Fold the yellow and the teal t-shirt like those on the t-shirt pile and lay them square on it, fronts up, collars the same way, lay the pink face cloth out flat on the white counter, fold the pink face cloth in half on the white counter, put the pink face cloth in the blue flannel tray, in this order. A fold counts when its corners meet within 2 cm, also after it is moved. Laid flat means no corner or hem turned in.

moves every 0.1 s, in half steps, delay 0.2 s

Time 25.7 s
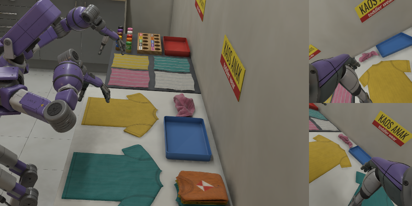C528 R451703633500600500597500524096t515488623i521606624m504606625r487607622e431683557 L462682721500600500403500476096t515512623i521394624m504394625r487393622e388669760

hold
B500501499
B501505498
B502510495
B502515493
B503519490
B504523488
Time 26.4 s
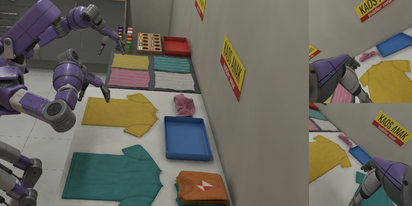C528 R451703635500600500597500523096t515488623i521606624m504606625r487607622e430683559 L462682722500600500403500477096t515512623i521394624m504394625r487393622e389669763

B505527486
B505531485
B506533484
B506535482
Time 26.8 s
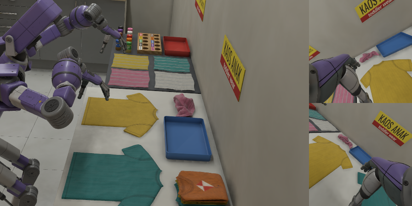C528 R450703641500600500598500520096t515488623i521606624m504606625r487607622e426683567 L464682728500600500402500480096t515512623i521394624m504394625r487393622e393669772

B507538481
B507538480
B507539480
B506539480
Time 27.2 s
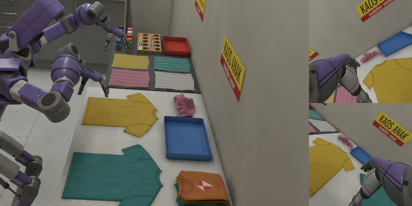C528 R448703650500600500599500515096t515488623i521606624m504606625r487607622e421683578 L468682736500600500401500485096t515512623i521394624m504394625r487393622e399669784

B506539481
B507537481
B507535482
B506533483
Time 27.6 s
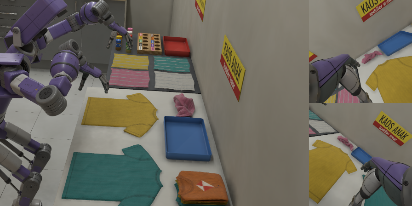C528 R447703659500600500600500510096t515488623i521606624m504606625r487607622e417683586 L471682744500600500400500490096t515512623i521394624m504394625r487393622e404669793

B505530485
B504527487
B503522489
B503517491
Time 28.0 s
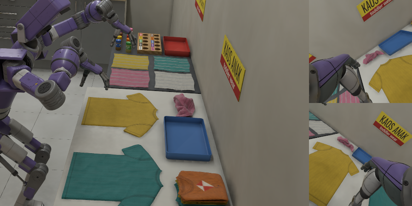C528 R447703669500600500600500504096t515488623i521606624m504606625r487607622e412683599 L475682752500600500400500496096t515512623i521394624m504394625r487393622e411669806

B502513493
B502509496
hold
hold
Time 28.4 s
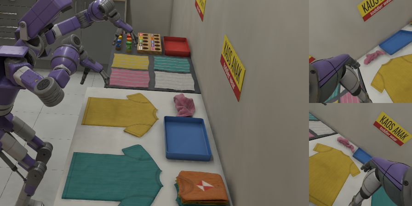C528 R447703673500600500600500502096t515488623i521606624m504606625r487607622e411683603 L477682756500600500400500498096t515512623i521394624m504394625r487393622e414669810

hold
hold
hold
hold
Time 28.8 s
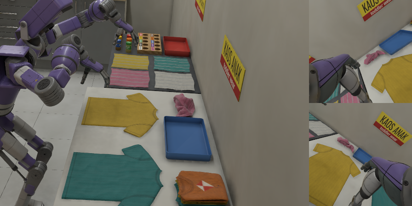C528 R447703673500600500600500502096t515488623i521606624m504606625r487607622e411683603 L477682756500600500400500498096t515512623i521394624m504394625r487393622e414669811

hold
hold
R497510526t500505501i500495501m500494500r500495500e514486513 L507516504t500495501i500505501m500506500r500506500
R492520554t500511501i500489501m500489500r500489500e534480532 L515534508t500489501i500511501m500511500r500511500
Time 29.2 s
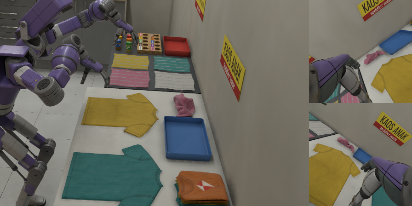C528 R447703673500600500600500502096t515488623i521606624m504606625r487607622e411683603 L477682756500600500400500498096t515512623i521394624m504394625r487393622e414669811

R489526574t500511501i500488501m500488500r500488500e547472549 L522546512t500489501i500512501m500512500r500512500
R487528580t500512500i500488500m500488500r500488500e549466557 L525550514t500488500i500512500m500512500r500512500
R486532585t500512500i500489500m500488500r500488500e551464571 L525554514t500488500i500511500m500512500r500512500
R487536589t500512500i500489500m500488500r500488500e551466577 L525556514t500488500i500511500m500512500r500512500
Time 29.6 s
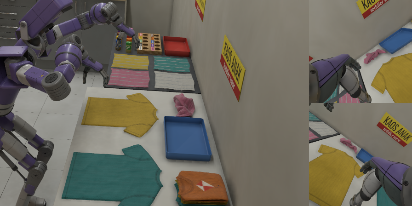C528 R445708687500600500600500502077t515500624i521592626m504593625r488594622e419677612 L481690758500600500400500498077t515500624i521408626m504407625r488406622e414673812

R486540591t500513500i500489500m500488500r500488500e550474590 L527562513t500487500i500511500m500512500r500512500
R486538591t500511500i500489500m500488500r500488500e547484593 L527560513t500489500i500511500m500512500r500512500
R485542594t500501500i500498500m500497500r500495500e540478599 L527568513t500495500i500502500m500503500r500505500
R486544591t500508499i500495499m500497499r500495500e533488603 L527568515t500492499i500505499m500503499r500505500
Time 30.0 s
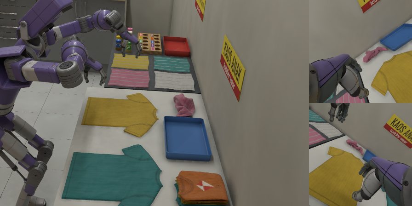C528 R443715703500600500600500502051t515514624i521580626m504580625r488580622e427672625 L486701760500600500400500498051t515486624i521420626m504420625r488420622e414677813

R487542589t500499500i500497500m500498500e529504602 L527566513t500501500i500503500m500502500r500502500
R486546585t500504500i500495500m500496500r500497500e524518595 L524566512t500497500i500505500m500504500r500503500
R489544578t500505500i500497500m500499500 L522566511t501489498i500506499
R490544569t502522496i500489498m500495499 L521564509t500499500i500501500
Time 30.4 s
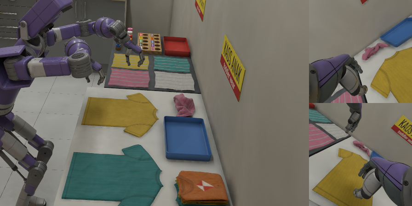C528 R440724722500600500600500502041t515519624i521574625m504575625r488574622e435670646 L492715763500600500400500498040t515481624i521426625m504425625r488426622e414683814

R491546563t500501500i500499500m500499500 L519566507500502500500t500493499i500505499m500503499
R494544554i500502500 L516562506t499504501i500498501m500501500
R495546543502502499500 L512562505
R497544534 L509558504
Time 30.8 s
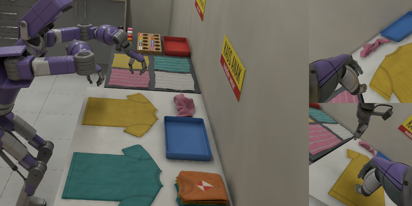C528 R438735737500600500600500502030t515526624i521570625m504572625r488573622e438677666 L496730765499600500400499499030t515475624i521431625m504429625r488427622e414691814

R497542526t500499500 L507554502i500499500
R497542519 L506552500t500501500e499516498
R500538515e500538515 L506548500
R501536512e500550508 L504544501
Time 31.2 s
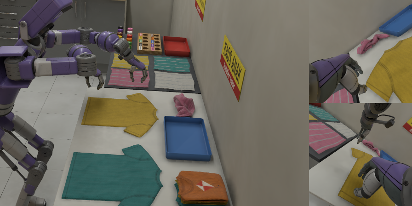C528 R437744743500600500600500501036t515521624i521572625m504572625r488573622e438682673 L498742766499600500400499499035t515478624i521428626m504428625r488427622e414696813

R501534510e498558507 L502542499
R498534509e497558503 L502538499
R500530506e496548501 L502534499
R499528504e495538504 L502532499
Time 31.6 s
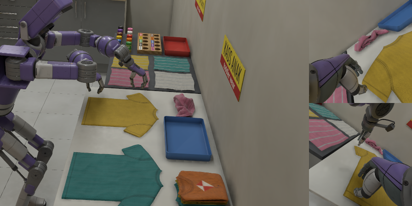C528 R437751745500600500600500501036t515521624i521572625m504572625r488573622e437693674 L498750766500600500400500499035t515478624i521428625m504428625r488427622e414699812

R501524502e496532499 L502526499
R500520500e496528499 L502520499
R500512500e497520497 L500514500
hold
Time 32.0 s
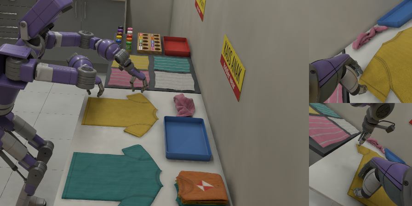C528 R437756746500600500600500501036t515521624i521572625m504572625r488573622e436700674 L499756766500600500400500499035t515478624i521428625m504428625r488427622e414701812

hold
hold
R500506500 L500504500
R500510500e496520499 L499510498
R500516500e495530495 L499516498
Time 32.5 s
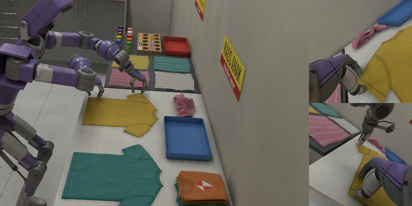C528 R437757746500600501600500501036t515521624i521572625m504572625r488573622e436701674 L499757766500600500400500499035t515478624i521428625m504428625r488427622e414702812

R500516500e493528498 L501516498
R500516500e496518499 L501514498
R500512500 L499512498
R500508500 L498510499
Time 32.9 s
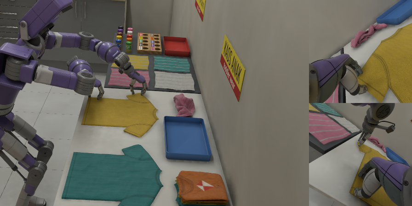C528 R437760746500600500600500501036t515521624i521572625m504572625r488573622e435706674 L499760766500600500400500499035t515478624i521428625m504428625r488427622e414703811

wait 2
R500502500
hold
R500506500 L500506500m500499500
R500508500 L500510500
R500508500 Lt501501500
hold
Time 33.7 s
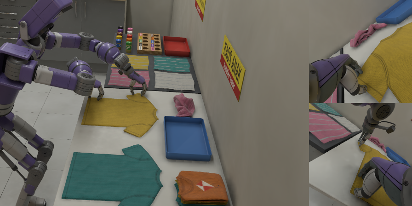C528 R437761746500600501600500501036t515521624i521572625m504572625r488573622e435707674 L499761765500600500400500499035t515478624i521428625m504428625r488427622e414704811

Rt500500501 Lt501501501
Rm500500501
Rt500502501i500499501m500498501r500498500 Lt501498500i500502500m500502500r500502500
R502506499t501507499i500497500m500498500r500494500 L500506500t501494499i500504500r500506500
R504504499t502520495i500489498m500494498r500494500 Lt502482496i500510498m500505499r500506500
Rt503533489i499482495m500490497r500494500 L500504500t503470490i500517495m500508497r500505500
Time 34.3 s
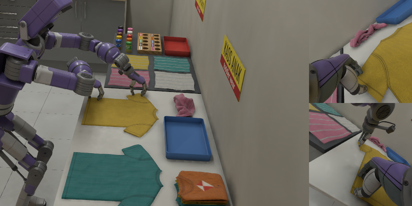C528 R437761746500600501600500501035t515522625i521572625m504572625r488572622e435707674 L499761765500600500400500499034t515478624i521429625m504429625r488428622e415704811

R504504499t503532487i499482494m500489497 Lt504467487i499519494m500511497r500503500
R504502501i500487496m500491498r500496500 Li499515495m500509497r500504500
R504500501t502515493i500488496m500493499r500496500 Lt502485493m500507499r500504500
R504500501t502513494r500496500 Lt502487494i500514495r500505500
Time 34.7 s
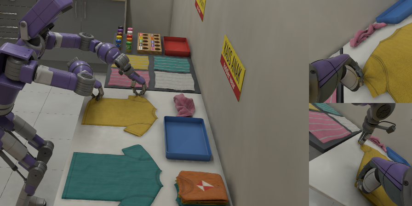C528 R438761746500600500600500501000t516546618i520560623m504562623r488565622e435707673 L499761765500600500400500499000t517453618i520441623m504438622r488434622e415704811

Rt502515493i499486495m500495499r500496500 Lt502486494i500515495m500506499r500505500
R504500499m500495499r500496500 Li500515495m500506499r500504500
R504500499t502517492i499484494m501494498 Lt502484492i500516494m501507498r500504500
R504500501t503519491i499482494r500498500 Lt502486493m501507499r500504500
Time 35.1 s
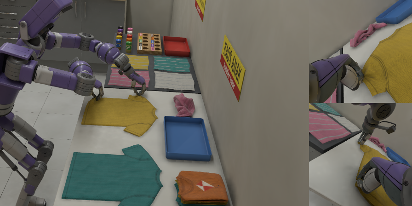C528 R439761746500600501600500501000t516547619i521560624m504558623r488560622e435707673 L499761765500600500400500499000t517452618i521443623m504440623r488440622e414704811

R504502501t503520490m501494498r500498500e503488503 Lt502485493i499515494m501507498
R504502501t503521489i500480493m500493498r500498500 Lt502484491i497516493m500507497r500502500
R504502499t503522488i500480492m500492497r500498500 Lt502483491i497517493m500508497r500502500
R504502499t504523488i500479492m500492497r500498500 Lt503482490i498518492
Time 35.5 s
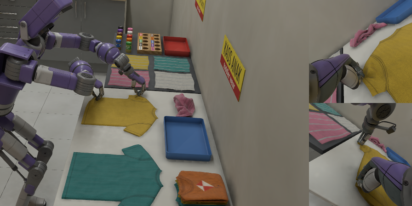C528 R440761746500600501600500501000t516547620i519560625m505557623r488557622e435705673 L499761765500600500400500499000t517449618i523444624m505443624r488445622e414704811

R504502499t504524487i500479491m500492497r500498500 Li500519492
Rt504524487r500498500 Lt503481489i501520491m501509496r500501500
Ri501478490m501491496r500498500 Lr500501500
Rt505525486m501491496
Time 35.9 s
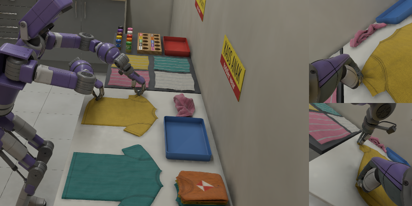C528 R440761746500600501600500501000t515546620i518560625m504556624r488555622e436705673 L499761765500600500400500499000t516450618i516443624m504444624r488446622e415704811

Lr500501500
hold
hold
R500494500 L500488500502500499500
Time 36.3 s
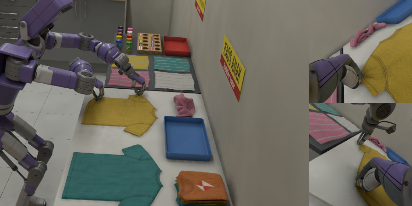C528 R440761746500600500600500501000t517547621i521559625m504556624r488553622e436705673 L499761765500600500400500499000t516450618i518443624m504444624r488448622e414704811

R500488500504500501500 L499474498506500500500
R501484498506500500500 L500466494508500500500
R501484496506500500500 L501466489508500500500
R501484496506500500500 L501464487508500500500
R499486496506500500500 L500464485511500501500
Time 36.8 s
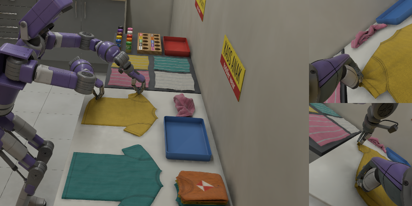C528 R440759746500600503600500501000t517547621i521560625m504556624r488553622e436704672 L499757765500600504400500499000t516450619i518443624m504444624r488448622e415702810

R500486492508500500500 L501464483511500501500
R499484490508500500500 L502466479510500499500e518478483
R501484487508500500500 L500464471510500499500
R501486487508500500500 L500466469511500501500
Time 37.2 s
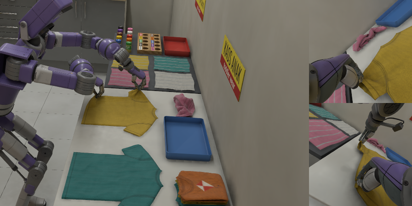C528 R440755745500600509600500501000t517547621i521560625m504556624r488553622e437703667 L499749762500599511400500499000t516450619i518443624m504444624r488448622e419698807

R500486485508500500500 L500468463513500501500
R501486483508500500500 L501468460513500501500
R501488481509500502500 L500472454513500501500
R500490479509500502500 L501474452513500501500
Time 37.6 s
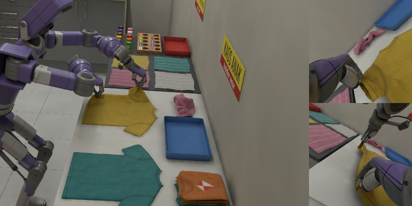C528 R440753743500599514600500501000t517547621i521560625m504556624r488553622e437702663 L499743756500598518400500499000t516450619i518443624m504444624r488448622e422695803

R500490479511500501500 L500480448513500501500
R498492480510500499500 L501484446513500501500e525482449
R500494477508500500500 L501488444512500499500
R500496477508500500500 L500492442512500499500
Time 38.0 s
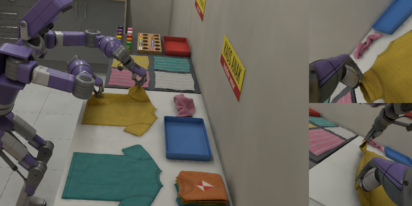C528 R440750738500598521600500501000t517547621i521560625m504556624r488553622e436702654 L499737745499596528400500499000t516450618i518443624m504444624r488448622e430691791

R502498477511500501500 L500498442513500501500
R500500477511500501500 L501502444513500501500
R500502477508500500500 L501508444515500500500
R500504477508500500500 L501512444515500500500
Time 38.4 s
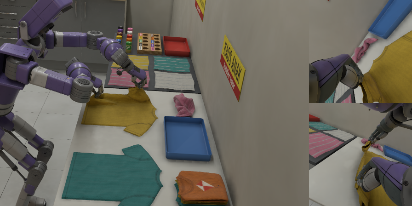C528 R441749734500596527600500501000t517547621i521560625m504556624r488553622e435703648 L499735735499594535400500499000t516450618i518443624m504444624r488448622e433690782

R500506477510500499500 L501518446512502499500
R500508479511500501500 L501522450512500499500e506502438
R499510482509500502500 L500526454512500499500
R499510482508500500500 L501526458513500501500
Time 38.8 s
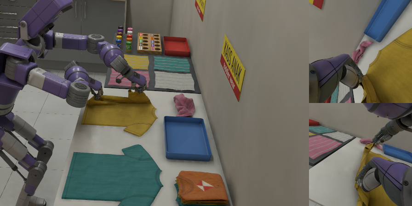C528 R441750730500594533600500501000t517547621i521560625m504556624r488553622e433704640 L499737724499590544400500499000t516450618i518443624m504444624r488448622e436691768

R500510484508500500500 L500530463511500501500
R500512485508500500500 L501530466510500499500
R501512487508500500500 L500532471510502499500
R501512489508500500500 L499534475510502499500e493532454
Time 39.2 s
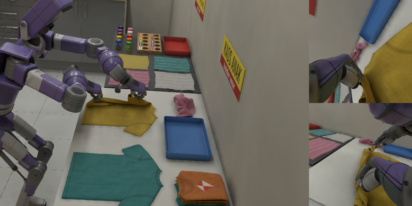C528 R440752726500592540600500501000t517547621i521559625m504556624r488553622e429707631 L499744715499585552400500498000t516450618i518443624m504444624r488448622e436693752

R500512492508500500500 L500534479510500499500e489532460
R500514494508500500500 L500536484510500499500
R501512496506500500500 L501530487508500500500
R501512496506500500500 L500530492508500500500
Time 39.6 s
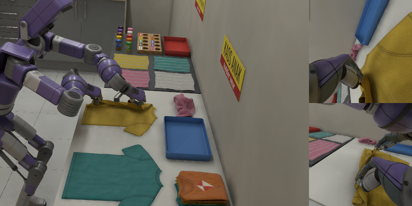C528 R440754724500589545600500501000t517547621i521559625m504556624r488553622e426710627 L499751710499581559400500499000t516450618i518443624m504444624r488448622e434699743

R499510498506500500500 L501528496508500500500e488526472
R499508498506500500500 L501526496506500500500e488528479
R500506500 L499516498
L500506500502500499500
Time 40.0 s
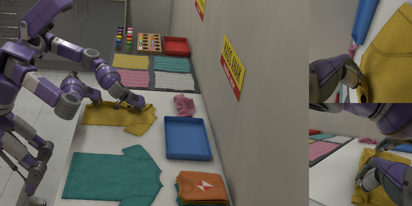C528 R441756724500587549600500501000t517547621i521559625m504556624r488553622e424711625 L499756709499578563400500499000t516450618i518443624m504444624r488448622e432702739

hold
hold
L499498498502504501500
L499494496505506505500
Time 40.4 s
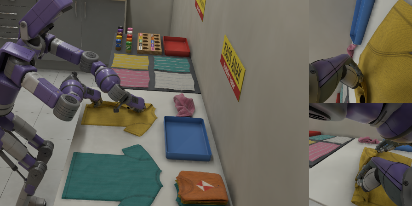C528 R441757724500586550600500501000t517547621i521559625m504556624r488553622e423712624 L499758709499576564400500499000t516450618i518443624m504444624r488448622e431705737

L501490496510506507500
L501486496510506507500
L500486494510508507500
L501486496510508507500
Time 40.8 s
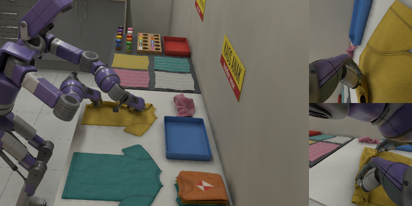C528 R441757724499586550600500501000t517547621i521559625m504556624r488553622e423712624 L499756708499573568400496502000t516450618i518443624m504444624r488448622e431704734

L499488496510508507500
L499492498510506506500
L499496498
hold
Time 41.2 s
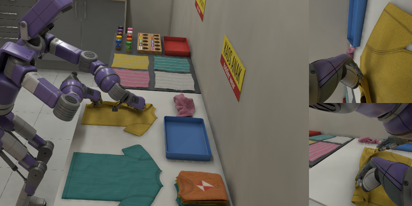C528 R441757724500586550600500501000t517547621i521559625m504556624r488553622e423712624 L499754707499569573401491507000t516449618i518443624m504444624r488448622e430702732

hold
hold
L501500496t503484492i502518492m500507497r500499500
L500500494t501500500i502508497m500499499r500492500
L499500490t499519505i501492500m500490501r500489500
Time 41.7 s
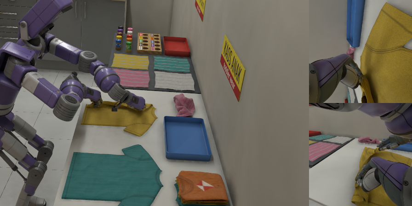C528 R441757724499586550600500501000t517547621i521559625m504556624r488553622e423712624 L499753707499567574401490508000t516449618i518443624m504444624r488448622e430702731

L501498487t499526506i500487501m500487501r500485500
L500498485t499527505i500488501m500487501r500491500
L500496485t499513502m500494501r500493500
L500492485m500499500
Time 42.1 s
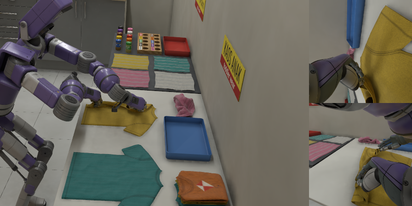C528 R441757724499586550600500501000t517547621i521559625m504555624r488553622e423712624 L499753705499567574401490508019t515468624i521435625m504434625r488435622e428702727

L501484487
L501476487t500499500
L501470489
L500470492
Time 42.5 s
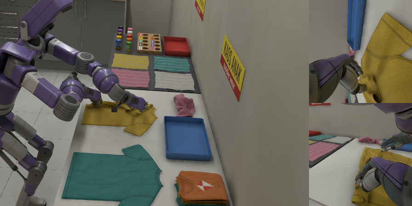C528 R441757724499586550600500501000t517547621i521559625m504556624r488553622e423712624 L499751702499567574401490508031t515476625i521431625m504430625r488430622e427701724

L500474492
L499484496
hold
hold
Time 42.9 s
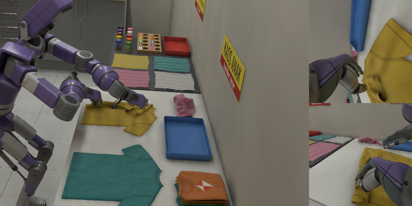C528 R441757724499586550600500501000t517547621i521559625m504556624r488553622e423712624 L500745700499567574401490508030t515476625i521431625m504431625r488430622e427698722

hold
L498490509494502500500
L497480519489502499500
L495470533485500498500
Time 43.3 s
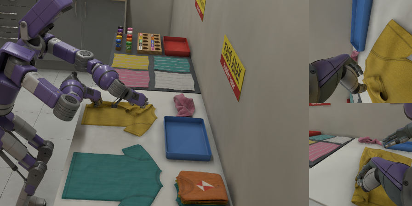C528 R441757724499586550600500501000t517547621i521559625m504556624r488553622e423712624 L499744700499567574401490508030t515476625i521431625m504431625r488430622e428697725

R500500500 L491468536482500497500
L489462541482502497500
L487462543481502497500
L485462550478500496500e512484596
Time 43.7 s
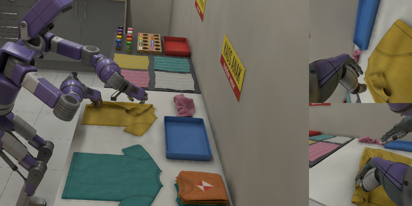C528 R441757724500586550600500501000t517547621i521559625m504555624r488553622e423712624 L498738706502575566401493511030t515476625i521431625m504431625r488430622e435695744

L483464552478500496500
L481466557476502496500
L479470560477504500500
L478470564478504502500
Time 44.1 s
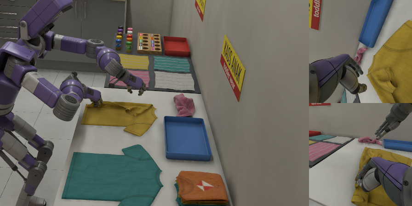C528 R441757724499586550600500501000t517547621i521559625m504555624r488553622e423712624 L495731716506584554401499513030t515476625i521431625m504431625r488430622e436693764

L477472567478504504500
R499496504504498501500 L474474570477504506500
R500492508509498504500 L472476570477504506500e466496595
R498488509512496505500 L469476573477504506500e459500592
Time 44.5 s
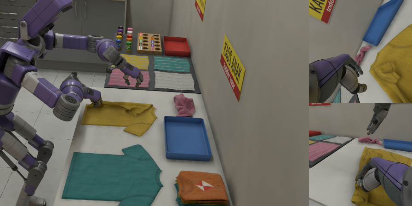C528 R441757724499586550600500501000t517547621i521559625m504555624r488553622e423712624 L490725729506592539401500516030t515476625i521431625m504431625r488430622e432694784

R499486511514496506500 L466476572478504504500e454502588
R499486511516496506500 L466480570481506505500
R499488511519494507500 L466484570481506505500
R499486511521494507500 L467486569481504505500
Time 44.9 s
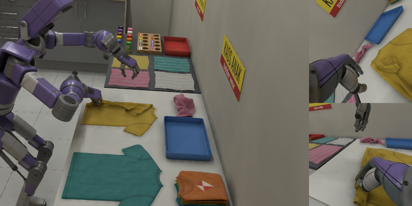C528 R440754726495581558600503504000t517547621i521559625m504555624r488553622e422712621 L484720743505597523402500519030t515476625i521431625m504431625r488430622e422694803

R498488509521494509500 L467488567481504505500
R498490509521494509500 L468490563483504505500
R500492506521494509500 L471494558485502504500
R497494505524494506500 L475496551487502504500
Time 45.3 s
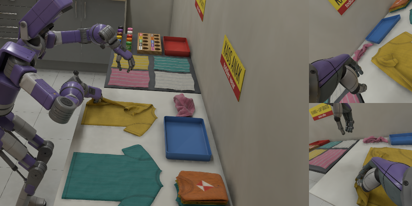C528 R439751729488572569599508509000t517547621i521559625m504555624r488553622e418713617 L476718757502600510403500523030t515476625i521431625m504431625r488430622e410695817

R497498503528494505500 L479496543488502503500
R499498502532494503500e456540477 L487498527
R499498502532494503500e451550480 L494500510
R498500501530496504500 L500500500500500500500
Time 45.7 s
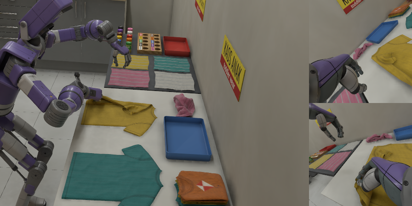C528 R439750730482560578598510515000t517547621i521559625m504555624r488553622e415715614 L472717765500600501403500525030t515476625i521431625m504431625r488430622e401695824

R498502499526496503500e458540491
R498502501523496502500
R498502501519498501500
R502502499511500501500
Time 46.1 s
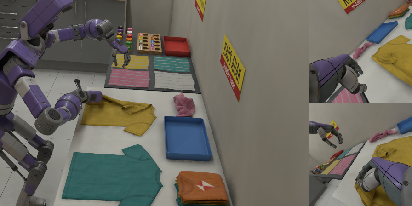C528 R438749731477540589597509521000t517547620i521559625m504555624r488553622e404726611 L471717767500600500403500525030t515476625i521431625m504431625r488430622e400695825

R500500500504500501500
R500500500
hold
hold
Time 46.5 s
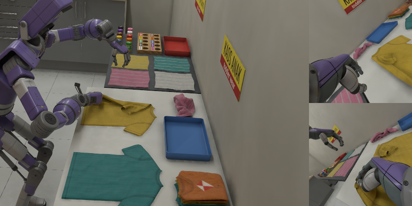C528 R438749731477533591597508522000t517547620i521559625m504555624r488553622e402728611 L471717767500600500403500525030t515476625i521431625m504431625r488430622e400695825

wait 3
R501500496e493504498
R500502492e488506495
R499506488e488502493
R500508485e487500491
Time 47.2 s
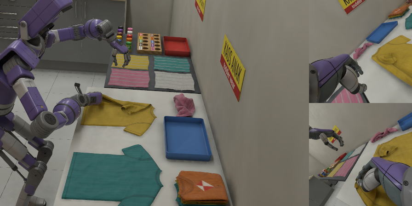C528 R438749730477533591597508522000t517547620i521559625m504555624r488553622e401728610 L471717767500600500403500525030t515476625i521431625m504431625r488430622e400695825

R501508483502500499500e487500489
R500508484504498501500e485502490
R500510484507498502500
R500512485509498502500
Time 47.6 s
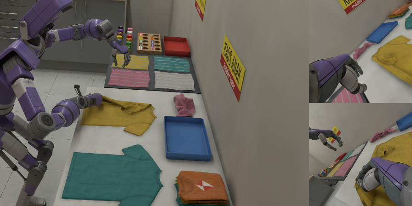C528 R438751727477533592597507522000t517547620i521559625m504555624r488553622e398728608 L471717767500600500403500525030t515476625i521431625m504431625r488430622e400695825

R501512487508498500500
R501510489
R500506494502500501500
hold
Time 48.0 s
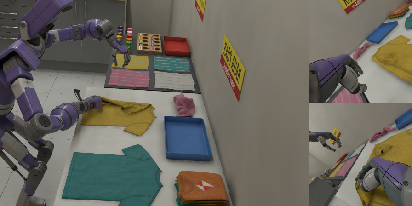C528 R438753724475527593597507524000t517547620i521559625m504555624r488553622e396728607 L471717767500600500403500525030t515476625i521431625m504431625r488430622e400695825

hold
hold
R499500498t503524487i498478491
Rt501512494i499487495m500499498r500505500
R499500496t499490502i500502499m500510501r500514500e493504498
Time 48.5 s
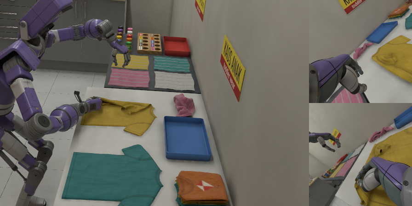C528 R438753724475527593597507524000t517547620i521559625m504555624r488553622e396728606 L471717767500600500403500525030t515476625i521431625m504431625r488430622e400695825

R498502494t499476504i501512500m500515501r500518500e491504496
R497502490t499473503i500514500m500516501e492498494
R499500488t499480502m500509501r500508500e493494491
R498500486t500492500i500504500
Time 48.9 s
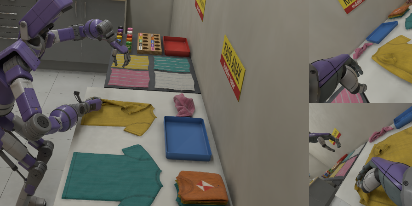C528 R438753723475527593597507524018t515533623i521566625m504567625r488568622e394728606 L471717767500600500403500525030t515476625i521431625m504431625r488430622e400695825

R499498482t500499500
R500496477i500499500
R501492473
R502488468
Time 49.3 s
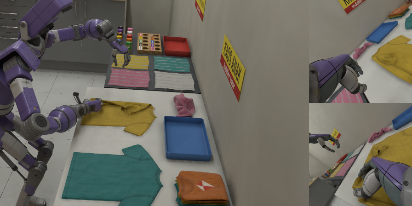C528 R438753719475527593597507524037t515521624i521573625m504573626r488573622e393725603 L471717767500600500403500525030t515476625i521431625m504431625r488430622e400695825

R500484465
R500482463
R500482463
R500484465
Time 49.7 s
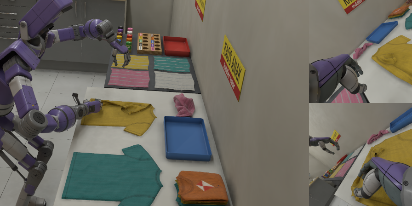C528 R438750713475527593597507524036t515521624i521572625m504573626r488573622e392717598 L471717767500600500403500525030t515476625i521431625m504431625r488430622e400695825

R500486471
R500490484
hold
hold
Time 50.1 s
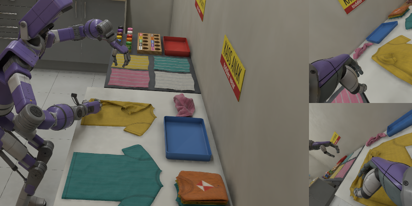C528 R438747706475527593597507524036t515521624i521572625m504573626r488573622e392710595 L471717767500600500403500525030t515476625i521431625m504431625r488430622e400695825

hold
R501498504497496497500t500504500i500496500m500496499r500496500
R502494506492492494500m500496499
R503490510489488491500t500500501i500501500m500499500
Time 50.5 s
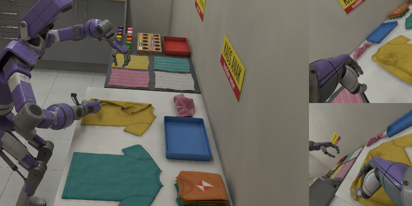C528 R438747706475527593597507524036t515521624i521572625m504573626r488573622e391709595 L471717767500600500403500525030t515476625i521431625m504431625r488430622e400695825

R501488510487488491500t500508498i500496499m500498499
R501490510487488491500t500501500i500499500m500499500
R501490510485486490500t500507499i500496500
R501488512484484488500t501514496i500492498m500496499
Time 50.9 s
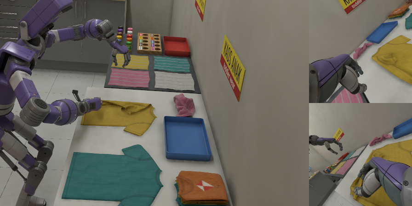C528 R438745708469537588595503532026t515528623i521568625m504569624r488569622e399701596 L471717767500600500403500525030t515476625i521431625m504431625r488430622e400695825

R501488512484484488500t500501500i500499500m500500501
R500490515482484488500t500494502i500503501
R500490516482482488500t499490503m500502501
R501490518482482486500
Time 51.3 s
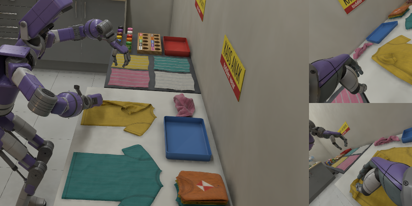C528 R438744709464547580591500541017t516534622i521564624m504567625r488569622e405693599 L471717767500600500403500525030t515476625i521431625m504431625r488430622e400695825

R501492518480482487500t500498500
R499494519479480485500
R499494519479480485500
R500494521479480485500
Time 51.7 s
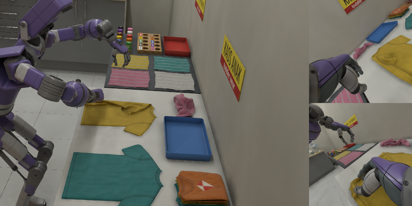C528 R438742713459563566584498554028t515526624i521568626m504568625r488569622e415676608 L471717767500600500403500525030t515476625i521431625m504431625r488430622e400695825

R500494523477480486500
R500496523477480486500
R500496523479480485500
R498498523483476482500
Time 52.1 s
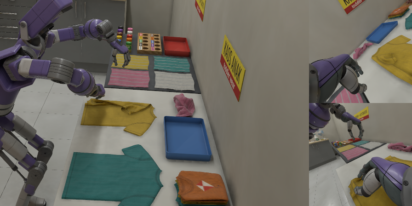C528 R438742717458577549575499566028t515525624i521568626m504568625r488569622e421662621 L471717767500600500403500525030t515476625i521431625m504431625r488430622e400695825

R499498525486474479500
R497500528487472477500
R496504530489472474500
R497506532489472476500
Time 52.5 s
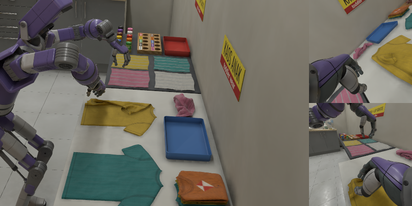C528 R438742721462586534564497577028t515525624i521568626m504568625r488569622e424654630 L471717767500600500403500525030t515476625i521431625m504431625r488430622e400695825

R497508534489470476500
R497510532489470476500
R497512532489472476500
R495514528489474476500
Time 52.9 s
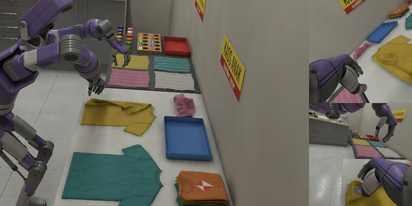C528 R437744727472594520545495589028t515525624i521568626m504568625r488569622e426650642 L471717767500600500403500525030t515476625i521431625m504431625r488430622e400695825

R497514526490474478500
R498516521490474478500
R497516518492474477500
R496516514492474477500
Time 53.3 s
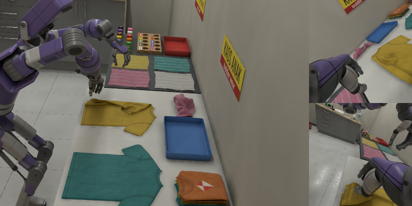C528 R437747732485599508526496596028t515525624i521568626m504568625r488569622e427647654 L471717767500600500403500525030t515476625i521431625m504431625r488430622e400695825

R496516509493478481500
R500518506494486487500
R499522502496494495500
R500524500
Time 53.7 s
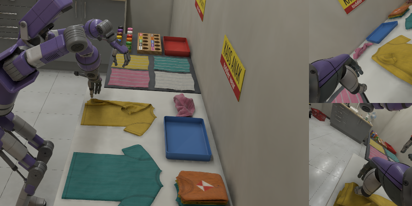C528 R437750734499600501509499600028t515525624i521568626m504568625r488569622e427646662 L471717767500600500403500525030t515476625i521431625m504431625r488430622e400695825

R500526500
R500526500
R500524500e514530492
R500522500
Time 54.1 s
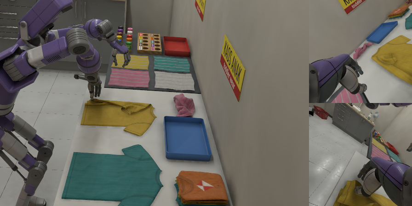C528 R437756735500600500508500600028t515525624i521568626m504568625r488569622e430651663 L471717767500600500403500525030t515476625i521431625m504431625r488430622e400695825

R500522500
R500514500
hold
hold
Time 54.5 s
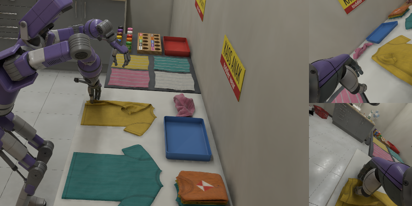C528 R437760735500600500508500600028t515525624i521568626m504568625r488569622e432655662 L471717767500600500403500525030t515476625i521431625m504431625r488430622e400695825

hold
R500502500t500502500i500498500m500499500r500495500
R499504498t501509498i500494499m500498499r500494500
Rt500504500i500496500m500496500r500497500
R499500498t501509498i500494499m500497500r500496500
R499500498t499498501i500499500m500499500r500499500
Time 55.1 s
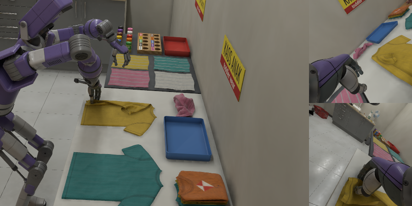C528 R437760734500600500508500600024t515528624i521566625m504568625r488565622e432656662 L471717767500600500403500525030t515476625i521431625m504431625r488430622e400695825

R501500496t499501501i500497500m500495500r500497500
Rt500502500i500498500m500498500r500496500
Rt502519493i499489496m500494498
R499500498t504532485i499481492m500490496r500495500
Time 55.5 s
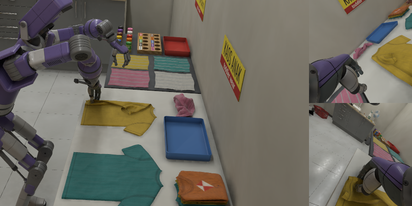C528 R437760734500600500508500600016t515531624i521561625m504563625r488562622e432656661 L471717767500600500403500525030t515476625i521431625m504431625r488430622e400695825

R499500496t504531484i499482492m500490496
Rt503525487
R501500498i499483493
R501500498t504524487i500481492m501495498r500498500
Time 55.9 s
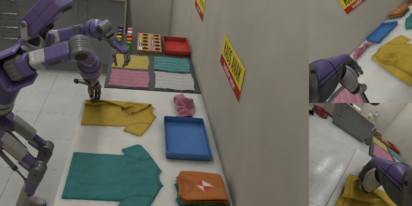C528 R437760733500600500508500600000t515543620i520557624m504556623r488557622e432656661 L471717767500600500403500525030t515476625i521431625m504431625r488430622e400695825

Rt504525487i500480492m501494498
R499500498r500498500
Rm500492498r500498500
Rt504524487i495482492m500491497r500498500
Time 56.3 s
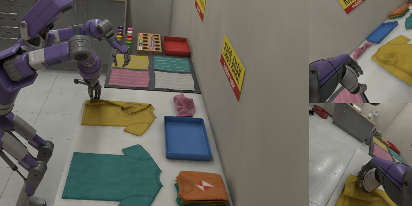C528 R437760733500600500508500600000t516546620i525555624m504556623r488555622e432656660 L471717767500600500403500525030t515476625i521431625m504431625r488430622e400695825

hold
Ri495481492r500498500
Rt504525486m501491496
hold
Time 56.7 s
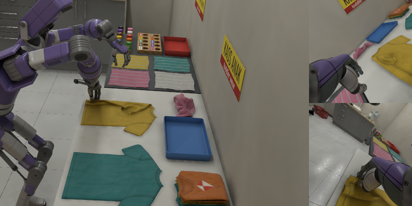C528 R437760733500600500508500600000t515547620i526553624m504556624r488553622e432656660 L471717767500600500403500525030t515476625i521431625m504431625r488430622e400695825

Ri497480491m501490496r500499499
Ri498480490
Rm500489495r500499500
R500498508t506526485i497480490
R499494517r500499500
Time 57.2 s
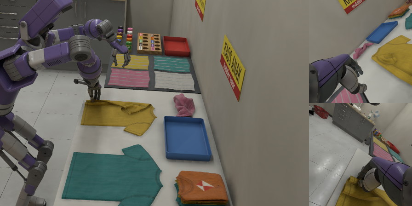C528 R437760733500600500508500600000t513546621i522554625m504556625r488551621e432656660 L471717767500600500403500525030t515476625i521431625m504431625r488430622e400695825

R498492523
R499492525
R499492525
R498492523
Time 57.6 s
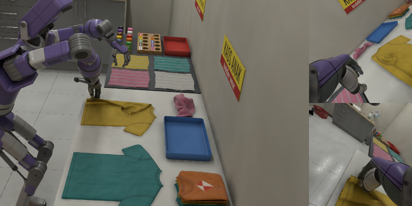C528 R437759737500600500508500600000t512546621i521554625m503556625r488550621e432655664 L471717767500600500403500525030t515476625i521431625m504431625r488430622e400695825

R500490521
R499490519
R499488517
R499488513
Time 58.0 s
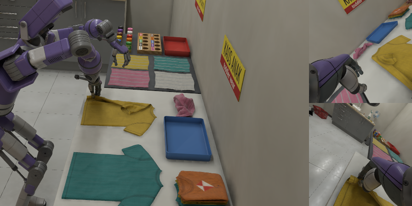C528 R437757741500600500508500600000t512546621i521554625m503556625r488550621e430653669 L471717767500600500403500525030t515476625i521431625m504431625r488430622e400695825

R500488508
R500488506
R498486501504500501500
R500484492508500500500
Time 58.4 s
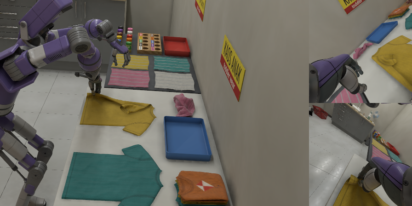C528 R437755743500600500508500600000t512546621i521554625m503556625r488550621e429650672 L471717767500600500403500525030t515476625i521431625m504431625r488430622e400695825

R499484482510500499500
R497484476512500499500
R499488473514500498500
R498490471518500499500
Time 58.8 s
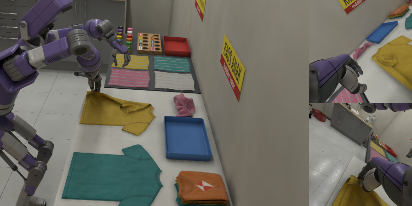C528 R436751741501600507508493599000t512546621i521554625m503556625r488550621e430652661 L471717767500600500403500525030t515476625i521431625m504431625r488430622e400695825

R499494467520500498500
R499496465520500498500e501568398
R499498467521500500500
R500500469523500500500
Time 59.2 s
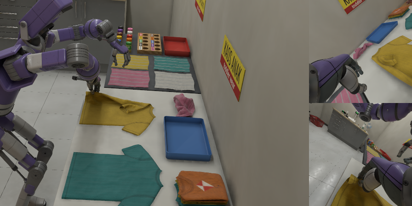C528 R436749735502598520508480598000t512546621i521554625m503556625r488550621e432664642 L471717767500600500403500525030t515476625i521431625m504431625r488430622e400695825

R500504469522500498500
R500508469520500498500
R501512473520500498500
R501512475520500498500
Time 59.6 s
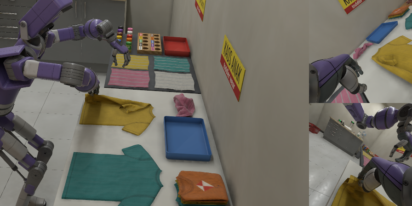C528 R436750729503594535507465593000t512546621i521554625m503556625r488550621e428677625 L471717767500600500403500525030t515476625i521431625m504431625r488430622e400695825

R500512477518500499500
R500512479516500500500
R499514482512500499500
R500514484510500499500
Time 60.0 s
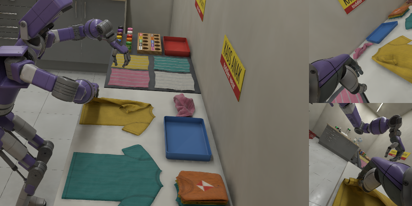C528 R436752725504589546507454588000t512546621i521554625m503556625r488550621e424686617 L471717767500600500403500525030t515476625i521431625m504431625r488430622e400695825

R500514485508500500500
R501514487508500500500
R499514490508500500500
R499514490508500500500
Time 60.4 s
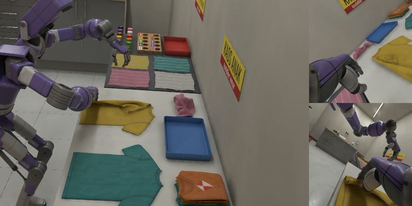C528 R436755722504585553507447585000t512546621i521554625m503556625r488550621e419694612 L471717767500600500403500525030t515476625i521431625m504431625r488430622e400695825

R500512492506500500500
R500510494506500498500
R501506496
hold
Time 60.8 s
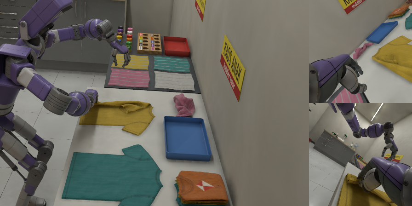C528 R436757720504582556507443582000t512546621i521554625m503556625r488550621e417697610 L471717767500600500403500525030t515476625i521431625m504431625r488430622e400695825

hold
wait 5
R500500500496500501500t507526486
R500500500494500502500t506517492i499487494m501494497r500503500
R500500500492500500500t504499500i500499498m501501499r500509500
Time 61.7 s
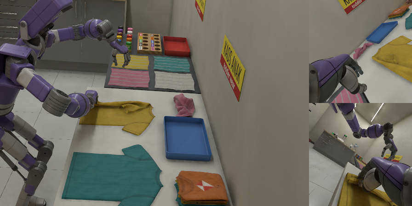C528 R436758720505582557506443582000t512546621i521554625m503556625r488550621e416698610 L471717767500600500403500525030t515476625i521431625m504431625r488430622e400695825

R500500500490502501500t503486503i500508500m501507500r500513500
R499498498488502501500t503483504i500510500m500507500r500511500
R501498498486502502500t503483504i499509501m500506501
R501498496484504502500t500493502i500504501m500502501
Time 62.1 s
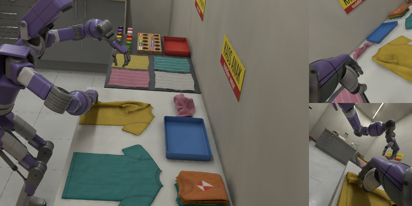C528 R436758719504586552507448585005t514540622i521558625m504560625r487560621e419694611 L471717767500600500403500525030t515476625i521431625m504431625r488430622e400695825

R500498494482506503500t500499500
R499500488478508504500i500499500
R500500485476510503500
R501500481474510503500e508458514
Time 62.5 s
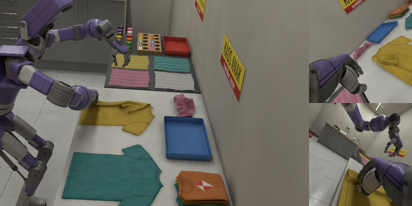C528 R436758718504590543510457590021t515529625i521564626m504564626r487564621e420689613 L471717767500600500403500525030t515476625i521431625m504431625r488430622e400695825

R500502477474510505500e509452516
R499502475472510506500e508448521 Le500494500
R501500475474512505500t500497500i500502500m500503500r500503500e505452519
R501498475478514504500t500496500i500503500m500504500r500504500
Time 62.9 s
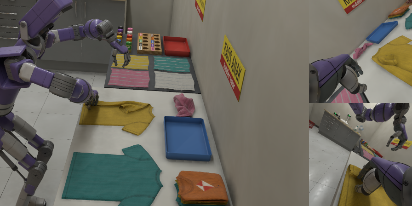C528 R436758713504597524519476595019t515530624i521564626m504564626r487564621e423677617 L471717767500600500403500525030t515476625i521431625m504431625r488430622e400695825

R503496474483518505500i500503500
R509486475488520503500e487490485
R512480476492520502500e483496476
R518474476494520502500e480496474
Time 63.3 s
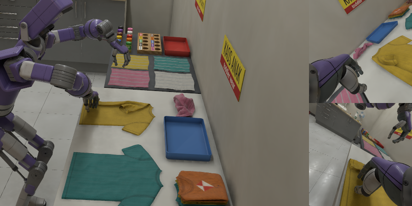C528 R437758707502600509530491595026t515526624i521567626m504567626r487568621e422672617 L471716767500600500403500525030t515476625i521431625m504431625r488430622e400695825

R521470478495520504500e480494479
R521466480495518504500e481482483
R523462479494516502500e481478483
R524460481496516501500e484488488
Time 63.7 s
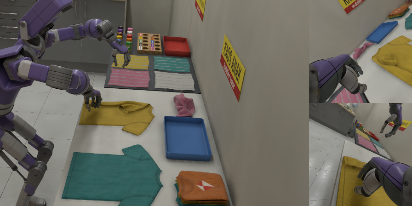C528 R440753703502600505542495591026t515526624i521567626m504568626r487568621e418671613 L471717767500600500403500525030t515476625i521431625m504431625r488430622e400694825

R524464481496514501500e484490486
R520470484496512501500e489496491
R517474487496510501500e492502492
R510482493498508501500
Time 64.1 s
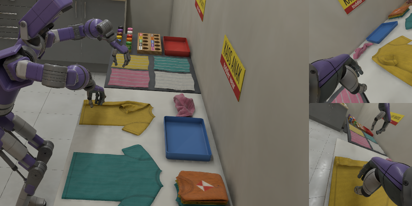C528 R445744698501600501553498585026t515526624i521567626m504568626r487568621e414668609 L471717767500600500403500525030t515476625i521431625m504431625r488430622e400694825

hold
R500500500500500500500
hold
hold
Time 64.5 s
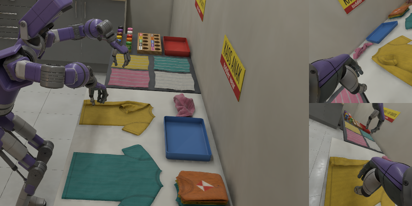C528 R447742697500600500557500582026t515526624i521567626m504568626r487568621e413668608 L471717767500600500403500525030t515476625i521431625m504431625r488430622e400694825

hold
R501500502501500502500
R499500504504504505500
R496498509508506508500
R496498514512510513500
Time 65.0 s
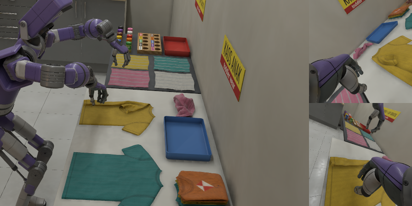C528 R447742697499600501557500582026t515526624i521567626m504568626r487568621e414668609 L471717767500600500403500525030t515476625i521431625m504431625r488430622e400694825

R495498518516514520500
R492496523520518526500
R493492527523522531500
R497486532528526534500
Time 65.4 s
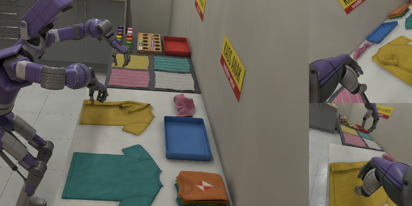C528 R445741701486598513565500576026t515526624i521567626m504568626r487568621e414670609 L471717767500600500403500525030t515476625i521431625m504431625r488430622e400694825

R500482535532530539500
R505476540535534544500e507516504
R513470540539538549500e507518504
R522462542544542552500e504522501
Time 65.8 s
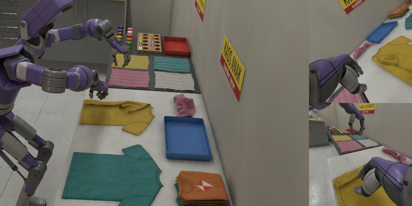C528 R444737709466586538579505562026t515526624i521567626m504568626r487568621e415674609 L471717767500600500403500525030t515476625i521431625m504431625r488430622e400694825

R536458538547546555500e506528498
R548454532548550559500e507528502
R565448523551554563500e504526501
R578452513554558566500e505530503
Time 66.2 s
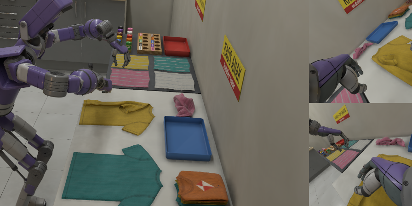C528 R451727719456551574590523538026t515526624i521567626m504568626r487568621e417679609 L471716767500600500403500525030t515476625i521431625m504431625r488430622e400694825

R595454498557562569500e502534499
R609464482558566573500e502532499
R620476462560570575500
R627490442563572576500
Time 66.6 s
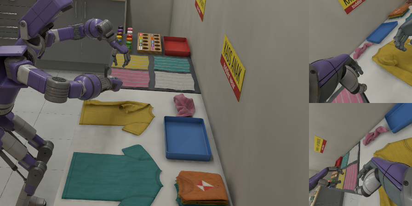C528 R471715720482499598581557515026t515526624i521567626m504568626r487568621e417685609 L471717767500600500403500525030t515476625i521431625m504431625r488430622e400694825

R629510420563574578500
R624532403563576578500e498532501
R614556387564580580500e496536501
R598584375562582582500e494538500
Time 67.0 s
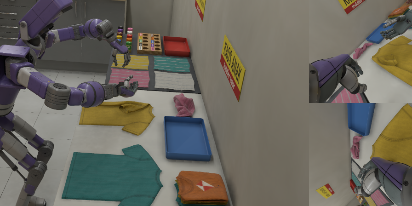C528 R496714707536465587552585513026t515526624i521567626m504568626r487568621e417691609 L471717767500600500403500525030t515476625i521431625m504431625r488430622e400694825

R577596373562582580500e497538503
R558590395562576572500e503536512
R545568429560570564500e513536523
R532548464558562560500e519532532
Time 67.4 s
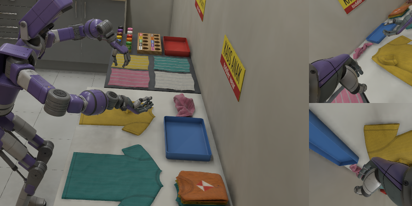C528 R517731679591475533512592536026t515526624i521567626m504568626r487568621e417698610 L471717767500600500403500525030t515476625i521431625m504431625r488430622e400694825

R515540481555556562500e519524532
R499528490551550563500e519514530
R481520499545542564500e517502524
R466510514543534565500e516494520
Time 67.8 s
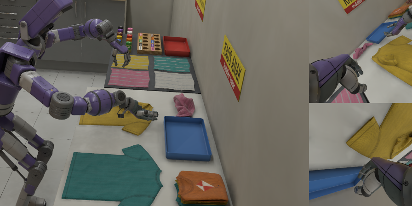C528 R522744669597520484497570571026t515526624i521567626m504568626r487568621e420705616 L471717767500600500403500525030t515476625i521431625m504431625r488430622e400694825

R454502529541524565500e516494520
R445492542541516565500e514496521
R439482550540508561500
R435470556539504558500
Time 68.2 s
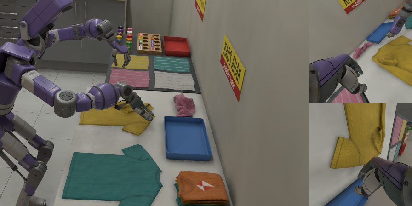C528 R513747674572566481486541590026t515526624i521567626m504568626r487568621e424705621 L471717767500600500403500525030t515476625i521431625m504431625r488430622e400694825

R433458556538498554500
R434450552535492550500
R439444540535492550500
R462452506527510551500
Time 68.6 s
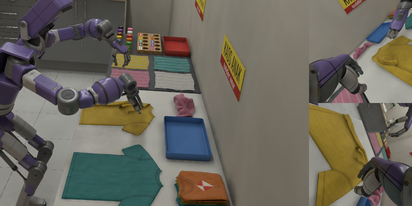C528 R497739686541591503475508597026t515526624i521567626m504568626r487568621e426703624 L471717767500600500403500525030t515476625i521431625m504431625r488430622e400694825

R499478461512534542500e503496503
R526506430499550534500e499502496
R534520422491552525500e496502493
R532520429491546519500
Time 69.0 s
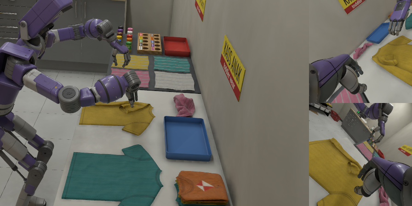C528 R494734682513599509494491599026t515526624i521567626m504568626r487568621e427703625 L471717767500600500403500525030t515476625i521431625m504431625r488430622e400694825

R526516443492538515500
R518514453493530510500
R511508466494522508500
R506506478497514505500
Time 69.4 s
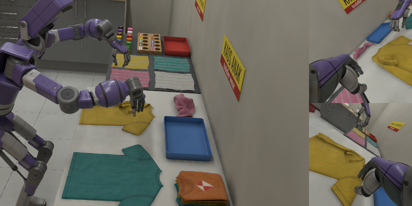C528 R499738669502600502523498597026t515526624i521567626m504568626r487568621e426702624 L471717767500600500403500525030t515476625i521431625m504431625r488430622e400694825

R503502489499506502500
hold
hold
hold
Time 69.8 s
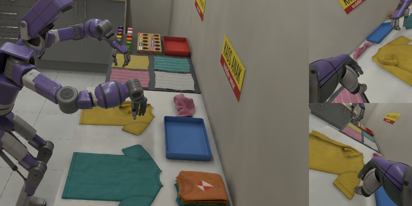C528 R500739665500600500530500595026t515526624i521567626m504568626r487568621e426702623 L471717767500600500403500525030t515476625i521431625m504431625r488430622e400694825

L496500493500504500500t500498500i500501500r500504500
L491502484500506500500t501490498i500505499m500502500
L488504479500508500500t500497500i500502500r500502500
L487504477500510500500t501493498i500504499r500501500
L486504473500512500500t501485496i500508498m500505499
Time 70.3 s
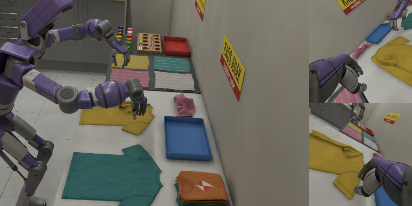C528 R500739665500600500530500596026t515526624i521567626m504568626r487568621e426702623 L470717765500600500404500527026t515473624i521432625m504431625r488433622e400694825

L485506469500512500500t500499500i500501500m500501500
L482508466500512500500t500495499i500503500m500502500
L482508464500512500500t499511503i500496502m500499501
L481510462500512500500i500497501
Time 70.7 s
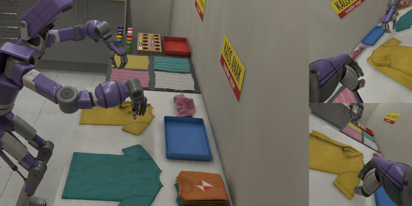C528 R500739665500600500530500596026t515526624i521567626m504568626r487568621e426702623 L467718759500600500406500535012t516463622i521438624m504435625r488434622e402696824

L480512460500514500500
L479512454498516501500
L476514453498516501500t500501500
L476516451500514500500
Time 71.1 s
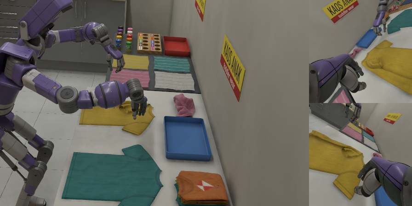C528 R499739665500600500529500596026t515526624i521567626m504568626r487568621e426702623 L463720750500600500410500544022t515471625i521434626m504434626r488434622e404697821

L475516447500516500500e522504481
L474516443501518502500
L473516441500520500500
L469522434500526500500
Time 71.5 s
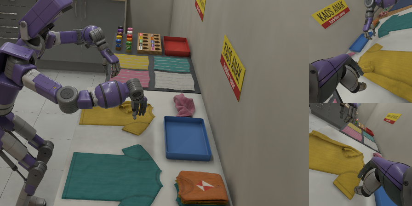C528 R499739665500600500530500596026t515526624i521567626m504568626r487568621e426702623 L458723740500600500416500554022t515472624i521434626m504434626r488434622e409699818

L465526427500528500500
L463528419500530500500
R500502500 L461530413500530500500
R502508499 L458534408498530501500
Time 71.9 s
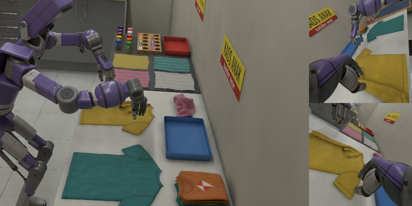C528 R500739665500600500530500596026t515526624i521567626m504568626r487568621e426702623 L451728725500600501427500568022t515472624i521434626m504434626r488434622e415703810

R502516499502500499500 L458534408498530501500
R504522499 L458536410500530500500e534522436
R503526497 L461538411500530500500e531520433
R503528497502500499500 L465540418500530500500
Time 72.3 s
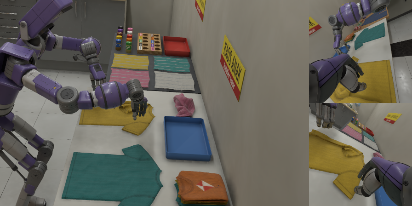C528 R500741666500600500529499596026t515526624i521567626m504568626r487568621e426703623 L443735707500600500444500583022t515472624i521434626m504434626r488434622e423709797

R503530497 L469540428498528501500
R504530499 L474538437498528501500
R504530499502500499500 L481536447500528500500
R504528499 L489536460500524500500
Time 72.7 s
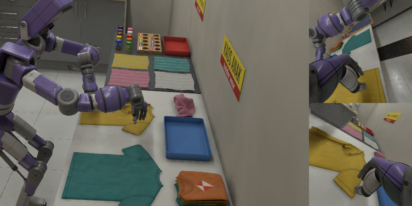C528 R501746665500600502529498596026t515526624i521567626m504568626r487568621e426706624 L435743690500600500462500593022t515472624i521434626m504434626r488434622e427714784

R503528497502500499500 L493534469498520501500
R503528497502502499500 L498534478
R502526499 L500534484
R502524499502500499500 L501536487500500500500
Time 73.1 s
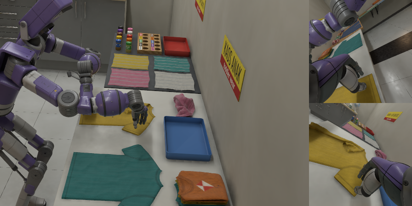C528 R501752665501600503530497596026t515526624i521567626m504568626r487568621e426708625 L433750683500600500477500597022t515472624i521434626m504434626r488434622e428716779

R502522499504500499500 L501532489
R502522499 L500526492
R500520500 L499522496
R500514500 L500518500
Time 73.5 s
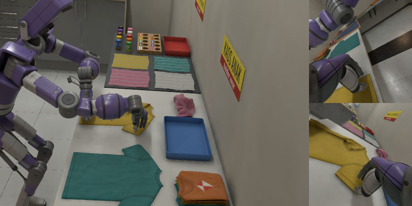C528 R502758665501600505530495595026t515526624i521567626m504568626r487568621e425711627 L433757679500600500478500598022t515472624i521434626m504434626r488434622e426721777

R500514500 L500516500
R500512500 L500512500
R500508500 L500508500
R500506500
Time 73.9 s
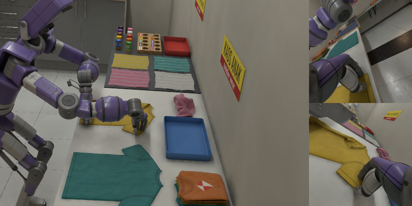C528 R502761665501600505530495595026t515526624i521567626m504568626r487568621e425712627 L433761679500600500478500598023t515472624i521434626m504434625r488434622e426723777

R500506500
Rt499500500
hold
Ri500499500m500499500r500498500 Lt500499500i500501500r500502500
R501506502t500507499i500496499m500497499r500493500 L501506502t501493498i500504499m500502499r500506500
Rt501515496i500491498m500495498 L499506504t501486496i500508498m500504499r500506500
R501504504t503526491i500485495m500492497 L500504506t503476492i499514496m500507498
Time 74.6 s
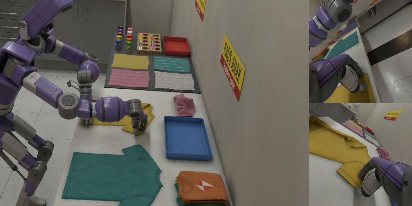C528 R502761665501600505530495595026t515526624i521567626m504567626r487568621e425712627 L433761679500600500478500598022t515472624i521434626m504435625r488434622e426723777

R501504504t504531486i499482493m500490496r500498500 L500502506t504470486i499517493m500509496
R502502506i499486494m500492497r500498500 L500502506t503475488i499515494m500508497r500502500
Ri499486495m500494498r500498500 L497502505i500515494m500506498r500503500
R503500503t503521489i500484494r500497500 L497502505
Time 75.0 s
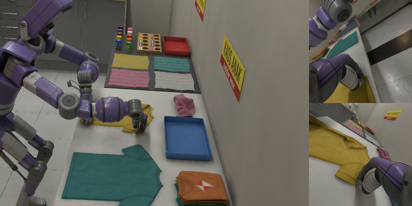C528 R502761665501600505530495595000t516544620i521558623m504560623r487561621e425712628 L433761680500600500478500598000t516456620i520443624m504441623r488440622e425723778

R503500503t503521489i500483494m501494499r500497500 L500502506t503478489i499518493m501505499r500503500
R502500506t503522488i499482493m501493498r500497500 L500502506t504478488i498518493m501506498r500503500
R502502506t503523488r500497500 L500502506m500507498
R502502506t503524487i499481492m500493497 L500502506t505477488i500520492m500507498r500503500
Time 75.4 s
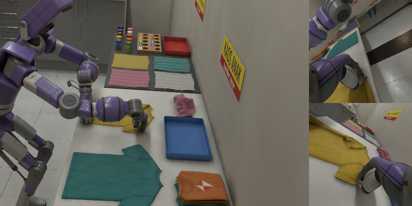C528 R502761666501600505530495595000t517544620i521558624m504557623r487558621e426712629 L433761681500600500478500598000t515454620i520442624m504444623r488443622e425723779

Rr500498500 L500502506t505476487
R501502504t504525487m500492497 Li499520491m501508497r500502500
R501502504 Lt504475486i499521491r500502500
R501502504i498480492r500499500
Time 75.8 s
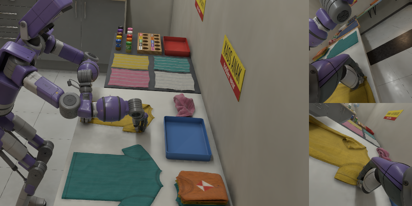C528 R503761667501600505530495595000t517544620i521558624m504556623r487555621e426712629 L433761682500600500478500598000t515454621i521443625m504445624r488446622e424723780

Rt502525486 L498502501t503475486
Rt503526486i499479491m501493497r500498500 Lm500508497
Ri503478491 Lr500501499
hold
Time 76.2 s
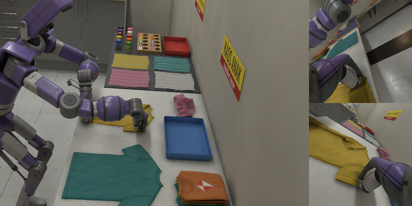C528 R503761668501600505530495595000t515544621i516559625m504554623r487554622e426712629 L432761682500600500478500598000t512453620i517443625m504446624r487447622e424723780

Lt507474486i502521491
Rm500492497 Lr500501500
R500496500498500499500 L500500500500500500500
R501482502496500499500 L500492500498500499500i495520491m501510496r500502500
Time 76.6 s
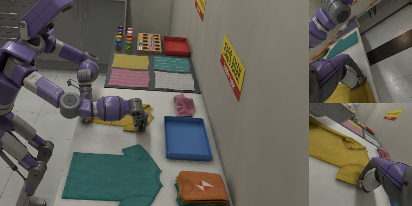C528 R503761668501600505530495595000t515544621i517558625m504554623r487552621e426712629 L432761682500600500478500598000t515453621i524445625m503446624r487448621e424723780

R501470504493498498500t504527485i503477490r500499500 L501486502496500499500t505475485e501492510
R500468506493498498500 L501486502494500500500t505474485m502510495e501492512
R500468508493500498500 L499488504493500498500m502510495r500502500
R499470511491500498500t503527485m501494497 L499488504493500498500i494519491
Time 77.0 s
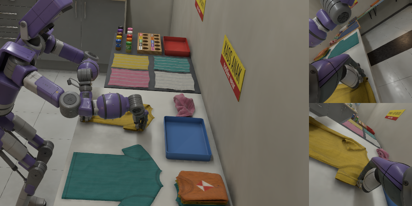C528 R503756668503600501529498596000t517545621i521558626m504552623r487552622e426710628 L433759683500600497478503598000t514452621i525447625m503446625r487450622e425722781

R498466515491498498500r500499500 L500486506493500498500
R497468519489498499500 L500488506494500500500
R499468525489500499500m501493497 L498488509491500498500m501511495
R498468530489500497500i497476490 L499488511491500498500
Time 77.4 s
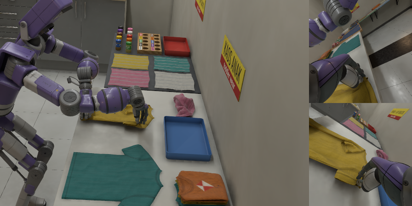C528 R503751670504600496529503596000t517546621i522558626m504552623r487551622e427708628 L432757683502600493478507597000t514452621i524447625m504446625r487451622e424722784

R497468534491498496500 L499488513491500498500
R498470538489498497500 L499490513491500498500t505473485
R499472542489500497500t502528484i497476489m500492496r500499500 L498492515491500498500
R497474549489500497500 L499492517491500498500
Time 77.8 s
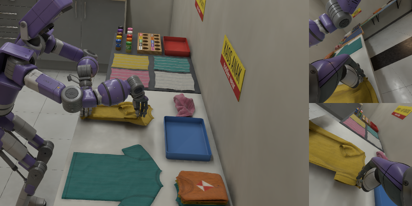C528 R502744676506599488528510595000t518545621i522558626m505552624r487551621e429704629 L432754685503599487478513597000t514452621i524447625m505446625r487451622e422722788

R496478551489498497500e516476527 L499492517491500498500i495520490
R496480553489498497500 L499492517491500498500t505473484
R497482555487498497500 L499494519491500498500i495521490
R495490557487498499500 L500496521491500498500
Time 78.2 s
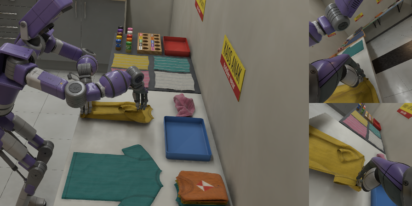C528 R502738687508597479528518594000t518546622i522558626m505552624r487550621e433699636 L432752689505598480479521595000t515452621i524446625m505445626r487451622e418722795

R498492559489498497500 L500498521491500498500
R497496557489500497500 L500500521489500499500r500501500
R495502557487500497500 L499500519489500497500m500512494
R495506557487498497500 L499502519491500496500
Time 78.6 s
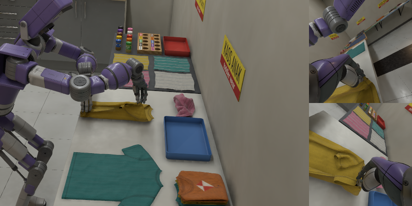C528 R501737698510595471527525593000t518546622i522558626m505552624r487550621e435697643 L432752692506597474479526594000t514452621i523446626m505446626r487451622e415722800

R497508555489498497500 L499504519491500498500
R498512551489500497500 L499506519491500498500
R496516547489500497500 L499506517491500498500
R498518544488498495500 L498508515491500498500
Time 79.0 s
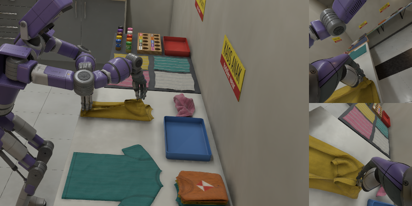C528 R500738710512592462527534590000t518546622i522558626m505552624r487550621e438695656 L432752697508594467480534592000t514452621i523446626m504446626r487452622e408723807

R499520540489498497500 L500508515491500498500
R498522536489498497500 L499510513491500498500
R498524532489498497500 L499510511491500498500
R497526528491500496500 L499510511491500498500
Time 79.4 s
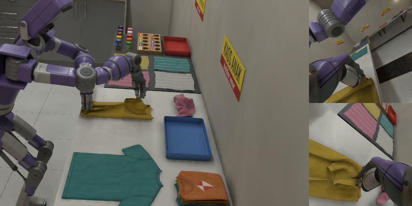C528 R500742718514588455527541587000t518546622i522558626m505552624r487550621e438695666 L432754699509592461480540589000t514452621i523446626m504446626r487452622e404723811

R498526521491500498500e497498534 L500510508493500498500
R499526517491498498500e498496532 L500510506494500500500
R500524515491498496500e497496528 L499510504494500500500
R499524511491500496500e496500524 L499510504493500498500
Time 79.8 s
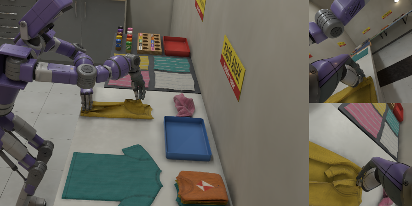C528 R500747722516584449527546584000t518546622i522558626m505552624r487550621e437695674 L432756701510589456480545587000t514452621i523446626m504446626r487452622e401723814

R500520506493500498500e497500519 L499510504493500498500
R499522504494498500500 L501510502494500500500
R501516502496498499500 L500506500496500499500
R501508502498500499500 L500502500
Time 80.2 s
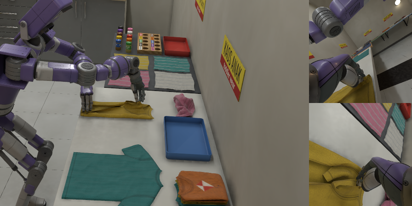C528 R500752724517581444528550582000t518546622i522558626m505552624r487550621e436695678 L432758702511587452481549585000t514452621i523446626m504446626r487452622e399723815

hold
R498500501
hold
hold
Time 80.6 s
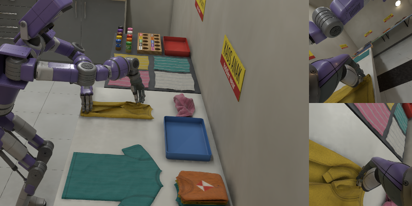C528 R500753724518580443528551581000t518546622i522558626m505552624r487550621e436696679 L432758702511587451481550585000t514452621i523446626m504446626r487452622e398723815

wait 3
Rt502527485i497477489m500493496 Lt505474485i496521490m500511494
Rt500515493i498485494m500499499r500505501 L500500500502500501500t504486493i497512494m500505497r500495500
Rt498495501i498499498m500508501r500511500 L500500500504500501500t502506500i498499498m500496499r500489500
R501498502t498483502i498507499m500513501r500516501 L500500500504500501500t502517503i499491500m501491500r500486500
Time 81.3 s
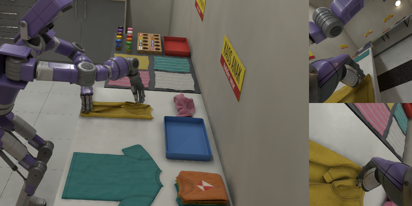C528 R499753724518580443528551581000t517546622i523558626m504552624r487550622e436696679 L432758702511587452481549585000t513452621i522446626m503446625r487451622e399723815

R499498502t498480503i499508499m500513501r500511500 L501500502504500501500t502520504i498491500m501492500
R499498504t499484502i500508500r500506500 L501500504504500501500t502518503i499492500r500494500
R499500502t499494501i500503500m500503500 L501498504504500501500t500506501i500497500m500498500
R499500504t500500501m500500501 L499498504507500502500
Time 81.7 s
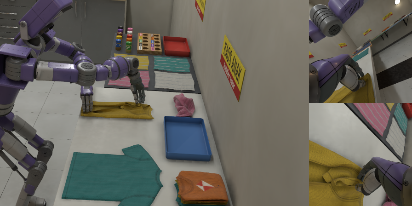C528 R499752725518580443528551581023t515528624i521565625m504566625r487565622e436696679 L432758702510589455481546586018t515470624i521437625m504436625r487437622e399723815

R498498507504500501500t500502500m500499500 L500500506511500503500t499498500i500501500
R497498511509498502500 L500500508516498504500t500498500
R494500514511498501500 L501500512519496503500
R493502521513496501500 L501500518520496505500
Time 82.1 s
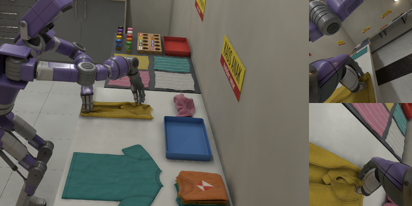C528 R499752726518581445528550582023t515528625i521566625m504566625r487565622e436696680 L432758703509591460480541589019t515471625i521436625m504436625r487436622e400722815

R495500526515496500500 L500500523520498505500
R495500528515498500500 L499500527521498507500
R494502524512498499500 L499500525521496507500
R494500522514498498500t500498500i500501500m500502500r500502500e503502489 L501500527522496504500t500503500i500497500m500498500r500497500
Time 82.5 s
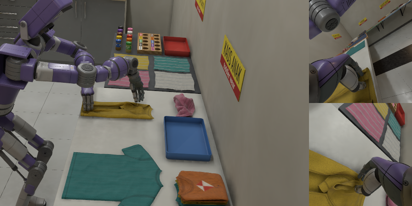C528 R498752731519586453525542587022t515529624i521566625m504565625r487565622e436697678 L432758708507596474477527593018t515470625i521436625m504436625r487436622e402720814

R496498516515498500500e504498484 L501500525519496503500t500504500i500496500m500497500r500496500
R499496511513500501500r500502500 L501498525516494504500m500497500
R499494504512504499500 L502492522509488504500
R499486502512506497500 L506484521504484501500
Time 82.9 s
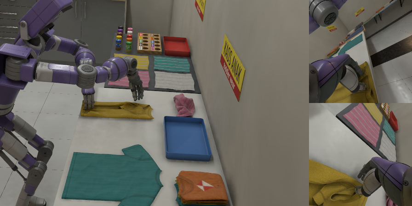C528 R497752735519591463525532591025t515527624i521567625m504567625r487567622e437697675 L431758714503599489472512595024t515473625i521433625m504434625r487433622e404717815

R501478502509508495500 L507476519502484501500
R501470502510508497500 L510470520500484500500
R501466502510508497500 L510468520500486500500
R500466500508508498500 L511466518500486500500
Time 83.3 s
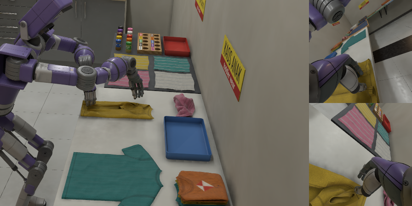C528 R497748736520593468530525592026t515527624i521567625m504567625r487568622e437697671 L433754719504600491461509592026t515474625i521433625m504433625r487433622e403714817

R500468500508508498500 L511466516502488501500
R500466500508506498500 L511464516502488501500
R500468500506504498500 L510468512500490500500
R499474498504504499500 L509472510500490500500e504478505
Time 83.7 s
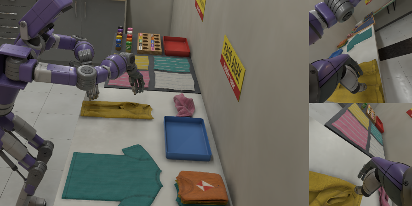C528 R497741737520594473535519592026t515527624i521567625m504567625r487568622e438695667 L435747722504600493453508588026t515474625i521433625m504433625r487433622e402710819

R500486500 L506484507
R500494500502502499500
hold
hold
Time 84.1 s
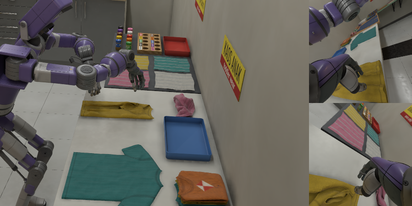C528 R497738736520595474537517591026t515527624i521567625m504567625r487568622e438694666 L436743724504600493449508586026t515474625i521433625m504433625r487433622e403707820

R497500488502498501500t500503500i500499500m500498500r500496500 L503496510500498500500
R494500477503496503500t500505500i500496500m500496500r500494500 L507492519500494500500
R493502467506494507500t500505500m500496500 L511490526502492499500
R490504465506494507500t500504500i500496500m500496500r500494500 L512490530502490501500
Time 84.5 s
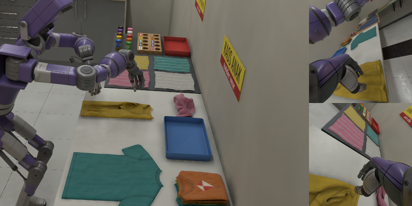C528 R496738734520595476536516592022t515529624i521566625m504566625r487565622e438694663 L437742726504600493448508585026t515474625i521433625m504433625r487433622e402706821

R492504463508494508500t500504500i500496500m500496500 L514488536501488502500
R490504465508494508500t500504500i500496500m500496500e497504459 L515484537501488502500
R490506463508494508500t500501500i500501500m499500500 L517484539502488501500
R490506463508492508500t501509497i500496499m500498499 L518484541502488501500
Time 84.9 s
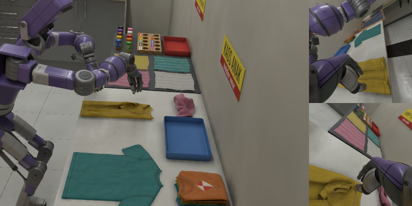C528 R494739727515597482531512594012t515534624i521560625m504561625r487559622e437697654 L440739733504600494441507580026t515474625i521433625m504433625r487433622e397703825

R490510463509492510500t500501500i500499500m500498500 L519484545502486501500
R490510465510492512500t500506498i500497499 L519482547502484501500
R491512467510492512500t501512496i500493498m500497499 L519482547502484501500
R491514469511490511500t500497501i500500501m500500501 L519480547501486502500
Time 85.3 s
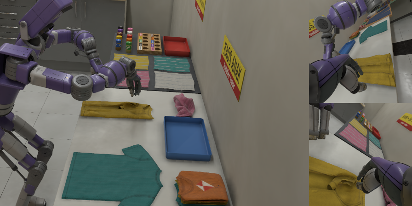C528 R492740720510599489525508596005t515538623i521558625m504559625r487559622e436699646 L444736742503600496433505574026t515474625i521433625m504433625r487433622e393700828

R493516475511490511500t500500501i500500501m500499500 L519482547501486502500
R493516481509492510500t499492503i500503501m500501501 L519482547502486501500
R494518485507494509500i500501500 L520482548502484501500
R493522490506496507500 L519482547503484503500
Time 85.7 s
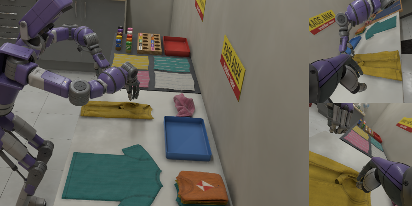C528 R490743715503600497519502598003t515540624i521557625m504558625r487559622e434703642 L448732751503600497426504567026t515474625i521433625m504433625r487433622e388696831

R494532493t500498500 L519484545502486501500
R493540498 L518484543502488501500
R495544497500498500500 L518484543502486501500
R495540497 L517484539501488502500
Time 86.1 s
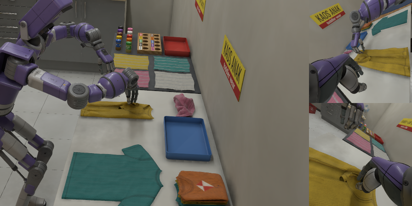C528 R488749714500600500517500599007t515536624i521558625m504558625r487559622e432707641 L451728761502600499419502559026t515474625i521433625m504433625r487433622e384694833

R496530499 L515486533501488502500
R496518501 L513488532502490501500
R498508509 L512490528502490501500
R498504515 L509490525
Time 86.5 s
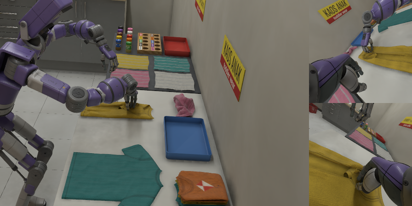C528 R487756714500600500516500599008t515536624i521558625m504558625r487559622e431711641 L455725768500600500415500552026t515474625i521433625m504433625r487433622e382693833

R498502523 L506494515500496500500
R498502532
R498502538
R499502540e509492526
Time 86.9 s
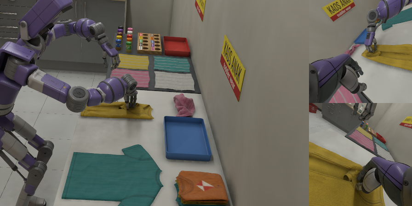C528 R487756718500600500516500599008t515536624i521558625m504558625r487559622e432711644 L456724772500600500413500549026t515474625i521433625m504433625r487433622e381692834

R499500540
R499500542
R499500542
R499500540
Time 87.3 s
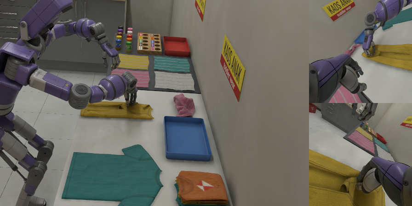C528 R487757726500600500516500599008t515536624i521558625m504558625r487559622e434710650 L456724772500600500413500549026t515474625i521433625m504433625r487433622e382692834

R499500534
R497500528
R500500523
R500498521
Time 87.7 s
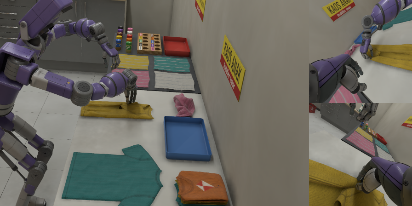C528 R487757734500600500516500599008t515536624i521558625m504558625r487559622e435710656 L456724772500600500413500549026t515474625i521433625m504433625r487433622e382692833

R502490516
R503482512
R505474511
R507472509
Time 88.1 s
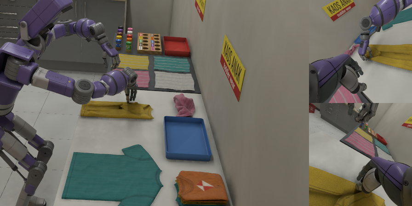C528 R487755737500600500516500599008t515536624i521558625m504558625r487559622e435709660 L456724772500600500413500549026t515474625i521433625m504433625r487433622e382692833

R507470509
R506470507
R506470507
R505476505
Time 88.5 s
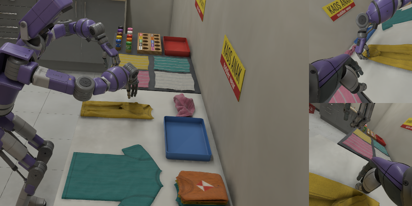C528 R488749739500600500516500599008t515536624i521558625m504558625r487559622e436705662 L456724772500600500413500549026t515474625i521433625m504433625r487433622e382692833

R504484501
R502494499
R500500500
hold
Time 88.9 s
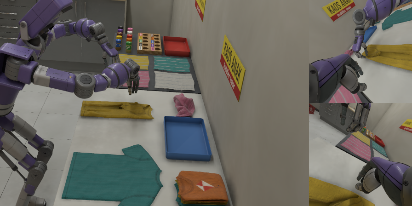C528 R489745739500600500516500599008t515536624i521558625m504558625r487559622e437703663 L456724771500600500413500549026t515474625i521433625m504433625r487433622e382692834

R499500498500502500500t500497500i500503500m500503500r500503500 Lt500502500i500499500m500498500r500498500
R502494485500506500500t500491500i500509500m500509500r500509500 L510500499
R506488471500510500500t500490500i500510500m500510500r500509500 L521500500500498500500e519498493
R510484460501512502500r500508500 L529502498
R509484458501514502500 L531502498498498501500
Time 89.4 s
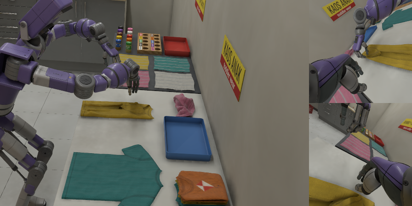C528 R489745738500600500519500598018t515531624i521563625m504564625r487564622e437703662 L457724772500600500413500549028t515475625i521432625m504431625r487431622e382692833

R510484456501516502500e496490455 L534504497498498501500
R512484453501518502500 L536504496498496501500
R513484451501518502500 L538506494
R513486451501520502500 L540506493500498500500
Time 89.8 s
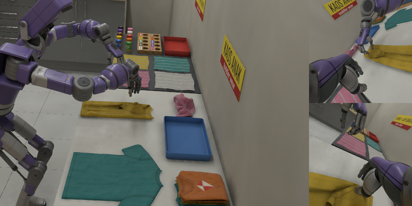C528 R491741729499600501529500596028t515525624i521568625m504569625r487570622e436702654 L464725771499600499412500548029t515475625i521432625m504431625r487431622e387693831

R515488450501522502500 L543508492500496500500
R517490450501522502500 L545508490498496501500
R520490451501522502500 L546510487498496501500
R517492458502522501500 L546512485
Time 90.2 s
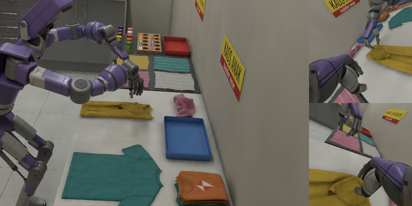C528 R495738717498600501545500589028t515525624i521569625m504569625r487570622e434701643 L474726769499600498411500545029t515475625i521432625m504431625r487431622e396696827

R518494460502524501500 L547514483498496501500
R520498461501524502500 L547514481
R521498469501524502500e498488484 L548514478498496501500
R522498473501526502500 L550518478e539504468
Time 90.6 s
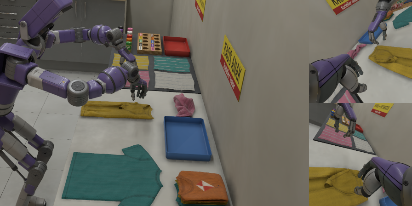C528 R498737708497600503559499581028t515525624i521569625m504569625r487570622e433700638 L483729766498600496410500543029t515475625i521432625m504431625r487431622e404698821

R522500481501526502500 L550518471500496500500
R525506485499526502500 L552520463500496500500
R527512486497526503500 L555528445501496502500
R530518488497526503500 L557534430501496502500
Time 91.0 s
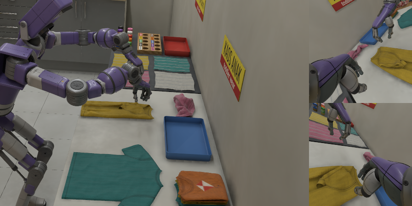C528 R502737704496600504572500570028t515525624i521569625m504569625r487570622e433699636 L492732761497600496409499541029t515475625i521432625m504431625r487431622e411699816

R530526489499524502500 L556538418501496502500
R531530491499524502500 L553540415502496501500
R529534494498524501500 L548540418502498501500
R526532497498524501500 L542540428501498502500
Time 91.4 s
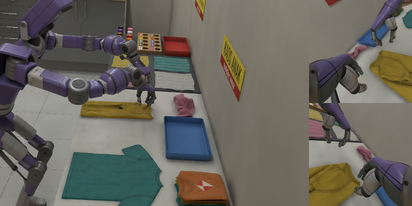C528 R509742702494600503584503554028t515525624i521569625m504569625r487570622e434699640 L505741744495600496408496539029t515475625i521432625m504431625r487431622e425702797

R520534498499522502500 L532542445501498502500
R516532500499518502500 L523540464e518504453
R514534504498510501500 L517538481502498499500
R512534507 L515534487
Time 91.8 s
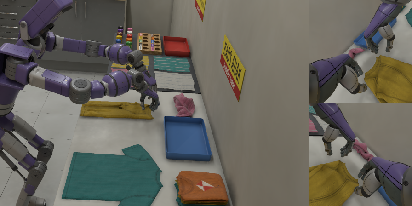C528 R514749701493600503591505540028t515525624i521569625m504569625r487570622e435701645 L512749732492600497407494538029t515475625i521432625m504431625r487431622e431704783

R509534510 L509536489
R507534510 L508532492
R505528509 L505526496
R504522505 L502522499
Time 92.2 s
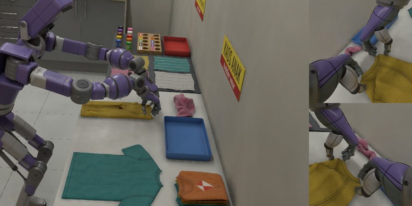C528 R516756703493600503592505539028t515525624i521569625m504569625r487570622e435704650 L514756730493600498407494537029t515475625i521432625m504431625r487431622e431706778

R502518501 L499518498
R500516500 L501514498
R500512500 L502512499
R500508500 L500508500
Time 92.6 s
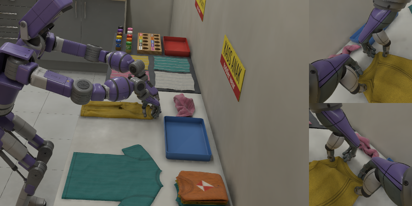C528 R516760703493600503592505539028t515525624i521569625m504569625r487570622e435706652 L515760729493600498407494537029t515475625i521432625m504431625r487431622e431708777

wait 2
L501504502t500499500
Rt501499500
Rt500502500i500498500m500499500r500498500 Lt500498500i500502500m500502500r500502500
R498506501t501508499i500497500r500494500 L498504501t501492498i500503499r500506500
R496506499t502517496i500492498m500496499 L496506501t501483496i500508498m500504499
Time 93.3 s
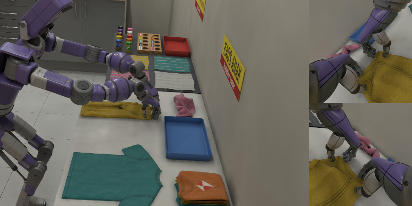C528 R516761703493600503592505539028t515525624i521568625m504568625r487570622e435706652 L515761729493600498407495537029t515475625i521432625m504431625r487431622e431708777

R494504500t503528490i500486496m500493498 L494504500t503472490i500514496m500507497
R494504500t504532486i499482494m500490497r500497500 L494504500t503469486i499517494m500509496r500502500
R494504500i499486495m500491497r500497500 L494502500t503476488i499514495m500508497r500502500
R494502500t502518491i499486495m500493498r500497500 L494502502t502481491i499514495m500507499r500503500
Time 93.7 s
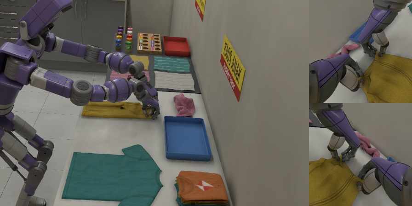C528 R515761704493600503592505539000t517546619i521559623m504562623r487564622e435707651 L514761729493600498407494537001t516455619i521441623m504438623r487437622e431709778

R493502498t503519490i500484494m500493498r500497500 L494502502t503481491i500515495r500503500
R493502498t503519490i500483494m501493498r500497500 L494502502t503480490i500517494m501507498r500503500
R494502500t503520489i499482493m501492497r500497500 L494502500t503479489i500518493m501509497r500503500
R494502502t502521489m501492497r500497500 L494502500i500519493r500503500
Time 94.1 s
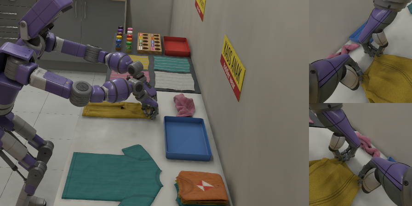C528 R514761703493600503592505539000t517547619i521560624m504560623r487560622e434707649 L513761729493600498407495537000t516454620i520440624m504439624r487440622e430709779

R494504500i499481492m500491497 L494502500t503478488m500509497r500503500
R494504500r500498500 L494502500m500509497
R494504500t503522488 L494504500t502477487i497519492m500510496r500502500
R494504500i498480492m500491497r500498499 L496504499
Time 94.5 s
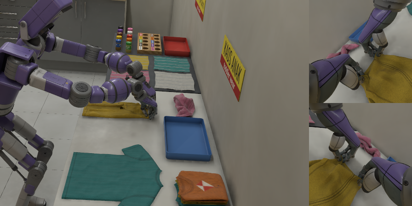C528 R513761704493600503592505539000t517547620i522560624m504559624r487557622e434708648 L511761729493600498407495537000t518454620i523441625m504441624r487443622e430710781

Re500494494 Li497520492
Rm501491496 Lt503477488r500501500
Rt502523487i497479491m501491496r500499500 Lt503476487
Li498521491m501509497r500501500
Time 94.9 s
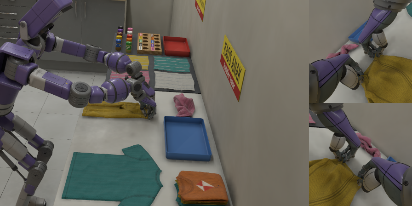C528 R512761704493600503592505539000t517547620i523560625m504558624r487555621e434707647 L511761729493600497407495537000t517454620i522441625m503442624r487445622e430710781

L498504501r500501500
Rm501491496r500499500 Lt502476486r500501500
Lt501477487i492519492m501509496r500502500
hold
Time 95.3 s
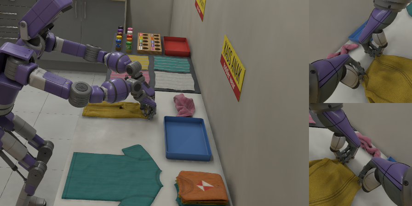C528 R512761704493600503592505539000t515548620i519560625m504557624r487554621e434707647 L510761729493600498407495537000t518452620i529444624m503444624r487446622e429710782

Lt502477487
Lt502476487
L502504501500500500500i493519491
R499496498 L501498502m501509496r500501500
R498488499499502498500 L498488501499500498500t502476486m501510496
R498480499501502496500 L496478501501500496500i490516493
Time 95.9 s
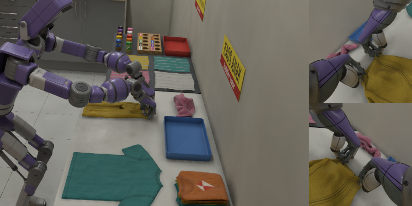C528 R512761703493600503592505539000t515548620i519560625m505557624r487554621e434707646 L510761729493600497407495537000t517450620i530446624m503444624r487448622e429710782

R494474500500500494500 L494472500500500494500r500501500
R492468500500500494500 L492470500500500494500i492517493
R490468501500500494500 L490468501498500494500i496520491m502512494
R489468499500500494500 L489468499498500494500t506478487i496521490
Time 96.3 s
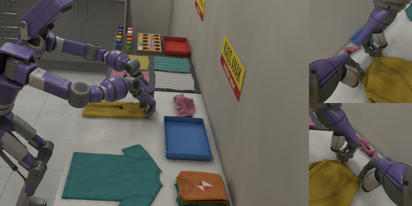C528 R511756703497600503592502539000t515548620i519560625m505557624r487554621e434705643 L509756729497600498407498537000t513448619i523444625m502442626r487449622e429709785

R487468499500500494500 L487468499500500494500m502513494r500501500e494486522
R484466500500500492500 L484468500500500492500e494486524
R482466501499500490500 L482468501501500489500
R479468500499500488500 L479468500501500487500
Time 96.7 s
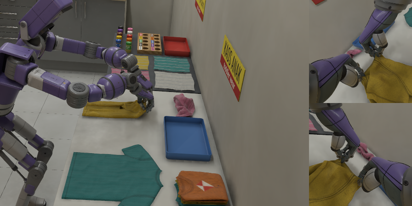C528 R509750703501600503592498538000t515548620i519560625m505557624r487554621e433704639 L507750729501600497407502537000t513448619i524444625m502442626r487449622e428707788

R477470498501500487500 L477470498501500487500
R475474499501500489500 L475474499499500488500
R473474499501500489500 L473472499499500488500
R471476502501500489500 L471474500499500490500
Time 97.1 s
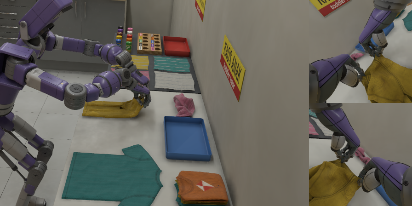C528 R504743703511599503592488538000t515548620i519560625m505557624r487554621e430702632 L503743729512599497408512537000t514448619i524444625m502442626r487450622e425706796

R471476500499500488500 L471478500501500489500
R473480499499500490500m500491496 L473482499501500489500
R475482499500500492500e490494478 L475484499500500492500
R477486498500500492500e490496480 L475486501500500494500
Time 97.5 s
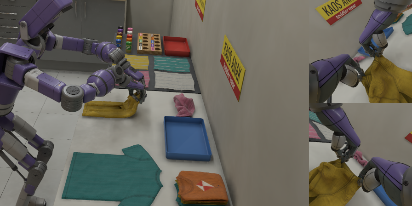C528 R499738703519598503590481538000t515548620i519560625m505557624r487554621e428702628 L497738729520598498409519537000t514448619i524444625m502442626r487450622e422706800

R481488499500500494500i501478491e494494487 L479488500500500494500
R485494500501500496500 L487492499
hold
Rt503522488m501490496r500499500 L500500500
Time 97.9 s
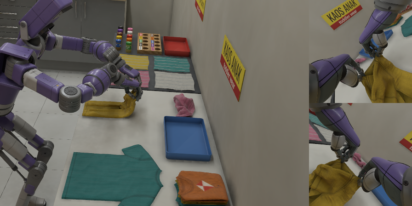C528 R495735703524597503589477538000t516549620i523558625m504557624r487554621e427701625 L493735729524597498410523537000t514448619i524444625m502442626r487450622e420706803

Ri493483492 L500500500
hold
Rt504522487i495481491r500499500 B497500500
B488500500
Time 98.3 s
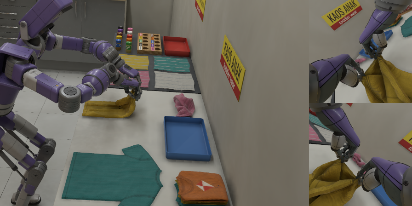C528 R494735703524597503589476538000t513550619i520557625m504558625r487553621e427701624 L493735729524597498410523537000t514448619i524444625m502442626r487450622e420706803

Rm501488494 B472500500
L494496500499500498500 B457500501
B446500501
B442500501
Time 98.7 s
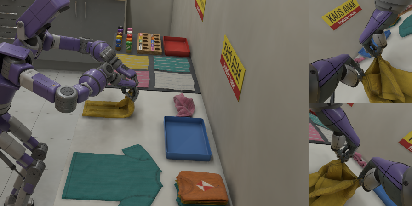C528 R488736703524597503589477538000t512550619i518558625m504558626r487552621e422701624 L487736729523597498410523537000t514448619i524444625m502442626r487450622e415706803

B444500500
B453500500
B465500500
B481500500
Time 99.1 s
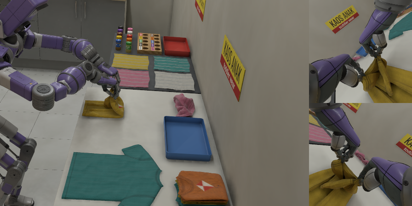C528 R461735703525597503589476538000t512550619i518558625m504558626r487552621e394701624 L460735729525597497410524537000t514448619i524444625m502442626r487450622e387707802

hold
hold
hold
hold
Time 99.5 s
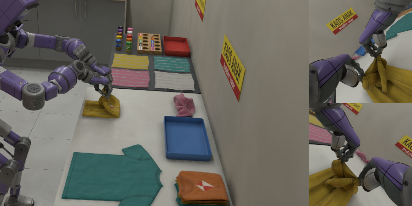C528 R457735703524597503589476538000t512550619i518558625m504558626r487552621e389701624 L456735729524597497410524536000t514448619i524444625m502442626r487450622e382707802

hold
hold
hold
R494500500499500498500 L496500499499500498500
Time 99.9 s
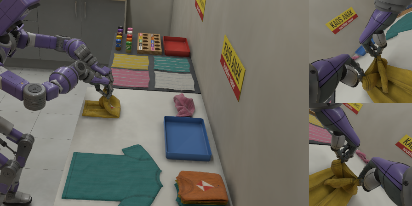C528 R457735703524597503589476538000t512550619i518558625m504558626r487552621e390701624 L456735729524597497410524536000t514448619i524444625m502442626r487450622e382707802

R487500499499500496500 L489500499501500496500
R483502498501500496500 L485502500501500496500
R483502498500500494500 L484502500500500494500
R481502499500500494500 L482504501500500494500
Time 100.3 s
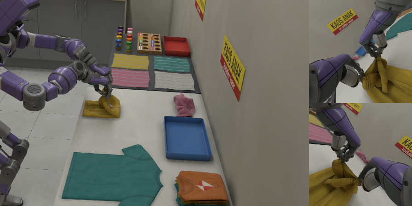C528 R455735702526596503589474538000t512550619i518558625m504558626r487552621e389702623 L454735728527596498411526537000t514448619i524444625m502442626r487450622e382707803

R479504500500500494500 L479504500500500494500
R477506498500500494500 L479506500500500494500
R475508499498500492500 L479508500500500492500
R477508498498500492500 L477508500500500492500
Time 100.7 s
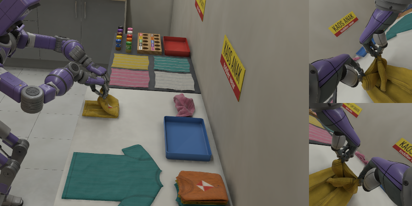C528 R452736702531595504588470538000t512550619i518558625m504558626r487552621e387703621 L451736728531595498412529537000t514448619i524444625m502442626r487450622e380709805

R475510499500498492500 L475510499500500492500
R475512499500498492500 L475512499500500492500
R472516497500500492500 L474516497500500492500
R472522497500500492500 L472522497500500492500
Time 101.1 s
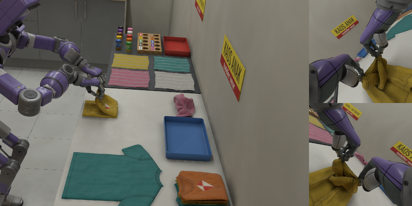C528 R446738702537593503585465539000t512550619i518558625m504558626r487552621e385707618 L445738728537593497414535537000t514448619i524444625m502442626r487450622e376712807

R475526499501500489500e485518490 L472526497499500490500
R475530499501500489500 L475530499501500489500
R475530499500500492500 L477530498502500491500
R479530498500500492500 L479530500500500492500
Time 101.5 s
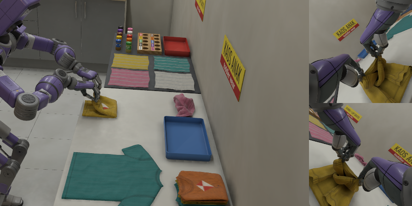C528 R441743701543590504583459539000t512550619i518558625m504558626r487552621e381711616 L440743728543590498417541537000t514448619i524444625m502442626r487450622e372717809

R481528499500500492500 L482528501500500492500e485516506
R485524500500500494500 L484524500500500494500
R485522500501500496500 L487522499500500494500
R488520501501500496500 L489520499
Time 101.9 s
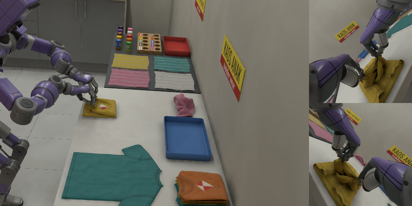C528 R437748701548588503580454539000t512550619i518558625m504558626r487552621e379716615 L436748728548588498419546537000t514448619i524444625m502442626r487450622e369721810

R488520501499500496500 L487520499501500496500
R490518501498500494500 L490518501501500496500
R492518500 L492518500499500496500
R496516499501500496500 L496516499499500496500
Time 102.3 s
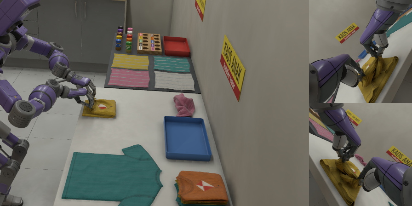C528 R435752701551586503579452539000t512550619i518558625m504558626r487552621e377720615 L434752728551586498421548537000t514448619i524444625m502442626r487450622e366724810

R496514499t507522487e496502499 L496514499
L498508501
hold
hold
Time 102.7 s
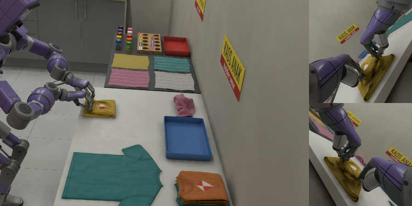C528 R434755701553585503578450538000t512550619i518558625m504558626r487552621e375721615 L433755727553585498422550537000t514448619i524444625m502442626r487450622e365725810

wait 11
Rt507522488i502480491 L502500499t506479488i495520491
R500500500499500504500t506511495i502487495m500493496r500503500 L502498499501500504500t504490494i496513494m502508495r500496500
R500498500500500506500t504493502i502498499m500501498r500509500 L500498500500500506500t502509502i497501498m502499498r500489500
R500498500500500506500t502481504i500506500m500505499 L500498500500500506500t501522505i496491500m502494499r501491499
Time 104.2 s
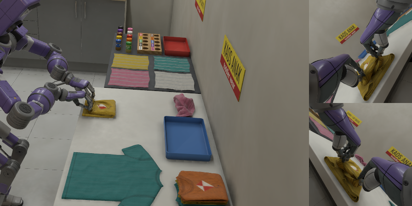C528 R434755701552585503578450538000t513550620i520558625m504558626r487552621e376720615 L433755727553585498421550537000t514448619i525445625m502442626r487450622e365725810

R500498500500500506500t502478505i500507500m500506499r500509500 L498500501500500506500t502525506i498490501m502494499r501492499
R500498500500500508500t502481504i500507501m500505501 L498498501500500508500t504524505i498490501m501496499r500493500
R498498501500500508500t500493502i500503501 L498498501500500508500t501508501i498493500
R496500499500500508500t500499500 L498500501500500508500t500501500m500499500
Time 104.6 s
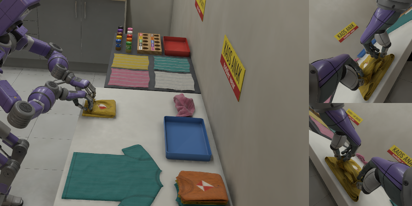C528 R434755701548588503580454539017t515532624i521563625m504563625r487562621e377719615 L433755728548588498419546537016t515468624i521437625m504436625r488439621e366724810

R494500500499500513500t500502500i500499500r500501500 L496500499499500513500t499497499i499498500r500499500
R492500500500500516500 L492500500500500516500i500499501m500501500
R485500500499500519500t500501500 L485500500499500519500i500500501
R479502500500500521500 L479502500500500521500m500502500
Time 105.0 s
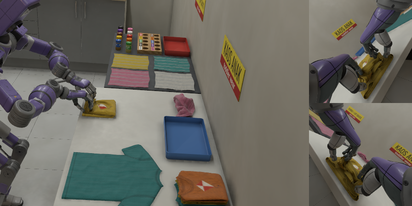C528 R432755701541591503584461539022t515528625i521565626m504565626r487565621e378717615 L432755728541591497416539537023t515472624i520433625m504433625r488435621e367722810

R475502499500500521500 L473502501500500521500i501501500
R471502500500500521500 L471502500500500521500m500502499e509484504
R469502500500500521500 L469504500500500523500i501501500m501502499
R471502500500500521500e506484498 L471504500500500523500i500501500
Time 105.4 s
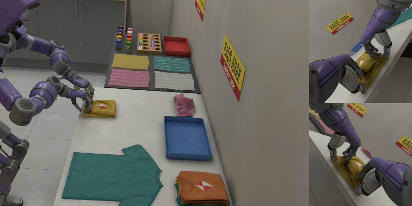C528 R428755701528596503588473539021t515529625i521564626m504565626r487565621e379715615 L427755728528596497411527537022t515471624i521434626m504435625r488435621e369720811

R475502499500500521500 L473502499501500520500i500501500m500501500
R477502500500500521500t500498500i500502500m500502500r500502500 L477500498501500518500t500504501i500496500m500496501r500496500
R482500501t500493500i500508500m500507500r500507500 L481498499499500513500t500507501i500492500m500492501r500493500
R485496500i500507500r500507500 L485496500i500493500m500491500
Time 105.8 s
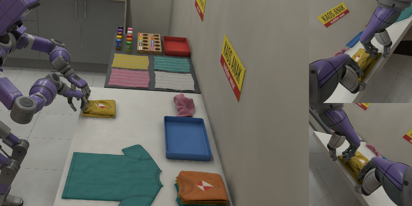C528 R421756701513599503591487539021t515529625i521564626m504565626r487565621e380713615 L420756728513599498408513537021t515471624i521435626m504436625r488435621e370717811

R485490500501500498500 L486490502499500498500t500504500i500497500m500496500
R487484499500500494500 L487484499500500494500
R489478499500500492500 L489478499500500492500
R490476501500500492500 L492476500502500491500
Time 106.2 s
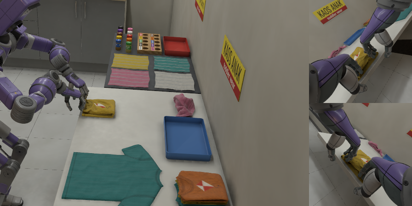C528 R418754701511599503592489539034t515522625i521571626m504572626r487572621e379713614 L417754728511599497408511537035t515478625i521428626m504427625r488428621e370717811

R492474500500500494500 L492474500500500492500
R494476500500500494500 L494474500500500494500
R496478499500500494500 L496478501500500494500
R498480499 L496480499
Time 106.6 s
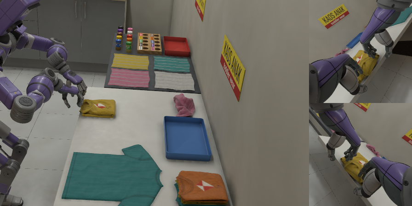C528 R416749701516599503591484539034t515522625i521571626m504572626r487572621e379712614 L415749727516599497408516537035t515478625i521428626m504428626r488428621e370716812

R498488501499500498500
L500496500
R500500500
hold
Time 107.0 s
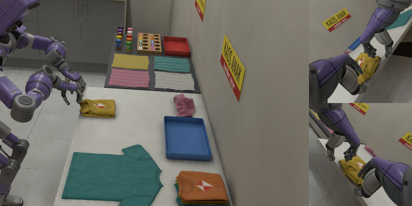C528 R415746701519598503590481539035t515522625i521571626m504572626r487572621e380711614 L415746727519598497409518537035t515478625i521428626m504428626r488428621e370715812

hold
hold
R502502499501500496500t500496500i500504500m500504500r500504500 L500502500498498494500t500505500i500496500m500496500r500495500
R502504499504502491500t500490500i500510500m500510500r500510500 L501504502497498490500t500510500i500490500m500490500r500490500
R501508498505502488500t500485500i500515500m500514500r500514500 L501506504495498489500t500515500i500485500m500485500r500486500
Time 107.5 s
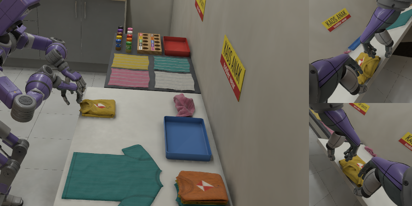C528 R416746701520598503590480539036t515522625i521572626m504573626r487573621e380711614 L415746727520598497409520536036t515479625i521427626m504427626r488427621e370716812

R503508497505502486500t500482500i500517500m500517500r500516500e490508493 L504508505494498487500t500517500i500483500m500483500r500483500
R504510499506502486500t500482500i500517500m500517500r500517500 L505510505494498485500t500518500i500482500m500482500r500482500
R504510499506502484500t500482499i500516500m500518500r500518500 L503512503496498485500t501518499i500483499m500482500r500482500
R501510498508504483500i500510500 L503510503493496483500
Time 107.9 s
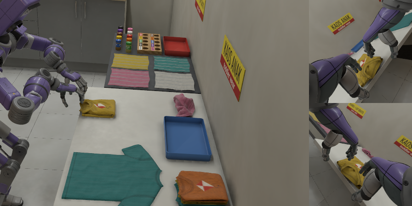C528 R417748701529595506588471536075t515502625i521592626m504592626r487592622e377713612 L416748728529595494411529534075t515498625i521407626m504408626r488407622e366718814

R501512498508504483500t500493499i500506499r500507500 L503512503493496481500e478512510
R503514497507504481500 L504514505493498481500e474514511
R505516496507504479500 L504516505493498481500e473518507
R505516496509504479500 L504516505492496479500e471522506
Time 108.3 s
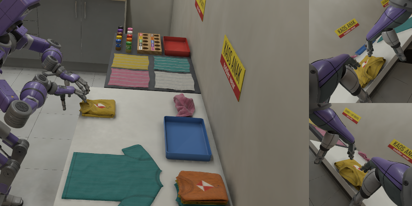C528 R418750700541591510585458532096t515490624i521602626m504604626r487605622e373718611 L417750729541591490415542531096t515510624i521396625m504396626r487396622e361721816

R503516497509504479500 L505516505492496477500
R503520497509502479500 L505518505492496477500
R503520497509502479500 L505520503492496479500
R505520496509504479500 L503520503492496479500
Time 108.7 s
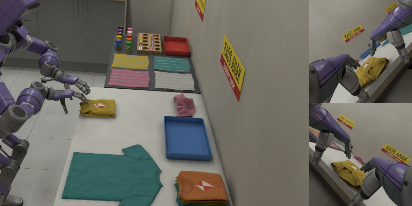C528 R419752700553584514579446528096t515489623i521601626m504604626r487605622e370722610 L419752730553584487420554526096t515510624i521396625m504395626r487396622e357725817

R504520499509504479500 L505520503492496477500
R504520499509504479500 L505522503492496477500
R504522499508504477500e486524508 L504522501492496477500
R504522499508504477500 L502520501490496478500
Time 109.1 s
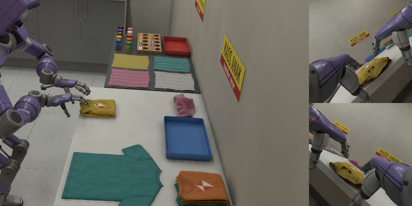C528 R420756700565574518571433522096t515489623i521601626m504604626r487605622e364728610 L420756730566574484429568521096t515510624i521396625m504395626r487396622e351730816

R504522499509504481500 L502520501492496479500
R504520499507502488500 L504520501
R506520500 L506520498499500496500
R506520500 L506520500e505502495
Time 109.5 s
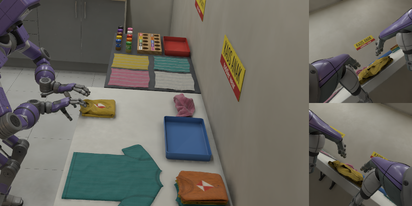C528 R422761699576562520560421515096t515489623i521601626m504604626r487605622e361734612 L421761730576562482440578515096t515510624i521396625m504395626r487396622e346736813

R504520501 L506522500e505502495
R504520501 L504520501e503504495
R504520501 L504520499
R504520499 L504520499
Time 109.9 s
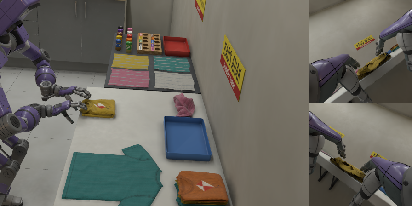C528 R422764699576561520559421515096t515489623i521601626m504604626r487605622e360735613 L422765730577562482440579515096t515510624i521396625m504395626r487396622e346737813

R504518499 L504518501
R504518499 L502518501
R502516499 L502516501
R502516499 L502514499
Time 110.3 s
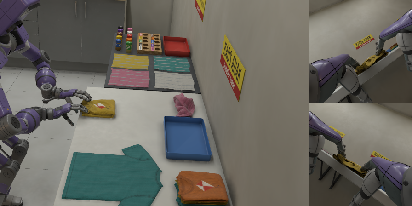C528 R424769699576561520560421515096t515489623i521601626m504604626r487605622e360737614 L423769730576562482440579515096t515510624i521396625m504395626r487396622e346738811

R502512501 L502512499
R502508501i500503499 L502508499
hold
hold
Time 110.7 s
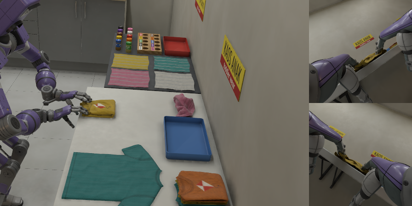C528 R424771699576561520559421515096t515489623i521603625m504605626r487605622e360737615 L423771730576562482440579515096t515510624i521396625m504395626r487396622e346739811

Rm500499499
Lm499501499
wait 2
Rm501498501 Lm500501500
R500500500t500502501i500499500m501496501r500498500 L500500500t500498500i499503501m500504500r500502500
R498498501m501495501 L498498499
R496498499t500503501i500498500m500498500r500495500 L496496499t500496501i500504501m500503501r500505500
R494498500t500510503i500497501m500498501r500495500 L494496500t500491502i500506501m501503501r500507500
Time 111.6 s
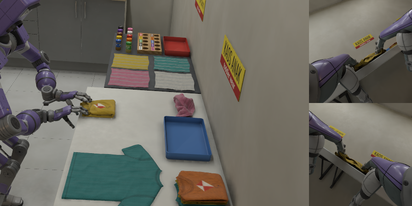C528 R424771699576561520559421515096t515490624i521603625m504604625r487604622e360737615 L423771730576562482440579515096t516509624i521396625m504397625r488397622e346739811

R494498500t500502500i500501500m499497500r500499500e504496499 L494498500t499497500i500503500m501504500r500503500
R494498502t500502500i500499500m500496500r500498500 L494498500t499495501i500502501m500502500r500503500
R496498501t500500499m500496500r500497500 L496498499t500487501i500507502m500505500r500502500
R494498502i500498500m500495500 L496496499t500501500i500503500m500501500r500502500
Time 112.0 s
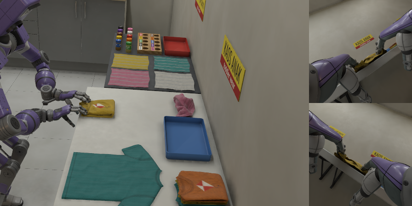C528 R423770699576561520559421515090t515496625i521601626m504602625r487600622e360737615 L422771730576562482440579515087t515503625i521400625m504400625r488402622e345739811

R494498502t500503500i500495499m500495500r500496500 L496496499t500493501i500505501m500504501r500503500
R494498502i500499499m500499500r500498500 L494498500t500506498i500498499m500502500r500501500
R494498500t500513501i500497500m500496500 L494498500t500502498i500502499m500505500r500503500
R494496500t500501499i500501499m500497500r500498500 L494496500t500503499
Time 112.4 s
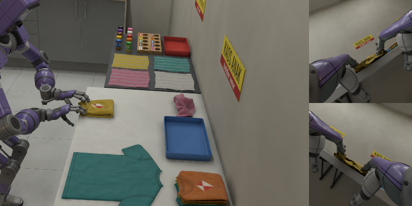C528 R422770700576561520559421515084t515498625i521597626m504597625r487596622e360737615 L421770730576562482440579515079t515497626i521403626m504403625r488405622e345739811

R496496501t500502499i500496500m500495500r500495500 L496496499t500498500i500503500m500505500r500504500
R496496501t500499499m500495500 L496498499t500497500i500505500m500504500
R496496501t500503500i500495500m500495500r500495500 L496498499t500496500i500506500m500505500r500504500
R494496500i500495500m500495500 L494496500t500497500
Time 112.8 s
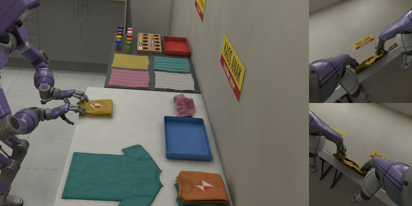C528 R420769700576562520560421516078t515502624i521596625m504595625r487593622e359737614 L420769730576562482440578515078t515499625i521405625m504407625r488408622e344739812

R494498500t500504500m500495500r500496500 L494496500t500496500i500505500m500505500r500504500
R494498500i500495500m500495500 L496496499t500494500m500502500r500504500
R496498501t500504500i500495500m500495500r500496500 L496496499t501484500i500509501m500505500r500504500
R496496501i500495500m500495500 L496496499t500498500i500505500r500502500
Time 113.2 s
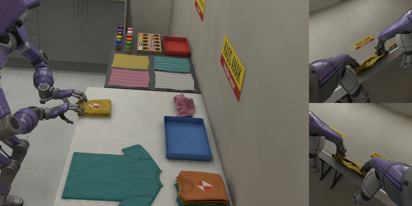C528 R419768700576561520559421515070t515506624i521591625m504590625r487588622e359737614 L419768730576562482440579515068t515494625i521411625m504412625r488412622e344739812

R496498501t500505500i500498500m500499500r500496500 L496498499t500492500i500507500m500504500r500504500
Rt500513499i500493500m500496500r500496500 Lt499506500i500501500m500501500r499500500
Rt499500500i500498500m500498500r501500500 Lm500501500r500499500
R500500500t500497500i500497500
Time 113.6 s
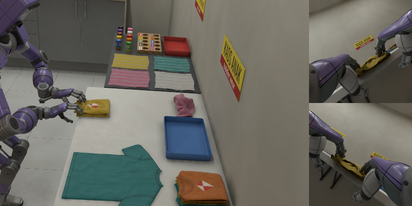C528 R419768700576561520559421515063t515509624i521587625m504586625r487585622e359737614 L418768730576562482440579515056t515487625i521416625m504415625r488416622e343739812

hold
Rm500498500 Li501501499
Rt500501500i500496500m500496500r500498500 Lt500498500i500502500m500503500r500502500
R500500500t500505500i500497500m500499500r500495500 L500500500t501496500i500502500m500502500r500505500
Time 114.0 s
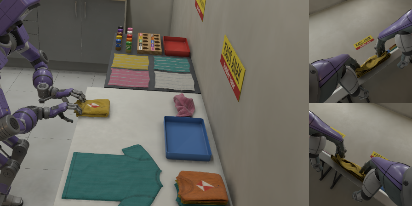C528 R418767700576561520559421515060t515510624i521585625m504585625r488585622e359737614 L418768730576562482440579515060t515491625i521415625m504416625r488415622e343739812

R500498500t501513499i500493500m500497500 L500498500t501486499i500507500m500504500r500506500
R500498500t500502500i500496500m500496500r500498500 L500496500t500497500i500504500r500503500
R500496500t500508500i500493500r500496500 L502496499t500493499i500505500m500504500r500504500
R502496501t499497501i500498500r500498500 L502496499t501484497i500512499m500508499r500506500
Rt499500500i500495500m500495500r500496500 L501496498t500499500i500505500m500505500r500503500
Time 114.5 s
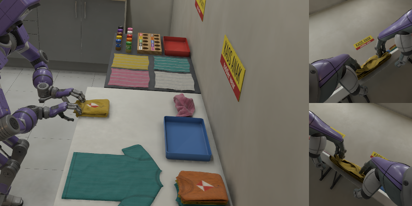C528 R418767700576561520559421515050t515517624i521582625m504582625r488580622e359737614 L418767730576562482440579515049t515483624i521419625m504419625r488420622e343739812

R502498501t500498500i500495500m500495500 Lt500497500i500504500m500502500r500504500
R500496500t501508499m500498500r500497500 L500498500t499507501i500502500m500502500r500501500
R500496500t502521496i500489499m500495499r500497500 L502496499t500499500i500502500m500501500r500504500
Rt500503500i500495500m500495500r500496500 Lt500493499i500505499m500503500
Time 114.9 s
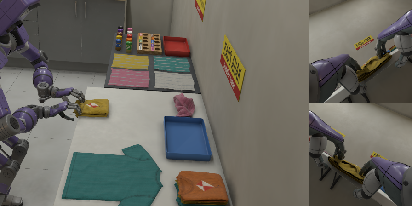C528 R419766700576561520559421515044t515519624i521578626m504578625r488577622e359737614 L418766729576562482440579515039t515477624i521423626m504423625r488426622e344739812

R502496501i500496500m500495500 L501496498t500500501i500504500m500504500r500502500
Rt499493502i500496500m500496500r500496500 Lt500493499i500506500r500503500
R501496502t500497501i500498500m500498500r500496500 L502496499t500502500i500502500r500502500e506496500
Rt501508499i500495499m500498499r500495500 L502496499t500499500i500505500m500505500r500503500e506496500
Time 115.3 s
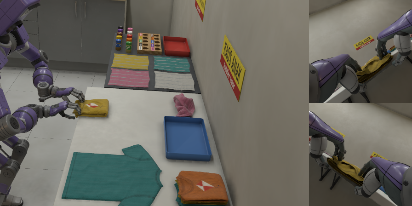C528 R419765700576561520560421515035t515523624i521573626m504574625r488573622e359737614 L418765729576562482440579515033t515475624i521427625m504427625r488429622e344739812

R502496501t500502500i500496500m500497500r500498500 Lm500505500e504498501
Rt500504500i500495500m500495500r500496500 L500498500t500498501i500505500m500505500r500504500
R500496500i500495500 L500496500t500498500m500501500r500505500
R500496500t500503500i500494500m500495500r500495500 Lt501483495i499511497m500506498r500505500
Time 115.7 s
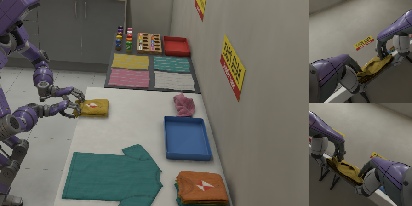C528 R419764701576561520559421515029t516527624i521570625m504572625r488569622e359737614 L419765729576562482440579515028t515474624i521431626m504430625r488431622e345738812

Rm500495500 L502496499t503469488i499519494m500510497r500504500
R502498501t500504500i500495500m500495500r500496500 L502496499t504466485i499521493m500512496r500503500
R502496501m500495500 L502496499t503477489r500503500
Rt500510498i500492498m500496499r500495500 Li500518493m501508497r500503500
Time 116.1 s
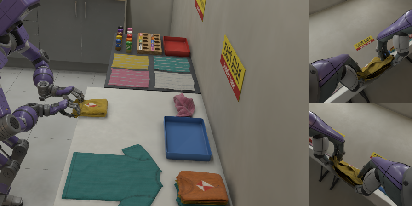C528 R419764701576561520559421515020t515530624i521564626m504566626r488564622e359736614 L419763729576562482440579515003t516457620i520439624m504438624r488437622e345738812

R500498500t502524491i499484494m500492497r500494500 L502498499t503479489i500519493m501509497r500503500
R500498500t504534483i499478491m500489495 Lt503478489i499520493r500503500
Ri499480492m500490496 L500498500m500509497r500503500
Rt503525487 Lt502477488i498521492m500509497
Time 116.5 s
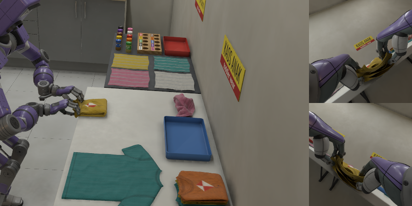C528 R419763701576561520559421515003t516542621i521559624m504561624r488558622e360736614 L419763729576562482440579515002t517456620i522439625m504439624r488441622e345738812

R502502499m501491496r500498500 Lt502476487m500510496r500502500
Rt503525486i498479491m501490496 Li499522491m501510496r500502500
Rt503526486i498478491m501489496r500497500 Lt503475487m501510496
Rm500489496
hold
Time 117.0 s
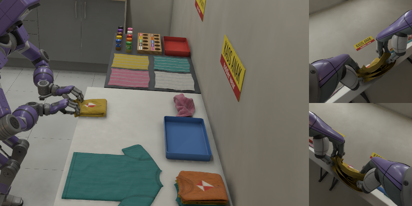C528 R419762701576561520559421515002t516543621i520559625m504561624r488556622e360736614 L419763729576562482440579515001t516456621i517439625m504440624r488444622e345738813

Rt504527485i499477490r500498499 L502502499i504522491r500501500
Rt504528485m501489495 Lm501510496
hold
hold
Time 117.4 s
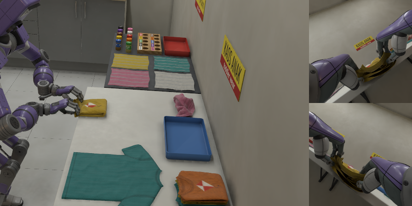C528 R419762701576561520559421515002t517542622i524557625m504560625r488554622e360736614 L419763729576562482440579515001t516456621i516439625m504440624r488445622e345738812

Lt504475486
Li504523491
R500502500m500488495 L502500499
R500494500499500502500 L502492499
R502488499e510490497 L502484499t501474486m500511496r500501500
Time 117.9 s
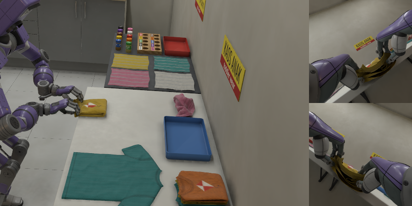C528 R419762701576561520559421515002t517542622i525557625m505560625r488554622e360736614 L419763729576562482440579515001t519456621i522440626m505441625r488445622e345738812

R504480501499500502500r500498500 L502480499501500502500
R502478501499500502500 L502476499501500504500
R504474501499500504500t503529485 L504474501501500504500t500473485i496523490r500501500
R506472498 L506472500501500504500m500510495
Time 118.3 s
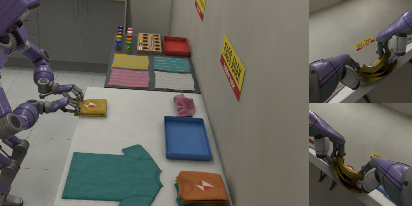C528 R420759701575563520561422516001t517542622i525557625m505560625r488552622e361734613 L419759729575563482439578515000t520457621i524440626m505442625r488446622e346737813

R506468500499500504500 L506470500
R508468500i494478490 L508468500501500504500
R508468500499500504500 L508466500501500504500e518482505
R510466499499500504500t503529484m500487495 L511464501501500504500
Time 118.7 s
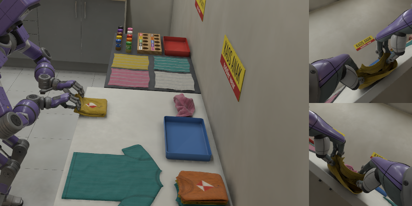C528 R421753701573565519563424517001t517542622i525557626m505560625r488552622e363732612 L420753729574565483437576515000t517456621i516440625m504443625r488447622e348735814

R513464501499500504500i496477489r500499500 L513466501502500506500
R515464500498500507500e523478500 L515466500502500508500
R519462501498500507500t504530484i497476489e527474501 L516462500502500506500
R521460500498500507500e525472501 L521460500502500506500
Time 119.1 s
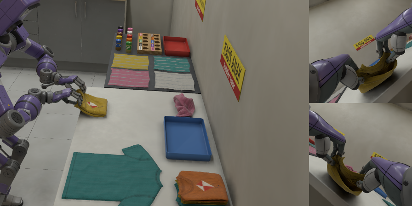C528 R423746701571568519566427517001t516542622i523557626m504559626r488551622e366728612 L423746729571568483434573516000t517456621i516440625m504443625r488447622e352731815

R525460501498500507500 L525460499500500508500
R529460500498500507500r500499500 L529460498500500508500
R529462500498500509500 L531462500502500508500
R531464500498500509500 L532464502502500508500
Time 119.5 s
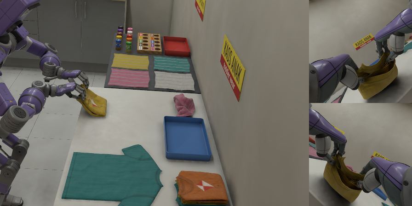C528 R428738701567572517570430518001t515542622i520558626m504558626r488551622e371723612 L428738729567572484430569517000t517456621i516440625m504443625r488447622e358727814

R535464501498500509500 L535466501503500510500
R540466501498500509500e527466507 L540466501503500510500e536468494
R544468500498500509500e527464507 L544468500502500508500e535468492
R546470502498500509500e523468508 L546470500502500508500t503473485e533470491
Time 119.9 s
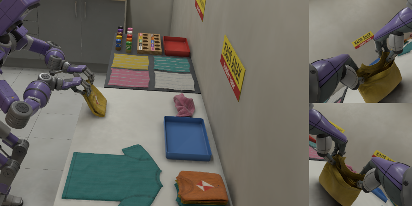C528 R435731701562576516574436519001t515542622i520558626m504558626r488551622e376717613 L435731729563576485426565518000t517456621i516440625m504443625r488447622e365721813

R544470500498500507500e521470509 L544470500502500508500
R539470499498500507500 L540468501502500508500
R534468501498500509500 L534468501502500508500
R527464501498500509500 L527464501502500508500
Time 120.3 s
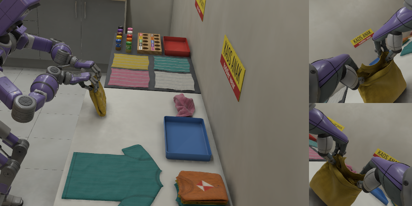C528 R444725701558580515577440520001t515542622i520558626m504558626r488551622e381710615 L444725729558580486422560519000t517456621i516440625m504443625r488447622e371715811

R521460500498500507500 L521462500502500508500
R516460500497500505500 L516460500502500506500
R516458500499500504500 L516458500502500506500
R513460501499500504500 L515458500502498506500
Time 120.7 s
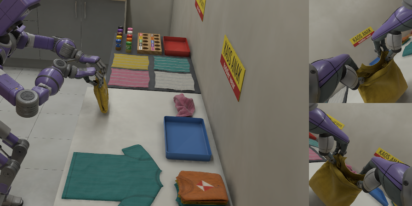C528 R449717701554583514581445521001t515542622i520558626m504558626r488551622e384705617 L448717729554583487419555520000t517456621i516440625m504443625r488447622e376710809

R513458501499500504500e512466507 L510458499e517468493
R511456501499500504500 L508458500501500504500
R508458500499500504500 L507460502501500504500
R504462499499500504500 L506462500499500504500
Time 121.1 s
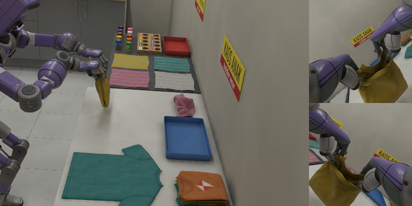C528 R451709701551585514582447521001t515542622i520558626m504558626r488551622e386700618 L451709729552585488418553520000t517456621i516440625m504443625r488447622e379706807

R502464499 L504462499501500504500
R502468499499500502500 L502468499
R500484500 L500482500501500502500
R500492500
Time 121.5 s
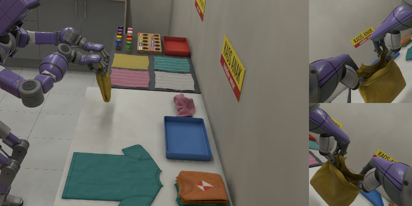C528 R452702701549586513583449522001t515542622i520558626m504558626r488551622e388695619 L452702729549586489416550520000t517456621i516440625m504443625r488447622e381700806

hold
hold
hold
hold
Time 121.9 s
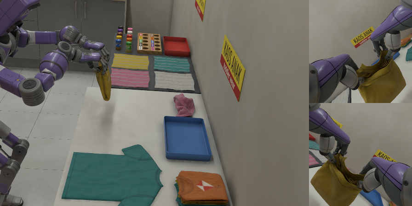C528 R452700701548587513584450522001t515542622i520558626m504558626r488551622e388693620 L452700729548587489416550520000t517456621i516440625m504443625r488447622e382699806

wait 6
B501499500
B502497500
B502495500
B503492500
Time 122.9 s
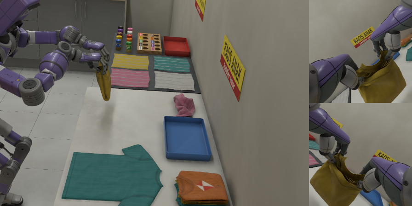C528 R452700701548587513584450522001t515542622i520558626m504558626r488551622e388694619 L452700729549587489416550520000t517456621i516440625m504443625r488447622e382699806

R500500500 B504490499
B505488499
B506485499
B507483500
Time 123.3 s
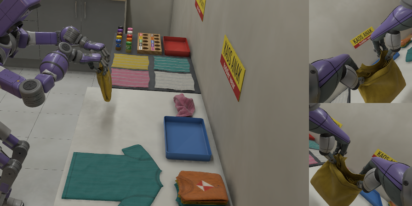C528 R454700698549587513584450522001t515542622i520558626m504558626r488551622e390694615 L453700725549587488416550520000t517456621i516440625m504443625r488447622e384699801

B509481500
B509479499
B510476499
B510475499
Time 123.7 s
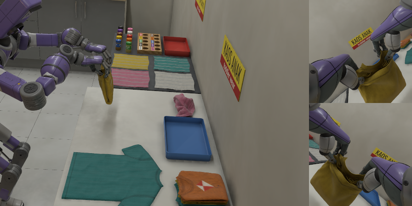C528 R457700690549587513584450522001t515542622i520558626m504558626r488551622e394694607 L456700718549587488416550520000t517456621i516440625m504443625r488447622e388699793

B512472499
B512471499
B513470499
B513468499
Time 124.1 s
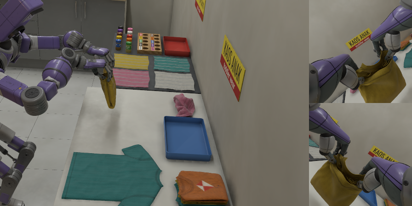C528 R461700681549587512584450522001t515542622i520558626m504558626r488551622e397694599 L460700708548587488416550520000t517456621i516440625m504443625r488447622e391699785

B514466499
B515464499
L501500498 B515464498
B516463498
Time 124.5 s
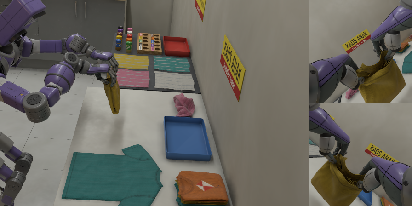C528 R467700665549587512584450521001t515542622i520558626m504558626r488551622e404694582 L467700693548587488416550521000t517456621i516440625m504443625r488447622e399699768

B516462498
B517460499
B517460499
B518458499
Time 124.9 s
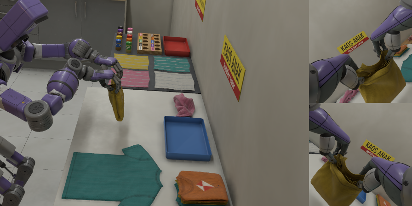C528 R474700649549587512584450521001t515542622i520558626m504558626r488551622e410694566 L474700677548587488416550521000t517456621i516440625m504443625r488447622e406699752

B517459498
B517459498
B518458498
B518457499
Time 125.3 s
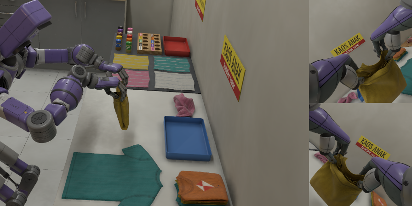C528 R481700631549587512584450520001t515542622i520558626m504558626r488551622e417694548 L482700659548587488416550522000t517456621i516440625m504443625r488447622e414699734

B518457499
B518457498
B517458498
B517458498
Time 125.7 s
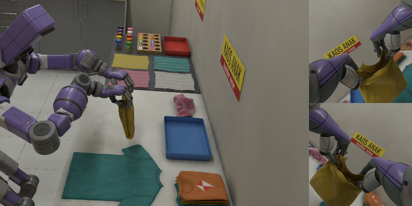C528 R489700612549587512584450520001t515542622i520558626m504558626r488551622e424694530 L489700640548587488416550522000t517456621i516440625m504443625r488447622e422699716

B517459499
B517459499
B517460499
B517461498
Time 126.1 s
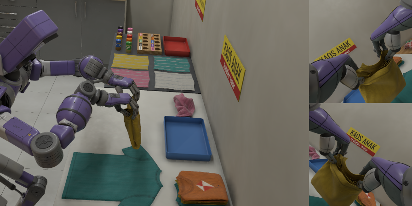C528 R496700594549587511584450520001t515542622i520558626m504558626r488551622e431694512 L496700622548587487416550522000t517456621i516440625m504443625r488447622e430699698

B516463498
B515464499
B514465499
B514466499
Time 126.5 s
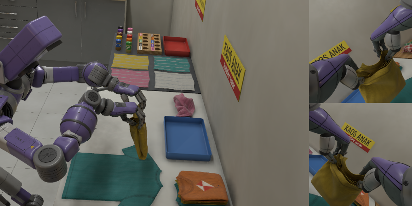C528 R502700579549587511584450519001t515542622i520558626m504558626r488551622e436694500 L502700607548587487416550523000t517456621i516440625m504443625r488447622e435699686

B514467498
B513469499
B512471499
B512472499
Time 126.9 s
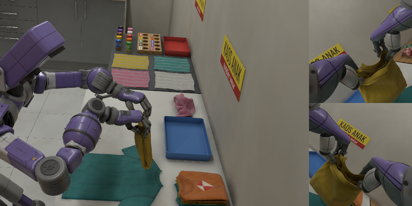C528 R508700563549587511584450519001t515542622i520558626m504558626r488551622e442694482 L509700591548587487416550523000t517456621i516440625m504443625r488447622e442699668

B511474499
B510476499
B509479499
B508481499
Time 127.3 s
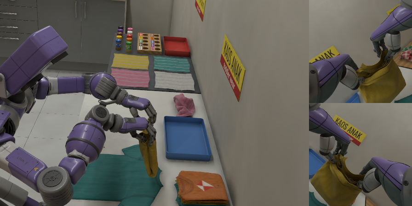C528 R513700551549587511585450519001t515542622i520558626m504558626r488551622e446694471 L513700579548587487416550523000t517456621i516440625m504443625r488447622e447699657

B507483499
B506485500
B506487500
B505489500
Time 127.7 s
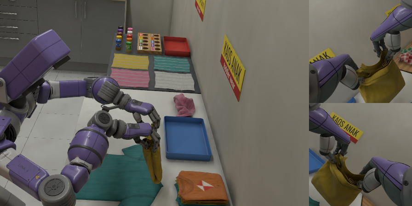C528 R516700543549587511585450519001t515542622i520558626m504558626r488551622e449694463 L517700571548587487416550523000t517456621i516440625m504443625r488447622e450699649

B504492499
B502494500
hold
hold
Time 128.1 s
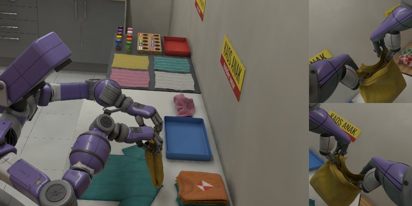C528 R518700539549587511585450518001t515542622i520558626m504558626r488551622e451694460 L518700567548587487416550523000t517456621i516440625m504443625r488447622e452699646

hold
hold
hold
hold
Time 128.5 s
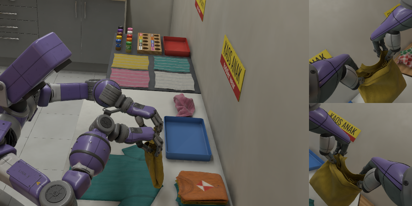C528 R518700539549587511585450519001t515542622i520558626m504558626r488551622e451694459 L518700566548587487416550523000t517456621i516440625m504443625r488447622e452699645

hold
hold
R520500502499500498500 L520500502499500498500
R540500502501500497500 L540500502499500496500
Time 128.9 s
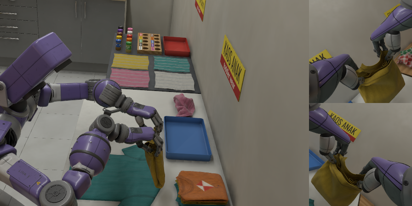C528 R518700539549587511585450519001t515542622i520558626m504558626r488551622e451694459 L518700566548587487416550523000t517456621i516440625m504443625r488447622e452699646

R556502503501500496500 L556502503499500496500
R562500503502500493500 L562502503499500496500
R564500505502500493500 L564500505498500494500
R568500503502500493500e514500523 L567500506498500492500
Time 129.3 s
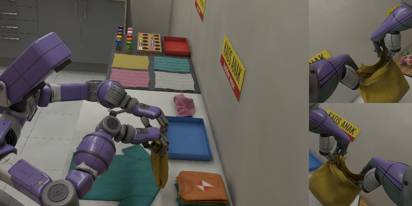C528 R525700539550586511584449518001t515542622i520558626m504558626r488551622e452694462 L525700567550586486417551523000t517456621i516440625m504443625r488447622e453700644

R572502502502500493500e514498525 L571502505498500492500
R573500504502500493500e516500529 L571502505498498492500
R573502504501500491500e517502532 L573502504498498492500
R571502505501500491500 L571502505498500492500
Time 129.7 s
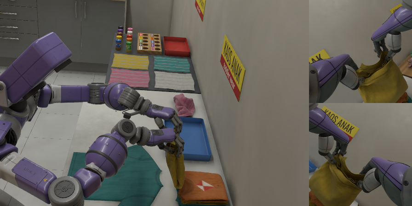C528 R541700540554583512581444518001t515542622i520558626m504558626r488551622e456695468 L541700568553583485420555522000t517456621i516440625m504443625r488447622e456701638

R569502505501500491500 L571500505499500490500e514494472
R566502504503500491500 L566500504499500490500
R562502503503498491500 L562502503497500490500
R559502502501498491500 L558504503497498490500
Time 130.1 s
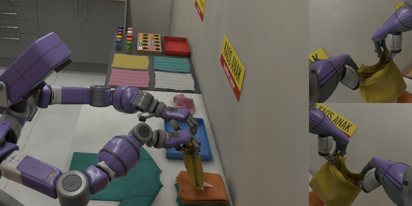C528 R556701541559580513578440517001t515542622i520558626m504558626r488551622e459695476 L556701569558580484423560521000t517456621i516440625m504443625r488447622e459699632

R555502501501500491500 L553502502497498490500
R549502503503500491500 L549502503497500490500
R542504501503500491500 L543502503497500490500
R536504501501500491500 L537502503499498490500i504524490
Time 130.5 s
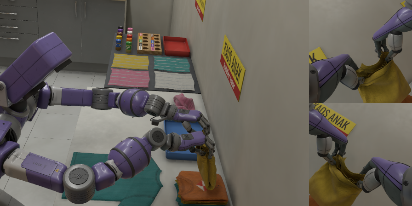C528 R568701541563576515574435517001t515542622i520558626m504558626r488551622e462695484 L568701569563576483427565520000t517456621i516440625m504443625r488447622e462700625

R532504500501500491500m500488494 L532502500499498492500
R528504502501500491500 L527504500498500492500
R521508501502500493500 L521506500498500492500
R517510501503500495500i500475489 L517512501498500494500
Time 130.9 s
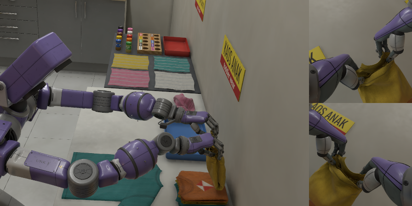C528 R575702542567572516571431517001t515542622i520558626m504558626r488551622e463696489 L575702570567572483430569519000t517456621i516440625m504443625r488447622e463700621

R516512499501502496500m502488494 L515514501499500496500
R513514500501502496500 L513516502499500496500
R511518501501500496500t505531483 L510518499499500496500
R508518499501500496500 L508518499499500496500
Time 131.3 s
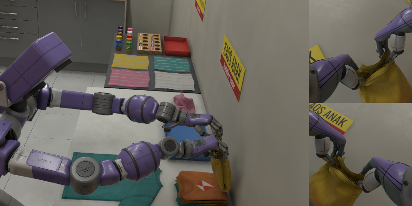C528 R579704542570569516567428516001t514542622i520558626m503558626r488551622e464697495 L580704570570569481433572518000t517456621i516440625m504443625r488447622e464701616

R504516501501500496500 L506516500
R502512499 L503512501499500498500
R502508499 L500506500
hold
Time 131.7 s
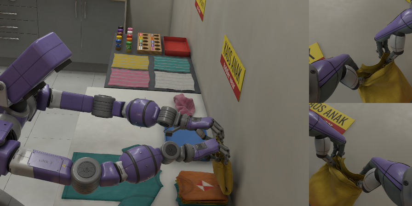C528 R581707542572567517565426515001t514542622i519558626m504558626r488551622e464700496 L581707570571568481435574517000t517456621i516440625m504443625r488447622e464702615

hold
hold
hold
hold
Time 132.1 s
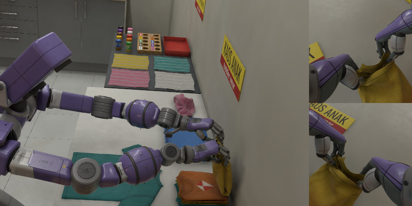C528 R581708542572567517565426515001t514542622i519558626m504558626r488551622e464700497 L581708570571567481435574517000t517456621i516440625m504443625r488447622e464703615

hold
hold
hold
hold
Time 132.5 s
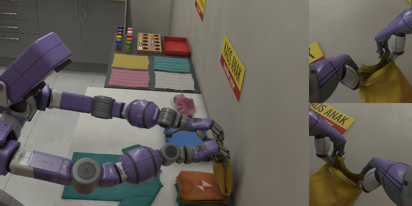C528 R581708542572567517565426515001t514542622i519558626m504558626r488551622e464700497 L581708570571567481435574517000t517456621i516440625m504443625r488447622e464703615

R500504500 L498502501
R500508500 L498506501
R500510500 L500510500
R500510500 L499510498
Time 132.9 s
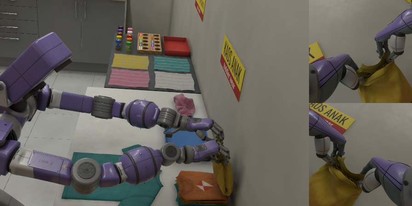C528 R581708542572567517565426515001t514542622i519558626m504558626r488551622e464701497 L581708570571567481435574517000t517456621i516440625m504443625r488447622e464704615

R498510501 L499510498
R498512501 L498512501
R497514499 L498514501
R497514499 L498514501
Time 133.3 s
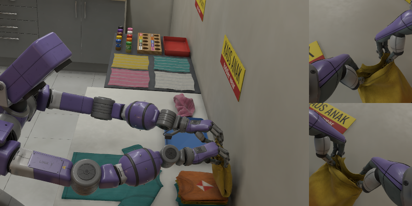C528 R581710542572567517565426515001t514542622i519558626m504558626r488551622e463702497 L581710570571567481435574517000t517456621i516440625m504443625r488447622e464705615

R498512501 L497514499
R498514501 L496512499
R496516499 L494514500499500498500
R492516501501500497500 L492514501
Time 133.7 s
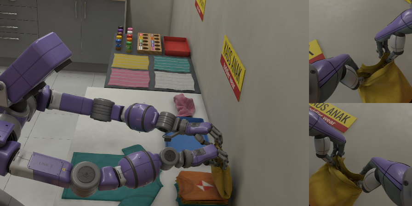C528 R580713542572567517565426515001t514542622i519558626m504558626r488551622e463704497 L580713569571567481435574517000t517456621i516440625m504443625r488447622e463707615

R487514500 L487516500499500498500
R485514499e492518482 L484512501
R480512498499500498500e490520476 L481514500499500498500
R479514499501500497500e488526476 L479514499499500496500
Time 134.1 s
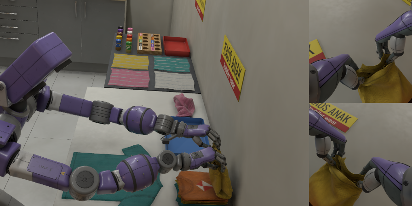C528 R578716542573566517564425515001t514542622i519558626m504558626r488551622e461709495 L578717570572566481436575517000t517456621i516440625m504443625r488447622e461712616

R477516501501500497500 L477516501e484530516
R477516501 L477516501499500498500e485524518
R475518500499500498500 L475518500499500498500e483526514
R474522498501500497500 L475522500499500498500e481532512
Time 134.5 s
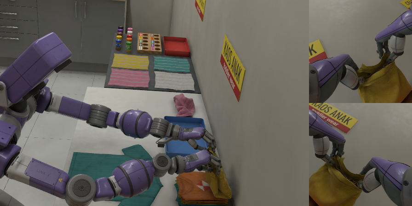C528 R574719542574565517563424514001t514542622i519558626m504558626r488551622e459714490 L574719570573565480437576517000t517456621i516440625m504443625r488447622e458718619

R473522500501500497500 L475522500499500496500e480534511
R473524500 L473524500
R472524498499500498500 L470526499
R470528499501500497500 L470528499499500498500
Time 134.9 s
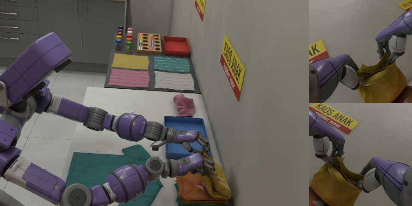C528 R569723542575564518562423514001t514542622i519558626m504558626r488551622e455721487 L569724570575563480439577516000t517456621i516440625m504443625r488447622e454725622

R471530501501500497500 L473528500
R475528500 L475526500499500498500
R479526499499500498500 L477526501499500498500
R483524499 L481526500
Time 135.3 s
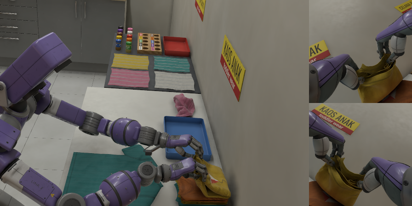C528 R563728542576562518561422514001t514542622i519558626m504558626r488551622e452726485 L563728569575563480439578516000t517456621i516440626m504443625r488447622e450730623

R484524501501500497500 L485524499499500498500
R485522500501500497500 L485522499
R486522502 L487522500499500498500
R488520502499500498500 L488520502499500496500
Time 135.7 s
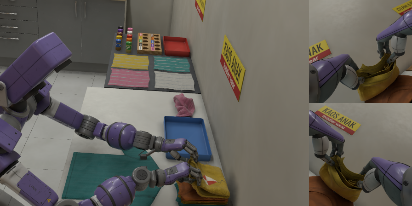C528 R559734541577561518560421513001t514542622i519558626m504558626r488551622e447733485 L559734569576562479440579516000t517456621i516440626m504443625r488447622e445737623

R490522501 L489520499
R491522499501500497500 L491520499
R491518499 L491518499
R493518498 L492518501501500497500
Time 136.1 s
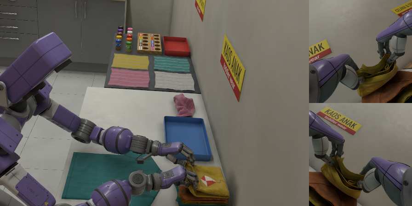C528 R557738542578560518559420514001t514542622i519558626m504558626r488551622e444737485 L556738570577560479442580515000t517456621i516440626m504443625r488447622e442741622

R494514502499500498500 L494516500
R496516501 L496516499
R496514499 L497512499
R497512499 L498512501
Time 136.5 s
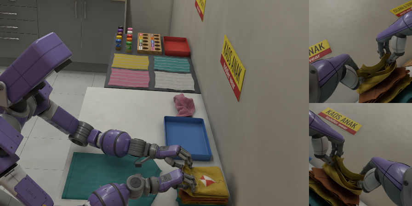C528 R555742542578559518558419513001t514542622i519558626m504558626r488551622e442740487 L555742569578559479443580516000t517456621i516440626m504443625r488447622e439743620

Re497502499 L498508501497500499500
hold
hold
hold
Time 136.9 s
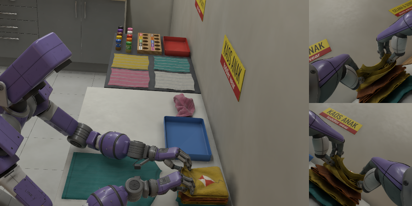C528 R555744541579559518558419513001t514542622i519558626m504558626r488551622e441740487 L554744569578559479443581515000t517456621i516440626m504443625r488447622e438745619

Rt505530484 L502498499t503473486
R501498502t504520491i500483493m501493496r499504500 Lt501483492i504518493m500504497r499496500
R503496501t502499499i501499498m500503499r500511500 L502496499t499503500i504503498m500495500r499489500
Rt501484502i502510499m500510499r500515500 Lt498518503i503493500m500489501r500484500
R502496499t501481502i502512499m500511499r501511500 L503496501t496521503i501491500m500489501r500488500
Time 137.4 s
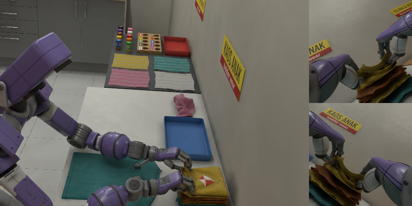C528 R555743542579559518558419513002t514542622i519558626m504559626r487552622e442740487 L555744569578559479443581515000t518456621i519439626m504442625r487445622e438744619

Rt500481502i501513500m500509500r500510500 L502496499t497520502i501490500r500493500
R502496499t500492500i500505500m500503500 L502496499t499508501i501496500m500497500
R502496499t500499500 L500496500t500501500r500499500
Ri500498500 Li500501500
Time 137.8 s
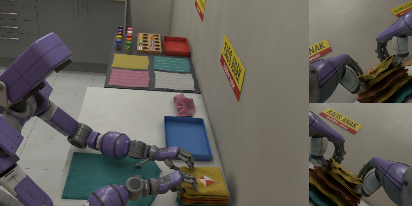C528 R555743542579559518558419513032t515523624i521570625m504570625r488567622e442740487 L555743569578559479443581515032t515477624i521430625m504430626r487431622e439744619

R500496500 L500496500m500501500
R500496500 Lt500499500
R498496501
R494498500 L494498500501500502500
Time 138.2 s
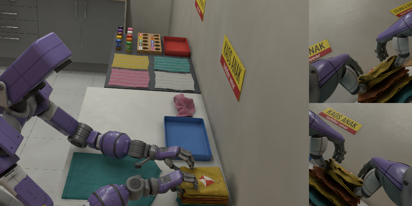C528 R555742542579559518558419513031t515524624i521569625m504570625r487570622e442739486 L555742569578559479443581515030t515476624i521431625m504430626r487430622e439744620

R487498500 L487498500
R479498500501500502500 L479498500501500502500
R473498500 L473500500501500502500
R466500498499500503500e487500473 L466498500501500502500
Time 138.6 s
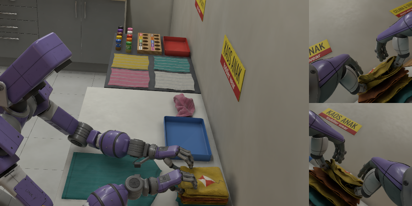C528 R553741542579559518558419513031t515524624i521569625m504570625r487570622e441740485 L553741569578559479443580515030t515476624i521431625m504431626r487430622e438744622

R462500500 L462498500501500502500
R460498498499500503500 L460498498501500502500
R460500500 L460498498501500504500e481504525
R460496500500498506500 L460496500502500506500e486496530
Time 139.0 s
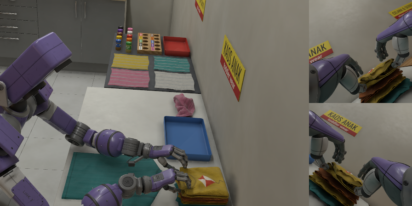C528 R546741541578560518559420513031t515524624i521569625m504570625r487570622e438741479 L546741569577560479441580515030t515476624i521431625m504431626r487430622e434746625

R464492499499500509500 L463494501503500510500e491490532
R465486495498500513500 L463488503504500513500e499484536
R465482490497500516500 L465482507505500515500e505476541
R463474484495500516500 L463474516504500518500
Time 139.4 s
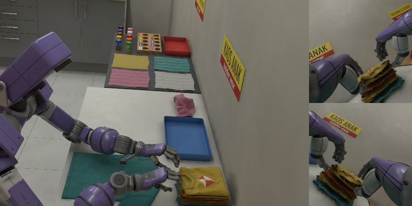C528 R539740541575563518562423514031t515524624i521569625m504570625r487570622e436740475 L539740569575564480438577516030t515476624i521431625m504431626r487430622e432745630

R462470481495500516500 L462468519504500518500
R464466478495498516500 L463466522505500515500
R464464474497498516500 L464464524505500515500
R463458470497500516500 L463460529505500515500
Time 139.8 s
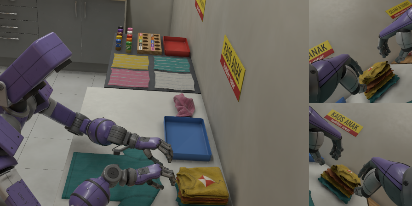C528 R530735538567573515571432516031t515524624i521569625m504570625r487570622e437733466 L530735573566573483429568518030t515476624i521431625m504431626r487430622e433738640

R464460467497500516500 L464458531505502515500
R466460467496500514500e500456460 L465460534502500514500
R469460464498500513500 L468462538502500512500
R468460460498500513500 L469462540504500511500
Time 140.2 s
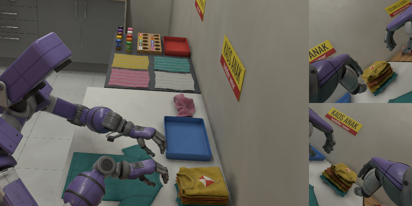C528 R522727531558580514578440518031t515524624i521569625m504570625r487570622e437726458 L522727579558580485423560521030t515476624i521431625m504431626r487430622e433730648

R470464459497500511500 L470464539504500511500
R474468458497500509500 L473468540504500511500
R478472459499500509500 L477470541503500510500
R487482473 L485482526
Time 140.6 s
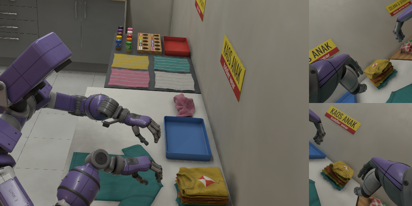C528 R516720523551585512583447519031t515524624i521569625m504570625r487570622e434718450 L515720587551585487418553522030t515476624i521431625m504431626r487430622e431723656

hold
hold
L503500501
hold
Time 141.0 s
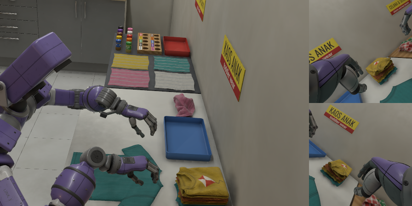C528 R513717519549586512584450520031t515524624i521569625m504570625r487570622e432715447 L512717591548587488416550522030t515476624i521431625m504431626r487430622e429720659

B495504501
B486512503
R497498503 B476520505
B468527507
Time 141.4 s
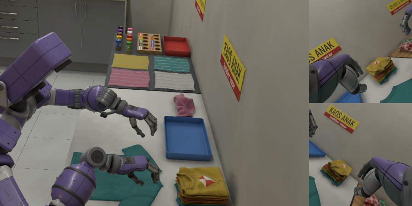C528 R513717519549587512584450520031t515524624i521569625m504570625r487570622e431715450 L512717592548587488416550522030t515476624i521431625m504431626r487430622e427720661

B463531509
B461532509
B463530508
B467527507
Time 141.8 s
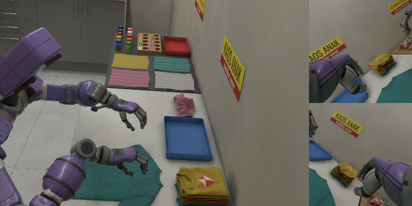C528 R500717535549586513584450522031t515524624i521569625m504570625r487570622e419715463 L497717607549587489416550520030t515476624i521431625m504431626r487430622e410720675

B475521506
B485513504
hold
L505502495
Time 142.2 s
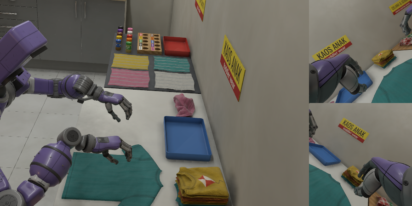C528 R487716548549586514583449523031t515524624i521569625m504570625r487570622e409715474 L483716621549586489416550519030t515476624i521431625m504431626r487430622e397720685

hold
hold
hold
hold
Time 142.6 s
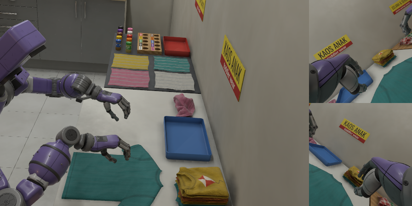C528 R487717548548586514583450523031t515524624i521569625m504570625r487570622e410715474 L483717621549587490415550519030t515476624i521431625m504431626r487430622e397720684

hold
R493500504499496502500t500503500i500497500m500497500r500496500 L505506503501504502500m500501500r500502500
R484500511497492505500t500505499i500498500m500499500 L508510508504510505500t500494499i500503499m500502499
R479500514497490505500t501516496i499492498m500496499r500497500 L513514511504514507500t500498500i500502500m500501500
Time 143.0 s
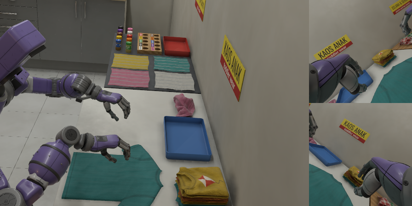C528 R487717548548587514583450523030t515524624i521569625m504570625r487570622e410715473 L483717621549587490415550519030t515476624i521431625m504431626r487430622e397720685

R479502514496490507500t499500500i499500500m500501500 L514514513504514505500t501494499i500503499m500502499
R478502517496490507500t501510498i500494499m500497500 L516516512504514507500t501488497i500507499m500504499
R474502519496488507500t499494502i500502501m500500501 L516516512504516507500t500502500i500500501m501500500
R473504522496486509500t500504500i500498500m500498500 L516518514504518507500t499505501i500498501m500499501
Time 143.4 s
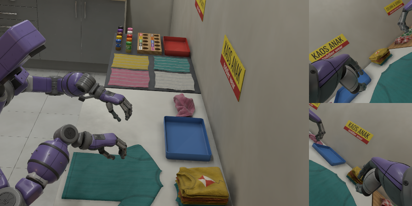C528 R483717551543589515584454530019t515532623i521564624m504567624r487566622e410714473 L486720623544589488416546528022t515471624i521434625m504433625r487432622e396717686

R471506522494486510500t499493502i500503501m500500501 L516518514506518507500t499508502
R470506527494486510500 L518520514506518509500
R470508527494486510500t500495501 L518520514506520509500
R469510529494484510500 L518522514507522511500
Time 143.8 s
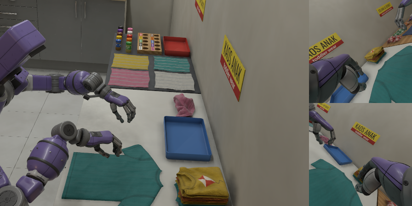C528 R476718556536592515583461540019t515531624i521564625m504566625r487566622e412713474 L489724626537592486418540540025t515473624i521433625m504433625r487432622e397715687

R467512532494484510500 L518524514507522511500
R468512534495482512500 L520524513505522511500
R466514536495482512500 L520524511507522511500
R467514538493482512500 L519524509507522511500
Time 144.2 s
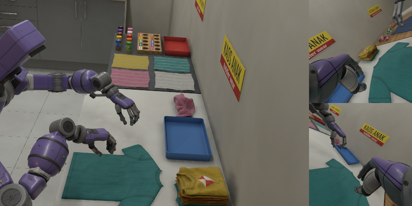C528 R470720561529594515581467549023t515528624i521565625m504566626r487566622e414713476 L492728628529594485421533553026t515474624i521433625m504433626r487432622e400714686

R465516541493482512500 L517526508507524511500
R464516543492480510500 L519526509507524511500
R463520545494476508500 L519526507507524511500
R460524550493474506500e520502528 L518524503507524511500
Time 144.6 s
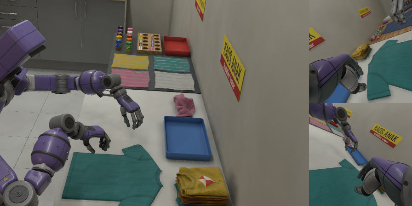C528 R462724570518597514575478562023t515528624i521565625m504566626r487566622e419713482 L496734630518597486431523568026t515474624i521433625m504433626r487432622e407713680

R458528557491472506500 L515526502509526510500
R455532562491470506500 L515526500508522508500
R453538565491468506500 L516526500505520505500
R454542567493470506500 L516526500505518503500
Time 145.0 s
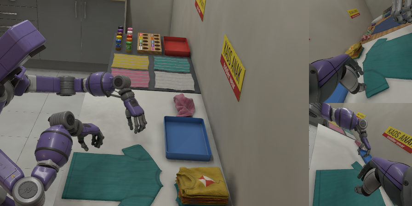C528 R453729581511599511563485576023t515528624i521565625m504566626r487566622e423714489 L499739631508599489443514581026t515474624i521433625m504433626r487432622e415712674

R456544566493470504500 L515526500505518503500
R459544563493470504500 L513526501507518502500
R464544559493470504500 L513526501504518501500
R472542551493472506500 L512524499504516501500
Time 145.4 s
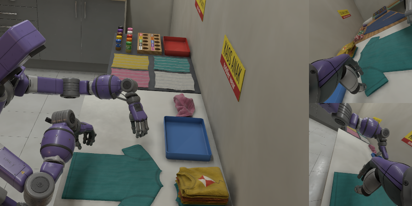C528 R444738594506600507545492589023t515528624i521565625m504566626r487566622e427719501 L502745631504599491453510588026t515474624i521433625m504433626r487432622e421710667

R479542545493474504500 L508524498505516503500
R487540537493476504500 L506524498505514503500
R493536527495480504500 L502524501504510501500
R498534521 L501526502502506499500
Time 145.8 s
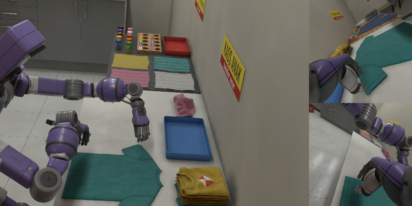C528 R438746604502600502528497596023t515528624i521565625m504566626r487566622e429721508 L504749631502600493463507593026t515474624i521433625m504433626r487432622e424709662

R498536517 L500526500
R500534515 L499524498
R501532510 L500524500
R500526508 L500522500
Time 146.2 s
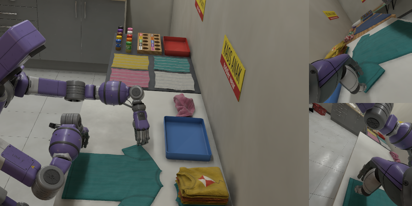C528 R437754609500600500520500598023t515528624i521565625m504566626r487566622e428724513 L504755631502600495468506595026t515474624i521433625m504433626r487432622e426710658

R499522504 L500518500
R501518502 L500516500
R500514500 L500514500
R500512500 L500512500
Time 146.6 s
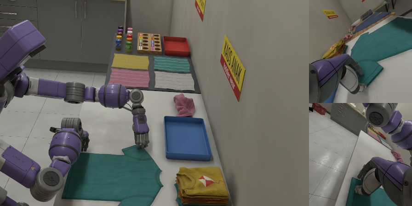C528 R437759610500600500520500598023t515528624i521565625m504566626r487566622e427726514 L504759631502600495468506595026t515474624i521433625m504433626r487432622e426711657

R500510500 L500508500
L500506500
hold
Rm500500499 Lt501500500
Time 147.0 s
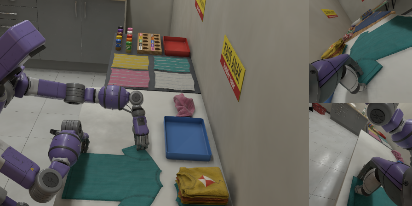C528 R437761610500600500520500598023t515528624i521565625m504566626r487566622e427727514 L504761631502600495468506595025t515474624i521433625m504433626r487432622e426712657

hold
Rt500501500r500498500 Lt501499500i500502500m500502500r500502500
R501504496t501507499i500496499m500498500r500494500 L501504498t501494499i500504499m500502499r500506500
R500504494t502516496i500491498m500495499 L501504496t502485496i500508498m500505498
R500504492t503527490i499485495m500492498 L503504495t503474491i499514495m501508497
R498504492t504532485i499482493m501490496r500497500 L503502495t503470487i499517494m501509497r500502500
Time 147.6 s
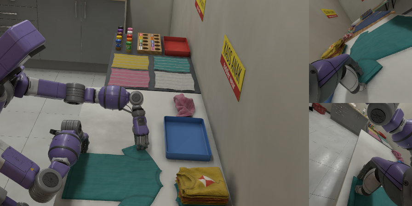C528 R437761610500600500520500598014t515534623i521562625m504564625r487562622e427727513 L504761631502600495468505595016t516468623i521437624m504435625r487437622e426712656

R498502492i499486494m501491497r500497500 L503500495t503477489i499514495m500508498r500502500
R498500492t503519490i500485494r500497500e502494491 L501500496i500514495m500506498r500503500
R498500492i500483493m500496499r500497500 L501500496t503480490i499516495m500505499r500504500
R500500492t504519490i500482493m500496499r500497500 L502500493t502479489i499517493m500505498r500504500
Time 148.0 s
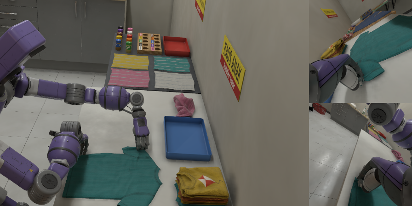C528 R437761608500600500520500598000t515548619i520558624m505554621r487558622e426727511 L505761630502600495468506595000t517455620i521441623m504444622r487440622e427712656

R498500494t503520489m500496499r500497500 L502500493t502478488i499518493m500506498r500504500
R498500494i498481492m500496499r500497500 L502502493t503477488m500506498r500503500
R498500494m500494499 L503502495i499519492
R498500492t504517491r500498500 L503500495t503476487m501506498r500502500
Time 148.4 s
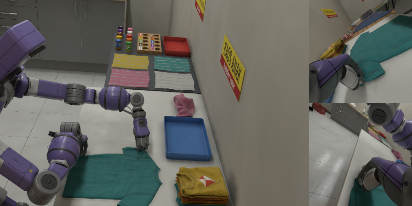C528 R437761607500600500520500598000t515552617i522555624m505553622r487555622e426727510 L505761629502600495468506595000t517454620i522442624m504445623r487444622e427712655

Rt500487507i500502502m500503503r500497500 L503500495i498520492m501507498
Rt500490507i501499502m500499503r500494500 L503502495
Rt500492506i501497501r500494499 L501502498t506475487r500501500
Rt500497503i500494500m500497501 Lt507474486i503521491m500509496r500502500
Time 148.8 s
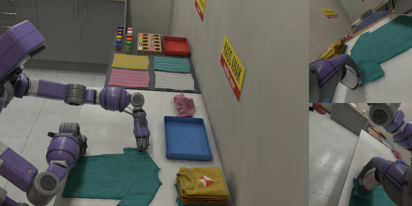C528 R436761606500600500520500598000t515548622i521557626m504553624r487552622e426727509 L505761627502600495468506595000t513455620i516442624m504445624r487446622e427711654

Rt500502501i500493499m500495500 L500502500
Ri500492498
Rt501509496i499490496m500497498 Lt504475486i494516493m501510496r500502500
Rt503526488i497481492m501491495 Li494509496
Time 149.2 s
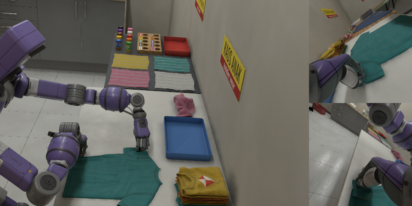C528 R437761606500600500520500598000t515545625i522554627m504549626r487548621e426727509 L505761627502600495468506595000t515450619i525453621m503445624r487448622e427711654

Rt505538479i496474488m501488493 Lt503489494
Rt506537480m501488494 Li498509496m501505498r500501500
Li500511495
Lt507490494m502506497r500501500
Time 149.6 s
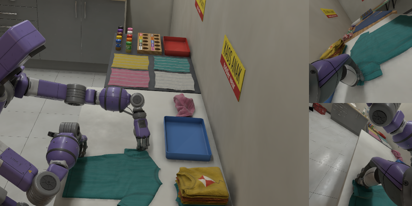C528 R436761606500600500520500598000t514550623i523550625m504548625r487548621e426727509 L505761627502600495468506595000t512439614i519454621m503450623r487450622e427711654

Ri496476488
Rt507535480
R502502499 Lt505490494m501507496
R502498499 L500498500
R502492499m502488494 L500496500
R500488500 L500492500
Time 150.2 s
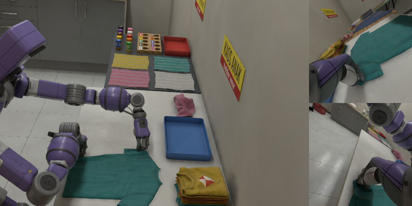C528 R437761606500600500520500598000t513550623i522550625m503547625r487548621e426727509 L505761627502600495468506595000t514439614i521454622m504450623r487451622e427711654

R500486500r500499500 L500490500
R500486500t507535480 L499490498
R500486500t507533481i496478488m502490494r500500501 L501490498t505490494r500501500
R500488500t504517491i498492496m501500498r500508501 L501490498
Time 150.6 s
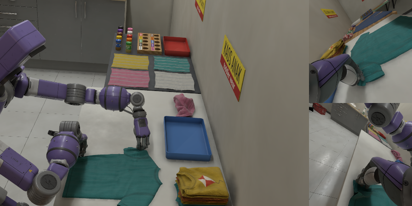C528 R437759606500600500520500598000t513550624i522549625m503547625r487547621e427726509 L505760627502600495468505595000t514439614i521454622m504450623r487451622e427711655

R501490502t502490500i500508500m500513500r499516501 L499488498
R501492502t502477502i499518501m501520501r500522500 L500490500
R501494502t502478502i501516500m500515501 L500492500
R501494504t501478502i499513500m501513501r501509499 L499492498
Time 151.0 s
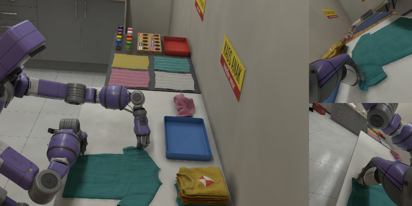C528 R437757606500600500520500598000t513551622i522553626m503551624r487554622e427725509 L505758627502600495468506595000t514439614i521454622m504450623r487452622e427711655

R501496504 L499494498
R501496504r500501500 Lt505493496i499509495m501506497r500498500
R501498504 Lt503501501i500504497m500503498
R501498504 L500500500t501509506i501499499m500500499r500498500
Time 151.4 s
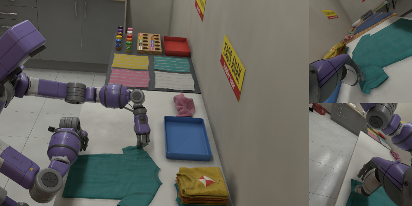C528 R437755606500600500520500598030t515525624i521570626m504569626r487570621e428724510 L505756627502600495468506595000t514439614i521454622m504450623r487452622e427710655

R501500504 Lt500516509i501494501m500498501
Lt500519510i501492502m500497502
Lt499520509i501493501m500497501
Lt499519508
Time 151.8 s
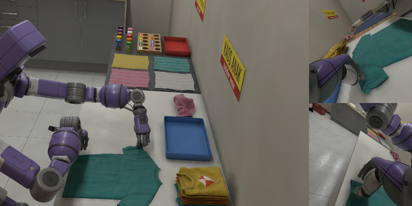C528 R437755607500600500520500598031t515524624i521570626m504570626r487571622e428724511 L505756627502600495468506595000t514439616i522451621m503449624r487449622e427710655

Lt498519507i502495501
Rt500497500i500502500m500503500r500503500 Lt498520507i502497501r500499500
R501500498500498500500 L499500504500502500500t497527508i503491503m499491502r500492501
R501500498500496500500 L500500506t497537508i502479504m499487501r500486501
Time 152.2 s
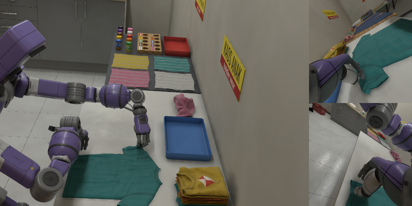C528 R437755607500600500520500598032t515523624i521571626m504570626r487571622e428724511 L505756627502600495468506595000t514440617i523450621m503448624r487449622e427710655

R503500495 L500500508500502500500t496541507i503476504m499478502r500483500
R503500495500496500500 L498500509500504500500t499529503i501480502m500484501r500482499
R503500495502496499500 L498500509500504500500t501512500i499491501m501489501r500488499
R501502496502496499500 L498500509500504500500m501496500
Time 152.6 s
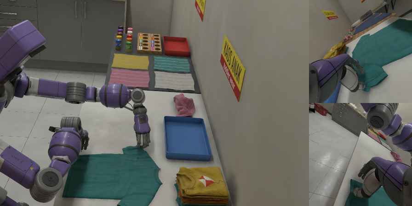C528 R437755606500600500518500598037t515521624i521572626m504573626r487574622e428724510 L505756628502600495470506595035t511478625i526428625m502429625r487431622e428709655

R501504496500494500500 L498500509498504501500i497500500
R501504496500494500500 L498500509498504501500t501500500
R503502497500494500500 L500502506500504500500i498501500
R501502498502496499500 L500502506500506500500t502499500m501500500
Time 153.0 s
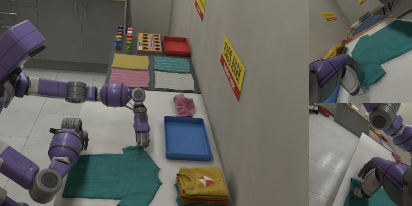C528 R438756606500600501514499599037t515521624i521572626m504573626r487574622e428724509 L505756630501600494473507596042t512482625i523425625m503425625r487425622e428708654

R501504498502496499500 L499502504
R499506498500494500500 L499504504500504500500i499500500
R499506498 L501506502i499501500
R500508500 L500506500
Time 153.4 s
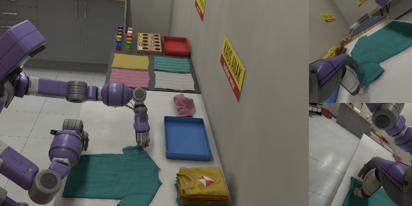C528 R438756605500600502511498599037t515521624i521572626m504573626r487574622e427724508 L505756631501600494475507597041t514481625i522425625m504425625r487425622e429707653

R500512500 L500510500
R500514500 L500514500
R500516500 L500516500
R500514500 L500514500
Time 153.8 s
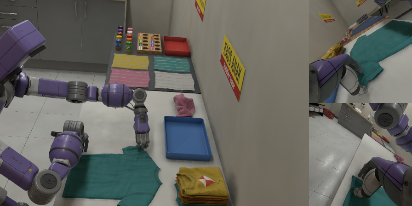C528 R438759605500600501509499600037t515521624i521572626m504573626r487574622e427725508 L505759631501600494476506597041t514481625i521426625m504425625r487425622e430707652

R500514500 L500514500
R500510500 L500512500
R500506500 Lt501499499
hold
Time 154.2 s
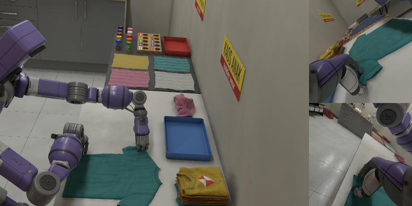C528 R438761605500600501510499600036t515521624i521572626m504573626r487574622e426726508 L505761631502600494476506597041t514481625i521426625m504425625r487425622e430707650

hold
hold
R500506500502500501500t500502500i500497500m500499500r500496500 L499506498498500501500t501497500i500502500m500502500r500502500
Rt501508499i500494499m500497499r500492500 Lt501494500i499504500r500506500
Rt502519496i500489497m500494498 L501506498496500499500t502482497i499510498m500505499
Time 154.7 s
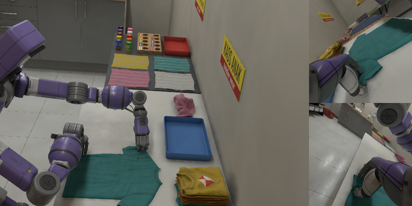C528 R438761605500600502510498600036t515521624i521572626m504573626r487573622e426726508 L505761631501600494476506597040t515481624i521426625m504426625r487425622e430707650

R501506502502500499500t503529491i499484495m500491497 Lt502477495i499512497m500507498r500505500
Rt503532487i499482494m500489497r500497500 Lt503469489i500517495m500511497r500504500
Ri499486496m500491498r500497500 L499502498t503473489i500516495m500511497r500505500
Rt502516493i500487496m500493499r500496500 L499500498t502483493i500512497m500509498r500506500
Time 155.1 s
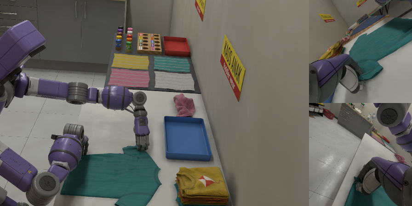C528 R438762605500600502510498600005t517542619i520559622m504565623r487566622e426726508 L505762631502600492476508597013t516463621i520437623m504432624r487431622e430707650

R501500502502500499500t502516493i500485495m500494499r500495500 L499500498498500501500i499512497m500506499r500506500
Rt502515494r500495500 Lt501490496m500504500r500505500
R501500502i499485495m500494499r500495500 L501500498498500499500t501491497i499512497m500504500r500505500
Rt501513495 Lt501494498i500510497r500504500
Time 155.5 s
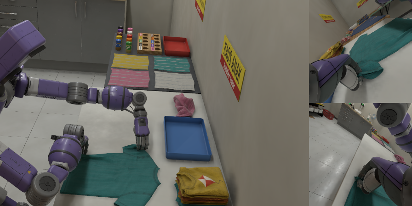C528 R438761606500600503510497599000t517545619i521560624m504560623r487561622e426727508 L505762631502600491476509597000t517454619i520440624m504441622r487438622e430707650

Rt502516493i499483494m501493498r500497500 L499502498i500511497r500504500
R501502502502500499500t502518492i500482494 L499502498498500501500t501494499i500510497m500503500r500503500
Rt503520490i500480492m501492497r500498500 Lt501492498i500511497m500503500
Rt503523488i500479491m500491496r500498500 L501502498t502485494i500515495m500506499r500502500
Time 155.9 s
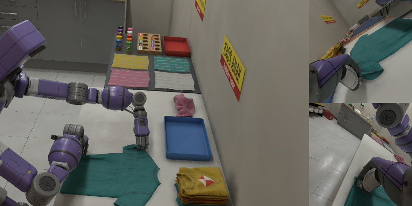C528 R438761606501600504510496599000t516545620i520559625m504558624r487556622e426727508 L505761630502599490476510597000t516455620i520441625m504442623r487444622e430708650

Rt503524487i499478490r500498500 Lt502481491i499518493m501507497r500502500
R501502502m500491496 Lt502479489i499520492m501508497r500502500
R501502502502500501500t502524487r500498499 L499504498498500499500t502477488i498521491m501507497r500502500
Rt502524487i491481492m501492497 Lt502476487i498522491m500508497
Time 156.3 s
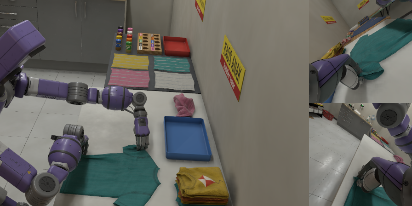C528 R438761606501600504510496599000t518546620i529556625m504556623r487554622e425727508 L505761630502599489476511597000t517455621i521441625m504445624r487446622e431707649

R500502500500500500500i490483493r500498500 Li499523490r500502500
Rt502525486m501491496 L502504499t503475486m500508497
Ri490482492r500498500 Lt502475486i499524490r500502500
Rt502525486i491481491m500491496
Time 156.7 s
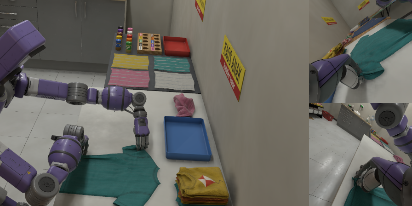C528 R438761606500600505510495599000t517546621i529555625m505555624r487552622e425727508 L505761629503599488476512596000t517454621i517441625m504448623r487448622e430708650

Li503525490
Ri492480491 Lt502474486i501525489m501506497r500501500
Ri495478490 Lt502474485m501506497
Rt505525486i498477489m501490495 Li501526489
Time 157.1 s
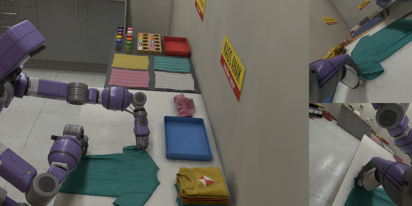C528 R438761606500600505509495599000t514547620i522557626m504556625r487551622e425727508 L505761629503599488476512596000t518454621i519441626m503449623r487449622e431707649

Ri499476489 Lt502473485m501506497r500501500
hold
Rm501489495r500499500 Lm501506497
L501504502i500527488r500501500
R502498499502500499500 L500494500502500499500t502472484m501507496
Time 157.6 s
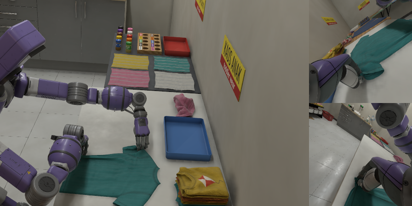C528 R438761606500600505509495599000t515547621i521558626m504556625r487551622e425727508 L505761629503599488476512596000t518454622i519441626m504450623r487451622e431707649

R502494499504500499500 L499480498506500498500
R500492500506500498500 L499472496508500500500
R499492498506500500500 L498470494510500499500e493492521
R499494498506500500500 L499470490510500497500
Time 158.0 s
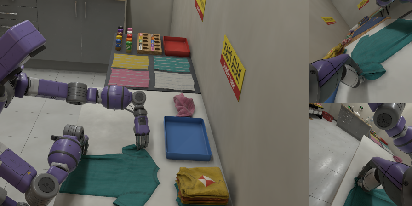C528 R438760606501600508509492599000t515547621i521558626m504556625r487551622e425727507 L505758629503600491476509597000t520454622i522441627m505451623r487451622e429709652

R499496498506500498500 L499470488510500497500
R499496498506500498500 L500472484510500497500
R499496496508502500500 L499470482510500497500
R499496496508502500500 L500470477510500497500
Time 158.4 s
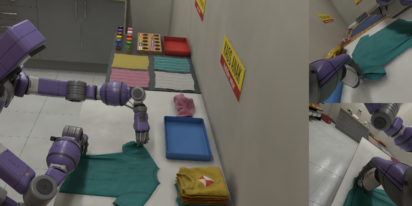C528 R438759606501599511509489599000t515547621i521558626m504556625r487551622e424728505 L505753627505600498476503597000t520454622i522441627m505451623r487451622e428707655

R501496496508500500500 L499470473512500499500
R501494496508500500500 L499472467512500499500
R499494496508500500500 L498472463512498497500
R498496494508500498500 L498476461512498497500
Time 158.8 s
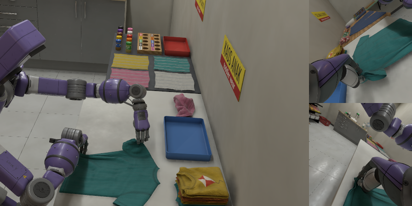C528 R438758606502598518510482598000t515547621i521558626m504556625r487551622e422729502 L505746622506600507476495597000t520454622i522441627m505451623r487451622e429705656

R498496494510500497500 L499478459512500497500
R500498494510502499500 L500480454514500498500
R500498494510502499500 L499484451514500498500
R500498494508500500500 L498488449514500496500
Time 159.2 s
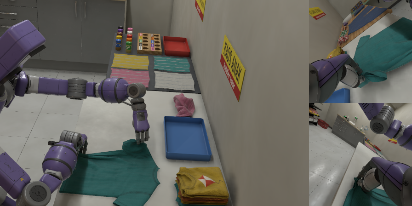C528 R438757605503597524510476596000t515547621i521558626m504556625r487551622e419730499 L505741613508598516475487596000t520454622i522441627m505451623r487451622e430703653

R498498494508500500500 L498490449512500497500
R498500494508500500500 L498494449514500496500
R498500494510500499500 L498500449514500496500e512486470
R500498494510502497500 L498504447514500496500
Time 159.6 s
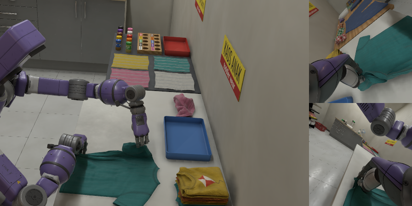C528 R438757604503595530511470595000t515547621i521558626m504556625r487551622e417731496 L505739603510596525475478594000t520454622i522441627m505451623r487451622e433701647

R500500492510502497500 L498506449514498498500
R498500494510500499500 L499510451512498499500
R498500494508500500500 L499514457512500497500
R500502494508500500500 L497518459512500497500
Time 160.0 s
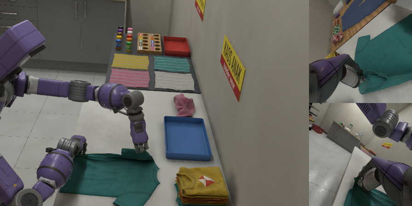C528 R438757603505593536511464593000t515547621i521558626m504556625r487551622e414732493 L504740594512593534474470592000t520454622i522441627m505451623r487451622e435699641

R499502496510500499500 L498518461514500496500
R499504496508502500500 L499520465512500497500
R499504496508502500500 L500522469512500497500
R499502496508500498500 L499524473512500497500
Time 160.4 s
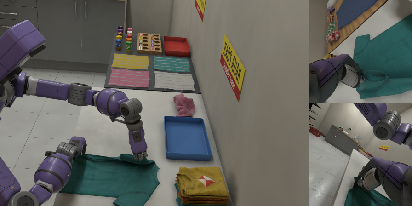C528 R438757602505591542511458590000t515547621i521558626m504556625r487550622e412733491 L504743586514590542473463589000t520454622i522441627m505451623r487451622e436699633

R501502496508500498500 L499526475512500497500
R499502498508500500500i498476489 L499526482512500497500
R499504498506500500500 L500524485510500497500
R499504498506500498500 L499522488510500497500
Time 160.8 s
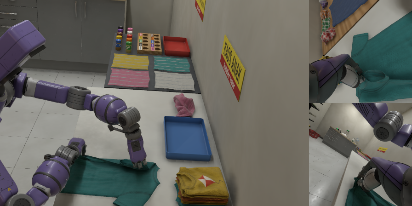C528 R438757601506588548511452587000t515547621i521558626m504556625r487550622e409734488 L504749581515585550472455585000t520454622i522441627m505451623r487451622e436700624

R499504498506502498500 L499522490508498500500
R499502498506500500500 L500522494508498500500
R500502500506500500500 L501520496508500498500
R500502500 L499514498
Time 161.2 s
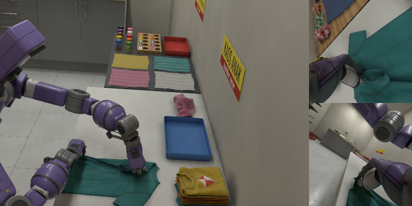C528 R438758601507586551511449585000t515547621i522558626m504556625r487550622e407735487 L504753579515582555471451582000t520454622i522441627m505451623r487451622e436701620

hold
hold
hold
hold
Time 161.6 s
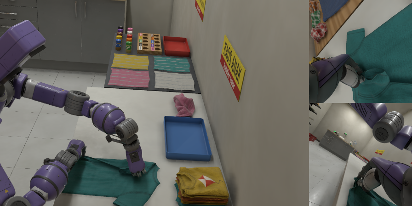C528 R438758601507585552511447584000t515547621i522558626m504556625r487550622e407735487 L504755579517580557471449581000t520454622i522441627m505451623r487451622e436702618

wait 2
R498496509494500500500
R498494517486500502500e526494520
R500492523480500503500e536490532
R500492523476500502500
R501490525474500503500
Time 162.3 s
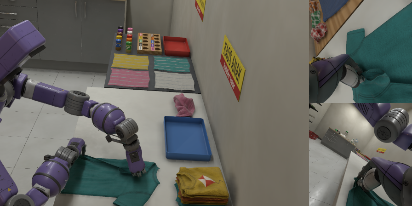C528 R437757603506588547511453587000t515547621i522558626m504556625r487550622e409735489 L504755579517580557471449581000t520454622i522441627m505451623r487451622e436702618

R499490525470500504500
R499492525468500505500
R500494523470500504500
R499496519476500502500
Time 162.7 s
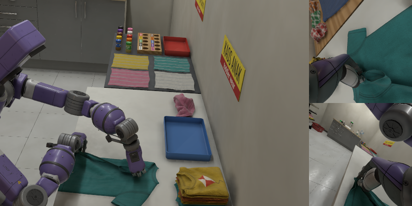C528 R437756607503596529512471595000t515547621i522558626m504556625r487550622e417732498 L504755579517580557471449581000t520454622i522441627m505451623r487451622e436702618

R498498515482500501500
R497500513488500501500
R499498513492500502500
R500500508494500502500
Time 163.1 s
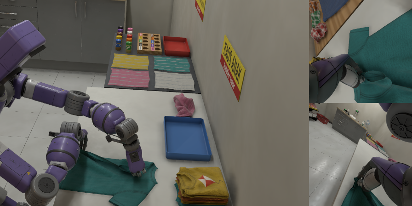C528 R437755611502599512513488598000t515547621i522558626m504556625r487550622e425728510 L504755579517580557471449581000t520454622i522441627m505451623r487451622e436702618

R500500506496500499500
R499502504496500499500
R499500504496500501500
R499500502
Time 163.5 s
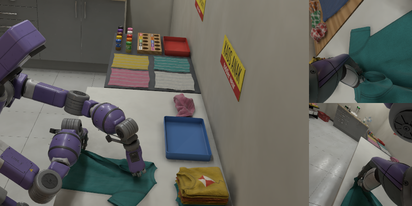C528 R437755612501600508513492599000t515547621i522558626m504556625r487550622e427727512 L504755579517580557471449581000t520454622i522441627m505451623r487451622e436702618

hold
hold
hold
R499502496504500499500
R500502494510500499500
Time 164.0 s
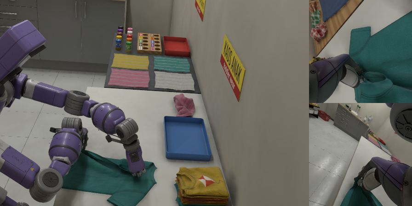C528 R437755612501600507513493599000t515547621i522558626m504556625r487550622e427726513 L504755579517580557471449581000t520454622i522441627m505451623r487451622e436702618

R499502490514500498500
R499502490514500498500
R499502490516500498500
R499502490518500497500
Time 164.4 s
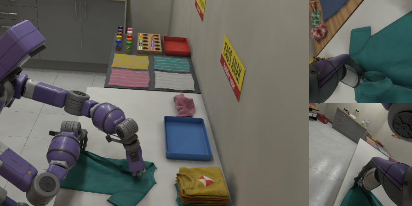C528 R437756611502599515513485598000t515547621i522558626m504556625r487550622e424729508 L504755579517580557471449581000t520454622i522441627m505451623r487451622e436702618

R499504490518500497500
R499504490518500499500
R499504488520500499500
R499504488520500497500
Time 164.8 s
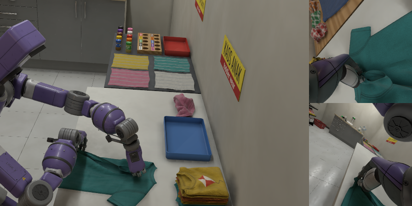C528 R437756609503596528513472595000t515547621i522558626m504556625r487550622e419732502 L504755579517580557471449581000t520454622i522441627m505451623r487451622e436702618

R499504488522500496500
R499504490522500496500
R499504490516500498500t503517492i498483493m500493497r500503500
R500504494508500500500t501498500i499495497m500501499r500509500 Lt500473484i497527488m499506497
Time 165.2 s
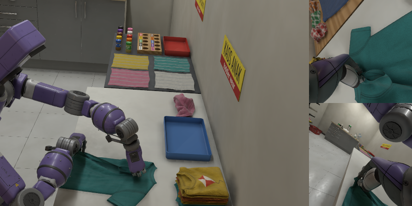C528 R437757607506591542512458590000t515547621i522558626m504556625r487550622e413735495 L504755579517580557471449581000t520454622i522441627m505451623r487451622e436702618

R499504496501500502500t500485503i499504499m500507500r501508499 Lt499482491i498519492m499501499r500496500
R499504496496500501500t501482504i500506499m500508500r501509500 Lt496502500i499505497m499491502r500492500
R499502496494500500500t501483503m500507500r500507500 L499502498t495516502i499495498m500483503r499482501
R500502494492500500500t500493501m500502500 L499502496t495520503i499494499m500484503r500486500
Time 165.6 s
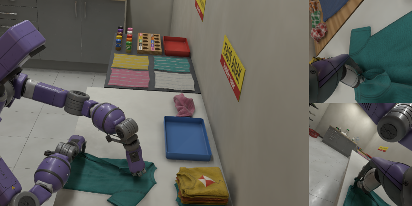C528 R436758606506590544512456589010t515536623i521560625m504561625r488559621e411736493 L504755579517580557471449581000t520454622i522440627m504451622r487448622e436702618

R498502494488500501500t500499500i500501500 L498502494t497519503i499492500m500488502
R498502494484500502500t500502500 L496502495t499508501i500497500m500496500
R500502492480500503500t500503500m500501500r500498500 L496502495490502503500t500501500m500499500
R501500487478500504500t500506499i500498500m500499500r500495500 L495502495480504503500i500501500m500501500
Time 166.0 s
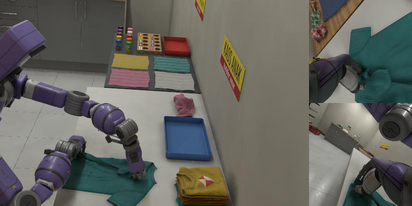C528 R436758605505593536512463592020t515529624i521564625m504564625r487564621e413734494 L504755578517580557471449581025t514474625i521434625m504433625r487434622e436702617

R500500485476500502500t501510497i500496499m500498499 L494506493472504505500
R500500485474500503500t501510497i499495499 L491508488471504506500
R500502484476500504500t500505499 L489506484471504506500t500499500
R501500481478500504500t500500501i500499500r500499500 L491506482472506505500
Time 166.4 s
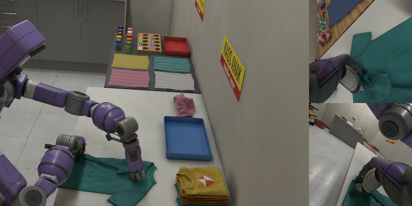C528 R436758602503598521513479597008t516538622i521560624m504562624r487559621e418731497 L502757575515589542474462589023t515472624i521435625m504434625r487434622e435706623

R501500479484500502500t499497501i500501500 L491504482474504505500
R500500477t500497501i500502501m500500501r500499500 L492504479478504504500
R498502476496502501500t500497501r500499500 L493504475485502504500
R497502474t500497501r500499500 L495502468492502502500e500498485
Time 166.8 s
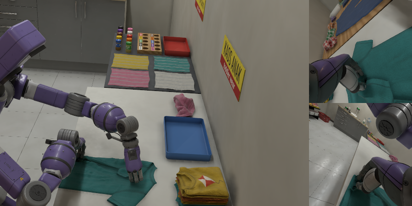C528 R436759598501600510513490599008t516538623i521560624m504562624r487559621e421728498 L500758571513596526478477595022t515472624i521435625m504434625r487434622e434709627

R499500473498502501500r500499500 L494502464494500502500e502494483
R498502471496502501500m500499500r500499500 L495502466494500502500
R499500473 L495502468492500502500
R499500473498502501500 L496500470492502502500
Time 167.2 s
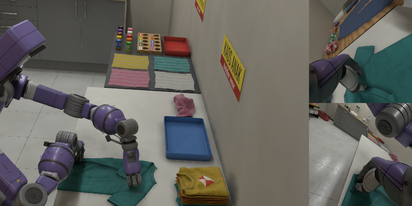C528 R436759592501600508515492599011t515535624i520561625m504562625r487558621e419727493 L499758565512597520479483596022t515471624i521435625m504434625r487434622e434710625

R499500475498502501500 L495500474494502502500
R499500475496504501500t500499500 L496500478494500502500t500502500i500498500m500498500r500498500
R501498479498508501500t500497500i500502500m500502500r500502500 L498498486498496499500
R503494481499514498500t500494500i501504500m500504500r500507500 L497492490498492494500
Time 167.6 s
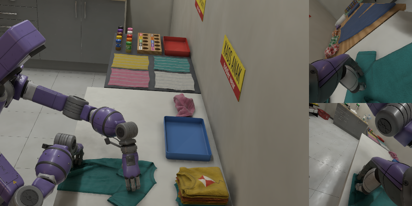C528 R435759586501600506516494599011t515535624i520561625m504561625r487557621e417726489 L498758558511598515480487597022t515472624i521435625m504434625r487434622e434710621

R505488482502516499500t500493500i501506500m500506500r500510500e490490480 L496484493500490492500
R507482481502516499500e492488479 L495480495500490492500
R508478483502516499500r500505500e495488483 L496474495500492494500
R508476483502516499500 L496472495500492494500
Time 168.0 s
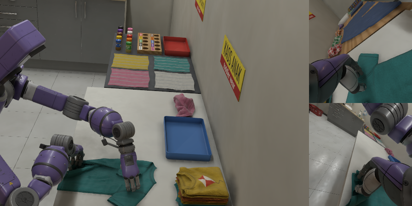C528 R436757582502600506527493596024t515528624i521566625m504567625r487566621e414723484 L498756556514598515474489596025t515473624i521433625m504433625r487432622e434711623

R510472485502516499500 L498466494500492494500
R511472487502514499500 L497468497500492494500
R511472489500514500500 L497466497500492494500
R509474489500512500500 L498470499501492496500
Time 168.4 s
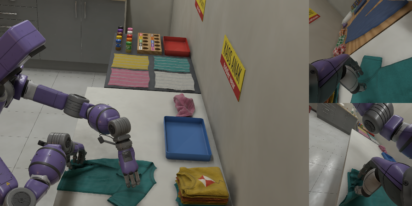C528 R439751579503600508537492592025t515527624i521567625m504567625r487568621e414721481 L497749555518597516467490594026t515473624i521433625m504432625r487432622e434709625

R508476492502512499500 L499470498501494496500
R508478492502510499500 L499474498501494496500
R505488495500506500500 L498484501
hold
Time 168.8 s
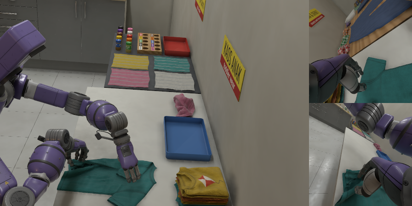C528 R440746577504600508545491589025t515527624i521567625m504567625r487568621e414719480 L497743555520596518463491592026t515473624i521433625m504432625r487432622e435707626

R500500500 L500500500
hold
hold
hold
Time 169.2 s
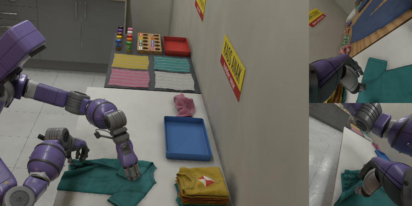C528 R441745577504600508546491588025t515527624i521567625m504567625r487568621e414719480 L497742555520596518462491592026t515473624i521433625m504432625r487432622e435707626

hold
L502500499
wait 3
R498500494t500503500i500496500m500496500r500495500 L496492516496500501500t500502500i500498500m500498500r500498500
R499502488 L494484531495498504500
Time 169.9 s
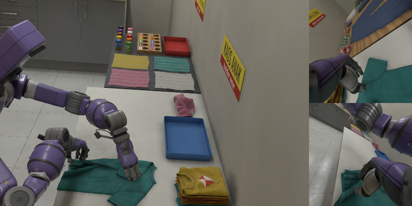C528 R441745577504600508546491589025t515527624i521567625m504567625r487568621e414719480 L497742555520596518462491592026t515473624i521433625m504432625r487432622e435707626

R497502482i500496500m500496500r500495500 L491478542495496504500
R497500480t500503500i500496500m500495500r500495500 L489476544493496504500
R496500478i500496500 L486474547493496504500
R494502477r500498500 L485474552491496506500e491496556
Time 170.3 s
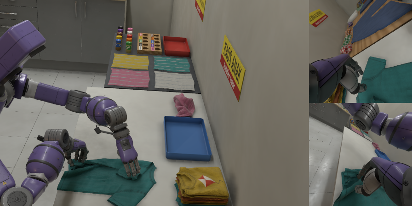C528 R440746574504600508546491589019t515530624i521564625m504564625r487563621e412719478 L496740560519597515461493592029t515475624i521431625m504431625r487430622e434707631

R493502475t500503500 L484474554491496506500
R495502474t500501500 L482476557491494506500
R495502472t501511497i499493498m500496499 L478478558491494506500
R495500472t500500501i499500500m501500500 L476478556489494507500
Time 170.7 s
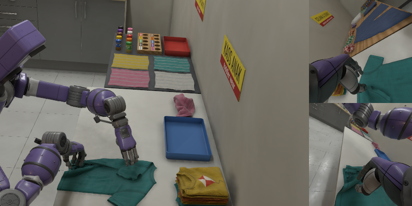C528 R439746569504600508546491589012t515533624i521560625m504560625r487560621e407716472 L492734572515599509458498591029t515475624i521431625m504431625r487430622e432707646

R495500472t500508498i499496499m500498499 L474480557489494507500
R495502472t499496502i500503501m500502501 L472482557489494507500
R494502471 L470486558489494507500
R495502472 L469490554489494507500
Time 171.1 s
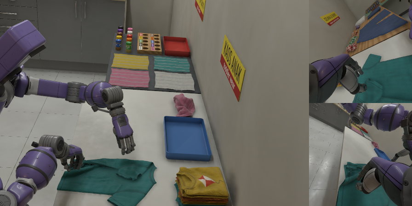C528 R438746564504600508546491589006t516537623i520557625m504558625r487560621e404715469 L488730582511599503455502589029t515475624i521431625m504431625r487430622e428708655

R495502474 L467492553489494507500
R496502476 L464496549489496507500
R496502476 L463500545493502504500
R496502478 L460502544497508503500
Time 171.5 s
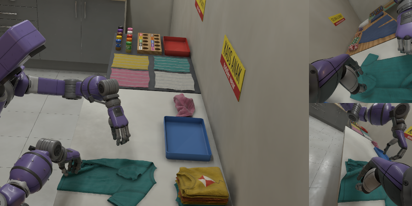C528 R437746558504600508546491589010t515534625i521559625m504559625r487560621e397711463 L480727594506600495450507586029t515475624i521431625m504431625r487430622e419711668

R497500482 L459506540501510502500
R498500486 L457510541501512502500
R499500490 L456512537500512500500
R499500496 L454516535500512500500e455498541
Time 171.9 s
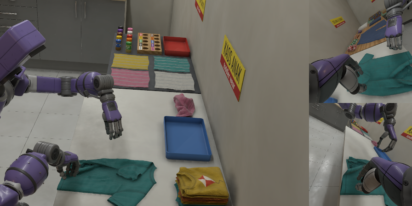C528 R436747553504600508546491589010t515534625i521559625m504559625r487560621e393708460 L471728603504600493454509589029t515475624i521431625m504431625r487430622e412712677

L451518534500510500500
L451520532501510502500
L452522528501510502500
L453524525501510502500
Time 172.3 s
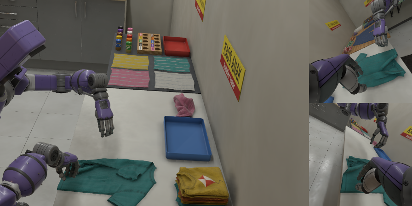C528 R436747553504600508546491589010t515534625i521559625m504559625r487560621e393708460 L463730610504600492461509592029t515475624i521431625m504431625r487430622e404712683

L456524522500508500500
L458526520500508500500
L459526515501508502500
L462524512501508502500
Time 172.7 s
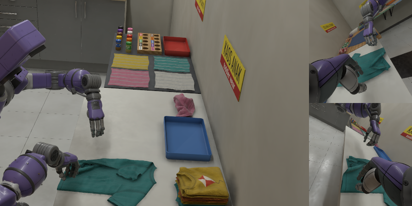C528 R436747553504600508546491589010t515534625i521559625m504559625r487560621e393708460 L452736615504600492468509594029t515475624i521431625m504431625r487430622e392711691

L466522511500506500500
L470520510498504501500
L481512507
L495504504501502502500
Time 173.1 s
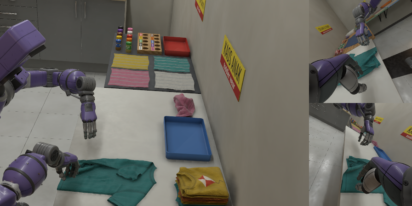C528 R436747553504600508546491589010t515534625i521559625m504559625r487560621e393708460 L444741618503600492472509596029t515475624i521431625m504431625r487430622e385710695

hold
hold
R499504502 L497504488m500501500
R495508505 L494506477500502500500
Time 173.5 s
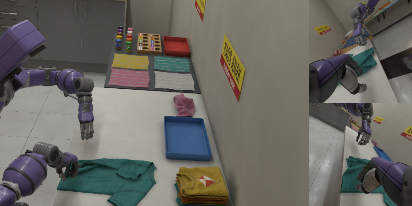C528 R436747553504600508546491589010t515534625i521559625m504559625r487560621e393708460 L443742619502600492473509596029t515475624i521431625m504431625r487430622e385710695

R493512506498500501500 L492508469499504498500
R495514505 L492508469499504498500
R496516507498500501500 L489510468500506500500
R494516508498500501500 L488512464498506501500
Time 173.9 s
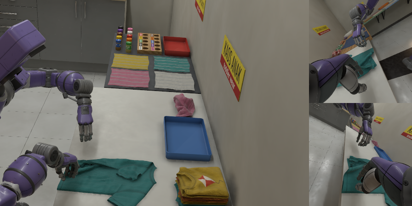C528 R435748553504600507546492589010t515534625i521559625m504559625r487560621e393710461 L442743614503600492475509596029t515475624i521431625m504431625r487430622e387712693

R494516508496500501500 L490514463498506501500
R493518506 L490514463498506501500
R495518505499500502500 L491514465500506500500
R495518505499500502500 L491514465500506500500
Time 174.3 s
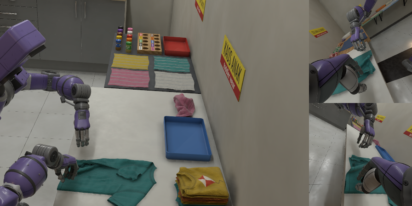C528 R434752555503600505546494589010t515534625i521559625m504559625r487560621e394712462 L439746607502600491479509597029t515475624i521431625m504431625r487430622e391717690

R495518505496500501500 L492516469500506500500
R497518505496500501500 L493516473499506498500
R499516502 L494516477498508499500
R499516502498500501500 L497518480498508501500
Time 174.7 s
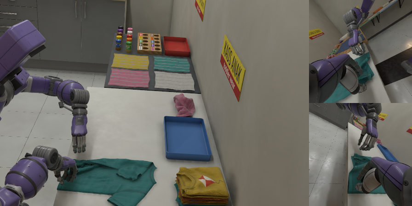C528 R433756556502600503546496589010t515534625i521559625m504559625r487560621e395714463 L438749600501600491483509598029t515475624i521431625m504431625r487430622e394721686

R499514502498500501500 L498518486
R498512501 L500518492500504500500
R500512500 L498518494
R500512500 L498520494
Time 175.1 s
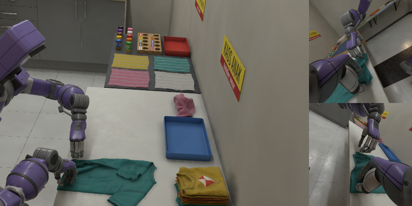C528 R433759556501600502546498589010t515534625i521559625m504559625r487560621e395716464 L437752596501599490488510599029t515475624i521431625m504431625r487430622e395723684

R500510500 L501520496
R500508500 L501518496e500502500
L499518498
L500516500
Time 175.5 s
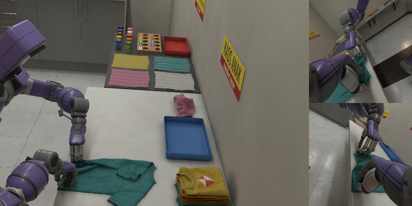C528 R433761556501600502546498589010t515534625i521559625m504559625r487560621e395717464 L437756595501599490489510599029t515475624i521431625m504431625r487430622e395725683

L500516500
L502512499
L502510499
Ri501501501 L500508500
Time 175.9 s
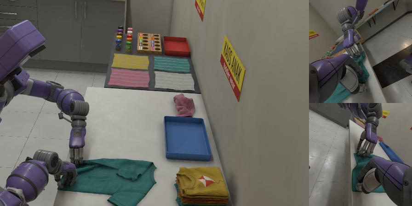C528 R433761556501600502546498589010t515534625i521559625m504559625r487560621e395717464 L437759595501599490489510599029t515475624i521431625m504431625r487430622e394725683

L500506500
hold
Ri500501500 Lt501500500
hold
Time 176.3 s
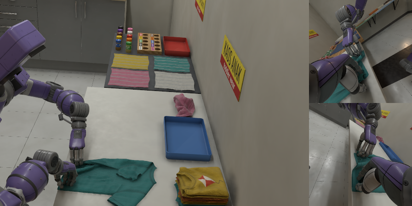C528 R433761556501600502546498589010t515534625i521559626m504559625r487560621e395717464 L437761595501599490489510599029t515475624i521431625m504431625r487430622e394726683

Lt501498500i500502500m500502500r500503500
L499500498502500499500t501495499i500503499m500502499r500507500
L501498496504500501500t501486497i500508498m500504498
Rt501500500 L500496494506500500500t502476492i499513496m500507497
Ri500501500 L501498496506500500500t502476491i499513496m500507498
L501498496506500500500t503475488i499515495m500509498r500502500
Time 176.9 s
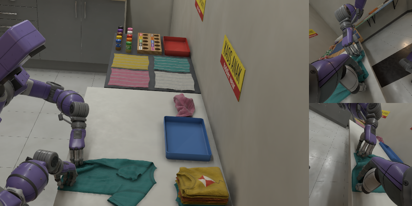C528 R433761556501600502546498589010t515534625i521559625m504559625r487560621e395717464 L437760595501600491489509599021t515470623i521434624m504434624r487436622e395726683

L501498496507500502500t503481491m500507498r500503500
Rt500499499 L503498495509500502500t503481491i500514495m501506498r500503500
L502500493508500500500t503480490i500516494m501507498r500504500
L500500494506500500500t503479489i500518494m501508498r500504500
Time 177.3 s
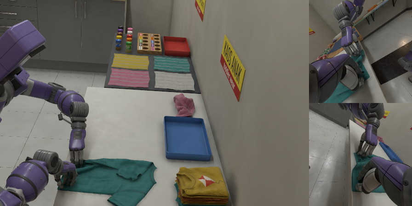C528 R433761556501600502546498589010t515534624i521559625m504559625r487560621e395717464 L437760594500600497489503599000t516455619i520441623m504441623r487439622e398726680

L499500496506500500500
Rt500503499i500498499m500499499r500495500 L501498496507500502500t503478488i500519493m500508497r500503500
Rt501509498i499494498m500497499r500494500 L500498494507500502500t503476488i499519492m500509497
Rt502516495i499491497m500495498 L500500494506500500500t503476487i498519492r500502500
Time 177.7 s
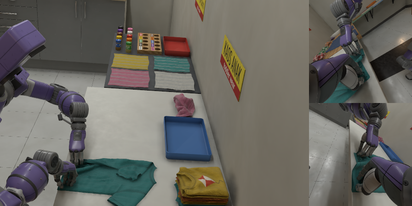C528 R433761557501600502546498589010t515534623i521559625m504559625r487560622e395717464 L437760593500600502488498599000t516456620i521441624m505443623r487443622e401726678

Rt502517494i499491497m500495498 L501500496506500500500t502476487i497520492r500502500
Rt501511496i500494498 Lt503475487m501508497
Rt501503499i500496499m500499500r500499500 Li501521491
Rt501499501i500498500m500501501 Li502522491m501508496r500501500
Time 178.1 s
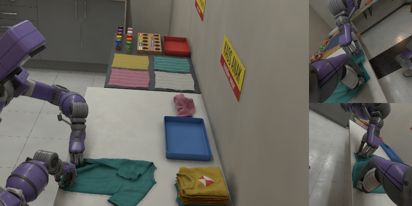C528 R433761556501600502546498589000t515545620i520554624m504554623r487554621e395717464 L437760592499600507488493599000t515455620i518441625m504445624r487446622e403726676

Rt501497501i500499500r500498500 Lt504474486m500509496r500502500
Rt500496502m500501501
Rt500496502i500500501m500501501r500498500 Li500523490m500510496
Rt500496502i500501501 Lt504473485
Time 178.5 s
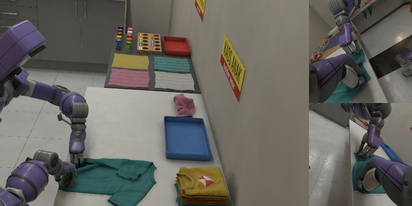C528 R433761556501600502546498589000t515543621i521554624m504554624r487553622e395717464 L437760592499600507488493599000t516455621i519441625m504445624r487448622e403726676

Rm500501501 L501500502
Rm500500501r500499500 L500498506r500501500
Rt500497501 L498496509498500499500t502473485m501508496
L497494511i495523490
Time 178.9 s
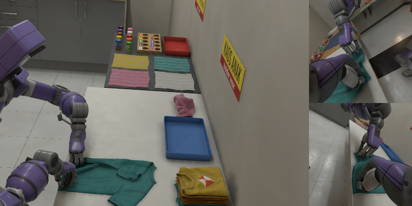C528 R433761556501600502546498589000t515540623i521554625m504555624r487551622e395717464 L437760592499600507488493599000t518454621i524441626m504448624r487449622e403726676

L497492513496500499500
L498492517i495524490r500501500
L498492517496500501500t502472484
L498492515496500501500t502472484i496524489
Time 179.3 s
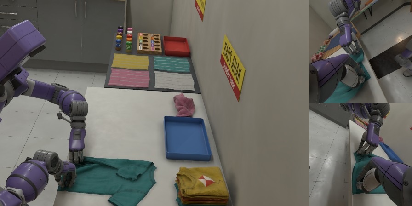C528 R433761556501600502546498589000t515540623i521554625m504554625r487551622e395717464 L437758595500600504488496599000t518454622i524441626m505448624r487449622e400725679

L498492515496500499500i497525489m500509496
L498492515
L497494513498500501500
L499494511496500501500r500501500
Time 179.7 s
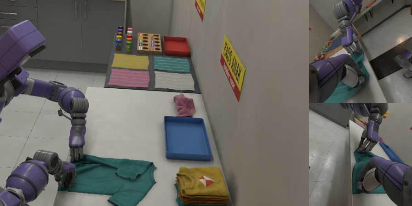C528 R433761556501600502546498589000t515540623i521554625m504554625r487550622e395717464 L436756598500600502488498599000t517454622i521441626m504448624r487450622e397723683

Rr500499500 Lt503471484
hold
L500500500i499526488
hold
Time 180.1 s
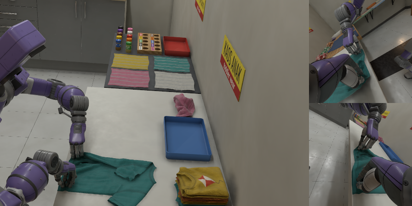C528 R433761556501600502546498589000t515539623i521554625m504554625r487550622e395717464 L436755600500600500488500599000t517454622i521441627m503448624r487451622e396722684

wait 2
L501502504
L500502506
L499502511
L497500511
L499500513
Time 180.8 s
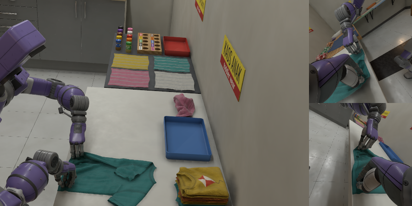C528 R433761556501600502546498589000t515539623i521554625m504554625r487550622e395717464 L436756601500600500488500599000t517454622i521440627m503448624r487451622e395722685

L499500513
L500502515
L498502515
L498502517
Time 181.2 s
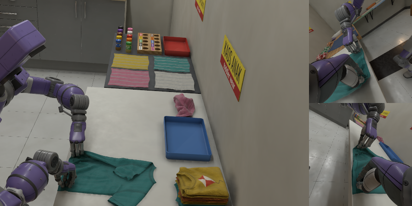C528 R433761556501600502546498589000t515539623i521554625m504554625r487550622e395717464 L436756603500600500488500599000t517454622i521440627m503448624r487451622e394721686

L498500515
L498500515
L500502515
L499502513
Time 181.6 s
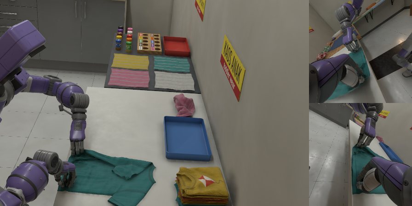C528 R433761556501600502546498589000t515539623i521554625m504554625r487550622e395717464 L435756607500600500488500599000t517454622i521440627m503448624r487451622e391719689

L499502513
L499500511
L498500509
hold
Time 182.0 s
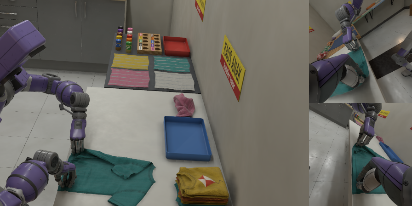C528 R433761556501600502546498589000t515539623i521554625m504554625r487550622e395717464 L435756609500600500488500599000t517454622i521440627m503448624r487451622e389718690

hold
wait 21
L501502504
L500502506
L498504509
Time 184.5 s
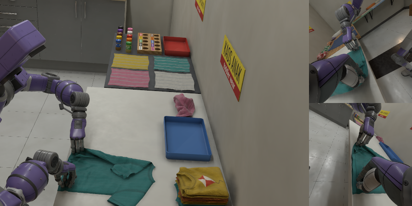C528 R433761556501600502546498589000t515539623i521554625m504554625r487550622e395717464 L435756610500600500488500599000t517454622i521440627m503448624r487451622e388717691

L498504509
L498504509
L498502509
L498504509
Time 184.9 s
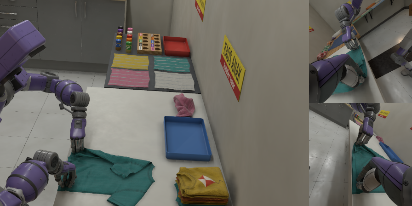C528 R433761556501600502546498589000t515539623i521554625m504554625r487550622e395717464 L434757612500600500488500599000t517454622i521440627m503448624r487451622e387717692

L499504511
L499504511
L499502511
L498502509t501482490i499519492m501503497r500496500
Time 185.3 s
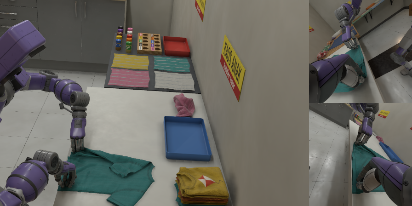C528 R433761557501600502546498589000t515539623i521554625m504554625r487550622e395717464 L434758614500600500488500599000t517454622i521440627m503448625r487451622e385716693

L500502508t499503499i500504497m501493500r500489500
L500502508t498518502i500494498m501487500r500485501
L500500508t498521503i500492499m501485501r501489500
L500500508t499519503i500491500m500489501r500491500
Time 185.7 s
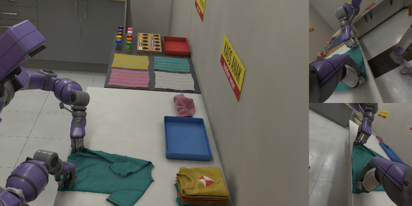C528 R433761557501600502546498589000t515539623i521554625m504554625r487550622e395717464 L434758616500600500488500599002t516458622i521440625m504442624r487442622e384715694

L502500506t500505501i500498501m500498501r500497499
L500500508t500504500i500496500m500497500r500493500
L501500510t500503500m500497500r500494500
L501496512498500499500i500496500
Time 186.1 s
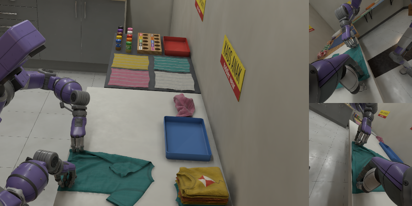C528 R433761557501600502546498589000t515539623i521554625m504554625r487550622e395717464 L434758618500600500488500599026t515474625i521433625m504433625r487433622e383714694

L501492512
L502488514498500501500
L502484516496500501500
L503480518
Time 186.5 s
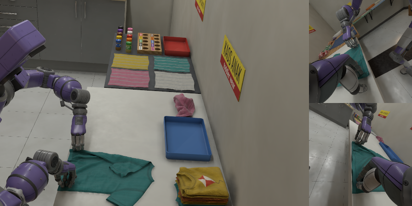C528 R433761557501600502546498589000t515539623i521554625m504554625r487550622e395717464 L434757620500600499488501599033t515477625i521429625m504429625r487428622e381712696

L502480516498500499500
L502480516498500499500
L502480516
L502482514498500501500
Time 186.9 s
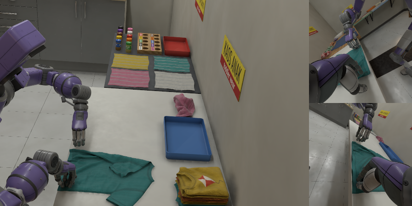C528 R433761557501600502546498589000t515539623i521554625m504554625r487550622e395717464 L435753624501600496488504599033t515477625i521429625m504429625r487428622e379708697

L503484512498500501500
L502490508
hold
L500500500
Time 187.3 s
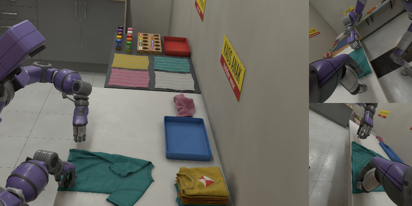C528 R433761557501600502546498589000t515539623i521554625m504554625r487550622e395717464 L435749626501600495488505599033t515477625i521429625m504429625r487428622e378706698

hold
Lt500497500i500503500m500503500r500503500
L500500494t500494499m500501500
L500502485500502500500t501486497i500507499m500503499r500503500
L499502480t500497500i500502500m500501500
L499502480498504501500t500503501m500501500
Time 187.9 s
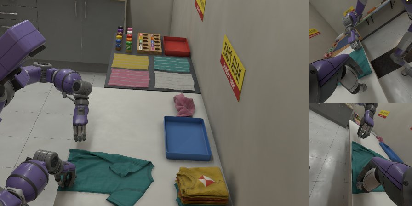C528 R433761557501600502546498589000t515539623i521554625m504554625r487550622e395717464 L435749625501600495489505599025t515471624i521432625m504431625r487431622e379707698

L499504480i500498500
L498506478498504501500i500499500
L498506478500504500500
L498508478500504500500
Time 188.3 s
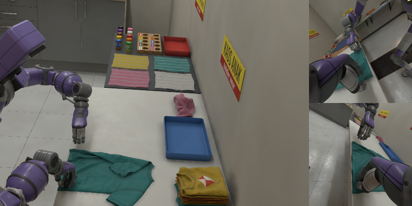C528 R433761557501600502546498589000t515539623i521554625m504554625r487550622e395717464 L435750620500600494491506599026t515474625i521433625m504432625r487432622e381710696

L499510482500504500500e511506495
L498512486498504501500
L499512490498504499500
L499514490
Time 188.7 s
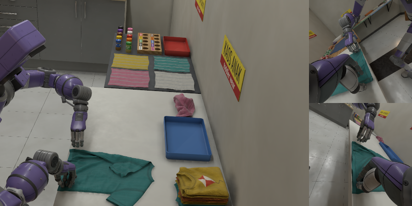C528 R433761556501600502546498589000t515539623i521554625m504554625r487550622e395717464 L434752616500600494494506600027t515474625i521432625m504432625r487432622e384712695

L500518494500502500500
L501520496
L499522496
L499522496
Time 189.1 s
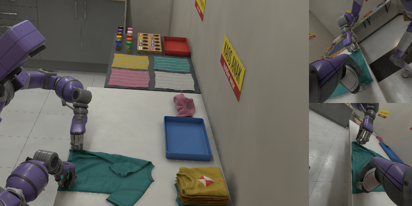C528 R433761556501600502546498589000t515539623i521554625m504554625r487550622e395717464 L434755615500600493496507600027t515474625i521432625m504432625r487432622e384713694

L500520500
L502516499
L500512500
L500510500
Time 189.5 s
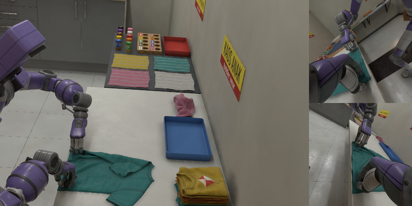C528 R433761557501600502546498589000t515539623i521554625m504554625r487550622e395717464 L434759615500600493496507600027t515474625i521432625m504432625r487432622e384715693

hold
hold
L500502500t500498500i500502500m500502500r500502500
L500504500t500494499m500501500r500506500
L500504500498500499500t501482495i499509498m500504499
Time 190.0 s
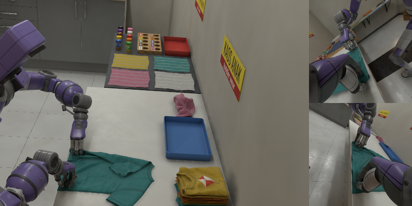C528 R433761557501600502546498589000t515539623i521554625m504554625r487550622e395717464 L434761615500600493496507600027t515474625i521432625m504432625r487432622e384716693

Lt502477493i499511497m500506498
L500502500498500501500t503473489i499516495m500509497r500502500
L500500500498500501500t503476488i500515494m500509497r500502500
Li500515494m500507498r500503500
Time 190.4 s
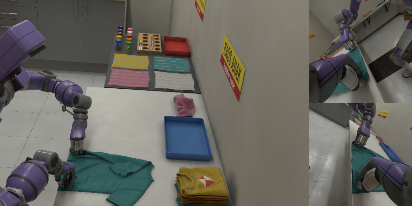C528 R433761557501600502546498589000t515539623i521554625m504554625r487550622e395717464 L434761615500600492496508600000t516455620i520441623m504438623r487438622e383716693

L501500502t503480490m500506499r500503500
L501500502498500501500t503480489i499517493m500506498r500503500
Lt503479489i499518493r500503500
Lt503478489i498519493m501506498r500503500
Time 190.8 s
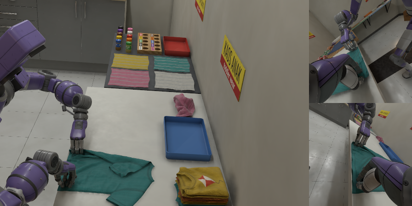C528 R433761557501600502546498589000t515539623i521554625m504554625r487550622e395717464 L434761615500600491496509600000t517453619i521441624m504443623r487440622e383716693

Lt502478488
L500500500498500501500i498521492m501506498r500502500
Lt503477487i500522491m500507497r500502500
Lr500502500
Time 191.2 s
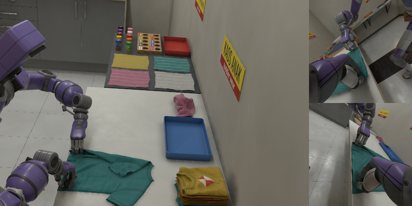C528 R433761557501600502546498589000t515539623i521554625m504554625r487550622e395717464 L434761615500600490495510599000t517452620i521440625m504444623r487444622e383716693

Lt502477487m500507497r500502500
hold
hold
Lm501507497
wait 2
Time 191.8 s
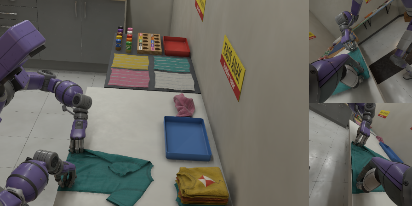C528 R433761557501600502546498589000t515539623i521554625m504554625r487550622e395717464 L434761615500599490495510599000t518450619i527442625m504445623r487446622e382716693

L501498502
L501496502
L501494504502500499500r500501500
L499492504
L500490506502500499500
L500490506
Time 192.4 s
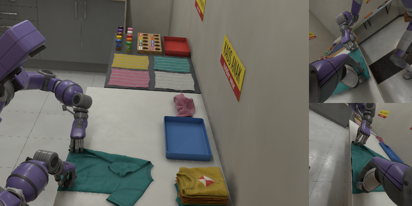C528 R433761557501600502546498589000t515539623i521554625m504554625r487550622e395717464 L434760615500600490495510599000t518450619i527442625m504445623r487447622e382715694

L500490506502500499500
L500490506
L502490506502500501500
L502492506
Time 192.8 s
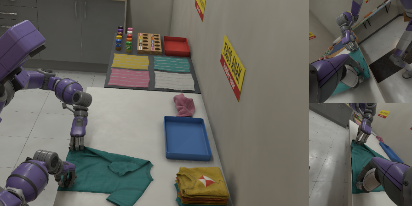C528 R433761557501600502546498589000t515539623i521554625m504554625r487550622e395717464 L434758617501600492496508600000t518450619i527442625m504445623r487447622e382714695

L501492504502500499500
L499494504502500499500
hold
hold
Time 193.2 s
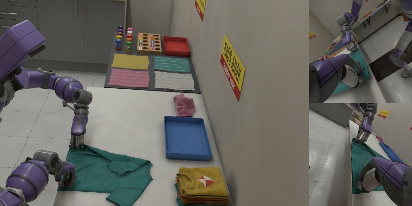C528 R433761557501600502546498589000t515539623i521554625m504554625r487550622e395717464 L434756618500600493496507600000t518450619i527442625m504445623r487447622e382713695

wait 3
L501496498502500499500
L501494496504500501500
L500492494506500500500
L502492491508500500500
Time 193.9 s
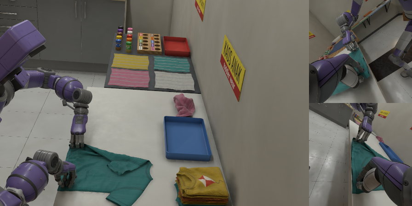C528 R433761557501600502546498589000t515539623i521554625m504554625r487550622e395717464 L434756618500600494496506600000t518450619i527442625m504445623r487447622e383713694

L501490489508500500500
L501490487508500500500
L502492485508500500500
L502492483511500501500
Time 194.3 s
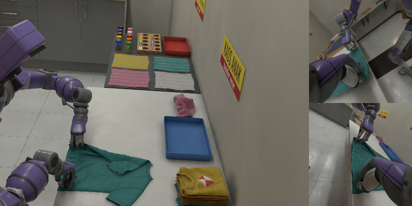C528 R433761557501600502546498589000t515539623i521554625m504554625r487550622e395717464 L435754616500600499496501600000t518450619i527442625m504445623r487447622e386714693

L501492481511500501500
L501494479511500501500
L502494477513500501500
L503494474516500500500
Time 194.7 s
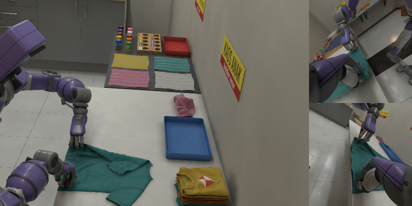C528 R433761557501600502546498589000t515539623i521554625m504554625r487550622e395717464 L435752613499600506495494600000t518450619i527442625m504445623r487447622e391715690

L505496472516500500500
L504498470517500502500
L502500470517500502500
L500504469517500502500
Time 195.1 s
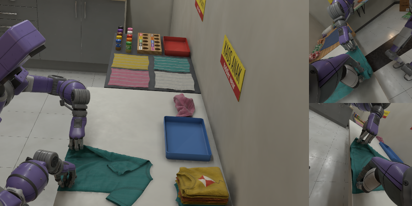C528 R433761556501600502546498589000t515539623i521554625m504554625r487550622e395717464 L435751608499599516495484599000t518450619i527442625m504445623r487447622e399717685

L500506471516500500500
L503508472516500500500
L501510475516500500500
L502510477516500500500
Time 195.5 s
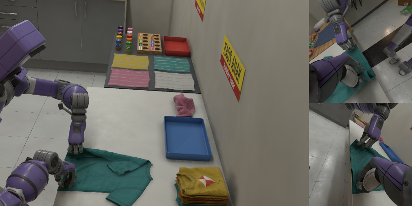C528 R433761557501600502546498589000t515539623i521554625m504554625r487550622e395717464 L435752602498596529496470595000t518450619i527442625m504445623r487447622e410719674

L501510481515500500500
L500510484513500501500
L498510486511500501500
L501510487510500499500
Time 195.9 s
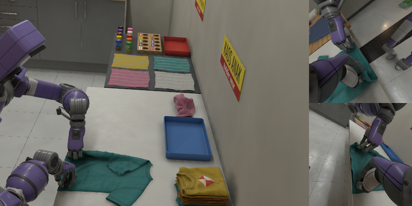C528 R433761556501600502546498589000t515539623i521554625m504554625r487550622e395717464 L436754598498592539495461592000t518450619i527442625m504445623r487447622e415720668

L501510489508502500500
L500510492508502500500
L500508494508500500500
L500506494506500500500
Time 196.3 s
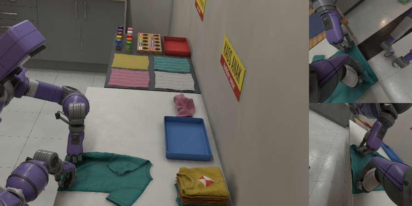C528 R433761557501600502546498589000t515539623i521554625m504554625r487550622e395717464 L436756596498589546496454589000t518450619i527442625m504445623r487447622e419721663

L501504496504500501500
hold
hold
hold
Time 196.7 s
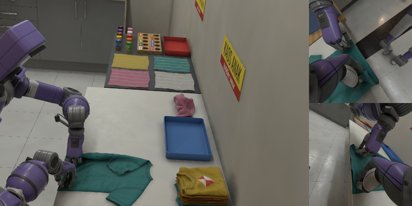C528 R433761557501600502546498589000t515539623i521554625m504554625r487550622e395717464 L436757595498586550496450586000t518450619i527442625m504445623r487447622e420721660

hold
R500498500 L500500500498500501500t501483491i493517493m500506498r500498500
R500494500 Lt499498499i494509497m500499500r500494500
R500490500 L500498500496500501500t498515504i494497500m500493501r500490500
R500488500 L500498500496500499500t499520505i497494500m500491501
R500486500t500497500i500504500m500504500r500509500 L500498500496500499500t500523505i497493500m500492501r500493500
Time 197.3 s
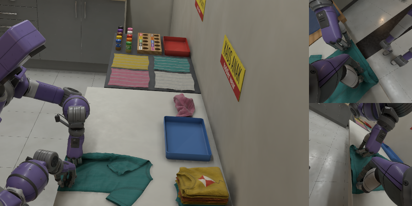C528 R433760557501600502546498589002t515538624i521555625m504555625r487550622e395716464 L436757595498587549496451587000t516451619i524442625m504443624r487444622e420721661

R500484500i500505500m500505500r500511500e508486498 L499498498496500499500t500512503m500496501
R500482500r500509500 L499496498494500500500t500504500i500498500m500499500
R500482500t500497500i500503500m500503500r500505500 L499496496494500500500t500499500i501500500m500501500
R500480500t500492500i500507500m500507500r500508500 L500496494490500501500
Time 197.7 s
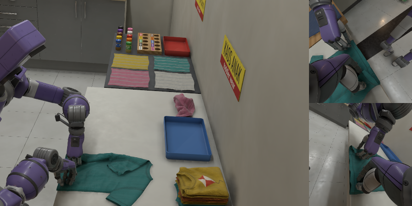C528 R433758556501600502546498589007t515536624i521557625m504558625r487556621e396715464 L436757595498588547496453588022t515472625i520435625m504435625r487436622e419721662

R501480498t500487500i500512500m500512500r500513500 L499496490487500499500t500499500i500501500
R505480496500498500500i500511500m500511500r500511500 L500498485483500498500
R511480493502496499500 L501498481483500498500
R520480488502496499500 L500498477484500500500
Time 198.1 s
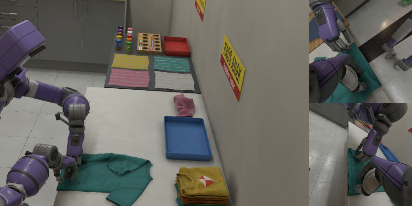C528 R433753556501600502546498589027t515526624i521568625m504568625r487569622e397713463 L436756593498592539496461592020t515471625i521436625m504436625r487435622e417722664

R528478482502496499500 L499496475484500500500t500503500i500497500m500497500r500497500
R537478477502496499500 L500496477481498499500t500507500i500493500m500493500r500493500
R543478476502496499500 L500494484479496498500
R550480472502498499500 L497490488476496496500t500504500e478504525
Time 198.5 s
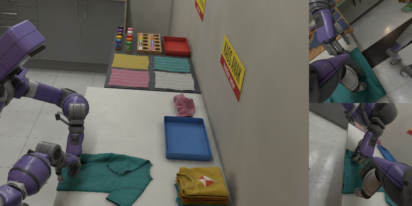C528 R437749553501600503543496590036t515522624i521572625m504572625r487573621e397709462 L436755588499596528496472596023t515472625i521435625m504434625r487433622e415724664

R556482468502498499500 L495484489474494497500
R560480463503496497500 L493478489472492497500
R562482462 L492474492473492499500
R566482461502496499500 L488470493475494499500
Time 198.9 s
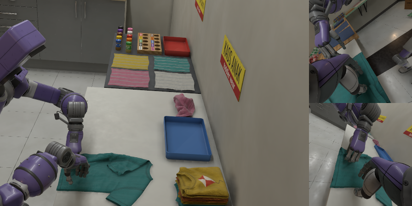C528 R448745548502600505541495591036t515521624i521572625m504572625r487573621e397707462 L435753584500599511491489599033t515477625i521429625m504429625r487428622e410726669

R566482461 L488468495477494498500
R564484462502498499500 L488468495479494498500
R562484462501498498500 L488468495479494498500
R563484464 L486468495481496497500
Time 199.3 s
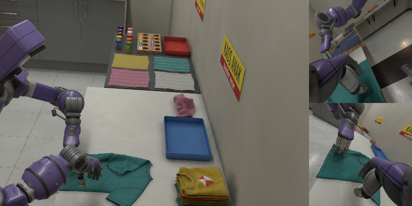C528 R461741539502600507539493592036t515521624i521572625m504572625r487573621e401707464 L433746582502600493487507599033t515478625i521429625m504429625r487428622e405726674

R559488465499498498500 L487468497483496498500
R552490469500498500500 L489472499485496498500
R545490473502498499500 L492476500485496500500
R527492484 L494486500492498500500
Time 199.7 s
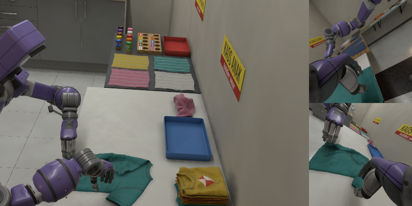C528 R474738532503600508537492593036t515521624i521572625m504572625r487573621e406707467 L431740581504598480483521596033t515478625i521429625m504429625r487428622e401726678

hold
hold
hold
R507504504 L502502491t500497500r500503500
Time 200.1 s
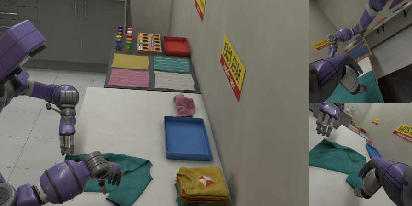C528 R479737529503600509536491593036t515521624i521572625m504572625r487573621e408707468 L430737581505597475482525595033t515478625i521429625m504429625r487428622e400726679

R516508506 L505504480502500499500t500492499i500503500m500502500
R521510509498498501500e518498514 L505508472504500501500t500498500i500501500
R522510511 L505510472504500501500t500495499i500502500
R524510510 L504512470504502501500t500503500m500501500
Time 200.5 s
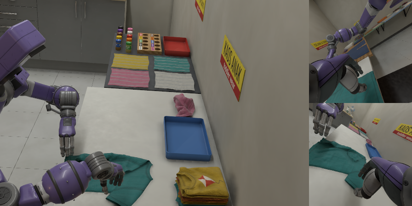C528 R481738530503600508536491593036t515521624i521572625m504572625r487573621e410707470 L430738577504597476482524595027t515473624i521431625m504430625r487431622e403728675

R524512510500498500500 L506512467506502500500
R526514512 L505514465506500500500
R526516512500498500500 L508514467506500500500
R524516510499498498500 L506514467507502502500
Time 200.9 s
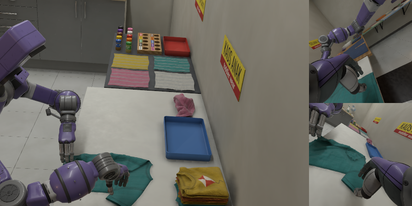C528 R486740533502600508535492593036t515521624i521572625m504572625r487573621e414708475 L431741571504598480483520596029t515475624i521431625m504431625r487431622e408730668

R524518510498496499500 L505516465507502502500
R522520511 L503518466508500500500
R519520509500498500500 L504520470508500500500
R517520508500498500500 L505520472506502500500
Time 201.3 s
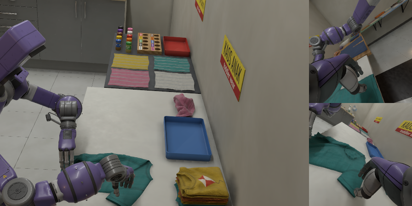C528 R491744535502600507533493594036t515521624i521572625m504572625r487573621e418709479 L432744564502599485484515598029t515475624i521431625m504431625r487431622e413731660

R516522506 L503520474506502500500
R514522506500498500500 L504522476509502502500
R509522504500496500500 L503520481509500502500
R505522503 L502522483506500500500
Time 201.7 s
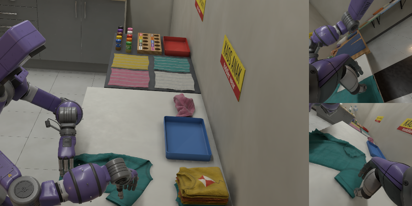C528 R494748536502600507531493595036t515521624i521572625m504572625r487573621e421711483 L433748559501600491485509598029t515475624i521431625m504431625r487431622e416732653

R502522501 L501522487504500501500
R502524501 L499524490
R502524499 L500524492
R500524500 L500524492
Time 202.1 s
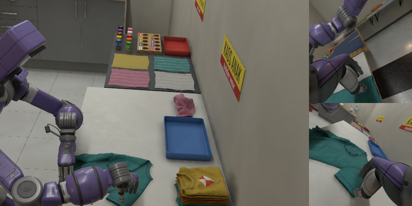C528 R495753537502600507530493595036t515521624i521572625m504572625r487573621e421712485 L433752556500600495485505599029t515475624i521431625m504431625r487431622e417733650

R500524500 L500524494
R500522500 L499522496
R500520500 L499520498
R500516500 L502516499
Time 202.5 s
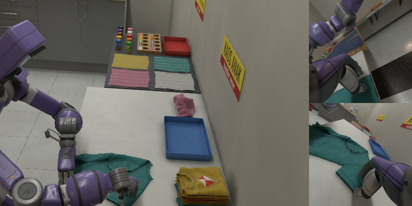C528 R495758537502600507530492595036t515521624i521572625m504572625r487573621e421714485 L433758555500600495485505599029t515475624i521431625m504431625r487431622e416735649

R500514500 L502514499
R500510500 L500512500
R500508500 L498508501
Rt500503500r500495500
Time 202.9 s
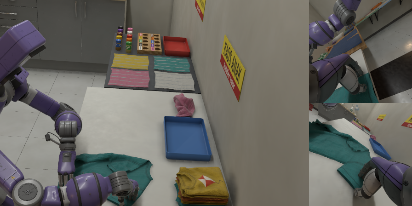C528 R495761537502600507530492595036t515522624i521572625m504572625r487573621e421716486 L433761554501600495485505599029t515476624i521431625m504431625r487431622e414737649

R500508500t501508500i500497500m500498500 L500506500
Rt501512498i500494499m500497499 Lt501500501
Rt501512498m500497499r500498500
Rt500506499m500497500r500497500
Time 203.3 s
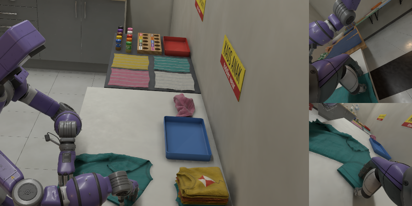C528 R495761536502600507530493595031t515525624i521571625m504571625r487569621e421716486 L433761555501600495485505599029t514475624i521431625m504431625r487431622e414737649

Rt500500501
Rt500497501i500501501 Lt501499500i500499500r500502500
Rt500495501m500500501r500501500 Lt501494499i500502500m500501500r500505500
R501506502t499493501r500503500 L499508502498502501500t500497500m500503500r500503500
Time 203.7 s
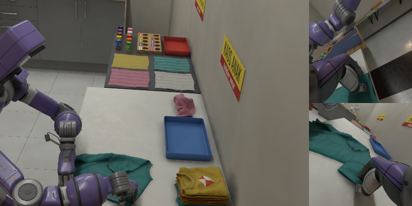C528 R495761537502600507530493595019t516533623i521566624m504568625r487566621e421716486 L433761555501600495485505599028t515475625i521431625m504431625r487431622e414737649

R501506502502500499500t499492502 L499508504t501494499m500502500r500503500
R501506502t499495502i500499500m500498500r501500500 L499506504498500501500t502483495i500509497m500505498r500502500
R500506500502500499500t500504500i500496499m500497499r500495500 Lt504470488i499517495m500509497r500503500
R500506500t501516496i500490498m500494498 L501504502498500499500t504469486i499518494m500510497
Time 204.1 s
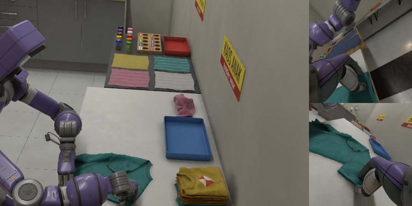C528 R495761537503600508530491595023t516530623i521567625m504568626r487568621e421716486 L433761555501600494485506599017t515467623i521435625m504434625r487436622e414737650

R501508502502498499500t503528489i500484495m500491497r500495500 L501502504498500499500i499513496m500508498r500503500
Rt503529487i500483494m500490497r500497500 L500500506t503481491i500515495m500506498r500503500
R501502504502500499500i499487495m500492498r500497500 L499500504498500501500m500506498r500503500
Rt502517492i499487496r500497500 L499500502498500501500t502483492m501506498r500504500
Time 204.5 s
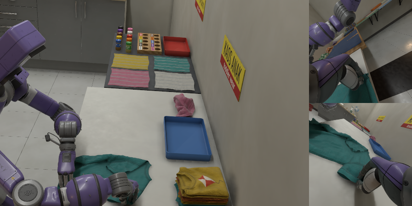C528 R496762538503600509529490595000t517545620i521559623m504559623r487562622e421717487 L433762556501600493485507599000t516454619i520440624m504441623r487439622e413737652

R501502502502500499500t501513495i499489497r500496500 Lt501488495i499513496m501505499
Rt501508497i500491498m500499500r500496500 Lt500494498i499510497m500502500r500503500
Rt500504499i500493498m500500501 Lt499498500i499507498m500501501
Rt499500500i500495499r500497500 Lt499501501i499506499m500500501r500502500
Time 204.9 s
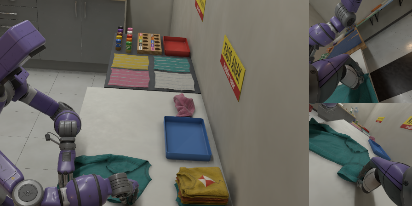C528 R496762538504599510530489595000t517545620i521559624m504557623r487558622e421717487 L433761556501600492485508599000t517453620i521440625m504443623r487443622e412737652

Rt499497502i500498500m500501502 Lt499504502i499504499m500499501
Rt499496502m500501501 Lt499505502i500503500
Rt499496502i500499500 Lt499505502r500501500
Rr500499500 Li500501500
Rt499496501 Lt499504502
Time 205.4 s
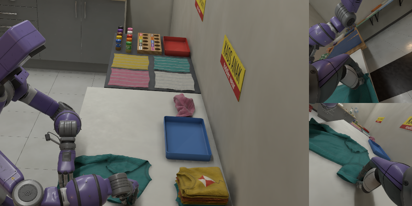C528 R496761538504599511530489595002t516541622i521558624m504558624r487554622e421717487 L433761556501600492485508599001t516458623i521442625m504442624r487445622e412737652

Ri500501501
Rt500499500i500499500 Lt499500500i500502499m500501500r500501500
Rt501511496i500492497m500496499 Lt501488495i500508497m500504499
Rt503523489i499485494m501493497 Lt503476488i499515494m500508497
Rt504529485i499482492m501491496 Lt504470484i499519492m501509496
Lt504471484
Rt504528485i499481492m500493497r500499500 Li498520491m501508496r500501500
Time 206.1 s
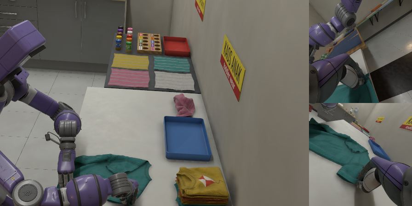C528 R496761538504599510530489595000t516543622i521557624m504555624r487554622e421717487 L433761556501600492485508599000t516457622i521443625m504444624r487446622e412737652

Rm500492497 Lt503471483i495520491r500502500
R498504501r500498500
Rt502527485m501491497 Lm500507497
Ri490484493m501491496r500498500
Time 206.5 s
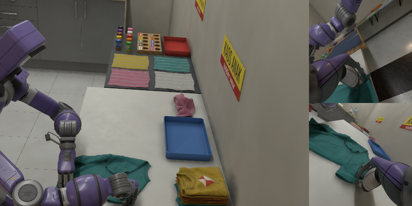C528 R496761538504599511530489595000t518545621i530554624m504554624r487553622e421717487 L433761556501600492485508599000t518455622i526443625m505447623r487447622e412737652

Rt502528484
Ri492482492 Lm500507497
Ri496479490
Ri498478490
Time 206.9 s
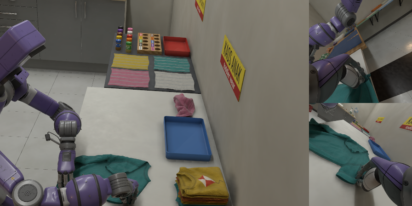C528 R496761538503599511530489595000t517546621i522557625m504554624r487551622e420717487 L433761556501600492485508599000t518455622i526443625m505447623r487448622e412737652

Lr500501500
hold
hold
R500496500498500501500 L500498500498500501500
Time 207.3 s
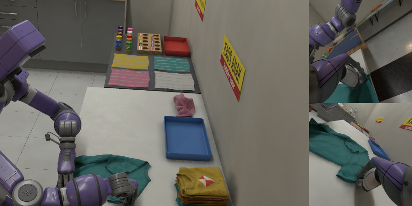C528 R496761538504599511530489595000t518546622i524558626m505554624r487551622e420717487 L433761556501600492485508599000t518455622i526443625m504448623r487449622e412737652

R499482502494500500500e505482495 L501490502496500499500
R499470504491500498500 L501486502496500499500
R500466506491500498500 L501488502496500499500i493521491
R500470508491498498500 L501490502494500500500
R501470512489498499500 L499490502494500500500t502471484
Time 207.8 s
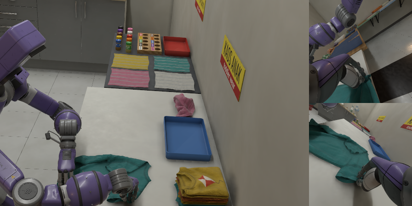C528 R496758538504600507530492595000t518546622i524558626m505554624r487551622e421714486 L433760556501599490485510598000t518455622i527443625m504448623r487449622e412737653

R500468516489500499500 L499490504494500500500
R499466521489500499500 L500490506493500498500
R499468525489500499500 L500490506493500498500t502471483m500507497
R500468531487498497500 L500490506491500498500
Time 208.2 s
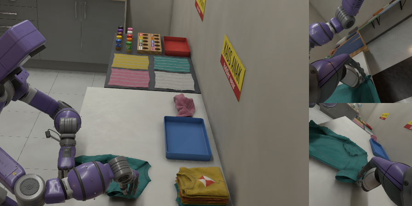C528 R496752541505600500529499596000t518546622i524558626m505554624r487551622e423711486 L433758557502599486485514598000t518455622i526443626m504448623r487449622e411737655

R499468535487498497500 L500490508492500500500i493522490r500501500
R500470537487500497500 L501492510494500500500t502470483
R499472542487500497500 L501492510491500498500
R498476546487498497500 L499492511491500498500
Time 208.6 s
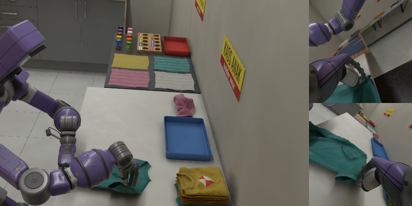C528 R496744547507599490528508596000t518546622i524558626m505554624r487551622e427706491 L433755558503598480485520597000t518454622i526443626m503449623r487449622e408737659

R500478552487498497500 L499492513491500498500
R500482552485500498500e523474539 L499494513492500500500
R500486554485500498500 L500496515492500500500
R499488556487500497500 L500496515491500498500
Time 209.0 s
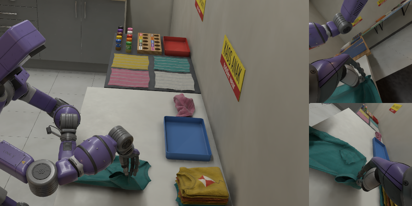C528 R496739556509598481528516595000t518546622i524558626m505554624r487551622e432701498 L433753560504596474485526595000t518454622i526442626m503449624r487450622e405737663

R497494559487498497500 L500498515491500498500
R499498556487498497500 L499500513491500498500
R499502556485500498500 L500502515491500498500
R501506556485500498500 L500502515491500498500
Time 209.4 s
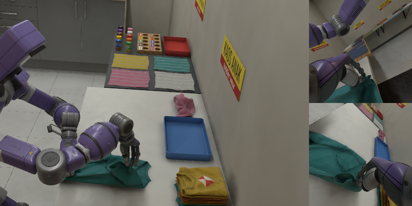C528 R495737568510595471528525593000t518546621i524558626m505554624r487551622e436698509 L433753563505595468486532594000t518454622i526442626m503449624r487450622e401737667

R500510554486498495500 L499504513492500500500
R500514552487498497500 L499504513492500500500
R499516548487500497500m500490496 L499506511491500498500
R499518544487500497500 L501506510491500498500
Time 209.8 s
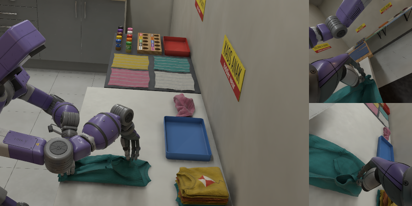C528 R496738579513591461528534590000t518546621i524558626m505554624r487551622e439696521 L433753566506592462486538591000t518454622i526442626m503449624r487450622e397737671

R498522540487498497500r500499500 L501508510492500500500
R499524534487498497500t502528484 L501508510494500500500
R498526532487500497500 L500508506493500498500
R499526527489500497500i496477489 L500508506491500498500
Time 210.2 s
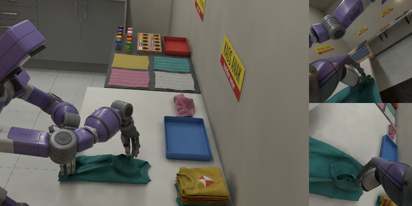C528 R495742587514587453528542586000t518546621i524558626m504553624r487551622e439696532 L433754568506590457486544589000t518454622i526442626m503449624r487450622e394737674

R500526523489498497500m501491495e496496538 L500508506
R500528516489498497500e497494534 L499508504494500500500
R501524512491500498500i498476489e496496530 L499508502494500500500
R499524511491500498500e495500528 L501508502494500500500
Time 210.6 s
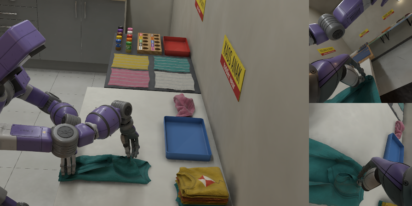C528 R495747592515583446528548583000t516547621i521558626m503553624r487550622e438696539 L433756569507588453487548587000t518454622i526442626m503449624r487450622e391737675

R500522508491500498500e494500524 L501508502494500500500
R499522504491498498500 L501506502494500500500
R501514502 L499504502
R500506500498500499500
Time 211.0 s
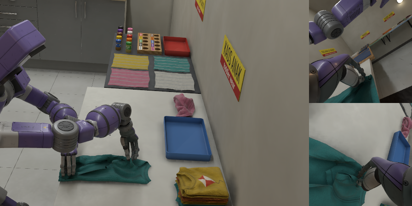C528 R495752594516579441529554579000t518547621i524558626m503553624r487550622e437696545 L433757569508586449487551585000t518454622i526442626m503449624r487450622e389738676

hold
hold
hold
Rt501523487i495480491m501494496r500501500 L499498498502500499500t502475486i494521491m501505497r500499500
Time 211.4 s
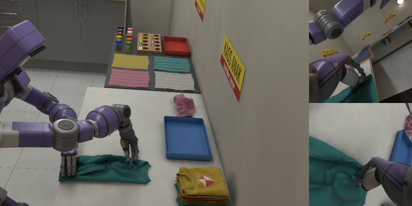C528 R495754594517577439529556578000t518547621i524558626m503553624r487550622e437696547 L433758569508585448487553584000t518454622i526442626m503449624r487450622e388738676

Rt499506496i497491496m501501499r500507500 L499498498504500499500t499492495i495511495m501498499r500493500
Rt498488502i499502499m501509501r500511500 L500498500506500500500t497510501i494498499m501490501r500489500
Rt498482503i503504499m501511501r501508499 L500498500507500502500t497516502i494494499m500489501r501492500
R501500502t497480504i501505500m500512502r500509500 L502498499507500502500t498518503i497494500m500489502r500492500
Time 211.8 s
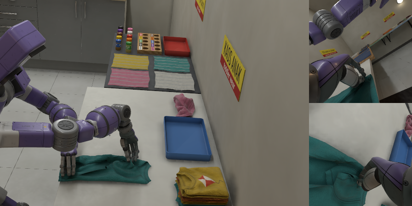C528 R495754594517577439529556578000t518546621i521560626m504555624r487556621e437696547 L433758569508586450487551585000t516455622i524442625m504445623r487444622e389738676

Rt499488502m500506501 L500498500506500500500t499511502m500495501
R499500502t500497500i500501500m500501500 L501498502508500500500t500503501m500499501
Rt500501500 L501498502511500501500m500501500
R499500502 L501498502511500501500
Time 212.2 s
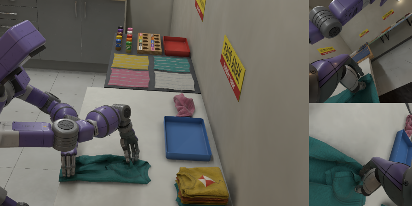C528 R495754594517577439529556578022t515528624i522565626m504565626r487564621e437696547 L433757570507589454487546588020t514471625i521436625m504435625r487436622e391737675

R499500502 L501498502511500501500
R497500503502500501500 L499498502519500503500
R497500503507498502500 L499500504531500506500
R499500502518498503500 L500500506535500507500
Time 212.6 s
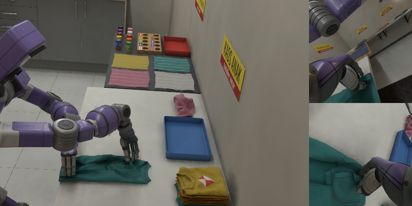C528 R495754595517577439529555578020t515529625i521564625m504564625r487565621e437696547 L433757570506593463486537592019t515470625i521436625m504436625r487436622e395736674

R497500505528496505500 L499500511536500505500
R494502508535494505500 L497502513536500505500
R492502510537492506500 L497502513535500505500i500501500
R493502512537494506500 L498502517524500504500
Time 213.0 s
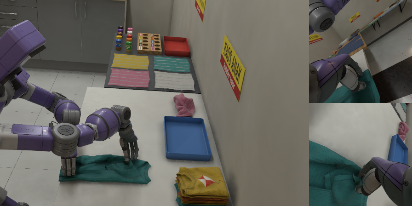C528 R494754596516586451525544586020t515529625i521564625m504564625r487565621e438698542 L432758573502599485485515598019t515470625i521436625m504436625r487436622e402734671

R493502512537494506500 L499500519515500502500
R492502517533494506500 L498500523513500503500
R493502519526496503500 L498500523513500503500
R492504523519498503500 L498502523511500501500e505482509
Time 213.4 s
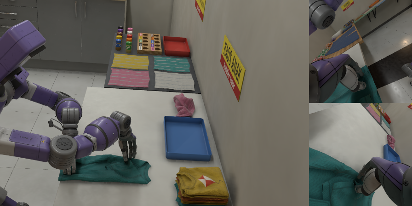C528 R492755600514597478519519596020t515529625i521564625m504564625r487565621e438705530 L432758578500600502485498599018t515470625i521437625m504436625r487436622e408730668

R492504525518498503500 L498500523509500502500t500502499i500497500m500498500r500498500
R493502527518498503500 L500498523504496501500t500504499i500496500m500496500r500496500
R494502524517498502500 L501496520500490500500
R496502522515498502500 L503488520495486497500t500502500
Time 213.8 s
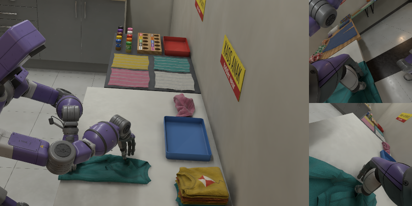C528 R491756606512599492517506598020t515529625i521564625m504564625r487565621e437708529 L431758583498600509484491598021t515471624i521435625m504435625r487434622e408727670

R495502520515498502500t500498500i500503500m500503500r500503500 L503480520493484498500
R498500515508502500500t500497500 L505474517491484498500
R499496511502506499500 L507468517491484498500
R501490510497508497500 L507466517491484498500
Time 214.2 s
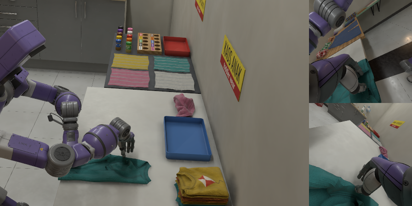C528 R490756610511599502517497599024t515528625i521566625m504566625r487567621e436711529 L432754587499600504473496596026t515474624i521433625m504432625r487432622e404726675

R501484510495508495500e507478504 L506466515493486498500
R503478510493510496500e505476505 L508466514493486498500
R504476507493510496500e506478507 L508466512493488498500
R502472508493508498500 L507468511495488497500
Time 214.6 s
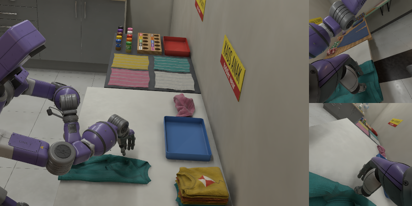C528 R490753612514599497523500597026t515526625i521567625m504567625r487568622e437708530 L434747590501600499463502593025t515474624i521433625m504432625r487432622e402723679

R504470505493508498500 L506472509496490499500
R505468505495508497500 L504484505
R505470503495508495500
R505470503495508497500
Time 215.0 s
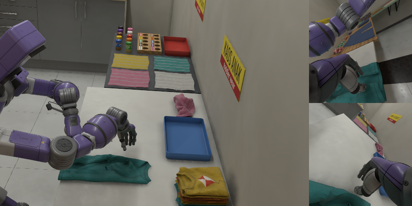C528 R491747613515599492529503596026t515526625i521567625m504567625r487568622e438703532 L435741591502600495457505590025t515474624i521433625m504432625r487432622e401721681

R505472503495506497500 L500500500
R505474503495506497500
R504478501495506497500
R504484501
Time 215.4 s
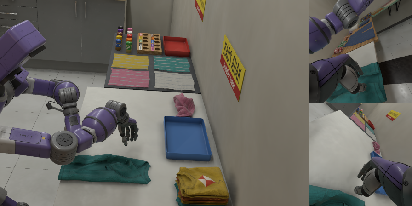C528 R492741613517598488534506594026t515526625i521567625m504567625r487568622e439699534 L435741591502600495457505590025t515474624i521433625m504432625r487432622e401721681

hold
hold
hold
R502496485502502501500t500498500i500503500m500503500r500503500 L511492516500496500500t500503500i500497500m500498500r500498500
R504494468503506503500 L520484534500492500500
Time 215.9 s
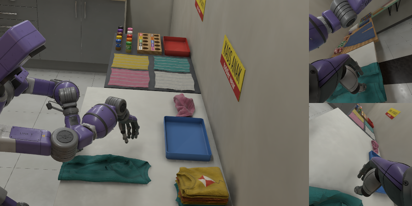C528 R493739613517597486535507593026t515526625i521567625m504567625r487568622e439698535 L435741591502600495457505590025t515474624i521433625m504432625r487432622e401721681

R506492455504510505500m500502500r500502500 L527478545500492500500
R506492455505510505500 L529478546501490502500
R509492450505510505500 L534478547501490502500
R509492448505512505500e498496453 L535478546501488502500
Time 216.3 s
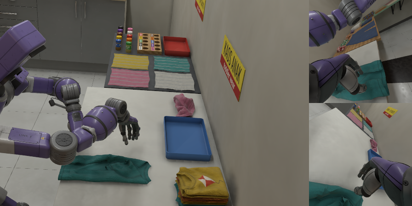C528 R493737607515598488539506592030t515524625i521570625m504570625r487570622e439699527 L439738598502600495453505588030t515476624i521430625m504431625r487430622e398716686

R508492446506514507500 L538480548501488502500
R509492444506514507500 L540482547501486502500
R511494443506514507500 L544484546501486502500
R511494443506514507500 L547484543501484502500
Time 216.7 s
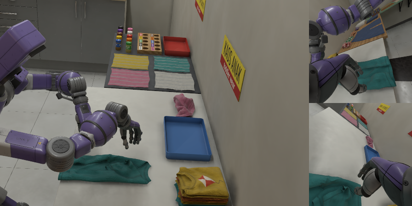C528 R495736598511599491546503589031t515524625i521570625m504570625r487570622e438698520 L445734607501600496446504584031t515476624i521430625m504430625r487430622e396713689

R512496447506516509500 L548486539501484502500
R511496449508516508500 L549488536501484502500
R512498453508516508500 L552492531501484502500
R515498455508516508500 L555494528501484504500
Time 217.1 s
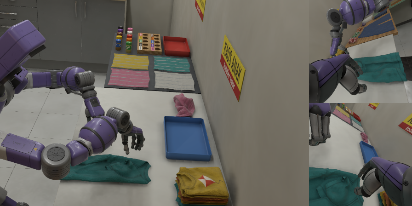C528 R497735585504600495556502583031t515524625i521570625m504570625r487570622e436700510 L456731617499600496436503577031t515476624i521430625m504430625r487430622e396710690

R515500463508516506500 L553496521501484504500
R514500469508518506500 L557498518501482502500
R513502478506518507500 L558498513502482501500
R514502482504520505500 L560500508502482501500
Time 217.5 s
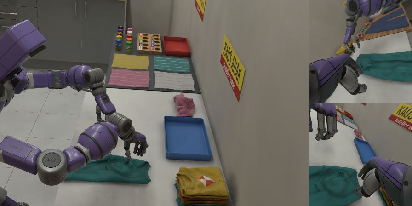C528 R500734577499600501566500575031t515524625i521570625m504570625r487570622e435701504 L467729622497600495428501569031t515476624i521430625m504430625r487430622e401710686

R515508488501520502500 L564504499500484500500
R516514489499520502500e502494501 L568510490500484500500
R516520491499518502500 L572518476502484499500
R518522489500520500500 L577528462502482501500
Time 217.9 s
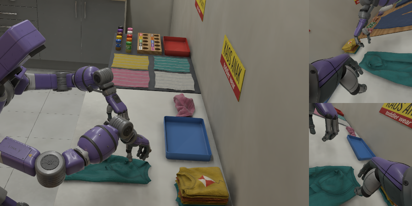C528 R502735573496600504574500567031t515524625i521570625m504570625r487570622e434701504 L478730623496600496421500561031t515476624i521430625m504430625r487430622e407710682

R518528491500520500500 L580538451502484499500e552504438
R518530491498520501500 L578546445500484500500
R517532495498518501500 L574550445500484500500
R515530496500518500500 L566550447502484499500
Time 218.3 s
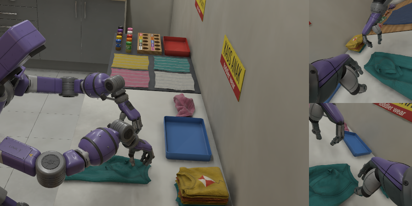C528 R506740571496600504584502554031t515524625i521570625m504570625r487570622e435702505 L496736615495600496413498550031t515476624i521430625m504430625r487430622e420711667

R514530498500518500500 L553546452501484498500
R512530499498518501500 L539542460501486498500
R511532501498512501500 L527542470500490500500
R509530504500506500500 L517536479
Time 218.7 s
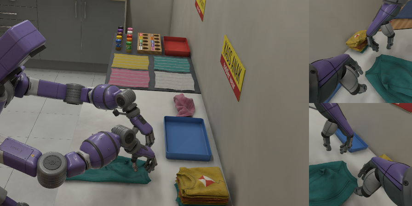C528 R509746570496600504590502544031t515524625i521570625m504570625r487570622e435704507 L508745606495600496409497541031t515476624i521430625m504430625r487430622e426713656

R510530506 L510532485499498498500
R509530510 L508532485
R507530511 L507530488
R506528509 L504526493
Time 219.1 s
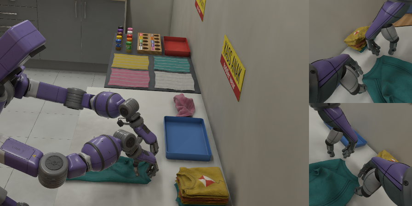C528 R511753571495600504592503539031t515524625i521570625m504570625r487570622e435707511 L512753601495600496407497537031t515476624i521430625m504430625r487430622e428715648

R503522503 L503522495
R501518502 L501518498
R501514502 L500512500
R501512502 L500510500
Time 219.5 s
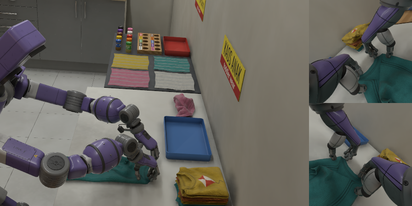C528 R512759573495600504592503539031t515524625i521570625m504570625r487570622e435710513 L513759599496600496407497537031t515476624i521430625m504430625r487430622e428717646

R500510500 L501510502
R499508498 L500508500
hold
hold
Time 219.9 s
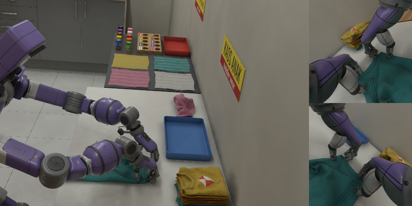C528 R512761573496600504592503539031t515524625i521570625m504570625r487570622e435710513 L513761599496600496407498537031t515476624i521430625m504431625r487430622e428718646

R500506500t501501500i500498500m500498500r500498500 L500506500t501498500i500502500m500501500r500501500
R498508499t501508498i500497499r500495500 L498506501t501491498i500505499m500502499r500506500
R496508499501500498500t502521494i499490497m500495498r500495500 L496506501499500498500t502478494i500512497m500506498
R496506499t504533488i499484495m500492497 L494506502t504467488i500518494m500510497
R496506499t504531487i499483495m500491497r500498500 L496506501499500498500t504470487i499517494m501510497r500502499
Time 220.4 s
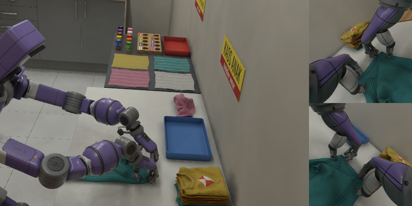C528 R512761573496600504592502539020t515531623i521566624m504567625r487566622e434711513 L513761599496600496407498537019t515468622i521436624m504433624r487435622e427718647

R496502499501500498500i500488496m500492498r500498500 L496502499498500499500t502481491i499512496m501508498r500503500
R496500499t502517491i500486495m500493498r500496500 L496500499t502481491i499514495m500507498r500504500
R496502499t502518491i500485495m501493498r500496500 L496500501499500498500i500515495r500504500
R496502499499500498500t502518491i499484495m501493498r500496500 L496502501t503480490i500517494m500507498r500504500
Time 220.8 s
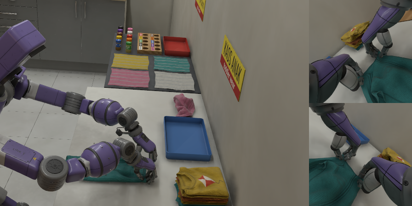C528 R511761573498600505592500539000t517547619i521561623m504561623r487564622e434712511 L512761599497600495407499537000t516455619i520441623m505440623r487437622e426719648

R496502499t502519490i499483494m501493498r500497500 L496502501499500498500t503479489m501508498r500504500
R496502501501500498500t502520490i498482494m500492498r500497500 L496502499499500498500i499518493
R496502501t502521489i499481493 L496502501499500498500t502478488i499519492m500508497r500503500
R496502499501500498500m500492497r500498500 L496502501499500498500t503477488i499520492m500509497
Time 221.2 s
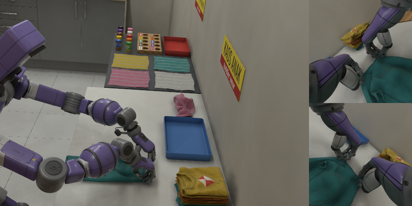C528 R510761573499600505592499539000t517547619i521560624m505559624r487559622e433712510 L511761599499600495407501537000t517455620i521441624m505442624r487443622e425720649

R496504499t503523488i499480492m500491497r500497500e500496492 L496502501r500502500
R496504499 L496502499499500498500
R496502499499502498500t502523487 L496504499t503475487i500521491m500509496r500502500
Rt503523487i499478491m501491496r500498500
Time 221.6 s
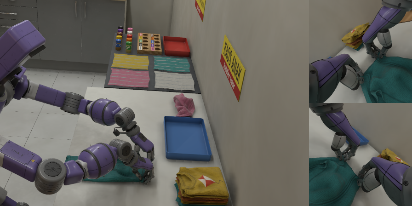C528 R510761573501600506592497539000t517548620i521561625m504558624r487556622e433712508 L510761599501600494407503537000t516455620i520441625m504443624r487445622e424721651

R498504499500500500500 L498502501
Rm501491496 Lt502475486i496522491m501510496r500501500
R500504500t503524486
Lt501474486r500501500
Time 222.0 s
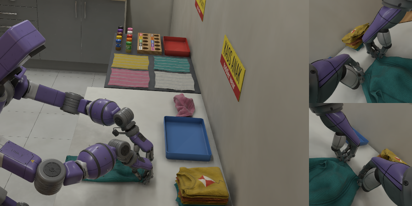C528 R509761573502600506592496538000t517547620i521560625m504557624r487554622e432712507 L510761599501600494407503537000t519455621i525442625m503444624r487447622e424721651

Li495522490m501510495r500502500
Ri499478491 Lt501473485m501510496
Rm501491496
Li497523490
Rm500491496 Li497524490m501510495
Rr500499500 Lt503473485
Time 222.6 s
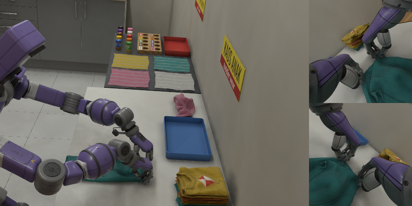C528 R509761573502600506592496538000t518547620i524560625m505557624r487554622e433712507 L510761599501600494407503537000t517455621i522441626m503445625r487449622e424721651

Li499524489
Rt502525486i496478491 Lt503472484i498524489m501510495r500501500
Rm501492496
hold
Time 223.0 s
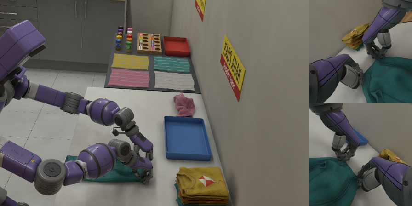C528 R509761573502600506592496538000t518548620i525559625m503555624r487553622e433712507 L510761599501600494407503537000t517455622i522442626m503446625r487449622e424721651

Rm501491496r500499500
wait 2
R500494500t502523487r500499500 L500496500499500498500
R498486499499500498500 L498488501
R496478499 L496478501501500498500
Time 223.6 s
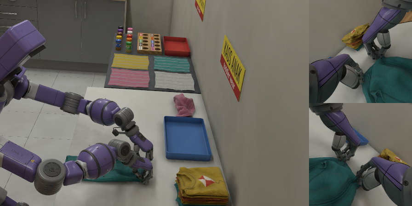C528 R509761573501600506592496538000t517551620i528556625m503555624r487552622e433712507 L510761599501600494407503537000t517455622i522442626m503446624r487450622e424721651

R494474500499500496500 L494472500501500496500e500488515
R492468500499500496500 L492470500
R490468501499500496500 L490468501501500496500
R487466499499500496500 L487466499
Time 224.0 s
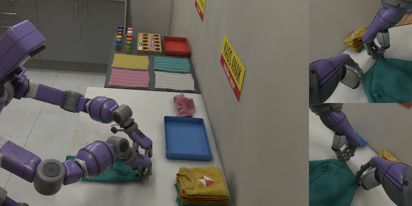C528 R508756573504600506592494538000t517552620i528556625m503555624r487551622e432710505 L508756599504600494407506537000t517455622i522442626m503447624r487450622e424720654

R487468499499500496500 L487468499501500496500
R485468500498500494500 L485468500500500494500
R482470501499500490500 L482470501500500492500
R477468500501500487500 L477470500501500489500
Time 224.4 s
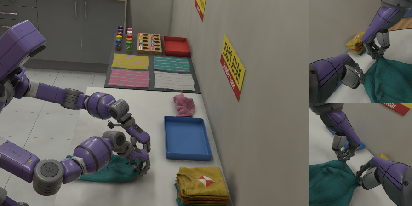C528 R505749573507600505592491539000t517552620i528556625m503555624r487551622e432708502 L506749599508600495407509537000t517455622i522442626m503447624r487450622e423719657

R477470498501500487500 L475472501501500487500
R475472499499500488500 L475472499501500487500
R473476499499500490500 L473472499501500487500
R471476500501500489500 L473474499499500488500t503472484
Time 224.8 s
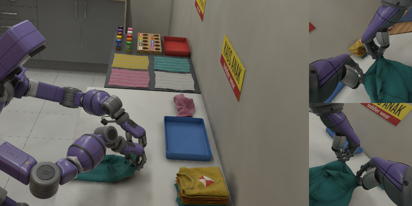C528 R501742573517599505591483538000t517552620i528556625m503555624r487551622e430708497 L501743599516599496408517537000t517455622i522442626m503448624r487450622e420719662

R471478500501500489500e489496476 L471478500499500490500
R473480499499500490500e493494481 L473482499499500490500i498525489
R475482499499500490500e494494485 L475484499499500490500
R477486498500500492500e492500486 L477486498500500492500
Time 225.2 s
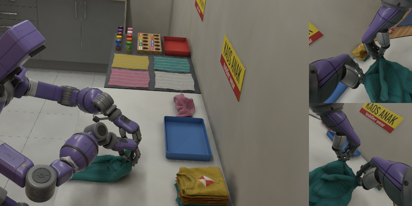C528 R495738572524597505589476538000t517552620i528556625m503555624r487551622e428707493 L496738599524597495410524536000t517455622i521441626m503448624r487450622e417720666

R481488499500500494500 L479488499500500494500r500501500
R488494501 L488494501m502508496
hold
hold
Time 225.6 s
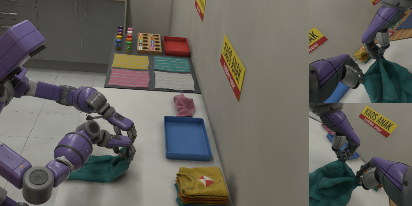C528 R492735572529596505588471538000t517552620i528556625m503555624r487551622e427708491 L492735599529596495411529536000t516455622i520442626m503448624r487450622e415721668

hold
hold
hold
B492500500
B477500500
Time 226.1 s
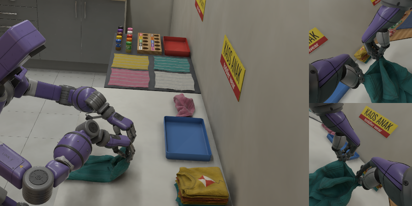C528 R491735572529596505588471538000t517552620i528556625m503555624r487551622e427708491 L492735599529596495411529536000t517455622i520441626m505447624r487451622e415721668

B460500500
B448500500
B442500500
B442500500
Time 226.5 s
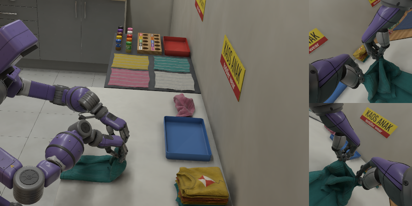C528 R481735572528596505588472538000t517552620i528556625m503555624r487551622e419708491 L482736599529596495411528536000t517455622i520441626m505447624r487451622e407721668

B450500499
B461500499
L504502499 B476500500
hold
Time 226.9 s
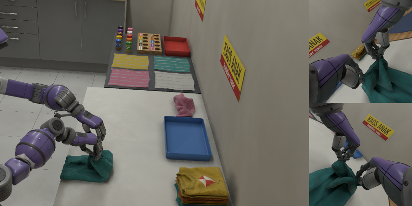C528 R456735571529596505588471538000t517552620i528556625m503555624r487551622e392708490 L456735598529596495412529537000t517455622i520441626m505447624r487451622e380721667

hold
hold
hold
hold
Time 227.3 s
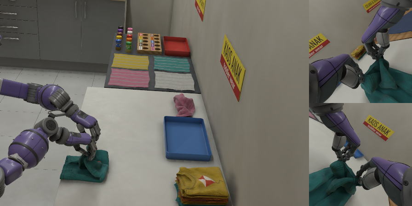C528 R455736571529596505588472538000t517552620i528556625m503555624r487551622e390708490 L455736598529596495411528536000t517455622i520441626m505447624r487451622e378721667

hold
hold
R496500501499500498500 L496500499499500498500
R490500501501500496500 L488500501501500496500
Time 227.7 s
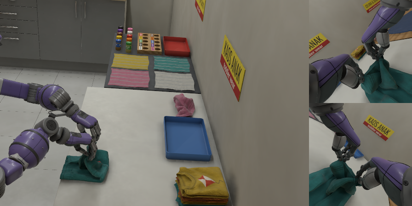C528 R454735571529596505588472538000t517552620i528556625m503555624r487551622e390708490 L455735598529596495411529537000t517455622i520441626m505447624r487451622e378721667

R485502500501500496500 L484502500500500494500
R484502500500500494500 L484502502500500494500
R484504500500500494500 L482504501500500494500
R482506501500500494500 L480504501500500494500
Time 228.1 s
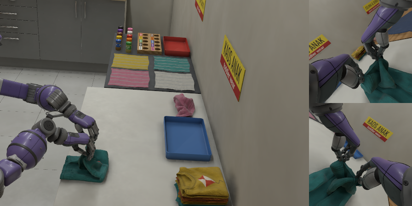C528 R452735571532595505587468538000t517553620i528556625m503555624r487551622e389709489 L452735598532595495413532537000t517455622i520441626m505447624r487451622e375722669

R479506500500500494500 L479506500500500494500
R479508500500500492500 L479506500500500492500
R477510500500500492500 L477510500500500492500
R477510500500500492500 L475510501500500492500
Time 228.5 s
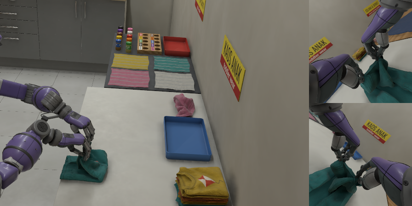C528 R448737571537593506585464538000t517553620i528556625m503555624r487551622e387711487 L448736598537593495414536537000t517455622i520441626m505447624r487451622e372724671

R475512501500500492500 L475512501500500492500
R473516501500500492500 L473518499500500492500
R473522499499500490500 L473522499500500492500
R473528499499500490500e485520492 L473526499501500489500
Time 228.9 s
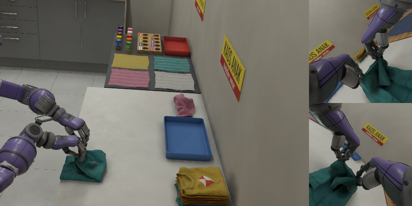C528 R443739572543590506583459538000t517553620i528556625m503555624r487551622e384715486 L443739598543590495417541537000t517455622i520441626m505447624r487451622e367727673

R475530499500500492500 L473530501501500489500
R475530501500500492500 L475532499500500492500
R479530500500500492500 L479528500500500492500
R481526499500500492500 L484526500500500492500e475512507
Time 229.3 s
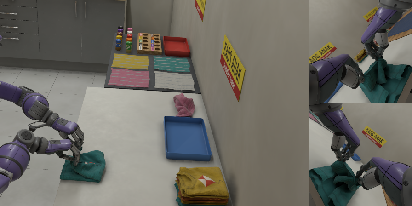C528 R438745571549587505580453538000t517553620i528556625m503555624r487551622e381719485 L438745598549587495420547537000t517455622i520441626m505447624r487451622e361732675

R485524500500500494500 L484524500500498494500e479510506
R485524500500500494500 L485524500500500494500
R487522499501500496500 L487520499
R487518499501500496500 L490520501501500496500
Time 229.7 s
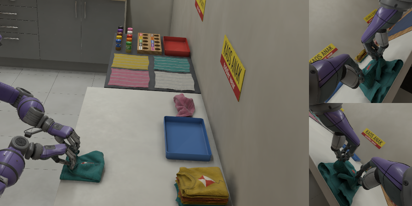C528 R435750571553585506577449538000t517553619i528556625m503555624r487551622e378724484 L435750598553584496422551537000t517455622i520441626m505447624r487451622e356735675

R490518501499500496500 L490518501499500496500
R492518500499500496500 L492518500499500496500
R494516500501500496500 L494516500499500496500
R496512499 L496512499
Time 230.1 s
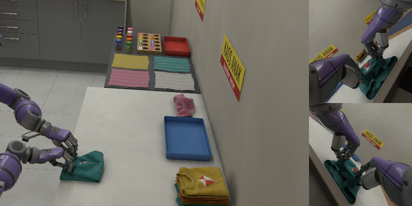C528 R433753571555583505576447539000t517553619i528556625m503555624r487551622e376726484 L433753598555583495424553537000t517455622i520441626m505447624r487451622e353736676

R498508501499500498500 L498508499501500498500
R500504500
hold
hold
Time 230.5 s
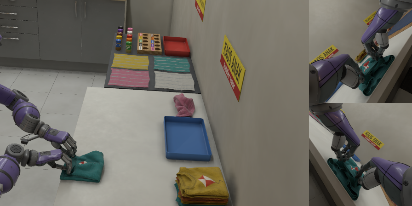C528 R432755571557582506575446539000t517553619i528556625m503555624r487551622e374728484 L432755598557582496425555537000t517455622i520441626m505447624r487451622e351738675

Lt503472484
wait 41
R500498500501500502500t502520488 L500498500499500502500t503473485i499524489m500508496r500499500
R500498500501500504500t501508495i493488495m501497498r500504500 L500498500499500504500t501485493i500516493m499502498r500495500
R502498499500500506500t499488502i493501499m501505500r500508500 L502498501500500506500t499504500i500502497m499494500r500492500
R500498500500500508500t498477505i494507500m501509501r500511500 L500498500500500508500t497516503i499495499m500489501r500489500
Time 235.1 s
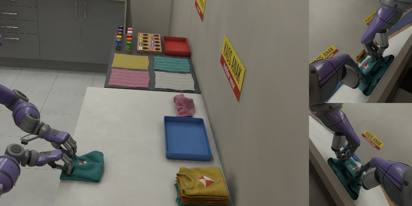C528 R432755571557582506575446539000t517553619i528556625m503555624r487551622e374728484 L432755598557582496424554537000t517454622i521441626m505447624r487451622e351738676

R500498500501500510500t499474506i496507500m501510502r500509500e511486501 L500498500501500510500t497518503i499494499m500489501r501492499
R498498501501500510500t499478504i498506500m501507501r500506500 L498498501501500510500t498516503m500493501r500492500
R498498501499500511500t500493501i499503500m500502500r500503500 L498498501501500510500t500506500m500498500
R498498501499500511500t500501500 L498498501499500511500t500501500i500500501
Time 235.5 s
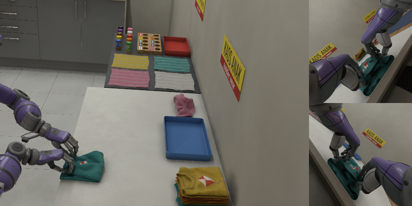C528 R432755571552585506578450538013t515535624i521562625m504563625r487562622e375726484 L432755598552585496421550537013t515466624i521438625m504437625r488440621e353737676

R498498499500500516500t500503500i500499500 L498498499500500515500t500498500
R496498499500500523500 L496498499500500523500i500501500
R492500500500500529500t500501500 L492500500500500529500t500499500
R488502501498500532500 L488500501499500534500
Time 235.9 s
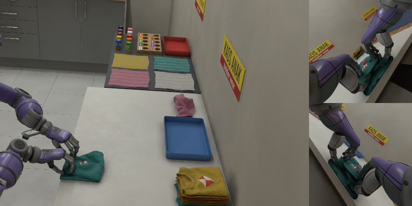C528 R431755571544590506582457538021t515528625i520565625m504565625r487565622e377724484 L431755598545589495418543537021t515472624i521435626m504435625r487436622e355735676

R484502500499500534500 L484502500499500534500
R481500499500500531500e515476502 L482502501500500531500
R479500500500500523500 L479502500500500523500
R477502498499500513500 L477502500501500512500
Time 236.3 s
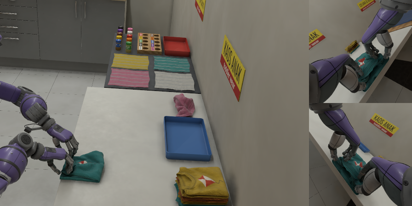C528 R427755571521598505590479539020t515529625i521564625m504565625r487565622e381719485 L427755598521598495409522537020t515471624i521436625m504435625r487436622e362731675

R473502501500500506500 L475502501500500506500e498494507
R473502499500500506500 L473502501500500506500e496494507
R477502500500500506500 L477502500500500506500e497496505
R481502499t500497500i500503500m500503500r500503500 L479502500t500503500i500497500m500497500r500496500
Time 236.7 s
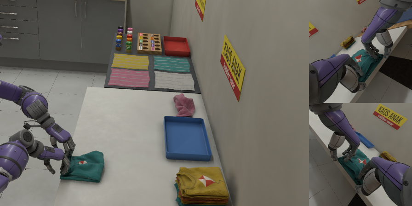C528 R422756571512599505591487538020t515529625i521564625m504565625r487565622e381719484 L422756598512599495408513536020t515471624i521436625m504435625r487436622e362729676

R485500500500500500500t500492500i500508500m500507500r500508500 L483498498500500500500t500508500i500492500m500493500r500492500
R487494499500500494500t500493500 L487494499500500494500t500507500
R490486501501500487500 L490486501501500487500
R490480501500500485500 L490480501500500485500
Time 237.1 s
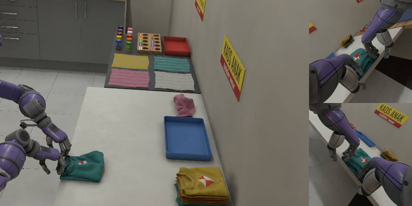C528 R418756571510599505592488539029t515525625i521569625m504569625r487570622e380719484 L418755597511599495408512537029t515475624i521431625m504431625r487430622e361730677

R492474500500500485500 L492474500501500487500
R492472500501500487500 L494472500501500487500
R496470499499500490500 L496470499501500487500
R496470499499500490500 L496470499499500490500
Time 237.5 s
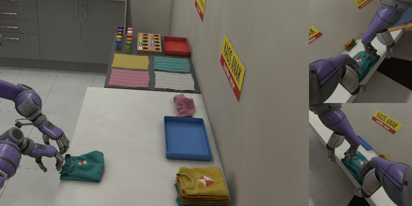C528 R417751571520598505590479539035t515522625i521572625m504572625r487572622e380719484 L416751598520598495409520537035t515478624i521428625m504428625r487428622e359729678

R496472501499500490500 L498472501500500492500
R498476501500500492500 L498476501500500492500
R500484500 L498486501
hold
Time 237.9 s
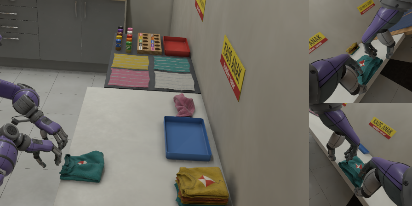C528 R416745571528596505588473539035t515522625i521572625m504572625r487573622e381718484 L416745598527596495411527537035t515478624i521428625m504428625r487428622e360729678

R500500500
hold
Rt500498500i500502500m500502500r500502500 Lt500503500i500497500m500497500r500497500
R502502499501502498500t500492500i500507500m500508500r500508500 L502500499499500496500t500509500i500492500m500492500r500492500
R504502499502502493500t500487500i500513500m500513500r500513500e497500497 L504502501498498494500t500514500i500487500m500486500r500487500
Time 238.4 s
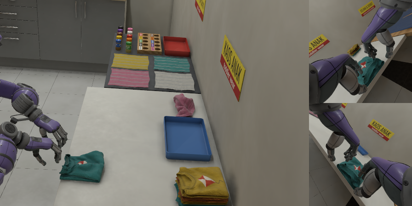C528 R416744571529596505588472539035t515522625i521572625m504572625r487573622e381718484 L416744598529596495411529536036t515478624i521428625m504428625r487427622e360729678

R504502499504502493500t500483500i500516500m500517500r500515500 L504502501496498493500t500517500i500484500m500483500r500485500
R506502498504502493500t500482500i500518500m500517500r500517500 L505502503496498493500t500518500i500482500m500482500r500482500
R506506498504502493500t500482499i500517500m500518500r500514500 L505504503495498491500t501517500i500482500m500483500r500483500
R506506498504502491500t500485499i500514500m500514500r500512500 L505506503497498490500t501514499i500489500m500487500
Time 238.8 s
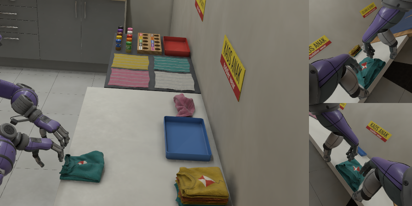C528 R417744571533594507587467537071t515504625i521590625m504590625r487590622e380719483 L417744598533594493412534535072t515497625i521409626m504409625r487410622e358730679

R506506500506502490500m500509500r500509500 L506506500495498491500i500494499m500492500r500492499
R508506500505502488500r500506500 L506506500495498491500t500503499i500498499
R508508498505502488500 L507508502495496489500r500497500
R508508498506504490500 L507508502495496489500
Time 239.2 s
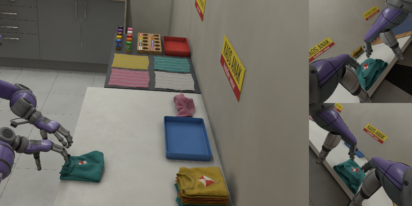C528 R419745571540591510585460534096t515490624i521603625m504604625r487604622e378721482 L418745598540591491414540532096t515510624i521399626m504396625r487396621e354731680

R508510498506504490500 L507510502495496489500e483506505
R508510500505504488500 L507510502494498487500
R508512498505502486500 L507512502494498487500
R506514498507502488500 L507514502494496487500
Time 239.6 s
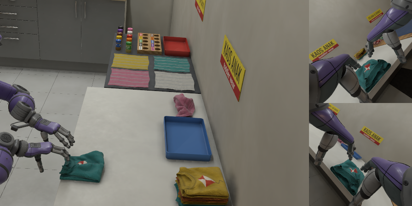C528 R421747571547588512582452530096t515490624i521602625m504604625r487604622e375724481 L420747598547587489417549529096t515510623i521400626m504396625r487395622e350733680

R508516498507504488500 L506514500494496487500
R508514500506504486500 L506514500494496487500
R506514500506502486500 L507516502494496487500
R506518500506504486500e487514499 L507518502492496488500
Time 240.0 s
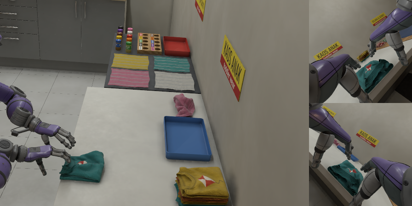C528 R423750571555582514578443526096t515490624i521602625m504604625r487604622e372728481 L422749599556582487422557525096t515510623i521400626m504396625r487395622e345736680

R506518498506504486500 L506516500492498486500
R506518500506504486500 L506518500494498485500
R506520498506504486500 L506520500494496485500
R506520500506504486500 L506520500494496485500
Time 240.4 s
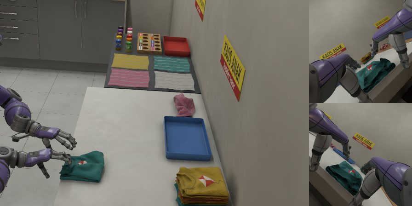C528 R424753570564575517572434521096t515490624i521602625m504604625r487604622e369731481 L424753599564576484427565520096t515510623i521400626m504396625r487395622e340739679

R506522500506502490500 L506522500495496489500
R506524500503500495500 L506524500496498493500
R508528500501500498500 L506528500
R508534500 L508534500e498508494
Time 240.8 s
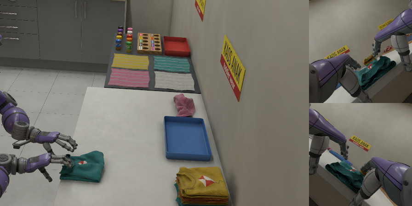C528 R426757571569570518568428518096t515490624i521602625m504604625r487604622e366734482 L425757599570570483432572516096t515510623i521400626m504396625r487395622e335744676

R508534500 L508534500
R506534500 L508534500
R506530500e500504506 L504528501
R502522499 L502520501
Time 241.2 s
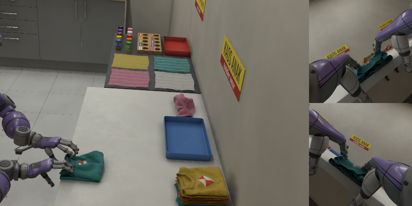C528 R427764571570570518567428517096t515490624i521602625m504604625r487604622e365737483 L427764599570569483433572516096t515510623i521400626m504396625r487395622e334746674

R500512500 L500514500
R496508499 L496508499
R490504501 L490504501
R483502498 L484502500
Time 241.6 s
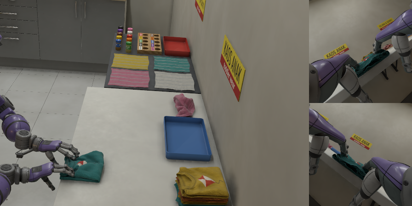C528 R428767571569570518567428518096t515490624i521602625m504604625r487604622e365737484 L427767599570569483433572516096t515510623i521400626m504396625r487395622e333746673

R477502500 L479502500
R475502499 L475502499
R473502499 L473502499
R473502499 L471502500
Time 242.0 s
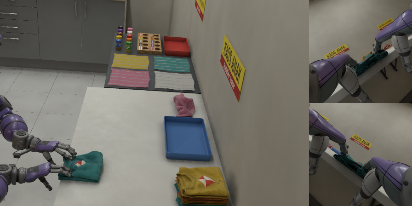C528 R423768571569570518567428518096t515490624i521602625m504605625r487604622e362739483 L423768599570569483432572516096t515510623i521400626m504396625r487395622e330746674

R473502501e493504498 L473502499
R473502501e496502499 L473502501
R477502500 L475500501
R477502500 L477502500
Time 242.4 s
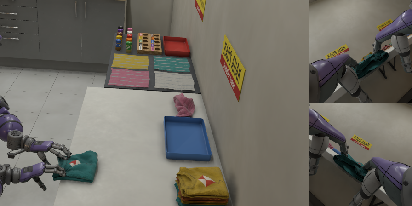C528 R418768570570569518567428517096t515490624i521602625m504605625r487604622e361739483 L417768599570569483433572516096t515510623i521400626m504396625r487395622e326746675

R481500499 L481502499
R485500500 L485500500
R490500501 L490500501e500496506
R492498500 L494498500
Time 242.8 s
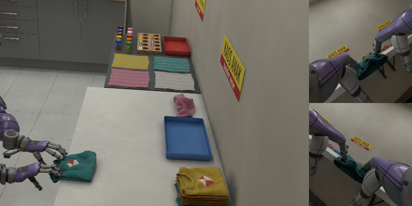C528 R414768570569570518567428517096t515490624i521602625m504605625r487604622e359740482 L413768599570569483432572516096t515510623i521400626m504396625r487395622e323746675

R494494500 L496496499
R496492501 L496492499
R498488501 L496488501
R498486501 L498484501
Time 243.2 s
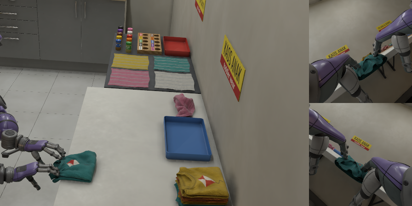C528 R412768570569570518567428518096t515490624i521602625m504605625r487604622e358741482 L412768599570569483433572516096t515510623i521400626m504396625r487395622e323745676

R498484499 L498484501
R498484499 L498484501
R500484500 L498484501
R500484500 L500484500
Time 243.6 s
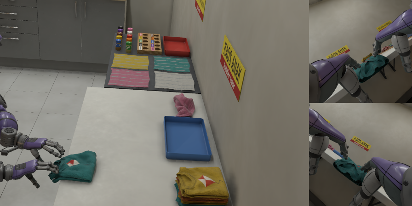C528 R412765570569570518567428518096t515490624i521602625m504605625r487604622e358740482 L411765599570569483432572516096t515510623i521400626m504396625r487395622e324744677

R500486500 L500486500
R500488500 L500488500
R500492500 L500492500
hold
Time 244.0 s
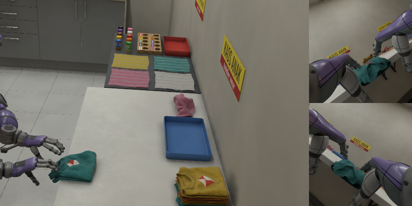C528 R412762570569570518567428518096t515490624i521602625m504605625r487604622e359740481 L411761599570569483432572516096t515510623i521400626m504396625r487395622e324744677

hold
hold
R506506498501500496500e504496499 L506506500499500496500
R512510499502498491500 L513510501497502490500
R516512498503498489500 L516512500497502488500
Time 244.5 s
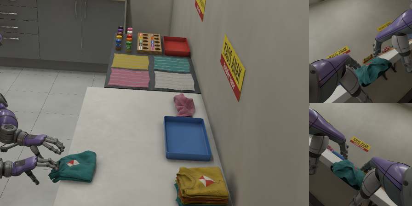C528 R412761570570569518567428517096t515490624i521602625m504605625r487604622e359739481 L411761599570569483433572516096t515510623i521400626m504396625r487395622e324744677

R516512498503498489500 L515512500497502488500
R516512498503498489500 L515510500497502488500
R516512498503496489500 L517512502499504488500
R516512498505496488500 L517512502499504488500
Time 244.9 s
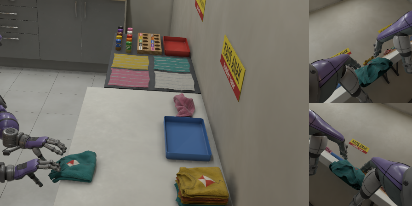C528 R415763570574564520562423517096t515490624i521602625m504605625r487604622e359739481 L414763599575564481438577515096t515510623i521400626m504396625r487395622e323745676

R516512498503498489500 L517512502497502488500
R510514499502500491500 L510514499
R506516500 L506518500499500496500
R502518499501500498500 L502518499499500496500
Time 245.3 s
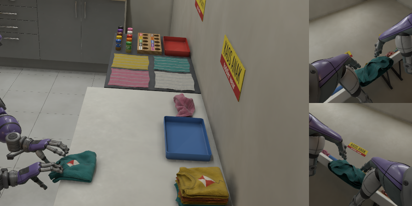C528 R419765570579556523554417516096t515490624i521602625m504605625r487604622e358740481 L418765599580556478446583515096t515510623i521400626m504396625r487395622e323747674

R502518499 L502518499
R502518499501500498500 L502518499499500498500
R502518501 L504518501
R502518501499500498500 L504518501499500498500
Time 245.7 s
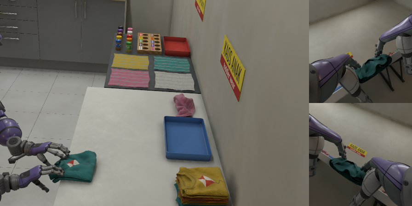C528 R419769569580555524552416515096t515490624i521602625m504605625r487604622e358741483 L419769599581554478448584514096t515510623i521400626m504396625r487395622e323748672

R504516501499500498500t500502501i500499500m500498500r500498500e506502507 L504516499t500498501i500499500m500502500r500503500
R504510499501500496500t500507502m500499500r500495500 L502510499499500496500
R504504501t500504501m500498500r500499500 L502504499499500496500t500496501r500502500
R502502501501500498500m500499500r500497500 L504500499499500496500t500495501m500501500r500504500
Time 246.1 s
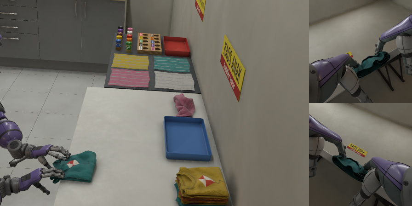C528 R420772570581553524551415515096t515490624i521601626m504605625r487603622e358742484 L419772599582553478449585514096t515510624i521398625m504396625r487396622e323749671

R504500501501500498500t500510502i500497501m500496500 L504498499499500496500t500486503i500506502m500504501
R504498501501500496500t500500499i500502499m500498500r500499500 L504498499499500496500t500498500i500503500m500505500r500504500
Rt500502499i500500499m500495500r500496500 L504498499499500496500t500499499i500503500m500505500r500504500
R502498501501500498500m500495500 L502498499499500496500i500502499m500504499
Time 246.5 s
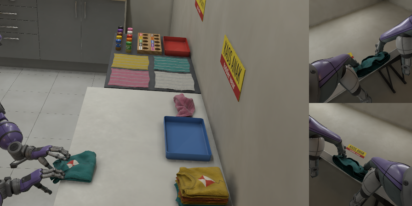C528 R421772570583550525548414514091t515496625i521599626m504603625r487600622e358742484 L420772599583550477451586513090t515503625i521399626m504397625r487400622e323750670

R502498501501500496500t500502499i501498499m500495500r500496500 L501496498499500496500t500500499i500504500m500505500r500504500
R504498501501500496500t500503500i501496499m500495500r500496500 L501496498499500496500t500498500i500505500m500505500
R504498501501500496500t500505500i501495499m500495500r500496500 L504498499499500496500t500495500i500505500m500506500r500504500
Ri500498499m500495500r500496500 L502498499499500496500i500505500m500505500r500503500
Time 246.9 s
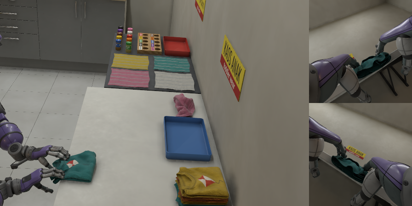C528 R421771570584548525546412514085t515498624i520597627m504599625r487597622e358743485 L420771598585548477454588513085t515502624i521402625m504402625r487404622e324750670

R502498499501500498500t500505500i500496500m500495500r500496500 L502498499499500496500t500496500i500503500m500502500r500504500
R502496501501500496500t500503500i500495500m500495500r500496500 L502498499499500496500t500484500i500510501m500506500r500505500
R502496501501500496500t500504500i500495500m500495500r500496500 L502498499499500496500t500497500i500505500m500505500
R502496501501500496500i500495500m500495500r500496500 L501496498499500496500t500499500i500505500m500505500r500503500
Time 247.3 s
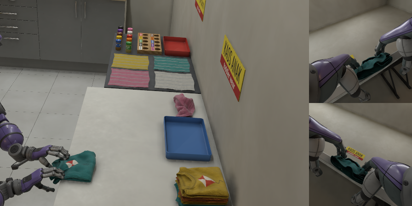C528 R422770570586545526543411513074t515504624i521593625m504593625r487591622e359743486 L421770598586545476457589512074t515496625i521407625m504407625r487409622e325750669

R502496501503500495500t500505500i500495500m500495500r500495500 L501496498499500496500t500502499i500503499m500505500r500504500
Ri500495500m500495500 L502496499499500496500t500499500i500505500m500505500
R502498501501500498500t500505500i500495500m500495500r500495500 L502498499499500496500t500497500i500505500m500505500r500505500
R502498499501500496500i500495500m500495500 L502498499499500496500t500497500i500505500m500505500r500503500
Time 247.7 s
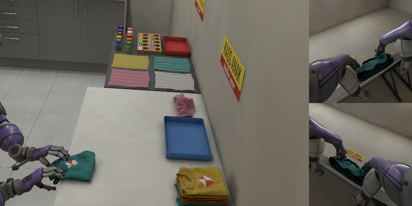C528 R423769571587542526540409512065t515508624i521588625m504588625r487586622e359743486 L421769598588542476460591511063t515491624i521413625m504412625r487414622e325751669

R502496499501500496500t500504500i500495500m500495500r500496500 L502498499498500494500t500493500i500504500m500502500r500504500
R501496502501500496500i500495500m500495500r500497500 L502496499t501481497i500511499m500505499r500503500
R502496501501500496500t500501500i500499500m500498500 L502496499499500496500t500498500i500504500m500505500
Rt501510499i500494500m500497500r500497500 Lt500491499i500508500m500505500r500505500
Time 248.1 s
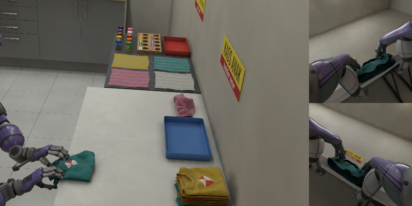C528 R423768571588539526538408511056t515513624i521583625m504584625r487581622e359744487 L422769598589539476463592510054t516486624i521418625m504416625r487419622e326751668

Rt500501500i500498500r500499500 Lt499508501i500499501r500501500
Rt500507500i500495500m500497500r500496500 Lr500499500
Rt500496501i500499500r500501500 Li500498500
Rt500497500m500498500
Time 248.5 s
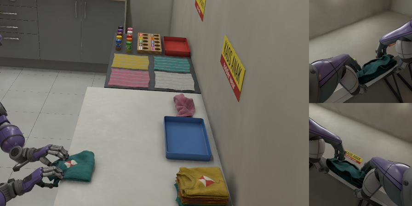C528 R423768571589538526536407511048t515518624i521580625m504581625r487579622e359744487 L422768598590537476464593510044t515480624i521422626m504420625r487422622e326751668

Rm500498500
hold
Rt500499500m500497500 L502502501
hold
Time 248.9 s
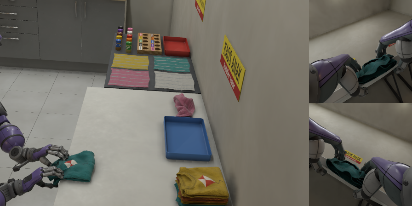C528 R423768571589537526536407511050t515515624i521580625m504580625r487580622e359744487 L422768598589537476464593510050t515485624i521420626m504420625r487420622e326751668

Lm500502500
hold
Ri500498500
Rm500498499
Rt500498500i499501500m499500499r500502500 Lt500503500i500498499m500499500r500498500
R501500502 L502498499
R502498501t500497500i500502499m500502499r500503500 Lt500503500i500497500m500498500r500497500
R502496501t500497500i500503500m500503500r500503500 L504496499t500503500i500497500m500497500r500497500
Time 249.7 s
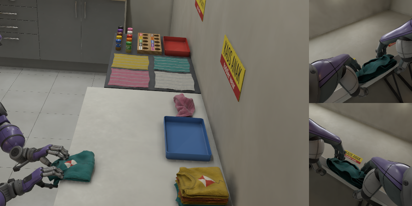C528 R423768571589538526536407511052t515514624i521580626m504580625r487581622e359744487 L422768598589537476464593510052t515487624i521419625m504420625r487419622e326751668

R502494501t500497500i500504500r500503500 L504494499t500503500m500496500r500497500
R502494501t500496500i500504500m500504500r500504500 L503494497t500504500i500497500m500495500r500496500
R504494501m500503500 L503494497m500497500r500498500
Rt500496500i500504500m500504500r500504500 L504494499t500504500i500496500m500496500r500496500
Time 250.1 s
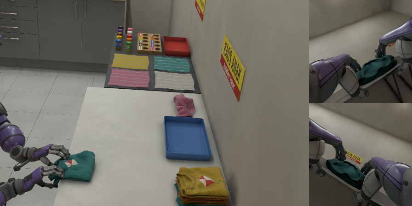C528 R424767571589538526536407511060t515510624i521585625m504584625r487585622e359744487 L423767597589538476464593510060t515491624i521416625m504415625r487415622e326751668

R502496501 Lm500498500
R504496501 L504498499
R507496502 L506498498
R509498502 L508496498
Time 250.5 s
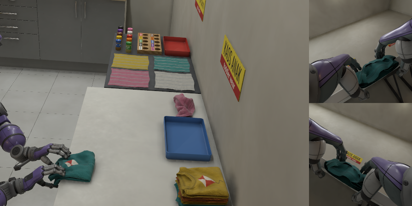C528 R424766571589538526536407511067t515506624i521588625m503588625r487588622e360743487 L423766597589537476464593510067t515494624i521412625m504412625r487411622e327751668

R509498502 L508496498
R509496502 L508498498
R507496502t500502500i500499500r500497500 L508498498t500498500i500502500r500503500
R504496501t500501500i500498500m501499500r500499500 L504496499t500499500m500502500r500502500
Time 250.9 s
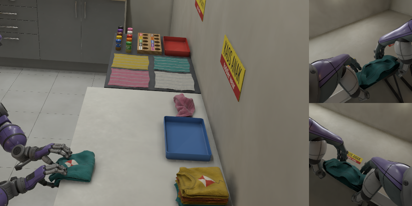C528 R426766572589538527536407511067t515506624i521589625m503588625r487588622e361743487 L425766597589537476464593510067t515494624i521412625m504412625r487411622e328751668

R500494500t500503500i500496500m501497500r500497500 L500494500t500497500i500503500m500503500r500503500
R498494499t501505500i500498500m500498500r500495500 L496494501t501493500i500505501m500502500r500506500
R498494499t501517499i500492500m500495500 L498494501t501481499i500511500m500505499
R499494498t502530495i500484499m500491499r500495500 L498494501t502470495i499518499m500509499r500505500
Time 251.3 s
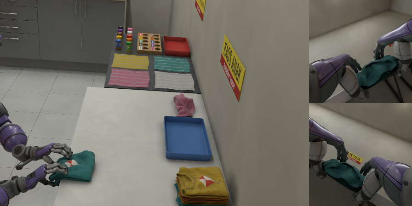C528 R427765572589538526536407511063t515508624i521586625m504586625r487586622e361743487 L426765597589537476464593510063t515492624i521414625m504414625r487414622e328751667

R499494498t503536491i500478497m500488498r500496500 L498494501t502473495i499516498m500510499r500505500
R498492501t502526493m500488498r500492500 L498494501t499511501i500495500m500501501r500499500
R498486501t501521494i500492498m500493499r500492500e508494498 L501490502t498521503i501490501m500499501r500501500
R498482501t500513497i500502501m500499501r500496500 L501492502t497525503r500499500
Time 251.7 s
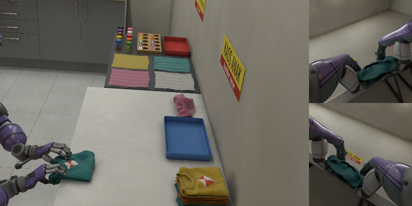C528 R426765571588538526537408511032t516523624i521566623m504574623r487579622e360743486 L425763597589538476464593510025t517467622i520430624m504423625r487421622e327751668

R498482501t499503499i500508502m500503502r500501500 L498492501t499506500i500499500m500502500r500502500
R496484499t499497500i500512502m500506502r500504500 L496494501t500498500r500502500
R494488500t499501500i500508501m500503501r500501500 L496494501t501493500i500503500m500503500r500503500
R495496497 L498494501t501493500i500503500m500501500r500506500e504494507
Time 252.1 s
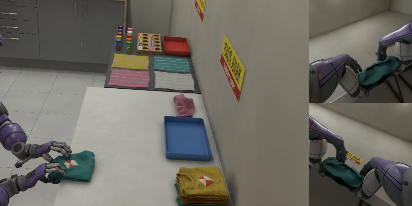C528 R426761572589537527535407510040t516518624i521571625m504574625r487576622e362742486 L425762597589538476464593510050t515487624i521422625m504422625r487421622e327751669

R498498499 L500494500t501483497i500509499m500505499r500506500
L500496500t500496500i500502500m500502500r500503500
Lt499503500i500499500m500501500r500498500
hold
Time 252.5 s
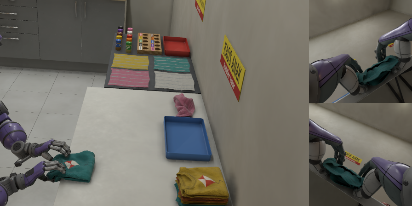C528 R426760571589537527536407511042t515518625i521575625m504576625r487576622e361741485 L425761597589538476464593510032t516474623i521428625m504426625r487427622e328750669

R500502500 Lm500499500
hold
Rt500502500r500499500 Lt501500500r500501500
Rt500503499r500496500 L498500501t501498500r500504500
R498502501t500509499i500497500m500498500r500495500 Lt501491499i500504500m500503500r500505500
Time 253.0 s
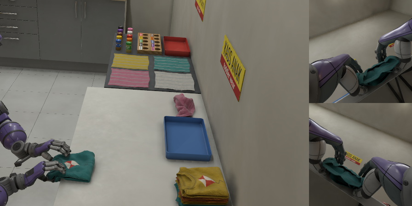C528 R425761571589538526536407511042t515518625i521575625m504576625r487575622e361741485 L424761597589537476464593510042t515482624i521425625m504425625r487424622e328750669

Rt500503500i500498500r500497500 L498502501t500498500i500502500r500503500
R496502499t500502500i500496500m500495500r500498500 L498502501t500497500i500504500m500504500r500502500
Rt499501500i500496500m500495500r500498500 L496502501t499498500i500504500m500504500r500502500
R498502499m500495500r500497500 L496502501t500497500m500504500r500503500
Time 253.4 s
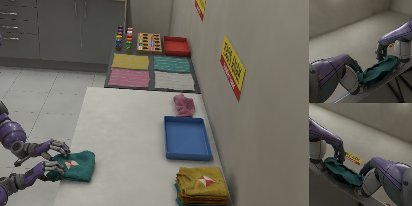C528 R425761571589538526536407511035t515524624i521573625m504573625r487571622e361741485 L424761597589537476464593510035t515478624i521428625m504428625r487429622e327750670

R498502501t500503500i500496500m500495500r500496500 Lt500497500i500504500m500505500r500504500
R498502499t500503500i500496500m500496500 L498502501t500497500i500504500
R496502499t500503500m500495500r500496500 L496502501m500504500r500504500
Rt500503500i500496500 Lt500497500i500504500m500503500
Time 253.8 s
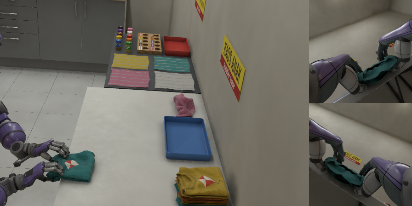C528 R425761571589538526536407511026t515526624i521568625m504567625r487567622e361742485 L424761597589537476464593510026t515474624i521433625m504433625r487433622e327750670

R498502501t500504500i500496500m500496500r500496500 L498502499t500497500i500504500m500504500r500504500
R498502501m500497500r500497500 L498502499t500497500i500504500m500504500r500503500
R496502499t500504500i500496500m500496500r500496500 L496502501t500497500i500504500m500504500r500504500
R496502499t500504500i500496500 L496502501t500496500i500503500
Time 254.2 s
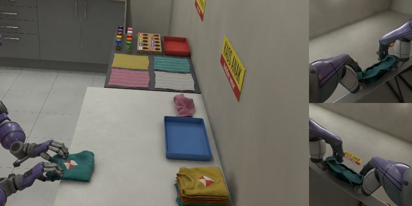C528 R424762571589538526536407511019t515529624i521563625m504563625r487563622e360742485 L423762597589537476464593510019t515471624i521437625m504438625r487437622e327750670

Rt500504500
Rt501511497i500494498m500496498r500495500 Lt500496500
Rt502524490i500487495m500491496r500494500 Lt500491498i500505499m500504499r500505500
Rt504534483i499481492m500488495 Lt502477491i499514495m500508497r500506500
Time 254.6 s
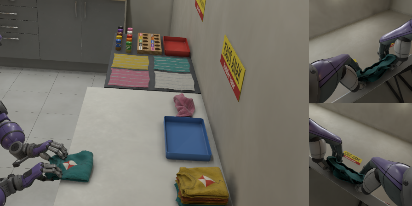C528 R423762571589538526536407511011t516534624i521559625m504560625r487560622e360742485 L422762597589537476464593510013t516468624i521440625m504440625r487440622e326750670

Lt504466483i499521491m501512495r500506500
Li499520491m501511495
Rt504530485i501481492m501489496
Rr500498499 Lm500511495r500502499
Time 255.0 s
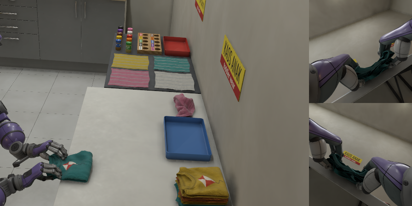C528 R423762571589537527536407511005t515539622i519558624m503558625r487555622e360742485 L422762597590537476464593510004t516461622i524443625m505442625r487446622e326750670

Rt504531484i500480492m501488495r500497499 Lt502469484m500512495
Lt502469484i493519492r500503500
Ri498479491m501487494 Lm500513495
Rt505532483r500498500 Li493520492
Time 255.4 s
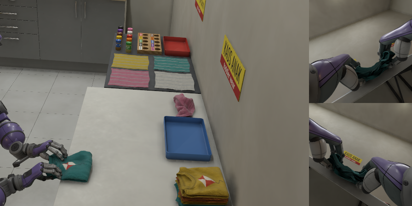C528 R423762571589537526536407511004t515539623i519558625m503558625r487554622e360742485 L422762597590537476464593510004t517462623i527443625m505442625r487446622e326750670

Lt502468483i493520491m500513494r501502499
Rt503533483i492482492r500497500 Lt503467483i492520491m500513494r501502499
Ri490484493m502486494 Li495522490m501513494r500502499
hold
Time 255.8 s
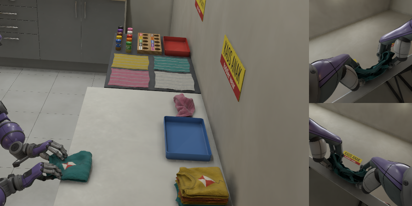C528 R423762571589537526536407511003t517538623i529555624m503558626r487553622e360742485 L422762597590537476464593510003t514462623i519443625m504443625r488448622e326750670

Rt504533483i493481491 Lt505467483m501513494r500502500
Rt506533483i500478490 Li500523489
hold
Li500524489m502514494r500502499
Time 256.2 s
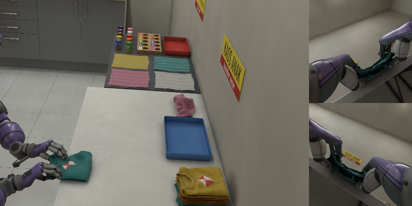C528 R423762571589537526536407511004t514539623i522557625m503558626r487552622e360742485 L422762597590537476464593510003t514462623i519443626m503443626r487449622e326750670

hold
hold
hold
Lt504466482
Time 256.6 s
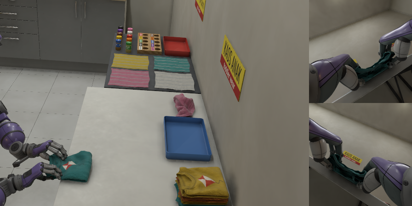C528 R423762571589537526536407511004t513539623i518557625m503558626r487552622e360742485 L422762597590537476464593510003t516462623i523443626m505443626r487450622e326750670

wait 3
L500500500
R500494500501500502500 L500496500501500502500
R500488500499500504500 L500490500501500504500
R500484500499500504500 L500484500502500506500
R498482501499500504500 L498482501502500506500
R500480500500500506500 L500480500502500506500
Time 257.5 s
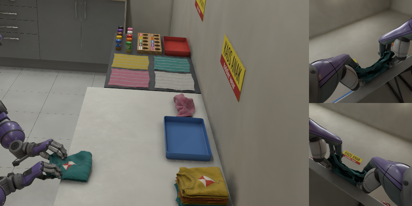C528 R423760571588539526538408511004t513539623i518557625m503558626r487552622e360741485 L422761597589539476462592510003t516462623i523443626m505444626r487450622e326750670

R500478500498500507500 L500478500502500506500
R502476499498500507500 L502474501502500508500
R502474499498500507500 L502474501502500508500
R506472500496500509500 L504472501503500510500
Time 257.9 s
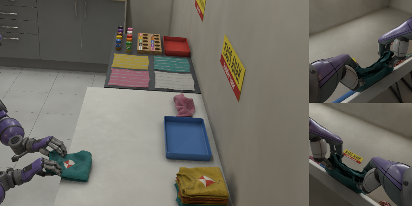C528 R423757571586543526541410512004t513539623i518557625m503558626r487551622e360740483 L422757597587543476458590511003t516462623i523444626m505444626r487450622e325749671

R508470500497500511500e514482492 L506470500503500510500
R508470500497500511500e517480493 L510470499503500510500
R510470499497500511500e517480493 L513470501503500512500
R513468501497500511500 L515468500503500512500
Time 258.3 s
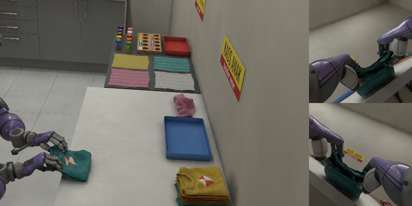C528 R425750571583551525548414515004t513539623i518557625m503558626r487551622e363736481 L423750597583550477452586513003t516462623i523444626m505444626r487450622e328747673

R516466500497500511500 L515468500503500512500
R518466499497500511500 L516466500504500514500
R521466500497500513500 L519466501504500514500
R523464500495500514500 L523466500504500514500t504465482
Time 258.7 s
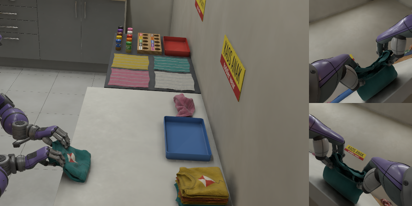C528 R428744571578558524555418517004t513539623i518557625m503557626r487551622e367732480 L427744597579558478444582515003t516462623i523444626m505444626r487450622e335744676

R527464501495500514500 L525464501504500514500
R527466501495500514500e532468502 L527466501504500514500
R529468500497500511500e530466504 L529468500504500514500
R529468500497500511500 L529468498503500512500
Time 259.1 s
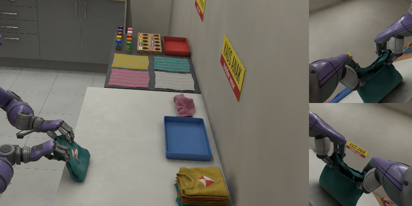C528 R433737571572566522563425519004t513538623i518557625m503557626r487551622e372727480 L431737598573566480437575517003t516462623i523444626m505444626r487450621e345739677

R531468500497500511500 L531470500503500512500
R534472501497500511500 L534472501503500512500
R539472500497500511500 L538472502503500510500
R539474500496500509500 L537476500503500510500r500501500e545470496
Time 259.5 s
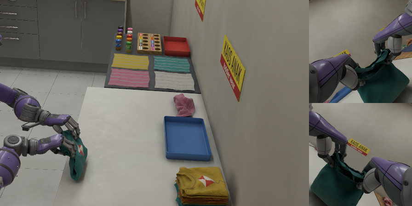C528 R438732571567571520568430520004t513538623i518557625m503557626r487551622e376722481 L437732598568571482431570519003t516462624i523444626m505444626r487450621e353736676

R537472500496500509500t506534482 L537474500503500510500
R531474500498500509500 L534472501503500510500
R529470500498500509500 L529470500503500510500
R523466500498500507500e521464507 L523466500502500508500
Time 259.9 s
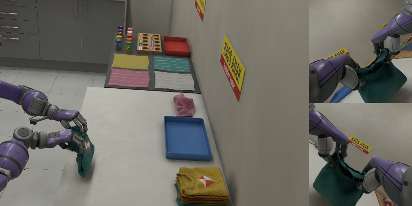C528 R446726571561577519573436522004t513538623i518557625m503557626r487551622e382715483 L445726598562577483426564520003t516462624i523444626m505444626r487451622e364728675

R518462499497500505500 L519462501m500514493
R514456498499500504500 L515456502501500504500
R512454499 L513454501
R513450501499502502500 L512450499
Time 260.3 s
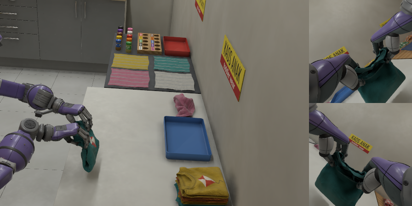C528 R450718571558580518576440523004t513538623i518557625m503557626r487551622e386708484 L449718598558580484423561521003t516463624i523444626m505444626r487451622e370724673

R513452501499502502500 L511450501501500502500
R508450500499500502500 L509450502501500504500e524464496
R508450498 L506450500e522464496
R506450498501500502500 L506454498
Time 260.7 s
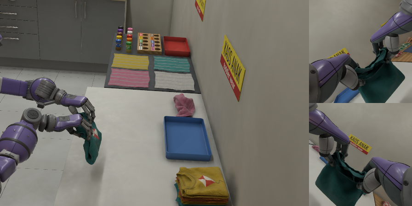C528 R452709572557581517577441523004t513538623i518557625m503557626r487551622e388704486 L451709598557580484422559521003t516463624i523444626m505445626r487451622e374720672

R504454499 L504454501501500502500
R502456501499500502500 L502458501
R502462499e507468504 L502460499501500502500
R500478500 L500476500
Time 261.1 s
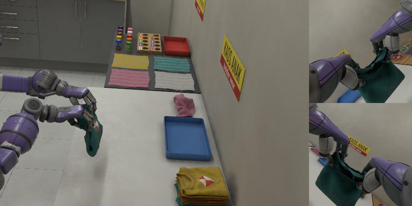C528 R454698571556581517578442523004t513538623i518557625m503557626r487551622e390697487 L452698598556581484421558521003t516463624i523444626m505445626r487451622e379712670

hold
R500498500
hold
hold
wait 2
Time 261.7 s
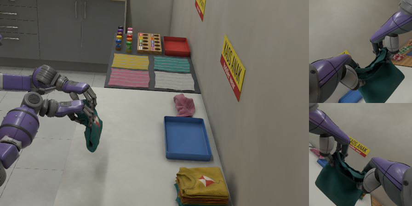C528 R454695571555582516578442523004t513538623i518557625m503557626r487551622e391694487 L452695598556582484421558521003t516463624i523444626m505445626r487451622e381710670

hold
B502500500
B508497500
B518493499
B530489499
R507504496501500502500 B542485499
B551482499
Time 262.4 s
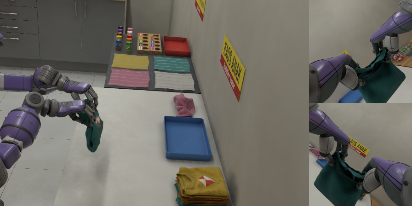C528 R458695570556582516578442523004t513538623i518557625m503557626r487551622e397694485 L456695596556582484421558521003t516463624i523444626m505445626r487451622e387710667

B558480498
B562478498
B563477498
B562478498
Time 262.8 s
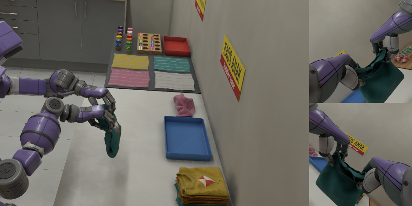C528 R480695562555582516579443523004t513538623i518557625m503557626r487551622e420694477 L479695588556582484421558522003t516463624i523444626m505445626r487451622e411710659

B560479498
B555480498
B549482499
B539486499
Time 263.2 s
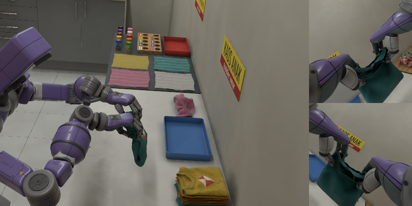C528 R506696552555582516579443523004t513538623i518557625m503557626r487551622e445694468 L505695579555582484421558522003t516463624i523444626m505445626r487451622e437710650

L497498503 B528491499
B516495499
hold
hold
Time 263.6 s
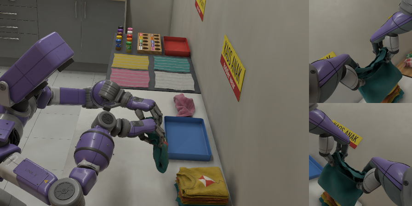C528 R522696546555582516579443522004t513538623i518557625m503557626r487551622e457694463 L521696573555582484421557522003t516463624i523444626m505445626r487451622e450710646

hold
hold
hold
hold
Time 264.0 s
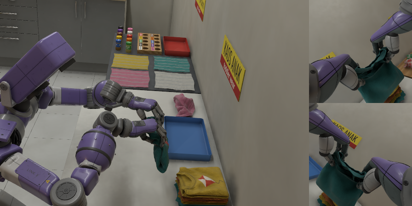C528 R521695546555582516579443522004t513538623i518557625m503557626r487551622e457694463 L520695573555582484421558522003t516462624i523444626m505445626r487451622e450710646

hold
hold
L500500500
hold
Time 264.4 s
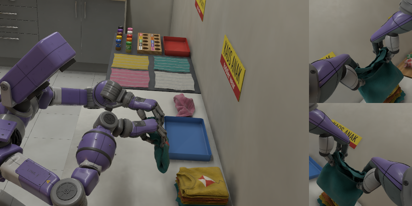C528 R521695546555582516579443522004t513538623i518557625m503557626r487551622e457694463 L521695573555582484421558522003t516462624i523444626m505445626r487451622e450710646

hold
hold
hold
hold
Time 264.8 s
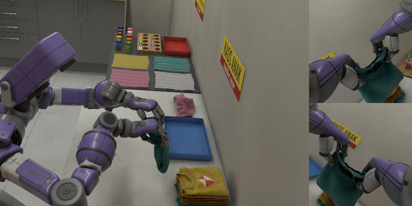C528 R521696546555582516579443522004t513538623i518557625m503557626r487551622e457694463 L521695573555582484421558522003t516463624i523444626m505445626r487451622e450710646

hold
hold
R500500500
hold
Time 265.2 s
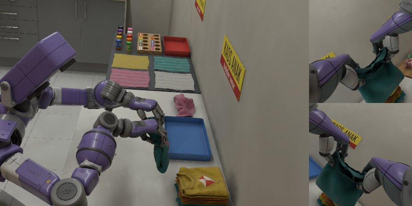C528 R521696546555582516579443522004t513538623i518557625m503557626r487551622e457694463 L521695573555582484421558522003t516463624i523444626m505445626r487451622e450710646

hold
hold
hold
hold
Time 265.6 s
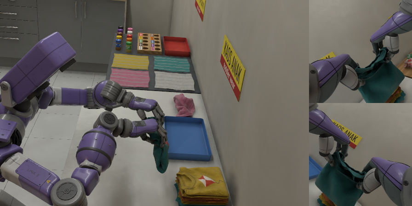C528 R522696546555582516579443522004t513538623i518557625m503557626r487551622e457694463 L521695573555582484421558522003t516462624i523444626m505445626r487451622e450710646

hold
hold
hold
hold
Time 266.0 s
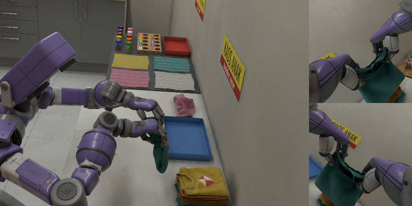C528 R521696546555582516579443522004t513538623i518557625m503557626r487551622e457694463 L521695573555582484421558522003t515462624i523444626m505444626r487451622e450710646

hold
hold
hold
hold
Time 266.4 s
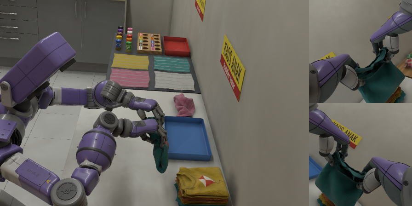C528 R521696546555582516579443522004t513538623i518557625m503557626r487551622e457694463 L521695573555582484421558522003t515462624i523444626m505444626r487451622e450710646

hold
hold
hold
R518500499 L518500499
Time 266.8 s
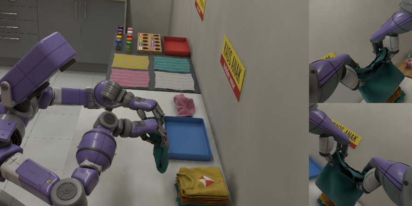C528 R521696546555582516579443522004t513538623i518557625m503557626r487551622e457694463 L521695573555582484421558522003t515462624i523444626m505444626r487451622e450710646

R539500497501500498500 L537500498499500498500
R553502495 L553500497499500496500
R557502494501500498500 L558500498
R561500495501500496500 L562500497499500496500
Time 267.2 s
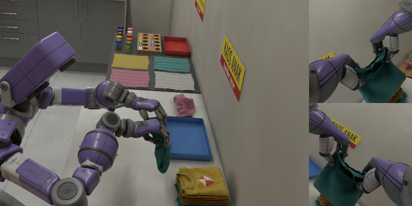C528 R527696546556581516578442522004t513538623i518557625m503557626r487551622e458695464 L526696572556581483422558522003t515462624i523444626m505444626r487451622e451710644

R565502496501500496500e508498514 L563502496499500496500
R567502495501500496500 L565502496498500494500
R568502497501500496500 L568502497
R568504497501500496500 L568502497498498494500
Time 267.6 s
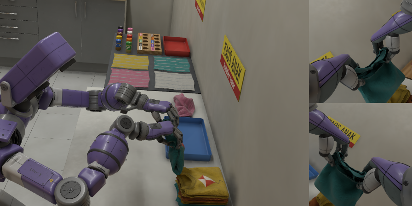C528 R539696545558580516577440522004t513538623i518557625m503557626r487551622e460695468 L538696572557580483423560522003t515462624i523444626m505444626r487451622e455710638

R567504495503500495500 L566502498498498494500e519488472
R565504496502500493500 L565504496500500494500
R563504496502498493500 L563504496498500494500
R562506497 L560504497498500494500
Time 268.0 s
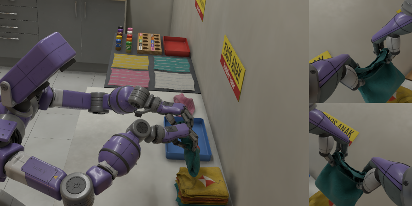C528 R553697545560578517575438521004t513538623i518557625m503557626r487551622e463695473 L553696571560578483425563521003t515462624i523444626m505444626r487451622e459708632

R557506496503500495500e513494530 L556504498498500494500
R551506498502500493500e513492530 L551506498498500494500
R547508497500500494500 L547506497498500494500
R543508498500500494500 L543506498498498494500
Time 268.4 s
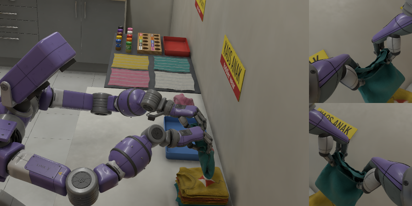C528 R566698544562576519573435521004t513538623i518557625m503557626r487551622e465694480 L565697570563576482427565521003t515462624i523444626m505444626r487451622e462706625

R537510500502500493500 L537506500500498494500
R533508499 L533506499498500494500
R529508498501500496500 L527508500498500494500
R523510500501500496500 L523510500
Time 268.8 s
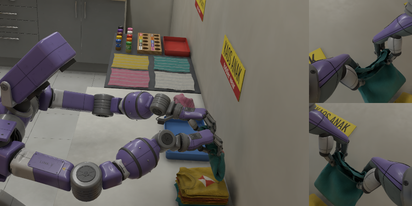C528 R575700544566573520570431521004t513538623i518557625m503557626r487551622e467695486 L574699570566573482430568520003t515462624i523444626m505444626r487451622e464704620

R518516499 L520512503499500496500
R516518499501500498500 L517516501499500496500i497524489
R515518500501500498500 L515520500
R511518501501500498500 L513520500499500498500
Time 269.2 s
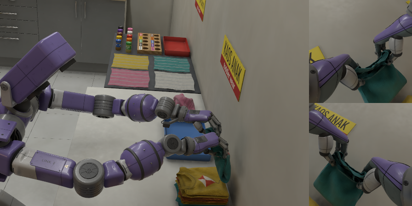C528 R579702544567571520568430521004t513538623i518557625m503557626r487551622e468695490 L578701570568571481431570519003t515462623i523444626m505444626r487451622e465704617

R508518500 L508518500499500498500r500501500
R508516498501502498500 L506516500499500498500
R506514498 L504514501
R502510501499500498500 L502510501
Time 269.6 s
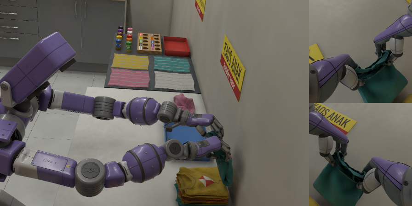C528 R582706544568570521567429520004t513538623i518557625m503557626r487551622e468698492 L581705570569570481433571519003t514462623i520443626m504444626r487451622e465705615

hold
hold
hold
hold
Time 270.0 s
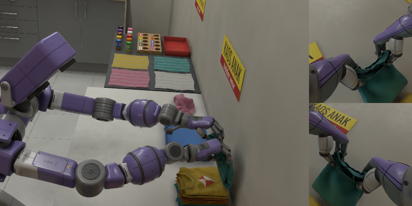C528 R582707544569569521566428520004t513538623i518557625m503557626r487551622e468699493 L581706570569570481433572519003t514462623i520443626m504444626r487452622e465705614

hold
L499498502
hold
hold
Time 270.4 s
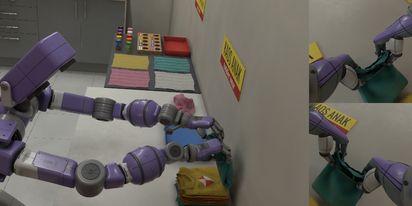C528 R582707544569569521566428520004t513538623i518557625m503557626r487551622e468699493 L581706570569570481433572519003t514462623i520443626m504444626r487452622e465705614

hold
R499504498 L500504500
R499510498 L500508500
R500514500 L500514500
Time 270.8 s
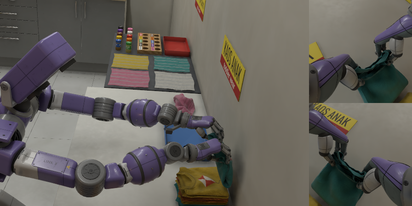C528 R582707544569569521566428520004t513538623i518557625m503557626r487551622e468699493 L581706570569570481433572519003t514462623i520443626m504444626r487452622e465705615

R500514500 L498514501
R500514500 L499516502
R500516500 L499516502
R498516501 L500518500
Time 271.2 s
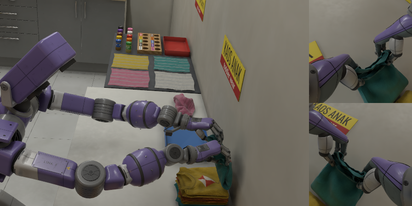C528 R582710544569569521566428520004t513538623i518557625m503557626r487551622e467700493 L581709570569570481433572519003t514462623i520443626m504444626r487452622e465707614

R498516501 L498516501499500498500
R498516499 L498514501
R498516501 L498516501
R498514499 L498516501
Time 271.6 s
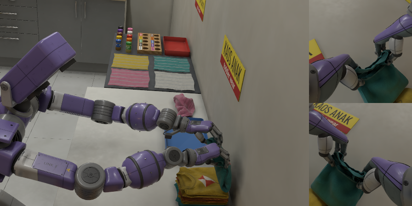C528 R582713544569569521566428520004t513538623i518557625m503557626r487551622e467703493 L581712570569569480433572519003t514462623i520443626m504444626r487452622e464710614

R498514499 L496516501
R494514500 L494512500
R490512501501500498500 L490512501499500498500
R485510500501500496500 L486512502499500496500
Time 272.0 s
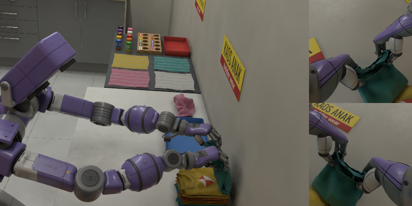C528 R581716544569569521566428520004t513538623i518557625m503557626r487551622e466706493 L580716570569569480433572519003t514462623i520443626m504444626r487452622e463712615

R483510499501500496500 L482510501499500496500
R479508500 L479510500499500496500
R477510498501500498500 L477510498499500496500
R477512498501500496500 L477510500e484526515
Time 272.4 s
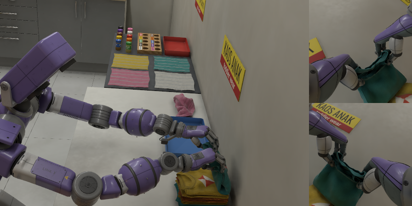C528 R579718544570568521565426520004t513538623i518557625m503557626r487551622e465710491 L577718570571568480435574518003t514462623i520443626m504444626r487452622e461716616

R477512498503500495500 L475512501499500496500e484526515
R477514500m502486493 L477514500499500496500
R477516498501500496500e485524484 L477516498499500496500
R477518498501500496500e483528486 L475516501499500496500
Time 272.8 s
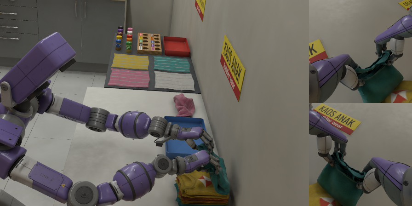C528 R573721544572565522563424519004t513538623i518557625m503557626r487551622e461718487 L572720570573565480437576518003t514462623i520443626m504444626r487452622e457724619

R475520499501500496500e480532489 L475518501499500496500
R475520499501500496500 L475520501498500494500
R477518498501500496500 L477520500
R477522500503500495500 L477522500499500496500
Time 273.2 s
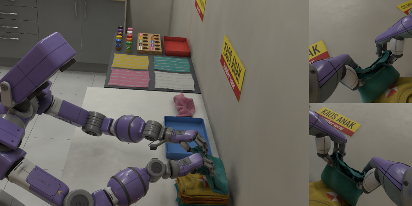C528 R568724544574563522560422518004t514538623i518557625m504557626r487551622e457724485 L567723570575563479439577517003t514462623i520443626m504444626r487452622e452730620

R479520500 L479520500499500496500
R482520501501500496500 L481520499499500496500
R485516498 L484518501499500496500
R485518500501500498500 L486518502499500496500
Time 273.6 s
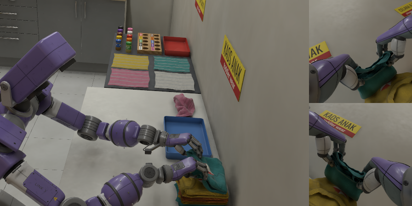C528 R564728544576561523558421517004t514539623i518557625m504557626r487551622e453730484 L563728570576561479442579516003t514462623i520443626m504444626r487452622e448736620

R487516500501500498500 L488518501499500496500
R487520500501500496500 L487516500
R489516499 L489514499499500498500
R489516499501500498500 L490516501499498498500
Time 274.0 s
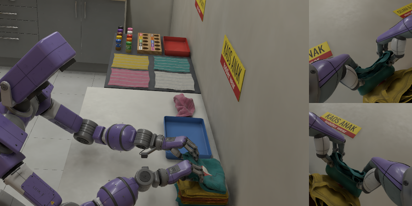C528 R561732544577559523556419517004t514539623i518557625m504557626r487551622e450735485 L560731570578559478444581516003t514462623i520443626m504444626r487452622e444740619

R492514500501500498500 L492516500499498496500
R494514500 L494514500
R494514500499500498500 L494512500499500498500
R496510499501500498500 L494510500499500498500
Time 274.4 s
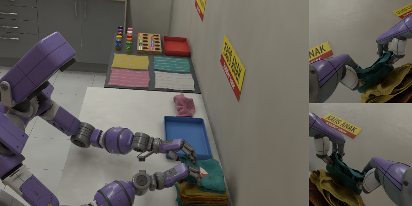C528 R559735544579557524555418516004t514539623i518557625m504557626r487551622e447738486 L558734570579557478445582515003t514462623i520443626m504444626r487452622e441744617

R496510499 L496510499
R498506499 L498504501
hold
hold
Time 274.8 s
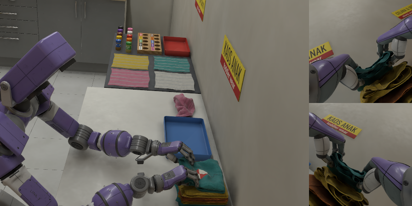C528 R558737544579556524554417516004t514539623i518557625m504557626r487551622e445740487 L557736570580556478446583515003t514462623i520443626m504444626r487452622e440745617

hold
R500500500
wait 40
R498502501 L498502501
R496502499 L496502499
R496502499 L496502499
R496502499 L496502499
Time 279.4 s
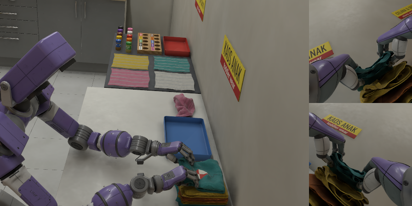C528 R558737544579556524554417516004t514539623i518557625m504557626r487551622e445741487 L557737570580556478446583515003t514462623i520443626m504444626r487452622e440745617

R496502499 L496504501
R496502499t506533483m501486493 L496502501t505466483
Rt504524490i502485494m500492496r500503500 L496502501t504476489i500516493m500508495r500495500
R498500501t502503498i503500499m500503498r501508500 Lt502496498i501501498m500496498r499485501
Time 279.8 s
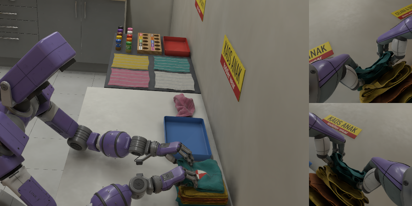C528 R557738544579556524554417516004t514539623i518557625m504557626r487551622e444741486 L556737570580556478446583515003t514462623i520443626m504444626r487452622e439746617

Rt501489501i503510500m499510499r500518501 Lt501511501i501490499m500489499r500483500
Rt501486501i502511500m500510499r500514500 Lt500514501i500488499m500489499r501489500
Rt500485501i501510500m500509500r500509499 Lt500515501i499489500m500490500r501491499
Rt500493500i500504500m500503500 Lt499507500i500495500m500496500
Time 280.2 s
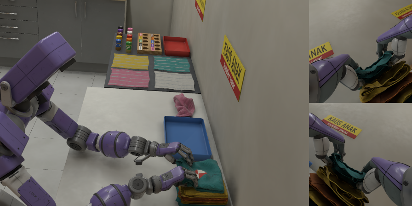C528 R557738544579556524554417516014t515534623i521563625m504564625r487563623e444741486 L555737570580556478446583515014t516466624i521438625m504437625r487437622e438746617

Rt500498500 Lt500501500i500499500
Rt500501500i500499500m500499500r500501500 Li500501500m500501500r500499500
L500498500i500501500m500501500
R500498500
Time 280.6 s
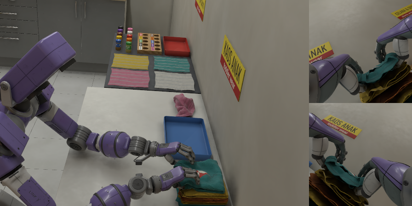C528 R557738544579556524554417516030t515524624i521569625m504569625r487568621e444741486 L555737570580556478446583515030t515475624i521431625m504431625r487431621e438746617

R500496500 L500496500
R502494499 L502494499
R502494499499500502500 L502492499501500502500
R502494499 L502494499
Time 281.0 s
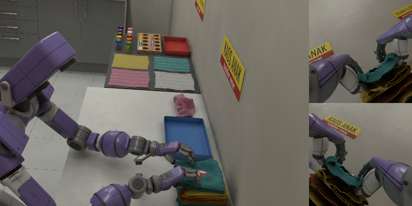C528 R557737544579556524554417516029t515525624i521569625m504569625r487569621e444741486 L555737570580556478446583515028t515475624i521431625m504431625r487431621e439746617

R502494499 L500494500
R501496502 L500496500501500502500
R498496501499500502500 L498496501
R492498500499500504500 L494498500501500504500
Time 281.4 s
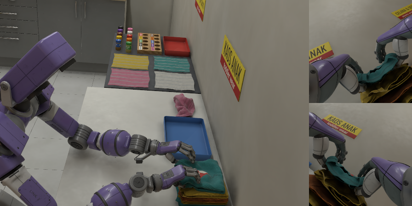C528 R557736544579557524555418516029t515525624i521569625m504569625r487569621e445740485 L556735570579557479445582515029t515475624i521431625m504431625r487431621e440745618

R485498498499500504500e502490479 L485500500502500506500
R477500500499500504500 L477498500
R471498500497500505500 L468498499501502504500
R465500500497500505500 L465500500502500506500
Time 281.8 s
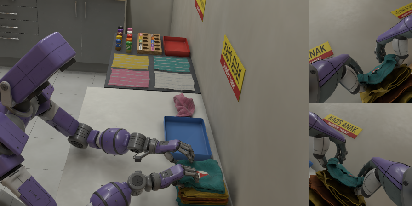C528 R555736543577559523557419517029t515525624i521568625m504569625r487569621e446738483 L554735570578559479443580516029t515475624i521431625m504431625r487431621e440744620

R460498499499500504500 L461500501502500506500e483506526
R458500500499500504500 L460500499501500504500
R461498501499500504500 L460500499501500504500
R461498501498500507500i500501500m500501500r500501500 L462496499502500506500t500501500m500499500r500499500
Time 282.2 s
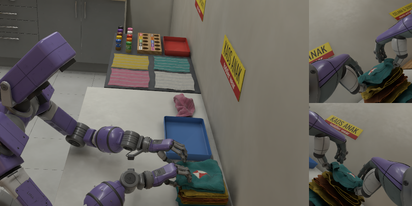C528 R546736543575562522560422518029t515525624i521568625m504569625r487569621e442739476 L545735570575562480440578517028t515475624i521431625m504431625r487431621e435747625

R465496500496500509500 L463496500503500510500
R466492499497500511500 L465492500504500513500
R465486495496500514500 L464488504504500515500
R464482490496500516500e507470467 L465480508502500514500
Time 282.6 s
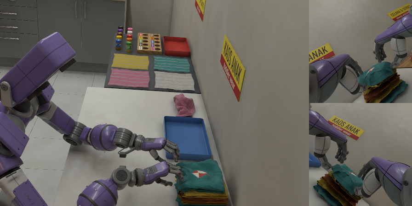C528 R538735543571567521564426519030t515525624i521569625m504569625r487570621e441738472 L537734570571567481435574518030t515476624i521431625m504430625r487430621e432747628

R464476483496500516500 L465476514502500514500
R465472481496500514500 L466472518504502513500
R464470477496498514500 L465470523504502513500
R466468475496498514500 L464468527504500513500
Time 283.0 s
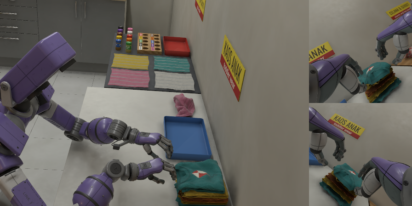C528 R530731540564575519572433521030t515525624i521569625m504570625r487570621e442732465 L529730573564574482428567520030t515476624i521431625m504430625r487430621e433743634

R466466470496500514500 L465466529504500513500e507466540
R468464468497500511500 L465466531504500513500
R469466465497500511500 L468466534503500512500
R469466463497500511500 L469466536503500512500
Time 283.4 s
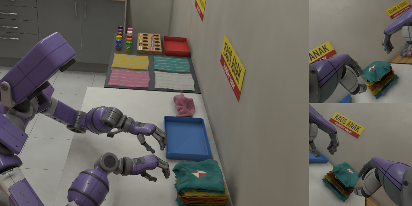C528 R523724534557580517577441523030t515525624i521569625m504570625r487570621e441726458 L522723579557580484422559522030t515476624i521431625m504430625r487430621e434737642

R472470462496500509500 L471468537503500510500
R474470460496500509500 L472472539503500510500
R475472457496500509500 L474474541503500510500
R479474458498500507500 L479474542502500508500
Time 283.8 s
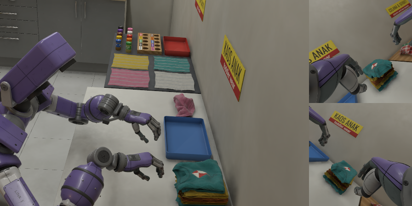C528 R517718526551585515581447524030t515525624i521569625m504570625r487570621e439719451 L515717587551585486418553523030t515476624i521431625m504430625r487430621e433731649

R488486472499500504500 L487484527
hold
R500500500
hold
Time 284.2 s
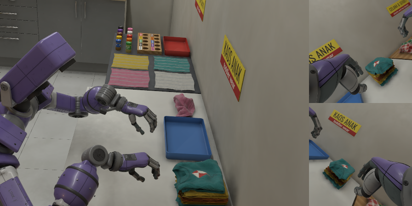C528 R514714521548586515583450525030t515525624i521569625m504570625r487570621e436715447 L512714592548586486417550523030t515476624i521431625m504430625r487430621e431727654

L500500500
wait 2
B500502500
B500504500
B500507500
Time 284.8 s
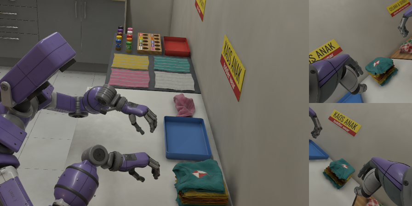C528 R514714521548586514583450525030t515525624i521569625m504570625r487570621e436715447 L512714592548586487417550523030t515476624i521431625m504430625r487430621e431727654

B500509500
B500511500
B500513500
B500516500
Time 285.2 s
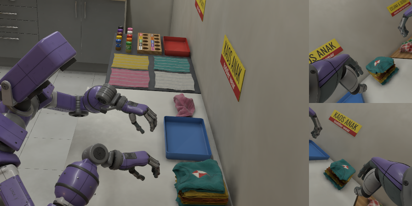C528 R514714524548586514583450525030t515525624i521569625m504570625r487570621e436715450 L512714595548586487417550523030t515476624i521431625m504430625r487430621e431727658

B500518500
B500519500
B500521500
B500523500
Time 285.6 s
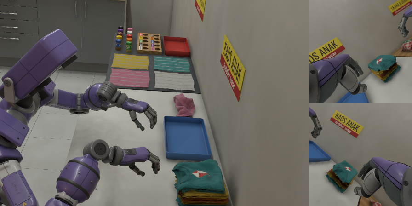C528 R514714531548586515583450525030t515525624i521569625m504570625r487570621e436715458 L512714602548586487417550523030t515476624i521431625m504430625r487430621e431727665

B499526501
B499528501
B500529500
B500531500
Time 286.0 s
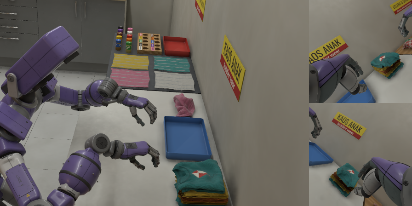C528 R513715541548586515583450525030t515525624i521569625m504570625r487570621e436715468 L512714612548586487417550523030t515476624i521431625m504430625r487430621e430727675

B500532500
B500533500
B500535500
B500536501
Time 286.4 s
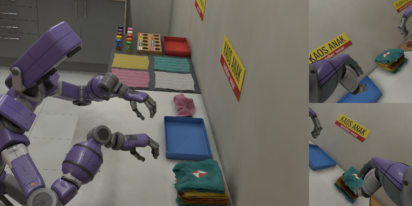C528 R513714553548586515583450525030t515525624i521569625m504570625r487570621e436715481 L511714625548586487417550523030t515476624i521431625m504430625r487430621e430727688

B500537501
B500538500
B500540500
B500541500
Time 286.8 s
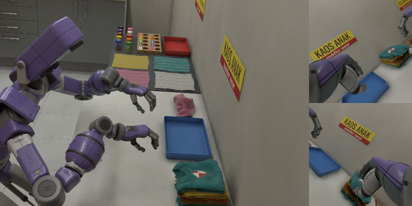C528 R513714569548586515583450525030t515525624i521569625m504570625r487570621e436715497 L511714640548586487417550523030t515476624i521431625m504430625r487430621e430727704

B500541500
B500542500
B500542501
B500543501
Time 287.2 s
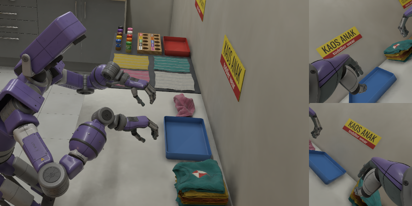C528 R513714586548586515583450525030t515525624i521569625m504570625r487570621e435715514 L511714657548586487417550523030t515476624i521431625m504430625r487430621e430727721

B500542500
B500543500
B500542500
B500542500
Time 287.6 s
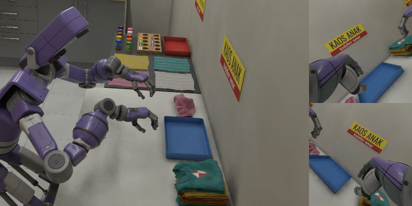C528 R513714602548586515583450525030t515525624i521569625m504570625r487570621e435715527 L511714673549586487417550523030t515476624i521431625m504430625r487430621e430727734

B500543500
B500542501
B500541501
B500541500
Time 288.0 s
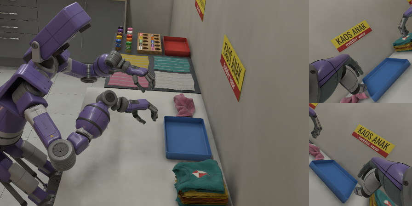C528 R513714619548586515583450525030t515525624i521569625m504570625r487570621e435715545 L511714690549586487417550523030t515476624i521431625m504430625r487430621e429727752

B500539500
B499539500
B499537500
B500536500
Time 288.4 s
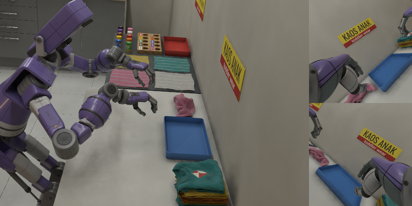C528 R512714638548586515583450525030t515525624i521569625m504570625r487570621e435715566 L510714710549586487417550523030t515476624i521431625m504430625r487430621e429727773

B500536501
B500535501
B500533500
B500532500
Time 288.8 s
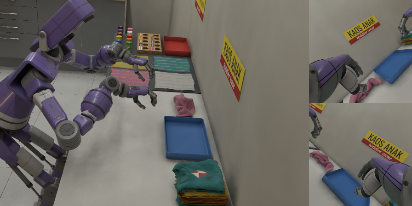C528 R512715654548586515583450526030t515525624i521569625m504570625r487570621e435715581 L510714725548586487417550523030t515476624i521431625m504430625r487430621e428727788

B500530500
B500528500
B500526500
B500525500
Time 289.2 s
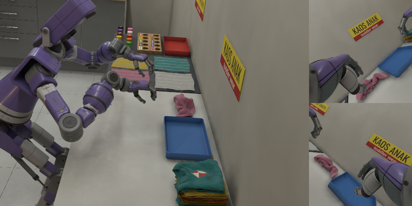C528 R512714665548586515583450526030t515525624i521569625m504570625r487570621e435715591 L510714737549586487417550522030t515476624i521431625m504430625r487430621e428727798

B500523500
B500520500
B500519501
B500517501
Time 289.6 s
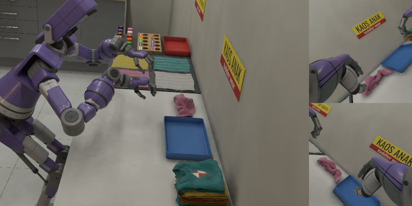C528 R512714676548586515583450526030t515525624i521569625m504570625r487570621e434715601 L509714747549586487417550522030t515476624i521431625m504430625r487430621e428727808

B500515500
B500512500
B500509500
B500507500
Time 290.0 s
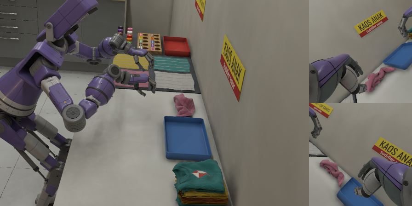C528 R511714684548586515583450526030t515525624i521569625m504570625r487570621e434715609 L509714755549586487417550522030t515476624i521431625m504430625r487430621e428727816

B500505500
B500504500
hold
hold
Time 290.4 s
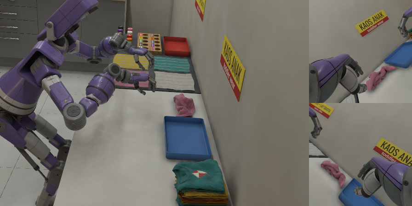C528 R511714686548586515583450526030t515525624i521569625m504570625r487570621e434715611 L509714757549586487417550522030t515476624i521431625m504430625r487430621e428727818

hold
L515506479502506501500t500499500i500501500m500501500r500501500
L530514460505512503500t500496500r500502500
L543520446509516504500t501486497i500507499m500503499
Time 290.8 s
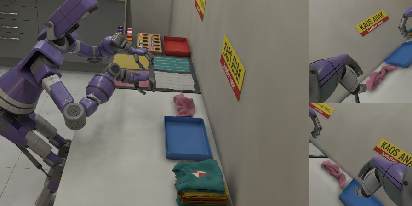C528 R511714686548586515583450526030t515525624i521569625m504570625r487570621e434715612 L509714758549586487417550523030t515476624i521431625m504430625r487430621e429728818

L546522441509518504500t500498500i500501500m499500500
L549524436509520504500t501490497i500506498m500504499r500501500
L551528432509522504500t499506502i500498501m500501501
L555530430511522503500i500498501
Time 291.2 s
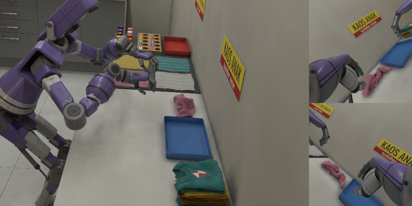C528 R511714686548586515583450526030t515525624i521569625m504570625r487570621e434715612 L518718747544589487418546535019t516468623i521435625m504432625r487432621e438727809

L556530432511524503500t499507502
L554532433512526505500
L554534433514526504500
L551536436514526504500
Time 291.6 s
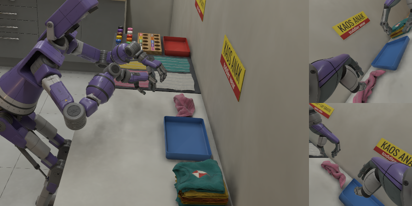C528 R511714687548586515583450526030t515525624i521569625m504570625r487570621e434715612 L529724732539591487424540552024t515473625i521434625m504433625r487433621e448725798

L550536440514528504500
L546536448512528505500
L542536451514526504500
L539538456514526504500
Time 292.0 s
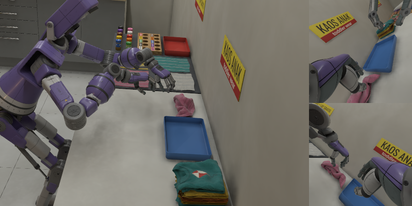C528 R511714686548586515583450526030t515525624i521569625m504570625r487570621e434715612 L538731721534593489433532567025t515473625i521434625m504433625r487433621e454721789

L535536463511524503500
L529536469507516502500
L524534475
L521532478
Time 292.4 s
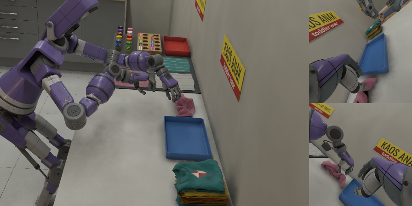C528 R511714686548586515583450526030t515525624i521569625m504570625r487570621e434715612 L546739712529595492446523581025t515473625i521434625m504433625r487433621e460714775

L519532480
L516530483
L513526488
L510522491
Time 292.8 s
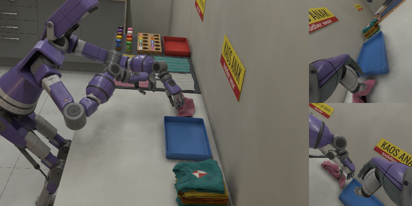C528 R511714687548586515583450526030t515525624i521569625m504570625r487570621e434715612 L551746707528596492448522583025t515473625i521434625m504433625r487433621e462712766

L507518494
L505512496
hold
hold
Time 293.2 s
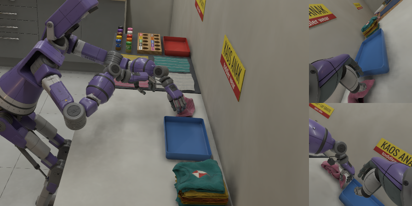C528 R511714687548586515583450526030t515525624i521569625m504570625r487570621e434715612 L553751705528596492448522583025t515473625i521434625m504433625r487433621e462711760

hold
L499506502
L499512504
L499516504
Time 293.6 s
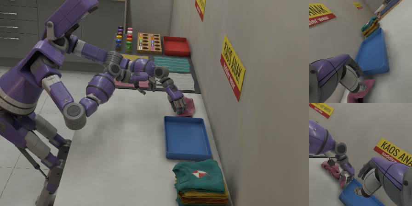C528 R511714687548586515583450526030t515525624i521569625m504570625r487570621e434715612 L553751705528596492448522583025t515473625i521434625m504433625r487433621e462711760

L501518502
L500520500
L500522500
L498522501
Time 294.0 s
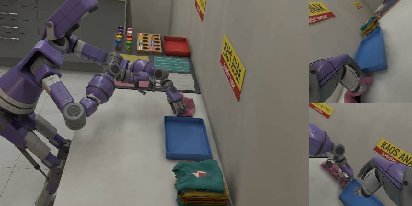C528 R511714687548586515583450526030t515525624i521569625m504570625r487570621e434715612 L553754705528596492448522583025t515473625i521434625m504433625r487433621e461712760

L500522500
L500518500e501496498
L500514500e502494499
L501508502e502496499
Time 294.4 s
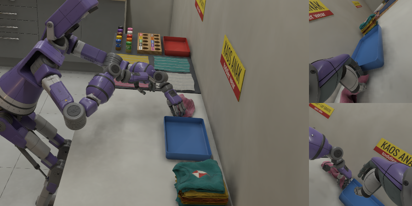C528 R511714686548586515583450526030t515525624i521569625m504570625r487570621e434715612 L553759705528596492448522583025t515473625i521434625m504433625r487433621e461712758

Le501500498
hold
Lt501498500i500501500r500502500
Li500502500m500502500
Lt501496500i500503500m500503500
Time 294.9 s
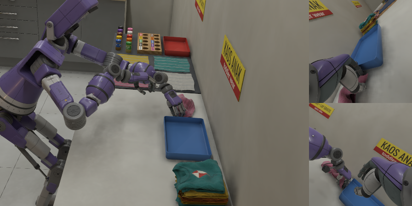C528 R511714687548586515583450526030t515525624i521569625m504570625r487570621e434715612 L553760706528596492448522583023t515472625i521434626m504433625r487434621e461712758

L501502498t501493498i500504499m500502499r500506500
Lt502481494i499510497m500505498
Lt503474490i499514495m500507497r500506500
Lt501484494i500509497m500505498
L500500500t501493498i500505499m500502500e503494503
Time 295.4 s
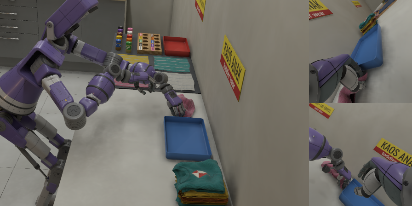C528 R511714686548586515583450526030t515525624i521569625m504570625r487570621e434715612 L553760705528596492448522583005t516460621i521441624m504438624r487439621e461712757

Lt500497499i500503499r500501500e504494505
L502500499t500494498i500506498m500502500r500501500
Lt501493498m500503499r500502500
hold
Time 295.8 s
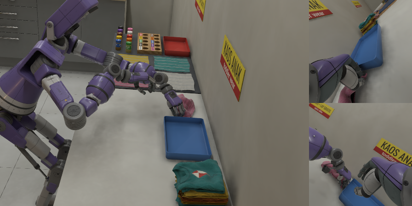C528 R511714687548586515583450526030t515525624i521569625m504570625r487570621e434715612 L553760705528596492448522583002t516458621i521441624m504440624r487442621e462711758

Lt500494498
Lt500493497i499507498
hold
L501500498t500492497e503488497
Lm500503499e504488499
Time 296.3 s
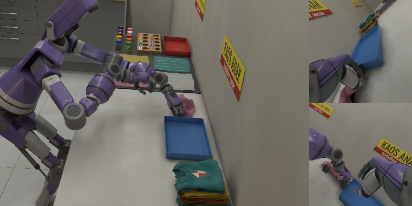C528 R511714687548586515583450526030t515525624i521569625m504570625r487570621e434715612 L553760705528596492448522583002t516458621i521441624m504440624r487443621e462710758

Li500507498r500501500
Li500508498
hold
hold
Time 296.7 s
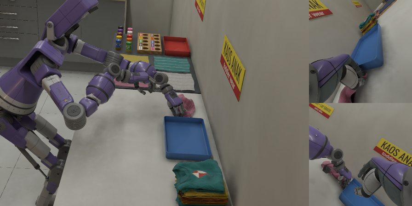C528 R511714687548586515583450526030t515525624i521569625m504570625r487570621e434715612 L554760705528596492448522583001t516458622i521442625m504441624r487445621e462709758

Lm501503499r500501500
Lt501490496i499508497
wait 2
L501494502
L499486504498500501500
L498480509498498501500
L496478509498498501500m500503499
L496476509
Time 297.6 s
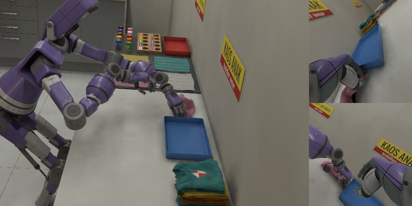C528 R511714686548586515583450526030t515525624i521569625m504570625r487570621e434715612 L553758705528596491448523582001t516458622i521442625m504441624r487445621e462709760

L496474509498500501500
L494472508496498501500
L493468510
L491464513496498501500
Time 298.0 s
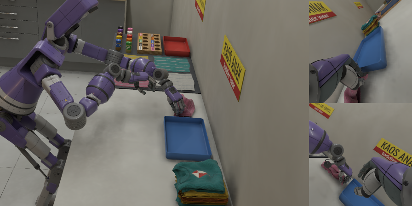C528 R511714686548586515583450526030t515525624i521569625m504570625r487570621e434715612 L553753707528596491447523582001t516458622i521442625m504442624r487445621e463709766

L491462513
L489460513496498501500
L487458514496498501500
L486456516494498502500e497484542
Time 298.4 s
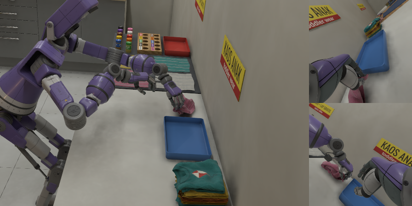C528 R511714687548586515583450526030t515525624i521569625m504570625r487570621e434715612 L551747709528595489446525580001t516458622i521442625m504441624r487445621e463708772

L485450519494498500500
L479446521494498500500
L475444522
L473442522496498499500
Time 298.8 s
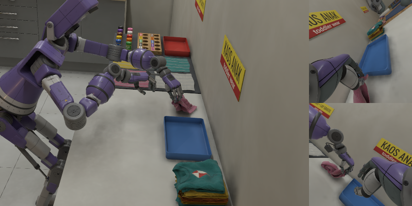C528 R511714687548586515583450526030t515525624i521569625m504570625r487570621e434715612 L548736713528595486445528578001t516458622i521442625m504441624r487445621e462705783

L471440523494498500500
L469440523494498502500
L468434526494498502500
L467436524494498500500
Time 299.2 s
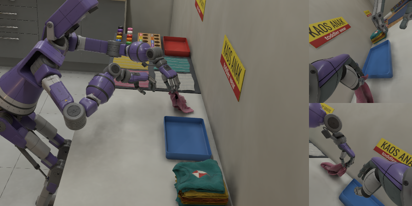C528 R511714687548586515583450526030t515525624i521569625m504570625r487570621e434715612 L542724717529594483444531576001t516458622i521442625m504441624r487445621e460702792

L465438522494498500500
L466436520494498500500e486476537
L466438518494500502500t501490497e486474533
L467438516494500500500e489472528
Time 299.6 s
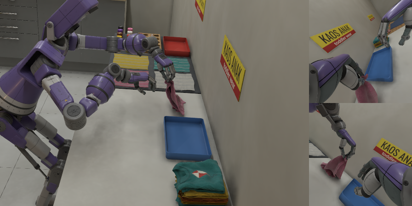C528 R511714687548586515583450526030t515525624i521569625m504570625r487570621e434715612 L536712722529593479442534574001t516458622i521442625m504441624r487445621e458699798

L468438513494498500500e490478524
L470442511494496500500i500509497m500504499
L470442511t501490496r500501500
L472444510496498499500i500510497
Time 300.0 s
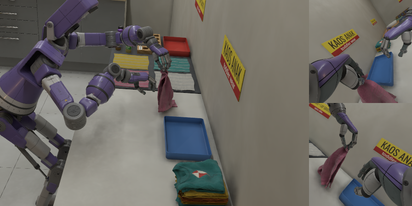C528 R511715687548587515583450526030t515525624i521569625m504570625r487570621e434715612 L528698725530592475442538572001t516457622i521441625m504441624r487445621e455693805

L471444508493498498500
L471446508493496498500m500505498
L473450508496498499500
L473450508496498499500r500501500
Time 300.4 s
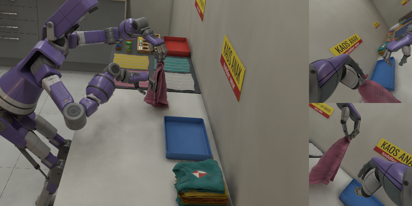C528 R511714687548586515583450526030t515525624i521569625m504570625r487570621e434715612 L522686727532591472441542569001t516457622i521442625m504442625r487446621e453689808

L473450508496498499500t501489496
L475452507496496499500
L474452505496498499500
L476458505496498499500e491476511
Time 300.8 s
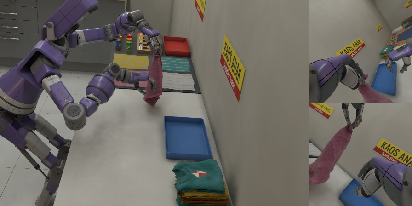C528 R511714687548586515583450526030t515525624i521569625m504570625r487570621e434715612 L516676729533590470440544566001t516458622i522442625m504442625r487447621e452685810

L476458505496498499500i499510496
L478460504496498499500
L480464502496498499500
L482468501496498499500
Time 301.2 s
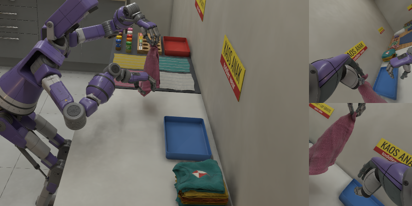C528 R511714687548586515583450526030t515525624i521569625m504570625r487570621e434715612 L512666729534588468439547564001t516457622i521442625m504442625r487447621e450680812

L482468501
L484470500498498499500
L485474500498498499500
L492484500
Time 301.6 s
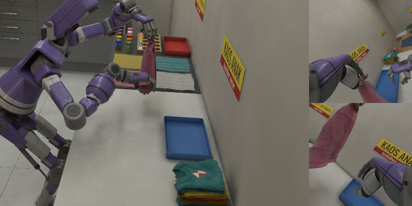C528 R511714687548586515583450526030t515525624i521569625m504570625r487570621e434715612 L508660730535587466438549562001t516457622i521442625m504442625r487447621e450678812

hold
hold
hold
hold
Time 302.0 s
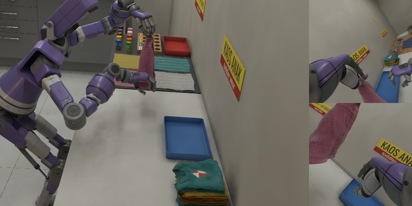C528 R511714687548586515583450526030t515525624i521569625m504570625r487570621e434715612 L506657730536587465438550561001t516457622i521442625m504442625r487447621e450676812

hold
hold
hold
hold
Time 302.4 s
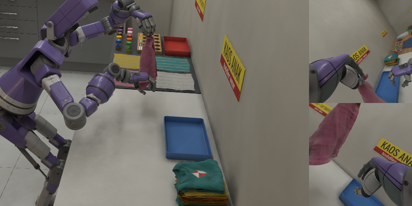C528 R511714687548586515583450526030t515525624i521569625m504570625r487570621e434715612 L506657730536587465438550561000t516457622i521442625m504442625r487447621e450676812

hold
hold
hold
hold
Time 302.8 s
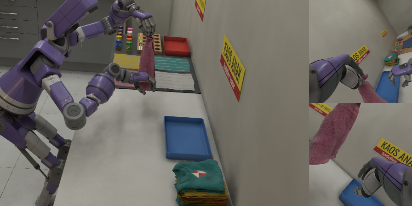C528 R511714687548586515583450526030t515525624i521569625m504570625r487570621e434715612 L506657730536587465438550561000t516457622i521442625m504442625r487447621e450676812

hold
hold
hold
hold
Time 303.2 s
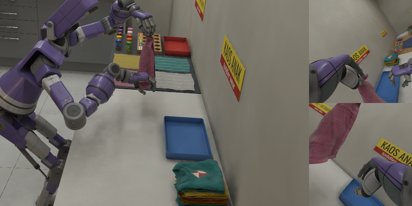C528 R511714687548586515583450526030t515525624i521569625m504570625r487570621e434715612 L506657730536587465438550561000t516457622i521442625m504442625r487447621e450676812

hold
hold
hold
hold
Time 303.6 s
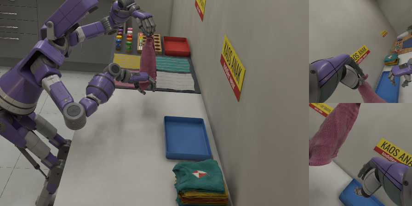C528 R511714687548586515583450526030t515525624i521569625m504570625r487570621e434715612 L506657730536587465438550561000t516457622i521442625m504442625r487447621e450676812

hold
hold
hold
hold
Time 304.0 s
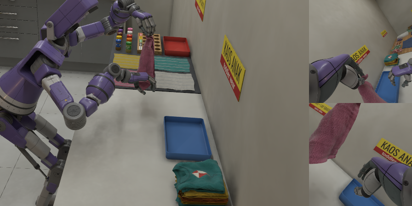C528 R511714687548586515583450526030t515525624i521569625m504570625r487570621e434715612 L506657730536587465438550561000t516457622i521442625m504442625r487447621e450676812

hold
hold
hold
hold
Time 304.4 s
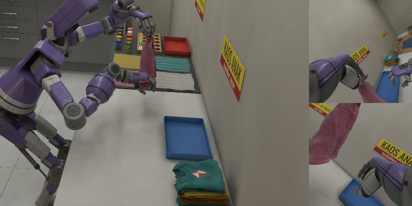C528 R511714687548586515583450526030t515525624i521569625m504570625r487570621e434715612 L506657730536587465438550561000t516457622i521442625m504442625r487447621e450676812

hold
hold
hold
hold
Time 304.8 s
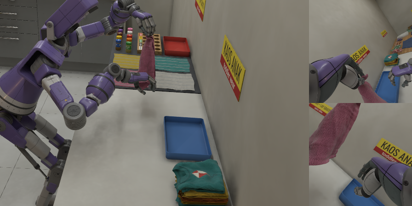C528 R511714687548586515583450526030t515525624i521569625m504570625r487570621e434715612 L506657730536587465438550561000t516457622i521442625m504442625r487447621e450676812

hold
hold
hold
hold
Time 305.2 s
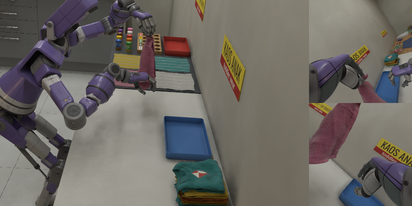C528 R511714687548586515583450526030t515525624i521569625m504570625r487570621e434715612 L506657730536587465438550561000t516457622i521442625m504442625r487447621e450676812

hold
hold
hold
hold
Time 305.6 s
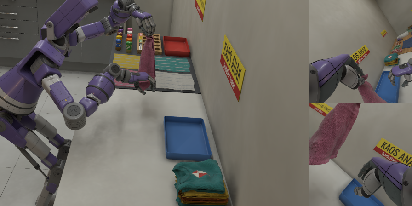C528 R511714687548586515583450526030t515525624i521569625m504570625r487570621e434715612 L506657730536587465438550561000t516457622i521442625m504442625r487447621e450676812

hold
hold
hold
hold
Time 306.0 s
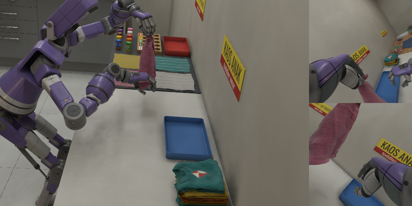C528 R511714687548586515583450526030t515525624i521569625m504570625r487570621e434715612 L506657730536587465438550561000t516457622i521442625m504442625r487447621e450676812

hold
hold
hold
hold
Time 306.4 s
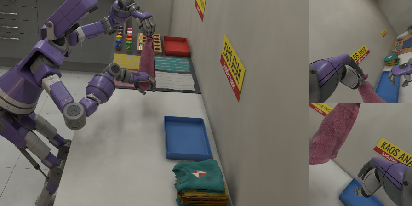C528 R511714687548586515583450526030t515525624i521569625m504570625r487570621e434715612 L506657730536587465438550561000t516457622i521442625m504442625r487447621e450676812

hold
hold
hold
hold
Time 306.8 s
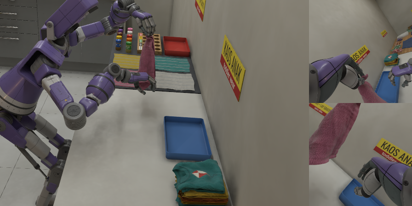C528 R511714687548586515583450526030t515525624i521569625m504570625r487570621e434715612 L506657730536587465438550561000t516457622i521442625m504442625r487447621e450676812

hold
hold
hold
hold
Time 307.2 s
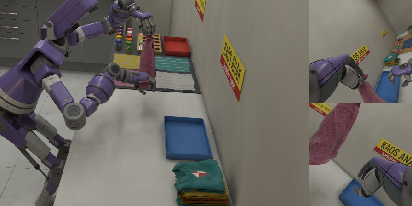C528 R511714687548586515583450526030t515525624i521569625m504570625r487570621e434715612 L506657730536587465438550561000t516457622i521442625m504442625r487447621e450676812

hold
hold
R502498499505498505500t500497500i500503500m500503500r500503500 L500500500500504500500
R502496501509494510500t500491500i500508500m500508500r500509500 L498500501500510500500
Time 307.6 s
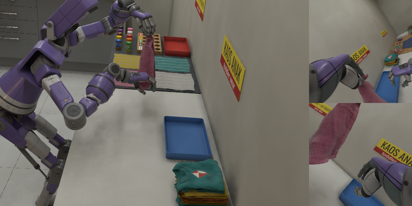C528 R511714687548586515583450526030t515525624i521569625m504570625r487570621e434715612 L506657730536587465438550561000t516457622i521442625m504442625r487447621e450676812

R502494501512490513500t500490500i500509500m500509500r500510500 L498500501500514500500
R504494501514490515500r500507500 L498500501500516500500
R504494501517490516500 L498500501500516500500
R507496502519488517500 L496500501500518500500
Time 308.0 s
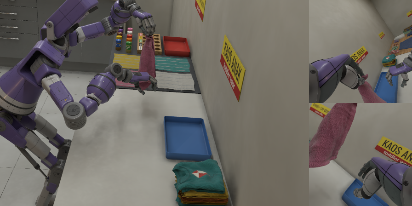C528 R512714687541588523585454527046t515516624i521577625m504578625r487579622e434713611 L506657730533587463443550565000t516457622i521442625m504442625r487447621e450678812

R507494502520488519500 L496500501500520500500
R507494502520488519500 L498500501500522500500
R507492502522486521500 L498500501500522500500
R507492502522486521500 L496500501500522500500
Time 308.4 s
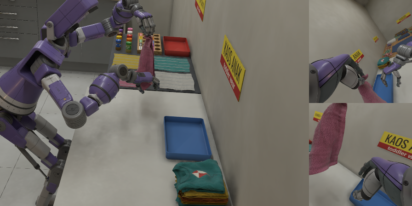C528 R512713688527589538588462528050t515515624i521579625m504579625r487580622e435712611 L505657730528587459452550572000t516457622i521441625m504442625r487447621e451679810

R507494502523486523500 L496500501500522500500
R505496503523486523500 L496500501500522500500
R507494502523484523500 L498500501501524502500
R507494504523484523500 L498500501501524502500
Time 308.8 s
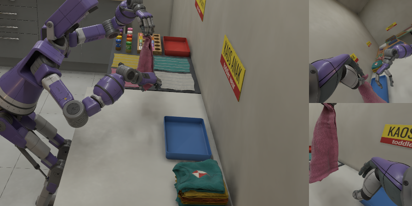C528 R513711689509584553590471532050t515514624i521579625m504579625r487580622e436712612 L504657730521587455464550579000t517457622i521441625m504443625r487447621e453681808

R507496504523486523500 L498500501500524500500
R507496504522486521500 L496500501500524500500
R505494505522486521500 L496500501500522500500
R505496505522486521500 L496500499500520500500
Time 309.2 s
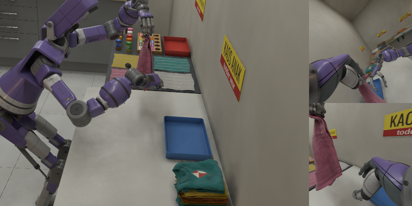C528 R514710690491575565591479537050t515514624i521579625m504579625r487580622e439713615 L503657730514587452476550583000t517457622i521441625m504443625r487447621e455681805

R505496505520488519500 L498500499500520500500
R505496505518488518500 L498498501500520500500
R505498503517490516500 L498498501500518500500
R505500503515490517500 L498500501500516500500
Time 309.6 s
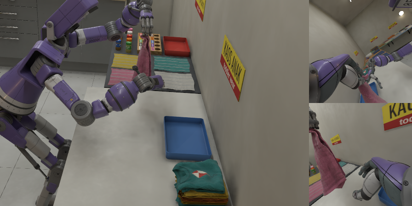C528 R514708692473560575589487544050t515514624i521579625m504579625r487580622e444715621 L502657730505587450491550586000t517457622i521441625m504443624r487447621e458680800

R503500503512492513500 L498500501500514500500
R503496503511492511500 L498500499500512500500
R502498501
hold
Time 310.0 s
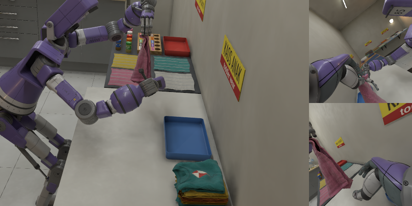C528 R514707693461549578587491548050t515514624i521579625m504579625r487580622e447716625 L502657730500586450501550586000t517457623i521441625m504443624r487447621e459679796

R500500500500500500500
hold
hold
hold
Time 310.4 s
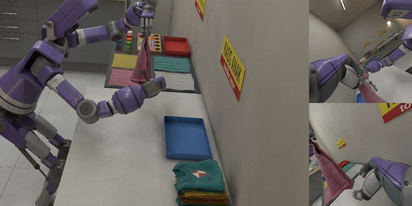C528 R515707693459546579586492549050t515514624i521579625m504579625r487580622e447716626 L502657730499587450502550587000t517457623i521441625m504443624r487447621e459679796

hold
R499500502t500501500r500499500
R500502508500496500500t500506500i500495500m500495500r500494500
R500502515501492502500r500490500
R500502523501488502500i500495500m500495500r500495500
R499502527499486502500t500504500i500496500m500495500r500495500
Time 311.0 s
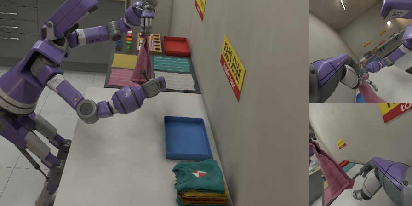C528 R515707694458546578586492551044t515517624i521577625m504577625r487577622e448716627 L501657729499587450502550587000t517457623i521441625m504443624r487447621e459679796

R500502529499482502500i500496500m500495500
R498502532499482504500t500503500i500496500
R498502532501482504500i500499500m500499500
R498502532501482502500t501513497i499493499m500496499
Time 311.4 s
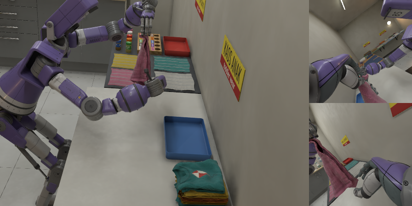C528 R514708699449546573579494560034t515522624i521571625m504570625r487570622e453714634 L502657730499587450502550587000t517457623i521441625m504443624r487447621e459679796

R500502531499482502500t500501500i500499500m500499500
R500502529499484502500t501510498i500494499m500497499
R499502525499486502500t499495502i500503501m500502501
R499502519501490502500
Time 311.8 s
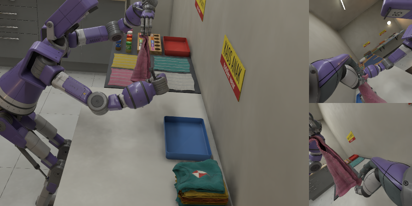C528 R514708705440544566572495569023t516529623i521567625m504568625r487570622e457712640 L502657730499587450502550587000t517457623i521441625m504443624r487447621e459679796

R499500513500494500500 L500500500
hold
Rt500499500
hold
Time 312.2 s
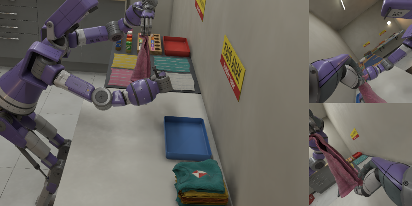C528 R513708709434544561567496574029t515525625i521569626m504569626r487570622e460709645 L502657730499587450502550587000t517457623i521441625m504443624r487447621e459679796

hold
R499502502
R498504507
R497506511
R494506514
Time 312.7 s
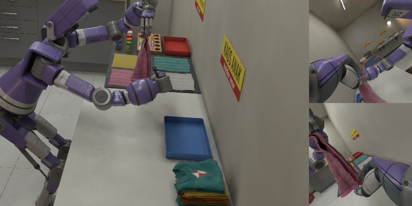C528 R513708709434544561567496574030t515524625i521569626m504569626r487570622e460709645 L502657730499587450502550587000t517457623i521441625m504443624r487447621e459679796

R490508517
R486510516
R484510517e493514490
R483510515 Le497496505
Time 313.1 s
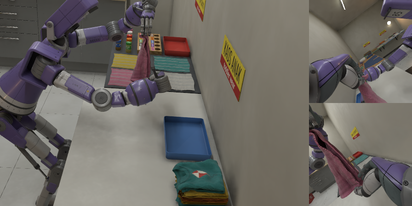C528 R511710712434544561567496574030t515524625i521569626m504569626r487570622e459712645 L502657730499587450502550587000t517457623i521441625m504443624r487447621e459679796

R483510513
R484510511
R490508507
R497502503
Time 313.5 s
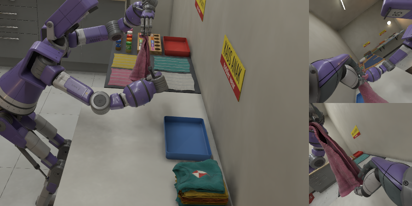C528 R508712715434544561567496574030t515524625i521569626m504569626r487570622e458714644 L502657730499587450502550587000t517457623i521441625m504443624r487447621e459678797

hold
Rt500503500i500497500m500497500r500497500
Rt501508498i500495499m500497499r500493500
R501500502t500503500i500497500m500497500r500498500
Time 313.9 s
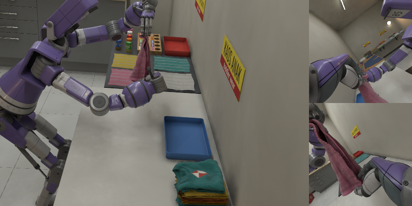C528 R507713716434544561567496574030t515524625i521569626m504569626r487570622e457716643 L502657730499587450502550587000t517457623i521441625m504443624r487447621e459679797

Rt501508498i500495499m500498499r500495500
Rt500500501i500498500m500497500r500499500
Rt500502500m500499500r500495500
Rt500509497i500495498m500497499
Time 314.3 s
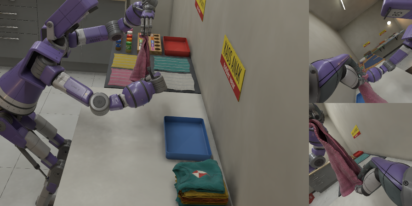C528 R507713716434544561567496574017t516532623i521563625m504565625r487564622e457716643 L502657730499587450502550587000t517457623i521441625m504443624r487447621e459679797

Rt500502500i500499500m500499500r500498500
Rt499499501i500499501m500497501r500501500
Rt500498501i500502501m500500501r500499500
Rt501512496i500493498m500496498r500497500
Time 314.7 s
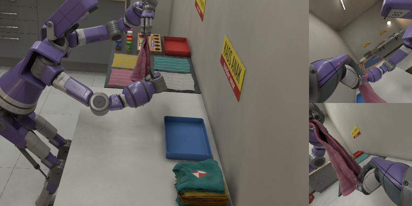C528 R507713716434544561567496574014t515533624i521562625m504563626r487562622e457716643 L502657730499587450502550587000t517457623i521441625m504443624r487447621e459679797

Rt500499500i500499500m500499499r500501500
Rt500499501i500499500m500497500r500499500
Rt500500501i500500501m500500501r500498500
Rt502517494i500491497m500495499r500496500
Rt504530486i499483493m501491496r500496500
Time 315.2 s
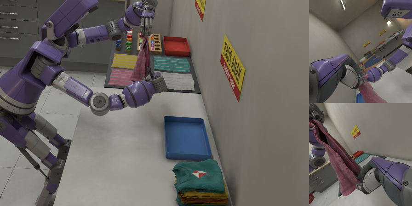C528 R507713716434544561567496574010t515535624i521560625m504560625r487560622e457716643 L502657730499587450502550587000t517457623i521441625m504443624r487447621e459679797

Rt499496502i500501501m500499501r500499500
R501500502t501507498i500494498m500499500r500498500
Rt503519491i500486495m500495498r500498500
Rt503525488i499483493m500492496r500496500
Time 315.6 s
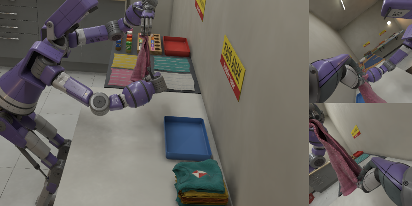C528 R507713716434544561567496574001t515541623i521558625m504557625r487556622e457716644 L502657730499587450502550587000t517457623i521441625m504443624r487447621e459679797

Rt503526487i499482493
Rt504528485i499480491m501493497
Rt504529484i499479491m501492497
Rr500499500
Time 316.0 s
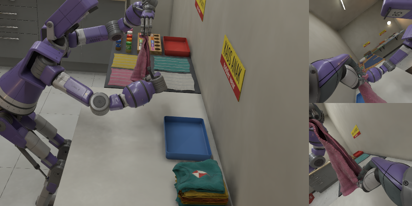C528 R507713716434544561567496574000t516544622i522558625m504555624r487553622e457716644 L502657730499587450502550587000t517457623i521441625m504443624r487447621e459679797

Rm500492497
Ri501478490r500499500
Rt507527485
Ri502477490r500499500
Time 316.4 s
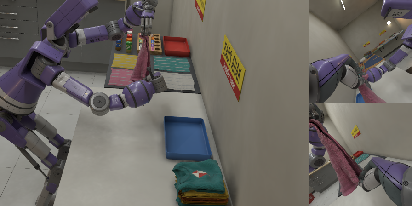C528 R507713716434544561567496574000t513546621i517558625m503554623r487552622e457716644 L502657730499587450502550587000t517457623i521441625m504443624r487447621e459679797

hold
Rt505528484m501491496
hold
Rr500499500
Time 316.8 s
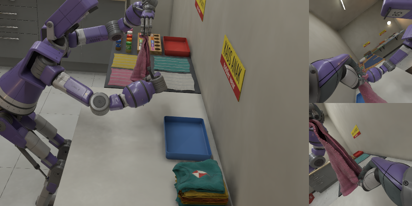C528 R507713716434544561567496574000t514546622i520557626m503554624r487551622e457716644 L502657730499587450502550587000t517457623i521441625m504443624r487447621e459679797

hold
hold
hold
hold
hold
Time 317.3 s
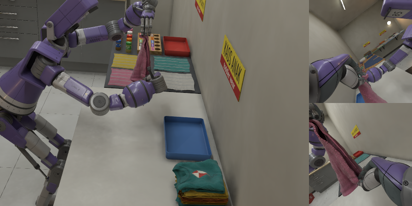C528 R507713716434544561567496574000t514546622i519557626m503554624r487550622e457716644 L502657730499587450502550587000t517457623i521441625m504443624r487447621e459679797

R500498494498502499500 L499500504500498500500
R501494487495504495500 L501502510502496501500
R500490484493506491500 L501502512502494501500
R499488482491508490500 L502504514502494499500
R498488480491508490500 L502506514502494499500
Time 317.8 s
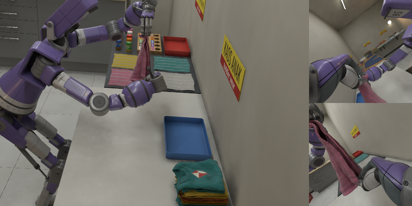C528 R507712715437547561568496573000t514546622i519557626m503554624r487550622e456715641 L502657731500587451500549587000t517457623i521441625m504443624r487447621e458679798

R498488480491508490500 L500506515502492499500
R498486480490508488500 L500506516502490501500
R500482477488510487500 L502508516502490501500
R499480475488510487500 L502508516502492501500
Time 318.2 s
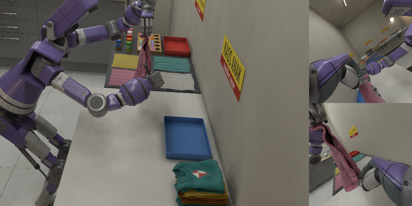C528 R507710710444555562572496569000t514546622i519557626m503554624r487550622e455714636 L502658734503588452496548588000t517457623i521441625m504443624r487447621e457680801

R497480476488510487500 L502510516502492501500
R497480476488510487500 L502512516502490499500
R497476476488510487500 L503512518502488499500
R498476478487512485500 L500512516502490501500
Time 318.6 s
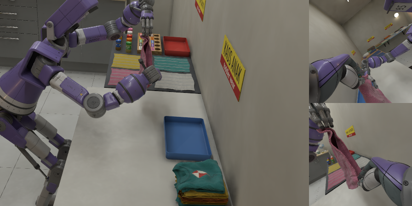C528 R507706705454566560576494564000t514546622i519558626m503554624r487550622e452710630 L503660737505589454490546588000t517457623i521441625m504443624r487447621e455681805

R498474478486512485500 L502514516504490501500
R496474478486512485500 L504516513504488501500
R496474478486510485500 L504516513502488499500
R497472480486512485500 L502518514502488501500
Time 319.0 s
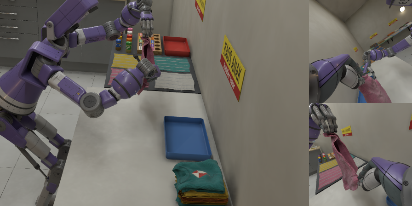C528 R508702701466575556581492559000t514546622i519558626m503554624r487550622e450706625 L503663741508590456482544588000t517457623i521441625m504443624r487447621e453683808

R497472482486512485500 L501518512502490501500
R497470482487512483500 L503518510502490501500
R497472482487510483500 L505520509504490499500
R496470485486510485500 L505520509504488499500
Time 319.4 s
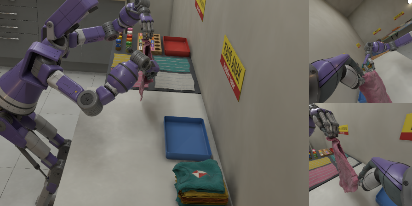C528 R507697697478583551584489553000t514546622i519558626m503554624r487550622e449703622 L504666743511590458476543587000t517458623i521442625m504443624r487447621e451685811

R497472488486510487500 L502520508502488501500e486504518
R497472488488512487500e494472487 L502520508502490501500
R497474488488512487500 L504518505502490501500
R497472490488510487500 L503518503502490499500
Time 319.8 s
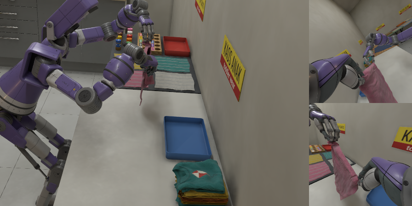C528 R507691693493590543587484547000t514547622i519558626m503554624r487550622e448697618 L505671745514591462468541585000t517458623i521442625m504443625r487447621e448687815

R498474492488510487500 L502518501502490499500
R496474495488508487500 L502518501502492501500
R496476495490508488500 L502516501502492501500
R496478495491508490500i500476489 L504516501502492499500
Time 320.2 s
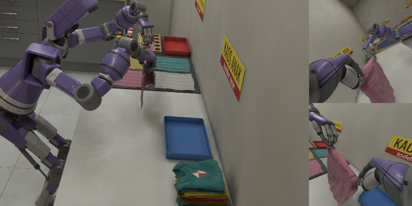C528 R507685691504593536588480542000t514547622i519558626m503554624r487550622e447692617 L505675746516592464462539584000t516458623i521442625m504443625r487447621e446688817

R496482495492508492500 L502514499502494499500
R498482499492506492500 L502514499502494501500
R499484498493506491500 L502512499502494501500
R499490498
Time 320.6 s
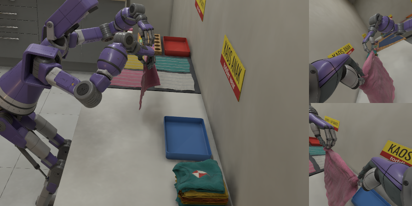C528 R507681690512595530589476539000t515547622i521558626m503554624r487550622e448690617 L506678746518592466458538582000t516458623i521442625m504443625r487447621e445689818

hold
L500500500
hold
hold
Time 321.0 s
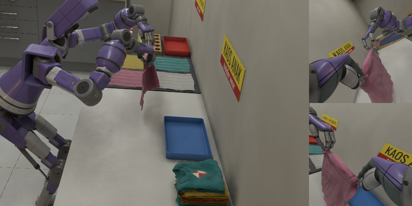C528 R507679689516595526589474537000t515547622i521558626m503554625r487550622e448688617 L506679746518593468456537582000t516458623i521442625m504443625r487447621e445690819

hold
hold
hold
hold
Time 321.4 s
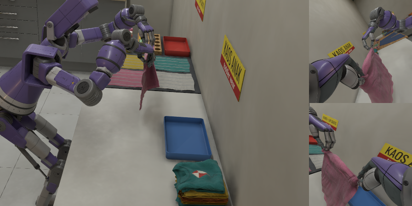C528 R507679689516595527589474538000t515547622i521558626m503554625r487550622e448688617 L506679746518593468456537582000t516458623i521442625m504443625r487447621e445690819

hold
hold
hold
hold
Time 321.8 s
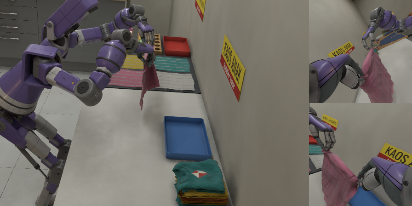C528 R507679689516595527589474538000t515547622i521558626m503554625r487550622e448688617 L506679746518593468456537582000t516458623i521442625m504443625r487447621e445690819

hold
hold
hold
hold
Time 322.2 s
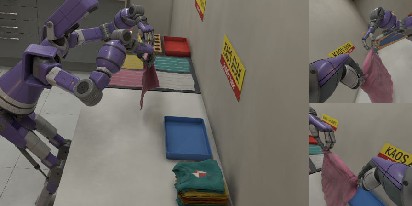C528 R507679689516595527589474538000t515547622i521558626m503554625r487550622e448688617 L506679746518593468456537582000t516458623i521442625m504443625r487447621e445690819

hold
hold
hold
hold
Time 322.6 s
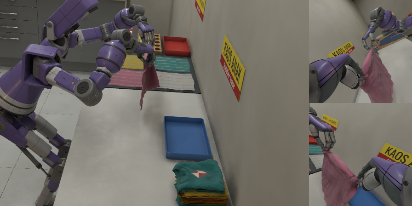C528 R507679689516595527589474538000t515547622i521558626m503554625r487550622e448688617 L506679746518593468456537582000t516458623i521442625m504443625r487447621e445690819

hold
B499498500
B497494500
B494489500
B492484500
B490479500
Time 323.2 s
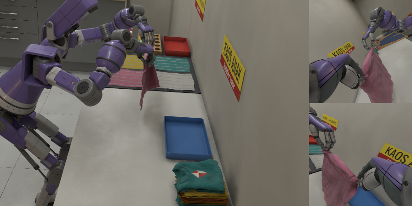C528 R506679688516595526589474538000t515547622i521558626m503554625r487550622e447688615 L506679745518593467456537582000t516458623i521442625m504443625r487447621e444690816

B487475500
B485471500
B484468500
B483466500
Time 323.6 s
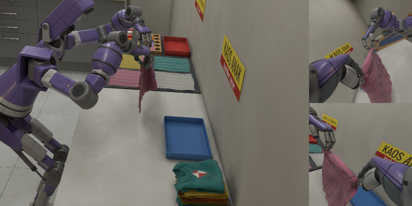C528 R503679681516595526589474538000t515547622i521558626m503554625r487550622e444688608 L502679737518593467456537582000t516458623i521442625m504443625r487447621e440690810

B482464500
B481462500
B480460500
B480461499
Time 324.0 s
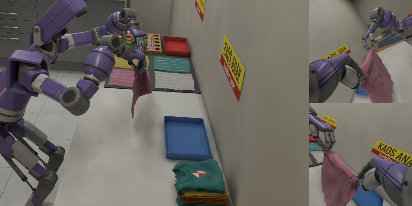C528 R496679667516595526589474538000t515547622i521558626m503554625r487550622e437688594 L495679723518593468456537582000t516458623i521442625m504443625r487447621e434690796

B480461500
B481462500
B482464500
B482465500
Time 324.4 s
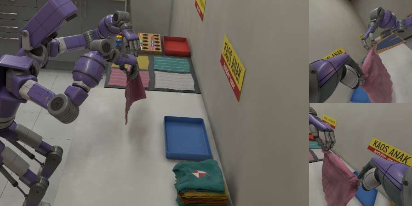C528 R487679648516595527589474538000t515547622i521558626m503554625r487550622e427688574 L486679704518593468456537582000t516458623i521442625m504443625r487447621e424690775

B484468500
B486471500
B488475500
B489479500
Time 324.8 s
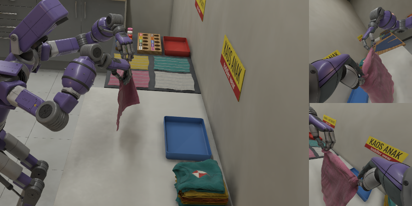C528 R480679633516595527589474537000t515547622i521558626m503554625r487550622e420688560 L479679690518593468456537582000t516458623i521442625m504443625r487447621e417690762

B492484500
B494489500
B497494500
hold
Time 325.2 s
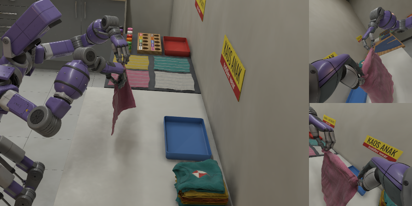C528 R476679625516595527589474537000t515547622i521558626m503554625r487550622e417688553 L475679682518593468456537582000t516458623i521442625m504443625r487447621e414690754

hold
hold
hold
hold
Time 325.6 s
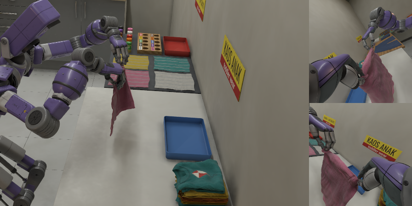C528 R476679625516595527589474537000t515547622i521558626m503554625r487550622e417688553 L475679681518593468456537582000t516458623i521442625m504443625r487447621e414690754

hold
hold
hold
hold
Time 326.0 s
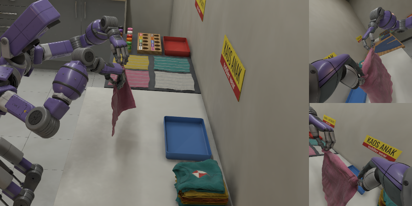C528 R476679625516595527589474537000t515547622i521558626m503554625r487550622e417688553 L475679681518593468456537582000t516458623i521442625m504443625r487447621e414690754

hold
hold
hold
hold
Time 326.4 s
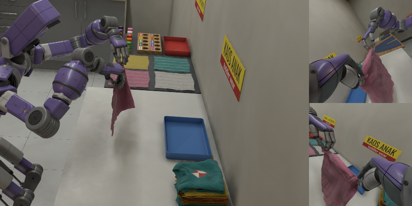C528 R475679625516595527589474537000t515547622i521558626m503554625r487550622e417688553 L475679681518593468456537582000t516458623i521442625m504443625r487447621e414690754

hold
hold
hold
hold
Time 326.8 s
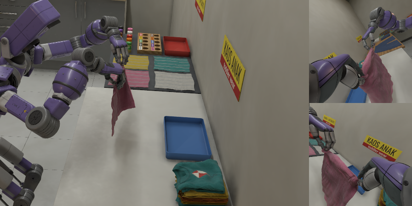C528 R475679625516595527589474537000t515547622i521558626m503554625r487550622e417688553 L475679681518593468456537582000t516458623i521442625m504443625r487447621e414690754

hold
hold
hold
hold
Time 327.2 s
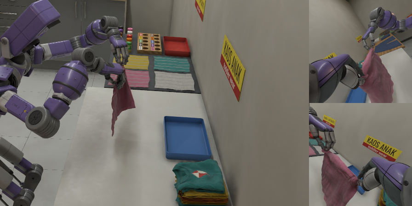C528 R475679625516595527589474537000t515547622i521558626m503554625r487550622e417688553 L475679681518593468456537582000t516458623i521442625m504443625r487447621e414690754

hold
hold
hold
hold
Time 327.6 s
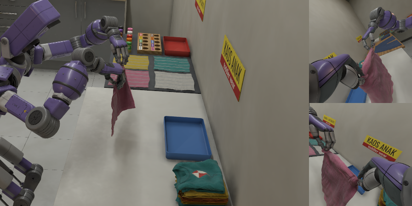C528 R475679625516595527589474537000t515547622i521558626m503554625r487550622e417688553 L475679681518593468456537582000t516458623i521442625m504443625r487447621e414690754

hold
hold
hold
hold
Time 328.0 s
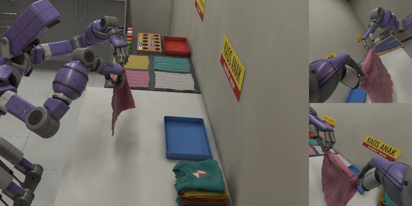C528 R475679625516595527589474537000t515547622i521558626m503554625r487550622e417688553 L475679681518593468456537582000t516458623i521442625m504443625r487447621e414690754

R508504500 L508504500500498500500
R516508500 L517508501
R525510501499502498500 L525510501498496499500
R529510500 L527510501
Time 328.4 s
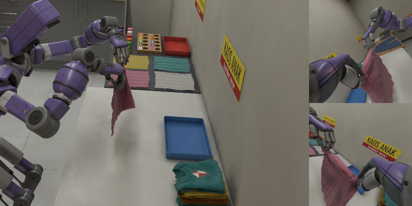C528 R477680625516595527589474538000t515547622i521558626m503554625r487550622e417689553 L477680681518593468455537581000t516458623i521442625m504443625r487447621e414690753

R531512500501502498500 L531512500498496499500
R533514499501502496500 L533514499498494499500
R535516500 L535516500497494497500
R538516502499502496500 L538516502497494497500
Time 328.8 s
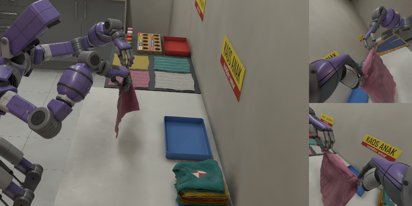C528 R483682625518595526589472536000t515547622i521558626m503554625r487550622e418690555 L483682681520592466453539579000t516458623i521442625m504443625r487447621e416692751

R540516501 L540516501497494497500
R540516501501504496500 L540516501498494499500
R541516499 L541516499498494499500
R541516499501502496500 L540516501497494497500
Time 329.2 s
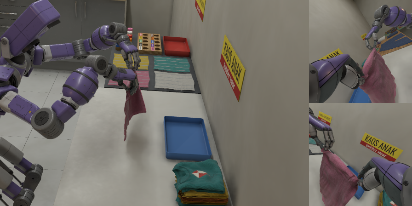C528 R492686625521594526589471535000t515547622i521558626m503554625r487550622e420692558 L491686681523591465451542576000t516458623i521442625m504443625r487447621e418693749

R542516501499502496500 L540516501497494497500
R538516502 L538516502495492497500
R535516500499502498500 L537516500
R535514498501502496500 L535514500498494499500
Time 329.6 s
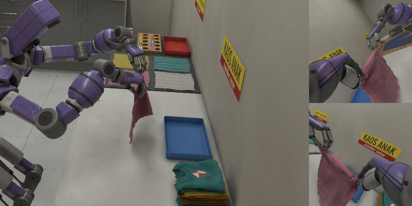C528 R499689625523594525589469534000t515547622i521558626m503554625r487550622e422693560 L499689681525590464448544574000t516458623i521442625m504443625r487447621e420694746

R533512499501502496500 L534512501498494499500
R529510500 L529512500497494497500
R527510501499502498500 L525510501
R521510500 L519510501499498498500
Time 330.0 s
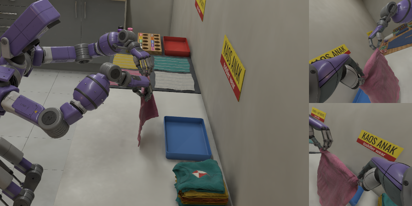C528 R506692625525593526589467533000t515547622i521558626m503554625r487550622e424694563 L506692681527589463446546570000t516458623i521442625m504442625r487447621e422695743

R504510501 L504510499e497498505
R487514499 L487514499e492506515
R475516499498500501500 L478514502502500499500e487510520
R473518499499498502500e486506479 L473518501502502501500
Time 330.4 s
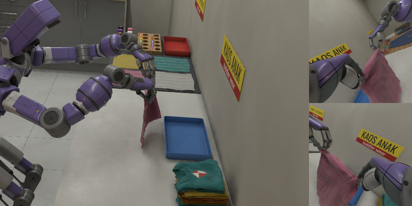C528 R509694625526593525589467532000t515547622i521558626m503554625r487550622e424696564 L508694681529588463445547569000t516457623i521442625m504442625r487447621e422696742

R473520499499498504500 L471520500
R471520500 L468522499501502502500
R466524499499498504500 L469524500501504504500
R465526500 L467526501503504503500
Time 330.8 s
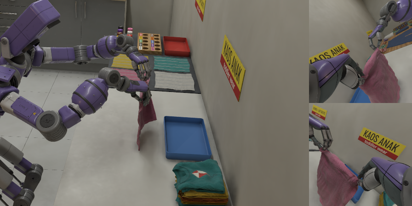C528 R503698625524594525589469533000t515547622i521558626m503554625r487550622e422698560 L502698681528589464446546571000t516458623i521442625m504442625r487447621e418700747

R465528500499496504500 L465528500
R465530500497496505500 L462530498502502501500
R462530498 L460532499503504503500
R461534501497496505500 L460534499503504503500
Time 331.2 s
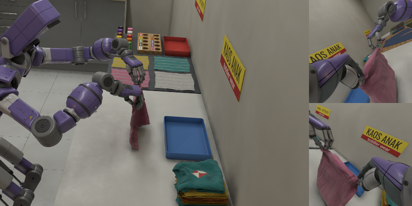C528 R496703625521595524589471535000t515547622i521558626m503554625r487550622e419700557 L496703681526590465446544572000t516458623i521442625m504442625r487447621e415702750

R458536499497496505500 L458536499503504503500
R458540499495496505500 L458538499503504503500
R458542499495496505500 L459540501505504503500
R457542502495494505500 L458544499505506503500
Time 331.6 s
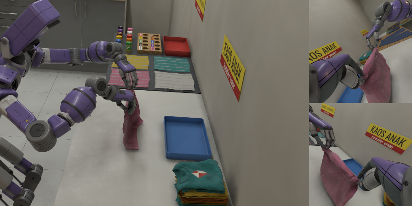C528 R487712624518596522589475538000t515547622i521558626m503554625r487550622e413704552 L486712681523591467448541575000t516458623i521442625m504443625r487447621e408707756

R456544500495494505500 L456546498505506505500
R456546500495494505500 L454546498505504505500
R456546500495496505500 L454546498505504505500
R454548500496496507500e474506480 L454548500505504503500e469504521
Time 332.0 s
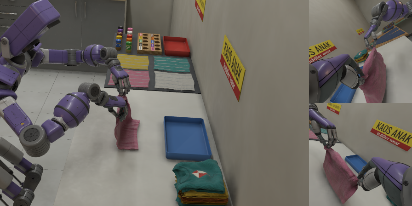C528 R478721624514597519588479542000t515547622i521558626m503554625r487550622e408707548 L477721681520593469449537578000t516458623i521442625m504443625r487447621e403709760

R454548500496494507500 L456548500505504503500
R454548500495494505500 L454548500505504505500
R456544500495494505500 L456546498505506505500
R456544498495496505500 L456544498505504505500
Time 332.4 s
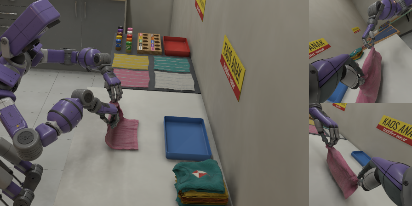C528 R468731625509598517587484546000t515547622i521558626m503554625r487550622e403709544 L467731681517595473451532581000t516458623i521442625m504443625r487447621e396711764

R454544500495496505500 L456542498505504505500
R454546500495494505500 L454544498507504504500
R456544500495494505500 L456544500507504504500
R456544500495494505500 L456544498508504506500
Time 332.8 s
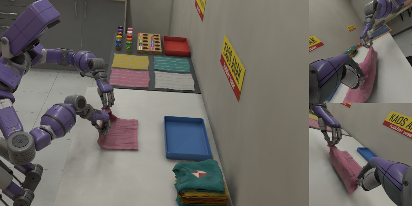C528 R458740624505599514586489550000t515547622i521558626m503554625r487550622e398711542 L458740681514596476452528583000t516458623i521442625m504443625r487447621e391712766

R457540502495496505500 L458540499508504506500
R461538501495496504500 L460538499507504504500
R463534500493494504500 L460536499507502504500
R463532500495494505500 L464530498507502504500
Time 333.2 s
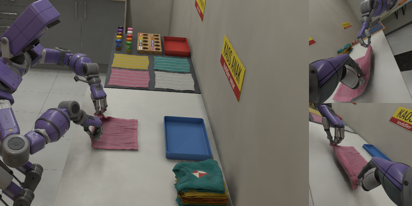C528 R450749624501599510585493553000t515547622i521558626m503554624r487550622e394713540 L449749681510598481454521586000t516458623i521442625m504443625r487447621e387713768

R466528499495496505500 L468526499507504504500
R471524500495496504500 L471522500505504503500
R475520501495496504500 L473520499505504503500
R475518501495496505500 L475518501505502503500
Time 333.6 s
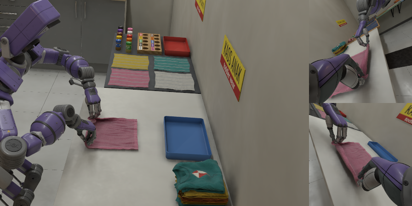C528 R442755624498600507583498556000t515547622i521558626m503554624r487550622e391714539 L442754681507599485455516588000t516458623i521442625m504443624r487447621e385713769

R477514500495498505500 L479516500505502503500
R481512499497498503500 L481514499505502503500
R484510500497498503500 L483512499505502503500
R485510500497498503500 L485510500
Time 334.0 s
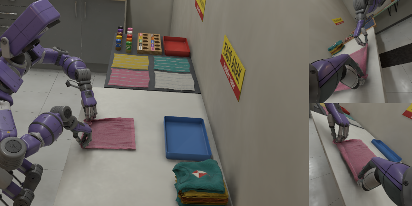C528 R438758624495600504582502557000t515547622i521558626m503554624r487550622e390715539 L437758681505599489456512589001t516458623i521442625m504443624r487447621e383714769

L492506500502502501500
hold
hold
R498500499 L498500501t500490496i499509497
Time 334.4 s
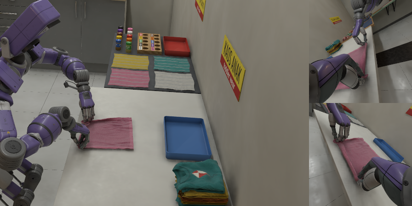C528 R436759624494600502581504558000t515547622i521558626m503554624r487550622e390715539 L435759681504599491457510590000t516458623i521442625m504443624r487447621e383714769

Rt503519490i499482492m501494497r500502500 L497500503t500492497i499508498m501502499
R495498497t501501499i499493497m501501499r500507500 L497500505t500496499i499505499m500501500r500498500
R497498497t499491502i499499499m500503500r500508500 L498500507t499503500i500501499m500498500r500495500
R497498497t499484503i498505500m500508501r501508499 Lt499509501i500496500m500495501r500491500
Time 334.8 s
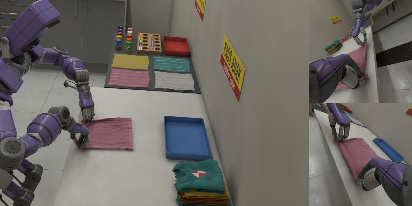C528 R435759624494600502581504558000t516546622i523558626m504555625r487552622e390715539 L435759681504599490457510590001t516459623i521442625m504443624r487447621e383713769

R495498497t499486503i499501499m500504501r500504500 L499500504t499507501i500498500m500498501r500494500
R495498497t500487502i500507500m500508501r500508500 L497500505t499511501i500493500m500493501r500492500
R495500497t500497500i500502500m500502500r500504500 L497500505t500505500i500497500m500495500r500497500
R495500497t500495500i500507500m500506500r500508500 L497500505t500507500i500493500m500491500r500493500
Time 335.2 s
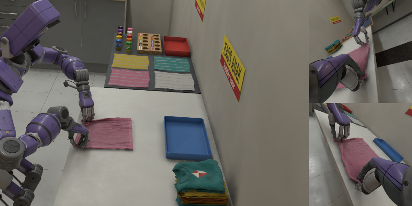C528 R434759623494600502581504558015t515531625i521561625m504562626r487561621e389714538 L434759682504599491457510590013t515467624i521439625m504439625r487438621e382713770

R497498497t500500499i500501500m500501500r500502500 L499500504t500502500i500498500m500495500r500498500
R497498497t500494500i500506500m500506500r500506500 L499500504t500506500i500494500m501490500r500494500
R497498497 L499500504
Rr500504500 L499500502i500497500m500493500
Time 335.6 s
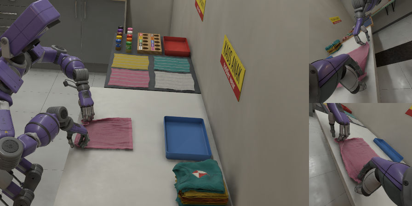C528 R433758623494600502581504558024t515528624i521566625m504566626r487567621e388714537 L434759683504599491457510590026t515473624i521433625m504431625r487433621e381712771

Rm500502500
Lm500499501
Lm500501501
Lm500502501
Lm500502500
Lm500503500
L499500498
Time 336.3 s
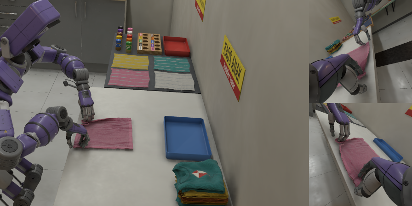C528 R433758622494600502581504558032t515523625i521570625m504571625r487571621e388713537 L434759683504599491457510590034t515477624i521430625m504427626r487430621e380712771

Lm500503500
hold
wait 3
L499502504m499501499
L496502509
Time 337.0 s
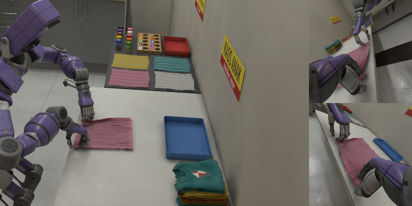C528 R433758622494600502581504558032t515523625i521570625m504571625r487571621e388713537 L434759683504599491457510590032t515477624i521430625m504430626r487430621e381712771

L496500514
L496500514
L496500516
L495500518m500499500
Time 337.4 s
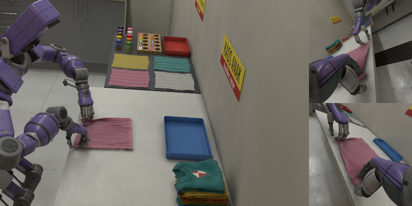C528 R433758622494600502581504558032t515523625i521570625m504571625r487571621e388713537 L433759685504599491457510590032t515477624i521430625m503431625r487430621e379710772

L495500520m501499501
L493500521
L493500521
L491500521
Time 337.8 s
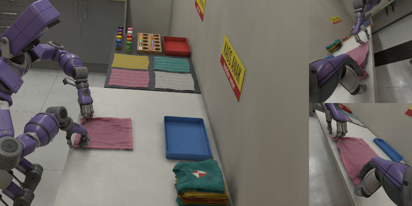C528 R433758622494600502581504558032t515523625i521570625m504571625r487571621e388713537 L432759689504599491457510590032t515477624i521430625m504429625r487430621e375707774

R499496498 L491500521
R499490498e503488497 L492498523
R504484499 L494498523
R506482498 L496498522
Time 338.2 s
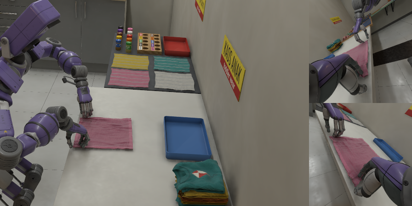C528 R433757622494600502581504558032t515523625i521570625m504571625r487571621e388712537 L430759694504599491457510590032t515477624i521430625m504429626r487430621e371702776

R508480498 L499494519
R509480495 L500488516
R513478494 L505482517
R515478496 L506478515
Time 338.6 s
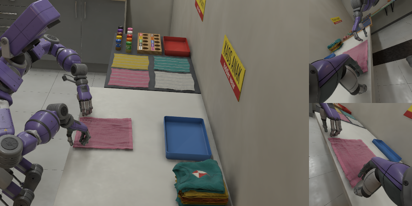C528 R435753622494600502581504558032t515523625i521570625m504571625r487571621e389710537 L430757698504599491457510590032t515477624i521430625m504429626r487430621e369699777

R519478495 L508474512
R519480495 L507474510
R519482495 L507476510
R517486495 L507480509
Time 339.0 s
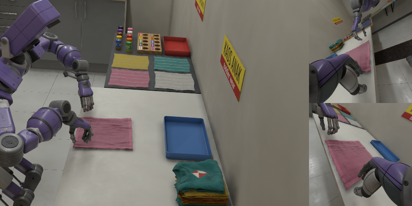C528 R438749620494600502581504558032t515523625i521570625m504571625r487571621e390709537 L431752701504599491457510590032t515477624i521430625m504429626r487430621e368696778

R512492497 L505486505
hold
hold
hold
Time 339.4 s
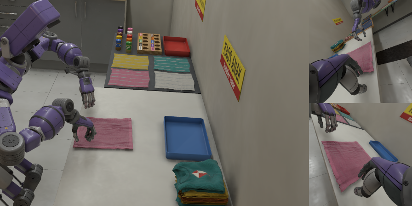C528 R441747620494600502581504558032t515523625i521570625m504571625r487571621e391708537 L432749702504599491457510590032t515477624i521430625m504429626r487430621e367695778

hold
R504500501 L504500501 B498500500
R508500500 L508500500 B496500500
R513500501 L513500501 B494500500
R515500500 L515500500 B492500500
R519500501 L519500501 B490500499
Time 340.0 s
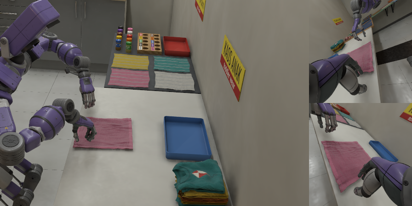C528 R441747620494600502581504558032t515523625i521570625m504571625r487571621e391708537 L432749702504599491457510590032t515477624i521430625m504429626r487430621e367695778

R523500500 L521500500 B489500499
R525500499 L525500499 B487501499
R529500498 L529500500 B486501500
R531500500 L531500500e523512493 B485501499
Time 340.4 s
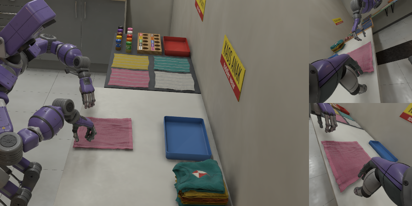C528 R441747620494600502581504558032t515523625i521570625m504571625r487571621e388709539 L432750702504599491457510590032t515477624i521430625m504429626r487430621e366699776

R532500501 L531498499 B484501499
R534500501 L533500499 B483501499
R534500501500498500500 L534500501 B483500500
R534500501 L534500501 B483500499
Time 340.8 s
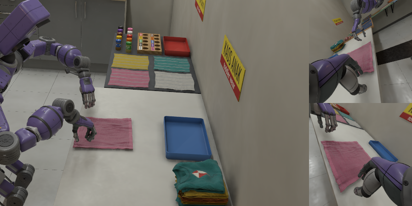C528 R441747620494600502582504558032t515523625i521570625m504571625r487571621e385711541 L432749702504599490458510590032t515477624i521430625m504429626r487430621e365702775

R535500498 L533500499 B483501499
R535500498 L533500499 B484501499
R531500499 L532500501 B485501500
R529500500 L531500499 B485501500
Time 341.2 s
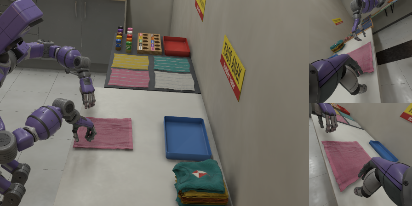C528 R441747619493600502581504558032t515523625i521570625m504571625r487571621e381711544 L432749702504599490458510590032t515477624i521430625m504429626r487430621e363706772

R529500500e515496508 L529500498500498500500 B486501499
R525500501 L523500502 B487500499
R523500500 L521500500 B489500499
R518500499 L519500501 B491500500
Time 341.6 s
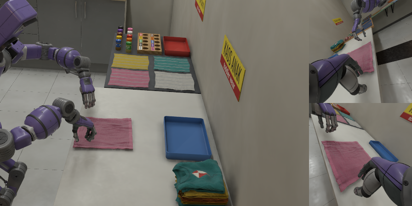C528 R441747620493600502581504558032t515523625i521570625m504571625r487571621e379712546 L432749702504599490457511590032t515477624i521430625m504429626r487430621e362708771

R515500500 L515500500 B493501500
R511500501 L511502501 B495501500
R506500500 L506500500 B497500500
L504500499
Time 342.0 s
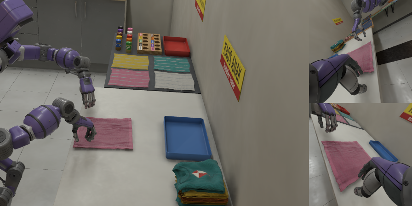C528 R441747620494600502581504558032t515523625i521570625m504571625r487571621e377711548 L432749702504599490457511590032t515477624i521430625m504429626r487430621e361709769

hold
hold
R501500502
hold
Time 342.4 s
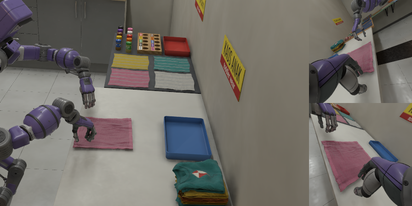C528 R441747619494600502581504558032t515523625i521570625m504571625r487571621e377711548 L433749702504599490457510590032t515477624i521430625m504429626r487430621e361709769

hold
hold
R509496502500502500500 L510494497500494500500
R520492505499504498500 L522490496500488500500
R527490507499506496500 L531486493500484500500
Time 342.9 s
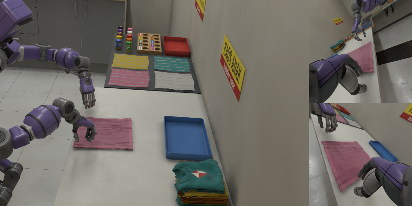C528 R441747620494600502581504558032t515523625i521570625m504571625r487571621e377712548 L433749701504599490456510589032t515477624i521430625m504430626r487430621e361709769

R529490506499506496500 L535486492500480500500
R533490507499506496500 L537486491500478500500
R536492508501508496500 L541488490502478499500
R540494509501508496500 L545488491502476499500
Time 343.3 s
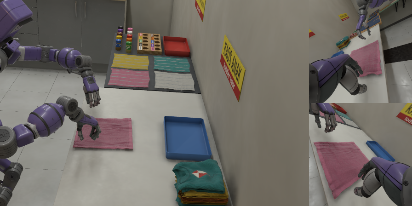C528 R448745621496600502584502554032t515523625i521570625m504571625r487571621e381711552 L440746700505599491444510582032t515477624i521430625m504429626r487430621e365710766

R542492509499508496500 L547488489500474500500
R545494510499510496500 L547490489500472500500
R545496510498510494500 L549492490502470499500
R547498511500510494500 L553494489502470499500
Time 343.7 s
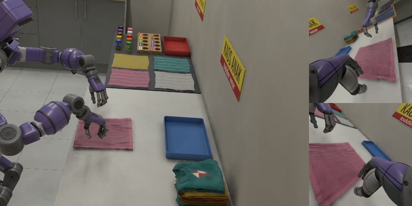C528 R455743623498600502587501550032t515523625i521570625m504571625r487571621e384712555 L448744698506600492432510573032t515477624i521430625m504430626r487430621e370710763

R549498511500510494500i500501500r500501500 L555494488500470500500r500499500
R549500511499510496500 L553498489500472500500
R549502511499510496500 L553500489502474499500
R549504511499508498500 L553504489502474501500e537496464
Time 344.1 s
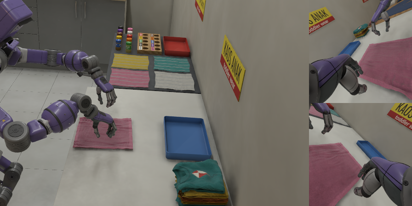C528 R465743625502600502590497543032t515523625i521570625m504571625r487571621e389712562 L459743696507600494418509557032t515477624i521430625m504429626r487429621e377711757

R549508511499508498500 L553506489502476501500
R549510511499508498500 L553510489501478502500
R549514511499508498500e521490538 L551514489501480502500
R549518511500508500500 L549518490501480502500
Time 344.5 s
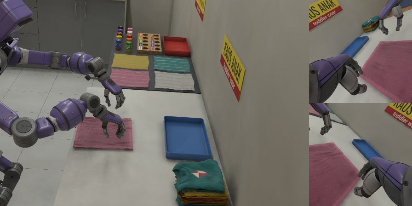C528 R477744627503600501593497537033t515523625i521571625m504571625r487572621e395711571 L471744693506600497408507540032t515477624i521430625m504429626r487429621e387711748

R545520510500508500500 L547518490502480501500
R542520509499508498500 L545520491502480501500
R540520509499508498500 L543520492502482499500
R538520508 L540520493500484500500
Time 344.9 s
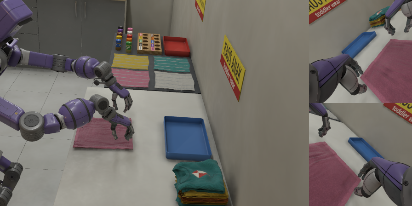C528 R486748629503600501595497532033t515523625i521571625m504571625r487572621e400710580 L481748692504600498404504526032t515477624i521430625m504429626r487429621e393711738

R534518509500506500500 L536520494500486500500
R531516506 L530518495501486502500
R524514505499504498500 L526516495502488501500
R515510502 L516510497
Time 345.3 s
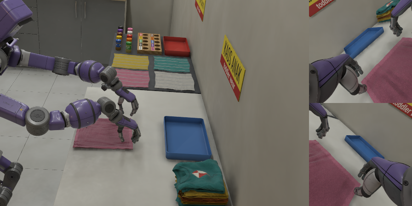C528 R493752631503600501596497528033t515523625i521571625m504571625r487572621e402708589 L489752690503600499401503516032t515477624i521430625m504429626r487429621e397711730

hold
R500500500 L500498500499500498500
hold
L500500500
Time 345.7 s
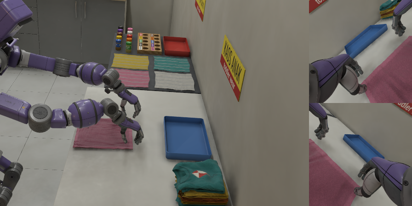C528 R495753631503600501596497527033t515523625i521571625m504571625r487572621e403708592 L491753690503600500401503513032t515477624i521430625m504429626r487429621e398711727

hold
hold
hold
L501500502
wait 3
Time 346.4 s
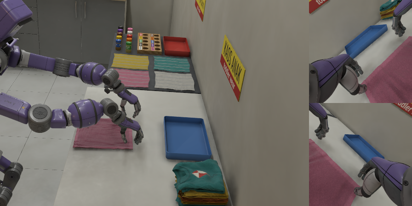C528 R495753631503600500596497527033t515523625i521571625m504571625r487572621e403708592 L491754690503600500401503513032t515477624i521430625m504429626r487429621e398711727

R500506500 L500506500
R500512500 L499514498
R500520500 L499520498
R500522500 L498522501
R498524501 L498524501
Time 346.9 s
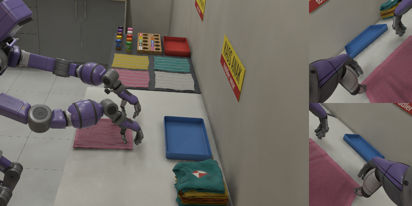C528 R495755631503600500596497527033t515523625i521571625m504571625r487572621e403709592 L491755690503600499401504513032t515477624i521430625m504429626r487429621e398712727

R499522502 L498524501
R499520502 L499520498
R500516500t500501500m500499500r500498500 L498516501t500498500i500501500m500501500r500502500
R498510499t500506499i500497499m500498499r500493500 L498510501t501495499i500503499m500502499r500507500
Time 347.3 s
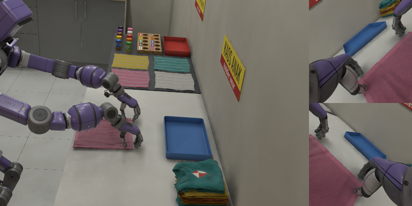C528 R495759631503600500596497527033t515523625i521571625m504571625r487572621e402711593 L491759690504600500401504513032t515477624i521430625m504429626r487429621e397714726

Rt500503500i500498500m500497500r500498500 Lt501499500i500502500m500503499r500501500
R498508499t501505499i500497500m500498500r500495500 L498506501t501497500i500502500r500504500
Rt502516496i500492498m500496499 L498506501t502485497i500508499m500504499r500503500
R498508499t504529489i499484495m501492497r500496500 L498506501t503471490i499516495m500508497
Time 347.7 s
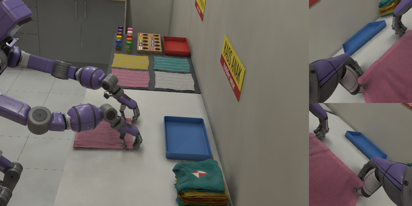C528 R494761632504600501596496527028t514526624i521569625m504569625r487567621e402712593 L490761690504600500401504513028t515475624i521432625m504431625r487433621e397714726

R498506499501500498500t504533485i499481493m501489496 L498506501t504466486i499519493m500511497r500503500
Rt503523489r500497500 L498502501499500498500i499515494m500510497r500504500
R497500497t502519491i500486495m500493498 L496500501t502482491r500504500
Ri500485495r500497500 Lt503482491i500515495m500505499r500505500
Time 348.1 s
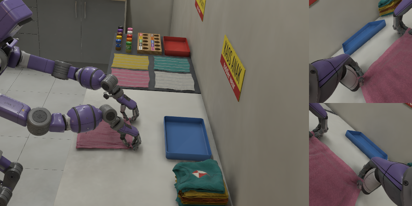C528 R494761631504600501596496527002t516544619i520560623m505561623r487564621e401713591 L490762690503600500401503513000t516455619i521441623m504441622r487436621e396715727

R498502499t502520490i500484495m500492498r500497500 L496502501t503482491i500516495m500506499
R498502499t502521489i499482494m500491497r500497500 Lt503481490i500517494r500503500
R496502499r500497500 L496502501t502480490i499518493m500507498r500503500
Rt503521489i499481493m500491497r500497500 Lr500503500
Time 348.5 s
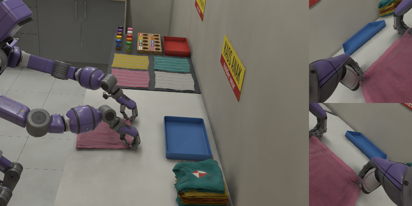C528 R494761631505600501596495527001t517545619i521561624m504560624r487560621e401713591 L489761690504600499401504513000t517454619i521441624m504443623r487441621e396715728

R498502499t503522488i500480492 L498502501t502480490i497518493m501507498r500503500
R498502499r500498500 L496502501500500500500t502479489i497519492m501507497r500503500
R498502499t503523488i500479492m501491497r500498500 Lm501508497
R498502499 L497502503t503480489i500518492r500502500
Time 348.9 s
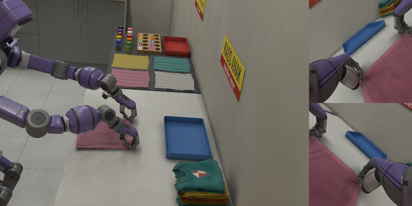C528 R493761631505600501596495527000t516546620i520560625m504558624r487557621e401713589 L488761690504600499401504513000t516452619i521442624m504445624r487445621e396716729

R497502497 L498502501500500500500m500509497
Rt503525487i500478491m500490496r500498500 Li497518492m500509496r500502500
Lt502480489i494516493
Rt503525486i500477490r500498500 Lm501509496r500502500
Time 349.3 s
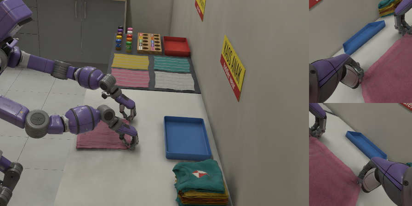C528 R492761631505600501596495527000t516546620i520560625m505557625r487555621e401714589 L488761690505600499401505513000t518450619i527447623m504446624r487447622e395716729

Rt503525486m501489495 Lt502480488i492513494
Rr500499500 Lt503479488i493514494m501510496
R501504498i504480492 Lt503480488i495517492r500501500
Rm500490495r500499500 Li501521490
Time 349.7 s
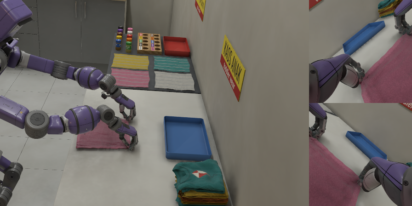C528 R492761631505600501596495527000t517549620i516557624m504556625r487553622e401714589 L488761690505600499401505513000t515448619i521445625m504446624r487449622e395716729

Lt505479488i500522490m502510496r500501500
Rt503524486i503480491r500499500 Lt505481489m501508496r500501500
hold
Rm501490495 Lt506480488r500501500
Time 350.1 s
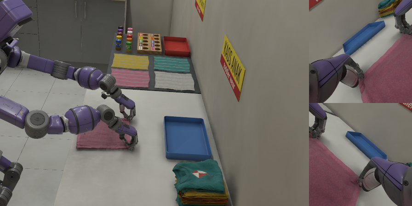C528 R492761631505600501596495527000t517548620i517557625m504555625r487552622e401714589 L488761690505600499401505513000t514447618i521446625m504449624r487450622e395716729

R500506500500500500500r500499500 Lt506480488
R500504500
R500500500 L499500502
R500496500 L499494502
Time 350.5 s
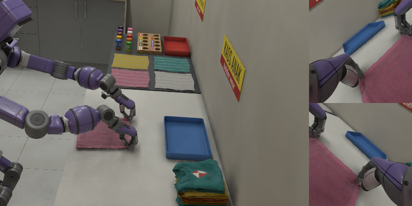C528 R492761631505600501596495527000t520548620i522556625m505554624r487551622e400714588 L488761690505600499401505513000t513446618i521447625m503449624r487451622e395716729

R498488501 L498486501
R498482499 L498480501e503486510
R498478501i497479490 L498478499
R498478501 L498478501
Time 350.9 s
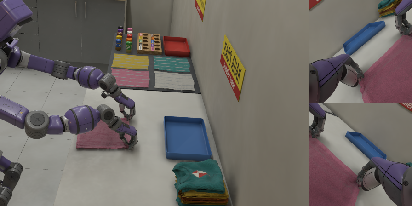C528 R492760631505600501596495527000t518551619i522557625m505550622r487551622e400713588 L487760690504600499401505513000t513446618i521446625m503449624r487451622e395716730

R498480501t497488505i498500500m499506504r500499500 L498482499
R498484499t498491506i497496500m499503504r500496500 L498484499
Rt498491506r500501500
Rt499494503i499494499r500501500 L500496500
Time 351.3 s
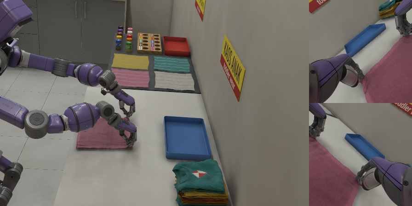C528 R491755631505600501596495527000t516551620i523557625m505548622r487550622e401712586 L487755690505600499401505513000t513446618i521446625m503449624r487451622e395713732

Rt500502499i498492497m500499500
Rt500501499m500500501 Lt506482489m502508496r500498500
Rt500499500i499494498 Lt504490493i500514494m502506497
Rt499498501i500495499 Lt503497498i501509498m501503499
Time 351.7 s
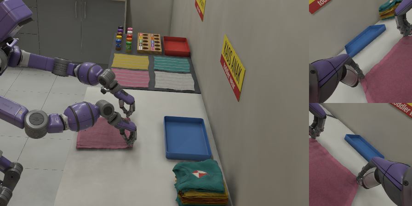C528 R491755631505600501596495527000t516549622i521557626m504548624r487550622e401712586 L487755690505600499401505513000t513446618i521446625m503449624r487451622e395713732

Rt499498500m500501500 Lt501503500i500505499m501502500
R498500501500502500500t499496500i500497499m500503500r500502500 Lt500505501i499502500m500499500r500498500
Rt499494501m500504501 L496502499499498498500t499510502i499499500m500497500r500496500
R496502501499504498500t499487502i500503500m500509501r500508500 L495502497499496498500t498519503i501490502m500491501r500492500
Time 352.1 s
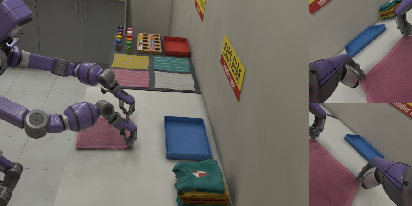C528 R491755631505600501596495527000t516548622i522556627m504548624r487550622e401712586 L487755690505600499401505513000t515449619i523447626m504450624r487449622e395713732

R496504501499504498500t499490502i500501500m500507502r500504500 L493502498499496498500t498515504i500493502m500493502r500495500
R497504503501504498500t499488501i500506500m500509501r500508500 L496502499499496498500t499515503i500490501m500490501r500491500
R497502503501504498500t500497500i500501499m500503500r500502500 L496504499500496500500t501505501i499497499m500496500r500496500
R497502503499506498500t500494500i499506499m500507499r500506500 L496502499500496500500t501508501i499492500m500492500r500491500
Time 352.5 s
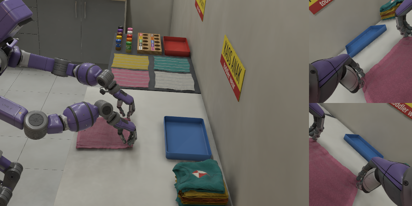C528 R491755631506600501597494524006t515536624i522558626m504556626r487557622e400713585 L486755690506600499401506510011t513466622i523439627m504442625r487442621e395714733

R495502504t500498501i499501500m500502500r500502500 L496502499501496498500t501502501i499499499m500498500r500497500
R495502504500504500500t500493500i500507500m500507500r500507500 L496502499501496498500t501506501i499494499m500493500r500493500
R496502501502504499500t500498500i500501500m500502500r500502500 L495502497499496498500t501501501i499500499m500498500r500498500
R496502501501504498500t500494500i500506500m500507500r500507500 L496502499t501506501i499493500m500493500r500493500
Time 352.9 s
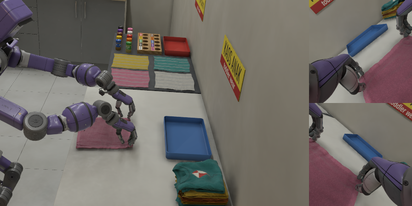C528 R490755632507600501598493521016t515531624i521562626m504562625r487562622e400714585 L485755690507600500401507507022t514472624i522434626m504435625r487434621e394715733

R497502503501504498500t500499500i500501500m500502500r500502500 L496502499499496498500t501501501i499499500m500498500r500498500
R497502503499504498500t500494500i500507500m500507500r500507500 L496502499t500506500i499494499m500493500r500493500
R497502503499504498500t501490500i500510500m500510500r500510500 L495502497499496498500t500510500i500491499m500490500r500491500
R496502501499504498500t501487500i500512500m500512500r500512500 L494502500
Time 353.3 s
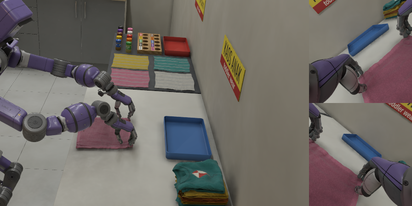C528 R489756632508600502598491518025t514527624i521567626m504567625r487568622e399715584 L484756689509600499400509505031t515476625i521430626m504430625r487429622e393716734

R496504501500506500500 L493502498499496498500
R498508501500504500500t500495500 L498506499
R499512502 L499514498
R500516500 L500516500
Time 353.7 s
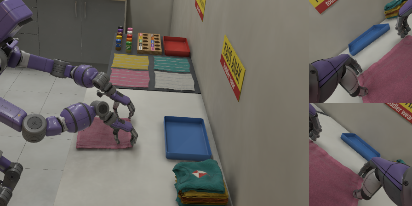C528 R488756633509600501598491515049t515515624i521579626m504579625r487579622e399716584 L483756689510600499401510502050t515486624i521421625m503420625r487421622e393717734

R500516500 L500516500
R500514500 L500514500
R500510500 L500512500
R500510500 L500508500
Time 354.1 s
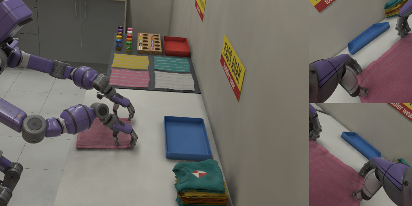C528 R488759633509600501598491515050t515514624i521579626m504579625r487580622e398717585 L483760689510600499400510502050t515486624i521421625m503420625r487421622e392718734

R500510500 L500508500
L500508500
hold
hold
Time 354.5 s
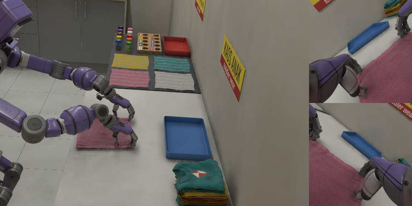C528 R488760633509600501598491515050t515514624i521579626m504579625r487580622e398717585 L483760689510600499401510502049t514485624i521421625m503420625r487421622e392718734

R500504500t500502501i500499500m500499500r500499500 L502502499t501500500i500501500m501501500
R500498500 L502496499t501499500
R502492499 L502492499m500501500
R504490499t500502500r500498500 L502488501r500502500
R504490501500500500500i500499500m500499500r500499500 L504490501501500502500t500495500i500502500m500501500r500506500
R507494502499500504500 L506494500501500504500t500499500i500501500r500501500
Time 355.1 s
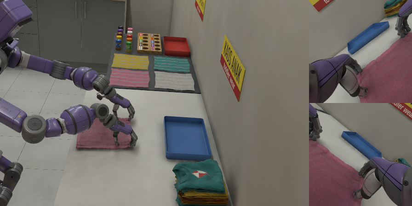C528 R488759633509600501598491515048t515516625i521578626m504578625r487579622e398717585 L483759689509600499400509502048t515485624i521422625m504421625r487421622e392718734

R513496502500500506500 L513498500500500506500t500496500i500502500m500502500r500504500
R520498503500500508500 L518500503500500508500t500502500i500500501m500501500r500498500
R521500502498500509500t500499500 L520498505500500508500
R518500503498500507500 L515500502500500508500t500502500i500499500
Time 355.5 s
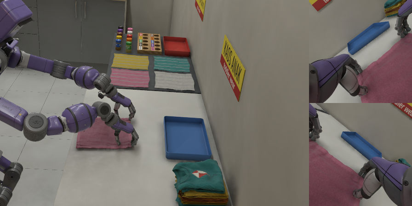C528 R490758633506600501599494515046t515517625i521577626m504577625r487578622e400714589 L485758689506600499400506502044t515482624i521423625m504423625r487425622e395716731

R509502502499500504500 L509502502500500506500
R504504501499500502500 L504504501501500504500
R502510499 L502510499
R500514500 L500514500
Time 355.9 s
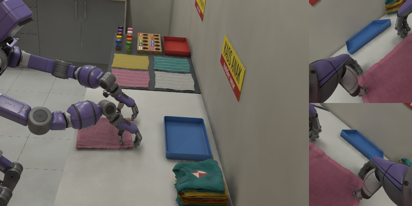C528 R493758633501600500599499515046t515516625i521577626m504577625r487578622e402712593 L487758690501600500400501503046t515484624i521423626m504423625r487423622e397714728

R500516500 L500518500
R500514500 L500514500
R500510500
L500508500
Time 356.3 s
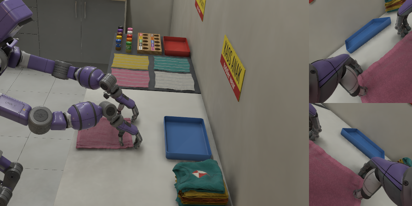C528 R493760633501600500599499515047t515516625i521577626m504577625r487578622e402712595 L487761690500600500400500502046t515484624i521422625m504423625r487423622e397715727

Rt501500500
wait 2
Rt501503500i500498500m500499500r500495500 L498506501t501498500i500501500m500501500r500504500
R498508499t501510498i500494499m500497499r500494500 L496506501t501491499i500505499m500503499r500505500
R496508499t500501500i500499500m500499500r500497500 Lt501499500i500501500m500501500r500503500
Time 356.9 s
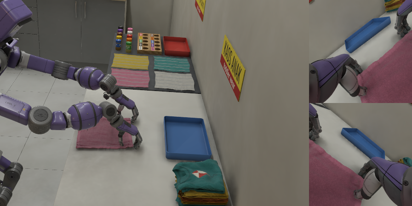C528 R493761633501600500599499515046t515516624i521577626m504577625r487578622e402712595 L487761690500600500400500503045t514483624i521422625m504423625r487423622e397715727

R496508499t501512498i500494499m500497499r500496500 L496506501499500498500t501489499i500506500m500503500r500503500
R498506499t502523495i499487498m500493499 Lt502477495i500512498m500507499r500503500
R495506497t504535488i499479494m500488497r500497500 L496506501t504464488i499521495m500512497
R497506497501500498500t504531488i499482494m500488497r500496500 Lt504469488i499519495m500512497r500505500
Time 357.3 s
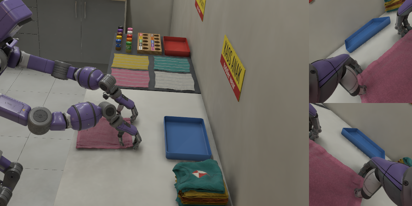C528 R492761633501600500599499515039t514521624i521574625m504575625r487573622e402713594 L487761690501600500400501503039t515479624i521425625m504425625r487427622e396715727

R498502499t502516494i500489496m500491498r500493500 L496502501t501487495i500510497m500508498r500506500
R496500499t500506499i500492499m500497501 L496498499499500498500t500497500i500507499m500504500r500507500
R494500500t499501501i500493500r500495500 L496500501t500501501i500505499m500501501r500505500
Rt499498502i500494500m500499501r500496500 L496500501t499505503i500503500m500499501r500502500
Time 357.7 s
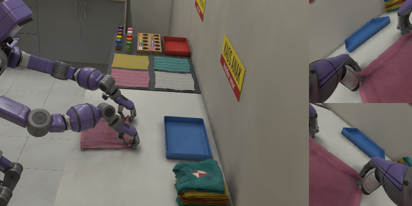C528 R492761633502600500599498515004t517544619i520563623m504563622r487566622e401714592 L486762690501600500400501503002t517454618i521438623m504438622r487434622e395716729

R496502499t499497501i500495499r500496500 L496500499t499511504i500500501m500498501r500499500
R496502499499500498500t499496502i500498500m500500501r500499500 L496500499t499515505i500497502m500497502r500497500
R496504499t499492502i500501500m500501501r500503500 L496502499501500498500t499514504
R498504499t499490503i500504501m500502501r500505500 L496502501t499512503
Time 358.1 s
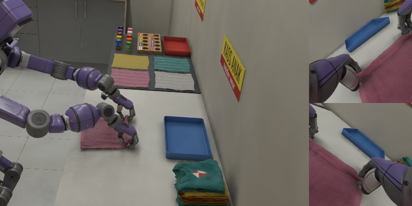C528 R491761633502600500599498515008t517540621i521561625m504563624r487561622e401715591 L485761690502600499400502503009t516461621i521438625m504436624r487436622e395717730

Rt499490503 L498504501500500500500t499510502i500499500
Rt499490503i500503501 Lt500509502
Rt499491502m500501500r500501500
Rt499491501 Lt500506501
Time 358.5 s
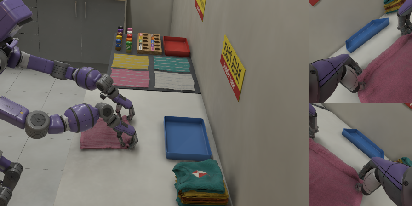C528 R490761633503600500599497515017t515533623i521565625m504565625r487565622e400715590 L484761690503600500400503503021t515471624i521435626m504435625r487434622e395717730

Rt499492501
Rt499492501
hold
Rt500494501 Lt500503501
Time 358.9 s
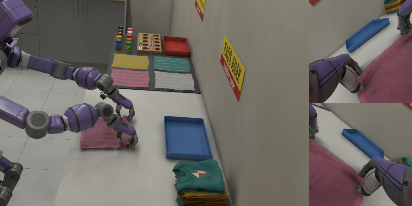C528 R490761633503600500599497515022t515529624i521566626m504565625r487566622e400715590 L485761690503600500400503503023t515473625i521435626m504435625r487434622e395717730

Rt501500500i500497499r500497500 Lt500497499i500502499m500501499r500504500
R496508499t501511498i500492498m500497499r500494500 L496506501t501490498i500506499m500503499r500507500
R496508499501500498500t503523493i500486496m500494498 L494506502501500498500t502480494i500511497m500506498
R496506499t504533486i499481493m501490496 L496506501501500496500t504470488i499516494m500508497
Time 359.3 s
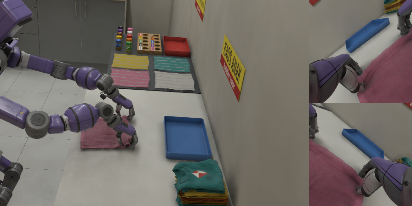C528 R490761633503600500599497515020t515529624i521563625m504565625r487563622e400715590 L484761690503600500400503503019t515471624i521437625m504436625r487437622e394717730

R496504499501500496500t504528486i499484493m501491496r500497500 L496504501t504470485i499517492m500510496r500502500e495498512
R495502497i499484493m500493497 L496502499499500498500r500502500
R496500499t503524488i500483493m500494498r500497500 L496500499499500498500t504476488i499517494
R496500499499500498500i500482493 L496500499499500496500t504476488m501505499r500502500
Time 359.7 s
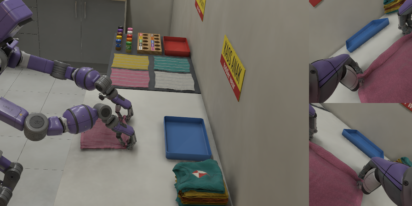C528 R489761633505600501599495515001t516542621i520558624m504558622r487559622e399717588 L483761690505600500400505503001t516458621i521442623m504443622r487442622e394717732

R496500499501500496500t504525487i500481492m500493498r500497500e496500487 L496500501t504475487i499519493m501506498r500502500
R496502499i500480492 L496500501501500498500t504474486i500520492m501507498r500503500
R498500499501500498500t504526487i501479492m500492498r500498500 L496500501501500498500t504473486m500507498
R498502501499500498500 L498502501499500498500i499520492r500502500
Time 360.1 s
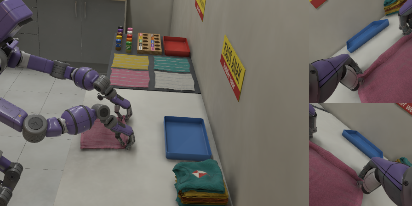C528 R488761632507600501599493515001t516542621i520559624m504557623r487555622e399717585 L482761690507600500400507502001t515458621i520442624m504444623r487444622e393717734

R498500501499500498500t502527486i496479491m501492497r500498500 L500500500499500498500t504473486m500508497r500502500
Rt502526486i491483493m501491496r500497500 L500500500499500498500i497520491
Ri492482492m501491496 Lt507473486i502522491m501509496
R501502498t505526486i497479490m501490496 Lm501510496r500501500
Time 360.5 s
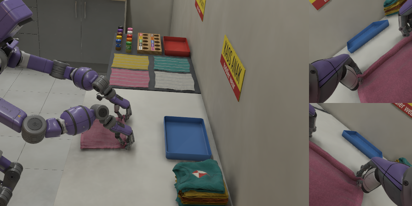C528 R488761633509600501598491515000t515545621i523557625m503557624r487553622e398717585 L482761690509600500400509503000t512456621i517442625m504443624r487447622e392718734

Ri494480491r500499500
Rr500499500 Lt504473486m501511496r500501500
Rt505526486i496478490m501490496 Lm501510495r500501500
Lt503472485i493521491r500502500
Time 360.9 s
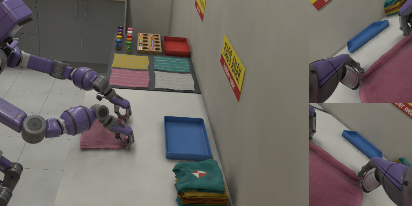C528 R488761633508600501598491515000t514545621i519557625m503556624r487551622e398717585 L482761690509600500400509502000t517456621i526444625m504444625r487448622e392718735

Lm500511495
Rt504527485i498476489m501489495r500499500
R498496501 L498496501t504472484i495523489
R496490501 L498490501
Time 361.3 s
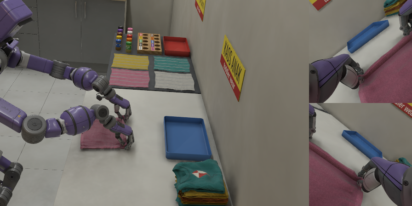C528 R488761632508600501598491515000t516545621i522557626m503556625r487551622e398717585 L482761690509600500400509502000t515455622i523443626m504444625r487450622e392718734

R496484499t505528485 L496484501r500501500
R496478499 L494478502
R496476499 L494476502
R496476499i499475489r500499500 L494476500
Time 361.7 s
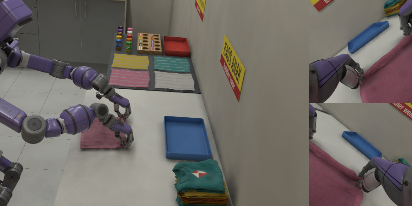C528 R487758633508600501598491515000t514545622i520558626m502556625r487550622e398717584 L481758690509600500400509502000t516456622i524443626m504444625r487450622e392717735

R496480499t505528484m502489495 L496480499
R496482499 L496484499
R498488499 L498490501
Rt505529484i498474489 Lm501511495
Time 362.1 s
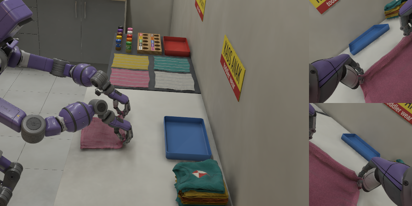C528 R486754632508600501598491515000t515545622i521557626m502555625r487549622e398715582 L480754690509600500400509502000t516456622i524443626m504444625r487451622e392716737

R500500500m502489495
Ri498474488r500499500
Rt505531483m502488494
R498498501i497474488 L498498501
R496492499501496496500r500499500 L494492500499502496500
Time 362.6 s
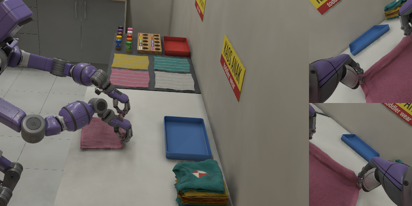C528 R486753632508600501598491515000t515544622i522557627m503555625r487549622e398715582 L480753690509600500400509502000t516456622i524443626m505444625r487451622e392716737

R491486498502494493500 L491486498500504494500
R489484497502492493500 L487484498500504492500
R487482498502490491500 L485482498500504492500
R484484496502488491500 L483482499500506492500
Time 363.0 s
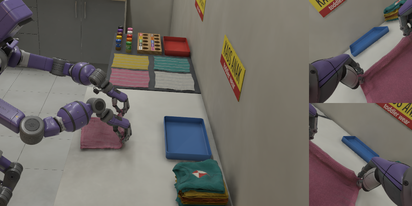C528 R485751632512599502597488519000t516544623i523557627m503555625r487548622e397716579 L479751689513599499401513504000t516456622i524443626m505444625r487451622e390716739

R480484495504488491500 L480482497499506490500
R477484494503490489500 L476484497499506490500
R474484495503492489500 L472484498499504488500
R470484496503494489500 L468484497499502488500
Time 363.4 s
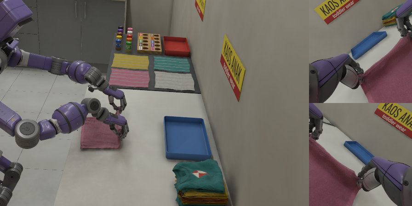C528 R481747631519598505595480526000t516544623i523557627m503554625r487548622e394717573 L475747689520598498402520508000t516456622i524443626m505444625r487451622e387716743

R465486495504498486500e474506462 L463486494498500486500
R463486494504500486500 L461488495498500486500
R458490493504500486500 L457490494498500486500e474504526
R456492492504500486500 L455492494500500485500
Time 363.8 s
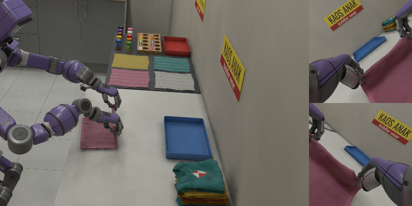C528 R474744631528596508592471527000t516544622i523557627m503554625r487548622e388718565 L468744688530596497405530509000t516455622i524443626m505444625r487451622e382718749

R456498492504500486500 L454496493500500485500
R456504492504500486500 L454506493499500488500
R454510493504500486500 L453512495498500486500
R452516493504500486500 L450516494498502486500
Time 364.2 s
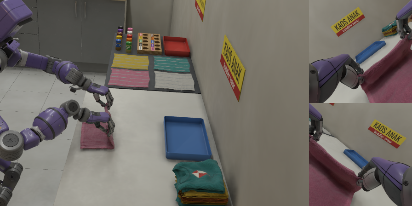C528 R466743629538592511588461526000t516544622i523557627m503554625r487548622e381722558 L459743687539592497408539508000t516455622i524443626m505444625r487451622e376721753

R454520493503500489500 L452520493499502488500
R458524493503500489500 L457524494499500488500
R463524494503500489500 L461524495499500488500
R467524495503500489500 L467524495499500490500e475516507
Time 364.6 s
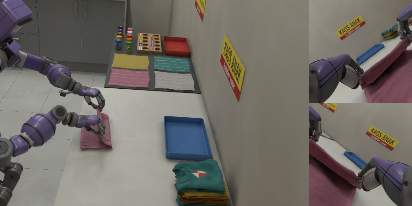C528 R456747628546588514584452525000t516545622i523557627m503554625r487548622e371727553 L449747685548588495413548508000t516455622i524443626m505444625r487451622e369725756

R474522497504500491500 L472522496500500492500e479512506
R480524495502500493500 L476524497500500492500e480514504
R482524497502500493500 L480524497500500492500
R485524498502500493500e477510494 L485524498500500494500
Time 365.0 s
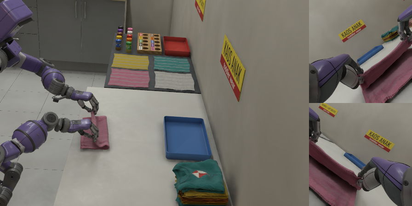C528 R451751627552584515581446524000t516545622i523557627m503554625r487548622e364731551 L443751684554584495416554508000t516455622i524443626m505444625r487451622e363729757

R487522498502500493500 L487522498498500494500
R489522497501500496500 L489522499498500494500
R491518498501500496500 L491518498
hold
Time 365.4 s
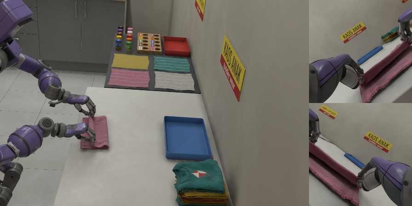C528 R448756627556582516578442523000t516545622i523557627m503555625r487548622e359734550 L441756684558581494419558508000t516455622i524443626m505444625r487451622e360732757

R498504501
hold
hold
R500498500496500509500 L500500500500500508500
R500498500495500520500t503525487i497477490m501491495r500501500 L501500502501500518500t503478489i495519492m499509496r500498500
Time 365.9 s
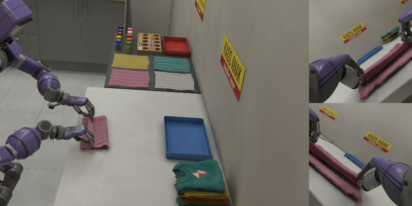C528 R447757627557581517577441523000t516545622i523557627m503555625r487548622e358735550 L440757684558581494419558508000t516455622i524443626m505444625r487451622e359732757

R501496498493500527500t501508496i498490495m501498498r500507500 L501496502504500528500t500493497i496509496m499503498r500494500
R499498498490500530500t500495501i499497498m501501499r500508500 L498496501505500532500t500507502i498501499m499498500r500492500
R498496499490500530500t500487502i500504498m501507500r501509500 L498496501503500530500t502513503i501496499m501494500r501492499
R498496499491500526500t499490502i499499498m501503500r500505500 L496498501502500527500i500499499m501498499r500495500
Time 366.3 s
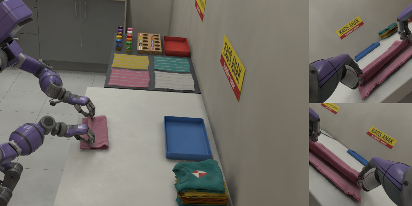C528 R447757626542590512586456525000t516544622i522559627m504556625r487553622e365730550 L439757684544590496410544508000t514456622i521441626m503442626r487446622e364729757

R498498499494500523500t499487502i499505499m500508500r500509500 L498496501502500522500t501514502i500494500m501494500r500492500
R498498499495500520500t500495501i500503500m500503500r500505500 L498496501502500520500t500504500i500498500m500498500r500496501
R498498499495500518500t500493500i500508500m500507500r500509500 L496498499501500518500t500506500i500493500m500493500r500492500e520484496
R496498499496500514500t500500499i500502500m500501500r500503500 L494500500503500516500t499500500i500498500m500498500r500497500
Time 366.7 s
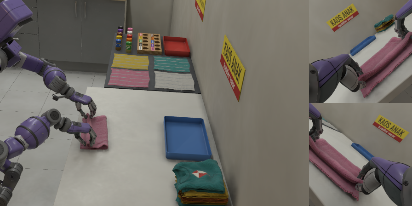C528 R446757626526596508592472527018t515530625i521562625m504563625r488562622e370726551 L438757684528596497404528509019t516472625i521437625m504437625r487437621e368727756

R494498500497500511500t500495499i500506500m500506500r500507500 L494498500501500512500t499506500i500493500m500493500r500493500
R493498498496500509500t500498500i500502501m500502500r500502500 L496498499501500510500t500502500i500498500m500498500r500498500
R496498499498500507500t500493500i500507500m500507500r500507500 L496498501500500508500t500507500i500493500m500493500r500493500
R496500499498500507500t500497500i500503500m500503500r500503500 L494500502502500506500t500501500i500499500m500499500r500498500
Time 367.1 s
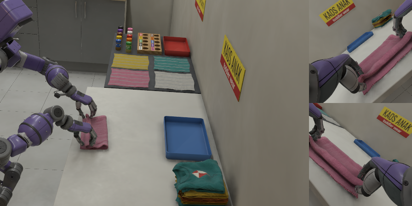C528 R444756626518598505594481528027t515526624i521568625m504568625r488568622e373724552 L437756684518598498402518509028t515475625i521432625m504431625r487431622e371724755

R495500497497500505500t500493500i500507500m500507500r500507500 L494502502501500504500t500506500i500494500m500494500r500494500
R495500497499500504500r500505500 L494500502501500504500t500505500i500495500m500495500r500495500
Lr500496500
hold
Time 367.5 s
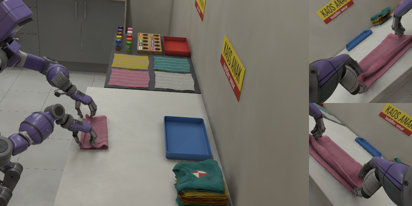C528 R443756625514599504595485528037t515521624i521573625m504573625r488574622e374724552 L436757684515599499402515509036t515479625i521428625m504427625r487427622e371724755

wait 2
R496500501 L498502499
R494500500 L496502499
R491500498 L491502498
R491500498 L491502498
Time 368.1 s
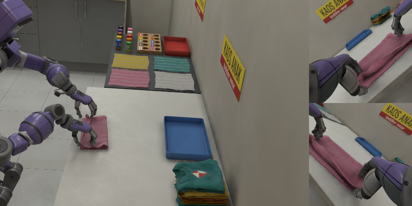C528 R443756625513599504595486528042t515518624i521575625m504576625r488576622e373724552 L435757684514599499401514509043t515482625i521424625m504424625r487424622e371724755

R489502499 L489504497
R489502499e498492492 L487504500
R487502498e496492493 L485504498
R485500498 L485502498
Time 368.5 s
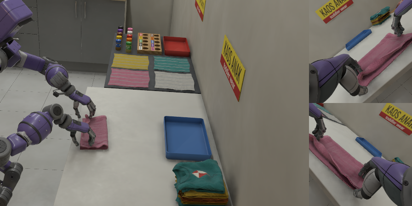C528 R441757625514599504595486528042t515518624i521575625m504576625r488576622e373724551 L433757684514599499401514509043t515482625i521424625m504424625r487424622e371724755

R485500498 L482502497
R483502499 L479504498
R483502499 L478504496
R482502497 L478502496
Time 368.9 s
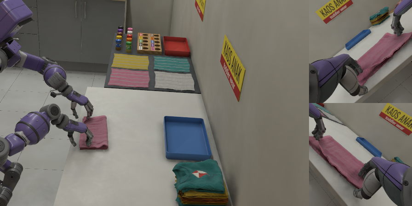C528 R438757624514599504595486528042t515518624i521575625m504576625r488576622e371723549 L430758684514599499401514509043t515482625i521424625m504424625r487424622e369725756

R484500496 L480502497
R485500498 L481502499
R487500500 L485500498
R489498499 L487496498
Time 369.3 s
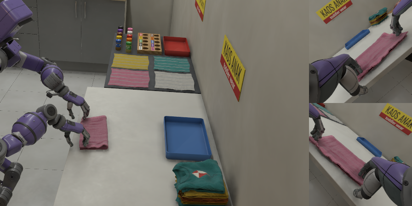C528 R434757624514599504595486528042t515518624i521575625m504576625r488576622e369723548 L425758683514599499401514509043t515482625i521424625m504424625r487424622e368726757

R491492498 L491490498
R491488498 L492486500
R492486500 L494482500
R494486500 L494482500
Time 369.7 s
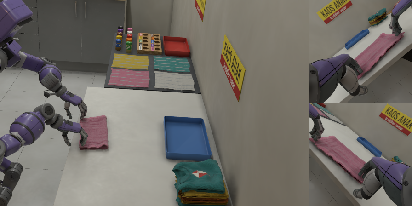C528 R432756624514599504595486528042t515518624i521575625m504576625r488576622e368722547 L423757683514599499401514509043t515482625i521424625m504424625r487424622e368726757

R496486499 L496482499
R498488499 L498484499e509488502
R498492501 L499490498
R500496500
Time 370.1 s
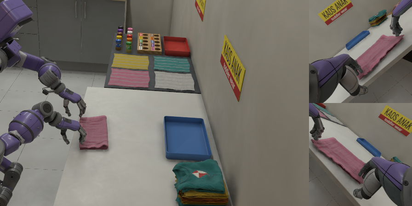C528 R431753624514599504595486528042t515518624i521575625m504576625r488576622e369721547 L421753683514599499401514509043t515482625i521424625m504424625r487424622e369724757

hold
hold
L506500500499504498500t500495500i500503500m500503500r500503500
L513500502499508496500t500493500i500505500m500505500r500505500
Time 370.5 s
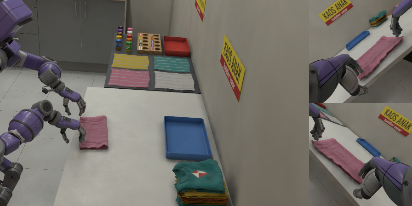C528 R431752624513599504595486528042t515518624i521575625m504576625r488576622e369721547 L421753682514599499401514509043t515482625i521424625m504424625r487424622e369724757

L518502503498512494500m500505500r500505500
L519504501498514494500t500496500i500505500m500505500r500505500
L519504501498516492500t500495499i500502500m500501500
L520506503498518492500t501486497i499507499m500504499
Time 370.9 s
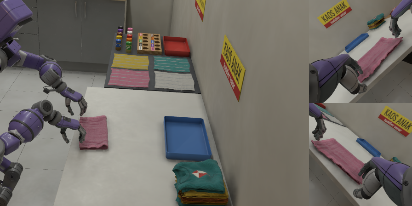C528 R431752624514599504595486528042t515518624i521575625m504576625r488576622e369721547 L425753683517598497403518517031t515476625i521429625m504429625r487429622e367723759

L515506502497518490500t500497500i500502500m500501500
L513508502497518490500t500504501i500501500
L508510500498514492500i500498500
L504512501499508496500
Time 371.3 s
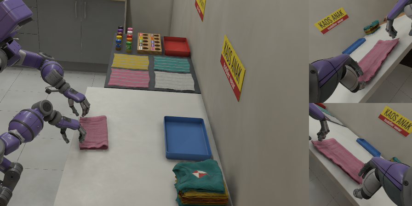C528 R431752624514599504595486528042t515518624i521575625m504576625r488576622e369721547 L428754683523597493407524528022t515470624i521433625m504431625r487431622e364721762

L502512499499504498500i500499500
L502512501
L502514501
L500514500
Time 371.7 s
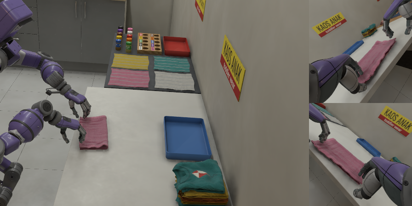C528 R431752623514599504595486528042t515518624i521575625m504576625r488576622e369721547 L429756683524597491409526532028t515475625i521432625m504431625r487431622e362721763

L499512498
L500510500t500498500i500502500m500502500r500502500
L502506499499500498500t500495499i500501500m500501500r500505500
L504502499498500494500t501488497i500504499m500503499r500505500
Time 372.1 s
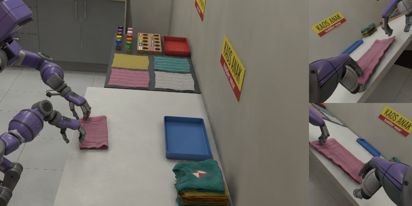C528 R431752624514599504595486528042t515518624i521575625m504576625r488576622e369721547 L429759683525597491409526532027t515475625i521432625m504432625r487432622e361722763

L504500499496500493500t500498500i500503500m500503500r500502500
L504500499496500493500t501491498i500505499m500503499r500502500
L502500499498500492500t502480493i499511497m500506498r500502500
L504500499497500490500t504467484i499518493m500510496r500503500
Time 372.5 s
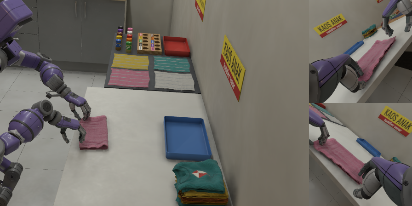C528 R431752624514599504595486528042t515518624i521575625m504576625r488576622e369721547 L430759682528595490410530532017t515467624i521436625m504435625r487436622e360723763

L504500499497500490500t503473487i499516494m500509497r500503500
L502502499497500488500t502483491i500513495m500507498r500503500
L502500499496500487500t503486493r500503500
L502502499494500487500t503486492i500516494m500504499r500503500
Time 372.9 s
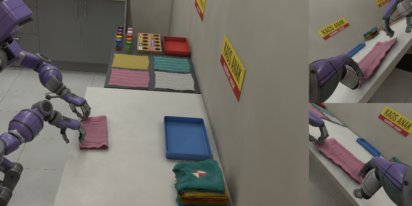C528 R431752624514599504595486528042t515518624i521575625m504576625r488576622e369721547 L431759682535593488413537531000t516448617i520442623m504444622r487440622e358724763

L504500499494500487500t503485492i499517494m500505499r500503500
L502500499496500485500t503484491r500503500
L502502499496500485500i498517493m500505499r500503500e484510503
L500502500494500487500t503483490i497518492m501505498r500503500
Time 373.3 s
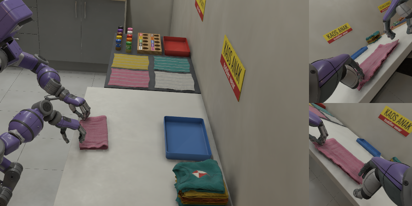C528 R431752624514599504595486528042t515518624i521575625m504576625r488576622e369721547 L432759682544588484417547529000t516448617i522443624m504447622r487443622e354727764

L500502500495500491500t503482490
Lt499513507i500498501m500497503r500502500
Lt500510507i504502501m500499503r500505500
Lt500509506i504503501m500500503r500505500
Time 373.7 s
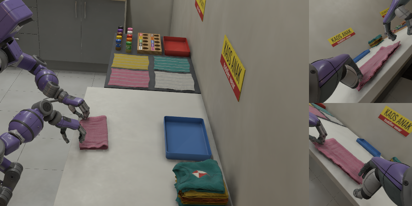C528 R431752624514599504595486528042t515518624i521575625m504576625r488576622e369721547 L432759682550585482420553528000t515448618i516442624m504448622r487446622e352728764

Lt500504503i501505500m500503501r500506500
Lt500497501i500506500m500505500
Li500506499m500506499
L500500500i500507499
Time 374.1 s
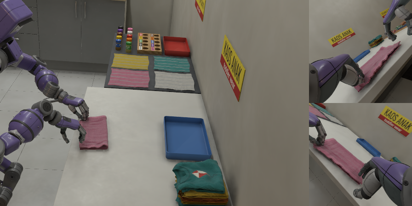C528 R431752624514599504595486528042t515518624i521575625m504576625r488576622e369721547 L432759682550585482420553528000t515456624i521444626m504448626r487452622e352728764

Li500508498m500504499
Lt500494498i500507498m500502499
L497500503t502478492i498512495m500506497
L495500506t504465483i497519491m501510494
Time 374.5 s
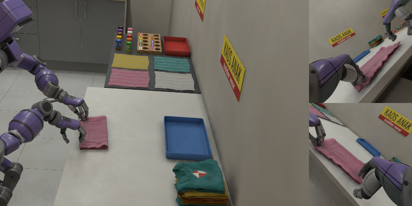C528 R431752624514599504595486528042t515518624i521575625m504576625r488576622e369721547 L432759682550585482420553528000t515457626i522447626m504451626r487453622e352728764

L496500507t506459478i497523488m501512493
L494500508t506462478
L493500510
L493500510t505465479
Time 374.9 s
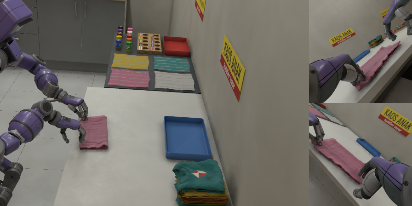C528 R431752624514599504595486528042t515518624i521575625m504576625r488576622e369721547 L431759683550585482420553528000t515450624i523447626m506451626r487453622e351727765

L491500513
L489500514
L488500516
L487500514
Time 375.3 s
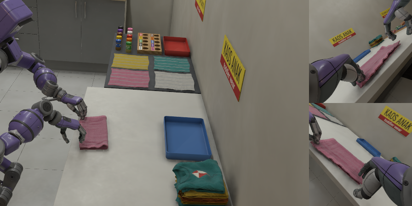C528 R431752624514599504595486528042t515518624i521575625m504576625r488576622e369721547 L429759686550585482420553528000t516450624i523446626m507451626r487453622e348725767

L488500516
L490498515
L491496513501500502500
L492494509501500504500t504467481i496523488r500499500
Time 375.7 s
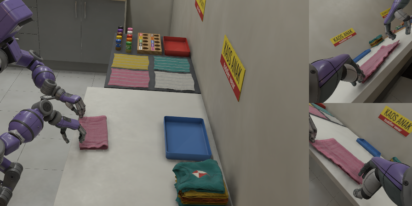C528 R431752624514599504595486528042t515518624i521575625m504576625r488576622e369721547 L427759689550585482420553528000t516450624i523446626m507451626r487453622e345722769

L496488507502500506500t502481490i497514493m498506495r500496500
L498480507504500505500t500499498i498507497m498501498r500495500
L497476505504500505500t500512500i499496499m498491500r501494499
L497476503502500506500t500509501i499502499m499496501r500496500
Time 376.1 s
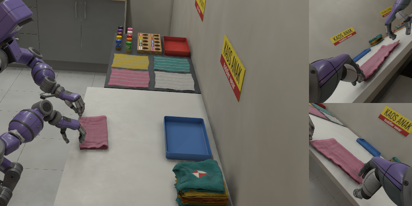C528 R431752623514599504595486528042t515518624i521575625m504576625r488576622e369721547 L426757691548586483419551529000t515450624i522445626m505451625r487451622e345719771

L497478503502500506500t500512501i500496499m500491501r500492500
L499482502t500510501i499494500m500492500r500491500
Lm500493500r500492500
hold
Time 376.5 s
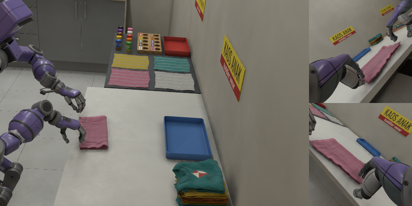C528 R431752624514599504595486528042t515518624i521575625m504576625r488576622e369721547 L425752691544588484417547529006t515464624i522442625m504442625r488442621e346715772

L500500500t500502500
hold
L499500498501498502500t500504500i500497500m500496500r500497500
L498504494501494504500t500509500i500491500m500491500r500491500
L497506490502492506500t500510500i500490500m500490500r500490500
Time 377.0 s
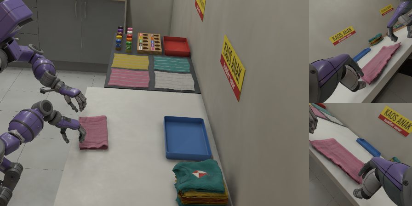C528 R431752624514599504595486528042t515518624i521575625m504576625r488576622e369721547 L425752691544588485416547529016t515469624i521438625m504438625r488437621e347715772

L496508487502490506500
L496508485502486508500
L495510483500484508500
L495510483501484510500
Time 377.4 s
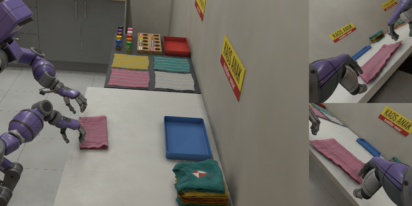C528 R431752624514599504595486528042t515518624i521575625m504576625r488576622e369721547 L424753689541591489412542523035t515478624i521428625m504428625r488427622e350720769

L495510483503484510500e531532470
L495508483503486510500
L495510483503486510500
L496508485502486508500
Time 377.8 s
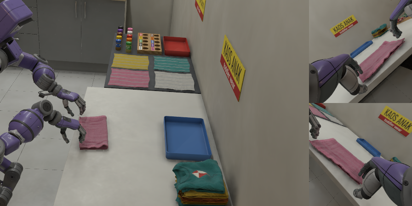C528 R431752624514599504595486528042t515518624i521575625m504576625r488576622e369721547 L423756686536593494408536514035t515478624i521428625m504428625r488427622e356727763

L496508487502488508500
L497508490502492506500
L498512494
L500516500
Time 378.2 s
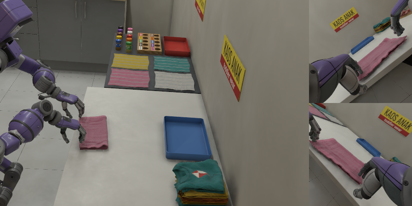C528 R431752624514599504595486528042t515518624i521575625m504576625r488576622e369721547 L422757683531595498405531507035t515478624i521428625m504428625r488427622e359732758

L500516500
L500516500
L500514500
L500514500
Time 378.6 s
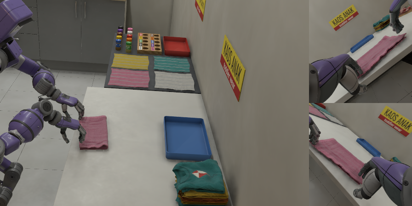C528 R431752624514599504595486528042t515518624i521575625m504576625r488576622e369721547 L422761683531595498405531506035t515478624i521428625m504428625r488427622e359734756

L500512500
L501508502
L501504504
L504502505
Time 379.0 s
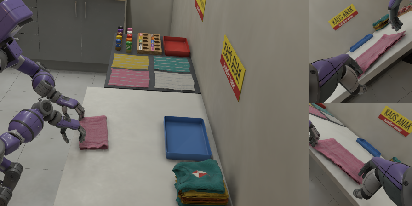C528 R431752624514599504595486528042t515518624i521575625m504576625r488576622e369721547 L422763683531595498405531506035t515478624i521428625m504428625r488427622e358734756

L506502505
L506502507
L506502507
L504502507i501500500
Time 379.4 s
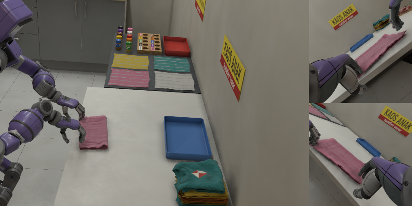C528 R431752623514599504595486528042t515518624i521575625m504576625r488576622e369721547 L422763683531595498405531506035t515478624i521428625m504428625r488427622e358734757

L504502507
L504502505
hold
Li500499500
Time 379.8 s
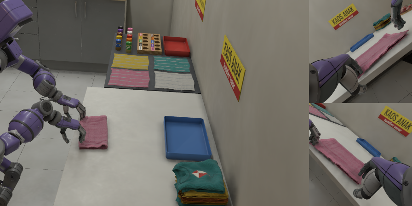C528 R431752623514599504595486528042t515518624i521575625m504576625r488576622e369721547 L423763685531595498405531506035t515479624i522428625m504428625r488427622e357733758

hold
Li499499500
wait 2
L502496499
L502492499
L502486499
L500482500i500501500
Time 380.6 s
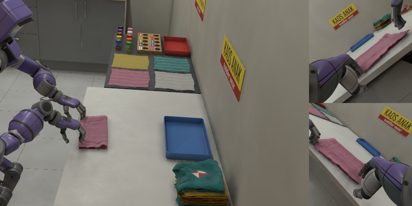C528 R431752624514599504595486528042t515518624i521575625m504576625r488576622e369721547 L423762685531595498405531506036t515479624i521427625m504428625r488427622e357733758

L500480500
L500478500e511488503
L502478499
L502482501
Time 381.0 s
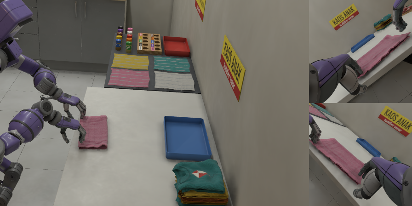C528 R431752624514599504595486528042t515518624i521575625m504576625r488576622e369721547 L423759685531595498405531506036t515479624i521428625m504428625r488427622e359731758

L502490499
L500496500
hold
hold
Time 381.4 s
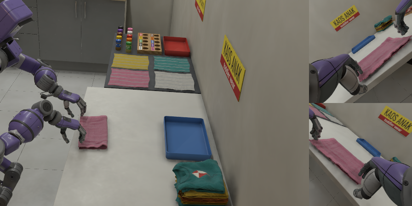C528 R431752624514599504595486528042t515518624i521575625m504576625r488576622e369721547 L424756685531595498405531506035t515479624i521428625m504428625r488427622e360730758

L506500500499500504500t500506500i500494500m500495500r500495500
L515500500500500508500t500509500i500491500m500491500r500492500
L521500500501500510500m500492500
L523500500501500512500
L523500500501500516500m500499500r500498500
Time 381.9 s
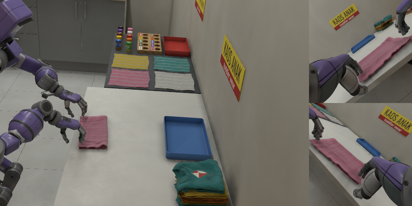C528 R431752624514599504595486528042t515518624i521575625m504576625r488576622e369721547 L425756685527596498404527506048t515485624i521422625m504421625r488421622e363730757

L523498500501500516500
L521500500501500516500
L517500501503500516500
L512500499502500514500
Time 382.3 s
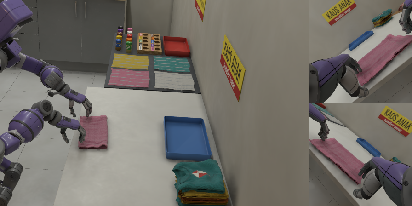C528 R431752624514599504595486528042t515518624i521575625m504576625r488576622e369721547 L430756685517599499402517506053t515487624i521419625m504419625r488419622e368729755

L506502498501500512500
L502506501500500508500
L501512502
L500516500
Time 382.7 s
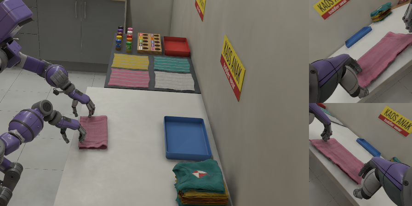C528 R431752624514599504595486528042t515518624i521575625m504576625r488576622e369721547 L431756685507600500400507506053t515488624i521419625m504419625r488419622e371728753

L499518498
L500516500
L500514500t500499500r500502500
L502510501t500494500i500503500m500502500r500506500
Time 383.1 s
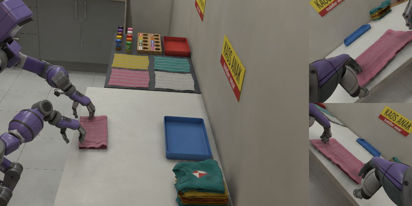C528 R431752624514599504595486528042t515518624i521575625m504576625r488576622e369721547 L431759685506600500400506506053t515488624i521419625m504419625r488419621e370729753

Lt500497500i500502500r500502500
L504502499t500493500i500504500m500502500r500505500
L504502499500498500500t501485497i500509499m500505499r500504500
L504502501499498498500t500499500i500501500m500501500r500502500
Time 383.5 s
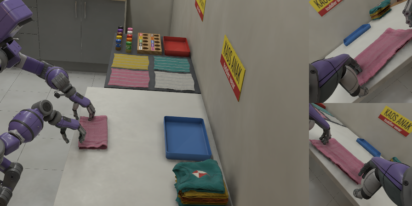C528 R431752623514599504595486528042t515518624i521575625m504576625r488576622e369721547 L432761685506600500400506506048t515484624i521421625m504421625r488422622e370729753

L504502501t501489498i500507499m500504500r500504500
Lt501480495i500513498m500508499r500504500
L504502499t503469490i500519496m500511498
L504502499499502498500t502477492i500516496m500510498r500505500
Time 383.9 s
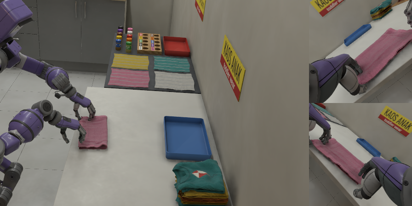C528 R431752623514599504595486528042t515518624i521575625m504576625r488576622e369721547 L433761685507600499400507506037t515477624i521426625m504424625r488426622e370730752

L504502499t501490496i500509498r500505500
L504500501t499500500i500505499m500502500r500503500
L504500501t498511504i500499501m500499501r500501500
L504502501499498498500t498518506i500495502m500498502r500498500
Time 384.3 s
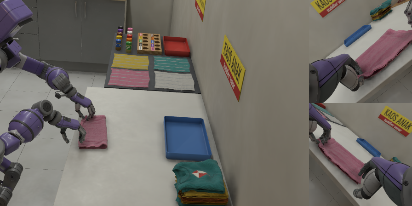C528 R431752624514599504595486528042t515518624i521575625m504576625r488576622e369721547 L434761685508600499401509506005t517455619i521437624m504434623r488433622e370730752

L504502499t498518505i500494502m500497502
Lt499513503i500494502
Lt500504501
Li500497500m500498501
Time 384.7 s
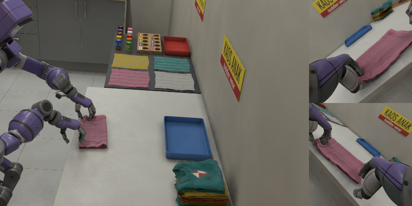C528 R431752624514599504595486528042t515518624i521575625m504576625r488576622e369721547 L434760685509600499401509506025t515473624i521433625m504433625r488431622e370730752

hold
L501502502501500498500
L498500501500500492500
L494498502499500484500e483500513
L494498502500500477500
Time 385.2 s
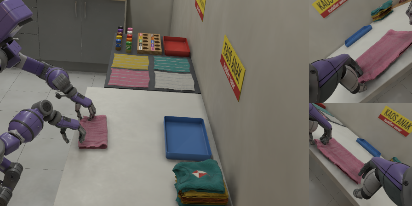C528 R431752623514599504595486528042t515518624i521575625m504576625r488576622e369721547 L435760685511599499401511506029t515475625i521431625m504431625r488431622e369730752

L494498500498500473500t500500499i500501500
L494498500498500471500m500501500
L494498500498500471500
L494498500498502471500i500501500
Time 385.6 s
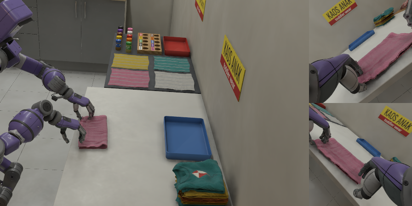C528 R431752624514599504595486528042t515518624i521575625m504576625r488576622e369721547 L434760685527596499404527505029t515475624i521430625m504431626r488431622e363732755

L496496499499502475500
L499498502500500485500
L504500505
L504502507
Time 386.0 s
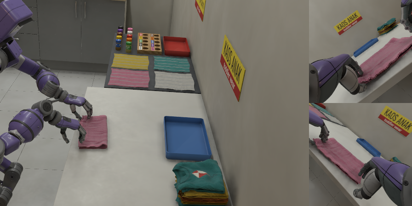C528 R431752624514599504595486528042t515518624i521575625m504576625r488576622e369721547 L433759685544590497411544506028t515475624i521432625m504432626r488431622e358734757

L504500507
L504500507
L504500505
L503500503
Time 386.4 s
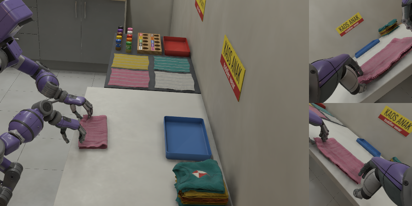C528 R431752624514599504595486528042t515518624i521575625m504576625r488576622e369721547 L434759686545589498411545506028t515475624i521432625m504432626r488431622e358733757

Lt500500501
hold
hold
L500500500
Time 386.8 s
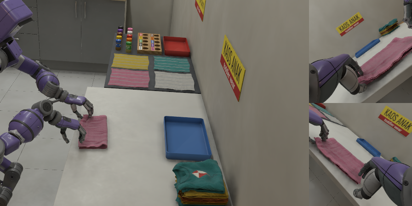C528 R431752624514599504595486528042t515518624i521575625m504576625r488576622e369721547 L435759687545589498411545506027t515474625i521432625m504432626r488431622e358733758

hold
Lt500503500i500498500m500498500r500498500
L498498501499500502500t500504500
L494494502499500504500
L492492500500500500500t500505500i500497500m500497500r500497500
L491494498501500496500t500502500i500498500m500498500r500498500
L489496497t500503500i500496500m500496500r500496500
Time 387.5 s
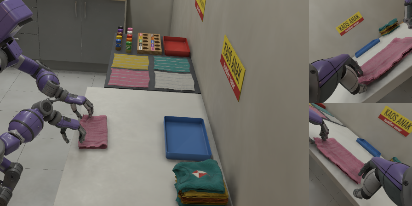C528 R431752624514599504595486528042t515518624i521575625m504576625r488576622e369721547 L434758687543590497410544505032t515477625i521430625m504430626r488429622e358732758

L487498500501500502500t500501500i500498500m500498500r500498500
L487498500499500504500t500503500i500496500m500496500r500496500e504492505
L487498500500500506500t500501500i500499500m500499500r500499500
L487498500501500510500t500505500i500496500m500496500r500496500
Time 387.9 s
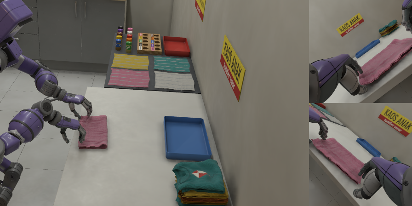C528 R431752624514599504595486528042t515518624i521575625m504576625r488576622e369721547 L432757687544590498410544505039t515480625i521426625m504426626r488425622e357732759

L487498500501500512500t500502500i500499500m500499500r500499500
L489498499501500510500t500505500i500495500m500495500r500495500
L490500501500500508500t500501500i500498500m500499500r500498500
L492504500t500503500i500496500m500497500r500496500
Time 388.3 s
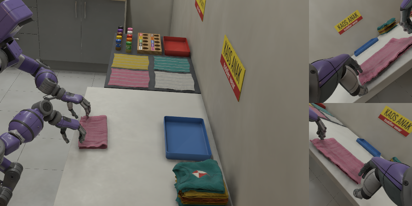C528 R431752624514599504595486528042t515518624i521575625m504576625r488576622e369721547 L429757686538592498408538506046t515484625i521423625m504423626r488422622e358731759

L496508501i500498500r500498500
L498512501
L499514502
L499514504
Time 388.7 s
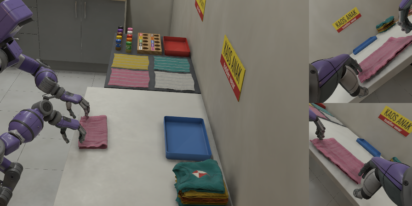C528 R431752624514599504595486528042t515518624i521575625m504576625r488576622e369721547 L427758687535594498407535506052t515487625i521419625m504420626r487419622e358731759

L502514506
L501514504
L501514504
L501512504
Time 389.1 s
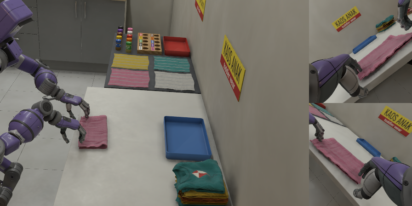C528 R431752624514599504595486528042t515518624i521575625m504576625r488576622e369721547 L427761687535594498407535506052t515487625i521419625m504419626r487419622e356731759

L501510502
Lm500499499
L500504500
hold
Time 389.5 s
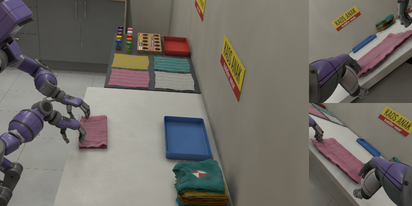C528 R431752624514599504595486528042t515518624i521575625m504576625r488576622e369721547 L427763688536593498407536506053t515487625i521419625m504419626r487419622e356732760

L500502500501500502500
L500496500
L500492500
L500486500
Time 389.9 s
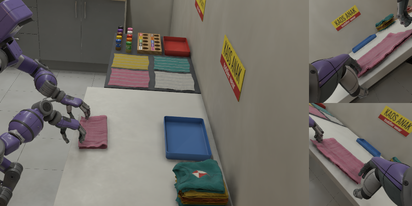C528 R431752624514599504595486528042t515518624i521575625m504576625r488576622e369721547 L427763688535594498407535506053t515487625i521419625m504418625r487419622e356732760

L500482500
L500478500
L500478500
L500480500
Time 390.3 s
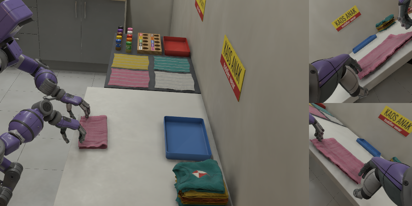C528 R431752624514599504595486528042t515518624i521575625m504576625r488576622e369721547 L427760688535594498406535506053t515487625i521419625m504418625r487419622e357731760

L500482500
hold
hold
L500500500
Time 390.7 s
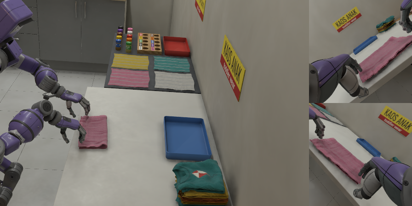C528 R431752624514599504595486528042t515518624i521575625m504576625r488576622e369721547 L427756688535594498406535506053t515487625i521419625m504418625r487419622e358730760

hold
L502500499t500503500i500498500m500498501r500497500
L506500500499498504500e512494499
L510498499500496508500t500503500i500497500m500498500
L514498498499496511500t500504500i500496500m500497500r500497500
L514500498499496511500t500503500i500497500
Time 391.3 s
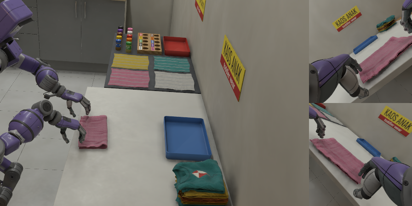C528 R431752624514599504595486528042t515518624i521575625m504576625r488576622e369721547 L428756688533594498406533505057t515489625i521417625m504417626r487416622e359730760

L514500498501494510500t500505500i500495500m500495500r500495500
L514500498500494508500t500503500i500498500m500497500r500497500
L514498498500496508500t500506500i500495500m500494500r500494500
L515498500499496511500t500503500i500497500m500497500r500497500
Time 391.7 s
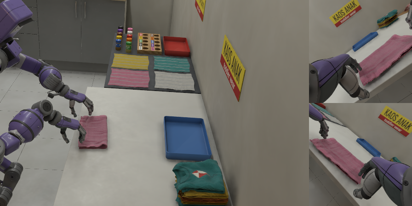C528 R431752624514599504595486528042t515518624i521575625m504576625r488576622e369721547 L431756687525597499403525501067t515494625i521412626m504412625r487411622e364730756

L514500498499496511500t500506500i500494500m500494500r500494500
L514500498501494510500t500503500i500497500m500497500r500497500
L512500499501496510500t500506500i500494500m500494500r500494500
L514498498501496510500i500496500m500497500r500497500
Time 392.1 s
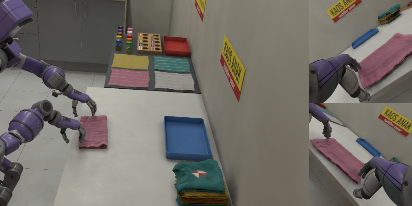C528 R431752624514599504595486528042t515518624i521575625m504576625r488576622e369721547 L433756687518598500402518498078t514500625i521407626m504406626r487406622e368730754

L514498498499496511500t501506500i500494500m500494500r500494500
L514500498499494511500i500497500m500496500r500497500
L515500500500494508500t500505499i500495499m500494499r500494500
L512500499500496508500t500503499
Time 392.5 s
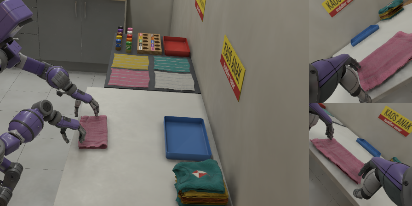C528 R431752624514599504595486528042t515518624i521575625m504576625r488576622e369721547 L436756687510599500401510494091t515506625i521400626m504401626r487400622e372730751

L512500499501496510500t500505499i500495499m500495500r500494500
L514500498499496511500
L510506499
L502512499
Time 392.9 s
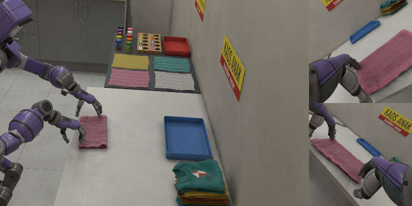C528 R431752624514599504595486528042t515518624i521575625m504576625r488576622e369721547 L438756687504600500400504492096t515511623i521395624m504395625r487394622e374729748

L498518499
L500518500
L501514502
L500512500
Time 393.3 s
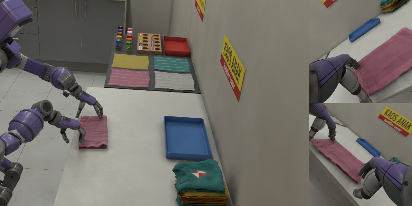C528 R431752624514599504595486528042t515518624i521575625m504576625r488576622e369721547 L439759687503600500400503491096t515512623i521394624m504394625r487393622e375730747

L500508500
L500506500t500498501i500502501m500502500r500503500
L502504499t500494502m500501500r500506500
L504502501t500497501m500502500r500502500
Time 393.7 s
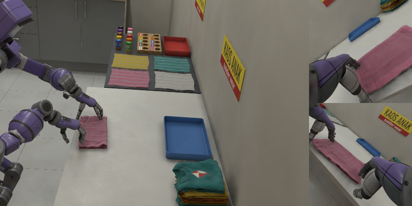C528 R431752624514599504595486528042t515518624i521575625m504576625r488576622e369721547 L439760687503600500400503491096t515512623i521395624m504395625r487394622e374731747

L506502500t500495501i499505501m500503500r500504500
L506502500500498500500t500484503i499512503m501506501r500505500
L506502500t500467503i499520503m500511501
L504502501t501460500i499524502m500513501r500504500
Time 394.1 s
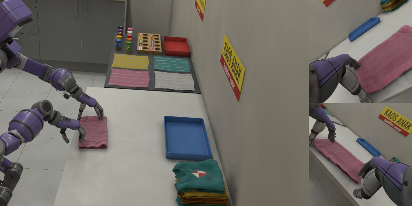C528 R431752623514599504595486528042t515518624i521575625m504576625r488576622e369721547 L440761687504600500401504490089t515503625i521400626m504398625r487400622e374731747

L504504501501502502500t501469497i500520500r500503500
L502504501t501481495i500515499m500507499r500504500
L502506501501502502500t502480489i500528493m500524497r500508500e501492504
L502506501501502502500t501490493i500521495m500521497r500510500
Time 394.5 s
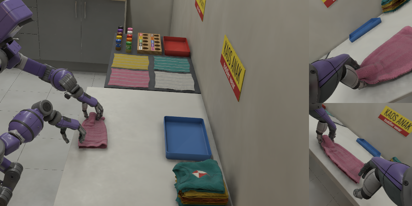C528 R431752623514599504595486528042t515518624i521575625m504576625r488576622e369721547 L441760687504600500401504491032t516464625i520420627m504412626r487405622e375731747

L504504501t500505499i500508497m500509499r500506500
L504502501499502504500t498513503i501500500m500501501r500512500
L504502501499504504500t498524504i501490501m500492502r500508500
L504502501499502504500t498517503i501493501m500498501r500511500
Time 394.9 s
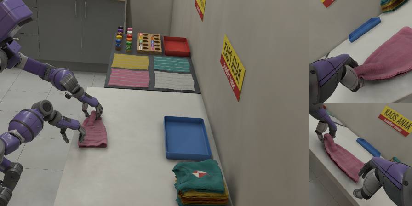C528 R431752623514599504595486528042t515518624i521575625m504576625r488576622e369721547 L442760687503600500400503492018t517464621i520433624m504429624r487415622e375730747

L504502501t499516502i500488501m500491502r500501500
L504502501501500502500t500504500i500493500m500496501r500502500
L504502501t500506500i500488500m500490501r500495500
L504504501t500501500i500494500m500494500r500499500
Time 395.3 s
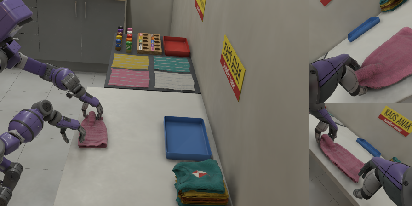C528 R431752624514599504595486528042t515518624i521575625m504576625r488576622e369721547 L443760687502600500400502493045t515484625i521423625m504424625r487423622e376729747

L504504501t500506500i500490500m500489500r500493500
L504502501t500508500i500489500m500488500r500492500
Lm500488500
L502502499
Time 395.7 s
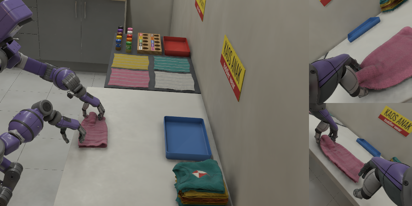C528 R431752624514599504595486528042t515518624i521575625m504576625r488576622e369721547 L443760687501600500400502493061t515489624i521412625m504414625r487416622e376729747

hold
Lt501493500i500502500m500501500r500501500
Lt501483499i500509501m500506500
L500502500499500502500t502475497i500515501m500509500
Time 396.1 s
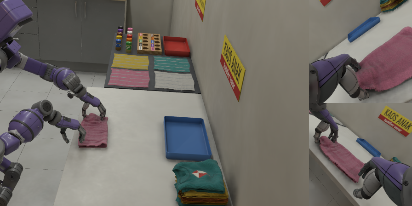C528 R431752624514599504595486528042t515518624i521575625m504576625r488576622e369721547 L444760687501600500400501493070t515492624i521407625m504407625r487413622e376729746

L500500500500500506500t501482497i500513500m500509500r500502500
L500500500499500511500t500492499i500507500m500505500
L500498500499500517500t499509502i500499500m500500501r500500499
L502496499498500521500t499521503i500493500m500496501r500497500
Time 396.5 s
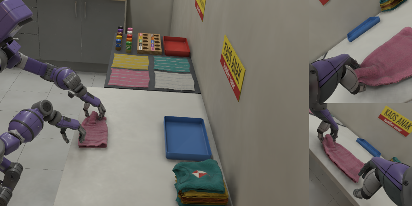C528 R431752624514599504595486528042t515518624i521575625m504576625r488576622e369721547 L444760687498600500400498493036t516470622i521420626m504416625r487415622e377729746

L504494501498502523500t499523502i500493500r500496500
L506494500499502525500t500511500i500499499m500502500r500502500
L507496502499502525500t500507499i500497499m500499500r500499500
L509498502498502521500t500501500i500499500m500501500r500502500
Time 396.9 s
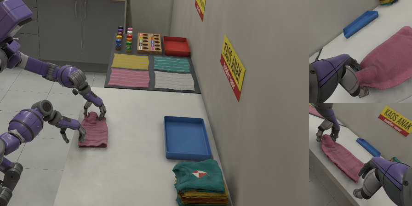C528 R430752624514599504595486528042t515518624i521575625m504576625r488576622e369721547 L444758687483598499402483494061t515491625i521415626m504414625r487413622e382726743

L509498502499500519500i500499500
L506500500500500513500t500499500
hold
L501502502501500502500i500498500m500498500
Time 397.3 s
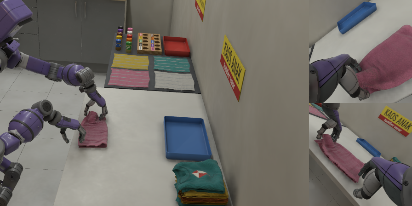C528 R431752623514599504595486528042t515518624i521575625m504576625r488576622e369721547 L445757687470595498405470494061t515492625i521416625m504416625r487414622e385724740

hold
hold
L499504498500498492500t500499500i500499500m500499500r500501500
L498508499501496483500i500500501r500503500
L496510499502494479500t500494500i500503500m500501500r500507500
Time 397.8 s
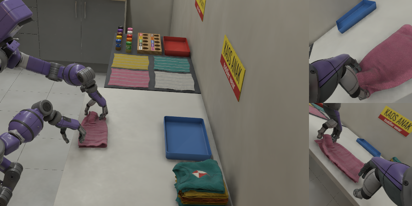C528 R431752624514599504595486528042t515518624i521575625m504576625r488576622e369721547 L445757687470595498405470494061t515491624i521415625m504416625r487414622e385724740

L496510499502494479500t500489500i500506500m500503500
L496512499502496477500t501483498i500509499m500505500
L496512499501498475500t501488499m500505500r500504500
L496510499502500479500t500495499i500506500m500505500r500505500
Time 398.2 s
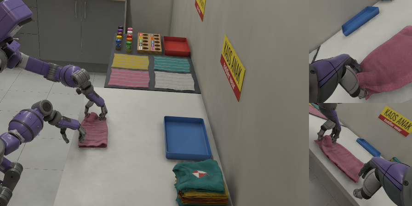C528 R431752623514599504595486528042t515518624i521575625m504576625r488576622e369721547 L445759687485599499402485491050t515484624i521419625m504418625r487421622e381727743

L496510499503500482500m500505500r500507500
L496510499502500485500t499502500r500506500
L496508499500500487500t500502501e489502512
Lt500502501r500503500
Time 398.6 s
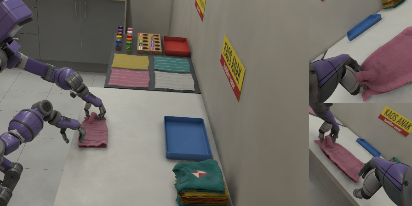C528 R431752623514599504595486528042t515518624i521575625m504576625r488576622e369721547 L445760687500600500400500490036t515476623i521426625m504424624r487427622e377730745

L498508501t500502501m500501501
Lm500502501
Lr500501500
Li500501500
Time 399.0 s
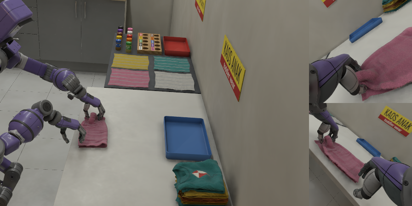C528 R431752623514599504595486528042t515518624i521575625m504576625r488576622e369721547 L445760687505600500401505490036t515477624i521426625m504426625r487432622e376729746

Lr500501500
hold
L500506500t500505500i500498500m500498500r500496500
L504506501t500512500i500491500m500491500r500487500
L506508500t500516500i500487500m500487500r500487500
L507506502t500514500i500487500m500487500r500487500
L507506502t500512500i500490500m500490500r500491500
L507506502t500510500i500493500
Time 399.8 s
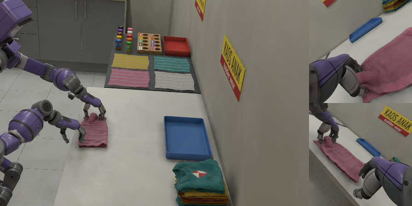C528 R430752624514599504595486528042t515518624i521575625m504576625r488576622e369721547 L446761687504600500401504490055t515487624i521417625m504417625r487420622e377729746

L506506500i500494500m500495501
L506506500t500507500i500496500
L506506500
L506506500i500499500
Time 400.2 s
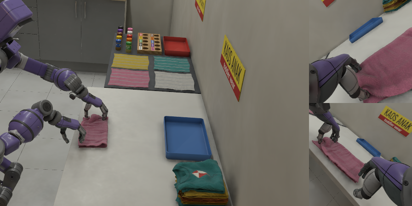C528 R431752624514599504595486528042t515518624i521575625m504576625r488576622e369721547 L447761687504600500401504490068t515494624i521411625m504411625r487413622e377729745

L504506501t500494500i500502500m500501500r500503500
Lt501483500i500508501m500504500
Lt501473498i500514500m500507499
Lt502474497i500515499m500508499r500502500
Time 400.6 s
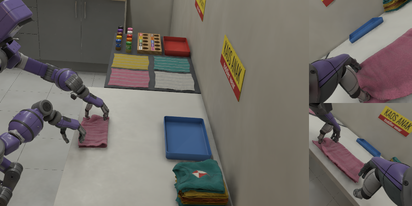C528 R430752624514599504595486528042t515518624i521575625m504576625r488576622e369721547 L448761687504600500401504490070t515496624i521410625m504411625r487414622e378729745

Lt501485498m500508500r500506500
Lt500496499i500508499m500508500r500510500
L498506501501500502500t499502501i500505500r500511500
Lt499504501m500505500r500508500
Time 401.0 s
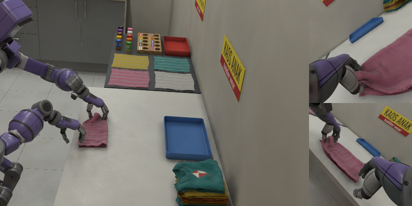C528 R431752624514599504595486528042t515518624i521575625m504576625r488576622e369721547 L448761687504600500401504490033t516470622i521423625m504420624r487419622e378729745

Lm500503501r500505500
Lr500503500
Lt500503501r500502500
L498506499i500501500
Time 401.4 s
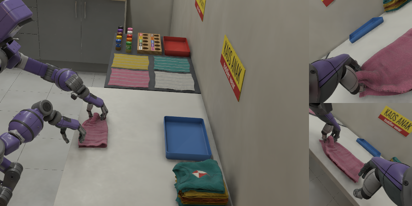C528 R431752623514599504595486528042t515518624i521575625m504576625r488576622e369721547 L448761688504600501401504490032t515473623i521426625m504426625r487429622e378729745

Lt500507502i500497501m500497501r500496500
L496506499t500516502i500488501m500489501r500486501
L494506500t500523501i500482501m500482501r500479500
L494508500t500522500i500483500m500483500r500482499
L494508500499500502500t500518498i500487499m500486499r500489499
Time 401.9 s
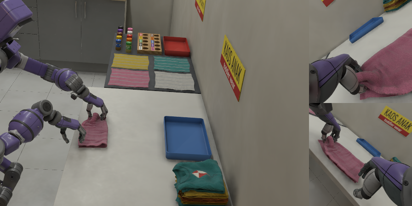C528 R430752624514599504595486528042t515518624i521575625m504576625r488576622e369721547 L448760687504600501401504490046t515482625i521420626m504421625r487421623e378729745

L494508500t500513498i500492498m500491499
L494506500t500510498
L494506500501500502500t500509499
L494506500t501506499
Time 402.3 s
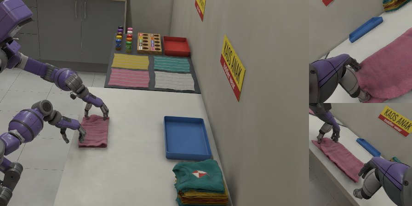C528 R431752624514599504595486528042t515518624i521575625m504576625r488576622e369721547 L447761687503600500401503490079t515499624i521405625m504405625r487407622e377729745

L494506500t501504499i500500501m500499500
L494504500t501496501i500505501m500501501r500504500
L494504500t500487502i500510502m500505501r500505500
Lt501479502i500514501m500507501
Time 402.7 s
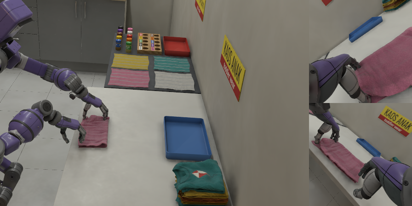C528 R431752624514599504595486528042t515518624i521575625m504576625r488576622e369721547 L446761687503600500401503490086t515504623i521403625m504403624r487407622e377729746

Lt501476500i500515500m500508500
Lt501484499i500510500r500502500
Lt500493499i500507500m500506500r500506500
Lt500497499i500508499m500509500r500511500
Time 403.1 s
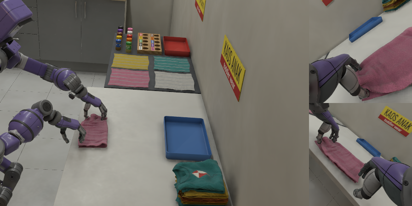C528 R430752623514599504595486528042t515518624i521575625m504576625r488576622e369721547 L445760687503600500401503490055t516484625i521416626m504410625r487411622e377729746

Lt500500499r500511500
Lr500509500
Li500503500m500504500r500506500
Lt500501500
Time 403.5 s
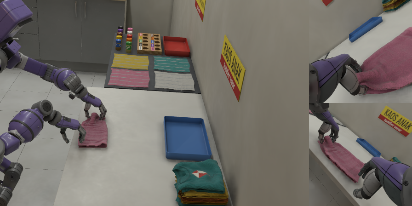C528 R431752624514599504595486528042t515518624i521575625m504576625r488576622e369721547 L445760687503600500401503490043t516479624i521423625m504419625r487423622e377729746

Lt499507502i500496502m500497501r500496501
L498504501t499519502i500484502m500486501r500482501
Lt500525501i500478501m500478501r500473500
Lt500523499i500477499m500479500r500478499
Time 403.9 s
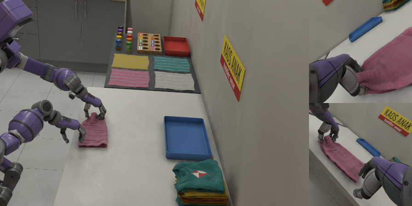C528 R431752624514599504595486528042t515518624i521575625m504576625r488576622e369721547 L446760687503600500401503490044t515481624i521424625m504421625r487426622e377729746

L500506500t501517497i500483497m500485499r500487498
Lt500512497i500489497m500490499
Lt500510497i501493498m499492499
hold
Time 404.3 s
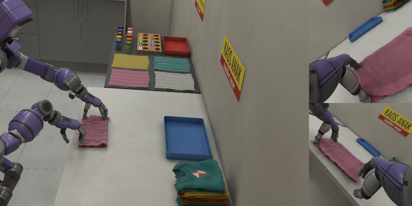C528 R431752624514599504595486528042t515518624i521575625m504576625r488576622e369721547 L445760687503600500401503490095t515508624i521397625m504398625r487398622e377729746

L500502500t500498501i500498499r500501500
Lt500483504i500506502m500505501r500502500
Lt501468505i499515504m500510501r500502500
Lt500496501i500502501m500502501r500499500
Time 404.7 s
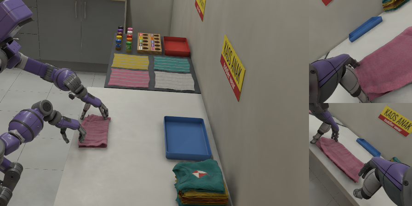C528 R431752624514599504595486528042t515518624i521575625m504576625r488576622e369721547 L445761687503600500401503490096t515513623i521393624m504392625r487398621e377729746

Lt500491501i500506502m500504501r500502500
Lt500484499i500509501m500506500r500503500
Lt501484500i500509502m500506500r500504500
Lt500495499i500503500m500502500
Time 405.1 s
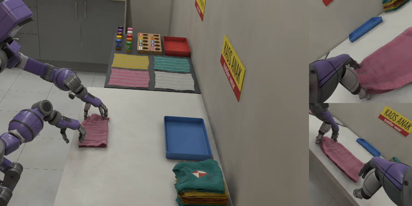C528 R431752624514599504595486528042t515518624i521575625m504576625r488576622e369721547 L445760687503600500401503490080t515496626i521402627m504398626r487399621e377729746

Lt500506499i500499499m500500501r500504500
Lt500508499i501499498m500501500r500505500
Lt500507499i501498498r500505500
Lt500506499m500500499
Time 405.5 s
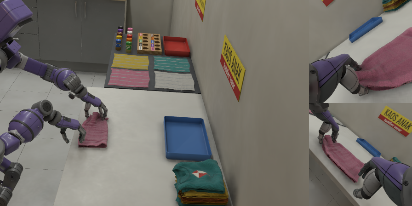C528 R431752624514599504595486528042t515518624i521575625m504576625r488576622e369721547 L445760687503600500401503490065t515487626i520409628m504404626r487404621e377729746

Lm500501500r500503500
Lr500503500
Lm500502500r500503500
Lt500501500
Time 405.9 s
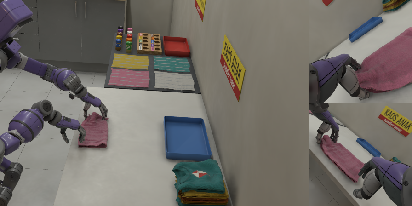C528 R431752624514599504595486528042t515518624i521575625m504576625r488576622e369721547 L445760687503600500401503490073t515493625i521406626m504404625r487408621e377729746

hold
L500498500t500503500i500499500m500499500r500498501
L500492500t500510500i500494500m500494501r500491501
L498484499t500516499i500492500m500490501r500485500
L498476499t500515498i500490498m500490500r500489499
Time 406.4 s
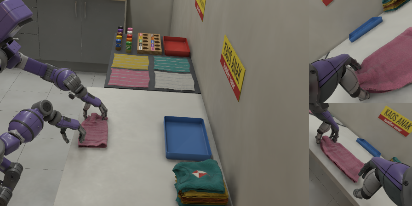C528 R431752624514599504595486528042t515518624i521575625m504576625r488576622e369721547 L445760687503600500401503490076t515496625i521406626m504404625r487409622e377729746

L496472501r500491499
L498470501t500503499
L496472501
L498476499
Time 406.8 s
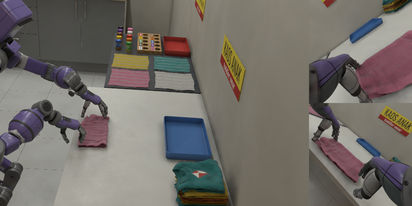C528 R431752624514599504595486528042t515518624i521575625m504576625r488576622e369721547 L445755687502600500401502490096t515512623i521397625m504394625r487395621e378727746

L498482499
hold
L500498500
hold
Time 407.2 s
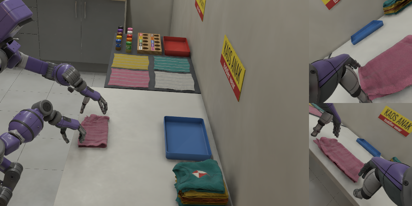C528 R431752624514599504595486528042t515518624i521575625m504576625r488576622e369721547 L444751687502600500401502490096t515512623i521397625m504394625r487393621e379726746

hold
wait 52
R501502502501500498500t500498500i500502500m500502500r500502500 L494502500499502498500
R499504502501502496500 L490506501500506494500
R499506502501502496500t500494500i500506500m500506500r500506500 L488508501500506492500
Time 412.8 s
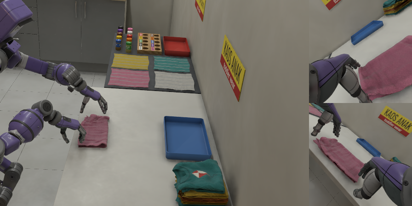C528 R431753624514599504595485528043t515518624i521576625m504576625r488577622e369721547 L444751687503600500400503490096t515512623i521396625m504393625r487393621e379726746

R499506504501502496500t500498500i500502500m500502500r500502500 L488508501500506492500
R499506504502502493500t500493500i500506500m500506500r500506500 L487506500500506492500
R499506504t500498500i500502500m500502500r500501500 L486506502500506492500
R499506502501500496500t500493500i500507500m500507500r500507500 L488508501500506492500
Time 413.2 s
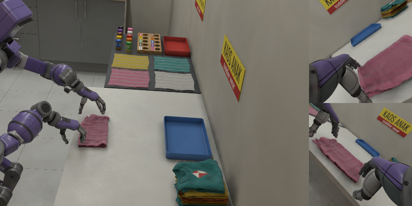C528 R431754624518598505595481526052t515514624i521580626m504580625r487581622e368723547 L442752687509600500401509495096t515512623i521396625m504393625r487393621e375728749

R499506502501500496500t500498500i500502500m500502500r500501500 L488508501500506492500
R499506502502502493500t500493500i500506500m500506500r500507500 L488508501500506492500
R499506504502502493500t500498500i500502500m500502500r500502500 L488506501500506492500e482496518
R499506504500502494500t501493500i500507500m500507500r500507500 L488508501500506492500
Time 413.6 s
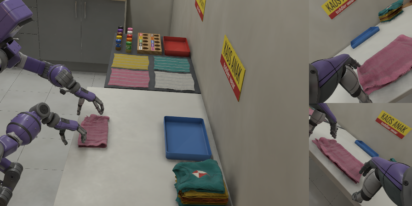C528 R431755625522597506594477525062t514508624i521586626m504586625r487586622e366724547 L439754688515599499401515499096t515512623i521396625m504393625r487393621e371728752

R499506504501502496500t501498500i500502500m500502500r500502500 L488508501500506492500
R499506504501502496500t500493500i500507500m500507500r500507500 L488508501500506492500
R499506504503502495500t500497500i500502500m500502500r500502500 L488506501500506492500
R499506504502502493500t500492500i500507500m500507500r500507500 L488506501500506492500
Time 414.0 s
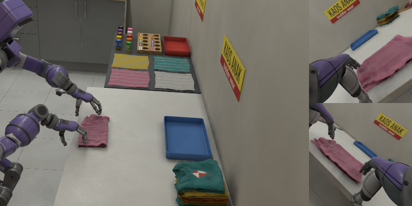C528 R431756626525597506594474524072t515504624i521590626m504591625r487591622e365726547 L437755688520598499402520503096t515512623i521396625m504393625r487393621e368728755

R499506502t500497500i500502500m500503500r500503500 L488508501500506492500
R499506502500500494500t500493500i500507500m500508500r500508500 L487508500498506492500
R501506504500502494500t500497500i500503500m500503500r500503499 L488508501500506492500
R501506504500502494500t500493499i500507499m500507500r500507499 L488506501500506492500
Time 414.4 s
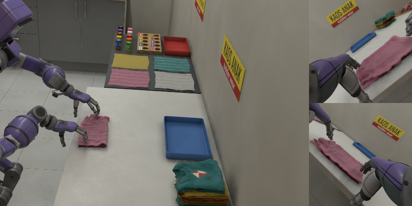C528 R431757627529595507593470523087t515496625i521598626m504597626r487598622e364728548 L435757688526596497404527508096t515512623i521396625m504393625r487393621e363728758

R499506504503502495500t500497499i500503499m500504500r500503500 L488506501500506492500
R499506502503502495500t500495499i500505499m500506500r500506500 L488508501500506492500
R499506502501502496500 L488508501500506492500
R499506504500502494500 L488508501500506492500
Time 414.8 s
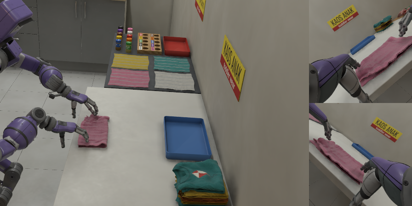C528 R431758627533594508592466521096t515491624i521603625m504604626r487604622e363729548 L433758688531595496406532511096t515512623i521396625m504393625r487393621e360728760

R499508504 L490508501500506492500
R499512502501500498500 L492514500
R500518500 L496518501
R500520500 L500520500
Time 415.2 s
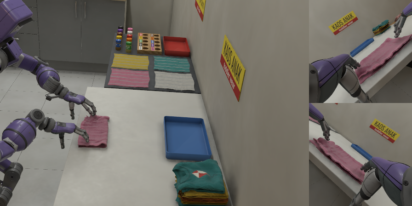C528 R431760628536593508591463520096t515488623i521604625m504606626r487607622e361731549 L430760688537593494408537515096t515512623i521396625m504393625r487393621e355728762

R500520500 L500520500
R500518500 L500518500
R500516500 L500516500
R500512500 L502512499
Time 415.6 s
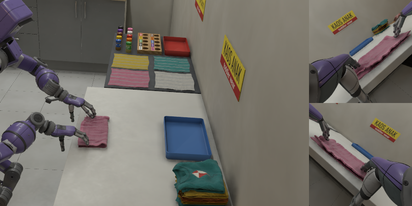C528 R431764628536593508591463520096t515488623i521604625m504606626r487607622e360733549 L430764688537593494408537515096t515512623i521396625m504393625r487393621e354729762

R500510500 L500510500
R500506500i500502499 L500506500
R500506500i500502499 L498506501
R496506499501500496500i500503499 L496506501499500498500m500501500
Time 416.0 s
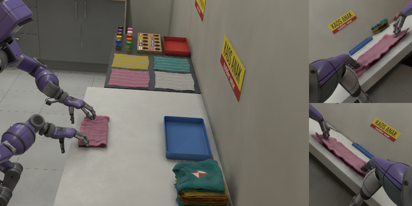C528 R431766628537593508590462520096t515488623i521604625m504607625r487607622e359734550 L430766688537593494408537515096t515512623i521395625m504393625r487393621e353730762

R492508500500500494500m500499500 L492506500498500494500
R487508500502500491500i500503499 L489508499497500490500
R487508500504500491500m500497500e484502494 L487508500499500490500i500499500m500502501
R485510500503500489500 L485508500499500488500
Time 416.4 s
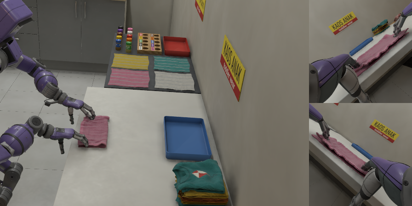C528 R429767628541591509589458520096t515488623i521607624m504608625r487607622e356735549 L429767688541591493410541515096t515512623i521394624m504392625r487393621e350731762

R484510501502500487500 L485510500498500486500m500503501e478504504
R481510499502500487500i500499500 L484510501498500486500
R481510499504500484500m501497501 L484510501498500486500
R481510499504500484500i500498501m501496501 L481510499496500485500m500503500
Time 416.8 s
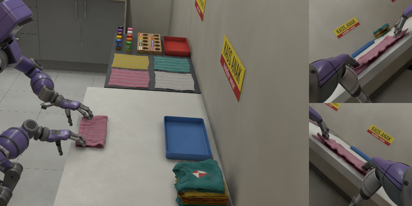C528 R426768628549586511584450519096t515488623i521608623m504608625r487607622e352736548 L427768688550587492415550514096t515512623i521393624m504393625r487393621e346733763

R481510499504500484500 L481512499496500485500
R484510501504500484500 L484512501497500484500i500501500m500503500
R484512501504500484500i500498501 L483510499497500484500
R484512501504500484500 L483510499497500484500i500502501
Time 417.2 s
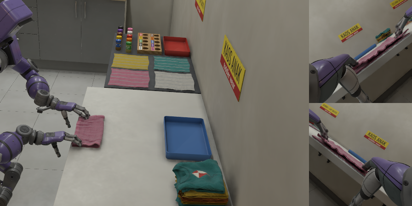C528 R423769628559580513578440517096t515488623i521607624m504607625r487607622e345738548 L423770688559580490421560513096t515512623i521393624m504393625r487393621e340735762

R481510499502500485500i500498501 L483510499497500484500m500503501
R484510501502500487500m500496501 L485510500497500484500
R485510500504500486500 L487508500498500486500
R487510500505500488500m499497501 L489508499499500488500
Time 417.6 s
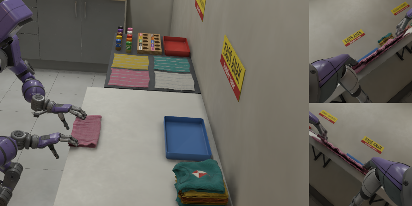C528 R420771628568572515570431516096t515488623i521606624m505606625r487607622e340741549 L420771688568572489429569512096t515512623i521394624m504393625r487393621e334737761

R488510501503500489500 L489508499497500488500
R490508501502500491500 L489508499497500490500
R490506501502500491500 L492506500498500492500
R494506500m500496500
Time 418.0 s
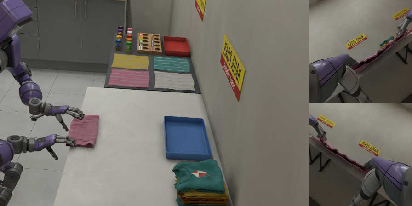C528 R418772629574566516564425514096t515488623i521606624m504607625r487607622e336742550 L418772688574566488435575511096t515512623i521394624m504394625r487393621e331739760

L498504501499500498500
Ri500498501
R500502500m501496501 L500502500
hold
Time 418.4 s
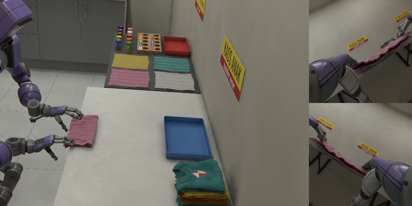C528 R417772629575564517562423514096t515488623i521606624m503606625r487607622e335743550 L417772688576564487437577511096t515512623i521394624m504393625r487393621e330739760

R500498500 L500496500
R500494500 L500492500m500503500
R500492500 L501490502
R502490499t500502501i500497501m500495500r500497500 L502490501t500497501i500503501m500505500r500503500
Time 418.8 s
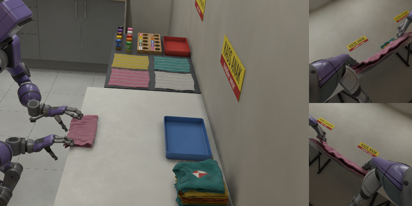C528 R417772629575564517562423514096t515488623i521604625m504605626r487607622e335742550 L417772688575564487437577511096t515512623i521395624m504395625r487393621e330739760

R502492499499500498500 L502492499499498498500i500502501m500504500
R504494501501500496500t500504501 L503494497499500496500t500495501i500502501
R504496501502500493500t500504502i500498501r500494500e506500500 L503496497498500494500t500497501i500502501r500503500
R505496503502500493500t500513503i500493502m500496500r500492500 L504494499500500494500t500496500m500503500r500503500
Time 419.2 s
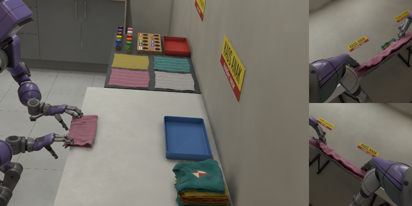C528 R417770629576563517562422514096t515490624i521601626m504601626r487604622e335742550 L418770688576564487437577510096t515509624i521397625m504399625r487396621e330739760

R504496501500500494500t500504501i500498500m500498500r500496500 L504496499500500494500t500497500i500503500r500504500
R505496503501500496500t500503501i500501500m500499500r500497500 L504496499498500494500t500495500m500504500r500505500
R507496502503500495500t500512501i500495501m500497500 L504496499498500492500i500500499m500503500r500505500
R507496502502500493500t500500499i500503499m500496500r500496500 L504498499t500495500i500500498m500505500r500505500
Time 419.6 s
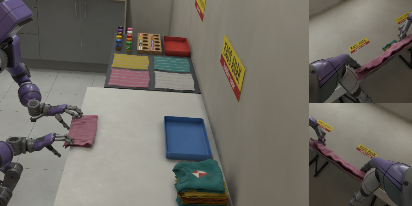C528 R418769629578560517558420513085t515497626i521596627m504598626r487598622e336743550 L419769687579560487441580510086t515504624i521403627m504402625r488401621e330739760

R504496501500500494500t500497498i500498498 L503498497498500494500t500499500i500498499m500501500r500502500
R505496503500500494500t500494498i500499498m500495500r500495500 L503496497498500494500t500490501m500503500r500502500
R505498503502500493500t500500499i500497498 L504496499500500494500t500498500i500498499m500502500r500503500
R505498503502500493500t500504500i500500499m500495500r500495500 L504498499500500494500t500496500i500505499m500505500r500506500
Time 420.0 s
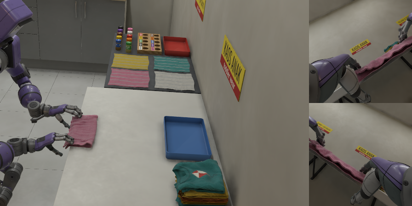C528 R420768630581556518554417513080t515498625i521593626m504594626r487593622e337743551 L420768687582556486444583509080t515500625i521403626m504405625r488405621e330741759

R506498500501500496500t500504500i500497500m500496500 L506498498500500494500t500498499i500510499m500505500
R507498502501500496500t500504500i500496500m500495500r500495500 L506498498498500494500t500495500i500501500m500502500
R507496502502500493500t500504500 L506496498498500494500t501481499i500507501m500506499r500503500
R505496503502500493500t500504500i500496500m500495500r500495500 L504498499498500494500t500497500i500505500m500504500r500505500
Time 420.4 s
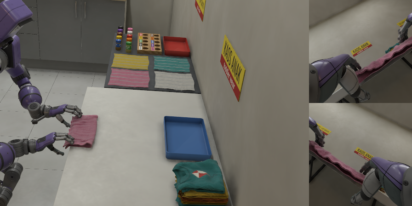C528 R421767630583552518551415512071t515503625i521590626m504588626r487588622e337744552 L421767687584553486448585509069t515494624i521410625m504411625r488410621e331741758

R507498502500500494500t500504500i500496500 L503498497498500492500t500499500i500508500m500505500r500505500
R507498502500500494500t500504500i500496500m500495500r500495500 L503498497498500494500t500497500i500499500r500504500
R507498502503500495500t500504500i500496500 L506498498500500494500t501481497i500505500m500505499r500503500
R507498502503500495500t500506500i500496500m500495500r500495500 L506498500500500494500t500497500i500503500m500504500r500504500
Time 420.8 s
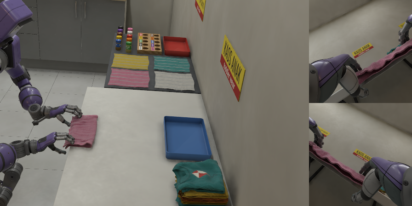C528 R423767631586548519547412511062t515507625i521585626m504583626r487583622e338745553 L422767686586549486452587508057t515488624i521415626m504416625r488416621e331743757

R507498502500500494500t500504500i500496500 L506498498498500494500t499502500i500508499m500505500r500505500
R507498502500500494500t500506500i500495500m500494500r500495500 L506498498498500494500t499505501m500504501r500505500
R502498501501500496500i500495500 L502496499i501505500m500504501r500505500e508500500
R500496500t500504500i500495500m500495500r500495500 L500494500499500496500t500497500i501505500m500505500r500505500
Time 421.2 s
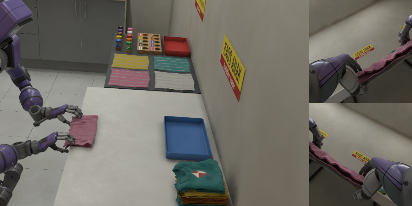C528 R424766631588544519543410510051t515513625i521580626m504577626r488578622e338746554 L423766686588545485456589507046t515482624i520421625m504421625r488421621e332744756

R498494499t500504500i500495500 L498494501t500497500m500505500r500505500
R498494499501500498500t500504500i500494500m500495500r500495500 L496496499t500497500i500505500m500506500r500505500
R498496499t500505500i500494500r500496500 L496496501t500497500i500505500m500505500r500505500
R498496499t500505500i500494500m500495500r500495500 L498496501501500498500t500497500m500505500r500505500
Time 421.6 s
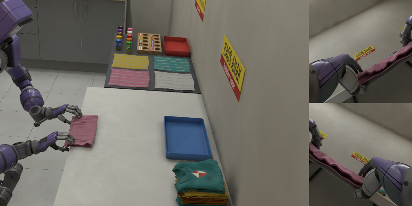C528 R424765631588543520542410510040t515518625i521573626m504572626r488573622e338746554 L423765686589543485457590507037t515479624i521426625m504427625r488427621e332743756

R498496499t500505500i500495500r500496500 L498496501t500496500i500505500m500504500r500504500
R498496499499500498500t500505500i500494500m499495500r500495500 L498496501499500498500t500496500i500504500m500505500r500505500
R498494499t500505500 L498496501t500496500i500505500m500504500
R498494501t500505500i500495500m500495500r500495500 L498496501t500496500i500505500m500505500r500505500
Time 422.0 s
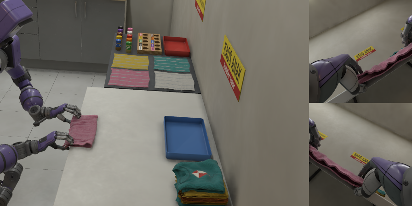C528 R423764631589542520541409509028t515524625i521566626m504567626r488567622e338746554 L422764686589542485458591507027t515475624i521432625m504433626r488433621e332743756

R498494501501500498500t500506500 L498494501499500498500t500496500i500505500m500504500r500504500
R498496499t500506500i500495500m500495500r500495500 L498494501t500496500i500505500m500505500r500505500
R498498499t500505500 L498498501t500496500i500504500
R498500499t500509497i500494498m500496498r500494500 L496500501t500496500i500505500m500505500r500505500
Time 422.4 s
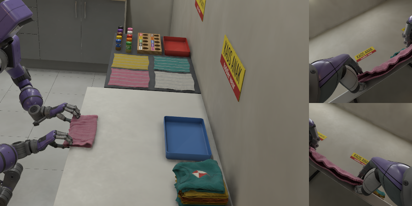C528 R423763631589541520540409509016t515530625i521561626m504562626r488562622e338746554 L422763686590541485459591507017t515471624i521438625m504439626r488438621e332743757

R498502501t502523492i500486495m500492497r500493500 L496502501t500496500
R498502501t504534484i499480491m501489495r500494500 Lt500496500i500505500m500505500r500505500
Rt504531484i499481491 Lt500495500i500505500m500506500r500505500
Rm501490495r500498500 L499500498t500495500i500506500m500506499r500505500
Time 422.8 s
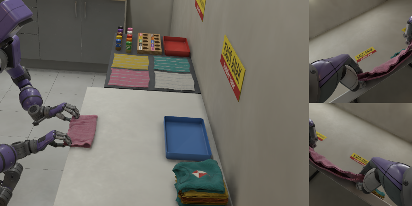C528 R422763631589540520539409509002t516539623i520556625m504557624r487554622e338746554 L421763686590541485459591507008t515466624i521443626m504443626r488443622e331742757

Ri502480491m500491496 Lt500495500i500507499m500507499r500505500
R500500500t505530484i501479491m500490496r500498500 L500500500t500494500i499508499m500508499r500505500
Lt500497499i499505499r500505500
Ri502478491m501489496r500498500 Lt501483494i498511496m500507496
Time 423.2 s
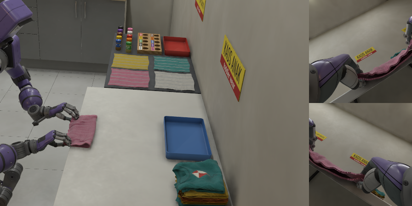C528 R422763631589540520539409509001t514541622i517557625m504556624r487553622e338746554 L421763686590541485460591507004t516465625i522446627m504446627r488448622e331743757

Rt505531483i500477490 Lt503468487i498519492m501511494r500503499
R500502500m501489495r500498500 Lt505456478i497526487m501515491
Rt503532483m501489495
hold
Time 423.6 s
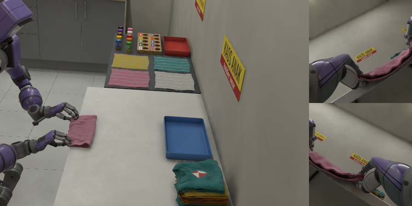C528 R422763631589540520539409509001t517540623i523556625m504555625r487551622e337746553 L421762686590541485460591507001t515464625i521447626m505448627r487452622e331742757

hold
R498498501 L498500499
R496494499 L496496499
R496490499 L498492501
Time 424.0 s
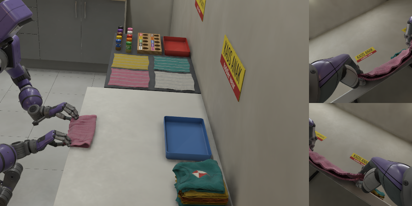C528 R422763631589540520539409509000t517540623i523556625m505555625r487550622e337746553 L421762686590541485460591507001t516463625i522447627m508448627r487453621e331742757

R498488501 L498488501
R501488502 L500486500
R500486500 L500486500
R502486499499500502500 L502486499501500502500
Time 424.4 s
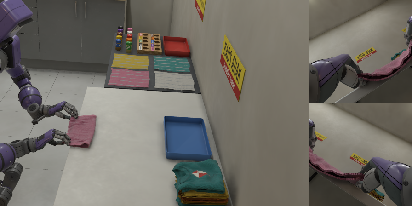C528 R421760631589541520540409509000t517540623i523556625m505555625r487550622e337745553 L420760686590541485459591507001t516463625i522447627m508448627r487453621e331742758

R502484499 L504486499
R504482501499500504500 L506482500501500504500
R506480500499500504500 L509480502502500506500
R510478499500500506500 L509478502500500506500
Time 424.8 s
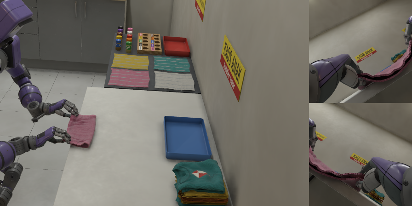C528 R422757631588543520542410509000t517540623i523556625m505555625r487550622e337744552 L421757686589543485458590507001t516463625i522447627m508448627r487453621e331741759

R510476499498500507500 L511476501500500506500
R513474500498500507500e517490493 L512474499502500506500
R513472500498500507500e519488492 L514472498502500506500
R515470500498500507500 L516470499502500508500
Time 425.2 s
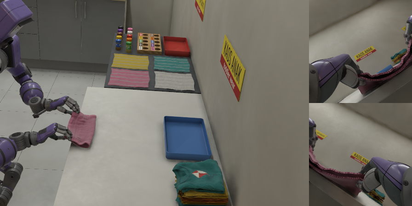C528 R424753631586547519546412510000t517540623i523556625m505555625r487550622e339742551 L423753686587547485454588508001t516463625i522447627m508448627r487453621e333739760

R516468499498500507500 L519466501502500508500
R521466500498500507500 L521468500502500508500
R525464499500500506500 L525466499500500506500
R530464497500500506500t503533483 L531464499500500506500e535488505
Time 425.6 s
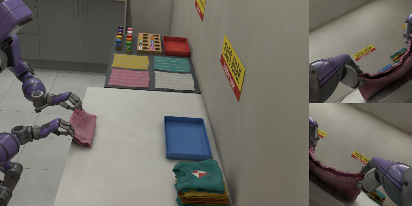C528 R427746631584551518550414512000t517540623i523556625m505555625r487550622e343741550 L427746686584552486449586509001t516463625i522447627m508448627r487453621e337737761

R534462496498500507500 L535460498502500508500
R536460496498500507500i496477490m500489495r500499500 L535460498502500508500
R539460497498500507500t503533482 L537460498500500508500
R539460497498500507500m500488494 L539462497500500506500
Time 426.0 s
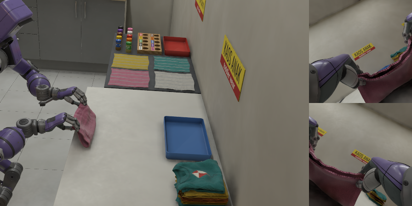C528 R434739630581556518554417512000t517540623i523556626m505555625r487549622e350738549 L434739686582556487445583509001t516463625i522447626m508448627r487453621e344735761

R541462497498500507500t504534482i498476489r500499500e544476500 L541462497502500506500
R540462495500500506500e541474498 L543464496502500506500
R542464494500500506500r500499500e539474499 L543464496502500506500
R544466493499500504500t505535481i499475488m502488494e538476501 L544466495501500504500
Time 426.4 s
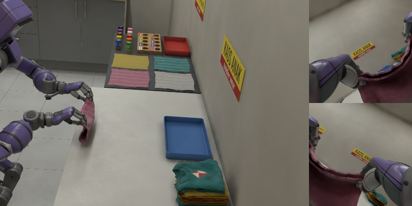C528 R442731629578560517558420513000t515540623i520555626m503554625r487548622e358734549 L442731685579560487441580510001t516463625i522447626m508448627r487453621e353733760

R544466493499500504500 L543466498501500504500
R544468493499500504500 L545468497499500504500
R544468493499500504500 L543468496499500504500
R544470493499500504500 L544472493501500504500e542480488
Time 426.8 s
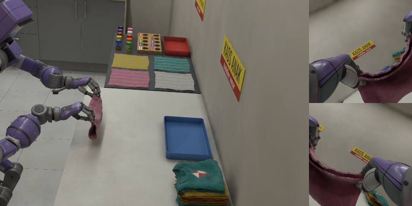C528 R451724628576562517561422514000t516539624i521555626m505554625r487548622e366729550 L451724684577563487438578510001t516463625i522447626m508448627r487453621e362730757

R542472494 L542474494501500504500
R541474492499500502500 L542474494501500504500
R540476493499500504500 L540476495501500504500
R538478493 L538478495501500504500
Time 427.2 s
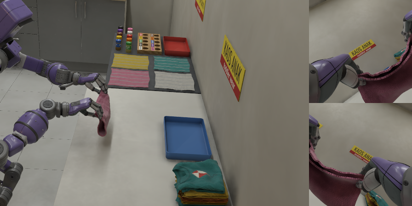C528 R460718627575565517563424514000t516539624i521555626m506554625r487548622e372725551 L460719683575565488436576510001t516463625i522447626m508448627r487453621e370727754

R536480494499500502500 L534480496
R531482493499500502500 L530482495501500502500
R526484495e516480504 L526484497
R516490497501500502500 L516490499501500502500
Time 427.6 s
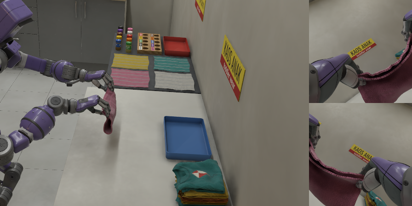C528 R467715625573566516565425515000t516539624i521555626m506554625r487548622e375722552 L466715682574567488434575511001t516463625i522447626m508448627r487453621e375725752

L506496500
hold
hold
hold
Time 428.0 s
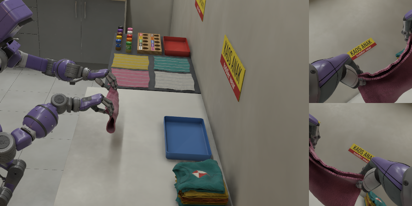C528 R470713625572567516565426515000t516539624i521555626m506554625r487548622e378719553 L469713682573567488434574511001t516464625i522447626m508448627r487453621e378723750

hold
B504500500
B515500500
B529500500
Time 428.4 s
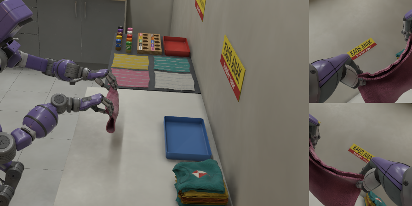C528 R470713625573567516565426515000t516539624i521555626m506554625r487548622e378719553 L469713682573567488434574511001t516464625i522447626m508448627r487453621e378723750

B543499500
B552499501
B561499501
B565499501
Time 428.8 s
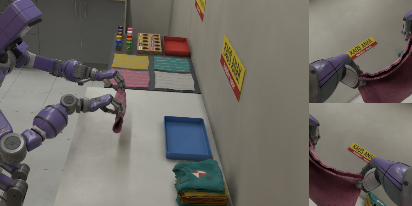C528 R485713625573567516565426515000t516539624i521555626m506554625r487548622e393719553 L485713682573567488434574511001t516464625i522447626m508448627r487453621e393723750

B566499500
B562499500
B558499500
B549499501
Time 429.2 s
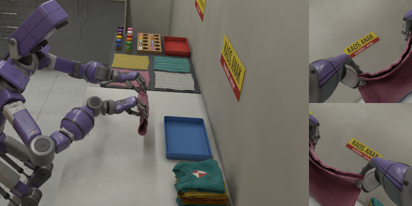C528 R513713625572567516565426515000t516539624i521555626m506554625r487548622e421719553 L512713682573567488434574511001t516464625i522447626m508448627r487453621e420723750

B538499501
B524500500
B511500500
hold
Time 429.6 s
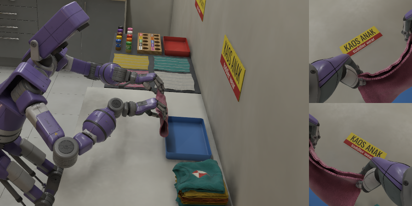C528 R530714625572567516566426515000t516539624i521555626m506554625r487548622e438719553 L530714682573568488433574511001t516464625i522447626m508448627r487453621e437723750

hold
hold
hold
hold
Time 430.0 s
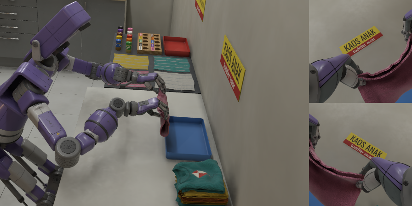C528 R530713625572567516565426515000t516539624i521555626m506554625r487548622e438719553 L529713682573567488434574511001t516464625i522447626m508448627r487453621e437723750

hold
hold
hold
hold
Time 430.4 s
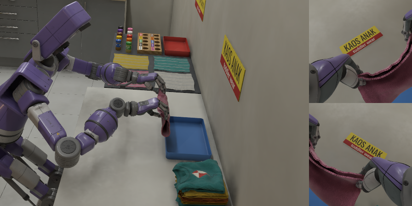C528 R530713625572567516565426515000t516539624i521555626m506554625r487548622e438719553 L529713682573567488434574511001t516464625i522447626m508448627r487453621e437723750

hold
hold
hold
hold
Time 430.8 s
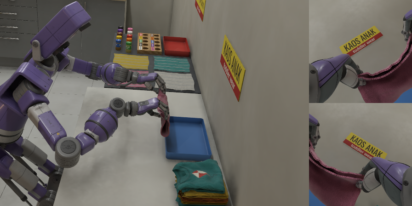C528 R530713625572567516565426515000t516539624i521555626m506554625r487548622e438719553 L529713682573567488434574511001t516464625i522447626m508448627r487453621e437723750

hold
hold
hold
hold
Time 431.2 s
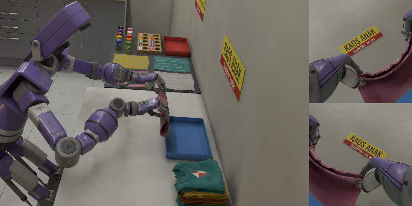C528 R530713625572567516565426515000t516539624i521555626m506554625r487548622e438719553 L529713682573567488434574511001t516464625i522447626m508448627r487453621e437723750

hold
R508500500 L508500500
R516500499 L515500502
R521500500 L521500502
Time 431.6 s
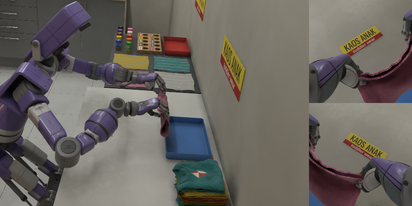C528 R531713625572567516565426515000t516539624i521555626m506554625r487548622e438719553 L530713682573567488434574511001t516464625i522447626m508448627r487453621e438723750

R523502502499500498500 L523500502499500498500
R525502501 L527500501
R529502500 L530502502499500498500
R531502499502500499500 L532502503
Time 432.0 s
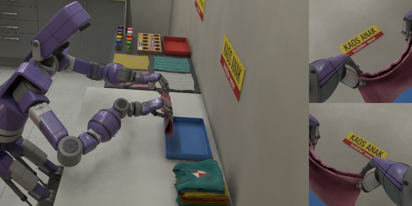C528 R535713625573566516565425515000t516539624i521555626m506554625r487548622e440720555 L535713682574567488434574511001t516463625i522447626m508448627r487453621e439723748

R534502501501500498500 L532502501499500498500
R534502501 L534502501
R535504500 L534502503499500498500
R537506500 L536504502
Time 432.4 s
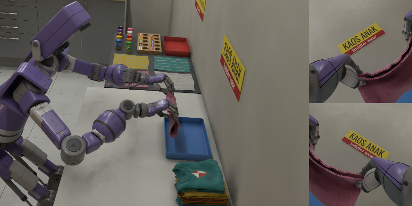C528 R541714625573566517564425515000t516539624i521555626m506554625r487548622e442720557 L541714683574566488435575510001t516463625i522447626m508448627r487453621e441723746

R537506500501502498500e518496518 L538504502499500498500e515494487
R539504499e518496518 L540506501e516492485
R540504501 L540504501501500496500e516494483
R540506501499500498500 L540506503e515498479
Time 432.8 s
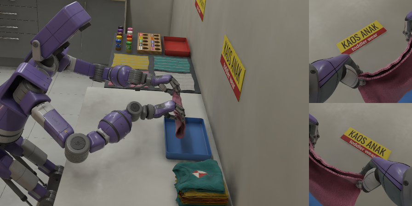C528 R550715625574565517563424514000t516539624i521555626m506554625r487548622e447719562 L550715683575565488436576510001t516463625i522447626m508448627r487453621e445722742

R542508501 L542506502499500498500
R544510500501500498500 L544508500499500498500
R546510499501500498500 L546510499
R546512499 L544514502499500498500
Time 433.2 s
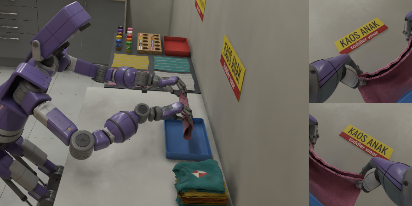C528 R558716626575564517563423514000t516539624i521555626m506554625r487548622e449719566 L557716684576564488437577510001t516463625i522447626m508448627r487453621e448721739

R544512500499500498500 L544512502
R540514501499500498500 L542514501499500496500
R537516500501500498500 L537514500
R533516499501500498500 L532516501
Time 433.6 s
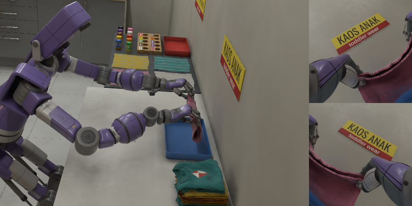C528 R567719626576563517561422514000t516539624i521555626m506554625r487548622e453719572 L567718684577563487438578510001t516463625i522447626m508448627r487453621e452721732

R527516501 L527516501499500498500
R519514501499502498500 L519516501
R515518500 L515518500
R512520499 L513518501
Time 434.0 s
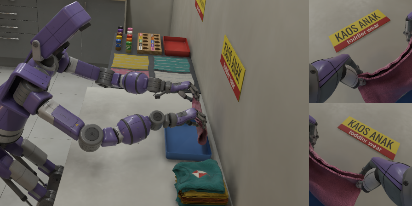C528 R574722626577562517560421513000t516539624i521555626m506554625r487548622e456719580 L573722684578562487439579510001t516463625i522447627m508448627r487453621e455721725

R512520499 L513520501
R509520502 L508518500
R506520500 L506518500
R504518499 L504518501
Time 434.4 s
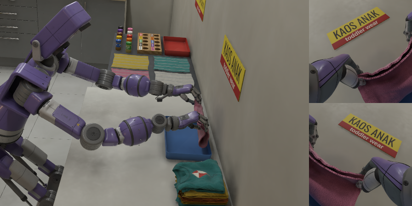C528 R577726626577562517560421513000t516539624i521555626m506554625r487548622e457721584 L576726684578562487439579510001t516463625i522447627m508448627r487453621e455722722

R502514501 L502516499
R502508499 L500510500
L500504500
R500502500
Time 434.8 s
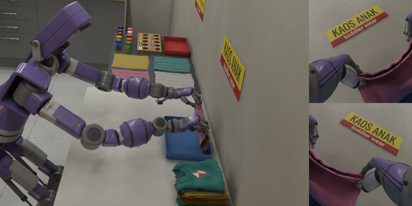C528 R577729626577562517560421513000t516539624i521555626m506554625r487548622e457722586 L576729684578562487439579510001t516463625i522447627m508448627r487453621e455724720

hold
hold
hold
L500498500
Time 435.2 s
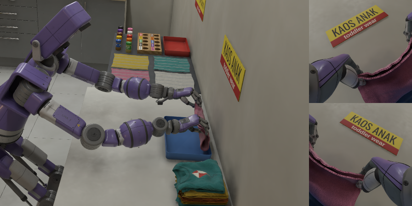C528 R577730626577562517560421513000t516539624i521555626m506554625r487548622e457722586 L576730684578562487439579510001t516463625i522447627m508448627r487453621e455724720

hold
L500498500
hold
hold
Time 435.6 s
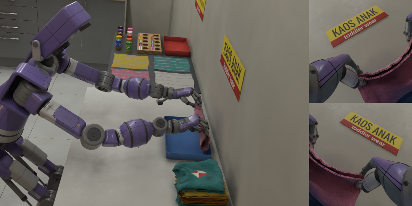C528 R577730626577562517560421513000t516539624i521555626m506554625r487548622e457722586 L576729684578562487439579510001t516463625i522447627m508448627r487453621e455723720

hold
hold
hold
hold
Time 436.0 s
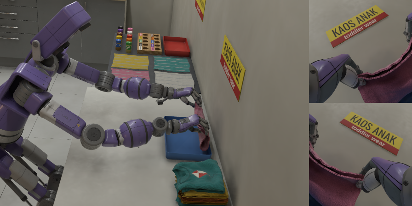C528 R577730626577562517560421513000t516539624i521555626m506554625r487548622e457722586 L576729684578562487439579510001t516463625i522447627m508448627r487453621e455723720

R498504501 L498504501
R498508499 L498508501
R498512499 L496512501
R496512499 L496514499
R496514501 L496516499
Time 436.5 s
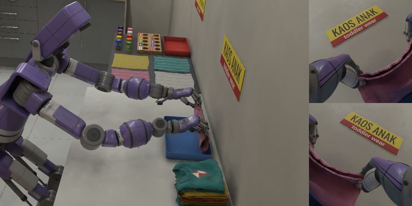C528 R577731626577562517560421513000t516539624i521555626m506554625r487548622e456723586 L576730684578562487439579510001t516463625i522447627m508448627r487453621e455724720

R494516502 L496516499
R494518500 L494516500
R492518500 L492518500
R492516500 L492518500
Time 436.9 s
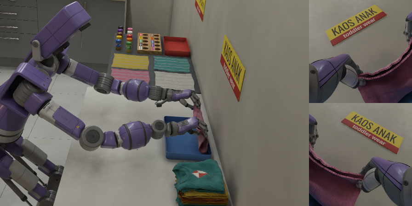C528 R576734626577562517560421513000t516539624i521555626m506554625r487548622e455726587 L575733684578562487439579510001t516463625i522447627m508448627r487453621e453727719

R492518500 L492516500
R489518499 L489518499501500502500
R487518499501500502500 L487518499
R487518498499500502500 L485518500
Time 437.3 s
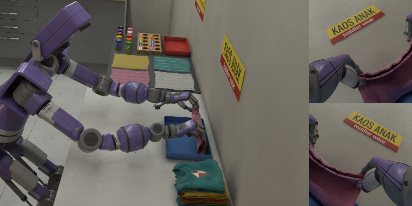C528 R574737626577562517560421513000t516539624i521555626m506554625r487548622e454728587 L574737684578562487439579510001t516463625i522447627m508448627r487453621e452729719

R487518499 L485520500501500502500e488510510
R484520501499500502500 L485520500e489508513
R482516501 L484518501501500502500e489508513
R481518499499500504500 L481520499501500504500e487512512
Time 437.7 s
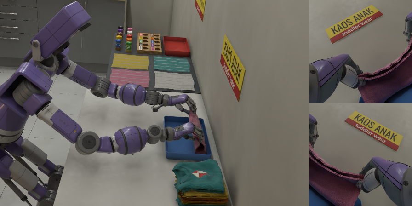C528 R571741625576563516561422514000t516539624i521555626m506554625r487548622e451732586 L570741683577563487438578510001t516463625i522447627m508448627r487453621e449732721

R481518499 L481516499501500504500
R479518500499498504500 L479518500501500504500
R479516500499498504500e490504478 L477516500499500504500
R479514500499500504500e490502478 L477514500499500504500
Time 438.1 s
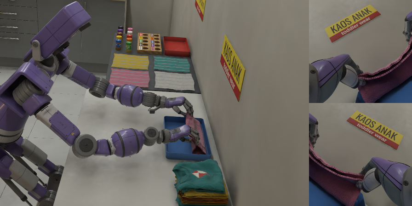C528 R567745626575564516563423514000t516539624i521555626m506554625r487548622e448734583 L567745684575564488436576511001t516463625i522447626m508448627r487453621e446735723

R479512500 L479512500501500504500
R481512499499500504500 L482512501501500504500
R481512499 L483510499501500504500
R484508501499500504500 L483510499501500504500
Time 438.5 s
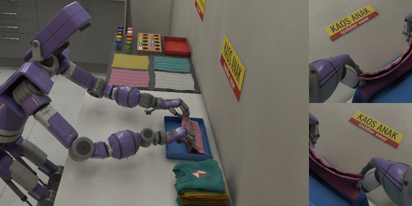C528 R563748626573566516564425515000t516539624i521555626m506554625r487548622e446735580 L562747684574566488435575511001t516463625i522447626m508448627r487453621e444736726

R484508501499500504500 L484508501501500504500
R485506500499500504500 L486506502
R485506500 L485506500501500504500
R487504499499500502500 L487504499
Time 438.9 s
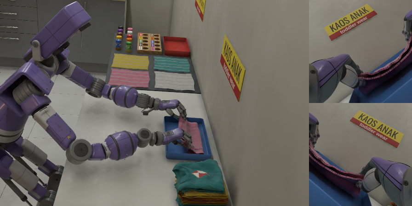C528 R559750625571569516567427515000t516539624i521555626m506554625r487548622e444736576 L558750684572568488432573511001t516463625i522447626m508448627r487453621e442737729

R487504499499500504500 L487504499501500504500
R489504499 L489504499
R492502500 L491504498499500502500
hold
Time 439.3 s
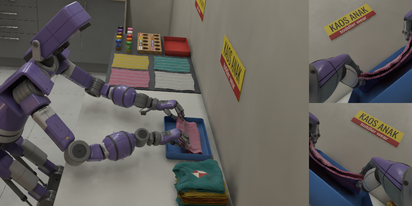C528 R556751625569570515569429515000t516539624i521555626m506554625r487548622e442736574 L556751684570570489431571511001t516464625i522447626m508448627r487453621e440738730

R498500501 L498500501
hold
hold
hold
hold
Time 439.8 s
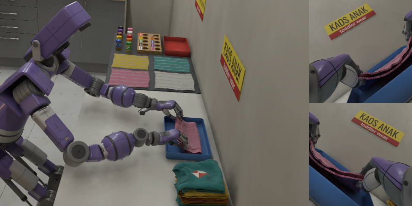C528 R556751625569570515569429515000t516539624i521555626m506554625r487548622e442736574 L555751683570571488430571511001t516464625i522447626m508448627r487453621e440738731

R500498500t503532484i498479490m499490495r500501500 L500498500t503462481i497523489m497513493r500499500
R500496500t501518493i499488495m499495497r500505500 L500496500t501476490i498514494m497507495r500497500
R500494500t500500499i499501499m499504500r500506499 L500494500t499496498i499498499m497497498r500492500
Rt499498501m500503500r500508500 L500494500t499496499i499500499m498499499r500494500
R500496500t499492501i499507499m500508500r500511500 Lt499502499i498495498m498494499r500491500
R500496500t499495501i500503500m500504500r500506500 L501496502t499500499i499499498m498497499r500496500
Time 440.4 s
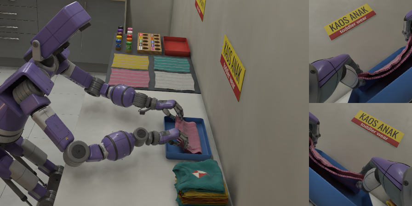C528 R556750625569571515569429515004t515538624i521557626m504557625r487553621e442736574 L555750683570571489430571511004t516463625i521444626m505445626r487447621e440737731

R500494500t500491500i500508500m500507500r500508500 L501496502t499506499i500493498m498491499r500492500
R500494500t500498500i500502500m500501500r500502500 L500494500t500503500i500497500m500497500r500497500
Rt500495500i500505500m500505500r500507500 Lt500507500i500493501m501494500r500493500
R500496500t500499500i500501500m500502500r500503500 L500496500t500504500i500497501m501498500
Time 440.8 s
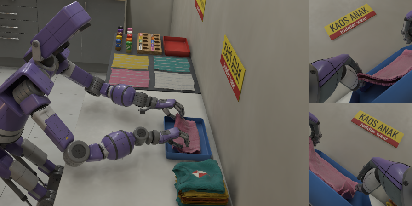C528 R556749626569571515569429515017t515531625i521563625m504563625r487562621e442736573 L555749684570571488430571511012t515466624i521440624m503439625r487440621e440737731

R500496500t500494500i500506500m500506500r500507500 L500496500t500508500i500493500m500493500r500492500
R500496500r500504500 L500494500
Rt500496500
hold
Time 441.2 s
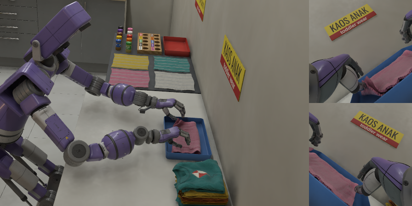C528 R556748626569570515569429515026t515527625i521567625m504567625r487568621e443735573 L555748683570571489430571511024t515473624i521433625m504434625r487433621e441737732

hold
hold
L502500499501504504500m500499500r500499500
L502500499502506508500t500501500i500499500r500498500
L504498499503508510500
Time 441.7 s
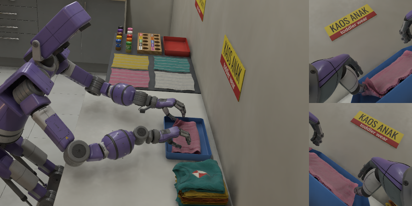C528 R556748625569571515569429515030t515524625i521570625m504569625r487570621e443735573 L555748683569571488430570512030t515476624i521431625m504431625r487430621e441736732

L503500497503508512500t500502500i500498500m500498500
L504500499503510512500
L504500499503510512500r500499500
L504500499504512513500
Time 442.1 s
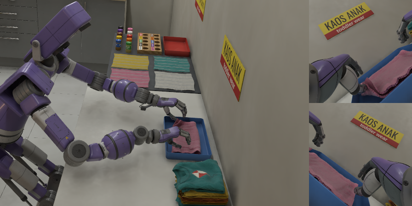C528 R556748625569571515569429515030t515524625i521570625m504569625r487570621e443735573 L555748683563576486426564518033t514477624i521429625m504429625r487429621e444729736

L503500497504512515500t501502500i500498500m500499500r500498500
L504500499507512517500
L504500499505514517500t500502500m500498500r500498500
L503500497505514517500
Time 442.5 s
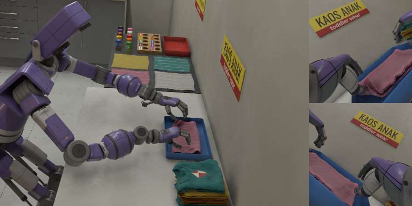C528 R556748626569571515569429515030t515524625i521570625m504569625r487570621e443735573 L556749682554583484421556526036t515479624i521427625m504428625r487427621e449720738

L503500497505514517500t500502500i500498500m500498500r500498500e525434501
L503502497505514517500
L504500499507512517500t500502500m500498500
L501502496507512517500r500499500
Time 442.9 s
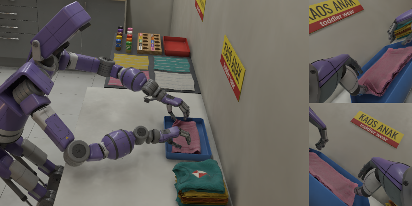C528 R556748625569570515569429515030t515524625i521570625m504569625r487570621e443735573 L556749682542589482419545536040t515481624i521425625m503426625r487425621e454707739

L502502493506512515500t500502500i500499500r500499500
L503502495508512514500r500499500
L503504495508512514500i500498500m501499500r500498500
L503502495508510514500t500501500
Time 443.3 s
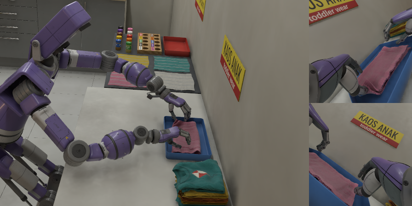C528 R556748626569571515569429515030t515524625i521570625m504569625r487570621e443735573 L556750681532593484418536544043t515482624i521425625m503424625r487424621e457701736

L501504496508510512500t500501500m500498500
L501504496507510510500m500499500
L501506496507510510500t500501500i500499500m500499500r500499500
L503506497505508511500
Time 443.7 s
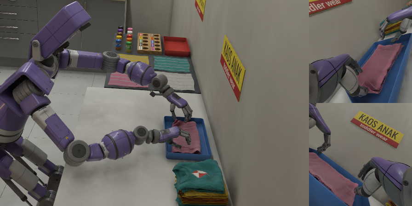C528 R556748626569571515569429515030t515524625i521570625m504569625r487570621e443735573 L556750680521597488419524553045t515483624i521423625m504423625r487422621e460700729

L503504495505508511500t500501500m500499500
L501504496505508509500
L501502498504506507500
hold
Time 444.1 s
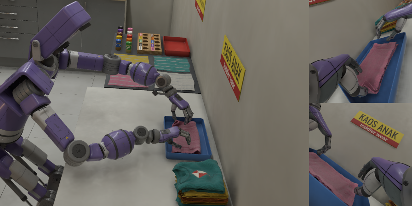C528 R556748625569571515569429515030t515524625i521570625m504569625r487570621e443735573 L556752680513599490421516559047t515484624i521422625m504422625r487422621e462700722

hold
hold
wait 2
L496498501502500501500t500503500i500497500m500497500r500497500
L494498502504500505500
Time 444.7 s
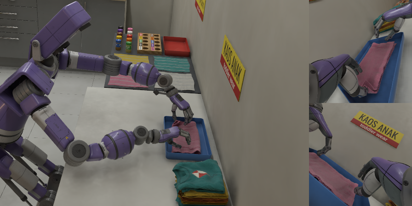C528 R556748626569571515569429515030t515524625i521570625m504569625r487570621e443735573 L556752680511599491421514560047t515484624i521422625m504422625r487422621e463700720

L494496502504500505500t500505500i500495500m500495500r500495500
L494498500505500505500t501502500i500498500m500498500r500498500
L492498500505500505500t501505500i500495500m500495500r500495500
L492498502504500505500t500502500i500498500m500499500r500498500
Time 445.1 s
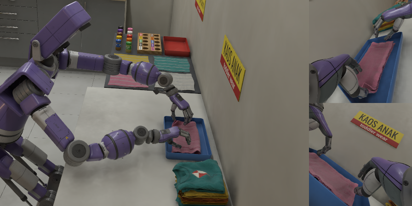C528 R556748625569571515569429515030t515524625i521570625m504569625r487570621e443735573 L555751680508600494421510560056t515488624i521418625m504417625r487417621e463698720

L492498502504500505500t500506500i500494500m500494500r500494500
L492498502504500507500t500502500i500498500m500499500r500498500
L492498502504500507500t500507500i500494500m500494500r500494500
L492498502504500505500t500502500i500499500m500499500r500499500
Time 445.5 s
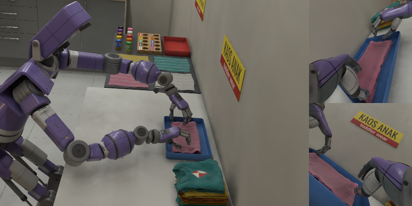C528 R556748626569571515569429515030t515524625i521570625m504569625r487570621e443735573 L553751680504600497420505560065t515493624i521413625m504413625r487412621e463697720

L492500502503500503500t500507500i500494500m500493500r500494500
L490500503503500503500t500502500i500498500m500498500r500498500
L490500503503500503500t500507500i500493500m500493500r500493500
L490500503503500503500t500502500i500498500m500498500r500498500
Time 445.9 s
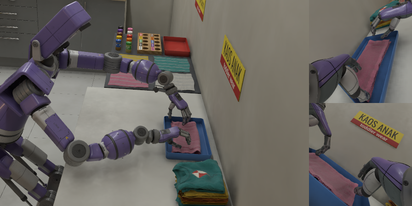C528 R556748626569571515569429515030t515524625i521570625m504569625r487570621e443735573 L552751681501600499420501560074t515498624i521409625m504409625r487408621e464696720

L490500503503500503500t500506500i500494500m500493500r500493500
L488500501t500502500i500498500m500498500r500498500
L488500503501500504500t500506500i500494500m500494500r501494500e497490511
L489502505501500504500t500502500i500498500m500498500r501498500
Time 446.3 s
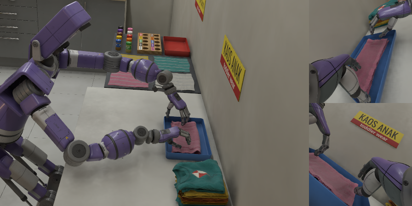C528 R556748625569571515569429515030t515524625i521570625m504569625r487570621e443735573 L549751682499600501420498560086t515504624i521403625m504402626r487402622e463695723

L490502503503500503500t500506499i500496500m500494500r500494500
L490502503503500503500i500496500
L494500502
hold
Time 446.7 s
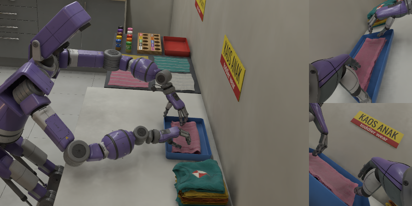C528 R556748626569571515569429515030t515524625i521570625m504569625r487570621e443735573 L547751682497600503420496560095t515508624i521398625m504398626r488398622e463694724

hold
L492500502498496501500
L484500502498490501500
L480500504496486501500
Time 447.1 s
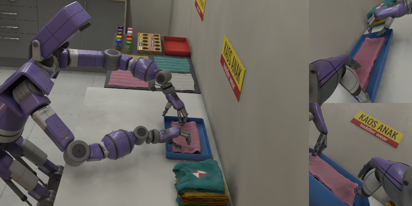C528 R556748625569571515569429515030t515524625i521570625m504569625r487570621e443735573 L547751683496600503420495560096t515511623i521398625m504396626r487396622e463694725

L478500502494484502500
L474500503494482502500
L472500504494480502500
L474500503492480502500
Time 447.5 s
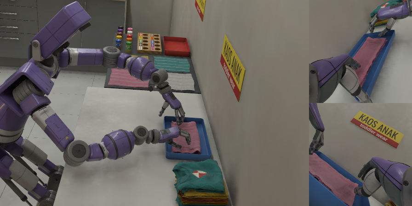C528 R556748625569571515569429515030t515524625i521570625m504569625r487570621e443735573 L542751683495600499414496550096t515511623i521398625m504396626r487396622e460692733

L476500503492478502500
L476500503492476502500e487486527
L476500505494476502500e490486522
L481500506493476504500e490490517
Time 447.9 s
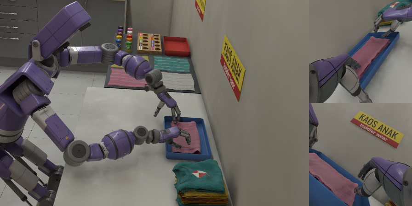C528 R556748626569571515569429515030t515524625i521570625m504569625r487570621e443735573 L536751683495600493407497536096t515511623i521398625m504396626r487396622e456690739

L484500502493476504500
L488502501492476502500
L492502502494478502500
L495504504496486501500
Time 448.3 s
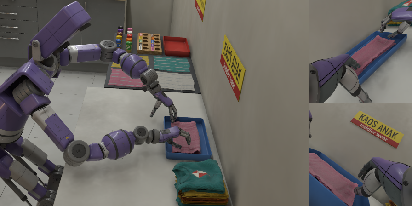C528 R556748625569571515569429515030t515524625i521570625m504569625r487570621e443735573 L533751684494599487402497520096t515511623i521398625m504396626r487396622e454689743

L499506502498494501500
L498512501
L499514498
L500518500
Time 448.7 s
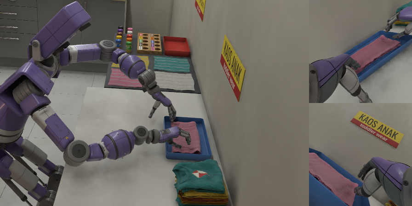C528 R556748626569571515569429515030t515524625i521570625m504569625r487570621e443735573 L532752684495599485401497513096t515511623i521398625m504396626r487396622e454690743

L500516500
L499518502
L500516500
L500516500
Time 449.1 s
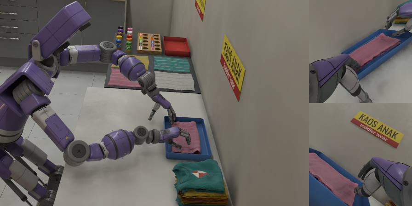C528 R556748626569571515569429515030t515524625i521570625m504569625r487570621e443735573 L532756684495599485401497513096t515511623i521398625m504396626r487396622e454692743

L500512500
L500508500
hold
Lr500499500
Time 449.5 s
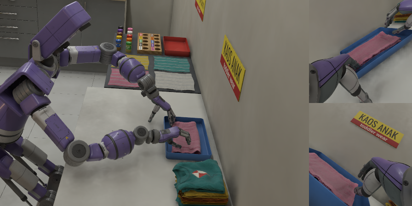C528 R555748625569570515569429515030t515524625i521570625m504569625r487570621e443735573 L532758684495599485401497513096t515511623i521398625m504396625r487396622e454693743

hold
Lm500499499
hold
Lm500499500
Lr501500500
R500498500t500499500i500501500m500501500r500501500
R500494500499500502500 L500496500
R498490499499500504500t500498500i500501500m500502500r500502500 L500492500
R496486499499500504500t500498500i500502500m500502500r500502500 L500488500
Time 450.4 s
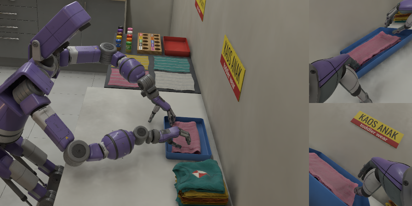C528 R555748626569571515569429515031t515524625i521570625m504570625r487570621e443734573 L532758684495599485401497513096t515511623i521398625m504396625r488395622e454693743

R494484500499500504500m500502500r500502500 L500484500r499500500
R494482500500500506500t501497500i500503500m500503500r500503500 L500482500
R492484500498500507500m500502500r500502500 L500482500
R488482501498500507500t500495500i500504500m500504500r500504500 L500480500
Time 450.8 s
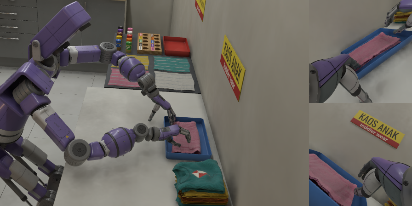C528 R554745625567573515571432516035t514522625i521572625m504572625r487572621e444731570 L532755684495599485401497513096t515511623i521398625m504395625r488395622e454691743

R487484499498500507500t500498500i500502500m500502500r500502500 L500480500e502484499
R485482500499500511500t500494500i500505500m500505500r500506500 L500480500
R483484499498500515500t500498500i500501500m500502500r500502500e510466478 L499480498
R482484495496500516500t500493500i500506500m500506500r500506500 L500480500502500499500
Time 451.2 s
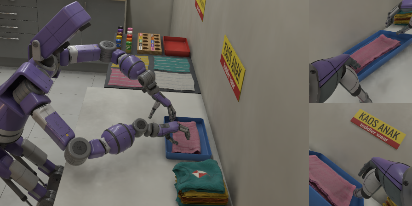C528 R552742625563577514575436517042t515518625i521576625m504576626r487576621e445727567 L532752684495599485401497513096t515511623i521398625m504395625r487395622e454689744

R477486494496500516500t500499500i500502500m500501500r500501500 L501480502504500499500
R474484491497500518500t500494500i500507500m500506500r500506500 L498482507505500496500
R472486489495498518500t500498500i500502500m500502500r500502500 L496484509507500494500
R471486487495498518500t500493500i500507500m500507500r500507500 L494484514507500494500
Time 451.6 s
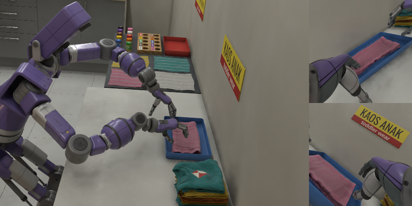C528 R548739625555582512581443518052t515513625i521580625m504580626r487581622e446722564 L532748685495599486401497513096t515511623i521398625m504395625r487395622e454687744

R469488486497500518500t500498500i500501500m500502500r500502500 L493484519507500496500
R468486484498500515500t500493500i500506500m500507500r500507500 L492486523507500496500
R466488483496500516500t500497500i500502500m500503500r500502500 L493486525507500496500
R466490483496500516500t500492500i500508500m500508500r500507500 L491488527507500496500
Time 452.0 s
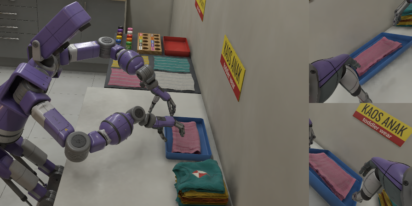C528 R541737622543590510588456520062t515508625i521585625m504585626r487586622e446716558 L531744688499600491401501513096t515511623i521398625m504395625r487395622e452685747

R468492482498500513500t500497500i500503500m500503500r500503500 L491488527507500496500
R470494484498500513500t500493500i500508500m500507500r500508500 L493490525505500496500
R472494483497500511500t500496500i500504500m500503500r500504500e490478480 L492490523505498496500e486488516
R473494485497500511500t500493500i500507500m500507500r500507500 L494492523505500496500e487490514
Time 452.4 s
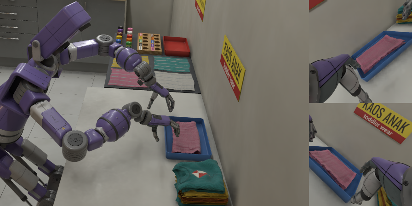C528 R534735618535593508591464520075t515502625i521592626m504592626r487592622e444713555 L529742693502600496401503513096t515511623i521398625m504395625r487395622e449684750

R477496486498500509500 L495494520503500497500e489490512
R486500494 L495500512e492496509
Le499502502
L500502500
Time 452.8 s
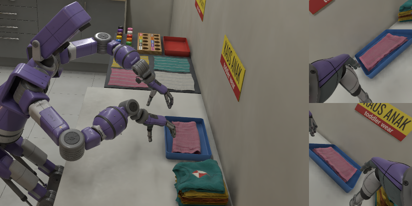C528 R528734615528596506594472521090t515495625i521599626m504599626r487599622e442709551 L528740698505600499401505513096t515511623i521398625m504395625r487395622e446682753

hold
hold
hold
hold
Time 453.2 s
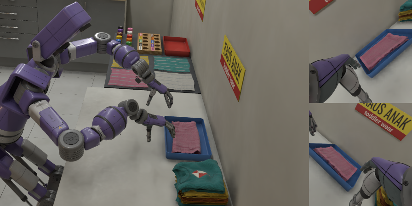C528 R528734615527596506594472521090t515494625i521600626m504599626r487600622e442710551 L528740698505600499401505513096t515511623i521398625m504395625r487395622e446682753

L500502500
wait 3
R493500496 L492498500501500498500
R483500492499502498500t500499500i500501500m500501500r500501500 L482496503501500496500
R476500488 L474494505498500494500
R473500487501502498500i500501500m500501500r500501500 L473494506498500492500
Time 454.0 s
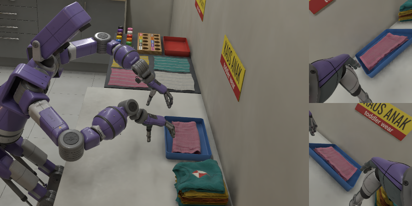C528 R527734615527596506594472521090t515494625i521600626m504599626r487600622e442710551 L528740698506600499401506513096t515511623i521398625m504395625r487395622e446682754

R473500485501502498500 L470494504498500492500
R470500484501502496500t501499500i500501500m500501500r500502500 L468494503500500492500i500498499
R466500483 L464492504500500492500
R464500483501502496500t500498500i500501500m500502500 L462492505500500492500i500497499
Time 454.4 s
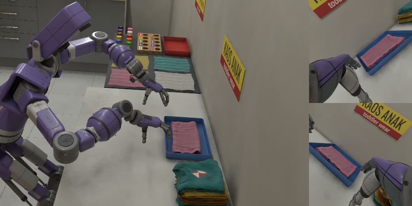C528 R522734612529595506593470519092t515493625i521601626m504600626r487601622e437710547 L522739699511599498401511513096t515511623i521398625m504395625r487395622e441683758

R466500483501502496500 L460492507498500492500e469498523
R463502481501502496500t500498500i500501500m500502500r500501500 L459492508497500490500
R463500479501502496500 L460490507499500490500
R461502480501502496500i500501500m500502500r500502500 L460492507499500490500t500501500m500499500r500499500
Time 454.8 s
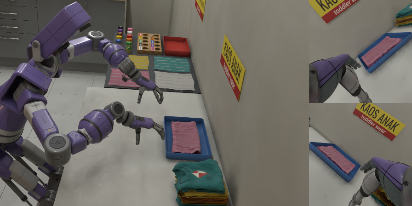C528 R515734608533594506593467518096t515491624i521602625m504602626r487602622e430709542 L515737701517599498402517512096t515511623i521397625m504395625r487395622e435684764

R461500480501502496500 L458490506499500490500
R462500482501502496500t500499499i500502499 L458492506497500490500
R463500481501502496500t500499500r501501500 L460492505498500492500
R464502483t500498499i500502499m500501499r501501500 L464492506500500492500i500498499
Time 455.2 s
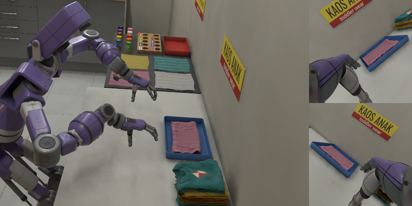C528 R507734604536593506592463516096t515490624i521603625m504604626r487604622e422707536 L506735702525597497404525512096t515512623i521396625m504394625r487394622e428685769

R466502483501502498500 L464492506500500492500
R468500484501502496500t500499500 L466494506500500492500
R471500485501502496500t500499500i500501500m500501500r500501500 L468494505498500492500i500497499
R473500487t500501501i500499501m500499501r500499500 L472494504498500494500t500501500r500499500
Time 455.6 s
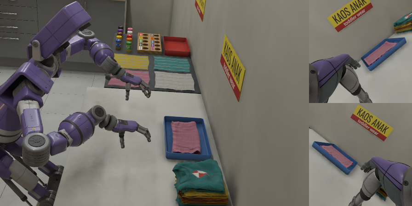C528 R500734601539592506591461515096t515489623i521605624m504605625r488606622e414703532 L499733703531595496406531512096t515512623i521397625m504394625r487394622e421687772

R476500488499502498500t500499500i500501500m500501500r500501500 L474496503498500494500
R481500491 L480496504
R490500495499500498500t500499500 L488498501501500498500
hold
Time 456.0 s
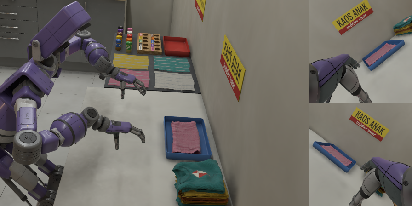C528 R494734597541591506590458514096t515488623i521605624m504605625r488606622e407699529 L492732704537593495408537511096t515512623i521396625m504394625r487393621e414688775

R499502498
hold
hold
hold
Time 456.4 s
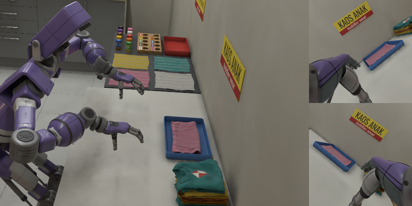C528 R493734597542591506589458514096t515487623i521606624m504606625r488607622e406698529 L491732704537593496408537512096t515512623i521396625m504394625r487393621e414688775

hold
hold
hold
hold
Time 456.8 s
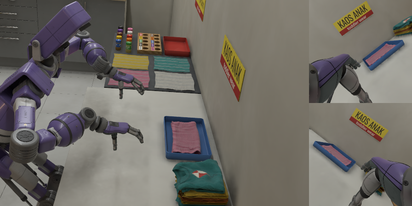C528 R493734597542591506590458514096t515488623i521606624m504606625r488607622e406698529 L491732704537593496408537512096t515512623i521396625m504394625r487393621e414688775

hold
hold
hold
hold
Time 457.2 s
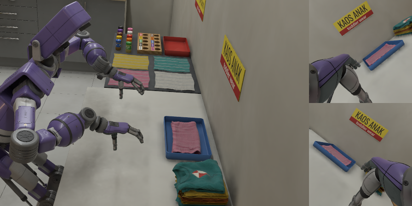C528 R493734597542591506590458514096t515488623i521606624m504606625r488607622e406698529 L491732704537593496408537512096t515512623i521396625m504394625r487393621e414688775

done
